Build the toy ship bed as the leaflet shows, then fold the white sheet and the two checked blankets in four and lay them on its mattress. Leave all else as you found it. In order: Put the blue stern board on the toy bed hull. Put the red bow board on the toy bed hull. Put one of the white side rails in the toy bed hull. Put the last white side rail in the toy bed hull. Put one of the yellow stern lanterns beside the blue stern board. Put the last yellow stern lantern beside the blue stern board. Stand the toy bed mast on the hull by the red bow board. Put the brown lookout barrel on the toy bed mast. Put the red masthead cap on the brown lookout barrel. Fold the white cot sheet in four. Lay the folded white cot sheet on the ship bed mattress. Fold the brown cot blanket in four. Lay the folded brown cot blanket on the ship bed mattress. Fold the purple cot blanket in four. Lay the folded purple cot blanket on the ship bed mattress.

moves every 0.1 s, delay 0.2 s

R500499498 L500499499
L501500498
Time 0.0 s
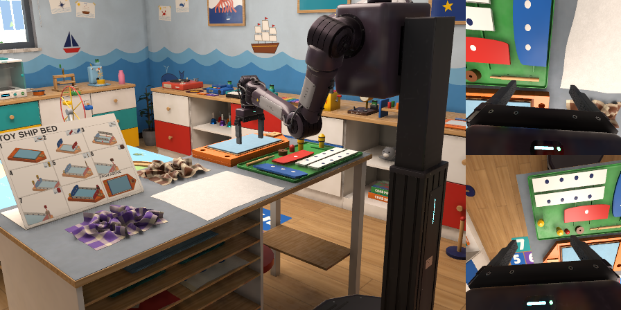C516 R596583767500600500428500431110e657479736 L514615701500600500428500431110e555581623

L502501497
L507503495500500501500
L514506493499500501500
L520510491498499502500
L524512489498499502500
L527514487498499502500
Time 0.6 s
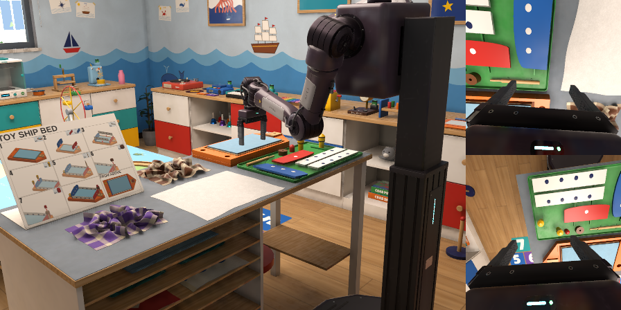C516 R595583767500600500428500431110e657479736 L517617700499600499428499431110e556582621

L528515487498499502500
L528515487498500502500
L527514487498500502500
L525512488498499502500
L521510490498499502500
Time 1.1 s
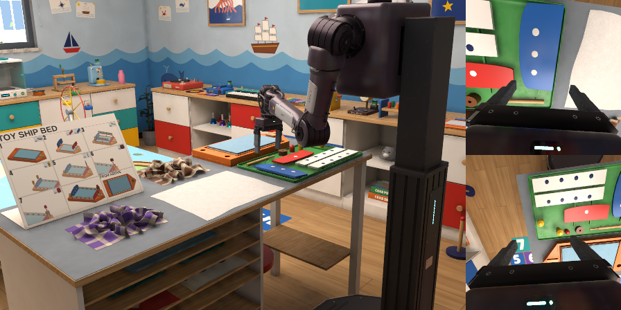C516 R596583767500600500428500431110e657479736 L532625694495600495429492430110e560586611

L514507493
L507504496499500501500
L503501498
hold
hold
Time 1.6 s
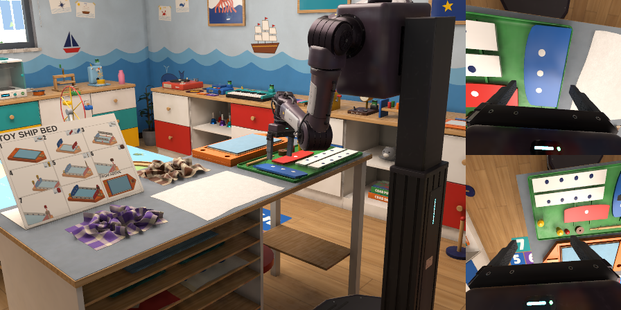C516 R596583767500600500428500431110e657479736 L541630690491599491430488429110e560587606

hold
hold
L500499498
L500499497
hold
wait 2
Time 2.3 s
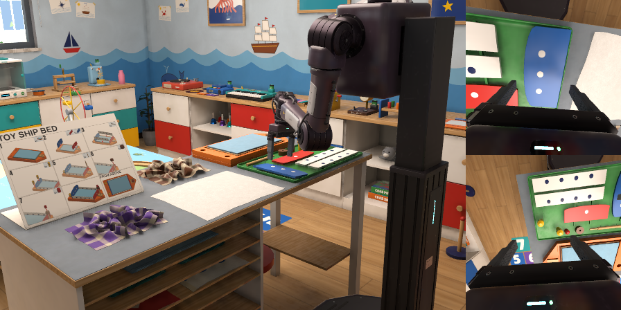C516 R596583767500600500428500431110e657479736 L542630690491599491430488429110e560587606

L500500499
L500501499
L500505498
L499509498
L499512498
L499514498
L499515497
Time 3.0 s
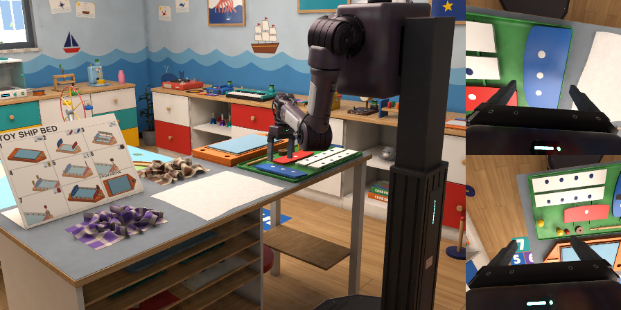C516 R596583767500600500428500431110e657479736 L542632689491599491430487429110e560588605

L498515497500500499500
L499513497
L500510498
L500506499
L499502499
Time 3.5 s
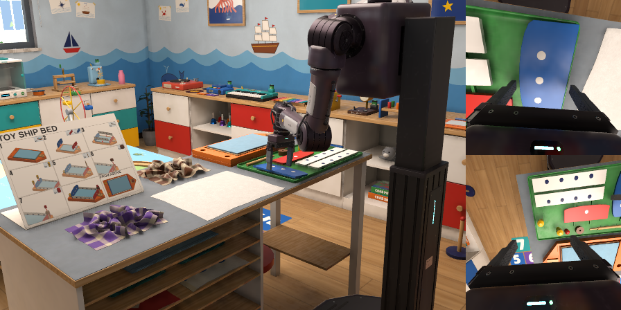C516 R596583767500600500428500431110e657479736 L541640689492599491430488429110e560588604

hold
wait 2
L500500498500500500460
L500500498500500500460
L500500498500500501460
L500500498500500501460
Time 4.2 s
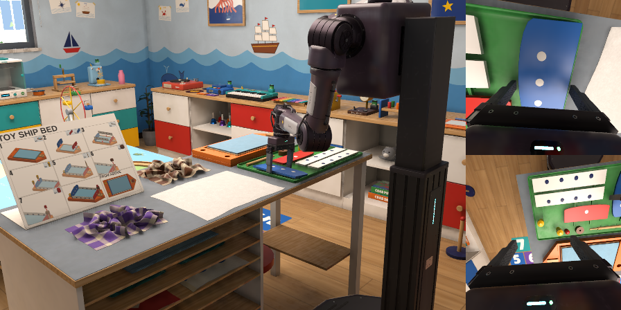C516 R596583767500600500428500431110e657479736 L541642689492599491430489430110e560588604

L500500499500500500490
L500500499500500500490
L500500499500500500490
R500499499
hold
hold
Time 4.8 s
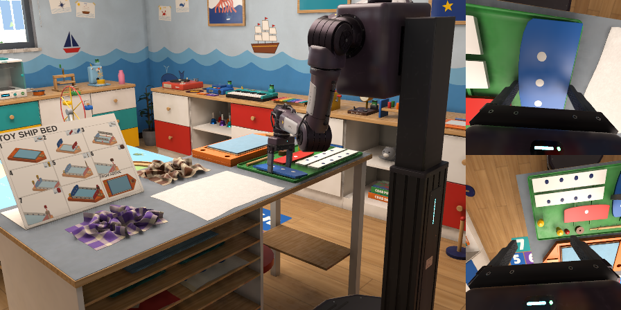C516 R596583767500600500428500431110e657479736 L541642689492599491430488430099e560588604

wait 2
L500498499
L500495499
L500488499
L500482499501500500500
L500477500502501500500
L501475502502503501500
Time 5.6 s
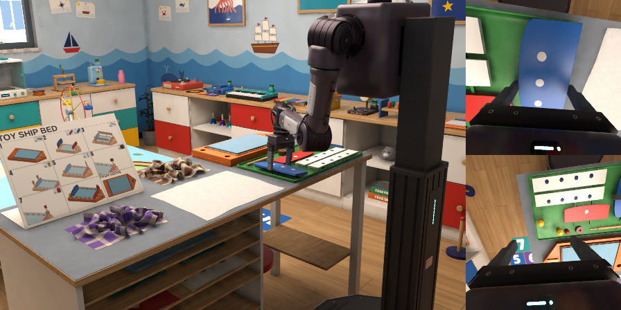C516 R595583767500600500428500431110e657479736 L541639689492599491430488430099e560588604

L502477505504506501500
L502481508506509501500
L503484510508511502500
L503485511509512502500
L503485511508512502500
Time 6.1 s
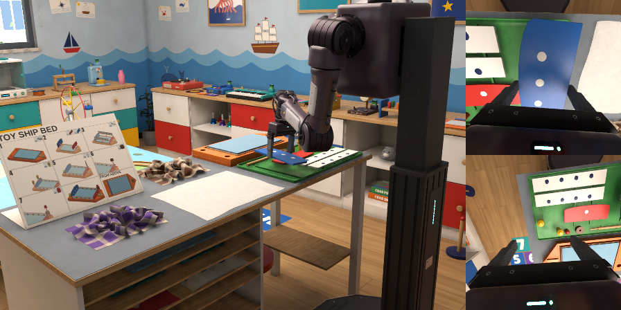C516 R596583767500600500428500431110e657479736 L542627692490599500423492437099e561588604

L504485511508512502500
L504486511509512502500
L504486511509512502500
L504485511509512502500
L504485512509513501500
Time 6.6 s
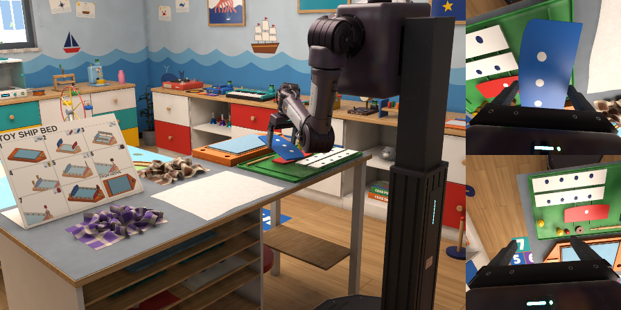C516 R596583767500600500428500431110e657479736 L544620699488597519410498456099e561588602

L504485511509512501500
L504486510508511502500
L503488508507510502500
L503490507506508501500
L502493504504505501500
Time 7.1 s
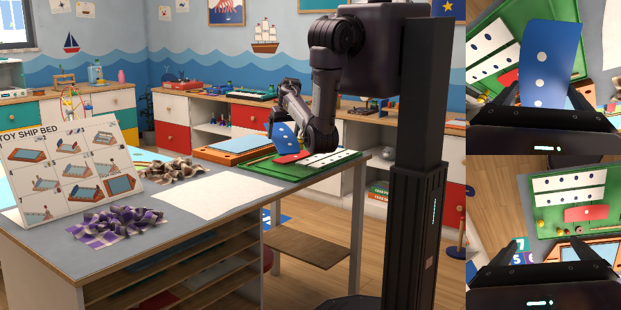C516 R596583767500600500428500431110e657479736 L546612706491593537403500477099e564588601

L501496501
L500498499501501500500
hold
hold
hold
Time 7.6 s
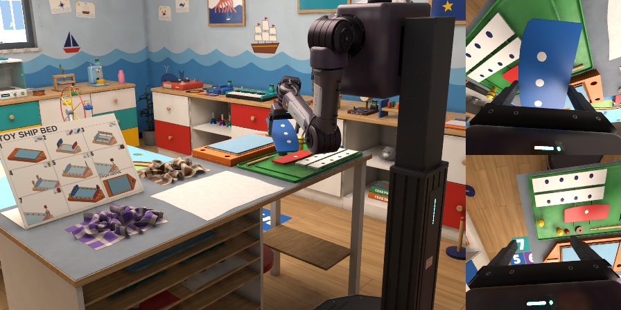C516 R596583767500600500428500431110e657479736 L546610708493590542401500484099e566588601

hold
R502500499500500501500
R506502501499501502500
R510505503498501504500
R513508504497502506500e515506500
R516511503496502507500e519507499
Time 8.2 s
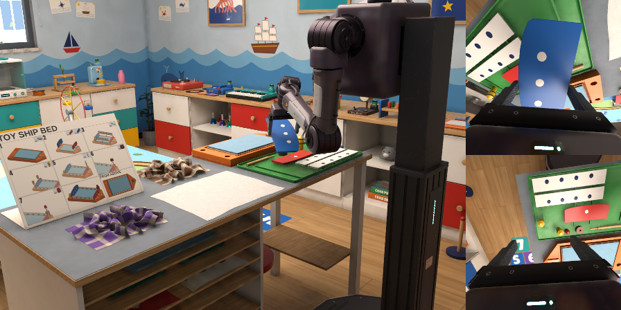C516 R597583767498600499428497431110e658480736 L546610708493590542401500484099e566588601

R518514502496502509500e524510498
R519517500495503511500e529515497
R519520497494503512500e530520497
R518524494494503514500e533524495
R515527489495503517500e534527492
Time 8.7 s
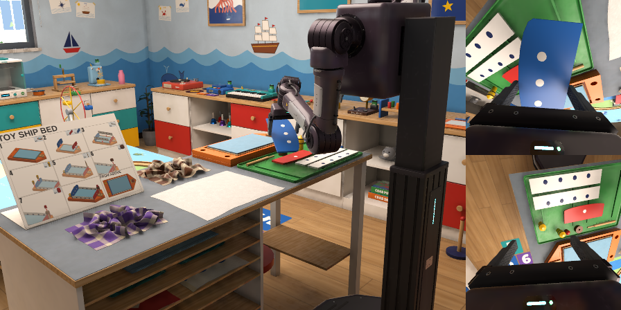C516 R606592769481598490427479435110e672486735 L546610708493590542401500484099e566589601

R511529483494503518500e534531490
R505529477494503519500e532536488
R498529472495502520500e529540486
R490528466495502522500e525542485
R483525462496503523500e521543483
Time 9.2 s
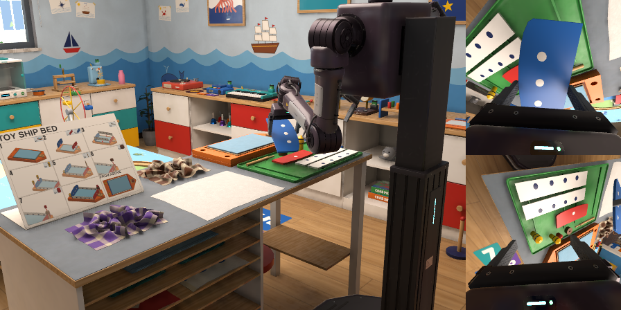C516 R612608761449584481436448444110e691502731 L546610708493590542401500484099e566588601

R478522458496503522500e516545481
R472517455497503522500e512548480
R464510454497503523500e507550479
R463506453497503522500e502547480
R461500455498503521500e497543482
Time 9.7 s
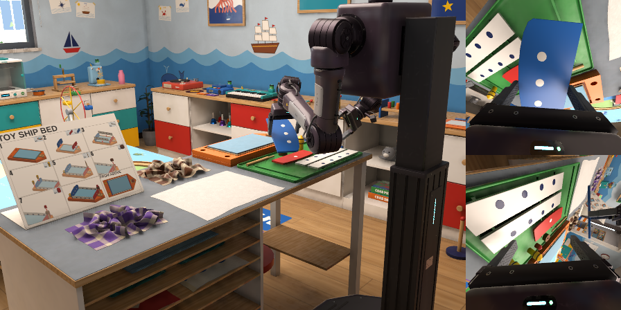C516 R600621739418553478462421452110e702526721 L546610708493590542401500484099e566588601

R461495457499503519500e493539483
R463491460499502517500e491535484
R466489464499502515500e490531486
R470488468499503514500e489527488
R475487473499502512500e490522490
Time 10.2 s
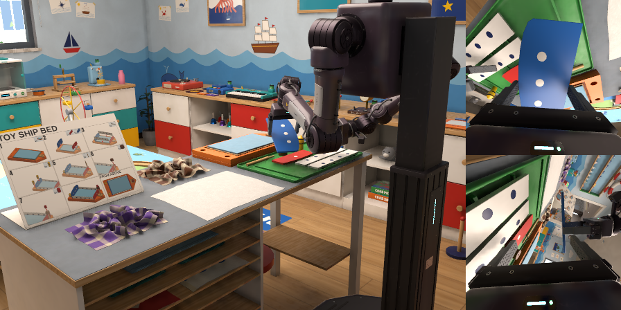C516 R579619716404519481491411456110e700549711 L546610708493590542401500484099e566588601

R481488478499501509500e491517492
R486490484499501506500e493512494
R491494489500501504500e495507496
hold
R500499498
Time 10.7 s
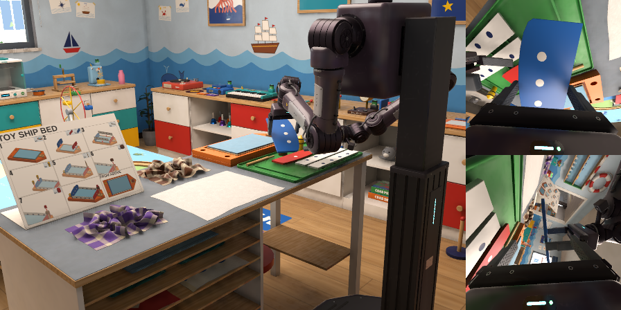C516 R567613704401501484506409458110e695560706 L546610708493590542401500484099e566588601

hold
R500499499
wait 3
R500499498
hold
R500499498
hold
hold
R499499498
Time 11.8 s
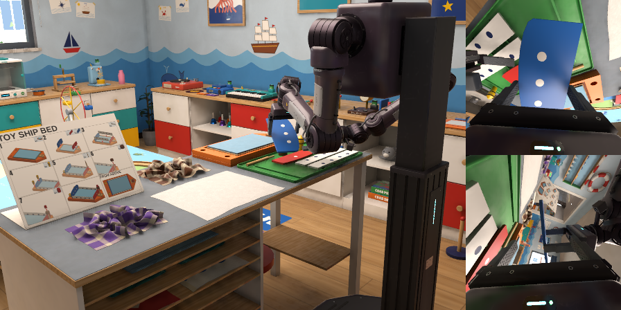C516 R567613703401500484507410458110e695561705 L546610708493590542401500484099e566588601

R497499498500500500467
R491499497
R486500496500500500460
R482499496500500500460
R480499496500500500460
R480499496500500500460
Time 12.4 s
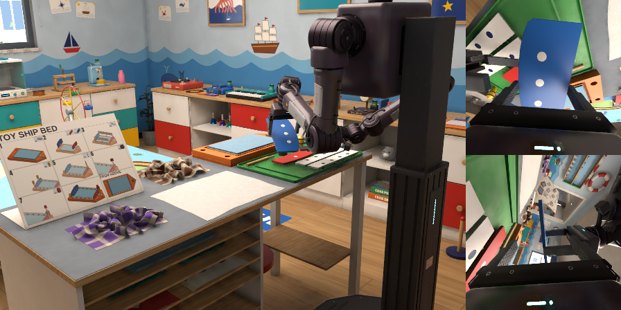C516 R563613702401500484507409458110e693563705 L546610708493590542401500484099e566588601

R482499496501500500460
R485499496501500500460
R488499496500500500470
R493499498
R497499499
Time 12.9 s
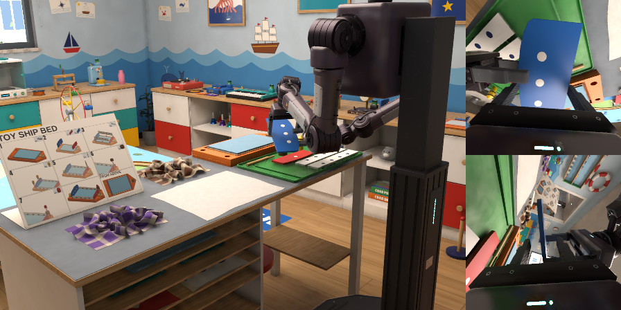C516 R553613701401499484507410458046e686569704 L546610708493590542401500484099e566588601

R499500499
hold
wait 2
R500499498500500500470
hold
hold
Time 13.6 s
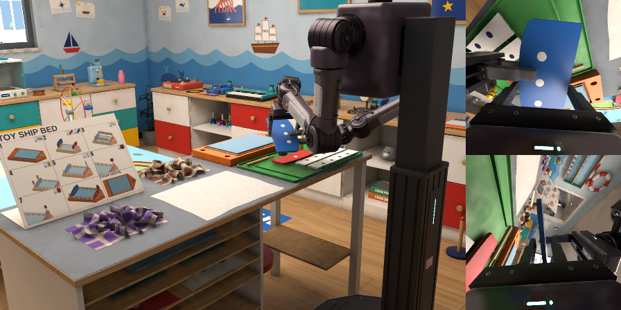C516 R551613701401499484507410458030e685570704 L546610708493590542401500484099e566588601

hold
hold
hold
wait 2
L500499499500500500511
hold
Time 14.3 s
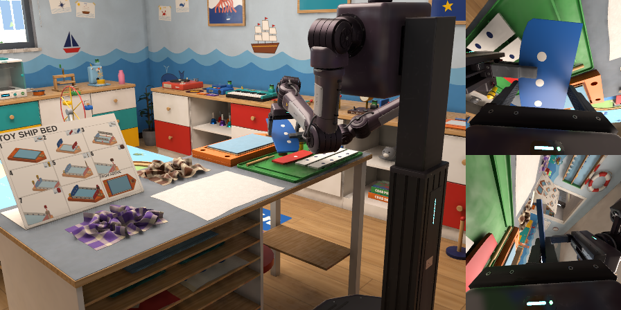C516 R551613700401499484508410458008e685570704 L546610708493591542401500484099e566588602

hold
hold
hold
hold
hold
hold
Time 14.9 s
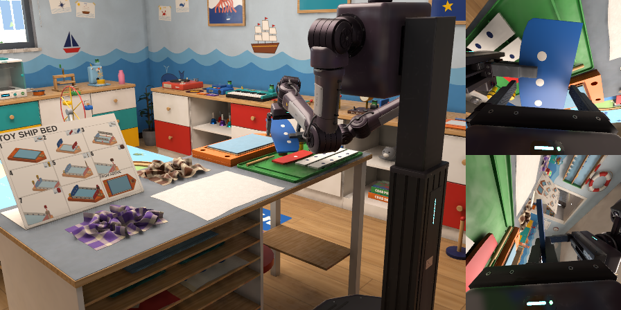C516 R551613700401500484507409458008e685570704 L546610708493591542401500484110e567588602

L500498498
L500496496
L500490492
L500486488500499500500
L498486481501497501500
L495490475501496501500
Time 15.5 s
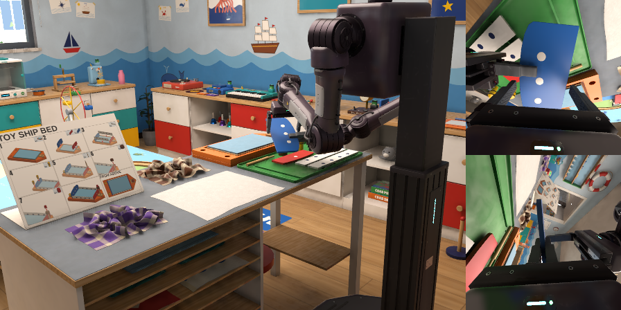C516 R551613700401500484507409458008e685570704 L546607706493591542401500484110e568588601

L492496470501495500500
R500499499 L490502467501493500500
L489504465501492500500
L488505465501492501500e504498467
L488506465501492501500e503496466
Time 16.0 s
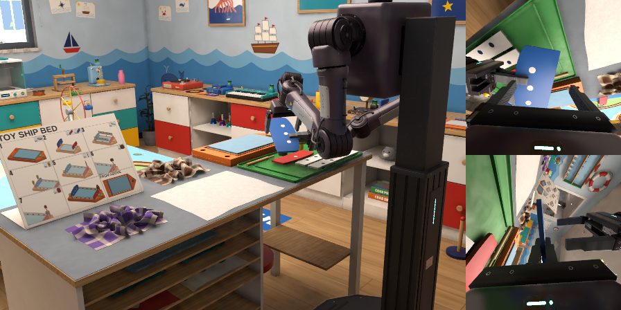C516 R551613700401499484507410458008e685570704 L543604691488590543403500474110e571589590

L489507465501492500500
L489508465501492500500
L490509465499491500500
L491511465497490499500
L492513465496489497500
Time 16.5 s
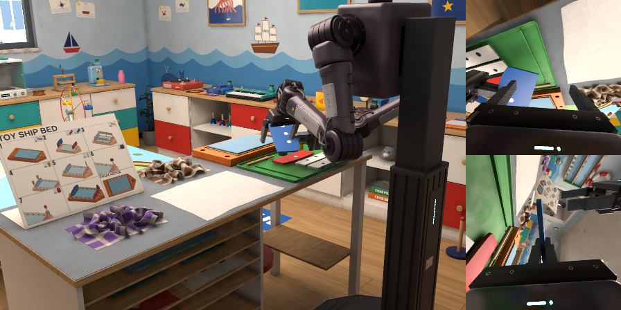C516 R551613700401500484507410458008e685570704 L537608672481589542409500459110e573585570

L493515466496489497500
L494514467495489497500
L495513471495491498500
L497510477496493498500
L497506485498495499500
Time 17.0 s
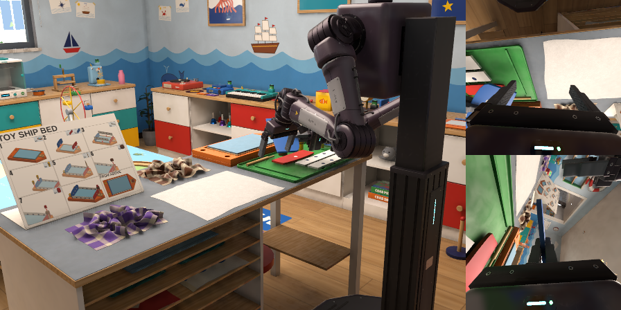C516 R551613700401500484507410458008e685570704 L533616653479593530419500442110e577579556

L499503493
L500501497
hold
hold
hold
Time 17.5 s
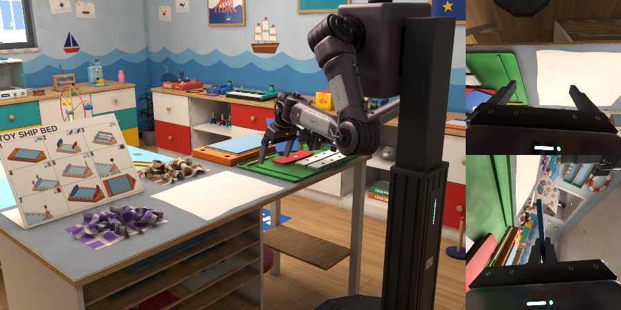C516 R551613700401500484507410458008e685570704 L532618648478594527422500437110e579576551

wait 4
R500499499500500499500
R499499500501500498500
R496497502501500495500
R494495503501500492500
R491494504502500489500
R489494506503500487500
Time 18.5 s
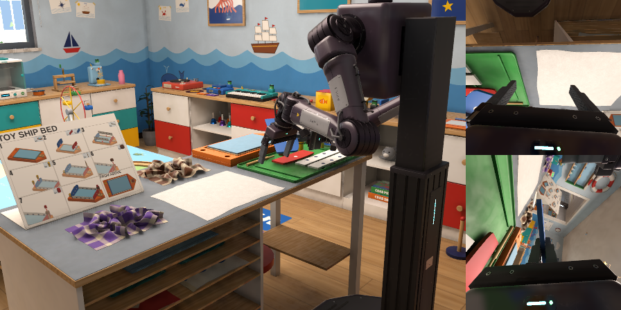C516 R550612701401504484503410457008e685569705 L532618648478594527422500437110e578576551

R489494506503500486500
R490493506502500485500
R490493506502500485500
R490493506502499485500
R490493506502499485500
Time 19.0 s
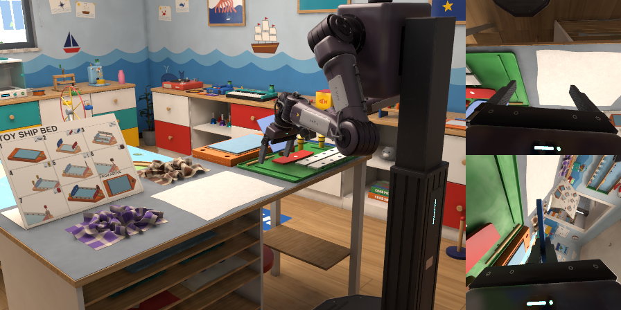C516 R544609704406529485481414454008e682566712 L532618648478594527422500437110e578576551

R490493507503500485500
R490493507503500485500
R490493506502500486500
R490494507502500486500
R491495507503499485500
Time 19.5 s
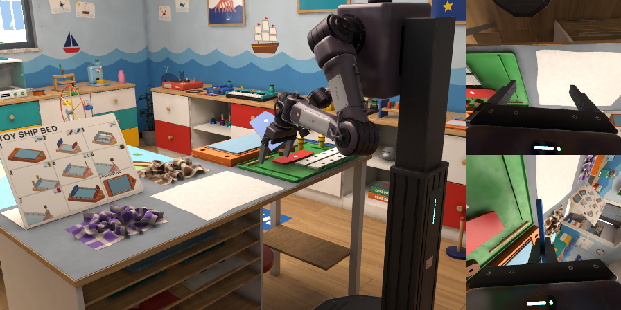C516 R538606708418556487457425449008e671565720 L532618648478594527422500437110e578576551

R491499506503499485500
R491502506502500485500
R492503507502500485500
R492504507503500485500
R492505506503500485500e455485506
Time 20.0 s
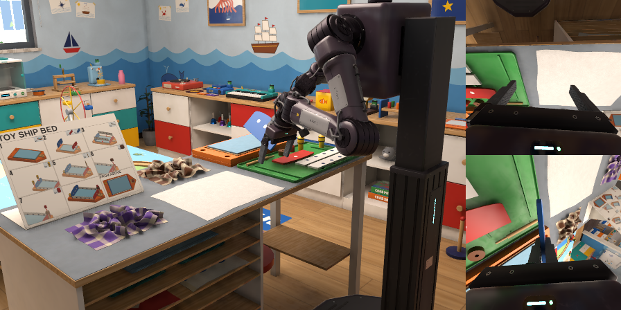C516 R533605712437577489439442446008e651564726 L532618648478594527422500437110e578576551

R492505506503500485500e455479507
R492504507502500485500e456475506
R492504507502499485500e456473503
R492504507503499485500e456470500
R493504506503500485500e456469495
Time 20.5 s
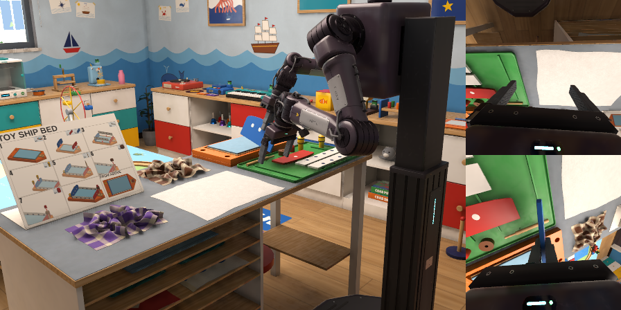C516 R528609717462592494425465444008e627555729 L532618648478594527422500437110e578576551

R493503506502500485500e456467490
R494503506502500486500e456466485
R495502506503500488500e461468482
R496501506503500491500e466473480
R498499504501500495500e478483485 L502499500
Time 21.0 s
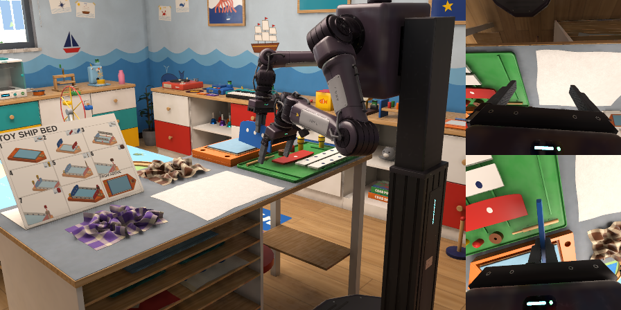C516 R523611720490599497419491442008e603538725 L532618648478594527422500437110e578576551

R500498502500500498500e488492491
hold
hold
hold
hold
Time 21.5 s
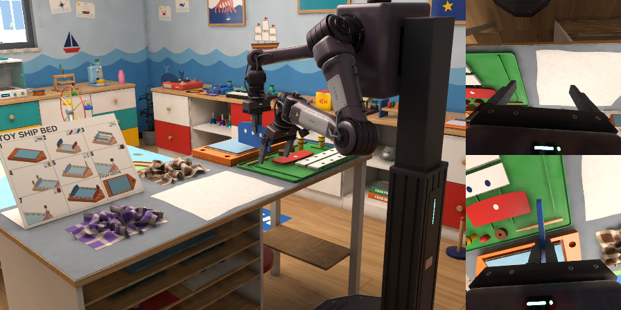C516 R521612722500600500419500442008e593529719 L532618648478594527422500437110e578576551

hold
hold
hold
R503499500
hold
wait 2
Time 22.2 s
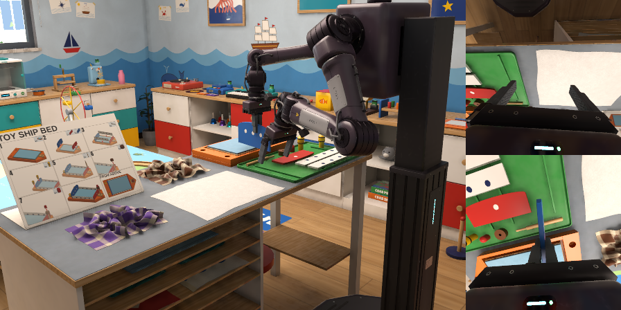C516 R522612722500600500419500442008e593530719 L532618648478594527422500437110e578576551

B503499502
B511496507
B522491514
B532487521
R500502504 B540485526
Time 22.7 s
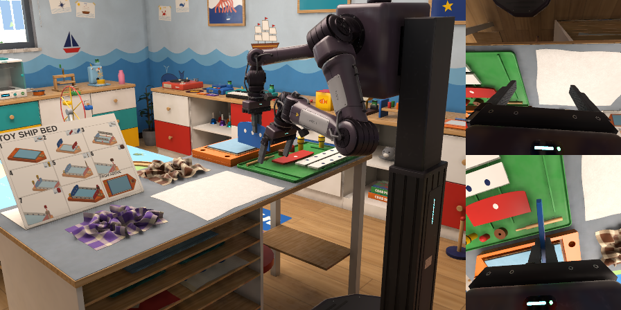C516 R520611723500600500419500441008e592530721 L531618648478594527423500436110e578576552

B545484529
B546484530
R502498497501500500500 B542484528
R503497497 L502499497500500500500 B536486524
B528490519
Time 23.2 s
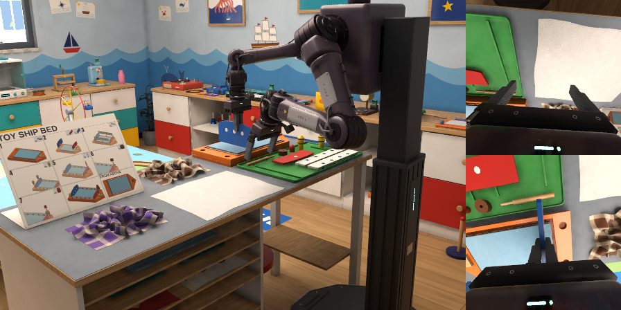C516 R500612735500600499425500433008e572530738 L518618662475594524430500429110e575576570

B518494513
B507497505
hold
hold
hold
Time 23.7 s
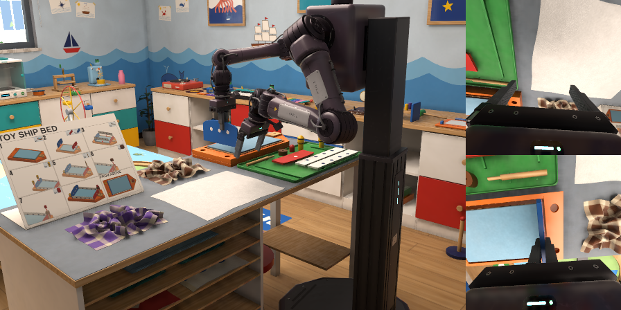C516 R487612740500600500430500429008e559530749 L510618668474594522434500425110e573576580

hold
hold
hold
L502499500
hold
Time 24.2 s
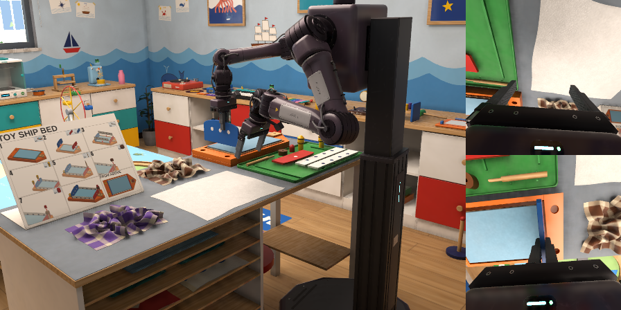C516 R488612739500600500429500429008e559530748 L510618668474594523434500425110e573576580

hold
hold
R501501500
R501504499e497497497
R501506499e498496497
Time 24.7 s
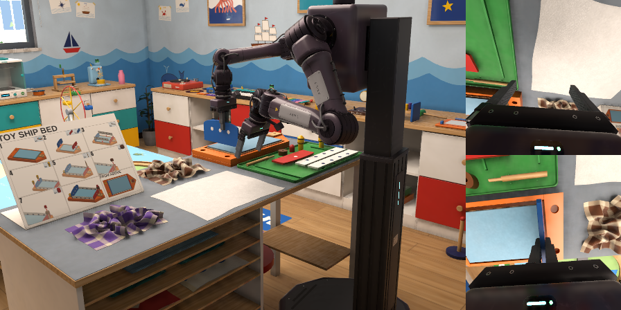C516 R488612739500600500429500429008e559530749 L510618668474594523434500425110e573576580

R500507499
R500509499
R500509499500499501500
R501507499
R502504499
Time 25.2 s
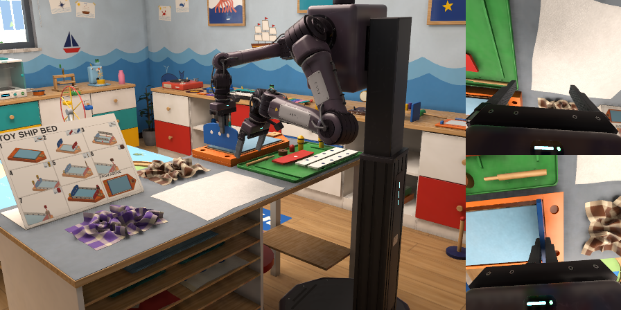C516 R487615739500600500429500429008e558530747 L510618668474594523434500425110e573576580

hold
R501500500
hold
hold
hold
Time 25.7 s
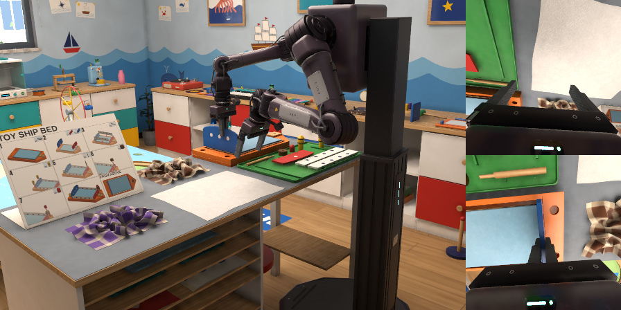C516 R487619739499600500430500428008e558531746 L510618668474594523434500425110e573576580

hold
R502500499
R502501499
R502502500
R502502500
R502502500
R502502500
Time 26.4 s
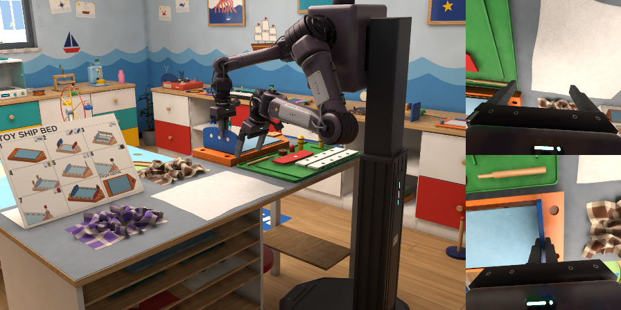C516 R487620739499600500430500428008e558531746 L510618668474594523434500425110e573576580

R502502500
R502503500
R503504500
R503504500
R503505500
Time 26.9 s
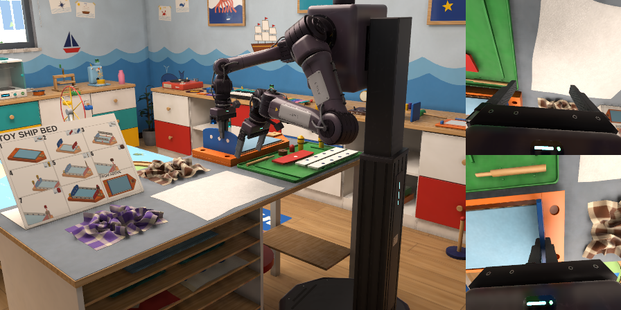C516 R487621738499600501430500428008e558532746 L510618668474594523434500425110e573576580

R501499500500500500500
R502497500499500499500
hold
hold
hold
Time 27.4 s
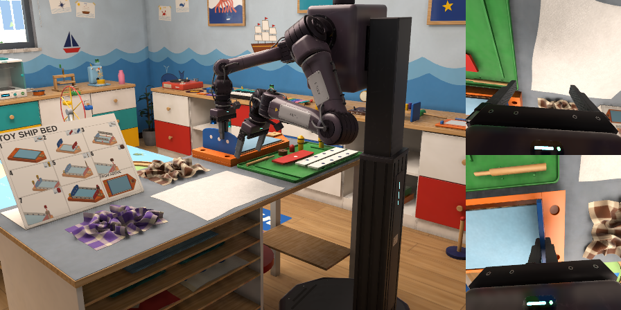C516 R487622739499600501430500428008e558532746 L510618668474594523434500425110e573576581

hold
R502499500
R503499499
hold
R503499499
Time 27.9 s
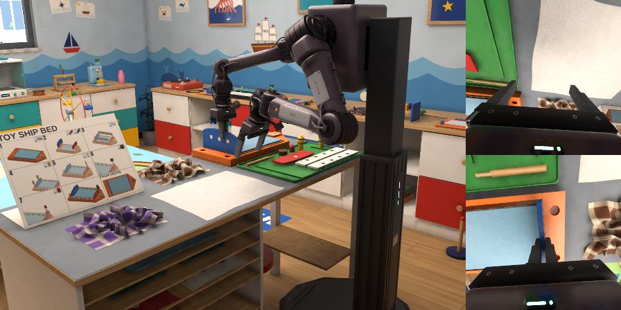C516 R487621738499600501430500428008e558532746 L510618668474594523434500425110e573576580

R503499499
hold
R502500500499500499500
R502501500
R502502499
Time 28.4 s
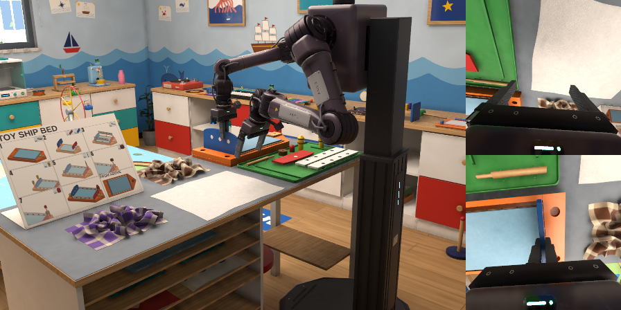C516 R488622738499600500430500428008e558533746 L510618668474594523434500425110e573576580

R502502500
R502502500
R502502500
R502503500
R502503500
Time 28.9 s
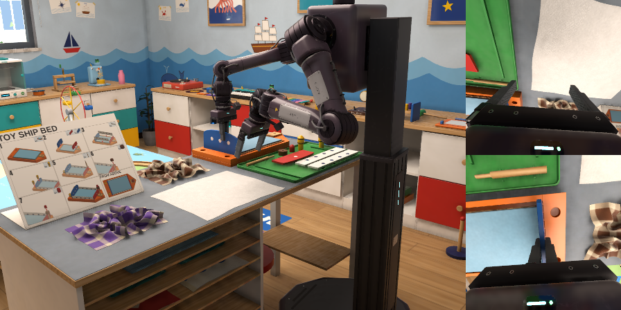C516 R488623738500600500430500428008e558533745 L510618668474594523434500425110e573576580

R502502500
R502502500
R502502500
R502502499
R502504499
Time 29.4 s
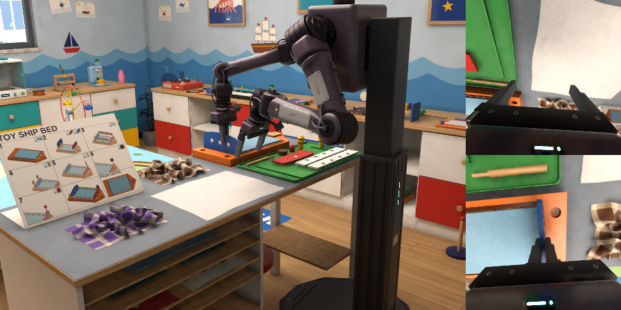C516 R488625738500600500430500428008e558534744 L510618668474594523434500425110e573576580

R502505499
R502499500
hold
hold
hold
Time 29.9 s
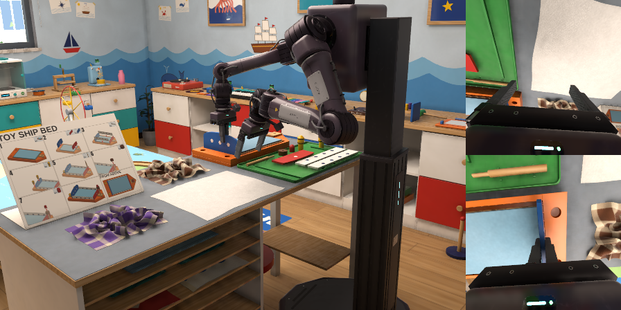C516 R488625738500600500430500428008e557534743 L510618668474594523434500425110e572576580

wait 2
R502499499
R502500499
R502501499
R502502499
R502503499
R502504499
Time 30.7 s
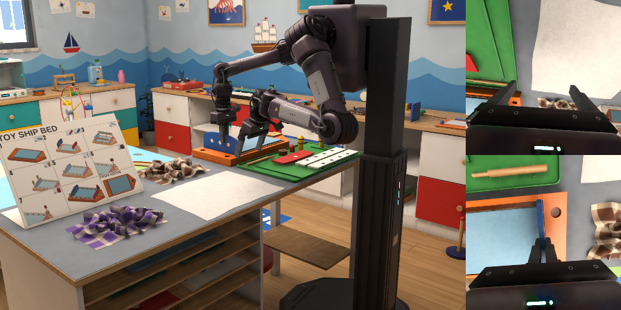C516 R488625738500600500430500428008e557534744 L510618668474594523434500425110e573576580

R503505499
R503505499
R503506499
R503507499
R503508499
hold
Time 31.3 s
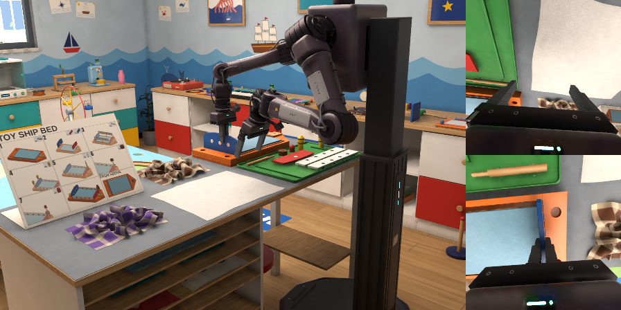C516 R487625738501600499430500428008e557534743 L510618668474594523434500425110e572576580

R503510499
hold
R503512499
hold
R503513499
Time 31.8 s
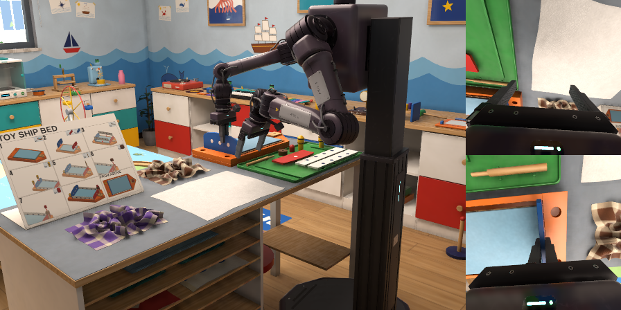C516 R487625738500600500430500428008e557534742 L510618668474594523434500425110e573576581

R503514499
R503515499
R503516498
R503517498
hold
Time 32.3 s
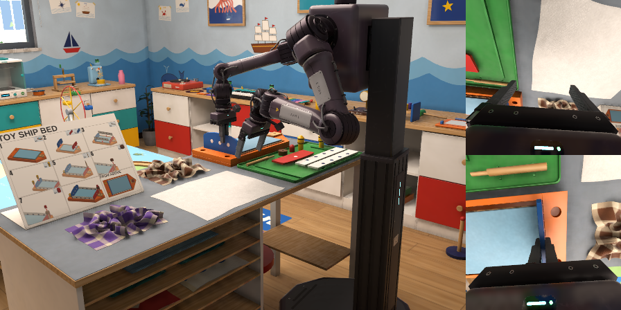C516 R487625738500600500430500428008e557534742 L511618668474594523434500425110e573576581

hold
R504514499
R504512499
R503509499
R503506498
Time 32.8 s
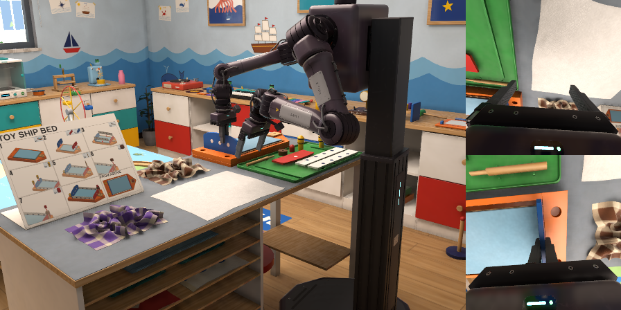C516 R487626738500600501430500428008e557535742 L510618668474594523434500425110e573576581

R503503499
R503501499
R503500499
R503499499
R503498498
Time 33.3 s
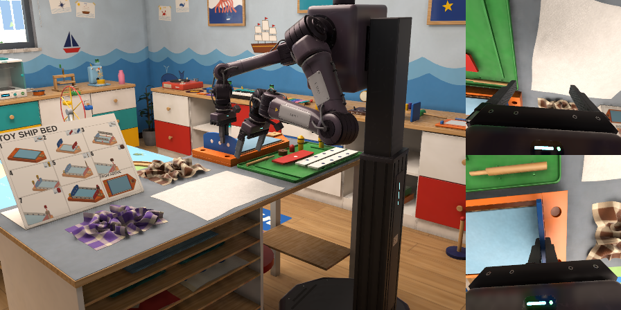C516 R487626738500600501430500428008e557535743 L510618668474594523434500425110e573576581

R503497498
hold
R503496499
hold
hold
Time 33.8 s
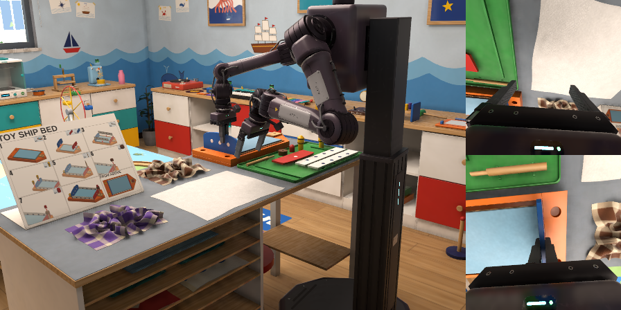C516 R487625738500600501430500428008e558535744 L510618668474594523434500425110e573576580

hold
hold
R503499499
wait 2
R503500499
R503502499
R503503499
R503503499
hold
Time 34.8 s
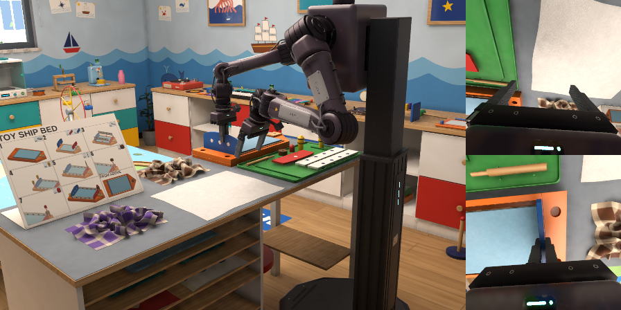C516 R487625738500600500430500428008e558535744 L510618668474594523434500425110e573576580

hold
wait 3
R503504499
R503506499
R503509499
R503511499
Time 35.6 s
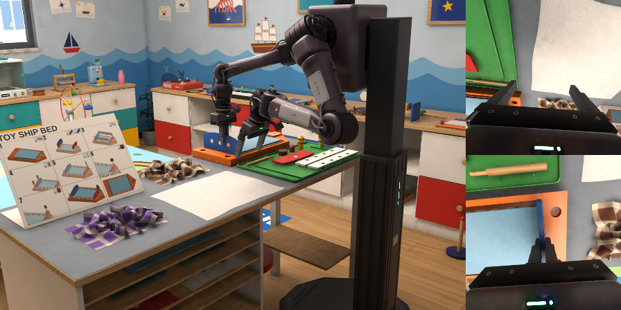C516 R487626738500600500430500428008e557535743 L510618668474594523434500425110e573576580

R503513499
R503515499
R503517499
R503518499
R503519499
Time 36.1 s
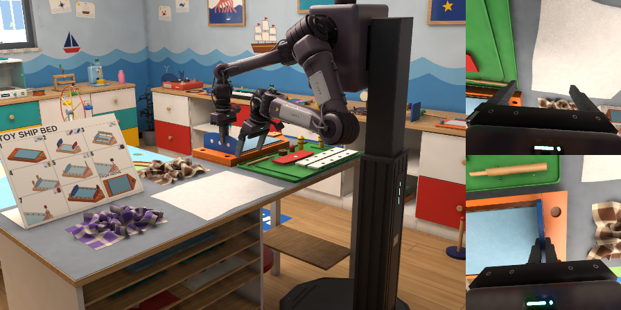C516 R487626738500600500430500428008e557535742 L511618668474594523434500425110e572576581

R503518499
hold
hold
hold
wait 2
R503512499
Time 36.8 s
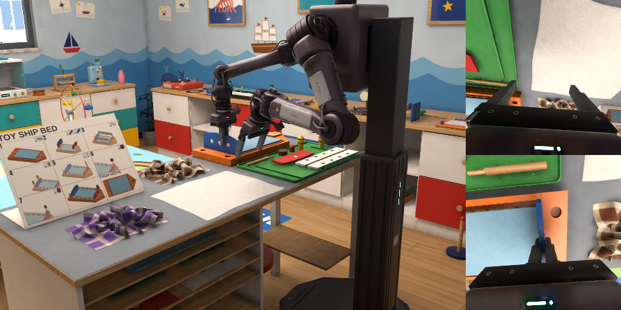C516 R487627738500600500430500428008e556535741 L511618668474594523434500425110e573576581

R503508499
R503505499
R503502499
R503501499
hold
hold
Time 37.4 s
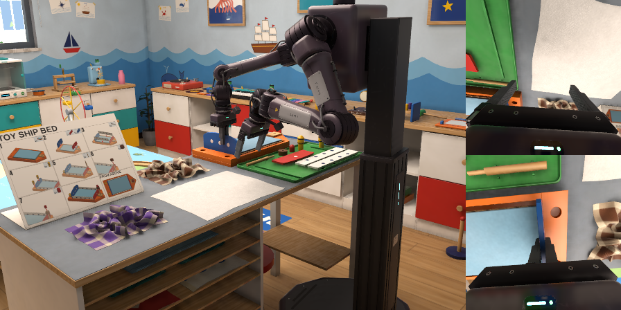C516 R487627738500600500430500428008e557536743 L510618668474594523434500425110e573577581

R502498499500500500500
hold
hold
R502499500
R502499500500500500523
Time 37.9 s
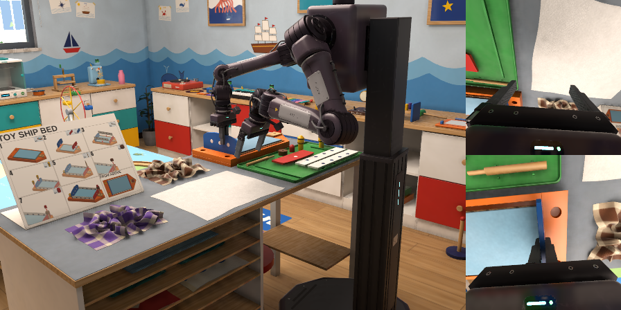C516 R487627738500600501430500428008e557536743 L510618668474594523434500425110e573576580

hold
hold
hold
hold
hold
hold
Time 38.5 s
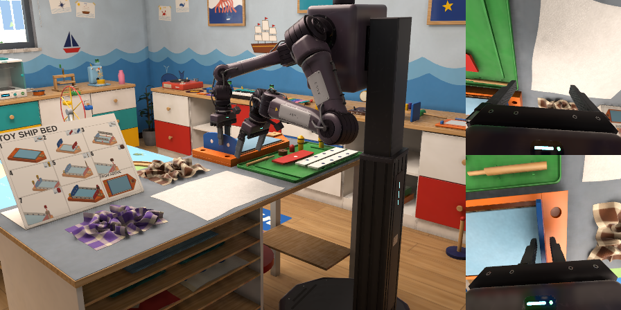C516 R487627738500600501430500428031e557535743 L510618668474594523434500425110e573576580

hold
hold
hold
hold
hold
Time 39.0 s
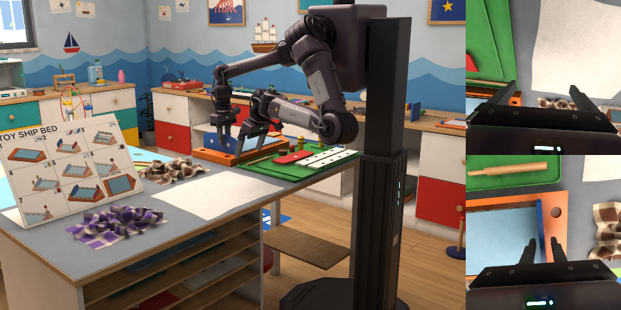C516 R487627738500600501430500428031e557535743 L510618668474594523434500425110e573576580

hold
R503499500
R503496500499500500500
R503488500
R503478500
R504472502499500502500
R507471505499500503500
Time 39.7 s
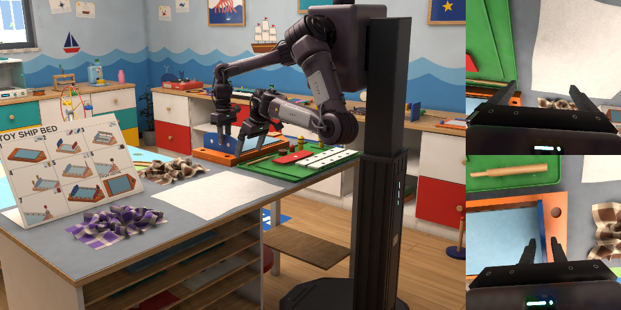C516 R488625738500600500430500428031e558535744 L510618668474594523434500425110e573576580

R512476510497500507500
R518482514495500510504e539494545
R523488518495500513500e548497546
R524490518494500514506
R524491518493499515500
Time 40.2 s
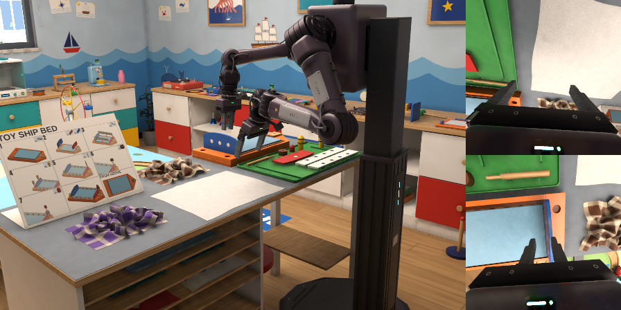C516 R492612742490599496431490429031e570531762 L510618668474594523434500425110e573576580

R524491518494499515508
R524491518494500515500
R523491518494500515500
R523491518494499515500
R523492517494499515500
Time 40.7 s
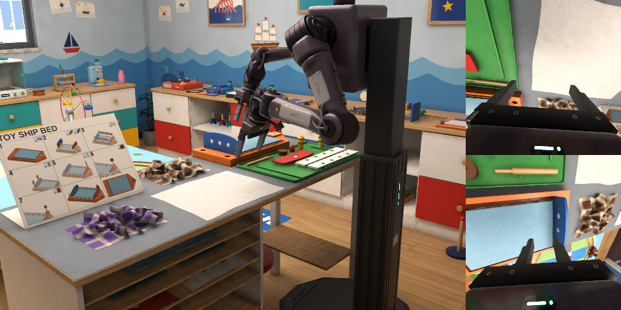C516 R504607752466593486437466430039e602534779 L510618668474594523434500425110e573577581

R523495514494500515500
R522497511494500515500
R521497509494500515500
R522498508494500515500
R522499507494499515500
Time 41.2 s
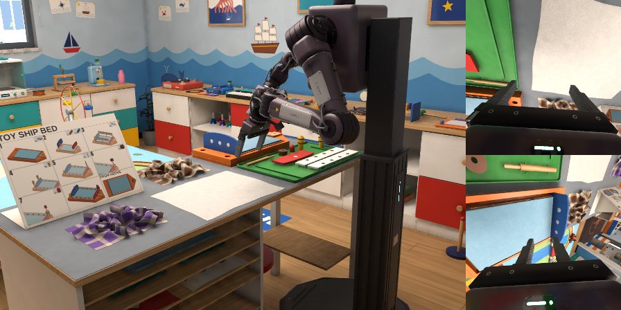C516 R517603762439575474452439436039e633533781 L511618668474594523434500425110e573577581

R521498507494499515500
R521498508494500515500
R522498508494500515500
R522498508494500515500
R522498507494500516500
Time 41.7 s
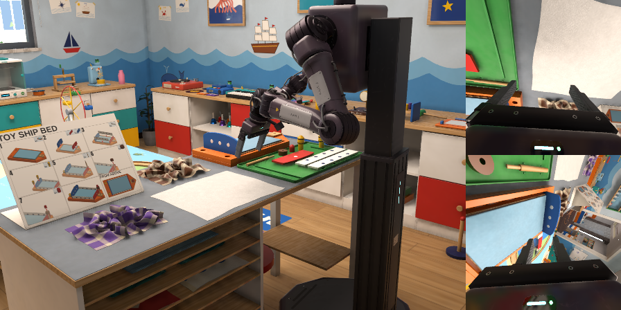C516 R529603767421552466473422444039e650529777 L510618668474594523434500425110e573577581

R522498508494500516500
R522497508494500515500
R522497508494500515500
R522498507495500514500
R519498506496500512500
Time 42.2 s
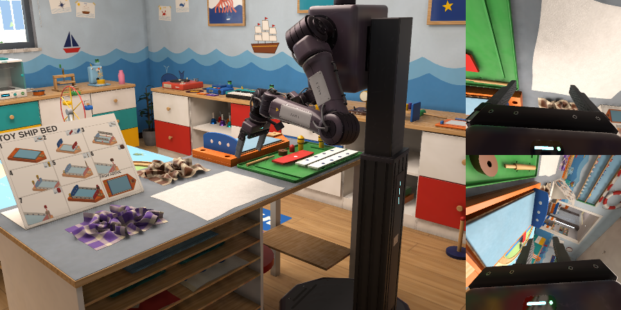C516 R542602772411523461497411454039e656529774 L510618668474594523434500425110e573577581

R515498505496500510500e495515498
R509498502497500507500
R504498500499500504500
hold
hold
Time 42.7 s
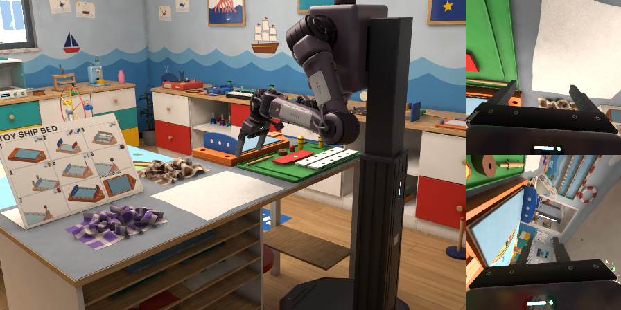C516 R551601776408501460515409462039e655536773 L511618668474594523434500425110e573577581

hold
hold
hold
R499499499
R498499498
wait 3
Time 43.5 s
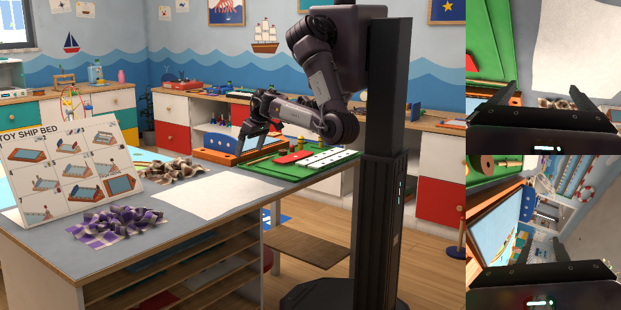C516 R551601776408500460517409462039e654537772 L510618668474594523434500425110e573577581

B500499496
B500496484
B500492467
B499489452
B499487441
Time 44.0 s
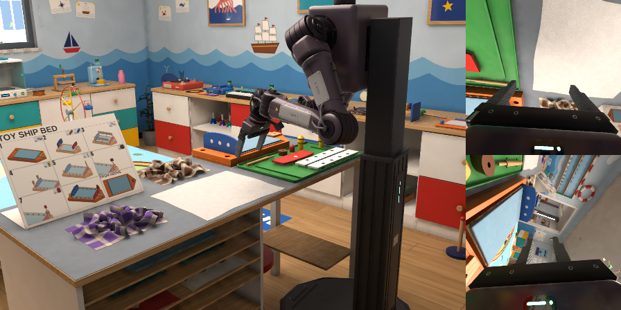C516 R553601777408500462516409462039e657537772 L511618670475594523433500426110e572577582

B499486437
B499486440
B499488450
B499491464
B499496481
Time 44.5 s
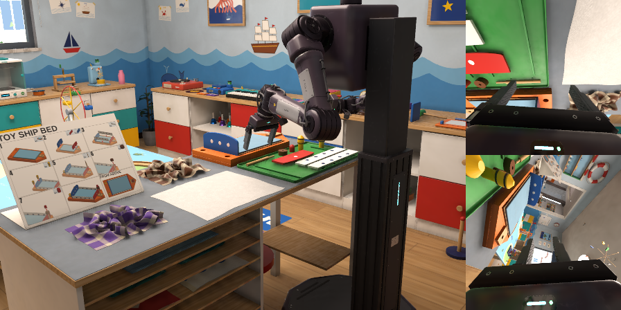C516 R586601790402500483507409459039e686537762 L522618695480594528418500442110e562577595

hold
hold
hold
hold
hold
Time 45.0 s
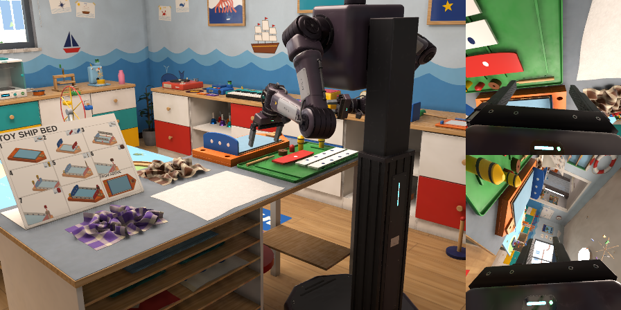C516 R597601792401500489504409459039e695537758 L526618702482594529415500448110e560577600

hold
hold
hold
L500500499500501500500
L502500501500502500500
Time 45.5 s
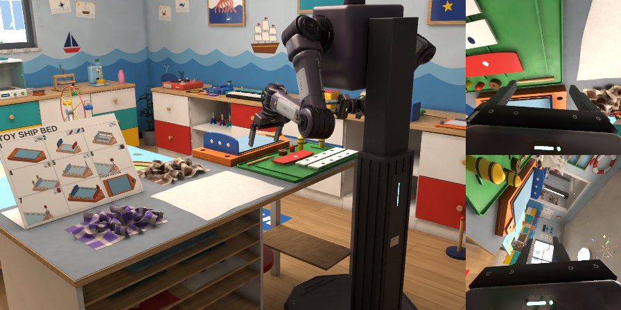C516 R597601793401500489505409459039e695537758 L527618702482594529415500448110e560577600

L505501503499505500500
L508503505497508500496
L511504508497511501500
L514505510497514501494
L514505509496515500500
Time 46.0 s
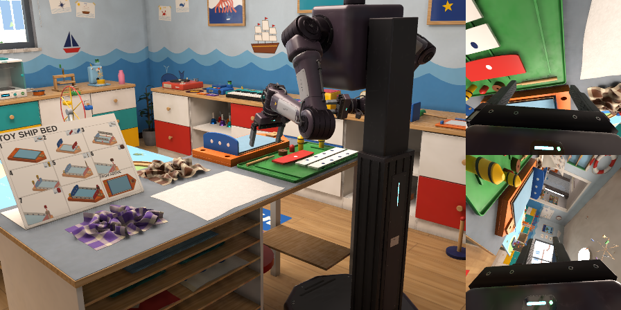C516 R597601792401500489505409459039e695537758 L529619703484595528411499455110e561578602

L515505510496515500500
L515505511496515501497
L514505510496515501495
L514505510495515500500
L515505510495515500497
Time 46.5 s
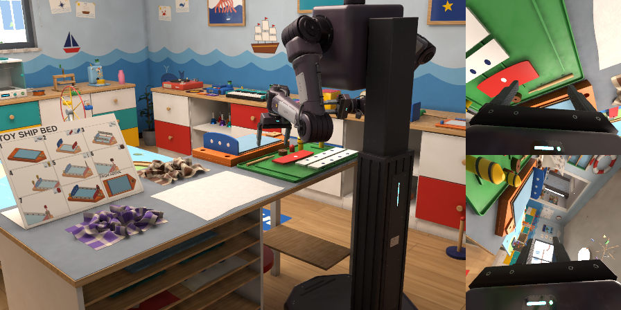C516 R597601793401500489505409459039e695537758 L536622710490596525402495481101e561582611

L515505510496515500500
L513505509497514500500
L507503505498508500500
Le495501501
L500499499
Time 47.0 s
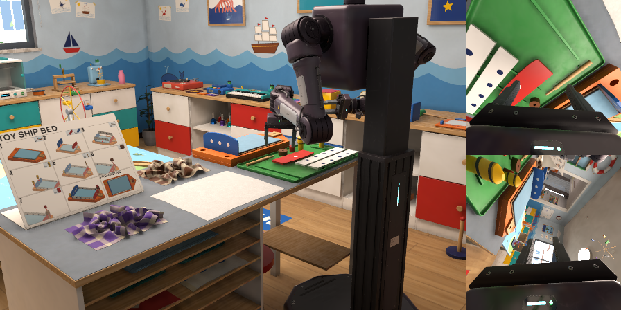C516 R597601793401500489505409459039e695537758 L544625716496598519401494510096e563586621

L504501502499504500497
L511503507497511501500
L509503507497510501500e493503509
L503501502499504500500e491501500
L500500498e491500495
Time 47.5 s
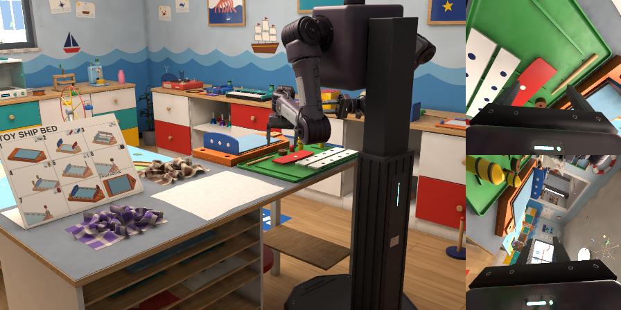C516 R597601792401500489504409459039e695537758 L547626718497599516402494521096e562587623

Le489500496
Le488500497
L500500500e489500499
L505501504499505500500e491501506
L511503508497512500496e494503514
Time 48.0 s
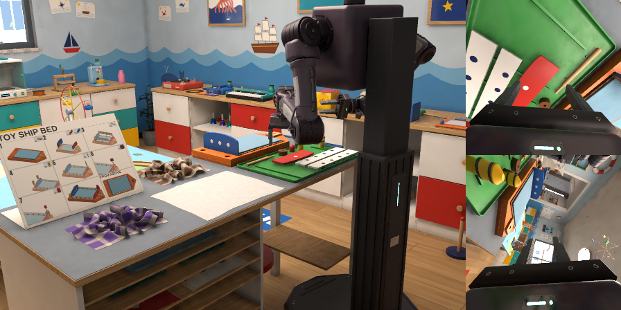C516 R597601792401500489505409459039e695537758 L548626719498599515403494524093e556587622

L514505509496515501500
L514505510496515501493
L514504510496515500500
L514505509496515500500
L514505509496514501500
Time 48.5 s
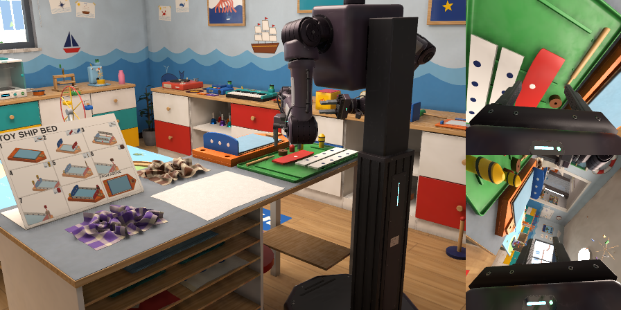C516 R597601793401500489505409459039e695537758 L553628724499600510410495543086e553588629

L513504510496514501496
L511504509497513500500
L510503506497510500500
L506502503498507500500
L503501501
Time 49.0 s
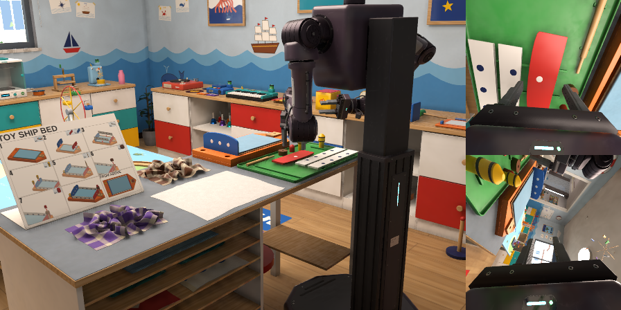C516 R597601793401500489504409459039e695537758 L561631730500600502425499566082e555589639

L500500500500501500500
L500499499
hold
hold
hold
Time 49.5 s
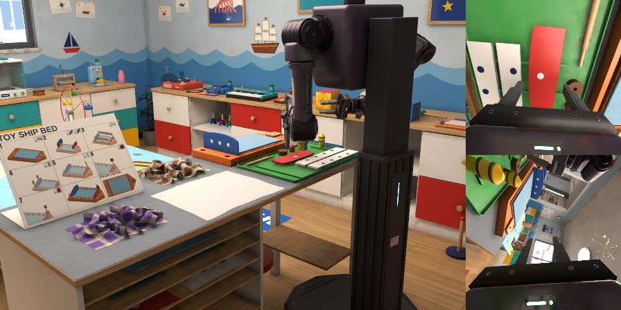C516 R597601792401500489505409459039e695537758 L562632731500600500430500571082e556589642

hold
hold
L499500498
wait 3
L499501499
L499504499
L500508499
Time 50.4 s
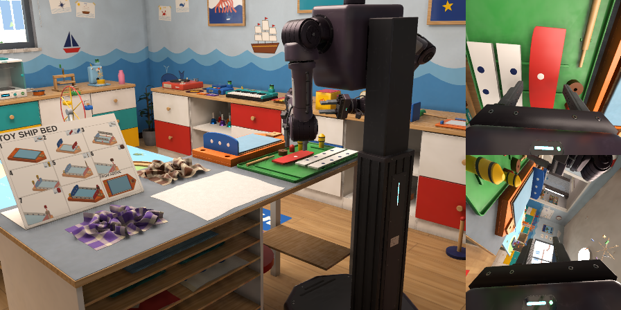C516 R597601793401500489505409459039e695537758 L562632731500600500430500571082e556589641

L500511499
L500512498
L500513499
L500513499
L500511499
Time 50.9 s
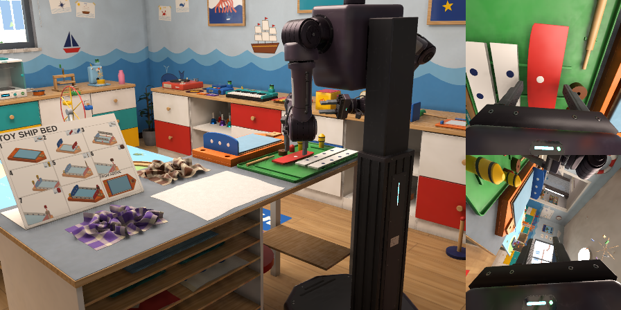C516 R597601793401500489505409459039e695537758 L562638731500600500430500571082e555589641

L500509499
L500505499
L500502499
hold
hold
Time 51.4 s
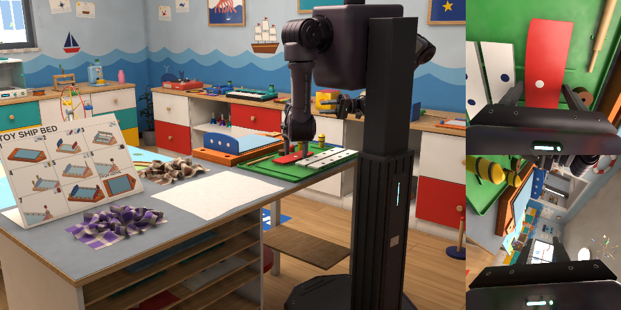C516 R597601793401500489505409459039e695537758 L562643731500600500430500571082e554589641

hold
L500499499501500500460
L500500498501500500460
L500500498500500500460
hold
L500499499500500500460
L500499499500500500490
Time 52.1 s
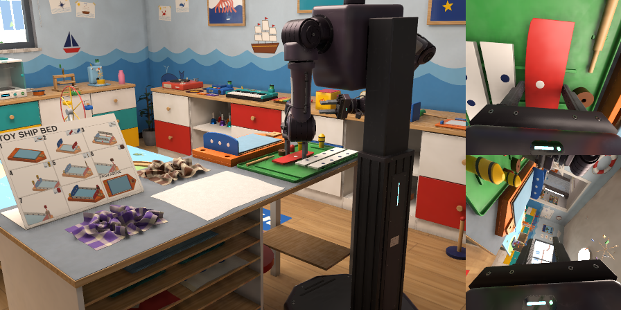C516 R597601792401500489505409459039e695537758 L562643731500600500430500571072e554589640

L500499499500500500490
L500499499500500500490
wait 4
L499498499
L500495499501500499500
L500489499502500498500
L500483499503500497500
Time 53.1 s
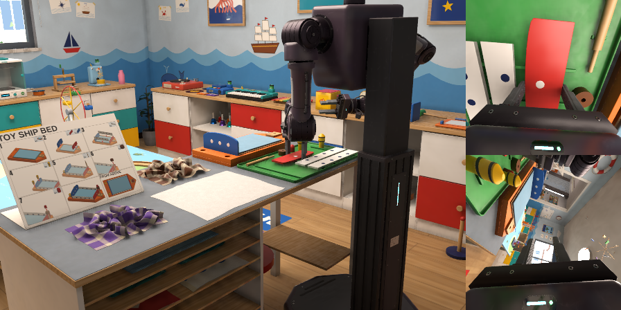C516 R597601793401500489505409459039e695537758 L562642731500600500430500571071e554589641

L500478501504499496500
L500476502505497496500
L499479505506494496500
L497482508506491496500
L496485509506489495500
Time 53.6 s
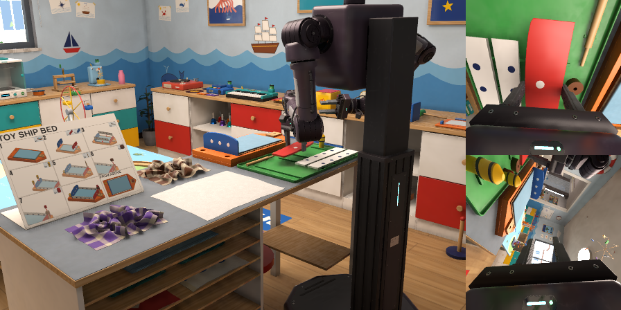C516 R597601792401500489505409459039e695537758 L562632732506599508428499569071e560589638

L496487510507488495500
L495487510507488496500
L495487510507488496500
L495487511507488496500
L495487511507488496500
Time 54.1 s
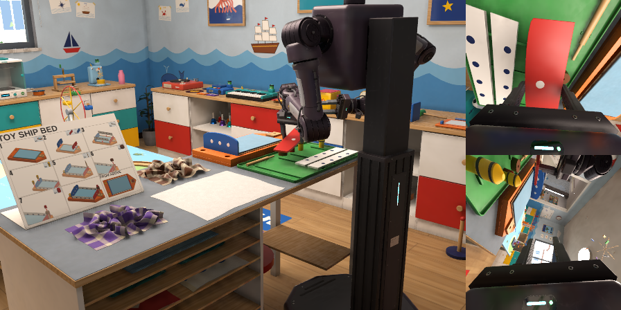C516 R597601793401500489505409459039e695537758 L560625738512597522414498552071e565588637

L495488511506487496500
L495488511505487497500
L494487511504487498500
L493488511503486499500
L492489511503486500500
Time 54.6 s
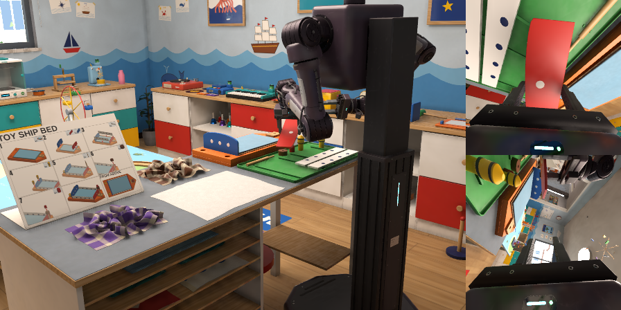C516 R597601793401500489505409459039e695537758 L557618745511593536404500529071e567588638

L492489511502486500500
L492489511502486500500
L493490511502487500500
L494491509502488499500
L495492507501490499500
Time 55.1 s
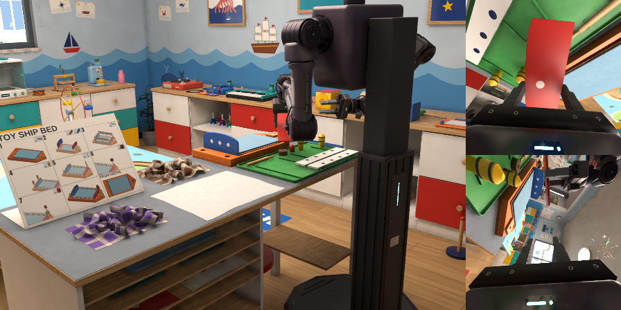C516 R597601793401500489505409459039e695537758 L553612752501591541400500502071e555589642

L497494504501494500500
hold
L499499499
L500499499500500500500
hold
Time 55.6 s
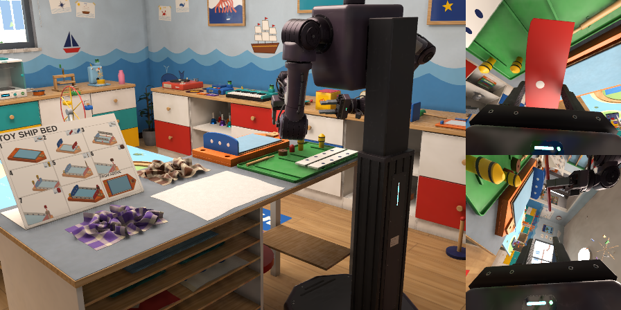C516 R597601793401500489505409459039e695537758 L551610755496590542401500490071e548589646

hold
R499499497 L499499498
R498499494
R495499487 L499499497
R491499479 L498499496
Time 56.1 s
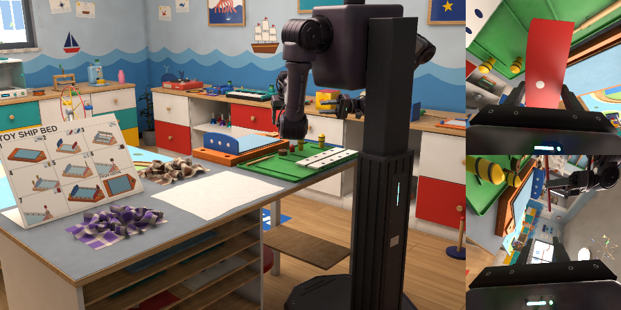C516 R597601792401500489505409459039e695537758 L551610755496591542401500490071e548589646

R487500472 L496499494
R485500467 L495499494
R484500465 L495498494
R484500465 L496498494
R485500465 L496499494
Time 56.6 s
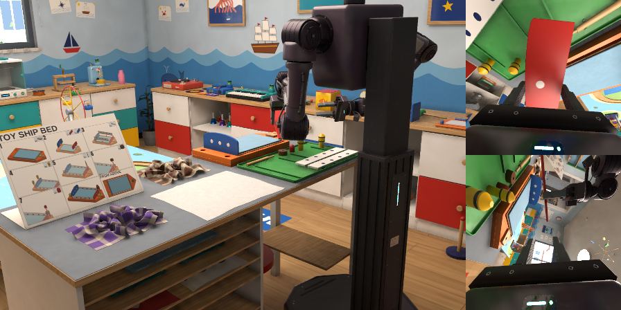C516 R591601779401500490505409459039e696535757 L549610753496591542401500490071e549589644

R485500465501500500500 L496499494
R484501464 L496499494
R483501464 L496499494
R482501467 L496498494500499500500
R481503469 L496499494
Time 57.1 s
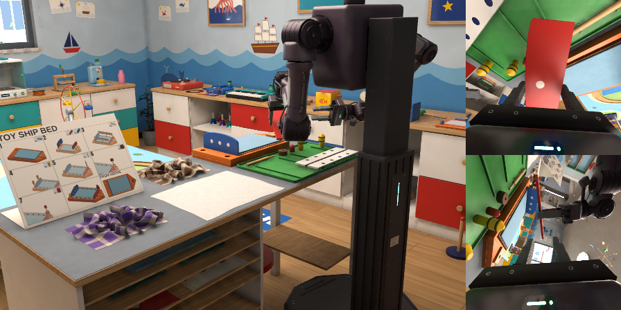C516 R582602760401500490504409458039e696537756 L547609750496591542401500490071e550589642

R477507474e488518503 L495499494
R473509478 L495499494
R471511482 L496499495
R471513484 L496498495
R475512487 L496499495
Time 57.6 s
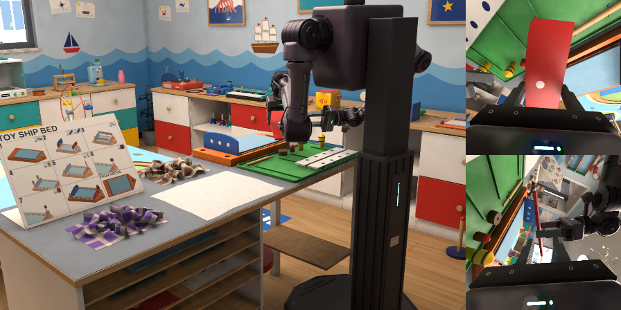C516 R570605745401500490505409458039e691546757 L545609748496591542401500489071e550589639

R480509489 L497499495
R488505493
R494502496
hold
hold
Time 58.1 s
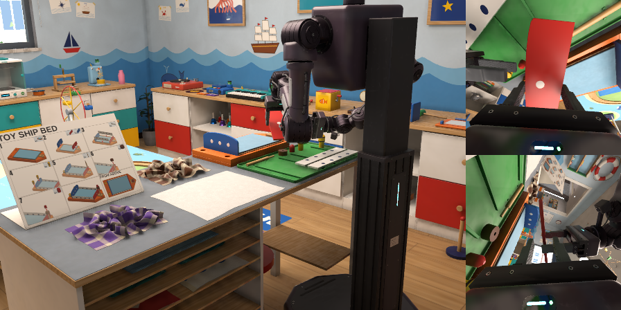C516 R559611740401500490505409458039e683557756 L544609746496591542401500489071e551589638

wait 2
R499500499
R497500499
R494499498
R490498497500499500497
R486499497
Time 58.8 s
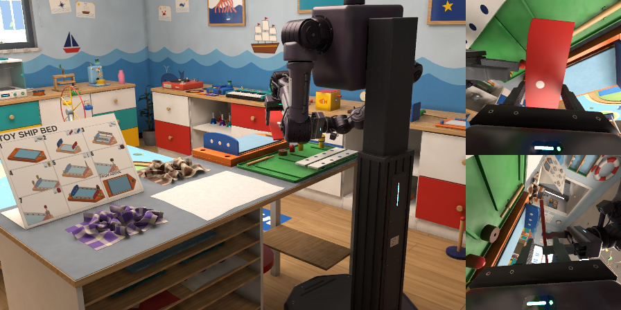C516 R558611740401500490504409458039e683557756 L544609746495591542401500489071e551589638

R483499497
R483498496
R483499496501500499494
R485499497 L500499498
R489499498
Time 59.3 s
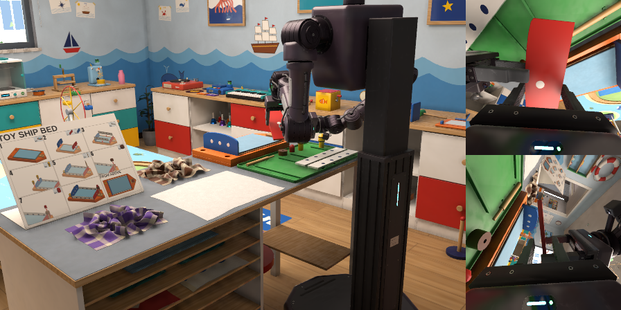C516 R550610739401500489505409458030e678561756 L544609746496591542401500489071e551589638

R493499497
hold
R499500499
Re497499503
hold
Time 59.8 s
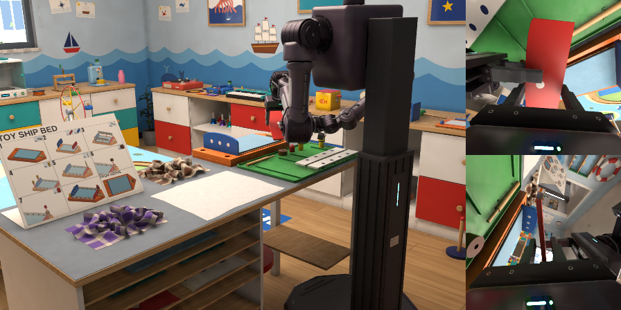C516 R545610738401501489504409458030e675563756 L544609746496591542401500489071e551589638

R500499499
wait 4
R500500499500500500470
hold
hold
hold
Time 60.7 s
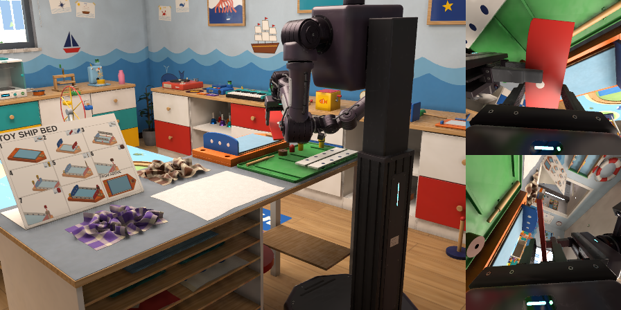C516 R545610738401501489504409458030e674563756 L544609746496591542401500489071e551589638

hold
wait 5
L500499499500500500519
hold
hold
R500499498
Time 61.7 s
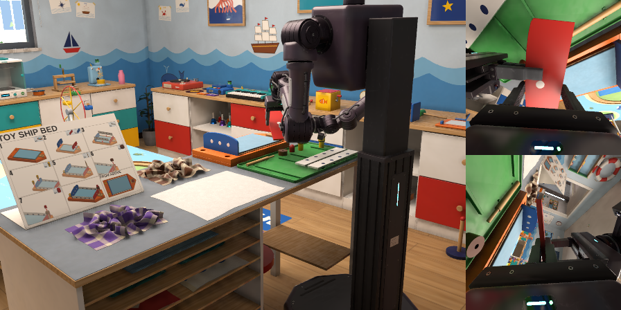C516 R545610738401500489504409458007e674563756 L544609746495591542401500489071e551589638

hold
L500500498
hold
hold
hold
L500498498
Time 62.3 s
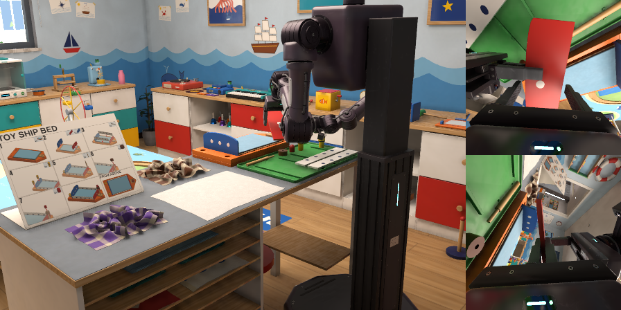C516 R545610738401501489504409458007e674563756 L544609746495591542401500489090e551589638

L500495497
L500490493
L499486489
L497487483501500500500
L494490478502500501500
L491497474503500501500
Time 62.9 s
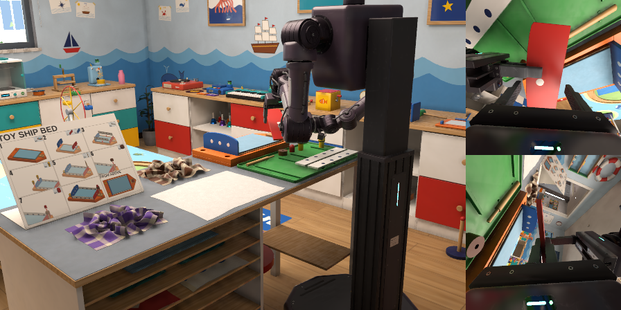C516 R545610738401501489504409458007e674563756 L544605744495591542401500489090e550589637

L488503471503500500500
L487507470503500500500
L487509470503500501500
L487511470501498501500
L487513470500495500500
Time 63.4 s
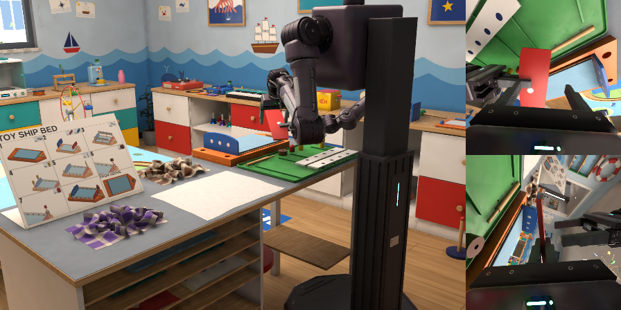C516 R545610738401501489504409458007e674563756 L538604730495588547401500489090e561586621

L487515471498493500500
L488516472496491500500
L488514476496492499500
L491511480497494499500
L496507487498496500500
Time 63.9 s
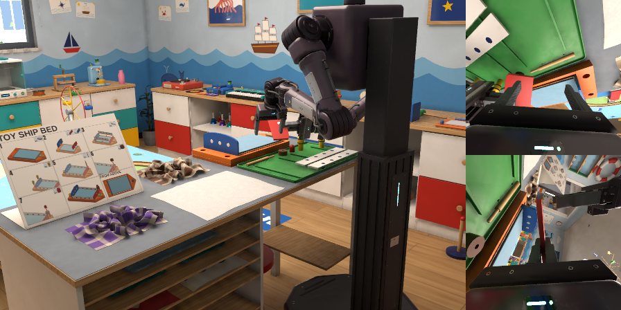C516 R546610738401501489504409458007e674563756 L532612714490589544402500479090e576579609

L498503493499497500500
L499501497
hold
hold
hold
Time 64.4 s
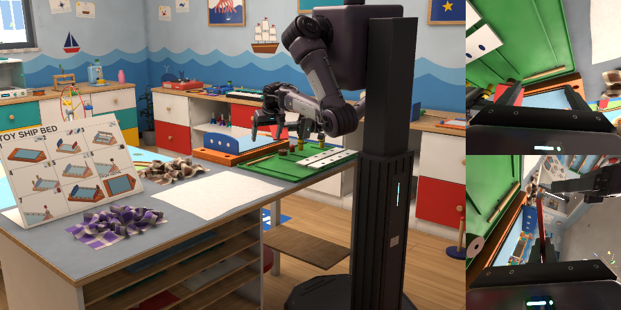C516 R545610738401501489504409458007e674563756 L529615708488591541404500472090e579576607

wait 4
R500499500
R499498501500500498500
R499497505501499495500
R499495508502499492500
R498493512503499489500
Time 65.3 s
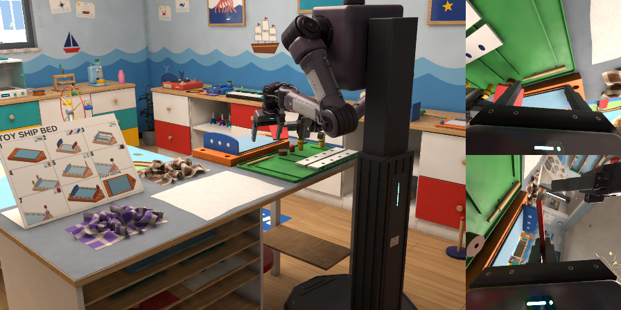C516 R545610738401503489502409458007e674562757 L529615708488591541404500472090e579576607

R497492513503498487500
R497491514504497486500
R498491515504498485500
R499492515503498485500
R499492515503498485500
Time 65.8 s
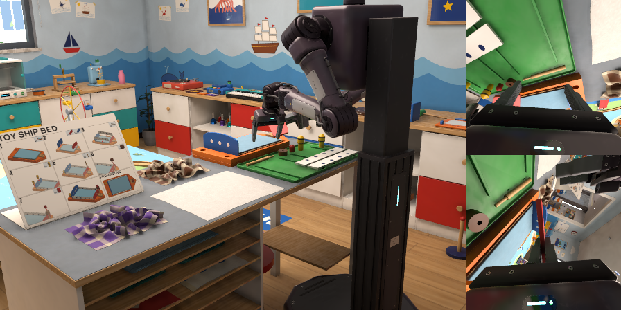C516 R544606746405526486483414452007e676553763 L529615708488591541404500472090e579576607

R498491515504498485500
R498491515504498486500
R499492515503498486500e486484514
R499493515503498485500
R499496516504498485500
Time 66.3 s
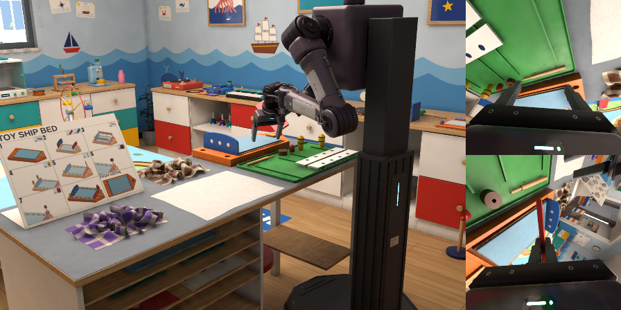C516 R543602755416553486462425446007e674544770 L529615708488591541404500472090e579576607

R499501517504498485500
R499504517504498485500
R499506517504498485500
R499507517503498485500
R500508517503498485500
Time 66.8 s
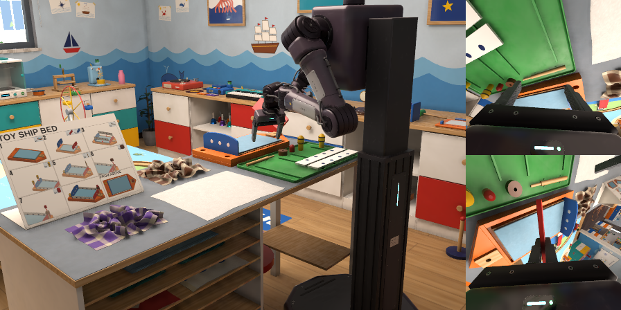C516 R542603765435575488445443439007e663538777 L529615708488591541404500472090e579576607

R500508518504498485500
R500508518504498485500
R500507518504498485500
R500507518504498486500
R500507518504498486500
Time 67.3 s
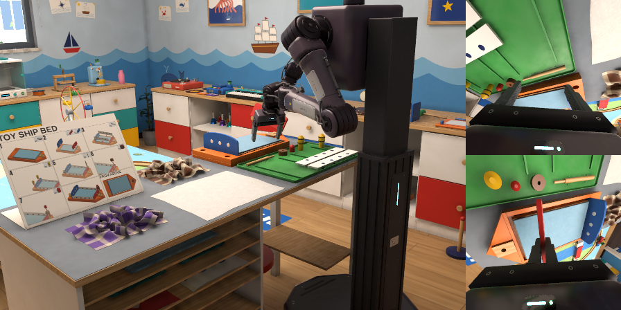C516 R542608776460591491434464434007e645534780 L529615708488591541404500472090e579576607

R501508518504499485500
R500510519503499486500
R500513520503498487500
R500516519503498488500
R500517517503499490500 L501499500
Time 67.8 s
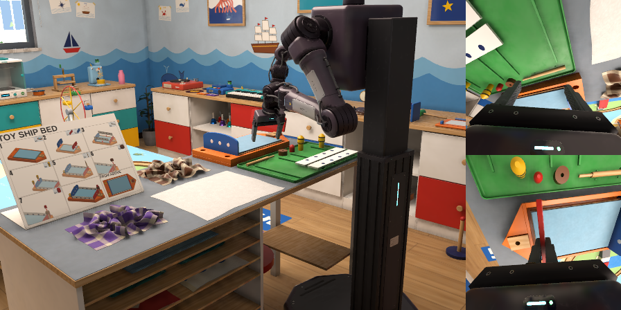C516 R542613787486599496430487430007e624529779 L529615708488591541404500472090e579576607

R500516512503500494500
R501514506502500497500
R501512502
R501510500
R501506499500500500500 L501500499
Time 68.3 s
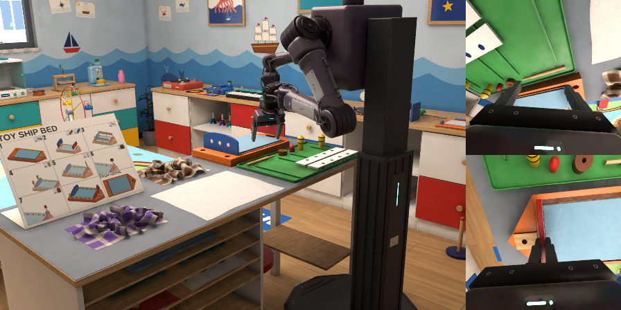C516 R541622794500600500430500429007e608530772 L529615708488591541404500472090e578576606

R501502499
hold
hold
hold
hold
hold
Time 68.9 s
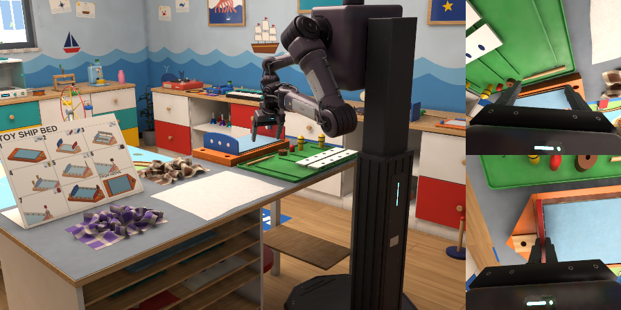C516 R541625794500600500430500428007e607532771 L529616708488591541404500472090e578576606

hold
hold
R502499499
hold
R502499499
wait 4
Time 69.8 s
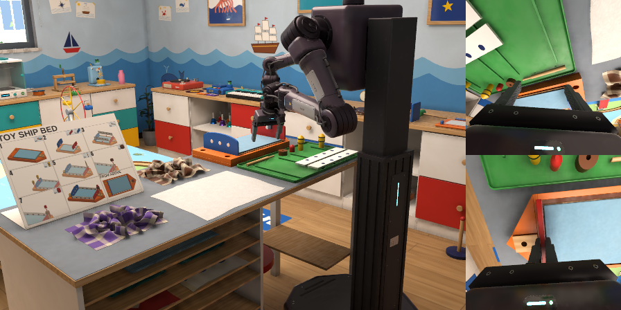C516 R541625794500600500430500429007e607532771 L529615708488591541404500472090e578576606

R501500500
R501501500
R501502499
R501503499
R501503499
R501502499
R501502498
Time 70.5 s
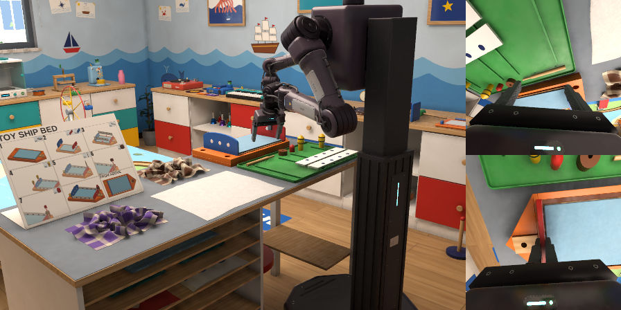C516 R542626794500600500430500429007e607532770 L529615708488591541404500472090e578576606

R501503498
R501504499
R500503499
R501502499
R501501499
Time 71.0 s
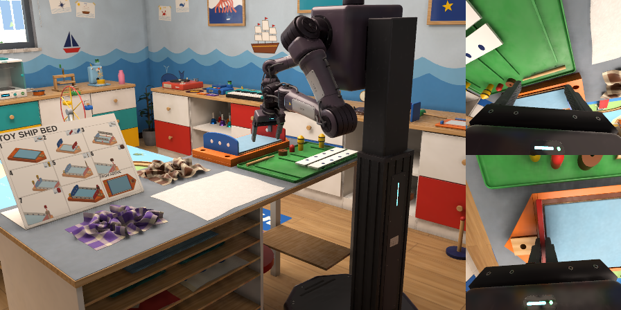C516 R541628794500600500430500428007e607533770 L529616708488591541404500472090e578576606

R502502499
R501502499
R501502500
R501502499
R501502499
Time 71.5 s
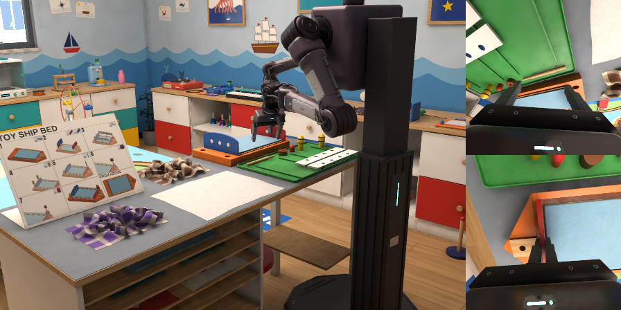C516 R541630794500600500430500429007e606534769 L529615708488591541404500472090e578576606

R501502499
R501502499
R501503499
R501503499
hold
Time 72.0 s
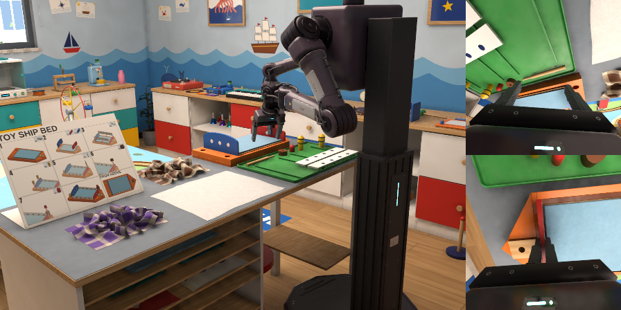C516 R541631794500600500430500429007e605535769 L529615708488591541404500472090e578576606

hold
R501499500
hold
hold
hold
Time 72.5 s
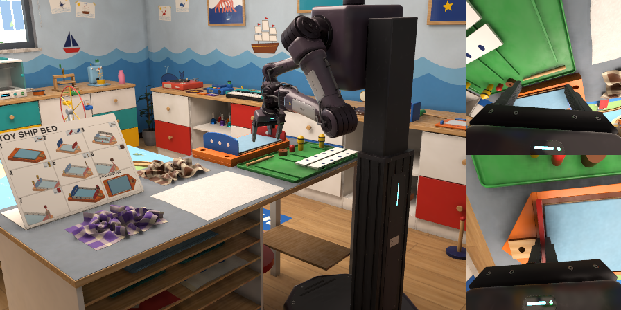C516 R541631794500600500430500428007e605535768 L529616708488591541404500472090e578576607

R501499499
hold
hold
hold
R501499499500500500521
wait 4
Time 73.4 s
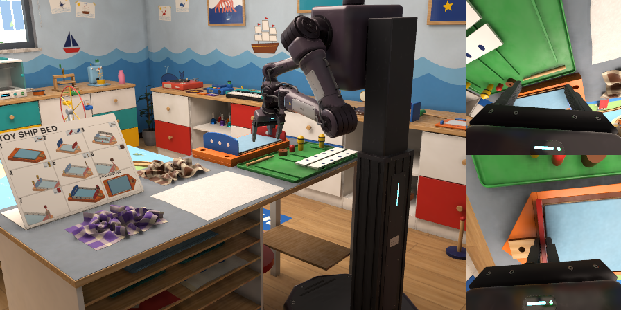C516 R541631794500600500430500428019e605535769 L529615708488591541404500472090e578576606

hold
R501500498 L502500500500501500500
L504500501499502500497
R501495498 L509501504498505501500
R501489499 L515502507498509501500
R501484499 L521504510497512500497
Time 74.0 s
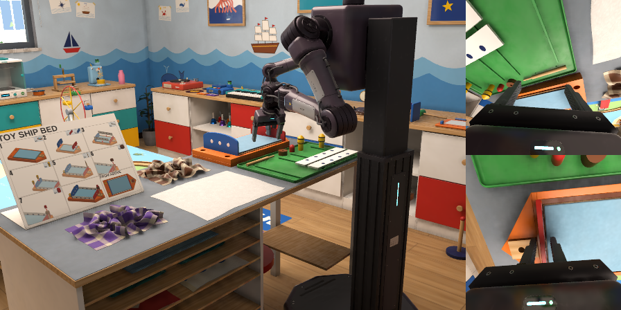C516 R541632794500600500430500428028e605535768 L530616708489591540404500473090e577577606

R502480499 L526504513497514500494
R502479499 L527504514496515500500
R502481498500499500500 L527504514496516500496
R502484498500497500500 L527505514496516500500
R504487497500495500503 L528505514496516500497
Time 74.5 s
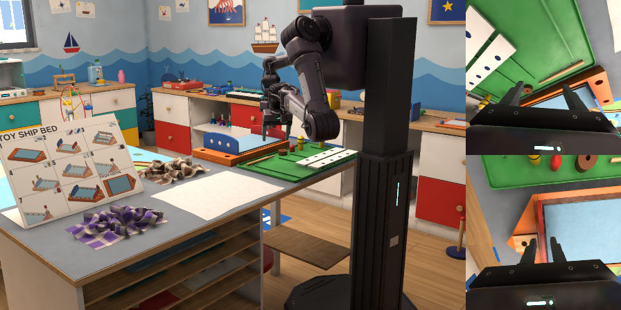C516 R542623794500600500430500428028e608531771 L541618715497593536400498496081e565581608

R505489497500494500500 L528504513496516500500
R505491497500493500504e504492503 L527504513497515500497
R506493496500492500500e502489504 L527505512496515501500
R506493496500492500500e502490504 L528507511495515501496
R505493496500492500500e503492503 L528510508495514502500
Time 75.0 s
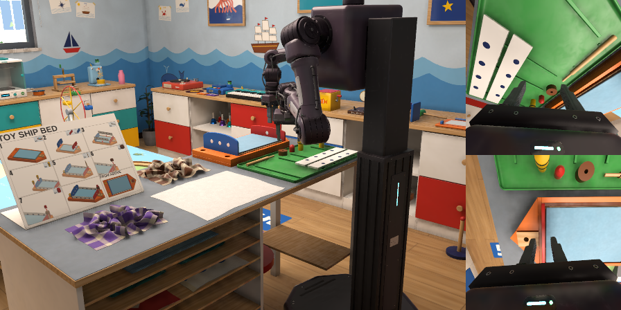C516 R543617793500600500437500422032e612528774 L555621723506596528404499526071e561585618

R506493496500492500503e503492503 L529512504494514503497
R506493496500491500500e502491503 L529514502493513504500
R505493496500492500500e502492502 L528514500493512504500
R504496497500496500500e501496501 L517509499496507503500
L506502499499502501500e497500507
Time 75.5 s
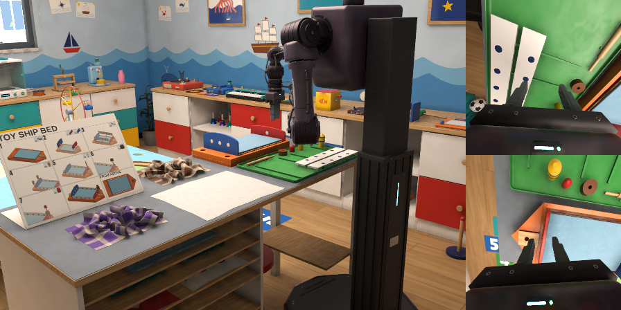C516 R546613791500600500451500413035e615522776 L571627727507599515414498552064e556589630

L501500499500501500497e497501504
R501497498500497500500 L508505499498504501500e498501510
R503494497500494500503e500493500 L520511499495509503497e498501519
R504494497500493500500e500490501 L524513500494510504500e499500524
R505495497500494500500e500492500 L522511500494509504500e501500522
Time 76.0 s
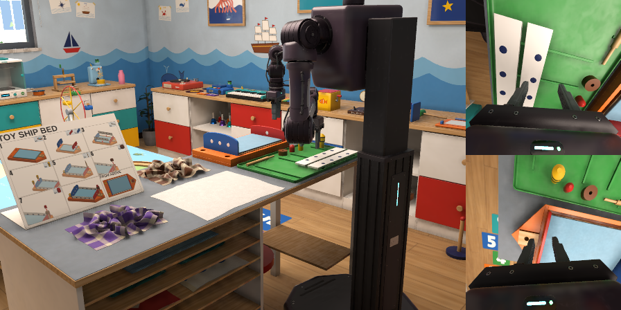C516 R547612790500600500456500410035e616521777 L577631727505599509419499559061e553589635

R504497498500496500500e499493500 L514507500496506503500e502500516
R501498498e498494499 L507503499498503501500
L503501499
hold
L500500499
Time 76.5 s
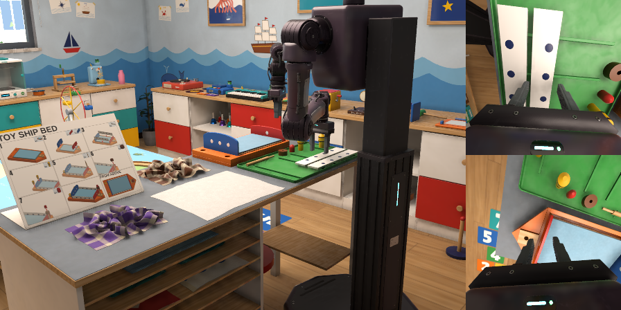C516 R549610790500600500464500407038e617516778 L586636728499600500428500570058e552589645

R501499499
hold
hold
hold
hold
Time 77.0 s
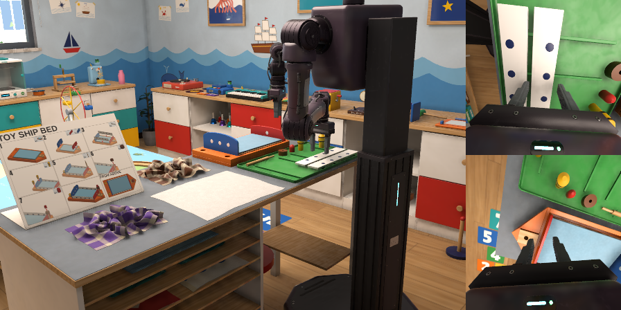C516 R549610790500600500464500407038e617515778 L586636728500600500429500570058e553589645

hold
R500500498
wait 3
L500501499
L500503499
L500505499
L500505499
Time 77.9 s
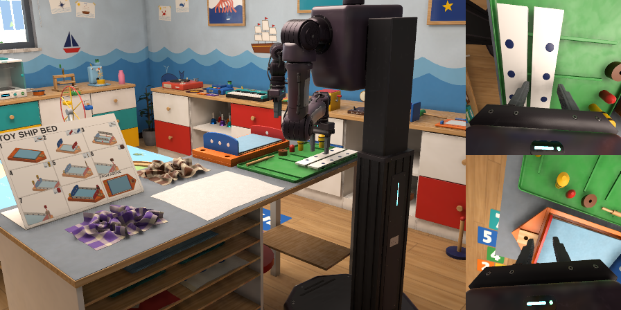C516 R549610790500600500464500407038e617516778 L586637728500600500429500570058e553589645

L500505499
L500505499
L500505499
L500504499
L500499499
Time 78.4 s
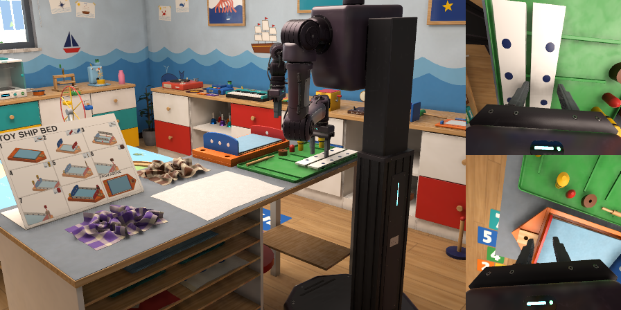C516 R549610790500600500464500407038e617516778 L586640728500600500429500570058e553589644

hold
hold
hold
hold
hold
hold
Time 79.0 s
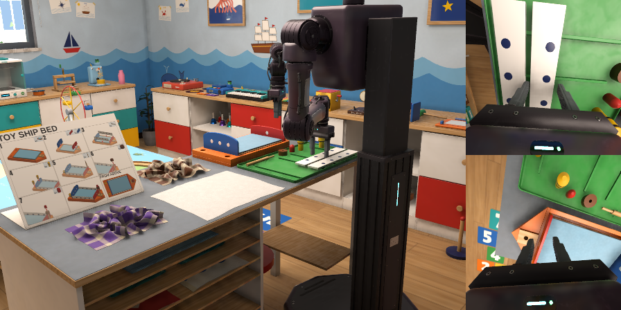C516 R549610790500600500464500407038e617516778 L586640728500600500429500570058e553589644

hold
L499500499
hold
L500501499
L500502499
L500502499
L500502499
L500502499
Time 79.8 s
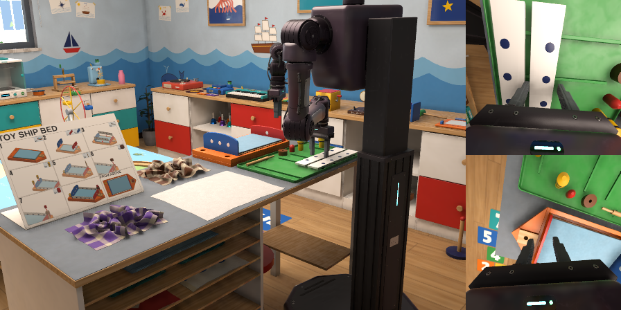C516 R549610790500600500464500407038e617516778 L586641728500600500429500570058e553589644

L500502499
L500502499
L500502499
hold
hold
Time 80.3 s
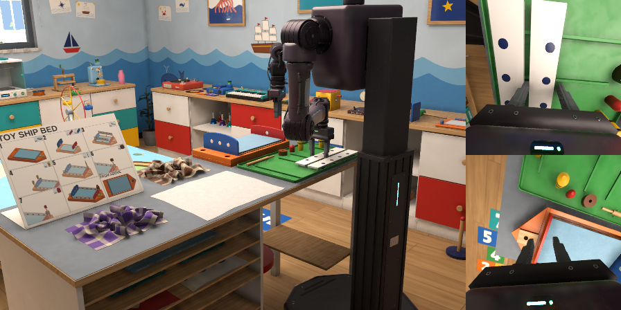C516 R549610790500600500464500407038e617516778 L586642728500600500429500570058e553589644

L500499499500501500460
L500499499500501500460
L500499499500500500460
L500499499501500500460
L500499499501500500490
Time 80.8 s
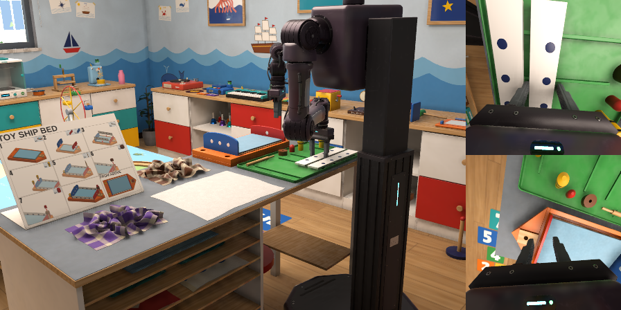C516 R549610790500600500464500407038e617516778 L586642728500600499429500571050e553589644

L500500499500500500490
L500500499500500500490
hold
hold
hold
hold
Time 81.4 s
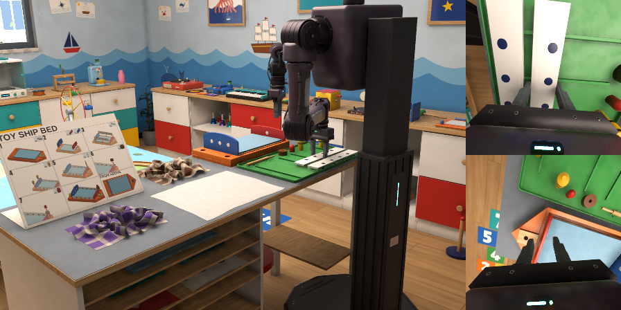C516 R549610790500600500464500407038e617516778 L586642728500600500429500571049e553589644

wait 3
L500498499
L500495500e498500505
L499489500
L499483500
L497478501501500501500
L495477502503501503500
L492481502506503505500
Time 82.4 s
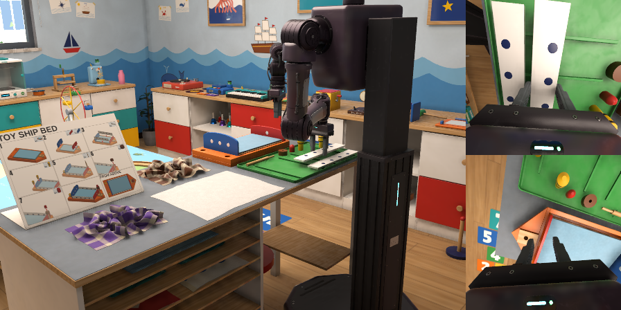C516 R549610790500600500464500407038e617516778 L586637729500600500429500570049e552589645

L490486503509504506500
L488490504510504507500
L487492504511504508500
L488493504512505508500
L488493504512505508500
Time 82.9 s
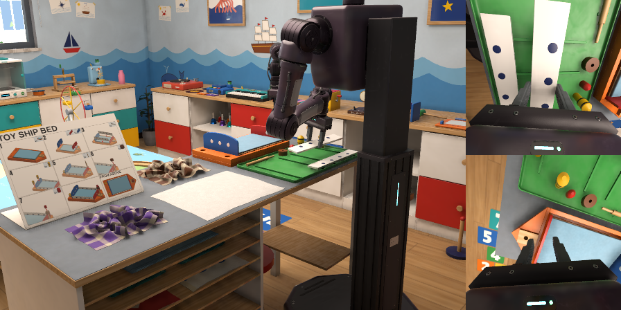C516 R549610790500600500464500407038e617516778 L580629731489598515435481573049e540588648

L488492504511505508500
L488492504511505508500
L489492504512505508500
L489492504512505508500
L489492504511505508500
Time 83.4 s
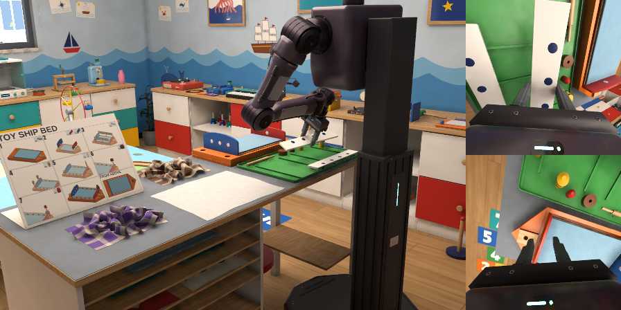C516 R548610790500600500464500407038e617516778 L573625733476589538447455572049e519580655

L489492504511504508500
L489491504512504508500
L489491504512505508500
L488493504512506507500
L488494504512505506500
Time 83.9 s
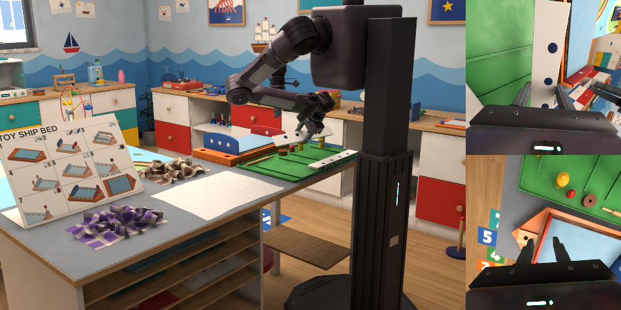C516 R548610790500600500464500407038e617516778 L567621736467574559462432563049e504560674

L487494504512505506500
L487495503512505506500
L487495503512505505500e520462530
L488495503511505505500e514473518
L487495503511505504500e513485512
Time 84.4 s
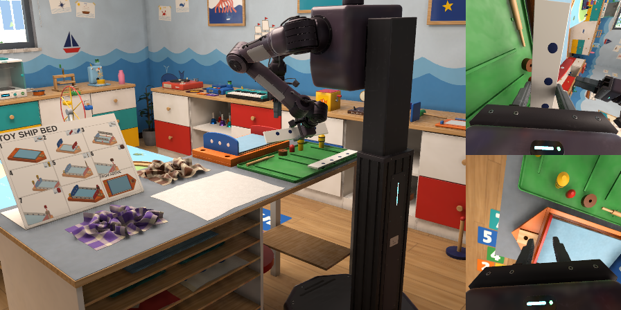C516 R548610790500600500464500407038e617516778 L559618739467553578477415548049e508534697

L486495503512504504500e514497509
L486494504513504505500e513509505
L487493504513504505500e508518501
L489494503511504504500e502522496
L492495501510504503500e499521493
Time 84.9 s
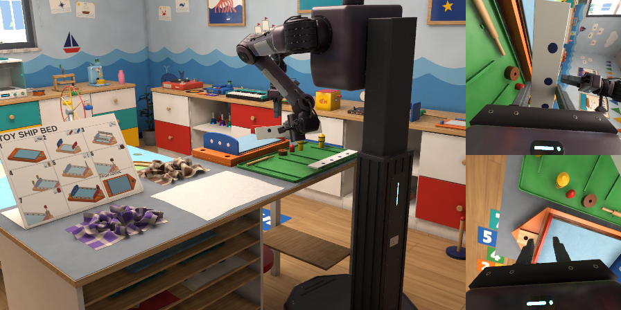C516 R548610790500600500464500407038e617516778 L552615741472531591490405529049e517528705

L494497500507503502500e499514495
L496498499504501501500e500507498
Le501502500
hold
L501500499
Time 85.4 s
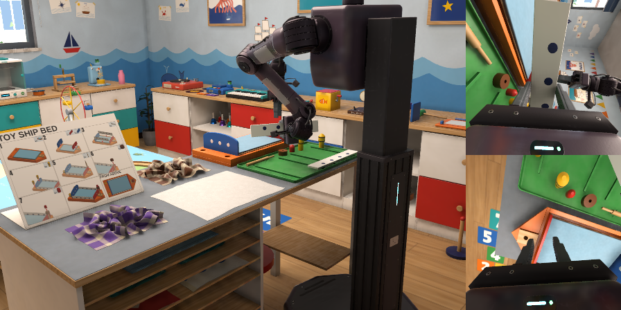C516 R548610790500600500464500407038e617515778 L548613742476517595495402517049e517536703

hold
hold
R500499497
R501498496500499500500
R502497490499496500500e498493500
R503495482498493500500e500491501
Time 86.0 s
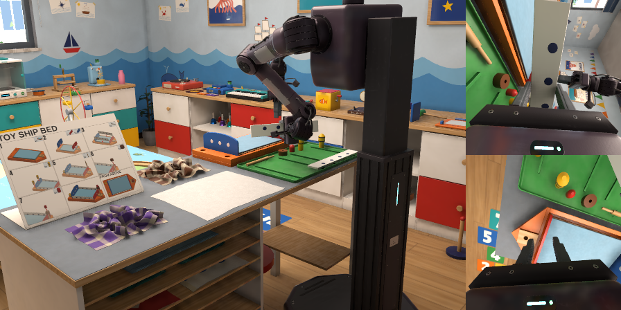C516 R548610790500600500464500407038e617515778 L548613742476517595495402517049e517537703

R504494473497490500500e502493501
R505493466496487500500e503495501
R506492463496486500500e503496501
R506492462496486500500e504496502
R506492462496485500500
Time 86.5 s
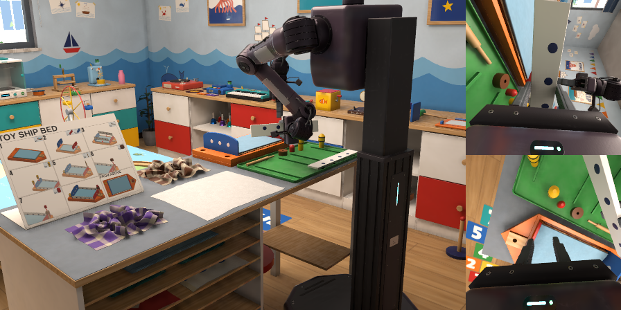C516 R550608779500600495479495402038e619512778 L548613742476517595495402517049e517537703

R506492462496485500497
R505491462496485500500
R506492463495486500497
R506493466496487500500e495494498
R505494472497489500500e492487496
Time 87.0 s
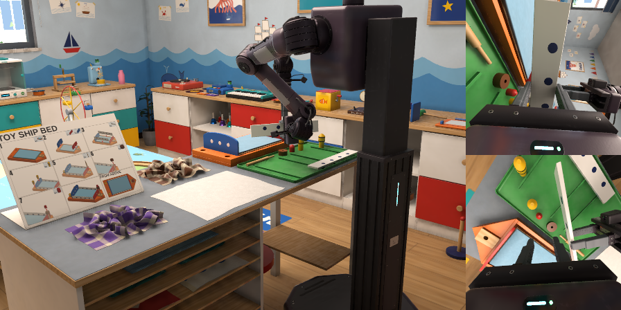C516 R554604758502599488507488401038e620510779 L548613742476518595495402517049e517537703

R503496480498493500500e495489498
R502497489498496500500e496496498
R501499495
hold
hold
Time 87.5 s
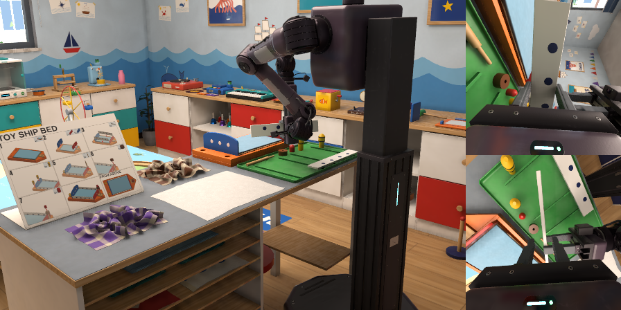C516 R556601745505599484524483404035e618505778 L548613742476517595495402517049e517537703

hold
hold
R501501498
R501504498
R501508498500500500497
R501511497
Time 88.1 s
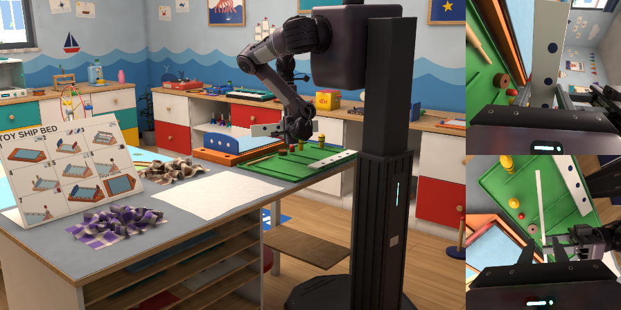C516 R556602745505598483524482405035e618506778 L548613742476517595495402517049e517537703

R502512496
R502512496
R502513497500500500493
R501511497
R501508497
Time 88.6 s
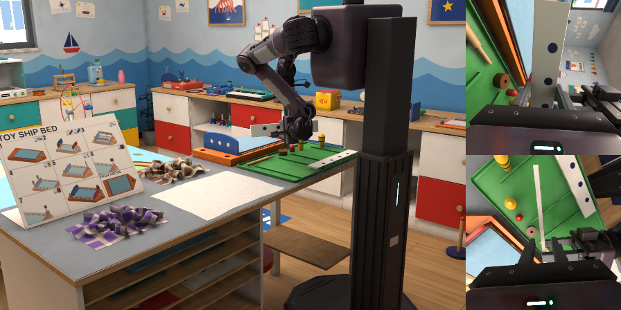C516 R557608744505598483524482405029e617509778 L548613742476518595495402517049e517537703

R501505497
R501502498
hold
hold
R500500499
hold
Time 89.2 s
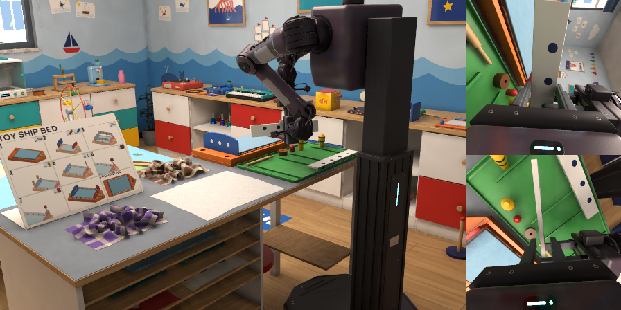C516 R557612743505598483524482405028e617512778 L548613742476517595495402517049e517537703

hold
hold
R501499499500500500472
hold
hold
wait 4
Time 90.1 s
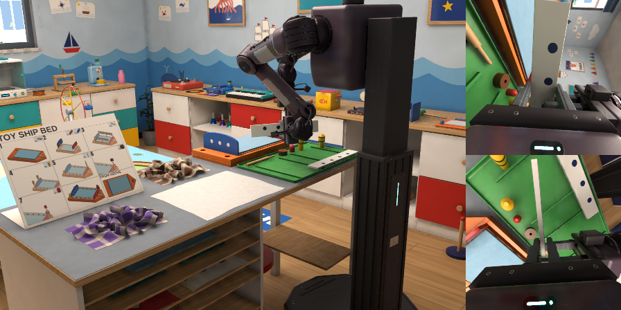C516 R557612743505598483524482405008e617512778 L548613742476517595495402517049e517537703

hold
hold
hold
L500499500500500500521
hold
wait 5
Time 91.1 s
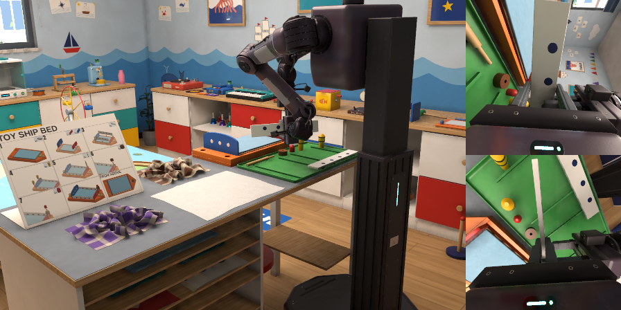C516 R557612743505598483524482405007e616512778 L548613742476518595495402517059e517536703

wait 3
L501499497
L501499496
L502498492
L503497488
R500499499 L504497484
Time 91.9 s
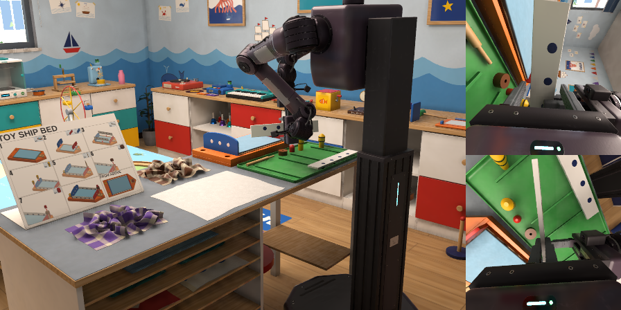C516 R557612743505598483524482405007e616512778 L548613742476518595495402517070e517537703

L505496482
L504496483
L504497487e499498500
L503498492e502495504
hold
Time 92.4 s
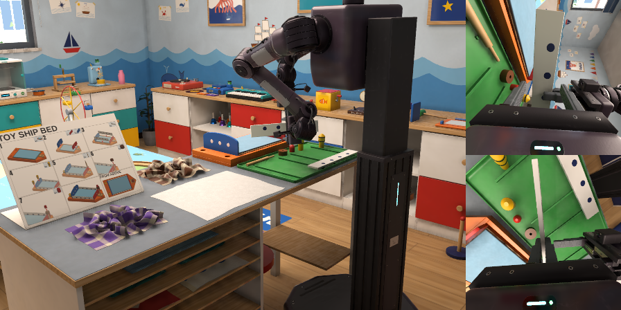C516 R557612743505598483524482405007e616512777 L550612734476518595495402517070e513540699

hold
hold
hold
hold
L501500498499500500500
L501501497499500499500
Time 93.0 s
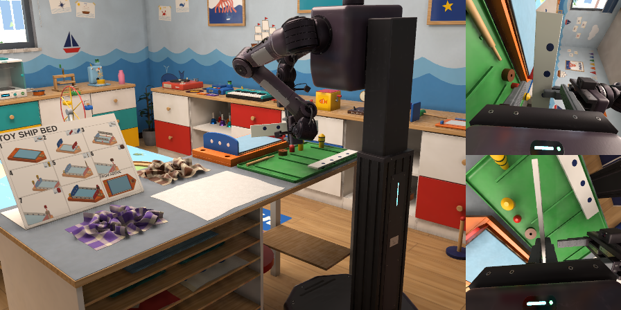C516 R557612743505598483524482405007e616512777 L551611732476518595495402517070e513539699

L503503496497499496500
L505505495494499494500
L506506495492498492500
L506508495490498490500
L507508495490498489500
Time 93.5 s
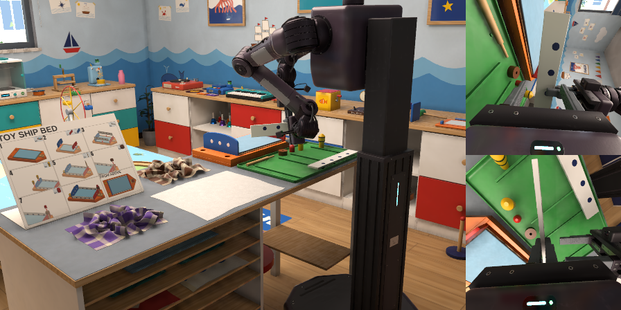C516 R557612743505598483524482405007e616512777 L552613731476526594488404524070e513539699

L508508495489498489500
L509509494489498489500
L509508494489498489500
L509508494489498489500
L509508494489498488500
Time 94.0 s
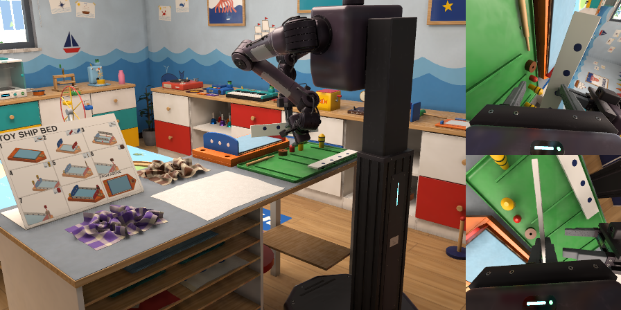C516 R557612743505598483524482405007e616512778 L556618728480549585467415541070e513533701

L509508494489498489500
L509508493488497490500e520464514
L510509493488497490500e494472499
L512508495488498490500e487479494
L514507496487499490500e489486495
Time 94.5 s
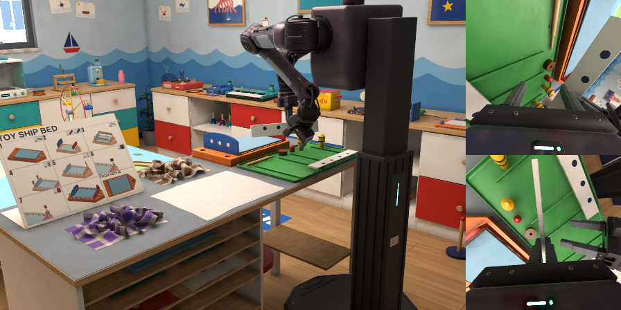C516 R557612743505598483524482405007e616512777 L561623726489569572449434555070e521518709

Re499497499 L518507497487499492500e491496494
L520507498486499493500e483507491
L521507498486498494500e483516490
L519508499486498494500e490514493
L519507498485498494500
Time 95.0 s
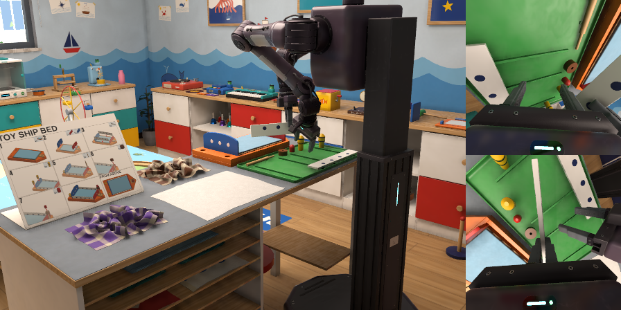C516 R557612743505598483524482405007e616511777 L570628724500585552438459567070e513516704

L520507498485498494500
L520507498486499494500
L520507498487499494500
L522506497487498495497
L524505496489498498500e518507510
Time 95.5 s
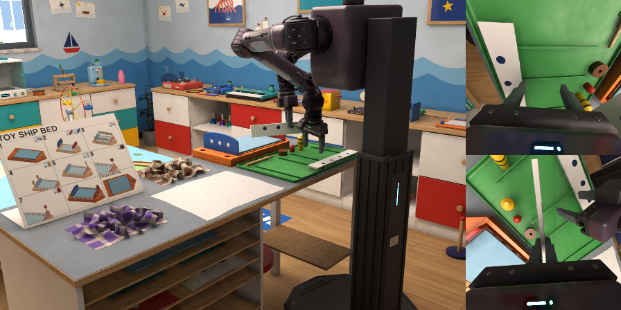C516 R557612743505598483524482405007e616512777 L580632724509596527432486572070e512522703

L527505495492498500496
L530505495494499502500e528515511
L529505494495499504500e527526506
L525504495496499504500e522527502
L520503496498499503500e518522500
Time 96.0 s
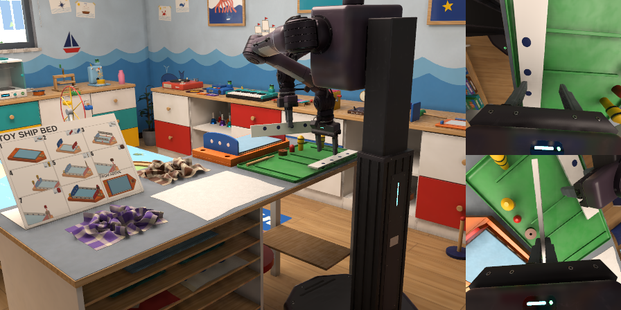C516 R557612743505598483524482405007e616512777 L595635722510599510430500571066e523528708

L512502497499499502500e510517498
L506501498499500501497e503512497
L502500499500500500497
L500500499500500500497
L499500498500500500497
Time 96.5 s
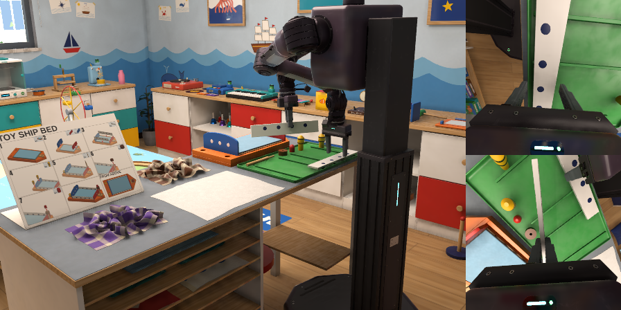C516 R557612743505598483524482405007e616512777 L603637721506600506429500570066e531540708

L500499498
hold
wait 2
R499499499501499501500
R498500500501498501500
R496501501502496501500
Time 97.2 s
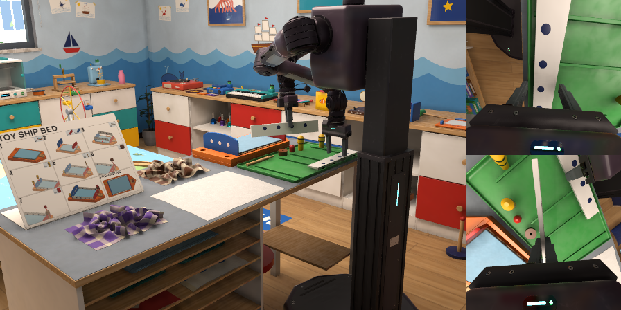C516 R557612743505598483524482405007e616512777 L603637721506600506429500570063e531540708

R493502502502493501500
R491503503503489501500
R489504504504488502500
R487504504504487503500
R487504505504486503500
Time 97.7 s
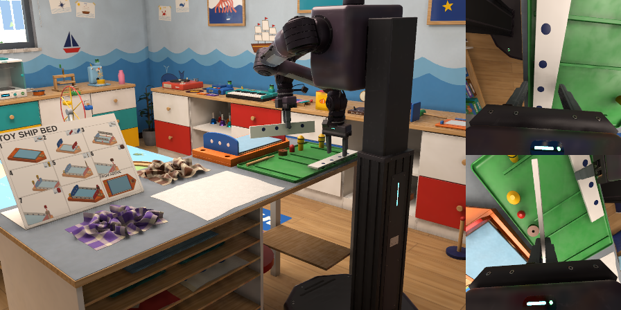C516 R554613745505599487536486408007e613511776 L603637721506600506429500570063e531540708

R488505505504487502500
R487505505504488502500
R485507505504488502500
R485509506503490502500
R484511506503492502500
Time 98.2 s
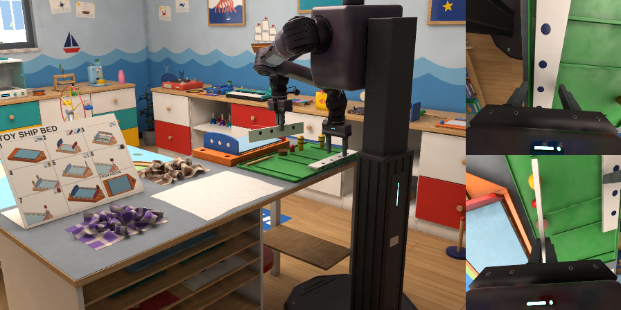C516 R547616748503600495558494419007e606511772 L603637721506600506429500570063e531540708

R483513506502493502500e484504489
R484513506502495501500e484506490
R486510506502496501500
R490508505
R494505504
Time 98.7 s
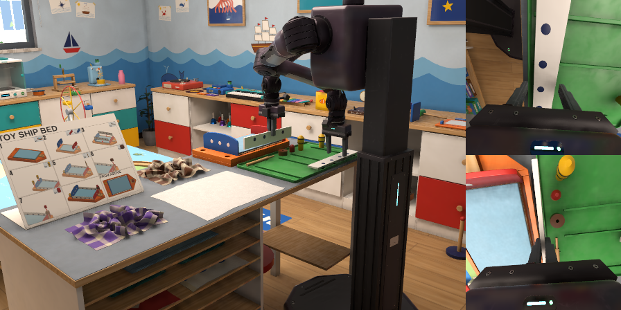C516 R538623752500600500570500428007e598513767 L603637721506600506429500570063e531540708

R497503502500499500500
hold
hold
R500499499
hold
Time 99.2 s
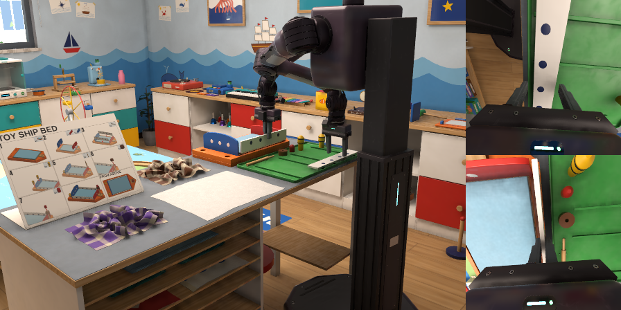C516 R534626754500600500572500430007e595515765 L603637721506600506429500570063e531540708

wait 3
R501500500
R500500502500501500500
R498500503
R497501502
R497501502
R497501502
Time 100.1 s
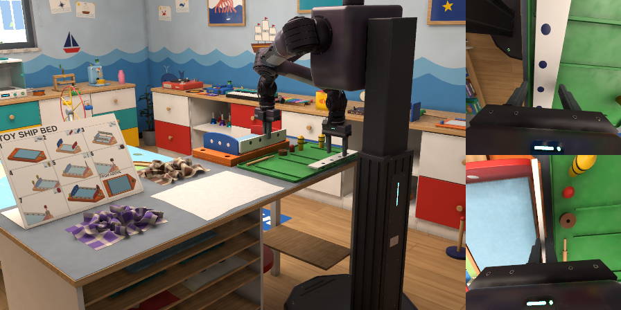C516 R534627755500600500571500430007e595516765 L603637721506600506429500570063e531540708

R498501501
R499501500
R499500500
hold
hold
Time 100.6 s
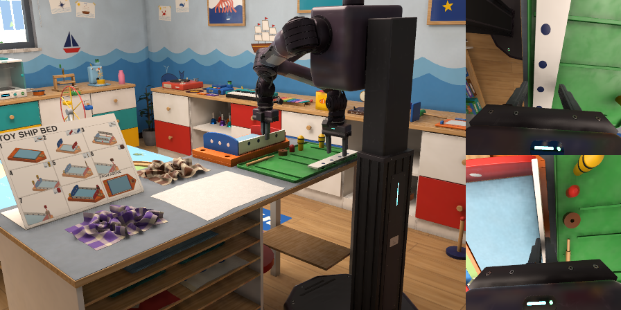C516 R532628756500600500571500430007e594517764 L603637721506600506429500570063e531540708

R501499499
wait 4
R500500499
R500501499
R501502499500499500500
R501502499
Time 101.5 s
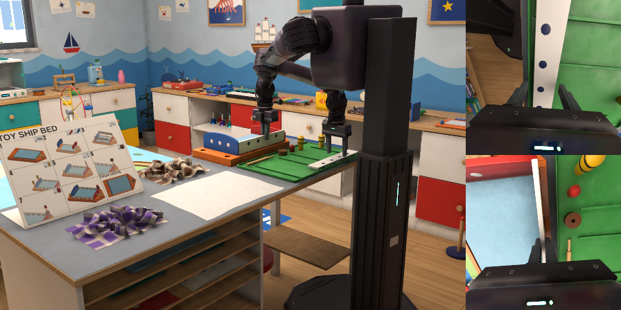C516 R532628756500600500571500430007e594517764 L603637721506600506429500570063e531540708

R500502499
R500502499
R500503499
R501505500
R500500499500500500500
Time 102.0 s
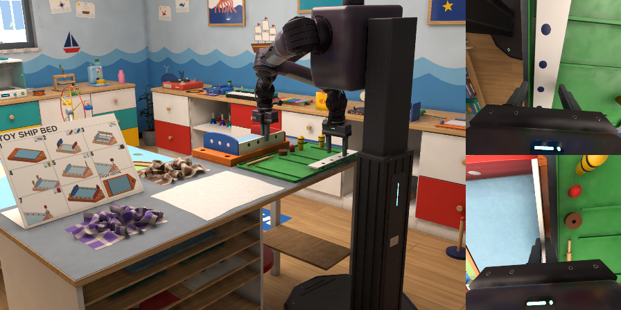C516 R532629756500600501572500430007e594518763 L603637721506600506429500570063e531540708

hold
hold
R500499500
hold
hold
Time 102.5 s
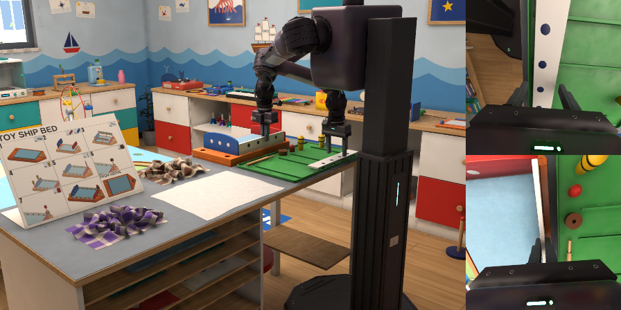C516 R532630756501600500572500430007e593518763 L603637721506600506429500570063e531540708

R501498499500500501500
R501499499
hold
hold
R501500499
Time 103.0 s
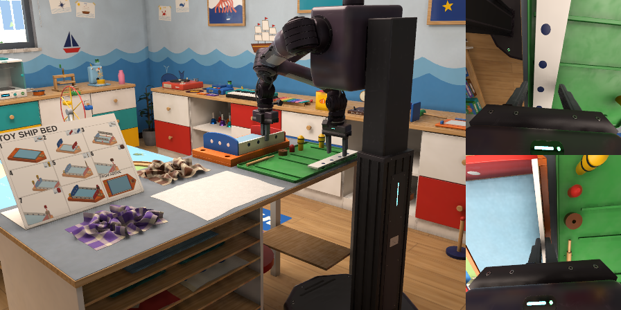C516 R532629756500600500572500430007e594518764 L603637721506600506429500570063e531540708

R501502499
R500503499
R500502499
R501502499
R501503499
R500503499
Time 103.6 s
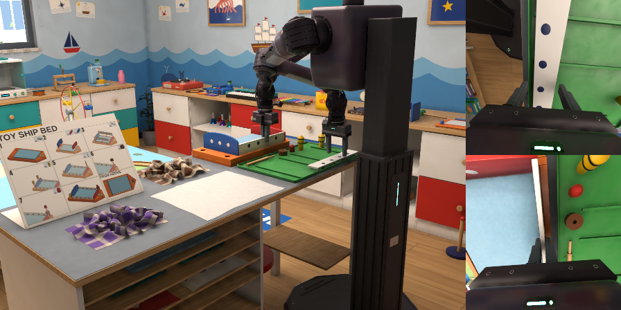C516 R532631756500600500572500430007e594519763 L603637721506600506429500570063e531540708

R500502499
R500502499
R500502499
R500502499
R500502499
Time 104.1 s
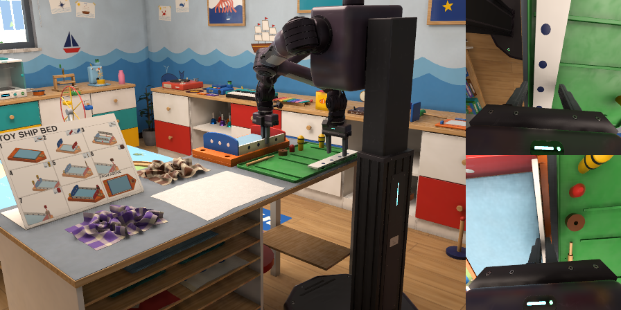C516 R532632757500600500572500430007e594520763 L603637721506600506429500570063e531540708

R500503499
R501503499
R501502499
R500502499
hold
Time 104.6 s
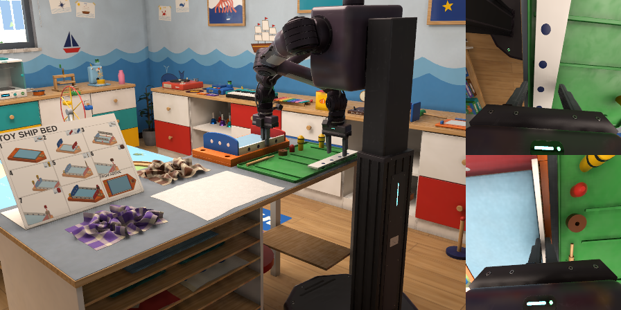C516 R532634757500600501572500430007e593522762 L603637721506600506429500570063e531540708

hold
R500500499500500500500
hold
hold
hold
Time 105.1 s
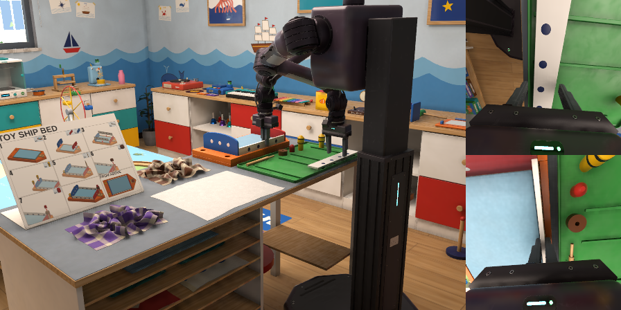C516 R532634757500600500572500430007e593522762 L603637721506600506429500570063e531540708

R500499499
hold
hold
hold
R500499499500500500515
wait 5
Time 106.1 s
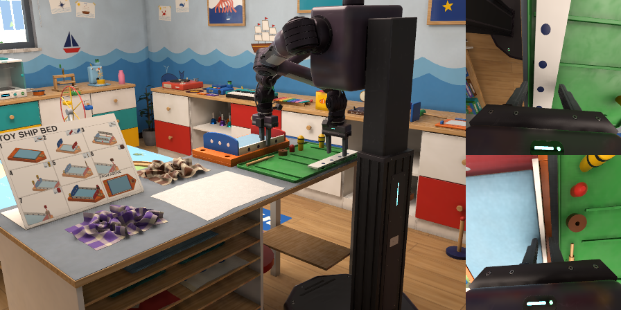C516 R532634757500600500572500430022e593522762 L603637721506600506429500570063e531540708

hold
hold
R501500499500500501500
hold
R501499499
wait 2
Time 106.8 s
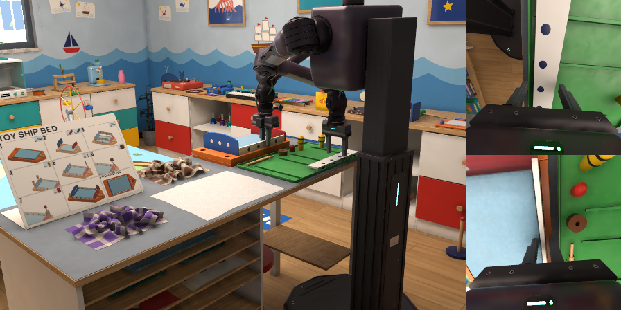C516 R532634756499600500572500430022e593522763 L603637721506600506429500570063e531540708

hold
R501497499
R502488499
R502479500501500501500 L499500498
R506473503502498503500
R511472505502497506506 L499500498499500501500
R516475509503496509500 L499500498
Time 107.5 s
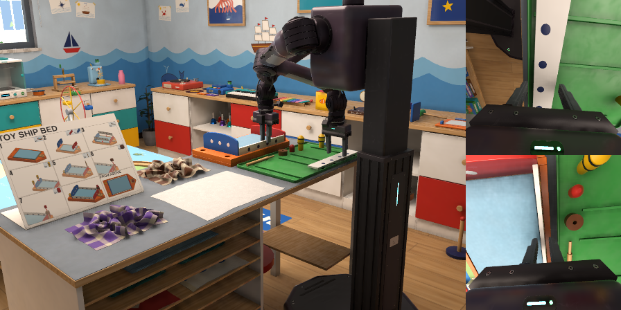C516 R532629757499600501572501430022e595518764 L603637721506600506429500570063e531540708

R520479512504494512509
R522480513504493513500e546481521 L499500498
R523480513505493513504e547483517 L499500498500500501500
R523481513505494514500e553491515 L498500498
R523481512504494514503e561502513 L498500497499500500500
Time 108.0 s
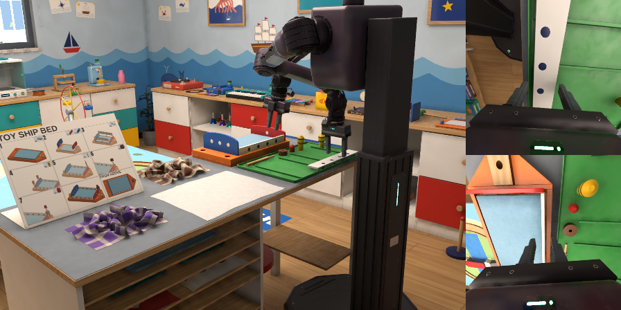C516 R541616763480598506576519438031e615507776 L602637720505600505429500570063e531540708

R522483511504493514500e562506508 L498500497499500500500
R521487509505493514500e562509502
R520491507505493514500e561516497 L498500498500500501500
R518494504504493514500e559521492 L498500498500500501497
R517495504505493514500e556522487 L498500498
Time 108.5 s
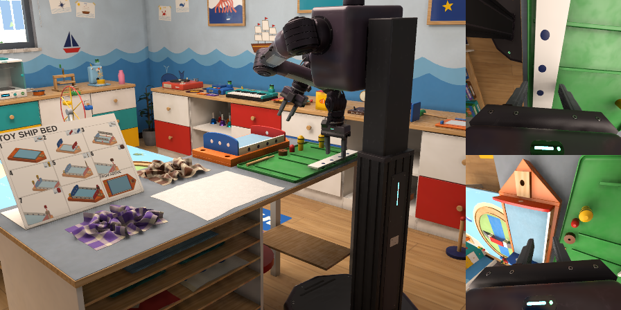C516 R554607770453588510574545450038e648507782 L601637720504600504429500570063e531540708

R518497503505493514500e552521482 L498500497499500501500
R518497502505493514500e548518479 L498500497
R518497503505494514500e541514478 L498500498
R518496503505494514500e534510478 L498500498
R518497502505493514500 L498501497
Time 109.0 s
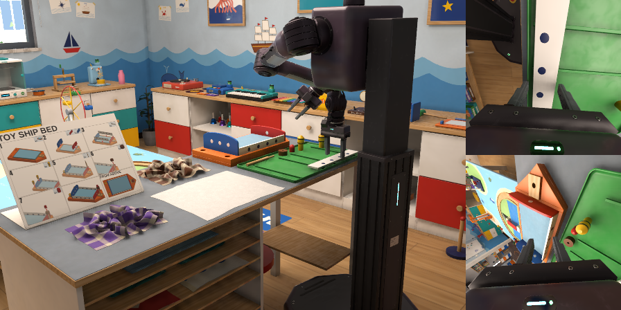C516 R564605773431572509565567464038e678518775 L600638719502600503429500570060e531540708

R518497502505493514500 L498500497499500501500
R518496502505493514500 L498500498
R518496503505493514500 L498500498
R519496502505493514500
R519496501504493514500 L498500498499500500500
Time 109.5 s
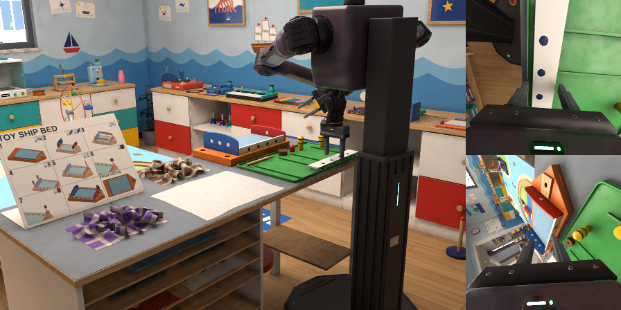C516 R574603775413550504548585478038e693521764 L600638718502600502429500570060e531540708

R519496501504493514500e504507494 L498500497499500501497
R520496502505494514500
R520496501505494514500 L499500497
R519495501505493515500 L498500498
R518496501504493514500 L498500498
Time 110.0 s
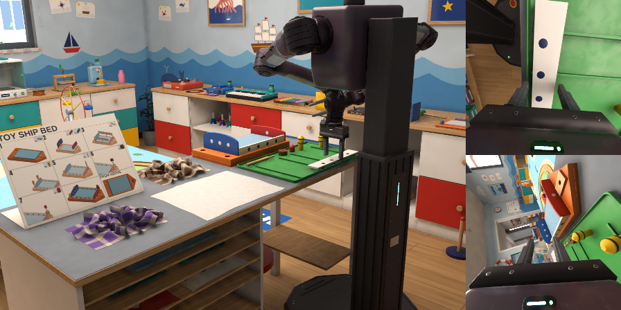C516 R585601777403525496525596491038e697523760 L599638718501600501429500570060e531540708

R516497500504494511500 L498500498499500501500
R513497500503496509500
R508497499502498506500
R504498498501499503500
hold
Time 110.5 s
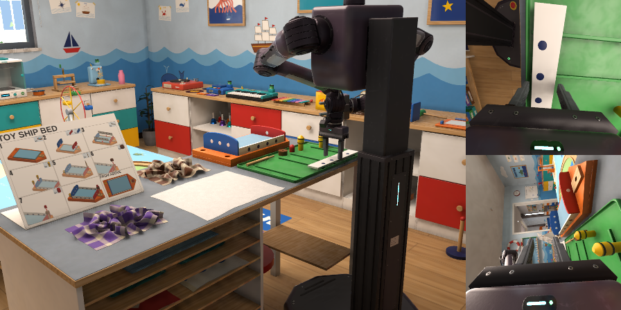C516 R595600778401503486503600500038e693528763 L598639717500600500429500570057e531540708

L499500498
hold
hold
R500499499 L500499499
hold
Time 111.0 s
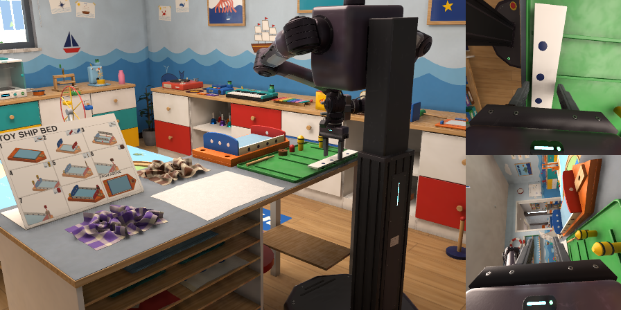C516 R596599778401500485500600500038e693530763 L598639717500600500429500570057e531541708

hold
hold
R499499498
hold
R499498499
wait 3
L500500499
L500501499
L500503498
L500504499
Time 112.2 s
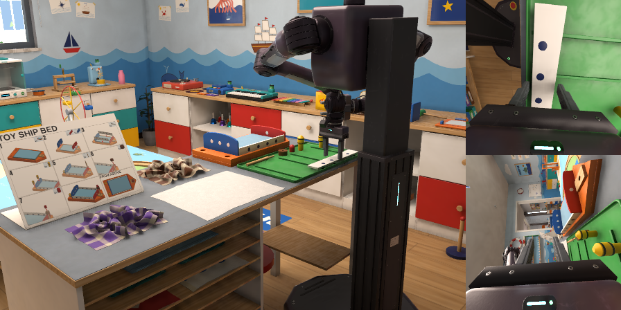C516 R596599778401500485500600500038e693529763 L598639717500600500429500570057e531540708

L500505499
L499505499
L499504499
L500503499500499499500
L500499499500500500500
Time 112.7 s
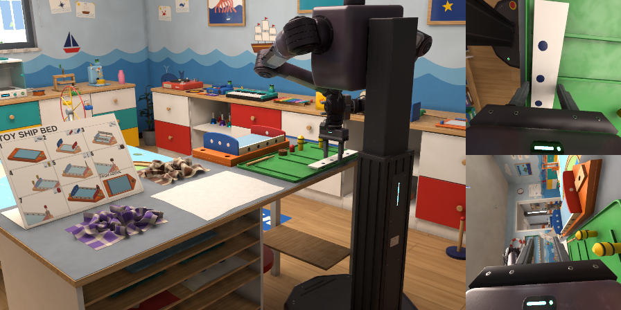C516 R596599778401500485500600500038e693529763 L598641717500600500429500570057e531542707

L500499499
hold
hold
hold
hold
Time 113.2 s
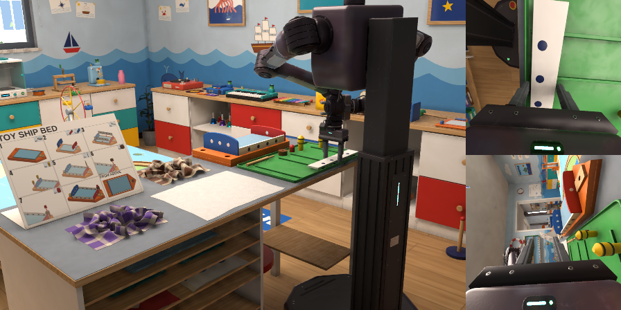C516 R596599778401500485500600500038e693529763 L598642717500600500429500570057e532542707

L500500499500499500460
L500500499500499500460
L500499499501500499460
hold
L500500499500500500460
L500500499500500500490
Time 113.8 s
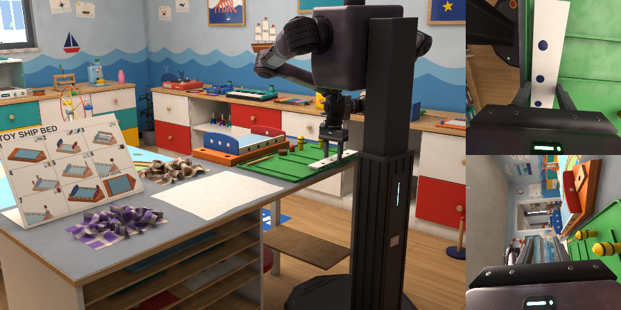C516 R596599778401500485500600500038e693529763 L598641717500600500429500570050e531542707

L500500498500500500490
L499500498500500500490
hold
L500500499
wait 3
L500498499
L499496499501500499500
L498490500502499498500
L497483501503498498500
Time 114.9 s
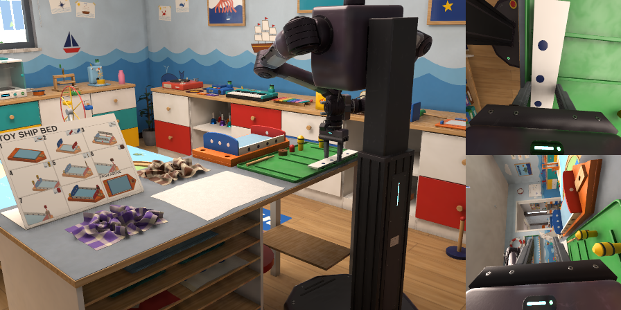C516 R596599778401500485500600500038e693529763 L598641717500600500429500570049e531542707

L492479501504497498500
L487479501504495497500
L481480501503492497500
L477481501502490498500
L474482500502489499500
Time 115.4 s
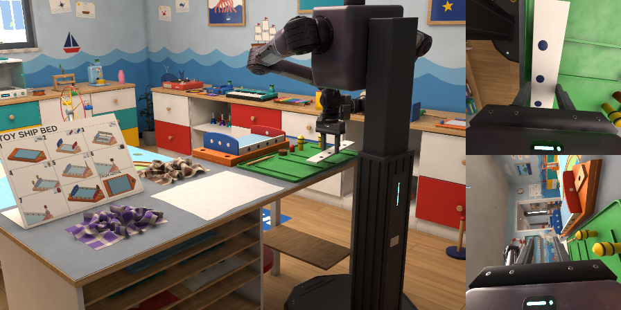C516 R596599778401500485500600500038e693529763 L595633718504600506425499566049e523538705

L474483500502490499500
L475484501501490499500e476488487
L476485502501489499500e480487488
L477486503500488499500e483489488
L479488504499487500500e485491490
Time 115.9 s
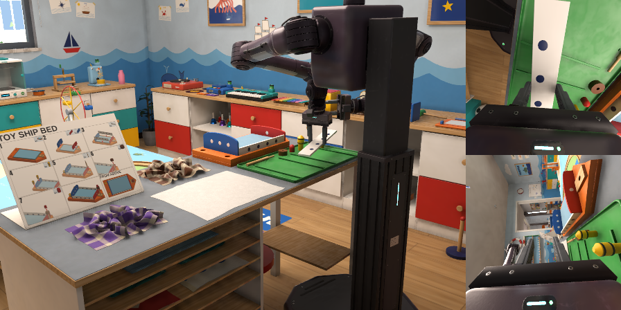C516 R596599778401500485500600500038e693529763 L581623719506599510414500550049e508532698

L481491506498486500500e492485496
L483492507497486501500e496481501
L483492508497486501500e496486499
L483492508497486501500e496493497
L483492508497486500500e495493496
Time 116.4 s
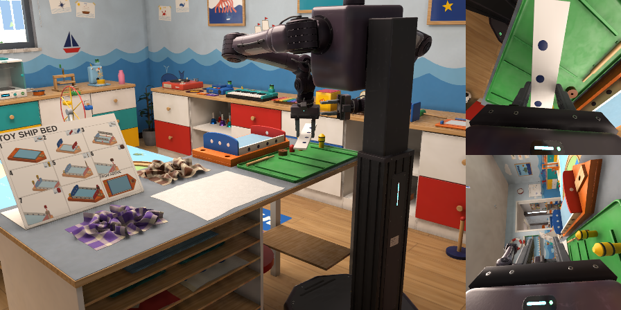C516 R596599778401500485500600500038e693529763 L570617722503600509404501527049e501524694

L483493508497486500500e497490498
L483493508497486501500e498485500
L484492507497486501500e499487500
L487493506498488501500e497493498
L490495504498491500500e498498498
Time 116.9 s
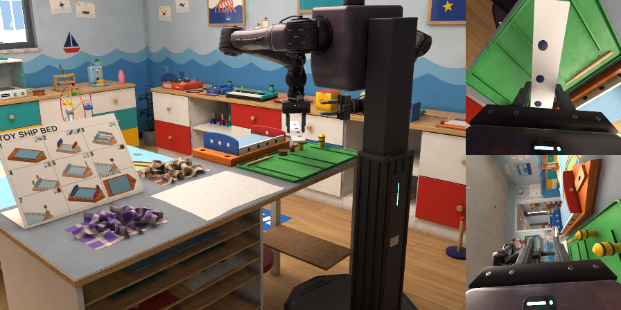C516 R596599778401500485500600500038e693529763 L560613727501600503400501500049e499519693

L493496503499495500500e499499499
L496498501500497500500e500499500
hold
L500499499500500500500
hold
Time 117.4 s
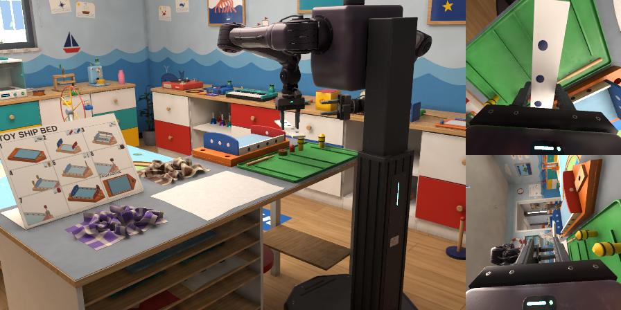C516 R596599778401500485500600500038e693529763 L555611730500600500401500484049e498517692

hold
R499499497
R498500494
R495501489
R492502483 L500499498
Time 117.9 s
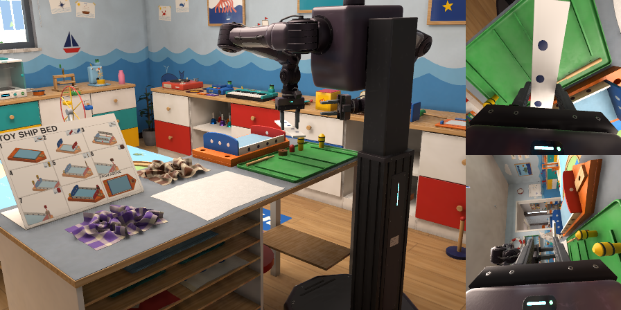C516 R596599778401500485500600500038e693529763 L555611730500600500401500484049e498516692

R490503477
R488505472
R487505470
R487505470
R487505470
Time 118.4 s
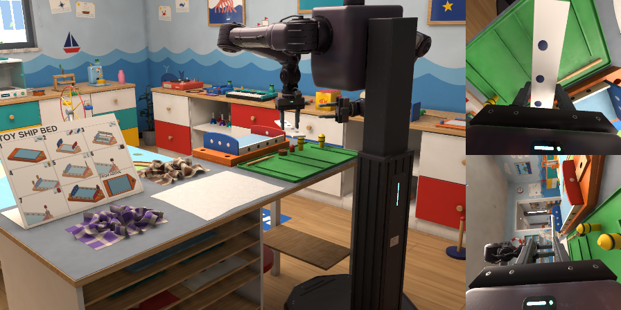C516 R591601768401500485500600500038e692531763 L555611730500600500401500484049e498516692

R487506470500499500500
R485505471
R484506473
R480506476
R477507480
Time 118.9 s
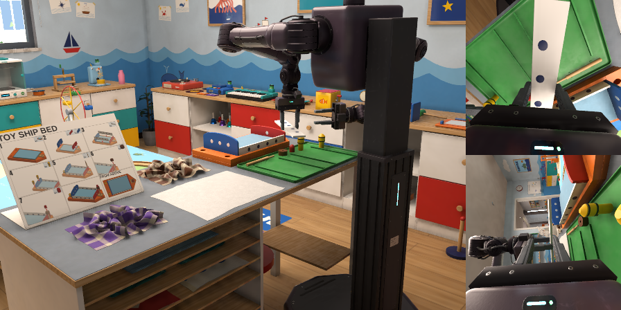C516 R584605752401500484500600500038e689536764 L555611730500600500401500484049e498516692

R474508484
R474509487500500500500
R477507489
R482505491
R489503493
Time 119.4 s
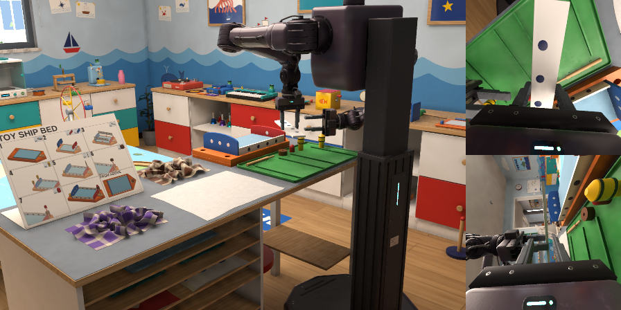C516 R571609742401500484500600500038e680545766 L555611730500600500401500484049e498516692

R495501496
hold
hold
hold
R499500499
R497500498500500500497
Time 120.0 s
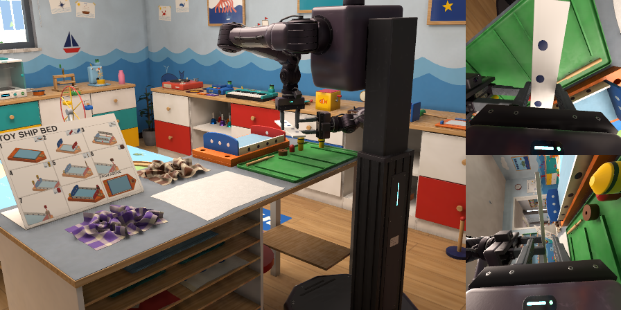C516 R566611740401500484500600500038e676549766 L555611730500600500401500484049e498516692

R493499497
R489499497
R485499497
R483499497500500500493
R485500497
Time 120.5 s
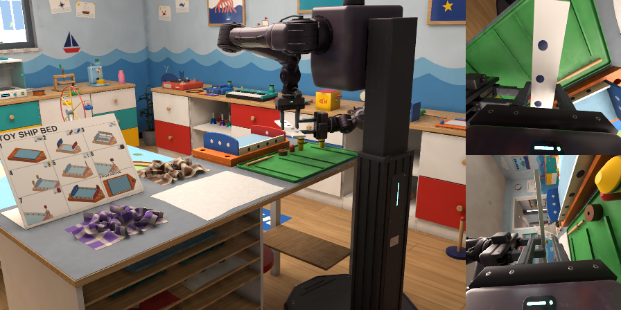C516 R562611739401500484500600500035e674550767 L555611730500600500401500484049e498516692

R488500497
R492499497
R496499498
hold
hold
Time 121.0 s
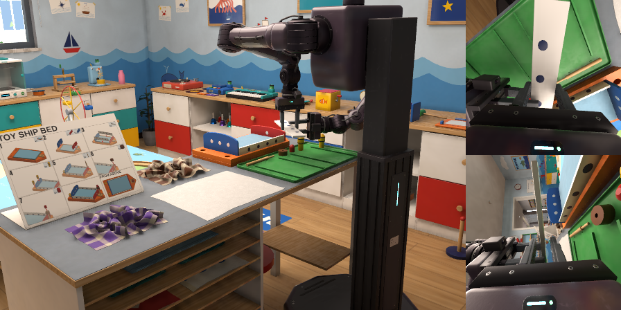C516 R555611738401500484500600500028e670553767 L555611730500600500401500484049e498516692

hold
R500499499500500500472
hold
hold
hold
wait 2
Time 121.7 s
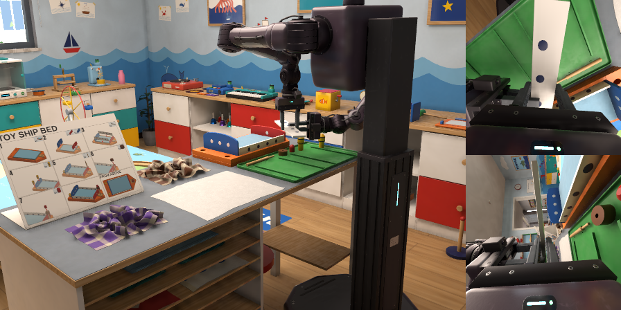C516 R555611738401500484500600500008e670553767 L555611730500600500401500484049e498516692

hold
hold
L500499499500500500521
hold
hold
R499500498
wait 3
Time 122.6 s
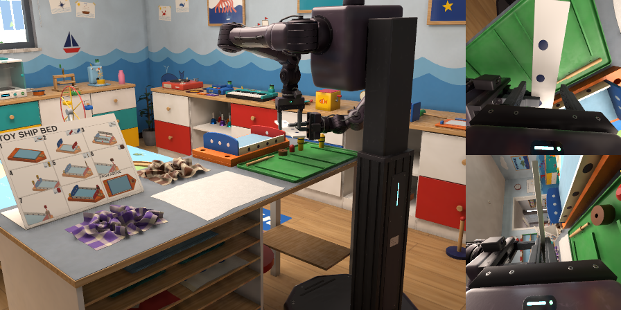C516 R555611738401500484500600500007e670553767 L555611730500600500401500484070e498516692

hold
L500498498
L499496498
L498491497501500500500
L496487494502500500500e495486494
L491486489504500501500e492478490
L486486485506500501500e485482481
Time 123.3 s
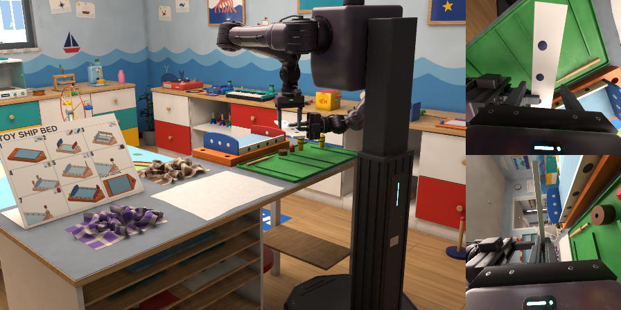C516 R555611738401500484500600500007e670553767 L555608730500600501401500484070e498515691

R500499498 L483489482507500501500e480490474
L481492481507500501500e480494471
L483493482506500501500
L487494486506500501500
L492496491
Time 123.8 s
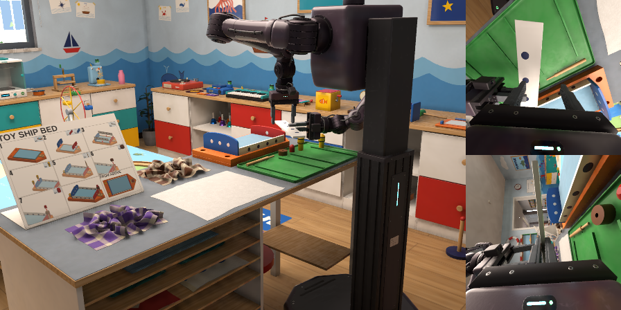C516 R555611738401500484500600500007e670553767 L546602721498599513401500484070e490507680

L496498495502499500500
hold
L500500499500500500500
hold
hold
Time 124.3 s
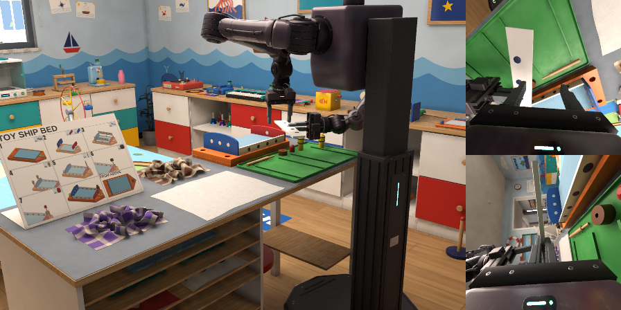C516 R555611738401500484500600500007e670553767 L543601718497598518401500484070e485507672

L499500498
L497501497502499501500
L492504495504498501500
L486508492507497502500
L481511489510495502500
L477512487511494503500
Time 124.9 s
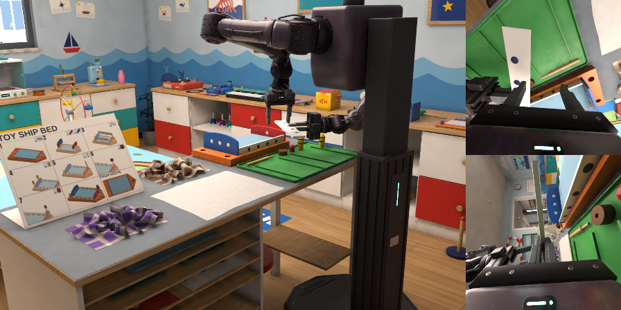C516 R555611738401500484500600500007e670553767 L542602717496598520402500482070e484508670

L476513486512495503500e488512453
L476513487513495503500e491514442
L477512487513494503500e496520430
L479512487512494503500e504523424
L481510488510495503500e510518432
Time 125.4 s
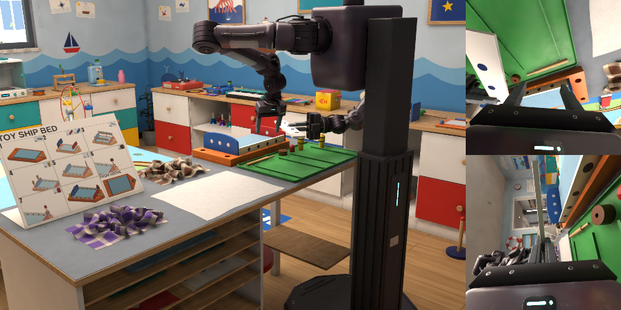C516 R555611738401500484500600500007e670553767 L529609711488591539404499473070e478515646

L482508491508496502500e512510449
L488505495506498502500e509505470
L494501498e505502485
L499500500502500500500e502501494
Le501501500
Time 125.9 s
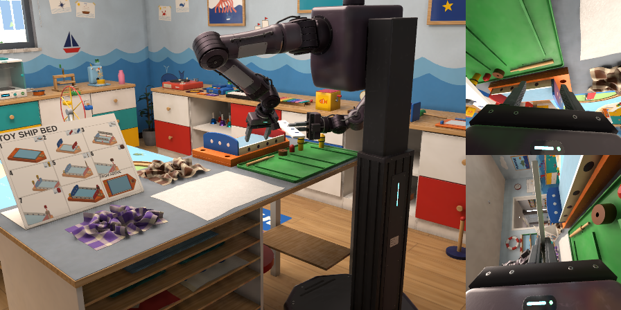C516 R555611738401500484500600500007e670553767 L519615705480583552407500464070e483523616

hold
L501499499
hold
hold
R501499500
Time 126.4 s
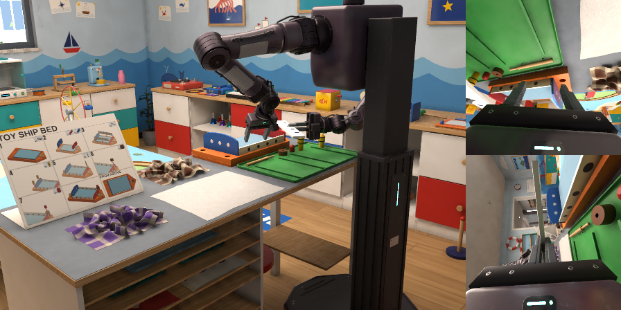C516 R555611738401500484500600500007e669553767 L519615705479582553407500464070e484523614

R501499501499501499500
R501498503498503496500
R501497506497504494500
R502497508496505492500
R503497510495507490500
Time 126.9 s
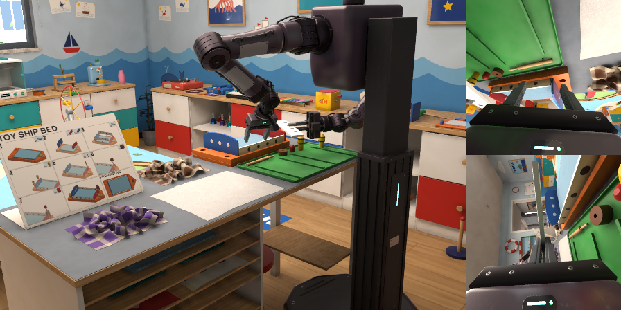C516 R555611739401504487504600498007e670552767 L519615705480582553407500464070e484523614

R502497510494508489500
R502497510493508489500
R503496510493508489500
R503496511494507488500
R503497511494507488500
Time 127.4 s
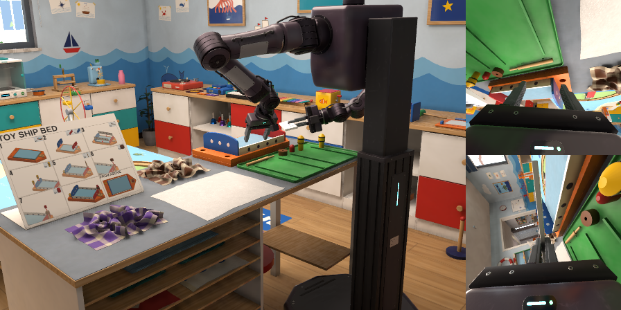C516 R556610745402521498521597487007e676546768 L519615705480582554407500464070e484523614

R502497510494508489500
R502497510494508489500
R503497510494507488500
R504496510494507488500
R504496510494508489500e498487506
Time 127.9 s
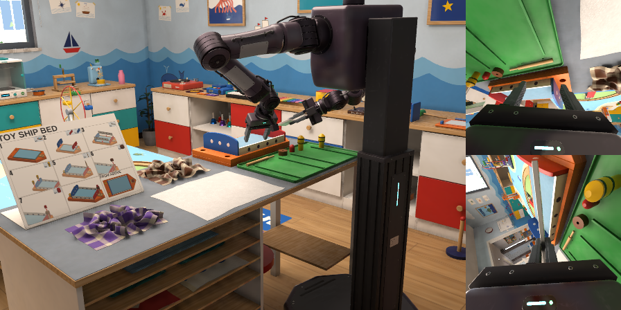C516 R557608751411545509540586470007e679539769 L519615705480582554407500464070e484523614

R504497509493508489500
R503497509493508489500
R504498509494508488500
R504498509494507488500
R504498509494507488500
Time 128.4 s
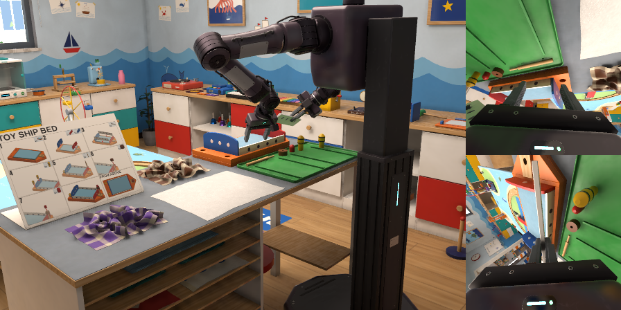C516 R559607757425565515552571453007e679533772 L519615705480582553407500464070e484523614

R504500509494508488500
R505500509494508488500
R505500509494508488500
R505500508493508489500
R505500508493508489500
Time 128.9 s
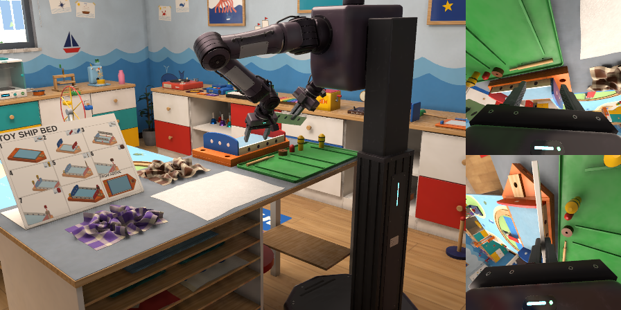C516 R560606763444581517558553438007e670529776 L519615705480582553407500464070e484523614

R506500508494508488500
R505500508494508488500
R505500508494508488500
R505499508494507488500
R505499508494507488500e473492504
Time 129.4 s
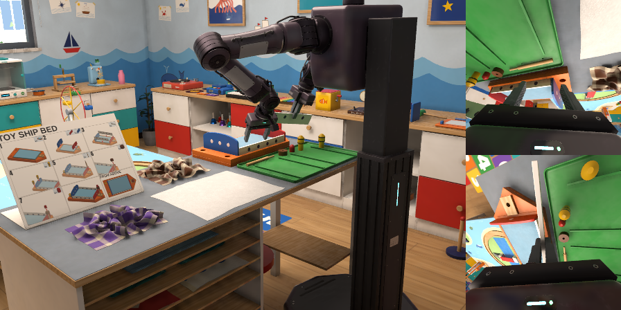C516 R563607768466593513557532424007e657527780 L519615705480582553407500464070e484523614

R506499508494508488500e474487504
R505498508494508489500e476485503
R505498507494507489500e477483502
R505498506495506491500e477483501
R504498505496505493500e481485500
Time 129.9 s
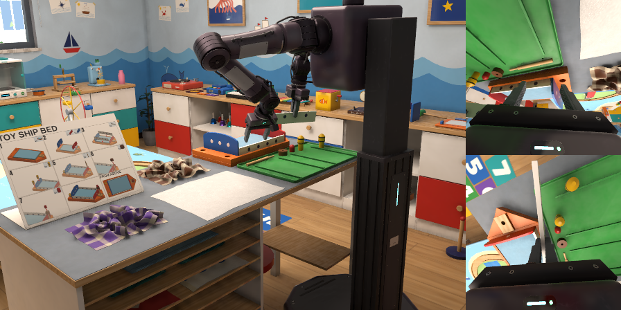C516 R565606773489599505550510414007e644522782 L519615705480582553407500464070e484523614

R503498503497504495500e487490499
R502499501
R502501500500500499500
hold
R501499499
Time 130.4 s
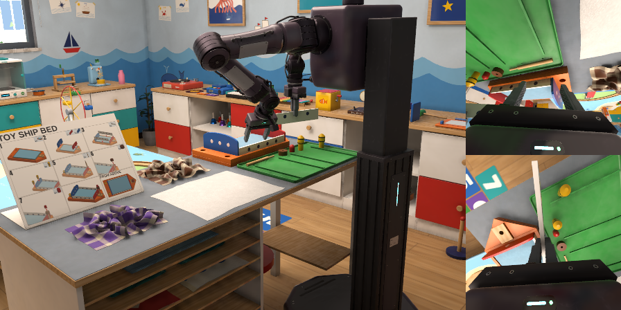C516 R566606775500600500544500410007e636515782 L519615705480582554407500464070e484523614

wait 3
R502499500
hold
R502499500
hold
hold
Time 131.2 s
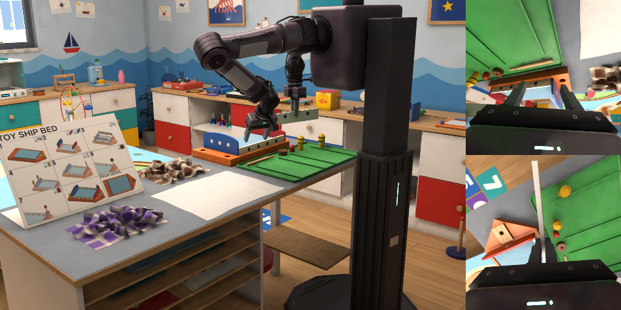C516 R566606775500600500544500410007e636515782 L519615705480582554407500464070e484523614

hold
B500500501
B501500502
B502500504
R501500500 B502501506
B502501507
B503501508
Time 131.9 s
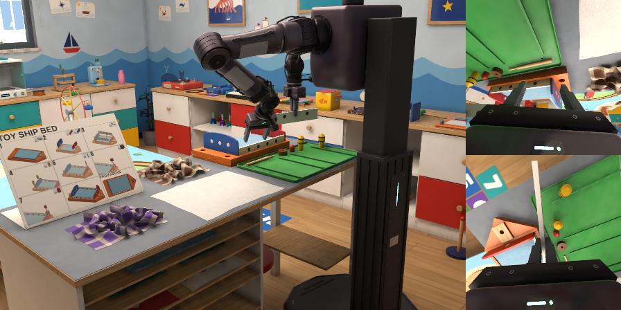C516 R565606775500600500545500411007e635515783 L518615705479582553407500463070e484523613

B504501510
B505501512
B505501513
B505501514
B505501515
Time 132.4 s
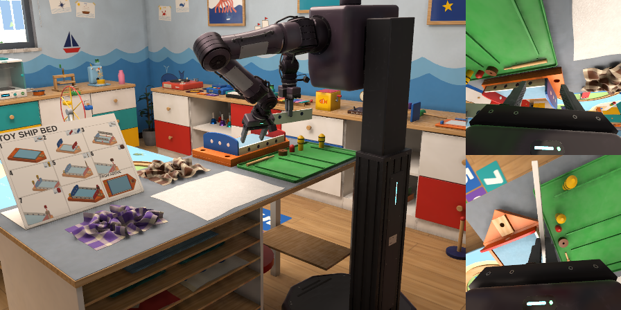C516 R559606774500600500549500413007e629515785 L515615702477582553408500460070e484523610

B506501516
B506501516
B506501516
B506501517
B506502517
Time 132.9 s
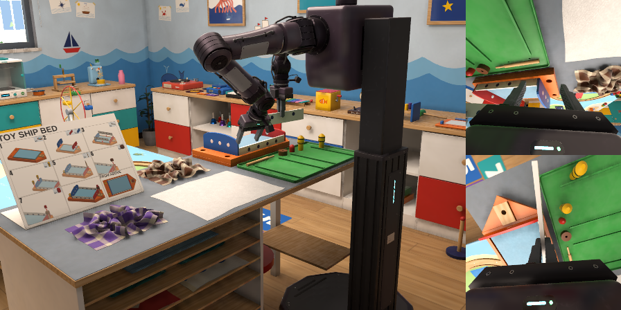C516 R551606773500600500553500415007e619515788 L510615699474582551411500455070e485523605

B506502517
B507502517
B507501517
B506501516
B505501515
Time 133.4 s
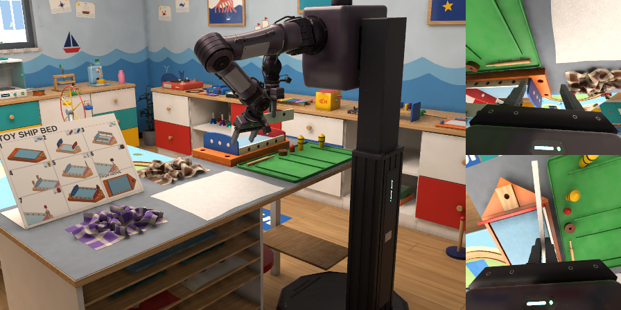C516 R540606771500600500559500419007e608515790 L505615694471582549414500449070e486523599

B505501514
B505501514
B505501513
B504501512
B504501510
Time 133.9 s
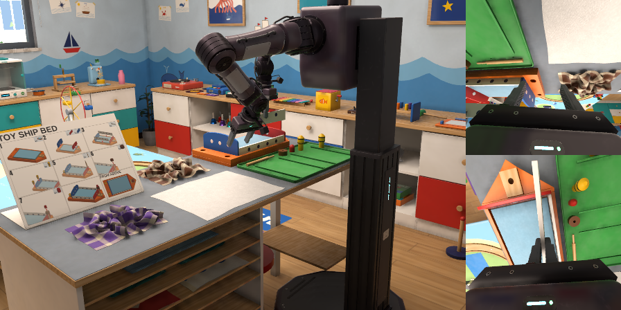C516 R531606769500600500564500423007e598515792 L501615690468582547417500444070e488523594

B503501508
B502501507
B502500505
B502500504
hold
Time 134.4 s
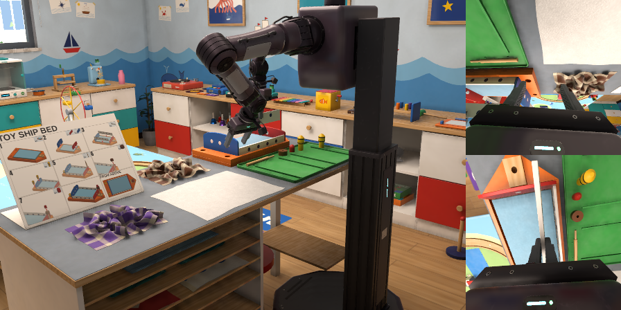C516 R526606768500600500566500425007e592515793 L498615688467582546419500441070e489523591

hold
hold
B500500501
B501500502
B501500503
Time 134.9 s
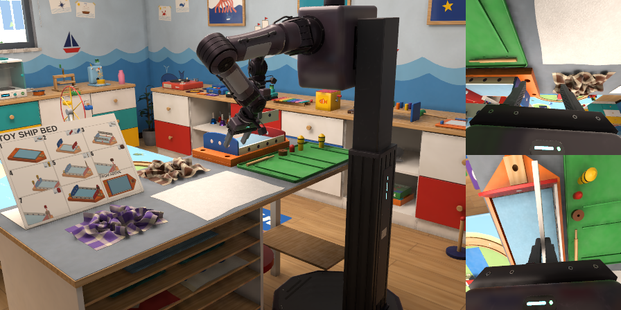C516 R525606768500600500567500425007e590515793 L498615688466582546420500441070e489523590

B501500503
B501501503
B502501504
B502500505
B502500505
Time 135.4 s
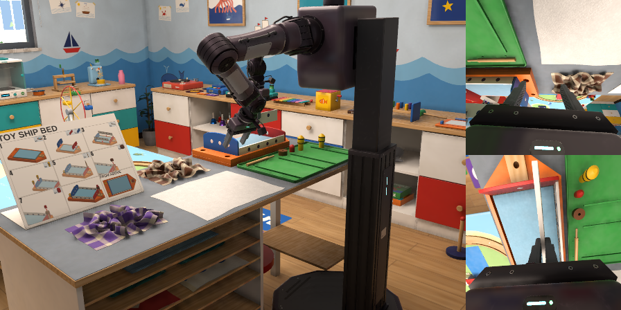C516 R524606767500600500567500426007e589515793 L497615687466582546420500440070e489523589

B502501505
B502501506
B502500507
B502500507
B503501507
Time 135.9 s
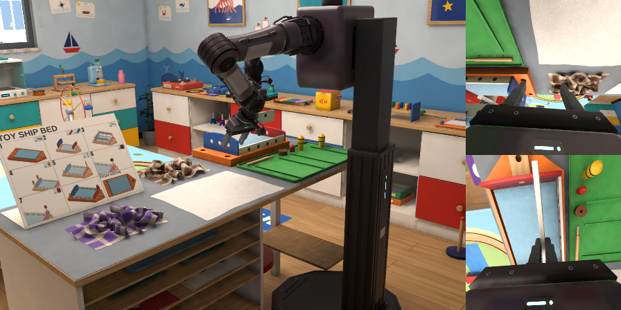C516 R520606766500600500569500428007e585515794 L496615685465582545422500438070e490523588

B503501507
B503500508
B503500508
B503501509
B503501509
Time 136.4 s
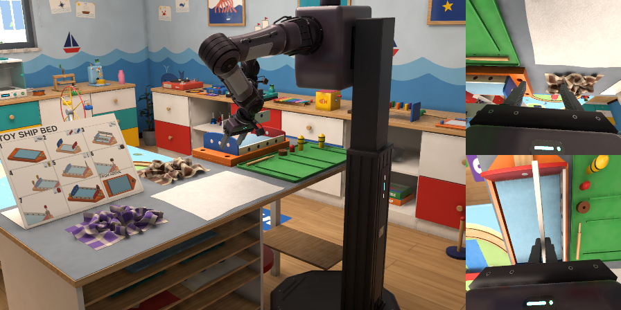C516 R516606764500600500571500430007e580515794 L494615683463582544423500436070e491523585

B503501509
B499500496
hold
hold
hold
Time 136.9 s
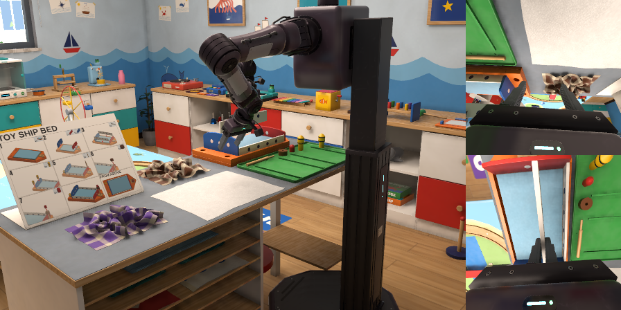C516 R514606764500600500572500430007e576515794 L492615682463582544424500435070e491523584

hold
hold
hold
hold
hold
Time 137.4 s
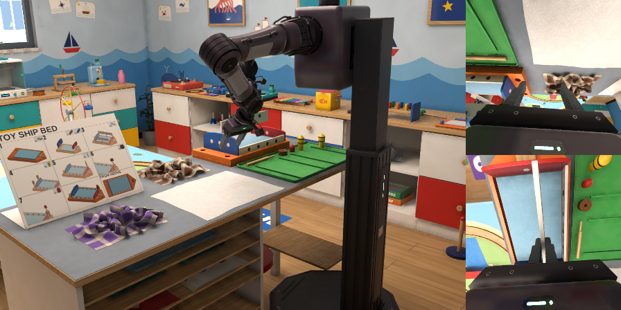C516 R515606764500600500572500430007e578515794 L493615682463582544424500435070e491523584

hold
hold
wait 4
B500500499
B498500496
B497499492
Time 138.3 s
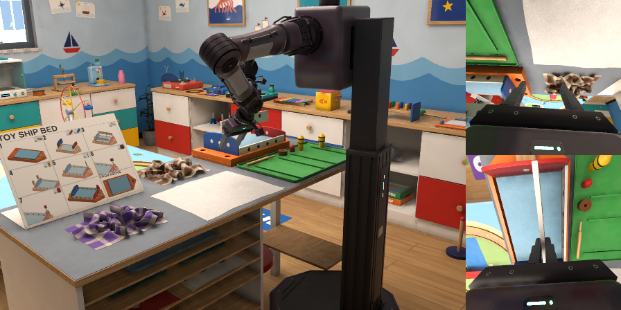C516 R515606764500600500572500430007e578515794 L493615682463582544424500435070e491523584

B497499491
B498500494
R501499501 B501500504
R499500502e497496500
R495500505e495491498
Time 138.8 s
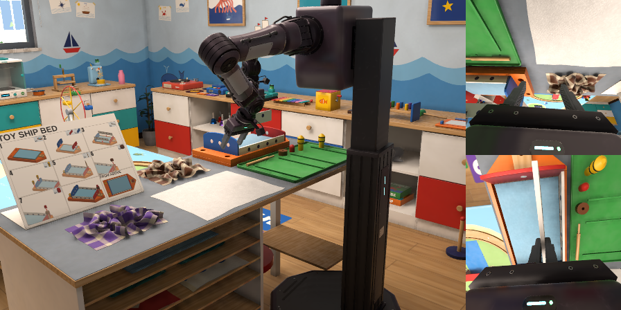C516 R518606765500600500570500429007e582515794 L495615684464582544423500437070e490523586

R493499511e495489498
R491498517e493487496
R487498522e491490495
R485499526e489496494
R484499527
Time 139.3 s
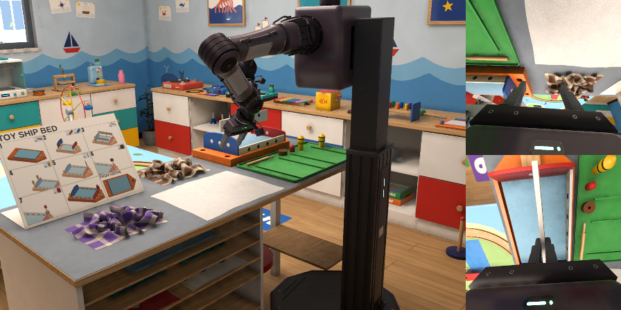C516 R513606769500600500571500430007e578510793 L494615683464582544423500436070e491523585

R483500526500499500500
R484500525
R486501523
R489503519
R492506515
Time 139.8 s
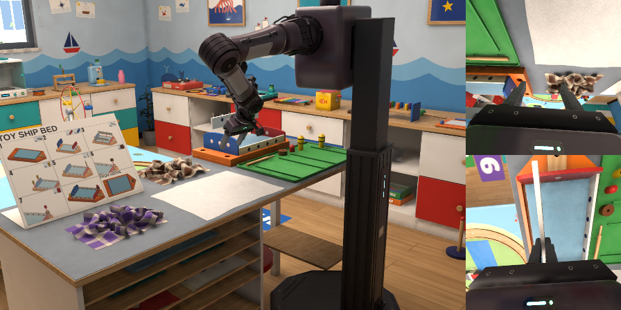C516 R503606784501600500572499430007e572510789 L494615683463582544423500436070e491523585

R494509510
R496511505500500501500
R498512503
R499511503
R500510502
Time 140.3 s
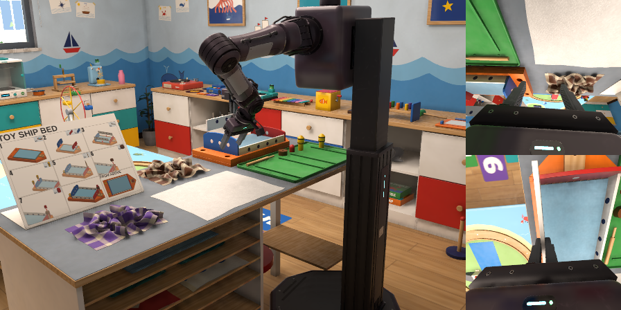C516 R498611791500600500572500430007e567513786 L494615683463582544423500436070e491523585

R500506502
R500503501
hold
hold
hold
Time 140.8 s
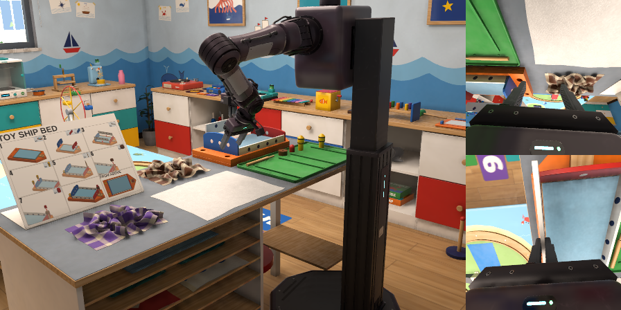C516 R497616792500600500572500430007e565516785 L494615683463582544423500436070e491523585

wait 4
R501500499
R500501498
R500502498
R501502498
R501503499
R501504500
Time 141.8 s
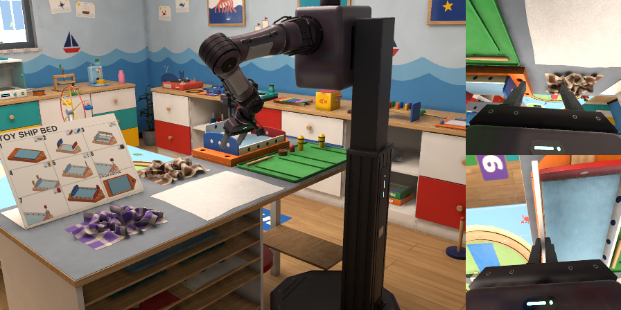C516 R497616792500600500572500430007e565517784 L494615683463582544423500436070e491523585

R502505500
R502505500
R502504500
R502504500
R502505499
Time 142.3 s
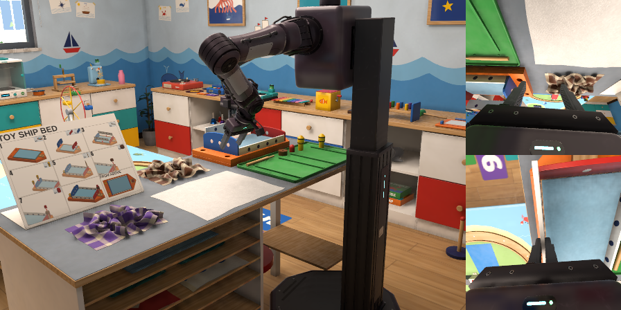C516 R497619791500600500572500430007e564518784 L494615683463582544423500436070e491523585

R501505499
R501504500
R501504500
R502505500
R502505500
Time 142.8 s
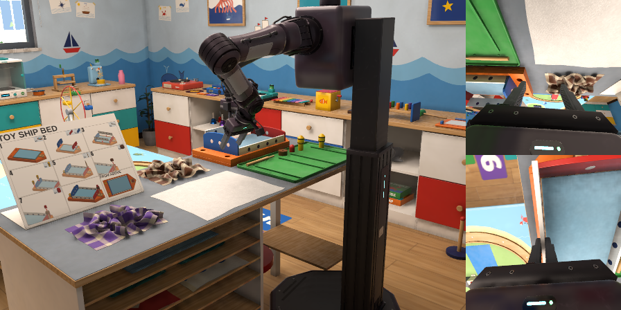C516 R497622791500600500572500430007e564520783 L494615683463582544423500436070e491523585

R502505500
R502504499
R501504499
R501504500
R502503500
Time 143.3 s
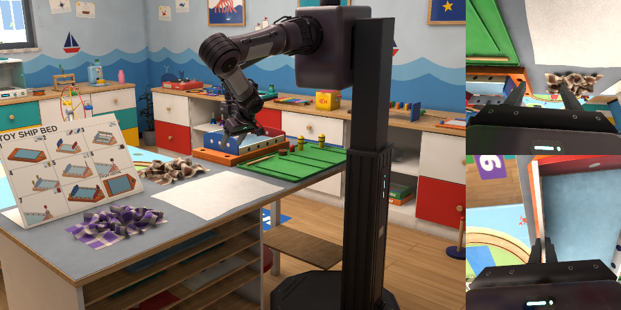C516 R497626791500600500572500430007e563522783 L494615683463582544423500436070e491523585

R502502500
hold
hold
hold
hold
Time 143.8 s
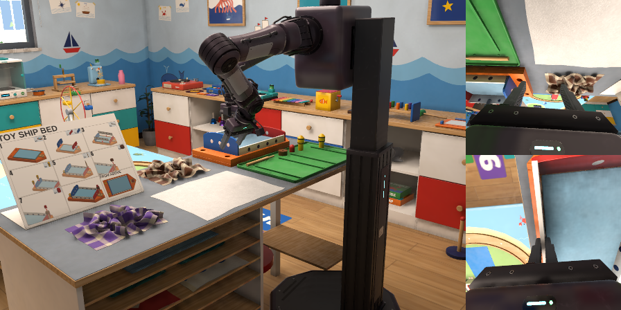C516 R497627791500600500572500430007e563523782 L494615683463582544423500436070e491523585

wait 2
R502501500
R502502500
R501503499
R501502500
R502502500
R502502499
R502503499
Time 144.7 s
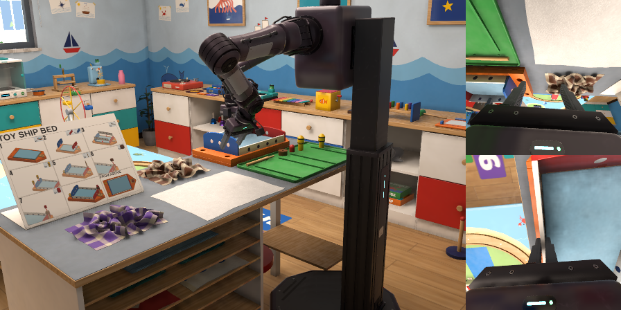C516 R497629791500600500572500430007e562524781 L494615683463582544423500436070e491523585

R501503500
R501502500
R502502499
R502502499
R502502500
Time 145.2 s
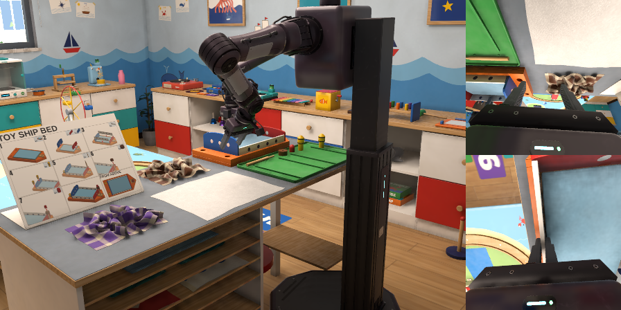C516 R497631791500600500572500430007e562526781 L494615683463582544423500436070e491523585

R501502500
R501503500
R502503500
R502502500
R502502500
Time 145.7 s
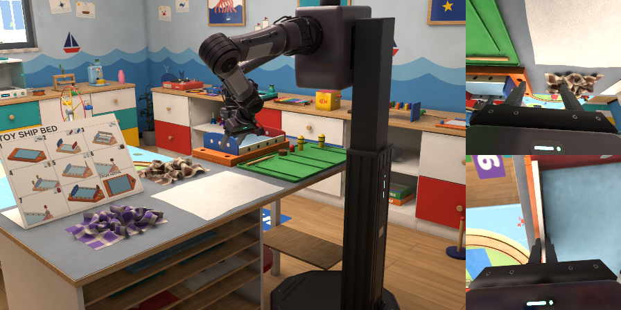C516 R497633791500600500572500430007e561527780 L494615683463582544423500436070e491523585

R501502500
R502503500
hold
R501499500
hold
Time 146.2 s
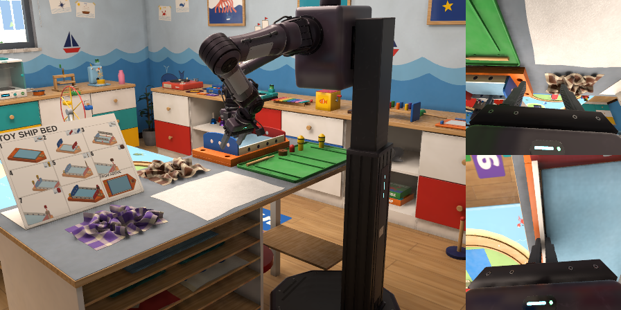C516 R497634791500600500572500430007e561528780 L494615683463582544423500436070e491523585

hold
hold
hold
hold
R502500500500500500515
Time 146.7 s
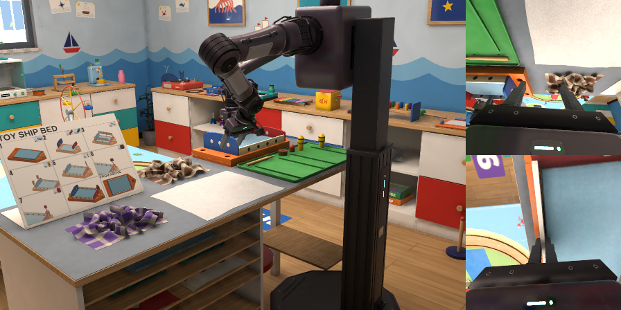C516 R496634792500600500572500430007e561528780 L494615683463582544423500436070e491523585

hold
hold
hold
hold
hold
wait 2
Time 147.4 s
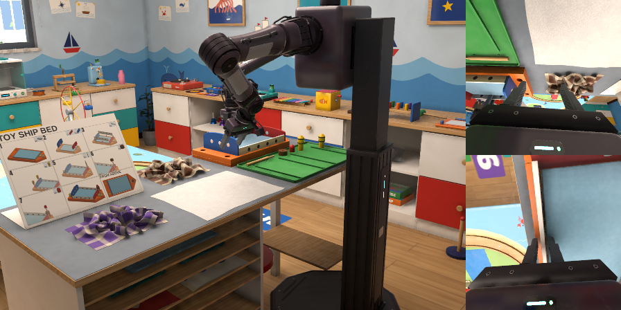C516 R496634792500600500572500430022e561528780 L494615683463582544423500436070e491523585

R501497500
R501494500
R502487499
R503480499
R507475498
R512475496500500500504
R520481493
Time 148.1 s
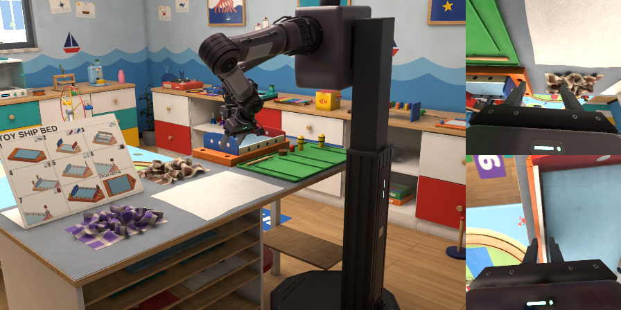C516 R496629791500600500572500430022e563524782 L494615683463582544423500436070e491523585

R528488490500500500507
R533493488
R535495487499500500504e528493515
R536496487
R536496487500500500503
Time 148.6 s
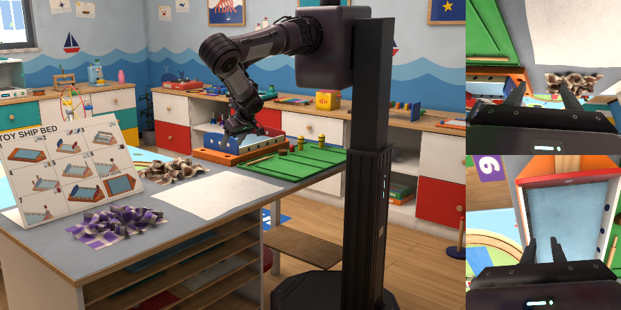C516 R508620787500600500572501430029e575518791 L494615683464582544423500436070e491523585

R536496487
R536496486500500499504
R535496486
R535496487500500500503e525496506
R536497487
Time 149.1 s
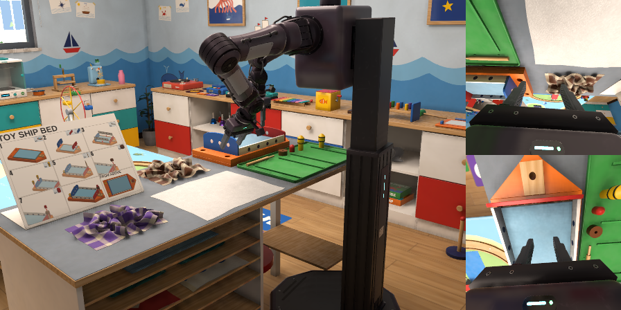C516 R528618780500600500572500430040e592516798 L494615683463582544423500436070e491523585

R536498487
R535501487
R535505487500500499503
R535507487
R534509488499500500500
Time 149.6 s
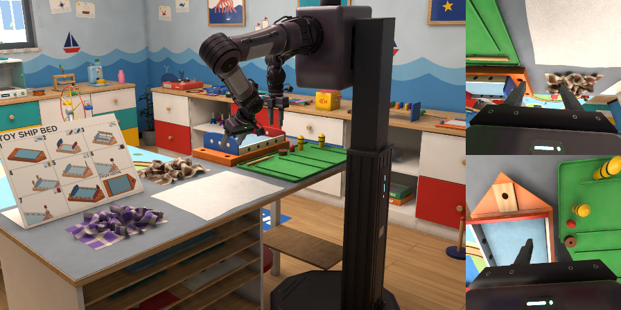C516 R547617773499600500572501430043e608515801 L494615683463582544423500436070e491523585

R534510488e526502499
R533509488
R528508490
R523507492500500500503
R514504495
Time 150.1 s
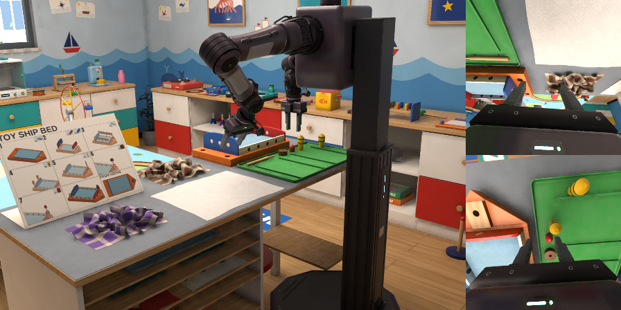C516 R565622767500600500572500430046e622517800 L494615683463582544423500436070e491523585

R507501497
hold
hold
R501500500
hold
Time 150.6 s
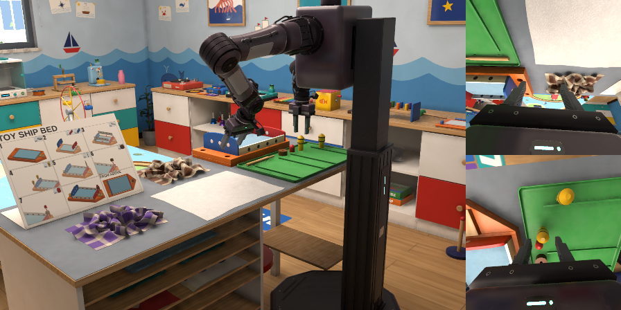C516 R572624765500600500572500430049e628518799 L494615683463582544423500436070e491523586

hold
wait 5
R500499499
hold
R500500499
hold
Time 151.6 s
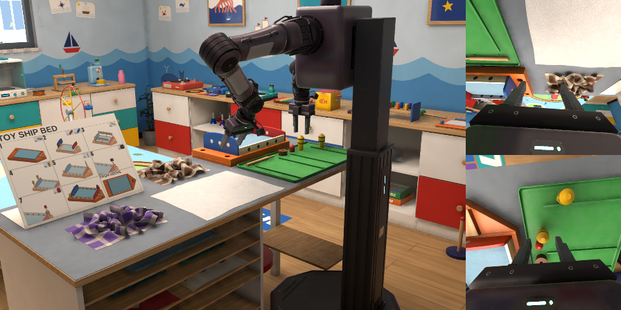C516 R572624765500600500572500430049e628518799 L494615683463582544423500436070e491523586

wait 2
R501501499
R501505499
R501508500501500500497
R501511500
R501513499500500500500
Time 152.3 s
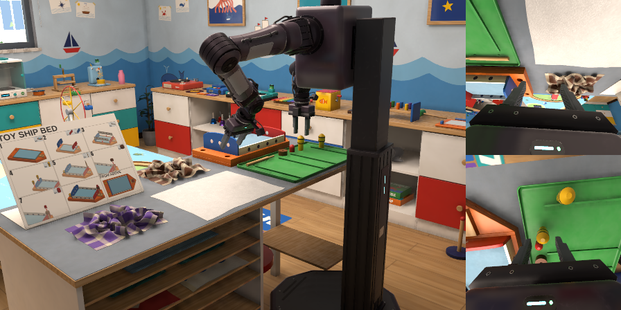C516 R572626765500600500572500430049e627519799 L494615683463582544423500436070e491523586

R501513499
R500513499
R500512499
R500509500
R501505500
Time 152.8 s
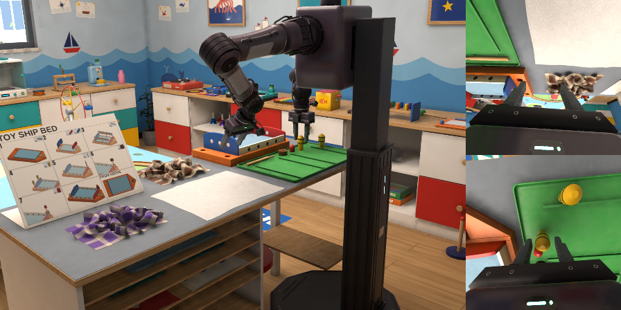C516 R572633765500600500572500430046e624522800 L494615683463582544423500436070e491523586

R501502499500500500497e501505499
R501500499
hold
hold
R500500499500500500497
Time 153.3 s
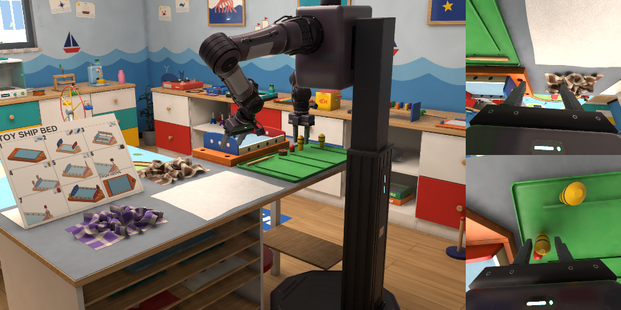C516 R572635765500600500572500430046e623524800 L494615683463582544423500436070e490523586

hold
R501499500
hold
hold
hold
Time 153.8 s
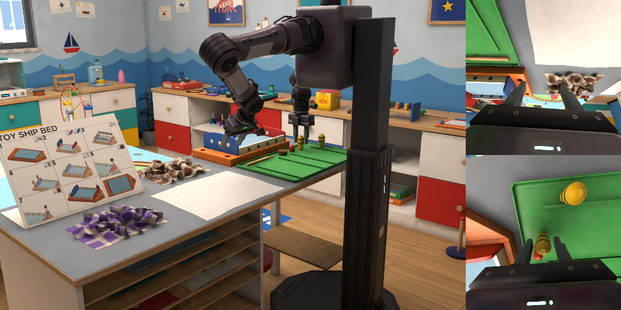C516 R572635765500600500572500430043e623524800 L494615683463582544423500436070e490523586

R501500499500500500460
R501500499500500500460
R501500499500500500460
R500499499500500500463
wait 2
R501500500
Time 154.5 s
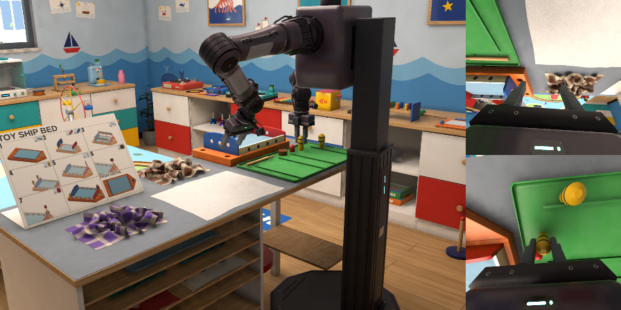C516 R572635764500600500572500430029e623524800 L494615683463582544423500436070e490523586

hold
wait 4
R501497499
R501494499
R501487500
R500479499
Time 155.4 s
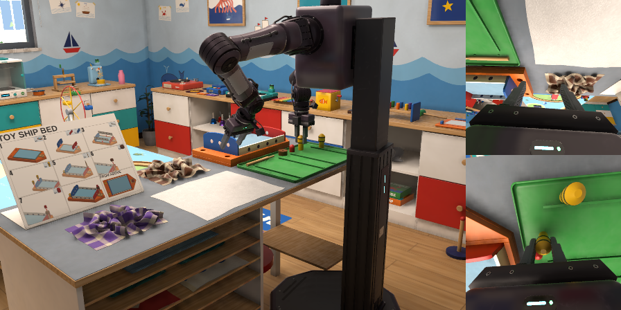C516 R572635765500600500572500430028e624524800 L494615683463582544423500436070e490523586

R497473498
R494471495
R487476490
R479482486
R474487482e460497505
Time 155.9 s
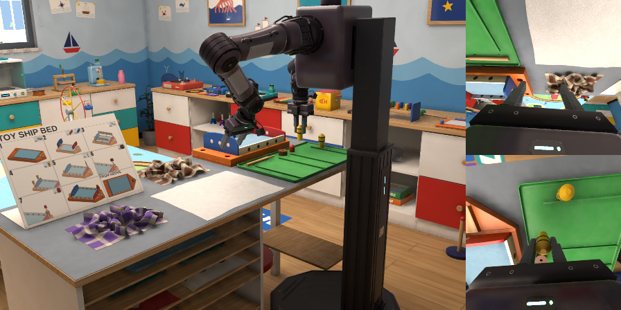C516 R570622763500600500572500430028e626520799 L494615683463582544423500436070e490523586

R471491480e454498502
R469492479e452500498
R469492478e455499497
R470492478
R470492479e457494491
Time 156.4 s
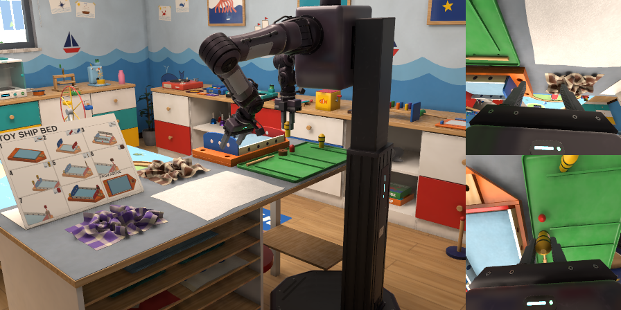C516 R554616753501600500572500430028e605519801 L494615683463582544423500436070e490523586

R470492479500500501500e457490487
R469492479e460490486
R469493479e464495485
R469493480e465493482
R469494481e466489480
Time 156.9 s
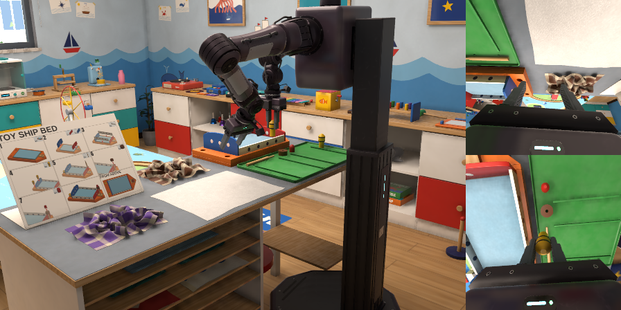C516 R537612741500600500572500430028e581516795 L494615683463582544423500436070e491523585

R469496482e468493478
R468498483
R466499484
R467501484
R467501484
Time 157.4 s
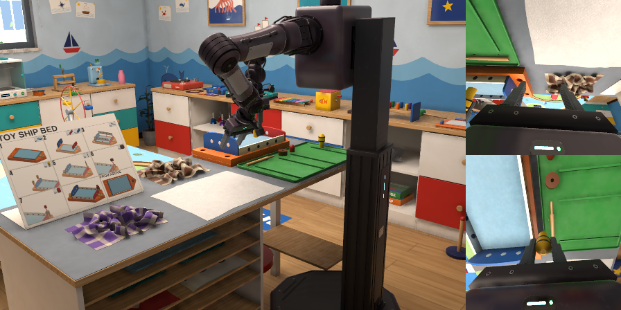C516 R519610730500600500571500430028e563513783 L494615683463582544423500436070e491523585

R467501485
R468502487
R471507490
R474512495
R481517501
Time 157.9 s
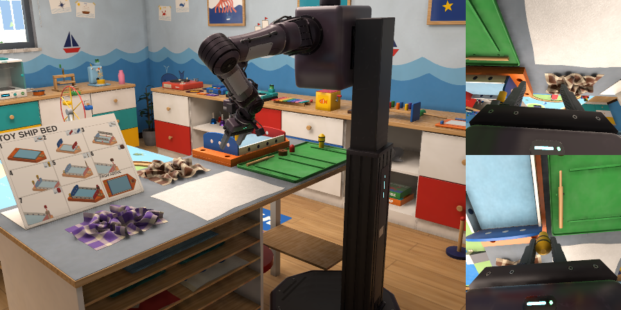C516 R500612722500600500572500430028e551515770 L494615683463582544423500436070e491523586

R486520506e493509487
R492520505
R497516503
R500512501
R502509500
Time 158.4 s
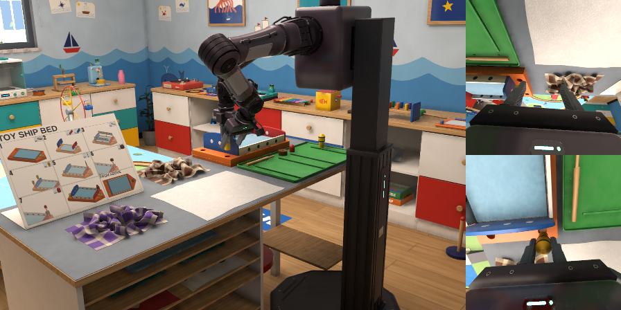C516 R491621722500600500572500430028e546520761 L494615683464582544423500436070e491523585

R502506500
hold
R501500501
hold
hold
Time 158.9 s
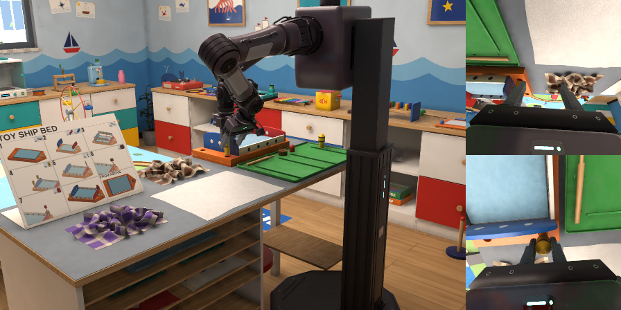C516 R491626722500600500572500430028e546523760 L494615683463582544423500436070e491523585

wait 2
R502499500
hold
R502500501
R502501501
R502502501
R502503500
R502503500
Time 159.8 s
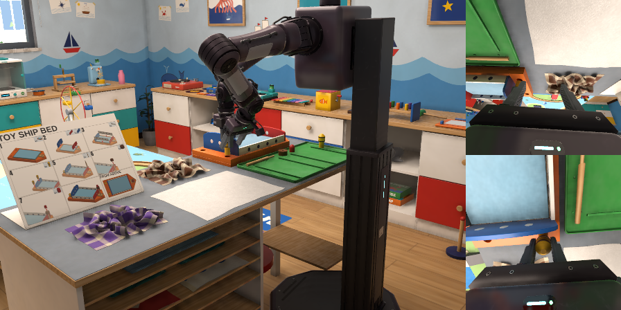C516 R491626723500600500572500430028e546523760 L494615683463582544423500436070e491523585

R501502500
R501502500
R501502500
R501502501
R501503501
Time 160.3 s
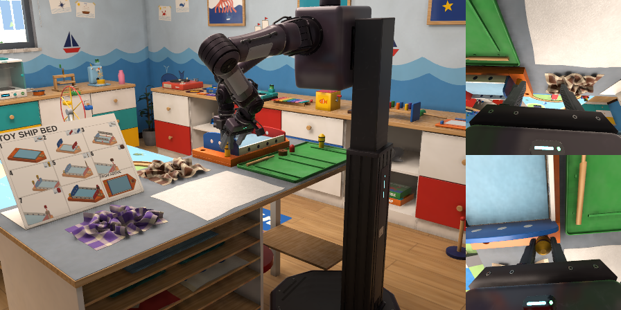C516 R491628723500600500572500430028e546524760 L494615683463582544423500436070e491523585

R502503500
R502502500
R502502500
R501503500
R501503500
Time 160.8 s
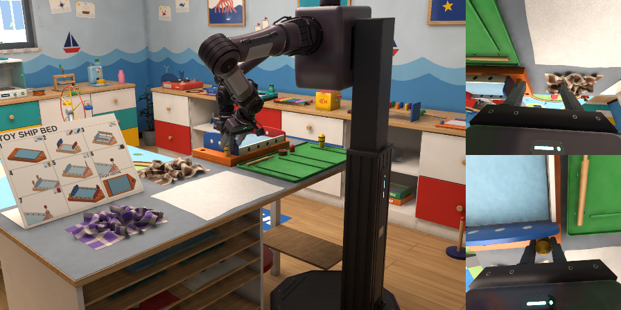C516 R491630723500600500572500430028e546525759 L494615683463582544423500436070e491523585

R502502500
R502502500
R502503501
R501503501
R501502500
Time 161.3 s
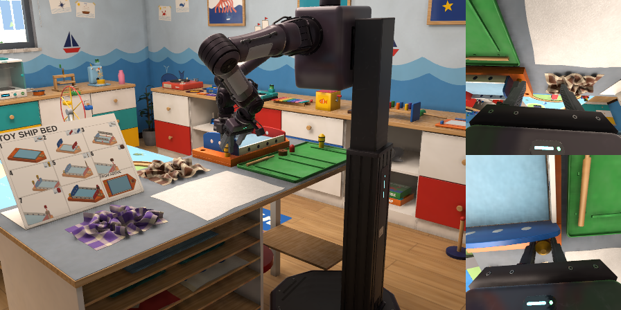C516 R491632723500600500572500430028e545527759 L494615683463582544423500436070e491523585

R501502499
R502502500
R502502500
hold
hold
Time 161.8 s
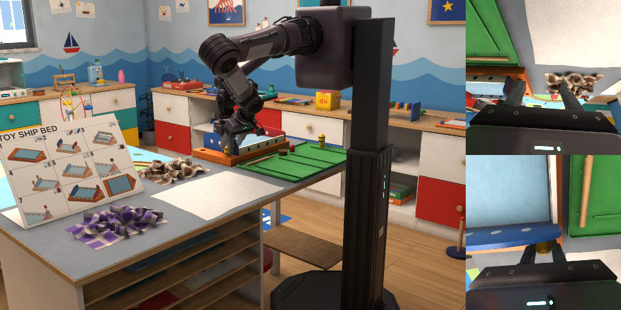C516 R491633723500600500572500430028e545528758 L494615683463582544423500436070e491523585

R501499500
hold
hold
hold
R502499500500500500516
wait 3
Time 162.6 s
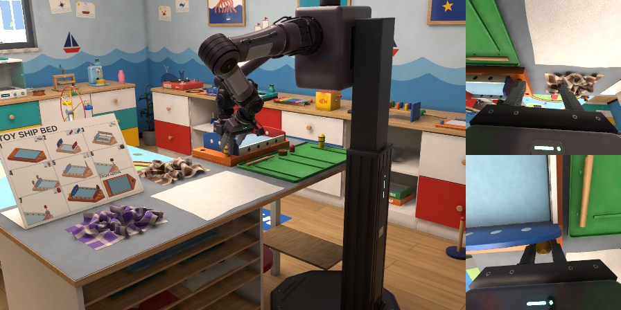C516 R491633723500600500572500430028e545528758 L494615683463582544423500436070e491523585

hold
hold
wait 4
R502499501
hold
R502499501
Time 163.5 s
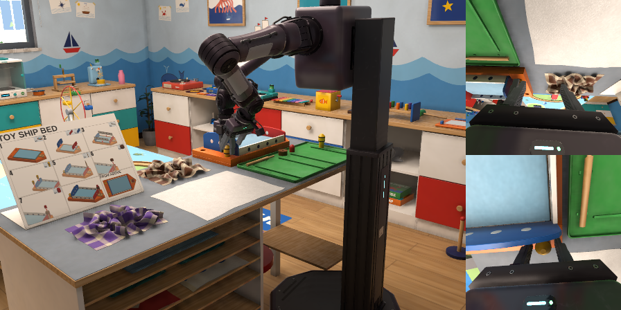C516 R491633723500600500572500430044e545528758 L494615683463582544423500436070e491523585

hold
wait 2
R502497500
R502488500
R502478500
R502470500
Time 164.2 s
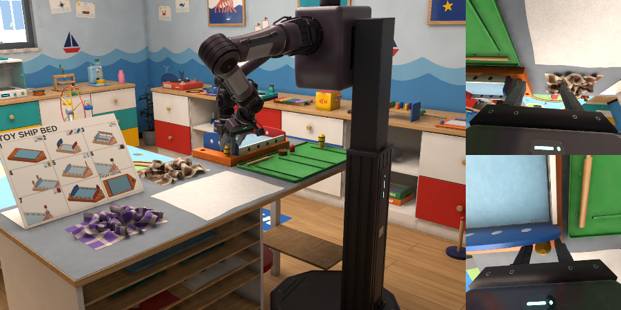C516 R491632723500600500572500430044e546527759 L494615683464582544423500436070e491523585

R505467501
R512471504
R519479507
R527487510
R534493512500500500503e517493524
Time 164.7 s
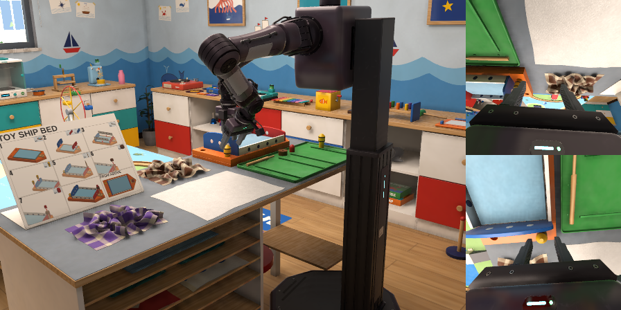C516 R494617724500600500572500430044e548519765 L494615683464582544423500436070e491523585

R537496514e520494525
R538497514e521496524
R539498514e524497524
R539499514e525497522
R538499514
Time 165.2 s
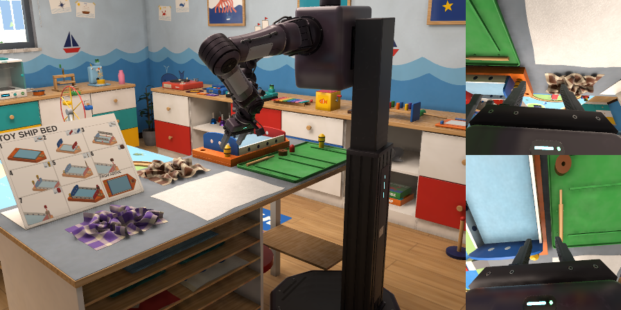C516 R513614731500600500571501430047e558515779 L494615683463582544423500436070e491523585

R537500515
R537503516
R537504516
R537505516
R537505516
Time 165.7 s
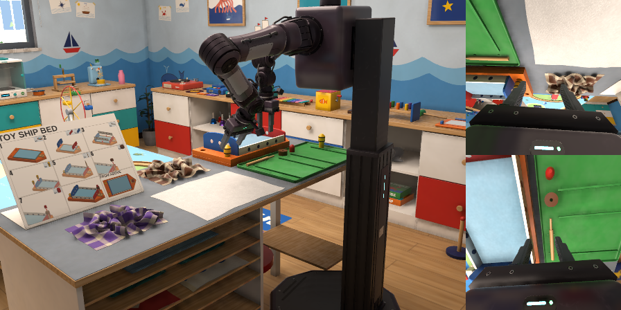C516 R533614740500600500572501430047e574515791 L494615683464582544423500436070e491523585

R536505516e534499513
R536506516e535498512
R536506517
R537506516
R537505516
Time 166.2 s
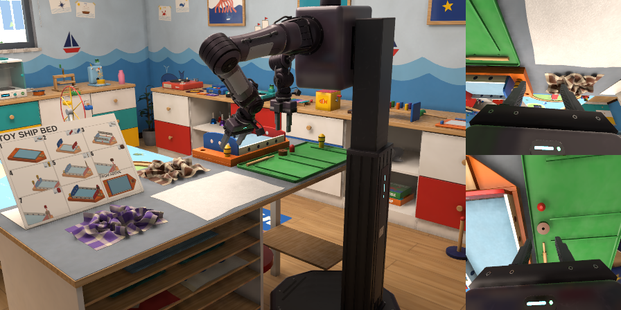C516 R553618749500600500572500430047e593515799 L494615683463582544423500436070e491523585

R536505516
R536506516e554509497
R536506516e558511492
R537505516e558506487
R537505516
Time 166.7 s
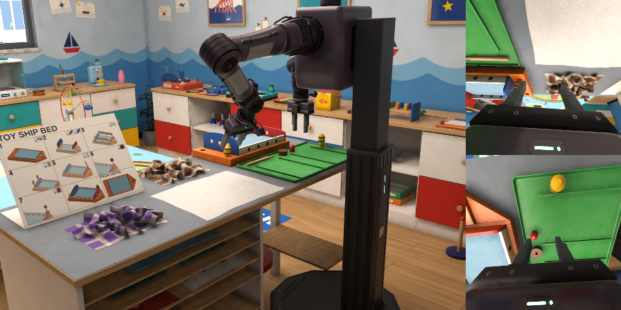C516 R572621758500600500572500430047e620517801 L494615683464582544423500436070e491523585

R536506516
R534505515
R529504513
R523504510
R514502507
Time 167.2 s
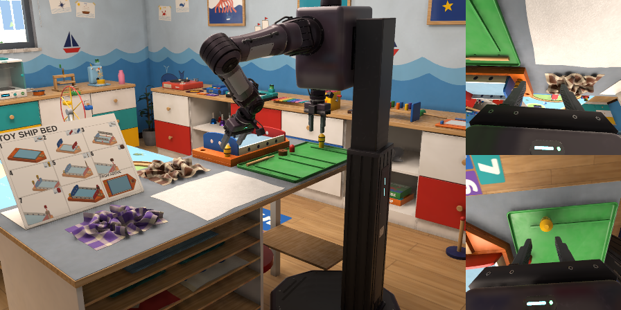C516 R591624768500600500571500430047e651518790 L494615683463582544423500436070e491523585

R507501503
R503500501
hold
hold
hold
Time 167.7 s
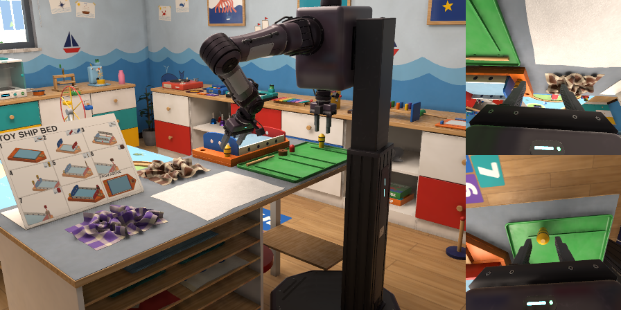C516 R597625771500600500572500430047e659517784 L494615683463582544423500436070e491523585

hold
hold
R499500498
hold
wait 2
R501500499
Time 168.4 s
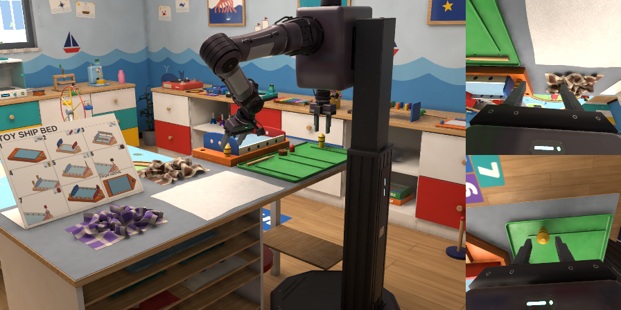C516 R596625770500600500572500430047e659517785 L494615683463582544423500436070e491523585

R500502499
R500506499
R501510499500500500497
R501514499
R500516499
R500514499
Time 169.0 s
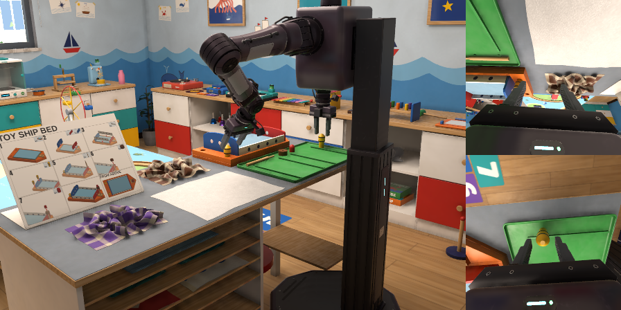C516 R596629770500600500572500430047e657517786 L494615683463582544423500436070e491523585

R500511499
R500507498
R500503499500500500500
hold
R501500499
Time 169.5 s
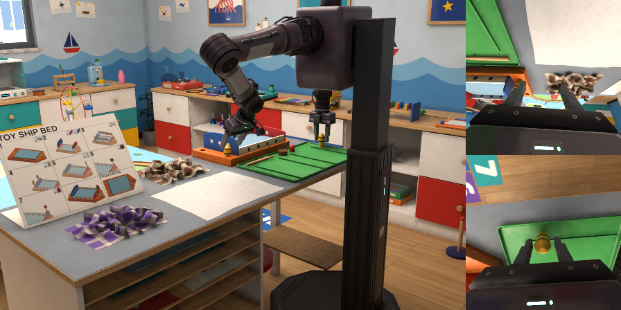C516 R596635770500600500572500430044e652518789 L494615683463582544423500436070e491523585

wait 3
R500499500500500500460
R500499500500500500460
R500500499500500500460
R501500499500500500460
R501499499500500500471
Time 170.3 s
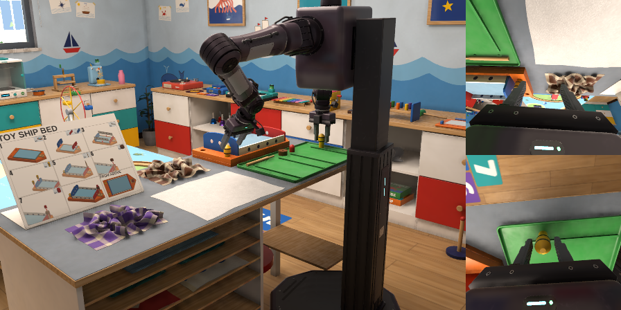C516 R596635770500600500572500430042e652519789 L494615683463582544423500436070e491523585

hold
hold
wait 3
R501498499
R501495499
R500487500
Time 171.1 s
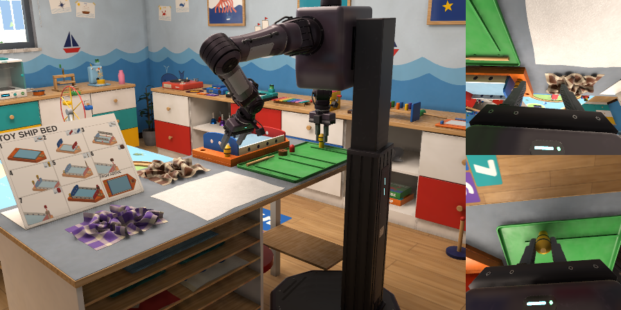C516 R596635770500600500572500430028e652519790 L494615683463582544423500436070e491523585

R499479500
R496474501500501500500
R490472503500502500500
R482475507500503500500
R475479510500505500500
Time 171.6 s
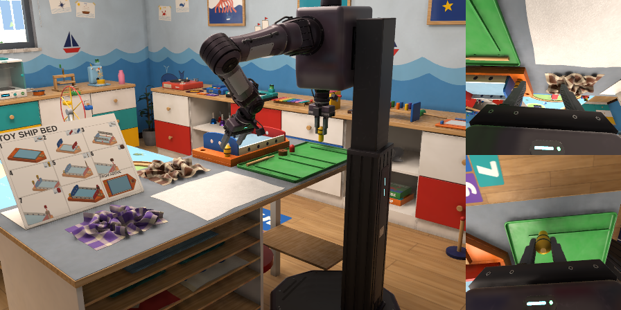C516 R594625770500600500571500429028e656517786 L494615683463582544423500436070e491523585

R471482512500506499500
R469484512500506500500
R468484512500506500500
R469484512501506500500
R469484512501506500500
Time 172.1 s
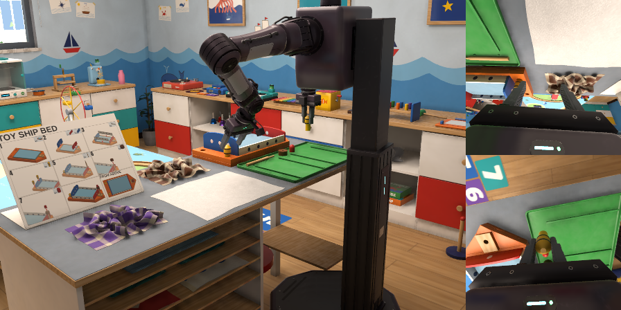C516 R579615776500600500563500423028e647517792 L494615683463582544423500436070e491523585

R470484511500506500500
R474486510500505500500
R480489508500504500500
R488493504
R495496501501501501500
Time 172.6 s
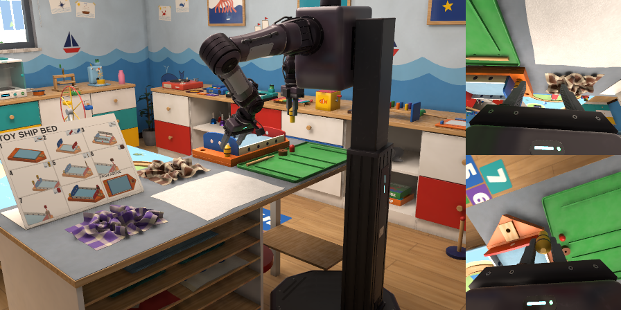C516 R563607783500600500555500416028e632516798 L494615683463582544423500436070e491523585

R499498500
hold
R500500500
hold
B500500501
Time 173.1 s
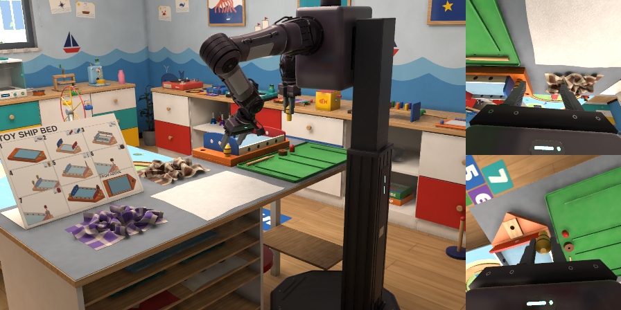C516 R561605784500600501553501415028e629516799 L494615683463582544423500436070e491523585

B499500510
B497501527
B494502544
B493502555
B493502559
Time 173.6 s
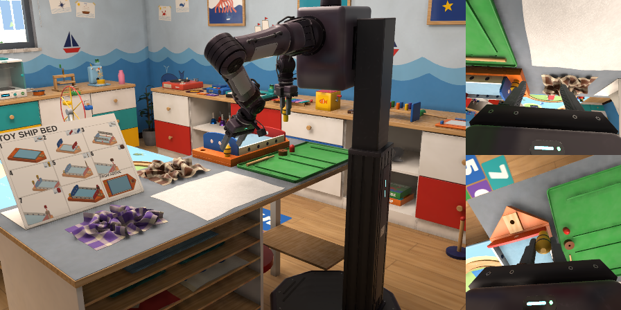C516 R555606781500600500558501419028e625516800 L494615678461582542427500432070e494523581

B493502556
B494502546
B497501530
hold
R501500501499500500500
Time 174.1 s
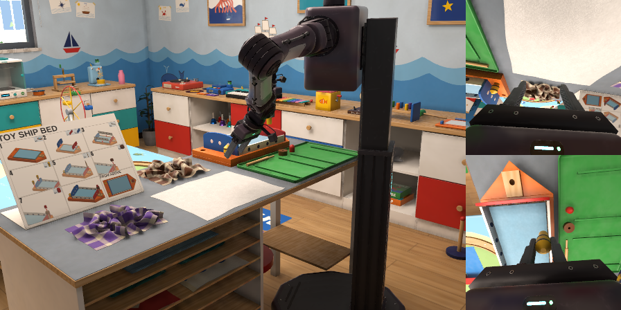C516 R536605768500600501573501432028e600516800 L497615654454582534442500419070e517523559

hold
hold
hold
hold
hold
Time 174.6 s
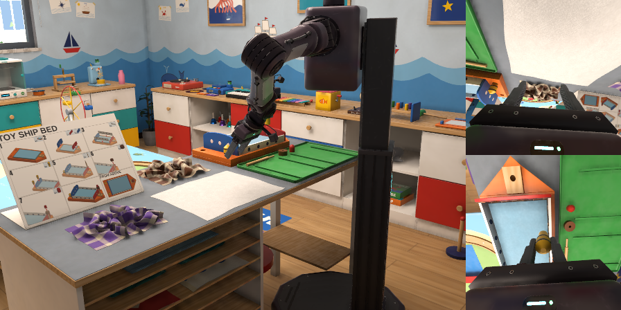C516 R535606768500600500574500432028e598516800 L497615654453582533442500418070e519523558

hold
hold
R499499499
R496499498
R489499496
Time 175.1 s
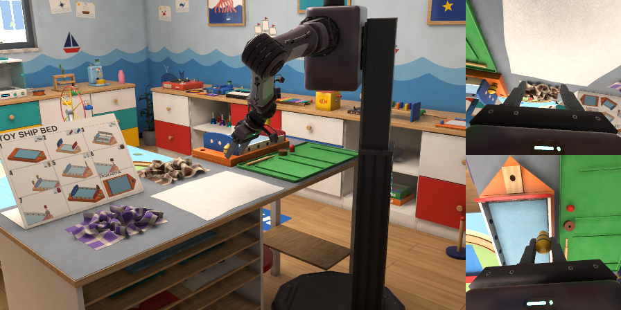C516 R535605768500600500574500432028e597516800 L497615653453582533442500418070e519523558

R482500495
R474500493
R468499491e463493494 Le499500501
R466499490500501500500e462491493
R465499491e463495490
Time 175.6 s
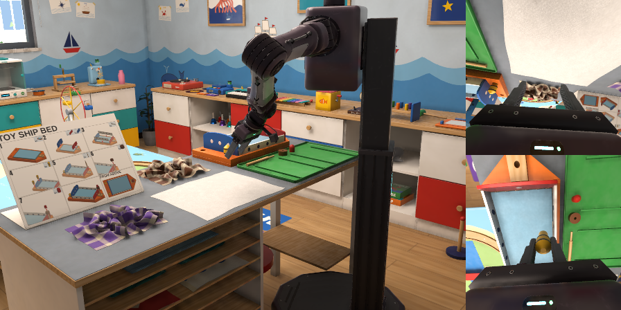C516 R525606765500600500574500432028e588516799 L497615653453582533442500418070e519523558

R466499490e464492488
R466499491e465491486
R465498492e467495485
R465499491e465495481
R465499490500501501500e465491478
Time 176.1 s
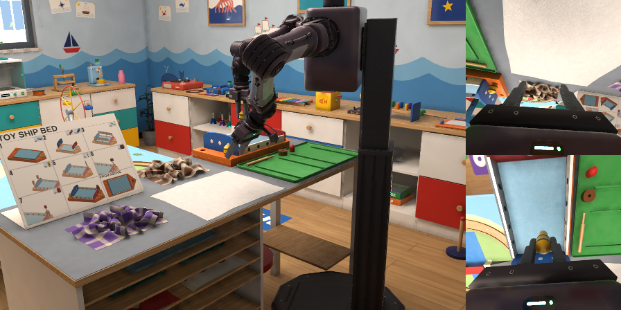C516 R505606760500600500573500432028e568511793 L497615653453582533442500418070e520523558

R465499491
R466499492
R467500491
R466499491
R466500492500501500500
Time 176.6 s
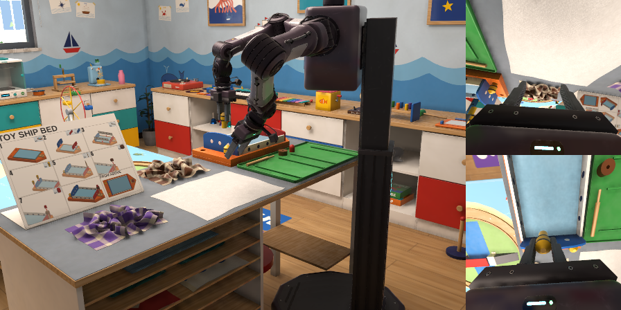C516 R485605754500600500572500431028e551509782 L497615653453582533443500418070e519523558

R469503492
R473506493
R480514495
R486523497
R492527499
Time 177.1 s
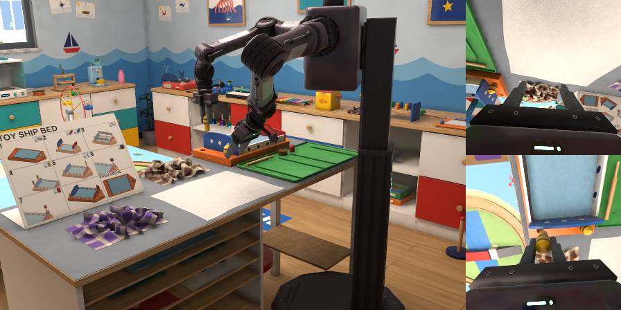C516 R468608750500600500572500430028e537512767 L497615653453582533443500418070e519523558

R496527500
R499524500
R501519500
R501513500
R502509500
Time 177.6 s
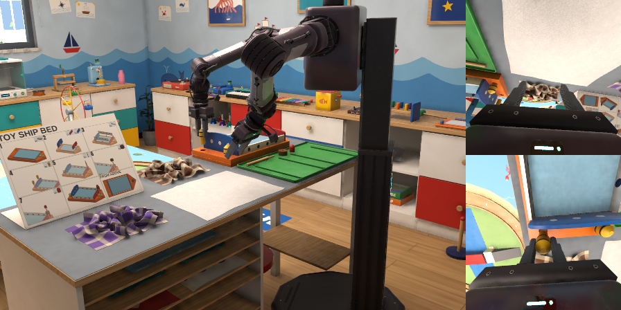C516 R464622749500600500572500430028e532522757 L497615653453582533442500418070e519523558

R502505501
R502502501
hold
hold
hold
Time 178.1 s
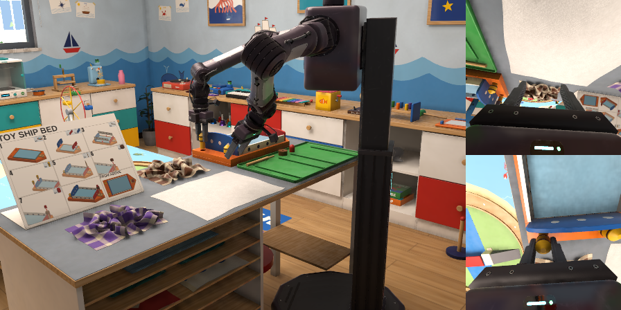C516 R464626749500600500572500430028e532525755 L497615653453582533442500418070e519523558

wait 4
R503499501
hold
R503499501
hold
hold
hold
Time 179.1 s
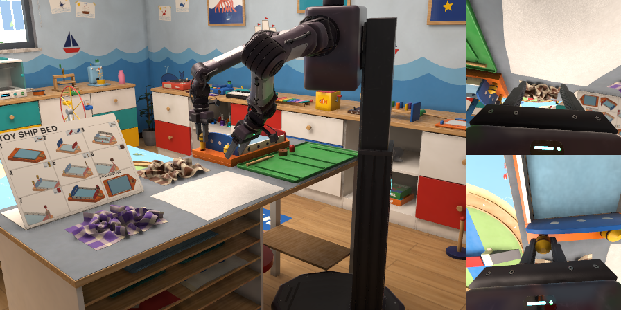C516 R464626749500600500572500430028e532525756 L497615653453582533442500418070e519523558

hold
R502501500
R502502500
R502502501
R502502501
R502503500
R502503500
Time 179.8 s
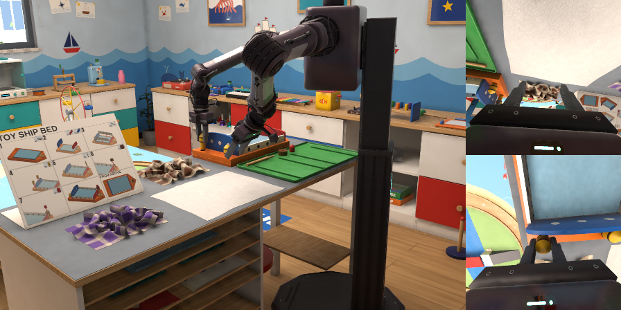C516 R464627749500600500572500430028e532526755 L497615653453582533442500418070e519523558

R502502500
R502502501
R502503501
R502503500
R503502500
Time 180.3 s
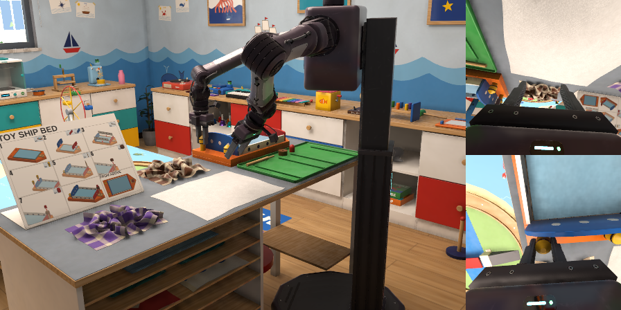C516 R464629749500600500572500430028e532527754 L497615653453582533442500418070e519523558

R503502500
R502502501
R502503501
R503503500
R503502500
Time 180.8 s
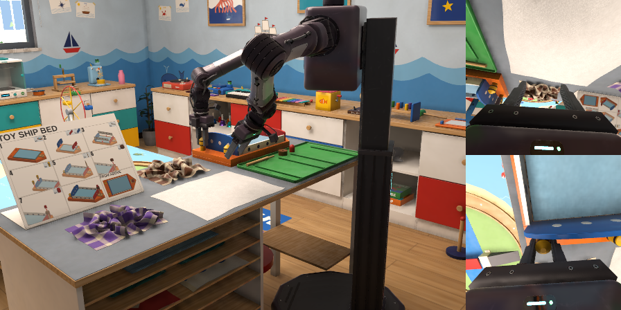C516 R464631749500600500572500430028e532529753 L497615653453582533442500418070e519523558

R502502501
R502502501
R503503500
R502503500
R502503501
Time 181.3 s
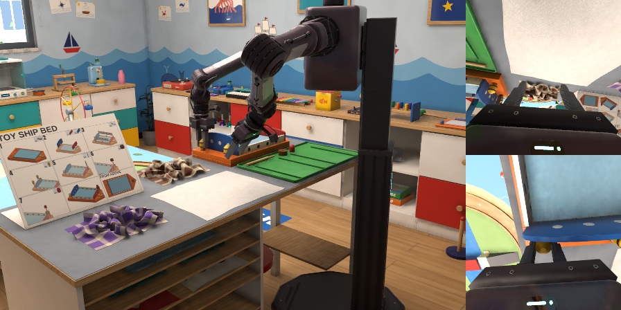C516 R464633749500600500572500430028e531530752 L497615653453582533442500418070e519523558

hold
hold
hold
R501500501
hold
hold
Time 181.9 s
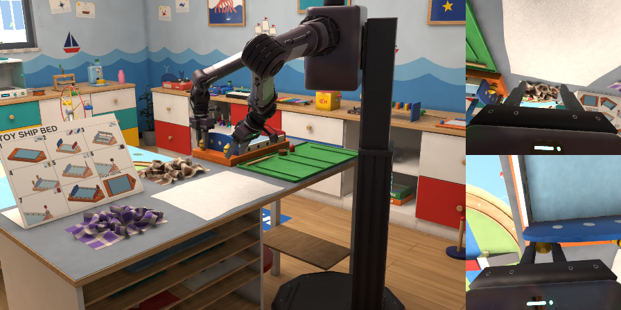C516 R464633749500600500572500430028e531531751 L497615653453582533442500418070e519523558

hold
R502499500
hold
hold
hold
R502499501500500500516
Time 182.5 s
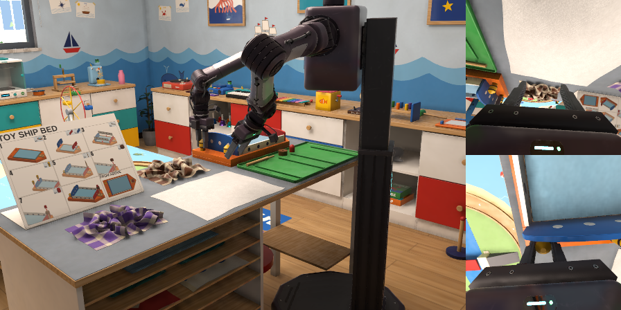C516 R464633749500600500572500430028e531530751 L497615653453582533442500418070e519523558

hold
hold
hold
hold
hold
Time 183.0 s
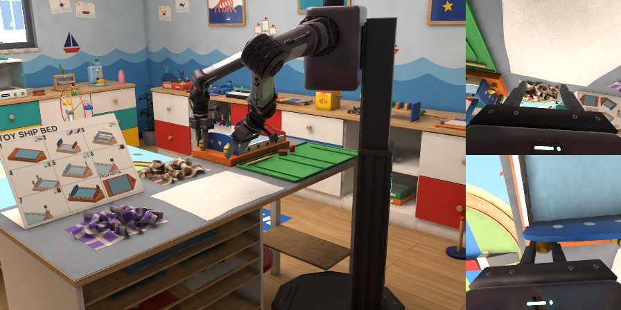C516 R464633749500600500572500430035e531530751 L497615653453582533443500418070e519523558

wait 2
R503499500
R504497500
R504489500
R503479500
R503470500
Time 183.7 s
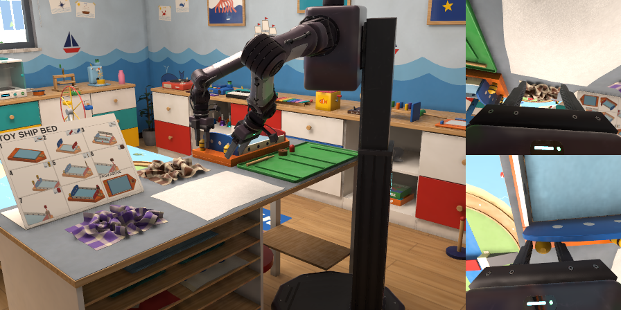C516 R464632749500600500572500430044e531530752 L497615653453582533442500418070e519523558

R506466500
R511469498499500501500
R517476497498500502496
R525485496496500503500
R532491495495500505494
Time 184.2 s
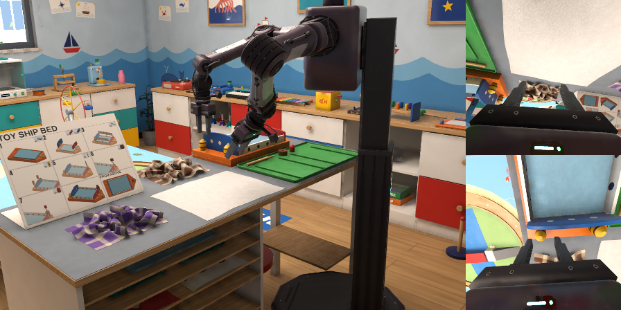C516 R467617748499600499572500430044e534520762 L497615653453582533442500418070e519523558

R537495495495500505500e533496537
R538497494494500505500
R538498493494500505500
R538498492494500505495
R538498492494500505500
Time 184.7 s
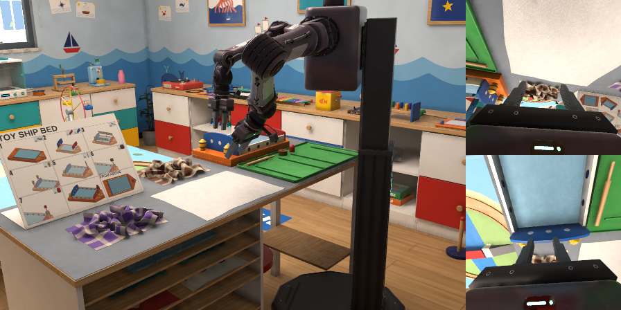C516 R485613746490599490572501430038e551517783 L497615653453582533442500418070e520523558

R538499492495500505500
R536502491495500505500e536501516
R535506488494500506500
R533510486494500505500
R532513484495500505500
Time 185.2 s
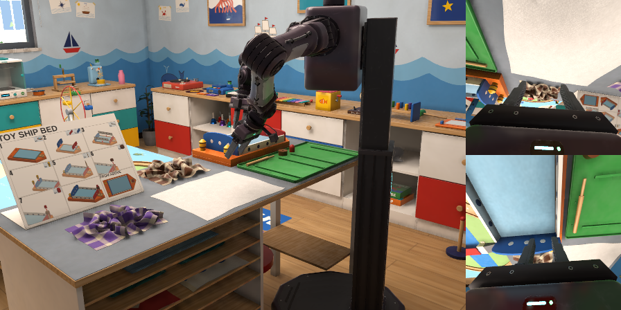C516 R505613741479596480571501430033e573519795 L497615653453582533442500418070e519523558

R531514483495500505500
R530514484495499505500
R526515485495499505500
R521517486496500504500
R515518489
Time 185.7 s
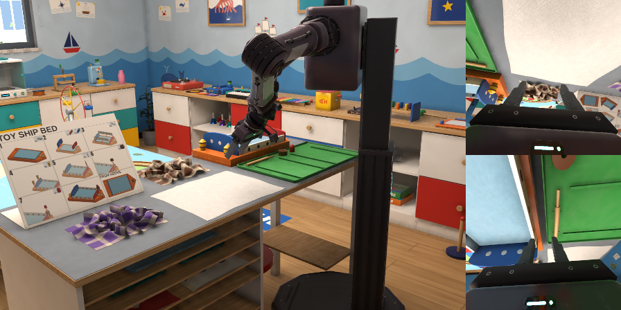C516 R522621733471591471572501430033e590523799 L497615653453582533442500418070e519523558

R509518491499500501500
R505519492e490507498
R504519494
R503515495
R503512495
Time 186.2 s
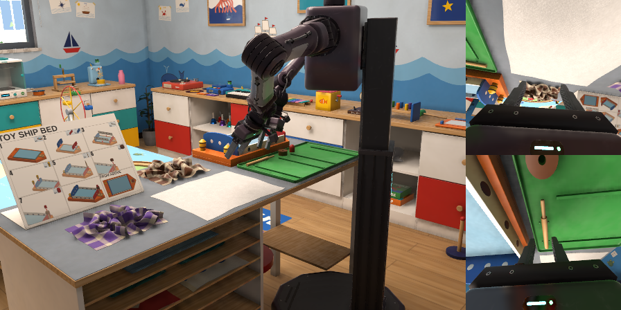C516 R527631728468589468572501430033e592528799 L497615653453582533442500418070e519523558

R502508497
R502504499
hold
hold
hold
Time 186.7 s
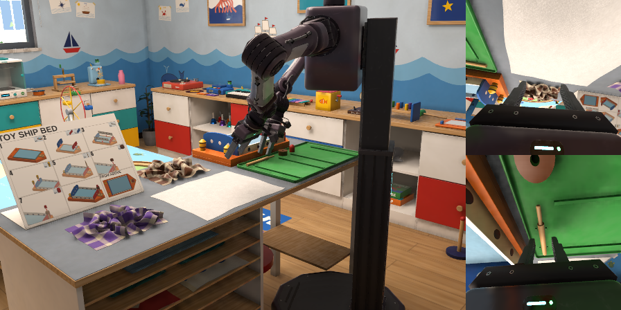C516 R528636726468589468572501430033e589531798 L497615653453582533442500418070e519523558

hold
hold
R499500499
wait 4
R501500499
R500502498500500500497
R498504498
R498504498
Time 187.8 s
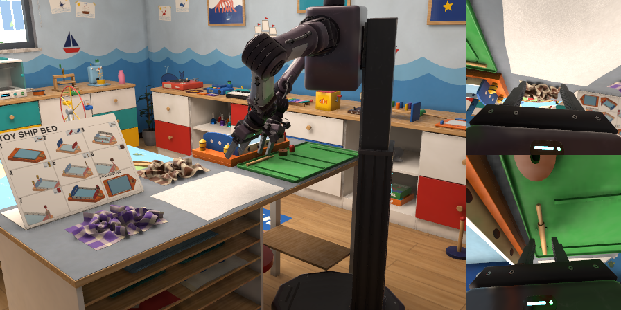C516 R528636726468589468572501430033e589531798 L497615653453582533442500418070e519523558

R499504498
R499504498
R499504497499500500500
R498504497
R498504498
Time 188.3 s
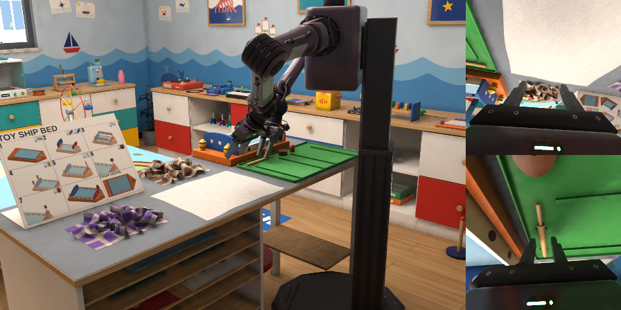C516 R526639725468589468572501430030e586533797 L497615653453582533442500418070e519523558

R498504498
R499504498
R499504498
R499503498
hold
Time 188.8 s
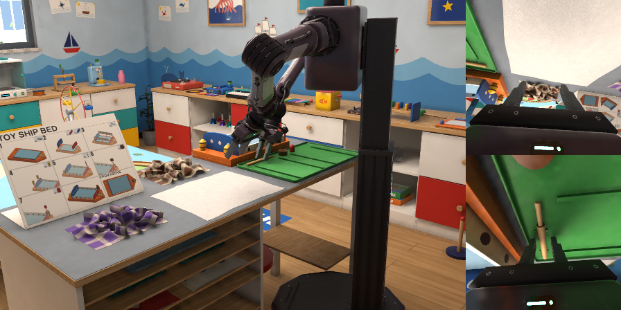C516 R525641723468589467571500430030e584535796 L497615653453582533442500418070e519523558

hold
hold
hold
R501500500500500500470
hold
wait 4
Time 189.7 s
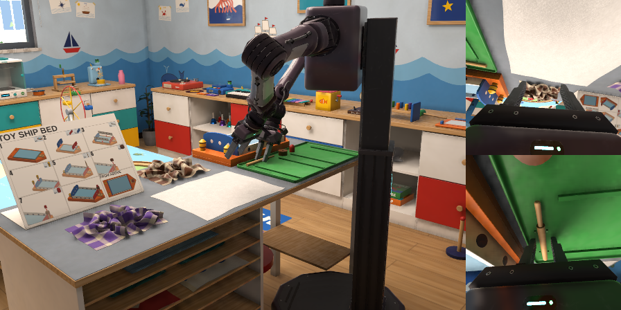C516 R525642723468589467571500430030e583536795 L497615653453582533442500418070e519523558

hold
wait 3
R501497500
R501494500
R501487500
R501479500
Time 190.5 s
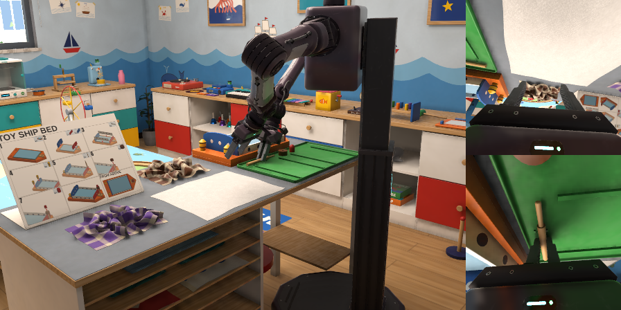C516 R525642723468589467572500430013e584535796 L497615653453582533442500418070e519523558

R500472501501499500500
R500470503502499500500e505484505
R501473508504497500500e505483505
R502478513507494501500
R502484518510492501500
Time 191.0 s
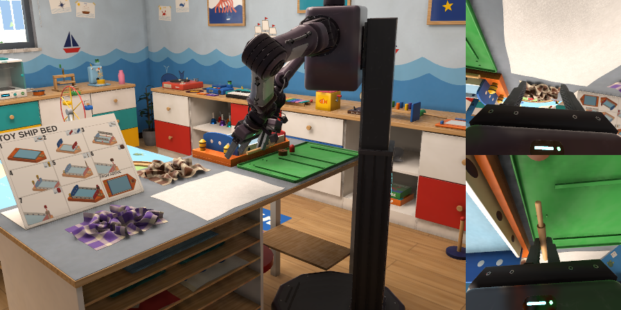C516 R525629724469590469573501431013e587530798 L497615653453582533442500418070e519523558

R502487521512491501500
R502488523512491501500
R502489523513491501500
R502490523513491501500
R502489523513491500500
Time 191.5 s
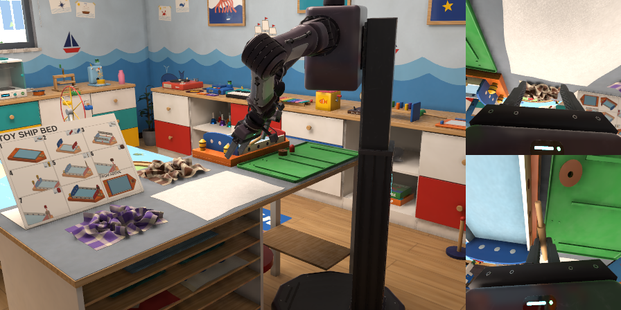C516 R525621735470594482582516445013e590523799 L497615653453582533442500418070e519523558

R502489523513490500500
R502489523513490501500
R502489523513491501500
R502488524513491501500e503492501
R502488523513491501500e503492501
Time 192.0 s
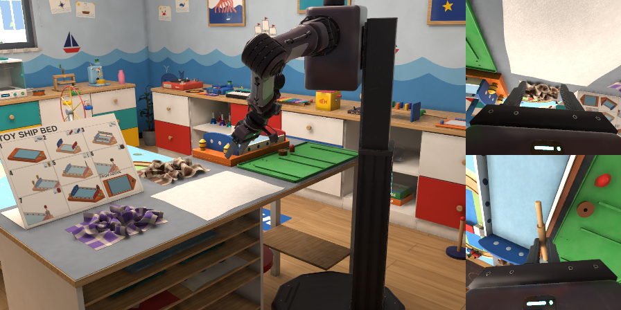C516 R526615748470595501590528467013e592520800 L497615653453582533442500418070e519523558

R501488523512491501500e506493502
R502489523512490501500
R503490523513490501500
R505491522513491501500
R507492522513491501500
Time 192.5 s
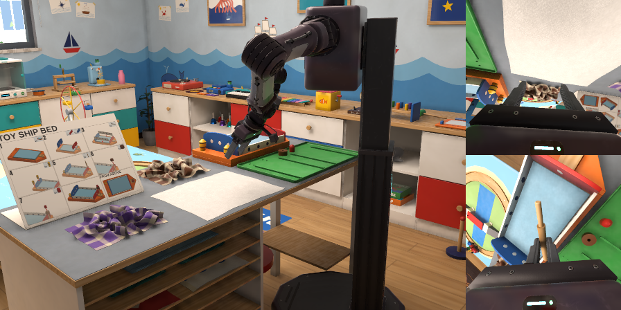C516 R526609761467593517593535492013e596516800 L497615653453582533442500418070e519523558

R509494522513491501500
R511495521513491501500
R511495521513490501500
R511495521512490501500
R511496520512490502500
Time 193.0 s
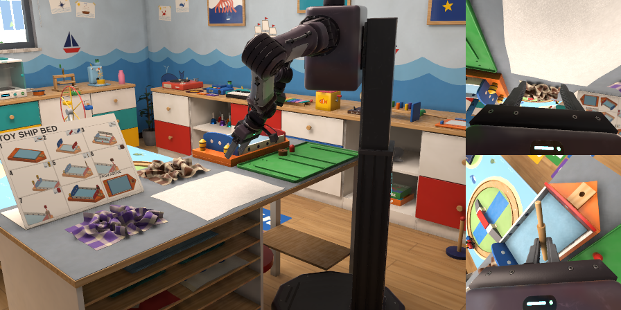C516 R530605774460586533592536517013e607516800 L497615653453582533442500418070e519523558

R511496520513490502500
R511495520513490501500
R511494520513490501500
R510494521513490501500
R510494521513490502500
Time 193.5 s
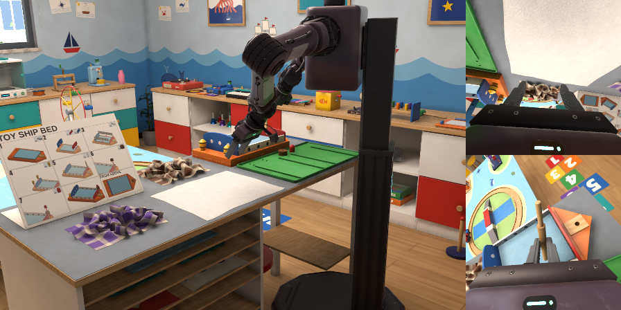C516 R536603785451576544586531542013e631517794 L498615653453582533442500418070e519523558

R510494521513490502500
R510494521514490501500e506490496
R510493520514490501500e502488499
R510494520513491502500
R510497519513491502500
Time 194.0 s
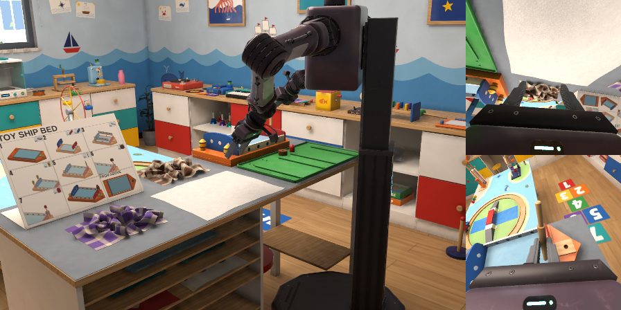C516 R541601797441563551575519563013e641512788 L497615653453582533442500418070e519523558

R509500517513490501500
R507507513512491501500e486501510
R506515509510493501500e476507516
R504519504507495501500e474512516
R501517501505497501500
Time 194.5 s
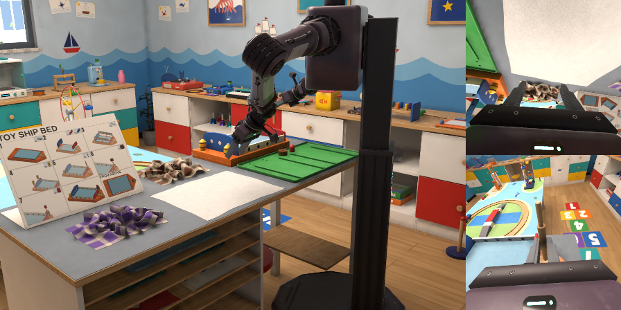C516 R546602806430549552562505578013e639509789 L498615653453582533442500418070e519523558

R501514499
R501510499501500500500
R501506499
hold
R501500499
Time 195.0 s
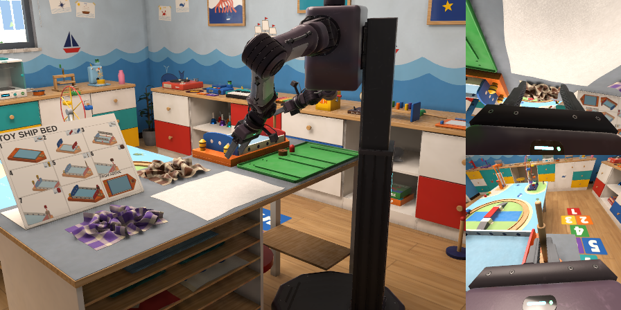C516 R546610807428545553559500581013e629515795 L497615654453582533442500418070e519523558

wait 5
R500501499
R500503500
R501503500
R501503499
R501503499
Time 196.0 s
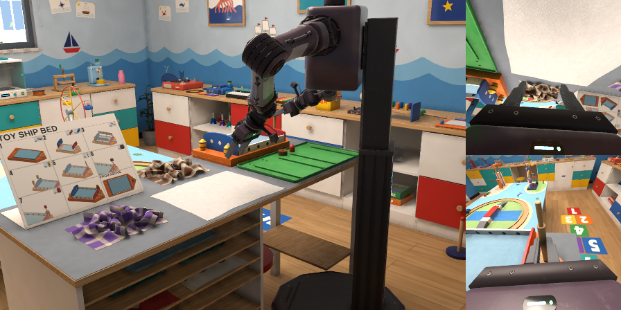C516 R546612807428545553559500581013e627517795 L497615653453582533442500418070e519523558

R501502499
R501502499
R501503499
R500503499
R500503499
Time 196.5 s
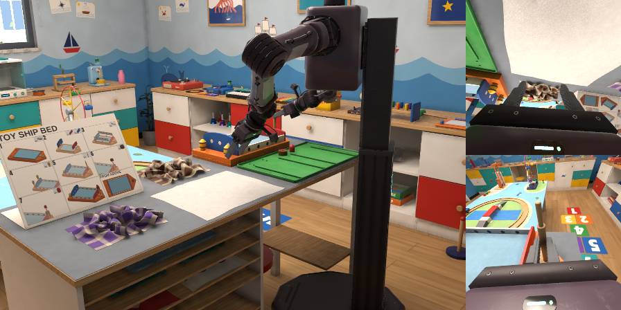C516 R546613807428545553559500581013e626518796 L497615654453582533442500418070e519523558

R501502499
R501502499
R501503499
R501503499
R500502499
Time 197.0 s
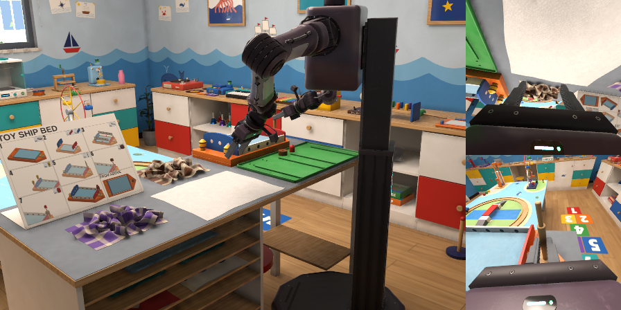C516 R546615807428545553559500581013e624519796 L497615654453582533442500418070e519523558

R500502499
R501503499
R501503499
R500502499
R501502499
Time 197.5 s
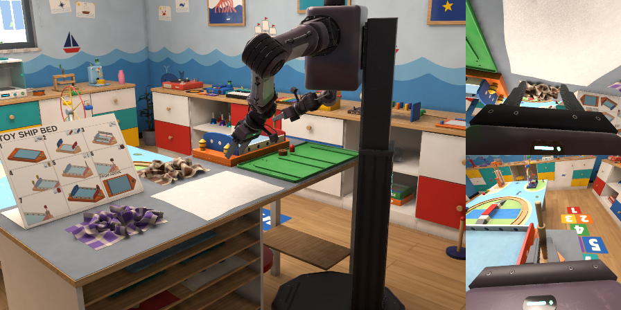C516 R546617807428545553559500581013e623521797 L497615654453582533442500418070e519523558

R501503499
R501503499
R501503499
R501503499
R500503499
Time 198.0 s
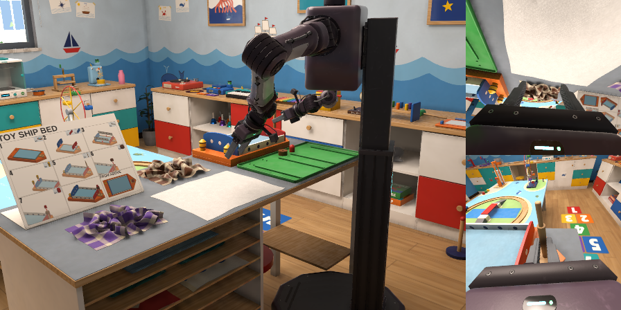C516 R546619807428545553559500581013e621523797 L497615654453582533442500418070e519523558

R500502499
R501502499
R501502499
R500503500
R500504499
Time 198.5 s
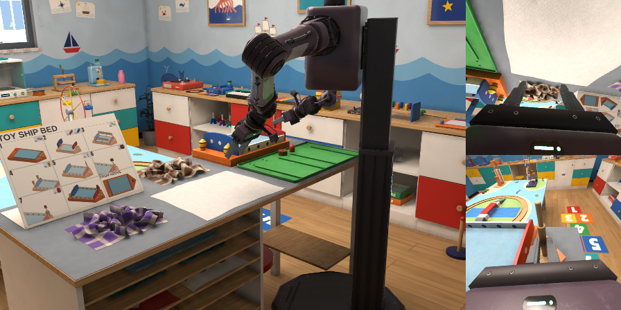C516 R546621807428545553559500581013e620524797 L497615654453582533442500418070e519523558

R500500500
hold
hold
R501500499
hold
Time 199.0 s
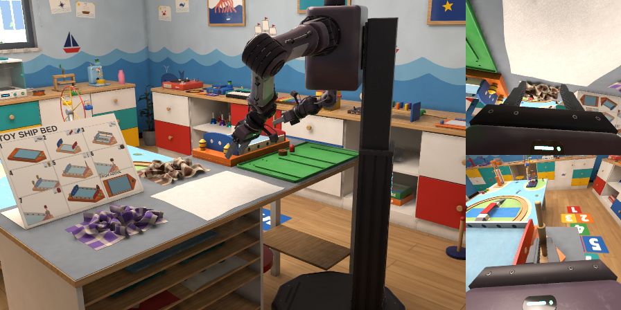C516 R546621807428545553559500581013e620524797 L497615653453582533442500418070e519523558

hold
R501500499500500500521
hold
hold
hold
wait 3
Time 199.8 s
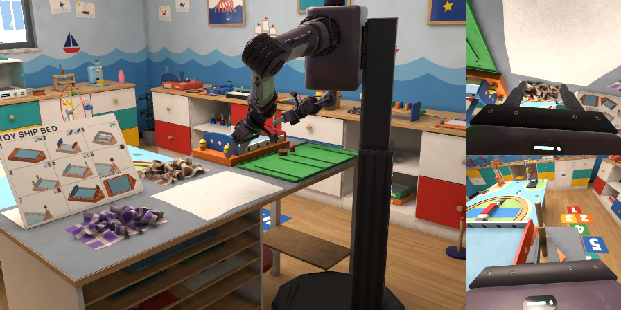C516 R546621807428545553559500581013e620524797 L497615653453582533442500418070e519523558

hold
hold
hold
hold
hold
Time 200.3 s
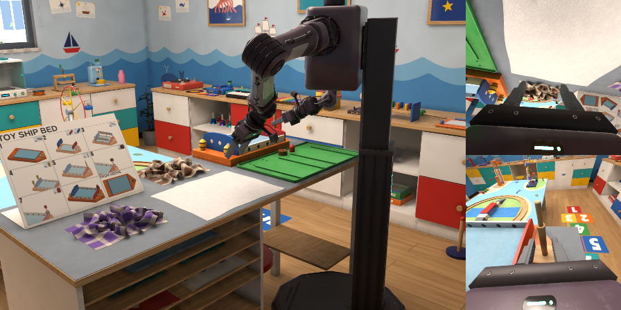C516 R546621807428545553559500581034e620524797 L497615654453582533442500418070e519523558

hold
R502498498
R504497496
R510495492
R515492487499499499504
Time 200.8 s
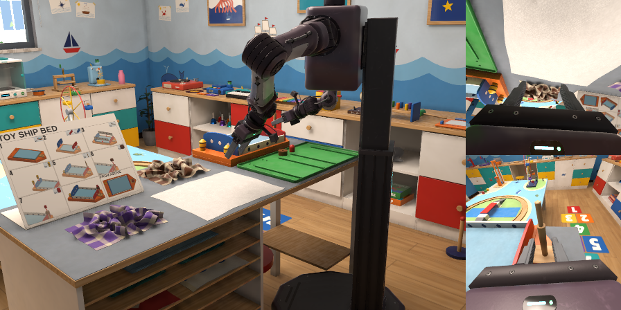C516 R546621807428545553559500581034e620524797 L497615654453582533442500418070e519523558

R515490480498499497500
R513490474497498494511
R507492470495497491500
R502494467494496490511
R499495466493496488500
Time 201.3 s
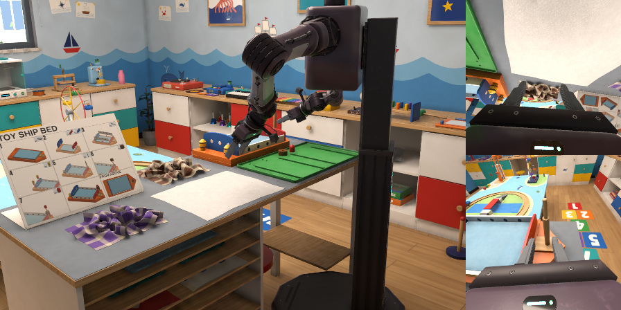C516 R553617799430551550558500582041e625519796 L497615654453582533442500418070e519523558

R498496466492496487506
R498499466492496488500
R498503465492496489500
R498509466493497490500
R497515467494497490500
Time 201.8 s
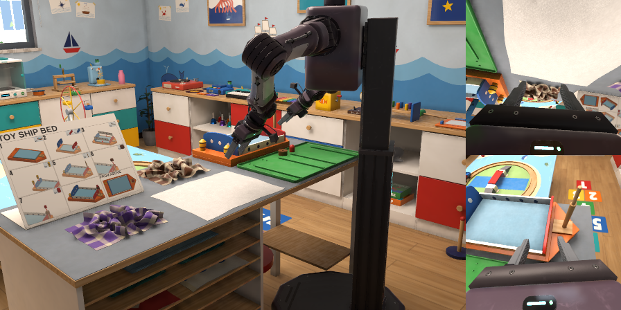C516 R553615780440571537552498586058e632511793 L497615653453582533442500418070e519523558

R496520467495497491500
R497522467495498492500
R498523467495498492500
R497522468495498493500
R498519472496498494500
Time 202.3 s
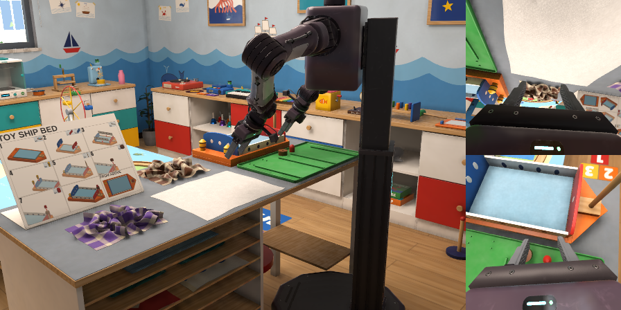C516 R551624762453584526547499588058e624519796 L497615653453582533442500418070e519523558

R499515478497498495500
R500509486498499496500
R501504492
hold
hold
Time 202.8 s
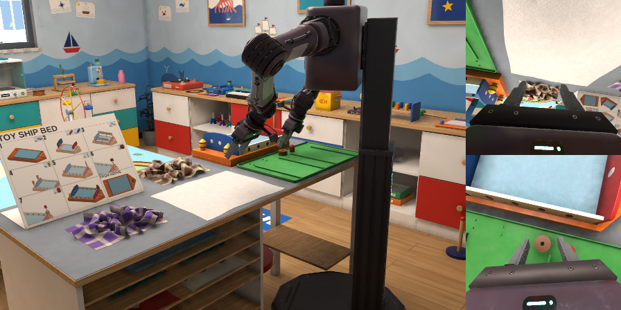C516 R550634749462590519544499590058e612530798 L497615653453582533442500418070e519523558

hold
hold
R501501500
R501502500
R501505499
R501508499499500500500
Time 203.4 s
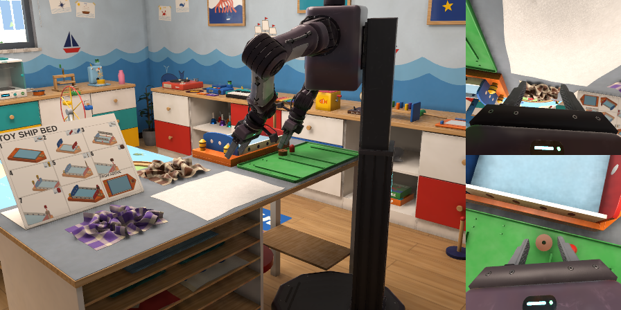C516 R550634748462591519544500590058e611530798 L497615653453582533442500418070e519523558

R502511500
R501513500
R501512499
R501510500
R502506500
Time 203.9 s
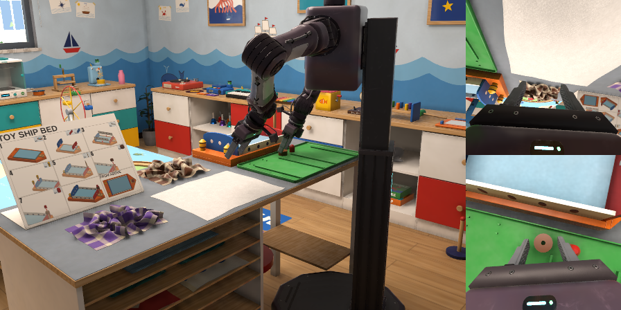C516 R550639748462591518544500590058e609533797 L497615653453582533442500418070e519523558

R501503500
hold
hold
hold
R501499499500500500460
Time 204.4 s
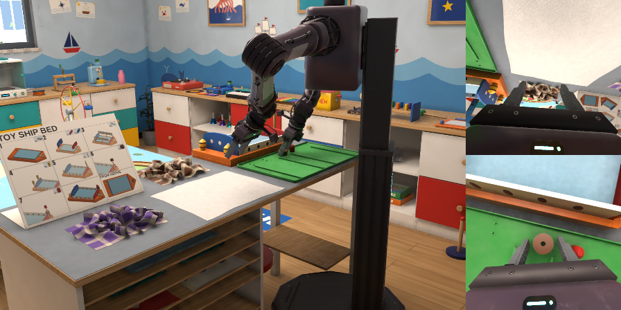C516 R550643748462591518544500590058e608535797 L497615653453582533442500418070e519523558

R501499499500500500460
R501499500500500500460
hold
R501500500500500500460
R501500500500500500462
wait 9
R502501499
hold
hold
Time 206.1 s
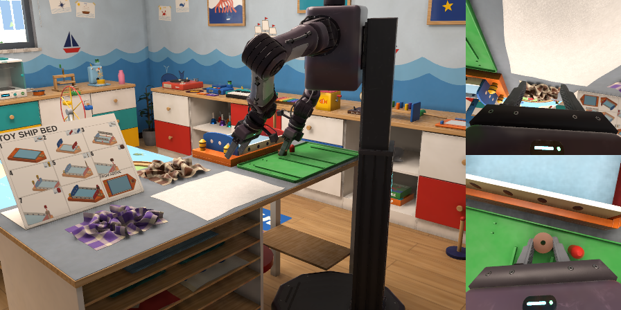C516 R550642749462591518544500590036e608535797 L497615653453582533442500418070e519523558

hold
R501499500
R501495500
R501487499500500501500
R501478500
R501471502
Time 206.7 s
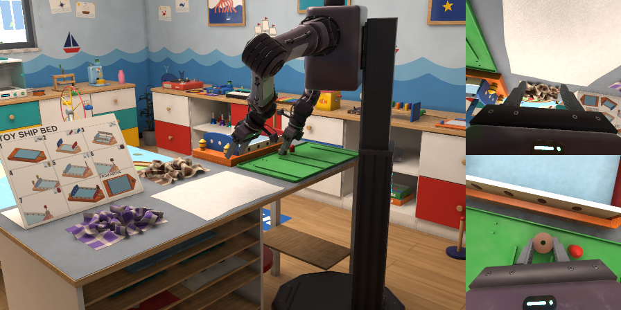C516 R550641749462591518544500590036e608534797 L497615653453582533442500418070e519523558

R501467505
R500467512
R500469518
R501471523
R501472526
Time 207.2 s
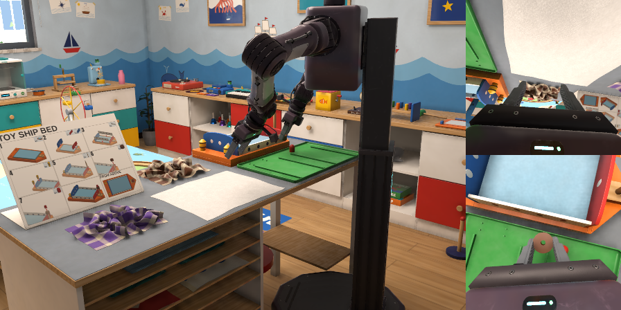C516 R550624753462591518544501590036e618524798 L497615653453582533442500418070e519523558

R500472527
R500472527
R501473527
R501474528
R500476529
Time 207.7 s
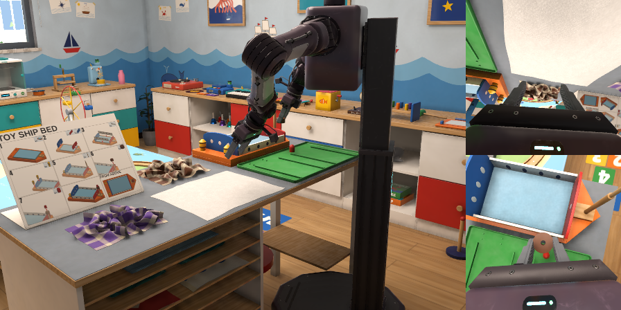C516 R549609767462591518544501590036e632510793 L497615653453582533442500418070e519523558

R499479531
R499484533501500500500
R499487535e510499493
R499489537
R499491536
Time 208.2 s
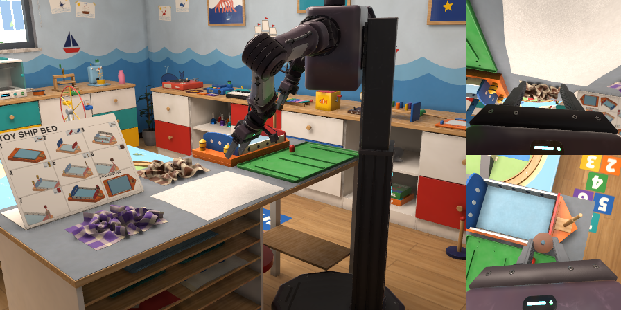C516 R549598785462591518544500590036e642504787 L497615653453582533442500418070e519523558

R499493533
R499495529
R499499522
R499504514
R498505508
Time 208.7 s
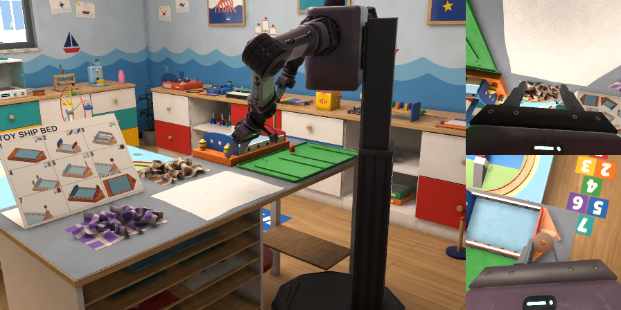C516 R547594803462591518544500590036e644504785 L497615654453582533442500418070e519523558

R499505505
R500503502
R500501500
hold
hold
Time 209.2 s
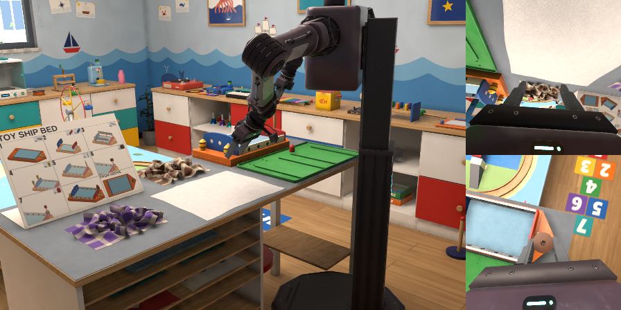C516 R546597807462591518544500590036e642505787 L497615654453582533442500418070e519523558

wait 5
R500498499
hold
hold
hold
R501500499
R501501499
R501502499
R501503499
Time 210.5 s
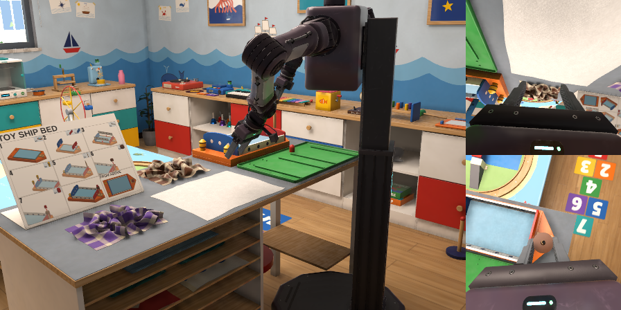C516 R546597807462591518544500590036e642505787 L497615654453582533442500418070e519523558

R501503499
R501503499
R501502499
R501502499
R501503499
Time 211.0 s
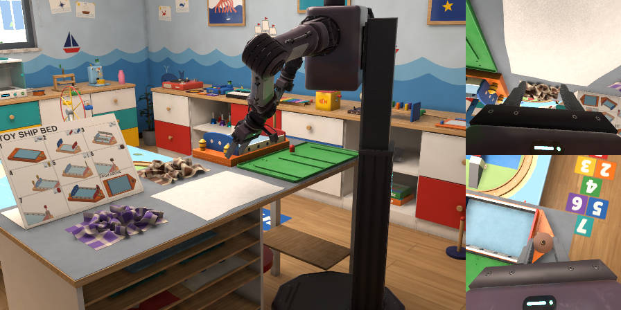C516 R546599807462591518544500590036e641505787 L497615654453582533442500418070e519523558

R501504499
R501503499
R501503499
R501504499
R501504499
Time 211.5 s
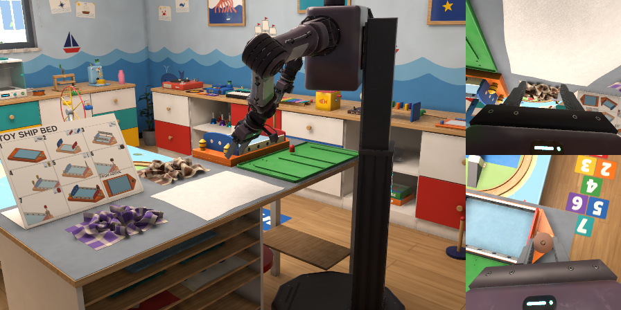C516 R546601807462591518544500590036e641506788 L497615654453582533442500418070e519523558

R500503499
R500503499
R501504499
R501504499
R501503499
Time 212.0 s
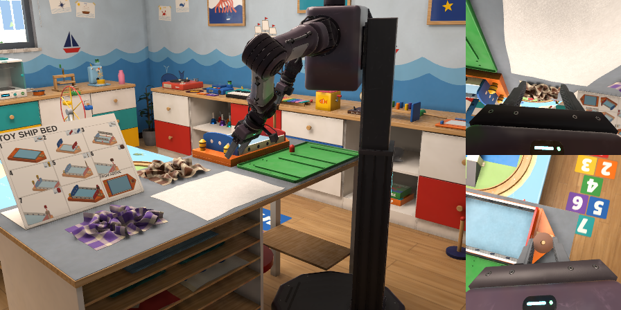C516 R546603807462591518544500590036e640506788 L497615654453582533442500418070e519523558

R501503499
R501504499
R501504499
R501503499
R500503499
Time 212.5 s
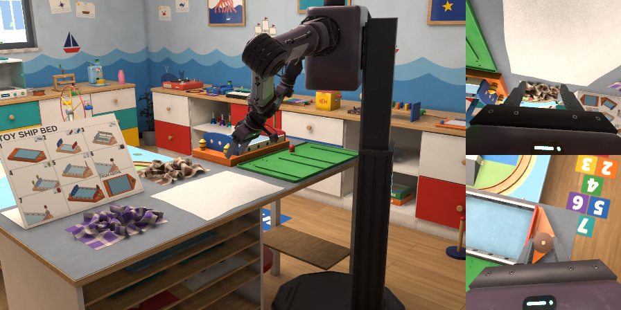C516 R546606807462591518544500590036e639506789 L497615654453582533442500418070e519523558

R500502499
R501502499
R501502499
R501503499
hold
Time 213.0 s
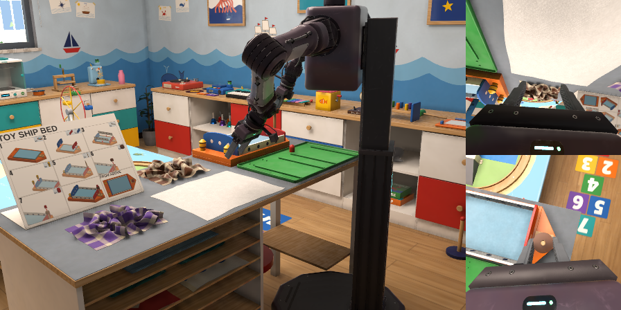C516 R546608807462591519544500590036e638507790 L497615654453582533442500418070e519523558

R501499499
hold
hold
hold
hold
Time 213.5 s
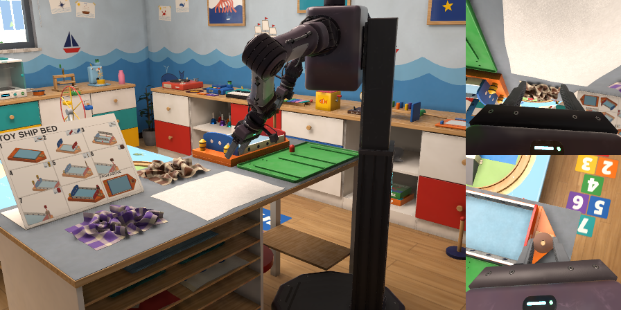C516 R546608807462591519544500590036e638507790 L497615653453582533442500418070e519523558

hold
R500499499500500500516
hold
hold
hold
hold
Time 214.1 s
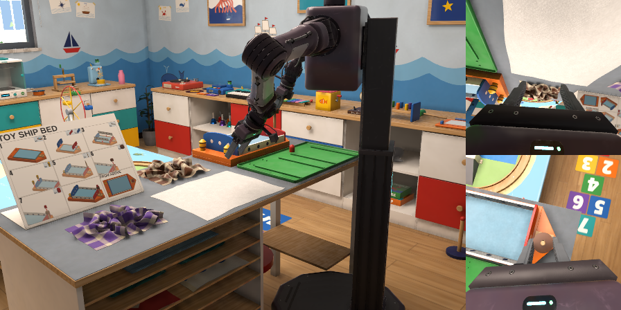C516 R546608807462591518544500590036e638507790 L497615654453582533442500418070e519523558

hold
hold
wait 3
R503499498
R506499497
R512499494
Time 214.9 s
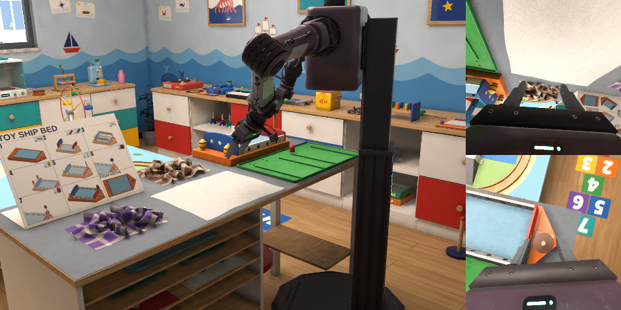C516 R546608807462591518544500590052e638507790 L497615654453582533442500418070e519523558

R518498489
R521499483
R521502479500500500496
R515506474
R508510469500500500492
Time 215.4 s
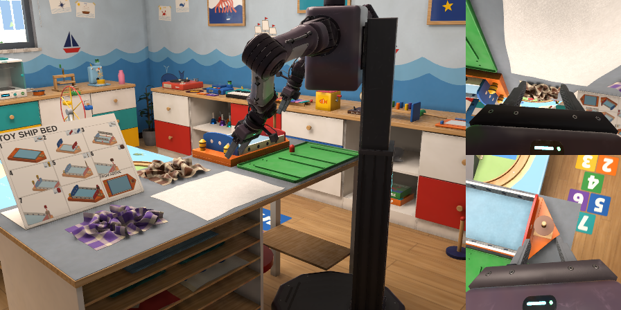C516 R554608801462591518544500590052e643503786 L497615654453582533442500418070e519523558

R503512466
R501514465500500500495
R501515465
R501516466e490512510
R502518468
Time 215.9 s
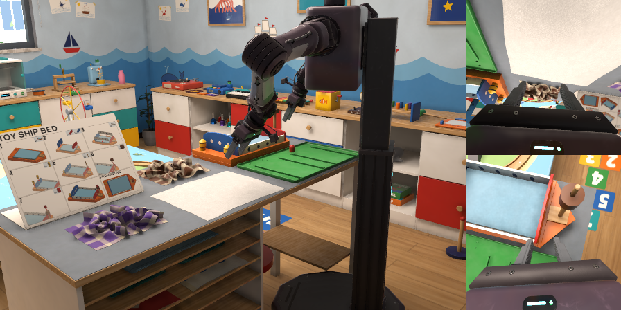C516 R558614784462591519544500590042e642502786 L497615653453582533442500418070e519523558

R503520469
R505523471
R505523474
R505520478
R505516482
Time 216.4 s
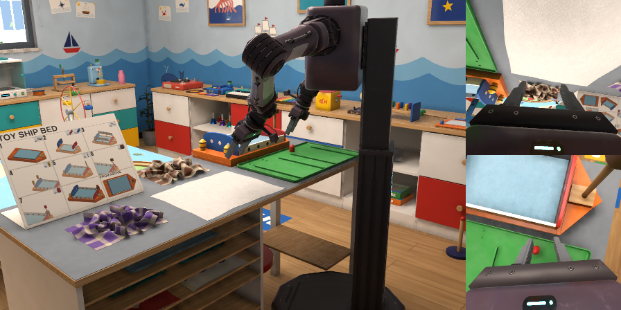C516 R559626767462591519544500590042e633510793 L497615653453582533442500418070e519523558

R504510489
R502505494
hold
hold
hold
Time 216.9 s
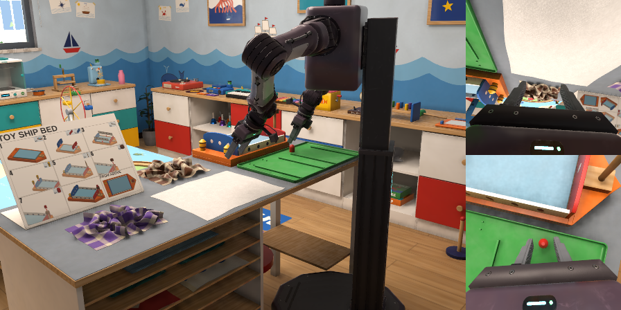C516 R561632761462591519544500590042e625518796 L497615653453582533442500418070e519523558

hold
R501500499
R501501499500500500497
R501504500
R501507500
R501510499
R501511499
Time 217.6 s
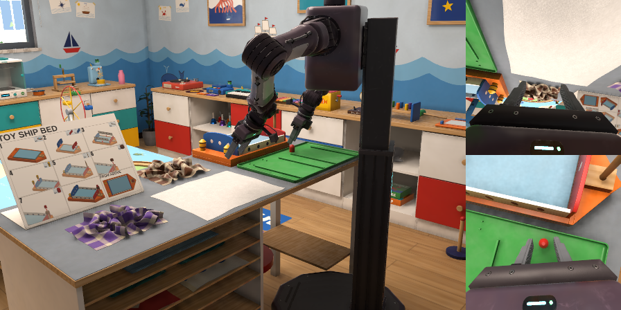C516 R561633761462591518544500590042e625518796 L497615653453582533442500418070e519523558

R501512499
R501512498
R501510499
R501507500500500501497
R501504500
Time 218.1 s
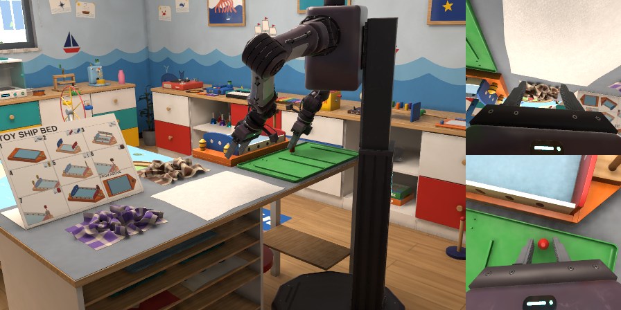C516 R561639760462591518544500590039e620523797 L497615653453582533442500418070e519523558

R501502499
hold
R501500500
hold
hold
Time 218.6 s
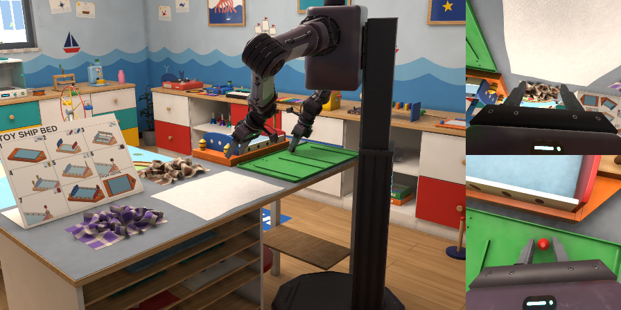C516 R561642760461590518544500590036e619525797 L497615653453582533442500418070e519523558

hold
hold
R501499499500500500465
hold
hold
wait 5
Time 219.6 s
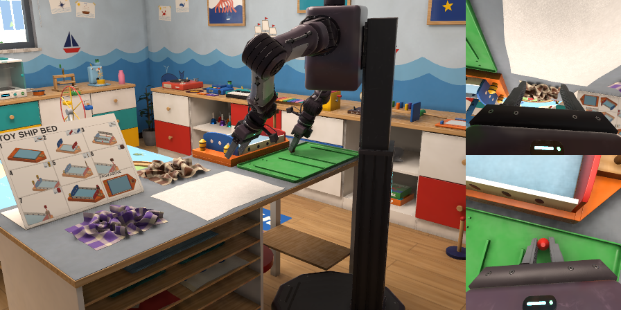C516 R561642760461590518544500590022e619525797 L497615653453582533442500418070e519523558

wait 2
R501498500
R501495500
R500486499
R500478499
R501471502
R499466505
R497465510
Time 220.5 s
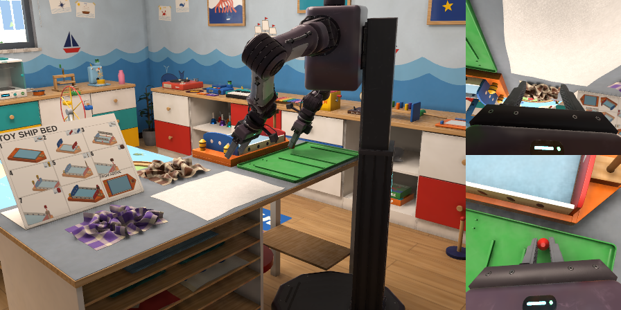C516 R561636760461590518544500590022e623521797 L497615654453582533442500418070e519523558

R496467516
R495468520e526480484
R494469523e526485483
R494470524
R495470524500500499500
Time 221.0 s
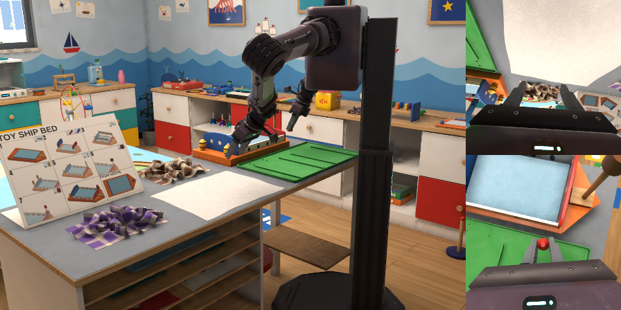C516 R558618767461590518544500590022e637506790 L497615653453582533442500418070e519523558

R495471524
R494472525
R493476527
R492480530
R491485533
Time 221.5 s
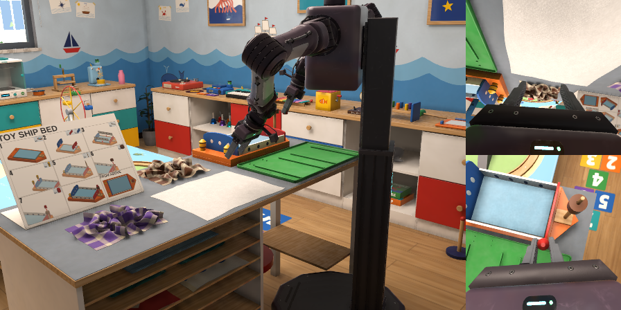C516 R555602781462591518544500590022e646501783 L497615653453582533442500418070e519523558

R490488534501501500500
R490491532
R491494529
R493499521
R495503514
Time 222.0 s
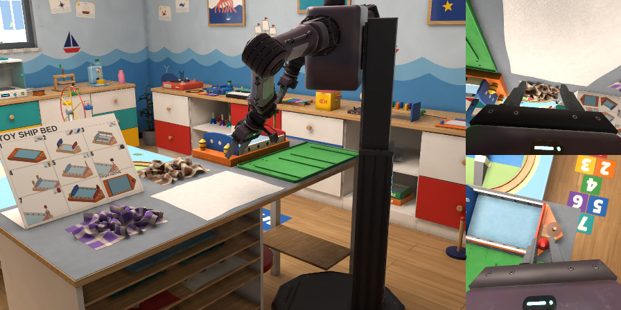C516 R549594799462591519545500590022e645502784 L497615654453582533442500418070e519523558

R497505509
R498505505
R499503502
R500501500
hold
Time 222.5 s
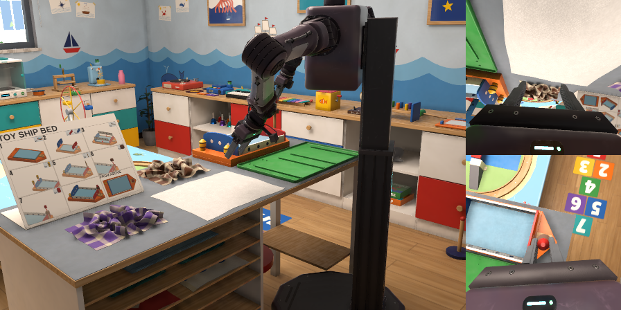C516 R546595807462591519544499590022e641504787 L497615654453582533442500418070e519523558

hold
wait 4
R500501499
R500502498
R501502498
R501502499
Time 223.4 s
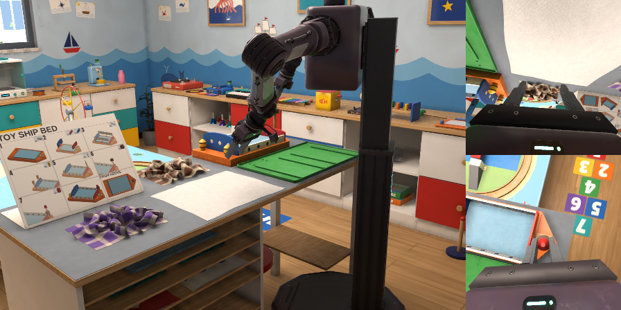C516 R546596807462591519544499590022e641504788 L497615654453582533442500418070e519523558

R501502499
R501503499
R501503499
R501502499e499505501
R501502499
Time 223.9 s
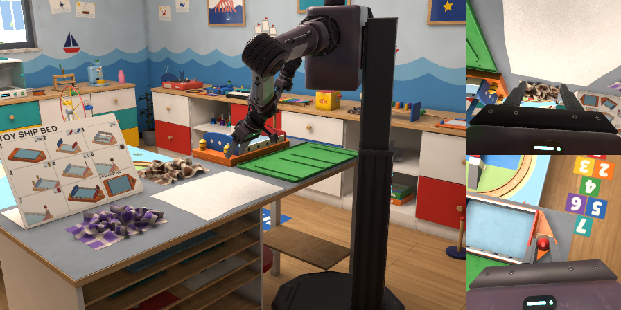C516 R546598807462591519544499590022e640505788 L497615654453582533442500418070e519523558

R501502500
R501503499
R501503499
R501503499
R501503499
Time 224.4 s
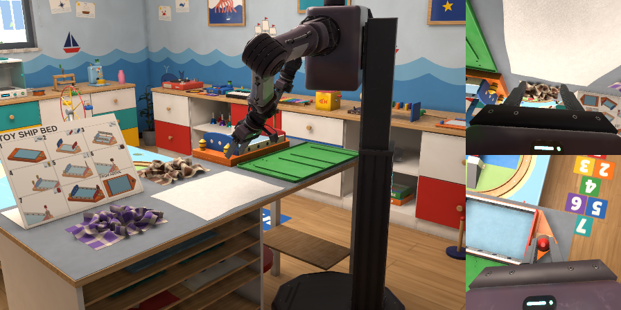C516 R546600807462591519544499590022e640506788 L497615654453582533442500418070e519523558

R500502499
R500502499
R501502499
R501502499
R501503499
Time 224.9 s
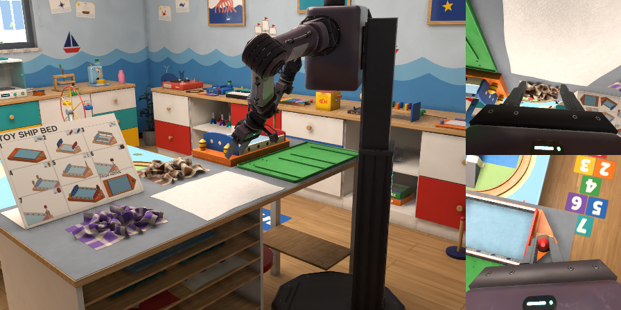C516 R546602807462591519544499590022e639506789 L497615654453582533442500418070e519523558

hold
hold
hold
R501500500500500500500
hold
hold
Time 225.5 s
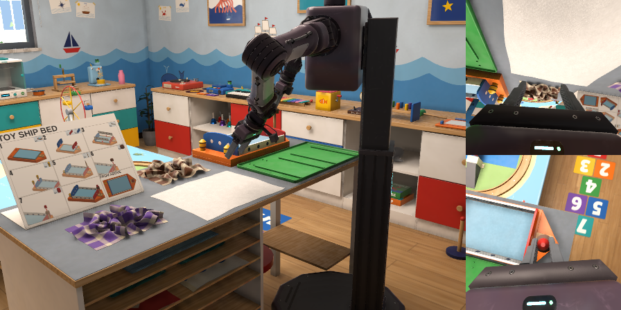C516 R545602807462590520545499590022e639506789 L497615653453582533442500418070e519523558

hold
R501499499
hold
hold
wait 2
R501499499500500500522
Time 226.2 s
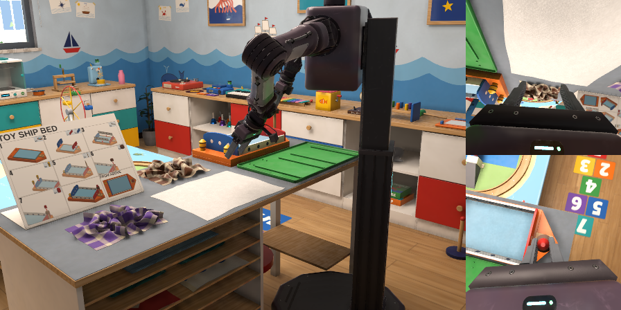C516 R546602807462590519545499590022e639506789 L497615654453582533442500418070e519523558

hold
hold
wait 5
R502500499
R503499497
R507492494
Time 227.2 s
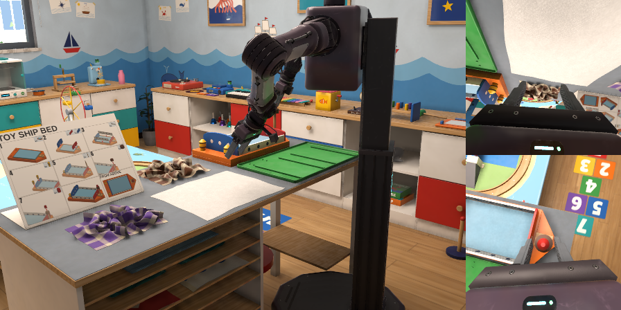C516 R546602807462590519545500590044e640506789 L497615654453582533442500418070e519523558

R509485492499501500500
R507483488499504499500
R503485484498507499500
R495491482497510499500
R489497480496513498497
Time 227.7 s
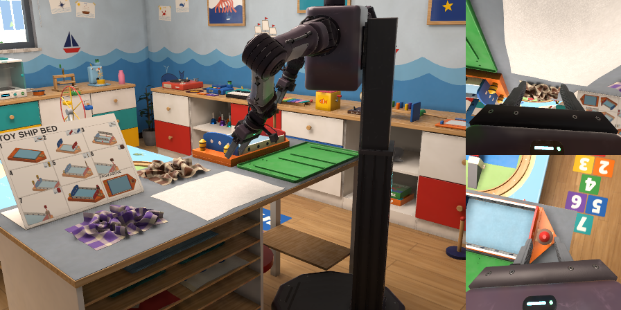C516 R549597804463591519547500588044e643504786 L497615654453582533442500418070e519523558

R486500478495514498500
R485501478495515498500
R485501478495515498500
R485500477496515498500
R485500478496515498500
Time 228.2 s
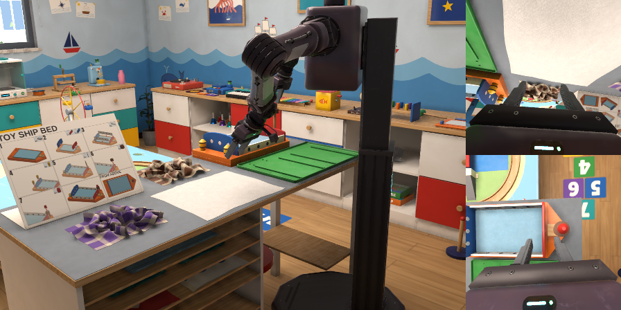C516 R543595793471593520567505574041e633509792 L497615654453582533442500418070e519523558

R484502478496516498500
R483504479495516498500
R482506479495515499500
R482508481495515499500e460512503
R482509482495515498500e459504502
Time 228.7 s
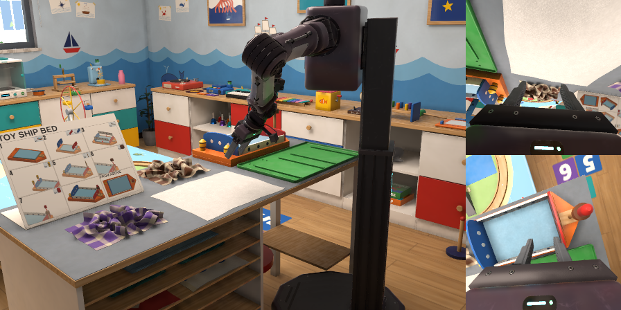C516 R534597781480596519586507551041e612519799 L497615653453582533442500418070e519523558

R481509482495515498500e459499500
R481510482496515498500e461500498
R481511482495516498500e463499496
R481511482495516498500e463496494
R481510482495515499500e465495492
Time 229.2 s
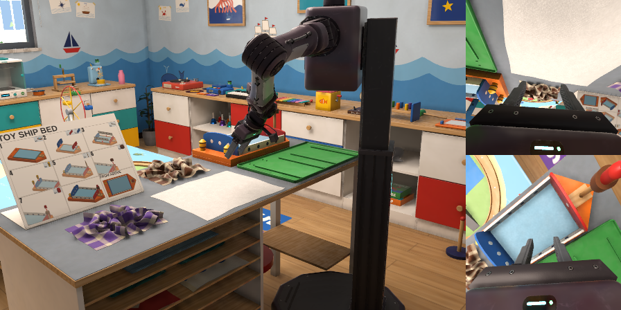C516 R523602771489598515597507524041e591522800 L497615653453582533443500418070e519523558

R480509481495515499500e466491491
R480509482495515499500e468491490
R481510482495515498500e468493488
R482510482495514498500e470496487
R481509483496514499500e475499488
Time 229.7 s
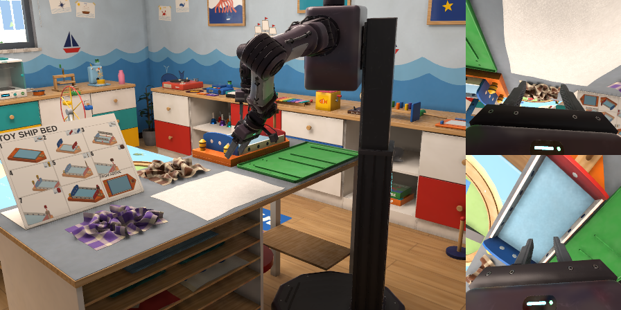C516 R512608761496600508600505494041e573518795 L497615653453582533443500418070e519523558

R484508486496512499500
R488505489497510499500
R493503493498506500500
R498502496499503500500
R500500498
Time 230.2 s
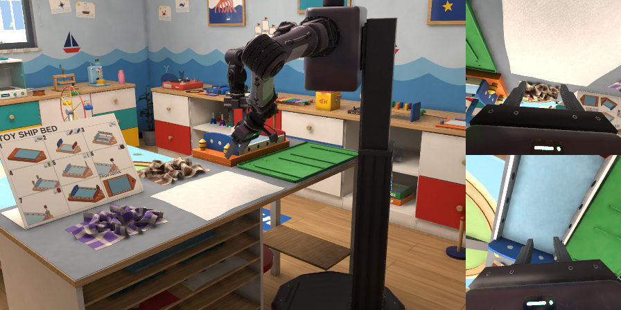C516 R502613753500600501595500469041e560518789 L497615653453582533442500418070e520523558

hold
hold
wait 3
R502500502
hold
hold
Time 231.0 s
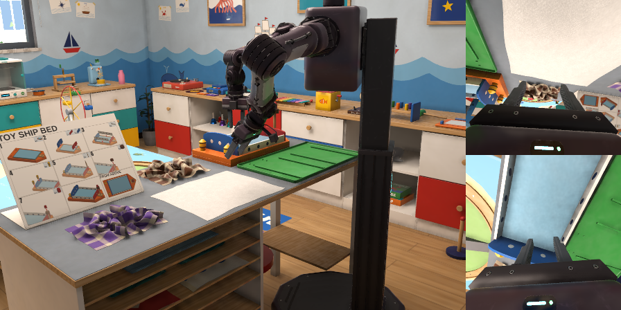C516 R501613751501600500594500467041e559519788 L497615653453582533442500418070e520523558

hold
B500500503
B500500513
B500500528
B500500542
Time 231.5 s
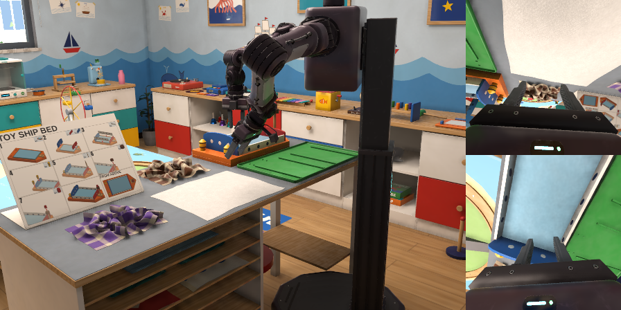C516 R501614751500600500595500467041e559519788 L497615653453582533443500418070e520523558

B500500553
B500500562
B500500568
B500500571
R501499500 B500500571
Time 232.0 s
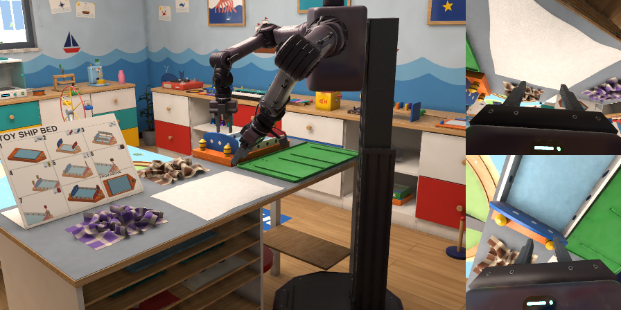C516 R486614731501600500599500486041e539519780 L502615634448582523460500408070e539523546

B500500569
B500500563
B500500554
B500500543
B500500530
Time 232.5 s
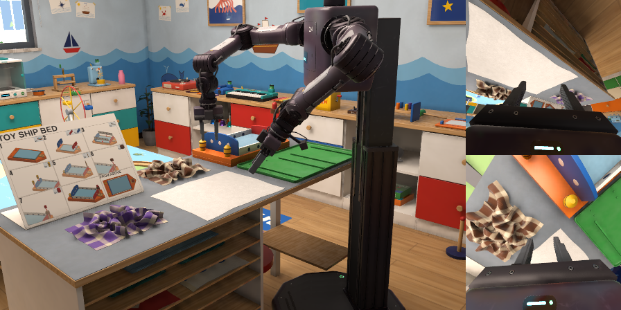C516 R473614700501600500599499512041e511519761 L513615610443582509485500401070e573523535

B500500516
hold
hold
hold
hold
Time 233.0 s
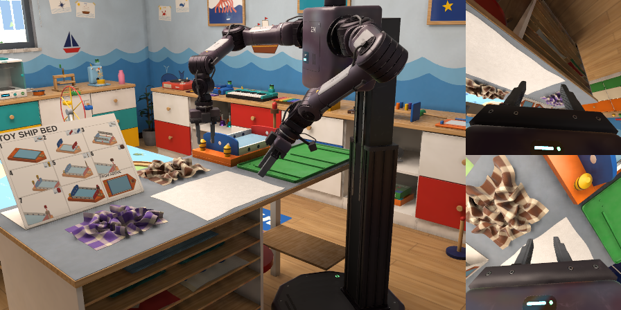C516 R471614691500600500598499520041e502519752 L518615604443582505492500400070e586523533

hold
R501500500
R500501499500499500500 L500501501499502499497
R498503495500496500500 L499503503498504497497
R496506492500494500500 L498505505498506495500
R494508489500492500500 L496508506497509493500
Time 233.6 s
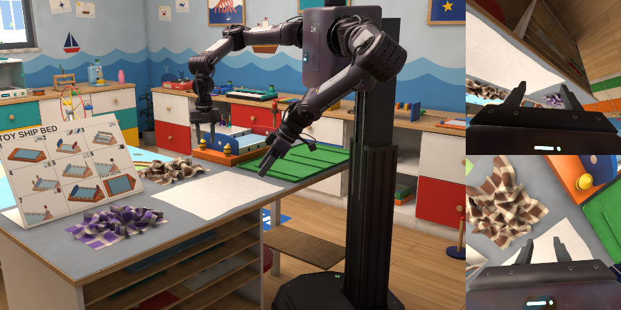C516 R471614690500600500598500520041e502519752 L518615604443582505491500400070e585523533

R494510487500490500500 L495509506496510491495
R494511486500490501500 L495509507495511491500
R493511486500490501503 L495509507495511491497
R493510487500489500500 L495509507495511491500
R493510486499489500500 L496509507495512491497
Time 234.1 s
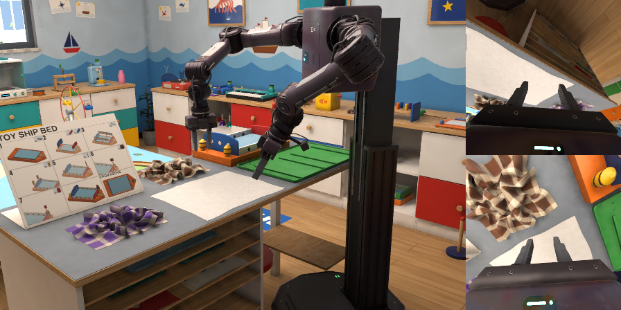C516 R468619684500600500593500536041e499521744 L515619607456590508474496403062e572524536

R493510485499490500500 L496508507496512491500
R494510486500490500504 L495508507496511490497
R493511486500489501500 L495508507495511490500
R493511486500489501500 L495508507495511491497
R494510486500490500500 L495508507495511492500
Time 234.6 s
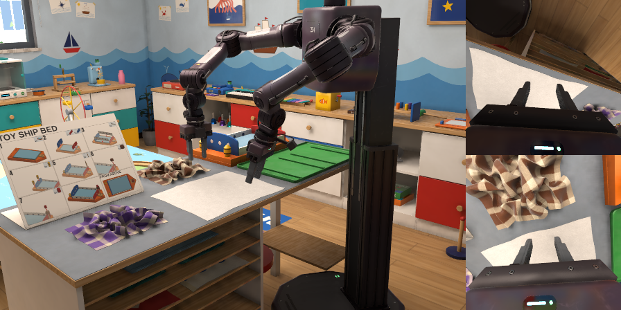C516 R463625676501600500584499554045e496524733 L512624611475596508453495412053e555524542

R494511487500491500500 L495508507496511491497
R496512490500493501500 L495509506496511491500
R497513493499496501500 L495510506496510492500
R498514496499498500500 L497513505497508494500
R500515498500499500500 L497516505498505497500
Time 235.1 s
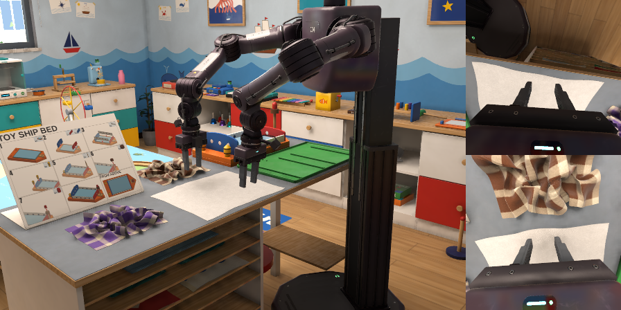C516 R459632668500600501573499568045e495527723 L508630614493600503435498424047e541525553

R500514498 L498519504499503499500
R500514498 L498519503499501499500
R501512498 L498517502
R501509499 L499514503
R500505500 L500509502
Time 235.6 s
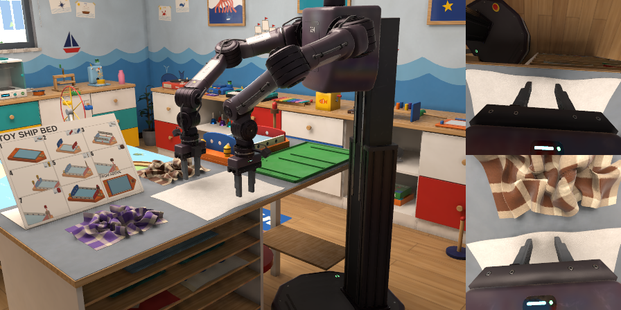C516 R458640666500600500572500570045e496532718 L506639616500600500428500430047e535530560

R501502500 L500504501
hold
hold
R501499501
hold
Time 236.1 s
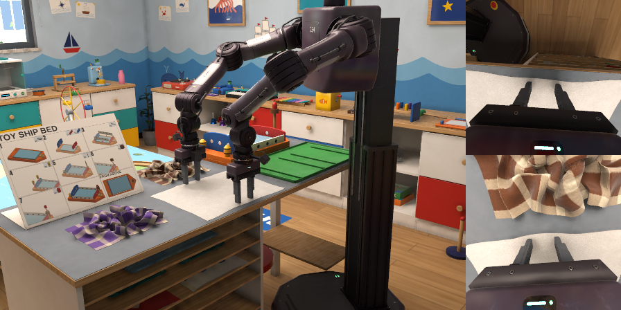C516 R458643665500600500572500570045e497534716 L505644617500600500428500430047e534533562

hold
R501500501 L501500500
R501501501 L501502500
R501502501 L501503500
R501502501 L501502501
L501502501
R502501500 L501502501500500500497
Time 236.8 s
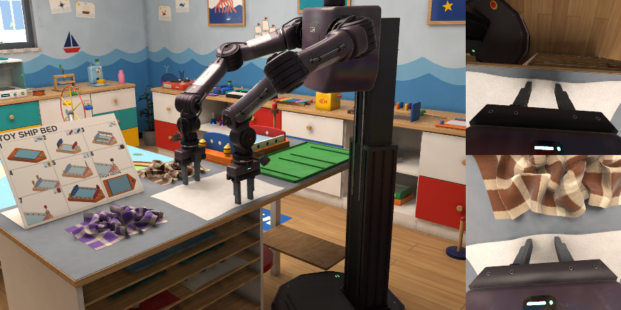C516 R458644666500600500572500570045e497535716 L505645617500600500428500430047e534534562

L501502501500500500496
R502502500 L501502501500500500508
hold
L501502500
R502503500
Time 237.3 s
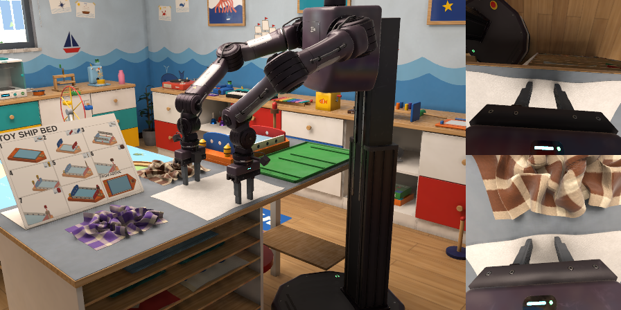C516 R458644666500600500572500570045e497535715 L505645617500600500428500430044e534534563

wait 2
R502502501500500500493 L501502500500500500493
hold
R502502500500500500493 L501503500
L501502500500500500504
hold
R502503500
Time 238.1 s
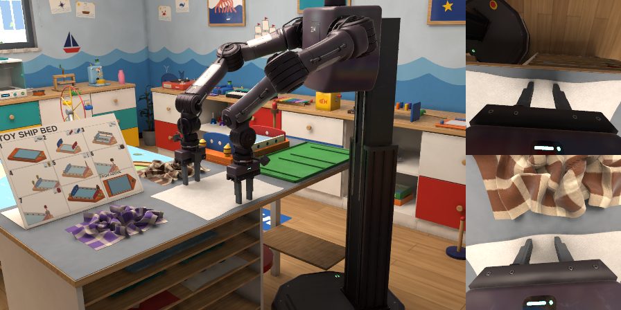C516 R458644666499600501572500570045e497535715 L505645617500600500428500430038e534534563

hold
R502502501 L501503500
R502502501499500499493 L501503500500500500493
hold
R501503501500500500500 L501502500
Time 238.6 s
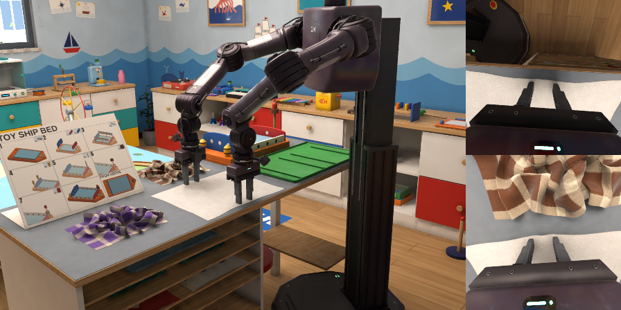C516 R458644666500600500572500570033e497535715 L505645617500600500428500430038e534534563

L501502500500500500504
hold
R501502501
R501502501500500500494 L501503500500500500494
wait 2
L501502500
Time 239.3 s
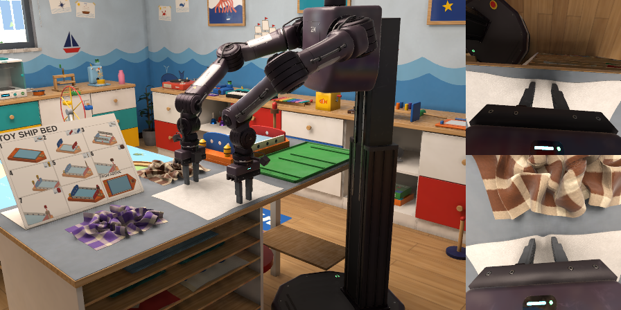C516 R458644666500600500572500570032e497535715 L505645617500600500428500431032e534534562

hold
hold
R502502501500500500493 L502503500500500500493
hold
R502502501500500500493 L502502500500500500493
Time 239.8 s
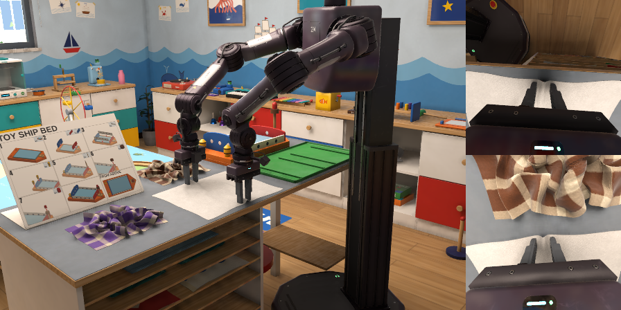C516 R458644665500600500572500570021e497535715 L505645617500600500428500431021e534534562

hold
R501503501500500500495 L501503499500500500495
hold
R502502501500500500495 L502503500500500500495
hold
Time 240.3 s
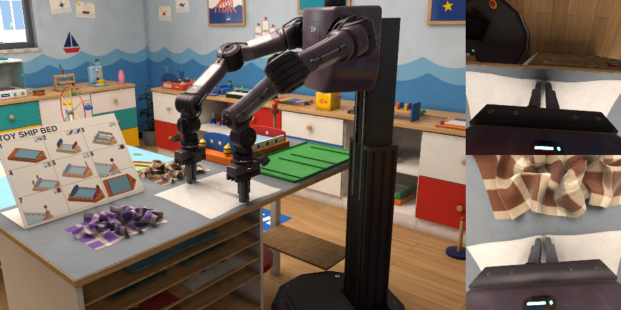C516 R458644665500600500572500569009e497535715 L505645617500600500428500431009e534534562

R501502501
hold
hold
R501502501500500500490
hold
hold
hold
R501503501
hold
R501502501
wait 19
R501503501
hold
R501502501
hold
hold
hold
hold
hold
hold
hold
hold
hold
hold
hold
hold
hold
hold
hold
hold
R501503501
hold
hold
R501502501 L501502500
R501500501 L501501499
R501497501 L501497499
R501492501 L501492499
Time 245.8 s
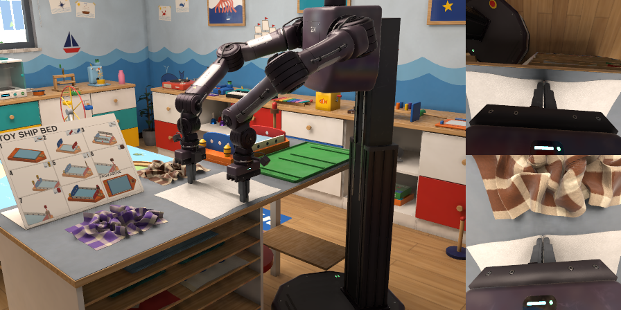C516 R458644666500600500572500569002e497535715 L505645617500600500428500431003e534534562

R501486500 L501487500
R501483500 L502484500
R500482500 L501482499
R500481500 L499481498499499499500
R499479499 L499480498
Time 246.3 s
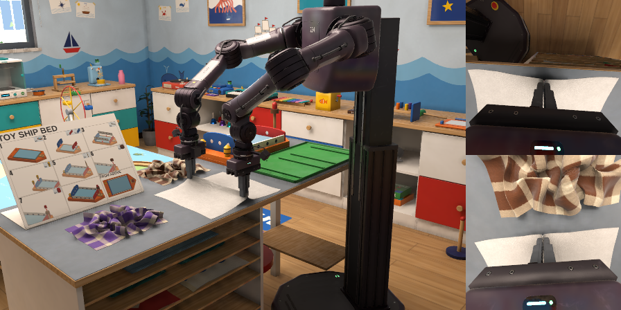C516 R458639665500600500572500569002e496532717 L505639616500600500428500431003e535531560

R498478498 L498478498
R497476498 L498476497
R498476498 L498476497e501485495
R498476498 L498476497e501486496
R497476498 L497476497e502487495
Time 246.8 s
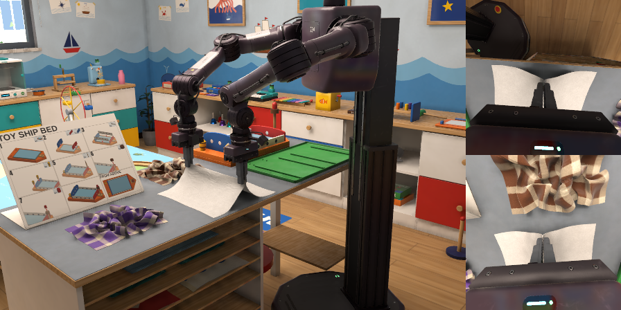C516 R456627664500600500572500569002e495526719 L504627615500600500429500430003e536526558

R497475497 L497475497e502488496
R498475497 L498476497e501488498
R497475497e499483492 L498476497e501487496
R497476497e499479491 L498476497500500500500e502482497
R498476498e500480491 L498476497e501477500
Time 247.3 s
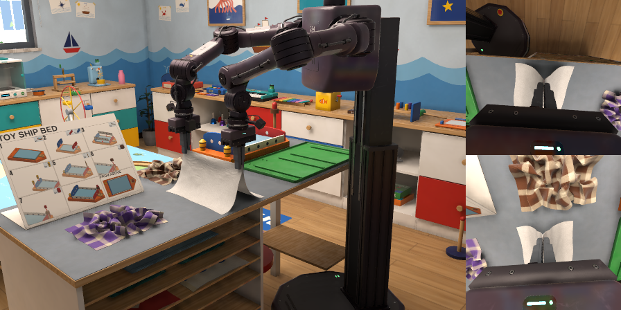C516 R454613662500600500572500569002e494519720 L502613613500600500429500430003e537518555

R498476498e501481491 L497476497e500476501
R498480499e501486492 L498480498e500478502
R499484499 L499484498e500480503
R499490500 L500490499e499485504
R500495501 L500495500e498492504
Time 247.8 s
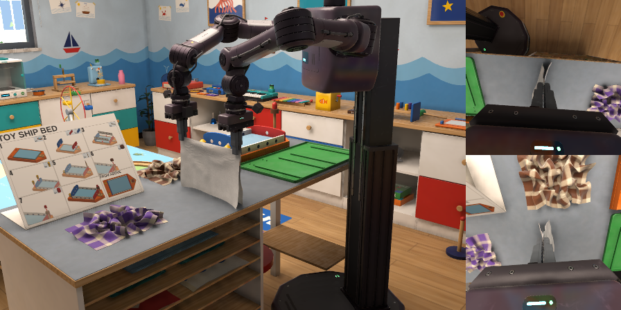C516 R453601660500600500572500569002e495508717 L500602611500600500429500430003e538507555

Le498496503
R501499501
hold
hold
hold
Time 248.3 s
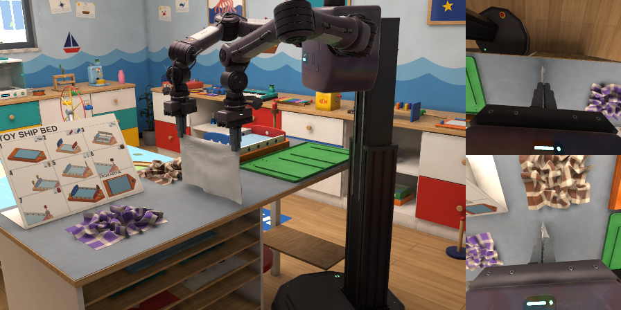C516 R452600660500600500572500569002e495507717 L499600611500600500429500430003e538502556

hold
hold
hold
hold
hold
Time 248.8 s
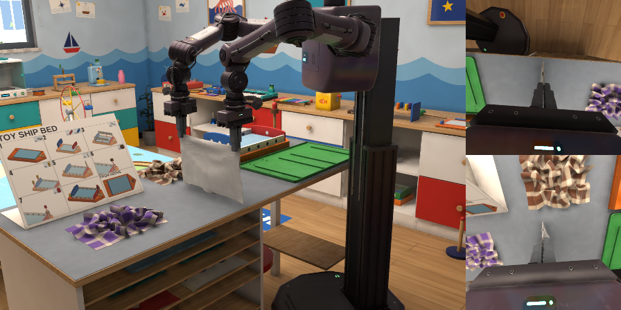C516 R452600660500600500572500569002e495507717 L500600611500600500429500430003e538502556

hold
hold
hold
hold
hold
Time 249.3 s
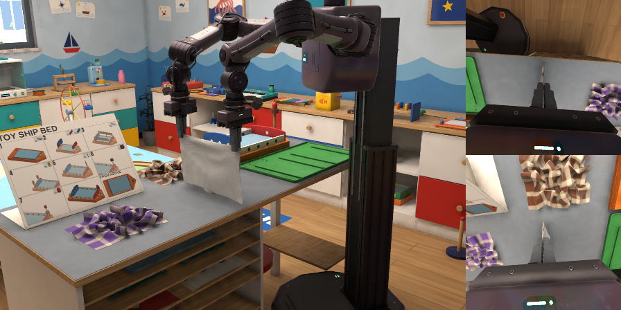C516 R452600660500600500572500569002e495507717 L500600611500600500429500430003e538502556

hold
hold
hold
hold
hold
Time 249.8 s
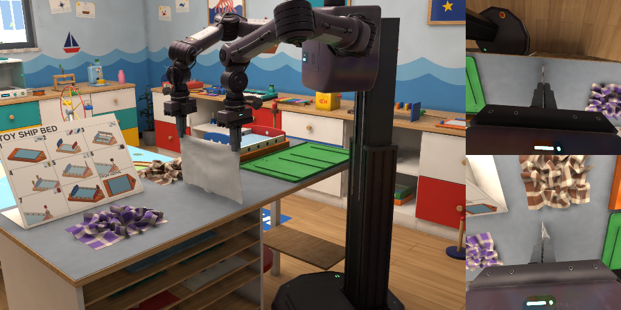C516 R452600660500600500572500569002e495507717 L500600611500600500429500430003e538502556

hold
hold
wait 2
R502500502 L502500501
R503501503 L503500502
R505502505 L506502505
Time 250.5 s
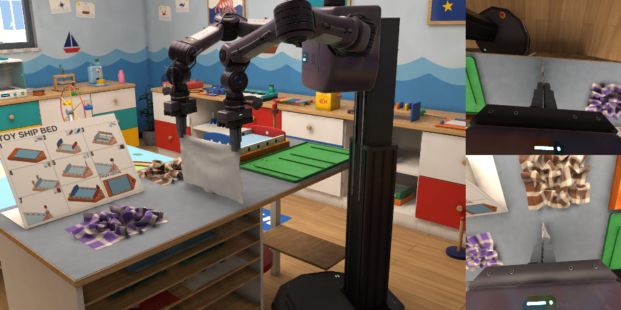C516 R452600660500600500572500569002e495507717 L500600611500600500429500430003e538502556

R508504507 L508504507
R510507510 L510507510
R511510512 L512509512500501501500
R512512512499500500500 L513511512499501501500
R512513513499500501500 L512513512498500502500
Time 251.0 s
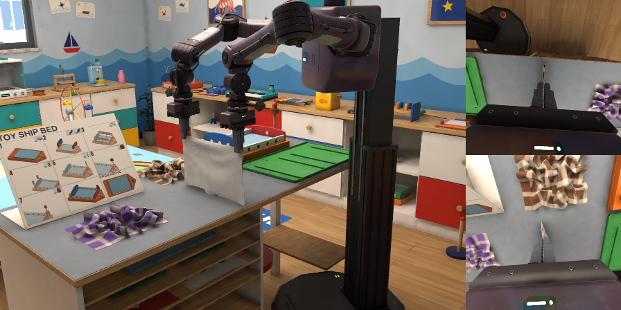C516 R455602663500600500572500569002e495508721 L502602614500600500429500430003e537503556

R513514513498500502500 L513515512498500502500
R513516513498500502500 L513516512498500502500
R513516513498500502500 L513516513498500502500
R512516513498500503500 L513516513498500502500e489508513
R512516512498500503500 L513516512498500502500e489508515
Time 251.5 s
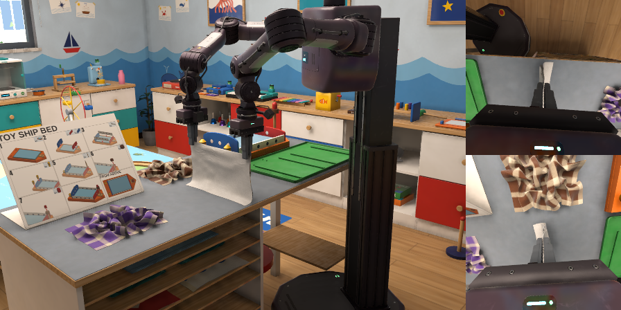C516 R461610670498600497572504569002e496511732 L509610620497600497428496431003e533508561

R512516512498500502500e503507514 L512516512498500502500
R512515513498500502500 L512516512498500502500
R512515512498500503500 L513516512498500503500
R513517513498500502500 L513516512498500502500
R513516512498500502500 L513516512498500502500
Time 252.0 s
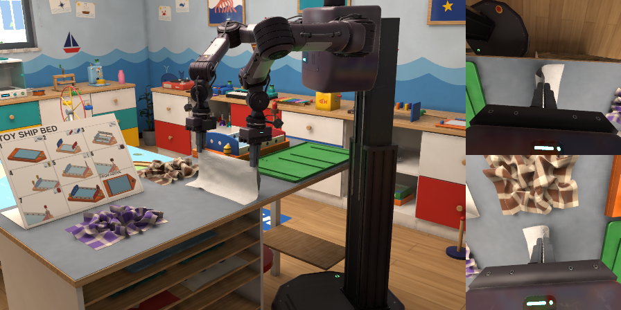C516 R467619676493600493572509569002e498515742 L515619627493600493428490431003e526513569

R513516512498500502500 L513516511498500502500
R512515512498500503500 L513516511498500502500
R512515512498500503500 L512516511498500503500
R512515512498500503500 L512516512498500503500
R512515512498500502500 L513515511498500502500
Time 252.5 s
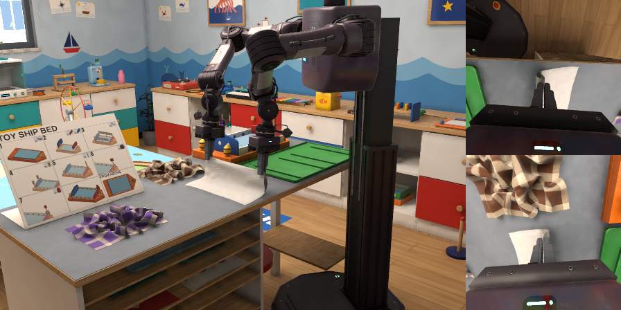C516 R474628683489599490571515569002e502520751 L521628634489599489429485431003e522521579

R512514511497500502500 L513514511498500502500
R512512510497500503500 L512513510497500503500
R511511510497500504500 L511511509496500504500
R510509509497500504500 L510509508497500504500
R509507508497500504500 L510508508497500503500
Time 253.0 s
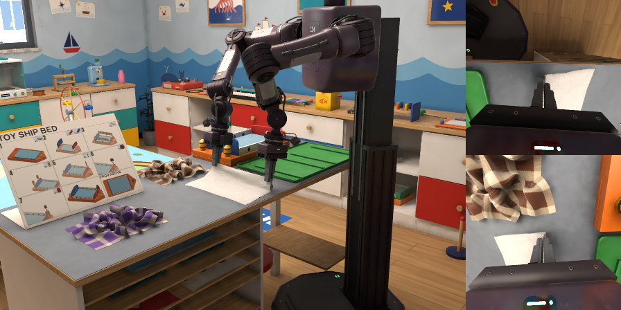C516 R480637690485598485570521568002e507524759 L527637641485598485430478432003e519531592

R509506506497500503500 L509506506497500503500
R507505505497500503500 L508505504498500503500
R504502503e507505507 L505503502498500502500
R503501501e505505505 L503501501
R501500500500500501500e502504501
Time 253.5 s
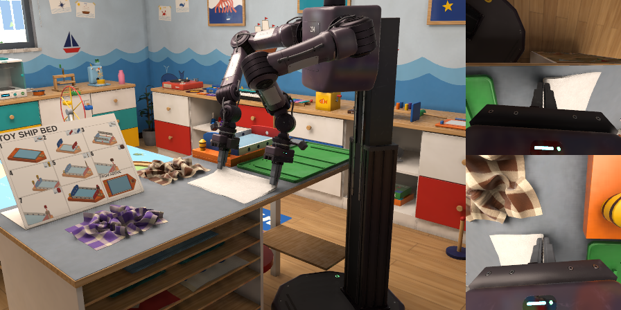C516 R484641694479596479569530566002e512526766 L532641645478595479431470434003e519537603

hold
hold
hold
R501499500500500500526 L501500499500500500526
hold
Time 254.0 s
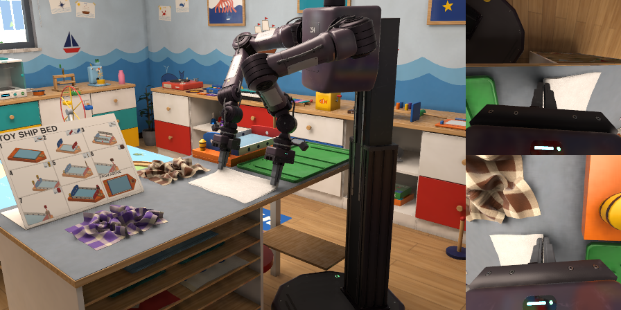C516 R485642695478595479568531566002e514528767 L532642646478595478432469434003e519538605

hold
hold
hold
hold
L501499500
hold
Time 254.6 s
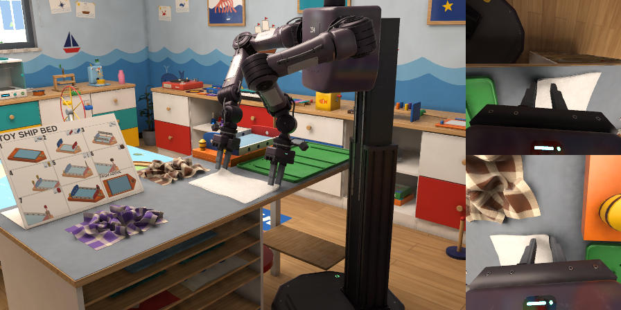C516 R485642695478595479568531566028e514528767 L532642645478595478432469434029e519538605

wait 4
R502499498
hold
hold
hold
R501498499 L501499499
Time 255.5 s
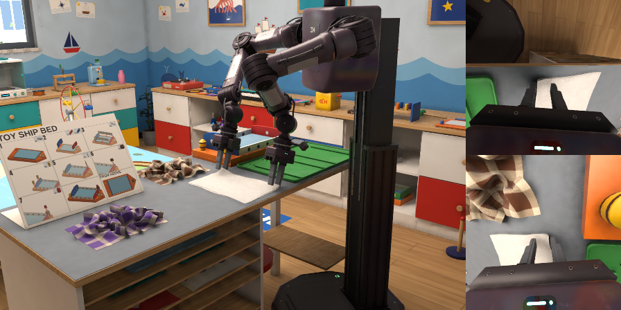C516 R485641694478595478568531566028e514528767 L532642646478595478432469434029e519538605

R501497499501501499500 L501497500501501499500e499495498
R502493499502502497500 L501493500502502498500e497490492
R502489499503503496504 L501489499504503496504
R503485499505504495500 L501486500505503494500
R504483499505505494506 L500484500505505494506
R505485498505507494500 L497485500505507494500
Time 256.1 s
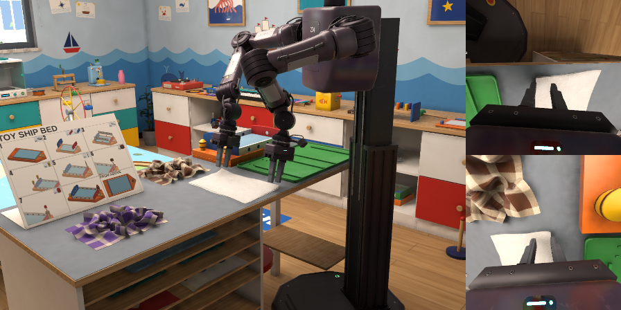C516 R485638695482597483572525565028e513526766 L532638646482597483428475435029e518534601

R506488497504509494500 L494488500504509495507
R507492494502511496500 L490492499502511496500
R508496492501513497503 L486496499501513497500
R509499491501514498500 L483499499500515498500
R508500491501515498500 L483500498500515498503
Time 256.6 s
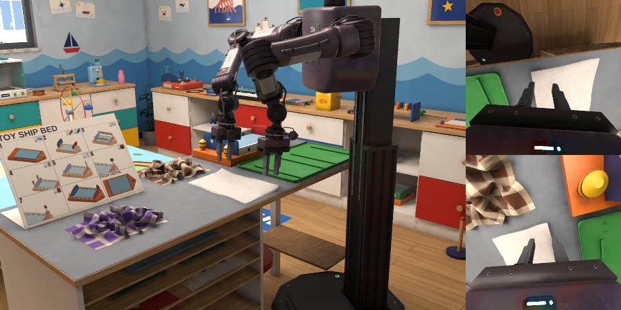C516 R488632693490599491584513553037e509524762 L528632646490599492416487447036e519527590

R509500491500515498500 L483499498500515498500e500490497
R509499490500515499503 L483499497500515499500e499487498
R509499490500515499500 L483500497500515499500e499489497
R509499491500516498500 L483500498500516498503
R509499490500516498500 L483499498501516498500
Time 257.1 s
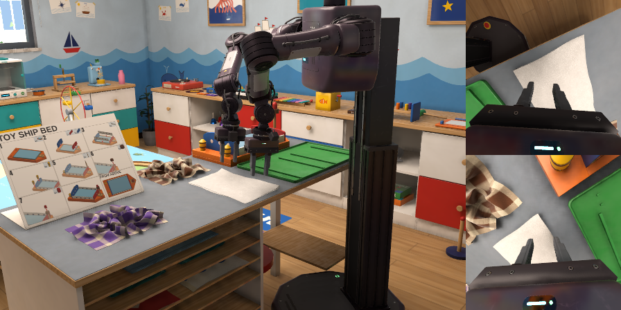C516 R492632688491599495596510527040e506527757 L518632645491599495404490473039e519522588

R508499491500515498503 L484499498501515499500
R508500490500515498500e494502487 L483499497500515499500
R509500491501515498500e494503487 L483499497500515499503
R509499490501515499500 L483499498500515499500
R509499491500515499500 L484500498500515498500
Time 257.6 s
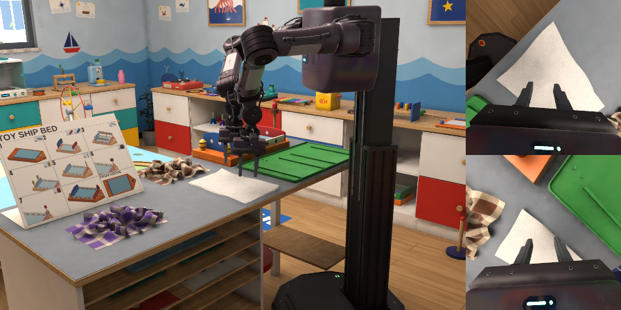C516 R497632683494600497600506497043e504530752 L508632644493600497400493503044e519518587

R509499490500515498500 L483499498500515498500
R509500491500515498504 L483499498500515499503
R509499490500515499500 L483499498501516499500e499501501
R509499490500515499505 L483499498501516499500e499505500
R509500490500515498500 L484500498500515498500e499504504
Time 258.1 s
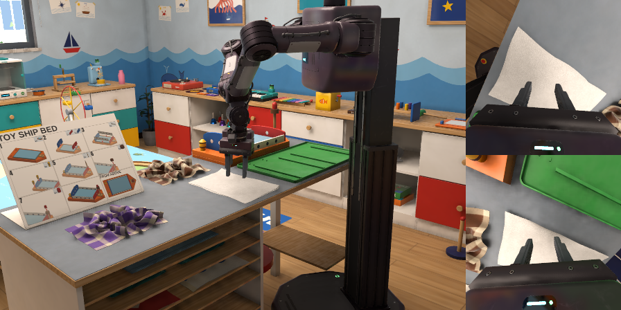C516 R501632678496600499595503468043e502533747 L498632643496600499405496532048e518515589

R508500491500515498500 L484500498500515498500e498500508
R509501491500515498500 L484501498500515499500
R509504492501514499503 L485504498500514500504
R508508492500513499500 L488509499500512500500
R507512492500511500500 L490512500500511500500
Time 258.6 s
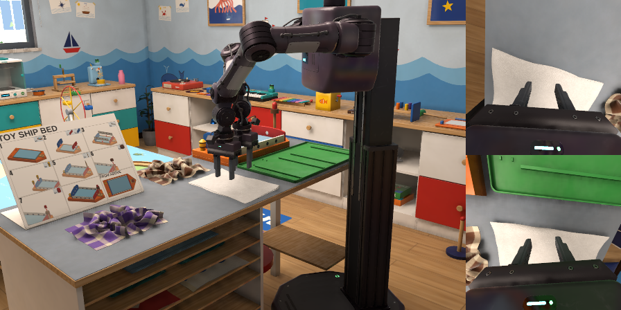C516 R506633673500600500582500443051e502537742 L488632642499600500419499558048e518515591

R506513494500509500500 L492512500500509500500e499515507
R505511496500507500500 L494510500500507500500e500516504
R503507498500504500500 L497507500500504500500e501512502
R503503498500502500500 L500503500e501508500
R502501499
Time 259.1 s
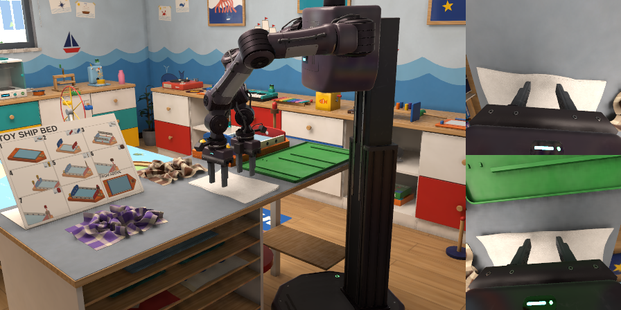C516 R508639670500600500570500429051e502542738 L483639642500600500430500571052e517520595

L501500499
hold
hold
R501500499 L502500500
R501502499 L502502501
R501505499 L501506501500501500500
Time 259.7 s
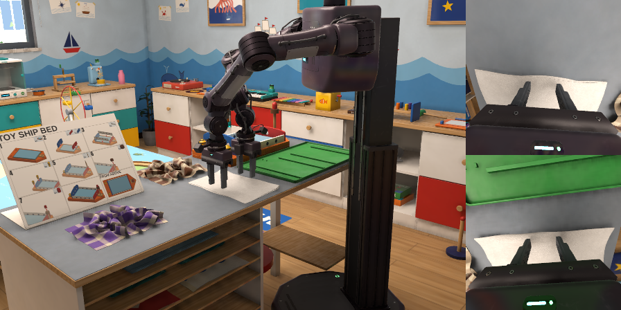C516 R509640670500600500569500428051e503543738 L483639641500600500430500572052e517522595

R502507499 L501508501
R502506499 L501506501
R501503499 L501503500
hold
R501500500
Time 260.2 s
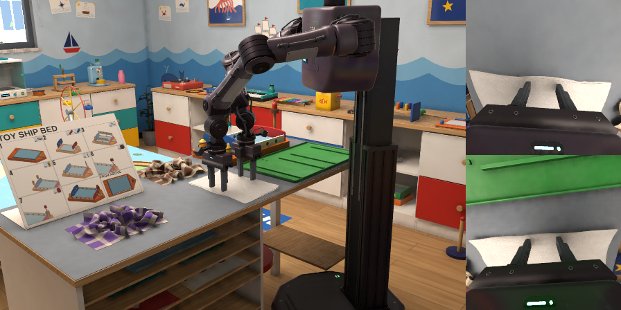C516 R509642669500600500570500428051e503544737 L483643642500600500431500572052e517524596

hold
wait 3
R501500500 L501500500
R501501500 L501501500
R501502500 L501502500
L501503499
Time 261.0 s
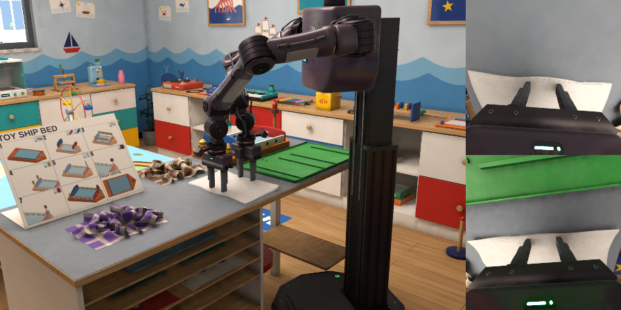C516 R509643669500600500569500428051e503545737 L483643642500600500431500572052e517525596

R501501499 L501503499
R501502499 L501502500
R501503500 L501502500
R501502500
hold
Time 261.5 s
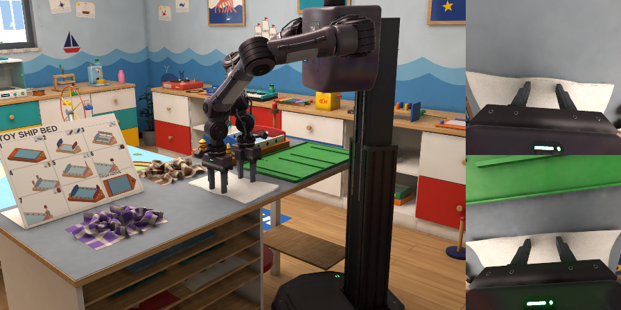C516 R509644669500600500570500428051e503545736 L483644642500600500431500572052e517526597

R501502500
R501502500500500500490 L501502500500500500490
R501502500500500500490 L501502500500500500490
R501502500500500500490 L501502500500500500490
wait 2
R501502500500500500503 L502502499501500500503
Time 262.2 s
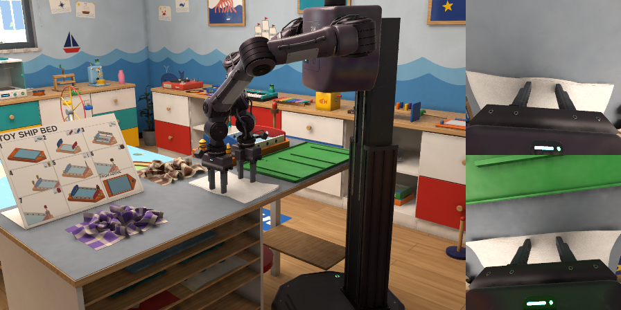C516 R509644669500600500570500428046e503545737 L483644642500600500431500572043e517526597

R501502500500500500494 L502502499501500500494
R501502500500500500490 L502502499500500500500
R501502500500500500490
R501502500500500500490 L502502499500500500490
L502503499500500500490
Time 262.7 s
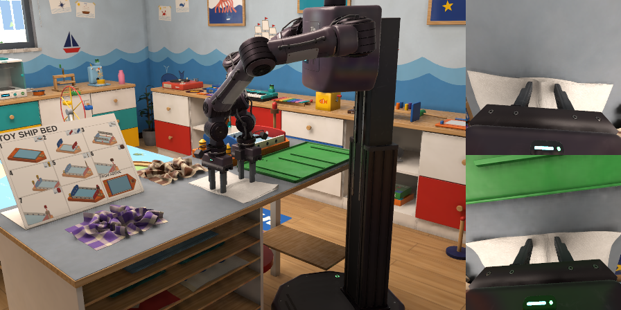C516 R509644669500600500570500428043e503545737 L483644642500600500431500572045e517526597

R501502500500501500503 L501502500500500500503
R501502501500501500494 L501502500500500500494
R501502501500500500490
R501502500500500500490
R501502500500500500490
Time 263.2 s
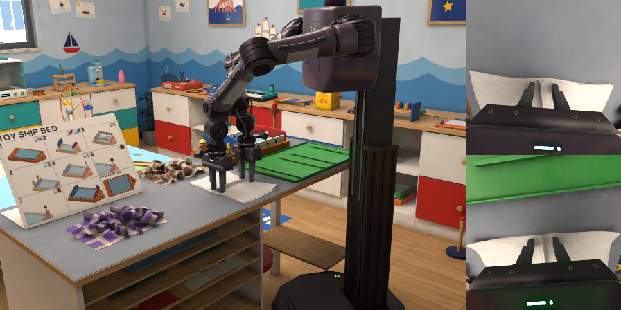C516 R509644669500600499570500428038e503546737 L483644642500600500431500572035e517526597

hold
R501502500500500500503
R501502500500500500493 L502503499500500500492
hold
R501502501500500500490
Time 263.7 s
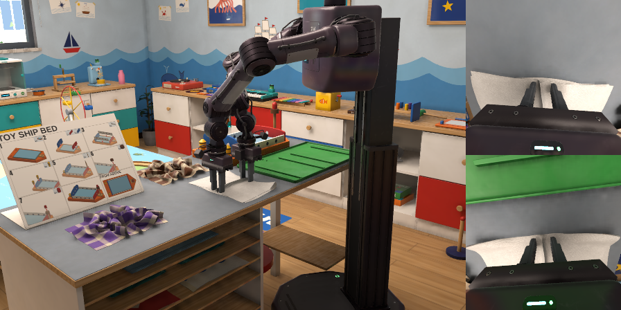C516 R509644669499600499570500428028e503546737 L483644642500600500431500572023e517526597

R501502501500500500490 L502502500
R501502500
hold
R501502500500501499493 L502503500501501500493
hold
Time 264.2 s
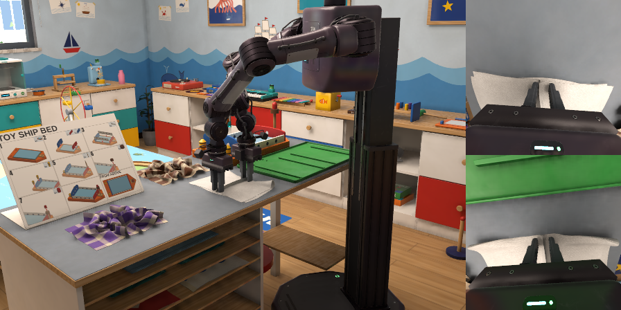C516 R509644669499600499570500429022e503545737 L483644642500600500430500572022e517526597

R501502500500500500500 L502502500500500500500
L501502500500500500504
hold
L502503499
R502503500500500500494 L502503499500500500494
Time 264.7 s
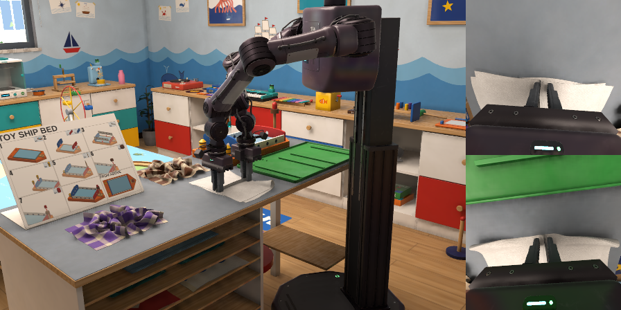C516 R509644669500600499570500428015e503545737 L483644642500600500431500572015e517526597

hold
L501502499500500500493
R502502499
R501500500500500500500 L501500499
hold
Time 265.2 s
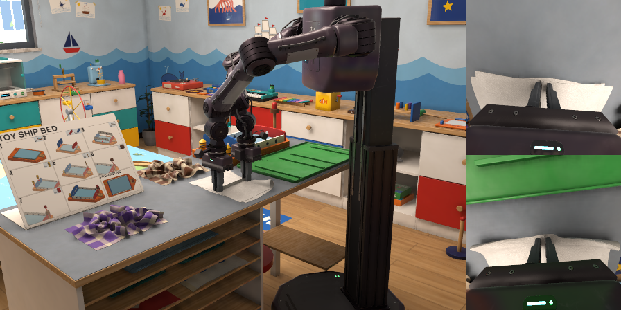C516 R509644669499600500570500428009e503545737 L483644642499600500431500572008e517526597

R501500499500500500505 L500500500
hold
hold
R501500500 L501500500500500500506
R501500500500500500505
R501500500500500500496
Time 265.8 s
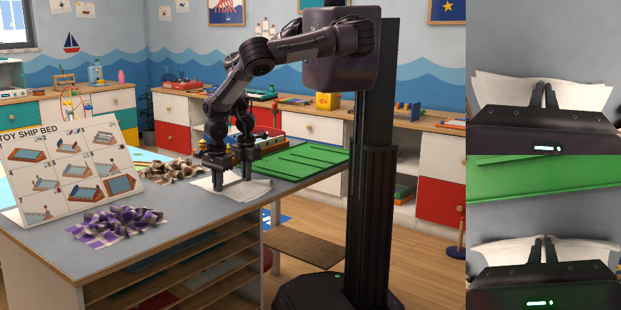C516 R509644669499600500570500429013e503545737 L483644642500600500431500572007e517526597

hold
R501500500500500500496
R501500500500500500504 L501500499500500500496
hold
hold
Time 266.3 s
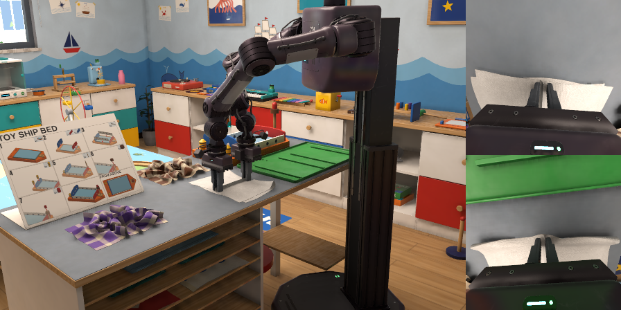C516 R509644669499600500570500429009e503545737 L483644642500600500431500572013e517526597

hold
hold
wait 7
R501500499500500500510 L501500500500500501497
R501501499 L501501500
R501502500
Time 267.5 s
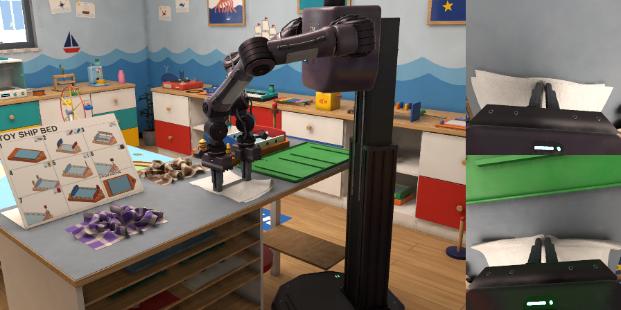C516 R509644669499600500570500429008e503545737 L483644642500600500431500572009e517526597

R501502500500500500497 L501501499500500500509
R500503500500500500491 L501502500
L501502500
hold
R501502500
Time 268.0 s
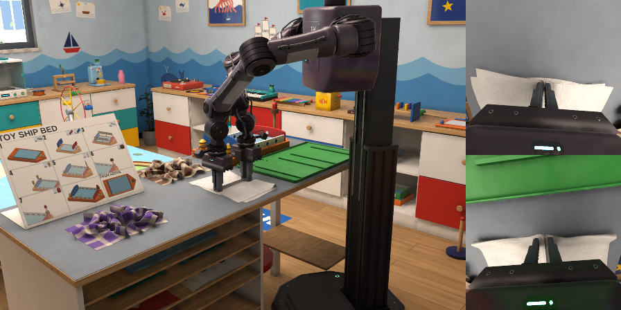C516 R509644669499600499570500429014e503546737 L483644642499600500431500572008e517526597

hold
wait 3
R501501500500500500509 L501502499500500500508
hold
R501502500
hold
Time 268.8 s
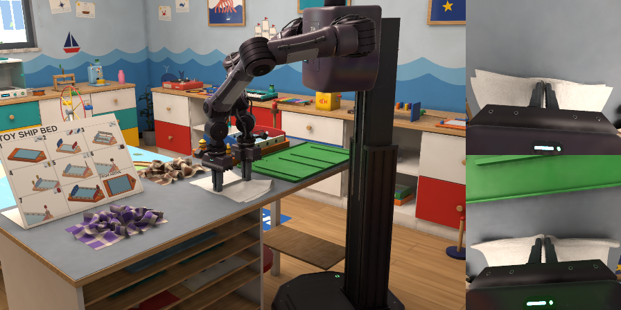C516 R509644669499600499570500429007e503546737 L483644642499600500431500572008e517526597

hold
hold
R501502500500500500508 L502502500500500500509
hold
R500502501500500500509 L502502499500500500508
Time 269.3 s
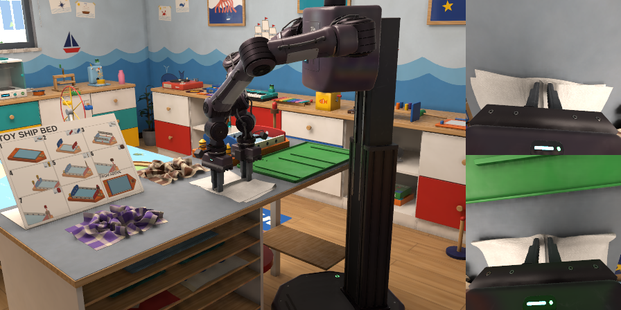C516 R509644669499600499570500429023e504546737 L483644642499600500431500572022e517526597

hold
R501502501501500500508 L502502499500500499509
hold
R501502500500500500507 L501503500500500500508
hold
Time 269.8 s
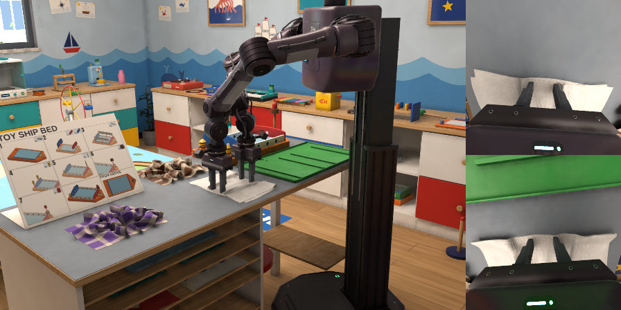C516 R509644669499600500570500429040e503546737 L483644642500600500431500572040e517526597

R501503500500500500507 L500502501501500500507
hold
R500502501
hold
hold
R501502501 L501502502
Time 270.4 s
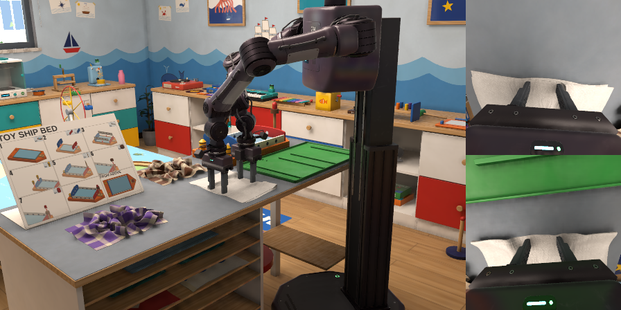C516 R509644669499600499570500429053e504546737 L483644642500600500431500572053e517526597

R502502502 L502502502
R503502503 L503502503
R504502504 L504502504
hold
L503501503
R502499502 L503499502
R502496502 L502496502
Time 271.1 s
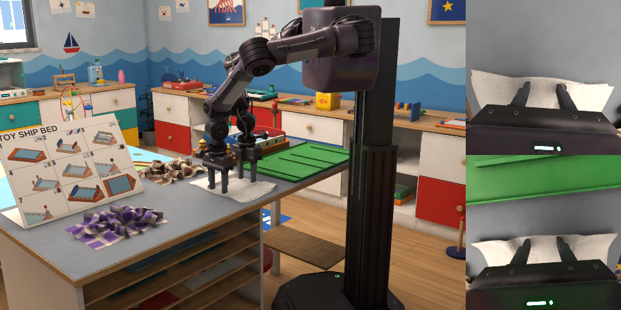C516 R509644669499600499570500429053e504546738 L483644642499600500430500572053e517526597

R501493501 L501493501
R501492500 L501492500
R501495499 L502495499
L502498499
hold
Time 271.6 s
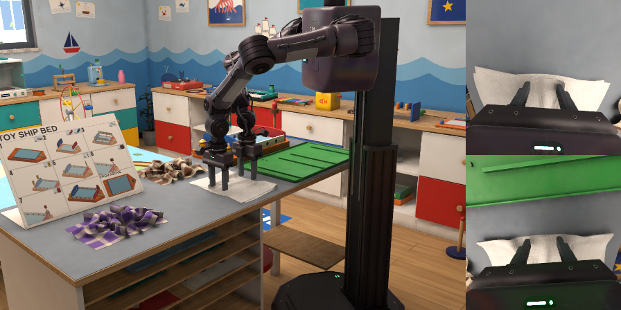C516 R510642670499600499570500429053e504545739 L484642643500600500431500572053e517525596

hold
R501499500499500501500 L500500499501500499500
R502499500499500502495 L499500499502500498495
R503500501498501503500 L498501497504500496500
R503501501496501504492 L498502496506500494491
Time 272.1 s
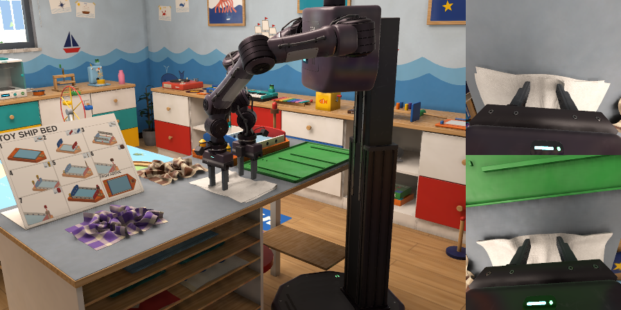C516 R509642670499600499570500429053e504545739 L484642643501600501431500572053e517524596

R503501501495500505500 L497501495507500492500
R503500501496500505500 L496501495507500492500
R502499500497500503500 L497501496505500495500
R501499500498500502500 L500500498503500497500
L501499499
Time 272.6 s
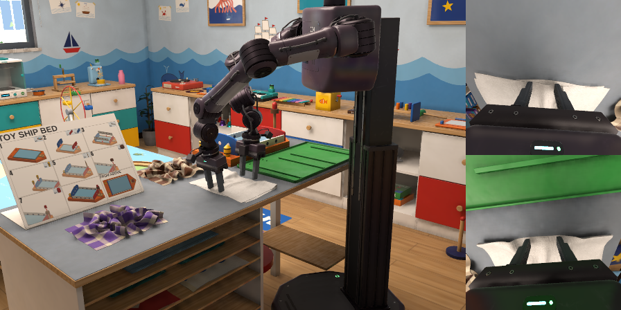C516 R511642671491599492570500428049e506545745 L481643641513598512430500572044e518527594

hold
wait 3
R502501500 L501501500
R502504500 L501503499
R502505500 L501503499
R502503500 L501503500
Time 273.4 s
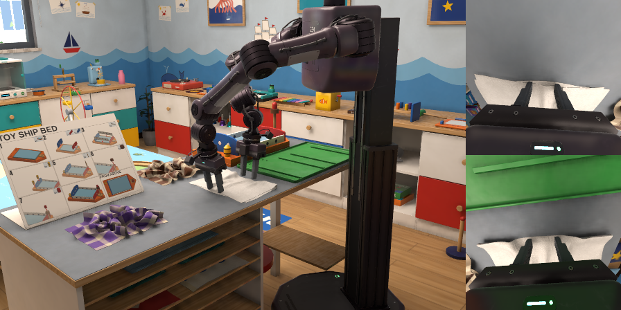C516 R511642671490599491569500428045e506545746 L481643641515598514431500572044e518528594

R501502500 L502503500
R500502500 L502503500
R500502500
R500502499 L502502500
R500503499500500500497
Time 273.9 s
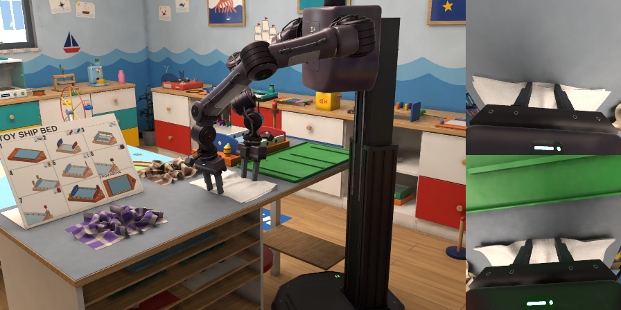C516 R511644671490599491569500428045e507546746 L481644640514598514430500572044e518529594

R500503499500500500508
R500502500
hold
R500502500500500500490 L502502500500500500490
R500502500500500500490 L502502500500500500490
R500502500500501500490 L502502500500500500490
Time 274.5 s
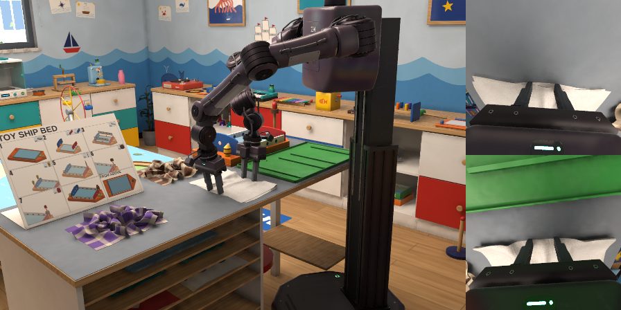C516 R511644671490599491570500428043e507546746 L481644640514598514431500572044e518529595

R500502500500501500490
R501501499500500500503
hold
R501502499500500500495 L502502500500500500493
hold
R501502500500500500490
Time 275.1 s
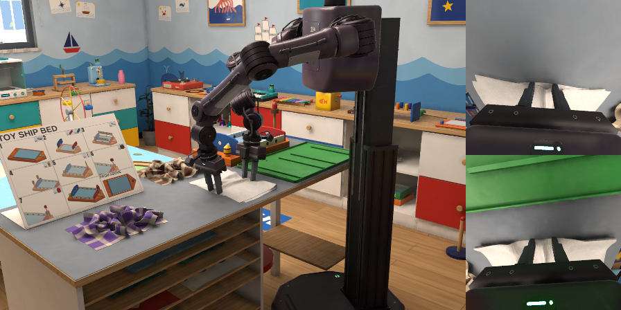C516 R511644671490599491569500428034e507546746 L481644641514598514430500572035e518529594

R501502500500500500490 L502501500501500499504
R501502499500500500490 L502502500
L502502500500500500500
R501502500500500500494 L502502500500500500491
L502502500500500500490
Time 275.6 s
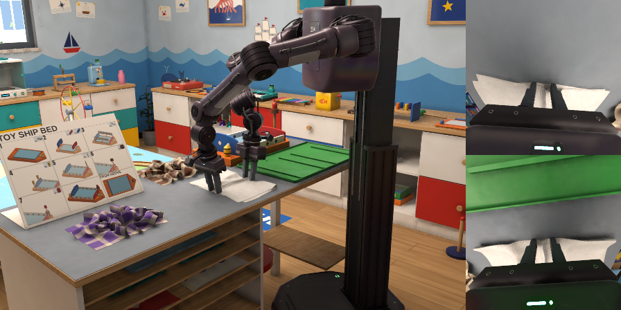C516 R511644671490599491569500428027e507546746 L481644641515598514430500572029e518529595

L502502500500500500490
hold
R502502499 L502503500
L502503499500500500504
R502502499499500500492 L503503499500500500495
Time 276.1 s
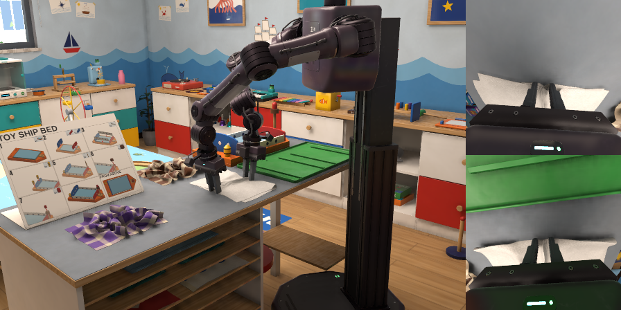C516 R510644671490599491569500428022e507546746 L481644641515598514430500572019e518529595

L503502499
hold
L502503499
hold
hold
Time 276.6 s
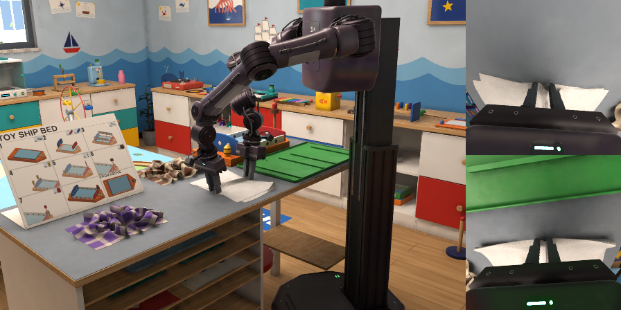C516 R510644671489599490569500428014e507546746 L481644641514598514430500572018e518529594

R502503500501499499493 L502502499500500500492
R502502500501499499493 L502503499500500500492
R503502500500500499493
R503503500
L502502499
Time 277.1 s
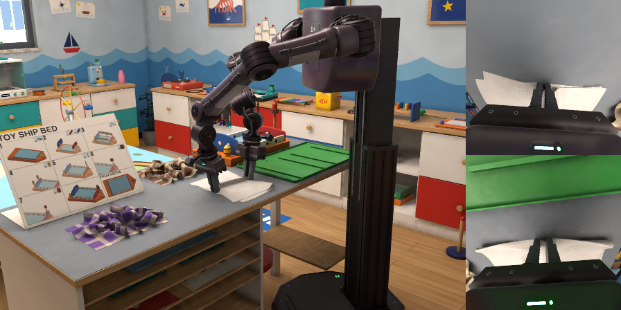C516 R510644671489599490569501428014e507546746 L481644641515598514430500572005e518529594

hold
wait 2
R503502500
hold
R503503499
L502503499
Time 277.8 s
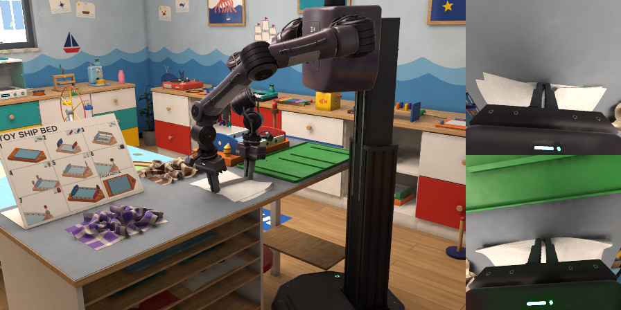C516 R510644671489599490569500428008e507546747 L481644641515598514430500572005e518529594

hold
hold
L502502499
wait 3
L502503499
hold
R503502499 L502502499
hold
R503503499
hold
L502503499
hold
hold
L502502499
hold
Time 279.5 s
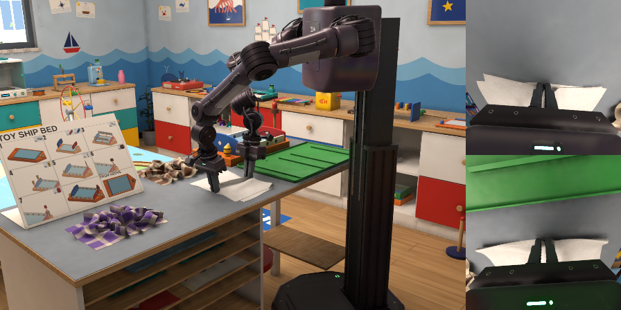C516 R510644671489599490569500428008e507546746 L481644641515598514430500572005e518529594

hold
hold
R503502499 L502503499
hold
hold
R503503499 L502502499
hold
hold
hold
L502503499
hold
hold
L502502499
hold
hold
hold
L502503499
hold
hold
L502502499
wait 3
R503502499
R503500499 L502500499
R503496499 L502496499
R503492499500499499500 L501491499500500500495
R502488500501498500500 L501487499500499500500
R501484500501498500495 L501484499
R501482499500498499500 L502482499500499500500
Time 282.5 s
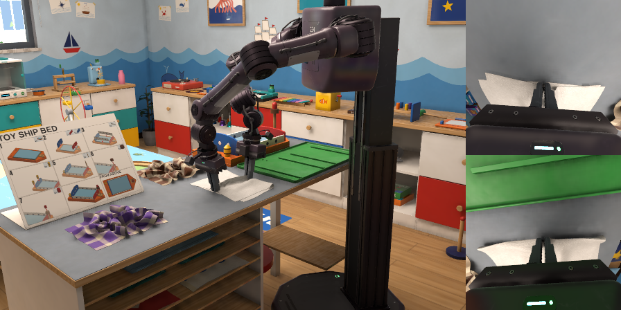C516 R511642671490599490569500428005e507545747 L481643641515598514430500572005e518528593

R501482499 L501481499500499500500
R500480500500499500500 L501480500500499500500
R501478500501498500500 L502478500500498500500
R500476500 L502476499
R500476500500498500500e495485500 L502475498500499500500
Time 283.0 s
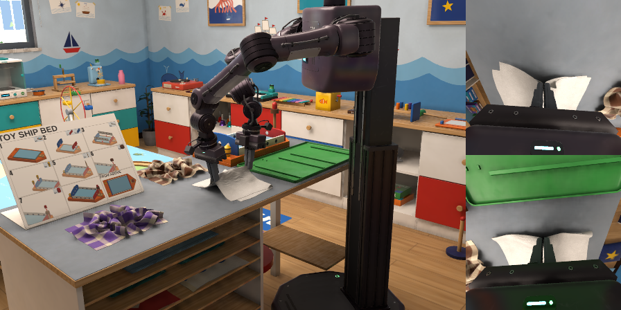C516 R511633671491599490572500430003e506542748 L481633641514598515429500570003e518522589

R500475500e493479500 L502474498500498499500
R500474501500498500500e492475498 L502474499500498500500
R500474501e493475498 L503475499500498500500
R500475500500498500500e494473498 L503475499500498500500
R499477499500496500500e495472496 L503476498500497500500
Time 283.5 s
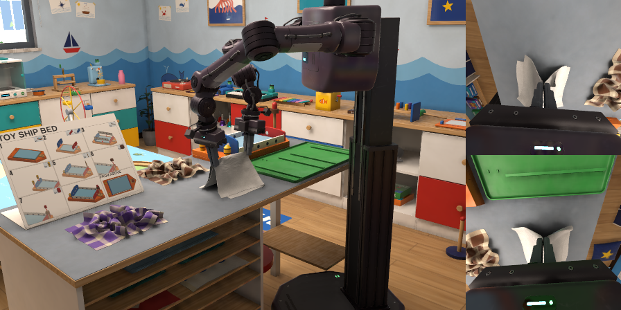C516 R510619671491599490574500433003e502532748 L482619640514598515427500568003e519514584

R498479500501495500500e496475497 L504478497500495500500
R495482499501492501500e498481498 L506481495501492501500
R492485498500488502500 L507485494501489502500
R490488497500486502500e499479499 L509488493501486502500
R490489497501486502500e499478497 L510489492500485502500
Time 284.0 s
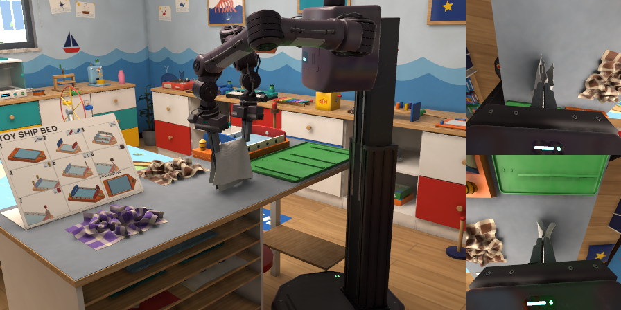C516 R508607671491599490580501440003e500518747 L483607639511598517421499561003e522507578

R489489497501485503500 L510489491500485502500e511496481
R489489498500485503500 L510490492501485502500
R489489498500485502500 L509489493501485502500
R490490498501485502500 L510491492501485502500
R489490497501485503500 L510489492501485502500
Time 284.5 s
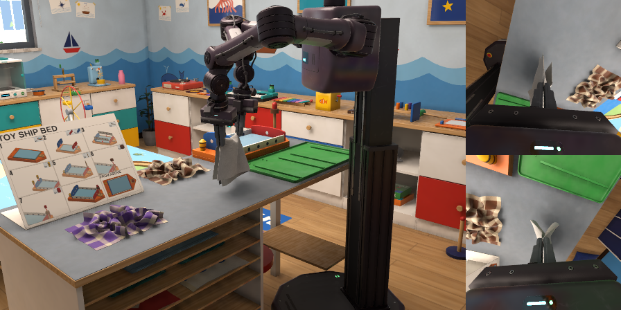C516 R502601670490599488593505464003e500509747 L488601635502598520407495537003e529505566

R490490497501485503500 L510489492501485502500
R490489497500485503500 L510490491500485502500
R489489498500485502500 L510490491500485502500
R489490498501485502500 L509489492501485503500
R490490498501486502500 L509490492501486503500
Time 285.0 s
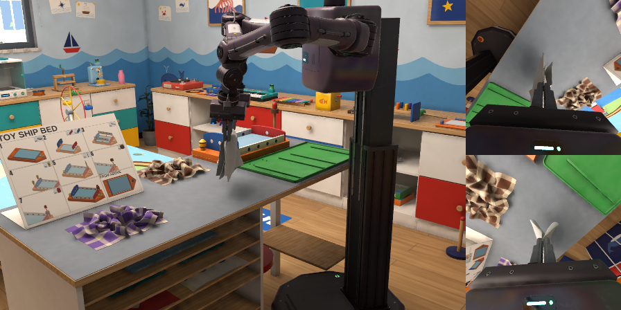C516 R496595668489598486599510492003e501506748 L493595630492598520401491509003e536505557

R492491498500488502500 L508491493500488502500
R494493499500490502500 L507493495500490501500e505496496
R496496500500493501500 L505496497500493500500e503495498
R498498500 L503498499500497500500e501499499
hold
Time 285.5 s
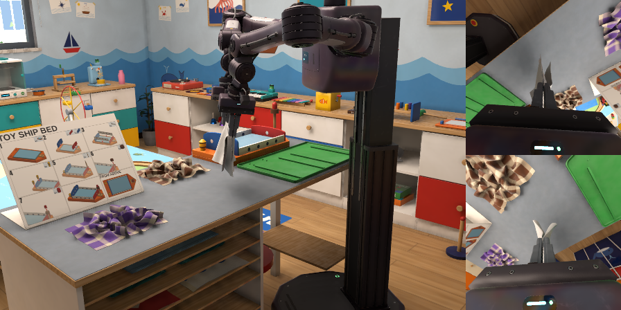C516 R490590667490598484598513517003e502503749 L497590626484597518402486484003e543504551

hold
hold
L501499500
hold
hold
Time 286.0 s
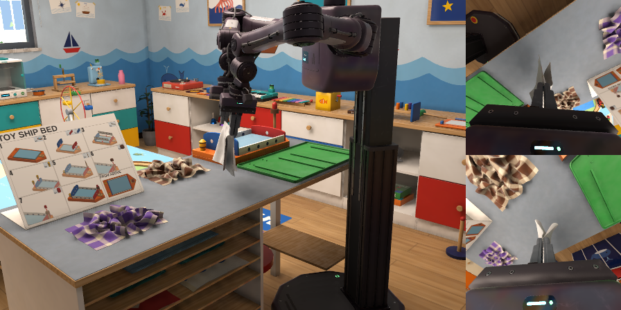C516 R489590667490598484597513519003e502503749 L497590626483597518403486482003e543504551

R501499501
hold
hold
hold
R501500501
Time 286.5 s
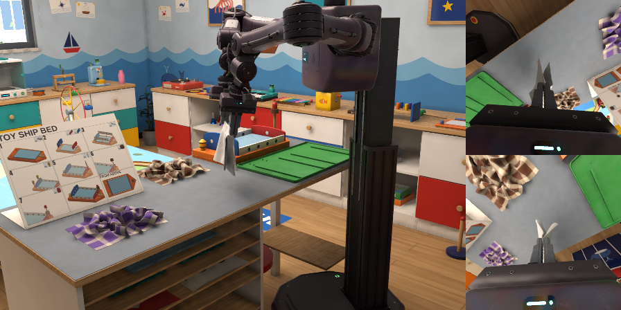C516 R489590667490598484597513519003e502503749 L497590626483597518403486482003e543504551

hold
hold
hold
hold
hold
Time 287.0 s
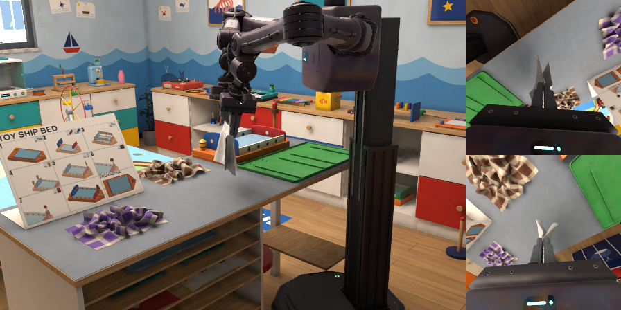C516 R489590667490598484597513519003e502503749 L497590626483597518403486482003e543504551

hold
hold
hold
hold
hold
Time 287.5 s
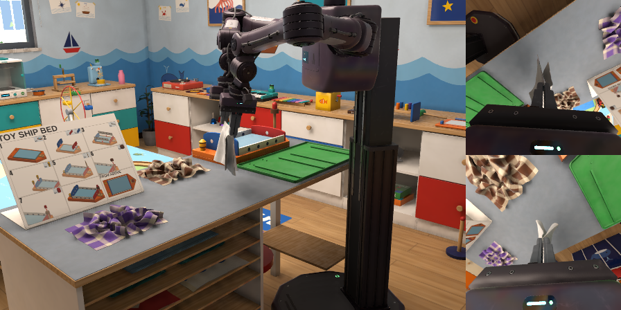C516 R489590667490598484597513519003e502503749 L497590626483597518403486482003e543504551

hold
hold
B500500496
B500500487
B500500477
B500500468
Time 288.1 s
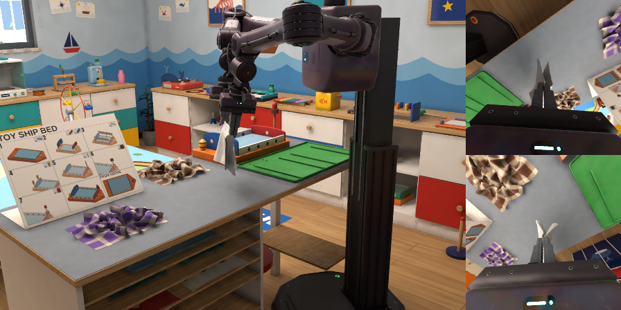C516 R489590668490598484598513518003e502503750 L497590627483597518402486483003e543504551

R501499502500499500500 B500500460
B500500451
B500500444
B500500437
B499500432
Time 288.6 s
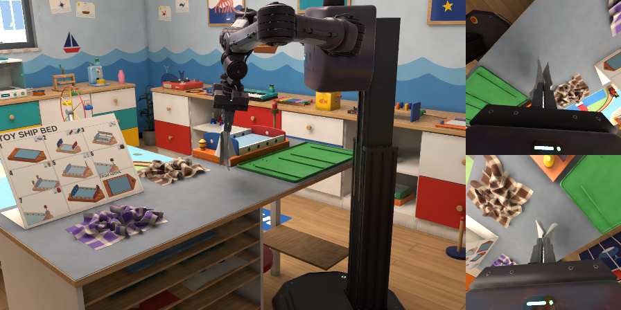C516 R491590684488598486599513504003e514503762 L492590642486597520401486498003e528504559

B499500427
R502499500 B500500424
B500500422
B500500421
B500500421
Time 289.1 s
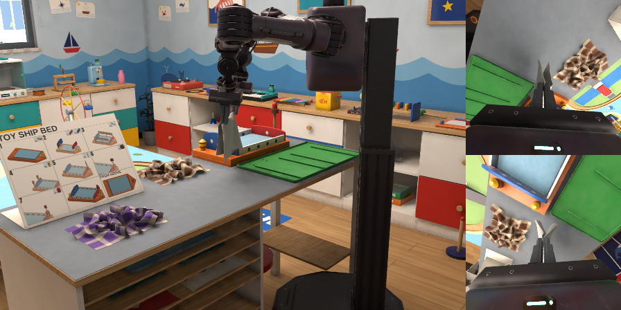C516 R500590713484598489596513477003e543503780 L490590672492597523404486524002e502504582

B500500423
B499500426
B499500429
B500500434
B500500440
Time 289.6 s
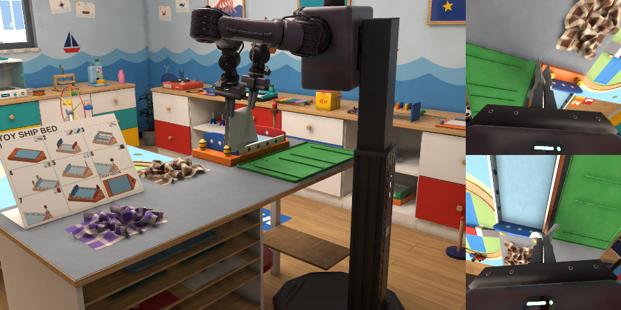C516 R518590739482598494585513450003e579503791 L496590703499597524415487552002e481504614

B500500448
B500500455
R501499498501501500500 B500500463
B500501472
B500500482
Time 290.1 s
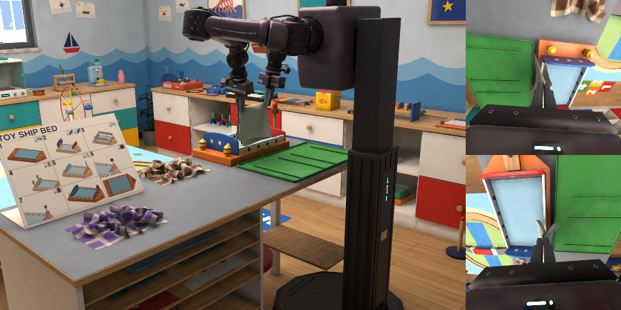C516 R535590754481598499573513433003e607503792 L506590724504597524428486568002e473504641

R500500499500500500500 B500500492
hold
hold
R500499499
hold
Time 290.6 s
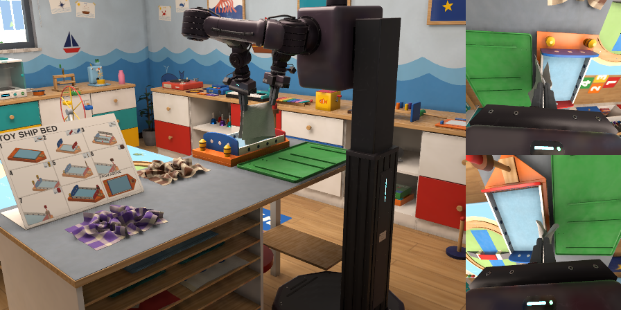C516 R539590757481598500570513429003e614503791 L509590728505597524431486571002e471504648

hold
hold
hold
hold
hold
hold
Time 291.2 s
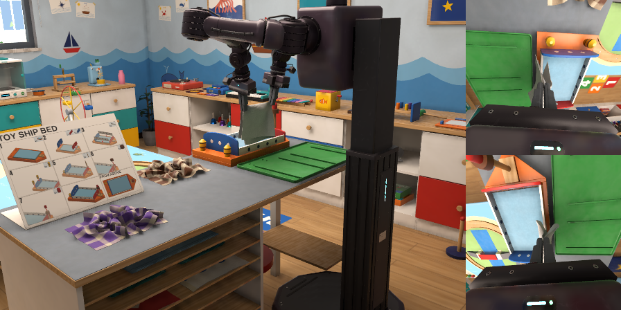C516 R539590757481598500570513429003e614503791 L509590727505597524431486571002e471504648

hold
R500499500 L500499500
R499499503501500501500 L499499503501500501500
R495499508502500502500 L495499508502500502500
R491500513503500503500 L492500512503500503500
R488500517504500504500 L488499517504500504500
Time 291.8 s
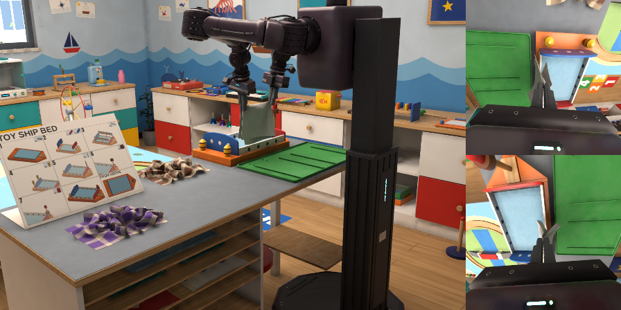C516 R538590758480598501570515430003e614503791 L508590729505597525431485571002e471504648

R485499521505500505500 L486499521505500505500
R485498523505500505500 L484499523505499505500
R485498523505500505500 L484499523506499505500
R484498523506500506500 L484498523506499505500e502498509
R484499523506500506500 L484498522506500506500
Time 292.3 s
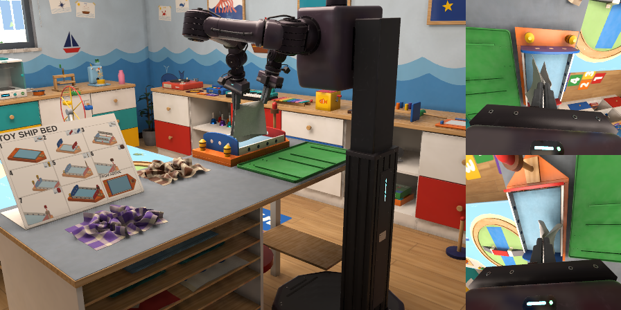C516 R530590769473596508568525431003e614504792 L500590740497595532432474569002e472504652

R484499523505499506500e499501500 L485498523506500506500
R484498523505499505500e496498499 L485499522505499505500
R483498523506500505500 L484499522505499505500
R484499522506500506500 L484499521506500505500
R486501519505500506500 L486501519506500505500
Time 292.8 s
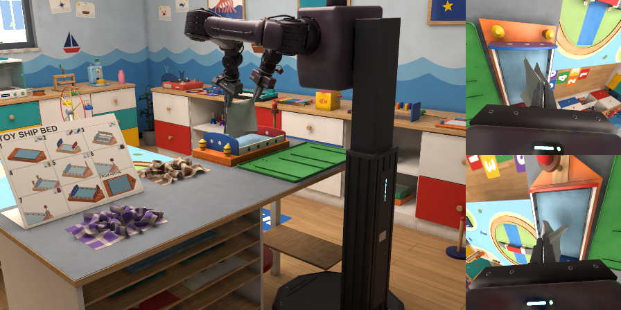C516 R520590782463591517566539436003e614504791 L491589753487590541435461565002e473504657

R487503517505500505500 L488503516505499505500
R489505514505500505500 L490506513505499505500
R490508510504500505500 L491508511505500505500
R491509508504500504500 L491509509504500504500
R491509508505500504500 L492510507504500504500
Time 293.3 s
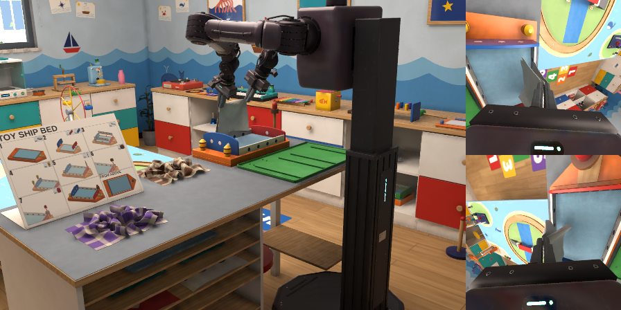C516 R512592792454585525561551440003e613507792 L483592762479584549438449560002e474507661

R493508507504500504500 L492508506504500504500e501505505
R495506505503500503500 L494506504503500503500
R497503503502500502500 L497503502
L500501501501500501500
R500500499
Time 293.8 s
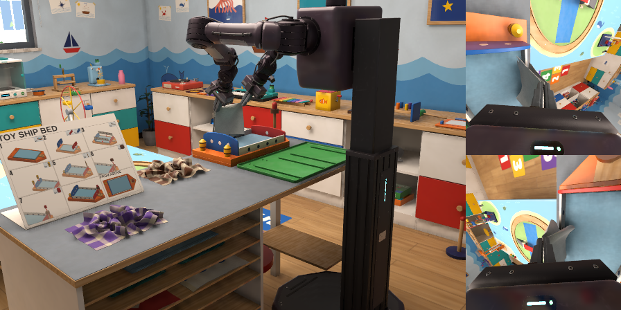C516 R508597796449581531558558443003e612511792 L479597766474580554442442557002e474510663

hold
hold
hold
L500499499
hold
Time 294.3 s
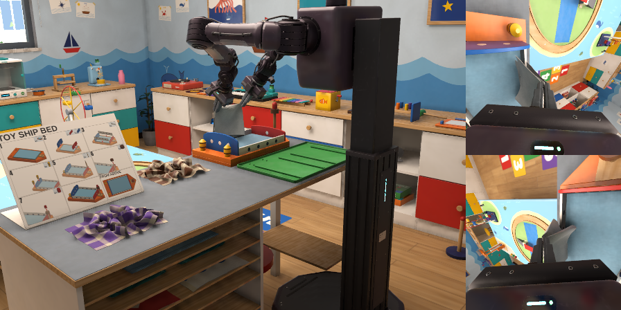C516 R508597797449580531558559443003e611511792 L479597767473579555442441557002e474511663

hold
hold
hold
hold
hold
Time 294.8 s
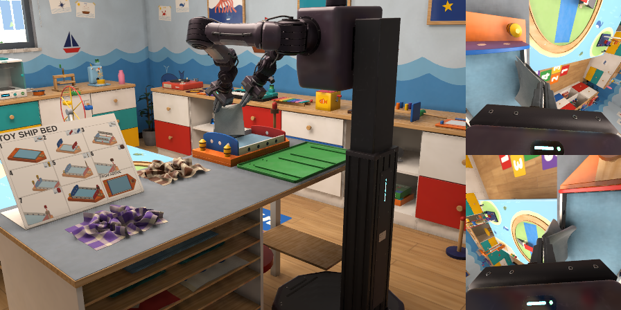C516 R508597796449580531558559443003e611511792 L479597767473579555442441557002e474511663

hold
hold
hold
hold
hold
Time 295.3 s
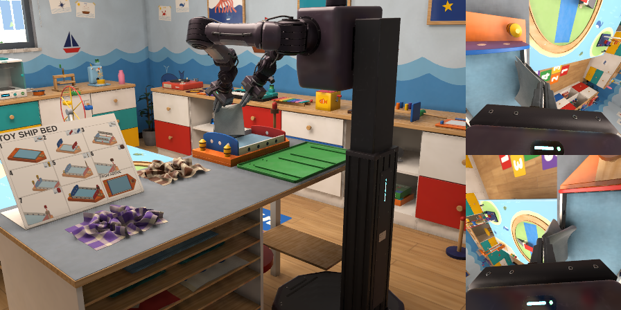C516 R508597796449580531558559443003e611511792 L479597767473579555442441557002e474511663

hold
hold
R500498500 L500499500
R499497501501500501500 L498498501
R495496504 L495496504501500501500
R492495508501500501500 L492494507502500501500
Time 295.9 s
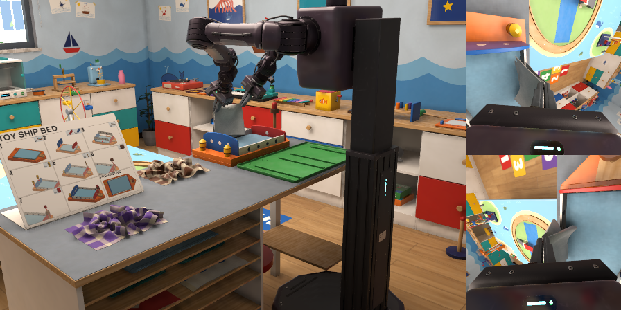C516 R508597797449580531558559443003e611511792 L478597767473579555442441557002e474511663

R490494510502500502500e492497498 L490494510502500502500
R489494510502499502500 L489494511502500502500
R488495511502499502500 L489496511502500502500
R488498512502500503500 L488498511502501502500
R488500511502500503500 L488500512503500502500
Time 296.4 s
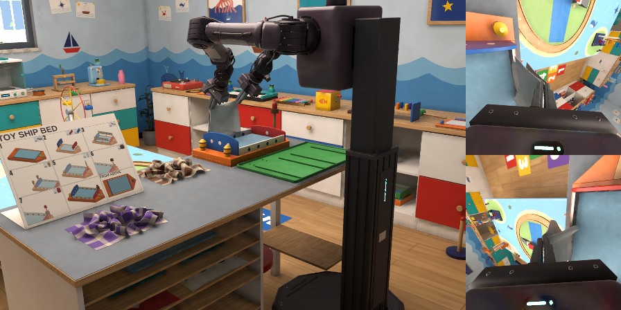C516 R502594802446578533557562446003e609510791 L473594772471577557444438555002e474510665

R489502510502500502500 L489502511503500502500
R492504508502500502500 L491505508
R495507505 L494507504501500501500
R498509502 L498509501
R501510500 L501510499e502504507
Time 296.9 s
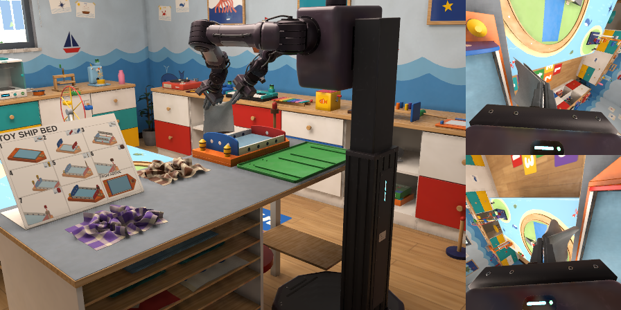C516 R496596808443575535554566448003e605512790 L466596778469574560446435553002e475513667

R504509496 L504509496
R507507493500501499500 L507506493500500500500
R510504490499501499500 L510505489499500499500
R511502488499500499500e502499502 L511503488498500499500
R512503488498500498500e501498502 L512502488498500498500
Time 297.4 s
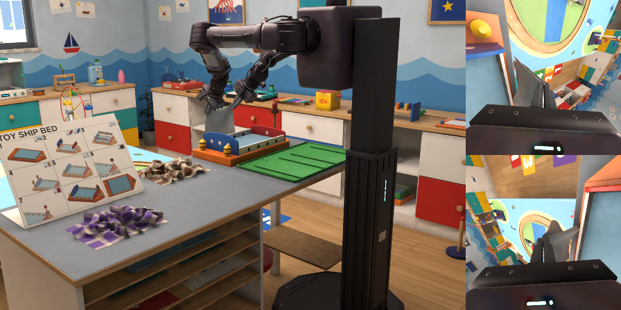C516 R497601807444575535554565447003e605515790 L468601777469574560446435553002e476515668

R512503488498500498500e502500502 L512503488498500498500
R513504487498500498500e503501502 L512504487498500498500
R514506487498500498500e503501502 L513506486498500498500
R513505487498500497500 L513505486498500498500
R513505486497500497500 L513506486497500497500
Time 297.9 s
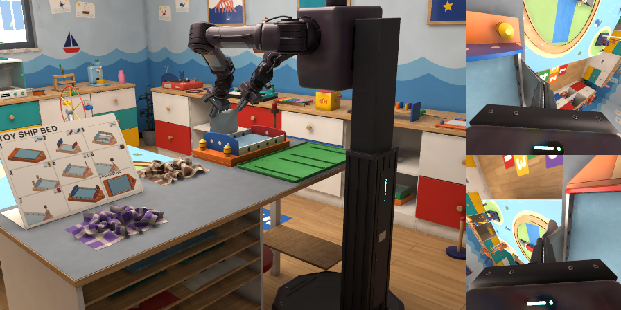C516 R504604800447578532557561445003e608514791 L475604770472578557443439555002e475515665

R513506487497500497500 L513506487497500497500
R513508487497500497500 L513507487497500497500
R512509487497500497500 L513508488497500497500
R512509488497500498500 L512509488497500497500e500501502
R512509488497500498500 L512510488497500497500
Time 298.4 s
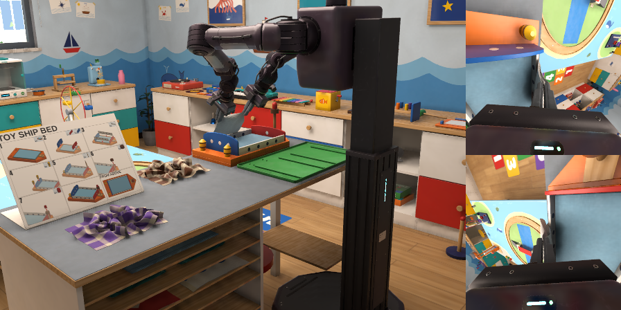C516 R511608793452583528560555442003e610515792 L482608763477582552440445558002e474516663

R512509488497500497500 L512510488497500497500
R512510488497500496500 L512510487497500497500
R511510488497500497500 L511509488497500497500
R510509489498500497500 L510509489497500498500
R510507491498500498500 L509508490497500498500
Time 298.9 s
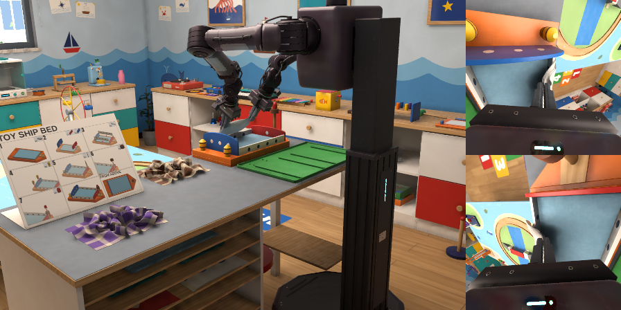C516 R517613787456587523563548439003e612517792 L488613757481586548437452561002e474517663

R507505493498500498500e498500501 L507505493
R504502496e496500499 L504502496
R501500498e497500500 L501500498500500499500
Re498499501
hold
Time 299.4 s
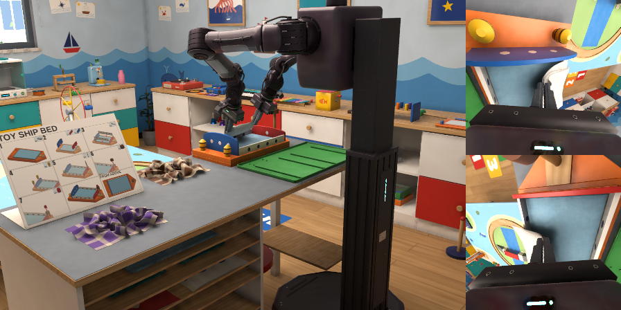C516 R521616784459589520564544437003e612518792 L491617754484588545436456563002e474519662

R501499499
hold
hold
R501500498 L502500498
R502501497 L503501497499500500500
R505503495498500499500 L505504495498500499500
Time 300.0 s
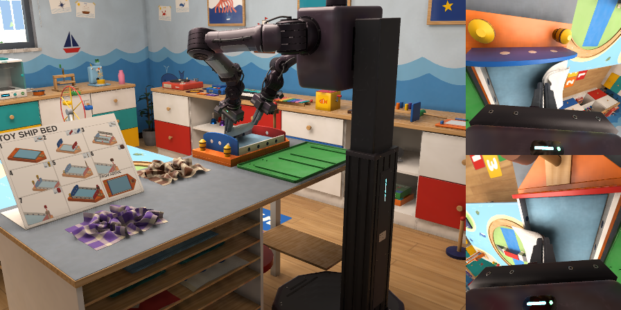C516 R521617784459589521564544437003e612518792 L491617754484588545436456563002e474519662

R508506493497500498500 L507506493498500498500
R509508490497500497500 L509508490498500497500
R510510489497500497500 L510509489497500497500
R510510489497500497500 L511510489496500497500e502501506
R511509490497500497500 L511510489496500497500e502503505
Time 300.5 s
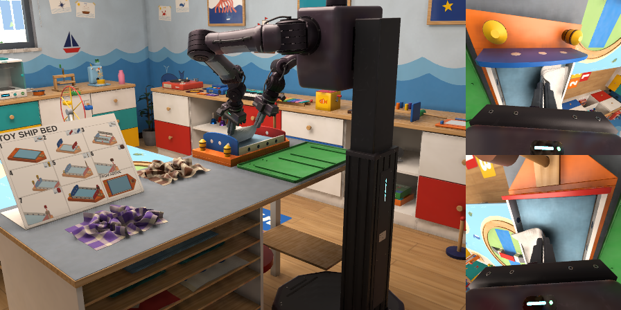C516 R524620781462591517566539436003e612519792 L495620751487590542434461564002e474521662

R510509490497500497500 L510509490497500497500e501504502
R510509490497500497500 L510509490497500497500
R509509490497500497500 L509508491497500497500
R508509491497500497500 L508509492497500497500
R507508493498500497500 L507509493498500498500
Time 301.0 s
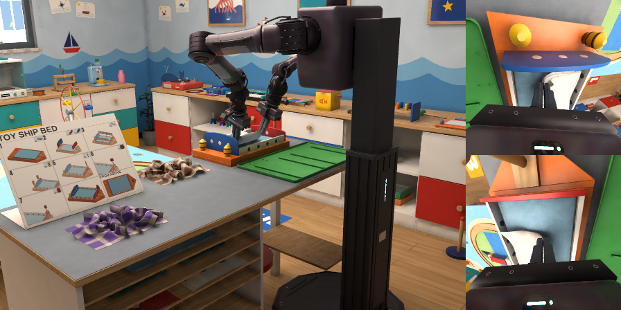C516 R529626775467594512568532434003e612521792 L500626745492593536432469566002e474522663

R507508494498500497500 L506508493498500498500
R506508494498499498500 L506507494498500498500
R505506494498499498500 L505506495498500498500
R503504496 L504504496
R502502498 L502502497499500499500
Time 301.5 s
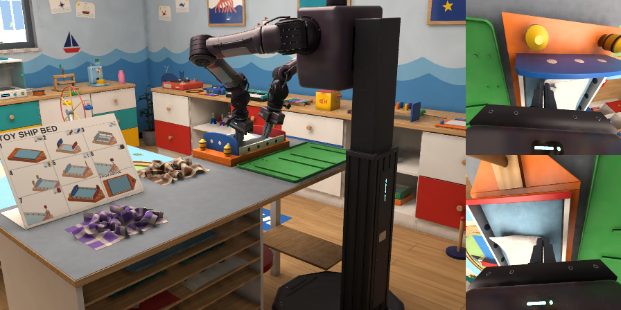C516 R533630772472596508570526433003e611524791 L504630742496595532431474567002e475525663

hold
hold
hold
R501500499499500500518 L500500499500500500518
hold
hold
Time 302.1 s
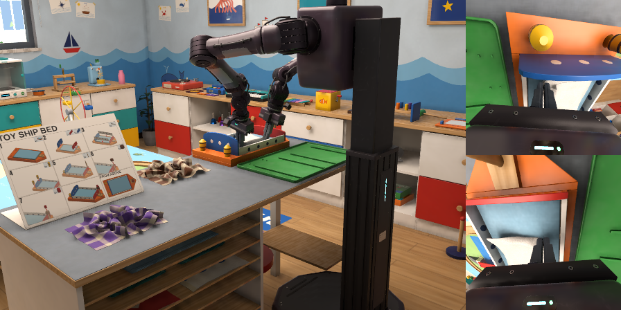C516 R533631772472596507570525433003e611524791 L504631742497595531430476568002e475526664

hold
hold
hold
hold
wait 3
R500499499
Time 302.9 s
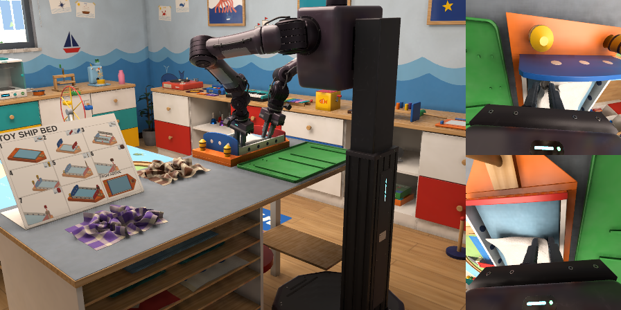C516 R533631771473596506570524433021e612524791 L504631742497595531430476568020e475526663

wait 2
R500498499 L501499499
R500497499 L501497499
R501493499500501499500 L501493498499500499500
R502489499500501498500 L501489498
R502487498499500498500e496491500 L501486498499500499500
R501485498499500498507 L502485498498500499507
R501483498499501497500 L501483499496500500500
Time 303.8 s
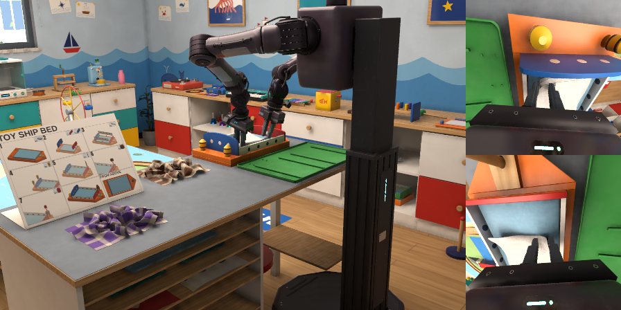C516 R533629771474596506569523432021e611523791 L504629741498595531430477568020e474524663

R501481499499501497513 L501481500495500501513
R500479500500500496500 L501479500494499501500
R500478500500500495511 L501478499494499502507e506486515
R500479499500501496500 L500479500494499502500e505484515
R500483499500501496500 L500483499494499502500
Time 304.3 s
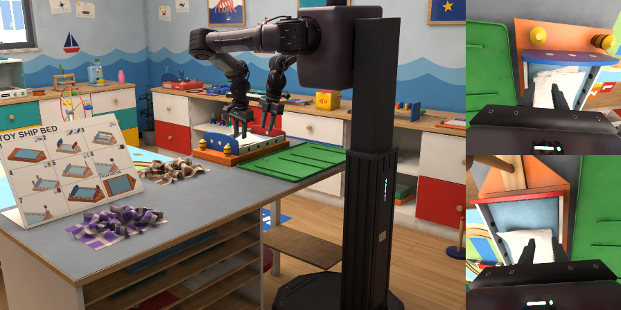C516 R534619771479598505570518431034e610517791 L505619741498597523430482569033e475519665

R500488499 L501488499496499502500
R500493499500500499500 L500493499498500501500
L500497499499500500500
hold
hold
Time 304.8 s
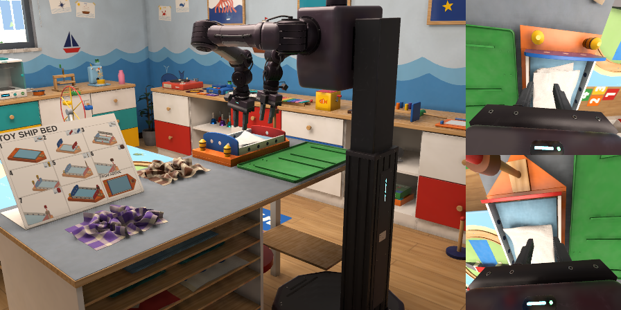C516 R533611771485599505570514430040e608513791 L505611741495599515429486569040e477513671

R499500499 L500500500
R495501499499499501495 L498502501500500499493
R487502499497499504500 L493504504500500498500
R479504500494499507487 L489506507500500497484
R470506500492498510500 L485509510500500495500
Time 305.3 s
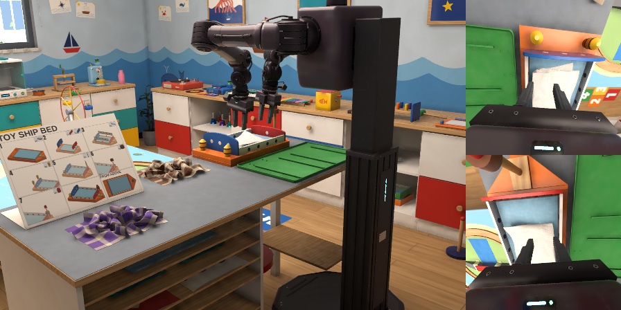C516 R531612771484599504571514431040e607513791 L504612742496599514429487569040e477513671

R464507500491497512479e493513498 L482511512500500494480
R461507499491497512500e492514497 L480511512500500495500
R461506499490497513492e491516496 L481511512500500495493
R461506499490497513500 L481511512500500494500
R461506500490497513496 L482510512500500495495
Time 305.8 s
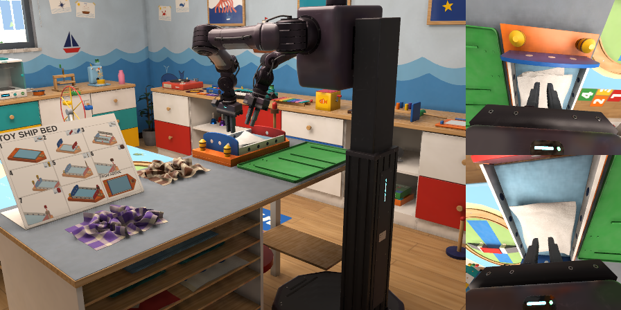C516 R513616771465593487571517432012e605519790 L494618748505599514428494569007e477517672

R463508498491497512500 L486512509500500496500
R464507499491498512495 L490511507501500497500
R471508499493498510500 L494511504
R479510498495499507500 L497510501500500500500
R486511498 L499510500
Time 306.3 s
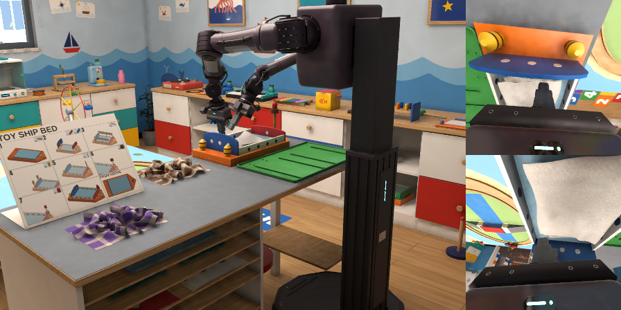C516 R492620771447579468570520432000e598530786 L485624754513598514428500570000e480522676

R491513498499500501500 L499510501
R493514499 L499511500
R495514499 L499511499500500500500
R496512499 L499509500
R497509498 L500506500
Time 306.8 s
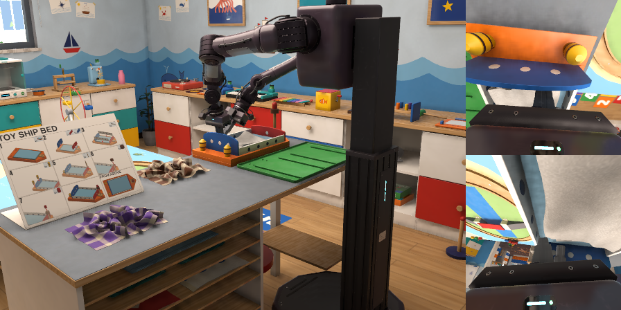C516 R485627771444575465570520432000e591537780 L484631755513598514428500570000e482525679

R499504498 L500503499
R501502499 L501501499
hold
hold
hold
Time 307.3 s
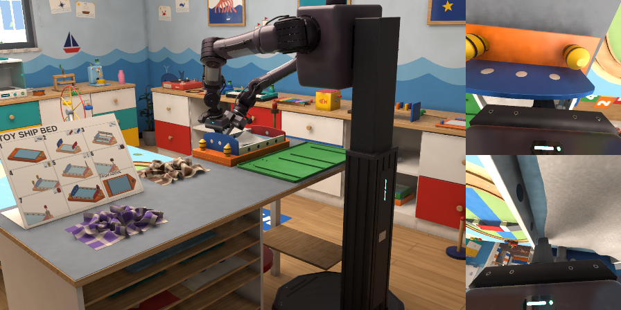C516 R483631770444575465570520432000e588540777 L484634755513598514428500570000e484528680

hold
hold
R502499499
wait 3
L501500499
R501499499 L501501499
L501501499
R501500499 L501502499
hold
L501501499
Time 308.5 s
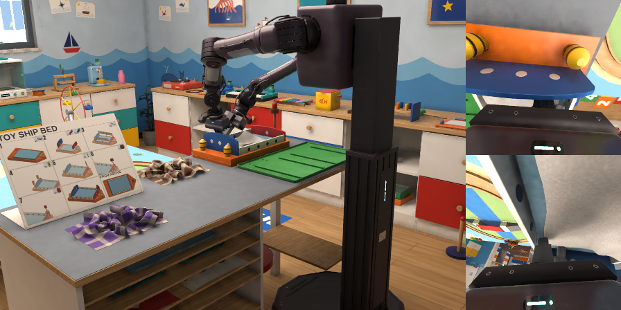C516 R484631770444575465570520432000e588540777 L484634755513598514428500570000e484528680

R500499499
hold
hold
R501500499
hold
R501499499 L501502499
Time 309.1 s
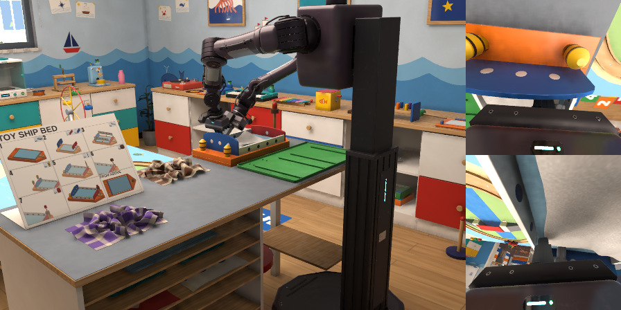C516 R483632770444575465570520432000e587540777 L484634755513598514428500570000e484528681

hold
R501499499 L501501499
R501500499 L500501500
L499501502
R500500499 L499501503
L499501504
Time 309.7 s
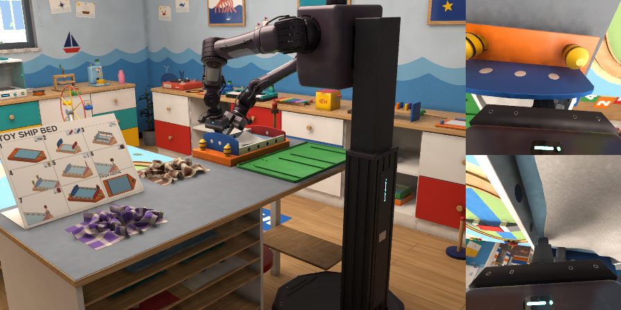C516 R483632770444575465570520432000e587540777 L483634756513598514428500570000e484528681

L499502504
R501500499 L499502503
L498502503
R500501499 L498502504
L498502504
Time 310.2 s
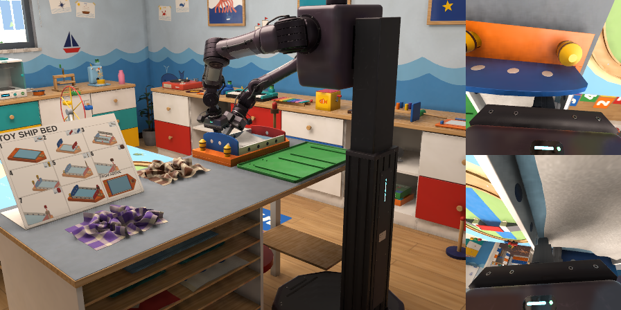C516 R483632770444575465570520432000e587540776 L482634758513598514428500570000e486528683

L498502504
L499502502
R501501498 L500502500
hold
hold
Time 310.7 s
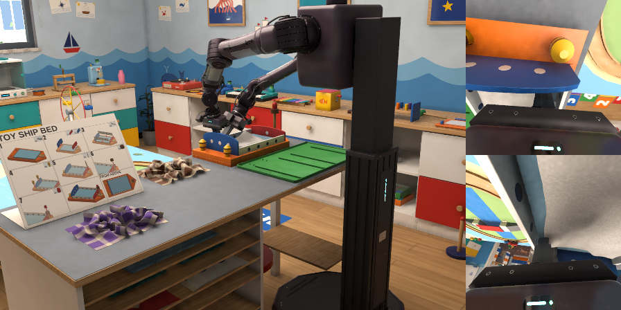C516 R483632770444575465570520432000e586540776 L481634761513598514428500570000e488529686

R501501499
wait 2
R501500499 L501501499
R502499499 L501500499
R502496499 L501497498
R503492500 L501494498
R504487500 L501490498
R505485500 L501487498
R505485500501501498500 L501485498500501500500
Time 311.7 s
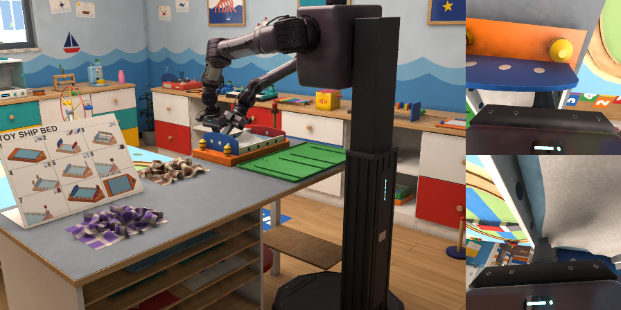C516 R483631770444575465570520432000e588540777 L481633761513598514428500570000e488528686

R505486499501503496510 L501484498500501500510
R506486498501505493508 L500482497500502500508
R507486497501506490511 L499480496500504500512
R507486496501508489500 L499479496500505500500
R507486495502508488516 L498478495500505500508
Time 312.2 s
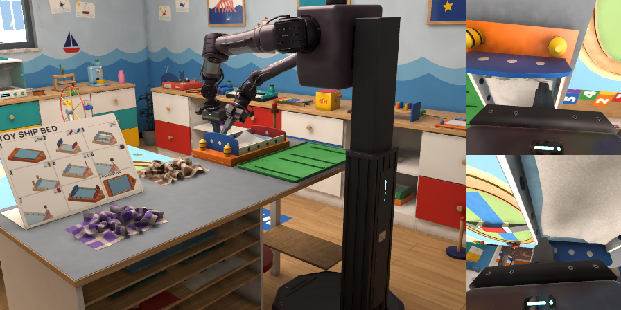C516 R486623770448579469568517429000e591534781 L480625760513598514429500571000e485524684

R507486496502508488500 L496478495500506500500
R507486496502508488504 L494480494499507500517
R508488495502509487500 L489484491499507502500
R508489493502509488506 L484489488499508503505
R509491492503508488500 L478493485498509504500
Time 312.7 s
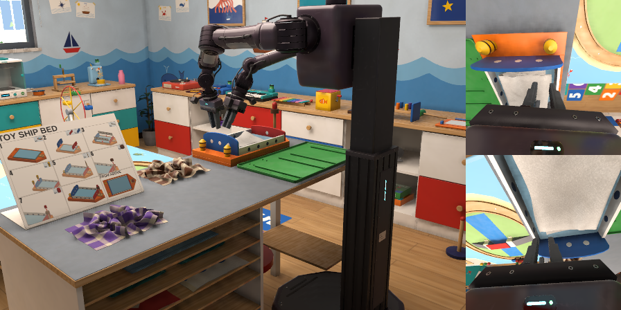C516 R489616769462590479559505419020e586527781 L478613758515598512438500578024e483516681

R510492490504508488506 L475496484497510505504
R511494488505509489500 L473498483497511505500
R512495488505509489506 L473498482497511505505e503493505
R512495488505509489500 L472498483498510505500
R512496488504508490504 L474498484498510505504
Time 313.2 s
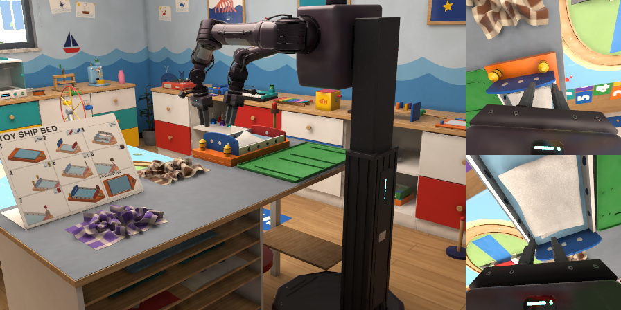C516 R494611764481598490545499410032e579522776 L466610751509599505453499588033e482512680

R511497490504507491500e483491484 L478498485498509505500
R509496493503506493500e483488484 L483498489498507504500e501507501
R506497495502503495500e488491488 L490499492e502507505
R504499497501501498500e492494492 L496499495499501501500e503503505
Re495500496 L500498499500501501500e502503504
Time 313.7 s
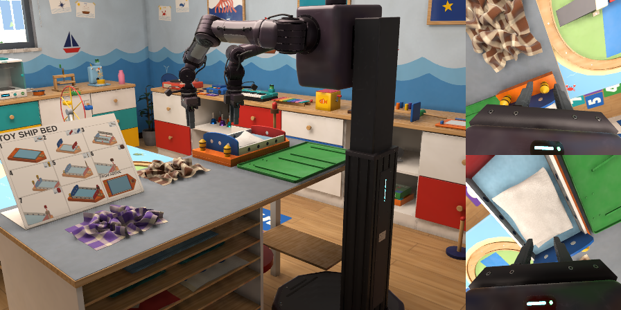C516 R499609759498600499531500405042e571517769 L452609743501600501469500595042e481510679

R503499500500500500500
hold
hold
hold
hold
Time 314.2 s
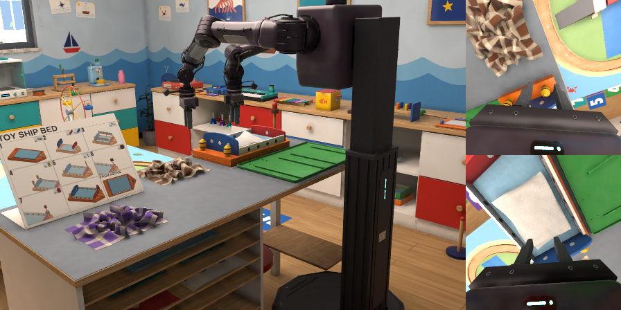C516 R499609758500600500530500405042e569516768 L450609742500600500471500596042e481510679

hold
L503499499
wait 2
L502498499
hold
B500500504
B500500514
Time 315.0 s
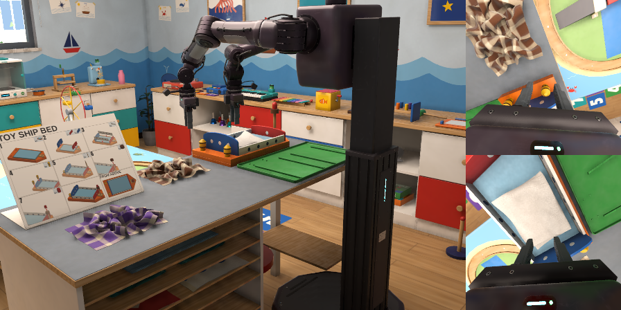C516 R499609758500600500530500405042e569516768 L451609742500600500471500596042e481510679

B500500529
B500500544
B500500556
B500500564
B500500569
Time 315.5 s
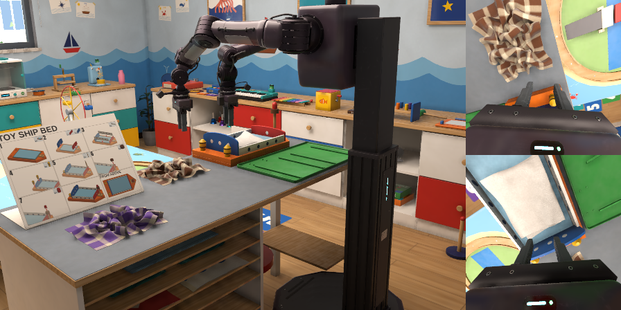C516 R491609748499600500540500408042e561516765 L444609726500600500461500592042e480510669

B500500570
B500499567
B500499560
L503499501 B500500550
B500500538
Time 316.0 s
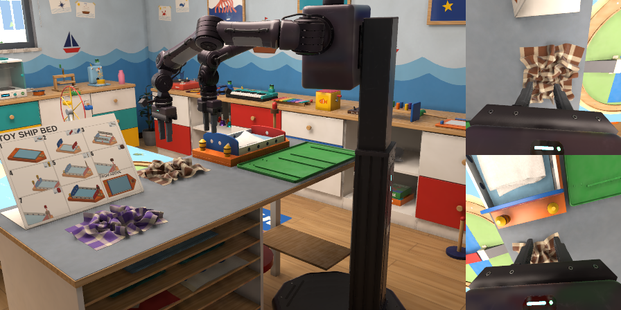C516 R473609717500600500562500421042e537516753 L433609684500600500439500579042e484510639

B500500523
B500500509
hold
hold
hold
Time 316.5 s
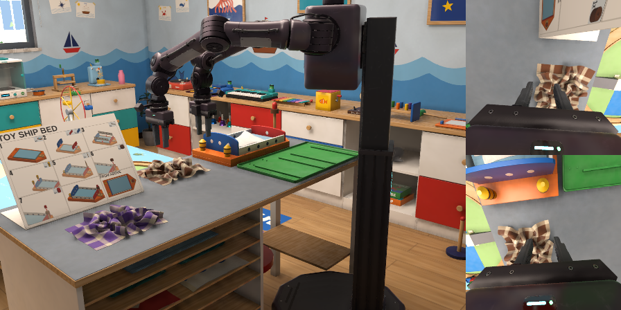C516 R469609705500600500570500428042e527516745 L432609668500600500431500572042e488510625

hold
L502499499
R502501501 L502501500
R502507501e499510497 L502507501e501511506
R502515501e499518497 L502515501e501519505
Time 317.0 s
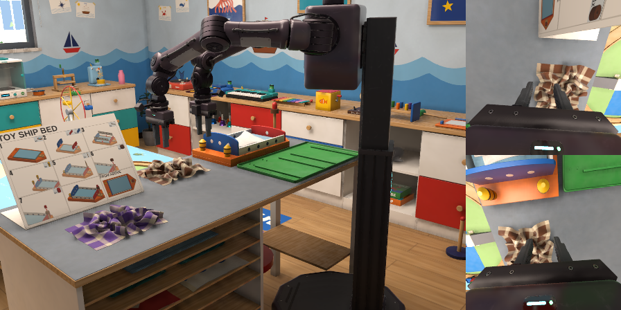C516 R469609705500600500569500428042e527516745 L432609668500600500431500572042e488510625

R501521501e499524497 L502521500e500526505
R501525501e499527496 L501525499e500529506
R502525500e499525496 L502524499e500527506
R502523500e499523496 L503522501e501525506
R502521501e499523497 L503521500e501525506
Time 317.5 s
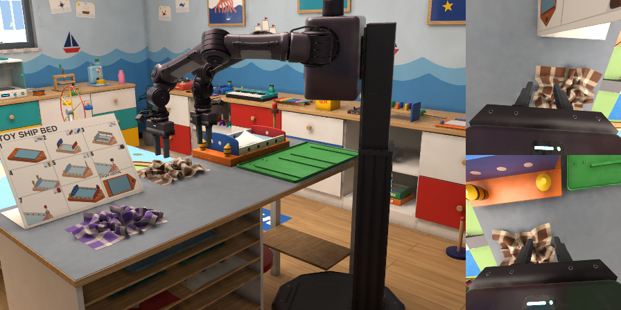C516 R469619705500600500569500428042e527525745 L432619668500600500431500572042e488520626

R502520501e499523497 L503521500e501525506
R501517501e499520497 L502517500e501522505
R502517501e499520497 L502517500e501521505
R502515500e499519498 L502514500e501520504
R501508500e499513498 L502508500e500515505
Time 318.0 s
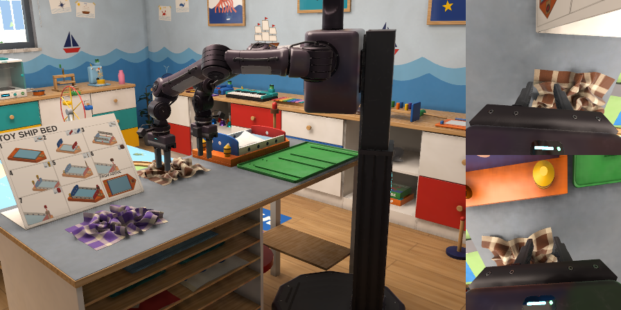C516 R469632705500600500569500428042e527537744 L433632668500600500431500572042e488531626

hold
R502499501
hold
hold
hold
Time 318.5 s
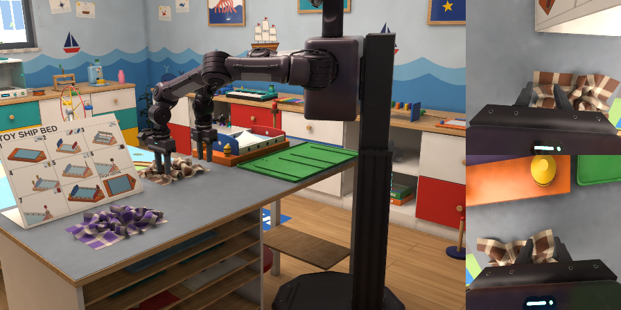C516 R469635705500600500569500428042e527542745 L433635668500600500431500572042e488536625

R501501500 L502501500
R501502500500500500497 L501502500
R501505500e498500493 L500504499
R499508501 L500507499500500500497
R498509500 L500510499
R499510500500500500497 L499511499500500500496
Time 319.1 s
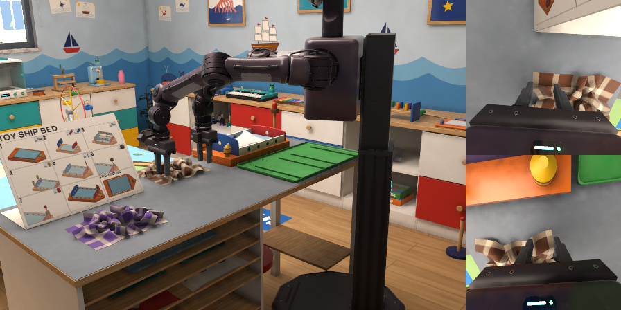C516 R469637705500600500569500428040e527542744 L432637668500600500431500572042e488537626

R499510501 L499510499
R499509501 L500508499500499501500
R500506500 L500505499
R501503499 L501502499
L502501499
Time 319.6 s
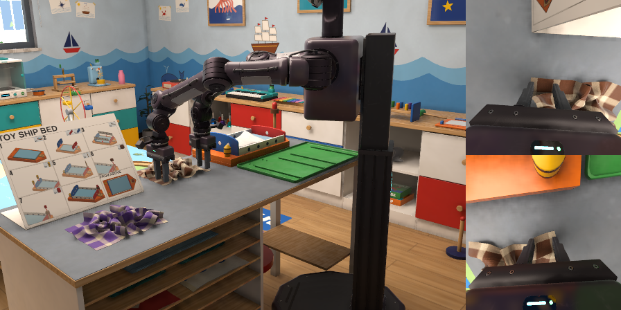C516 R467642705500600500569500428036e526545741 L431642668500600500431500572038e488541628

hold
hold
hold
hold
R502500502
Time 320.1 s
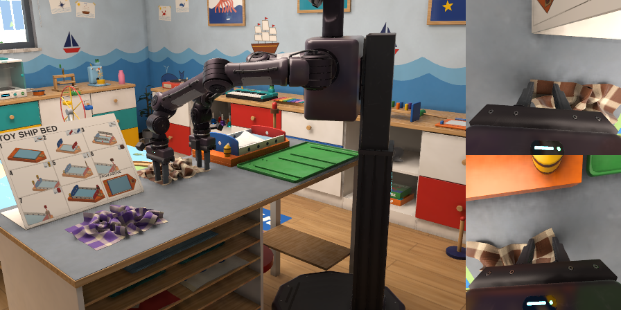C516 R467643704500600500569501428036e526546740 L430643667500600500430500572038e488542629

R502500503
hold
hold
hold
L502499500
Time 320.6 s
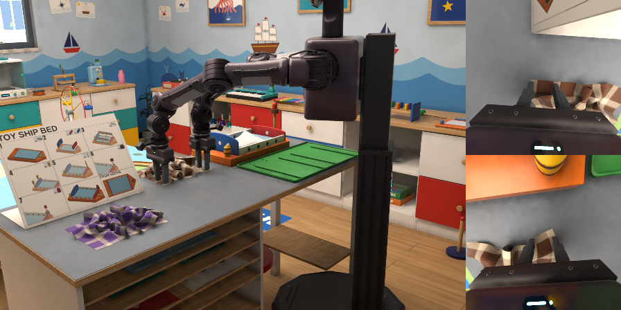C516 R467644705500600500569500428036e526546740 L430643668500600500430500572038e488542628

hold
R502500501 L502500500
R502502501 L502502500
R502503501 L502503500
R502503500 L502503500
R502503501 L502502500500500500497
R502503501 L502503500
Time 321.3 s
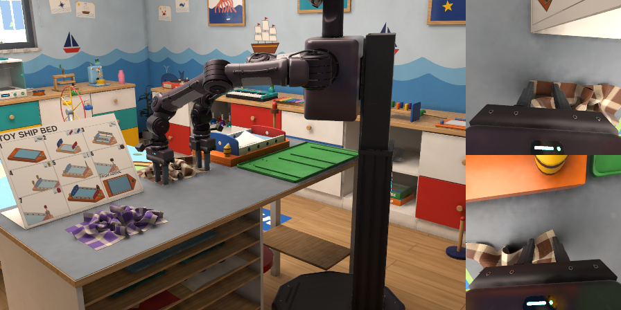C516 R467644705500600500569501428036e526546740 L430645668500600500430500572038e488543629

hold
hold
hold
R502503501500500499490 L502503500500500500490
R502503501500500499490 L502503500500500500490
R502503501500500500490 L502503500500500500504
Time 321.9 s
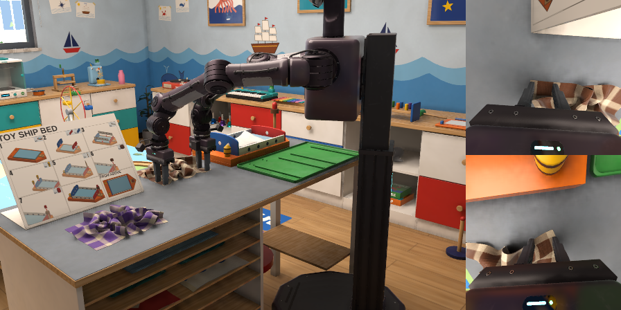C516 R467644705499600500569501428036e526547740 L430645668500600500430500572036e488544630

hold
L502502500
R502502501
R502502501500500499495 L502503500500500500490
L502502500500500500490
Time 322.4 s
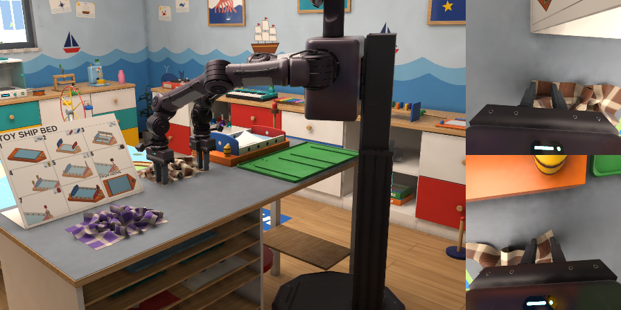C516 R467644705499600500570500428027e526547740 L430645668500600500430500572030e488544630

R502503501500500500500 L503502500500500500490
hold
L502502500
hold
R502503501500500500490 L502503500500500500493
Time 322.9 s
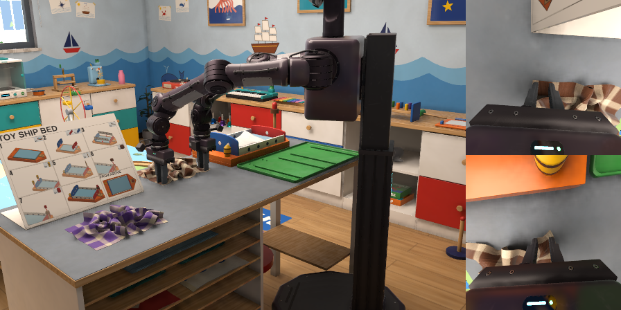C516 R467644705500600500570500428022e526547740 L431645668500600500430500572021e488543630

R502503501500500500490
R501503501500500500503
hold
R501503501500500500494 L501502500500500500494
R502503501
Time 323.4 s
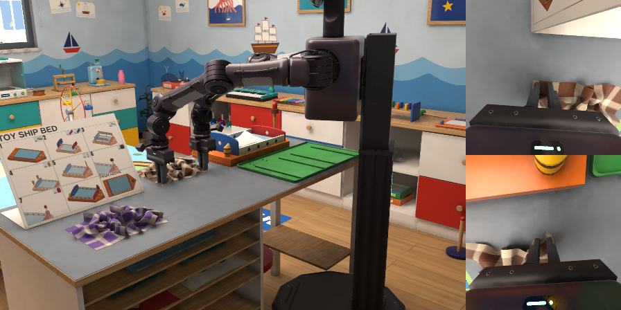C516 R467644705500600500570500428014e526547740 L431645668500600500430500572014e488543630

L502503500
hold
L502503500500500500495
L502502500
hold
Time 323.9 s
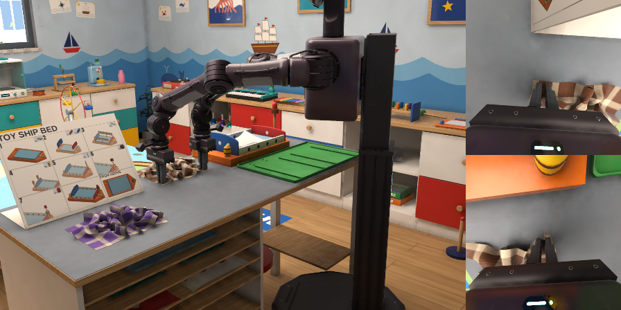C516 R467644705499600500570500428008e526547740 L431645668500600500431500572007e488543630

hold
L502503500
hold
R501503501500500500495
L502502500
hold
L502503500
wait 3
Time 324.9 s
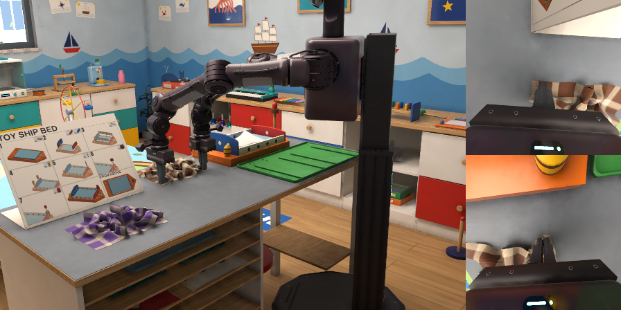C516 R467644705500600500570500428003e526547740 L431645668500600500431500572000e488543630

L502502500
hold
L502503500
hold
hold
R502504501
L502502500
R502503501
L502503500
hold
hold
hold
R502504501 L502502500
hold
hold
R502503501 L502503500
hold
hold
hold
R502504501 L502502500
hold
hold
R502503501 L502503500
hold
hold
hold
L502502500
R502504501
hold
R502503501 L502503500
hold
hold
hold
R502504501
L502502500
hold
R502503501 L502503500
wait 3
L502502500
hold
hold
L501497501
L501496501
hold
L502498500
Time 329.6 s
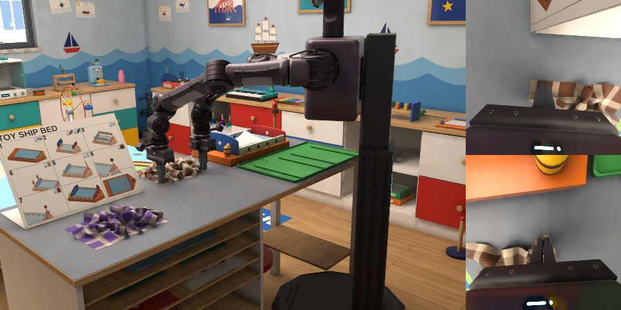C516 R467644705499600500570500428003e526547740 L430644668500600500431500572000e488543630

hold
hold
L500498503500500500540
L499497506500500500540
L500498505500500500540
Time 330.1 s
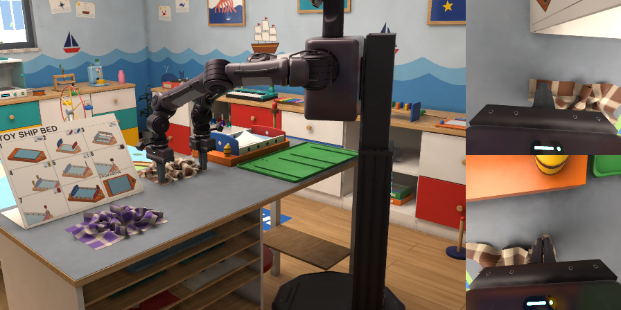C516 R467644705499600500570500428003e526547741 L430643668500600500430500572000e488543630

L501499502500500500540
L502499500500500500540
L502499499500500500526
hold
hold
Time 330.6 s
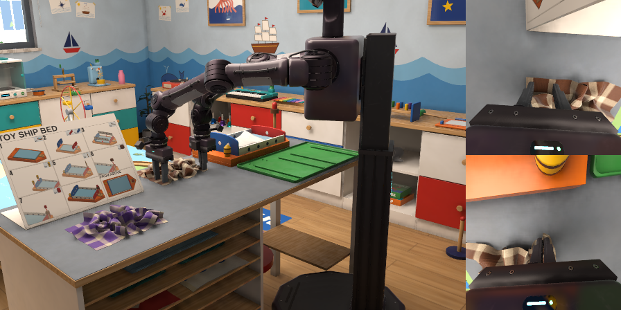C516 R467644705499600500570500428003e526547741 L430643670500600500431500572045e489543632

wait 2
L502501500
L502504500
L502506500
L501506500
L502505500
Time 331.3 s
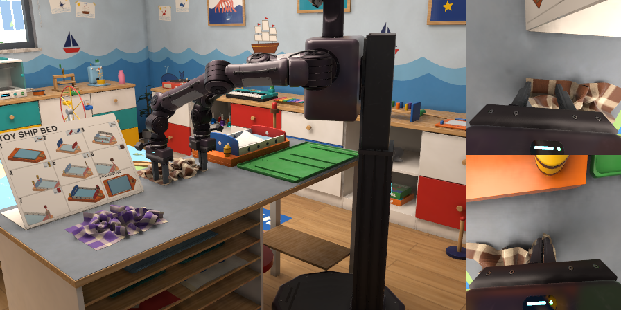C516 R467644705499600500570500428003e526547741 L429644669500600500431500572050e489544633

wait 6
L502504500
L502504500500500500490
L502504500500500500490
L502504500500500500490
hold
hold
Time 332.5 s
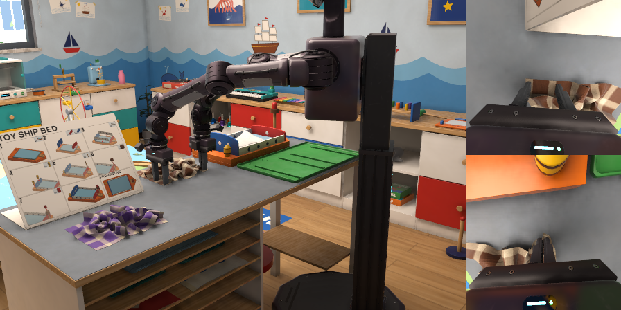C516 R467644705499600500570500428003e526547740 L429645670500600500430500572050e489545634

L502504500500500500503
L502504500500500500493
hold
hold
L502505499500500500504
hold
L502504499
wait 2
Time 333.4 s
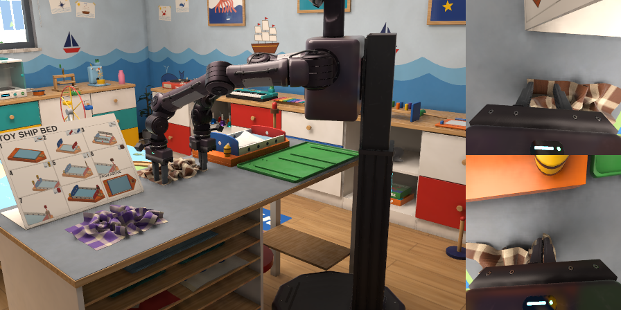C516 R467644705499600500570500428003e526547740 L429645670500600501430500572039e489545634

L502504500499500500492
hold
hold
hold
hold
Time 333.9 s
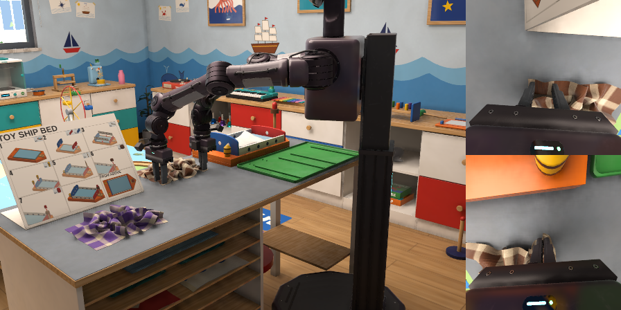C516 R467644705499600500570500428003e526547740 L429645670500600500430500572034e489545635

L503504499500501500500
L503504499500501500492
L503505499500500500500
hold
L503504499
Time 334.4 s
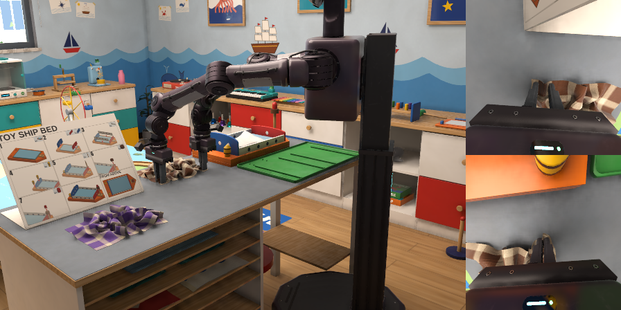C516 R467644705499600500570500428003e526547740 L429645670500600500431500572020e489545634

L503504499500500500493
hold
L503505500
hold
L503505500500500500493
L503504500500500500493
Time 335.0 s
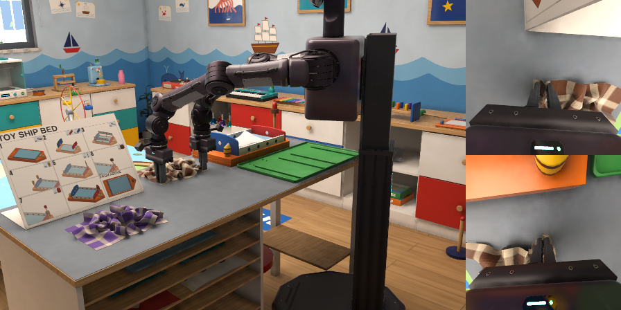C516 R467644705499600500570500428003e526547740 L429645670500600500430499572013e489545633

hold
L503505500500500500495
hold
hold
hold
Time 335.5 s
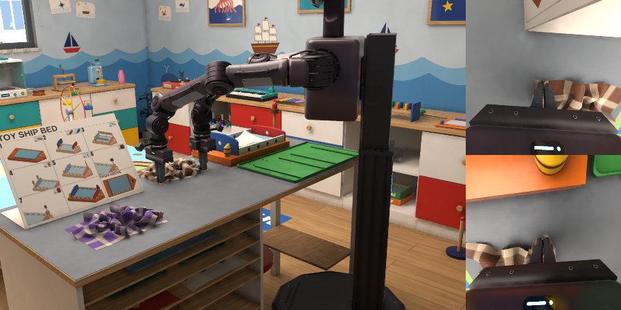C516 R467644705499600500570500428003e526547740 L429645670499600500430499572002e489545633

hold
R502502501 L503502500
R502496501e499496495 L503497500e502499507
R502487501e499488494 L503488500e502491508
R502478500e499480495 L503478499e502482507
R503472500e499476496 L504472499500500500500e501477505
R503469500e499475497 L503469499e501475505
R502471500e499476496 L502471499e501478505
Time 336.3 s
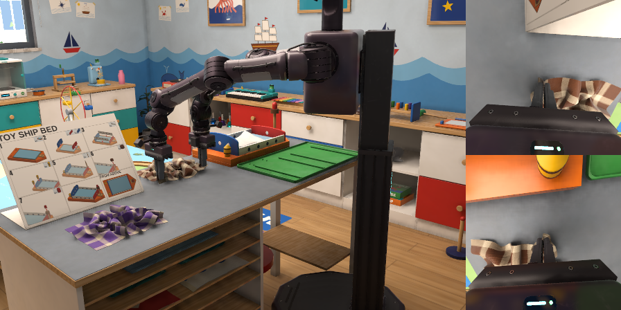C516 R466639706500600500570500428003e526541740 L429640670500600500430500572002e489539633

R501477501e499479495 L502476499e502482506
R501478501e499480495 L503478499e502482507
R502478500e499480495 L503478500e502482507
R503481500e499482494 L503480500e502485508
R503488501e499488494 L503487499e502491509
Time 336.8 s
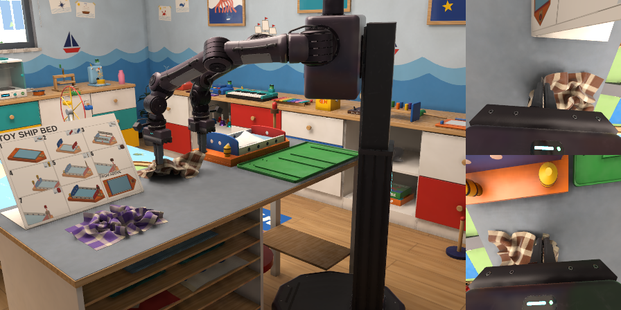C516 R466625705500600500570500428003e526527741 L429625670500600500430500572002e489525633

R502495501 L503495499e502500507
Le501504506
hold
hold
hold
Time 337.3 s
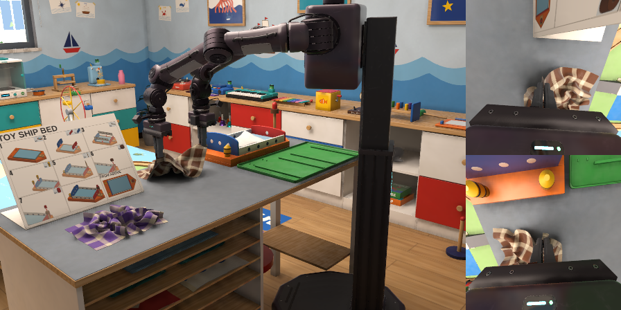C516 R467620705500600500570500428003e526521740 L429620670500600500430500572002e489520633

hold
hold
hold
R502498500 L502498499
R503497500501500500500 L502496498500500501500
R504492501503500502500 L502491496502500502500
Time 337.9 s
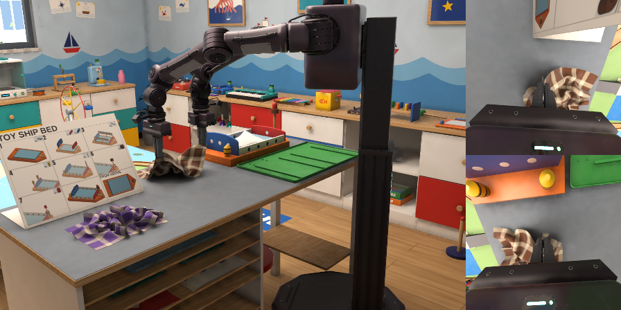C516 R467619705500600500570500428003e526521741 L429620670500600500430500572002e489519633

R506487500504500504500 L502487494504500503500
R508483500505501505500 L501483492505500505500
R508480500505501505500 L500479491505500506500
R508479500506500505500 L500478490506500506500
R509479501507500506500 L500478491507500506500
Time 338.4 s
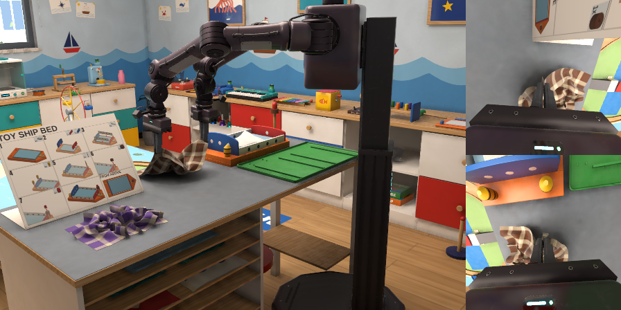C516 R469613705494600506569509428003e527517744 L429614667494600506431491572002e488514622

R509479499506500506500 L500478491507500506500
R508478499506500506500e500480497 L500477491506500506500
R508478499507500506500e499474490 L500478489506500506500
R509479497508500506500e500473487 L500478489507500507500
R510479495507500506500e500476485 L502478488508500507500
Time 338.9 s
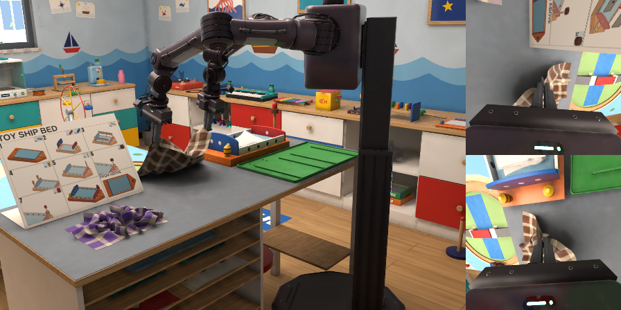C516 R472602705482597518567525430003e528509746 L428602661482597518433475570002e490507601

R510479496507500507500e501475484 L502478489508501507500
R510479497508500507500e502475481 L502478489507501507500
R509479497508500507500e503476478 L502479489507500507500
R509480496507500507500e504477477 L501479489508500507500
R509480496507500506500e506476477 L501480489507500506500
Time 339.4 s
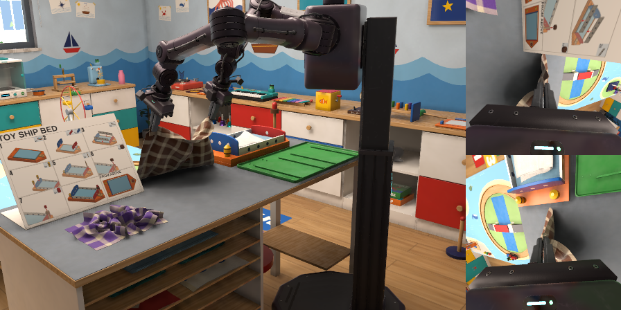C516 R477590702470590531563543435003e528493738 L428590654470590531438457565002e498505583

R508482497506500505500e505482479 L501482490506500505500
R507486497505500504500e504488484 L502486493505500505500
R505492499503500503500e502494489 L502491496503500503500
R503496501 L501495499501500502500
hold
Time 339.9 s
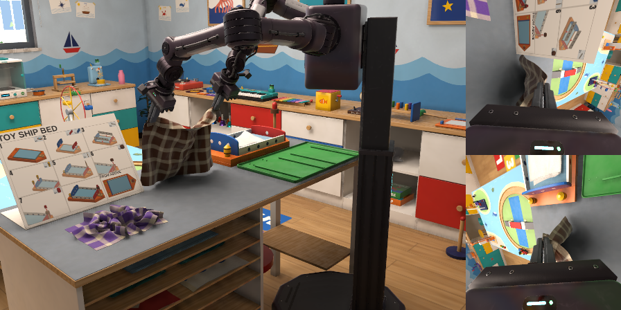C516 R481581700461583541558556441003e531482727 L428581649461582541443443560002e507506570

R501499501 L501499501
R501499500500500501500
hold
hold
hold
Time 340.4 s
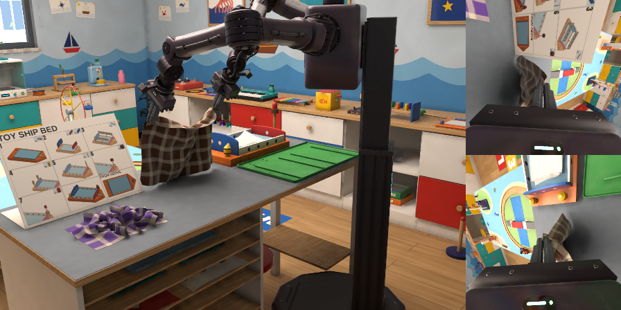C516 R481581700461582541557557441003e532481726 L428581649460582541443443559002e508506568

hold
L501499502
R501499500
hold
hold
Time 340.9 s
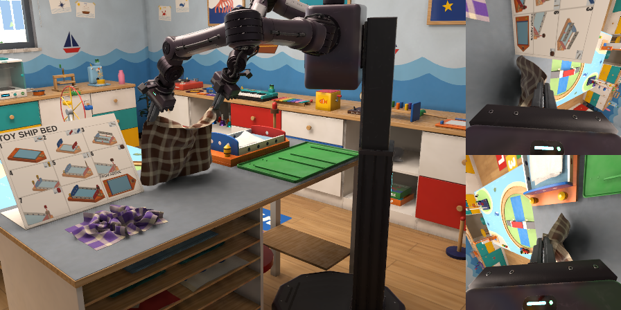C516 R481581700460582541557557441003e532481726 L428581649460582541443443559002e508506569

hold
hold
L501498501
hold
hold
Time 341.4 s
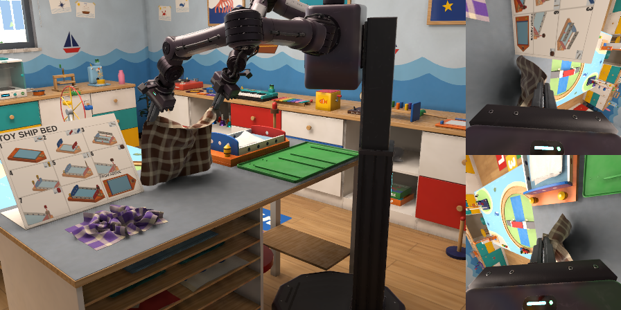C516 R481581700460582541557557441003e532481726 L428581649460582541443443559002e508506569

hold
hold
hold
hold
hold
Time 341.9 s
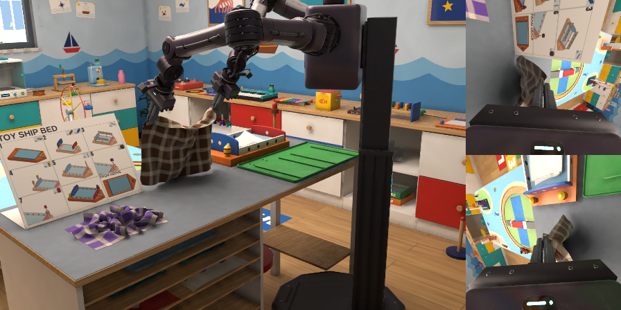C516 R481581700460582541557557441003e532481726 L428581649460582541443443559002e507506569

hold
hold
hold
hold
hold
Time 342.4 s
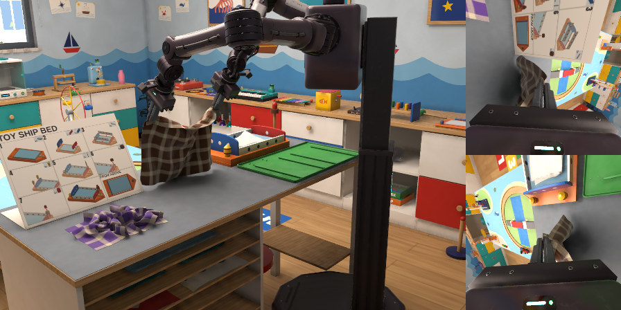C516 R481581700460582541557557441003e532481726 L428581649460582541443443559002e507506569

hold
hold
hold
hold
hold
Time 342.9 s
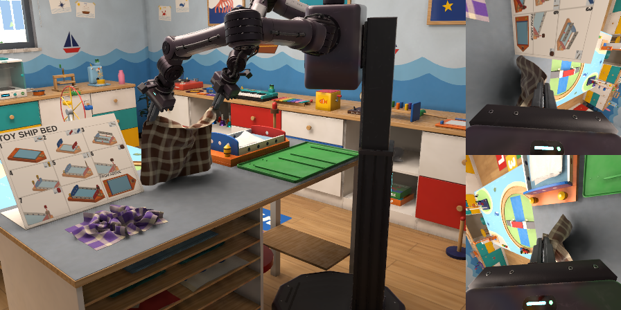C516 R481581700460582541557557441003e532481726 L428581649460582541443443559002e507506569

R502499501
R502499502 L501499502 B500500501
R502499503500501500500 L501499504 B500500502
R503499504 L501499506500501500500 B500500504
R503499506500501500500 L501499508 B500500506
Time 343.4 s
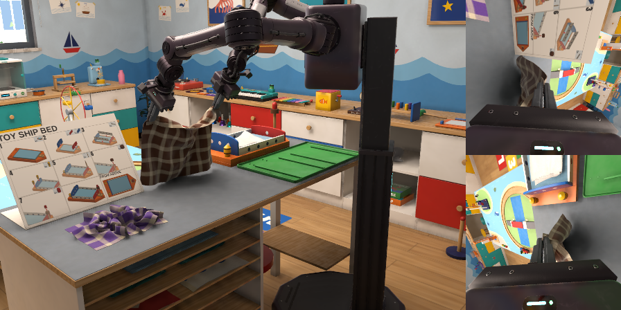C516 R481581700460582541557557441003e532481726 L428581649460582541443443559002e507506569

R503499507500502500500 L501499510501502500500 B500500508
R504499509500502500500 L501499512 B500500509
R505500510500502501500 L501499513500502501500 B500500511
R505500511500503501500 L501498516500503501500 B500500512
R505499512500503500500 L500498518500503500500e490494514 B500500514
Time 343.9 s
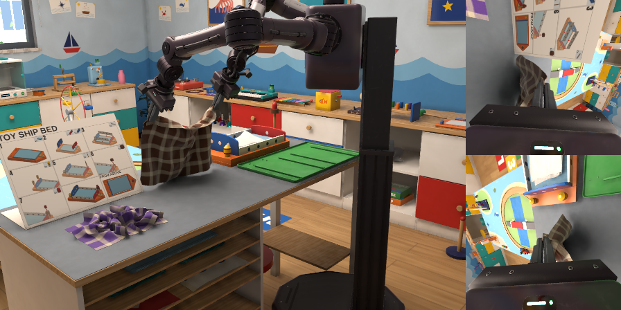C516 R481581700461582541557557441003e530481727 L428581649460582541443443559002e508506569

R506499513500503500500 L500499519500503500500e488495517 B500500515
R506499514501504500500 L500498520500503500500 B500500516
R506499515501504500500 L500499522500504500500 B500500518
R507499516500504500500 L500499523500504501500 B500500519
R507499517500504500500 L500499525500504501500 B500500520
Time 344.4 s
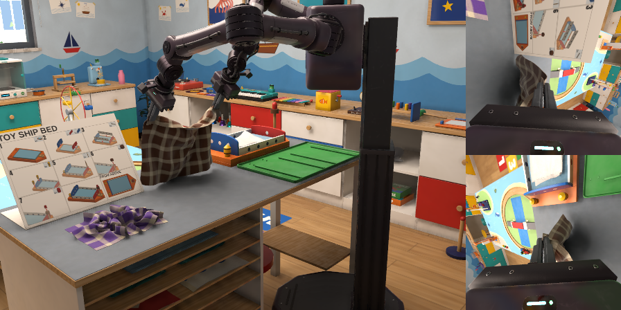C516 R481581700461582542556557441003e528480727 L428580650460582541443443559002e508504570

R507499518500504500500e502497509 L500498526500504500500 B500500520
R507500519500504500500 L500498527501504500500 B500500521
R507500519500505500500 L500499527501505500500 B500500522
R508499519500505500500 L500500528500505501500 B500500523
R508499519500505500500 L500499529500505501500 B500500524
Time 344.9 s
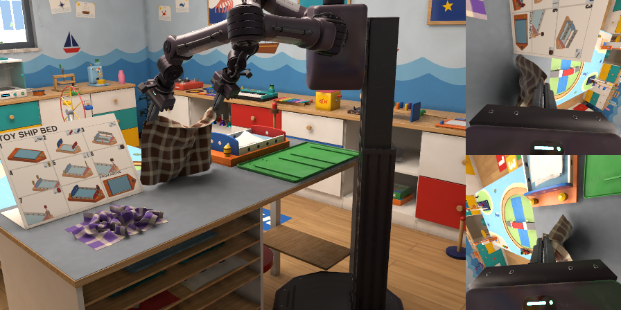C516 R481581701461582542557557441003e524479728 L428581650460582541443443559002e509503572

R508499520500505500500 L500498530500505500500 B500500524
R508499521500505501500 L500498530500505500500 B500500524
R508499521500505501500 L500499530500505500500e488499523 B500500524
R508499521500505500500 L500499529500504501500e488498524 B500500524
R508499520500505500500 L499499529500504501500 B500500523
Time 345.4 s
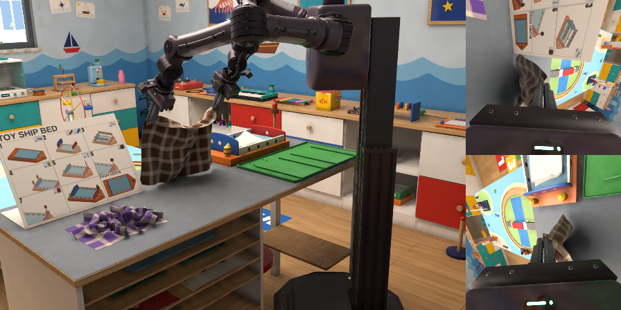C516 R481581701461582542556557440003e519478728 L428581650461582542444443560002e511504574

R508500520500505500500e502498511 L500499529500505500500 B500500523
R507500520501505500500 L500499529500505500500 B500500523
R507499519501505500500 L500498528500505501500 B500500523
R508499518500504500500 L500499527500504501500 B500500522
R508499518500504500500 L500499526501504500500 B500500521
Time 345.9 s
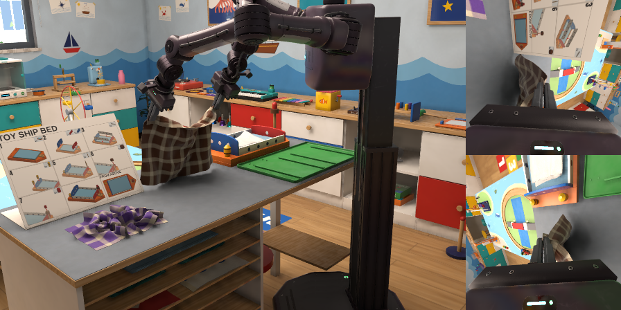C516 R481581701461582542556557440003e514477728 L428581651461582541444443560002e514503578

R507499517500504500500 L500499525501504500500 B500500520
R506499516500504500500 L500499523500504500500 B500500520
R506500515500504500500 L500499522500504500500 B500500519
R506500514500504500500 L500499521500503501500 B500500517
R505499513500503501500 L500499519500503501500 B500500516
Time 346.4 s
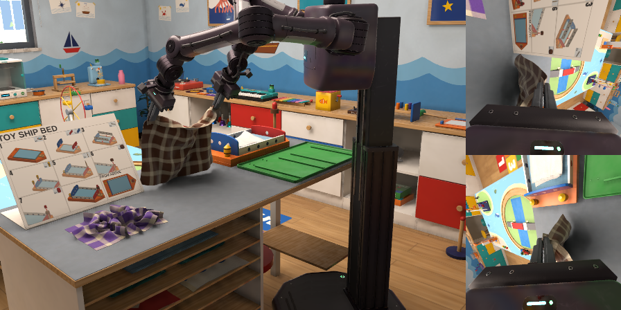C516 R481581701461582542557557440003e510477728 L428581651461582541444443560002e516504581

R505499513500503501500 L501498518500503500500 B500500515
R505499511500503500500 L501498516500503500500 B500500513
R505499510e502498504 L501499514500503500500 B500500511
R504499509501502500500 L500500511 B500500510
R503499507500502500500 L501500510500501500500 B500500509
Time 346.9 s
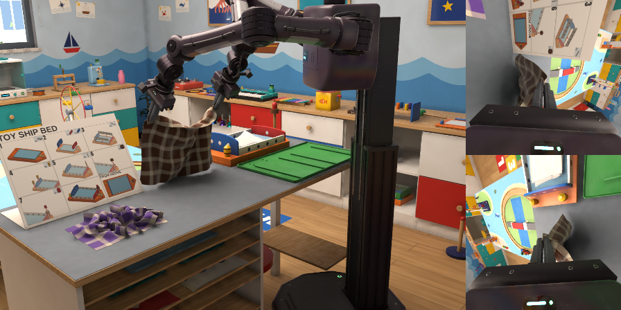C516 R481581701461582542556557440003e507477728 L428580651460582541444443560002e518505583

R503499505500502500500 L501499508 B500500507
R503499504 L501499506500501501500 B500500505
L501499504 B500500504
R502499501 L502499502501501500500
hold
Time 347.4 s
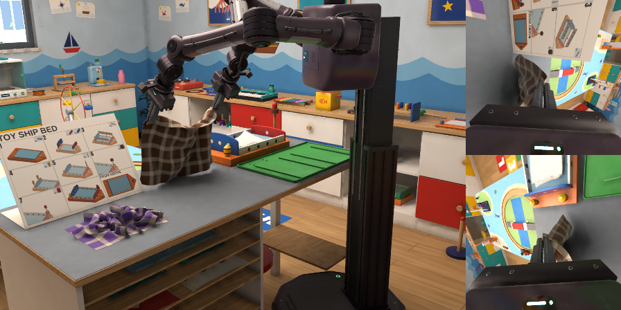C516 R481581701461582542556557440003e506476727 L427581651460582541444443560002e519505585

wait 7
L502499500
hold
Re501497497
R502499500e502494498 L501498498500500500500
R504498500499500499500e504493499 L501498496499500499500
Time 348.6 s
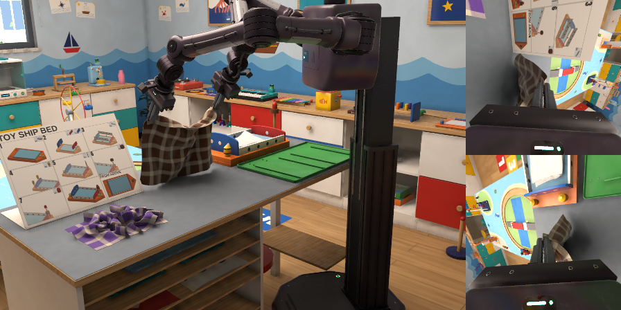C516 R481581701461582542557557441003e506476727 L428581651460582542444442560002e520506585

R505498499498500498500e505493502 L501498494498500498500
R504497500497499498500 L501497494498499498500
R504497500 L500497494498499498500
R505498500498500499500 L500497494498499498500
R504499500 L501498495498500499500
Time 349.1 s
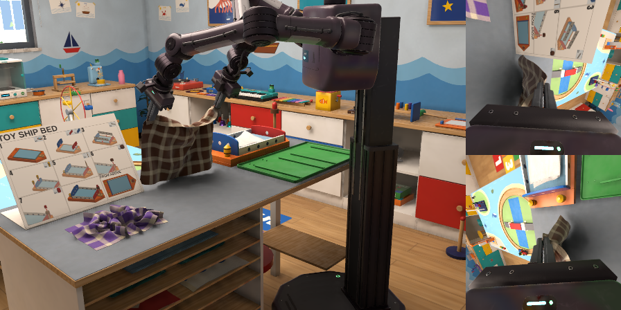C516 R482580701463584539558554439003e508472728 L427580649462584540442445561002e519505586

R502499500499500499500
hold
L501499499
hold
L502499500
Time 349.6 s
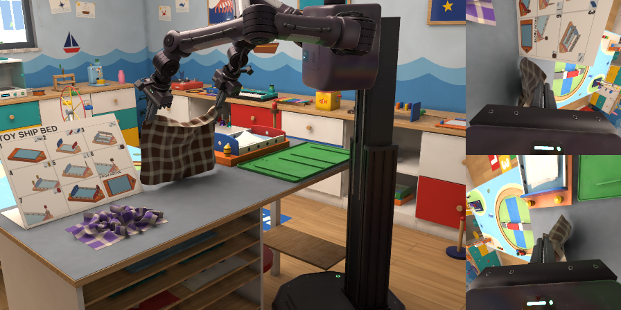C516 R483580702464586537560552438003e509472731 L427580647464586537441448562002e519504587

hold
hold
R502499499 L502499499
R502499498 L502499498
R502499498 L502499497
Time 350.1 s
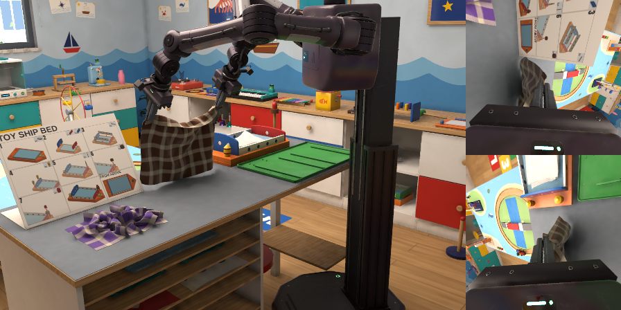C516 R483580702464586537559552438003e509472731 L427579647464586537441448562002e519504587

hold
hold
L502499500
hold
hold
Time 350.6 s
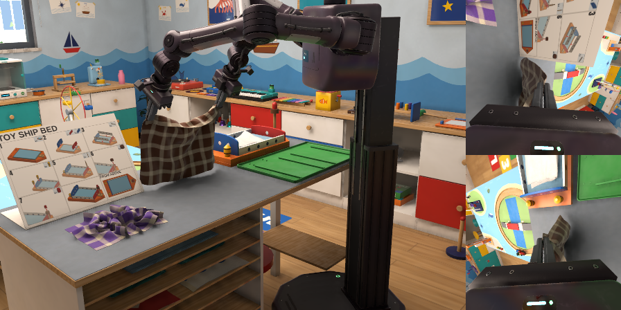C516 R483579701464586537559552438003e509472730 L427579646464586537441448562002e519504587

hold
hold
hold
hold
hold
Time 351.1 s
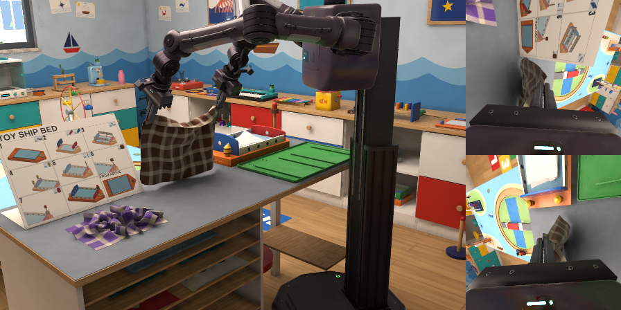C516 R483579701464586537559552438003e509472730 L427579646464586537441448562002e519503587

hold
R502499499e501497497
Re502494495 L501498499
R504497500500500500500e503493495 L501497496500500499500
R506497500e504493497 L501497494
R507497500e503495499 L500496494
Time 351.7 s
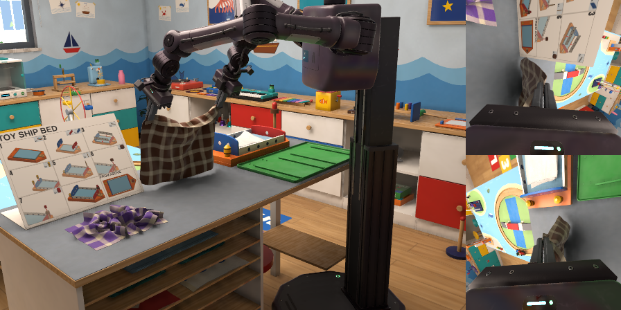C516 R484579701464586537560552438003e510471729 L427579646464586537441448562002e519503587

R507496500499500499500e503497502 L500496493499500499500
R507496499e501498503 L499496492
R506497500 L500497494
R504498500 L501498496
L501498498
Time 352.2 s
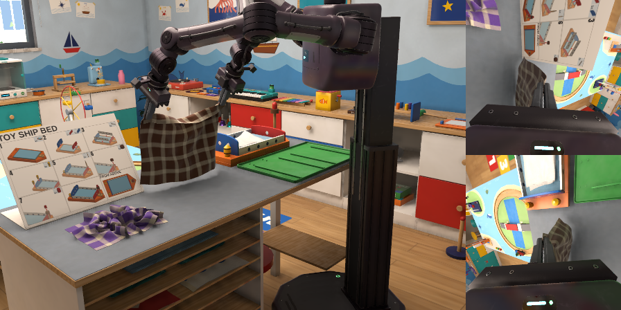C516 R487578701465587536560550438003e512467729 L426578642466587536440450562002e519502587

L501498499500499500500
hold
R502499500 L502499500
hold
hold
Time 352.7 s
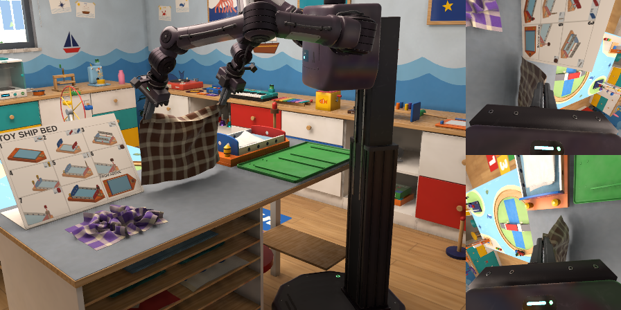C516 R487578701465587536560550438003e512467729 L426577642466587536439450562002e519502587

hold
hold
hold
hold
hold
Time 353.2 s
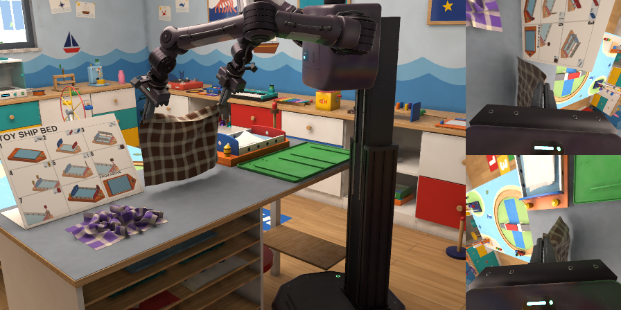C516 R487577701465587536560550438003e512467729 L426577642466587536439450562002e519502587

hold
hold
hold
hold
hold
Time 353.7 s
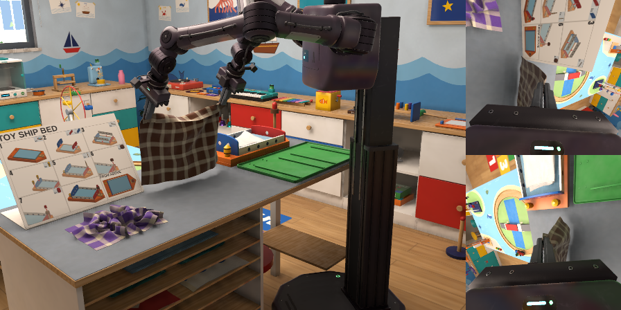C516 R487577701465587536560550438003e512467729 L426577642466587536439450562002e519502587

hold
hold
hold
hold
R501500499 L502500500
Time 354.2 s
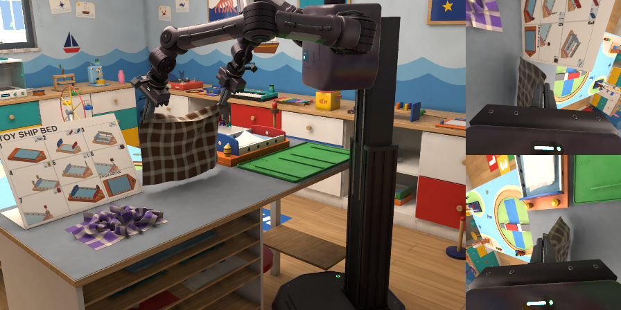C516 R487577701465587536560550438003e512467729 L426577642466587536439450562002e519502587

R502501499 L502502499
R503505499499500499500 L502505498499500499500
R504509499498500498500 L503509497498501499500
R505513498497500498500 L504512497498501499500
R506514496497500498500 L504514495497500498500
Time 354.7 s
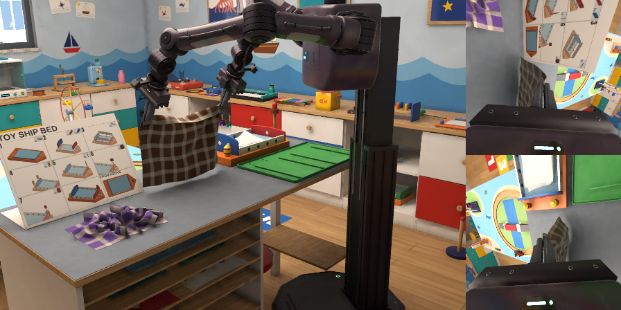C516 R488579701466587535561549437003e511468729 L426579641467587535439451563002e519503588

R508513493497500497500 L506515493496500497500
R510513491497501497500 L508514491496501497500
R512512489497501497500 L510513489497501497500
R513512487496501497500 L512514487497501497500
R514514486496501497500 L514515486496501496500
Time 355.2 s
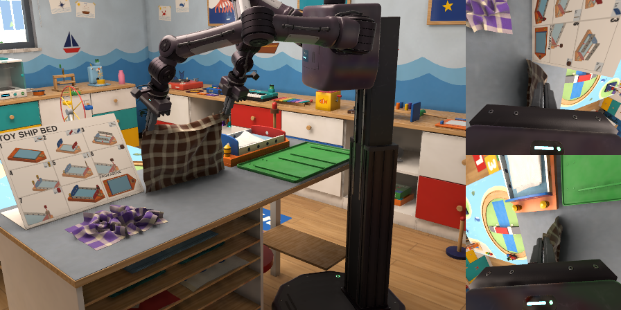C516 R491586698471590531562543434003e508473729 L428587638471591531438458566002e518505590

R514516486496500497500 L514516486496501496500
R515517485496500496500 L514518486496500497500
R515518484496501496500e489523494 L515518485496500497500
R515518484496501497500e489524495 L515517485496501497500
R515518485496500497500 L515518485496501496500
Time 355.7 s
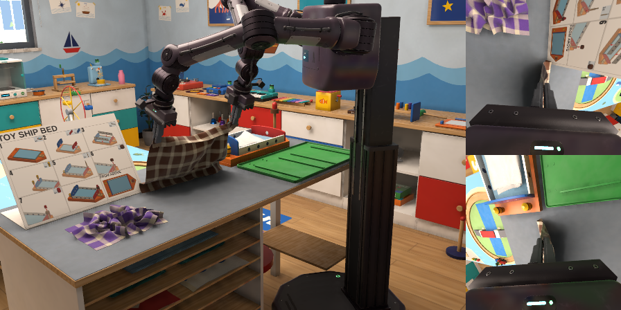C516 R499596690478594524564533431003e504479726 L435597630478594524436467569002e519507587

R515517484496500497500 L515518485496500496500
R516517485496501497500e492523494 L515517485496500497500
R516518484496500497500e491528498 L515518485496500497500
R515518485496500497500e493525496 L515518485497500497500
R514518485497500497500e495521491 L515518485497501497500
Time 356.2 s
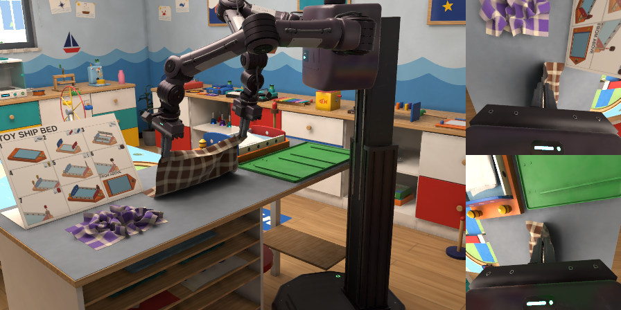C516 R507606681483597518565524428003e499490721 L443607622484597517435476572002e519509584

R515518485497500497500e495524495 L515518485497501497500
R515518485497501497500e496529496 L515518486497500497500
R515518486497501498500e497525493 L514517487497500498500
R514519486497500498500 L514518487497500498500
R514519486497500498500 L514518486497500498500
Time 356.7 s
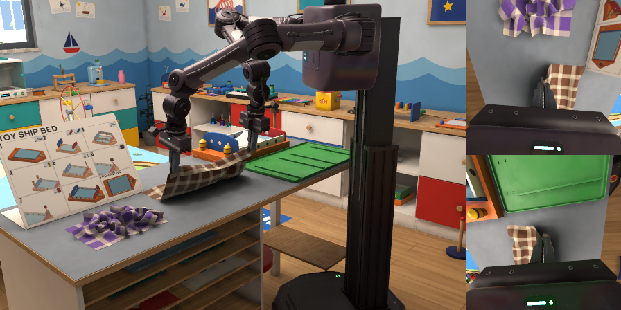C516 R514617673489599513566517427003e496504718 L450618614490599512434484574002e520513581

R515518486497500498500e500524494 L515518486497500498500e500507500
R514518486497500498500e501529497 L514518486498500498500e502513497
R514518486497500498500e502527496 L514518487498500498500e503516496
R514518486497500498500e503526496 L514518486497500498500e502515498
R514518486497500498500e504527498 L514516487497500498500e501511500
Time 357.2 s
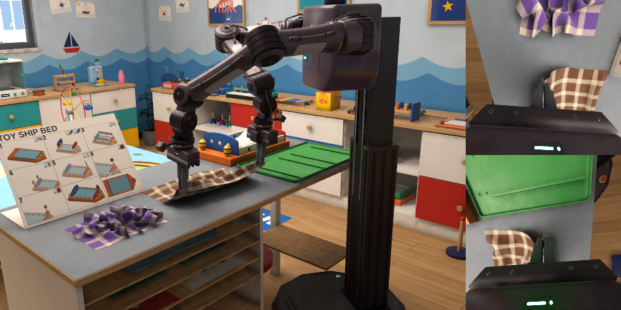C516 R522627665493599508566511426003e495517713 L457628606493599508434490574002e522517578

R514518487497500498500e504523497 L514516488498500498500
R513516489497500498500e504518497 L512515489498500498500
R511514490498500498500e505519499 L511513490497500498500e502514501
R510512491498500498500e505521503 L510511491497500498500
R509510492497500498500e505517503 L509510492498500498500
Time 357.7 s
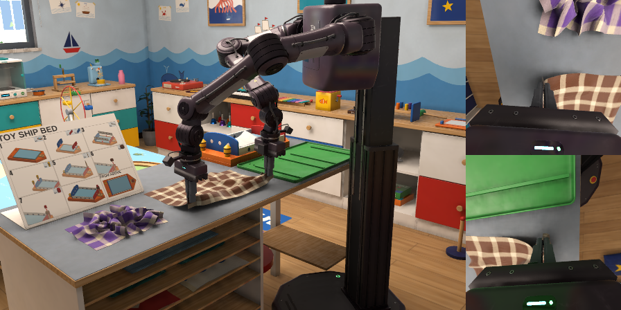C516 R529637658497600503567505425003e498530710 L464637599497600504434495575002e523523576

R508508494 L507507493498500499500
R506506495498500499500 L506505495498500499500
R504504497 L506505498
R502502499 L503503501
L501501501
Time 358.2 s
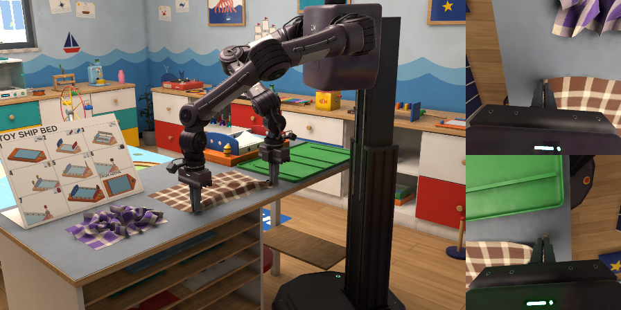C516 R533642654500600500567500425003e500538710 L468642595500600500433500575002e524527575

hold
hold
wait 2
R500499501
R500499502
hold
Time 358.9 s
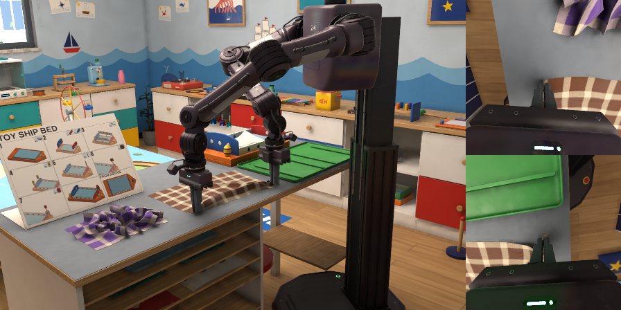C516 R533642653500600500567500425003e500539710 L468643595500600500433500575003e524527575

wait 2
R501500501
R502500502
R504501504 L501501501
R505501505500499499500
R506501506 L501501501500499500500
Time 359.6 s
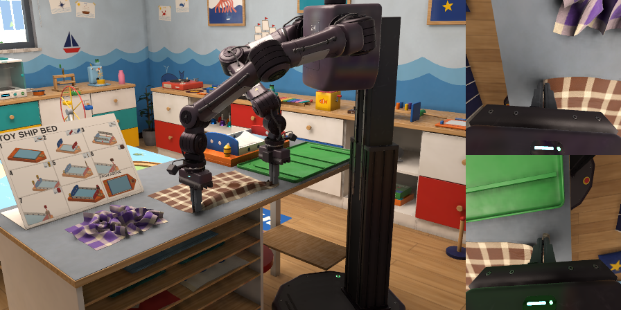C516 R533643654500600500567500425003e500539710 L468643595500600500433500575003e524527575

R506501507 L501501500
R506501507500499500500 L501501500499499500500
R506501506
R505500505
R503500504 L501500500500499501500
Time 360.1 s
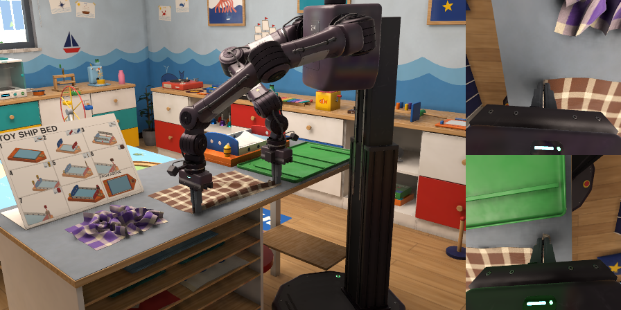C516 R536643657500600500568500427003e500539712 L468643595500600500433500574003e524528576

hold
hold
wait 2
R502501502 L500500500
R501503501 L500501500
R501503501
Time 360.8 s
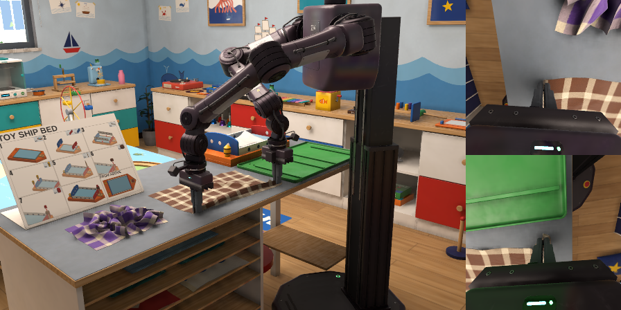C516 R536644657500600500568500427003e500540713 L468644596500600500432500573003e525528575

R501502501 L500500500
R501502501 L500500500
hold
R502502500500500500510 L501500499500500500510
R504501498500500500509 L503500497
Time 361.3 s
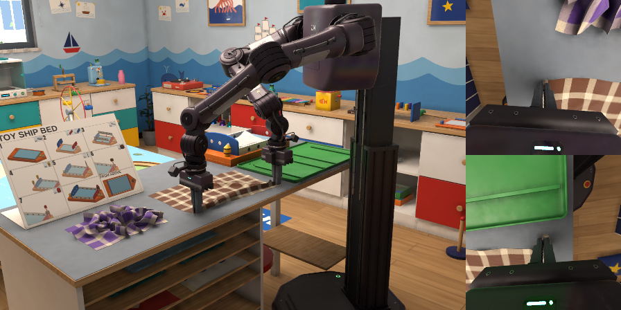C516 R536644657500600500568500427003e500540712 L468644596500600500432500573002e524528576

R506501497500500499521 L505500495499500500523
R507501496 L506500494
R508501495500500499532 L506500493499500500535
R506501496 L506499494
R505501496500500500522 L506499495500500500540
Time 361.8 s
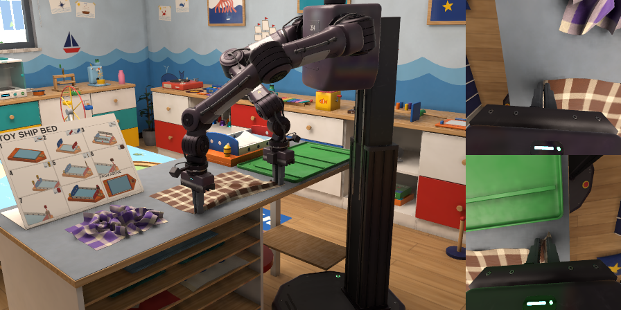C516 R537645656500600500568500427017e501541711 L470644594500600500432500573003e525528574

R504501497 L505500496
R502500498 L504500498
R502499498 L502499500
L502499500
R501499500
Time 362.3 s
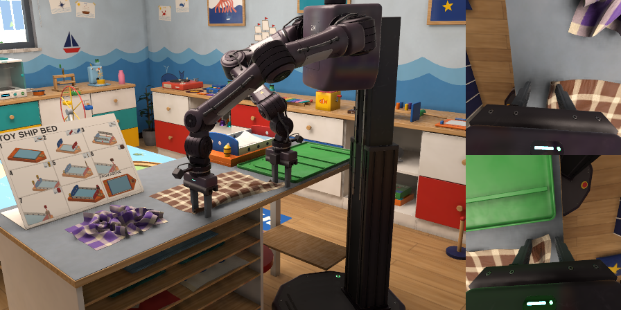C516 R539645654500600500568500427047e502542708 L472644591500600500432500573050e527527571

hold
R501499501
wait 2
R500498501 L501498501
R500495501 L502495501
R500492501 L502492501
R500489501500499500500 L501488501
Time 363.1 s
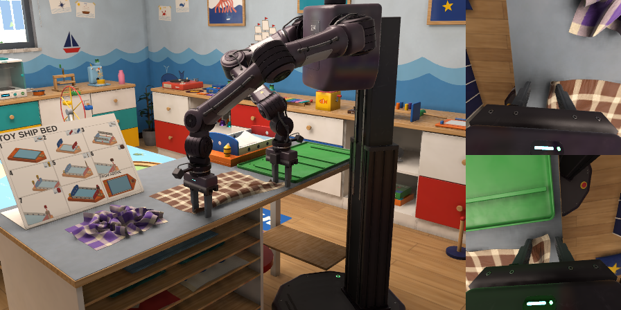C516 R540644654501600500568500427047e501542708 L472644591500600500432500573050e527527571

R499486501 L501485501
R497485501500498500500 L503485503500498500500
R492487502500496500500 L504487504500496500500
R487491504500492500500 L505489506500493500500
R480494505500489500500 L509493508500490500500
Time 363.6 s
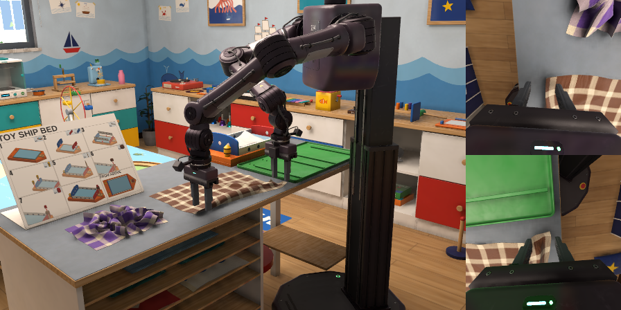C516 R538638654501600500569500428047e500539709 L473638592500600500431500573050e528523568

R477496506500487500500e495484509 L511496509500487500500
R475497506500485501500 L511497510500486500500
R475498506500484501500 L511497511500485500500
R475498506500485500500 L511497511500485500500
R474497506500485500500 L511497511500486500500
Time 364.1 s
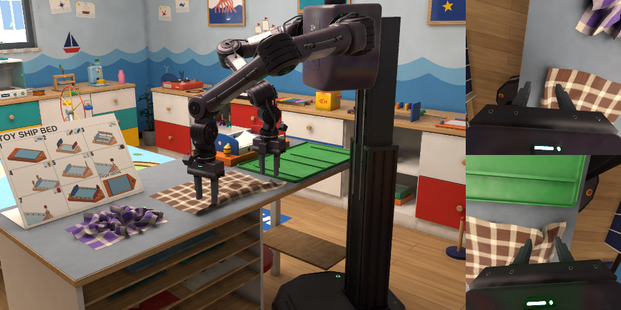C516 R527635656500600500583500445047e497531714 L477635596500600500418500557050e530522565

R474497506500485500500 L511497511500486500500
R475498506500485500500 L511498510500485500500
R475498506500485500500e498487505 L511498510500485500500
R474497506500485500503e498486504 L512497510500486500500
R474497506500485500500e499489503 L511497511500486500500
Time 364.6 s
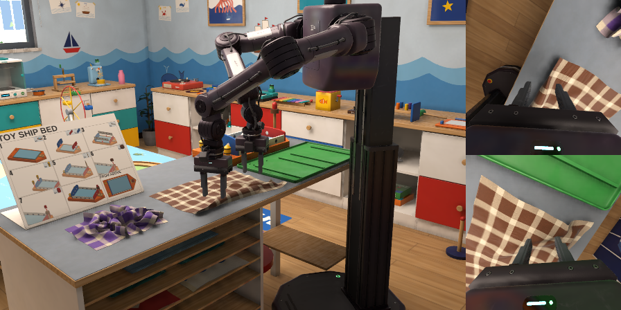C516 R513634658500600500596500471047e496525719 L482634601500600500405500532050e532524562

R475498506500484500500e499490504 L511498511500485500500
R475498506499484501500e499490501 L511498511500485500500
R475498506500485501500e499491501 L511498510500485500500e499502502
R474496506500485500500 L511496510500485500500
R474497506500485500500 L511497510500486500500
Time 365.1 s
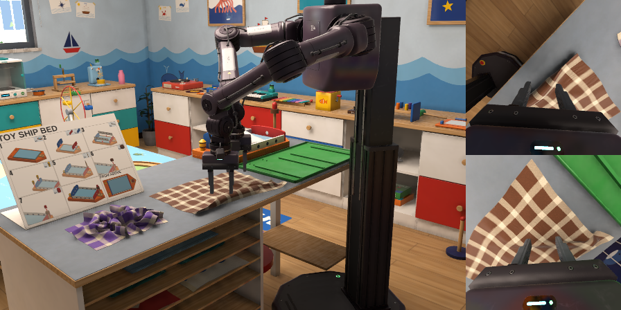C516 R498633661500600500600500501050e495518720 L488633607499600500400499504050e533527561

R475498506500485500500e500502502 L512498510500486499500
R475497506500485500500e500503502 L511497511500486499500
R475498507500485501500 L511497511500485500500
R475498506500485501500 L511498511500485500500
R476498505500484500500 L512498510500485500500
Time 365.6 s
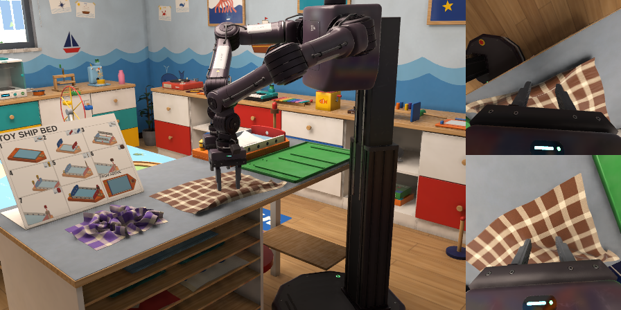C516 R483631664501600500596499529050e495516722 L493632612500600500403500476050e534528561

R475498505500485500500 L511498510500486500503
R476501505500486500500 L511500509500486500500
R479505504500487501503e500508492 L510503510500486500500
R482508503500488501500e501515495 L510506509500485500500
R486508502499490500500e500515494 L509507508500487500500
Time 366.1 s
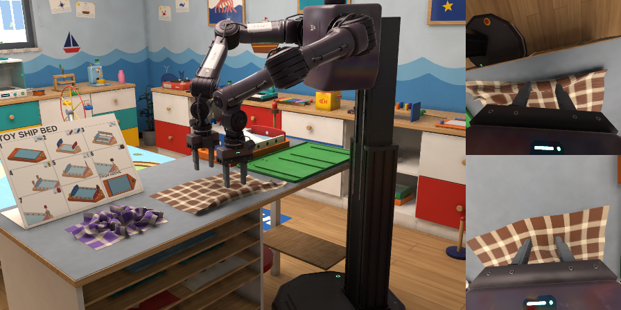C516 R469631667500600501583499555050e495515719 L499631618500600500414500450050e535531561

R489508502500492500500 L508507507500490500500
R492505501500495501500 L506504505500492500500
R497503501500497500500 L504503503500495500500
R499501501
hold
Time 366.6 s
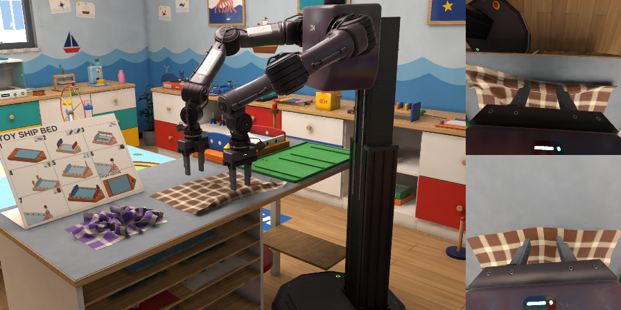C516 R461636667500600500572500569053e495520716 L503635622500600500427500431053e535535563

hold
L501499500
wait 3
L500500501
hold
R502499500
hold
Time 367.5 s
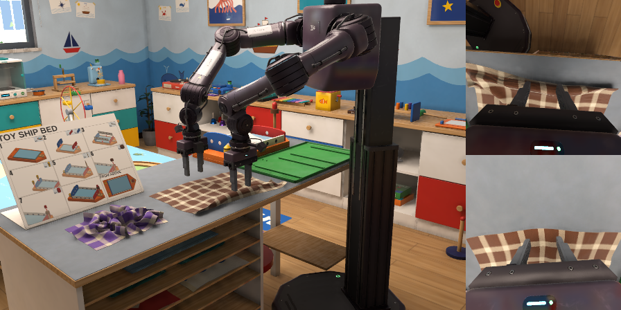C516 R460636667500600500572500570053e495520716 L503635622500600500428500430053e535536563

hold
R500500501
R500502501 L501499501
R501507500
R501510500e502514496
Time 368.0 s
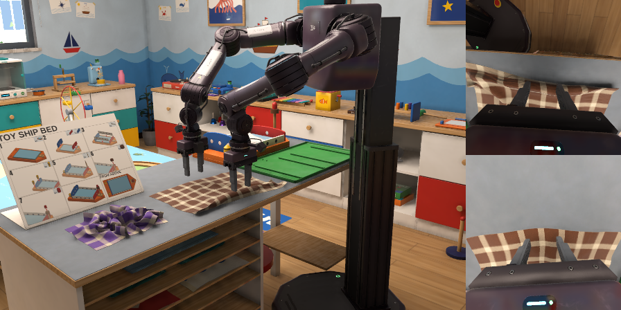C516 R460636667500600500572500570053e496520716 L503635622500600500428500430053e535536563

R500511501e502517496
R500511502e503514497
R501508501
R501504500500500501500
hold
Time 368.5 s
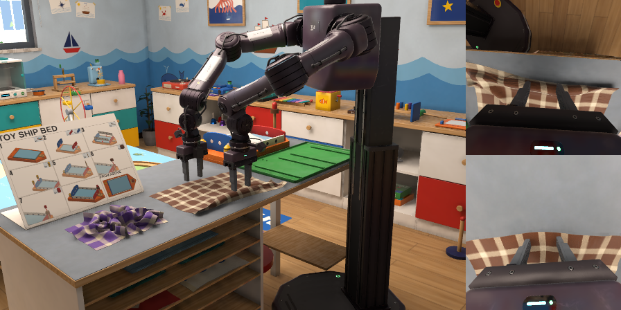C516 R460642667500600500572500570053e496526715 L503635623500600500428500430053e535536563

hold
R501499501
hold
hold
R501501501
R501502501
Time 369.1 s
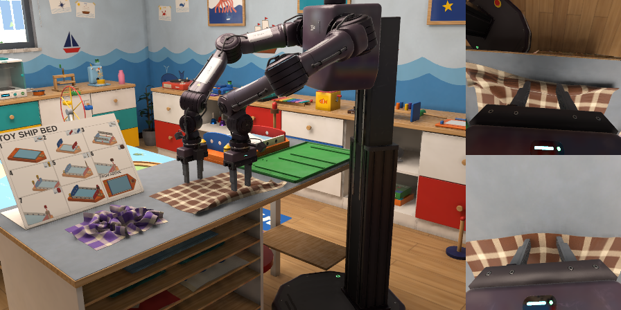C516 R460643667500600500572500570053e496527714 L503635623500600500428500430053e535536563

R502502500
R502502500
R501502501
R501501501
R501501501
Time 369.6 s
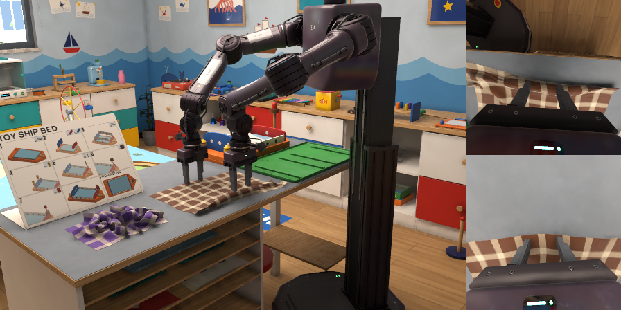C516 R460644667500600500572500570053e497528714 L503635622500600500428500430053e535536563

hold
R501501501
R501502500500500500490
R501502501500500500490
R501502501500500500490
hold
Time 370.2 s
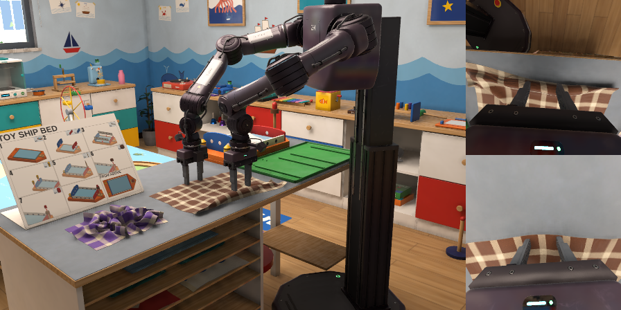C516 R460644667500600500572500570053e497528714 L503635623500600500428500430053e535536563

hold
hold
R502502501500500500492
hold
R502502501500500500493
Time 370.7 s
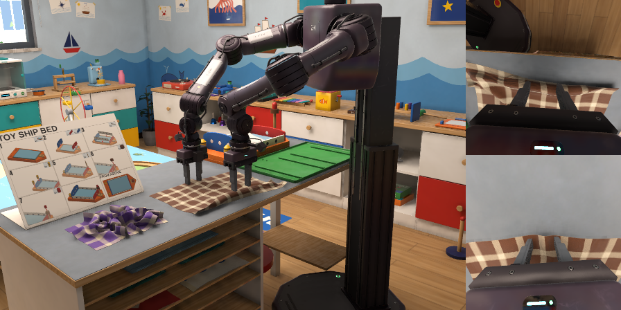C516 R460644667500600500572500570037e497528713 L503635622500600500428500430053e535536563

hold
R502502501500500500492
hold
R502502501500500500490
R502502501500500500490
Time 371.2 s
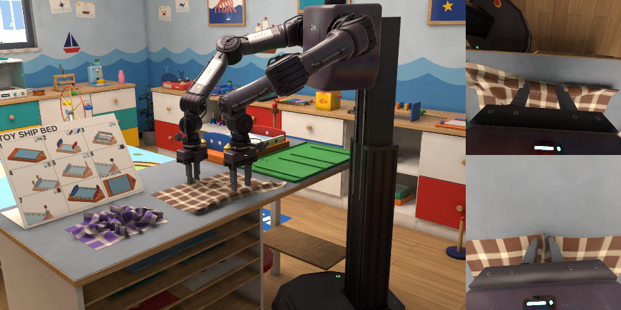C516 R460644667500600500572500570022e497528713 L503635623500600500428500430053e535536563

R502502501500500500503
hold
R502502501500500500494
R502503501500500500494
R502502501500500500494
R502502501500500500493
R500502500500500500495
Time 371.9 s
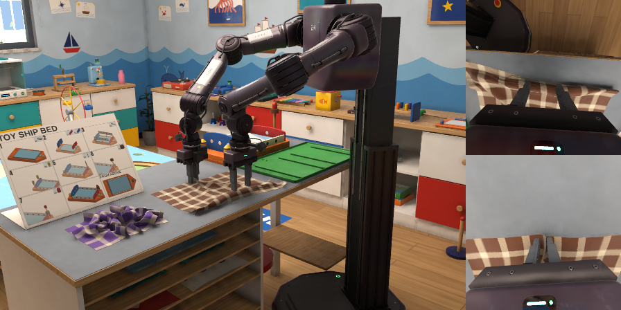C516 R460644667499600500572500570007e497528714 L503635622500600500428500430053e535536563

hold
hold
hold
R500503500
hold
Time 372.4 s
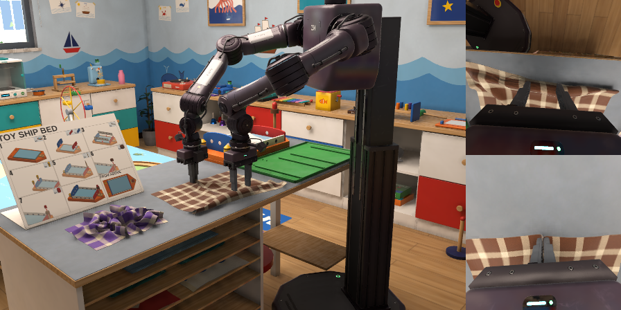C516 R460645667500600501572500570003e497528713 L503635623500600500428500430053e535536563

hold
R500500500
hold
R499498501499501500500
R498496503
R497495506
R496495508
R494496509
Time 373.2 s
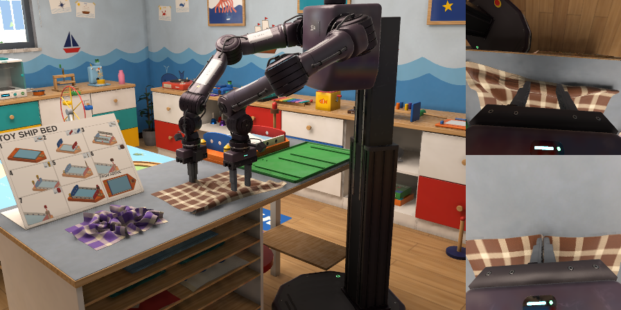C516 R459644668500600500572500569003e497528714 L503635622500600500428500430053e535536563

R493498510
R493499511
R495499510
R497499507e501507501
R498499504e502508501
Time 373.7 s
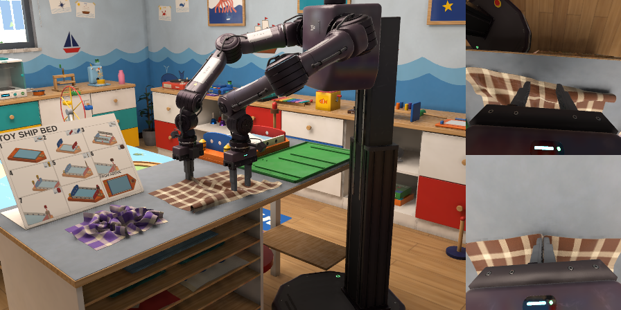C516 R455643672500600500572500569003e496527717 L503635622500600500428500430053e535536563

hold
hold
hold
L501500501
L500502502
L499505503
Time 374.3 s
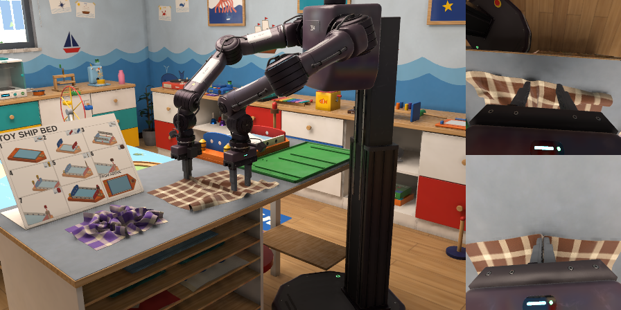C516 R454643674500600500572500569003e497529718 L503635623500600500428500430053e535536563

L497508505
L496510506
L497510506
L497510506
L497509506
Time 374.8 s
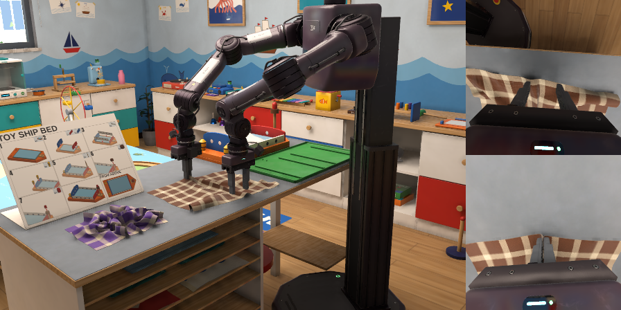C516 R454643674500600500572500569003e497529718 L501639625500600500428500430053e533538566

L498506504
L499503502
hold
hold
hold
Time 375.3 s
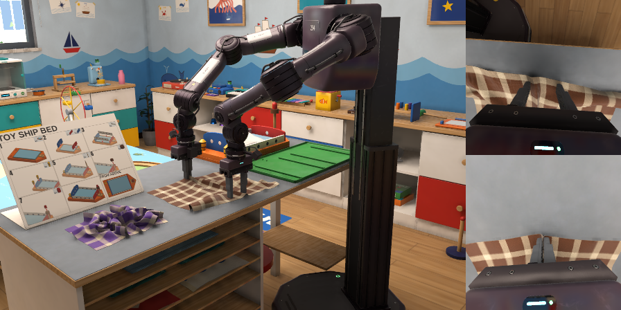C516 R454643674500600500572500569003e497529718 L499643627500600500428500430053e532540569

L501500500
L501502500
L501503500
L501503500
L501503500500500500497
L501503500
L501502500
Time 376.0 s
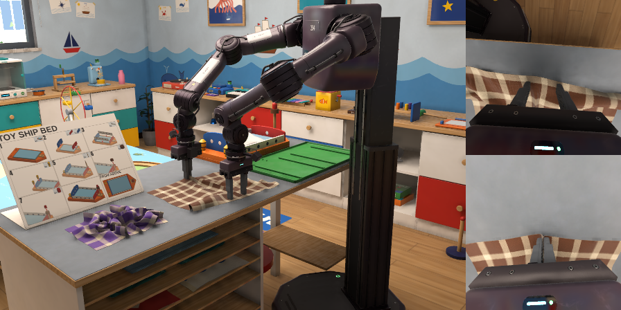C516 R454643674500600500572500569003e497529718 L499644627500600500428500430053e532541570

L501503500500500500496
hold
hold
L501502500500500500493
hold
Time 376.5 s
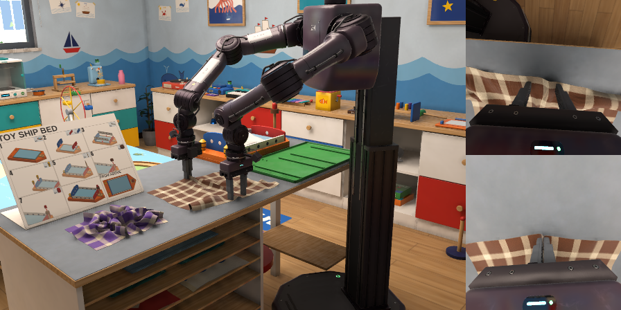C516 R454643674500600500572500569003e497529718 L500645627500600500428500430050e532541570

hold
L501503500
L501503500500500500492
L501502500
hold
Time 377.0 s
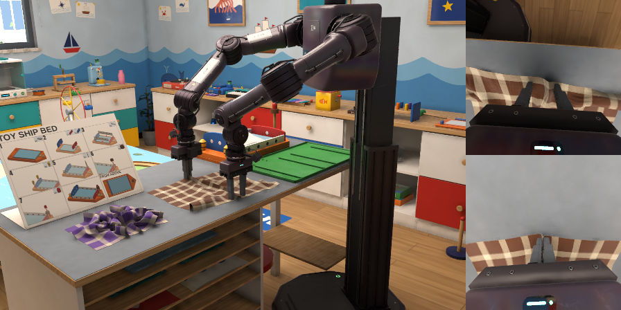C516 R454643674500600500572500569003e497529718 L499645627500600500428500431043e532541570

hold
L501503500500500500493
hold
hold
L501502500
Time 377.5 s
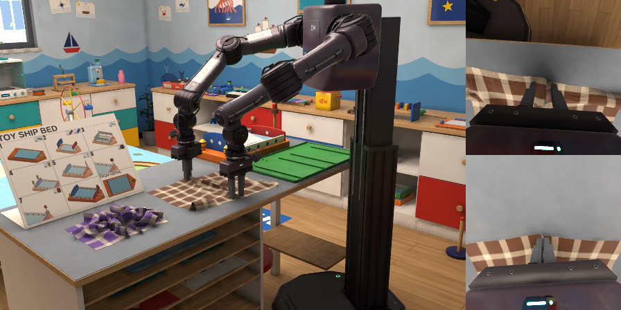C516 R454643674500600500572500569003e497529718 L499645627500600500428500431030e532541570

L501502500500500500490
hold
L502503500500500500504
hold
L502502500500500500493
L502502500500500500490
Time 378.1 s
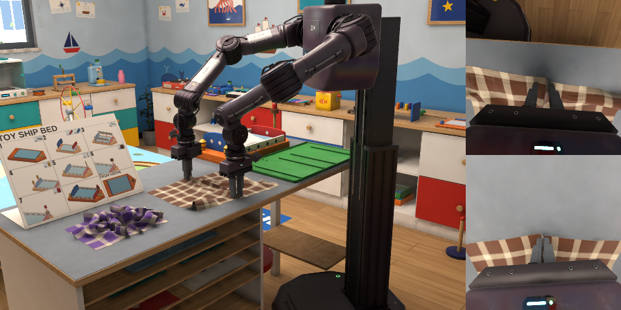C516 R454643674500600500572500569003e497529718 L499645627500600500428500431020e532541570

L502503499500500500490
L502503499500500500490
hold
L502502499500499500492
L502502500500500500492
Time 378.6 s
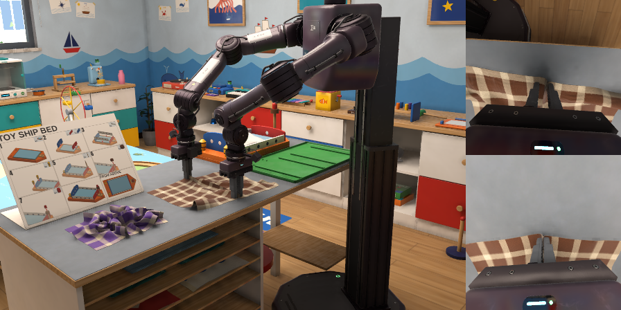C516 R454643674500600500572500569003e497529718 L499645627500600500428500431015e532541570

L503503501
hold
hold
hold
hold
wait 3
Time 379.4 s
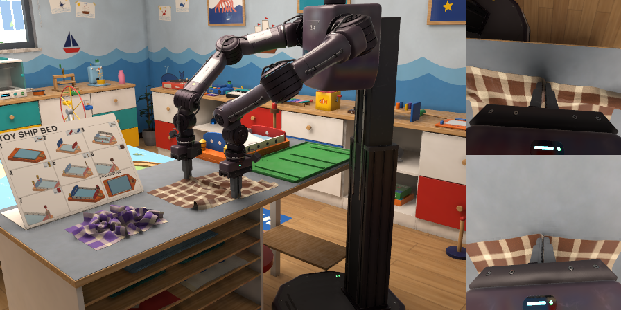C516 R454643674500600500572500569003e497529718 L499645627499600499428499431006e532541570

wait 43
L502498501500500500503
L503497501
hold
hold
hold
hold
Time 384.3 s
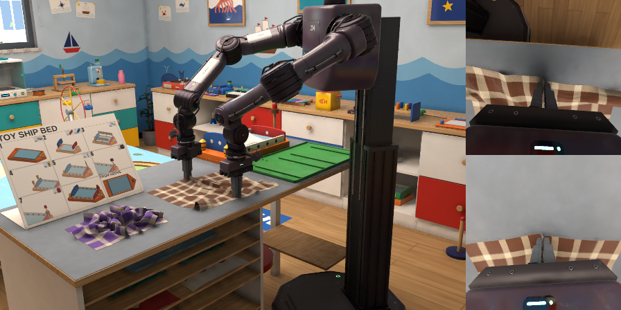C516 R454643674500600500572500569003e497529718 L499644627499600499428499431005e532541570

hold
L501499500
L503499501500500499514
L506498504
L506498504
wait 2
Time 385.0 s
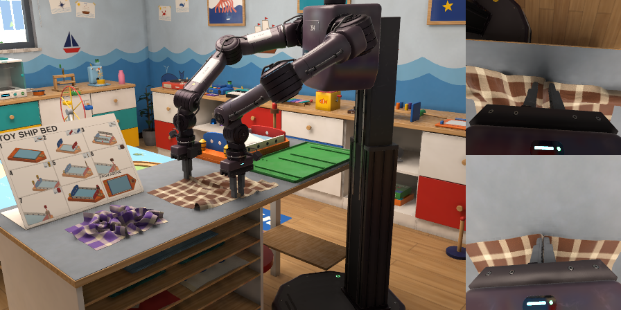C516 R454643674500600500572500569003e497529718 L500644628500600500428500431022e532541570

L501500500
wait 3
L501501500
L501503500
L501505500
L501504500
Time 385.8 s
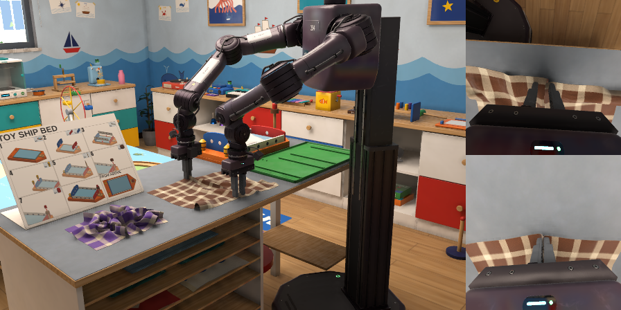C516 R454643674500600500572500569003e497529718 L501644628500600500428500431022e532541570

L501504500
hold
L501503500
hold
hold
L501502500
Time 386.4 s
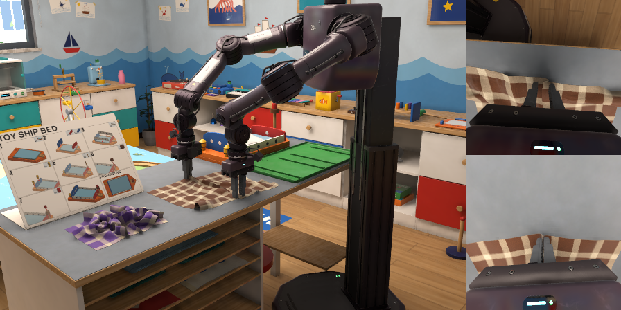C516 R454643674500600500572500569003e497529718 L501645628500600499428500431022e532542570

L501502500501500500490
L501502500501500500490
L501502500500500500490
L502502501500500500496
hold
L503503501
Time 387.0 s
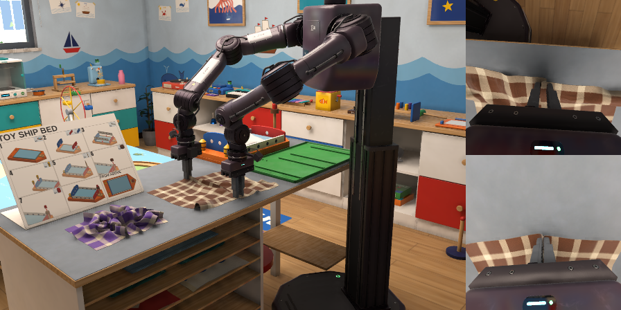C516 R454643674500600500572500569003e497529718 L501644628500600500428500431013e532542570

L503503501500500500495
hold
hold
hold
hold
hold
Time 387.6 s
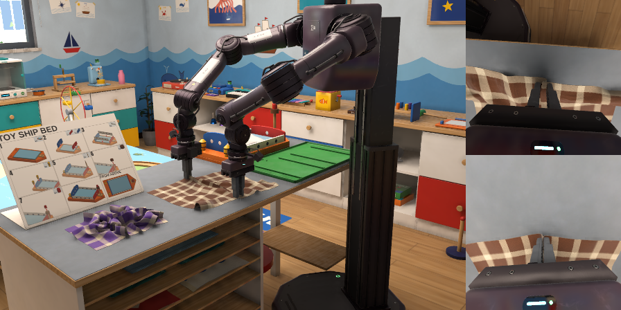C516 R454643674500600500572500569003e497529718 L500644628499600499428499430010e532542570

hold
L503503500
hold
hold
hold
hold
L503504500
hold
hold
hold
hold
hold
hold
hold
hold
hold
hold
hold
hold
L503503500
hold
L503504500
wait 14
L503503500
hold
L503504500
hold
hold
hold
hold
hold
hold
hold
hold
hold
hold
hold
hold
hold
L502499500500500500505
L503499500500500499500
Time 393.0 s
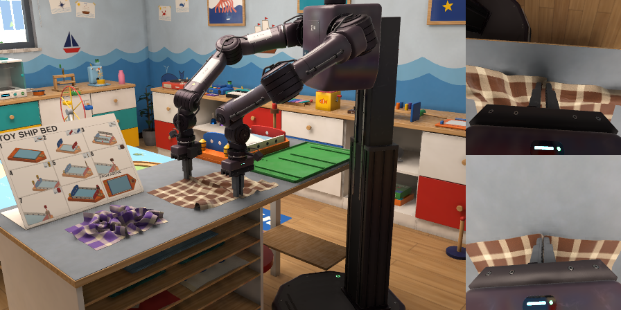C516 R454643674500600500572500569003e497529718 L500644628499600499428499430009e532542570

L503498500
L503495500
hold
hold
L501499501
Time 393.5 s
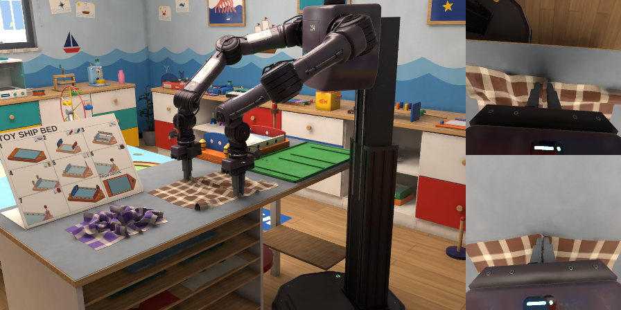C516 R454643674500600500572500569003e497529718 L501643628500600499428499430014e532541569

hold
hold
L501499500
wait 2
L502499501500500500522
L502499502
L502499502
hold
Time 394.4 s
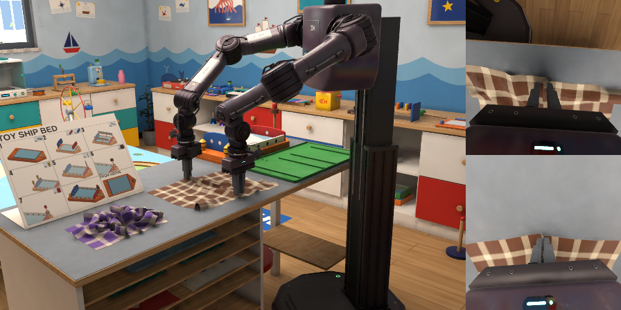C516 R454643674500600500572500569003e497529718 L501642628500600500428500430014e532541569

hold
hold
hold
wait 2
L501501500
L500505499
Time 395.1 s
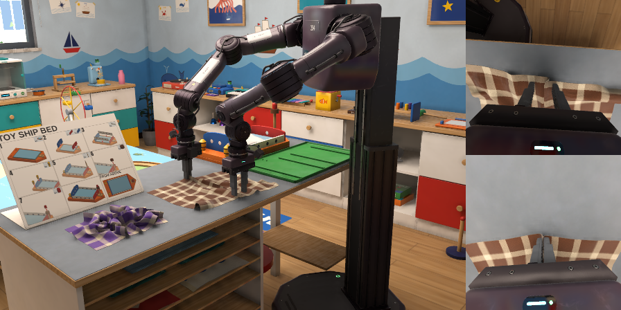C516 R454643674500600500572500569003e497529718 L501642629500600500428500430036e532541570

L499507500
L500506500
L501504500
L502503500
hold
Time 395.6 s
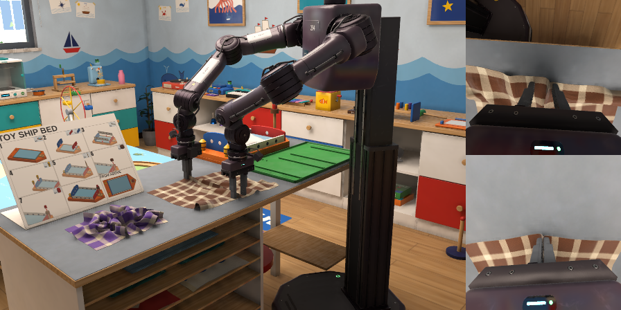C516 R454643674500600500572500569003e497529718 L501645628500600500428500430036e532542570

L502502500
hold
hold
L502502500500500500490
L502502500500500500490
L502502500500500500490
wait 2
L501502499500500500503
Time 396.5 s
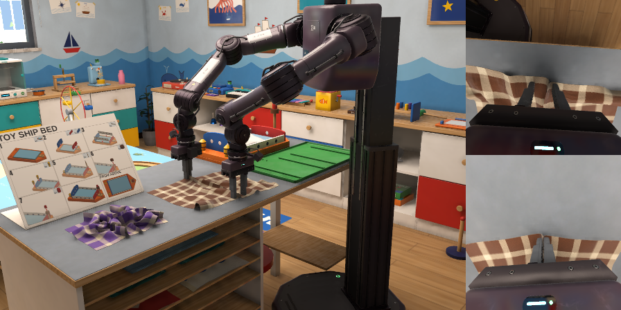C516 R454643674500600500572500569003e497529718 L501645629500600500428500430036e532542570

L501502499500500500494
hold
hold
L502502499500500500490
hold
L502503500500500500503
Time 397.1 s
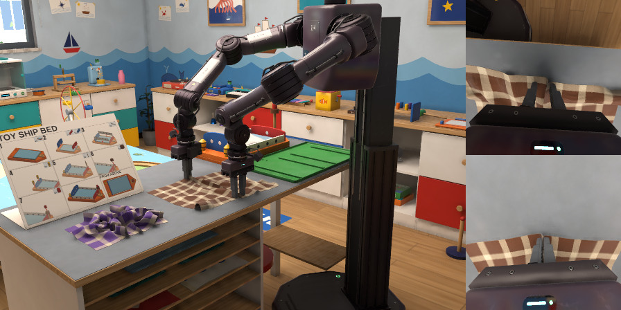C516 R454643674500600500572500569003e497529718 L501645629500600500428500430021e532542570

L502503500500500500494
L502502500
hold
hold
L503503499500500500493
L503502499500500500493
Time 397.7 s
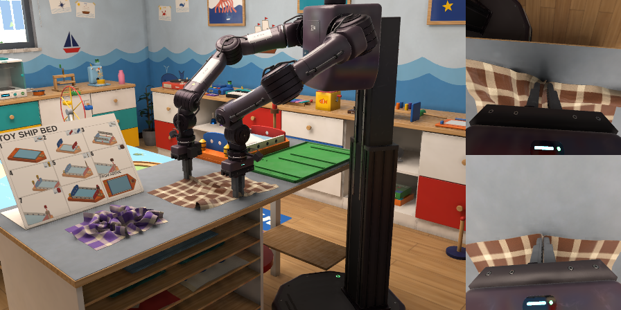C516 R454643674500600500572500569003e497529718 L501645629500600500428500430014e532542570

L503502499499501500495
L502503499
L502503499500500499500
hold
L502503499500500500500
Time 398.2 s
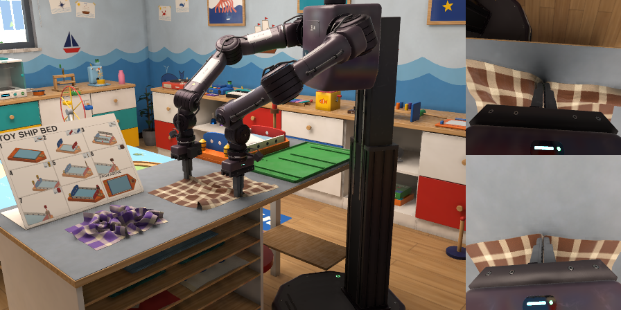C516 R454643674500600499572500569003e497529718 L501645629499600500428499431003e532542570

hold
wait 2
R501498500 L502502499
R501496500 L502501498
R501493500 L502497497
R501490500 L502492497
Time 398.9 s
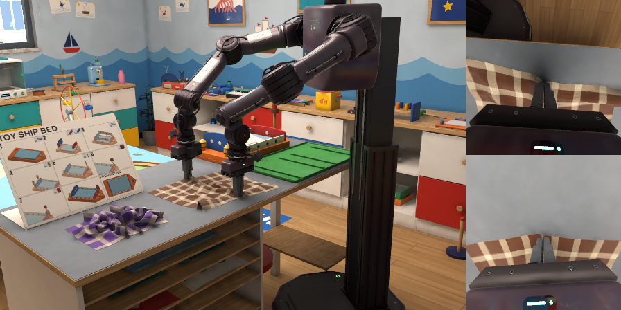C516 R454642674500600500572500569003e497529718 L501645629500600500428500430003e532542570

R501486501 L502487497
R502483501 L501484496
R501481500 L501482495
R500480498 L501482495499500499500
R499478496 L499480494
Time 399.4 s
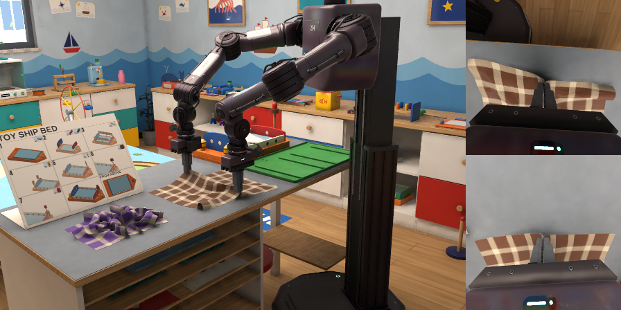C516 R454636674500600499572500569003e496525721 L501639627499600500428500430003e533540568

R498477495 L498478492
R498475494 L498477491e498481493
R498475493 L499476491e495475496
R497474493 L498476491e497474494
R497474493 L498477491e498475495
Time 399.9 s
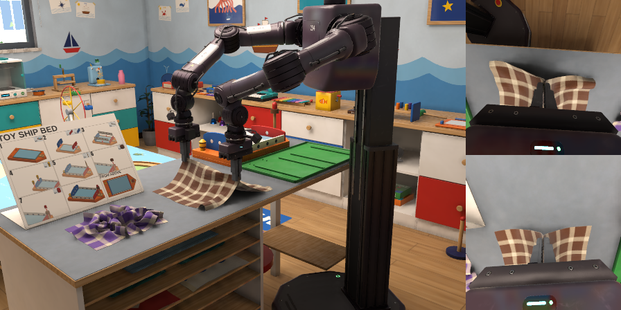C516 R453623671500600499572500569003e495518722 L499627623500600500428500430003e533533564

R497474492 L498476491e500480495
R497474492 L498476491e501480495
R497475493 L498476491e500477497
R497475493 L498476491e500474497
R498475493 L498477491e501475499
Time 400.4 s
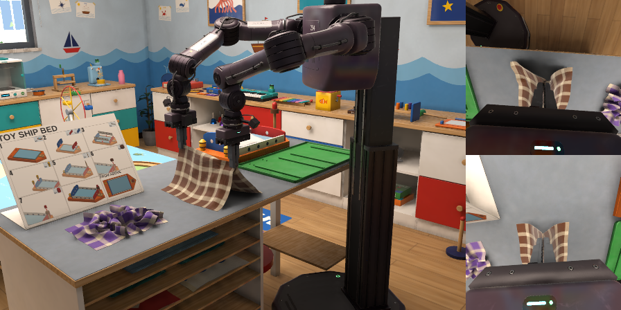C516 R451610666500600499572500569003e495511720 L497614618500600500428500430003e533520560

R498475494 L498477492e502476498
R497478495 L499480493e502477500
R498483496 L500485494e501486501
R499489498 L500490496e501494500
R499494500 L500495498e500497500
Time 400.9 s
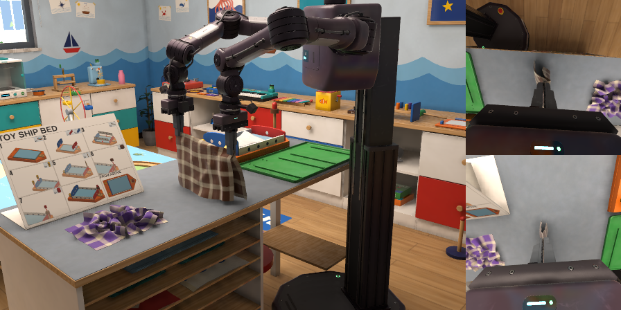C516 R450598662500600499572500569003e496505717 L496602614500600500428500430003e535506558

hold
R500498502
hold
R501499502501500501500
hold
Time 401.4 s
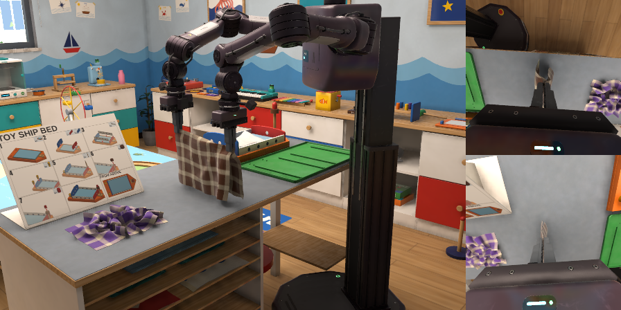C516 R449595661500600499572500569003e496503715 L495600613500600500428500430003e536504558

R500500502
R500500502500500500500
hold
hold
hold
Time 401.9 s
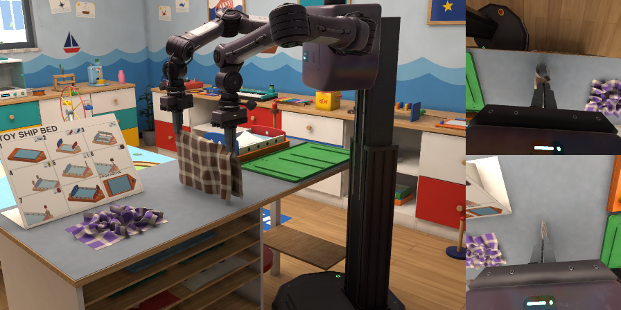C516 R449595661500600500572500570003e496503715 L495600613500600500428500430003e536504558

hold
hold
hold
hold
hold
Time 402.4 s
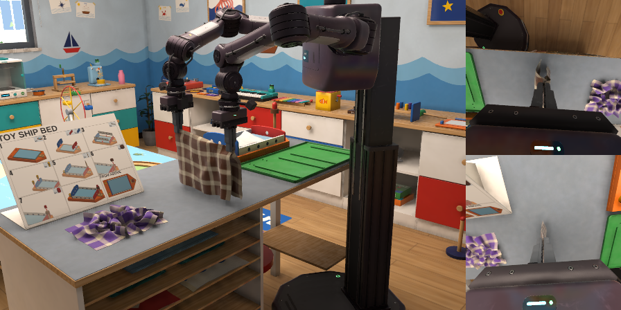C516 R449595661500600500572500570003e496503715 L495600613500600500428500430003e536504558

hold
hold
hold
hold
hold
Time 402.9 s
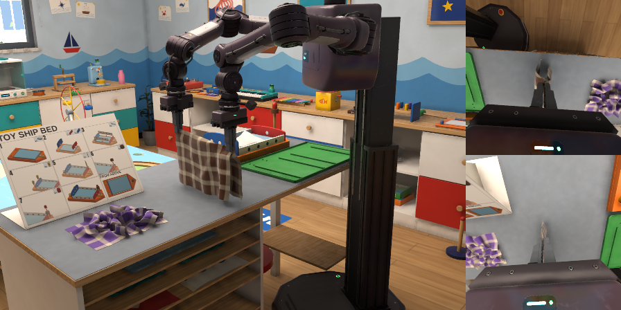C516 R449595661500600500572500570003e496503715 L495600613500600500428500430003e536504558

hold
hold
hold
hold
hold
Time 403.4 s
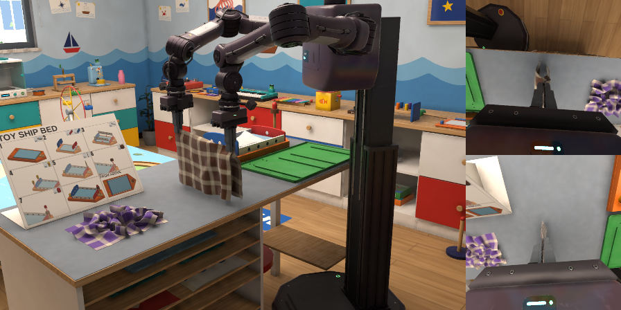C516 R449595661500600500572500570003e496503715 L495600613500600500428500430003e536504558

hold
hold
R501500503 L502500501
R502501504 L503501502
R505503505 L505504504
R508506507 L507506506
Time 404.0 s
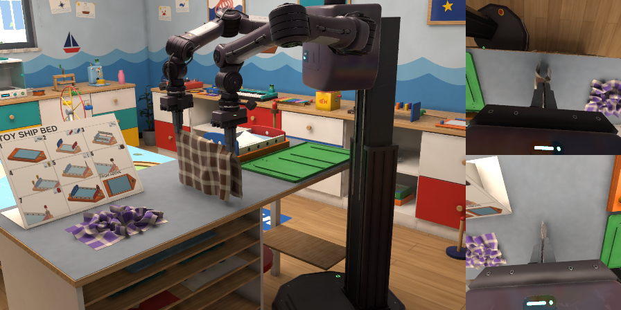C516 R449595661500600500572500570003e496503715 L495600613500600500428500430003e536504558

R510509510 L510508508
R511511511 L511510510499501501500
R513513512499500501500 L512512511
R513514513 L513514511499500501500
R513516513499500501500 L513515511498500502500
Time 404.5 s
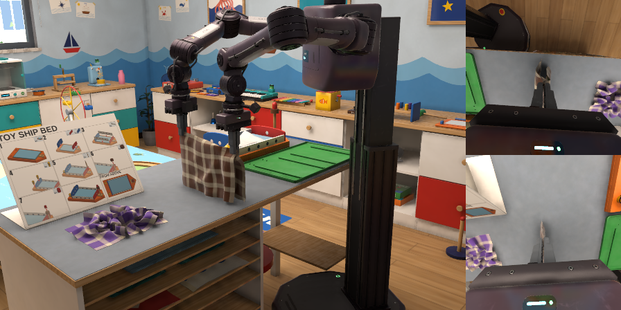C516 R453599664500600500572500570003e496505721 L499604616500600499428499431003e534506559

R513517513498500502500 L512515511498500502500
R513517512498500502500e502506516 L513516511498500502500
R513517512498500502500 L513516511498500502500
R513517513498500502500 L513516511498500502500
R513517513498500502500 L513516511498500502500
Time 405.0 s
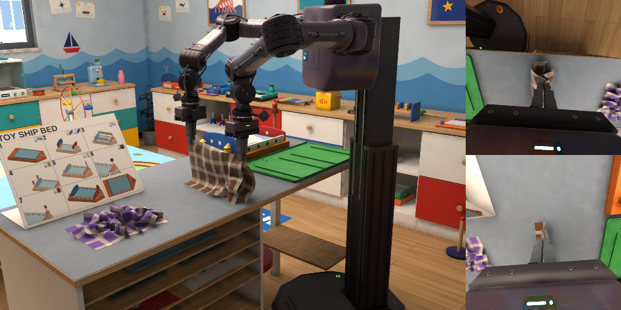C516 R460608671497600496572505570003e497508732 L505611622496600497428495431003e531511562

R513517512499500503500 L513516512498500502500
R513517512499500503500 L513516511498500502500e491510517
R513517513498500502500 L513516510498500502500
R513517513498500502500 L513515511498501502500
R513517512498500502500 L513515512498501502500
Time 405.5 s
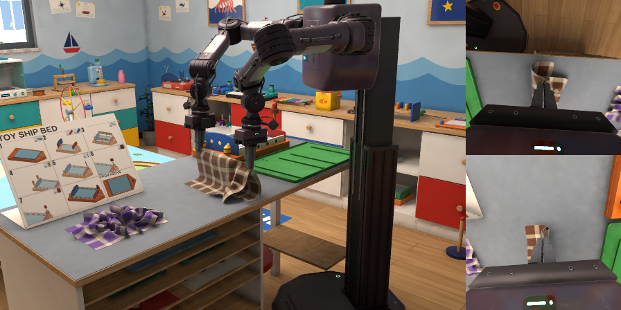C516 R466617677493599493571510569003e499512741 L511620628493599493429490431003e526516569

R513517512498500502500e505508511 L513516511498500502500
R513517512498500502500e505505511 L513516511498500502500
R513517512498500502500e506507512 L513516511498500503500
R513517512499500503500 L513516510498500503500
R512517512499500503500 L513515511498500502500
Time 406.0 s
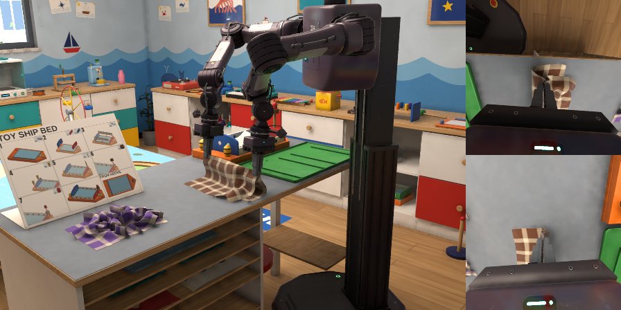C516 R473627683489599489571515569003e502516749 L517628634489599489429485432003e523523578

R513516512498500502500 L513514510497500502500
R512515511498500503500 L513513510497500503500
R511513511497500503500e511511516 L512512510497500503500
R511511510497500503500e513512518 L511510509497500503500
R510509510497500504500e514512517 L511508508497500503500
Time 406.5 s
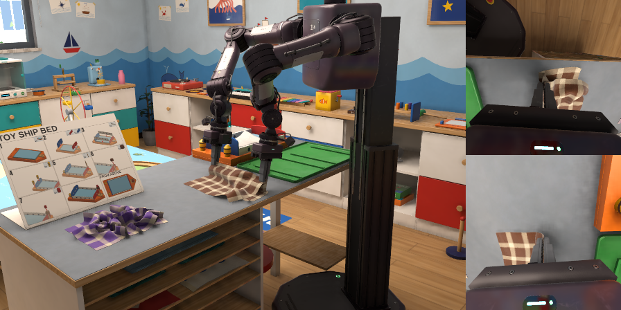C516 R479636690485598485570521568003e506521756 L523636639484598485430478432003e520531588

R509507509497500504500e512507514 L510507508497500503500
R508506507498500504500e511507512 L509507507497500503500
R507505506498500503500 L508505505498500502500
R505504504 L506503503499500501500
Re505506504 L504502501499500501500
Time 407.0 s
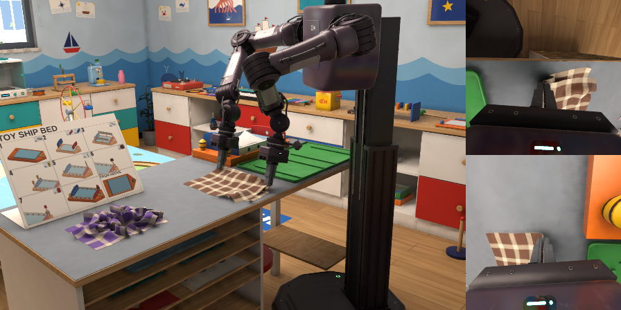C516 R484641695479596480568529567003e513526765 L527641644479596479431470434003e520537599

R500500501500500501500
R500500501
hold
hold
L503500501
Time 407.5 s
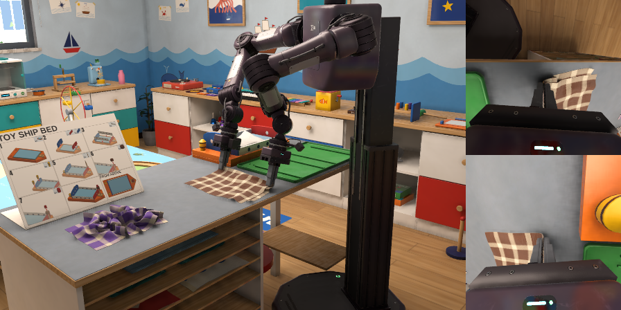C516 R485642696478595478568531567003e516528768 L528642645478595478432469434003e520538602

R501499501 L504500502501500499500
R502499502501501500500 L506500504
R503499503 L508499506501500498500
R503499503501500500500 L510499508502500498500
R504499503502500499500 L511500509502500498500
R504498503 L511500508502500498500
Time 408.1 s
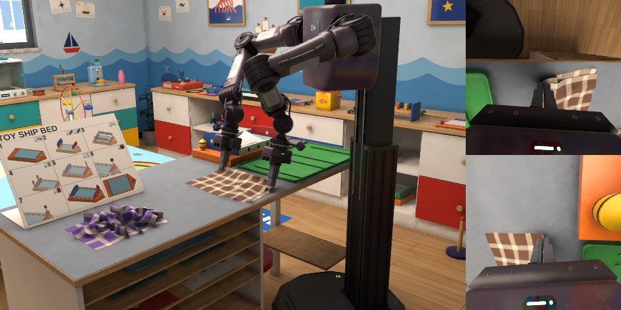C516 R486642696478595479569530566003e516528769 L530642646479596479431471434003e520539602

R503498502501501500500 L509499507502500498500
R503499501 L507499505502500498500
R502500501 L505500503
L503500502
hold
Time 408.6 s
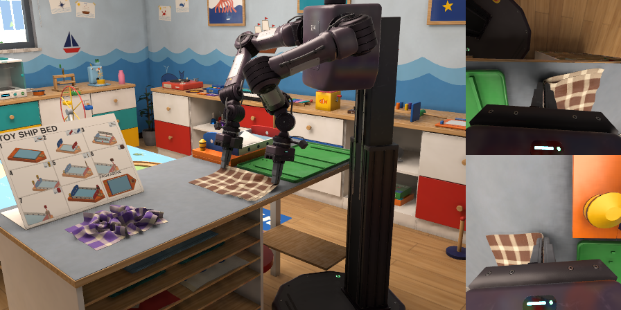C516 R488641697479596481569528566003e516527769 L534641650482597483430475433003e521540602

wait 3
R501499499500500500526 L502499499500500500525
hold
hold
L501500499
hold
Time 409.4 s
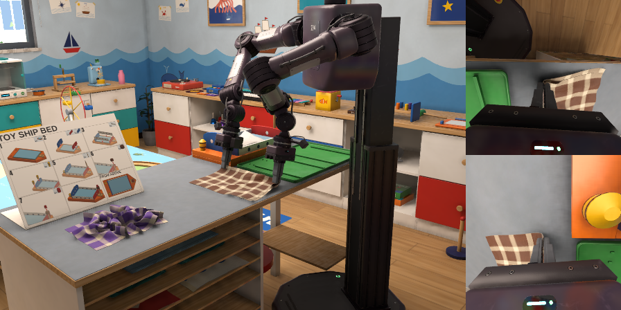C516 R488641698480596481569528566003e516527769 L534641651483597483430476433003e521540603

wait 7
R501499499
hold
hold
R501498499 L501498499
R501497499501500499500 L501497499
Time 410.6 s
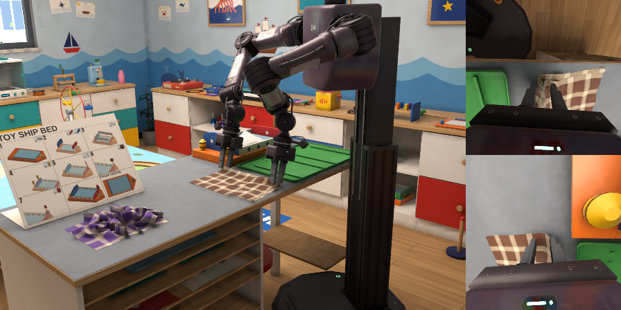C516 R488641698480596481569528566029e516527769 L534641651483597483430476433028e521540603

R502493499501501498500 L501493499501501499500
R502489498502502498503 L500489500502502498504e496488494
R503486499503503497500 L500485500502503497500e494481495
R504484499502504496506 L501483500502504497506e493476496
R504484498502505496500 L500483499503505497500e495477491
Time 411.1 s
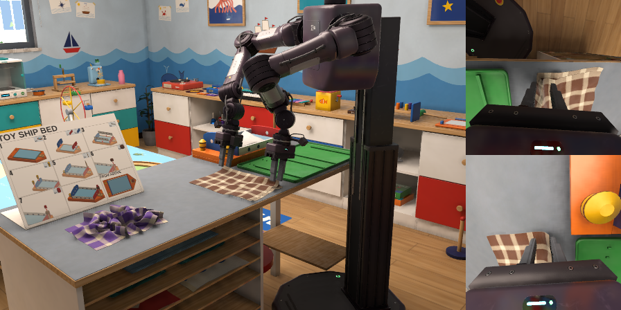C516 R488639697481597483571525566029e516526769 L534639651484598485429478433028e520538601

R505486497502507496500 L498484499503506496500
R506490495501509496500 L493488498502508497500
R507494494500511497500 L488493498502511497500
R508497492499513498500 L485496498503513497500
R509499492499514498503 L483498497503514498504
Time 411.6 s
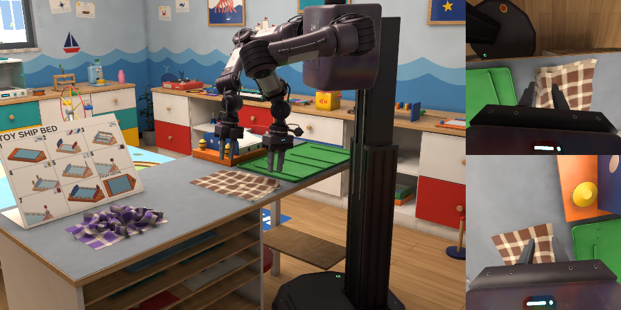C516 R490631696487598488580518557035e514524767 L532630650489599491421486441034e518527596

R509499492499514498500 L483500497502515499500
R509499491499514499504e494501493 L482500497502515499505
R509499491499514499500e494502492 L482500497502515498500
R508499492499514498506 L483500496502515498506
R508500492498515498500 L483500496503515498500
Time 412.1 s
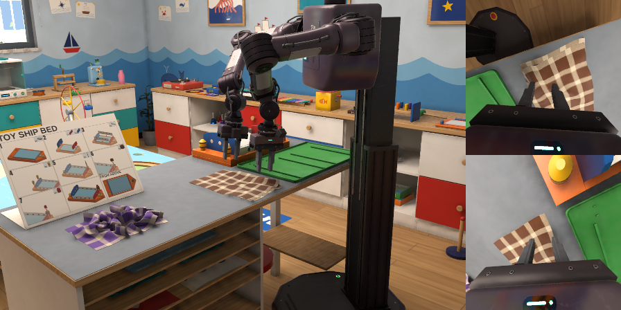C516 R494631692488599489593515534035e512525765 L523630649492600498407491464034e519522588

R509500491498515498500 L483500497503515498500e501490493
R510499491499514498500 L482500497502516498500
R509499492499514499500 L482499497502516498500
R508499492499514499500 L483499497502515499500
R509499492499514498503 L483500497502515499504
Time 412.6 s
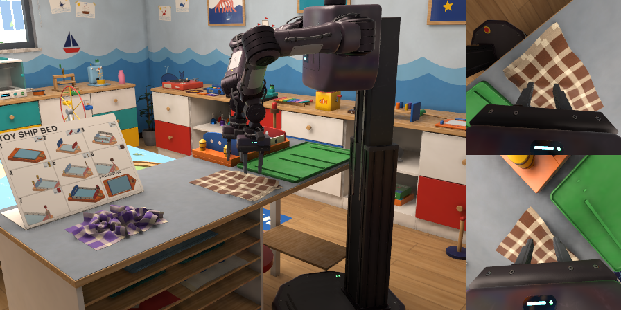C516 R499631688489599490599512507041e511529762 L512630647496600504400497493040e519517584

R509499492498514498500 L483500496502515498500
R509500492498514498504e497503493 L483500496503515498505
R509500491499514498500 L483499497503515498500
R508499491499514499500 L483499497502515498500
R508499492498515499500 L483500496502515498500
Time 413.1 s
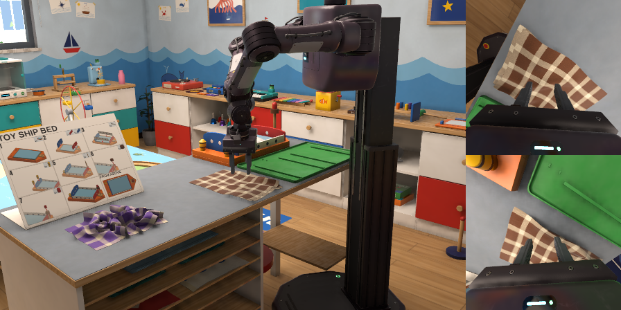C516 R502631684489599490598509482044e509531759 L503630646501600508402500519045e520515584

R509500492498514498500 L483500496502515499500
R509500492499514498500 L483500497502515499500
R509500492499514498504 L484501497502515498504e498507508
R509502492499514498500e497506492 L485503497503513498500e498510507
R508504492499513499505 L487506497503512499500e498512507
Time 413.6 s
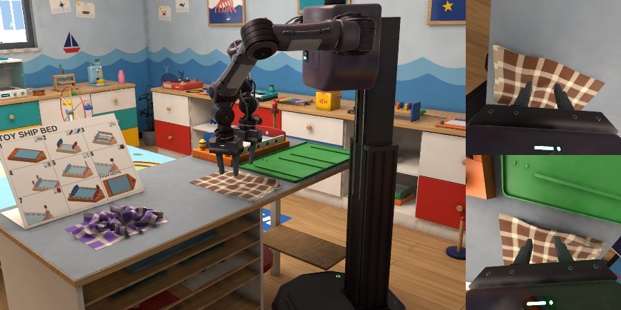C516 R507631679490599490588505453045e508535755 L492630644508599511413502549045e518513588

R507508493499512499500 L489511498502511500500e499516509
R508513494499510499500 L493516499502510500504e499521509
R506512495499508500500 L493514500502507500500
R506510496499507499500 L495511500502505500500
R503506498 L498507500502503500500
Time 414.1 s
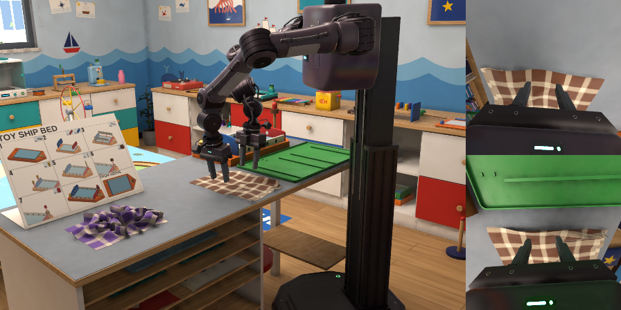C516 R511635676490599491574501433050e508539751 L485635643514598513426501568050e518521591

R502503499500502500500 L500503499501502500500
L501501499
hold
hold
hold
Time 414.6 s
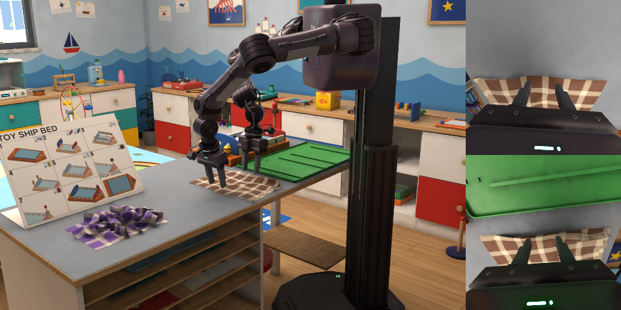C516 R512638675490599491569500428050e508542750 L483639643515598515431500572050e518524593

R500499499
R499499497 L501500500499500501500
R496499495501500499500 L501501500
R494499493502500498500 L502502500498500502500
R493500493502500498500 L502503500498499503500
R494501493502500498500 L502503500498500503500e500505502
R496504495 L502503500498500502500e501507502
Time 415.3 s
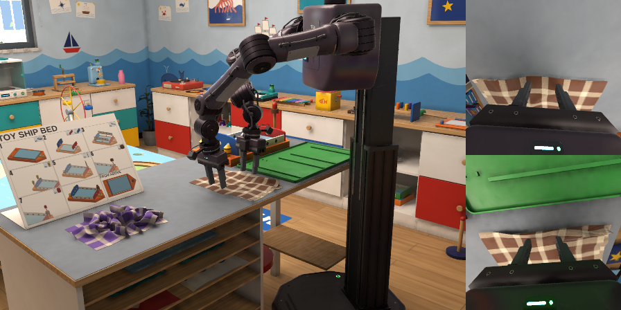C516 R510638673492599492569500428050e507542747 L483640643513598513431500572050e518524594

R498506497501500499500 L502503500498500502500e500508503
R500508499 L502503501498500502500e501508502
R500507499 L502503500498500502500e499505505
R500505499 L501501500498500502500e500501504
L501500500
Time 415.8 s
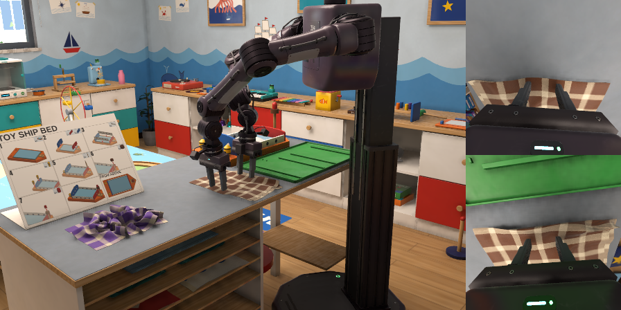C516 R508641671494600494569500428050e506543743 L484642644509599509430500572050e518527594

R501501500
R501500500501500500500
hold
hold
hold
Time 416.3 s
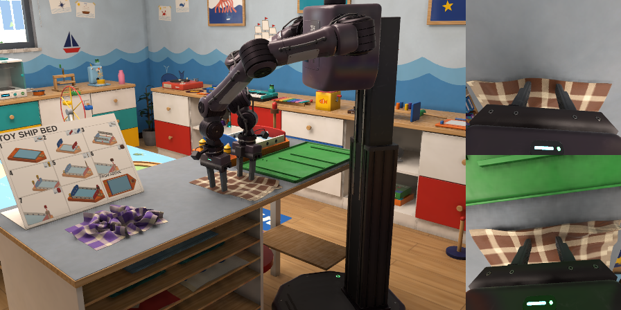C516 R508643671494600495569500428050e506544742 L484643644508599507430500572050e518527595

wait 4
R501500500 L501500500
R501501500 L501501500
R501502500 L502502500
R501502500 L502502500
R501502500
R501502500 L501501499
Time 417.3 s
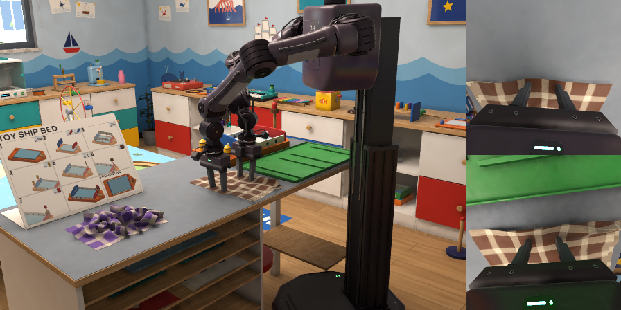C516 R508643671494600495569500428050e506544742 L484644644508599507430500572050e518527595

R501502499 L502502499
R501502499 L502501500
R501503499
hold
R501502500 L502502500
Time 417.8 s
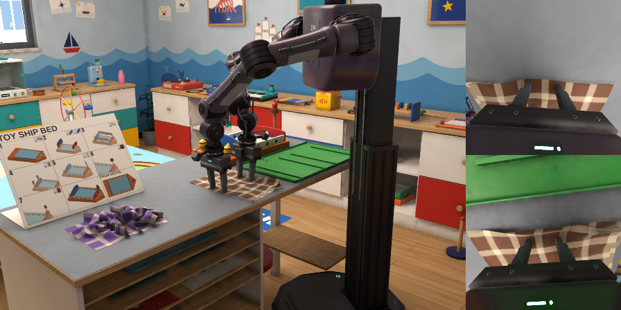C516 R508644671494600495569500428050e506545742 L484644644507599507430500572050e518528595

R503502501 L503502501
R504502502 L505501503
R505502504 L506501504
R506503505 L506501504
R506503505 L507501504
R507503505 L507501504
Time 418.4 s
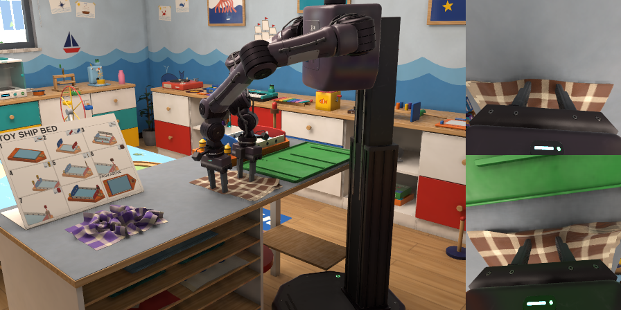C516 R508644671494600495569500428050e506545743 L484644644507600507430500572050e518528595

R507503505 L507501504
R506503505 L506501504
hold
L503502502
hold
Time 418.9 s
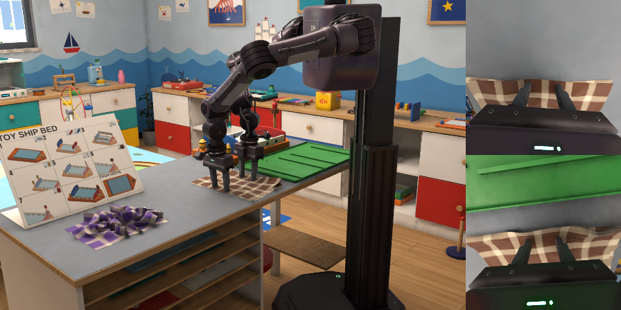C516 R510644672494600495569500428050e507545744 L486644646507600507430500572050e518528596

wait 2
R504503503 L504502502
R505503504 L505502504
R506503505 L506502504
R506503506 L507502505
R506503506 L507502505
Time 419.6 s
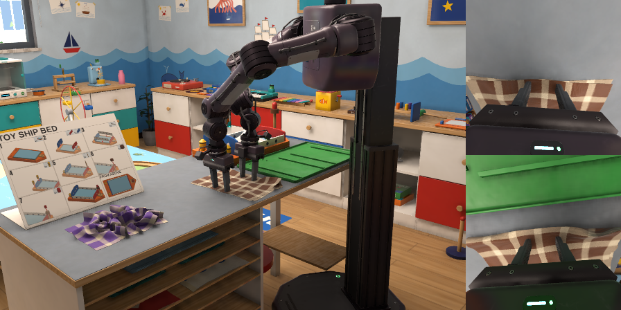C516 R510644673494600495569500428050e507545745 L486644646507600507430500572050e518528596

R506503505 L507502505
hold
R504502503 L504501502
R504499503 L504498502
R503495503 L503495502
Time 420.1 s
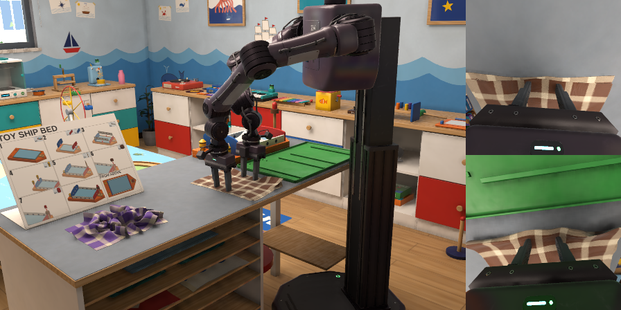C516 R511644674494600495569500428049e508545746 L487644647507600506430500572050e518528596

R501490501 L502493501
R500488499 L501493499
R501493499 L501495499
L501498499
hold
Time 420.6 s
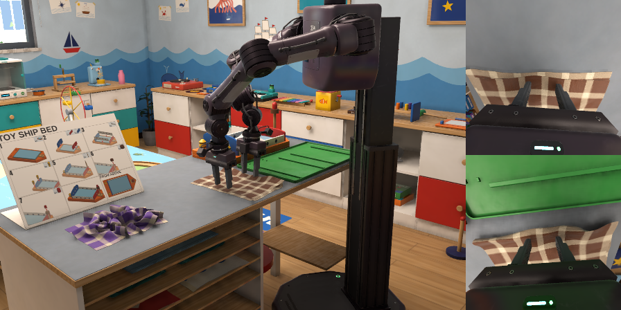C516 R512641675494600495569500428050e508544747 L488642648507599507430500572050e518527595

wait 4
L501499498
hold
hold
hold
R502499500499499500500 L501500499500499500500
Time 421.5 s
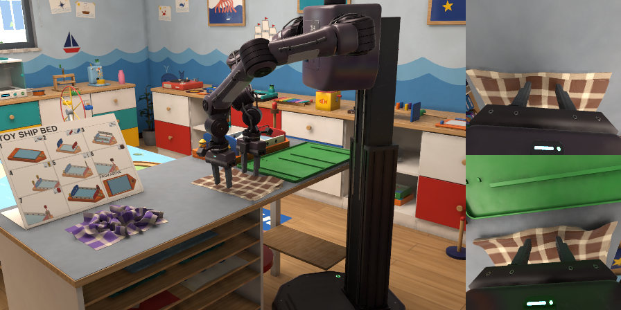C516 R512641675494600495569500428050e507544747 L488641648508599507430500572050e518527595

R503499501499498501500 L500500497501498499500
R506498503498497502500 L499499494502496498500
R508497504497496502500 L498499492503495498497
R508499505497496502500 L498500493503495498500
R507501503498497502500 L499501494503496498500
R505503502 L499503496
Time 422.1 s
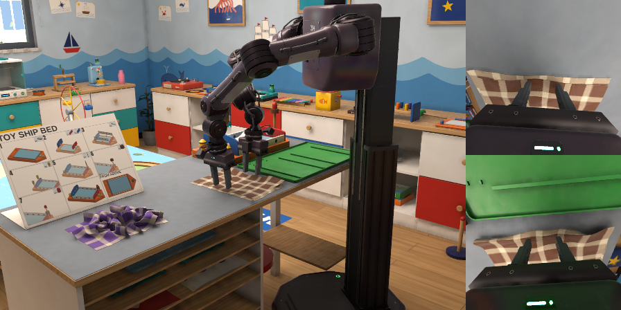C516 R514640676493599492573500431050e509543751 L487641645509599510427500568050e518527592

R502504501 L499504497501499500500
R501504501500500501500 L500503498
L500501498
L501500499
R501500499
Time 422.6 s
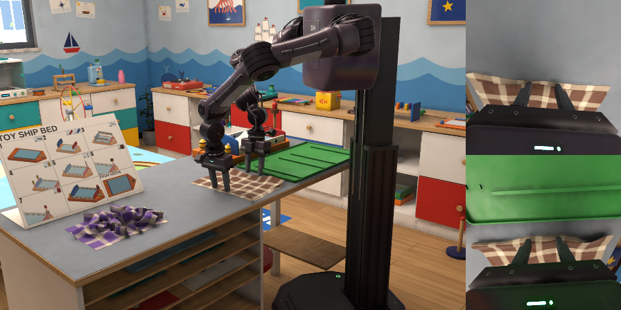C516 R516641678491599490574500433050e511543754 L486643644511599513424499565047e519529590

hold
hold
hold
R501502499 L501501500
R501505499 L501503500
R501505500 L502504500
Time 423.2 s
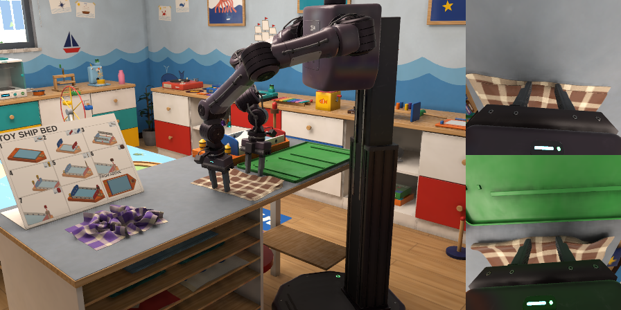C516 R516642678491599490574500433050e511544754 L486643643511599513424499565047e519529590

R501503500500500500497 L502504500
R500502499 L502504500
R500502499
R500503499
hold
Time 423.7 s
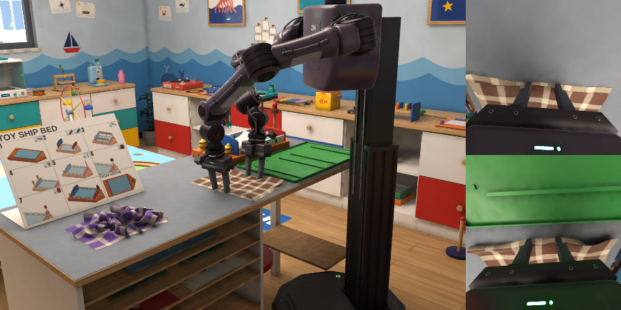C516 R516644678491599490574500433047e511545753 L486644644511599513424500565047e519530591

L502503500
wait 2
R500502499499500500490 L502503500500500500490
R500502499499500500490 L502503500500500500490
R500502499499500500490 L502503500500500500490
R501502499500500499497
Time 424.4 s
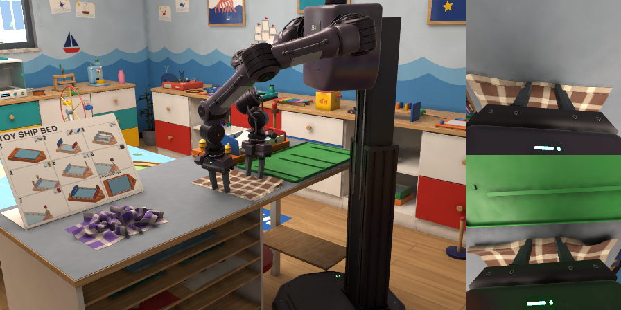C516 R516644678491599490574500433047e511545753 L486644644511599513424500565047e519530591

R501503499500500499504 L502503500501500500503
hold
R502502499499500500495 L502502499500500500494
R500502500499500500490 L502503499
R500502500500500500490 L502503499500500499490
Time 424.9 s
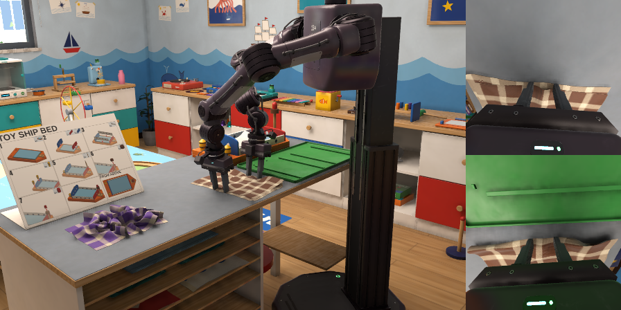C516 R516644677491599490574500433041e511545753 L486644644510599513424499565040e519530591

R500502500500500500490 L502503499500500500490
hold
L502503500500500500503
R501503499500500500493 L502503500500500500494
L503503499500500500490
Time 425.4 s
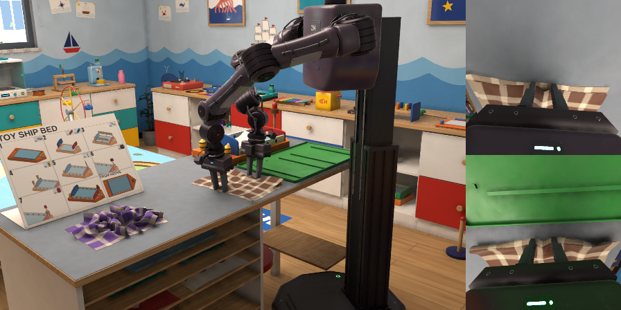C516 R516644678491599490574500433032e511545753 L486644644511599513424500565031e519530591

L503503499501500500490
R502502499 L503504499500500500490
hold
L502503500501500500503
R502503499499500499492 L502503500501500500493
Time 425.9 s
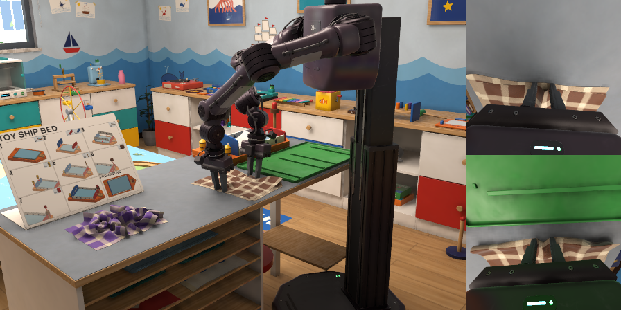C516 R515644678490599490574501433025e511545753 L486644643511599513424500565024e519530591

hold
R502502499
hold
hold
hold
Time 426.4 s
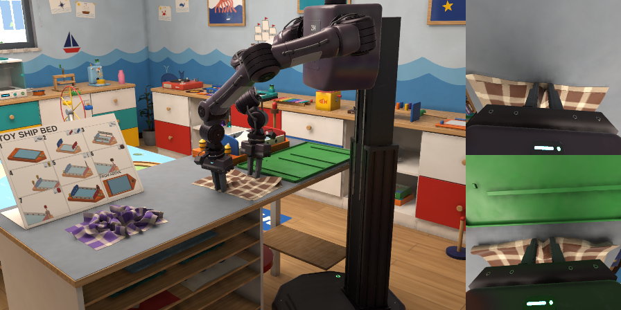C516 R515644678491599489574500433021e511545753 L486644643511599513424500565018e519530591

R501500500500500500500 L501499499
hold
R501500499500500500503 L501500500500500500503
hold
hold
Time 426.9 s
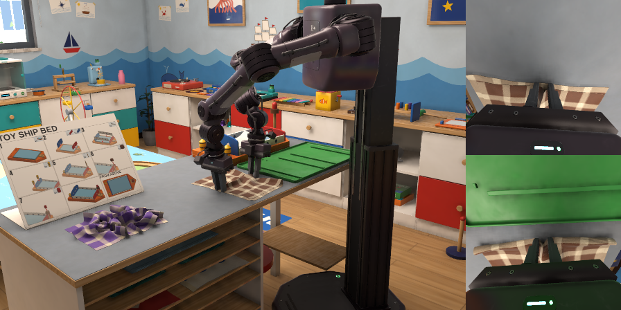C516 R515644678491599490575500433017e511545753 L486644643511599513424500565017e519530591

hold
hold
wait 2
L501498499500500500495
L501495499
hold
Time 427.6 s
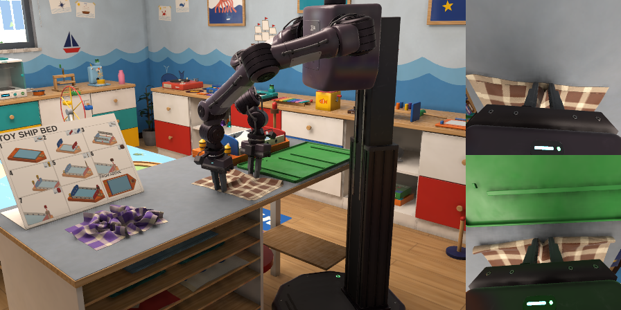C516 R515644678491599490574500433020e511545753 L486644643511599513424500565020e519530591

hold
hold
hold
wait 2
L501499500501500500506
L501499500503500498523
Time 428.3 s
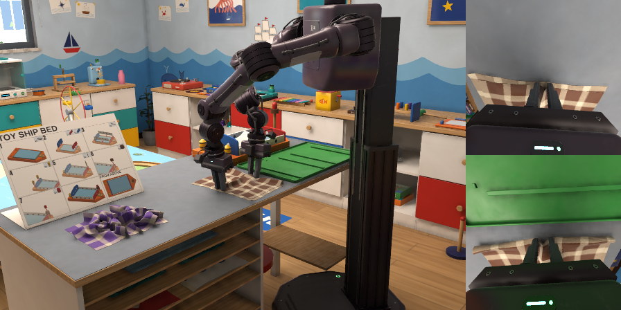C516 R515644678491599490574500433020e511545753 L486643643511599513424500565015e519529591

L501500499505499496500
L500500499506499495521
L501499500505500495500
L502499500503500497500
hold
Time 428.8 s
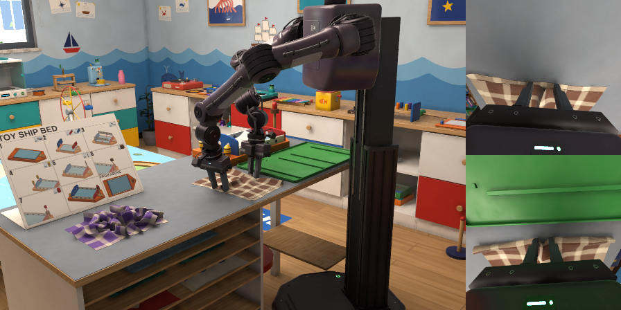C516 R515644678491599490574500433020e511545753 L485643643517596521423500564042e520530589

L501499500501500500500
hold
hold
R500500500500500500495 L501500500
R500501500 L502502501
R500502500 L503504501
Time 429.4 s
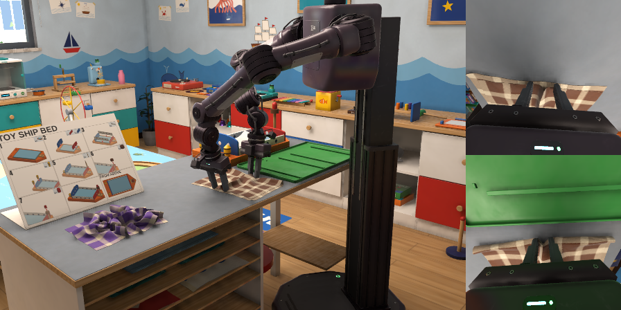C516 R515644678491599490574500433020e511545753 L485643643518596523423499564042e520531589

R500503499 L503505501
L503505501
hold
hold
hold
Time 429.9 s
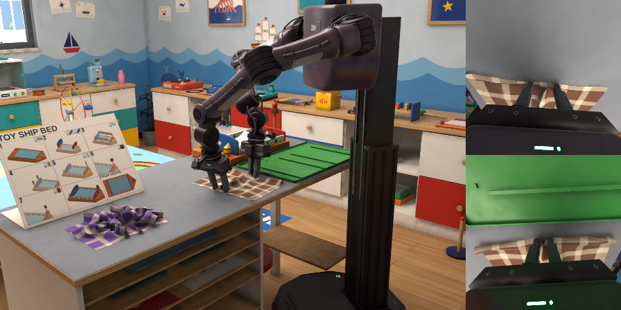C516 R515644678490599490574501433016e511545753 L486644644518596522423500564042e520532590

L502504500
hold
L502503500
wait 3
L502504501500500500490
L502503501500500500490
L502503500501500500490
hold
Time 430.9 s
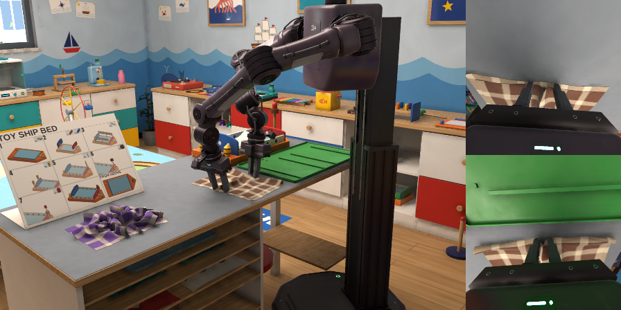C516 R515644678490599490574501433016e511545753 L486644644518596522424500564042e520532591

L503504500
hold
L503504500500500500490
L503504500500500500490
L503503501500500500491
hold
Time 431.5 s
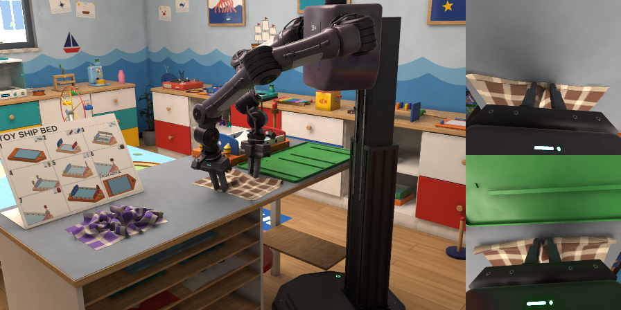C516 R515644678490599490574501433016e511545753 L486644644518596522423500564024e520532590

R501502499499500500492 L503504501501500500492
R501503499499500500492 L503504501501500500492
R501503499500500500492 L502504502501500500495
hold
R502503499
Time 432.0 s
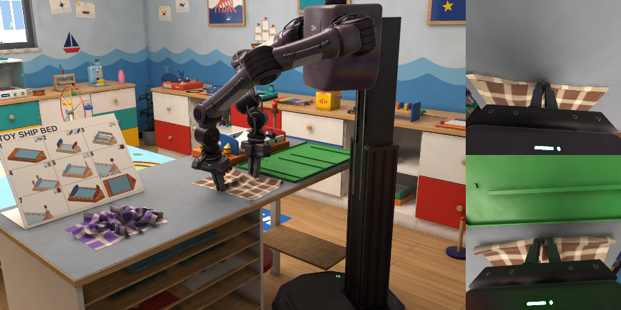C516 R515644678490599490574500433016e511545753 L486644644518596522423499564005e520532590

hold
hold
R502504499 L502503502
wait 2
L502504502
hold
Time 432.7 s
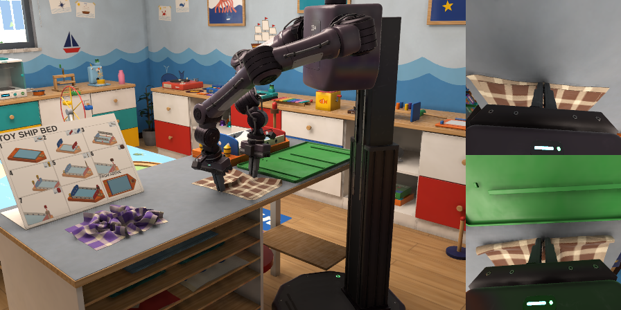C516 R515644678490599490574501433007e511545753 L486644643518596522423500564002e520532590

R502503499
hold
R502504499
hold
hold
hold
hold
hold
hold
hold
hold
hold
hold
R502503499
hold
R502504499
hold
hold
hold
hold
hold
hold
hold
hold
hold
hold
hold
R502503499
hold
R502504499
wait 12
R502501499 L502501502
R502498499 L502499502
R502495499499500500495 L501497501
R501493499 L501495500500500500500
hold
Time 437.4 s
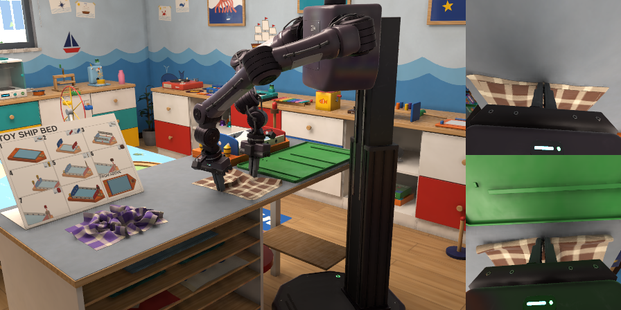C516 R515644678491599490574500433006e511545753 L486644644518596523423499564002e520532589

R502498499
hold
hold
hold
hold
hold
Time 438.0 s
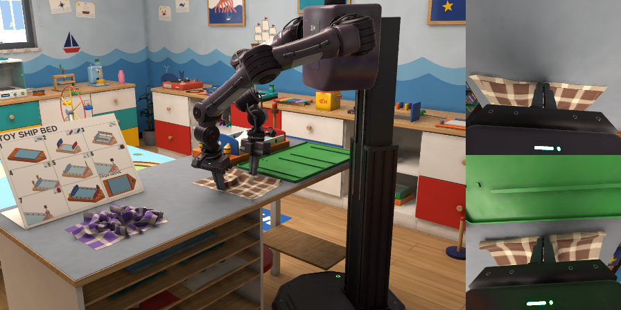C516 R515642677490599489574500433002e511544754 L486643644518596522423500564002e520531589

hold
hold
R501500499
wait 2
R501499500 L501499500500500500510
R501497499 L501499500500500500514
R500493499
R500490499 L501500499500500500526
R500489499
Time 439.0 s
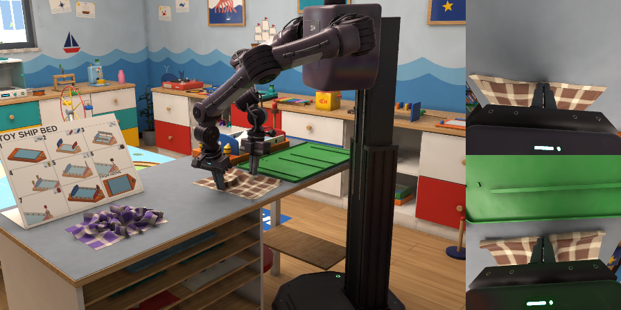C516 R515641677490599489574500433002e511544754 L486643644518596522423500564007e520531589

R500488498 L501499499500500500513
R500488499501500499500 L501499499
R499490499 L501499499500500500503
R499492498
R501495499 L501499499
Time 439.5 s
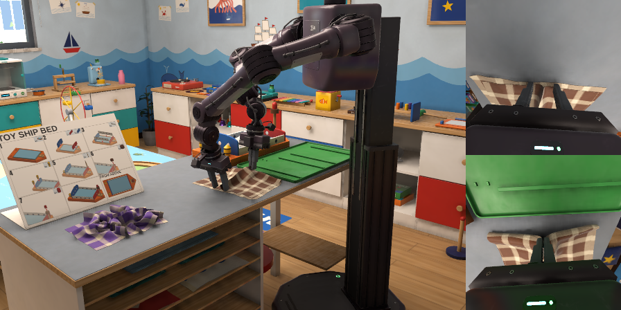C516 R514635677491599490574500433002e510542754 L486643644519596522423500564044e520531589

hold
hold
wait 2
L502499500500499500508
L502499501499498501534
L503500501499497502500
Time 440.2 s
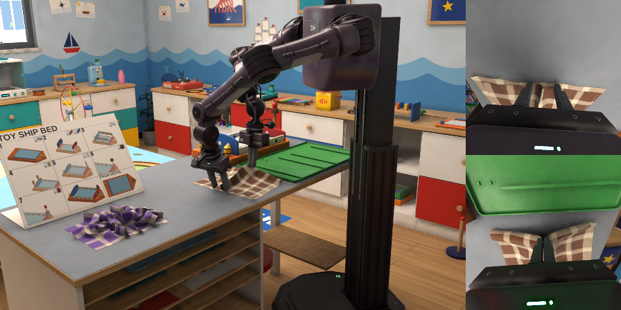C516 R514634676491599490574500433002e510541753 L486643644519596522423500564044e520531589

L503500502499496502500
L503500501499497501500
L502500500
hold
L501500500
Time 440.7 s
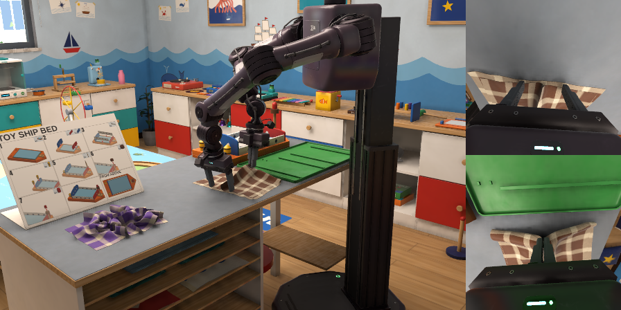C516 R514634677491599490574500433002e510541753 L487643644516596521420500560078e520531588

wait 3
L502501500
L502504500
L502505500
L502504501
L502505501
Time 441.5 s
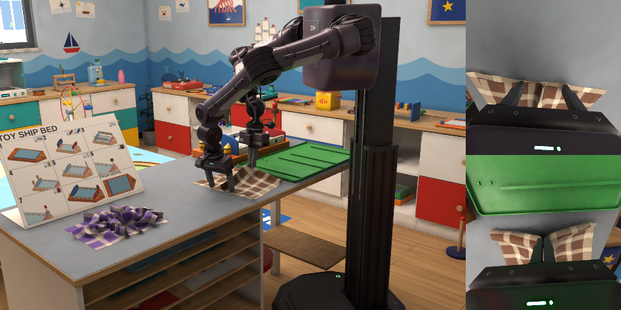C516 R514634677491599490574500433002e510541753 L487644645516596521420500560078e520532588

hold
L502504500
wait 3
L502503500
L502503500500500500490
L502504500500500500490
L502504501500500501490
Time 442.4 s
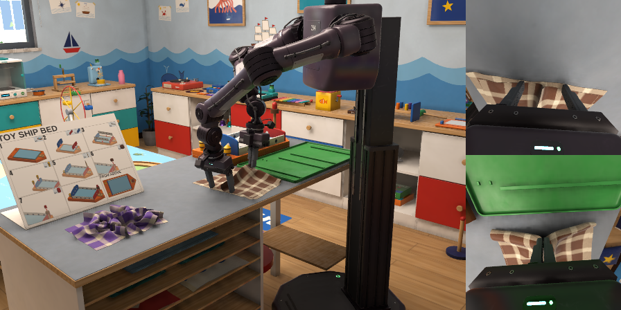C516 R514634676491599490574500433002e510541753 L487644645516596521420500560078e520532589

hold
L502503500
L502503500
L502504500501500500490
L502504500501500500490
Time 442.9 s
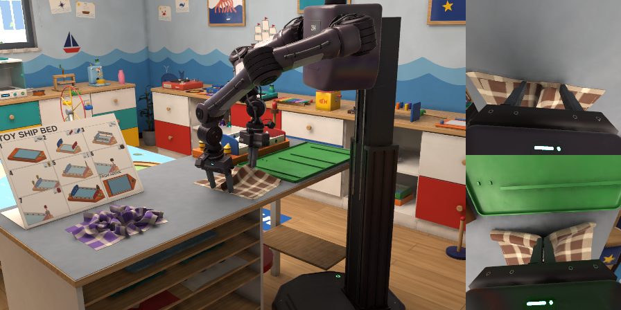C516 R514634676491599490574500433002e510541753 L487644645515597521420500560068e520532589

L502503500500500500492
L502504500
hold
L503504500500500500504
hold
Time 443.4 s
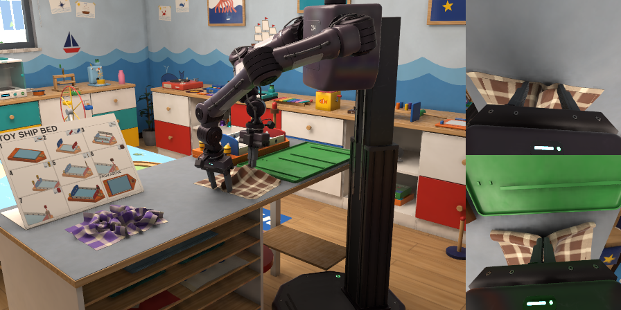C516 R514634677491599490574500433002e510541753 L487644645515597521420500560059e520532589

L501499500
hold
L501500500
hold
hold
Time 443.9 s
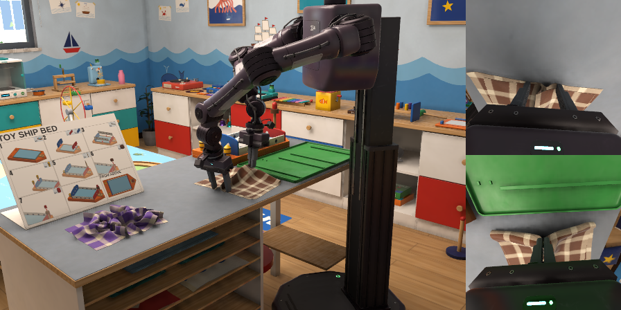C516 R514634677491599490574500433002e510541753 L486644645516597521420500560053e520532589

hold
L501499499500500500497
L501498499500500500496
L501498500500500500509
L501498500
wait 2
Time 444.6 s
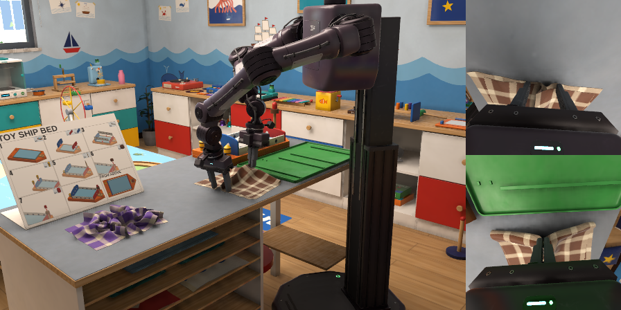C516 R514634677491599490574500433002e510541753 L486644645516597521420500560051e520532589

hold
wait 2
L501499499500500501488
hold
hold
L501500500
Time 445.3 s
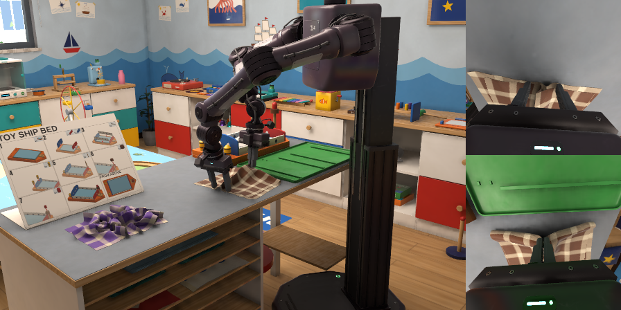C516 R514634677491599490574500433002e510541753 L486643645515597521420500560052e520532589

hold
hold
hold
L502499499500500500486
hold
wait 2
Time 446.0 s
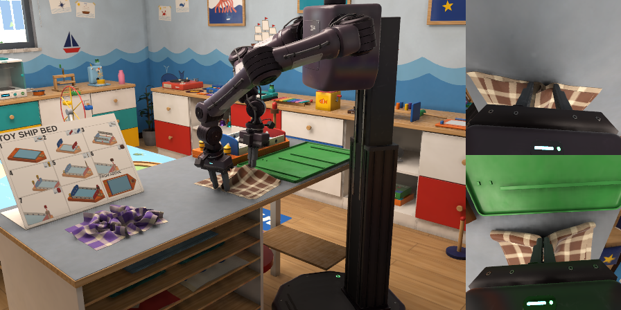C516 R514634677491599490574500433002e510541753 L486644645515597521420500560040e520532589

hold
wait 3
L501500500
L501501500
L502502500
L502502500
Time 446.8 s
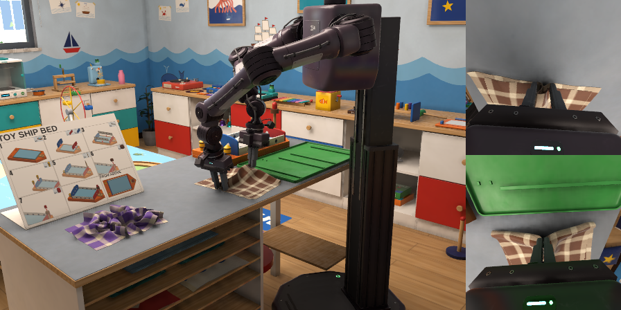C516 R514634677491599490574500433002e510541753 L486643645515597521420500560026e520532589

L502503500
hold
L502502499500500500490
L502502499500500499490
L502502499500500499490
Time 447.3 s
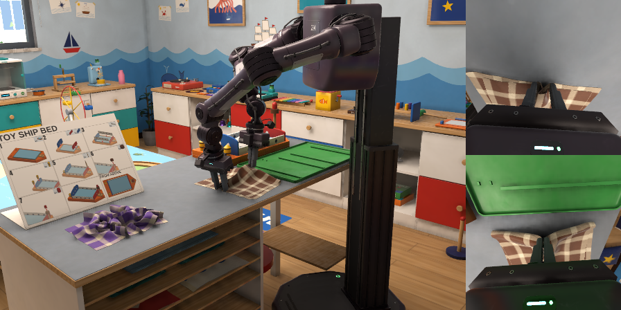C516 R514634677491599490574500433002e510541753 L486644645515597521420499560026e520532589

hold
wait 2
L503503498499500500492
L503503498499500500492
L503502498499500500492
L503503498499500500495
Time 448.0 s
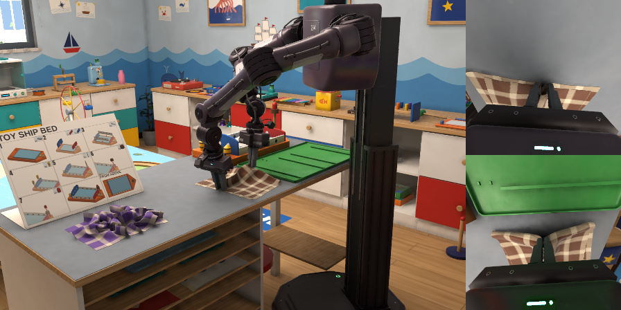C516 R514634677491599490574500433002e510541753 L486644645515596522420499560017e520532589

hold
L504503497
L504502497
hold
hold
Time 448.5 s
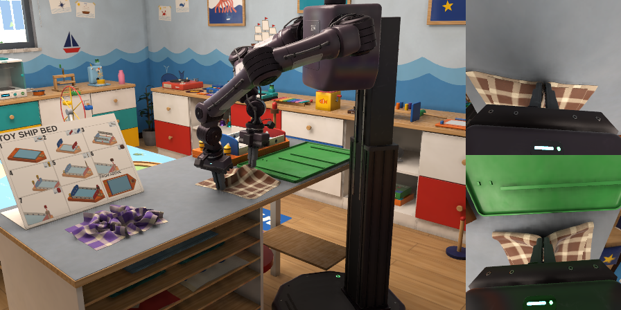C516 R514634677491599490574500433002e510541753 L486644646515597522420499560004e520532589

hold
hold
hold
L504503497
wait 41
L502499498500500500508
L503500497499500499500
hold
hold
hold
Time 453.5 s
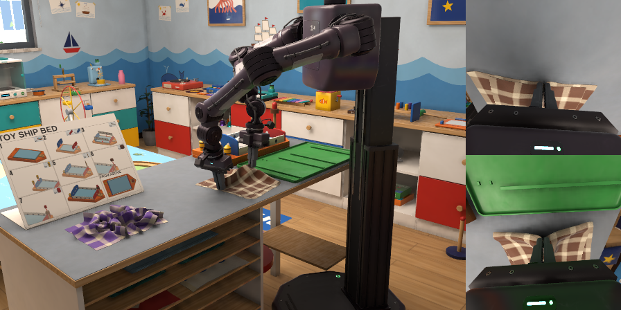C516 R514634676491599490574500433002e510541753 L486644645515597521420499560004e520532589

hold
hold
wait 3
L502498500
hold
L501499500
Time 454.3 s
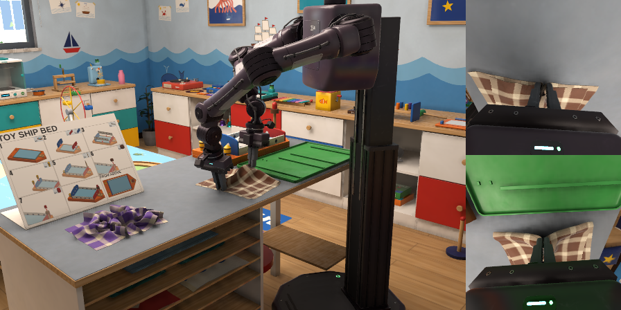C516 R514634677491599490574500433002e510541753 L486644645516597521420500560012e520532589

hold
hold
L502500500500500501500
L502500501499500502500
L502499502497501503500
L502499502495501504500
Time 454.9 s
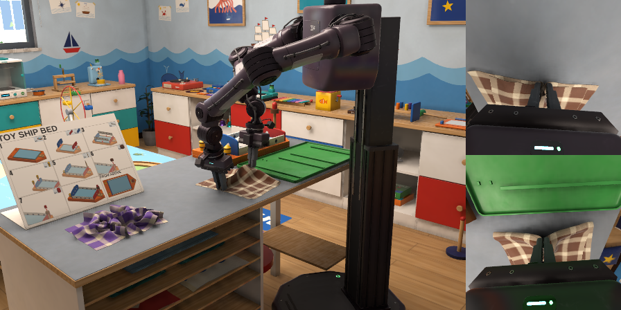C516 R514634677491599490574500433002e510541753 L487644646515597520420500560012e520532589

L504499503494501504500
L504499504494501504500
L503499503495500505500
L503499503495500505500
L502499502496501503500
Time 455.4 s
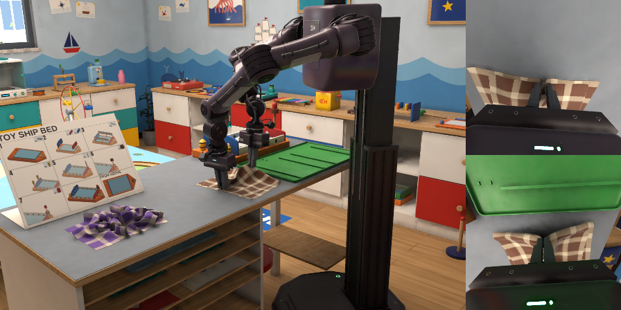C516 R514634677491599490574500433002e510541753 L488644647508599511421500561012e519531592

L502499501498501501500
hold
hold
L502500500
L502502500
L501503500
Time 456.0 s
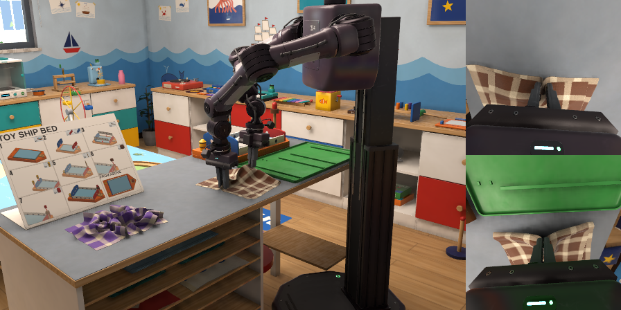C516 R514634677491599490574500433002e510541753 L488643648504600506421500562012e519530594

L501503499
L501503499
hold
hold
hold
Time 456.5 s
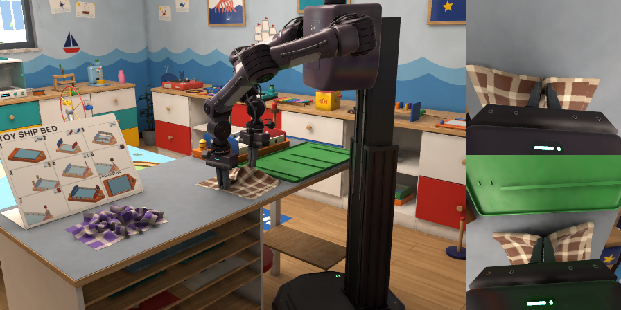C516 R514634677491599490574500433002e510541753 L488644648504600506421500562012e519531594

hold
L501502499
L502502499500500500511
hold
L503502498500500500521
hold
L503502497500500500526
L504502497
L504502497500500500510
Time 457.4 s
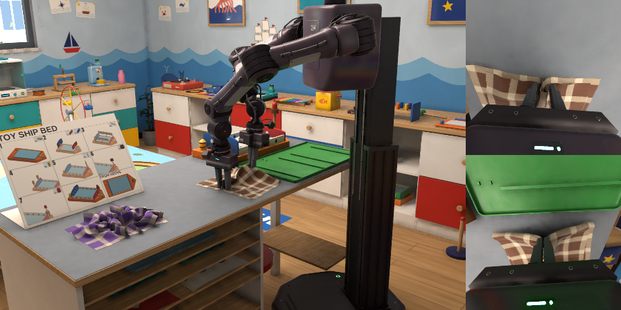C516 R514634677491599490574500433002e510541753 L488644648504600506421500562032e519531594

L504502497
L504502497500500500510
L504502497
hold
L503503497
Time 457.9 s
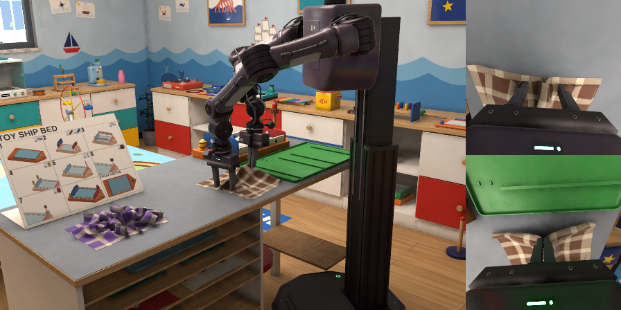C516 R514634677491599490574500433002e510541753 L489644648504600506421500562062e519531593

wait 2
L502499498
L503498497
L502497497500500500497
L501496498
L501497499
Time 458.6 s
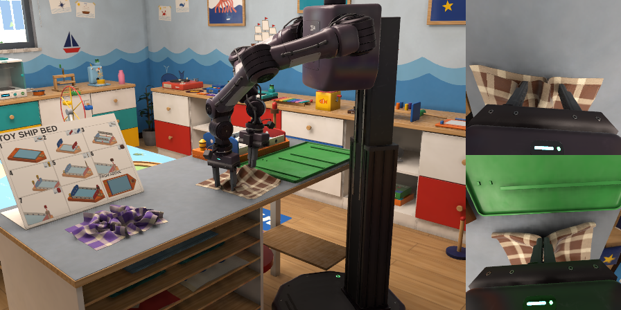C516 R514634677491599490574500433002e510541753 L490644647504600506421500562063e519530593

hold
hold
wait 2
L501499499501500500500
L501499498502500499503
L501499497504500497500
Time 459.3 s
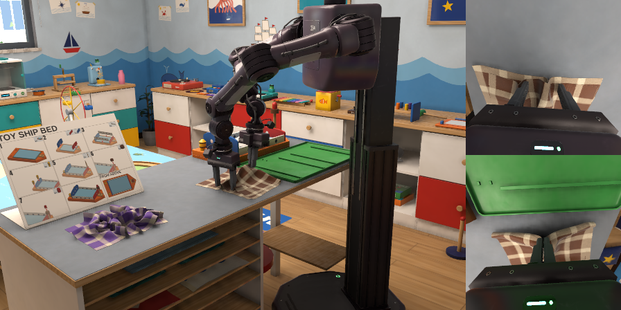C516 R514634677491599490574500433002e510541753 L490643647504600506421500562060e519530592

L501499496506500495500
L500499496507501494500
L500499496507501495500
L501499497505500496500
L501499498503500498500
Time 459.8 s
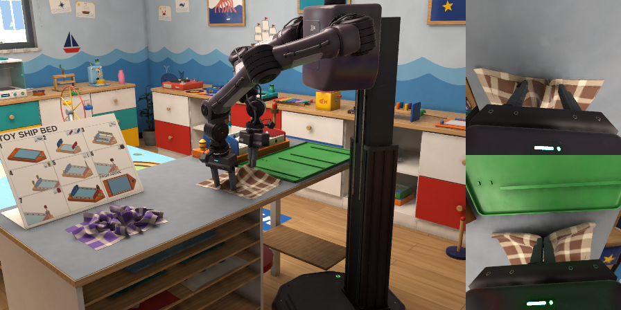C516 R514634676491599490574500433002e510541753 L490643645512598515422500563063e520531589

hold
hold
hold
L502500500
L502502500
L502503500
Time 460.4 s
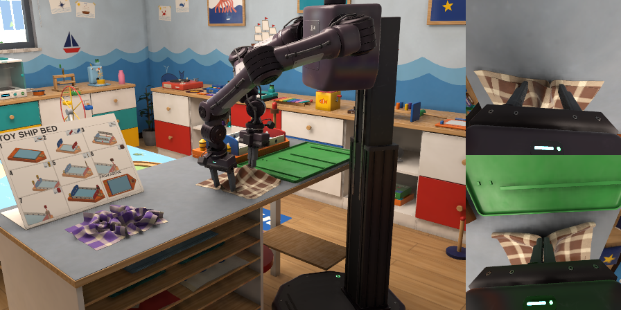C516 R514634677491599490574500433002e510541753 L489643645515597519422499563063e521531587

L502504500
L502504501
L502504501
L502504500501500500497
L502503500501500500509
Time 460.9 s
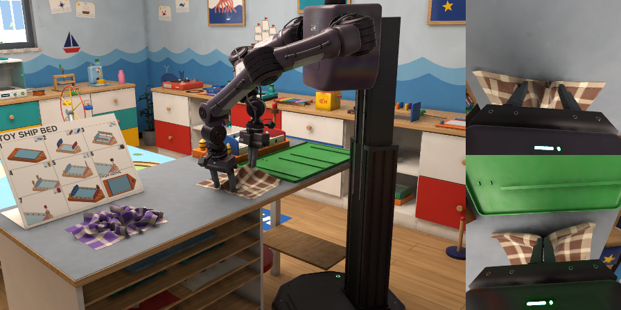C516 R514634676491599490574500433002e510541753 L490644645515597518422500563063e521532588

hold
hold
hold
hold
L502503500501500500490
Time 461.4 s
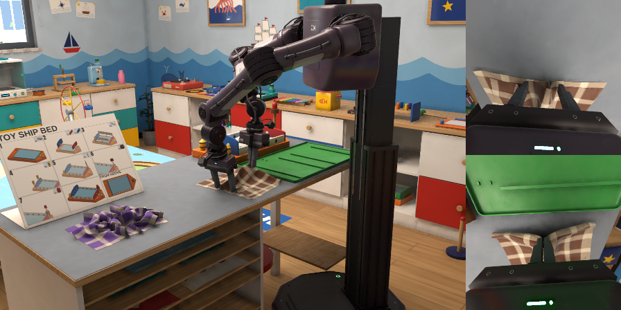C516 R514634676491599490574500433002e510541753 L490644645515597518422500563061e521532588

L502503500501500501490
L502502500501500501490
L502503500
hold
hold
L500503502501500501490
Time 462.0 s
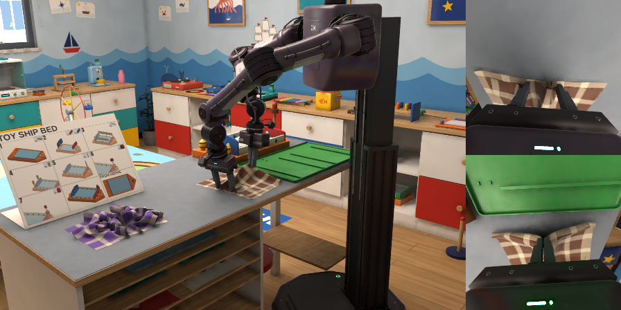C516 R514634676491599490574500433002e510541753 L490644645516597518422501563052e521532588

L500503502501500501490
L500503501501500501490
hold
hold
L500502501501500501503
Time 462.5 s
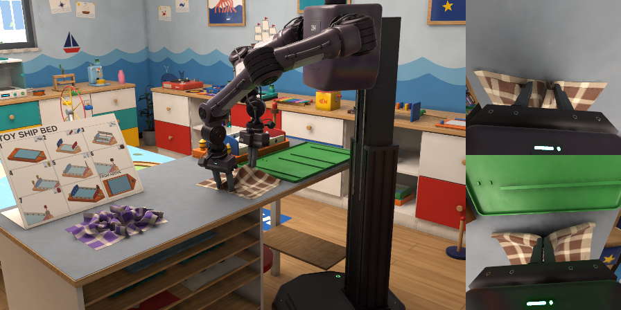C516 R514634676491599490574500433002e510541753 L490644645516597518422501563044e521532588

L500503501501500501492
L501503500501500501490
L502503500501500501490
L501503500500500501490
L500503501
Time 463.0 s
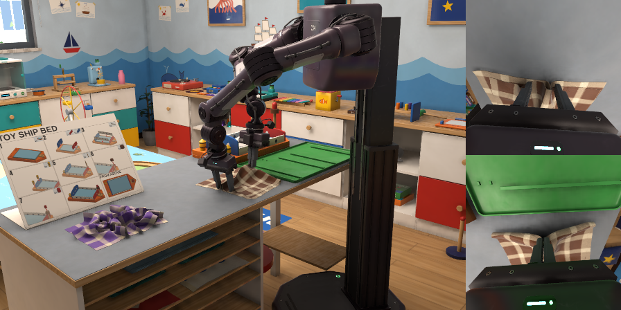C516 R514634677491599490574500433002e510541753 L490644645515597519422500563042e521532588

hold
L500503501501500501490
L500503501501500501490
L501503501501500501503
hold
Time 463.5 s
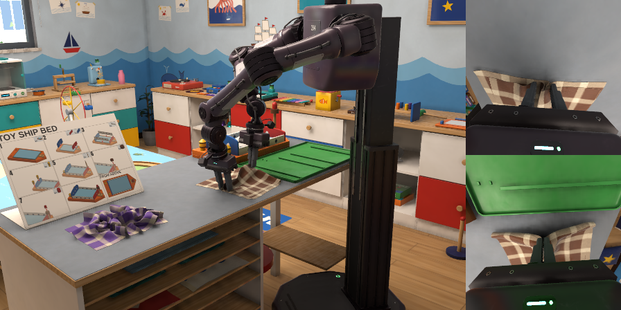C516 R514634676491599490574500433002e510541753 L490644645515597518422501563027e521532588

L500503501501500500492
L501503501501500500490
L502503500501500501490
L502503500501500501490
L502503500500500500490
L501504500500500500503
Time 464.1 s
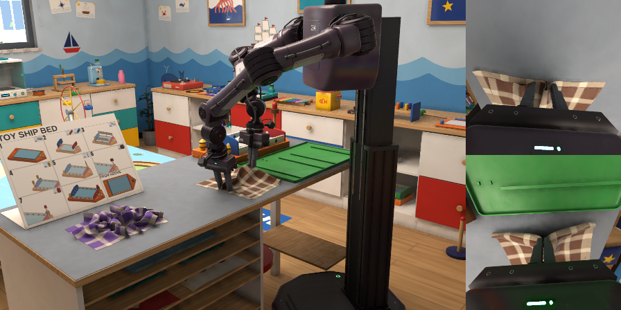C516 R514634677491599490574500433002e510541753 L490644645515597519422500563024e521532588

L502504500501500500493
L502503499501500500490
L503503499500500500490
L503504499500500501490
L503504499500500500490
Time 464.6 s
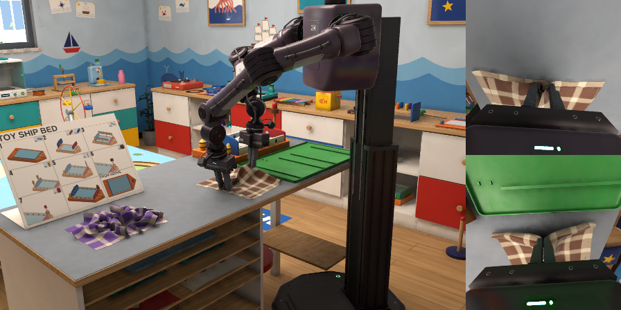C516 R514634677491599490574500433002e510541753 L489644645515597519422500563022e521532588

hold
L503503498500500500494
L503504498500500500494
hold
hold
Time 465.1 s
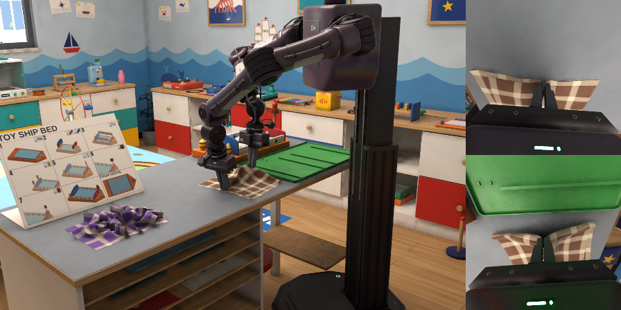C516 R514634677491599490574500433002e510541753 L489644646514597520422499563004e521532588

hold
hold
hold
L504505497
hold
L504504497
hold
hold
L504505497
hold
L504504497
hold
hold
L504505497
hold
L504504497
hold
hold
hold
L504505497
hold
hold
L504504497
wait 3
L504505497
hold
hold
L504504497
hold
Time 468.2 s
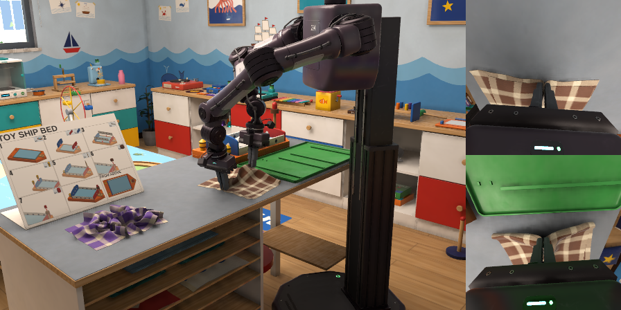C516 R514634677491599490574500433002e510541753 L489644646514597520422499563004e521532588

hold
hold
L504505497
hold
hold
L504504497
hold
hold
hold
L504505497
hold
hold
L504504497
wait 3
L504505497
hold
hold
L504505497499500500508
L504504497
hold
hold
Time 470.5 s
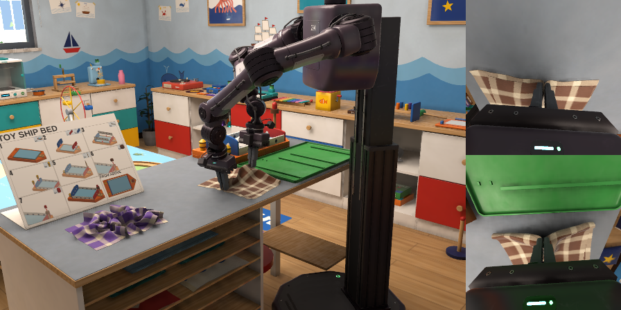C516 R514634677491599490574500433002e510541753 L489644646514597520422499562004e521532587

L504504497499500499509
hold
L505505497
hold
L505504497500500499510
hold
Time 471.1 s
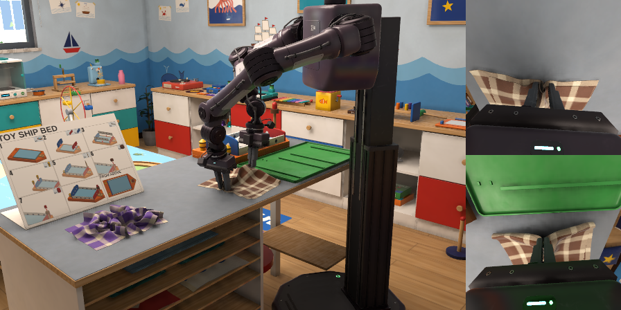C516 R514634677491599490574500433002e510541753 L489644646514597519422499562020e521532588

L504505497
hold
L504504497499500500509
hold
hold
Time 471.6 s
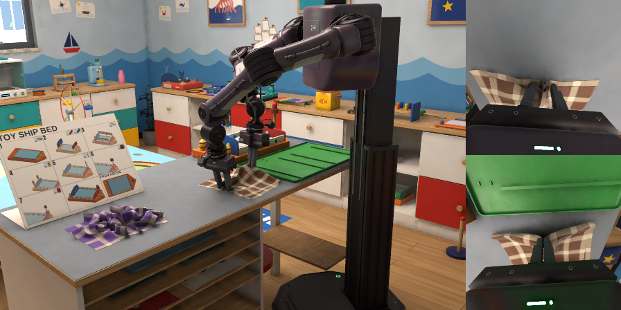C516 R514634677491599490574500433002e510541753 L489644646515597519422499562037e521532588

hold
L505505497500500500509
hold
L505504496
hold
hold
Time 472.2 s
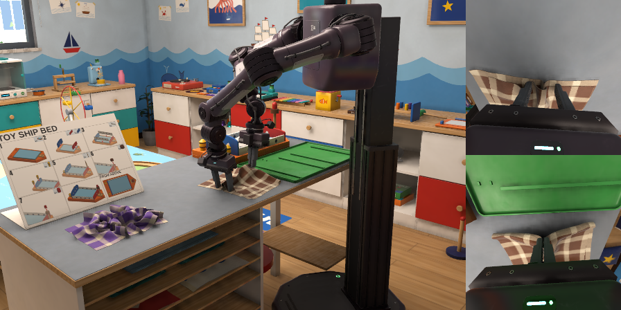C516 R514634677491599490574500433002e510541753 L489644646514597519422499562047e521532588

L504504497
hold
hold
L504504497499500498500
L504504497497500496500
L504503497497500497500
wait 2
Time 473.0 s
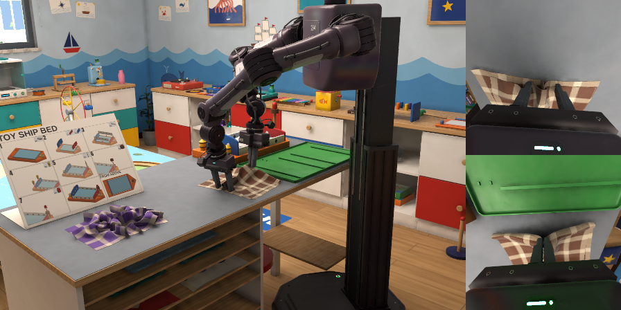C516 R514634677491599490574500433002e510541753 L489644646517597517422502562047e520532590

hold
hold
hold
L503502498499500498508
L501503499
L500503500499500499516
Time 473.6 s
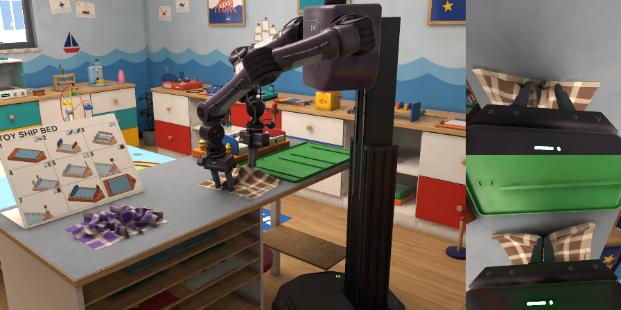C516 R514634677491599490574500433002e510541753 L489644646517597517422503562048e520532590

L499503501
L496503503500500500511
L495503504
L496502504
hold
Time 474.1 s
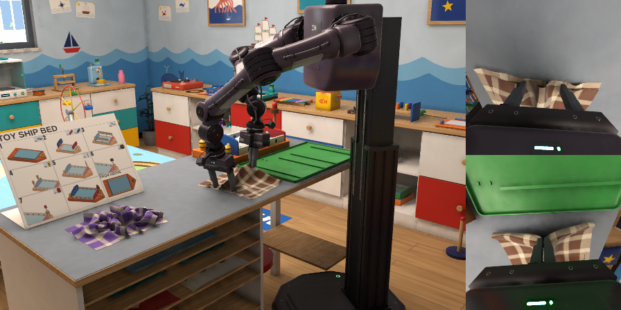C516 R515634676491599490574500433002e510541753 L489644646518597516422504562072e520533592

hold
hold
hold
L501498500
L501497501
L501496500
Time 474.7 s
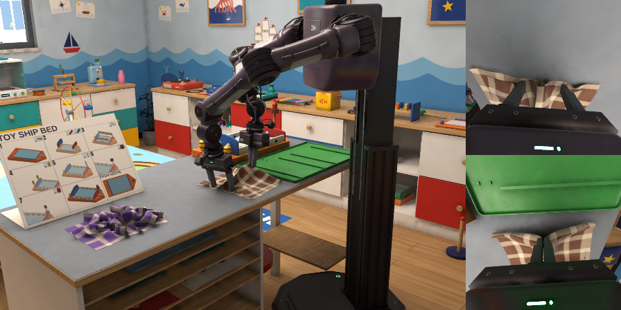C516 R514634676491599490574500433002e510541753 L488644647518597516422504562072e519533593

L502495498
hold
hold
hold
hold
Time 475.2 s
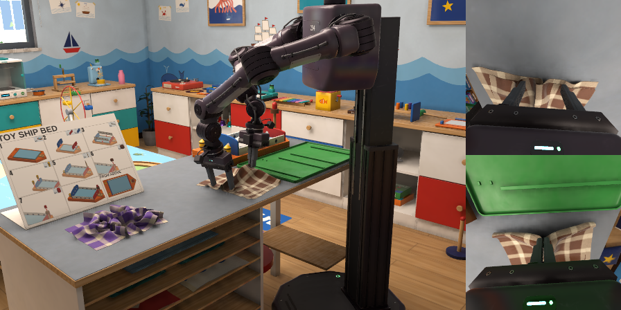C516 R514634677491599490574500433002e510541754 L487642647518597516422504562072e519532592

hold
L501499499501500500497
L502499498502500500490
L503500496503501500500
L503500495505501500481
L503500494506500500500
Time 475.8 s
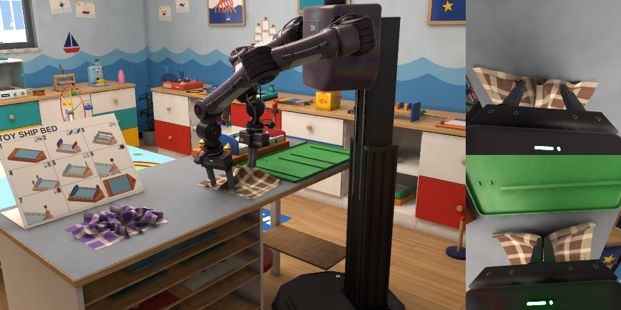C516 R514634677491599490574500433002e510541753 L488642646518597517422504562072e520532591

L503500494505500500500
L502500495504500500500
hold
L502499499501500500500
hold
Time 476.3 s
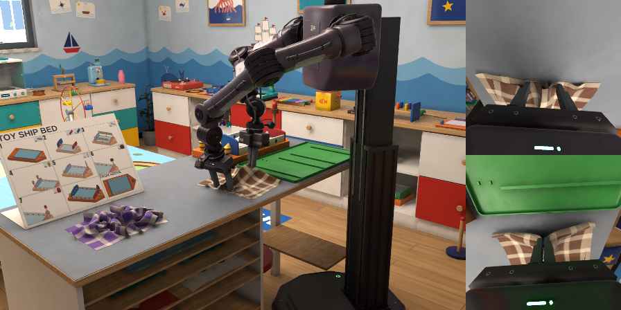C516 R514634676491599490574500433002e510541753 L489643643519595526422498563053e522532585

hold
hold
L501501501
L502503502
L503504502
L502503502
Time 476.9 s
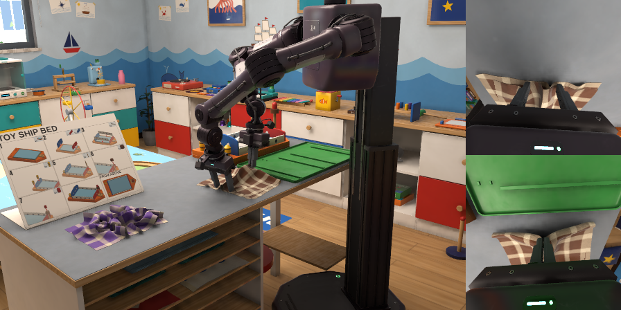C516 R514634676491599490574500433002e510541753 L489643643519595527422498563053e522533584

L502503501500500500497
hold
hold
hold
hold
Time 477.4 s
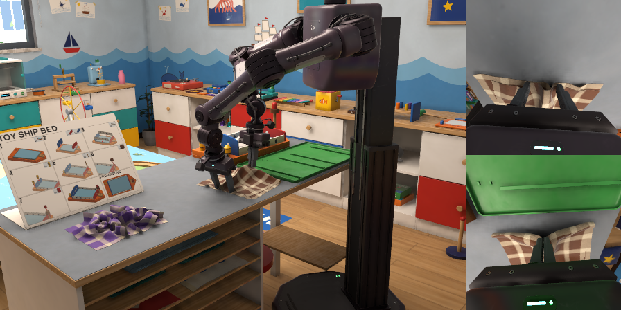C516 R514634676491599490574500433002e510541753 L489644644519595526422498563054e522533586

L501502502
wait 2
L500502502501500501490
L499502504501500501490
L498502505501500501490
L497501505
L496502505501500501490
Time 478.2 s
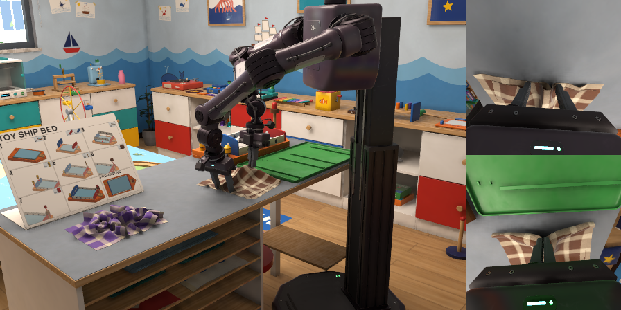C516 R514634676491599490574500433002e510541753 L489644644520595525422499563051e522534586

L497502505501500501490
L497502505501500501490
L497502504
L497501504501500501490
L497502505501500501490
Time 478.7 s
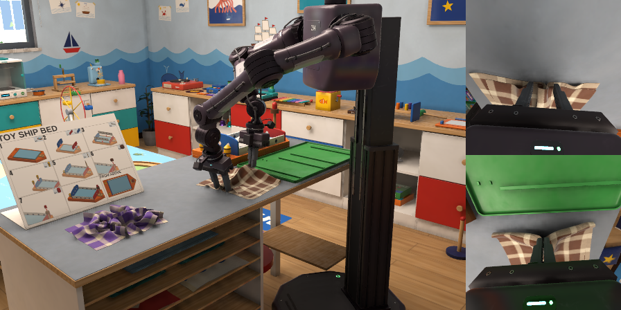C516 R514634676491599490574500433002e510541753 L487644646519595526423499563034e521534589

L497502505501500500490
L497502504501500501490
L498502504500500501490
L499503503500499501491
L500503502501499500493
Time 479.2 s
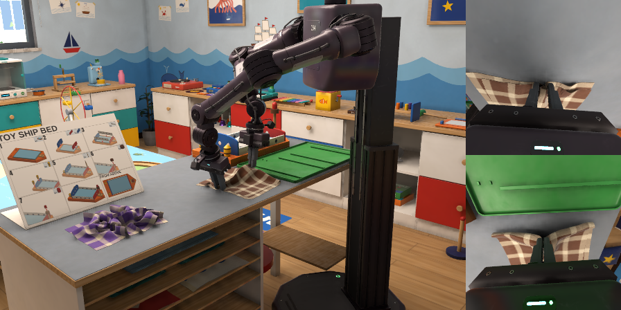C516 R514634676491599490574500433002e510541753 L485644647519594526423498564017e520534591

L501503502501500500493
L501503501501500501494
L501503501500500501494
L501503502500500501494
L501503502500500500494
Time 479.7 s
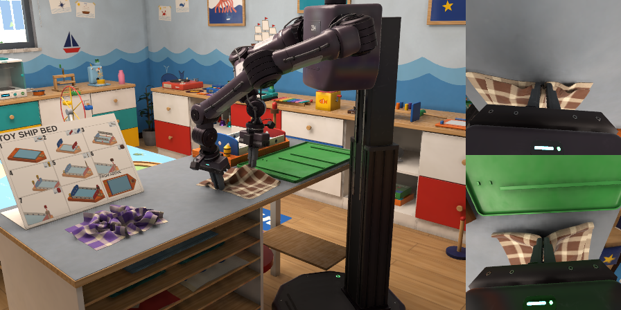C516 R514634676491599490574500433002e510541753 L485644648519594527422498563011e520534592

L501503501501500500500
hold
hold
hold
R501499500 L501502501
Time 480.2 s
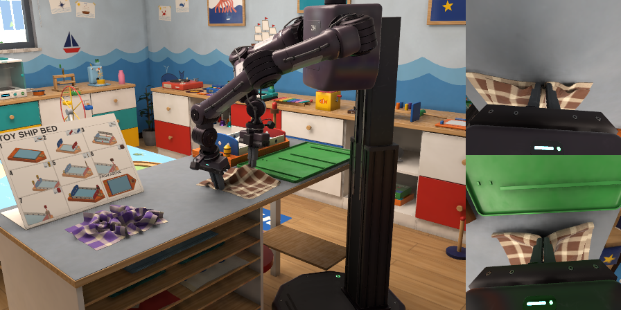C516 R514634676491599490574500433002e510541753 L485644648520594527423498563011e520534592

R501498500 L501501501500500501500
R500495500 L501497501
R500492501500501500500 L501493501499501501500
R500489501 L502488499498502501500
R501487500500502501500 L502485498498502501500
R501485500 L501484497499502501500
R500484500 L501484498499502501500
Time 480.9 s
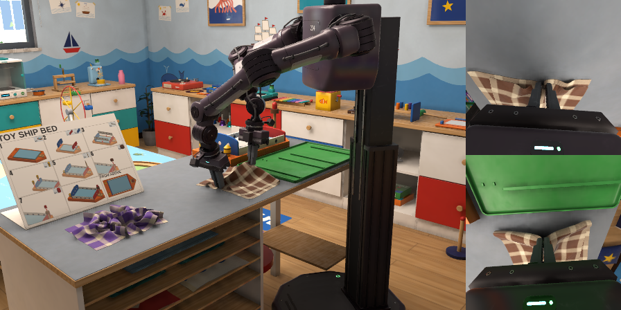C516 R514631677491599490574500432002e510540754 L485641648519595525424498565010e520532591

R499482499 L501483498498503501500
R499480499 L501484498498503501500
R500478499500499500500e493483499 L501482498498501501500
R499477499500498500500e491476497 L501480497499500501500
R499477498500498500500e491475497 L500477496
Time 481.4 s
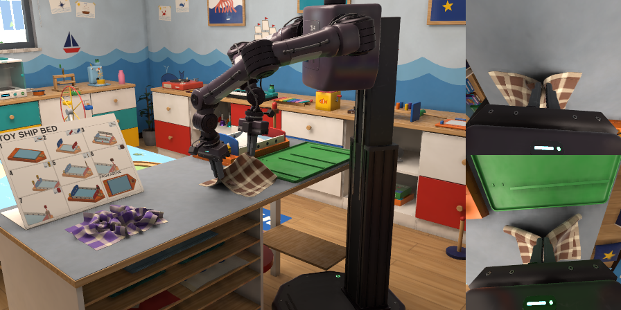C516 R513621677490599490573500431002e508536754 L484632647518596521427499568010e519526589

R499478498500498500500e493476496 L501476496
R499479498500497500500e494475496 L501474496500499500500
R497480498500496500500e495473496 L501473496500498500500
R495483497501493501500e495476496 L501474495500497500500
R493485497501491501500e496478497 L501474495500497500500
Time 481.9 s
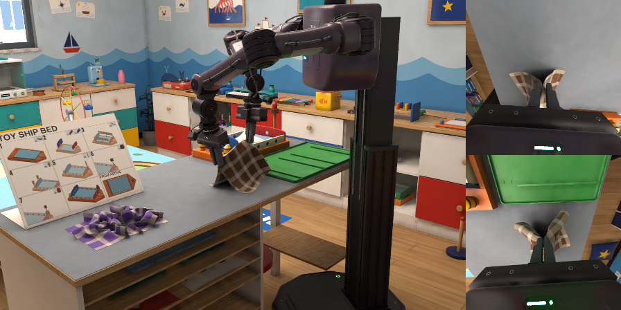C516 R512609676490599489575500434002e504523753 L484620646517597520426499568010e520519584

R491489497500489501500e499483500 L503478494500494500500
R490490496500487502500e500492501 L506482493500491501500
R489490496501487503500e499494499 L507484492501488502500
R490491497501487503500e500492499 L509487490501486502500
R490491496500486502500e501494501 L510489490501485502500
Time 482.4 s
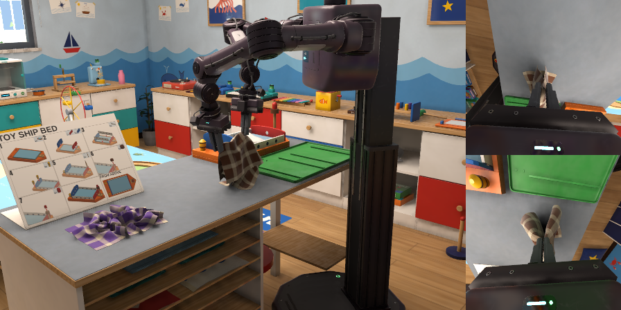C516 R507602675490599488586502449002e503513752 L485607643514597521420498560010e523513576

R490490496501486502500 L510490490501485502500
R489489496501487503500 L509488490501484503500
R490491497500487502500 L510490489501484502500
R490491497500486502500 L510490489501484502500
R489491497501486503500 L510490490501484502500
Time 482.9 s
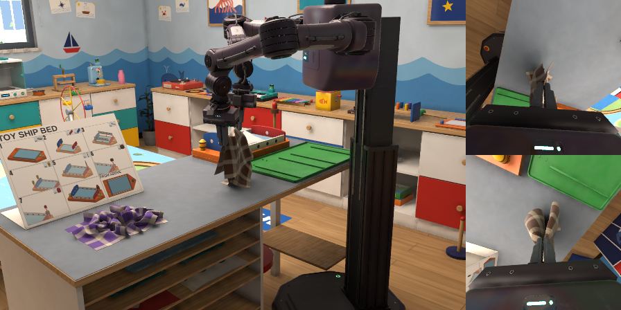C516 R501597673489599487596507473002e503509752 L490601637502597525406493534003e531512563

R489491497501487502500 L510489490501485502500e515496484
R490491496501487502500e499493497 L509489489500485502500
R490490497500487502500 L509489489500485502500
R490490497500487502500 L509490490501485503500
R492493498501489502500 L509493491501487502500
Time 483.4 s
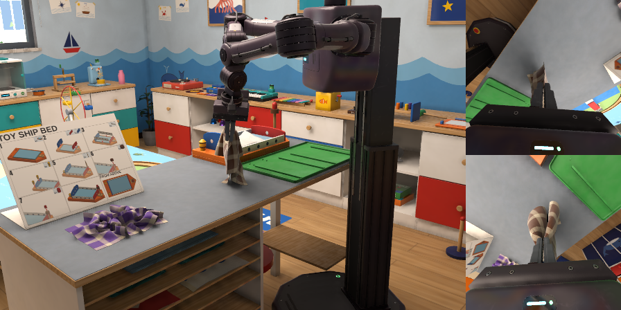C516 R495592671489598485599511499002e503506752 L495595631491596526401489505003e540511553

R494494498501492502500 L507492493500490501500
R496496499500495501500 L504495496500494501500
R498497500500497501500 L502497499500497501500
hold
L501499500
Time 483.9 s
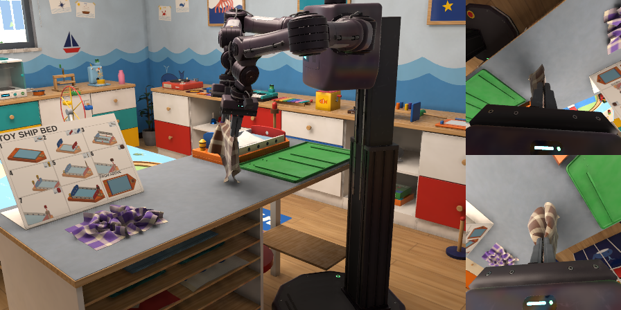C516 R490589669489598484598514517002e504504752 L498591627482595524403486483003e546510548

R502500500
hold
hold
hold
R501499501
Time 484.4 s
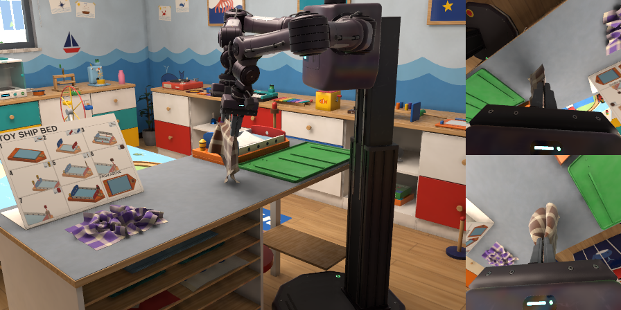C516 R490588669489598484597514518002e503503751 L498591627481595524403485482003e546510547

hold
R501499501
R501499501
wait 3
R501499501 L500499501
R500499502500502500500 L498499502500501500500
R499499505500505501500 L493499506500504501500
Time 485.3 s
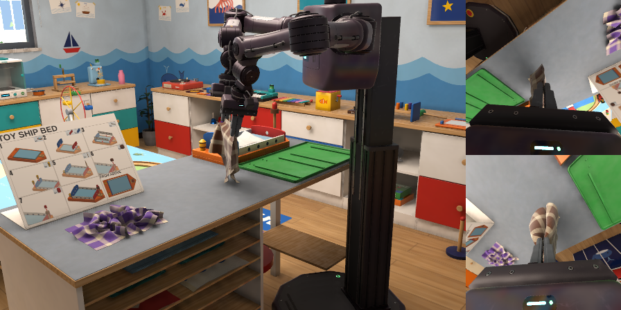C516 R490588669489598484597514518002e504503752 L498591627481595524403485482003e546510547

R497499508500508502500 L488499510500507502500
R495499511501511502500 L483498513500509502500
R494498512501513503500 L480498515501511502500
R494498512501515503500e502496504 L478498516501512503500
R494498513501515503500e502491500 L477497516501512503500
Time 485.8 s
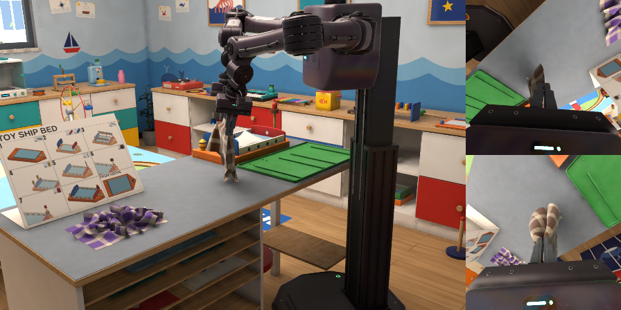C516 R488588673485598486599516506002e504504753 L492591631482595525402483492003e542510551

R494498514501515503500e502490499 L478497516500512503500
R494497513501515504500e502490501 L478497516500513503500
R494498513501515504500e501490499 L478497516501513503500
R495498513501515503500e501488498 L478497516501512503500
R495498513501515503500e500491496 L478498515501512503500
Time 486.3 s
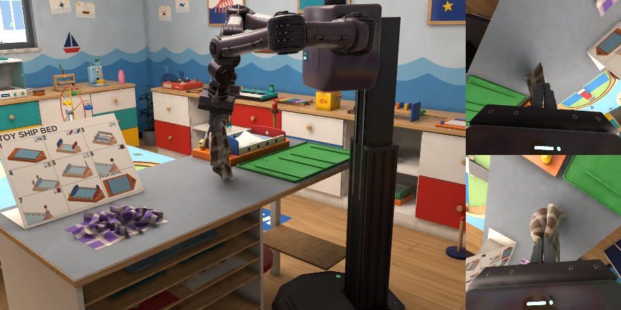C516 R484587680476597493595522479002e506499754 L479590639484594530403479515003e533509560

R495498513501515503500e500491496 L478498515501512503500
R495498513501515503500e501488496 L477497516500512503500
R496499511501514503500e499493494 L478497516500512503500
R498500508501513503500e497497494 L479497515501512503500
R502503503501511502500e495495488 L479498514501512502500
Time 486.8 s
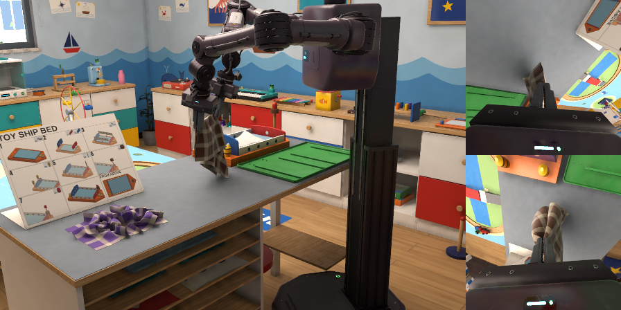C516 R480587687470595502584528453002e507493753 L466589648487593535411474537003e525508571

R506506497500508501500e495491483 L481499513501512502500
R509508492500506500500 L484501510500511503500
R512509489500505500500 L492504504500510502500
R513510488500505500500 L499508498501508501500
R513511487500504500500 L505512493501507501500
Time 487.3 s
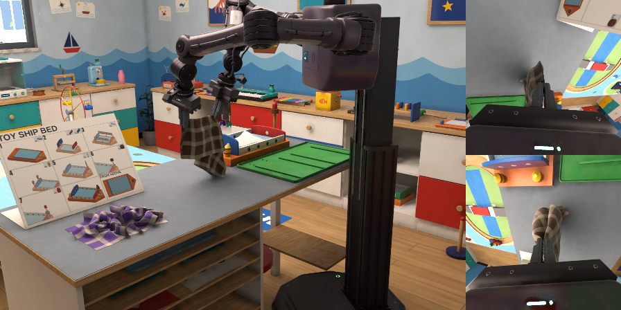C516 R481589688468594509573530438002e505490746 L454589656492592538423470556003e519507585

R513512486499503499500 L509515490500506500500
R513514487 L512516488499504500500
R513515488499501499500 L513516488499502499500
R513515487498500499500 L513516488499501499500
R513515487498500499500 L513517487498501499500
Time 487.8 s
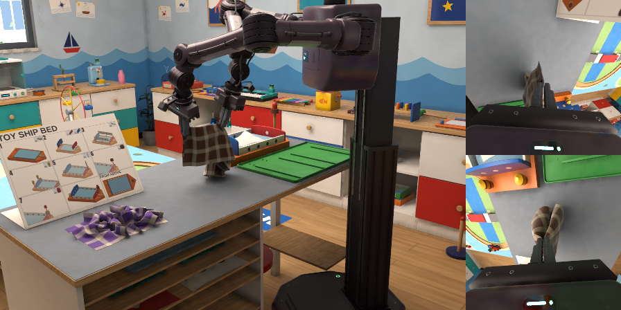C516 R488596681470595510569529433002e500494737 L456596652497592539431470565003e519509584

R513516488499501499500 L514517487498501498500
R513516487498501499500e495511485 L514516487
R513515487498500498500e496511486 L513516487499500499500
R514515487499500498500e496512485 L513516487498500499500
R513515488498501499500 L513516488498501498500
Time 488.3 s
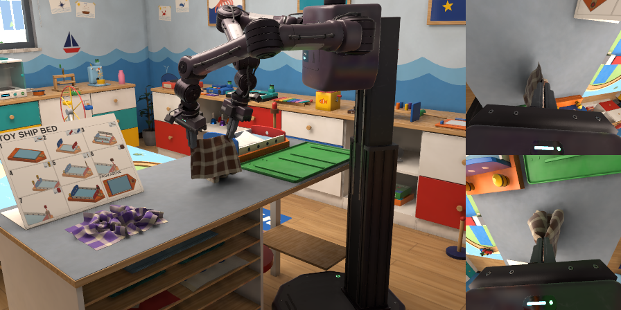C516 R494606674472596508568526432002e497500728 L463605645500593537431473567003e521513579

R513516488498501499500e497519490 L514517488
R513516488 L514517487499500499500
R513515488498501499500 L513516487498500499500
R513515487498501498500 L513516487498501498500
R513515488 L513516488498501498500
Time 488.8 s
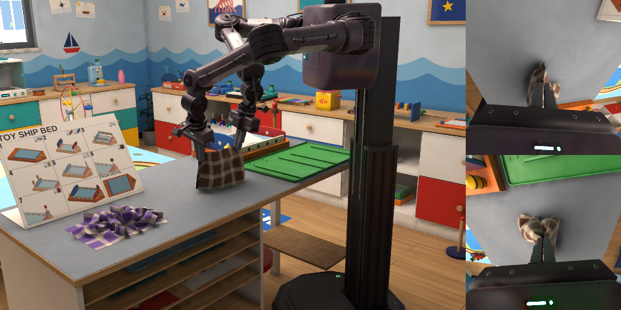C516 R501615668474597506569522431002e495509721 L470615639502594534431477568003e524516574

R513515488499500499500 L513516488
R512516488498500499500 L513516488499501499500
R512515489498500499500 L513516488498501499500
R511514490498500499500 L511515489498500499500
R510514491 L510515491499500499500
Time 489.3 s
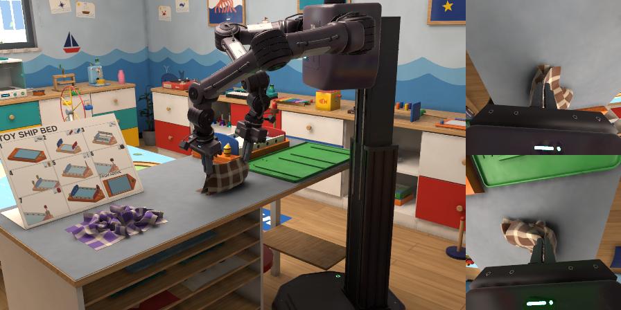C516 R508624660477597504569519430002e495517714 L477625631506595531431481570003e526520571

R509514492499501499500 L509515492499500499500
R508514493499501498500 L509514493499500499500
R508513494499500499500e503520500 L508514493499500499500
R507512494499500500500e503520501 L508513493e499505501
R507512494499500499500e503514497 L507512494499500500500
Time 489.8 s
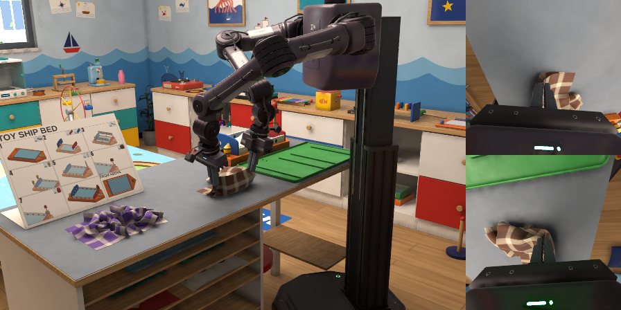C516 R513632655480598502568516429002e497524709 L482633626508595529431484571003e527524569

R506511494e502508496 L506510495499500500500
R506509496499500499500 L506509495499500499500
R504505498 L504505497
R502502500
L501500501
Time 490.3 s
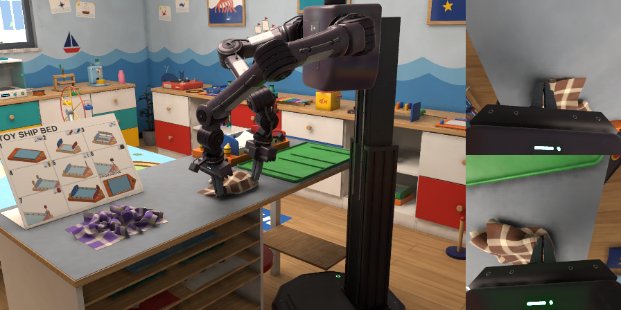C516 R516638652481598500569514429002e498532707 L485640623509596528431486571003e528526569

hold
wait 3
R501499501
R501497501500500500522 L501497500500500500521
R501491501 L501492500
R501485502500500500529 L500486500500500500527
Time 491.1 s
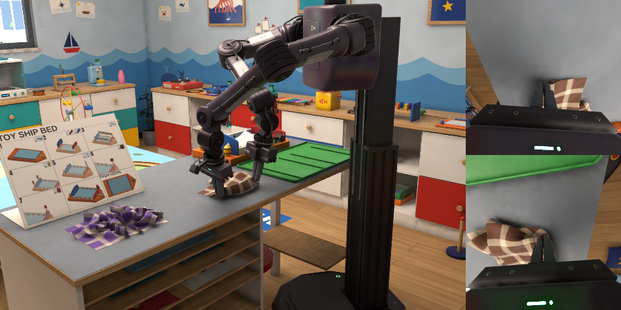C516 R516639652481598500569514429002e498532707 L485641622509596528431486571003e528527569

R501479505500501499500 L498479500499500501500
R499474508499503498524 L495474501497500501533
R496473514499505497500e495481521 L491472502495500501500
R493474520499507496505 L486472504493500502511
R491476524499508494500 L483473505491499503500
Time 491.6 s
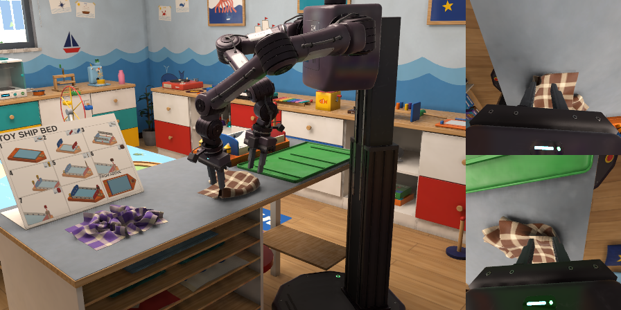C516 R516628654483599500567511427037e497527711 L483631622508596525431487571036e528522567

R491478525499509493505 L481474504490499503505
R491478525499509494500 L481475504490500503500
R492478524500508494504 L481476503491500503504
R493481520500507495500 L485479503492500503500
R495486516499506496500 L488482502493500502500
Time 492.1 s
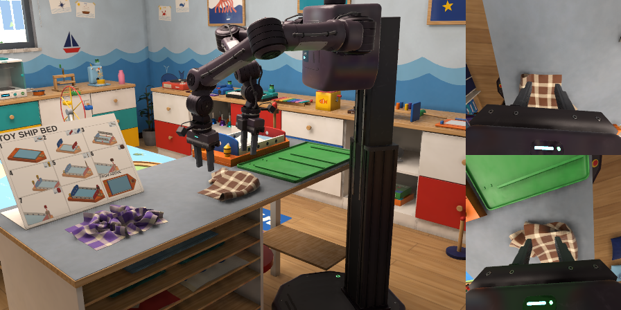C516 R510615667494600500555503417051e496518730 L473616624503600509431496572050e523512575

R497491509499504497500 L493489501496499501500
R499495505 L497495500498499501500
hold
L501499499
hold
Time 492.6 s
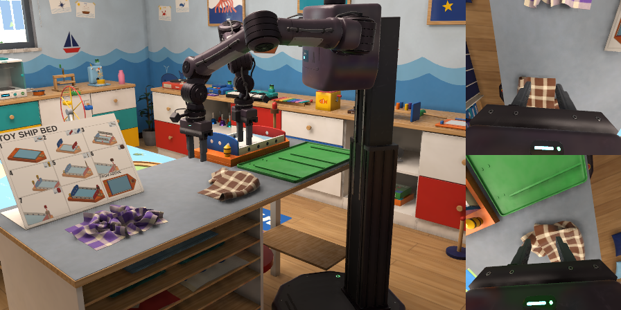C516 R508610674500600499549499413051e499515741 L468610625500600500430500572050e520508583

hold
hold
R500500501501498500500
R498500501501494500500 L502501500
R497500501500490500500e500496500 L502502501
R497500503500486500500 L502503502
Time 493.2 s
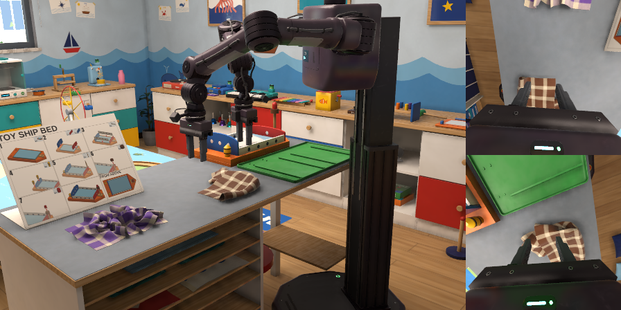C516 R507610674500600500551500414051e499514741 L468610625500600500430500572050e520508583

R496500503500484500500 L503504503
R495501503500483500500 L503504503
R495501504500482500500 L502504503
R496501504500482500500 L502504502500499500500
R496500503500482500500e500494500 L503504502
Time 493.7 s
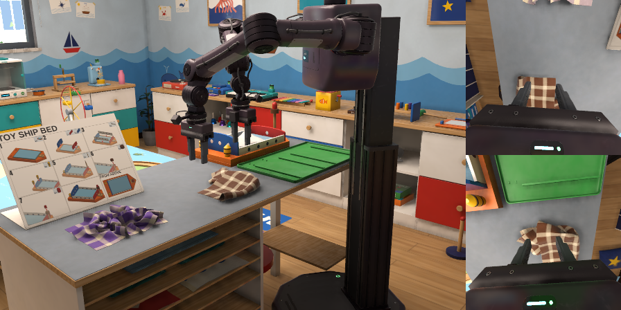C516 R504611675500600500573500432051e499513742 L468612626500600500430500572050e520509583

R495500503500482500500 L503504502
R495501503500482501500 L503504502
R496501503500482500500 L503504503
R495500503500483500500 L502504503500499500500
R495500504500483500500 L502504502
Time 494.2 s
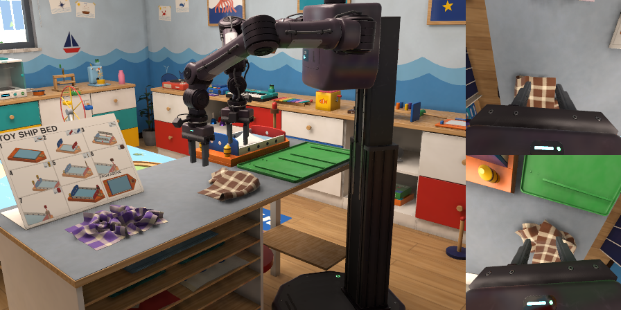C516 R501611677500600500592500462051e499510743 L469615627500600500430500571050e519511584

R495501504500482500500 L503504502
R495501503500482500500 L503504502
R495500503500482500497e500494498 L503504502
R496500503500482500500 L502504502e498502505
R496501503500482501500 L502504503501499500500
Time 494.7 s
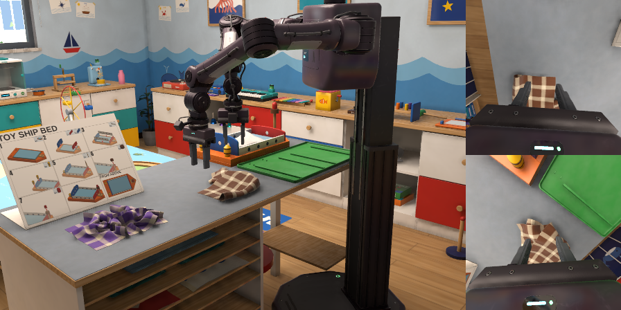C516 R498612679500600500600500495051e500509744 L470618629500600500429501570050e519513586

R495501503500483500500 L502503503
R495502502500483500500 L503503502
R495504501500482500500e498497494 L503504502
R494506501500482500500 L503504503500499501500
R494506500500482501500 L503504503
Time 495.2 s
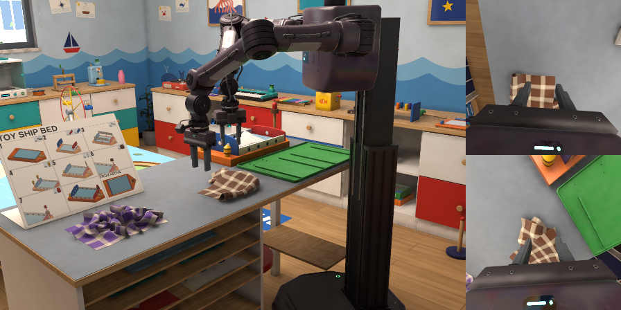C516 R495613681500600500596500529048e500507744 L470620631500600500428500570050e519514587

R494507500500482501500 L503505502
R494506500500482500500 L502504502
R494507500500483500500 L502504502
R494506500500483500500 L502504502
R494506500500482500500 L503504502500499500500
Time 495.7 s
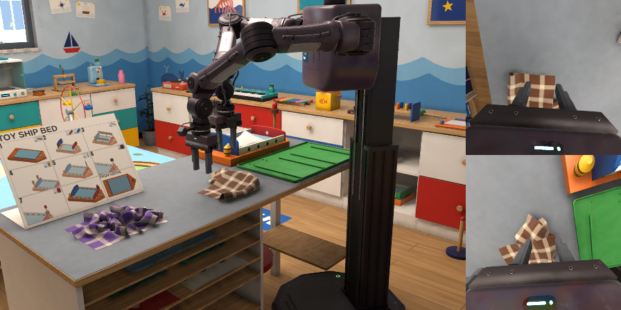C516 R491617681500600500580500560048e499507742 L471623632500600500428499569050e518515588

R494506500500482500500e498507496 L503504502
R494507500500482500500e498508496 L503504503
R495507500500482500500e498505494 L502504503
R495507500500482501500e499508497 L503504502
R494506499500483501500e499510498 L503503502500499500500
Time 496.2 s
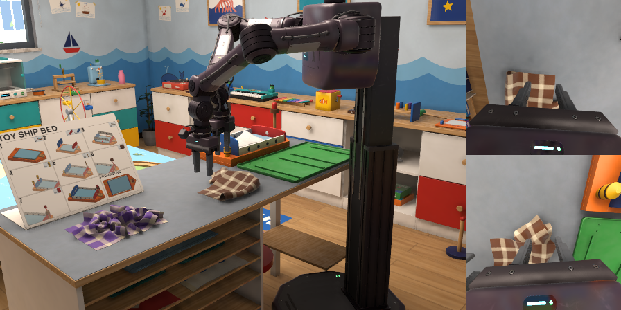C516 R487621681501600500555499583048e498509740 L472626634500600500427500568050e518516589

R494506500500483500500e499509498 L502503502
R494506500500482500500 L502504502
R494507500500482500500e498505496 L503504502
R494506500500482500500e499509496 L502503503
R495506500500483500500 L503504502500499500500
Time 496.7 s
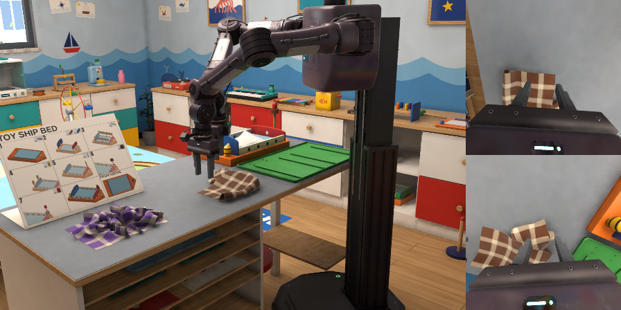C516 R483625681500600500524500597048e498512739 L472628635500600500427500568050e518519590

R495505500500486500500 L503504502
R497504499500489500500 L502502502
R498502500500493500500
R500501500500496501500 L502500500
hold
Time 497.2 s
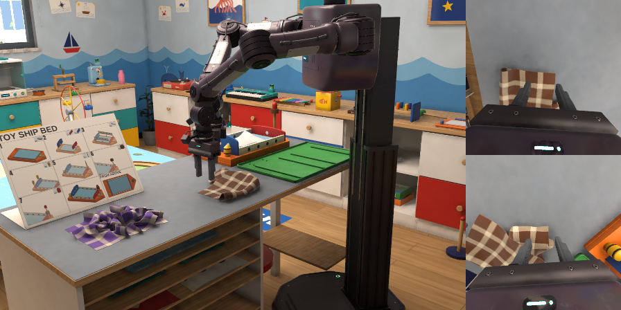C516 R480629681501600501497499600048e498514737 L473630637500600500426500567050e518520592

R501499499500500500500
L501499499
hold
hold
hold
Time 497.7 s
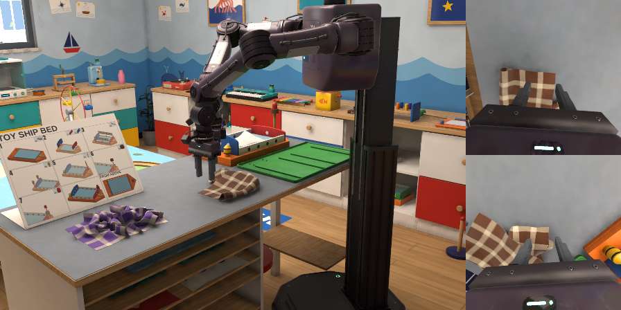C516 R479629681500600500495500600048e497514737 L473630637500600500426500567050e518521592

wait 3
R501500498 L501501500
R501503497500501500500 L501503500
R501509494500502500500 L502508500500499500500
R500514492500504501500 L501513500
R500517492500504501500 L501517500500499500500
R500518493500503500500 L501518500
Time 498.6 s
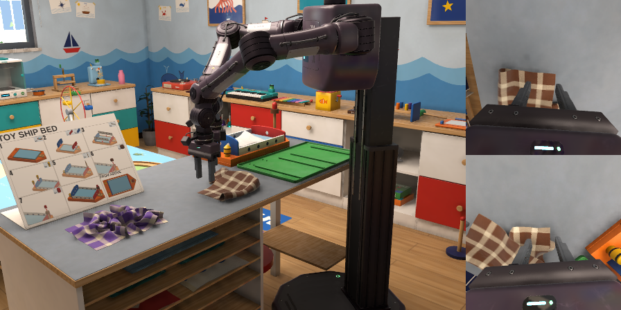C516 R479631680500600500497500600048e497516735 L473632637500600500426500567050e518522593

R500517495 L501515500500499501500
R501514498e501515496 L501512500
R502511500e502514500 L501509500
R501508501e502511500 L502506500
R500504500 L501503500
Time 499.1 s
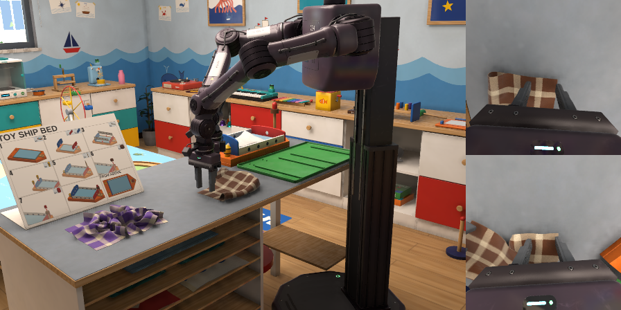C516 R479640676500600500501500600048e497523731 L473641637500600500424500566050e518528596

R501502500
L501500499
hold
hold
hold
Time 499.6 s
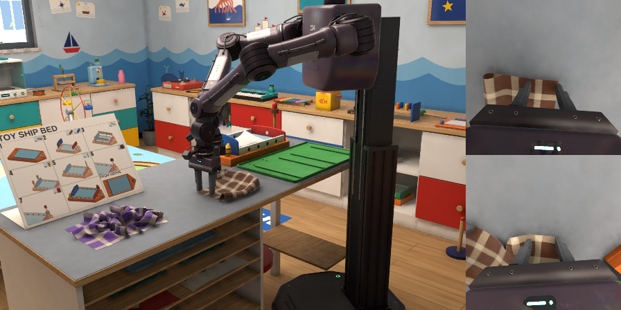C516 R479643677500600500501500600048e497526731 L473644637500600500425500566050e518529597

R501500499 L502500500
R501501499 L502502500
R501503500 L501503499
R501503500 L501503499
R501503500500501500500 L501503499500500500497
R501504500
R501504500500500500500 L501503499
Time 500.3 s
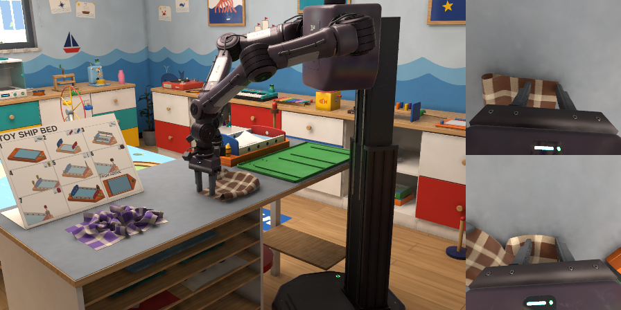C516 R479644676500600500501500600048e497527731 L473644637500600500424500566050e518530597

hold
R501504500501500500490 L500503500501500500490
R501503500501500500490 L501504500501500500490
R501503500501500500490 L500504501501500501503
L500503501
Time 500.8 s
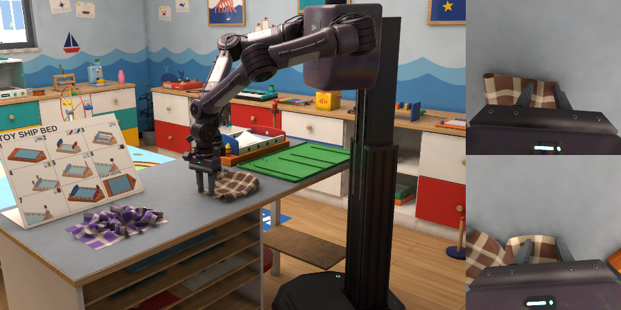C516 R479644676500600499502501600047e497527731 L473644637501600499424501566038e518531598

hold
R501503502501500500504
R501503502501500500495 L501503500501500501490
L501503500501500501490
L501504500501500500490
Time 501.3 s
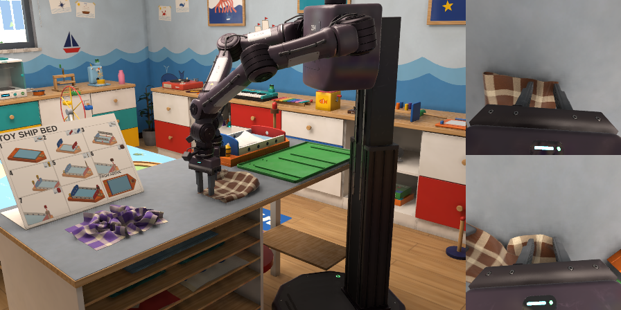C516 R479644676500600499501501600038e497527731 L473644637500600500424500566041e518531598

R501504501501500500490
L500503501
R501503503501500500504
R501504503501500500495 L500503501500500501493
hold
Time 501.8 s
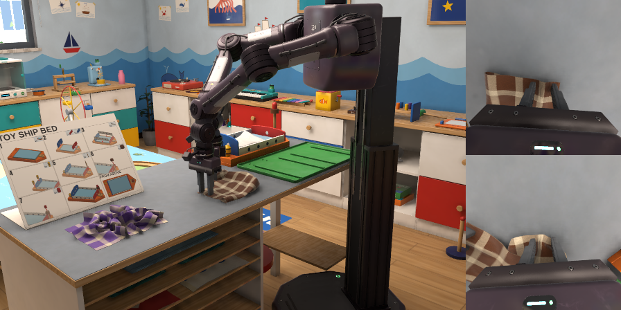C516 R479644676500600499501501600031e497528731 L473644637501600500424501565032e518531598

L500504501501500501500
hold
L500503501
hold
R502504504501500500490 L500503501501500501492
R502504504501500500490
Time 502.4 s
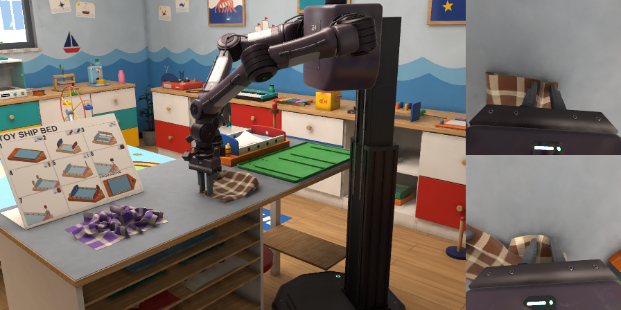C516 R479644675500600499501501600026e497528731 L473644637501600500424501565025e518531598

R502504504502500500503
hold
R502504503501500500492 L500504501500500501491
R502504503501500500492 L500504501500500501491
R502504502501500500490 L502504499500500500500
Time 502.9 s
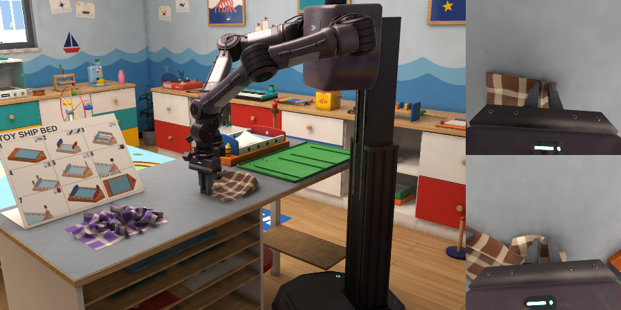C516 R479644676500600499502501600017e497527731 L473644637500600500424500565018e518531598

R502504502501500500490 L502503499501500500495
R502504503501500500495
L503504498
hold
R502504503501500500495
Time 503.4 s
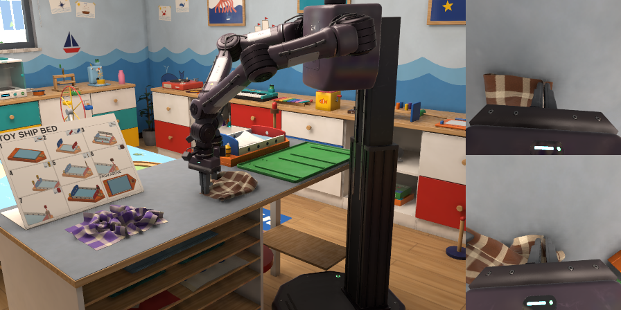C516 R479644676500600499502501600009e497527731 L472644637499600501425499566003e518530597

R502504503502500500495
hold
R502504502501500500500
hold
hold
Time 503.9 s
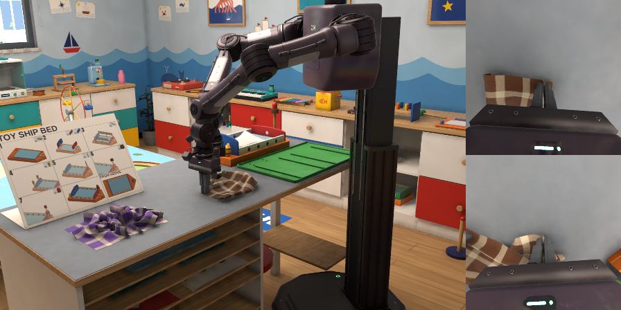C516 R479644676500600499502501600004e497527731 L472644637499600501424499566003e518530597

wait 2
R502503502 L503503498
R502501502 L503502498
R502496502501501500500 L503499498499500499500
R501490502501502500500 L503496498
R501483501501503500500 L503492498
R501479501501505500500 L502488499
R501478503500508500500 L501487499
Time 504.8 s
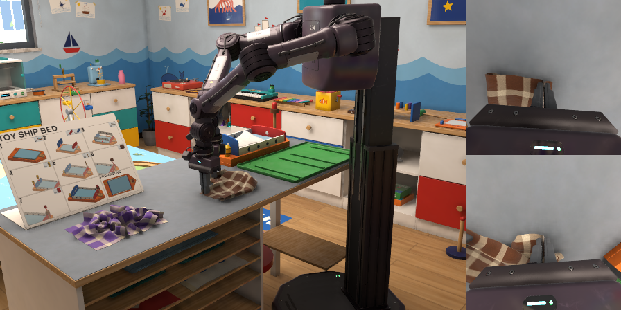C516 R479642677500600500504500600004e497526732 L472643637500600500425500566003e518530597

R502480504500510500500 L501487499
R501481505500512500500 L500487498499500499500
R501481506501514500500 L499486498
R501481506500516500500 L498484498
R502481505500516500500 L498483497
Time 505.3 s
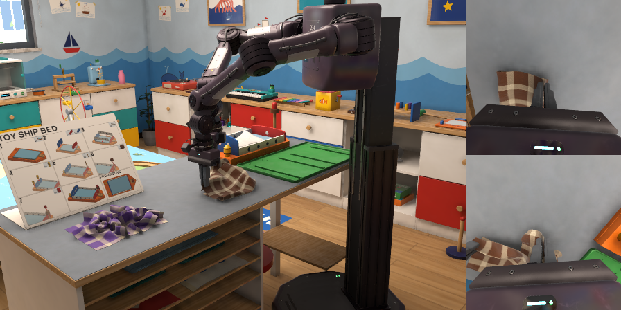C516 R479631679500600500522500597004e498521737 L472636636501600499425501566003e518526595

R502481506500516500500 L496482497500501500500
R502482506500515500500 L496482497
R502482506500515500500 L496482497
R502481506501516500500 L496482497500501500500
R502481505501516500500e501491504 L496482496
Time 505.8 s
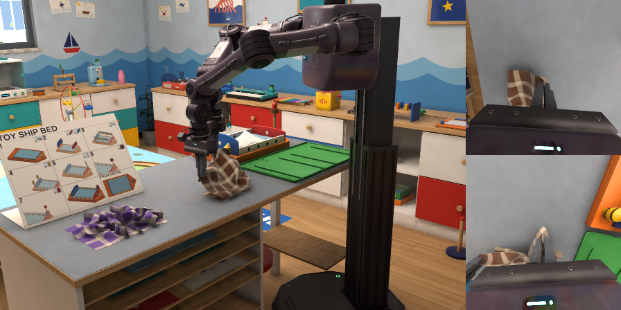C516 R479620682500600500550500586004e500518744 L470627635501600499425501566003e517520593

R502482505500515500500 L495481496
R502482506500515500500 L496481497
R503482506500516501500 L496481497500501500500e499488503
R504484505501515501500 L495482497
R504485504501515502500 L495482497
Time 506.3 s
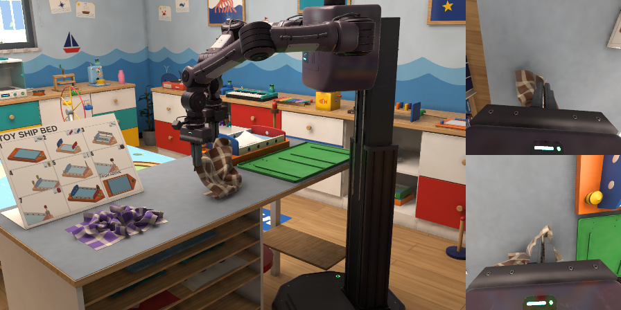C516 R479610686500600501574500567004e502514749 L467617634501600499426501567003e517515591

R505486504501515503500e502486503 L495483497501501500500
R505487505501516503500e501480499 L494483497501501501500
R505487504501516502500e501483499 L492483497502501502500
R506487505501515502500e502489502 L491483498502501502500
R506487505501515503500e502488500 L490484498502501502500
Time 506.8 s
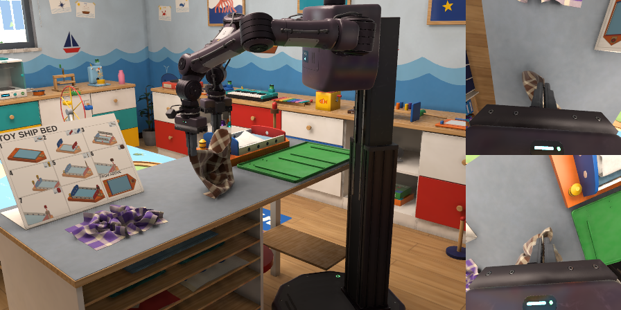C516 R481603689496600503590503543004e503507752 L463607632500600500427500568003e518509591

R506487505501515503500e502485499 L489484499502501502500
R506487504501515503500e501489497 L489485499503501503500
R506487504502515503500e501488498 L490485499503501503500
R506487504501515502500e502484497 L490484498502501503500
R506486505501516502500e503482497 L489484498502501503500
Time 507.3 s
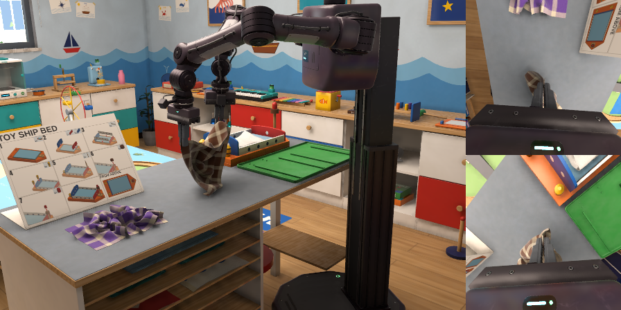C516 R484596692491599506599508515004e505500754 L456599632495600505428493570003e518505590

R506486505501516503500e503483495 L489484499503501502500
R506487505501515503500e504481495 L490484499503501502500
R506487504501515503500e504482496 L490484499502501503500
R507487504501515503500e503488496 L489485499502501503500
R507488504502515504500e502488496 L488486500503501503500
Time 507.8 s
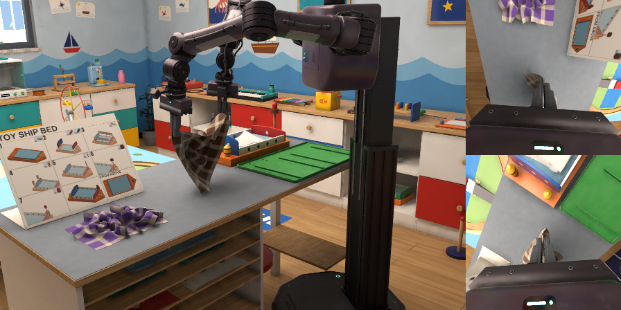C516 R486589695489599511598513486004e508490753 L449591631491599509430487570003e519501589

R507490504501515505500e503485493 L487487502504501503500
R507491503501514506500e502488493 L486489504504500504500
R508490503501514506500e503487492 L486490505504500504500
R509491503501514506500e504484490 L485490505504500504500
R508491503501514506500e502488491 L485490506504500504500
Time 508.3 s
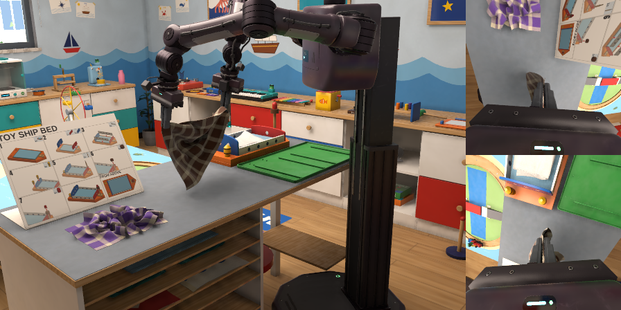C516 R490583697483597516589522459004e510482750 L441584633485598515432479570003e519500591

R508491503501514506500e500492492 L485491506504500504500
R508491503501514506500e502489490 L485491505504500504500
R507492503501512505500e504486488 L488492504503500503500
R506494502501510504500e502490491 L492494503502500503500
R504496501501506503500e499496494 L495496502
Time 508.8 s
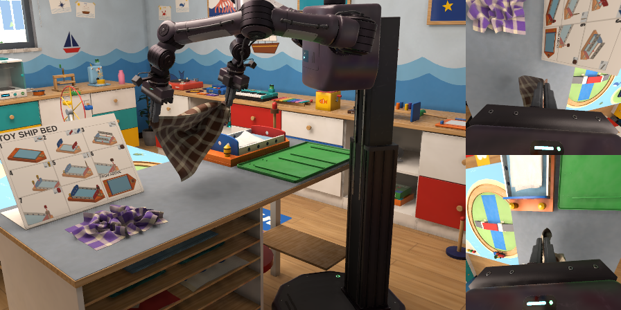C516 R493579699478595523572532438004e512475746 L432579636479595522434469568003e518500594

R503497500500503501500e500499498 L498497500501500501500
R502498500500501500500
hold
hold
hold
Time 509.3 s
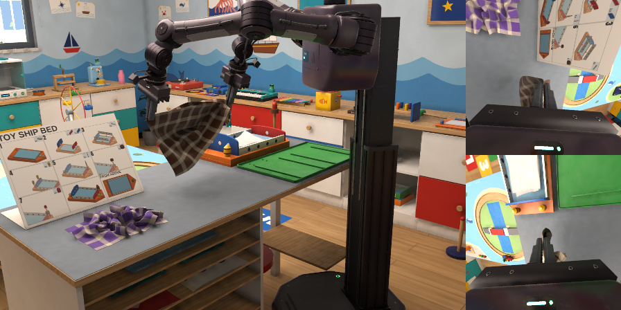C516 R494577700476594525565535433004e513472743 L429578637477594524435467568003e518501596

hold
hold
hold
hold
hold
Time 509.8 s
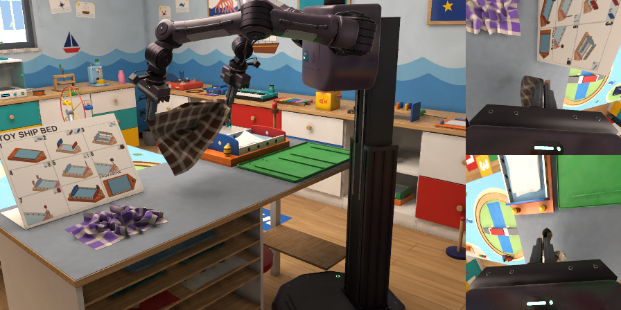C516 R494577700476594525566535433004e513472743 L429578637477594524435467568003e518501596

hold
hold
hold
hold
hold
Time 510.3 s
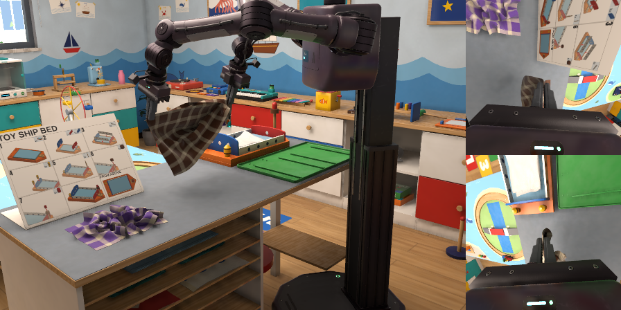C516 R494577700477594525566534433004e513472743 L429578637477594524435467568003e518501596

hold
hold
hold
R503499499 L503499498
R504499497 L505499496500499500500
R508499493499499499500 L510498490499499499500
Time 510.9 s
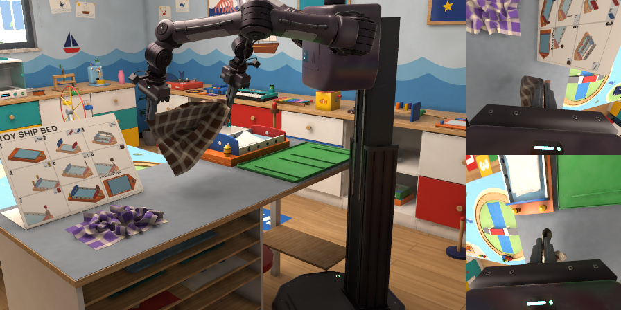C516 R494577700477594525566534433004e513472743 L429578637477594524435467568003e518501596

R512498488498498498500 L516497483498498499500
R516497484497498498500 L522497478498497498500
R519497480497498497500 L526497474498497497500
R520497479497497497500 L527496473497498497500
R520497479497497497500 L527496472497497497500
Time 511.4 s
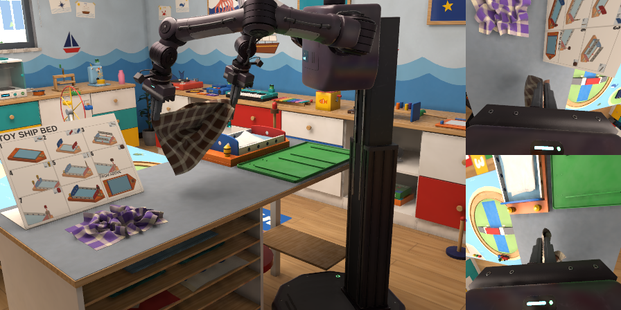C516 R499577695478595522568531433004e513472742 L435577631478595521432470567003e520498587

R520498480496497497500 L527498473497497497500
R520499480496497496500e498499490 L527499473497497497500
R520502481497498496500 L527501474497497496500
R519504481497497497500 L527504474497497496500
R519507481497497496500 L527507474497497496500e511497484
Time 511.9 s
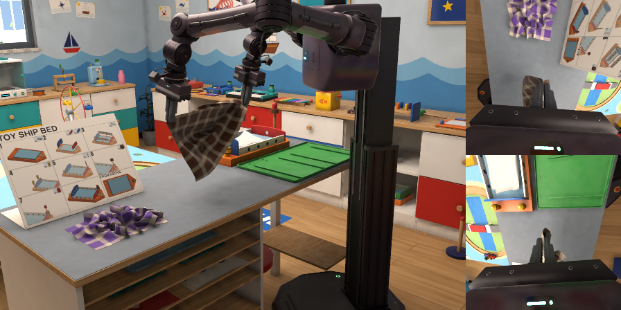C516 R509576684483597515573522436004e511471736 L450576616483597515427477564003e528495572

R519508481496497496500 L527508475497497496500
R519509482496497497500 L527508476496496496500
R518509483497497497500 L526508477497496497500
R515507486498497497500 L522507480498497497500
R513505489498498497500 L518506484498498497500
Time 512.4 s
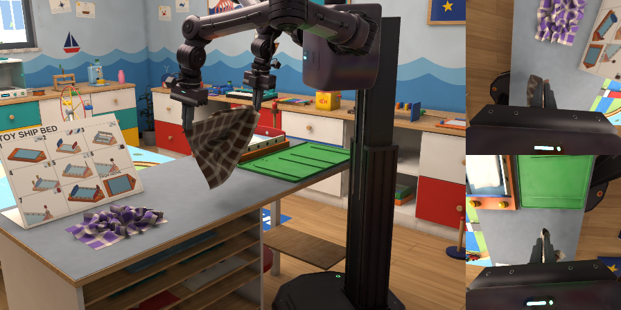C516 R520580673489599508578514439004e507473728 L464580602489599509422486560003e535494561

R509503493 L512503491
R505502498499499499500 L506501497
L502500500499500500500
hold
hold
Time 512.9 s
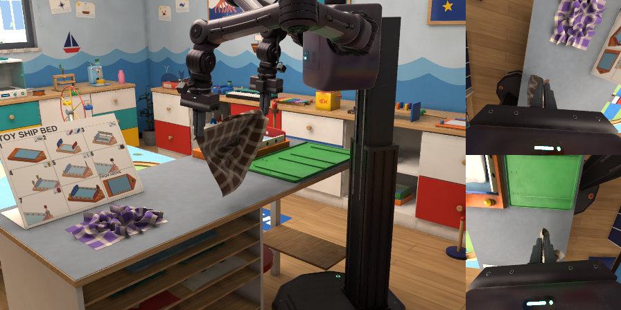C516 R525583668493600506581509442004e505476723 L472583595492600506419490558003e540495555

hold
hold
hold
hold
R501500502 L501499502
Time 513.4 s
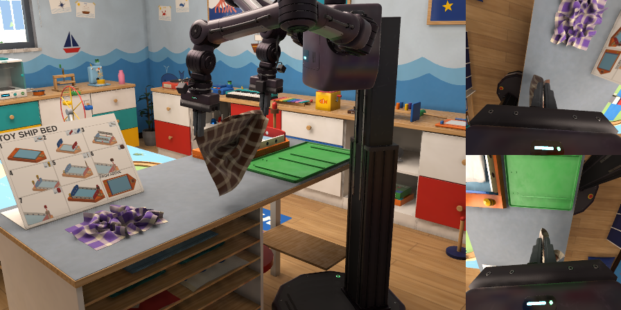C516 R525583668493600505581509442004e505476723 L472583595493600505419491558003e540495555

hold
hold
hold
hold
hold
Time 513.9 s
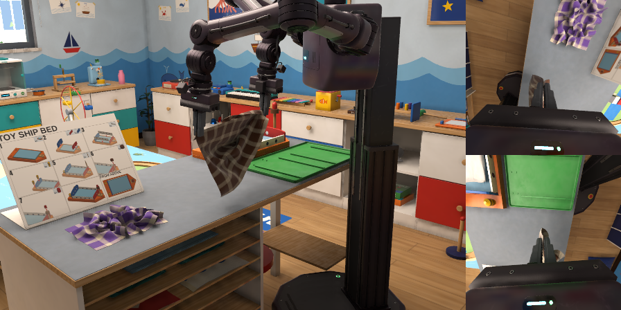C516 R525583668493600505581509442004e505476723 L472583595492600505419491558003e540495556

R501501502 L501500501
R500503502 L501502501499499499500
R499508503499500499500e499503502 L500508501
R498514504498499499500 L500514502499499498500
R497519505498499498500 L500520503498499498500
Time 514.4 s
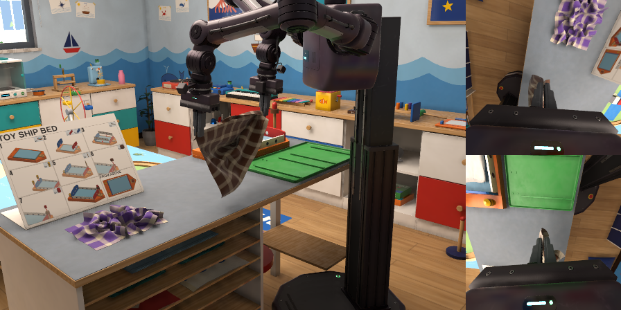C516 R525583668493600505581509442004e505477723 L472583595493600505419491558003e539495556

R497523506498499497500 L499523503498499498500
R496525506498499498500 L499525503498499497500
R495525506498499498500 L498524504498499497500
R494524508498499498500 L497524505498499498500
R493523509498499498500e495521513 L497523506498498499500
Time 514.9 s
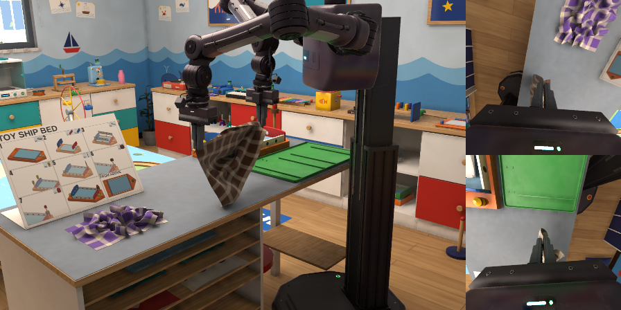C516 R523595670497600502582504443004e502484725 L471595596498600502418497557003e534500560

R492522511499499499500e495524516 L495522508
R490521512500499500500e496522516 L492521510499499500500
R489520513500498500500e498522517 L491521512500499500500
R489519513e500524519 L491521512500499500500
R488520514e501525520 L491520512500499500500e488513521
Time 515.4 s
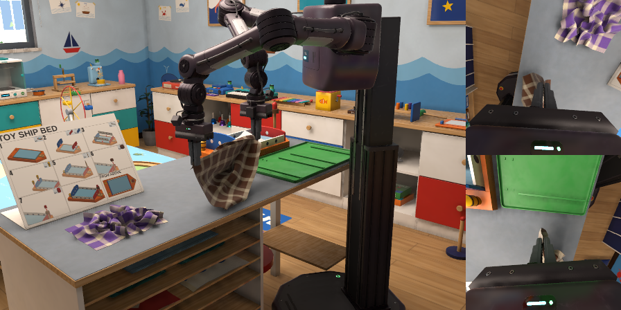C516 R518608675500600500583500445004e499495732 L468608600500600500416500555003e528508568

R488520514500499501500e502523518 L491520512500499501500
R489519514e503518516 L491520512500499501500
R489519513500499500500e504518515 L491520511
R488519513e504520515 L490518512500499500500
R488519513e504517514 L490518512
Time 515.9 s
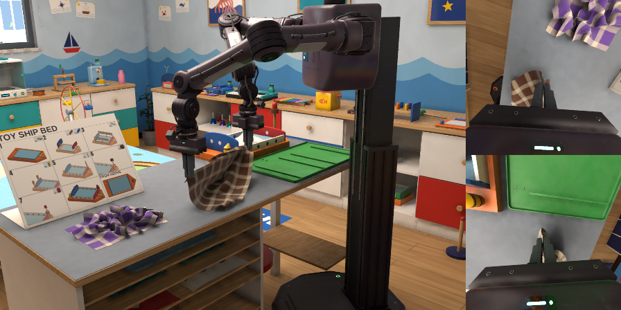C516 R511619683500600500585500447004e499508742 L462620606500600500415500553003e522515578

R488519513e505516513 L489519513
R488519513e506518513 L489519513
R489519514 L490518512
R490518513 L490517511
R491515510e504511506 L492515509
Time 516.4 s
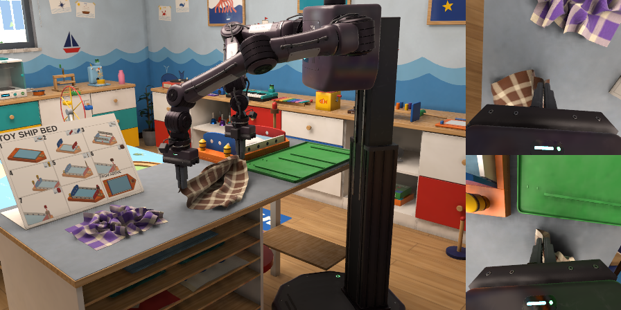C516 R503630690500600500585500447004e502518750 L455631613501600500415501553003e518525593

R493512508e505513506 L494511508
R496508506e504510505 L497505505
R499503502 L500501502
hold
R501499499
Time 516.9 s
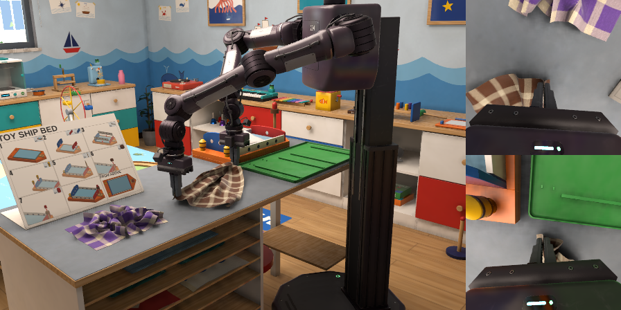C516 R498638695500600500585500447004e505523754 L450639619501600500415501553003e519536611

hold
hold
hold
hold
hold
hold
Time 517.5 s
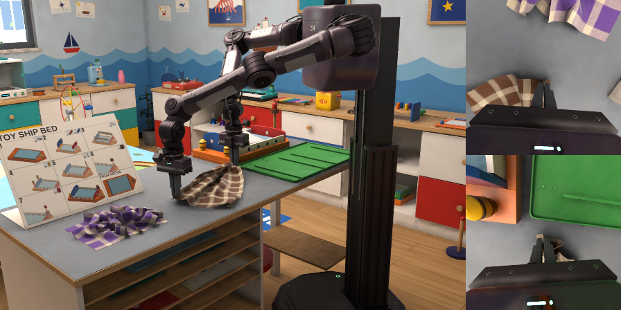C516 R498639695500600500585500447004e505524754 L450639619501600500415500553003e519537613

hold
R501497499500500500529 L504496499500500500532
R501492499 L505491499
R501487500500499500537 L506486498500498500538
R500482499500498500500 L509482498500495500500
R498478497500496500538 L513480499500493500531
R496480495501492500500 L517482500500490500500
R494484494501489500514 L520486501500487500504
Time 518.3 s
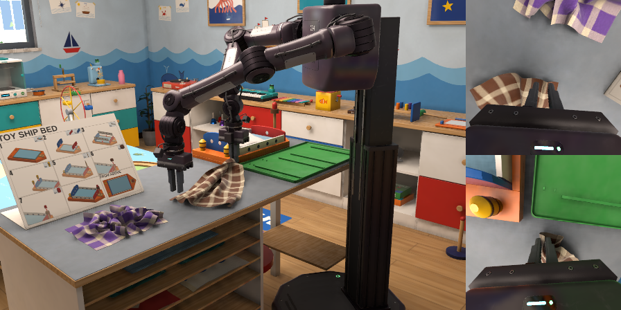C516 R498634695500600499586500448015e506521756 L451634619501600500413501550026e518531605

R493487493500487500500 L521489501500486500500
R492489493500486500500 L520489501500485500500
R492490494500486501500e495491491 L521490501500485500500
R492490494500487500503e494489490 L521490501500485500503
R492489493500486500500e495491490 L521490501500485500500
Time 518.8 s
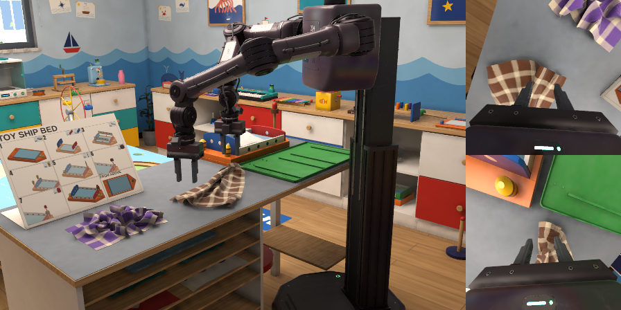C516 R494625692500600500595500467044e504516754 L460626619500600500404500527044e519525587

R492489493500486500500 L521490501500485500500
R492489494500486500500 L521490501500485500500
R493489494500486500503 L520490501501485500503
R492489493500487500500 L520491501500485499500
R492490493501487500500 L520492501500485499500
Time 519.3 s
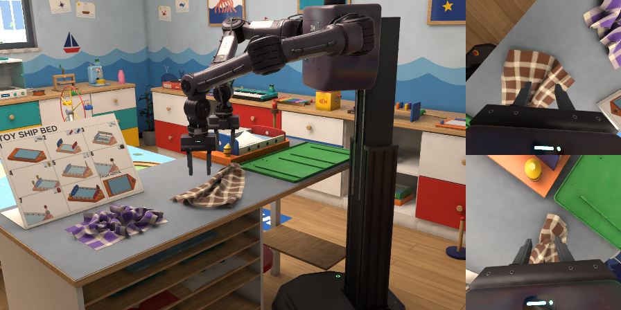C516 R489620689500600500600500494047e502511751 L471621620499600499400499498047e523523576

R492492493501486501500 L519493503500485500500e505499491
R492494492500486501500 L518495505500485500500e503495494
R492496492500486500500 L517496506500484500500e501495497
R492497492500486500500 L517497508500485500500e500495499
R492497492500486500500 L516497508500485500500e499495501
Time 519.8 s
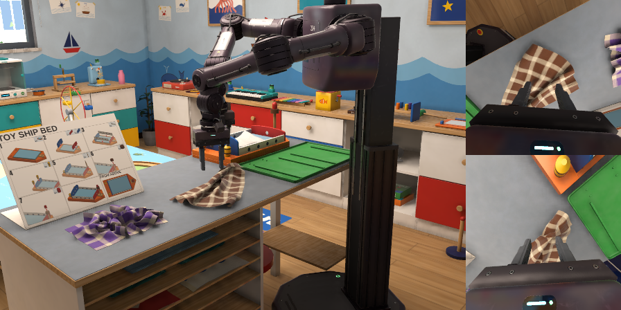C516 R484615685500600500598500520050e501508746 L481617622500600500405499470050e526523570

R492497492500486500500 L517498508500485500500e500498500
R492498492500486500500 L517499508500485500500e501502499
R493498491500486500500 L517498508500484500500e500500500
R492498491500487500500 L516498508500485500500e498494502
R492498492500487500500 L516498509500485499500
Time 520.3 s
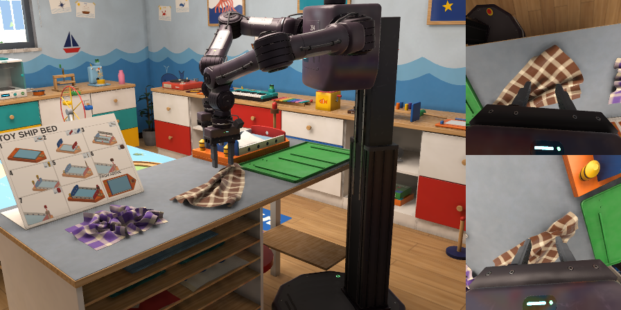C516 R479614680500600500589500546050e499506740 L489616626499600499418499443050e527521569

R492498492500486500500 L516497508500485499500
R492497492500486501500 L516498508500485500500e499500502
R493497491500486501500 L516498508500485501500e498494503
R493497492500487500500 L516498508501485500500e498495503
R494498493500489500500 L514498507501488500500
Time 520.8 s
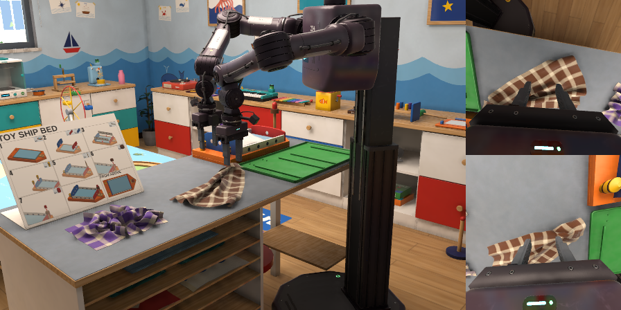C516 R474613676500600501574500568050e497504734 L498615631500600499438499422050e527520569

R495499494500491500500 L511499505500490500500
R497499497500494500500 L507499503500494500500
R499499499 L504499502500497500500e498496503
hold
hold
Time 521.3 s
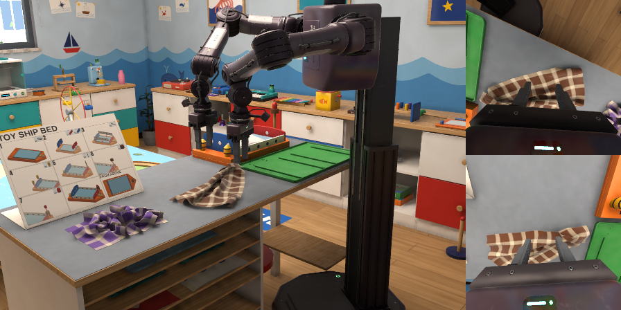C516 R471613672500600501559499581050e497503729 L504615634500600500456500410050e526519570

hold
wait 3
L501500499
hold
hold
hold
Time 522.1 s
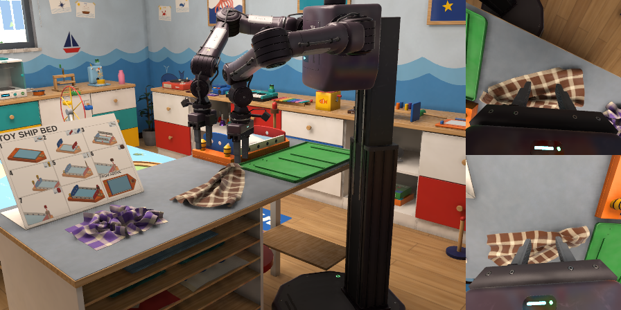C516 R470612672500600501559500581050e497503729 L504615634500600500457500410050e526518570

R502501499 L502500501500499500500
R502504498 L503501503500498500500
R502509496 L505504507500496500500
R503515495 L507508510500493500500
R504522492499501500500 L510511514500489500500
R505526490e497516486 L512513517500487500500
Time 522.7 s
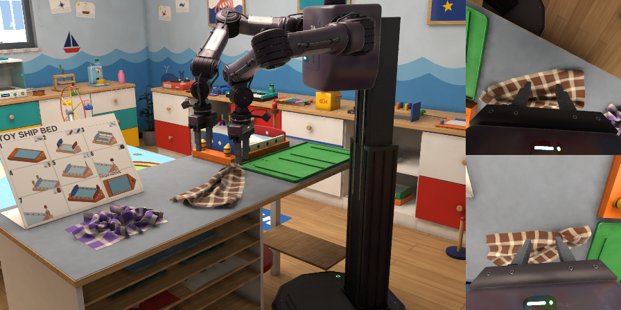C516 R471615671500600501559500581050e496505728 L505616636500600500460500409050e525519571

R505528489500501501500 L512514518500487500500
R504527490500501501500 L512513517500487500500
R504523491500501500500 L510511515500489500500
R503518493 L508509512500491500500
R503511495 L506506508500495500500
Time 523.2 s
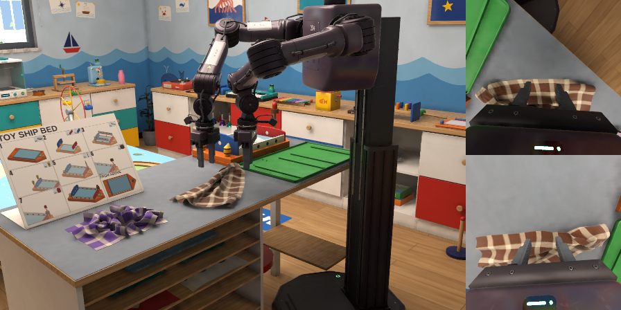C516 R473629666500600500560500580050e495514721 L510623645500600500482500402050e523527578

R502505498499501500500 L504503504500498500500
hold
hold
hold
hold
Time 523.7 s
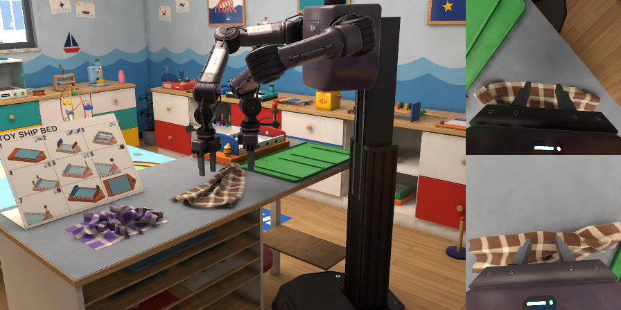C516 R473635664500600499561500579050e495518718 L513626649500600499491499400050e522530582

hold
R501499499 L501499500
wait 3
R502500500
R502503500501501501500
R502508499501502501500
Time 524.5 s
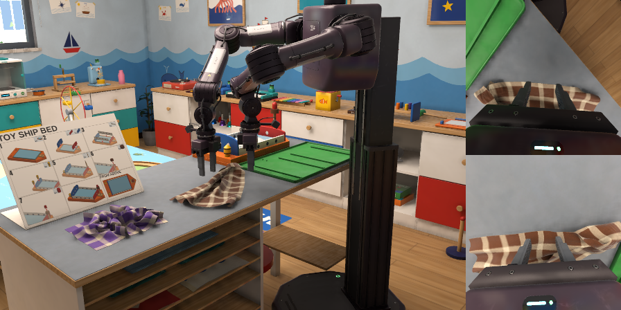C516 R473635663500600499561501579050e495518718 L512626648500600499491499400050e522530582

R502512498500503500500
R501513499500503500500
R501512499501503500500
R501510500
R502507500
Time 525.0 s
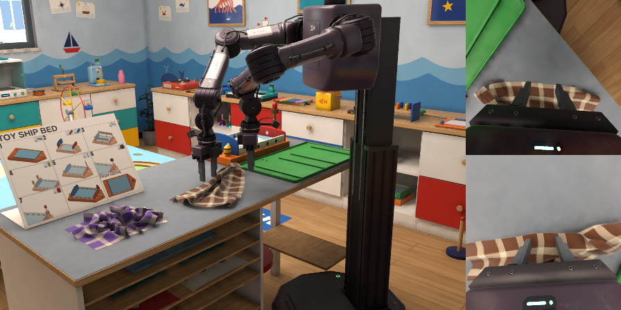C516 R474641663500600500565500576050e496522716 L512626648500600499491499400050e522530582

R501503500
R501501500
hold
R501500501
hold
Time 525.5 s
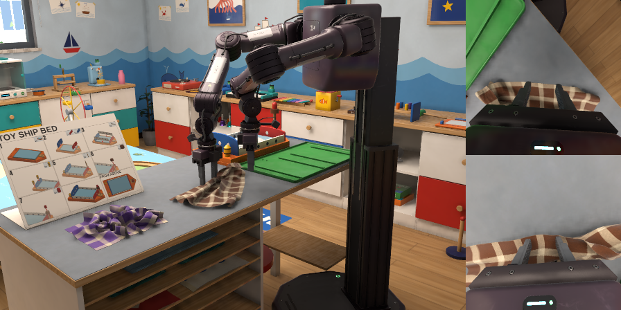C516 R474644662500600501566499576050e496525714 L512626648500600499491499400050e522530582

hold
hold
hold
hold
R501500501
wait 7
R501501500
R501502500
hold
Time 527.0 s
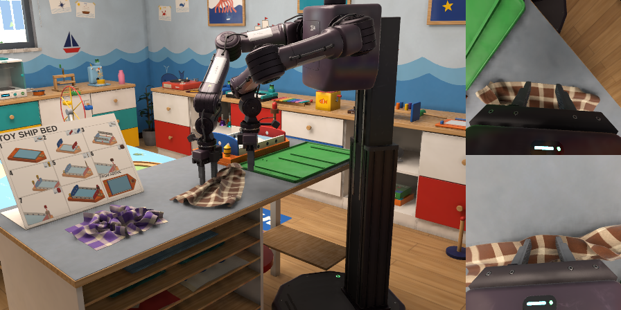C516 R474644663500600501566500576050e496525714 L512626648500600499491499400050e522530582

hold
R501501501
hold
R501502501500500501490
R501502501500500501490
R501501501500500500490
hold
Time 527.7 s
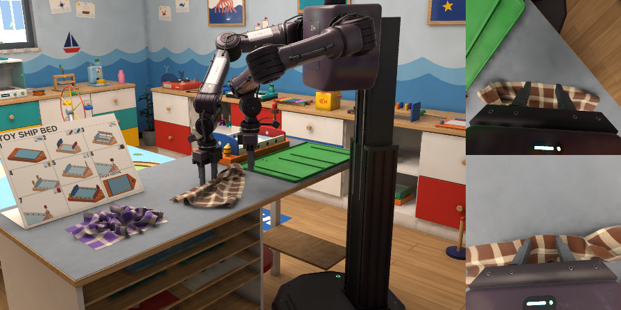C516 R474644663500600501565500576050e496526714 L513626648500600499491500400050e522530582

R501502500499500501503
hold
R501502500500500500494
R501502500500500500490
R501502500500500500490
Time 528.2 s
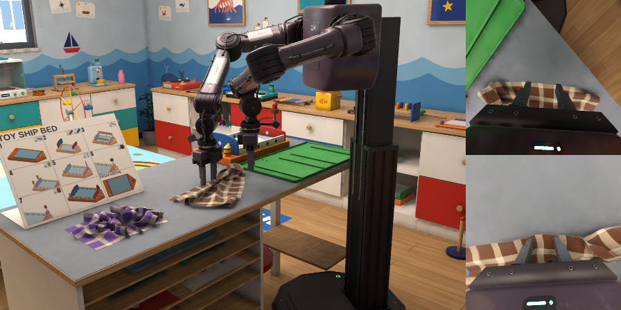C516 R474644663500600500565500576043e496526715 L513626648500600499491499400050e522530582

R501502500500500500490
hold
R501502500500500501503
R501502500500500501494
R502502501500500500490
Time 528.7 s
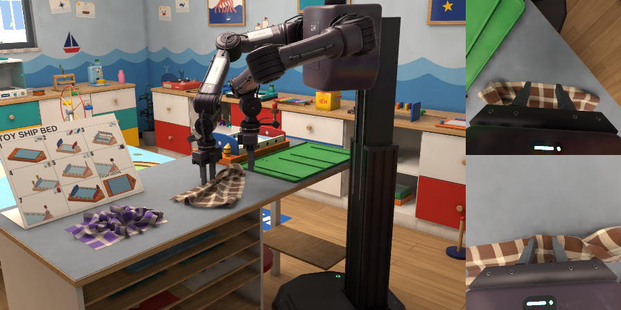C516 R474644663500600501565499576035e496526714 L513626648500600499491499400050e522530582

R502503501499500500490
R502503501499500500490
hold
R501502500500500501500
R501502500500500501493
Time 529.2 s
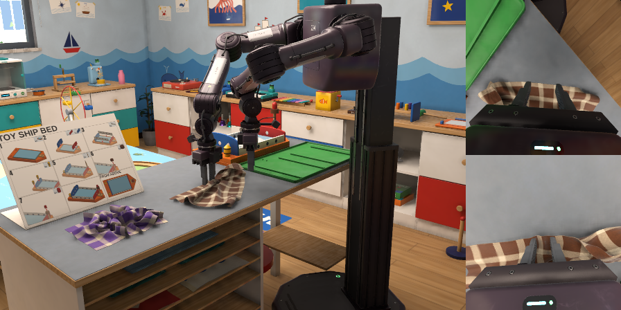C516 R474644663500600500565499576027e496526714 L513626648500600499491499400050e522530582

hold
R500503499500500501492
hold
R501503499499500500494
R501502499499500500494
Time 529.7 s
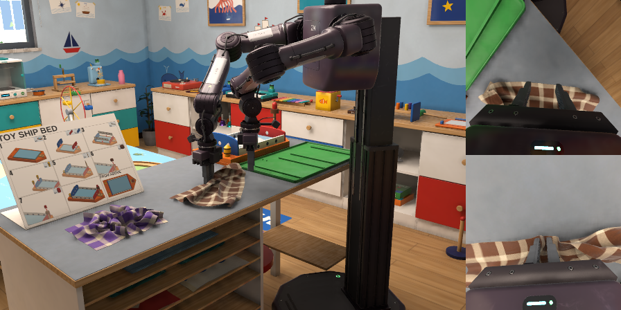C516 R474644663500600501565499576013e496526714 L513626649500600499491499400050e522530582

hold
hold
R501503499
hold
R501502499
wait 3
R501503499
hold
R500502499
hold
hold
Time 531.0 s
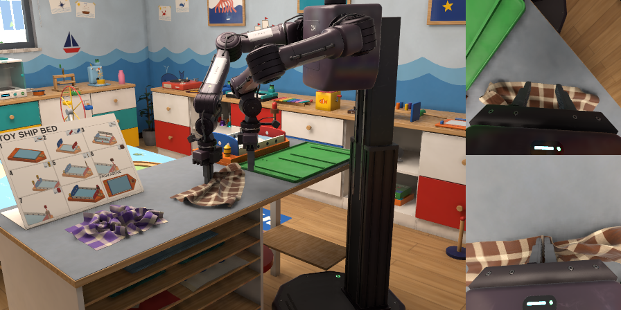C516 R474644663500600500565500576005e496526714 L513626649500600499491499400050e522530582

R501503499
hold
R501502499
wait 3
R501503499
hold
hold
R501502499
hold
hold
R501503499
hold
hold
R501502499
hold
hold
R501503499
hold
hold
R501502499
hold
hold
R501503499
hold
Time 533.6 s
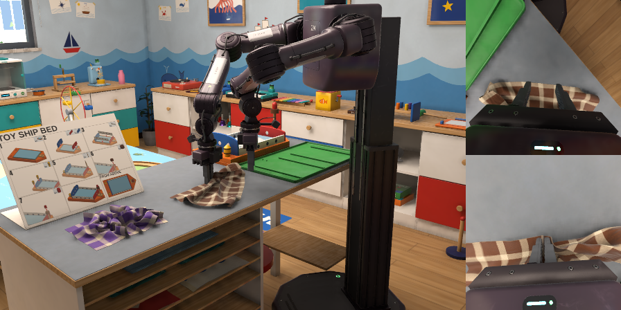C516 R474644663500600500565500576005e496526714 L513626649500600499491499400050e522530582

R501502499
hold
hold
R501503499
hold
hold
R501502499
hold
hold
R501503499
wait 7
R501500500
R500501499
R500499499
R499495500
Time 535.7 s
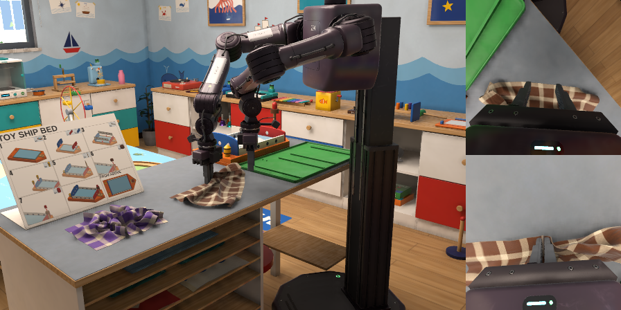C516 R474644663500600500565500576004e496526715 L512626648500600499491499400050e522530582

R497492503500501501495
R495490505
R493490508
R490491510
R488493512
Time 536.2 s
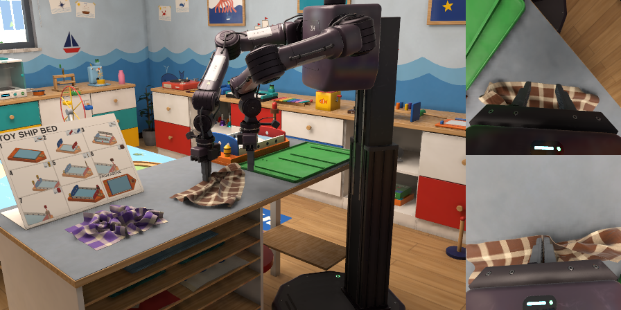C516 R472641664499600500566500575004e496524716 L512626648500600499491500400050e522530582

R487493512
R490493510
R493495508
R496497505
R498498502
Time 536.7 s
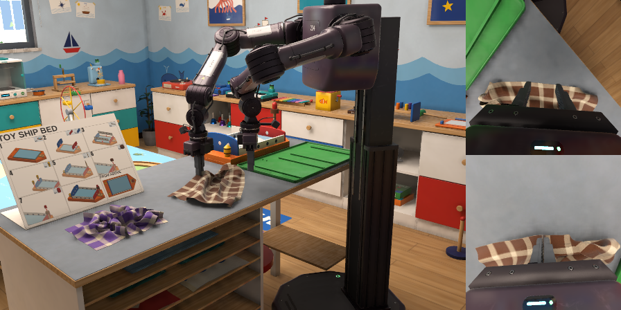C516 R465638670499600500566500575003e496521720 L512626648500600499491499400050e522530582

hold
R501499500
hold
hold
hold
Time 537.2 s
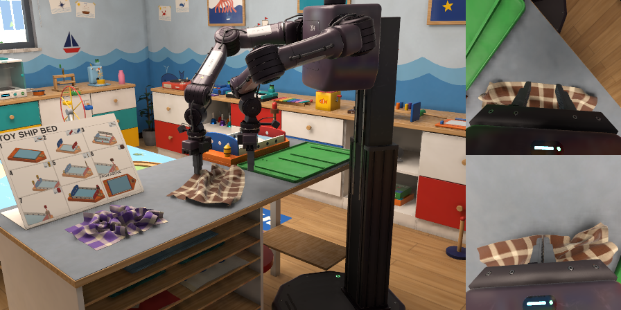C516 R464637671499600500566500575003e495521721 L512626648500600499491499400050e522530582

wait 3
L500501500
L499503501
L495508503
L491513504501499500500
L488518506
L486521507500500501500
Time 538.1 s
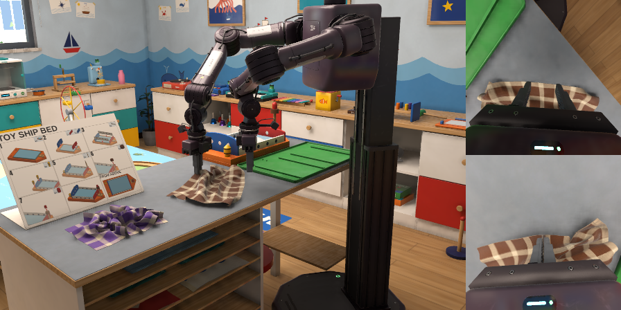C516 R464637671499600500566500575003e495521721 L511628649500600499491499400050e522531583

L487520506500500501500
L490517504
L494514502
L497511501
L499508500
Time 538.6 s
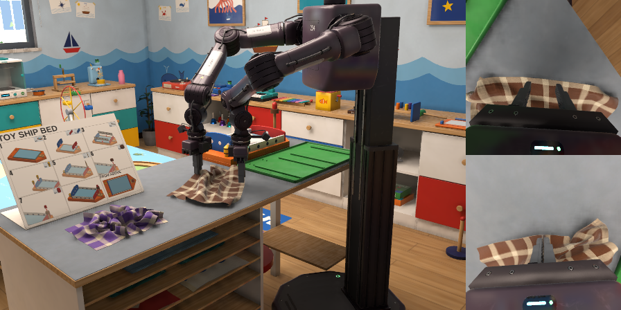C516 R464637671499600500566500575003e495521721 L504639652500600500492500400050e522537589

L500506500
L501504500
L501502500
hold
hold
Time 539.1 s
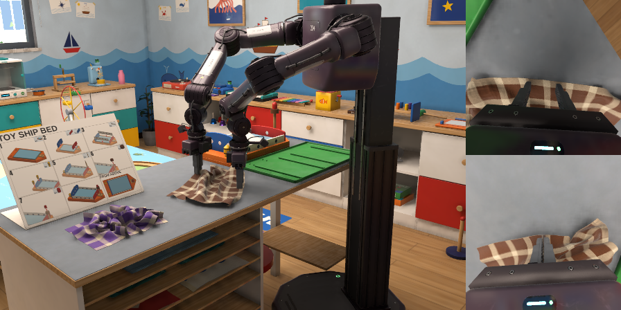C516 R464637671499600500566500575003e495520721 L503644652500600500492500400050e522539590

hold
L501500500
L501502500
L501503500
L501503499
L501504499
hold
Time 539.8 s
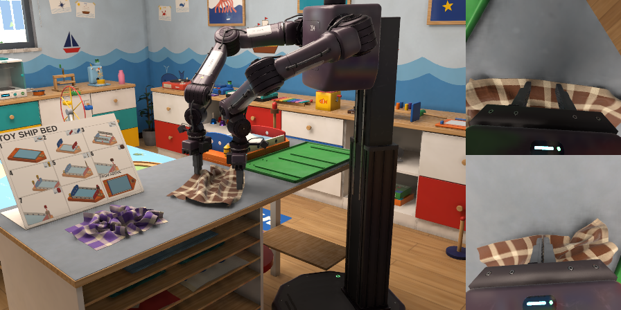C516 R464637671499600500566500575003e495520721 L503645652500600500492500400050e522540591

L501503499
L501503499500500500490
L501503499500500500490
L501503499501500500490
hold
L501503500500500500500
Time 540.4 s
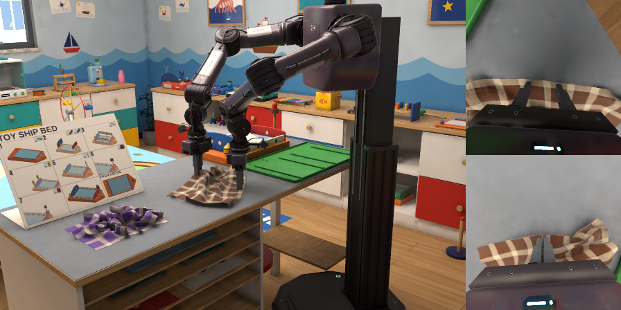C516 R464637671499600500566500575003e495521721 L503645652500600500492500400050e522540591

hold
L502502501501500500493
hold
L502503500500500500492
hold
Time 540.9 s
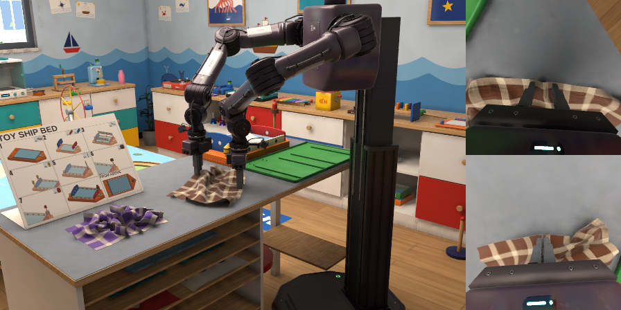C516 R464637671499600500566500575003e495521721 L502645652500600500492500400034e522540590

L502503500500500500492
hold
L502504499500500500493
hold
L502503499500500500493
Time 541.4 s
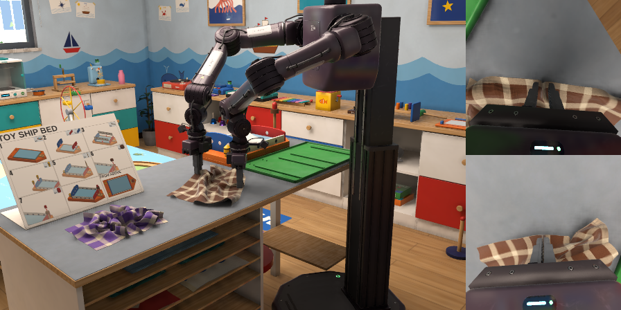C516 R464637671499600500566500575003e495521721 L502645653499600500492500400014e522540591

L502503499500500499493
hold
L502504499500500500495
hold
L502503499
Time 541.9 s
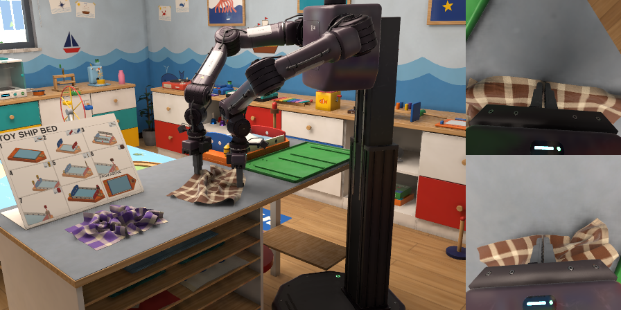C516 R464637671499600500566500575003e495521721 L502645653500600500492500400003e522540591

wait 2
R501498500 L502502499
R501497500 L502500498
R500495500 L502496497500501500500
R500492499 L502491497500502500500
R500489498499500499500 L501485496500502500500
R500487498 L501482495500503500500
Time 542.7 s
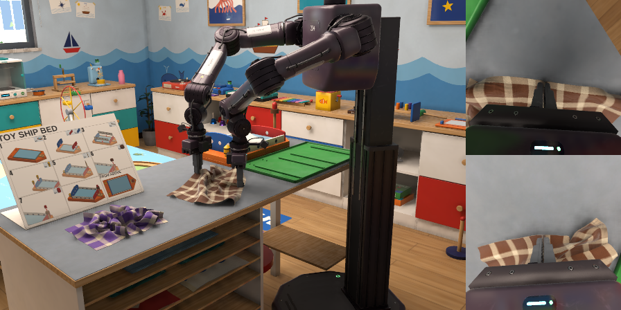C516 R464636671499600500566500575003e495520721 L503644652500600500491500400002e522540590

R499486497 L501481492500504499500
R499485495 L502481489500505499500
R498483494 L502480485500507500500
R498482493500501500500 L502479482500508500500
R498481493e500490492 L502479480500508500500e502482483
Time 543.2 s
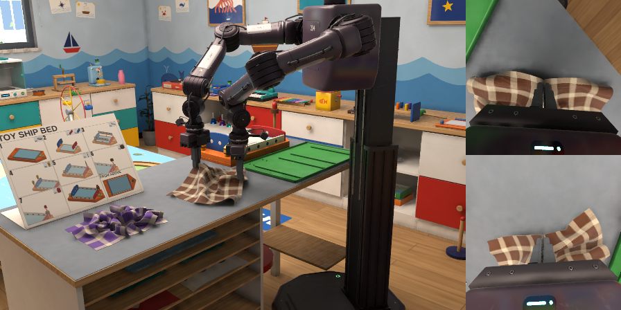C516 R463629670500600499566500575003e495516722 L503635648501600500484500401002e522534585

R498482493501501500500 L502479479500509500500
R498482493 L502479479500509500500
R498482493500501500500 L501479479500509500500
R498481494 L501479480500509500500
R498481493500501500500 L502479480499509500500
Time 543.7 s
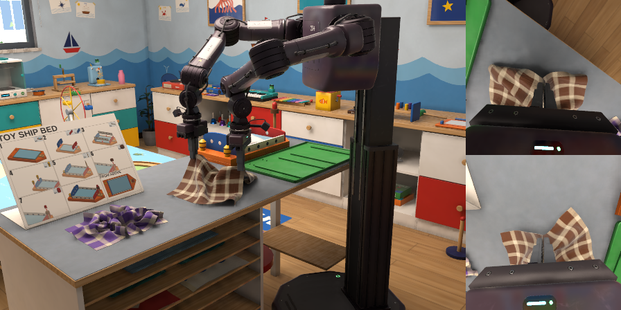C516 R461620666500600500567500574003e495511720 L503623638500600500469501405002e525525573

R498481493500502500500 L502479479499509500500
R498482493 L502479479500509500500e510483484
R499483493500501500500e500497494 L502480478500508500500e510475485
R499483491500501501500e501494492 L502481478500508500500e511475486
R500484490500501500500e501492489 L502483478500509500500e515483484
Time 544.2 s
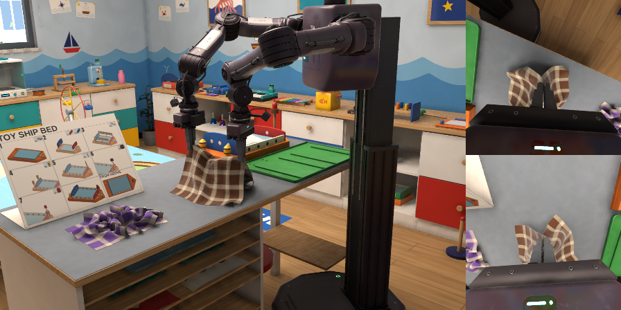C516 R459610662501600500569499573003e496506718 L504612626500600500453500412002e531516563

R500484488500501500500 L503483476500509500500
R501485488500502500500 L503484475500508500500
R502485487 L503485475500508500500e517485486
R501485488500501500500 L503485476499508500500e515480490
R501487489 L502485478499508500500e515485490
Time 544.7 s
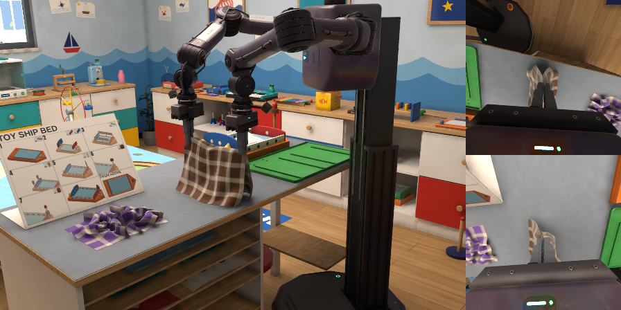C516 R459601655500600500570500571003e496502714 L505602613500600501440500420002e540507553

R501488491499501500500 L502487481499507499500e514493489
R500490493 L503490484500505499500e511496493
R500494496500501501500 L502493490500503500500
R500497500 L502497495499502500500
hold
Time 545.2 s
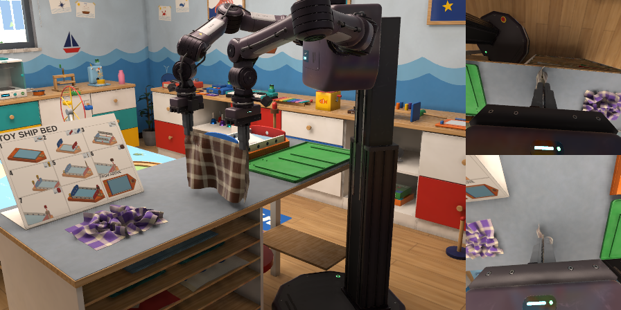C516 R459595649501600499571500570003e497499709 L506596602500600501430501429002e549500547

R499499504
hold
L503500500
hold
hold
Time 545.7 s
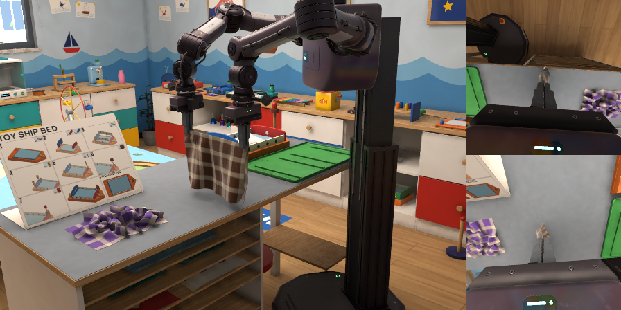C516 R459594648500600499571500570003e497499708 L506594600500600501428500431002e550499546

hold
hold
hold
hold
hold
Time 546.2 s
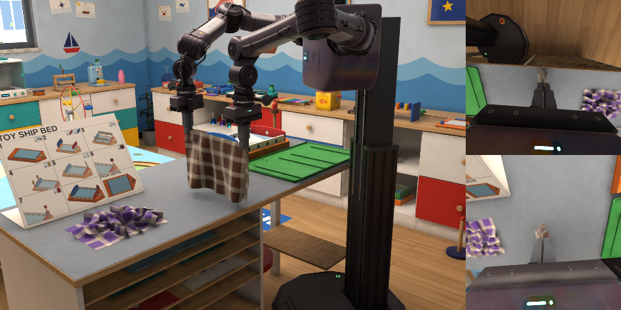C516 R459594648500600499571500570003e497499708 L506594600500600501428500431002e550499546

hold
hold
hold
hold
hold
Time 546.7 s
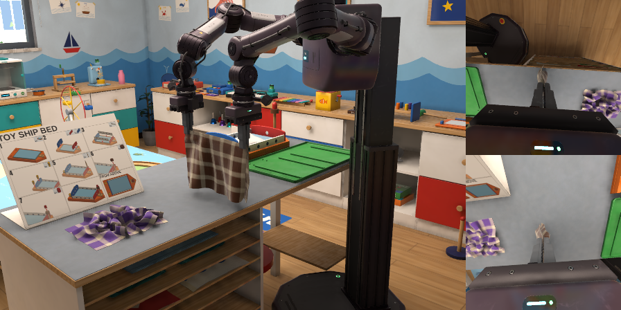C516 R459594648500600499571500570003e497499708 L506594600500600501428500431002e550499546

hold
hold
hold
hold
hold
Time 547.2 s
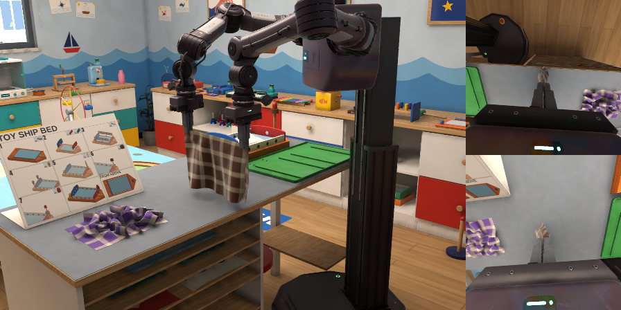C516 R459594648500600499571500570003e497499708 L506594600500600501428500431002e550499546

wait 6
R500501504 L503501500
R501503505 L503503501
R502506506499501502500 L505507503498500500500
R503510507 L506510505497500501500
R505515509498501503500 L508514506496500502500
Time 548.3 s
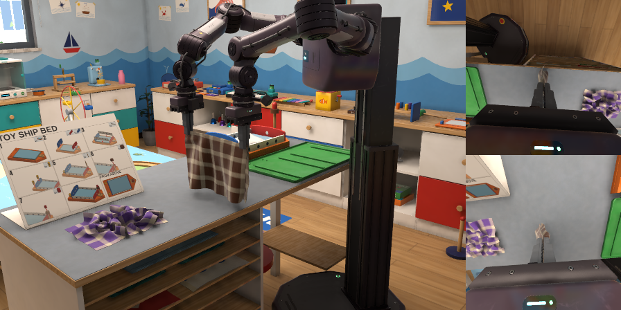C516 R460594648500600499571500570003e497499708 L506595600500600501428500431002e550500546

R506518510498500504500 L509517507496500503500
R507518510497500504500 L509518508496499503500
R508518510497501504500 L510518508496499503500
R508518511498501504500 L511518509496500503500
R509518512498500503500 L512517510497500503500
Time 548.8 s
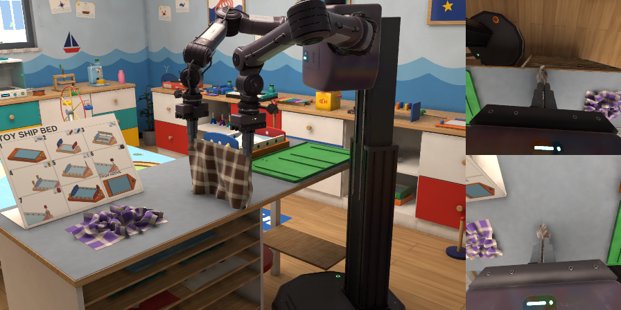C516 R462602651495600495572507569003e496503716 L509603603495600495428493431002e546503549

R510517513498500503500 L512516510497500502500
R511515513498500503500 L513515510497500502500
R511515513498500503500e501505514 L513515511498500502500e486508513
R511515513498501503500 L513515511498500502500
R511515513498501503500 L513515510498500502500
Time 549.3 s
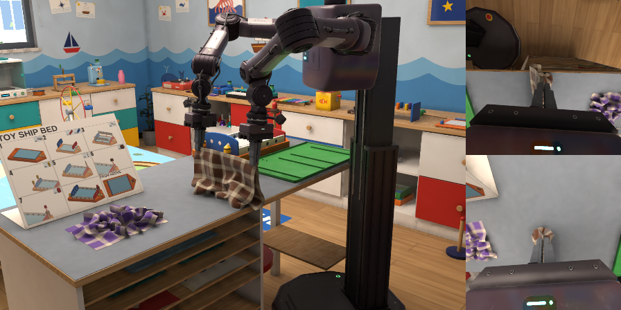C516 R467611656490599491571513569003e496507724 L514611608490599490429486431002e539508553

R511514513498500502500 L513515510497500502500
R509512511498500502500 L512513509
R507510510498500502500 L509510507498499501500
R505507507 L507506504499499501500
L505503502
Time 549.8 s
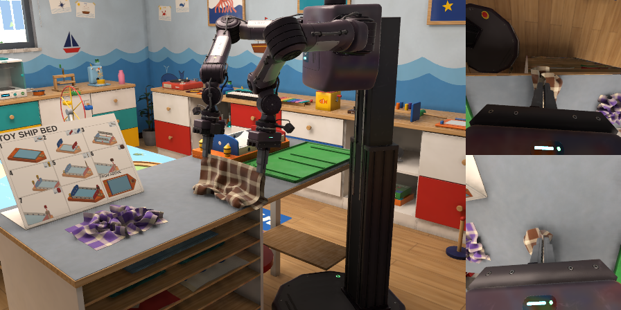C516 R473619661486598487571519568003e496511732 L519619613487598486429481432002e533513560

R501501503
L503501500499500500500
hold
hold
hold
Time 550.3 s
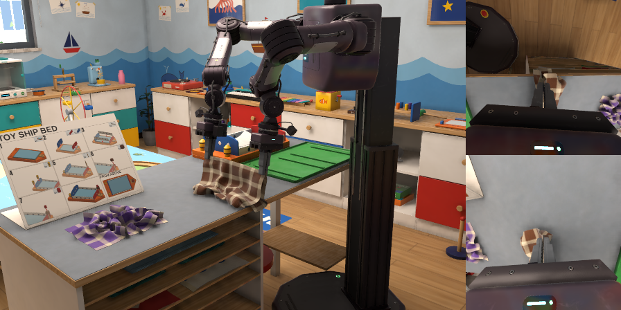C516 R474621662486598486570520568003e497512734 L521621614486598485430480432002e531514562

hold
L503501501
R501501504 L504501502
R505502507500500502500 L507502505499500501500
R509504510499500502500 L510504508
R512506513499501502500 L513506511499500501500
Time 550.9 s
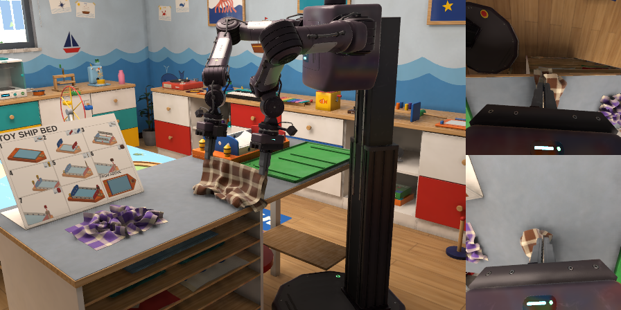C516 R475621663486598486570520568003e497512734 L521621615486598485430479432002e531515563

R513507514499501502500 L515507513498500502500
R514507515498500502500 L516507515498500502500
R515507515498500502500 L516507515498499502500
R515507515499500502500 L516508515e489511526
R515508514499500502500e508512519 L517508515499500501500e490511526
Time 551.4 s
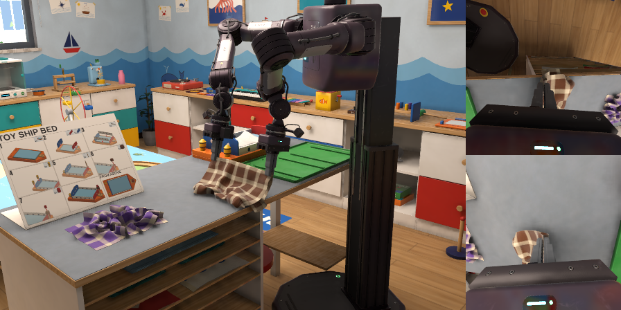C516 R481624668482597483570524567003e499513741 L527624621483597483430476433002e526520571

R515508514498500502500 L516508514498500502500e489509531
R515508514 L516509514e489504534
R515508514499500502500e509511517 L516509514499500501500e493506531
R515509513e512515519 L516509513499500501500e495511526
R515509513499500501500e512513517 L516509512499500501500e496508528
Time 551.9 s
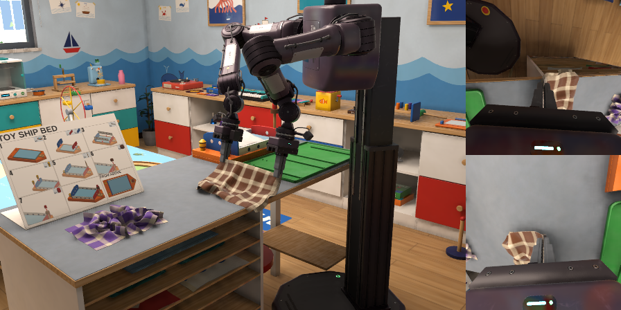C516 R488629676480596481569528567003e503518751 L534629629480596480431472433002e519525587

R513508512499500501500e512511516 L514508512499500501500e496503530
R512507510e511511515 L512507510e499504524
R510506508499500501500e510509511 L510506508
R506503505e507505508 L507503504500500501500
R503501502e503502502 L504501501
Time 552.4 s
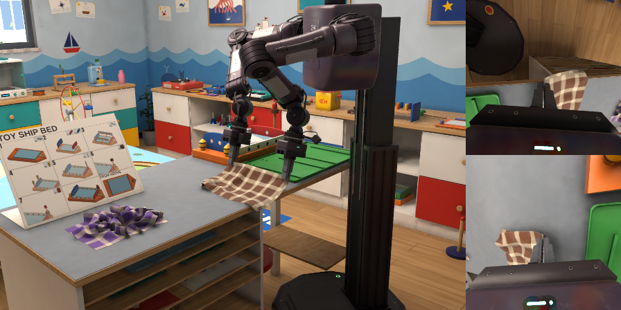C516 R495633683478595479568530566003e509524761 L541633635478595479431470434002e517529603

hold
hold
hold
hold
hold
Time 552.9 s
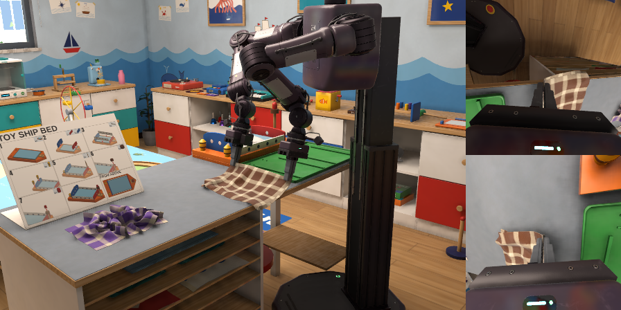C516 R497635685478595479568531566003e511526763 L543635637478595479432469434002e517530606

L502500499
R502500500 L502501499
R503503501 L503503500
R503505502 L504505501499500500500
R504506503 L504506502
R505507503 L505507503
R505508503 L506508503
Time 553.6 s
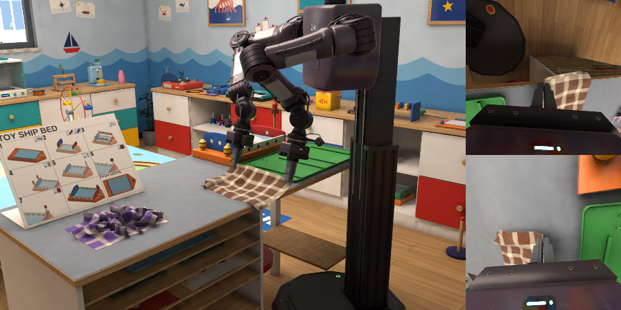C516 R498636685478595479568531566003e511526763 L544636638478595478432469434002e518532607

R505507503e504507503 L505508503
R504506503e506509504 L505507502
R503505502e505508502 L504506501
R503503501e503505501 L503503501
R502501500 L502501500
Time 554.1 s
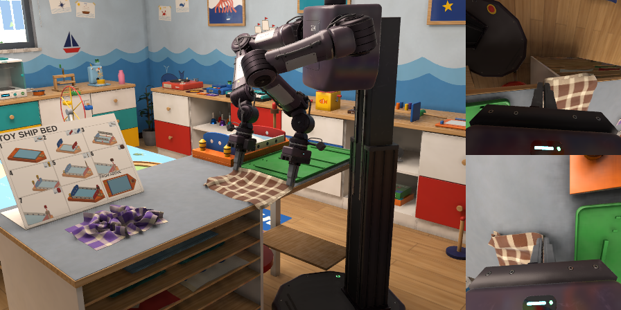C516 R500641687478595479568531566003e513530765 L546641640478595478432469434002e519536610

hold
L501500499
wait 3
R501499499500500500520 L501499500500500500520
R501499500501500499500 L502498500501500499500
R502498501501500499522 L503498501502500498522
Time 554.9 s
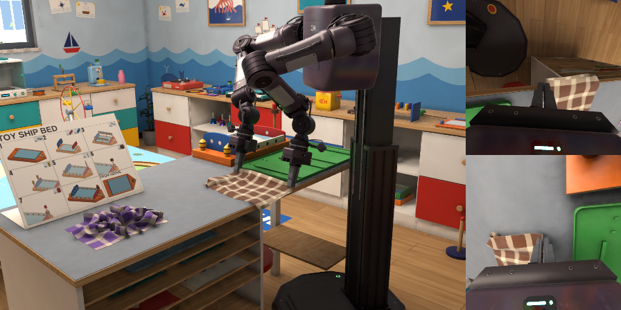C516 R500642688478595479568531566003e514531765 L546642640478595478432469434002e519537610

R504496503502500498500 L505496503503500498500
R507493504503500497522 L506493505503500497512
R507489504504500496500 L506490505503500496500
R505486503505500495500 L506487504505500495500
R503482500506500494500 L505483502506500494500
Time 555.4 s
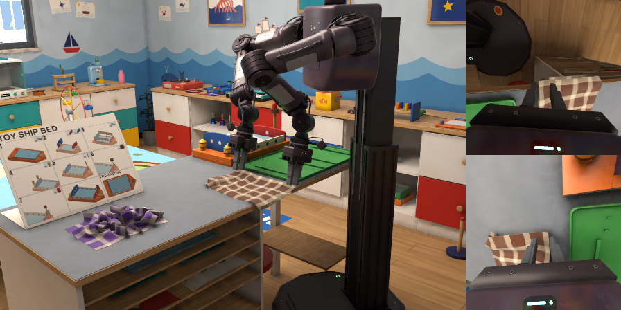C516 R502640689481596482569527567026e514530765 L548640642481597482431474433026e519535607

R502479499506500493503 L503479501506500494503
R501477499507500493500 L503477501507500493500e500479470
R501477500507500493500 L503477501507500493500e502479469
R501479500506500494500 L503480502506500494500e503483473
R501483500505500495500 L503484501505500495500
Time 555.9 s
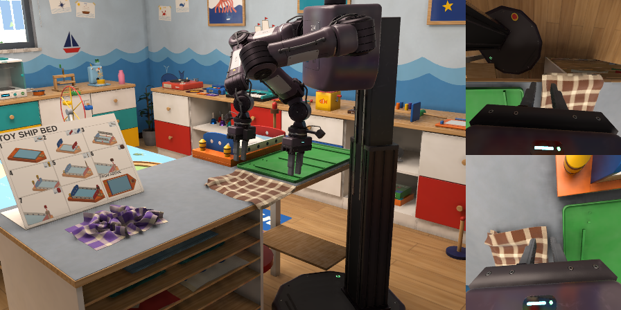C516 R503630690492599492571511569029e509525761 L550630643493599492428489431029e518527595

R502490500503500497500 L502490500503500497500
R501495499502500498500 L501495500
R501498500
hold
hold
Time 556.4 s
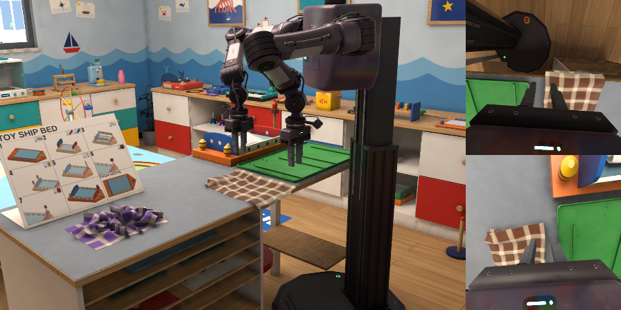C516 R503623690500600500572500569029e506521756 L550623644500600500428500431029e519521586

hold
hold
R501499499
R501499498
hold
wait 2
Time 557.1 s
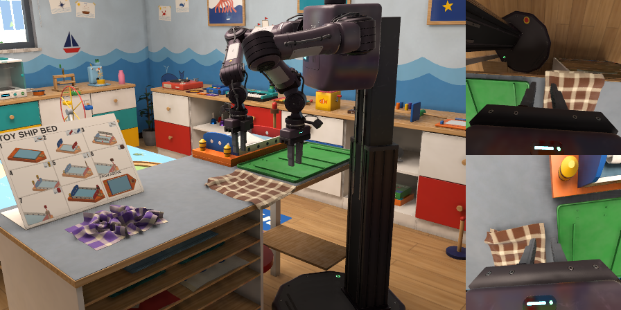C516 R503622690500600500572500569029e506521756 L550623644500600500428500430029e519521586

B499502498
B497507491
B495515481
B492523472
B489531463
B487538454
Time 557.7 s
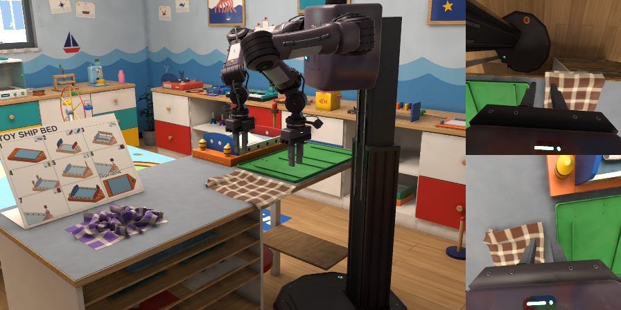C516 R505623690500600500574500567029e510521755 L551623643500600500426500433029e519521585

B485544446
B483550440
B482555434
B482558429
B481561425
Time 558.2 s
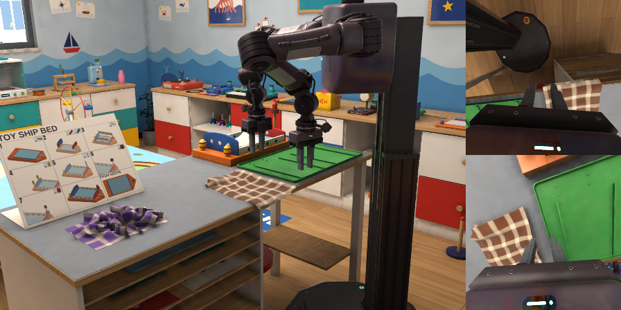C516 R522622686500600500585500553029e538521749 L558623631500600500415500447029e516521580

B480564423
B480565421
B480565421
B481563423
B481562425
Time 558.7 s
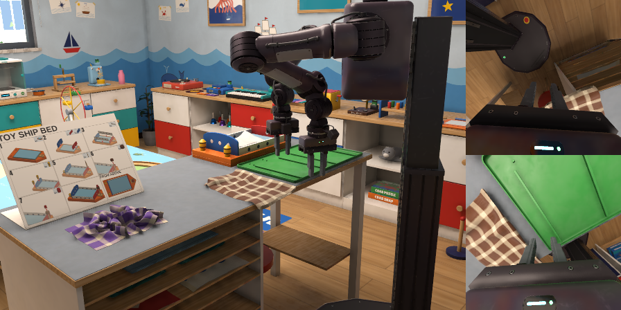C516 R545622674500600500597500526029e579521730 L564623611500600500403500474029e509521574

B482559428
B482555433
B484550439
B485544446
B487538453
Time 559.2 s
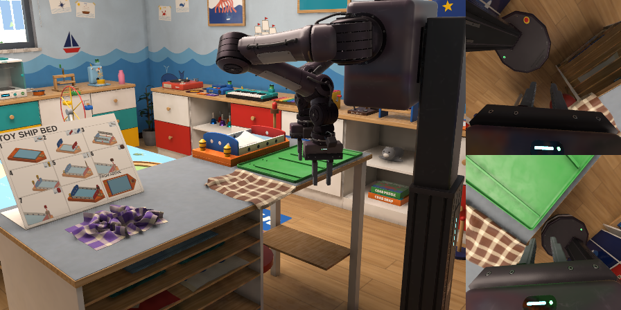C516 R563622656500600500600500498029e612521701 L563623590500600500400500502029e500521571

B489531461
B492524470
B494516480
B496508490
hold
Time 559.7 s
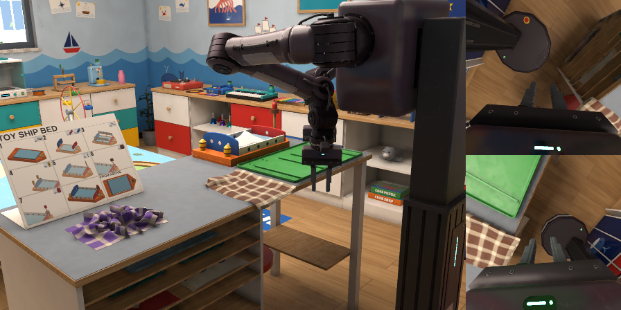C516 R571622644500600500598500482029e627521679 L561623579500600500402500518029e495521570

hold
hold
hold
hold
hold
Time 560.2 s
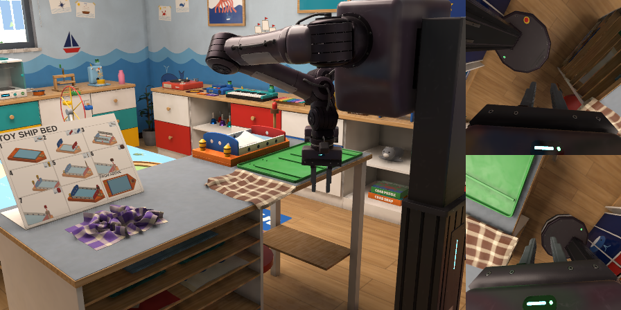C516 R572623642500600500598500479029e628521677 L560623578500600500402500521029e495521570

L499500499
R499499499501501501503 L497499501501501502503
R497499498502504504500 L491499504502503504500
R495499497503506506505 L486499506504506506505
R493498497505508508500 L481498508505508508500
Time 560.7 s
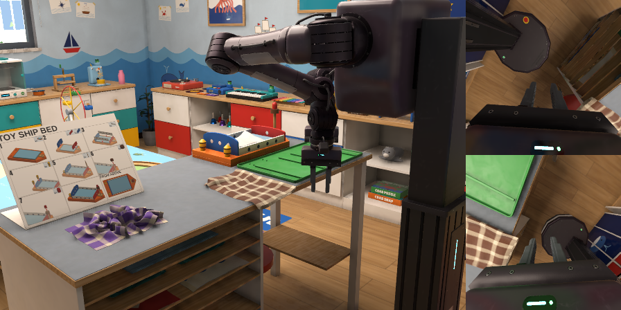C516 R572622642500600501598500478029e628521677 L560623578499600501402499521029e495521571

R492497496506509510503 L477498510506509510504
R492497495506509511500 L475498512506510511500
R492498496507510511503 L475497512506510511500
R492498496507510511500 L474497512506510511500e504488504
R492497495506510511500 L475498511506510511505
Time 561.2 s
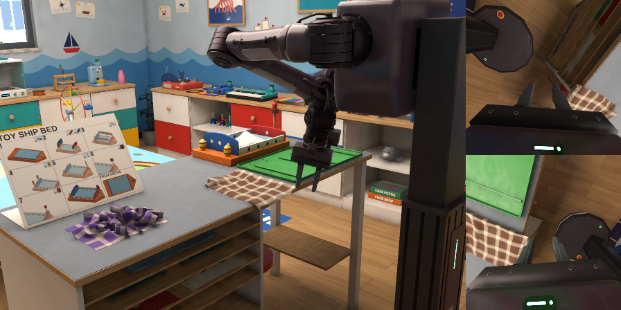C516 R568622641484598510592518465037e631523677 L549622583484598511408481535038e496517573

R492497496506510511500 L475497512507510511500
R492497496506509511505 L475497512507509511503
R492497496507509511500 L475497512506509511500
R492496496507510511503e488511497 L475496512506510511500
R492496496506510511500e487511497 L476496512507510510500
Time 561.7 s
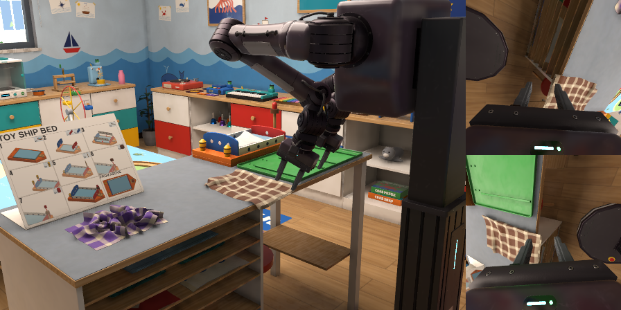C516 R564620639467591526577541452045e631528676 L534621590467591527423458548046e498513575

R493497496506509510500 L477497511506509510504e495498494
R495497497505508508500 L480497509505508509500e490502490
R496497497504507507500 L485497507505507507500e488503485
R497498498503504505500 L491498504503504504500e488503488
R499498498502502502503e496504499 L497499502501501502500e493503492
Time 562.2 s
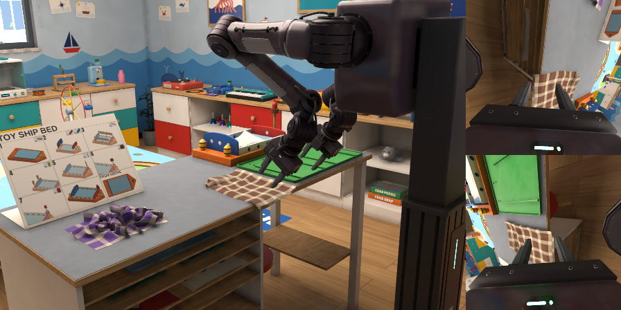C516 R560619638457580542558560446048e626536674 L521619597457580543442440554050e496511573

L500499500e497502497
Le500499500
hold
R500499499
L501499499
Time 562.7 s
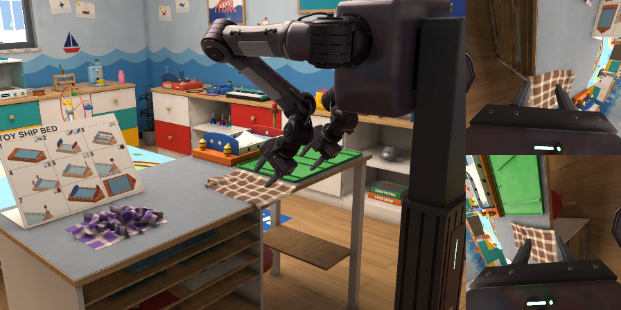C516 R559619637456577547553564445051e626541672 L518619598455577546446436555050e493513569

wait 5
L502499499
hold
hold
hold
Le492507489
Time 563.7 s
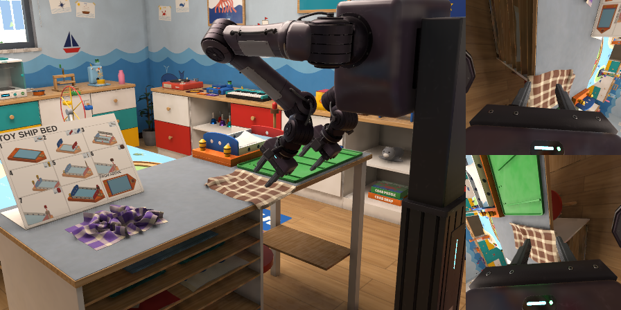C516 R559619637456577546553564445051e626541672 L518618598455577546446436555050e493513569

L502500499e481521473
Le477528461
Re496495502 L500499498501501500500e480526455
Le485523456
Le490521460
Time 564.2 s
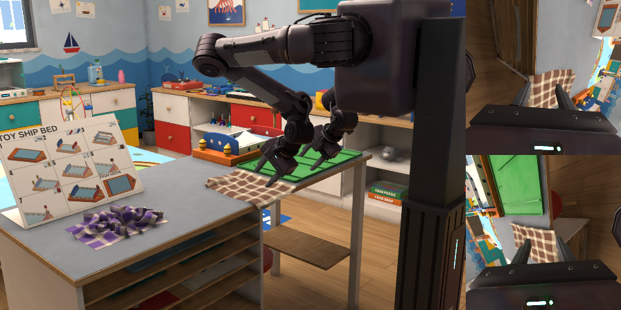C516 R559619637456577546553564445051e626540672 L519619599455577546446436555050e487521558

Le494517465
Re495492502 L502499500e496513470
Le499508473
Le500505476
L502498500500500500500e498505479
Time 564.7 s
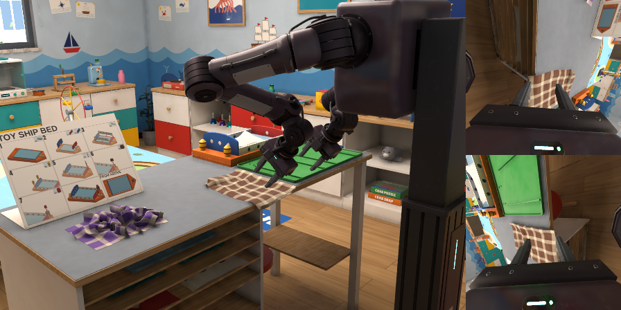C516 R559619637456577546553564445051e627542672 L519619598455577546447436555050e482534536

Le499504482
L501499500e500501484
Le500501485
Le499502487
Le501503489
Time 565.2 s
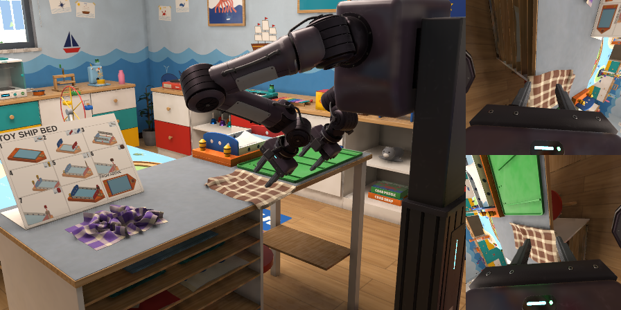C516 R559619637456577547553564445051e626540672 L519619598455577546446436555050e482537524

Le501503490
Le502504491
Le503506492
Le503507493
Le504509494
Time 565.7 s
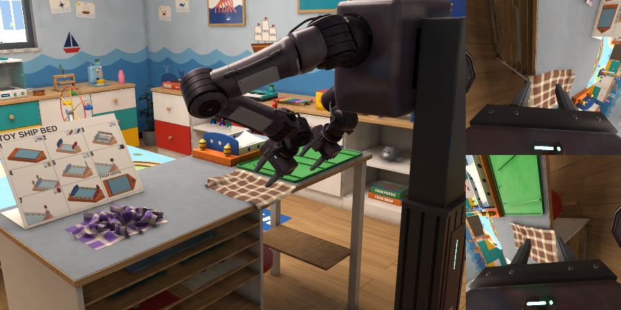C516 R559619637456577546553564445051e626541672 L519619598456577546446436555050e483539518

Le504509495
hold
Le501503499
hold
hold
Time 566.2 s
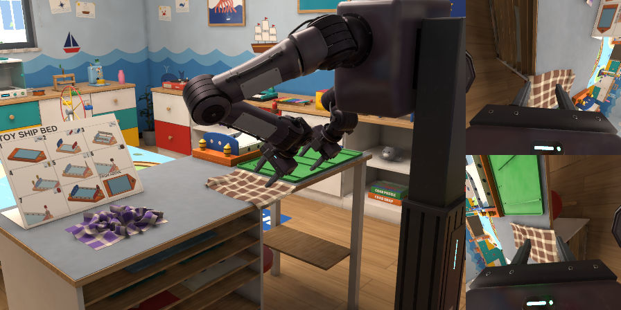C516 R559619637456577547553564445051e626541672 L519619598455577546446436555050e484543515

hold
Re503497503
Re512499503
Re518501502
Re518501502
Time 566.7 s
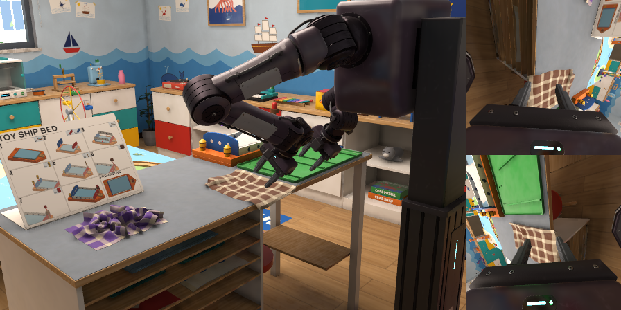C516 R559619637456577547553564445051e627541672 L518619598456577546446436555050e484543515

Re516499502
R500499499e514498501
Re511498501
Re509499501
Re508500501
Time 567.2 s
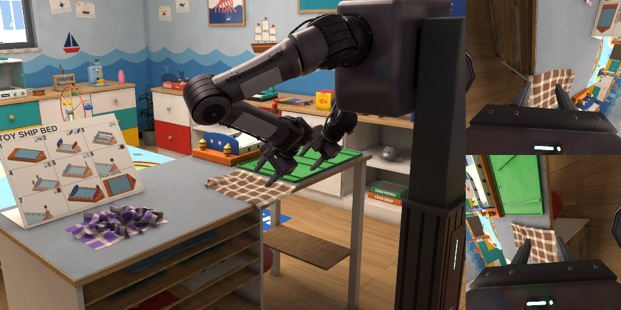C516 R559619637456577547553564445051e636541672 L519619599456577546446436555050e484543515

Re507501500
Re506501499
Re505503498
Re504504498
Re503506497
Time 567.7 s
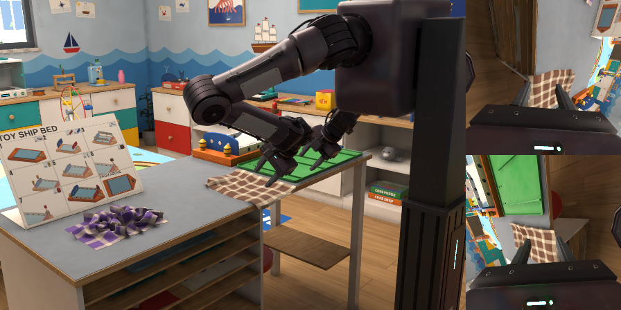C516 R559619637456577546553564445051e641542672 L519619598456577546446436555050e484543515

Re502508496
Re501510495
Re501512494
Re501512494
Re501515492
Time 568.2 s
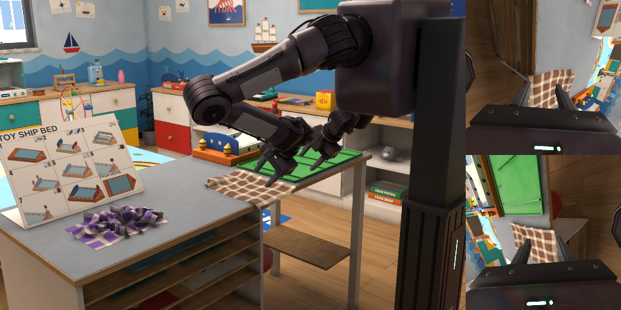C516 R559619637456577546554564445051e642545670 L519619598456577546446436555050e484543515

Re501517490
Re503518489
Re504517489
hold
hold
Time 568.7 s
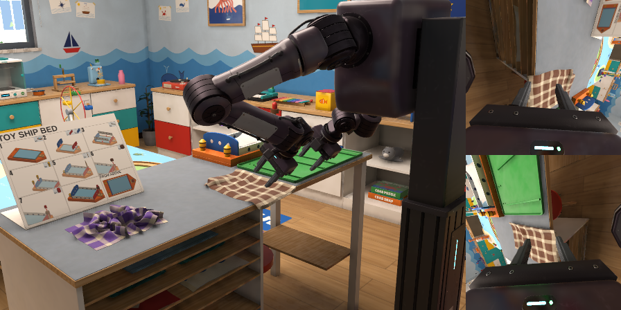C516 R559619637456577546553564445051e643553665 L519619599456577546446436555050e484543515

hold
hold
hold
Le501503499
Le504509497
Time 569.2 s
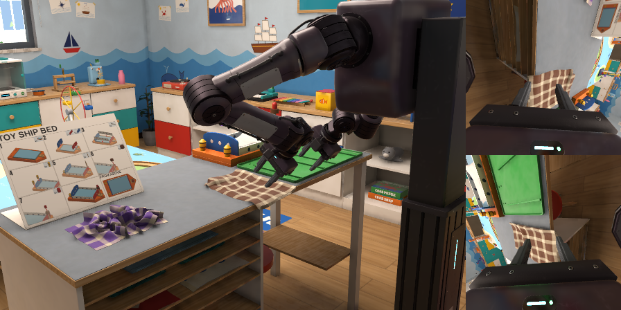C516 R559619638456577546553564445051e643555664 L519619599456577546446436555050e484543515

Le506513495
Le507514495
Le508514495
Le509515495
Le510515494
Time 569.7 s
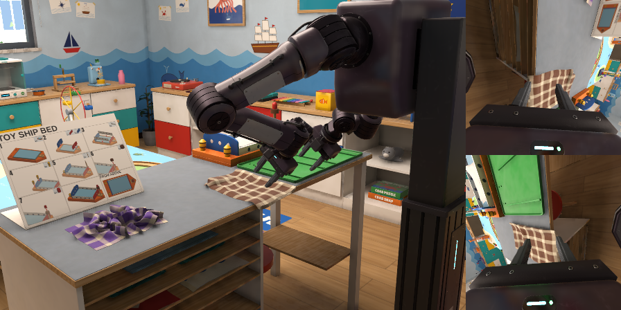C516 R559619638456577546553564445051e643555664 L519619598456577546446436555050e487547513

Le511516493
Le513517493
Le514518492
Le516518490
Le517518489
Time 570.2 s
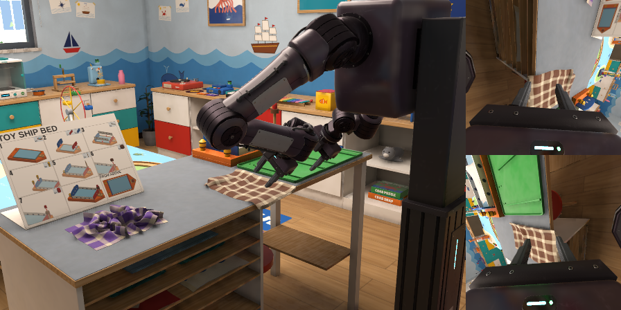C516 R559619637456577546553564445051e643555664 L519619598456577546446436555050e492555510

Le519517488
Le521517487
Le523517487
Le524517486
Le526516486
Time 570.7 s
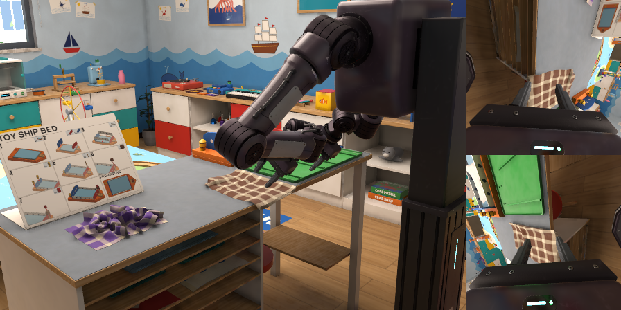C516 R559619637456577546553564445051e643555664 L519619598456577546446436555050e502565503

Le529515487
Le531515487
Le533514487
Le535513488
Le537512490
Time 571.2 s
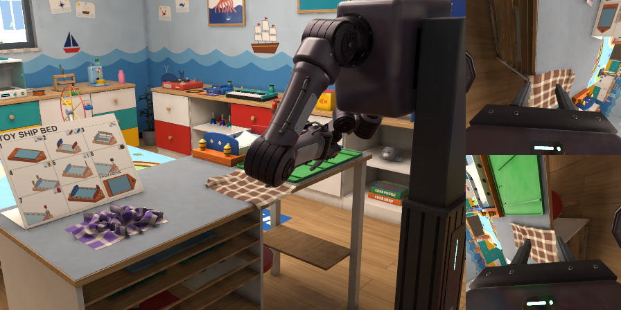C516 R559619637456577547553564445051e643555664 L519619598456577546446436555050e518574496

Re505507495 L500499499e530508493
Re508513489 Le515503497
Re509516486
Re509517484
Re511518482
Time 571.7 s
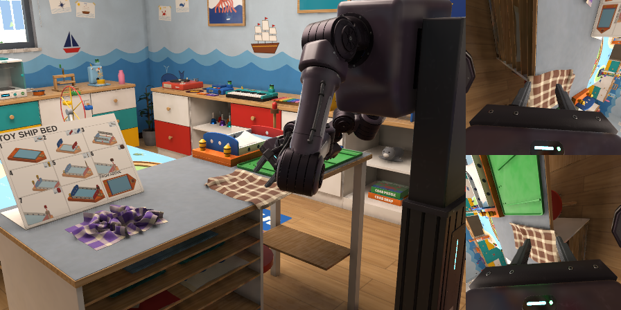C516 R559619637456577546553564445051e645558662 L519618598456577546447436555050e533578491

Re512518480
Re513517479
Re514517477
Re514516475
Re514515474
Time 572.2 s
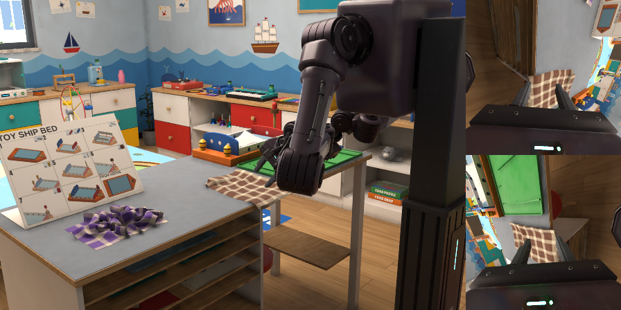C516 R559619637456577546553564445051e651567652 L519619598456577546447436555050e533578491

Re513514472
Re513514470
Re512513468
Re512512465
R500499499e510510463
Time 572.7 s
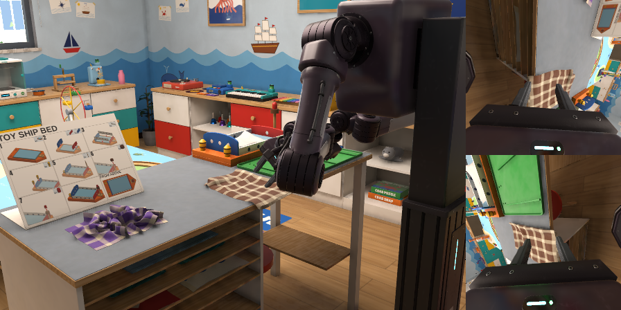C516 R559619637456577546553564445051e659575636 L519619598456577546447436555050e533578491

Re509509461
Re507507464
R501501499501500501500e505503478 L501501499501500501500
R500502499502500502500 L502503500502500502500
R500506497504500504500 L504506501504500504500
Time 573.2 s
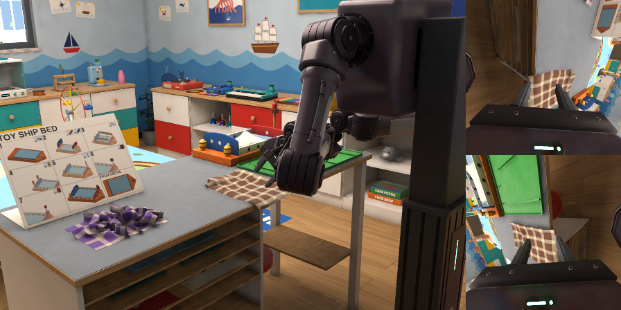C516 R559618637455576547553565445051e664580619 L519619598455576547447436555050e533578491

R499510496507500506500 L505509502507500507500
R498514493509500509500 L506514502509500509500
R498516492511500511500 L507516502510500510500
R498517492511500511500 L508517502511500511500
R497517493511500511497 L507518503512500511500
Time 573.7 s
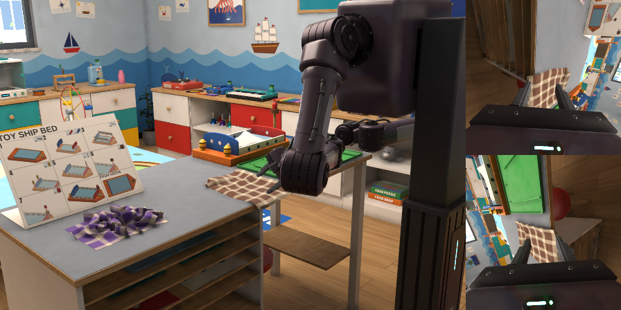C516 R558624635447565555545576453051e667579614 L521624599447565555455424547050e535578489

R495517495512500511497 L505518504512500511500
R494518498512499511500 L503518506512500511500
R492518501512499511500 L500519507512500511500
R491518503512500511500 L499520508511500511497
R491517503511500511500 L498519509511500511500
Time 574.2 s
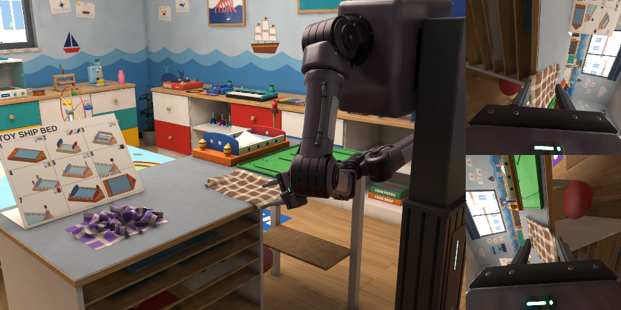C516 R555634633436539566527592472050e665581610 L523635602436539566473408528050e541581492

R492516502510500510500 L499519508511500510496
R493514503509500508500 L499516507509500509500
R495511502508500506500 L499512505507500507500
R498507501505500504497 L500508502504500504500
R499503499502500502500 L501504500502501502500
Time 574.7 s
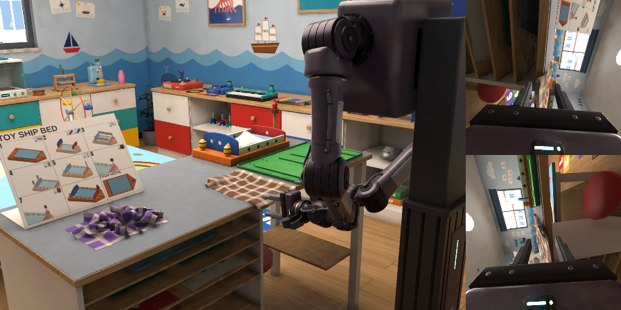C516 R550643635431513571509599491048e653586603 L522645607431512571492401509046e550586505

hold
hold
hold
hold
hold
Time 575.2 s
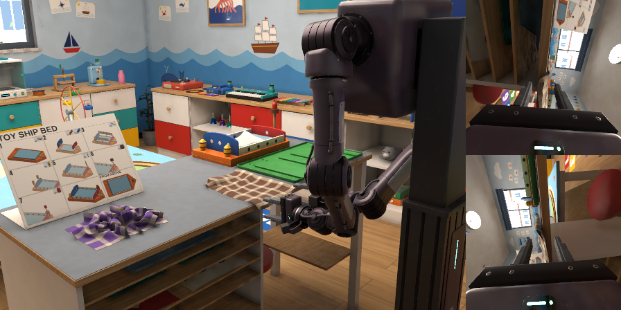C516 R550645635431509571506600494045e648587601 L522646607431508572494400506046e552587510

hold
hold
R501500500 L500499500
R501500501
L500500500
L500500500
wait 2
R500499500
L500499500
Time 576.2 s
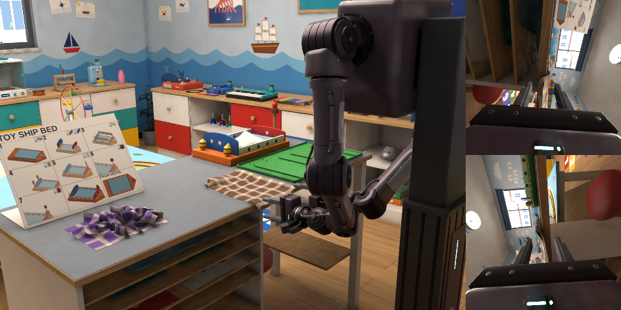C516 R550645635431509571506600494045e648587601 L522646607431508572494400506046e552587510

R499499501 L499499501
R498499503 L498500503
R497499504 L497500503500499500500
R496500504 L497499503
R496500504 L497499504
R497499504 L497499504
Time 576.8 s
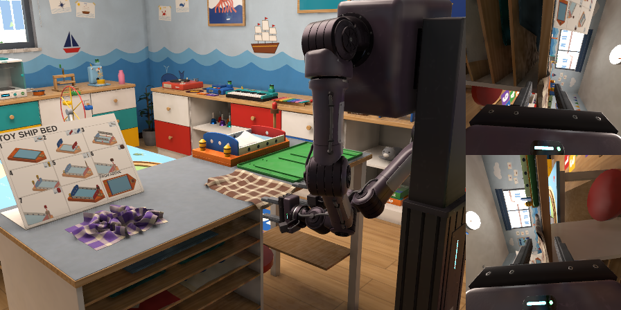C516 R548645637431509572506600494045e648587602 L521646609430508571494400506046e552587511

R497499503 L497499503
R497499503 L497499503
R497499504 L497499503
R497499504 L497499503
R497500503 L497499503
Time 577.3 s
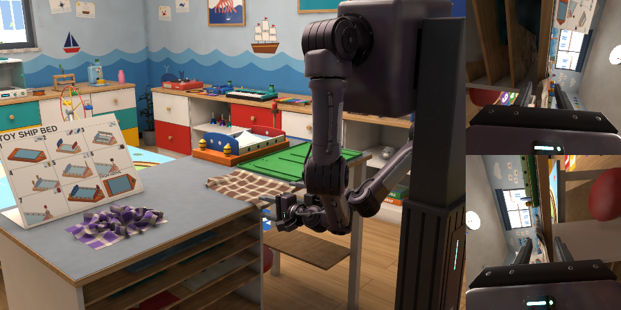C516 R546645639431509572506600494045e646588602 L519646611430508571494400506046e551588512

R497500503 L497499503
R497499504 L497500503
R497499504 L497500504
R498499503 L498499503
R499499502 L499499501
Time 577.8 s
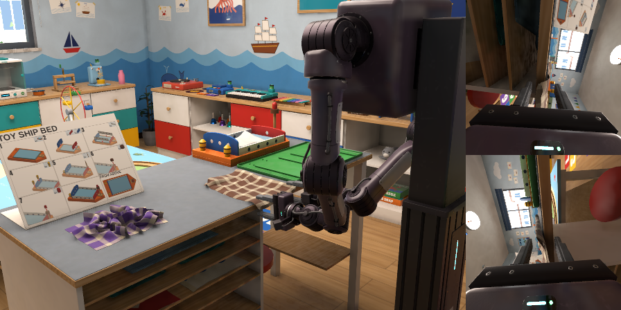C516 R544645641431509571506600494045e645588603 L517646613430508571494400506046e551588513

hold
L500499499
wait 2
R501500499500500501491 L500499500500500499490
hold
R500499499500500500481 L501499499500500500480
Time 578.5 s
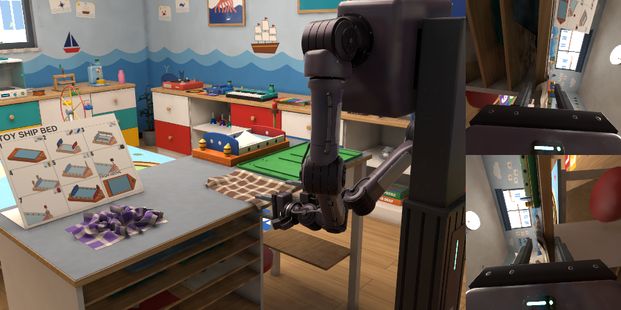C516 R543644642431509571506600494045e644588604 L516646614430508571494400506046e550588514

L501498499
R501500499500500500471 L501498499500500500470
L501498499
R501499499500500500482 L501498499500500500463
L501498499
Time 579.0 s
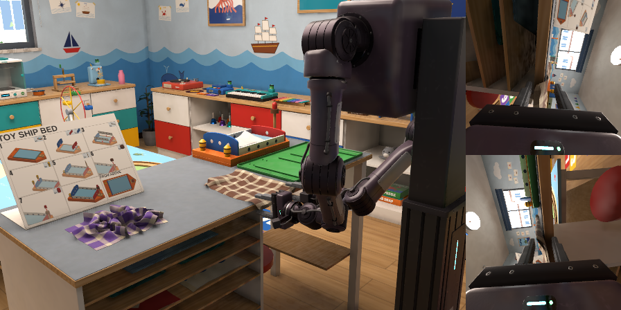C516 R543645642431508571506600494027e644588604 L516645614431509571494400506046e550588513

L501498500
R501500500
hold
R501500499500500500495 L500499499500500500495
hold
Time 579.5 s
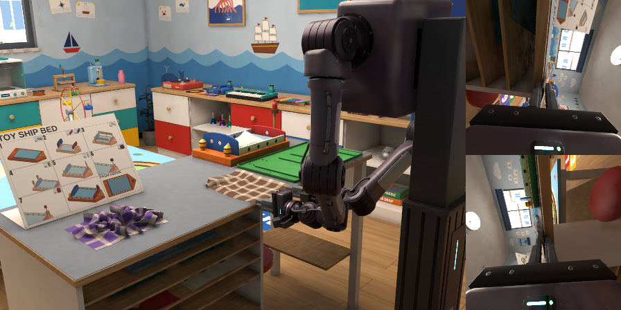C516 R544645642431509571506600494008e644588604 L516645614431509571493400506008e550588513

hold
hold
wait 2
Re497501506
R500500499e494501513
Re492500517
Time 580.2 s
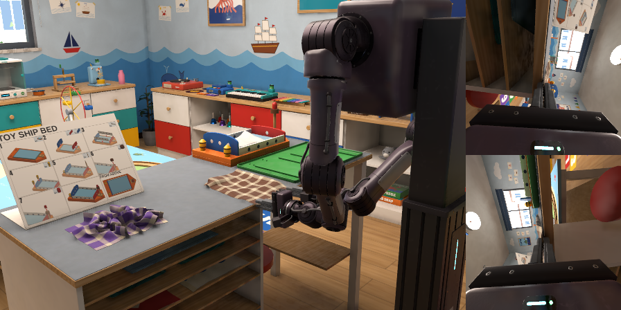C516 R544645642431508571506600494003e644588604 L516644614431509572494400506003e549588513

Re491500517
Re490499517
Re489499516
Re489499515
Re489499514
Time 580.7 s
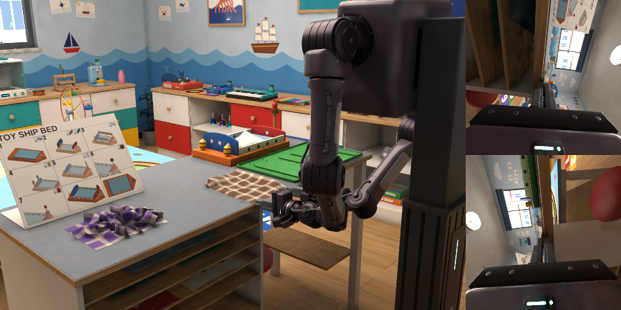C516 R544645642431508571506600494003e640588612 L516644614431509572494400506003e549588513

R501499499 L501500499
R501498499e498498508 L501498499
R500495500499499499500 L501495499499499500500
R500490500499499499500 L500491499499498499500
R500485500498499498500 L500485500498498498500
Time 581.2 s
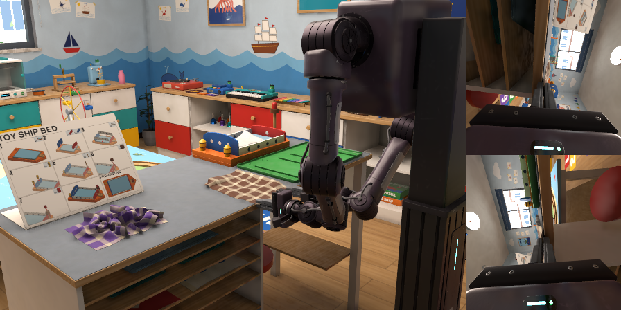C516 R544644642430509571506600494003e636587618 L516644614431509571493400506003e549588512

R499482501497499496500 L499481501496499497500
R498479503495499495500 L497479502495499495500e484495487
R497476503493499494500 L497477503493499493500
R497474503492500492500 L497475503492500492500
R497474503492500492500 L497474503492500492500
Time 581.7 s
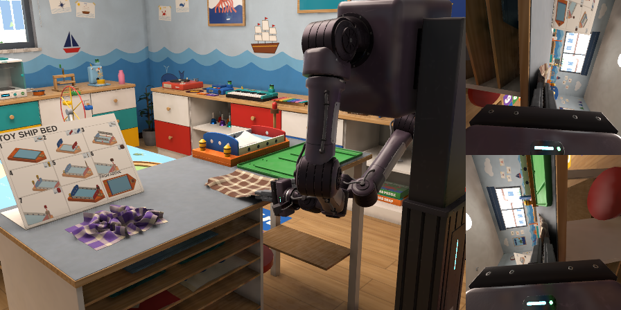C516 R543636643430517569512599488003e642584628 L515636614429517569488402512003e545586507

R498475502492500492500e507490519 L498474502492500492500
R499475502491500491500 L499475501491500491500
R500476500490500490500 L500476499490500491500
R502477498490500490500 L502477498490499490500
R503477496490500490500 L503478496490499490500
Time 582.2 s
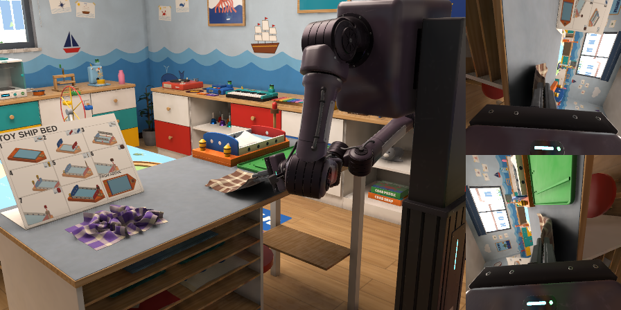C516 R541623644434539564528592472003e647578639 L514623616434539564472408528003e539584501

R504477496490501489500 L503478496490500490500
R504478497490501489500e490498506 L503478496490500490500
R503480496490500490500e486498508 L503479496490499490500e516508525
R503483496491500492500e481496512 L503483497491499491500e523509528
R503486497493500494500e473484527 L504489497494500494500e518507524
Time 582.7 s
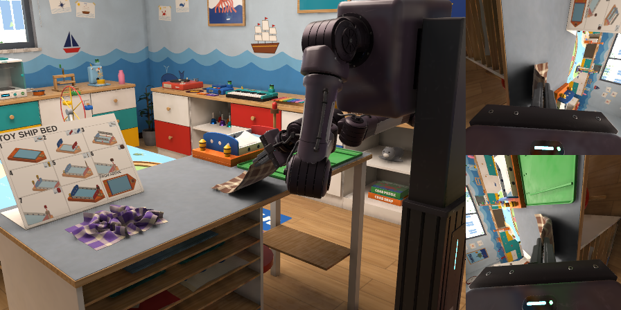C516 R543610643445563555545578456003e646576642 L515610614444563554455422544003e540585505

R502491497496500496500e477480529 L503494498496500497500e509503516
R501495499498500497500e488486517 L501497499e504501510
Re496495506 L500498498
L500498498500500500500
hold
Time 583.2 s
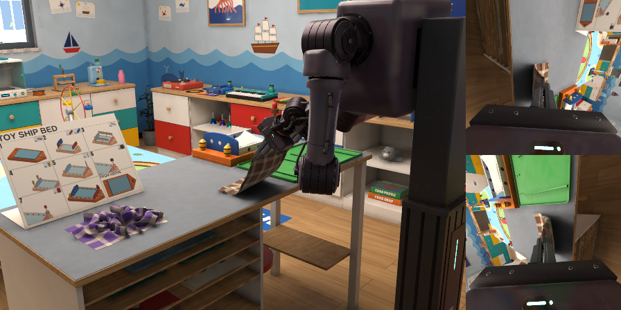C516 R544604642452574547553567448003e636569653 L517605614451573547448432551003e548588515

R501499498
hold
L500500499
hold
R501498498e500499499 L501499499
R501494498e500495499 L501494499e500494501
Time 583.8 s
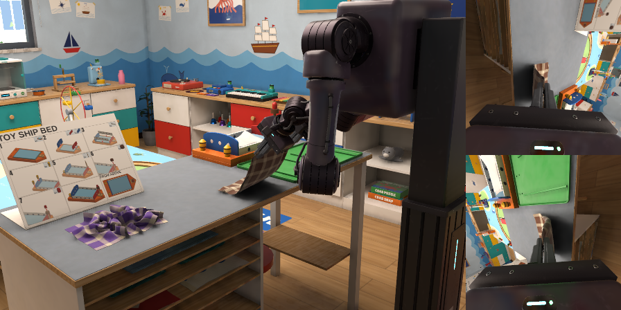C516 R544604642452574547553567448003e636569654 L516605614451573547448432551003e548588515

R501487499e500489499 L500488499e500488501
R500481498e499482501 L500481499e500483501
R500476498e493473508 L501476499e503480504
R501473498e490466513 L501473499e513480505
R501475498e496473506 L500477499e509480503
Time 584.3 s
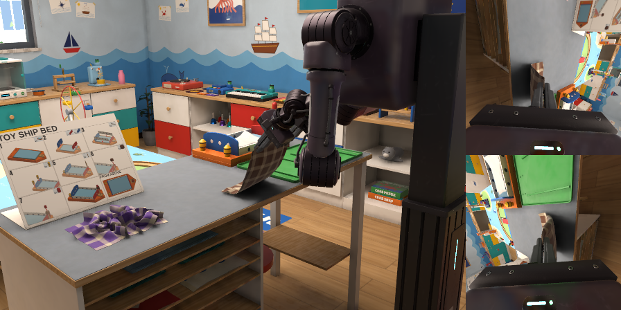C516 R544598642452574547553567448003e636563654 L516598614451573547448432551003e548583516

R501479498e500481498 L501480499e500480501
R501478498e499480500 L501479498e502480501
R500477498e498479501 L500478498e503480502
R500479498e500481499 L500480499e500480501
R501480498e501483497 L500481499e497480501
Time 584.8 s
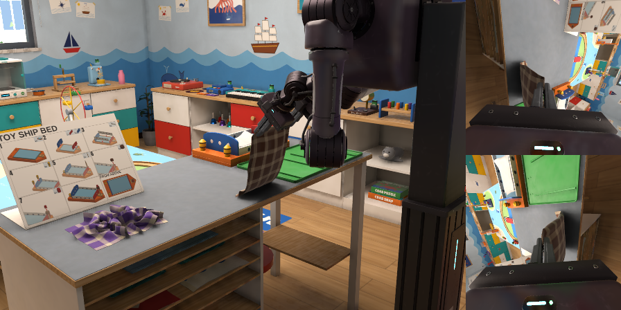C516 R544585642452574547553567448003e633548658 L517585614451573547448432551003e551572517

R501480498e501483498 L500480499e498480501
R501480498e501483497 L501480499e497480500
R501479498e500481499 L501480498e500480501
R500480498e501485496 L500481498e496480500
R500485498e510496484 L500486499e487479497
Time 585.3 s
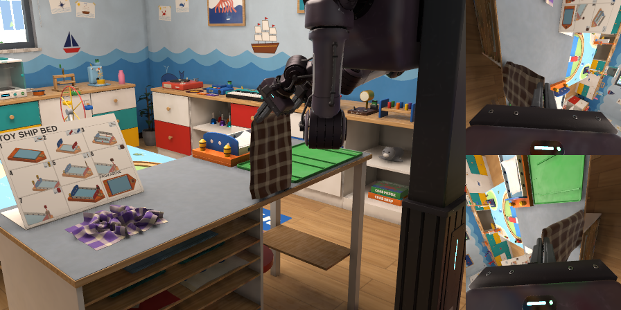C516 R544574642452574547553567448003e633537657 L517575614451573547448432551003e551561517

R501492498e509502485 L500493499e489486497
Re503502494
hold
hold
hold
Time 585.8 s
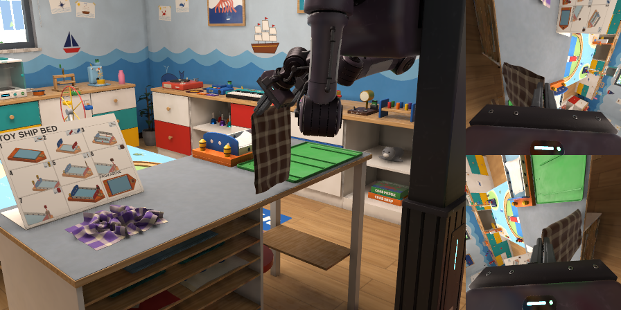C516 R544569642452574547553567448003e636534653 L517570613451573547448432552003e548553515

hold
hold
hold
hold
hold
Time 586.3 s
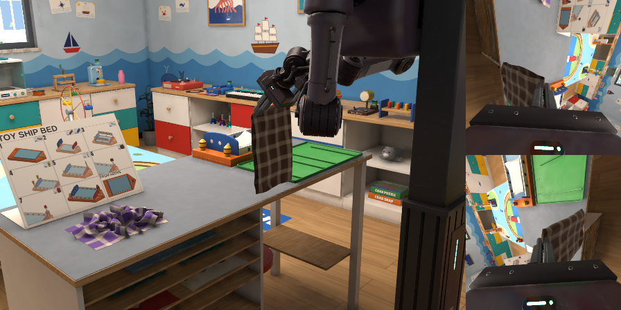C516 R544569642452574547553567448003e636534653 L516570614451573547448432551003e548553515

hold
hold
hold
hold
hold
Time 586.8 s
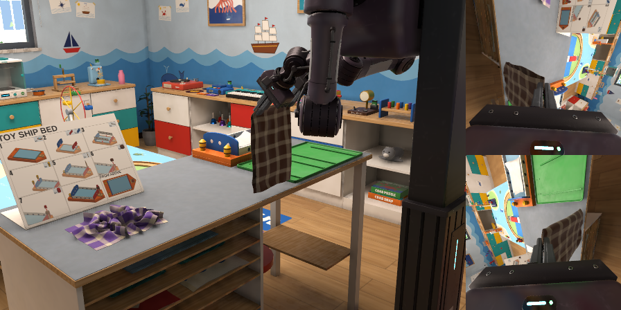C516 R544569642452574547553567448003e636534653 L516570614451573547448432551003e548553515

hold
hold
hold
hold
hold
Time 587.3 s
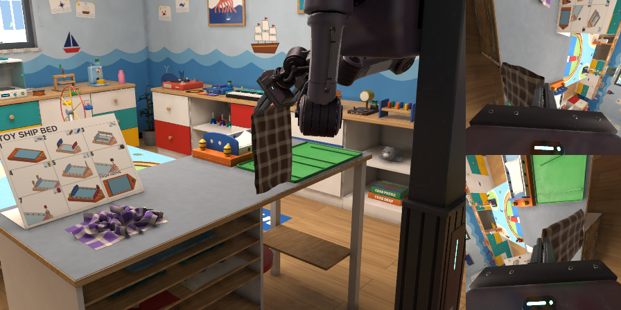C516 R544569642452574547553567448003e636534653 L516570614451573547448432551003e548553515

hold
hold
hold
hold
hold
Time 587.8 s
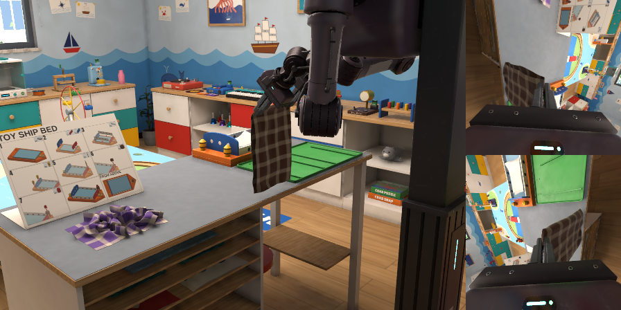C516 R544569642452574547553567448003e636534653 L516570614451573547448432551003e548553515

hold
hold
hold
hold
hold
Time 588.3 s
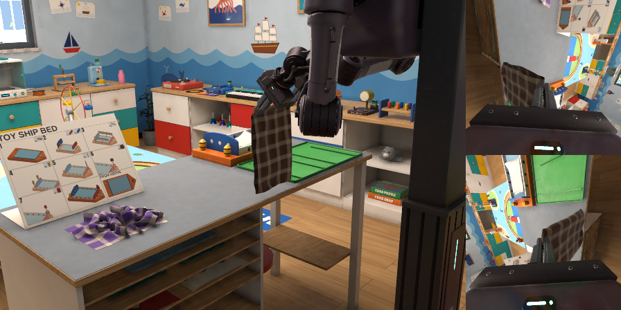C516 R544569642452574547553567448003e636534653 L516570614451573547448432551003e548553515

B501498500
B506494500
B512487500
B517480500
B523474500
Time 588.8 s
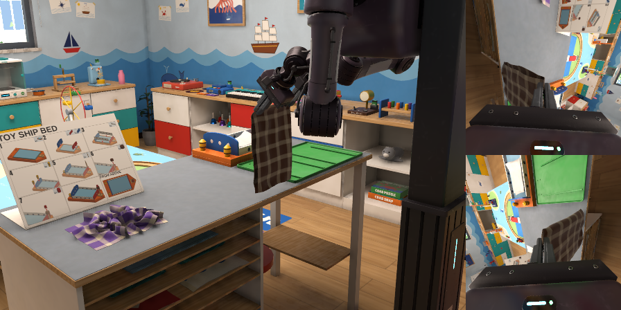C516 R544569643452574547553567448003e636534655 L517570615451573548448432551003e548553517

R502501503499500500500 B528468500
B533463500
B536459500
B540455500
B542452500
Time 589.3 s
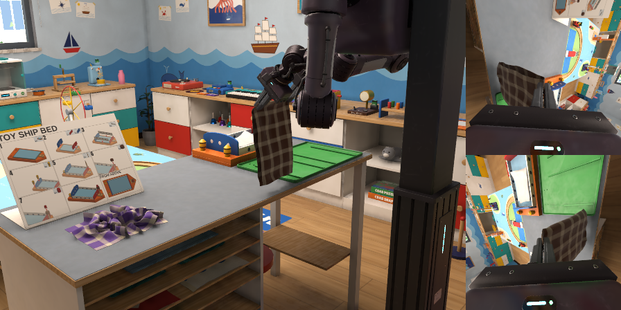C516 R545569666452575546553567448003e638535674 L518570638451573547448432551003e549553537

R502499500 B544450500
B545449500
B545449500
B544450500
B543451500
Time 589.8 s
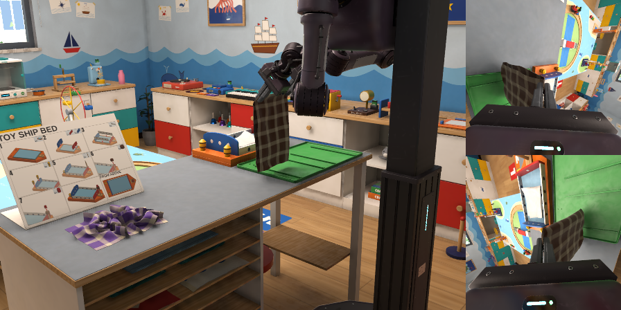C516 R548569703452575546553567448003e641535710 L521570675451573547448432551003e552553573

B542453500
B539457500
B535461500
B530465500
B526470500
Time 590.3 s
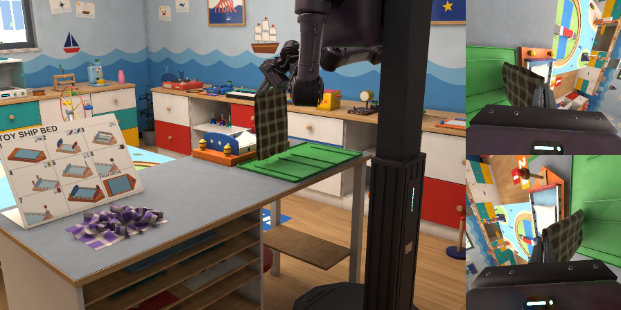C516 R551569738452575546553566448003e643535745 L523570710451573547448432552003e554553608

B521477500
B515483500
B509490500
B503496500
hold
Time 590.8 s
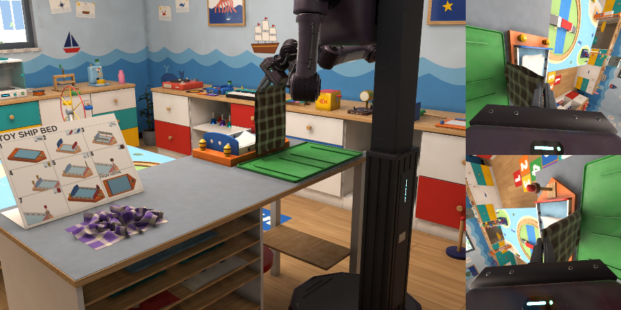C516 R552570756452575546553566448003e645534766 L525570728451573547448432552003e556553628

hold
hold
hold
hold
hold
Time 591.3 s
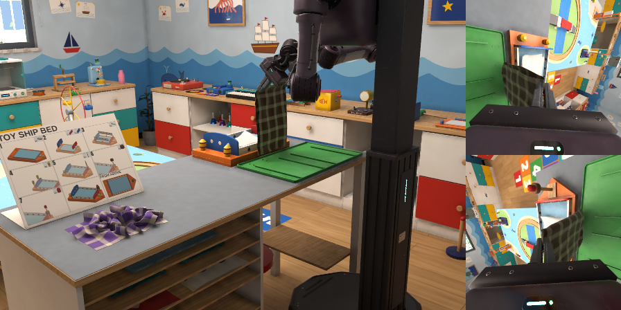C516 R552569755452575547553567448003e645535767 L525570727451573547448432551003e556553629

hold
hold
hold
hold
hold
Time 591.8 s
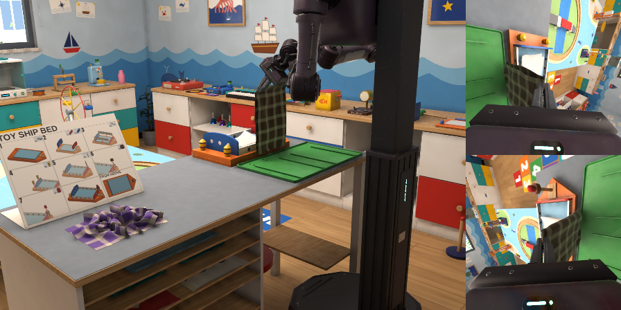C516 R552569756452575546553567448003e645535767 L525570728451573547448432551003e556553629

hold
hold
L500499499
hold
hold
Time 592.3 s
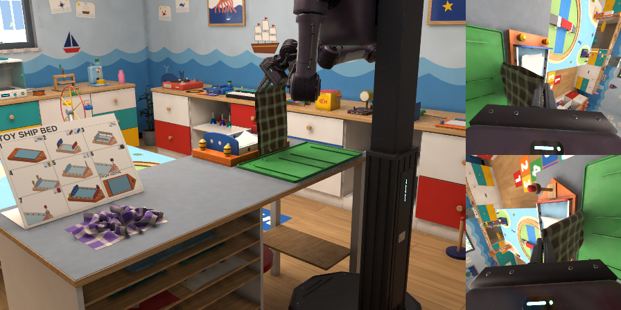C516 R552569756452575546553567448003e645535767 L525570728451573547448432551003e556553629

hold
hold
hold
hold
R500499498 L500499499e504500501
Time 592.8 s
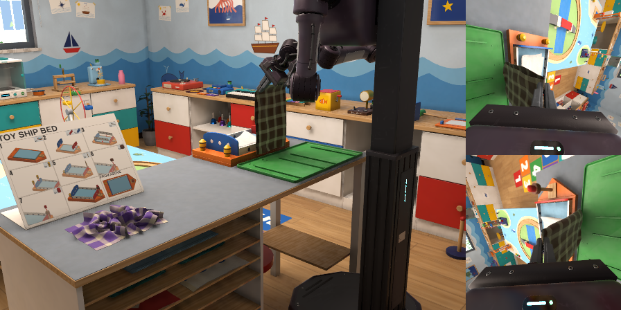C516 R552569756452575546553567448003e645535767 L525570728451573547448432551003e556553630

R498499499 L498499500e507501501
R494499501e506508491 L495499502e507501502
R491498504e508511486 L491500504e507501504
R488498506e507514482 L487499506500500499500e509501506
R485499507e504514480 L484499507e510501509
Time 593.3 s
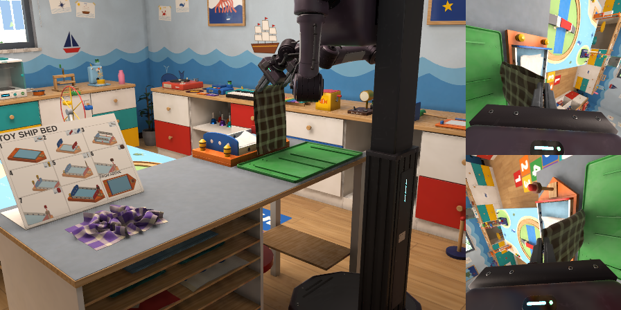C516 R550569757453575546553566448003e646536765 L523570729451573547448432551003e558553630

R483500508e501514478 L484499508e505500510
R484500509e498515476 L484500509499500500500
R485501509e496515475 L484501510499500499500
R486502510500500500500e494513475 L486502511
R486503512 L487503511500500499500e493499508
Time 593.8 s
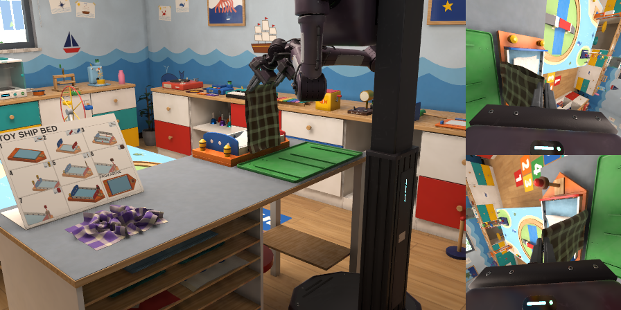C516 R541570762453575546553566448003e648543755 L514570734452574546447433552003e561554634

R487503512500500499500 L487504512499500499500
R488504512499500499500 L487504512
R488504513499500499500 L488504512499500499500
R488506512499500499500 L488505512
R488507511 L488507512499500499500
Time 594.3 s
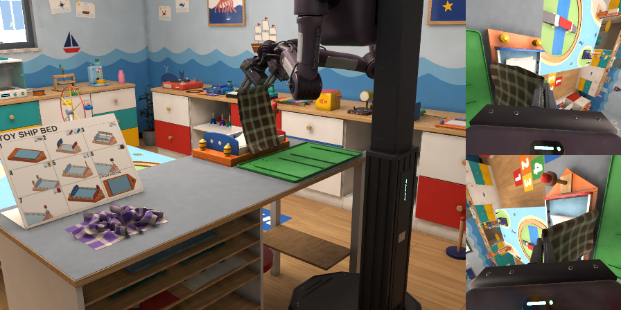C516 R533572769454576545554565447003e643549743 L506572741453576545446435553003e558554640

R489508511499500499500 L488508511
R489508511 L489508511500500499500
R489508511 L489509511499500499500
R489508511499500500500 L489509511
R489509511499500499500 L489509511
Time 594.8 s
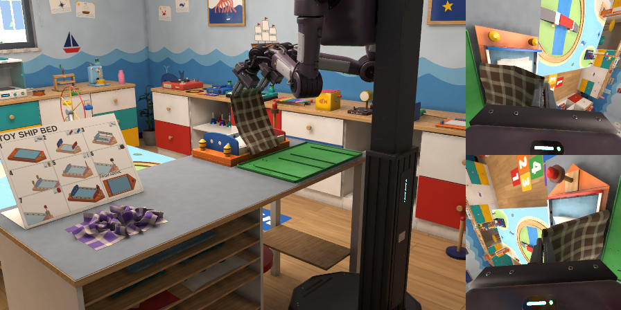C516 R526577776455578544556563446003e637551735 L499577748455578544444437554003e560553647

R489509511 L489509511500500499500
R489510511 L489510510
R489510510 L489511510
R490510509 L490510510e492497510
R491510510 L491510509e490497509
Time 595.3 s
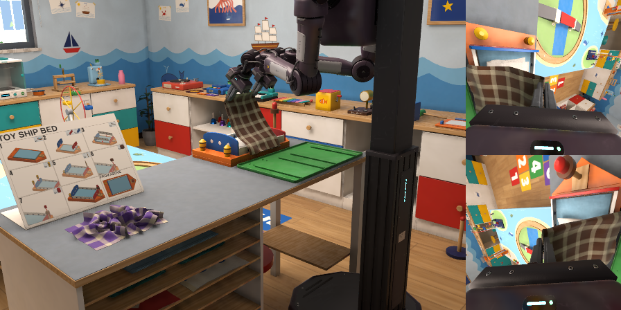C516 R520583783456579544556562445003e629551732 L492583755456579543444438555003e560552655

R492509508 L491509507
R494507506 L494507506
R497504504 L497503504
R499501501 L499501501
hold
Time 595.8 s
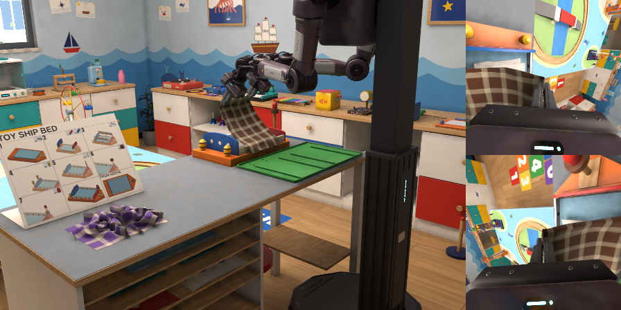C516 R515588788456579544556562445003e623550732 L487588759456579543444438555003e557551659

hold
L500499499
hold
hold
R501499500
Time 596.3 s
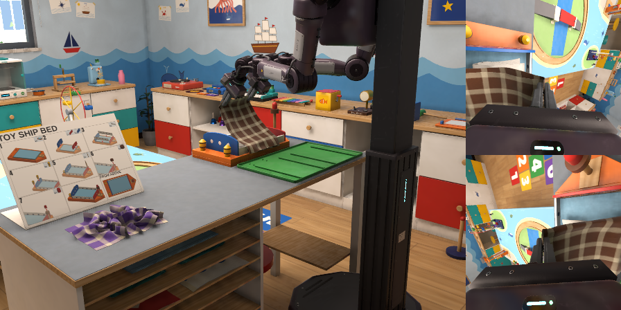C516 R515588788456578544556562445003e623550732 L487589760456578544444438555003e557551660

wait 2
R500499500
L500499500
R498499503 L497500502
R496500505 L495500505500500501500e491498505
R493500507500500501500 L494499507e488498505
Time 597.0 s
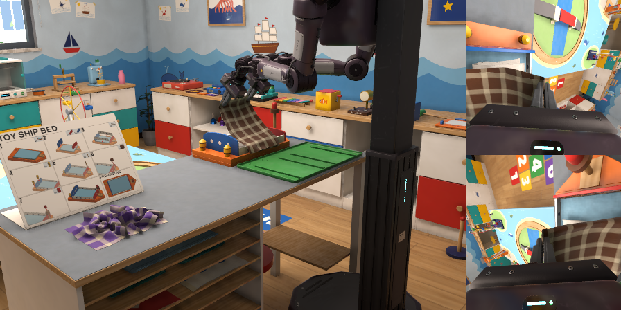C516 R514588788456578544556562445003e622550732 L487589760456579543444438555003e557550660

R492500508501500501500 L492499508501500501500e489497507
R492499509501500501500 L492500508501500501500
R492500509501500501500 L491499509501500501500
R492500509501500501500e487495501 L492499509501500501500
R492500509501500501500 L492500509501500502500
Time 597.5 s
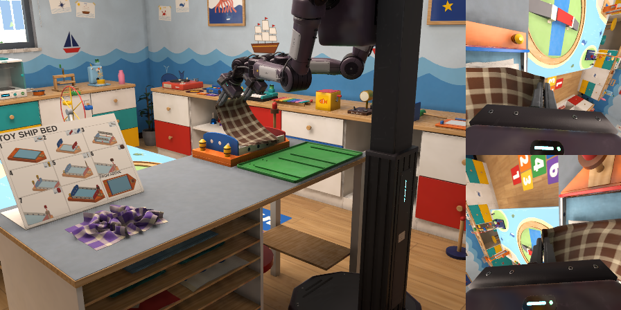C516 R510589792455578544555563446003e618548733 L483589764455577544445437554003e552549662

R491500509502500502500 L492500508
R491499508 L492499508501500501500e490494507
R494500507501500501500 L493500506502500501500e489495505
R495499506501500501500 L494500504e490496504
R497499503 L497499502
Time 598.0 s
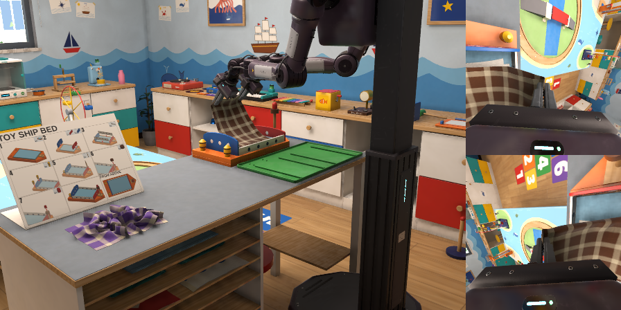C516 R505589798453575546554566447003e613546735 L478589770453576545446435553003e549547667

L499498501
L500499500500500501500
hold
hold
hold
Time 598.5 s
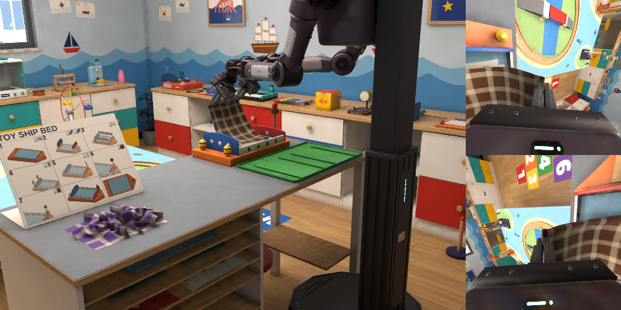C516 R503589800452575546553567448003e611545736 L475590771452575546447433552003e546546667

hold
R501499500
L501498498
hold
R501499499
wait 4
L501500499
R502500499 L502501498
R504503497501500500500 L503503497
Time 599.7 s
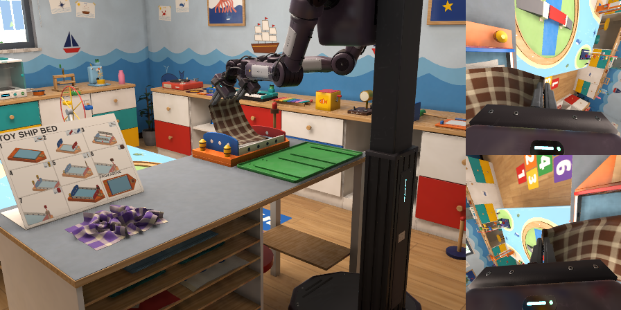C516 R503590800452575546553566448003e611545736 L475589771452575546447433552003e546546667

R505506496 L504505496501500500500
R506508495501500501500 L505508495501500501500
R507510494501500501500 L506510494501500501500
R508510493502500501500 L507511493501500501500
R508509493 L507510493501500501500
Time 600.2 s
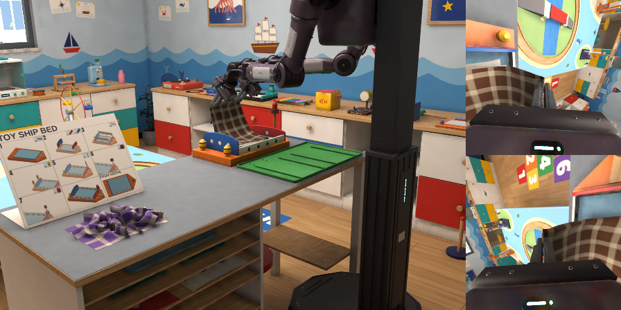C516 R504592798452574547553567448003e613546735 L477592770452574547447433552003e548547665

R509509493501500501500 L508509492502500501500
R509509493501500502500 L508508492502500501500
R509509492 L508509491501499502500
R509508492502500501500 L509508491501499502500
R510507492502500501500 L509507491501500501500
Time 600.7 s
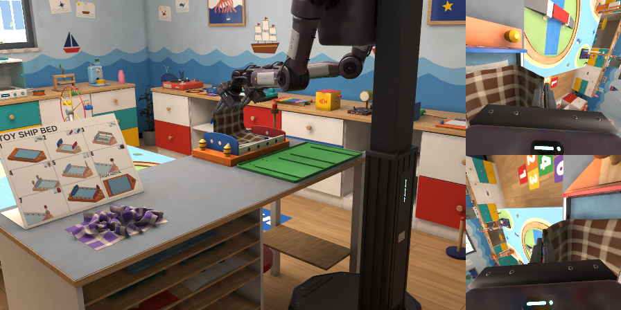C516 R508598795450572549551570450003e618548732 L481598767451572549449430550003e551550661

R510507491501500501500 L509507491501500501500
R509506491501500501500 L509506491501500501500
R510507490501500501500 L509507490501500501500
R510507490501500501500 L509506490501500501500
R510507491501500501500 L509507490501500501500
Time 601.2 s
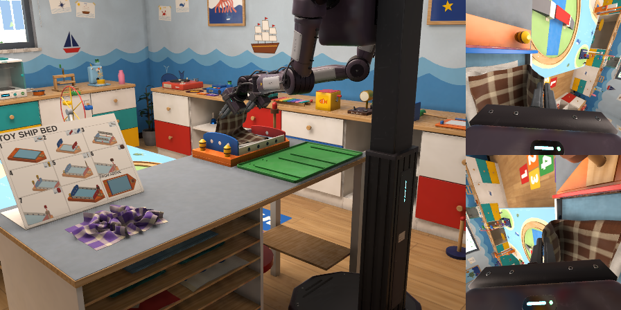C516 R513603791449570550550572452003e624551729 L486603762449570550450428549003e555552655

R509507492502501501500 L508507491501500502500
R509508492502501501500 L508508492
R508508492501500501500 L508509491501500501500e508501495
R508509492501500501500 L508509491502500501500
R508508492502500502500 L508508492502500502500
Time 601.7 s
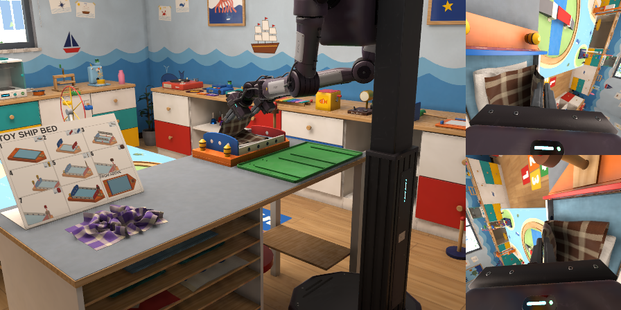C516 R518607786447567552548574453003e629552726 L490607758447568552452426547003e558553650

R509508492e505502493 L507508493
R507507494501500501500 L507507493501499501500
R505505495501500501500 L505505494501499501500
R504503497 L503503496
R502501498 L502502498
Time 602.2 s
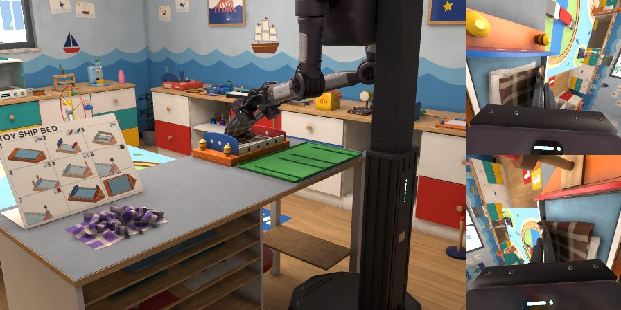C516 R522612782446565553547576455003e633553723 L494612754446565553453424545003e562554646

hold
hold
hold
hold
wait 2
R501499499
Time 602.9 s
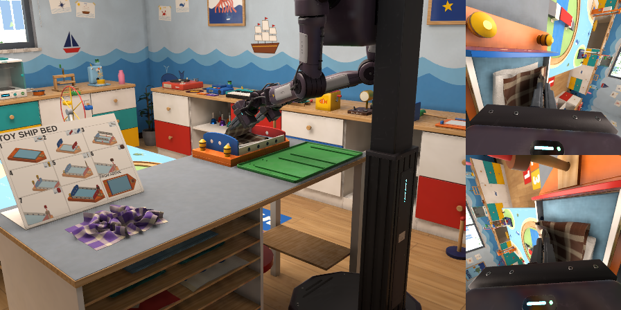C516 R522613781445565553546576455003e634553722 L495613753446565553453424545003e562554646

hold
R501499499501500501500
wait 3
R502500499 L501500498501500501500
R503502498 L503502498
R504503498 L504503497
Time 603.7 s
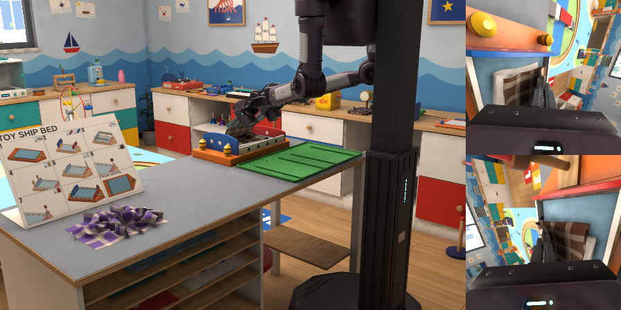C516 R523613781445564554546577456003e634553722 L495613753445565553454424545003e562554646

R506505497501501501500 L504504497501501501500
R506506497 L505506497
R506507497 L506507496501501501500
R507506497501500501500 L506507496501500502500
R507507496502501501500 L506507496
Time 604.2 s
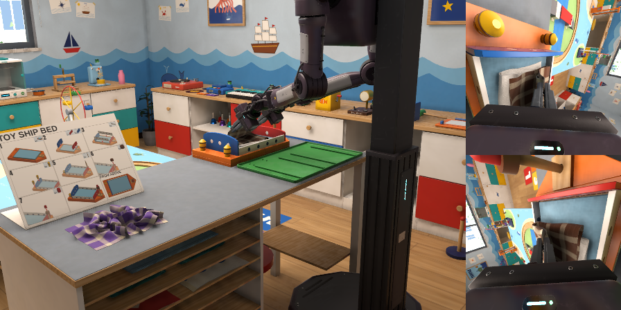C516 R525616780445563555545578456003e635554721 L497616752445563555455422544003e563554644

R507507496 L506506497501500501500
R506507497501501501500 L505507497501501501500
R505507497 L504508497501501501500
R505508497501500501500 L504508497501500501500
R504508498 L504508497501500501500
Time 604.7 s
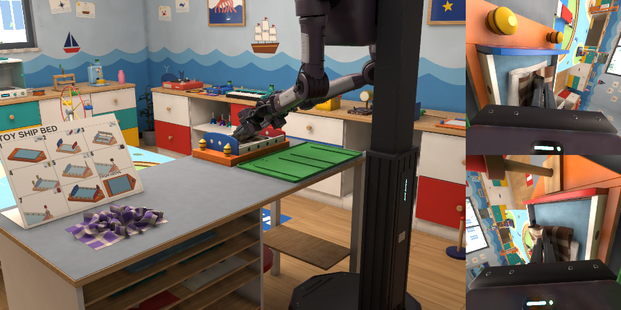C516 R528620778444561556543579457003e637554720 L500620750444561556457421544003e564554643

R505508499501500501500 L504508498501500502500
R504507498501501501500 L503507498
R504507498501501501500 L503506498501500501500
R503505499 L502505498
R502503499501500501500 L502503499
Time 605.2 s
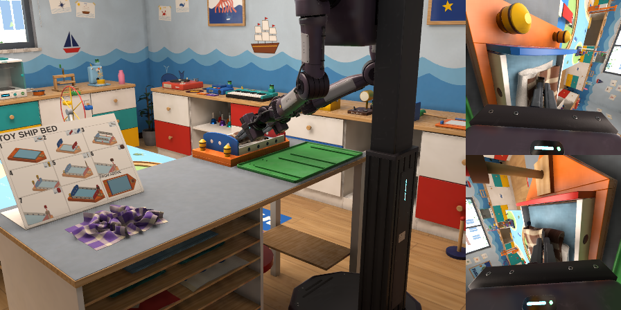C516 R530625777444559557542580458003e637554720 L502625750443559557459419542003e564554643

R502501500
L501500499
hold
hold
hold
R501499499
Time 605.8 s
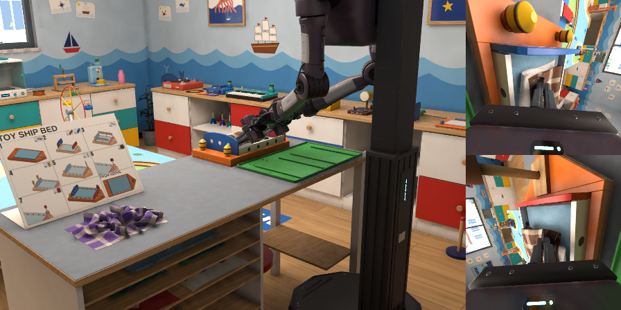C516 R531626777443558558541581458003e637554719 L502626749443559558459419542003e564554644

R501499499500500499513 L500499499500500500513
R502498498 L502499498
R504497497500501500514 L503498496500500500514
R506497495 L505496495
R506496493 L506495494500500500515
R506495492 L507495493
R506494493 L506495492
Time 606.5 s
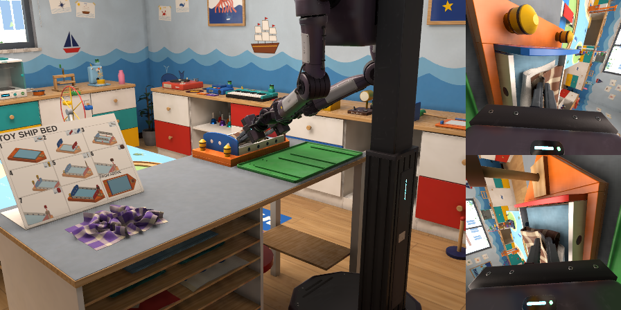C516 R532626776444559558541581458017e639554719 L503626748443559558459419542003e565554642

R507494492 L507493492
R507492491499499499504 L508492492500500499503
R509488490499499498500 L509488491499500499500
R510485489498500498506 L510485489498500498500
R510483488497500498500 L511482487497499497500
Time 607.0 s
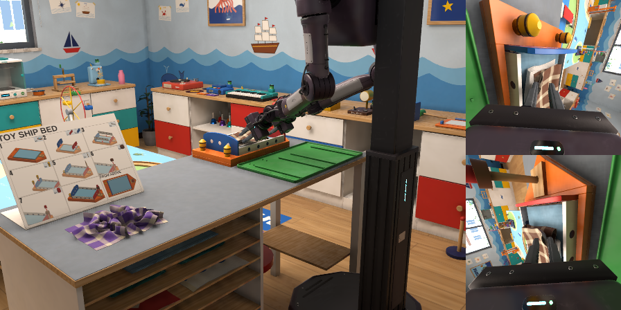C516 R535623772444560557542580457017e644554716 L507623744444559558458419542021e568554637

R510481488497499497503 L511481486497499497505
R510481488497499497500 L511481487497500497500e511497489
R510481487497500497500 L510482487497500498500
R510481487497500497500 L510482488497499498500
R510482488497499497504e509498492 L510483488497499497504
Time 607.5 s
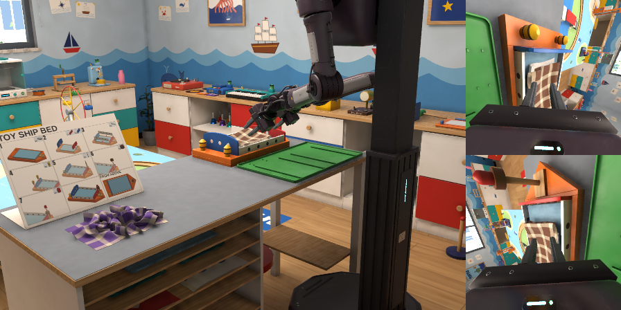C516 R541613766446565554546576454026e652553714 L513613738447565554454424546026e573552628

R508484490498499498500e507499493 L509484489498499497500
R506488492499500498500 L508488491498499498500
R504492494499500499500 L505492495
R503496498 L502496498
hold
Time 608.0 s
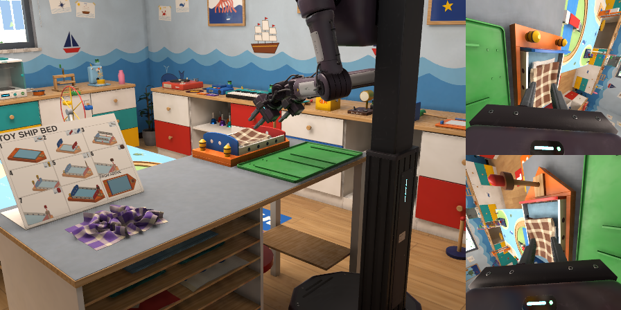C516 R546605760449570550550571451030e657552711 L518605732449570550450429549030e577551624

L500499499
R500499499
hold
hold
R499500500
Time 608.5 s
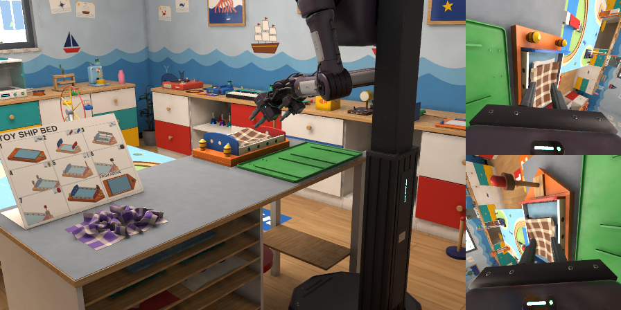C516 R546604760450571550550571451030e658552710 L518604731449570550450429549030e578551623

R498500502500500499495
R494501507
R488502512499500499487
R483504516
R481505519499500499480
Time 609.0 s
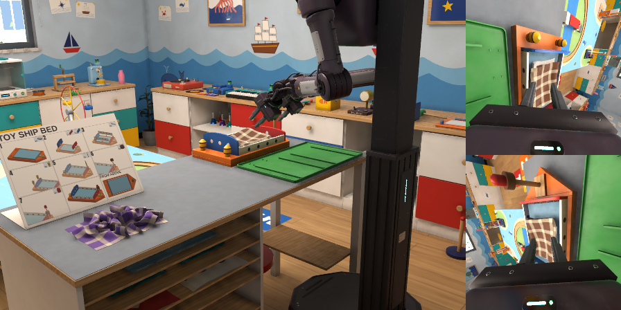C516 R544604762450571549551570450030e656553711 L518604731449570550450429549030e578551623

R480505521499500499500
R480504521499500499497
R480505521498500499500
R479505520498500499495
R480507520
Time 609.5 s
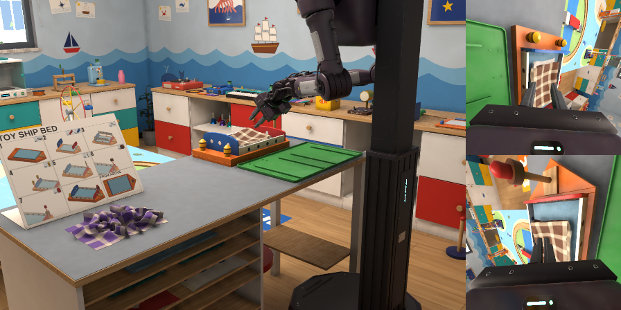C516 R532607773452573548553568449003e643554717 L518604731449570550450429549030e578551623

R480509520499500499500
R481510520
R481511520
R483512520499500499500
R483511518
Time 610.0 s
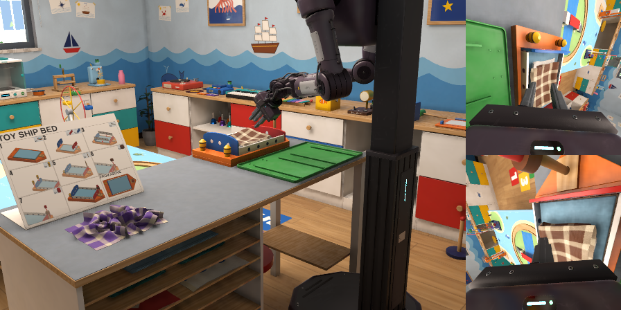C516 R521613785454575546554566447000e628553724 L518604731449570550450429549030e578551623

R485509516
R488507512499499500500
R494504507
R498501503500500500500
hold
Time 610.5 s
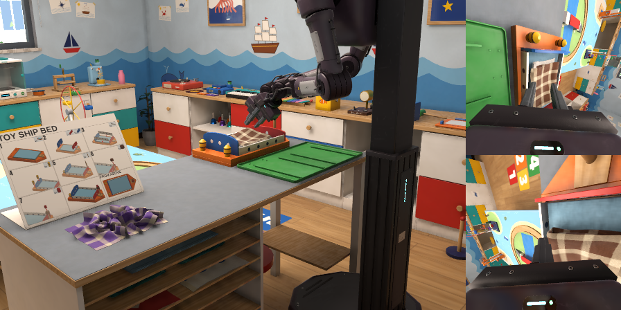C516 R512618794454577545555564446000e615548731 L518604731449570550450429549030e578551623

hold
R500499499
hold
hold
hold
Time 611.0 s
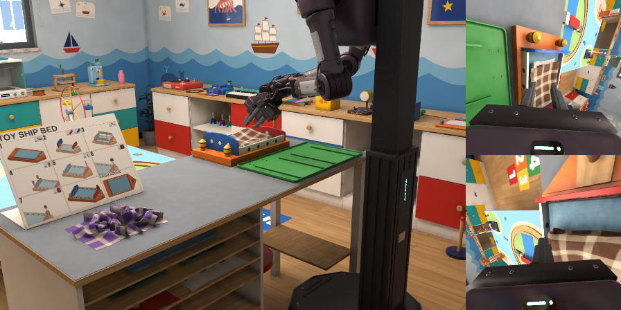C516 R511619794454577545555564446000e613547732 L518604731449570550450429549030e578551623

hold
R501500499
R501502500
R501503500
R501504500
R500504500
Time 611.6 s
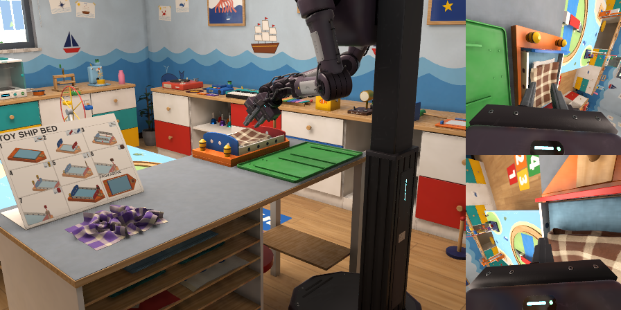C516 R511620795454577545555564446000e613547732 L518604731449570550450429549030e578551623

R500505500
R501505499
R501504500
R500504500
R501504500
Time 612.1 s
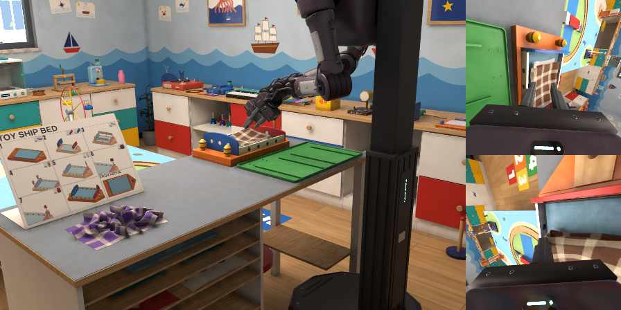C516 R511623795454577545555564446000e611546733 L518604731449570550450429549030e578551623

R501505500
R501505500
R500504499
R500504499
R500504500
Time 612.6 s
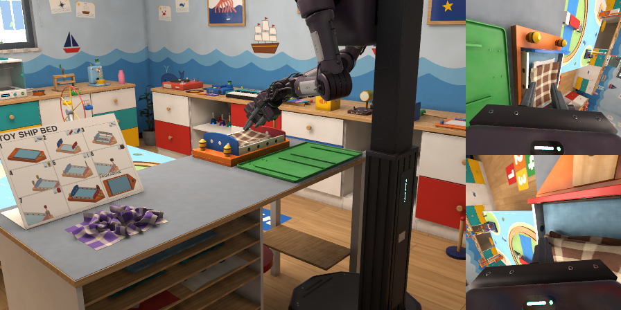C516 R511626795454577545555564447000e609544734 L518604731449570550450429549030e578551623

R501505500
R501504500
R501504500
R501505499
R501505499
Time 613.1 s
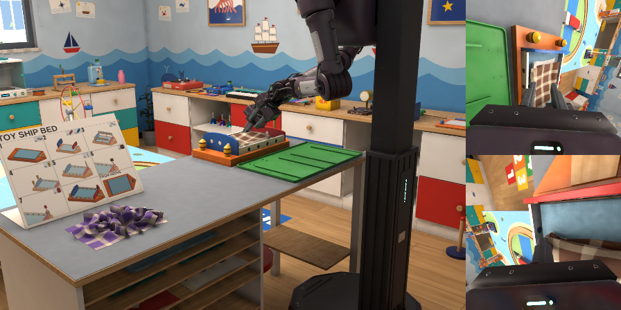C516 R511629795454577545555564447000e607543735 L518604731449570550450429549030e578551623

R501504500
R501503501
R501503500
hold
hold
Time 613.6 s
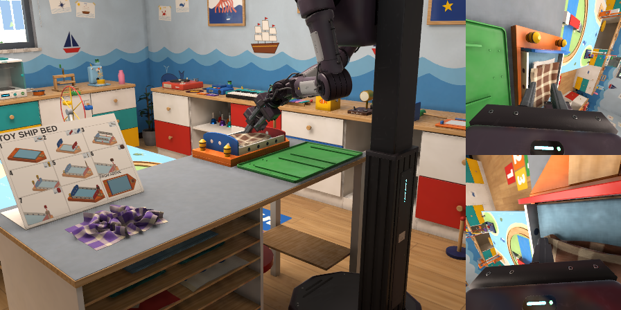C516 R510632796454577545555564447000e604541736 L518604731449570550450429549030e578551623

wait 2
R502498499
R502494498
R502491498
R503487498
R503485498
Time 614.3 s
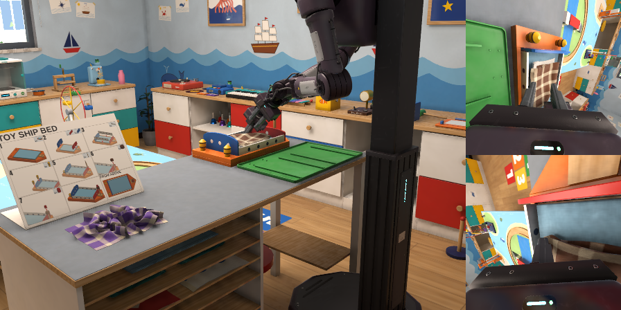C516 R510631795454577545555564446000e605541736 L518604731449570550450429549030e578551623

R503484498e507505494
R503484497
R505484495
R508485492499500499510
R513485487499500499508
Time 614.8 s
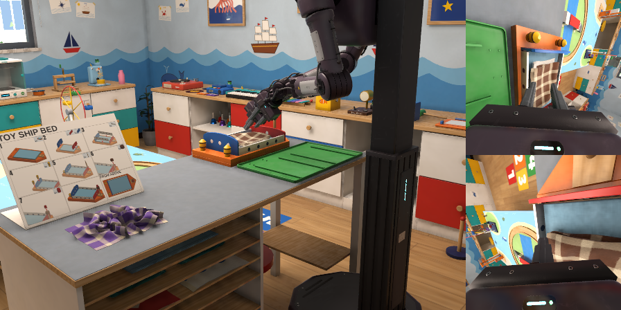C516 R512623795454577545555564446000e611545732 L518604731449570550450429549030e578551623

R518485482499500499513
R521486478
R522486477499500499518
R523487477
R523487477499500499506
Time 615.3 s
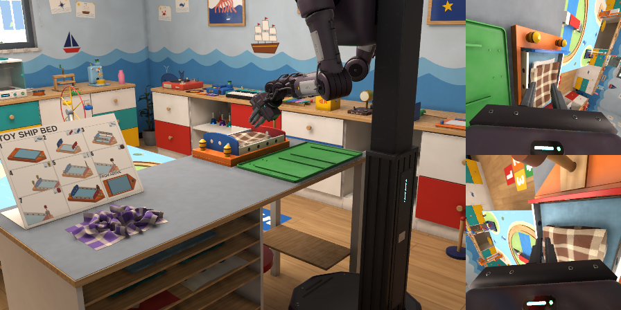C516 R519616787455578544556562445007e623551726 L518604731449570550450429549030e578551623

R523487477e523504486
R522486477499500499506e522503487
R522486476499500498500e522502491
R523487476499500498505
R523487477
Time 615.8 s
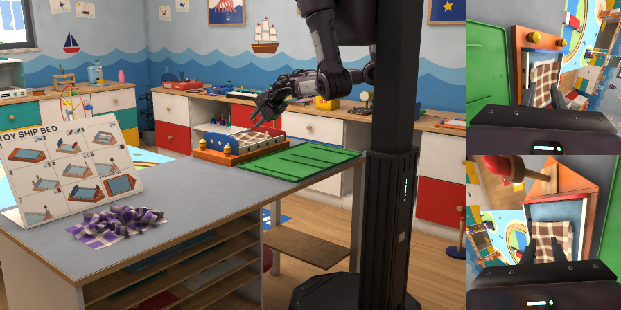C516 R532608774457580542557560444031e638554719 L518604731449570550450429549030e578551623

R522487479499500499505
R518489481
R514492484499500499500
R509495490
R505497496
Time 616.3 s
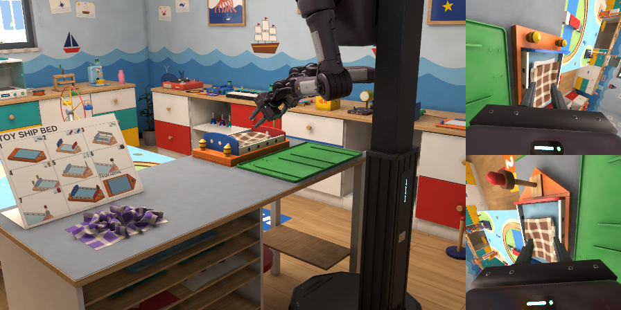C516 R544601762459582540558558443041e651553717 L518604731449570550450429549030e578551623

hold
R500499499
hold
hold
hold
B499504506
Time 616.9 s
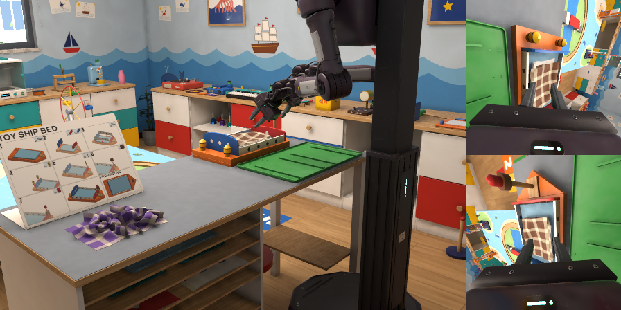C516 R546600760459582540559557443041e653553717 L518604731449570550450429549030e578551623

B497512517
B494520530
B491528541
B489535551
B487541559
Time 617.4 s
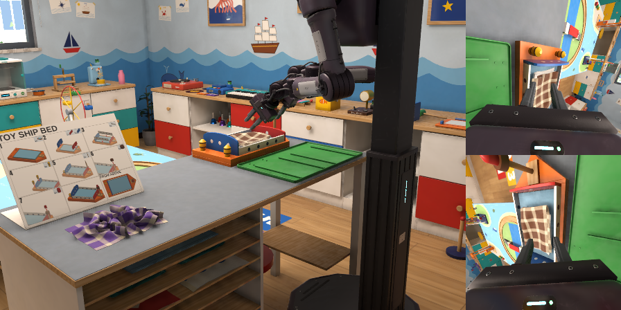C516 R538600751456582537562557447041e648553715 L511604720446570546447429546030e577551617

B485545566
B484547571
R502499499 B483549575
B482550576
B483550575
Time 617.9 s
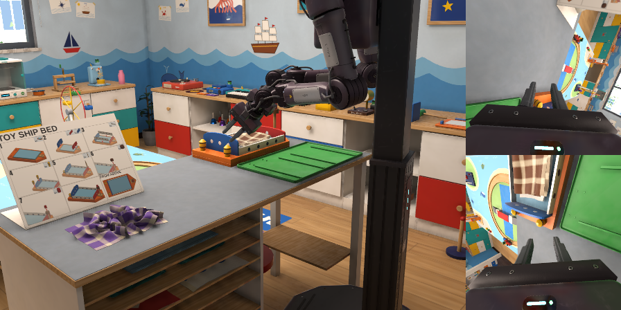C516 R508600705449582525574557464041e626553699 L490604669436570532437429531030e580551588

B484548572
B485545567
B486540560
L502499502 B488535552
B491528542
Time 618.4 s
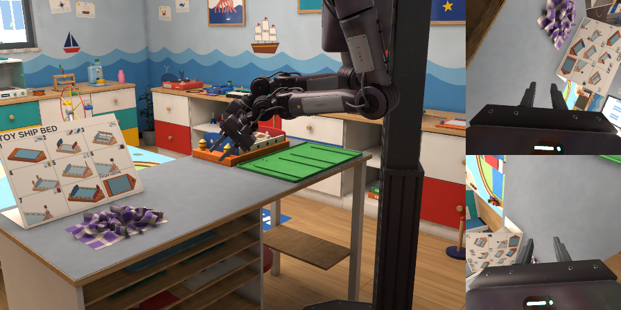C516 R490600648444582511581557485041e605553675 L483604609430570514431429513030e592551555

B494521531
B497512519
B499505507
B503504501
B510510499
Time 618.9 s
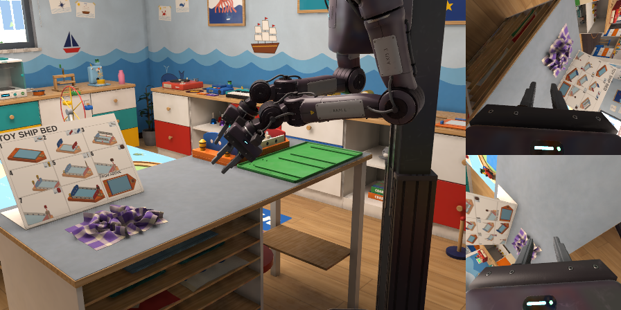C516 R488600622443582504582557496041e597553661 L486604582429570505430429504030e601551540

B517518500
B523525500
B529531501
B534537501
B538541500
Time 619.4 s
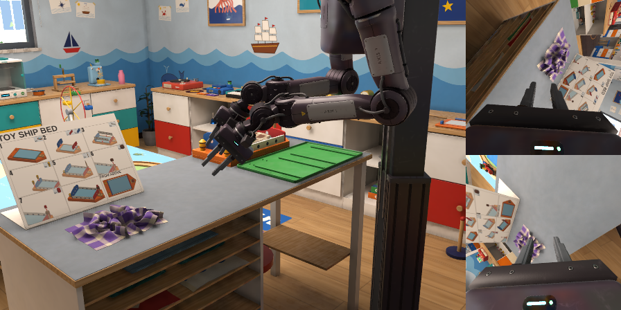C516 R479600615443582503582557495041e590553654 L477604575429570504430429504030e594551533

B541544500
B544546500
B545548500
B546549500
B545548500
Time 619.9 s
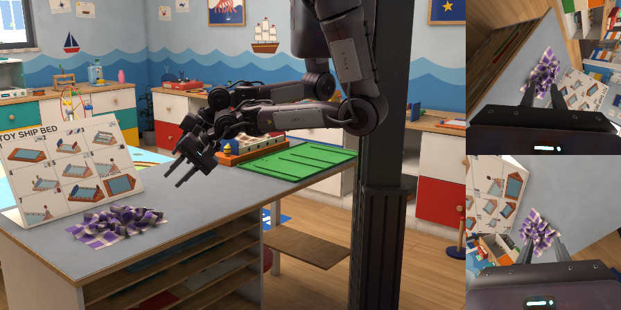C516 R455600593443582503582557495041e566553633 L452604553429570504430429504030e571551512

B543546500
B540543501
B537540501
B533535500
B528529500
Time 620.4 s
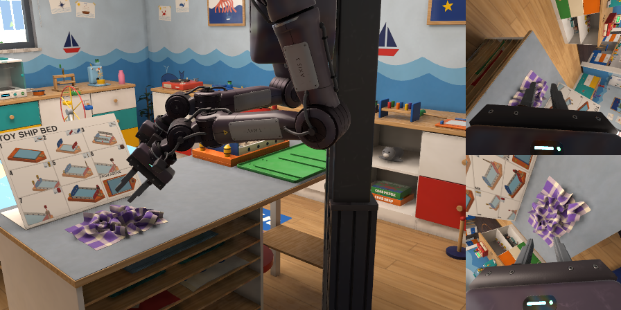C516 R428600568443582503582557496041e540553609 L426604528429570504430429504030e545551488

B522523500
B515517500
B508509500
hold
hold
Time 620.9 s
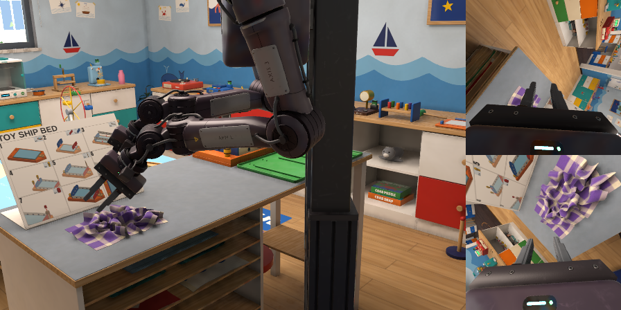C516 R415600556443582503582557496041e525553595 L412604516429570504430429504030e529551474

hold
hold
hold
hold
hold
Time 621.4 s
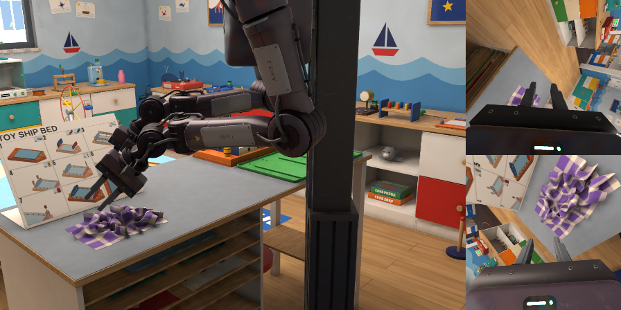C516 R416600557443582503582557495041e524553594 L413604517429570504430429504030e529551474

hold
hold
hold
Le494501493
L500499500e483504475
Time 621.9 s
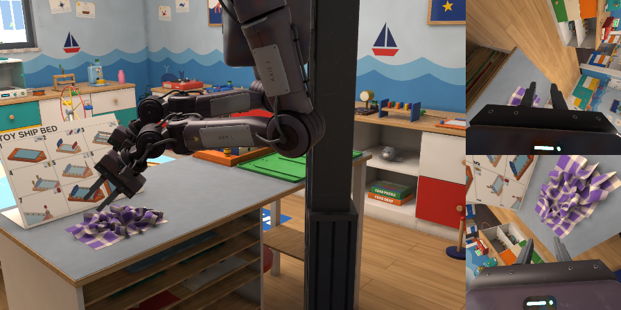C516 R415600556443582503582557496041e524553594 L413604516429570504430429504030e529551474

Le472504462
Le466501460
Le463497462
L501500500e462494466
Le461492470
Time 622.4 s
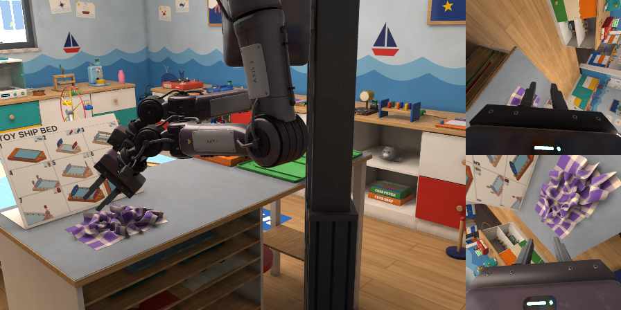C516 R415600556443582503582557496041e524553594 L412604516429570504430429504030e518552460

Le461490474
Le461487477
L501499501e462485480
Le463484484
Le465483487
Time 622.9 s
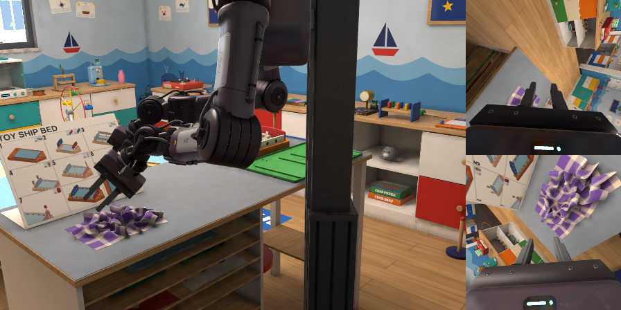C516 R415600556443582503582557496041e524553594 L412604516429570504430429504030e497547443

Le466482489
Le467481492
Le469480494
Le470479496
Le472479498
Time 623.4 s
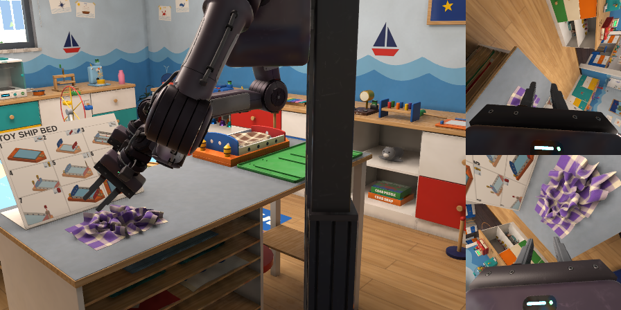C516 R415600556443582503582557496041e524553594 L412604516429570504430429504030e477537436

Le474480500
Le476480502
Le477480503
Le478480505
L502500501e480481506
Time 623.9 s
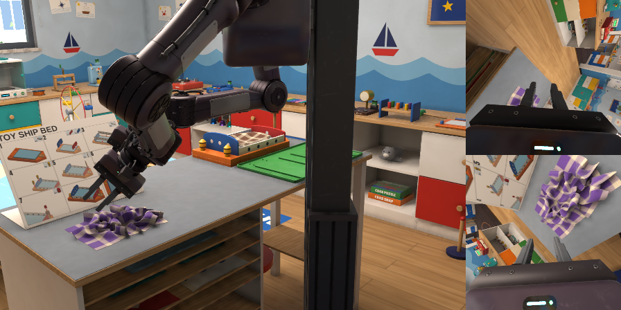C516 R415600556443582503582557496041e524553594 L412604516429570504430429504030e462525436

Le486485505
hold
hold
hold
L501499500
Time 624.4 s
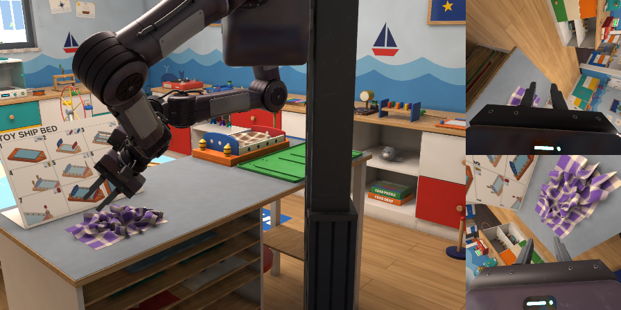C516 R415600556443582503582557496041e524553594 L412604516429570504430429504030e452516439

hold
hold
R499499501501499499500 L501499501501499499503
R496499502502498497500 L501499504502498497500
R494500504503496495503 L501499506503497494505
R491500506504494493500 L501499509505496491500
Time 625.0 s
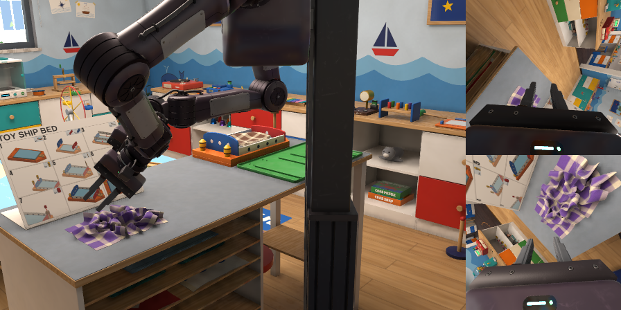C516 R415600556444582503582557496041e524553594 L412604516429571504429429503030e453517438

R488499507506493492500 L501498511506494489507
R486498508507492491500 L501498512506493488500
R487500509507492490504 L500497512506493488503
R487500508506492490500 L499497512506494488500
R486499508506492490500 L500497512507494488503
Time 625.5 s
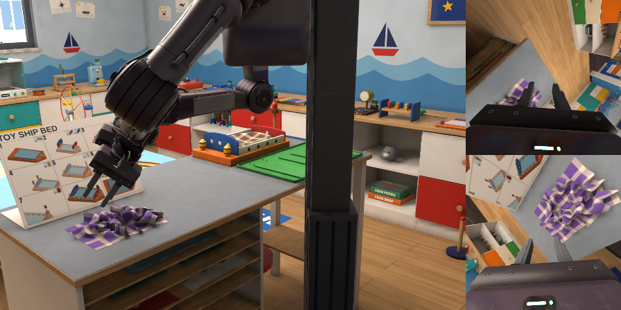C516 R409600559455589506589545511044e513553595 L413603522442582505418443490037e465529436

R487498508507492490500 L500497512507493488500
R487498509507492490503 L500496512506493488500
R486499509506492490500 L500496512506493488500e512520537
R486499508505491491500 L500497512506493488505e508516539
R486500508504491492500 L500497513506493488500e506512541
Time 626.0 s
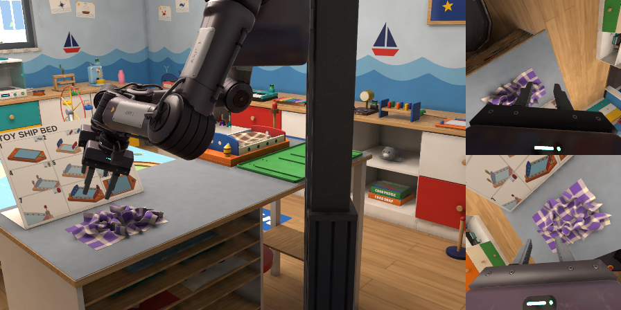C516 R400600564471595513592524530048e498551594 L412602528462592511410466473043e478544449

R486501508502490492500 L500498513505492488500
R487503507500489492500 L500500512502491489500
R487505506498489493500 L499502511499490491500
R486506507496488494500 L498503511497489492500
R486506507495488494500 L497504511495488492500
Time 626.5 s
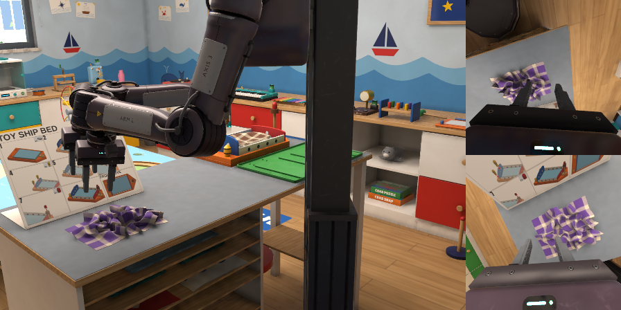C516 R392601568485598514588506548048e486548588 L411602535482597516410490457048e481550471

R486506506495488494500 L497505511494488493500
R486505506495488494500 L497505511495488493500
R488504506496490495500 L498504509495489494500
R491503504497492496500 L499503507496491495500
R495502502498495498500 L500502505497494497500
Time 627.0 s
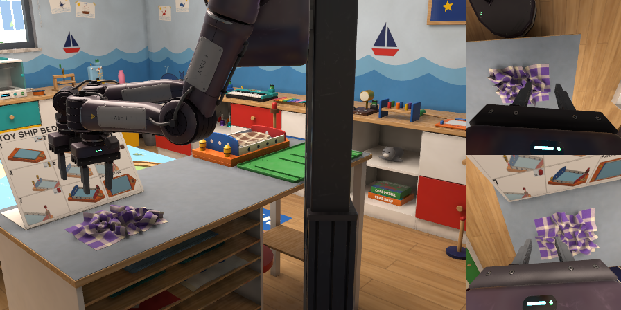C516 R383605572496600504575501567048e476543582 L409605541495600505421499438048e476547486

R499500500499497499500 L500500502499497499500
R501499500 L502499500500499500500
hold
L501499499
hold
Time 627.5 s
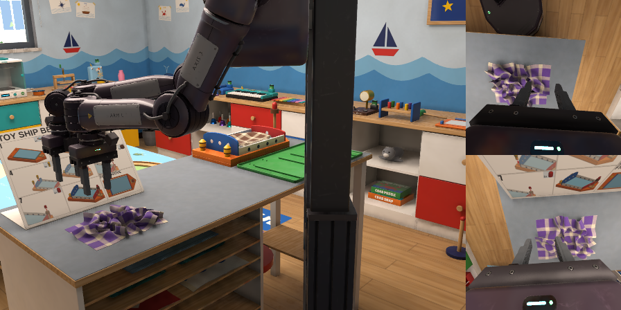C516 R380606573500600500568500573048e470539582 L409606544500600500428500431048e473544491

hold
hold
L501500500
R502504499e496502499 L501505500e495503501
R502512499e496510499 L501512499e496511501
R501520499e496516499 L501519499e496517500
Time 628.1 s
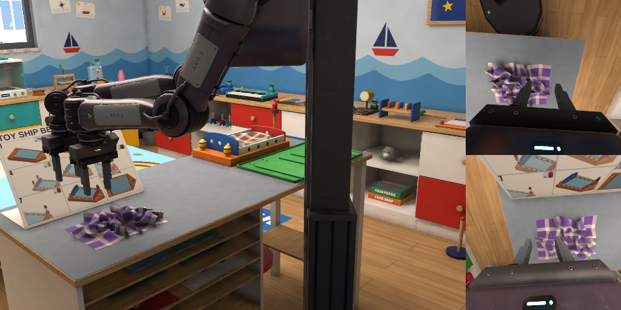C516 R380606573500600500568500573048e470539582 L408607544500600500428500431048e473544490

R501524500e495517499 L501524499e495519499
R501525500e496517500 L501525499e496519498
R501520500e496517500 L502521499e497518500
R501518500e496517500 L502519499e497518501
R502518499e496518500 L501519499e497519501
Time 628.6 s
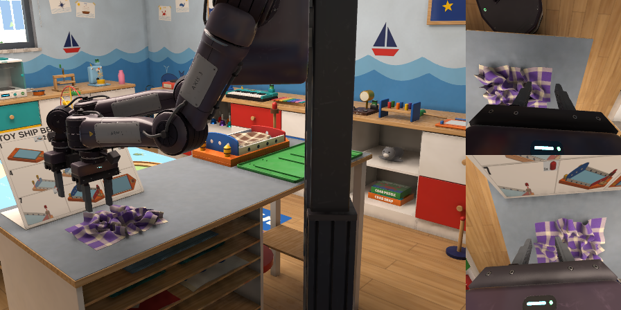C516 R380619573500600500568500573048e470548582 L408619544500600500428500431048e472553490

R502518499e497518500 L501519499e497519501
R501519500e497518500 L501518500e497518501
R501516500e497518500 L501515500e498519503
R501508500e498514500 L501508499e500515504
hold
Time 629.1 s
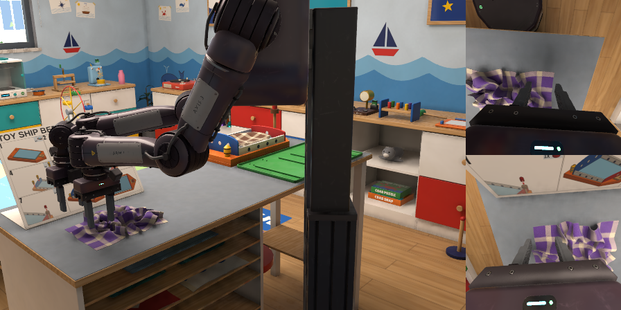C516 R380630573500600500568500573048e470560582 L409630544500600500428500431048e472565490

hold
hold
hold
hold
R501501500 L501502500
R502504500 L501505500
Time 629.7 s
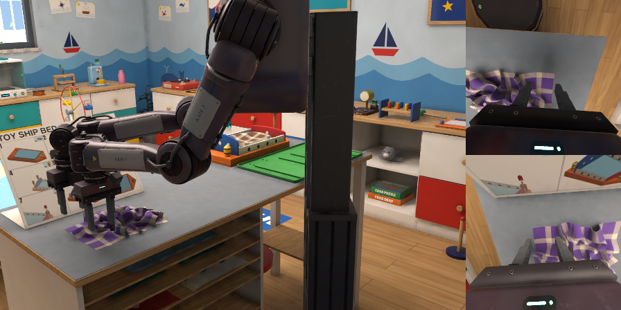C516 R380631573500600500568500573048e470564582 L409631544500600500428500431048e473569490

R502511500 L502511500
R503517501500501500500 L503517500
R502519501 L502520499
R502519501 L502520499
R502515500 L502515499
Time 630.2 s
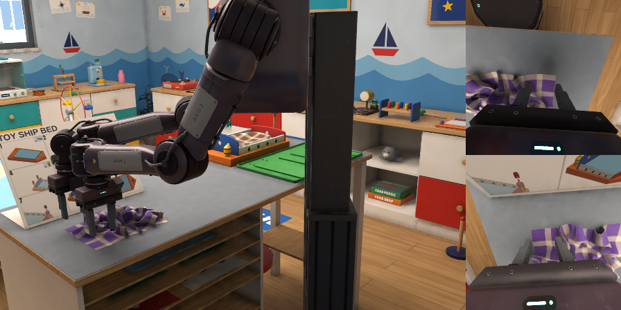C516 R381636573500600500569500573048e470563582 L409636544500600500428500431048e471569488

R502510500 L501510499
R501504500500501501500 L501505500500500500500
R502501500
R502499500500500500500
hold
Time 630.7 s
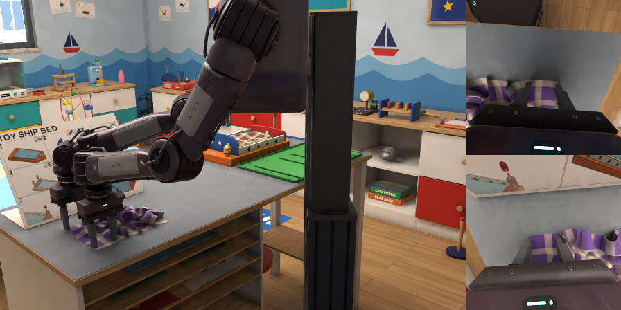C516 R381644574500600500569500572048e467562582 L409644544500600500428500431048e469568487

hold
L501500500
hold
hold
R501501499 L501500499
R502504499 L501503499
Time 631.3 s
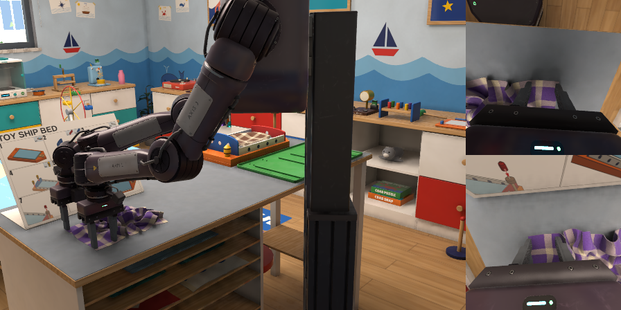C516 R381644574500600500569500572048e467562582 L409644544500600500428500431048e469568487

R502504499 L501504499
R502505500 L501504499
L501505499
hold
L501504499
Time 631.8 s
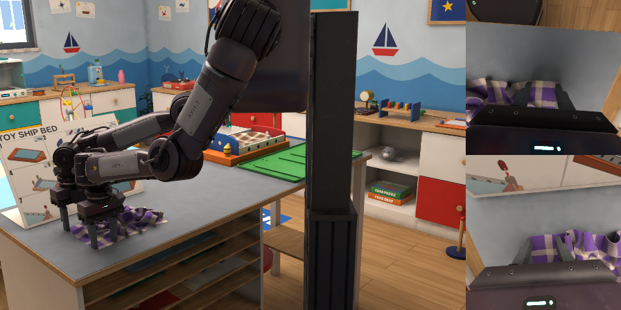C516 R380645574500600500569500572048e466560582 L409645544500600500428500431048e469567487

R502505500500500500490 L501504499500500500490
R502505500500500500490 L501504499500500500490
R502505500500500500490 L501503499499500500490
R502504500
R503504500 L501504499500500499496
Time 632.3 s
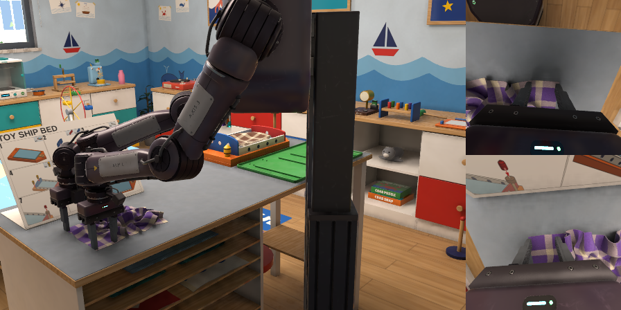C516 R380645574500600500569500572047e466560582 L409645544500600500428500431048e469567487

R503504500500500500503
R503504500500500500494 L501503499499499500492
hold
L501503499500500500491
R503505500500500499490
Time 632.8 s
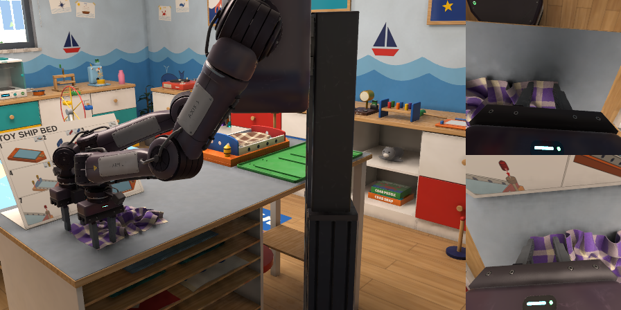C516 R380645574499600500569500572038e466560582 L409645544500600500428500430040e468567487

hold
R503504500499500500503
R503504501499500500494 L501504498500500500493
hold
hold
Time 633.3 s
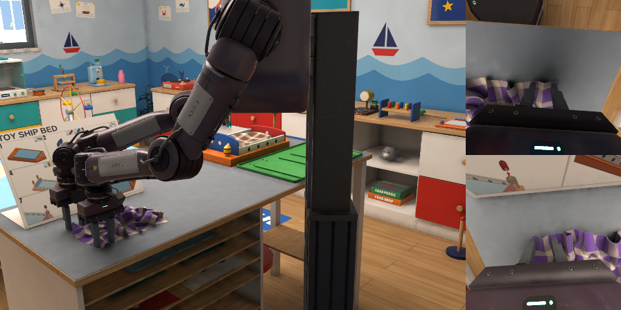C516 R380645573500600500569501572031e466560582 L409645544500600500428500431025e468567487

R504504501500500500490
R503505500500500500500
R503505499500500500503
R503505499500500500494 L502504498499500500493
hold
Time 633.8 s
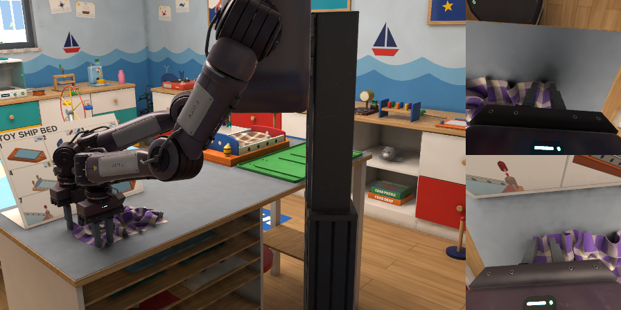C516 R380645574500600500569500572024e466560582 L409645544500600501428500431025e469567487

hold
R503504499 L502505498
R503504500500500499490
R503505500500500499490 L501504498
R503505500500500500491 L501504498500500499491
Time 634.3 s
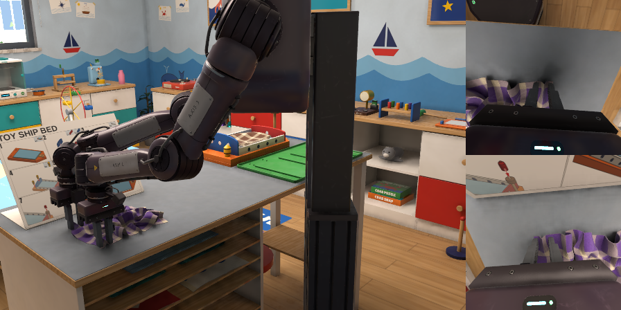C516 R380645574500600500569500572018e466560582 L409645544499600500428500431019e469567487

R503505500500500500494 L501504498500500499491
L502504498499500500495
L502504498499500500495
R503504500 L502504498500499500495
hold
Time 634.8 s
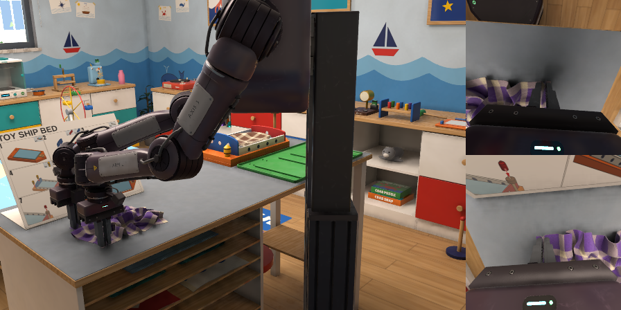C516 R380645574500600500569500572003e466560582 L409645544500600500428500431009e468567487

hold
hold
L502505498
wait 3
R503505500 L502504498499500499500
hold
L502505498
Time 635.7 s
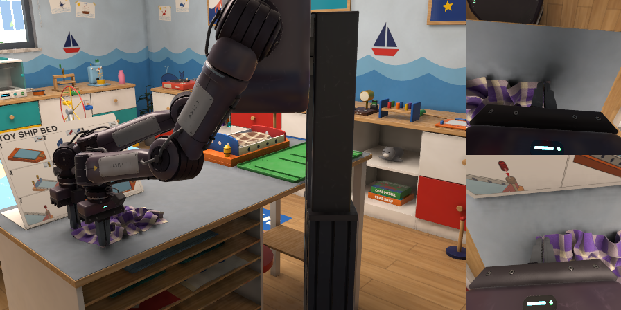C516 R380645574500600500569500572003e466560582 L409645544499600501428500430003e469568487

R503504500
hold
hold
hold
L502504498
R503505500
hold
R503504500 L502505498
hold
hold
hold
hold
R503505500 L502504498
hold
hold
R503504500 L502505498
hold
hold
hold
hold
R503505500 L502504498
hold
hold
R503504500 L502505498
hold
hold
hold
hold
R503505500 L502504498
hold
hold
R503504500 L502505498
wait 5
Le494497499
Le487492498
Le483488498
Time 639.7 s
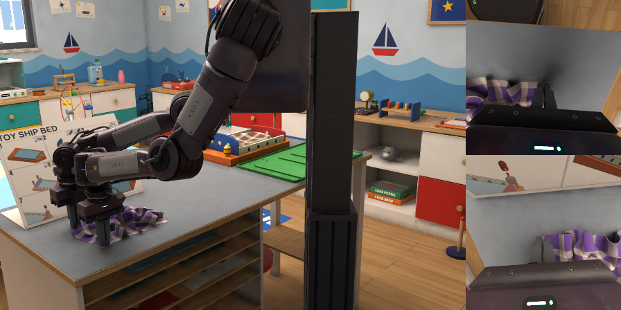C516 R380645574500600500569500572003e466560582 L409645544500600500428500430003e468567487

Le481487498
Le481486498
Le481485499
Le482484500
Le484485501
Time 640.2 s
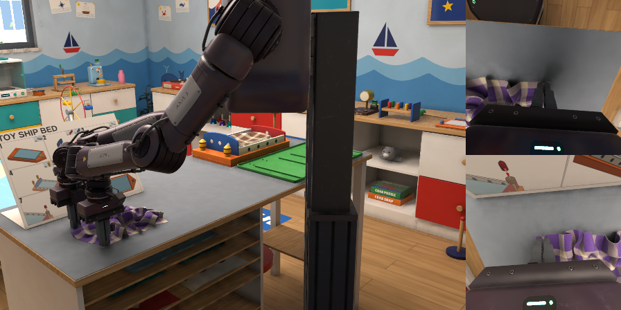C516 R380645574500600500569500572003e466560582 L409645544500600500428500430003e460562486

Le485485502
Le486484503
Le487484503
Le488485504
Le489485505
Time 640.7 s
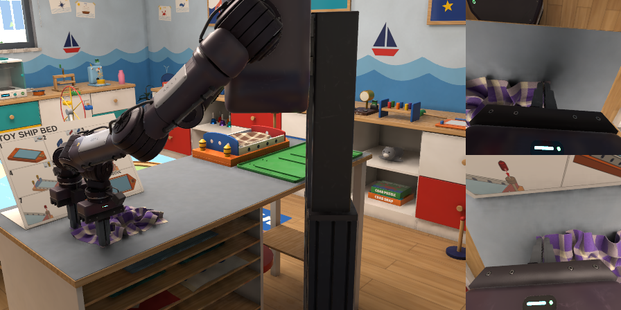C516 R380645574500600500569500572003e466560582 L409645544500600500428500430003e452554485

Le491485506
Le491485507
Le492485507
L502504499e493485508
Le494485509
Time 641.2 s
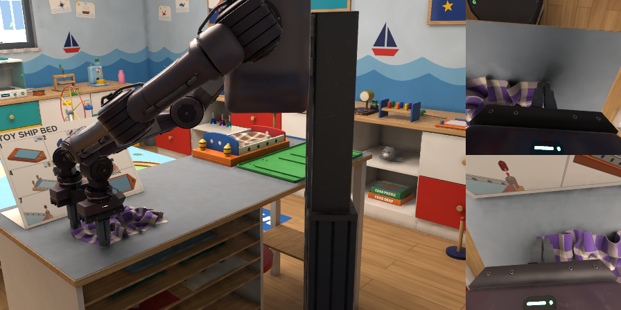C516 R380645574500600500569500572003e466560582 L409645544500600500428500430003e445545487

L502504498e495488508
L502503498
R503501500 L502501498
R503497499 L502496497
R503492499500501500500 L503491496
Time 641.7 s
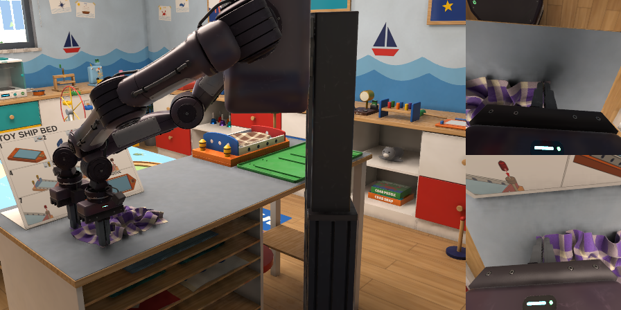C516 R380645574500600500569500572003e466561582 L409645544500600500428500430003e441538489

R502486499 L503486496
R502483499500501500500 L504482495
R502482498 L504481495500501501500
R501481497499501500500 L504480493e492486491
R500479497 L504478491499500501500
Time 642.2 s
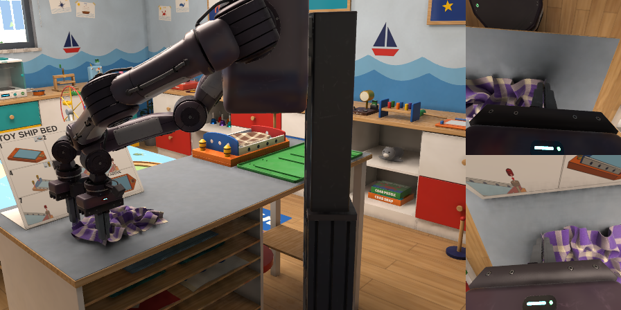C516 R380639573500600500570500571003e469563582 L410638542500600500428500430003e439536484

R500476497499501501500 L505476489498500501500
R500474496499501502500 L507475488498500501500
R500473495 L507474486
R499473495498500501500 L507474486499500501500e494482486
R499473495498500502500 L506473486498500502500e493474489
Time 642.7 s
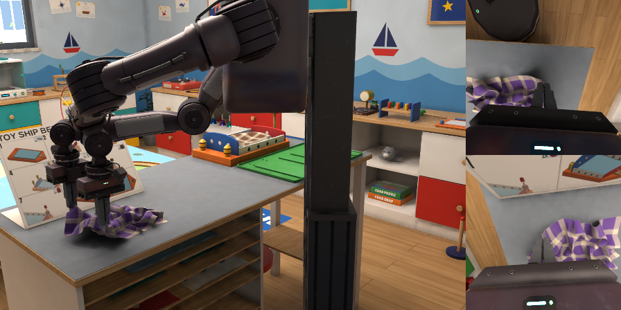C516 R380626572498600498571503570003e472565581 L412625537498600498428497431003e436529475

R499473495499501502500 L507473487498500502500e493469492
R500473495499501501500 L507474488498500501500e494467495
R500472495498500501500 L507474487498500501500e496470494
R499472496498500502500 L507474487498500502500e498472492
R499473495498500502500e496496499 L507473487e499468495
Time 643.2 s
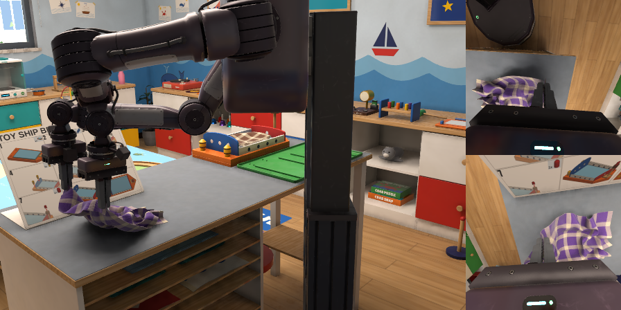C516 R379611569495600495572507569003e472565580 L415611530495600495428493431003e432514468

R500473495498500502500e495496497 L507473488498500501500e500467496
R501472495e494496496 L507473488498500502500e502469497
R501472496499500501500e494495496 L507473489498500502500e504467497
R500472496498500502500 L506472489498500501500e505467498
R500473495498500502500 L506472489498500501500e506472496
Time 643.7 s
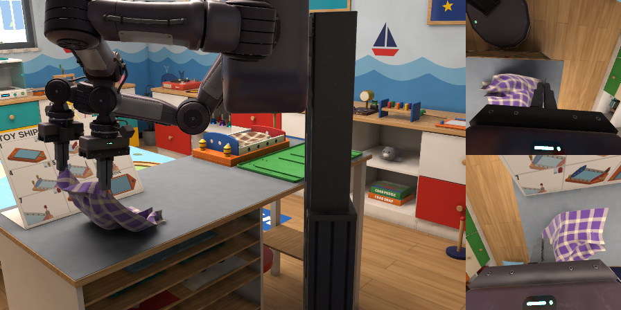C516 R378596566492599492571511569003e471564578 L419596523491599492429488431003e432497464

R501474495498500502500 L506474489498500502500e507474496
R501475496 L506476490498500502500e508474497
R500478497499500501500 L505479491e507481496
R500485498499500501500 L504485494499500501500e505489496
R501492498 L503491497
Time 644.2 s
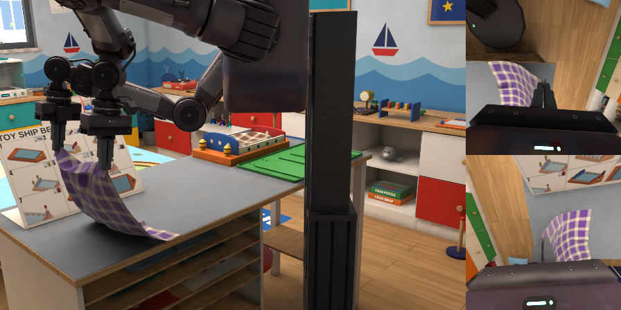C516 R378582564489599489571516569003e469562576 L422582518488599489429484432003e436480461

R501496499 L502496499
R501498500
L501499500
hold
hold
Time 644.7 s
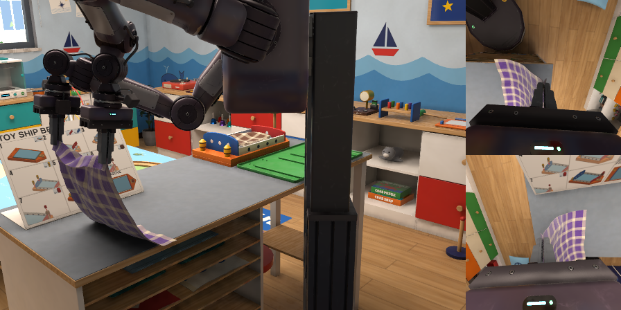C516 R378579563488599488571517569003e468561575 L422579516488599488429483432003e438477460

hold
hold
R501495500e499495500 L502496500e499497502
R501488500e498488500 L502489500e499490502
R501481500e498481500 L501481500e499484501
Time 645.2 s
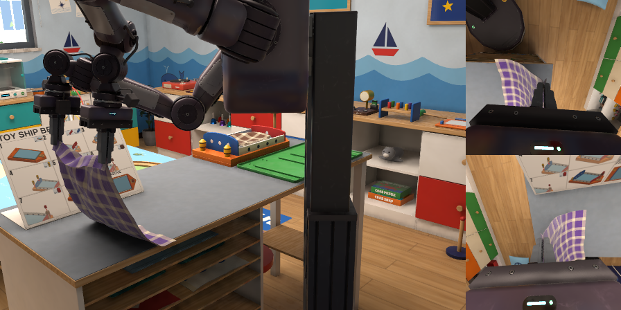C516 R378579563488599488571517569003e468561575 L422578516488599488429483432003e438477460

R502476501e497477500 L501476500e500480500
R502474501e497477500 L502475500e500479501
R501477500e498478500 L502478500e500480501
R501479500e498478500 L501479500e499481501
R501480500e498478501 L500479500e499481501
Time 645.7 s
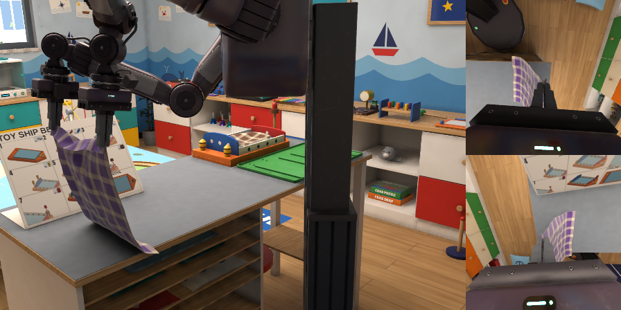C516 R378567563488599488571517569003e467552575 L423567516488599488429483432003e439467459

R501480500e499479501 L501480500e499481502
R502480500e499479500 L501480500e499481502
R502481500e499479500 L501481500e499482502
R502486500e500480500 L502486500e497485503
L502494500
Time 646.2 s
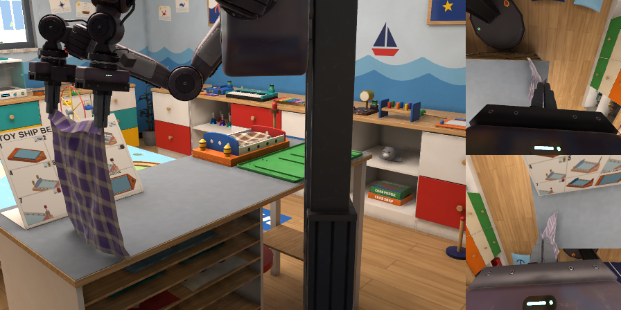C516 R378556563488599488571517569003e467540575 L422556516488599488429483432003e439456459

hold
hold
hold
hold
hold
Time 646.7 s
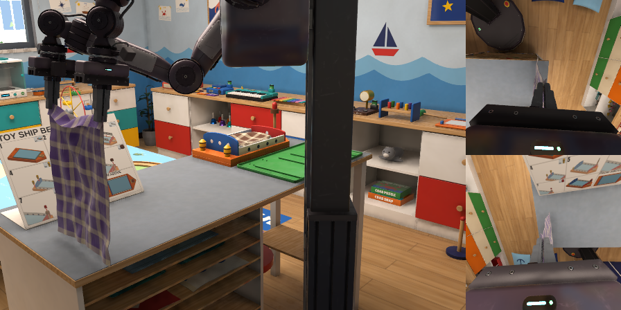C516 R378554563488599488571517569003e468536575 L422554516488599488429483432003e438452460

hold
hold
hold
hold
hold
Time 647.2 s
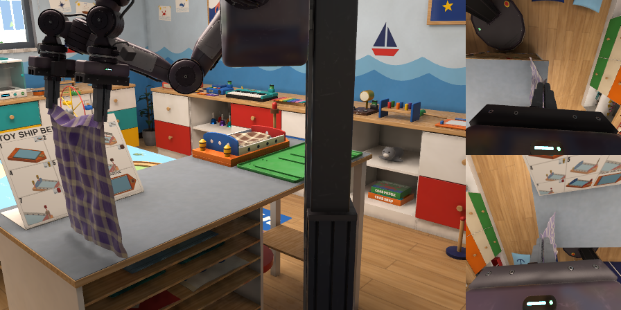C516 R378554563488599488571517569003e468536575 L423554516488599488429483432003e438452460

hold
hold
hold
hold
hold
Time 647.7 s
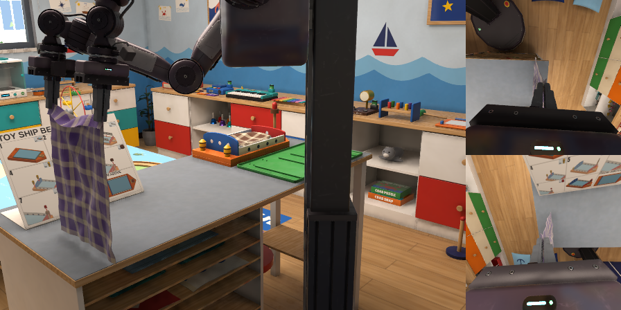C516 R378554563488599488571517569003e468536575 L422554516488599488429483432003e438452460

hold
hold
hold
hold
hold
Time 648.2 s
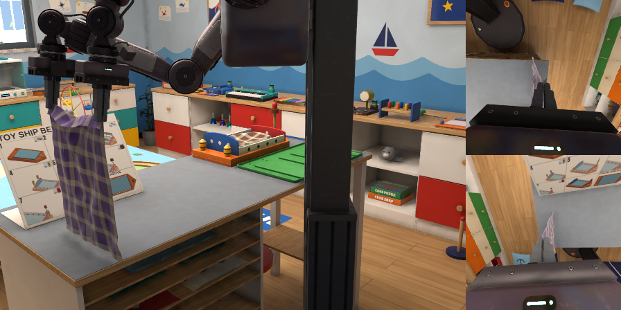C516 R378554563488599488571517569003e468536575 L422554516488599488429483432003e438452460

hold
hold
hold
hold
hold
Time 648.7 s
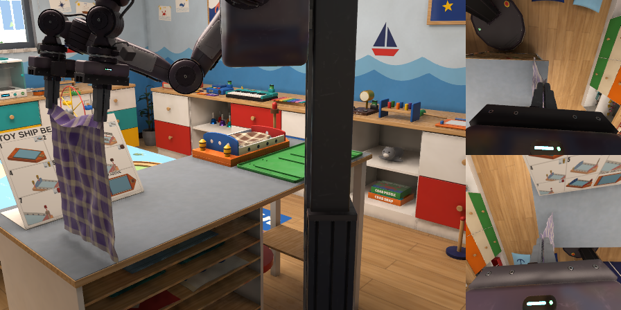C516 R378554563488599488571517569003e468536575 L422554516488599488429483432003e438452460

hold
hold
R502499501 L502500501
R503501502 L503501502
R506504505 L507504505
R510506509 L510507508
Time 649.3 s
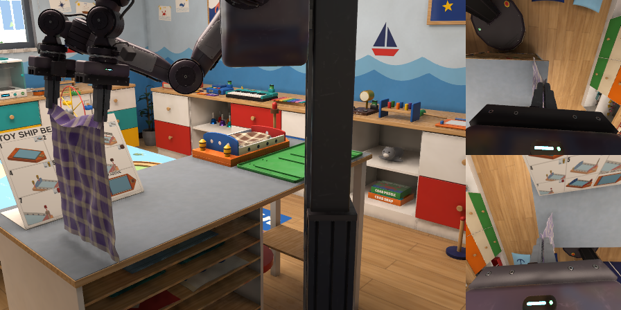C516 R378554563488599488571517569003e468536575 L423554516488599488429483432003e438452460

R513509512501501500500 L513509512501500499500
R515512514 L515511514
R516513514501500499500 L516512514501500499500
R516513514 L516512514501500499500
R515513513501500499500 L516513514501500499500
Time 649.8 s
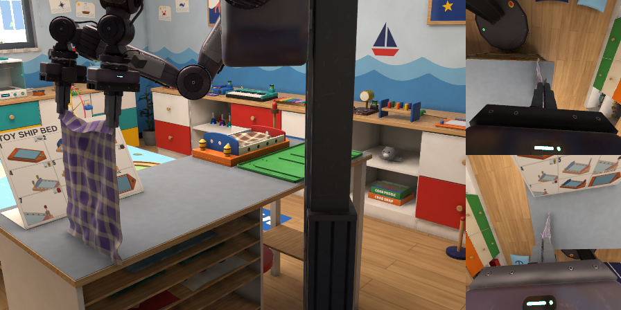C516 R383559569488599489571516568003e473540577 L428559522489599489429484432003e436455464

R515513514502500498500 L516514513501500499500
R516514514502500498500 L516514513502500498500
R516514513502500498500 L516514513502500498500
R515514513502500498500 L516514513502500499500e498510514
R515514513502500498500 L516515513502500499500e498510513
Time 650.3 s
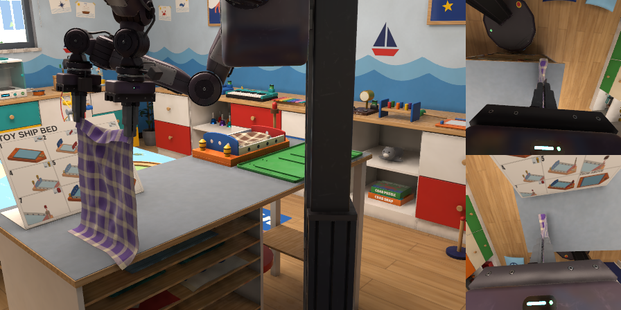C516 R391567577491599492572512569003e480545579 L436567530492599492429488431003e434461472

R516514513 L516514514502500498500e498512512
R516514513501500498500 L516514513502500498500e499512513
R516514513502500498500 L515514513502500498500e499512511
R516514513502500498500 L515514513502500498500
R515513513502500498500 L516514513502500498500
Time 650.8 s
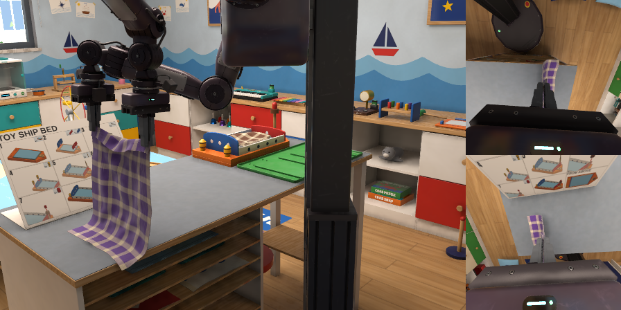C516 R399575585495600495572507569003e488549582 L445575538495600495428493431003e433467480

R515513513502500498500 L517514513502500498500
R516513513503500497500 L516513513503500498500
R517513513503500497500 L516512514503500497500
R517513513503500497500 L516512514503500497500
R517512514503500497500 L517513514503500497500
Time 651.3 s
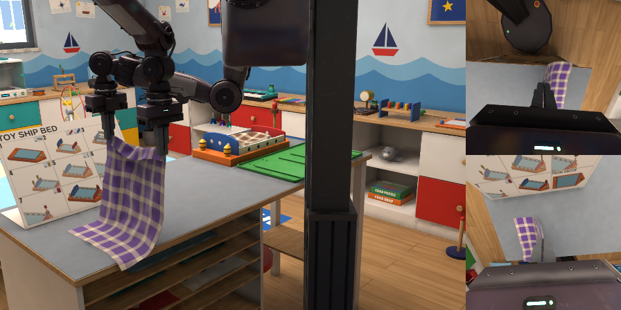C516 R407583593499600499572501569003e495551585 L453583546499600499428499430003e433475486

R516511514503500497500 L517512513503500497500
R517512513503500497500 L517512514503500497500
R517512513503500497500 L517512514504500497500
R517512514503500497500 L517512513504500497500e503523502
R516512513503500497500 L516512513503500497500e504524503
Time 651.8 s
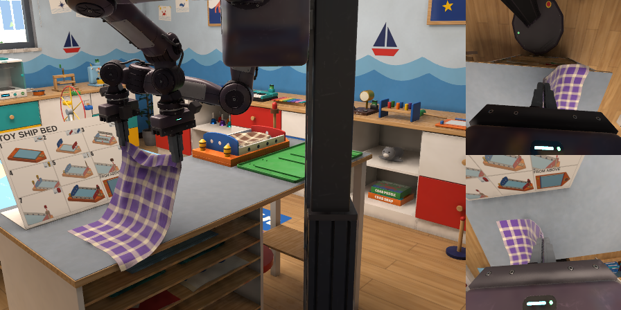C516 R416591601505600505572493569003e502553589 L461590554505600504428507430003e434483492

R515512512503500497500 L515512513503500497500e505524503
R513509511502500498500 L513510511503500498500e505523501
R511507509502500498500 L511507508502500498500e504517501
R508504505 L508504504
R505502502501500499500 L504502502
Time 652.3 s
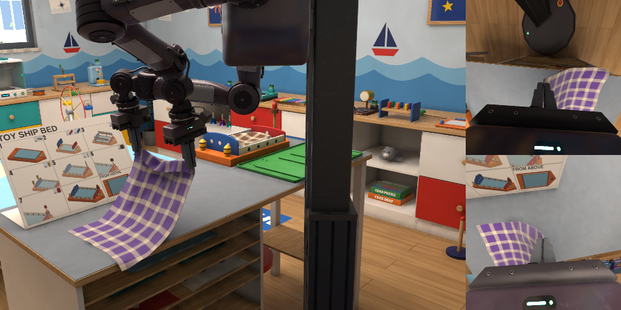C516 R424597608510599509572487569003e508553593 L469597562510599510429514431003e436496493

L502500500501500500500
hold
hold
hold
hold
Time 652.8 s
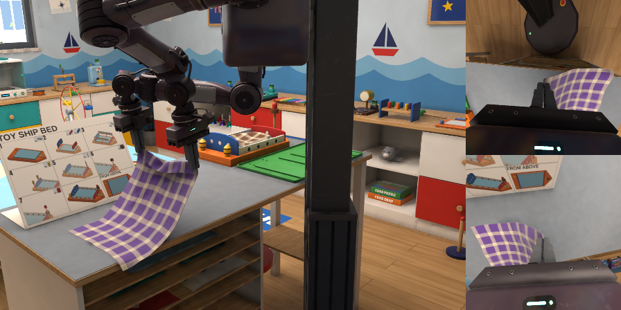C516 R425598610511599511571485568003e509554594 L470598563511599511429515431003e437498494

hold
R501499498
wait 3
R501501499 L501502499
R501507499e498507503 L501508499e500508500
R501515499e498516503 L501515499e500516500
R501521499e498521501 L501521499e500522500
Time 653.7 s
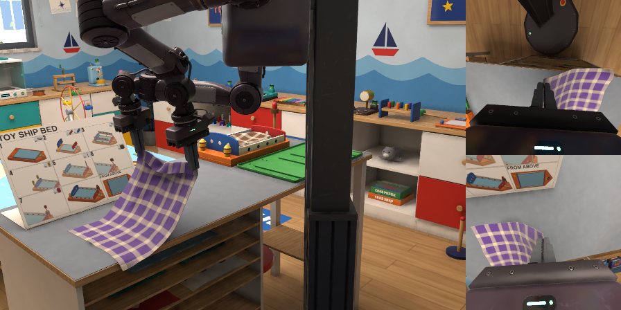C516 R425599609511599510571485568003e509554594 L470599563511599511429515431003e437498494

R500525499e498521500 L501525499e501524500
R501523499e498520500 L501524499e501523500
R501520499e498520501 L501520499e500521500
R501518499e498520501 L501519499e500520500
R501518499e498520500 L501519499e500520500
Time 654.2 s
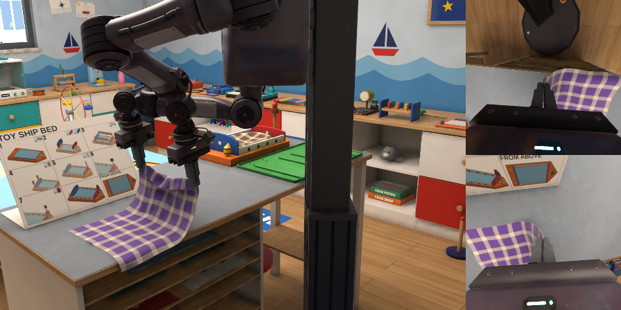C516 R425611609511599510571485568003e509564594 L470611563511599511429515431003e437509494

R501517499e498520500 L501518499e500519499
R501513499e497520500 L501513499e499517499
R501505499
hold
hold
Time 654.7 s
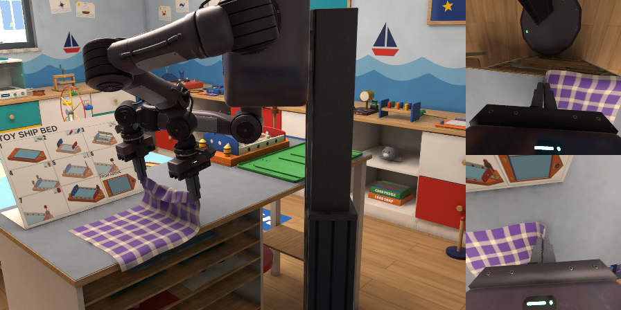C516 R425621609511599511571485568003e509575594 L470621563511599511429515431003e437520494

hold
hold
hold
hold
hold
R500499498 L500500498
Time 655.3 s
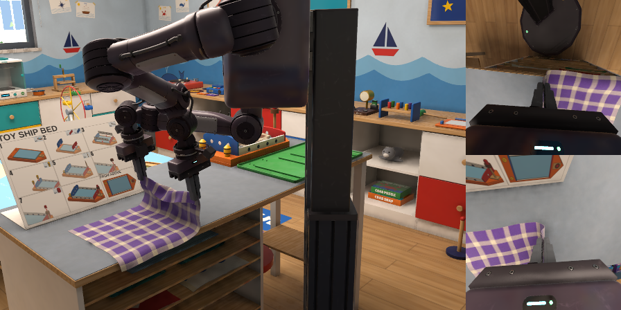C516 R425621609511599510571485568003e509576594 L470620563511599511429515431003e437520494

R499499497 L499499497
R496498494 L496498494
R493497491 L493498491
R489497488501500499500 L489498487501500499500
R487497486 L487498485
R486497486 L487498485
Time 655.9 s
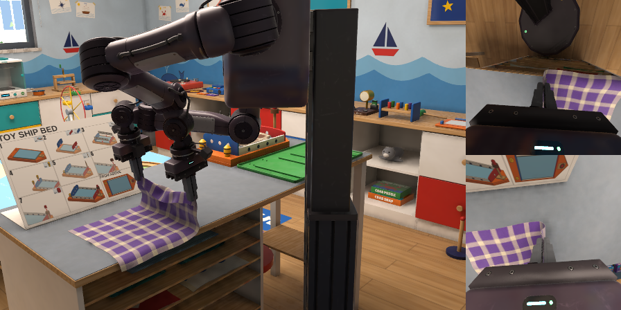C516 R422620607511599511571485568003e507576594 L468620560511599511429516431003e436520491

R486498486 L487498485
R486499486501500500500 L487499485501500499500
R487500485 L487501485
R486502485501500499500 L486503484
R486503485 L486504485e498495486
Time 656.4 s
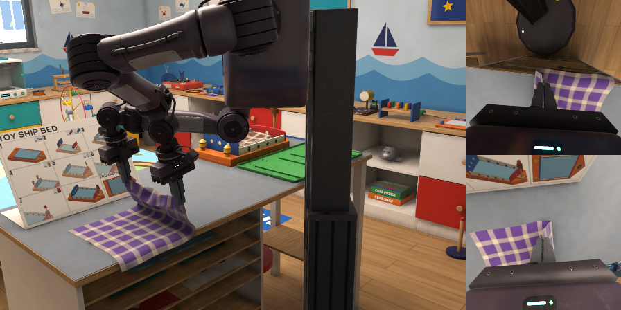C516 R414619599512598512571483568003e499574594 L460619552513598512429518432003e434517481

R486504486 L486504485501500499500e498494485
R487504486501500500500 L486504485
R487503486501500499500 L487504485501500499500
R487503485 L487504486
R487505486 L487505486
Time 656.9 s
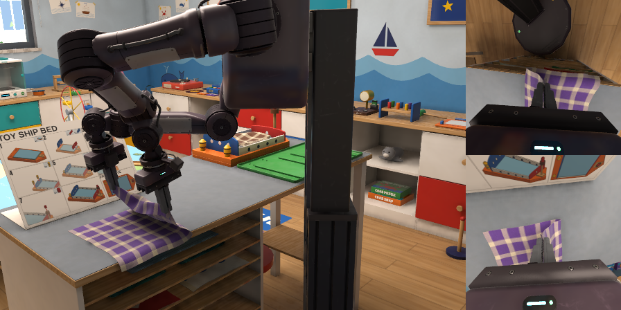C516 R406622591514598514571481568003e490572592 L452622544514598513429519432003e433515472

R487506487501500500500 L487507486
R487507487 L488508487
R488509487 L488509487501500499500
R489510488 L488511487
R489510488 L488511488500500500500
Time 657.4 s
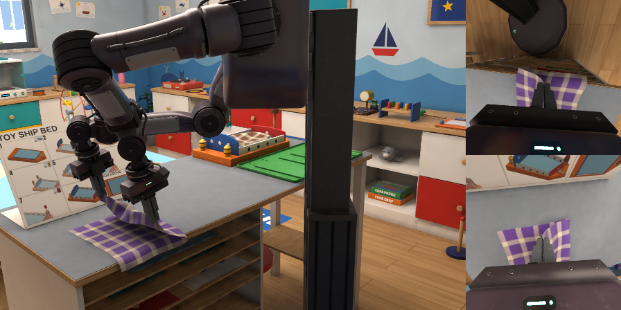C516 R398626584515598515571479568003e481568589 L444626536515598514430520432003e433515466

R489510488 L488510488
R489510489 L489510489
R490508490 L491509490
R493506492 L493507492e500500500
R497503495 L496504495
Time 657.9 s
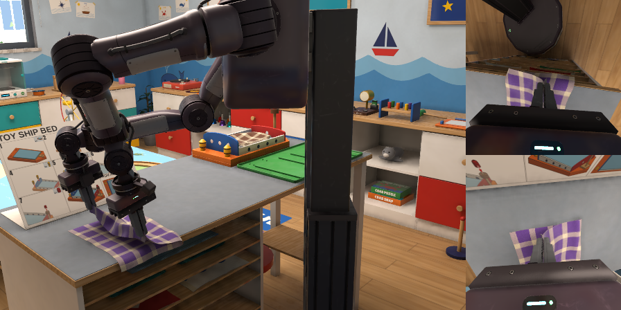C516 R392632577515598515571479568003e473564586 L437632530515598514430521432003e434517462

R499501498 L499501498
hold
L501500500
hold
hold
hold
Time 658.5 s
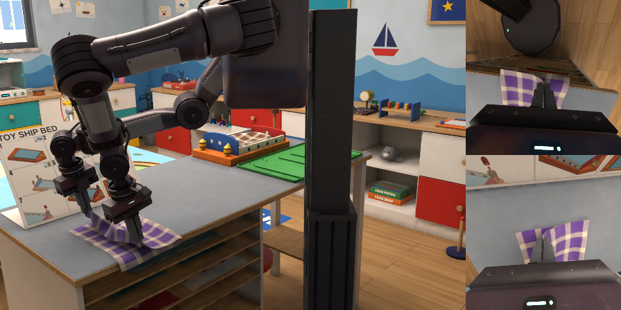C516 R390633575514598515571479568003e469561584 L436634528515598514430521432003e434517461

R502499500
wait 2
R501500500 L501500500
R501502500 L500502499
R500503499 L500504498
R500505498 L499506498
R499507497 L498507498
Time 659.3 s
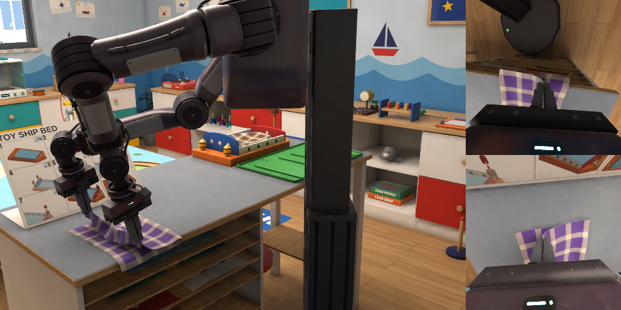C516 R390634575515598515571479568003e469561584 L435634528515598514430521432003e434518461

R499509497500499499500 L498508497
R498509498 L499509497
R499508498500500500500 L499509498
R500506498 L499507498
R501504499 L500504499
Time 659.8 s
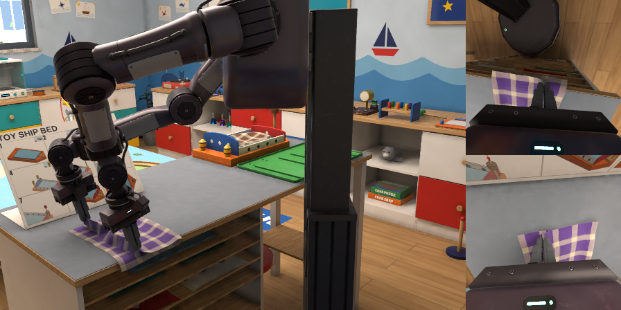C516 R388639574515598515570479568003e465557582 L434639526515598514430521432003e435520462

L500502499
R502500500
hold
hold
hold
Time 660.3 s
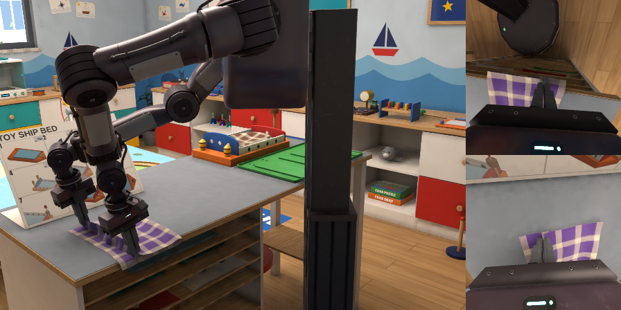C516 R387641573515598515570479568003e463555581 L434641526515598514430521432003e435522462

hold
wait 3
R502499501500500500538 L500499500500500501538
R501498500 L500498499
R500497499499500501540 L499497498500500501540
R499495497498500502500 L497495496499500501500
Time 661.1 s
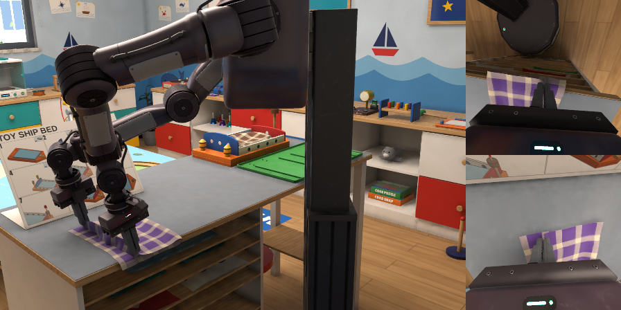C516 R387641573515598515570479568003e463555581 L433641526515598514430520432003e435522462

R498493497498500502540 L497493496499500502529
R498490497499500502527 L497491496498500502500
R498487497498500502500 L497488496498500502500
R499484497497501503500 L498484497497500503500
R499480497497501504500 L499481497496500504500
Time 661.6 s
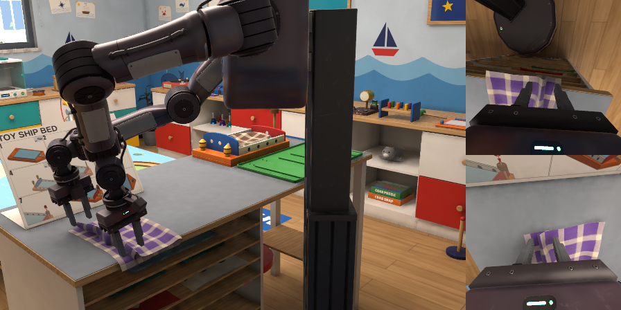C516 R386639572513598512570483569044e464556581 L432638524512598512429517432044e435520461

R500478498497500504500 L499479498497500504500
R500478499497499503500 L499479497497500503500
R499482499497500503500 L500482497497500503500
R499485498497500503500 L499485498497500503500
R500491498 L500491499
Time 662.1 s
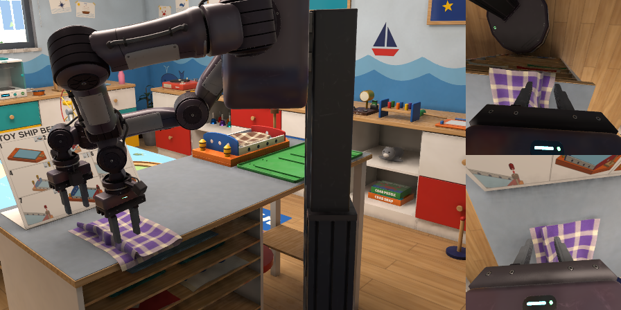C516 R384628570506600506571491569044e470561582 L430628522506600507428509431044e434513459

R501495500 L501495500
hold
hold
hold
hold
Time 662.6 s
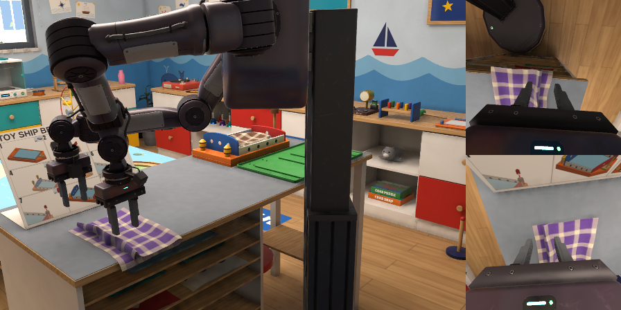C516 R384624570504600504572495570044e472562582 L430624521504600504428505431044e434510459

hold
hold
R501499501
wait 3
R503500501 L501500501
R505501502499500501488 L502502504499500501489
R511505505 L504505511
R517510508499500501472 L506509519499500501473
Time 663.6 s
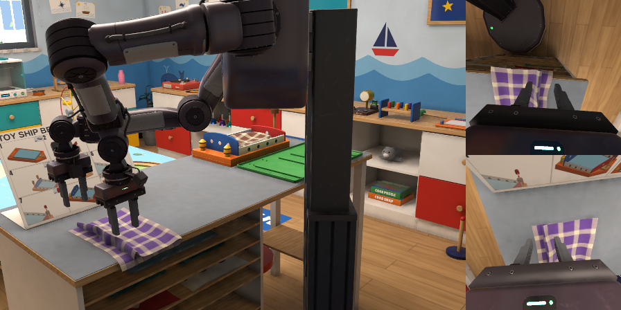C516 R384624570504600504572495570044e472563582 L430624522503600504428505431044e434511459

R522514511499501501500 L507513525499500501500
R525516512498501502475 L509515529498500502468
R525517511 L508516529e503516536
R522517510499500501500 L508517527499500502500e505515533
R515516508499500501500 L506516519e505513526
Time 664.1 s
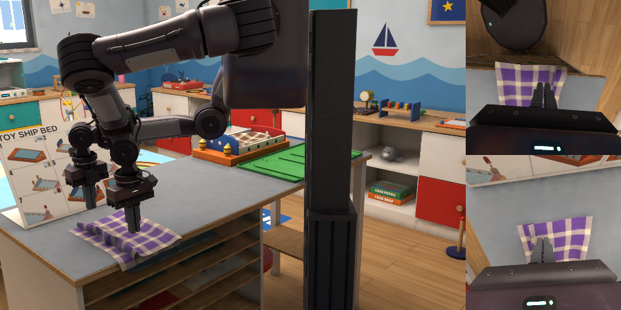C516 R394631575501600501572499569000e483569584 L433631534501600501428502431000e433517471

R510515504 L504515512
R506513501 L502514506500500500500
R504512500 L502514502
R503510500 L502511501
R502508500e498499497 L502508500
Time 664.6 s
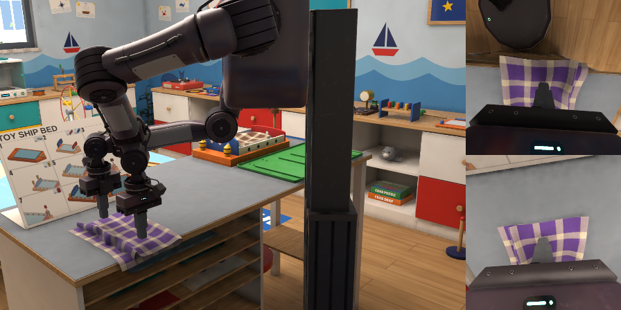C516 R400639579500600500572500569000e490572586 L435639542500600500428500430000e436524484

R501504499 L501505500
R501502498
R501500499
L501500499
hold
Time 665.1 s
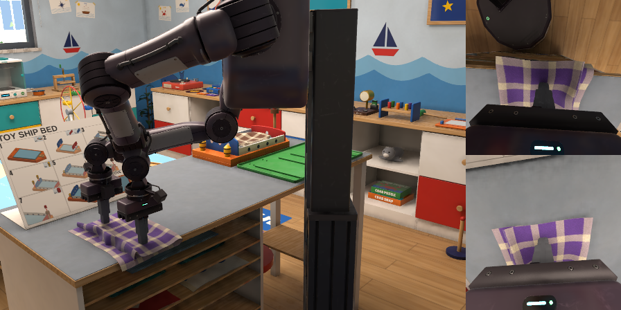C516 R401644579500600500572500569000e490572585 L435643543500600500428500431000e437527485

hold
hold
hold
hold
R500499499
L501499500
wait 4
R501500499 L501500499
L501501499
R501500500 L501502499
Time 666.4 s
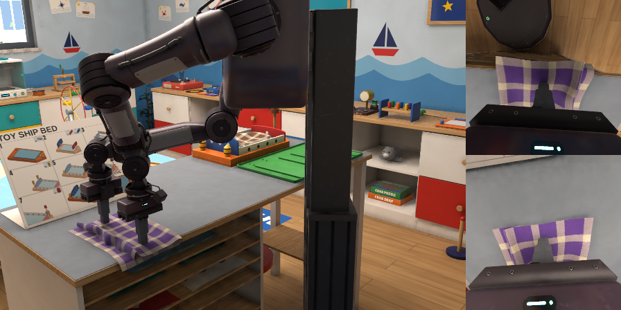C516 R401643579500600500572500569000e490572585 L435643543500600500428500431000e437527485

R501500500
L501501500
R501500499
L501500499
R503500501 L502501500
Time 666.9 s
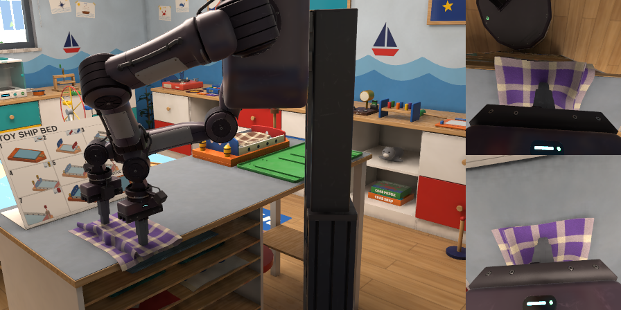C516 R401644579500600500572500569000e490572585 L435644543500600500428500431000e437527486

R505500503 L504501503
R507500505 L507501505
R507501506 L508501506
R507501506 L508501506500500500500
R507501506 L508501506
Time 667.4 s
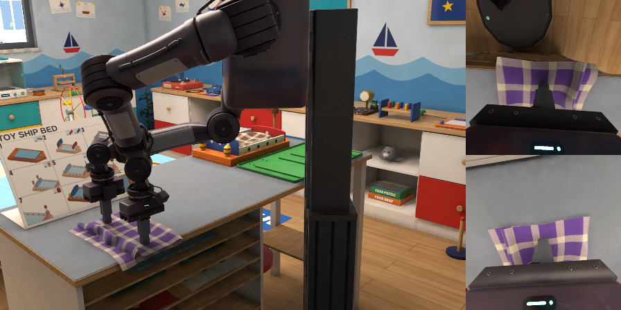C516 R402644580500600500572500569000e491573586 L437645544500600500428500430000e437528486

R508501506 L508501506
R508502506 L508501506
R508501506 L509501506
R508501506 L509502506
R508501506 L508501506
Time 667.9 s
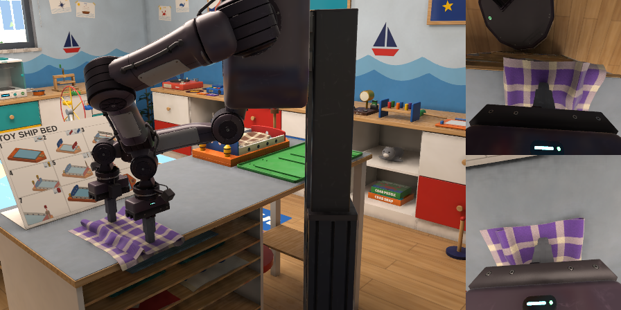C516 R405644583500600500572501569000e495574586 L440645547500600500428499430000e438529489

R508501506 L508501507
R506501505 L507501506
R504501503
hold
hold
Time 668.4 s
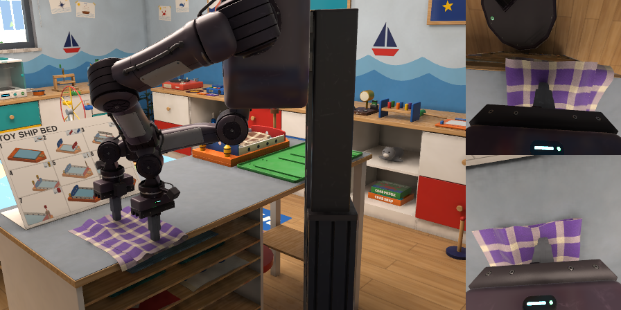C516 R408644585500600500572501569000e498575587 L443645550499600499428499431000e439530491

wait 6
R501502500 L502502500
R499502498 L500502498
R497501496 L497501496
R495501494 L495501494
R493501492 L493502492
R494501492 L493502492
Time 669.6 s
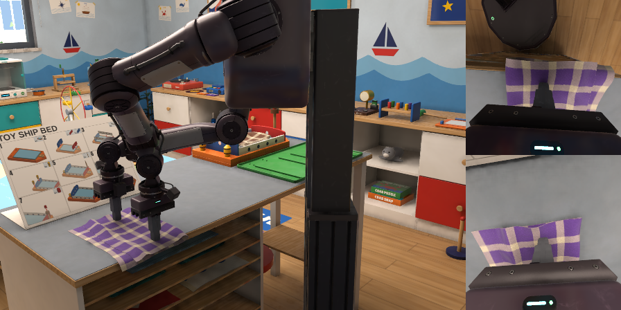C516 R408644585500600500572500569000e497574587 L442645550500600500428500431000e439530491

R494501492 L493502491
R494501492 L493501491
R494501492 L493502491
R494501493 L494502492
R494501493 L493501492
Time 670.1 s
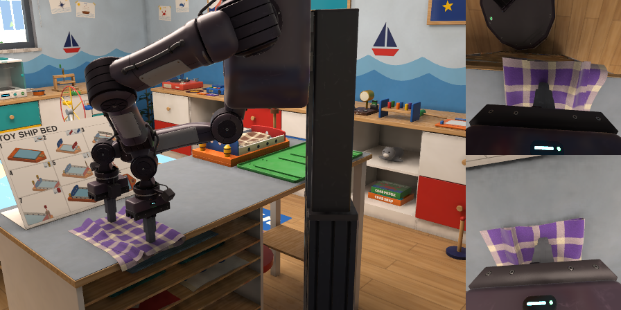C516 R404644582500600500572500569000e493573586 L439645547500600500428500431000e438529488

R494501493 L493502492
R495501493 L494502493
R497501494 L496501494
hold
R500501498
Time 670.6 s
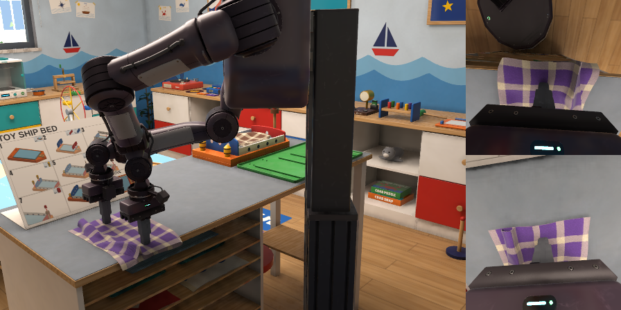C516 R401644579500600500572500569000e490572586 L436645544500600500428500431000e438529486

hold
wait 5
L499502498
R502501500 L500502499
R504501502 L503502501
R507502504 L505502503
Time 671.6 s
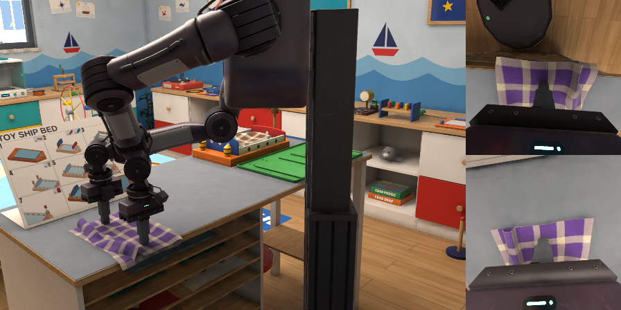C516 R401644579500600500572500569000e490572586 L436645544500600500428500431000e437529486

R508502506 L508502505
R509502507 L510501507
R510502507 L510501507
R510502508 L508501506
R509502507 L508501506
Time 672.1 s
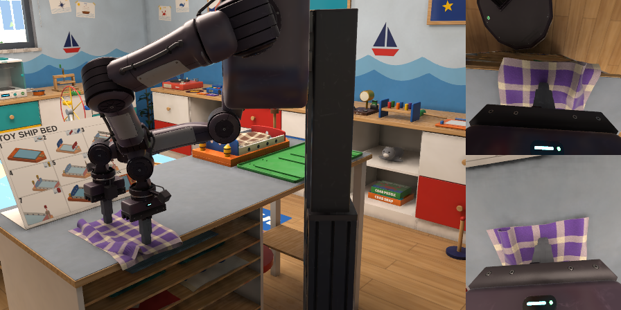C516 R403644580500600500572501569000e493573586 L438645545500600500428499430000e438529487

R508502507 L508502506
R509502507 L508502506
R508502506 L508502506
hold
hold
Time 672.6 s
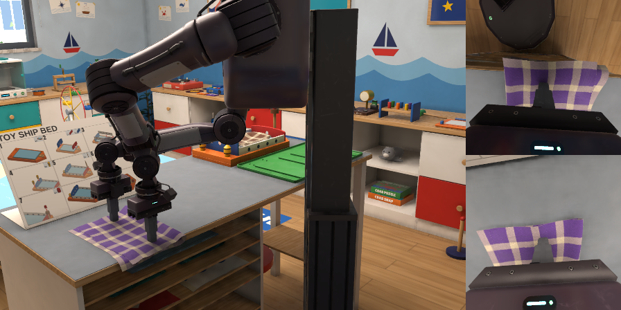C516 R407644584500600500572501569000e496574587 L441645548499600499428499430000e439530490

hold
L503501501
R502501501 L503500501
R502498501 L502498500
R501496500 L502495499
R498493498 L499493497
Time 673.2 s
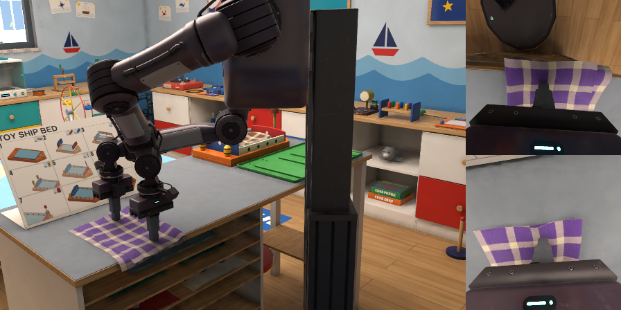C516 R407644585500600500572500569000e497574587 L442644549500600500428499430000e439531490

R494490495 L496492494501500500500
R489491492501499500500 L493492489
R484494490 L491493484
R480495489 L489495481
R479495489 L487496480
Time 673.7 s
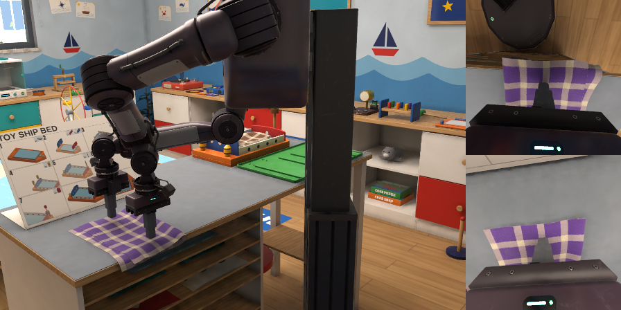C516 R404641583500600500572500570000e495574587 L440641546500600500428500431000e437528486

R480497489 L487498480e496492486
R481499488 L488500481
R485501489 L490502484
R489503492 L492504487
R493503495 L495503493
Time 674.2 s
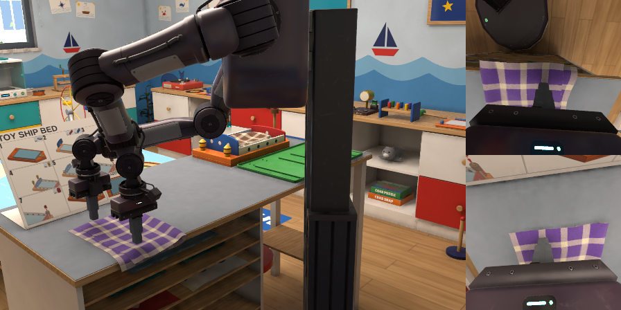C516 R392640577501600500572499570000e482569585 L432640535500600500428500431000e435524477

R497501497 L499501496
L501500498
hold
hold
hold
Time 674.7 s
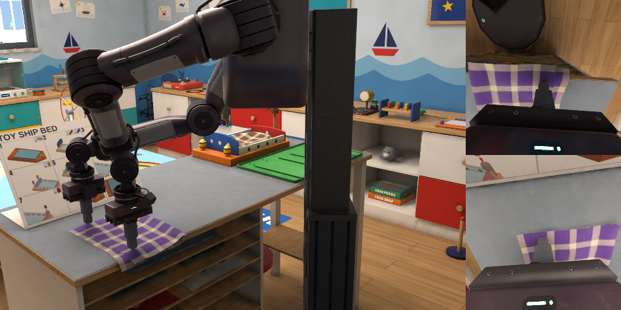C516 R389641575500600500572499570000e478566584 L430641532500600501428500431000e435524475

hold
R500500499 L500500500
R499500499 L499501499
R498501498 L499502497
R498502497 L498503496
R498503496499501500500 L497503496
R497502497 L497502496
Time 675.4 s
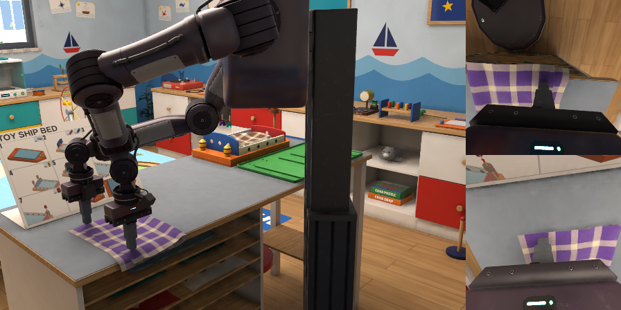C516 R389642574500600500572499570000e476566584 L430642532500600500428500431000e435525474

R498501498500500501500 L498502497
R500501498 L499501498
R501500499 L500500499
hold
R501499500
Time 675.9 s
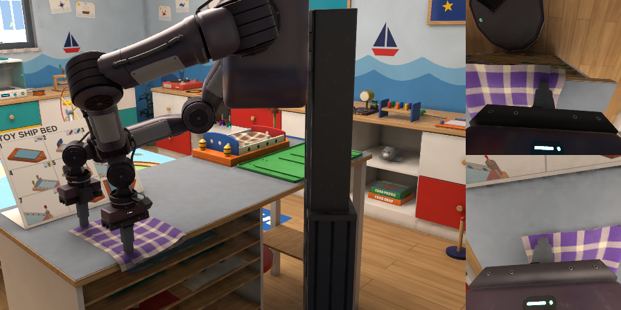C516 R387644573500600500572500569000e474564583 L428643530500600500428500431000e435525474

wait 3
R501500500 L501500500
R502502500 L501501500
R502502500 L501502500
R501502500
R502502500 L501501499
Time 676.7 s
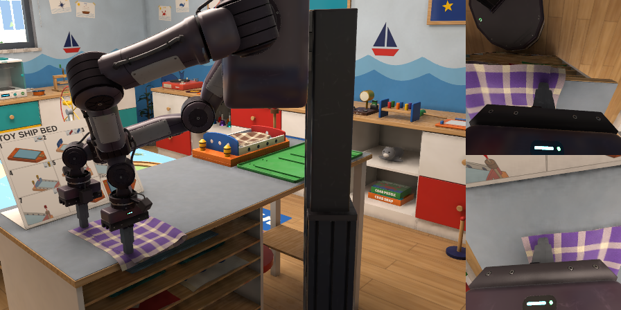C516 R387644573500600500572500569000e474564583 L428644530500600500428500431000e436526474

R502502500
hold
R501502500 L500501499
R500502498 L499501498
R498501496 L497501496
R496501495 L495501494
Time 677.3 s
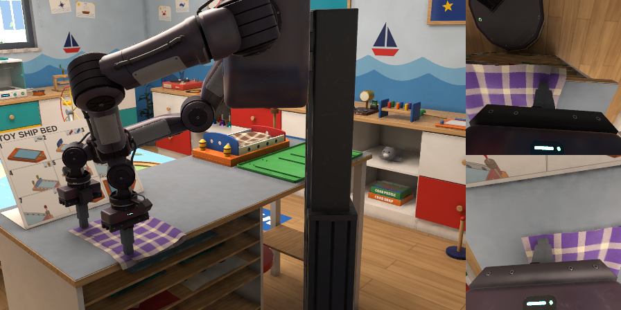C516 R387644573500600500572500569000e473563583 L428644530500600501428500431000e436526474

R495501495 L494501493499500500500
R495501495 L495501493
R496501495 L496501493
R496501494 L495501493
R496500494 L495501493
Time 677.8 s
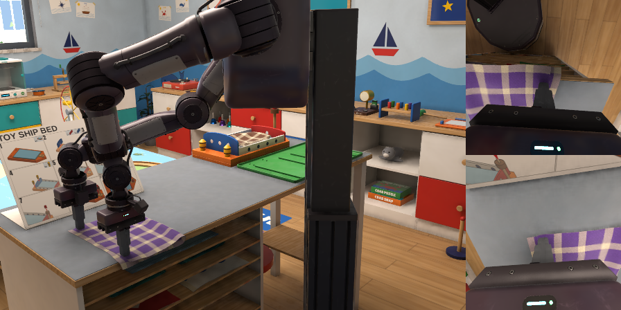C516 R384644571500600500572500569000e470561582 L426644528500600500428500431000e436526473

R496500494 L495502493
R496500494 L495502493
R496501495 L495501493
R496500495 L495501493
hold
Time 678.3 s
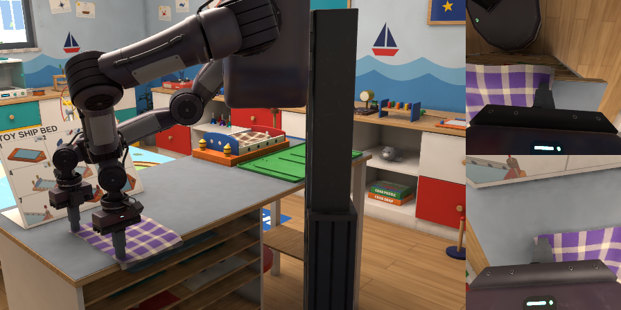C516 R381644568500600500572500569000e466558581 L424644526500600500428500431000e435525471

hold
hold
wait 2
R502499499 L500499497
R502495499 L500496497
R502491499 L500493499
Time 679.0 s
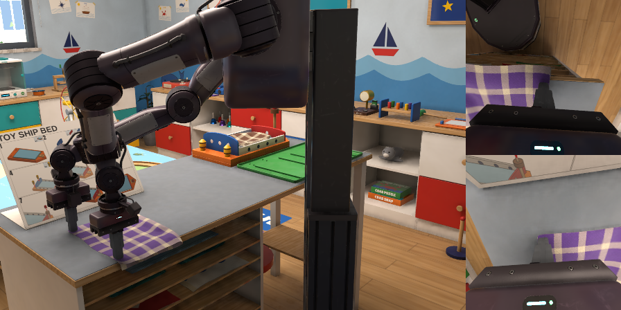C516 R380644567500600500572500569000e464556580 L423644525500600500428500431000e435525471

R504486499500501500500 L502487500500501500500
R507482499500503500512 L503482499500503500513
R511476498500506500500 L503476497500506501500
R515472497500509501521 L505472495500510502522
R519472496499511502500 L506473493499512503500e496478493
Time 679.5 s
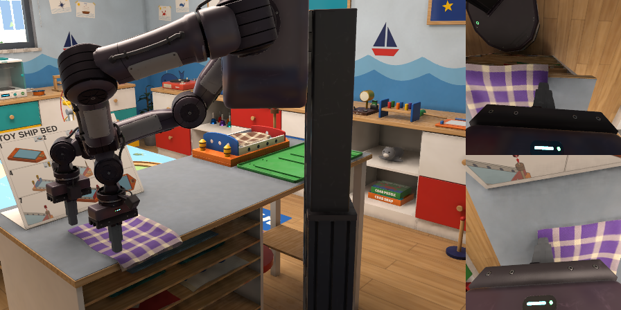C516 R382638567500600500574500567000e468560580 L423638524500600500426500433000e435522468

R523476495499512504508 L507478491498512505526e497480495
R527483495498511506500 L507485490497512507500e498485495
R529490494497511509504 L508491488497511509504e499490496
R531494493497511511500 L508494487497510511500
R531496494498511511504 L508495487497510512504e501500493
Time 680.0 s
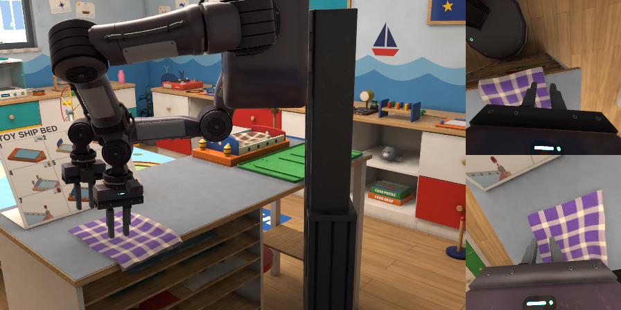C516 R394625564491600498586509550028e486570581 L426626519490599498413490451029e433511463

R531496494498511511500 L508495488497510512500e502506490
R531496494497510512504 L508495488497510511504e503509487
R532496493497510512500 L507495488497510511500e503509486
R532495494497510511503 L507495488497510512503e504511486
R531495494497510511500e533495527 L508495488497510512500e505511486
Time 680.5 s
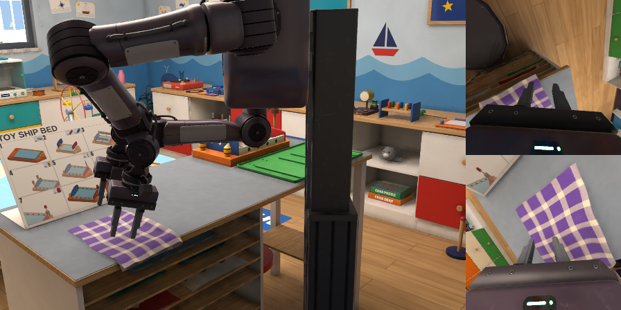C516 R411623561469595496590531531037e512576587 L430623512468595496410469470037e434511458

R531495494497511512504e527492531 L509494488497510511504e505509487
R532496494497511512500e519490535 L508494488497510511500e503504491
R532496494497510512504e512490532 L508495489497510512504
R531495495497510511500e510492522 L508494489497510512500
R530495496497510511503e512494509 L508494490497510511500
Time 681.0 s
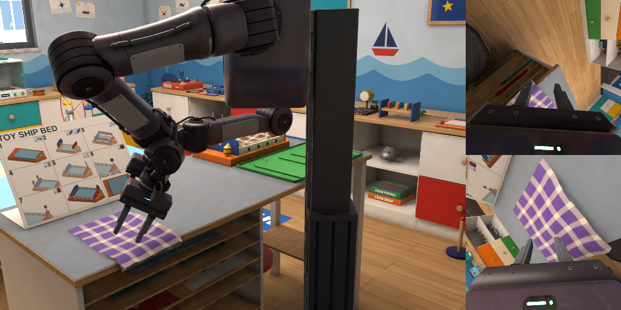C516 R428620558448585499585552510047e529573605 L434621506448585499415448490048e436516452

R527496496498509509500e513496501 L507495491498508509500
R522496497499507507500 L506496492498506507500
R513498498499505505500 L504497495499504505500
R506499499 L502498498500502503503
L501499500500501501500
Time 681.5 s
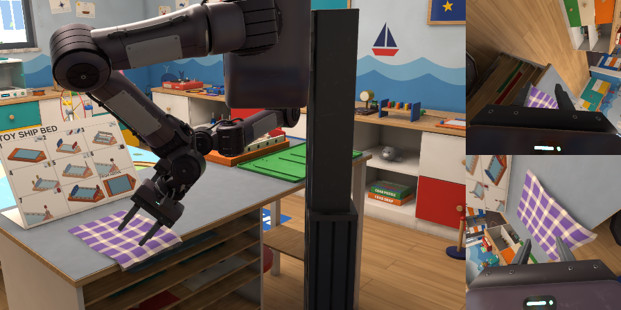C516 R442618556434575505575566495051e536569611 L438618501434575504425434505048e435514456

R501500500
hold
hold
hold
hold
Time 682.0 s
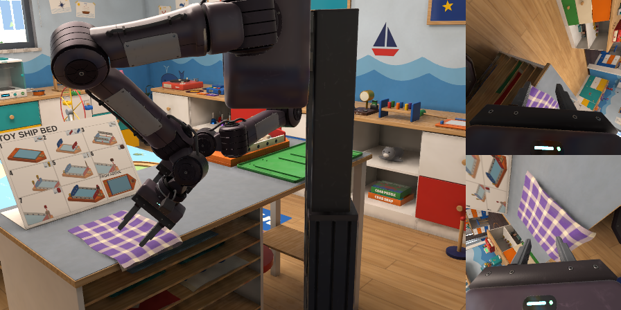C516 R443618556434575505574567493051e538569610 L438618500433574505426433506051e434513459

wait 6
L500500501
hold
L501499500
hold
hold
hold
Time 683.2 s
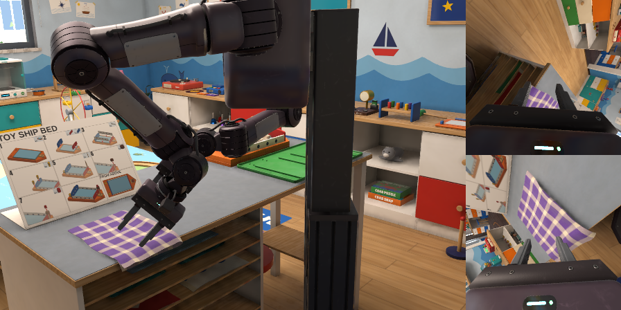C516 R443618556434575505574567493051e538569610 L438618500433574505426433506051e434513459

B500501497
B500506489
B500512477
B501518465
B501523455
B501528446
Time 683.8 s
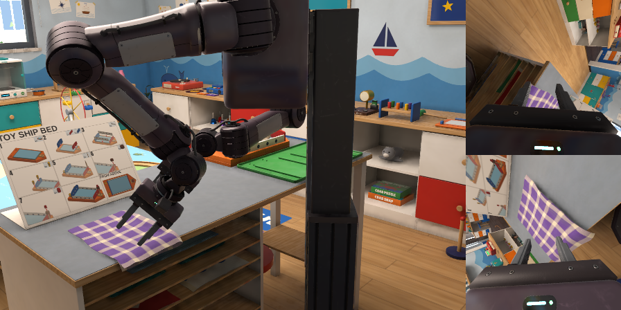C516 R444618557434575508574567490051e540569608 L436618502434574509426433510051e431513460

R500500499 B501532438
B502535431
B503537427
B503538425
B503539424
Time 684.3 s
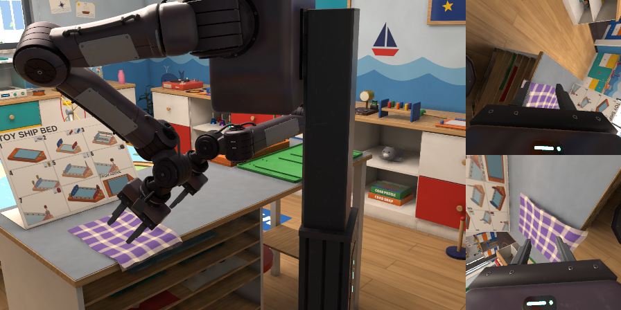C516 R449618558438575523570567473051e554569588 L429618507437574524431433526051e416513467

B502538426
B502535430
B502532435
B502529442
B501525450
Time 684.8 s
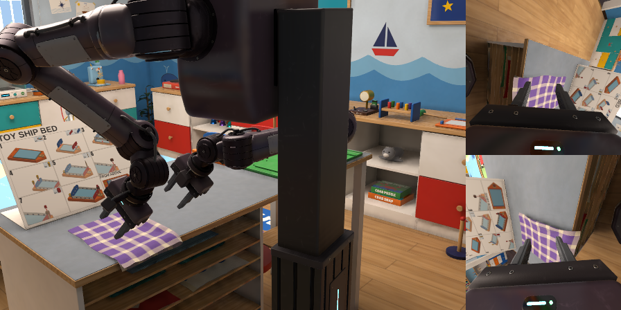C516 R456618559447575540559567455051e565569558 L422618515447574540441433544051e398513481

B501520460
R502499500 B500515472
B500509484
hold
hold
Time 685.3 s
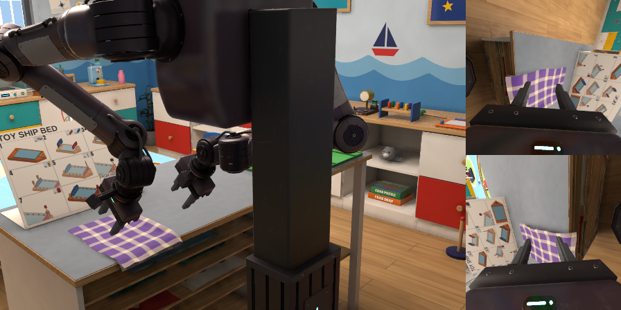C516 R460618559454575548552567446051e567569538 L419618521454574548448433553051e390513492

L503499500 B500500500
L504498498499500499500
L506497495497500497500
L509495493496500496500
L513494491494500495500
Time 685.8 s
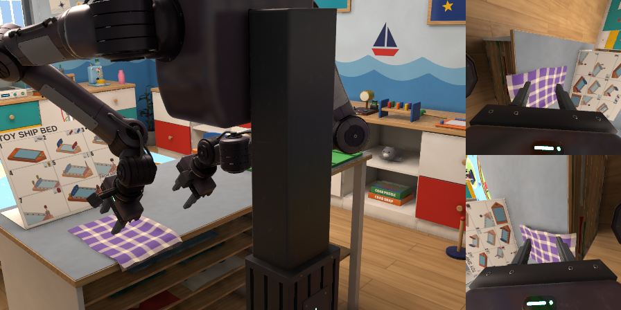C516 R460618559454575548551567446051e568569537 L421618521455576547448434555051e389513492

L515493490494499494500
L515493491494500495500
L512494493495500496500
L507496495497500497500
L504497498499500499500
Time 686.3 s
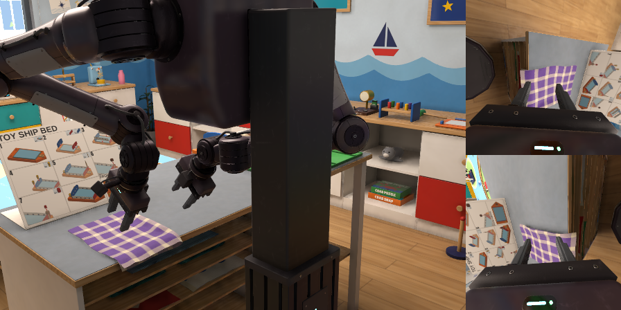C516 R460618559454575548551567446051e567569537 L427614516463584539442446561051e384519479

hold
hold
hold
hold
Le498503491
Le497512473
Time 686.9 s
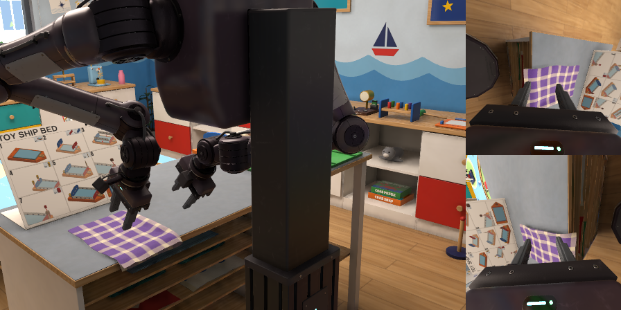C516 R460618559454575548551567446051e567569537 L428614515464586537441448562051e384521476

Le497516462
Le498513462
Le500509467
Le501505471
Le501503475
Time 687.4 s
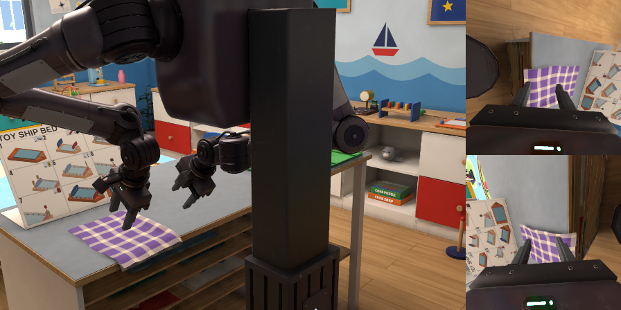C516 R460618559454575548551567446051e567569537 L428614515464586537441448562051e383528462

Le501501479
Le502499481
Le502499483
hold
Le503500488
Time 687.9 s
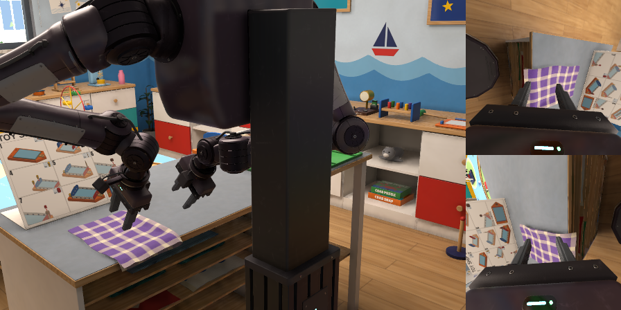C516 R460618559454575548551567446051e567569537 L428614515464586537440448562051e385530447

hold
L500500499500500500500e504503489
Le504505490
Le505507491
hold
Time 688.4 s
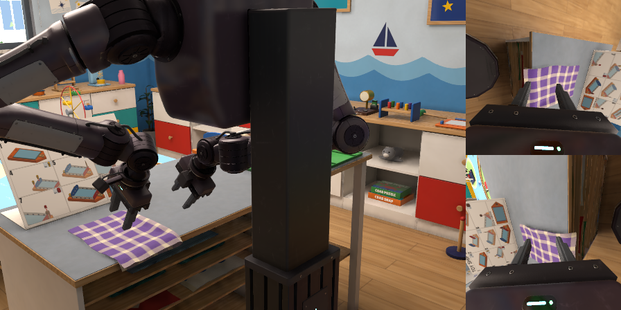C516 R460618559454575548551567446051e567569537 L429614515464586537441449562051e386531441

Le505508495
Le507511494
Le508512494
hold
hold
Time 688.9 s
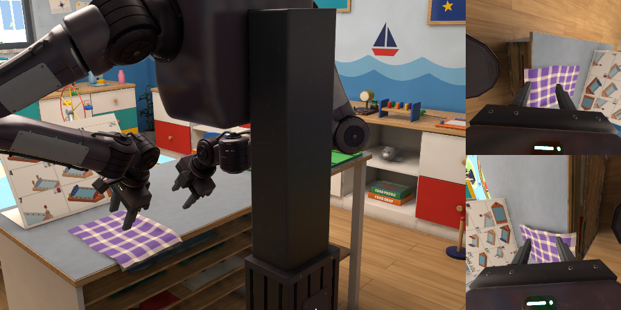C516 R460618559454575548551567446051e567569537 L429614515464586537440449562051e389535437

hold
hold
hold
R502500498 L502500499
R502501498501500501500 L503501499501500501500
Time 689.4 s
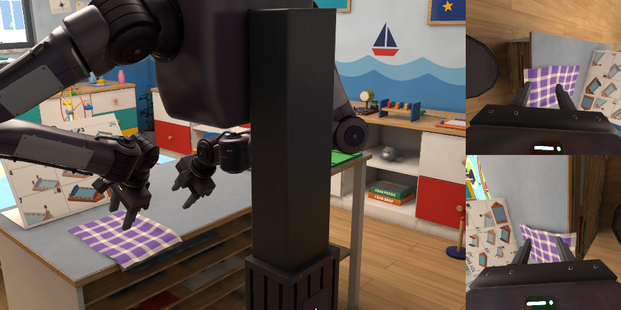C516 R460618559454575548551567446051e567569537 L428614515464586537440449562051e390537436

L502500499e499503511
R501500500 Le506510499
Le510513493
Le511514493
Le511514492
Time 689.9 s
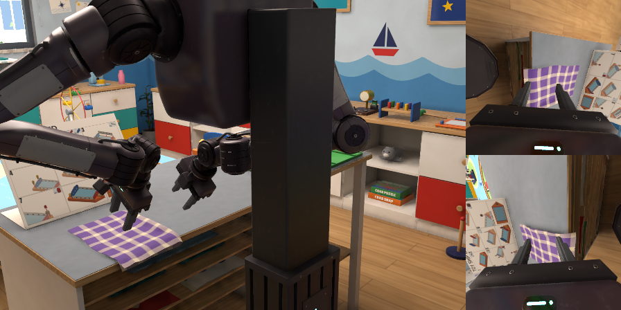C516 R460618559453574549551567446051e568569537 L429614515464585537441448561051e390538439

Le512514492
Le514514491
Le515514489
Le516514488
R501499499 Le518514487
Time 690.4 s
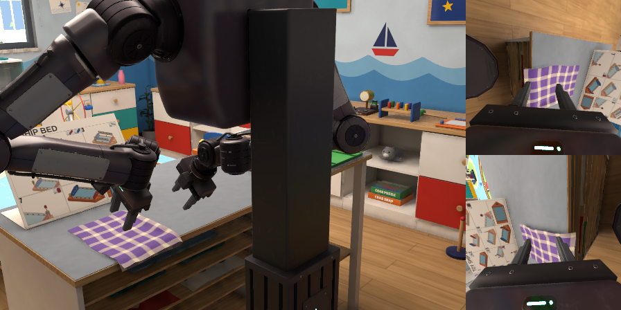C516 R460618558453574549551567446051e568569537 L429614515464585537441448561051e397546434

Le520513486
Le521512486
Le522512486
Le524512486
Le526511485
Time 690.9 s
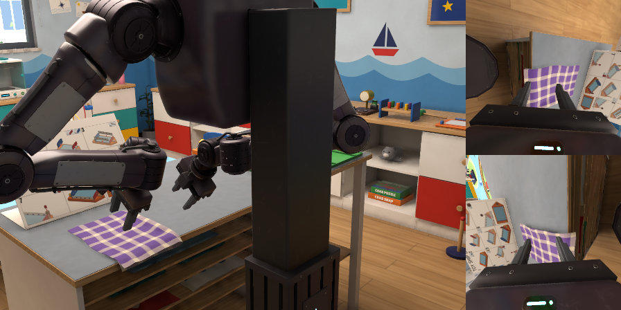C516 R460618558453574549551567446051e568569537 L429614515464585537441448562051e407553427

Le527510485
Le529510486
L501500500501500501500e530508487
R503502496502500502500 L502504498503500503500e522504489
R505506491504500504500 L504509496505500505500e511500492
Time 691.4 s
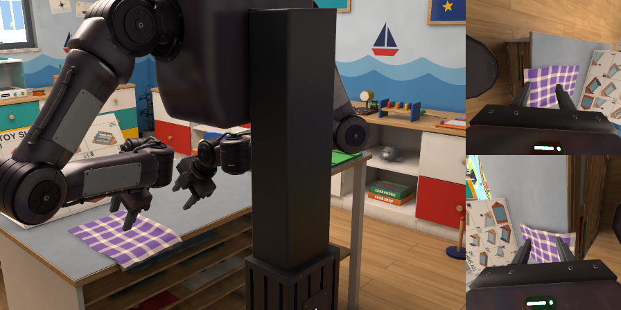C516 R460618558453574549551567446051e568569537 L429614515464585538441448562051e422559419

R507509486506500505500 L506512495508499507500e507498493
R508511483507500506503 L507514495510500509500
R508512482507500507500 L508515494511500510500
R509512482507500507500 L509516494511500510503
R508512482508500507500 L509516494511500510500
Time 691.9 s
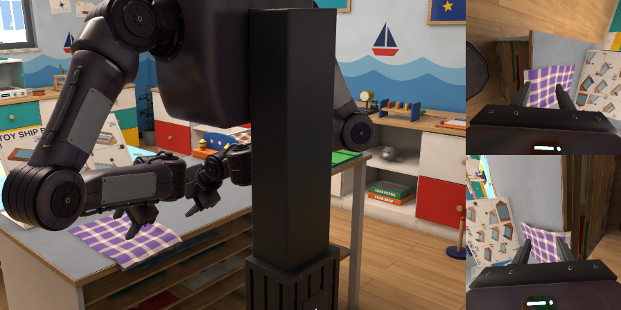C516 R463622553448566554545575452051e570568535 L431619513455576546447435555051e429559414

R508512483508500507500 L508515494510500510500
R506513485508500507500 L507515495510500510500
R503514489508499507500 L506516496511500510500e524507502
R499515494509500508500 L504517499511500510500e526509504
R496517499509500509500 L501518502510500510500e525511510
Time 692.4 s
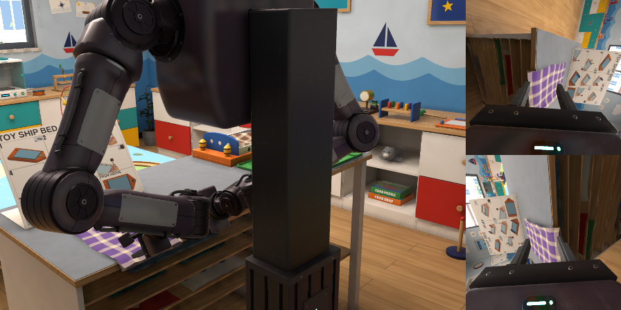C516 R467629544440550563534587464054e570568529 L435628510442555560462417540054e437562414

R493518502509500509500 L497518506511500510500e527512514
R492518504509500508500 L496519508511500510500e530513518
R491518504510500508500 L495519508510500510500e532513523
R492517504509500508500e464505475 L495518507509500510500e533512528
R494515503508500507500e464501474 L497516506508500508500e531510530
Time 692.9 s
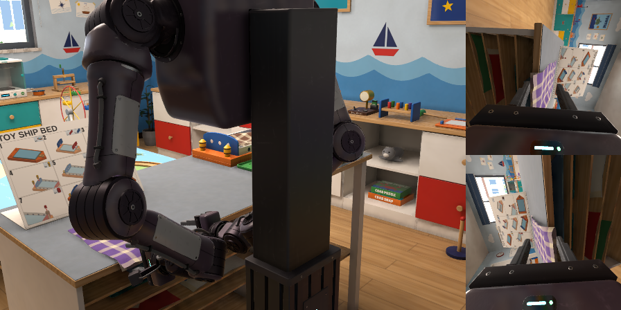C516 R464638543433527569519596480054e559572522 L435638512433529569479404520054e452568420

R497513501506500506500e464500478 L498513505507500506500e526508530
R498508500504500504500e474499487 L499509502504500504500e518504521
R499505499e486499494 L500504501501500502500e510501511
L501502500500500501500e504500504
Le501500501
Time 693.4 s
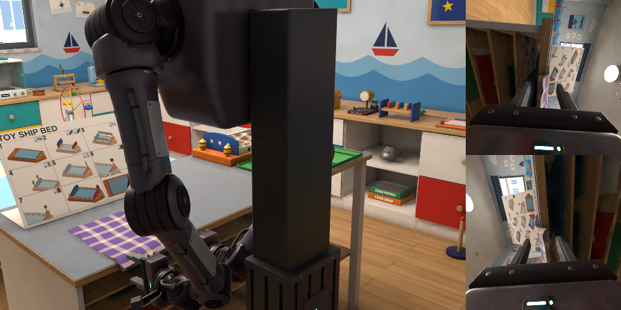C516 R461646544431509572506600493054e541573510 L433646515431509571493400506054e467573435

hold
L500499500
hold
R499500501 L499500501
R497500503 L497500503
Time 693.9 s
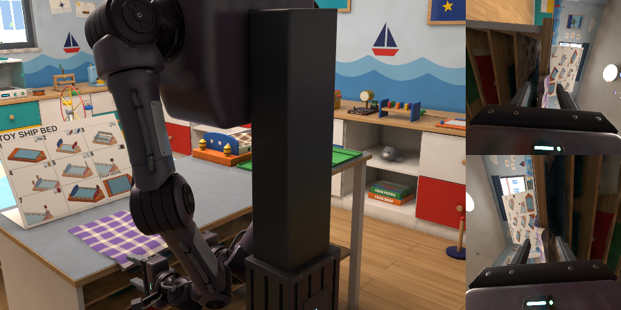C516 R461646544431509572506600494054e539573510 L433647515431509571494400506054e468573436

R495500507 L494499507
R493500509 L492499509
R491500510500499500500 L491499510
R491500511500499500497 L491499510500501500497
R493500510 L492499510
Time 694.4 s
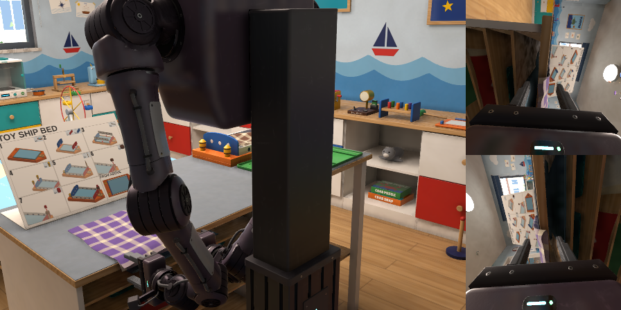C516 R458646547431509572506600494054e538573511 L430646518431509571494400506054e466573437

R494499508 L492499508
R496497504500500500495 L495497505
R499495501500500500488 L499495502500500500486
R502495499 L501494499
R503495498500500500492 L503494497501500500491
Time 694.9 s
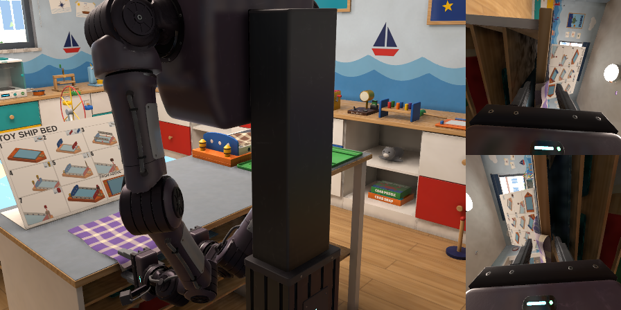C516 R454646551430509571506600494046e538574515 L426646523431509572494400506051e463574438

R504494497 L504492496
R505494496500500501495 L505487495502499502492
R504495496 L505486495
L505483495503500503493
R501497499 L504483496
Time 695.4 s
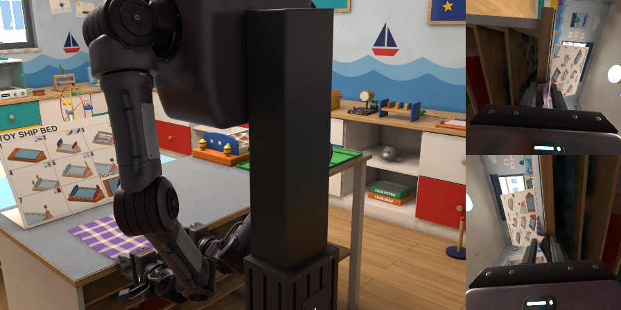C516 R455644551431510571507600493026e543574515 L426647523431512572491401509030e462574436

R500499501501500500497 L503482498
R500499502 L502482498
L501482499
L501482499505499505504
hold
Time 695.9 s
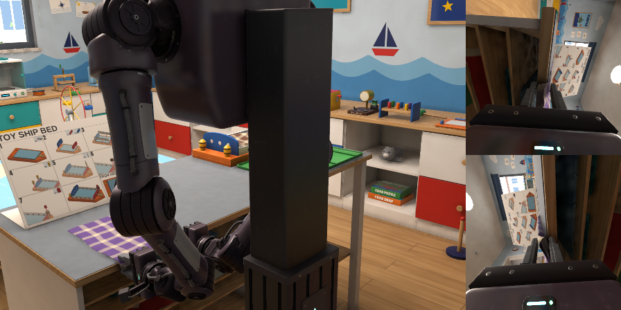C516 R454643551431509571507600494023e543574516 L426647523432515572490401510028e461573434

R501500499 L501482498505499505492
hold
L501481499505499505497
hold
L501482499506499506509
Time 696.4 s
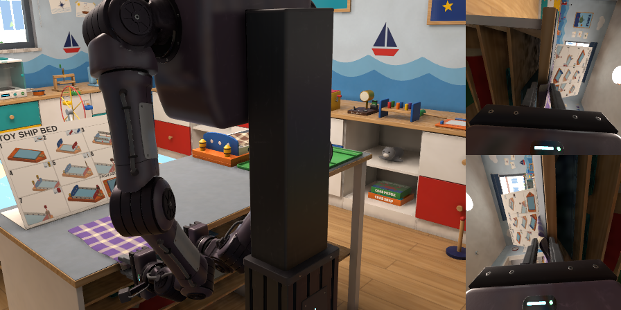C516 R454643551431509571507600494022e543574516 L426647523432515572489401511025e461573434

L501487498
L502492498
L502502497
L503504497
L504504496
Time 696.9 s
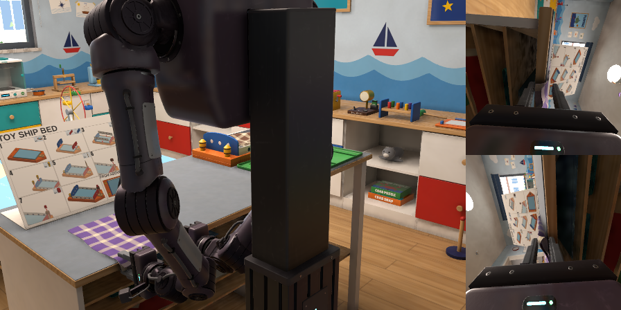C516 R454643551430509571506600494023e542574516 L426646523431511572492401508035e463574437

L504502497
L502501498500500500500
L501500499
hold
hold
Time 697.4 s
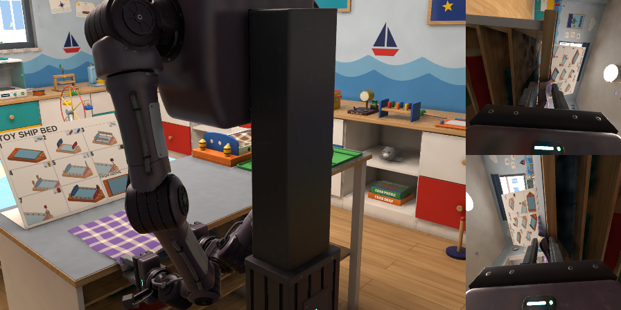C516 R454643551430509571506600494023e542574516 L427648521431509572494400506034e465574440

hold
R501499500
L500499500
L499498500
L499496501
L499495501
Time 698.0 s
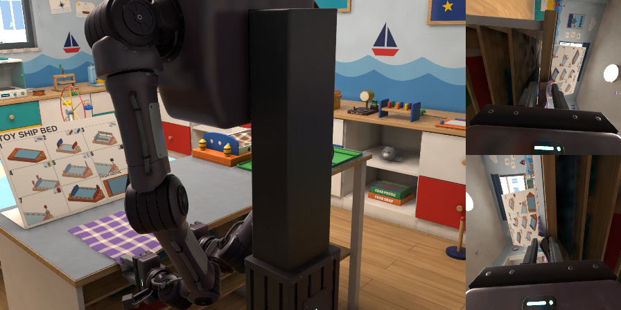C516 R454643551430509571506600494023e542574516 L427648521431509572494400506034e465574440

L500495500
L501495499500500500497
L502494499
L502494498
L502495498
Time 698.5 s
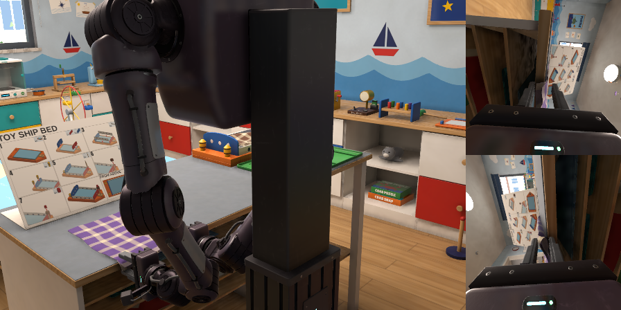C516 R454643551430509571506600494023e542574516 L427645521431509572494400506034e464574437

L502495498500500500493
L502496498
L502496499
L501497501
L499498502
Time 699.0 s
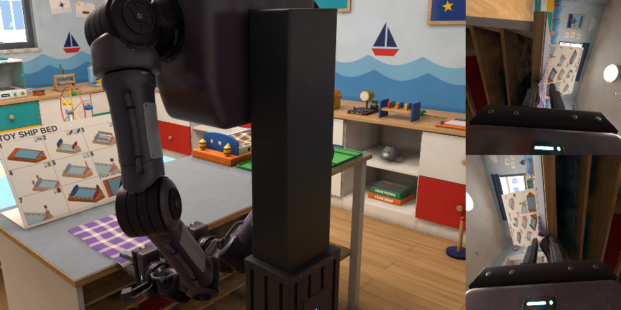C516 R454643551430509571506600494023e542574516 L427643520431509572494400506024e463573434

L498499502
L498500502500500501497
L499500502500500501497
L500499501500500500500
L500499500
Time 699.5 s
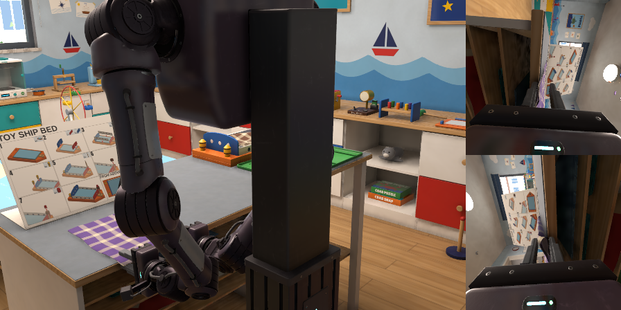C516 R454643551430509571506600494023e542574516 L427643521431508572494400506024e462573434

hold
hold
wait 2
R501501500500500500490 L501500500500500500494
R501502499500500500490 L501501500500500500488
R500502499500500500490 L501502500
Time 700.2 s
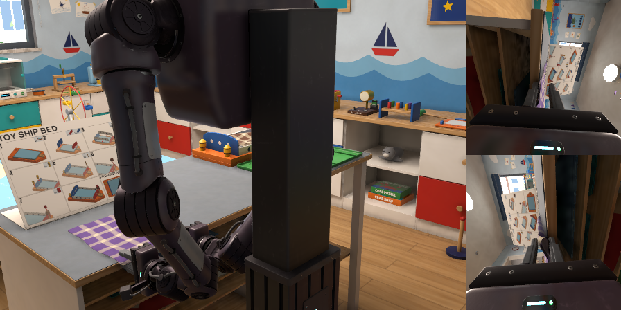C516 R454643551430509571506600494023e542574516 L426643522431509572494400506021e462573434

R500501500500500500491 L500502500
R501500500500500501496
R501500500
R501500500500500500500
R501500500500500500495 L501499500500500500491
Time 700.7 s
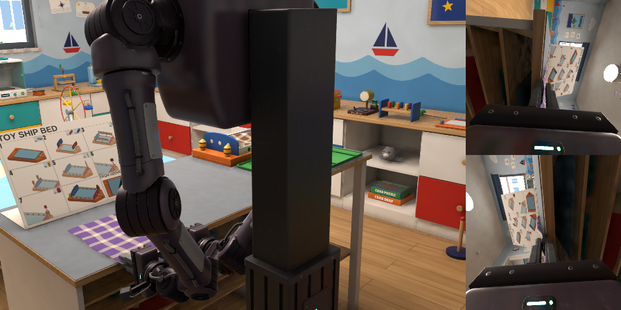C516 R454644551430509571506600494007e541574515 L426644522431509572494400506009e463573435

hold
R500499500 L501500499
R500499500
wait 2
R501499500 L501499500
R501498500 L501497500500499500500
R500495500499499499500 L500494500500498500500
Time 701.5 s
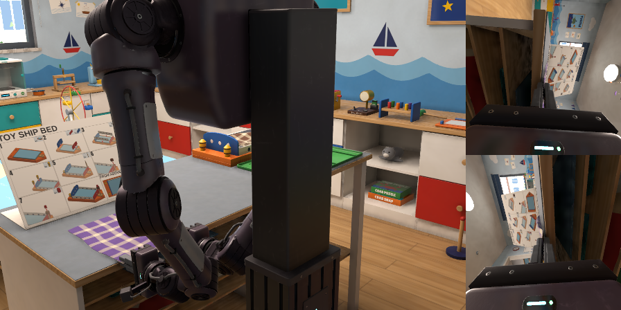C516 R454644551430509571506600494003e541574515 L426644522431509572494400506003e463573435

R500491501499498499500 L500491501499498499500
R500487502498498498500 L499488503498498498500
R498484504497498497500 L498484504497498497500
R496481506495498495500 L495481506495498495500
R494479508494499493500 L494479508494499494500
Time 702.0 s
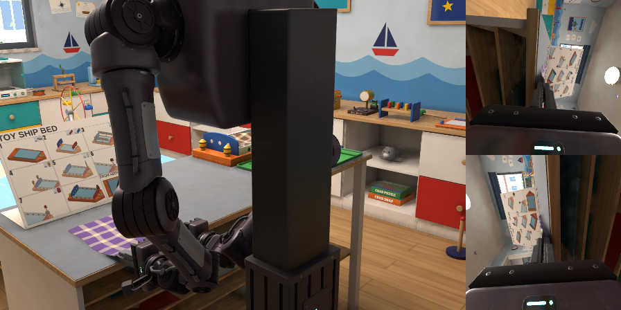C516 R454640552429511570508599492003e548574519 L426640522429511570492401508003e461573432

R493478509493500492500 L493478510493500493500
R493477510492500492500 L493477510492500492500
R493476509492500493500 L493476510492501492500
R493476510493500493500 L494476510492501492500
R493476510493500493500e505498513 L493476510493500493500
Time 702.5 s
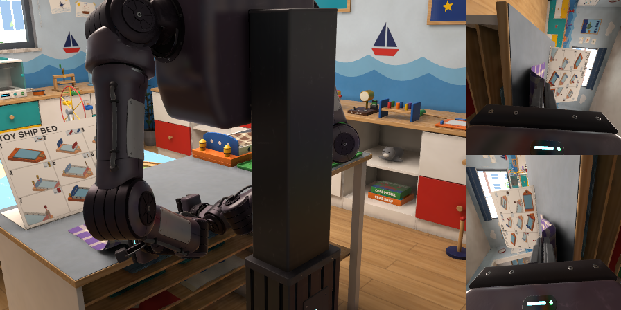C516 R451629556431529566521596480003e560572529 L422629527430528566479404519003e453569422

R494476511493500493500 L493476510494500494500e489498500
R494476510494500494500 L494476510495500494500
R493475510495500495500 L494476510495500494500
R493475510495501495500 L493475510494500495500
R494475510495501495500 L494474509494500495500
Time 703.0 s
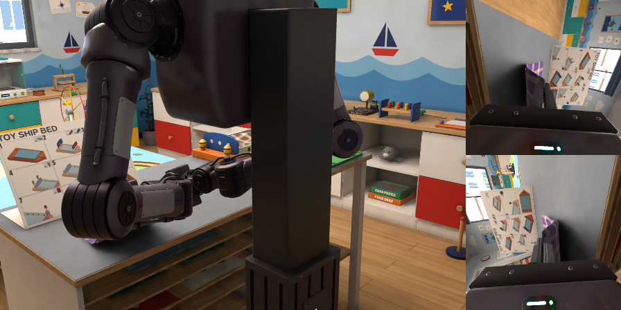C516 R447616562436546561534589468003e563571535 L419616533436546562467411532003e447567420

R494475509494500495500 L494475509495500495500
R495475510495500494500 L494475510495500495500
R495475510495500494500 L494475510495499495500
R494476509495500495500 L494476508495499495500
R495480507495500496500 L496480507496500495500
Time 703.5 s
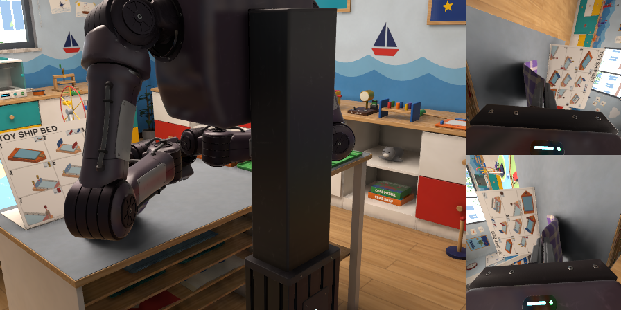C516 R443602568442559556543581460003e558573536 L415602538441558556458419541003e446570425

R497484506497501497500 L497484506497500496500
R499489503498501498500 L498490503498500498500
R499494500 L500495501
L500497500499500500500
hold
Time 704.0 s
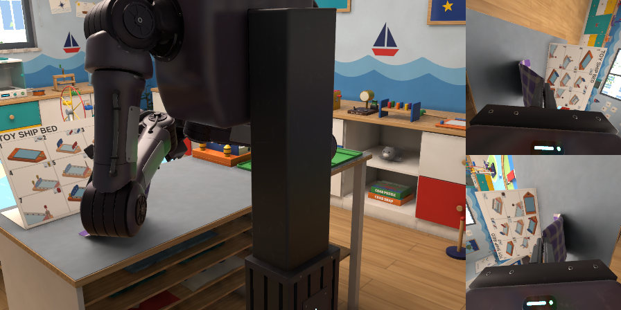C516 R440593572446567552548574453003e548575535 L412592542446566552452425546003e448574435

R501500500
hold
hold
hold
R501497499 L501497499
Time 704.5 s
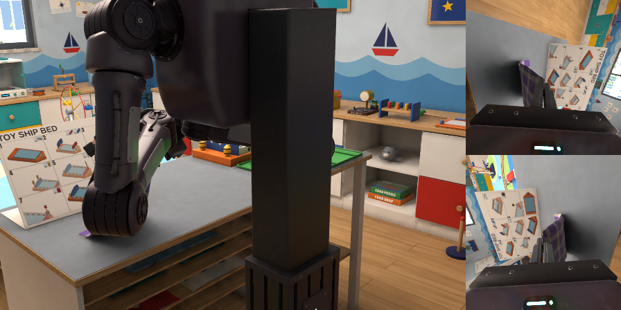C516 R440592572447567552548574453003e547576535 L412592542446567551452426546003e448574436

R501491499e499493501 L501492499e498493500
R501484499e500484501 L501484499e498484500
R501477500e498479501 L501477499e500480502
R501473499e495480500 L501473499e501480505
R501476499e497480500 L501476500e500480503
R501479500e499480500 L501479500e500480501
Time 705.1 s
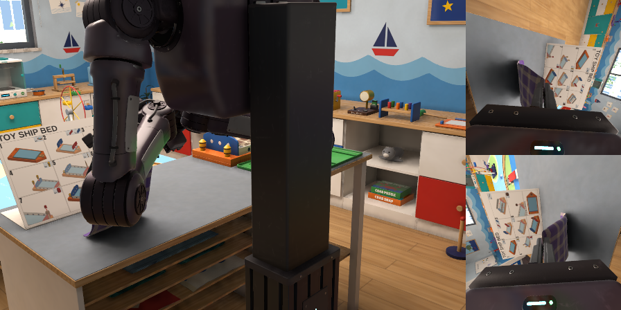C516 R440586572447567552548574453003e546570535 L412585542446567551452426546003e448568437

R501480500e499480500 L501479499e500480500
R501480499e499480500 L501480499e500480500
R501481499e500480500 L501481499e499480499
R501485499e504479500 L501485499e499479496
Re504487501 Le499486496
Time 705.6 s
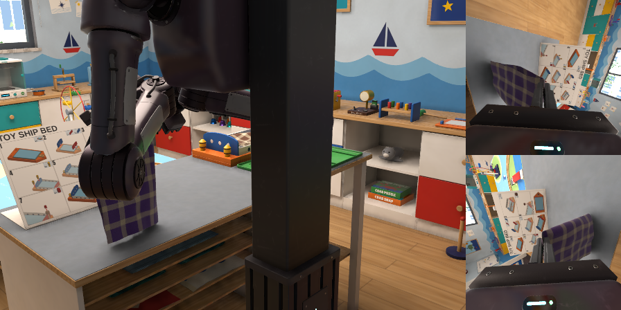C516 R440573572447567552548574453003e546559535 L412573542446567551452426546003e448557438

hold
hold
hold
hold
hold
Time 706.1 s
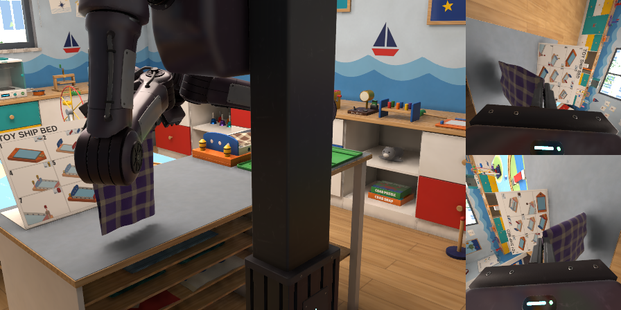C516 R440570572447567552548574453003e547553535 L412570542446567551452426547003e448551436

hold
hold
hold
hold
hold
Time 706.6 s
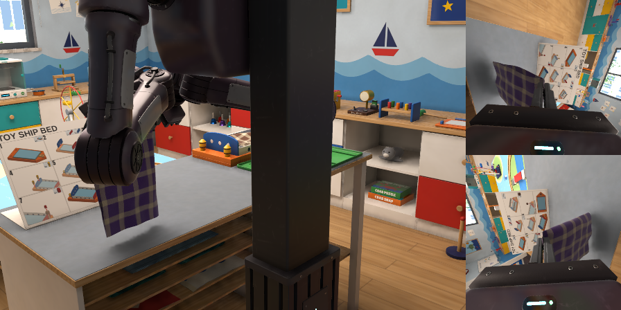C516 R440570572447567552548574453003e547553535 L412569542446567551452426546003e448551436

hold
hold
hold
hold
hold
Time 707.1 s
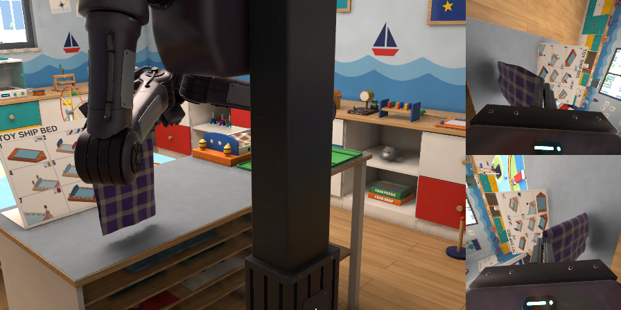C516 R440570572447567552548574453003e547553535 L412570542446567551452426546003e448551436

hold
hold
hold
hold
hold
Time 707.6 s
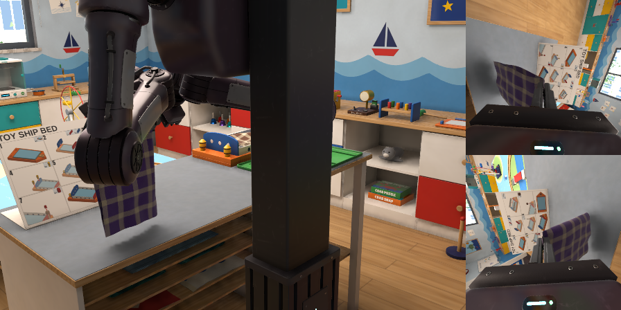C516 R440570572447567552548574453003e547553535 L412569542446567551452426546003e448551436

hold
hold
hold
hold
B500496500
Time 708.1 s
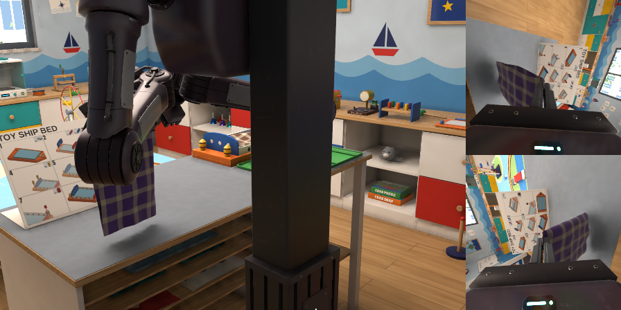C516 R440570572447567552548574453003e547553535 L412569542446567551452426546003e448551436

B501489500
B501482500
B502475500
B502469500
B503463500
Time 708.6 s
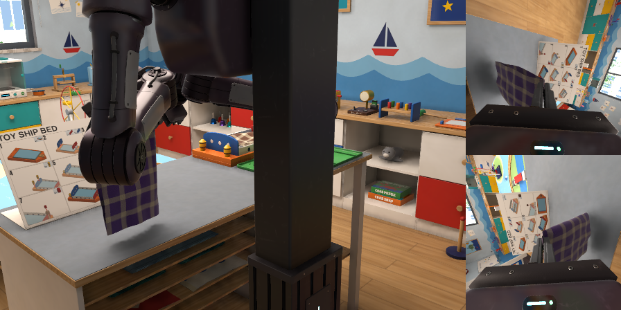C516 R442570574447567552548574454003e550553538 L414570545446567552452426546003e451551439

B503459501
B503454501
B503449500
R502499500 B504445500
B504442500
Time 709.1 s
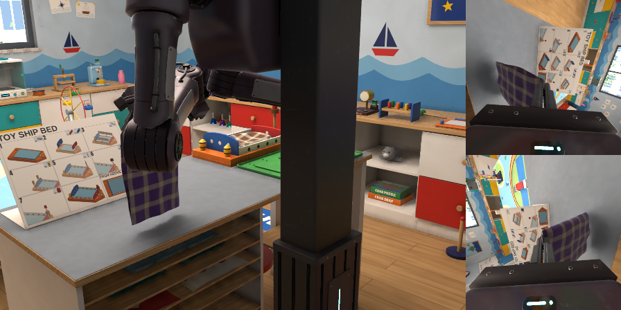C516 R456570590447567552548574453003e564553554 L428570561446567551452426546003e465551455

B504439501
B505437501
B505435501
B504435500
L501499500 B504435500
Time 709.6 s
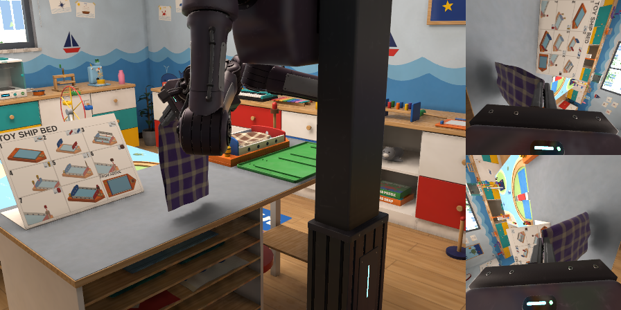C516 R479570615446567552548574454003e586553578 L451569585446567551452426546003e487551479

B505435500
B505437501
B504439501
B504442500
B504445500
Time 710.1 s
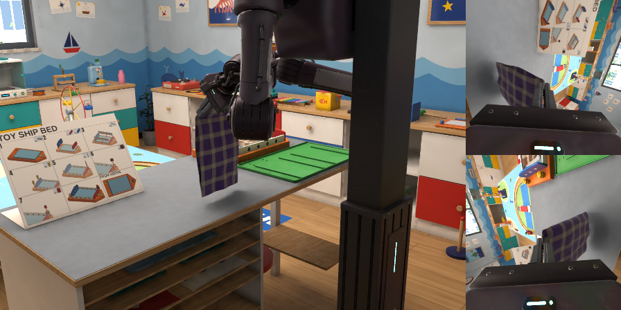C516 R501570639446567552548574454003e610553605 L473569609446567551452426546003e512551506

B504449500
B503454501
B503459501
R499499498500500499500 B502464500
R499499497 B502469500
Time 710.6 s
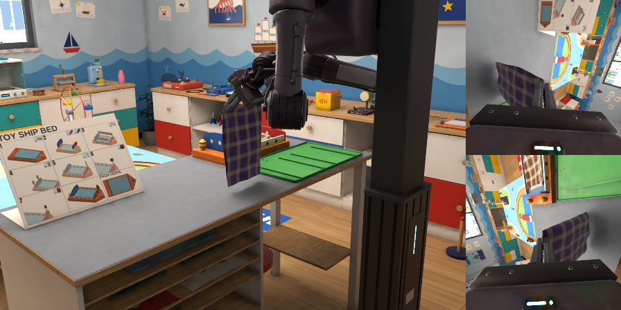C516 R523570664446567551548574454003e630553628 L495569634446567551452426546003e532551528

B502476500
B501482500
B501489500
B501495500
B503495500
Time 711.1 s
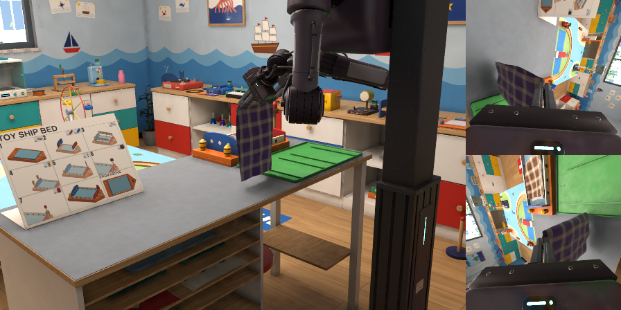C516 R533570675447567551549574453003e639553639 L505569646446567551452426546003e542551540

B508488500
B515478500
B522469499
B527461499
B531455499
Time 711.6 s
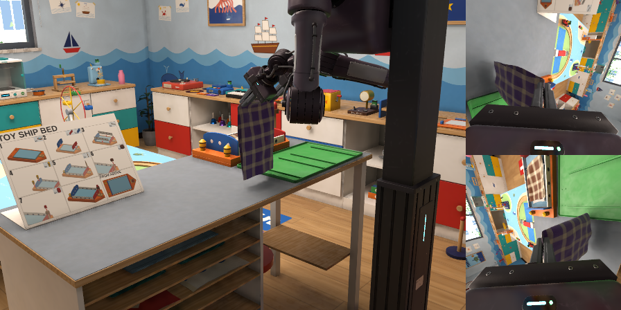C516 R534569680447567552549574454003e641553646 L506569651446567552451425546003e544551547

B534450499
B536448499
B537447499
B536449499
B534451499
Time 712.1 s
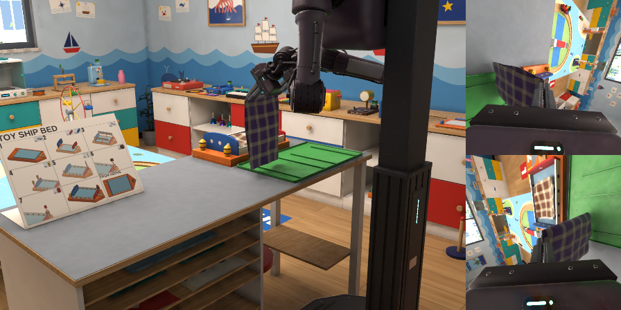C516 R541570713447567551549574453003e647553676 L513569683446567551452426546003e550552578

B532454499
B528459499
B523467499
B517476500
B511485500
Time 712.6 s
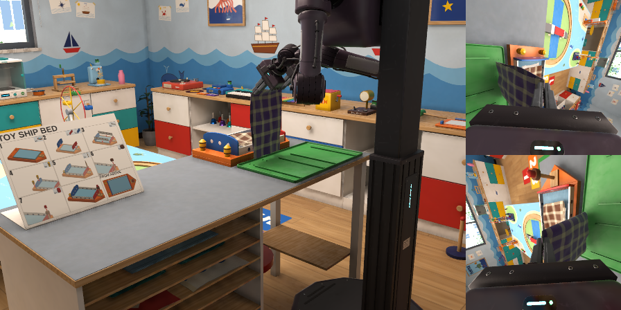C516 R548570745447567551548574453003e654553708 L520569716446567551452426547003e556551609

B504494500
hold
hold
hold
hold
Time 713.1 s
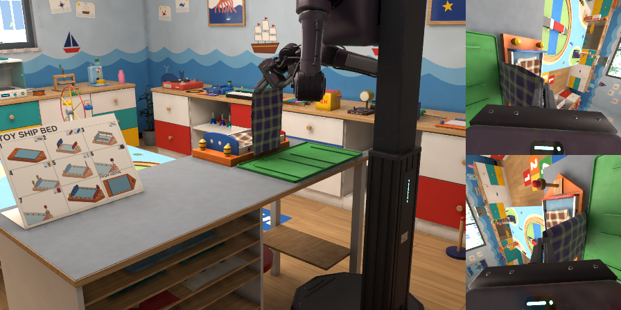C516 R550570753447567552548574453003e656553716 L522569724446567551452426547003e558551617

hold
hold
hold
hold
hold
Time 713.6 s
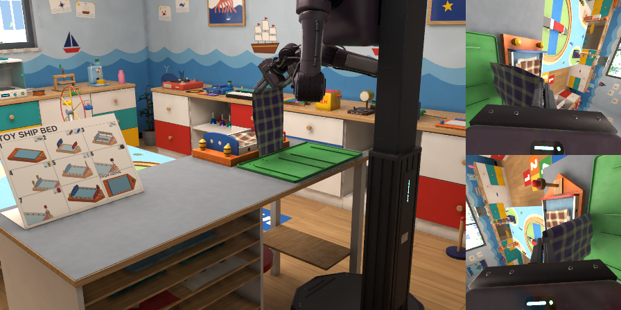C516 R550570753447567552548574453003e656553716 L521569724446567551452426547003e558551618

hold
hold
hold
hold
hold
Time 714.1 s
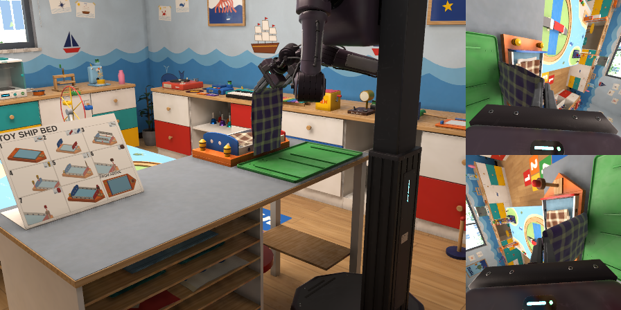C516 R550570753447567552548574453003e656553716 L521569724446567551452426547003e558551618

hold
hold
hold
hold
hold
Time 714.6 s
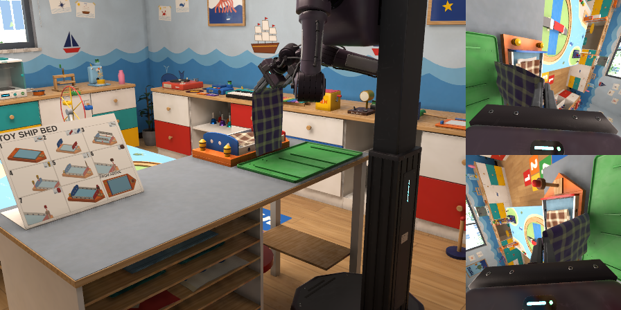C516 R550570753447567552548574453003e656553716 L521569724446567551452426547003e558551618

hold
hold
hold
hold
R500499501 L500499501
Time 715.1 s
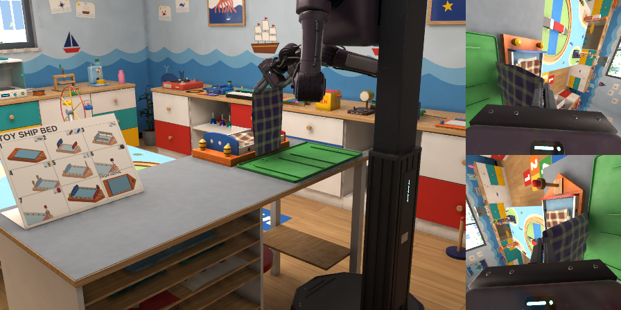C516 R550570753447567552548574453003e656553716 L521569724446567551452426547003e558551618

R500499502 L500499502
R499500505 L498500505
R497500509 L496500509499500499500
R495499513499500499500 L494500512
R493499515 L493500514499500499500
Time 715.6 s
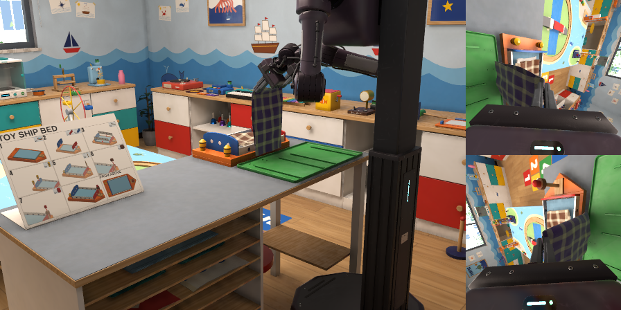C516 R549570754447567552548574453003e656553717 L521569725446567551452426547003e557552619

R491499514499499500500 L491500514
R490499513499499500500 L490499514499500499500
R489499513499500499500 L490499513
R488500513 L489500512499500499500
R488501512499500499500 L488501512499500498500
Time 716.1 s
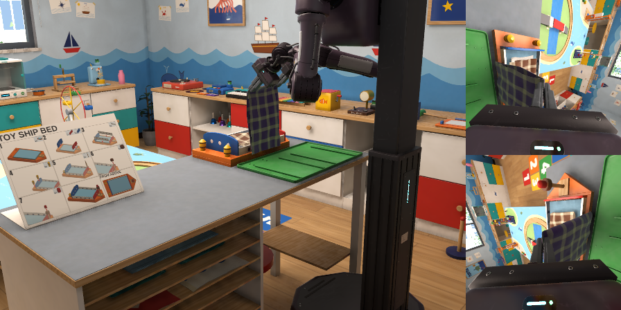C516 R544570762447569550550573452003e652554720 L516570733447569550451427548003e556553628

R488502512499500499500 L488501513
R488502512498500499500 L488503512499500499500
R488502512498500499500 L488503512499500498500
R489503512499500499500 L489503512499500498500
R489503512499500499500 L489502512499500499500
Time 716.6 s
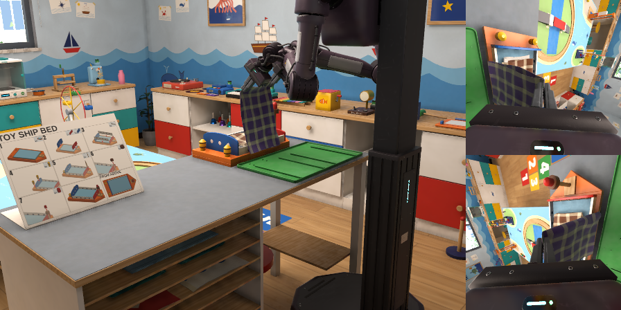C516 R537571770449571549551570451003e644554721 L509571740449571549449429549003e554554635

R488503512499500498500 L488503512499500499500
R488504512499500499500 L488504511499500499500
R489505511499500499500 L489505511499500499500
R489505511499500499500 L489505511499501499500
R489505511499500499500e481497497 L489505512499500499500
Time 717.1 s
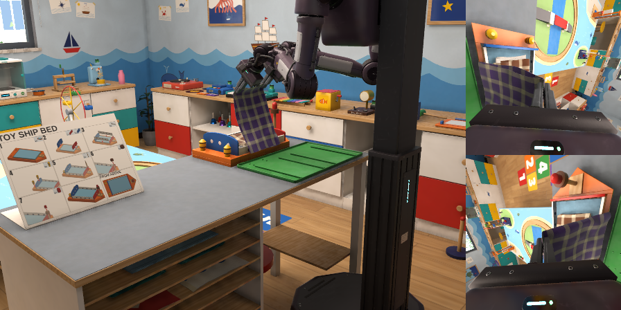C516 R530573777451573547553568449003e636553722 L501573747451573547447432551003e555553642

R488505511499500499500 L489505512499500499500
R489506511499500499500 L489505511499500499500
R489505512499500499500 L489505511499500499500
R491504509 L491504509499500499500
R493503507499500500500 L494503507
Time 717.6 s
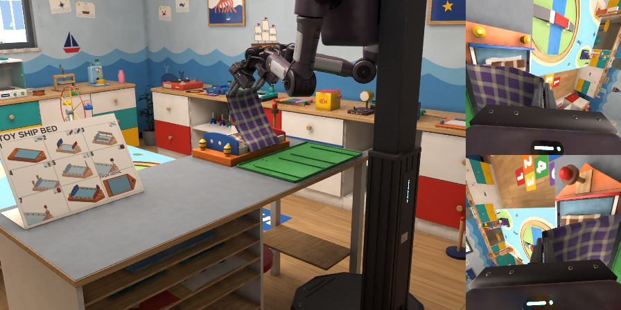C516 R523577784453575546554566448003e627552722 L495577754453575546446434552003e555552650

R497501504 L496501504
R499499501 L499500501
hold
hold
hold
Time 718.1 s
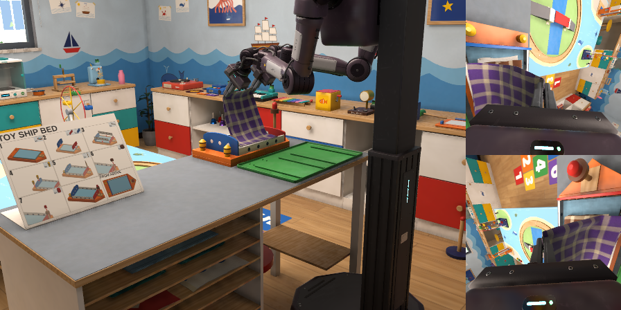C516 R519579787453576545555565447003e622550722 L491579758454576545445435553003e554551655

hold
hold
hold
hold
hold
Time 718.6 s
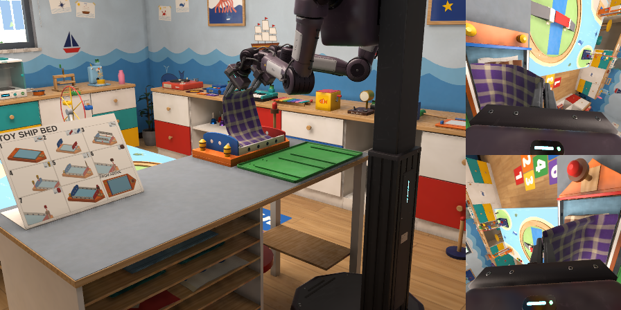C516 R519579787453576545555565447003e622550722 L491579758453576545445435553003e554551655

hold
R501500500 L500499500
R500500500 Le502499506
R499499501 L498500501
R498499503500500499500 L497500503
R496500505 L496499505499500500500
R495500506 L495500505
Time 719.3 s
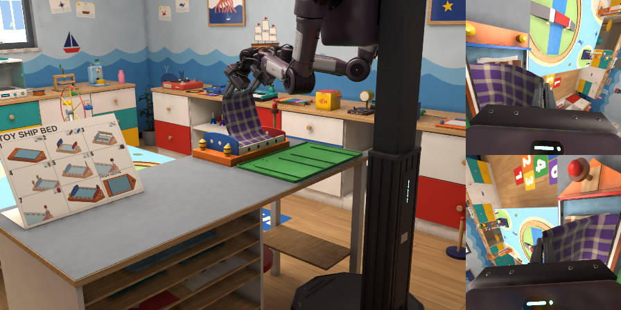C516 R518579788453576545555565447003e622550723 L490579758454576545445435553003e555551656

R494500506 L495500505
R495500505 L495500505
R496499504e496497508 L496499505
R497500503e498497509 L497499504
R499500502e497498506 L499500502
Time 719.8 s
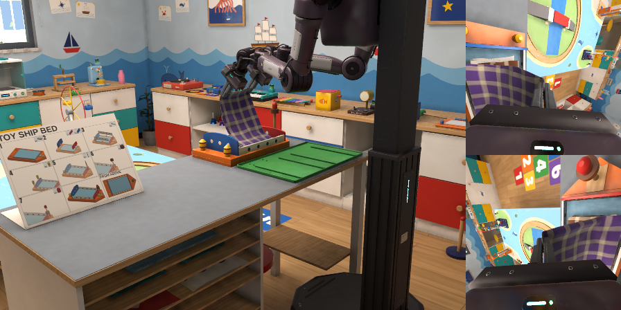C516 R515579791454577545555564447003e618549725 L487580762454577544445436553003e553550659

R500499501 L500499500
hold
hold
hold
hold
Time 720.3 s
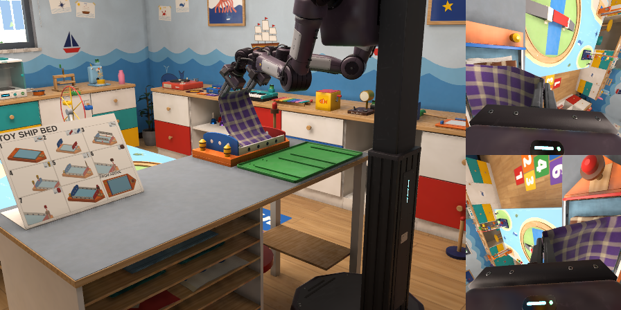C516 R514580792454577545555564447003e618548727 L486580763454577544445436553003e553549661

hold
L500499500
hold
R499499501 L500499501
R498499502 L499500502
R498499503 L497500503
R497500503 L496500503
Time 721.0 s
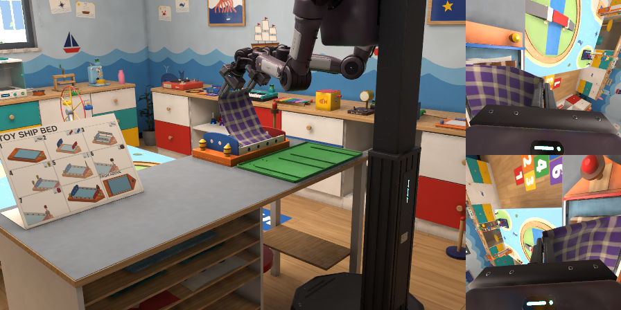C516 R514580793454577545555564447003e618548727 L485579763454577544445436553003e553549661

R496499503 L496499503
R496498503 L497499503
R497499503 L497499503
R499500502 L498499503
R500499501
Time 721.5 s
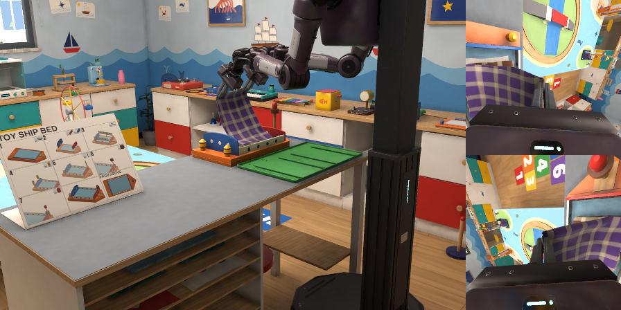C516 R511580795454577545555564447003e615547728 L483580766454577544445436553003e551548664

hold
L501499499
hold
hold
hold
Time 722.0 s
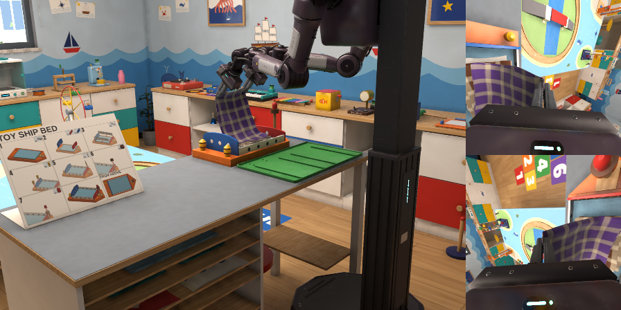C516 R511580796454577545555564447003e615547729 L482580767454577544445436553003e551548665

hold
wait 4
R502498499 L501498499
R502497498 L501497498
R503496497499500500500 L503496497500500499500
R505494495 L505494495
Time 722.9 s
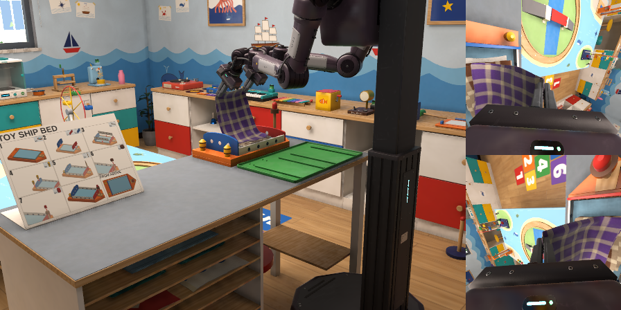C516 R511580796454577545555564447003e615547729 L482580767454577544445436553003e551548665

R506491494 L506492494
R507490493 L507490493
R507490493499500499500 L506489492499500500500
R507490493 L507490492499500499500
R507489494 L507490493
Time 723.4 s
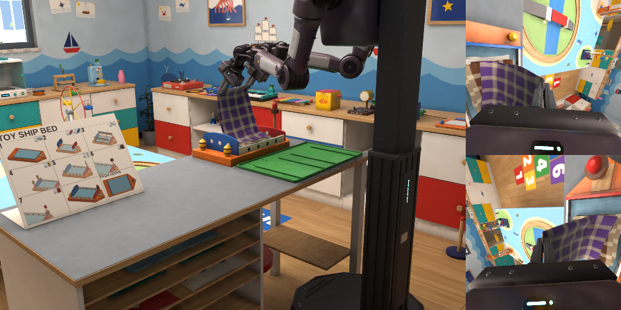C516 R513576793454577544555564446003e617548728 L485576764454577544444436553003e551549663

R508490493 L507490493
R508489492499500499500 L507490492499500499500
R508489493 L507489492
R507490493 L507489492
R507491492499500499500 L508491492499500499500
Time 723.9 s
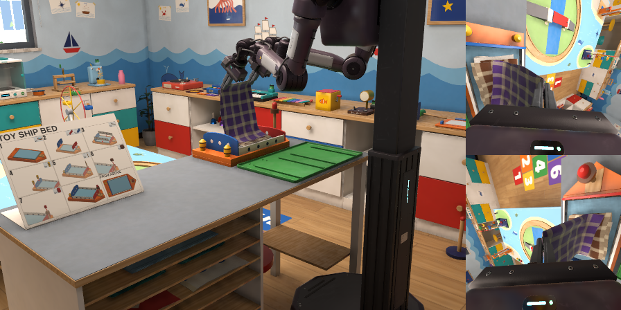C516 R517570790455578543556562446003e620549730 L488570760455578543443438554003e549549659

R508491492 L508492492
R508492491 L508491492e497500498
R509493491 L509492491
R510492491499500499500 L510493491499500499500
R510492491 L509493491
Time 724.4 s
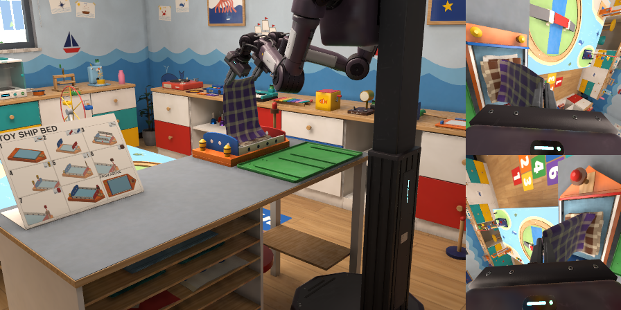C516 R521566785456579542557561445003e624549732 L492566756456579543443439555003e546550656

R509493491 L508492491
R509494491499500499500 L509493491499500500500
R509493491 L509493490499500499500
R509492491 L509493490499500499500
R509493490 L510493491
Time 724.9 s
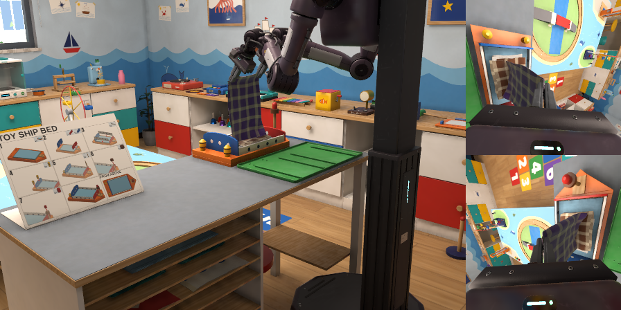C516 R526562781457580541557560444003e628549736 L497562752457580542442440555003e541549652

R509494491499500499500 L510493491
R509495491 L509494490499500499500
R510496490 L509496490
R510496490 L510496490
R510497490 L511497490
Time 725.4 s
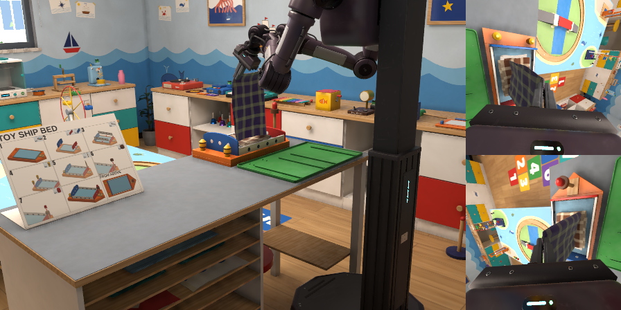C516 R530559776457581540558559444003e633549741 L502559747458581541442441556003e534547647

R511498490 L511497490
R510498489 L510497490
R510498490 L510498490
R508498492 L509498492
R507498493e501497505 L507498493
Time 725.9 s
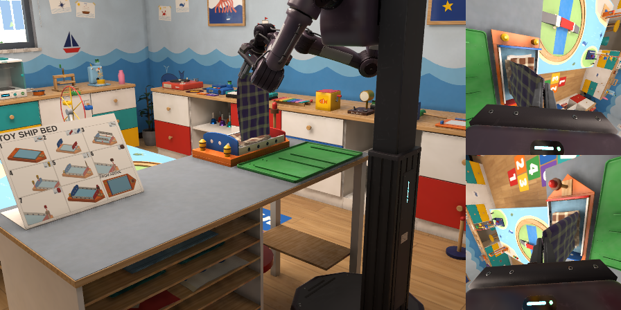C516 R536558771457581540558559444003e638547745 L507558742458581541442441556003e527545642

R505498496 L504499495
R502499497 L503499498
L502499499
R501499499
hold
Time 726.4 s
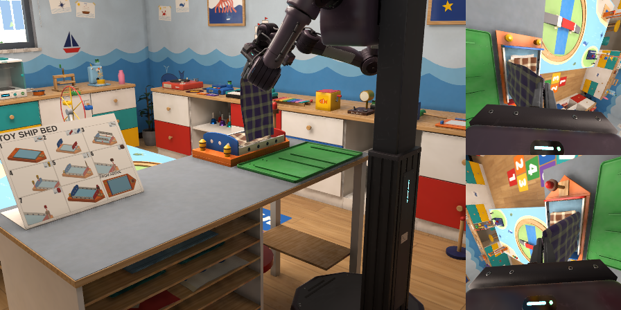C516 R538558769457581540558559444003e640546748 L510558739458581541441441556003e524543639

hold
hold
hold
L502499499
hold
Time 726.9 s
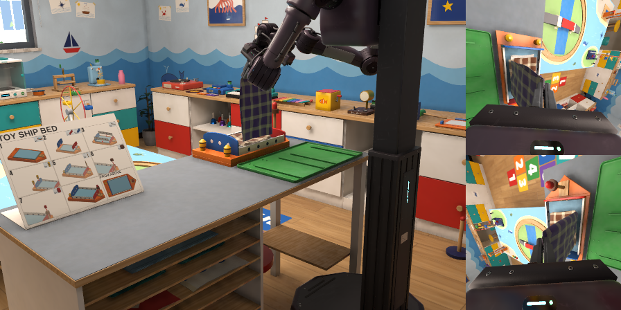C516 R538558769457581540558559444003e640546748 L509558739458581541441441556003e524543639

hold
hold
L501499499
hold
hold
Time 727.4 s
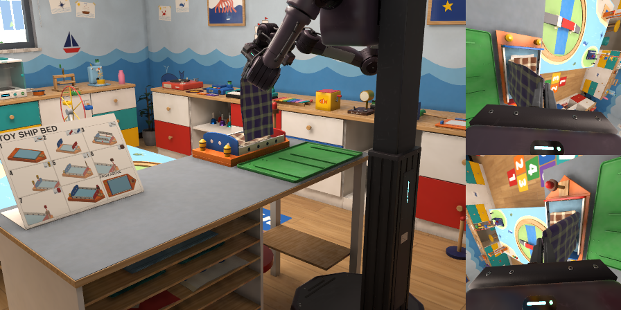C516 R538558769457581540558559444003e640546748 L510558739458581541441441556003e524543639

hold
hold
hold
hold
hold
hold
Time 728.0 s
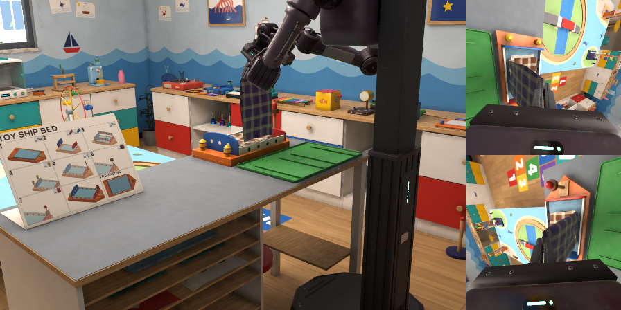C516 R538558769457581540558559444003e640546748 L510558739458581541441441556003e524543639

hold
hold
hold
hold
hold
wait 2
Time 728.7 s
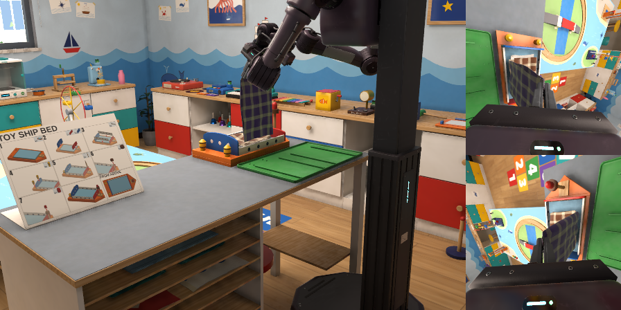C516 R538558769457581540558559444003e640546748 L510558739458581541441441556003e524543639

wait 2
R501500500 L501500499
R500502500 L500501500
R499503501 L499503502
R498504502 L499505503
R497506502 L499506503
R497506503501500500500 L497506503500500501500
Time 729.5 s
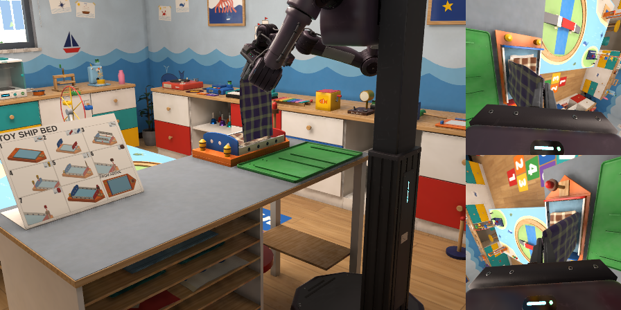C516 R537559770457581540558559444003e640547747 L509559740458581541441441556003e525544639

R496505504 L497505504
R495505505 L496504505
R495504505 L495504506
R494503506501500501500 L494504506501500501500
R494504506 L494504506
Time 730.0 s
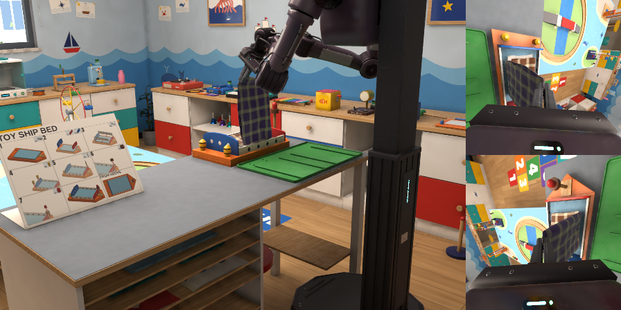C516 R535563772457581541558559444003e638549742 L507562743458581541442441556003e531547641

R494504506 L494504506501500501500e518506511
R494505507 L494505507e519506512
R493506508501500501500 L493506508
R492506507 L492506507500500501500
R492506507 L493506507
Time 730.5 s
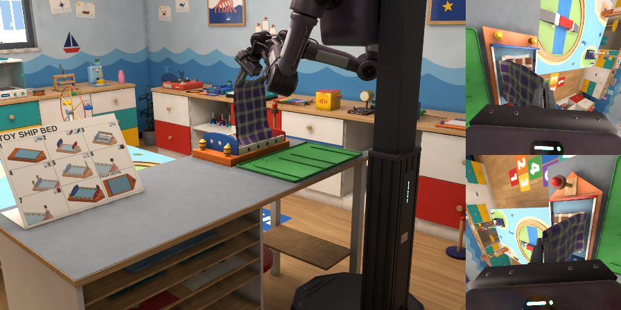C516 R531566776457580542558560445003e635550737 L502566747457580542443440555003e539550645

R493506507 L493507507501500501500
R493507507 L493507508
R493507508501500501500 L493507508
R493507508 L493507508501500500500
R493508507501500501500 L493507507501500501500
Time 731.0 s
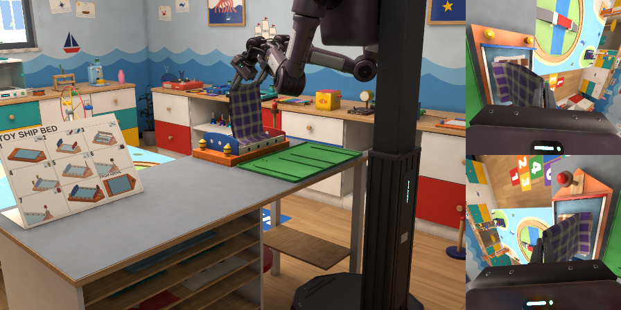C516 R526570781456579542557561445003e631551732 L498570752456579543443439555003e546551649

R493508507 L493508506501500501500
R494508506501500501500 L493508506501500501500
R493508506e490499492 L494508507501500501500
R494509507501500501500 L494508507
R494509507 L493509506501500501500
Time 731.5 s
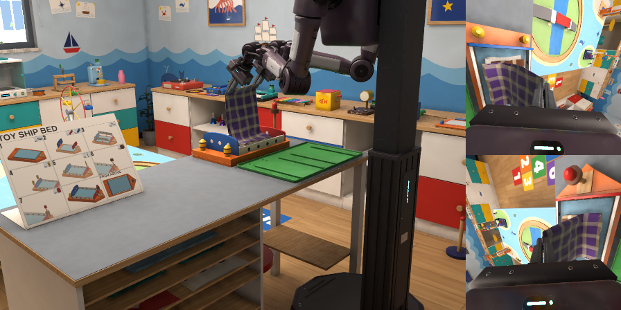C516 R521575785455578544556563446003e627551728 L493575756455578544444437554003e551551653

R494508507501500501500 L494509507
R494508506 L494509507501500501500
R494509506501500501500 L494509506
R494510506 L494510505501500501500
R495510505 L495510505
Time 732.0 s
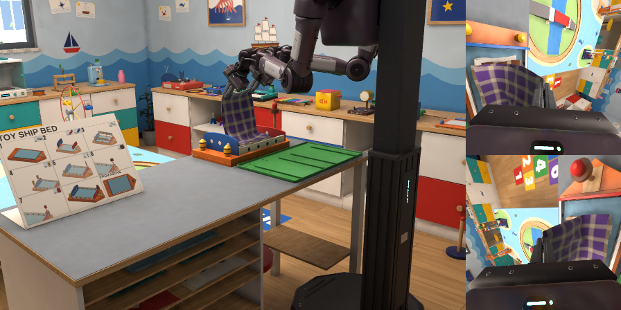C516 R517580789454576545555565447003e623550726 L489580760454576545445435553003e553551656

R495510505501500501500 L495510505
R494510505 L494510505501500501500e502497510
R494509505501500501500 L494509506
R495509505 L495509506501500501500
R497508505 L496508504
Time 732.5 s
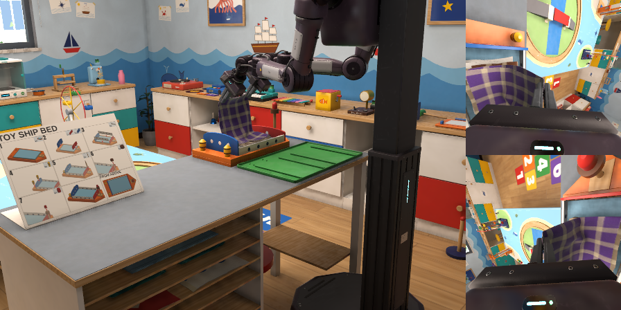C516 R513586793452575546554566448003e620549726 L485587764453575546446434552003e554550660

R497506503500500501500 L497506502
R498503501 L498503501
R500501500
R501500500501500500500 L501499500
hold
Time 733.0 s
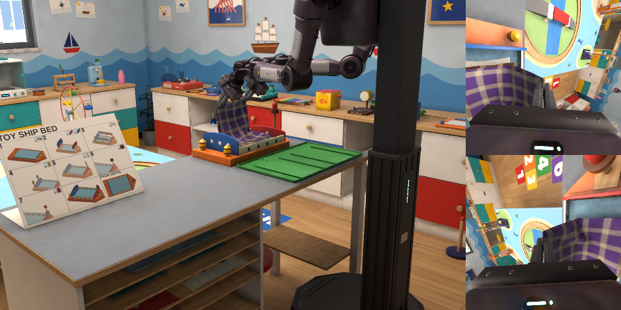C516 R511590795452574546553567448003e617548727 L483590766452575546447433552003e554549662

hold
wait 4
L501500499
R501500499 L501501499501500501500
R501503499500500501500 L501503499
R502506498501500501500 L502506498501500501500
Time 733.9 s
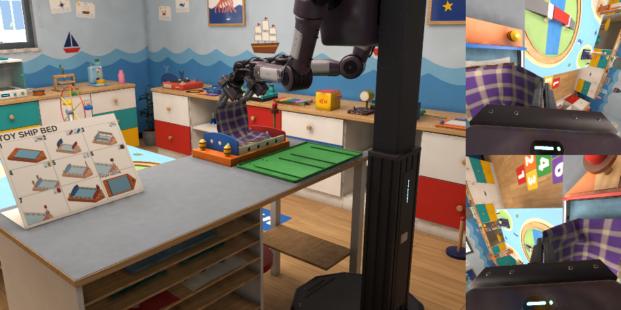C516 R511590795452574547553567449003e617548727 L483590766452574546447433552003e554549662

R503508498501500501500 L502508498502500501500
R503509498501500502500 L503509497502500502500
R504509496502500502500 L504510496502500502500
R506509495502500502500 L505509495
R507508494502500502500 L506507494501500501500
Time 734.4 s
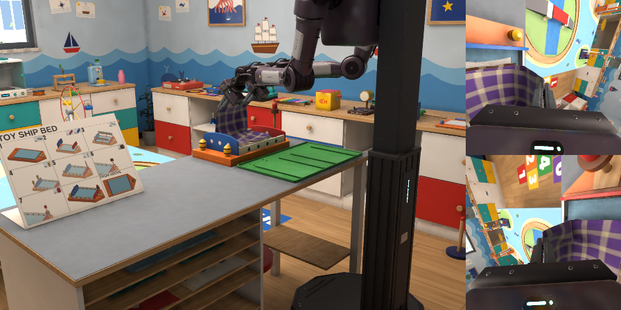C516 R512595794450572548552569450003e619549726 L484595765450572549448430550003e555550661

R508507493 L508507493502500502500
R508507493501500501500e504503493 L508507493502500502500
R507506493502500502500 L507507493502500502500
R508507492 L506506493
R508506493502500502500 L507507493501500502500
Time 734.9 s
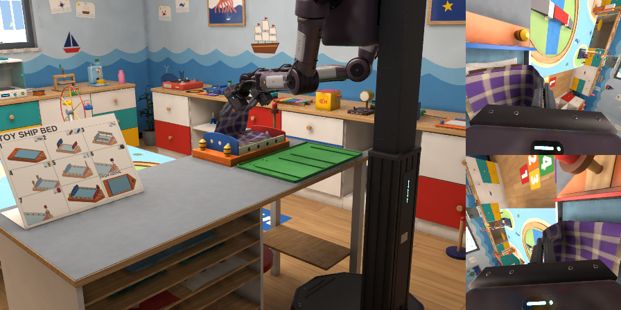C516 R516600791448569550550572452003e623551722 L487600762448569551450428548003e558551656

R507507493 L508507493502500502500
R507507493502501502500 L508508493
R508507493 L507507493502500502500
R508507493502500501500 L507507493
R508507493502500502500 L507507493502500502500
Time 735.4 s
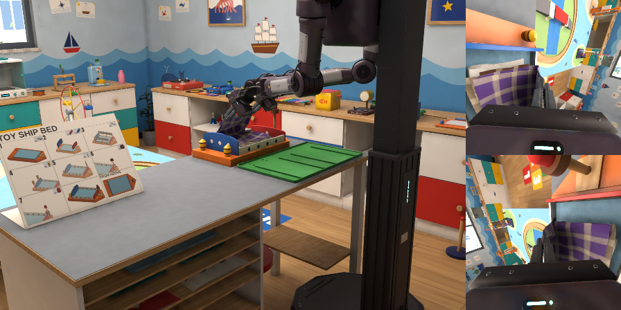C516 R519604788446566552547575453003e628552719 L491604759446566552452425546003e561553652

R508507493 L507507493
R507507493501500502500 L508508493501501502500e507500496
R507507493502500502500 L507507494502501502500
R507508493502501501500 L507508493502500501500
R507508494502501502500 L506508494502500502500
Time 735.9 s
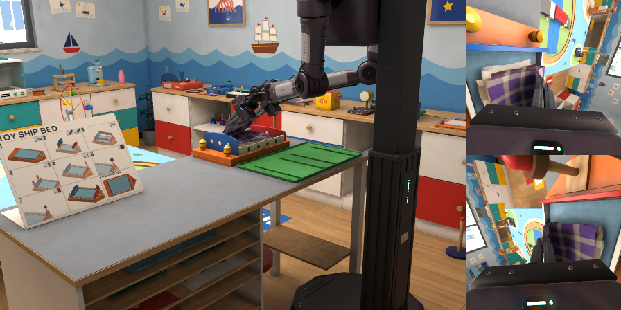C516 R523608784444563554545577455003e632553716 L495608756445563555455422544003e564553648

R506508494502500502500 L506509494
R507509494502500502500 L506509494502500502500
R506508494 L506508495502501502500
R506507494502500502500 L506508495502501502500
R505507495 L505507495
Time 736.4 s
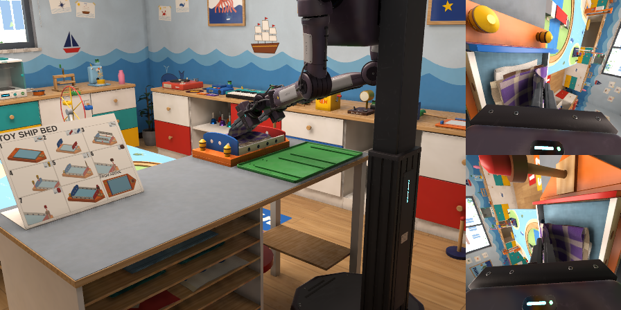C516 R527613781443560556542580458003e635554714 L498614753443559557458419542003e566554645

R504506496501501501500 L504505496501500501500
R503503497 L503502498501500501500
L502501498
hold
hold
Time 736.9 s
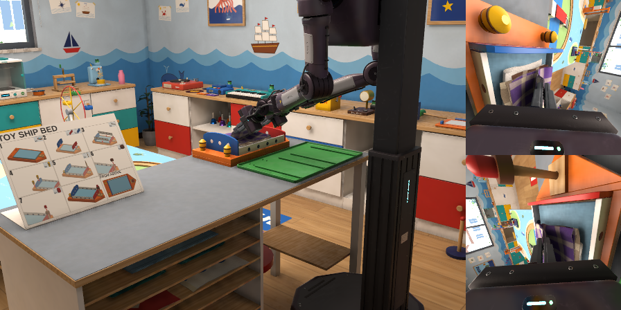C516 R529617779443558558540582459003e637554713 L500617751442557558460418540003e567554643

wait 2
R501500499 L500500499
R502503498 L501502499
R503505497 L502504498
R504506497501500500500 L503506497500501500500
R504507497 L504507497
R504507497 L503506497
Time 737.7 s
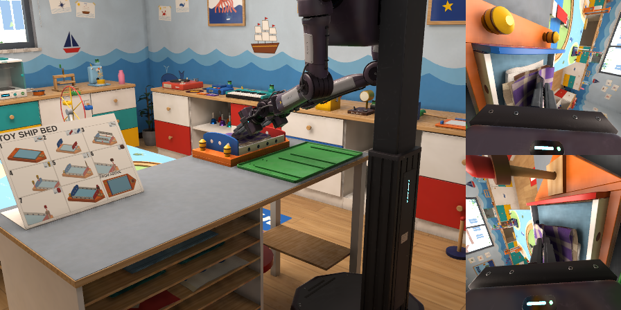C516 R529618779443558558540582459003e637554712 L500618751442557558460418540003e567554643

R503505497500501501500 L503505498
R503503498 L502503498
R502501499
R501500500
hold
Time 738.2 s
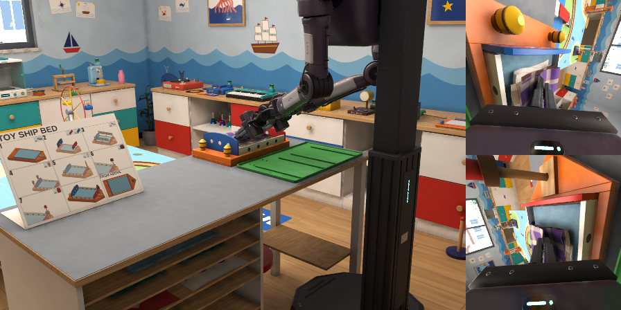C516 R531621778443557559540582459003e637554712 L501622750443557559460418541003e567554643

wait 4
R501499499 L501500499
R501499498 L502500499500501501500
R502500498500500500513 L502500499500501500513
R503499497 L503499497
R503498496500500499514 L504498496500500500514
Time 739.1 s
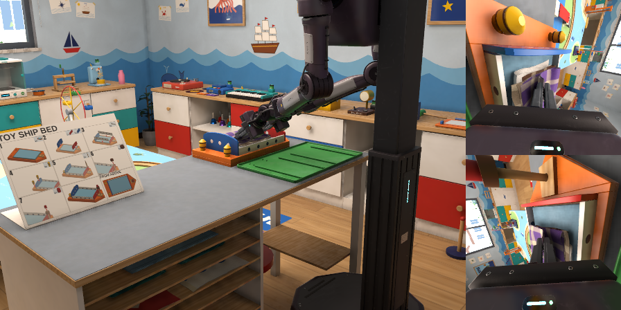C516 R531622778443557559540582459003e637554712 L502622749443557559460418541003e567554642

R505497495 L505497495
R506496494 L506496494
R507496494 L506496494
R507495493500499500500 L507496493499499500500
R507494493499499499500 L507495492499499499500
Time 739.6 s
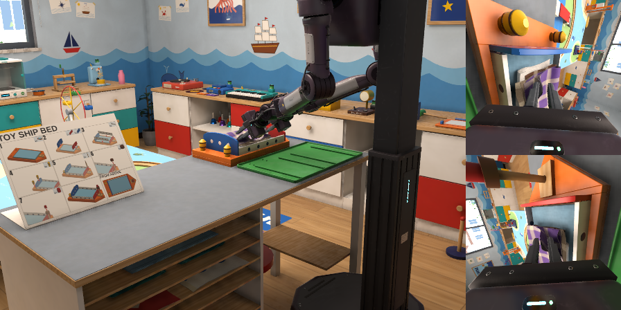C516 R533621776443558559541582459017e639554711 L504621747443557559460418542017e569554640

R507493493499500499503 L508493493499500499503
R508491491499500499500e508499491 L509491491499500499500
R509487489498499498503e510499490 L509487489498500498503
R510485487497499497500 L510485487497499498500
R511483487497500497503 L511483487497499497503
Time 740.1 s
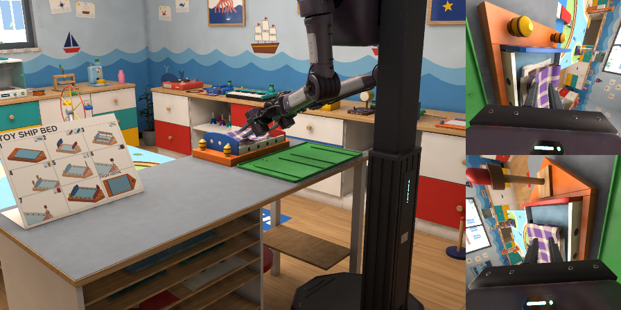C516 R536617772444560557542580458020e645554707 L508618744444559557459420543020e572554635

R511482487497500497500 L512482486497499497500
R511482488497500497500 L512482486497500497500
R510483488497499497500 L511482487497500497500
R510483488497499497504 L510482487497499497504e511497493
R509485489497500498500 L509485489497499498500
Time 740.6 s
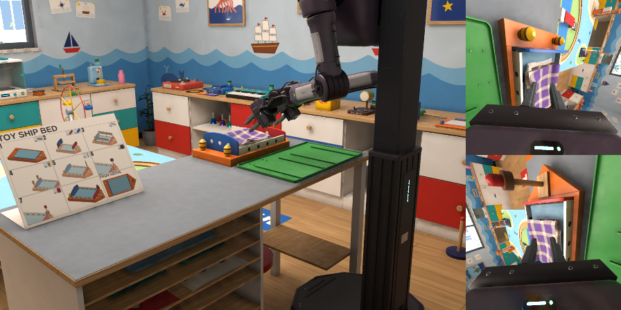C516 R542608765447566553547575454026e651553702 L514609736447566553454425547026e577552628

R507488492498500498500 L508488491498499498500
R505493494 L505492494
R502496497 L503497497499500499500
L501499499
hold
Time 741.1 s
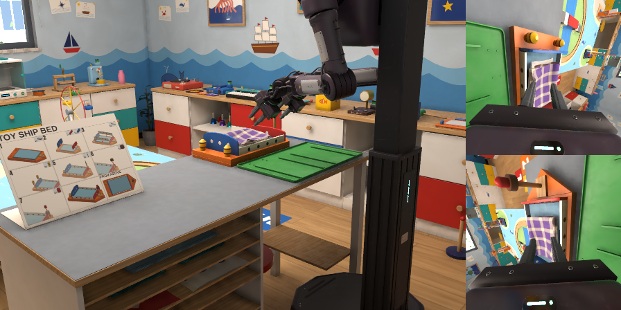C516 R546601760449570550551571451030e655552700 L518601731449570550450429549030e581551624

hold
hold
R502498498 L502498498
R503497496499500499513 L503497497500500500513
R506495493 L506495493499500499500
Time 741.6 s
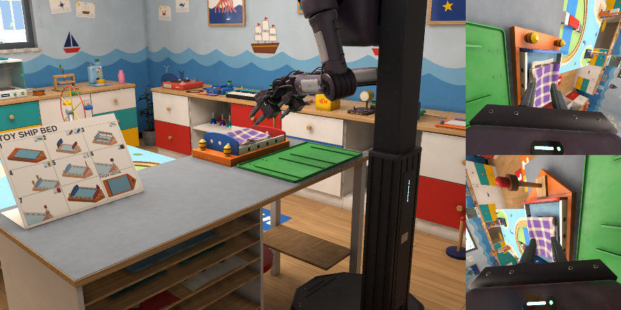C516 R546601760449570550551571451030e655552700 L518601731450571549450429550030e581551624

R509492489498500498531 L509492489498500498531
R513489485497500497500 L513489485497500497500
R515486483497500497539 L516486482497500497540
R517486481496500496500e507496490 L517486481497500497532
R516486481496500496529 L516486481496500497536
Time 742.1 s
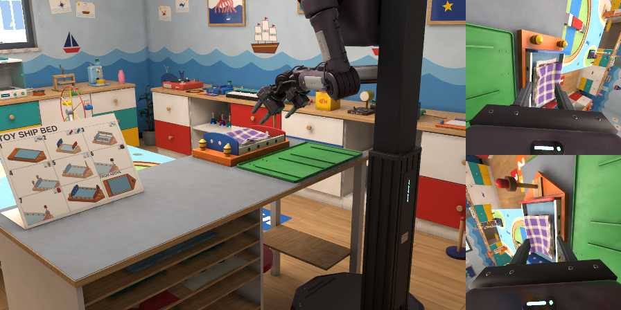C516 R551597755452574547553567449061e658551698 L523597726452574547447433552054e583550621

R516486481496500497500 L515486482496500496500
R515487483497500497517 L515486482497500496520
R513489485497500497500 L513488485497499497500
R511490488497500497500 L511491488497499498500e508497500
R507494492 L507494492e507498500
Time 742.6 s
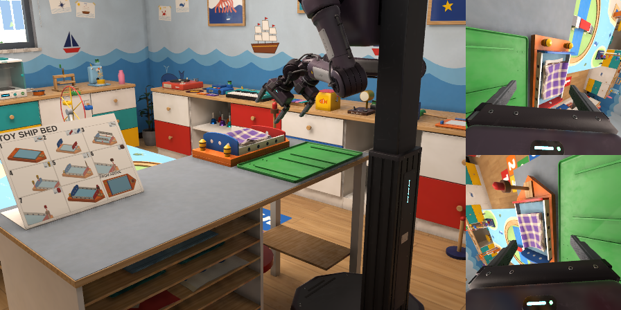C516 R560590745457580542557560444110e662549694 L532589716458580542443440556110e587547615

R504497496 L504497496
L502499498
hold
hold
hold
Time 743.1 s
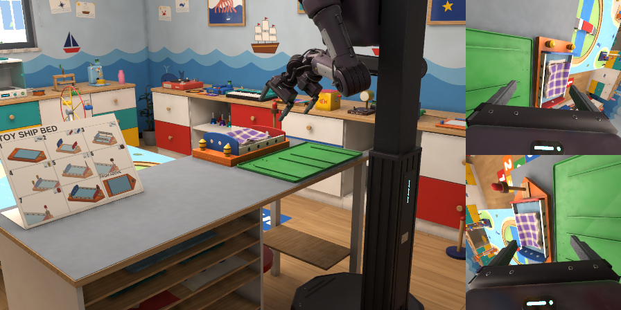C516 R562587742459582540559557443110e663549693 L534587713458581540442442557110e589546614

hold
hold
hold
hold
hold
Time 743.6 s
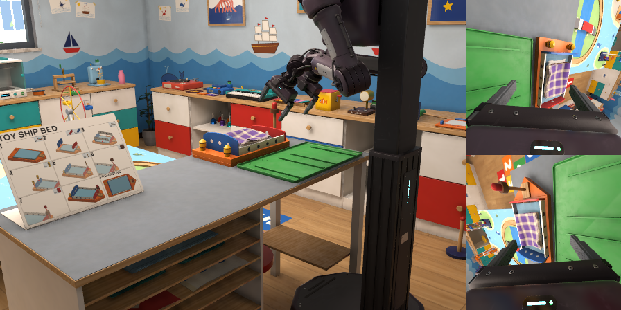C516 R562587742459582540559557443110e662549693 L534587713458581540442442557110e589546614

hold
hold
hold
hold
hold
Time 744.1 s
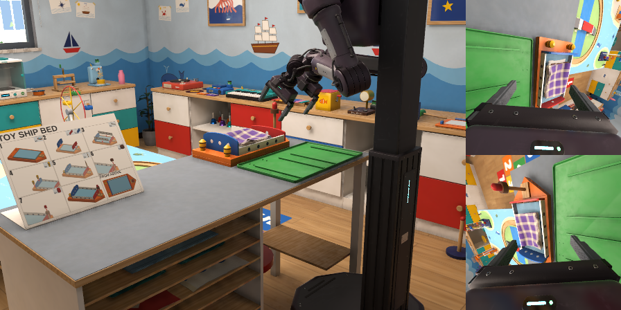C516 R562587742459582540559557443110e662549693 L534587713458581540442442557110e589546614

done
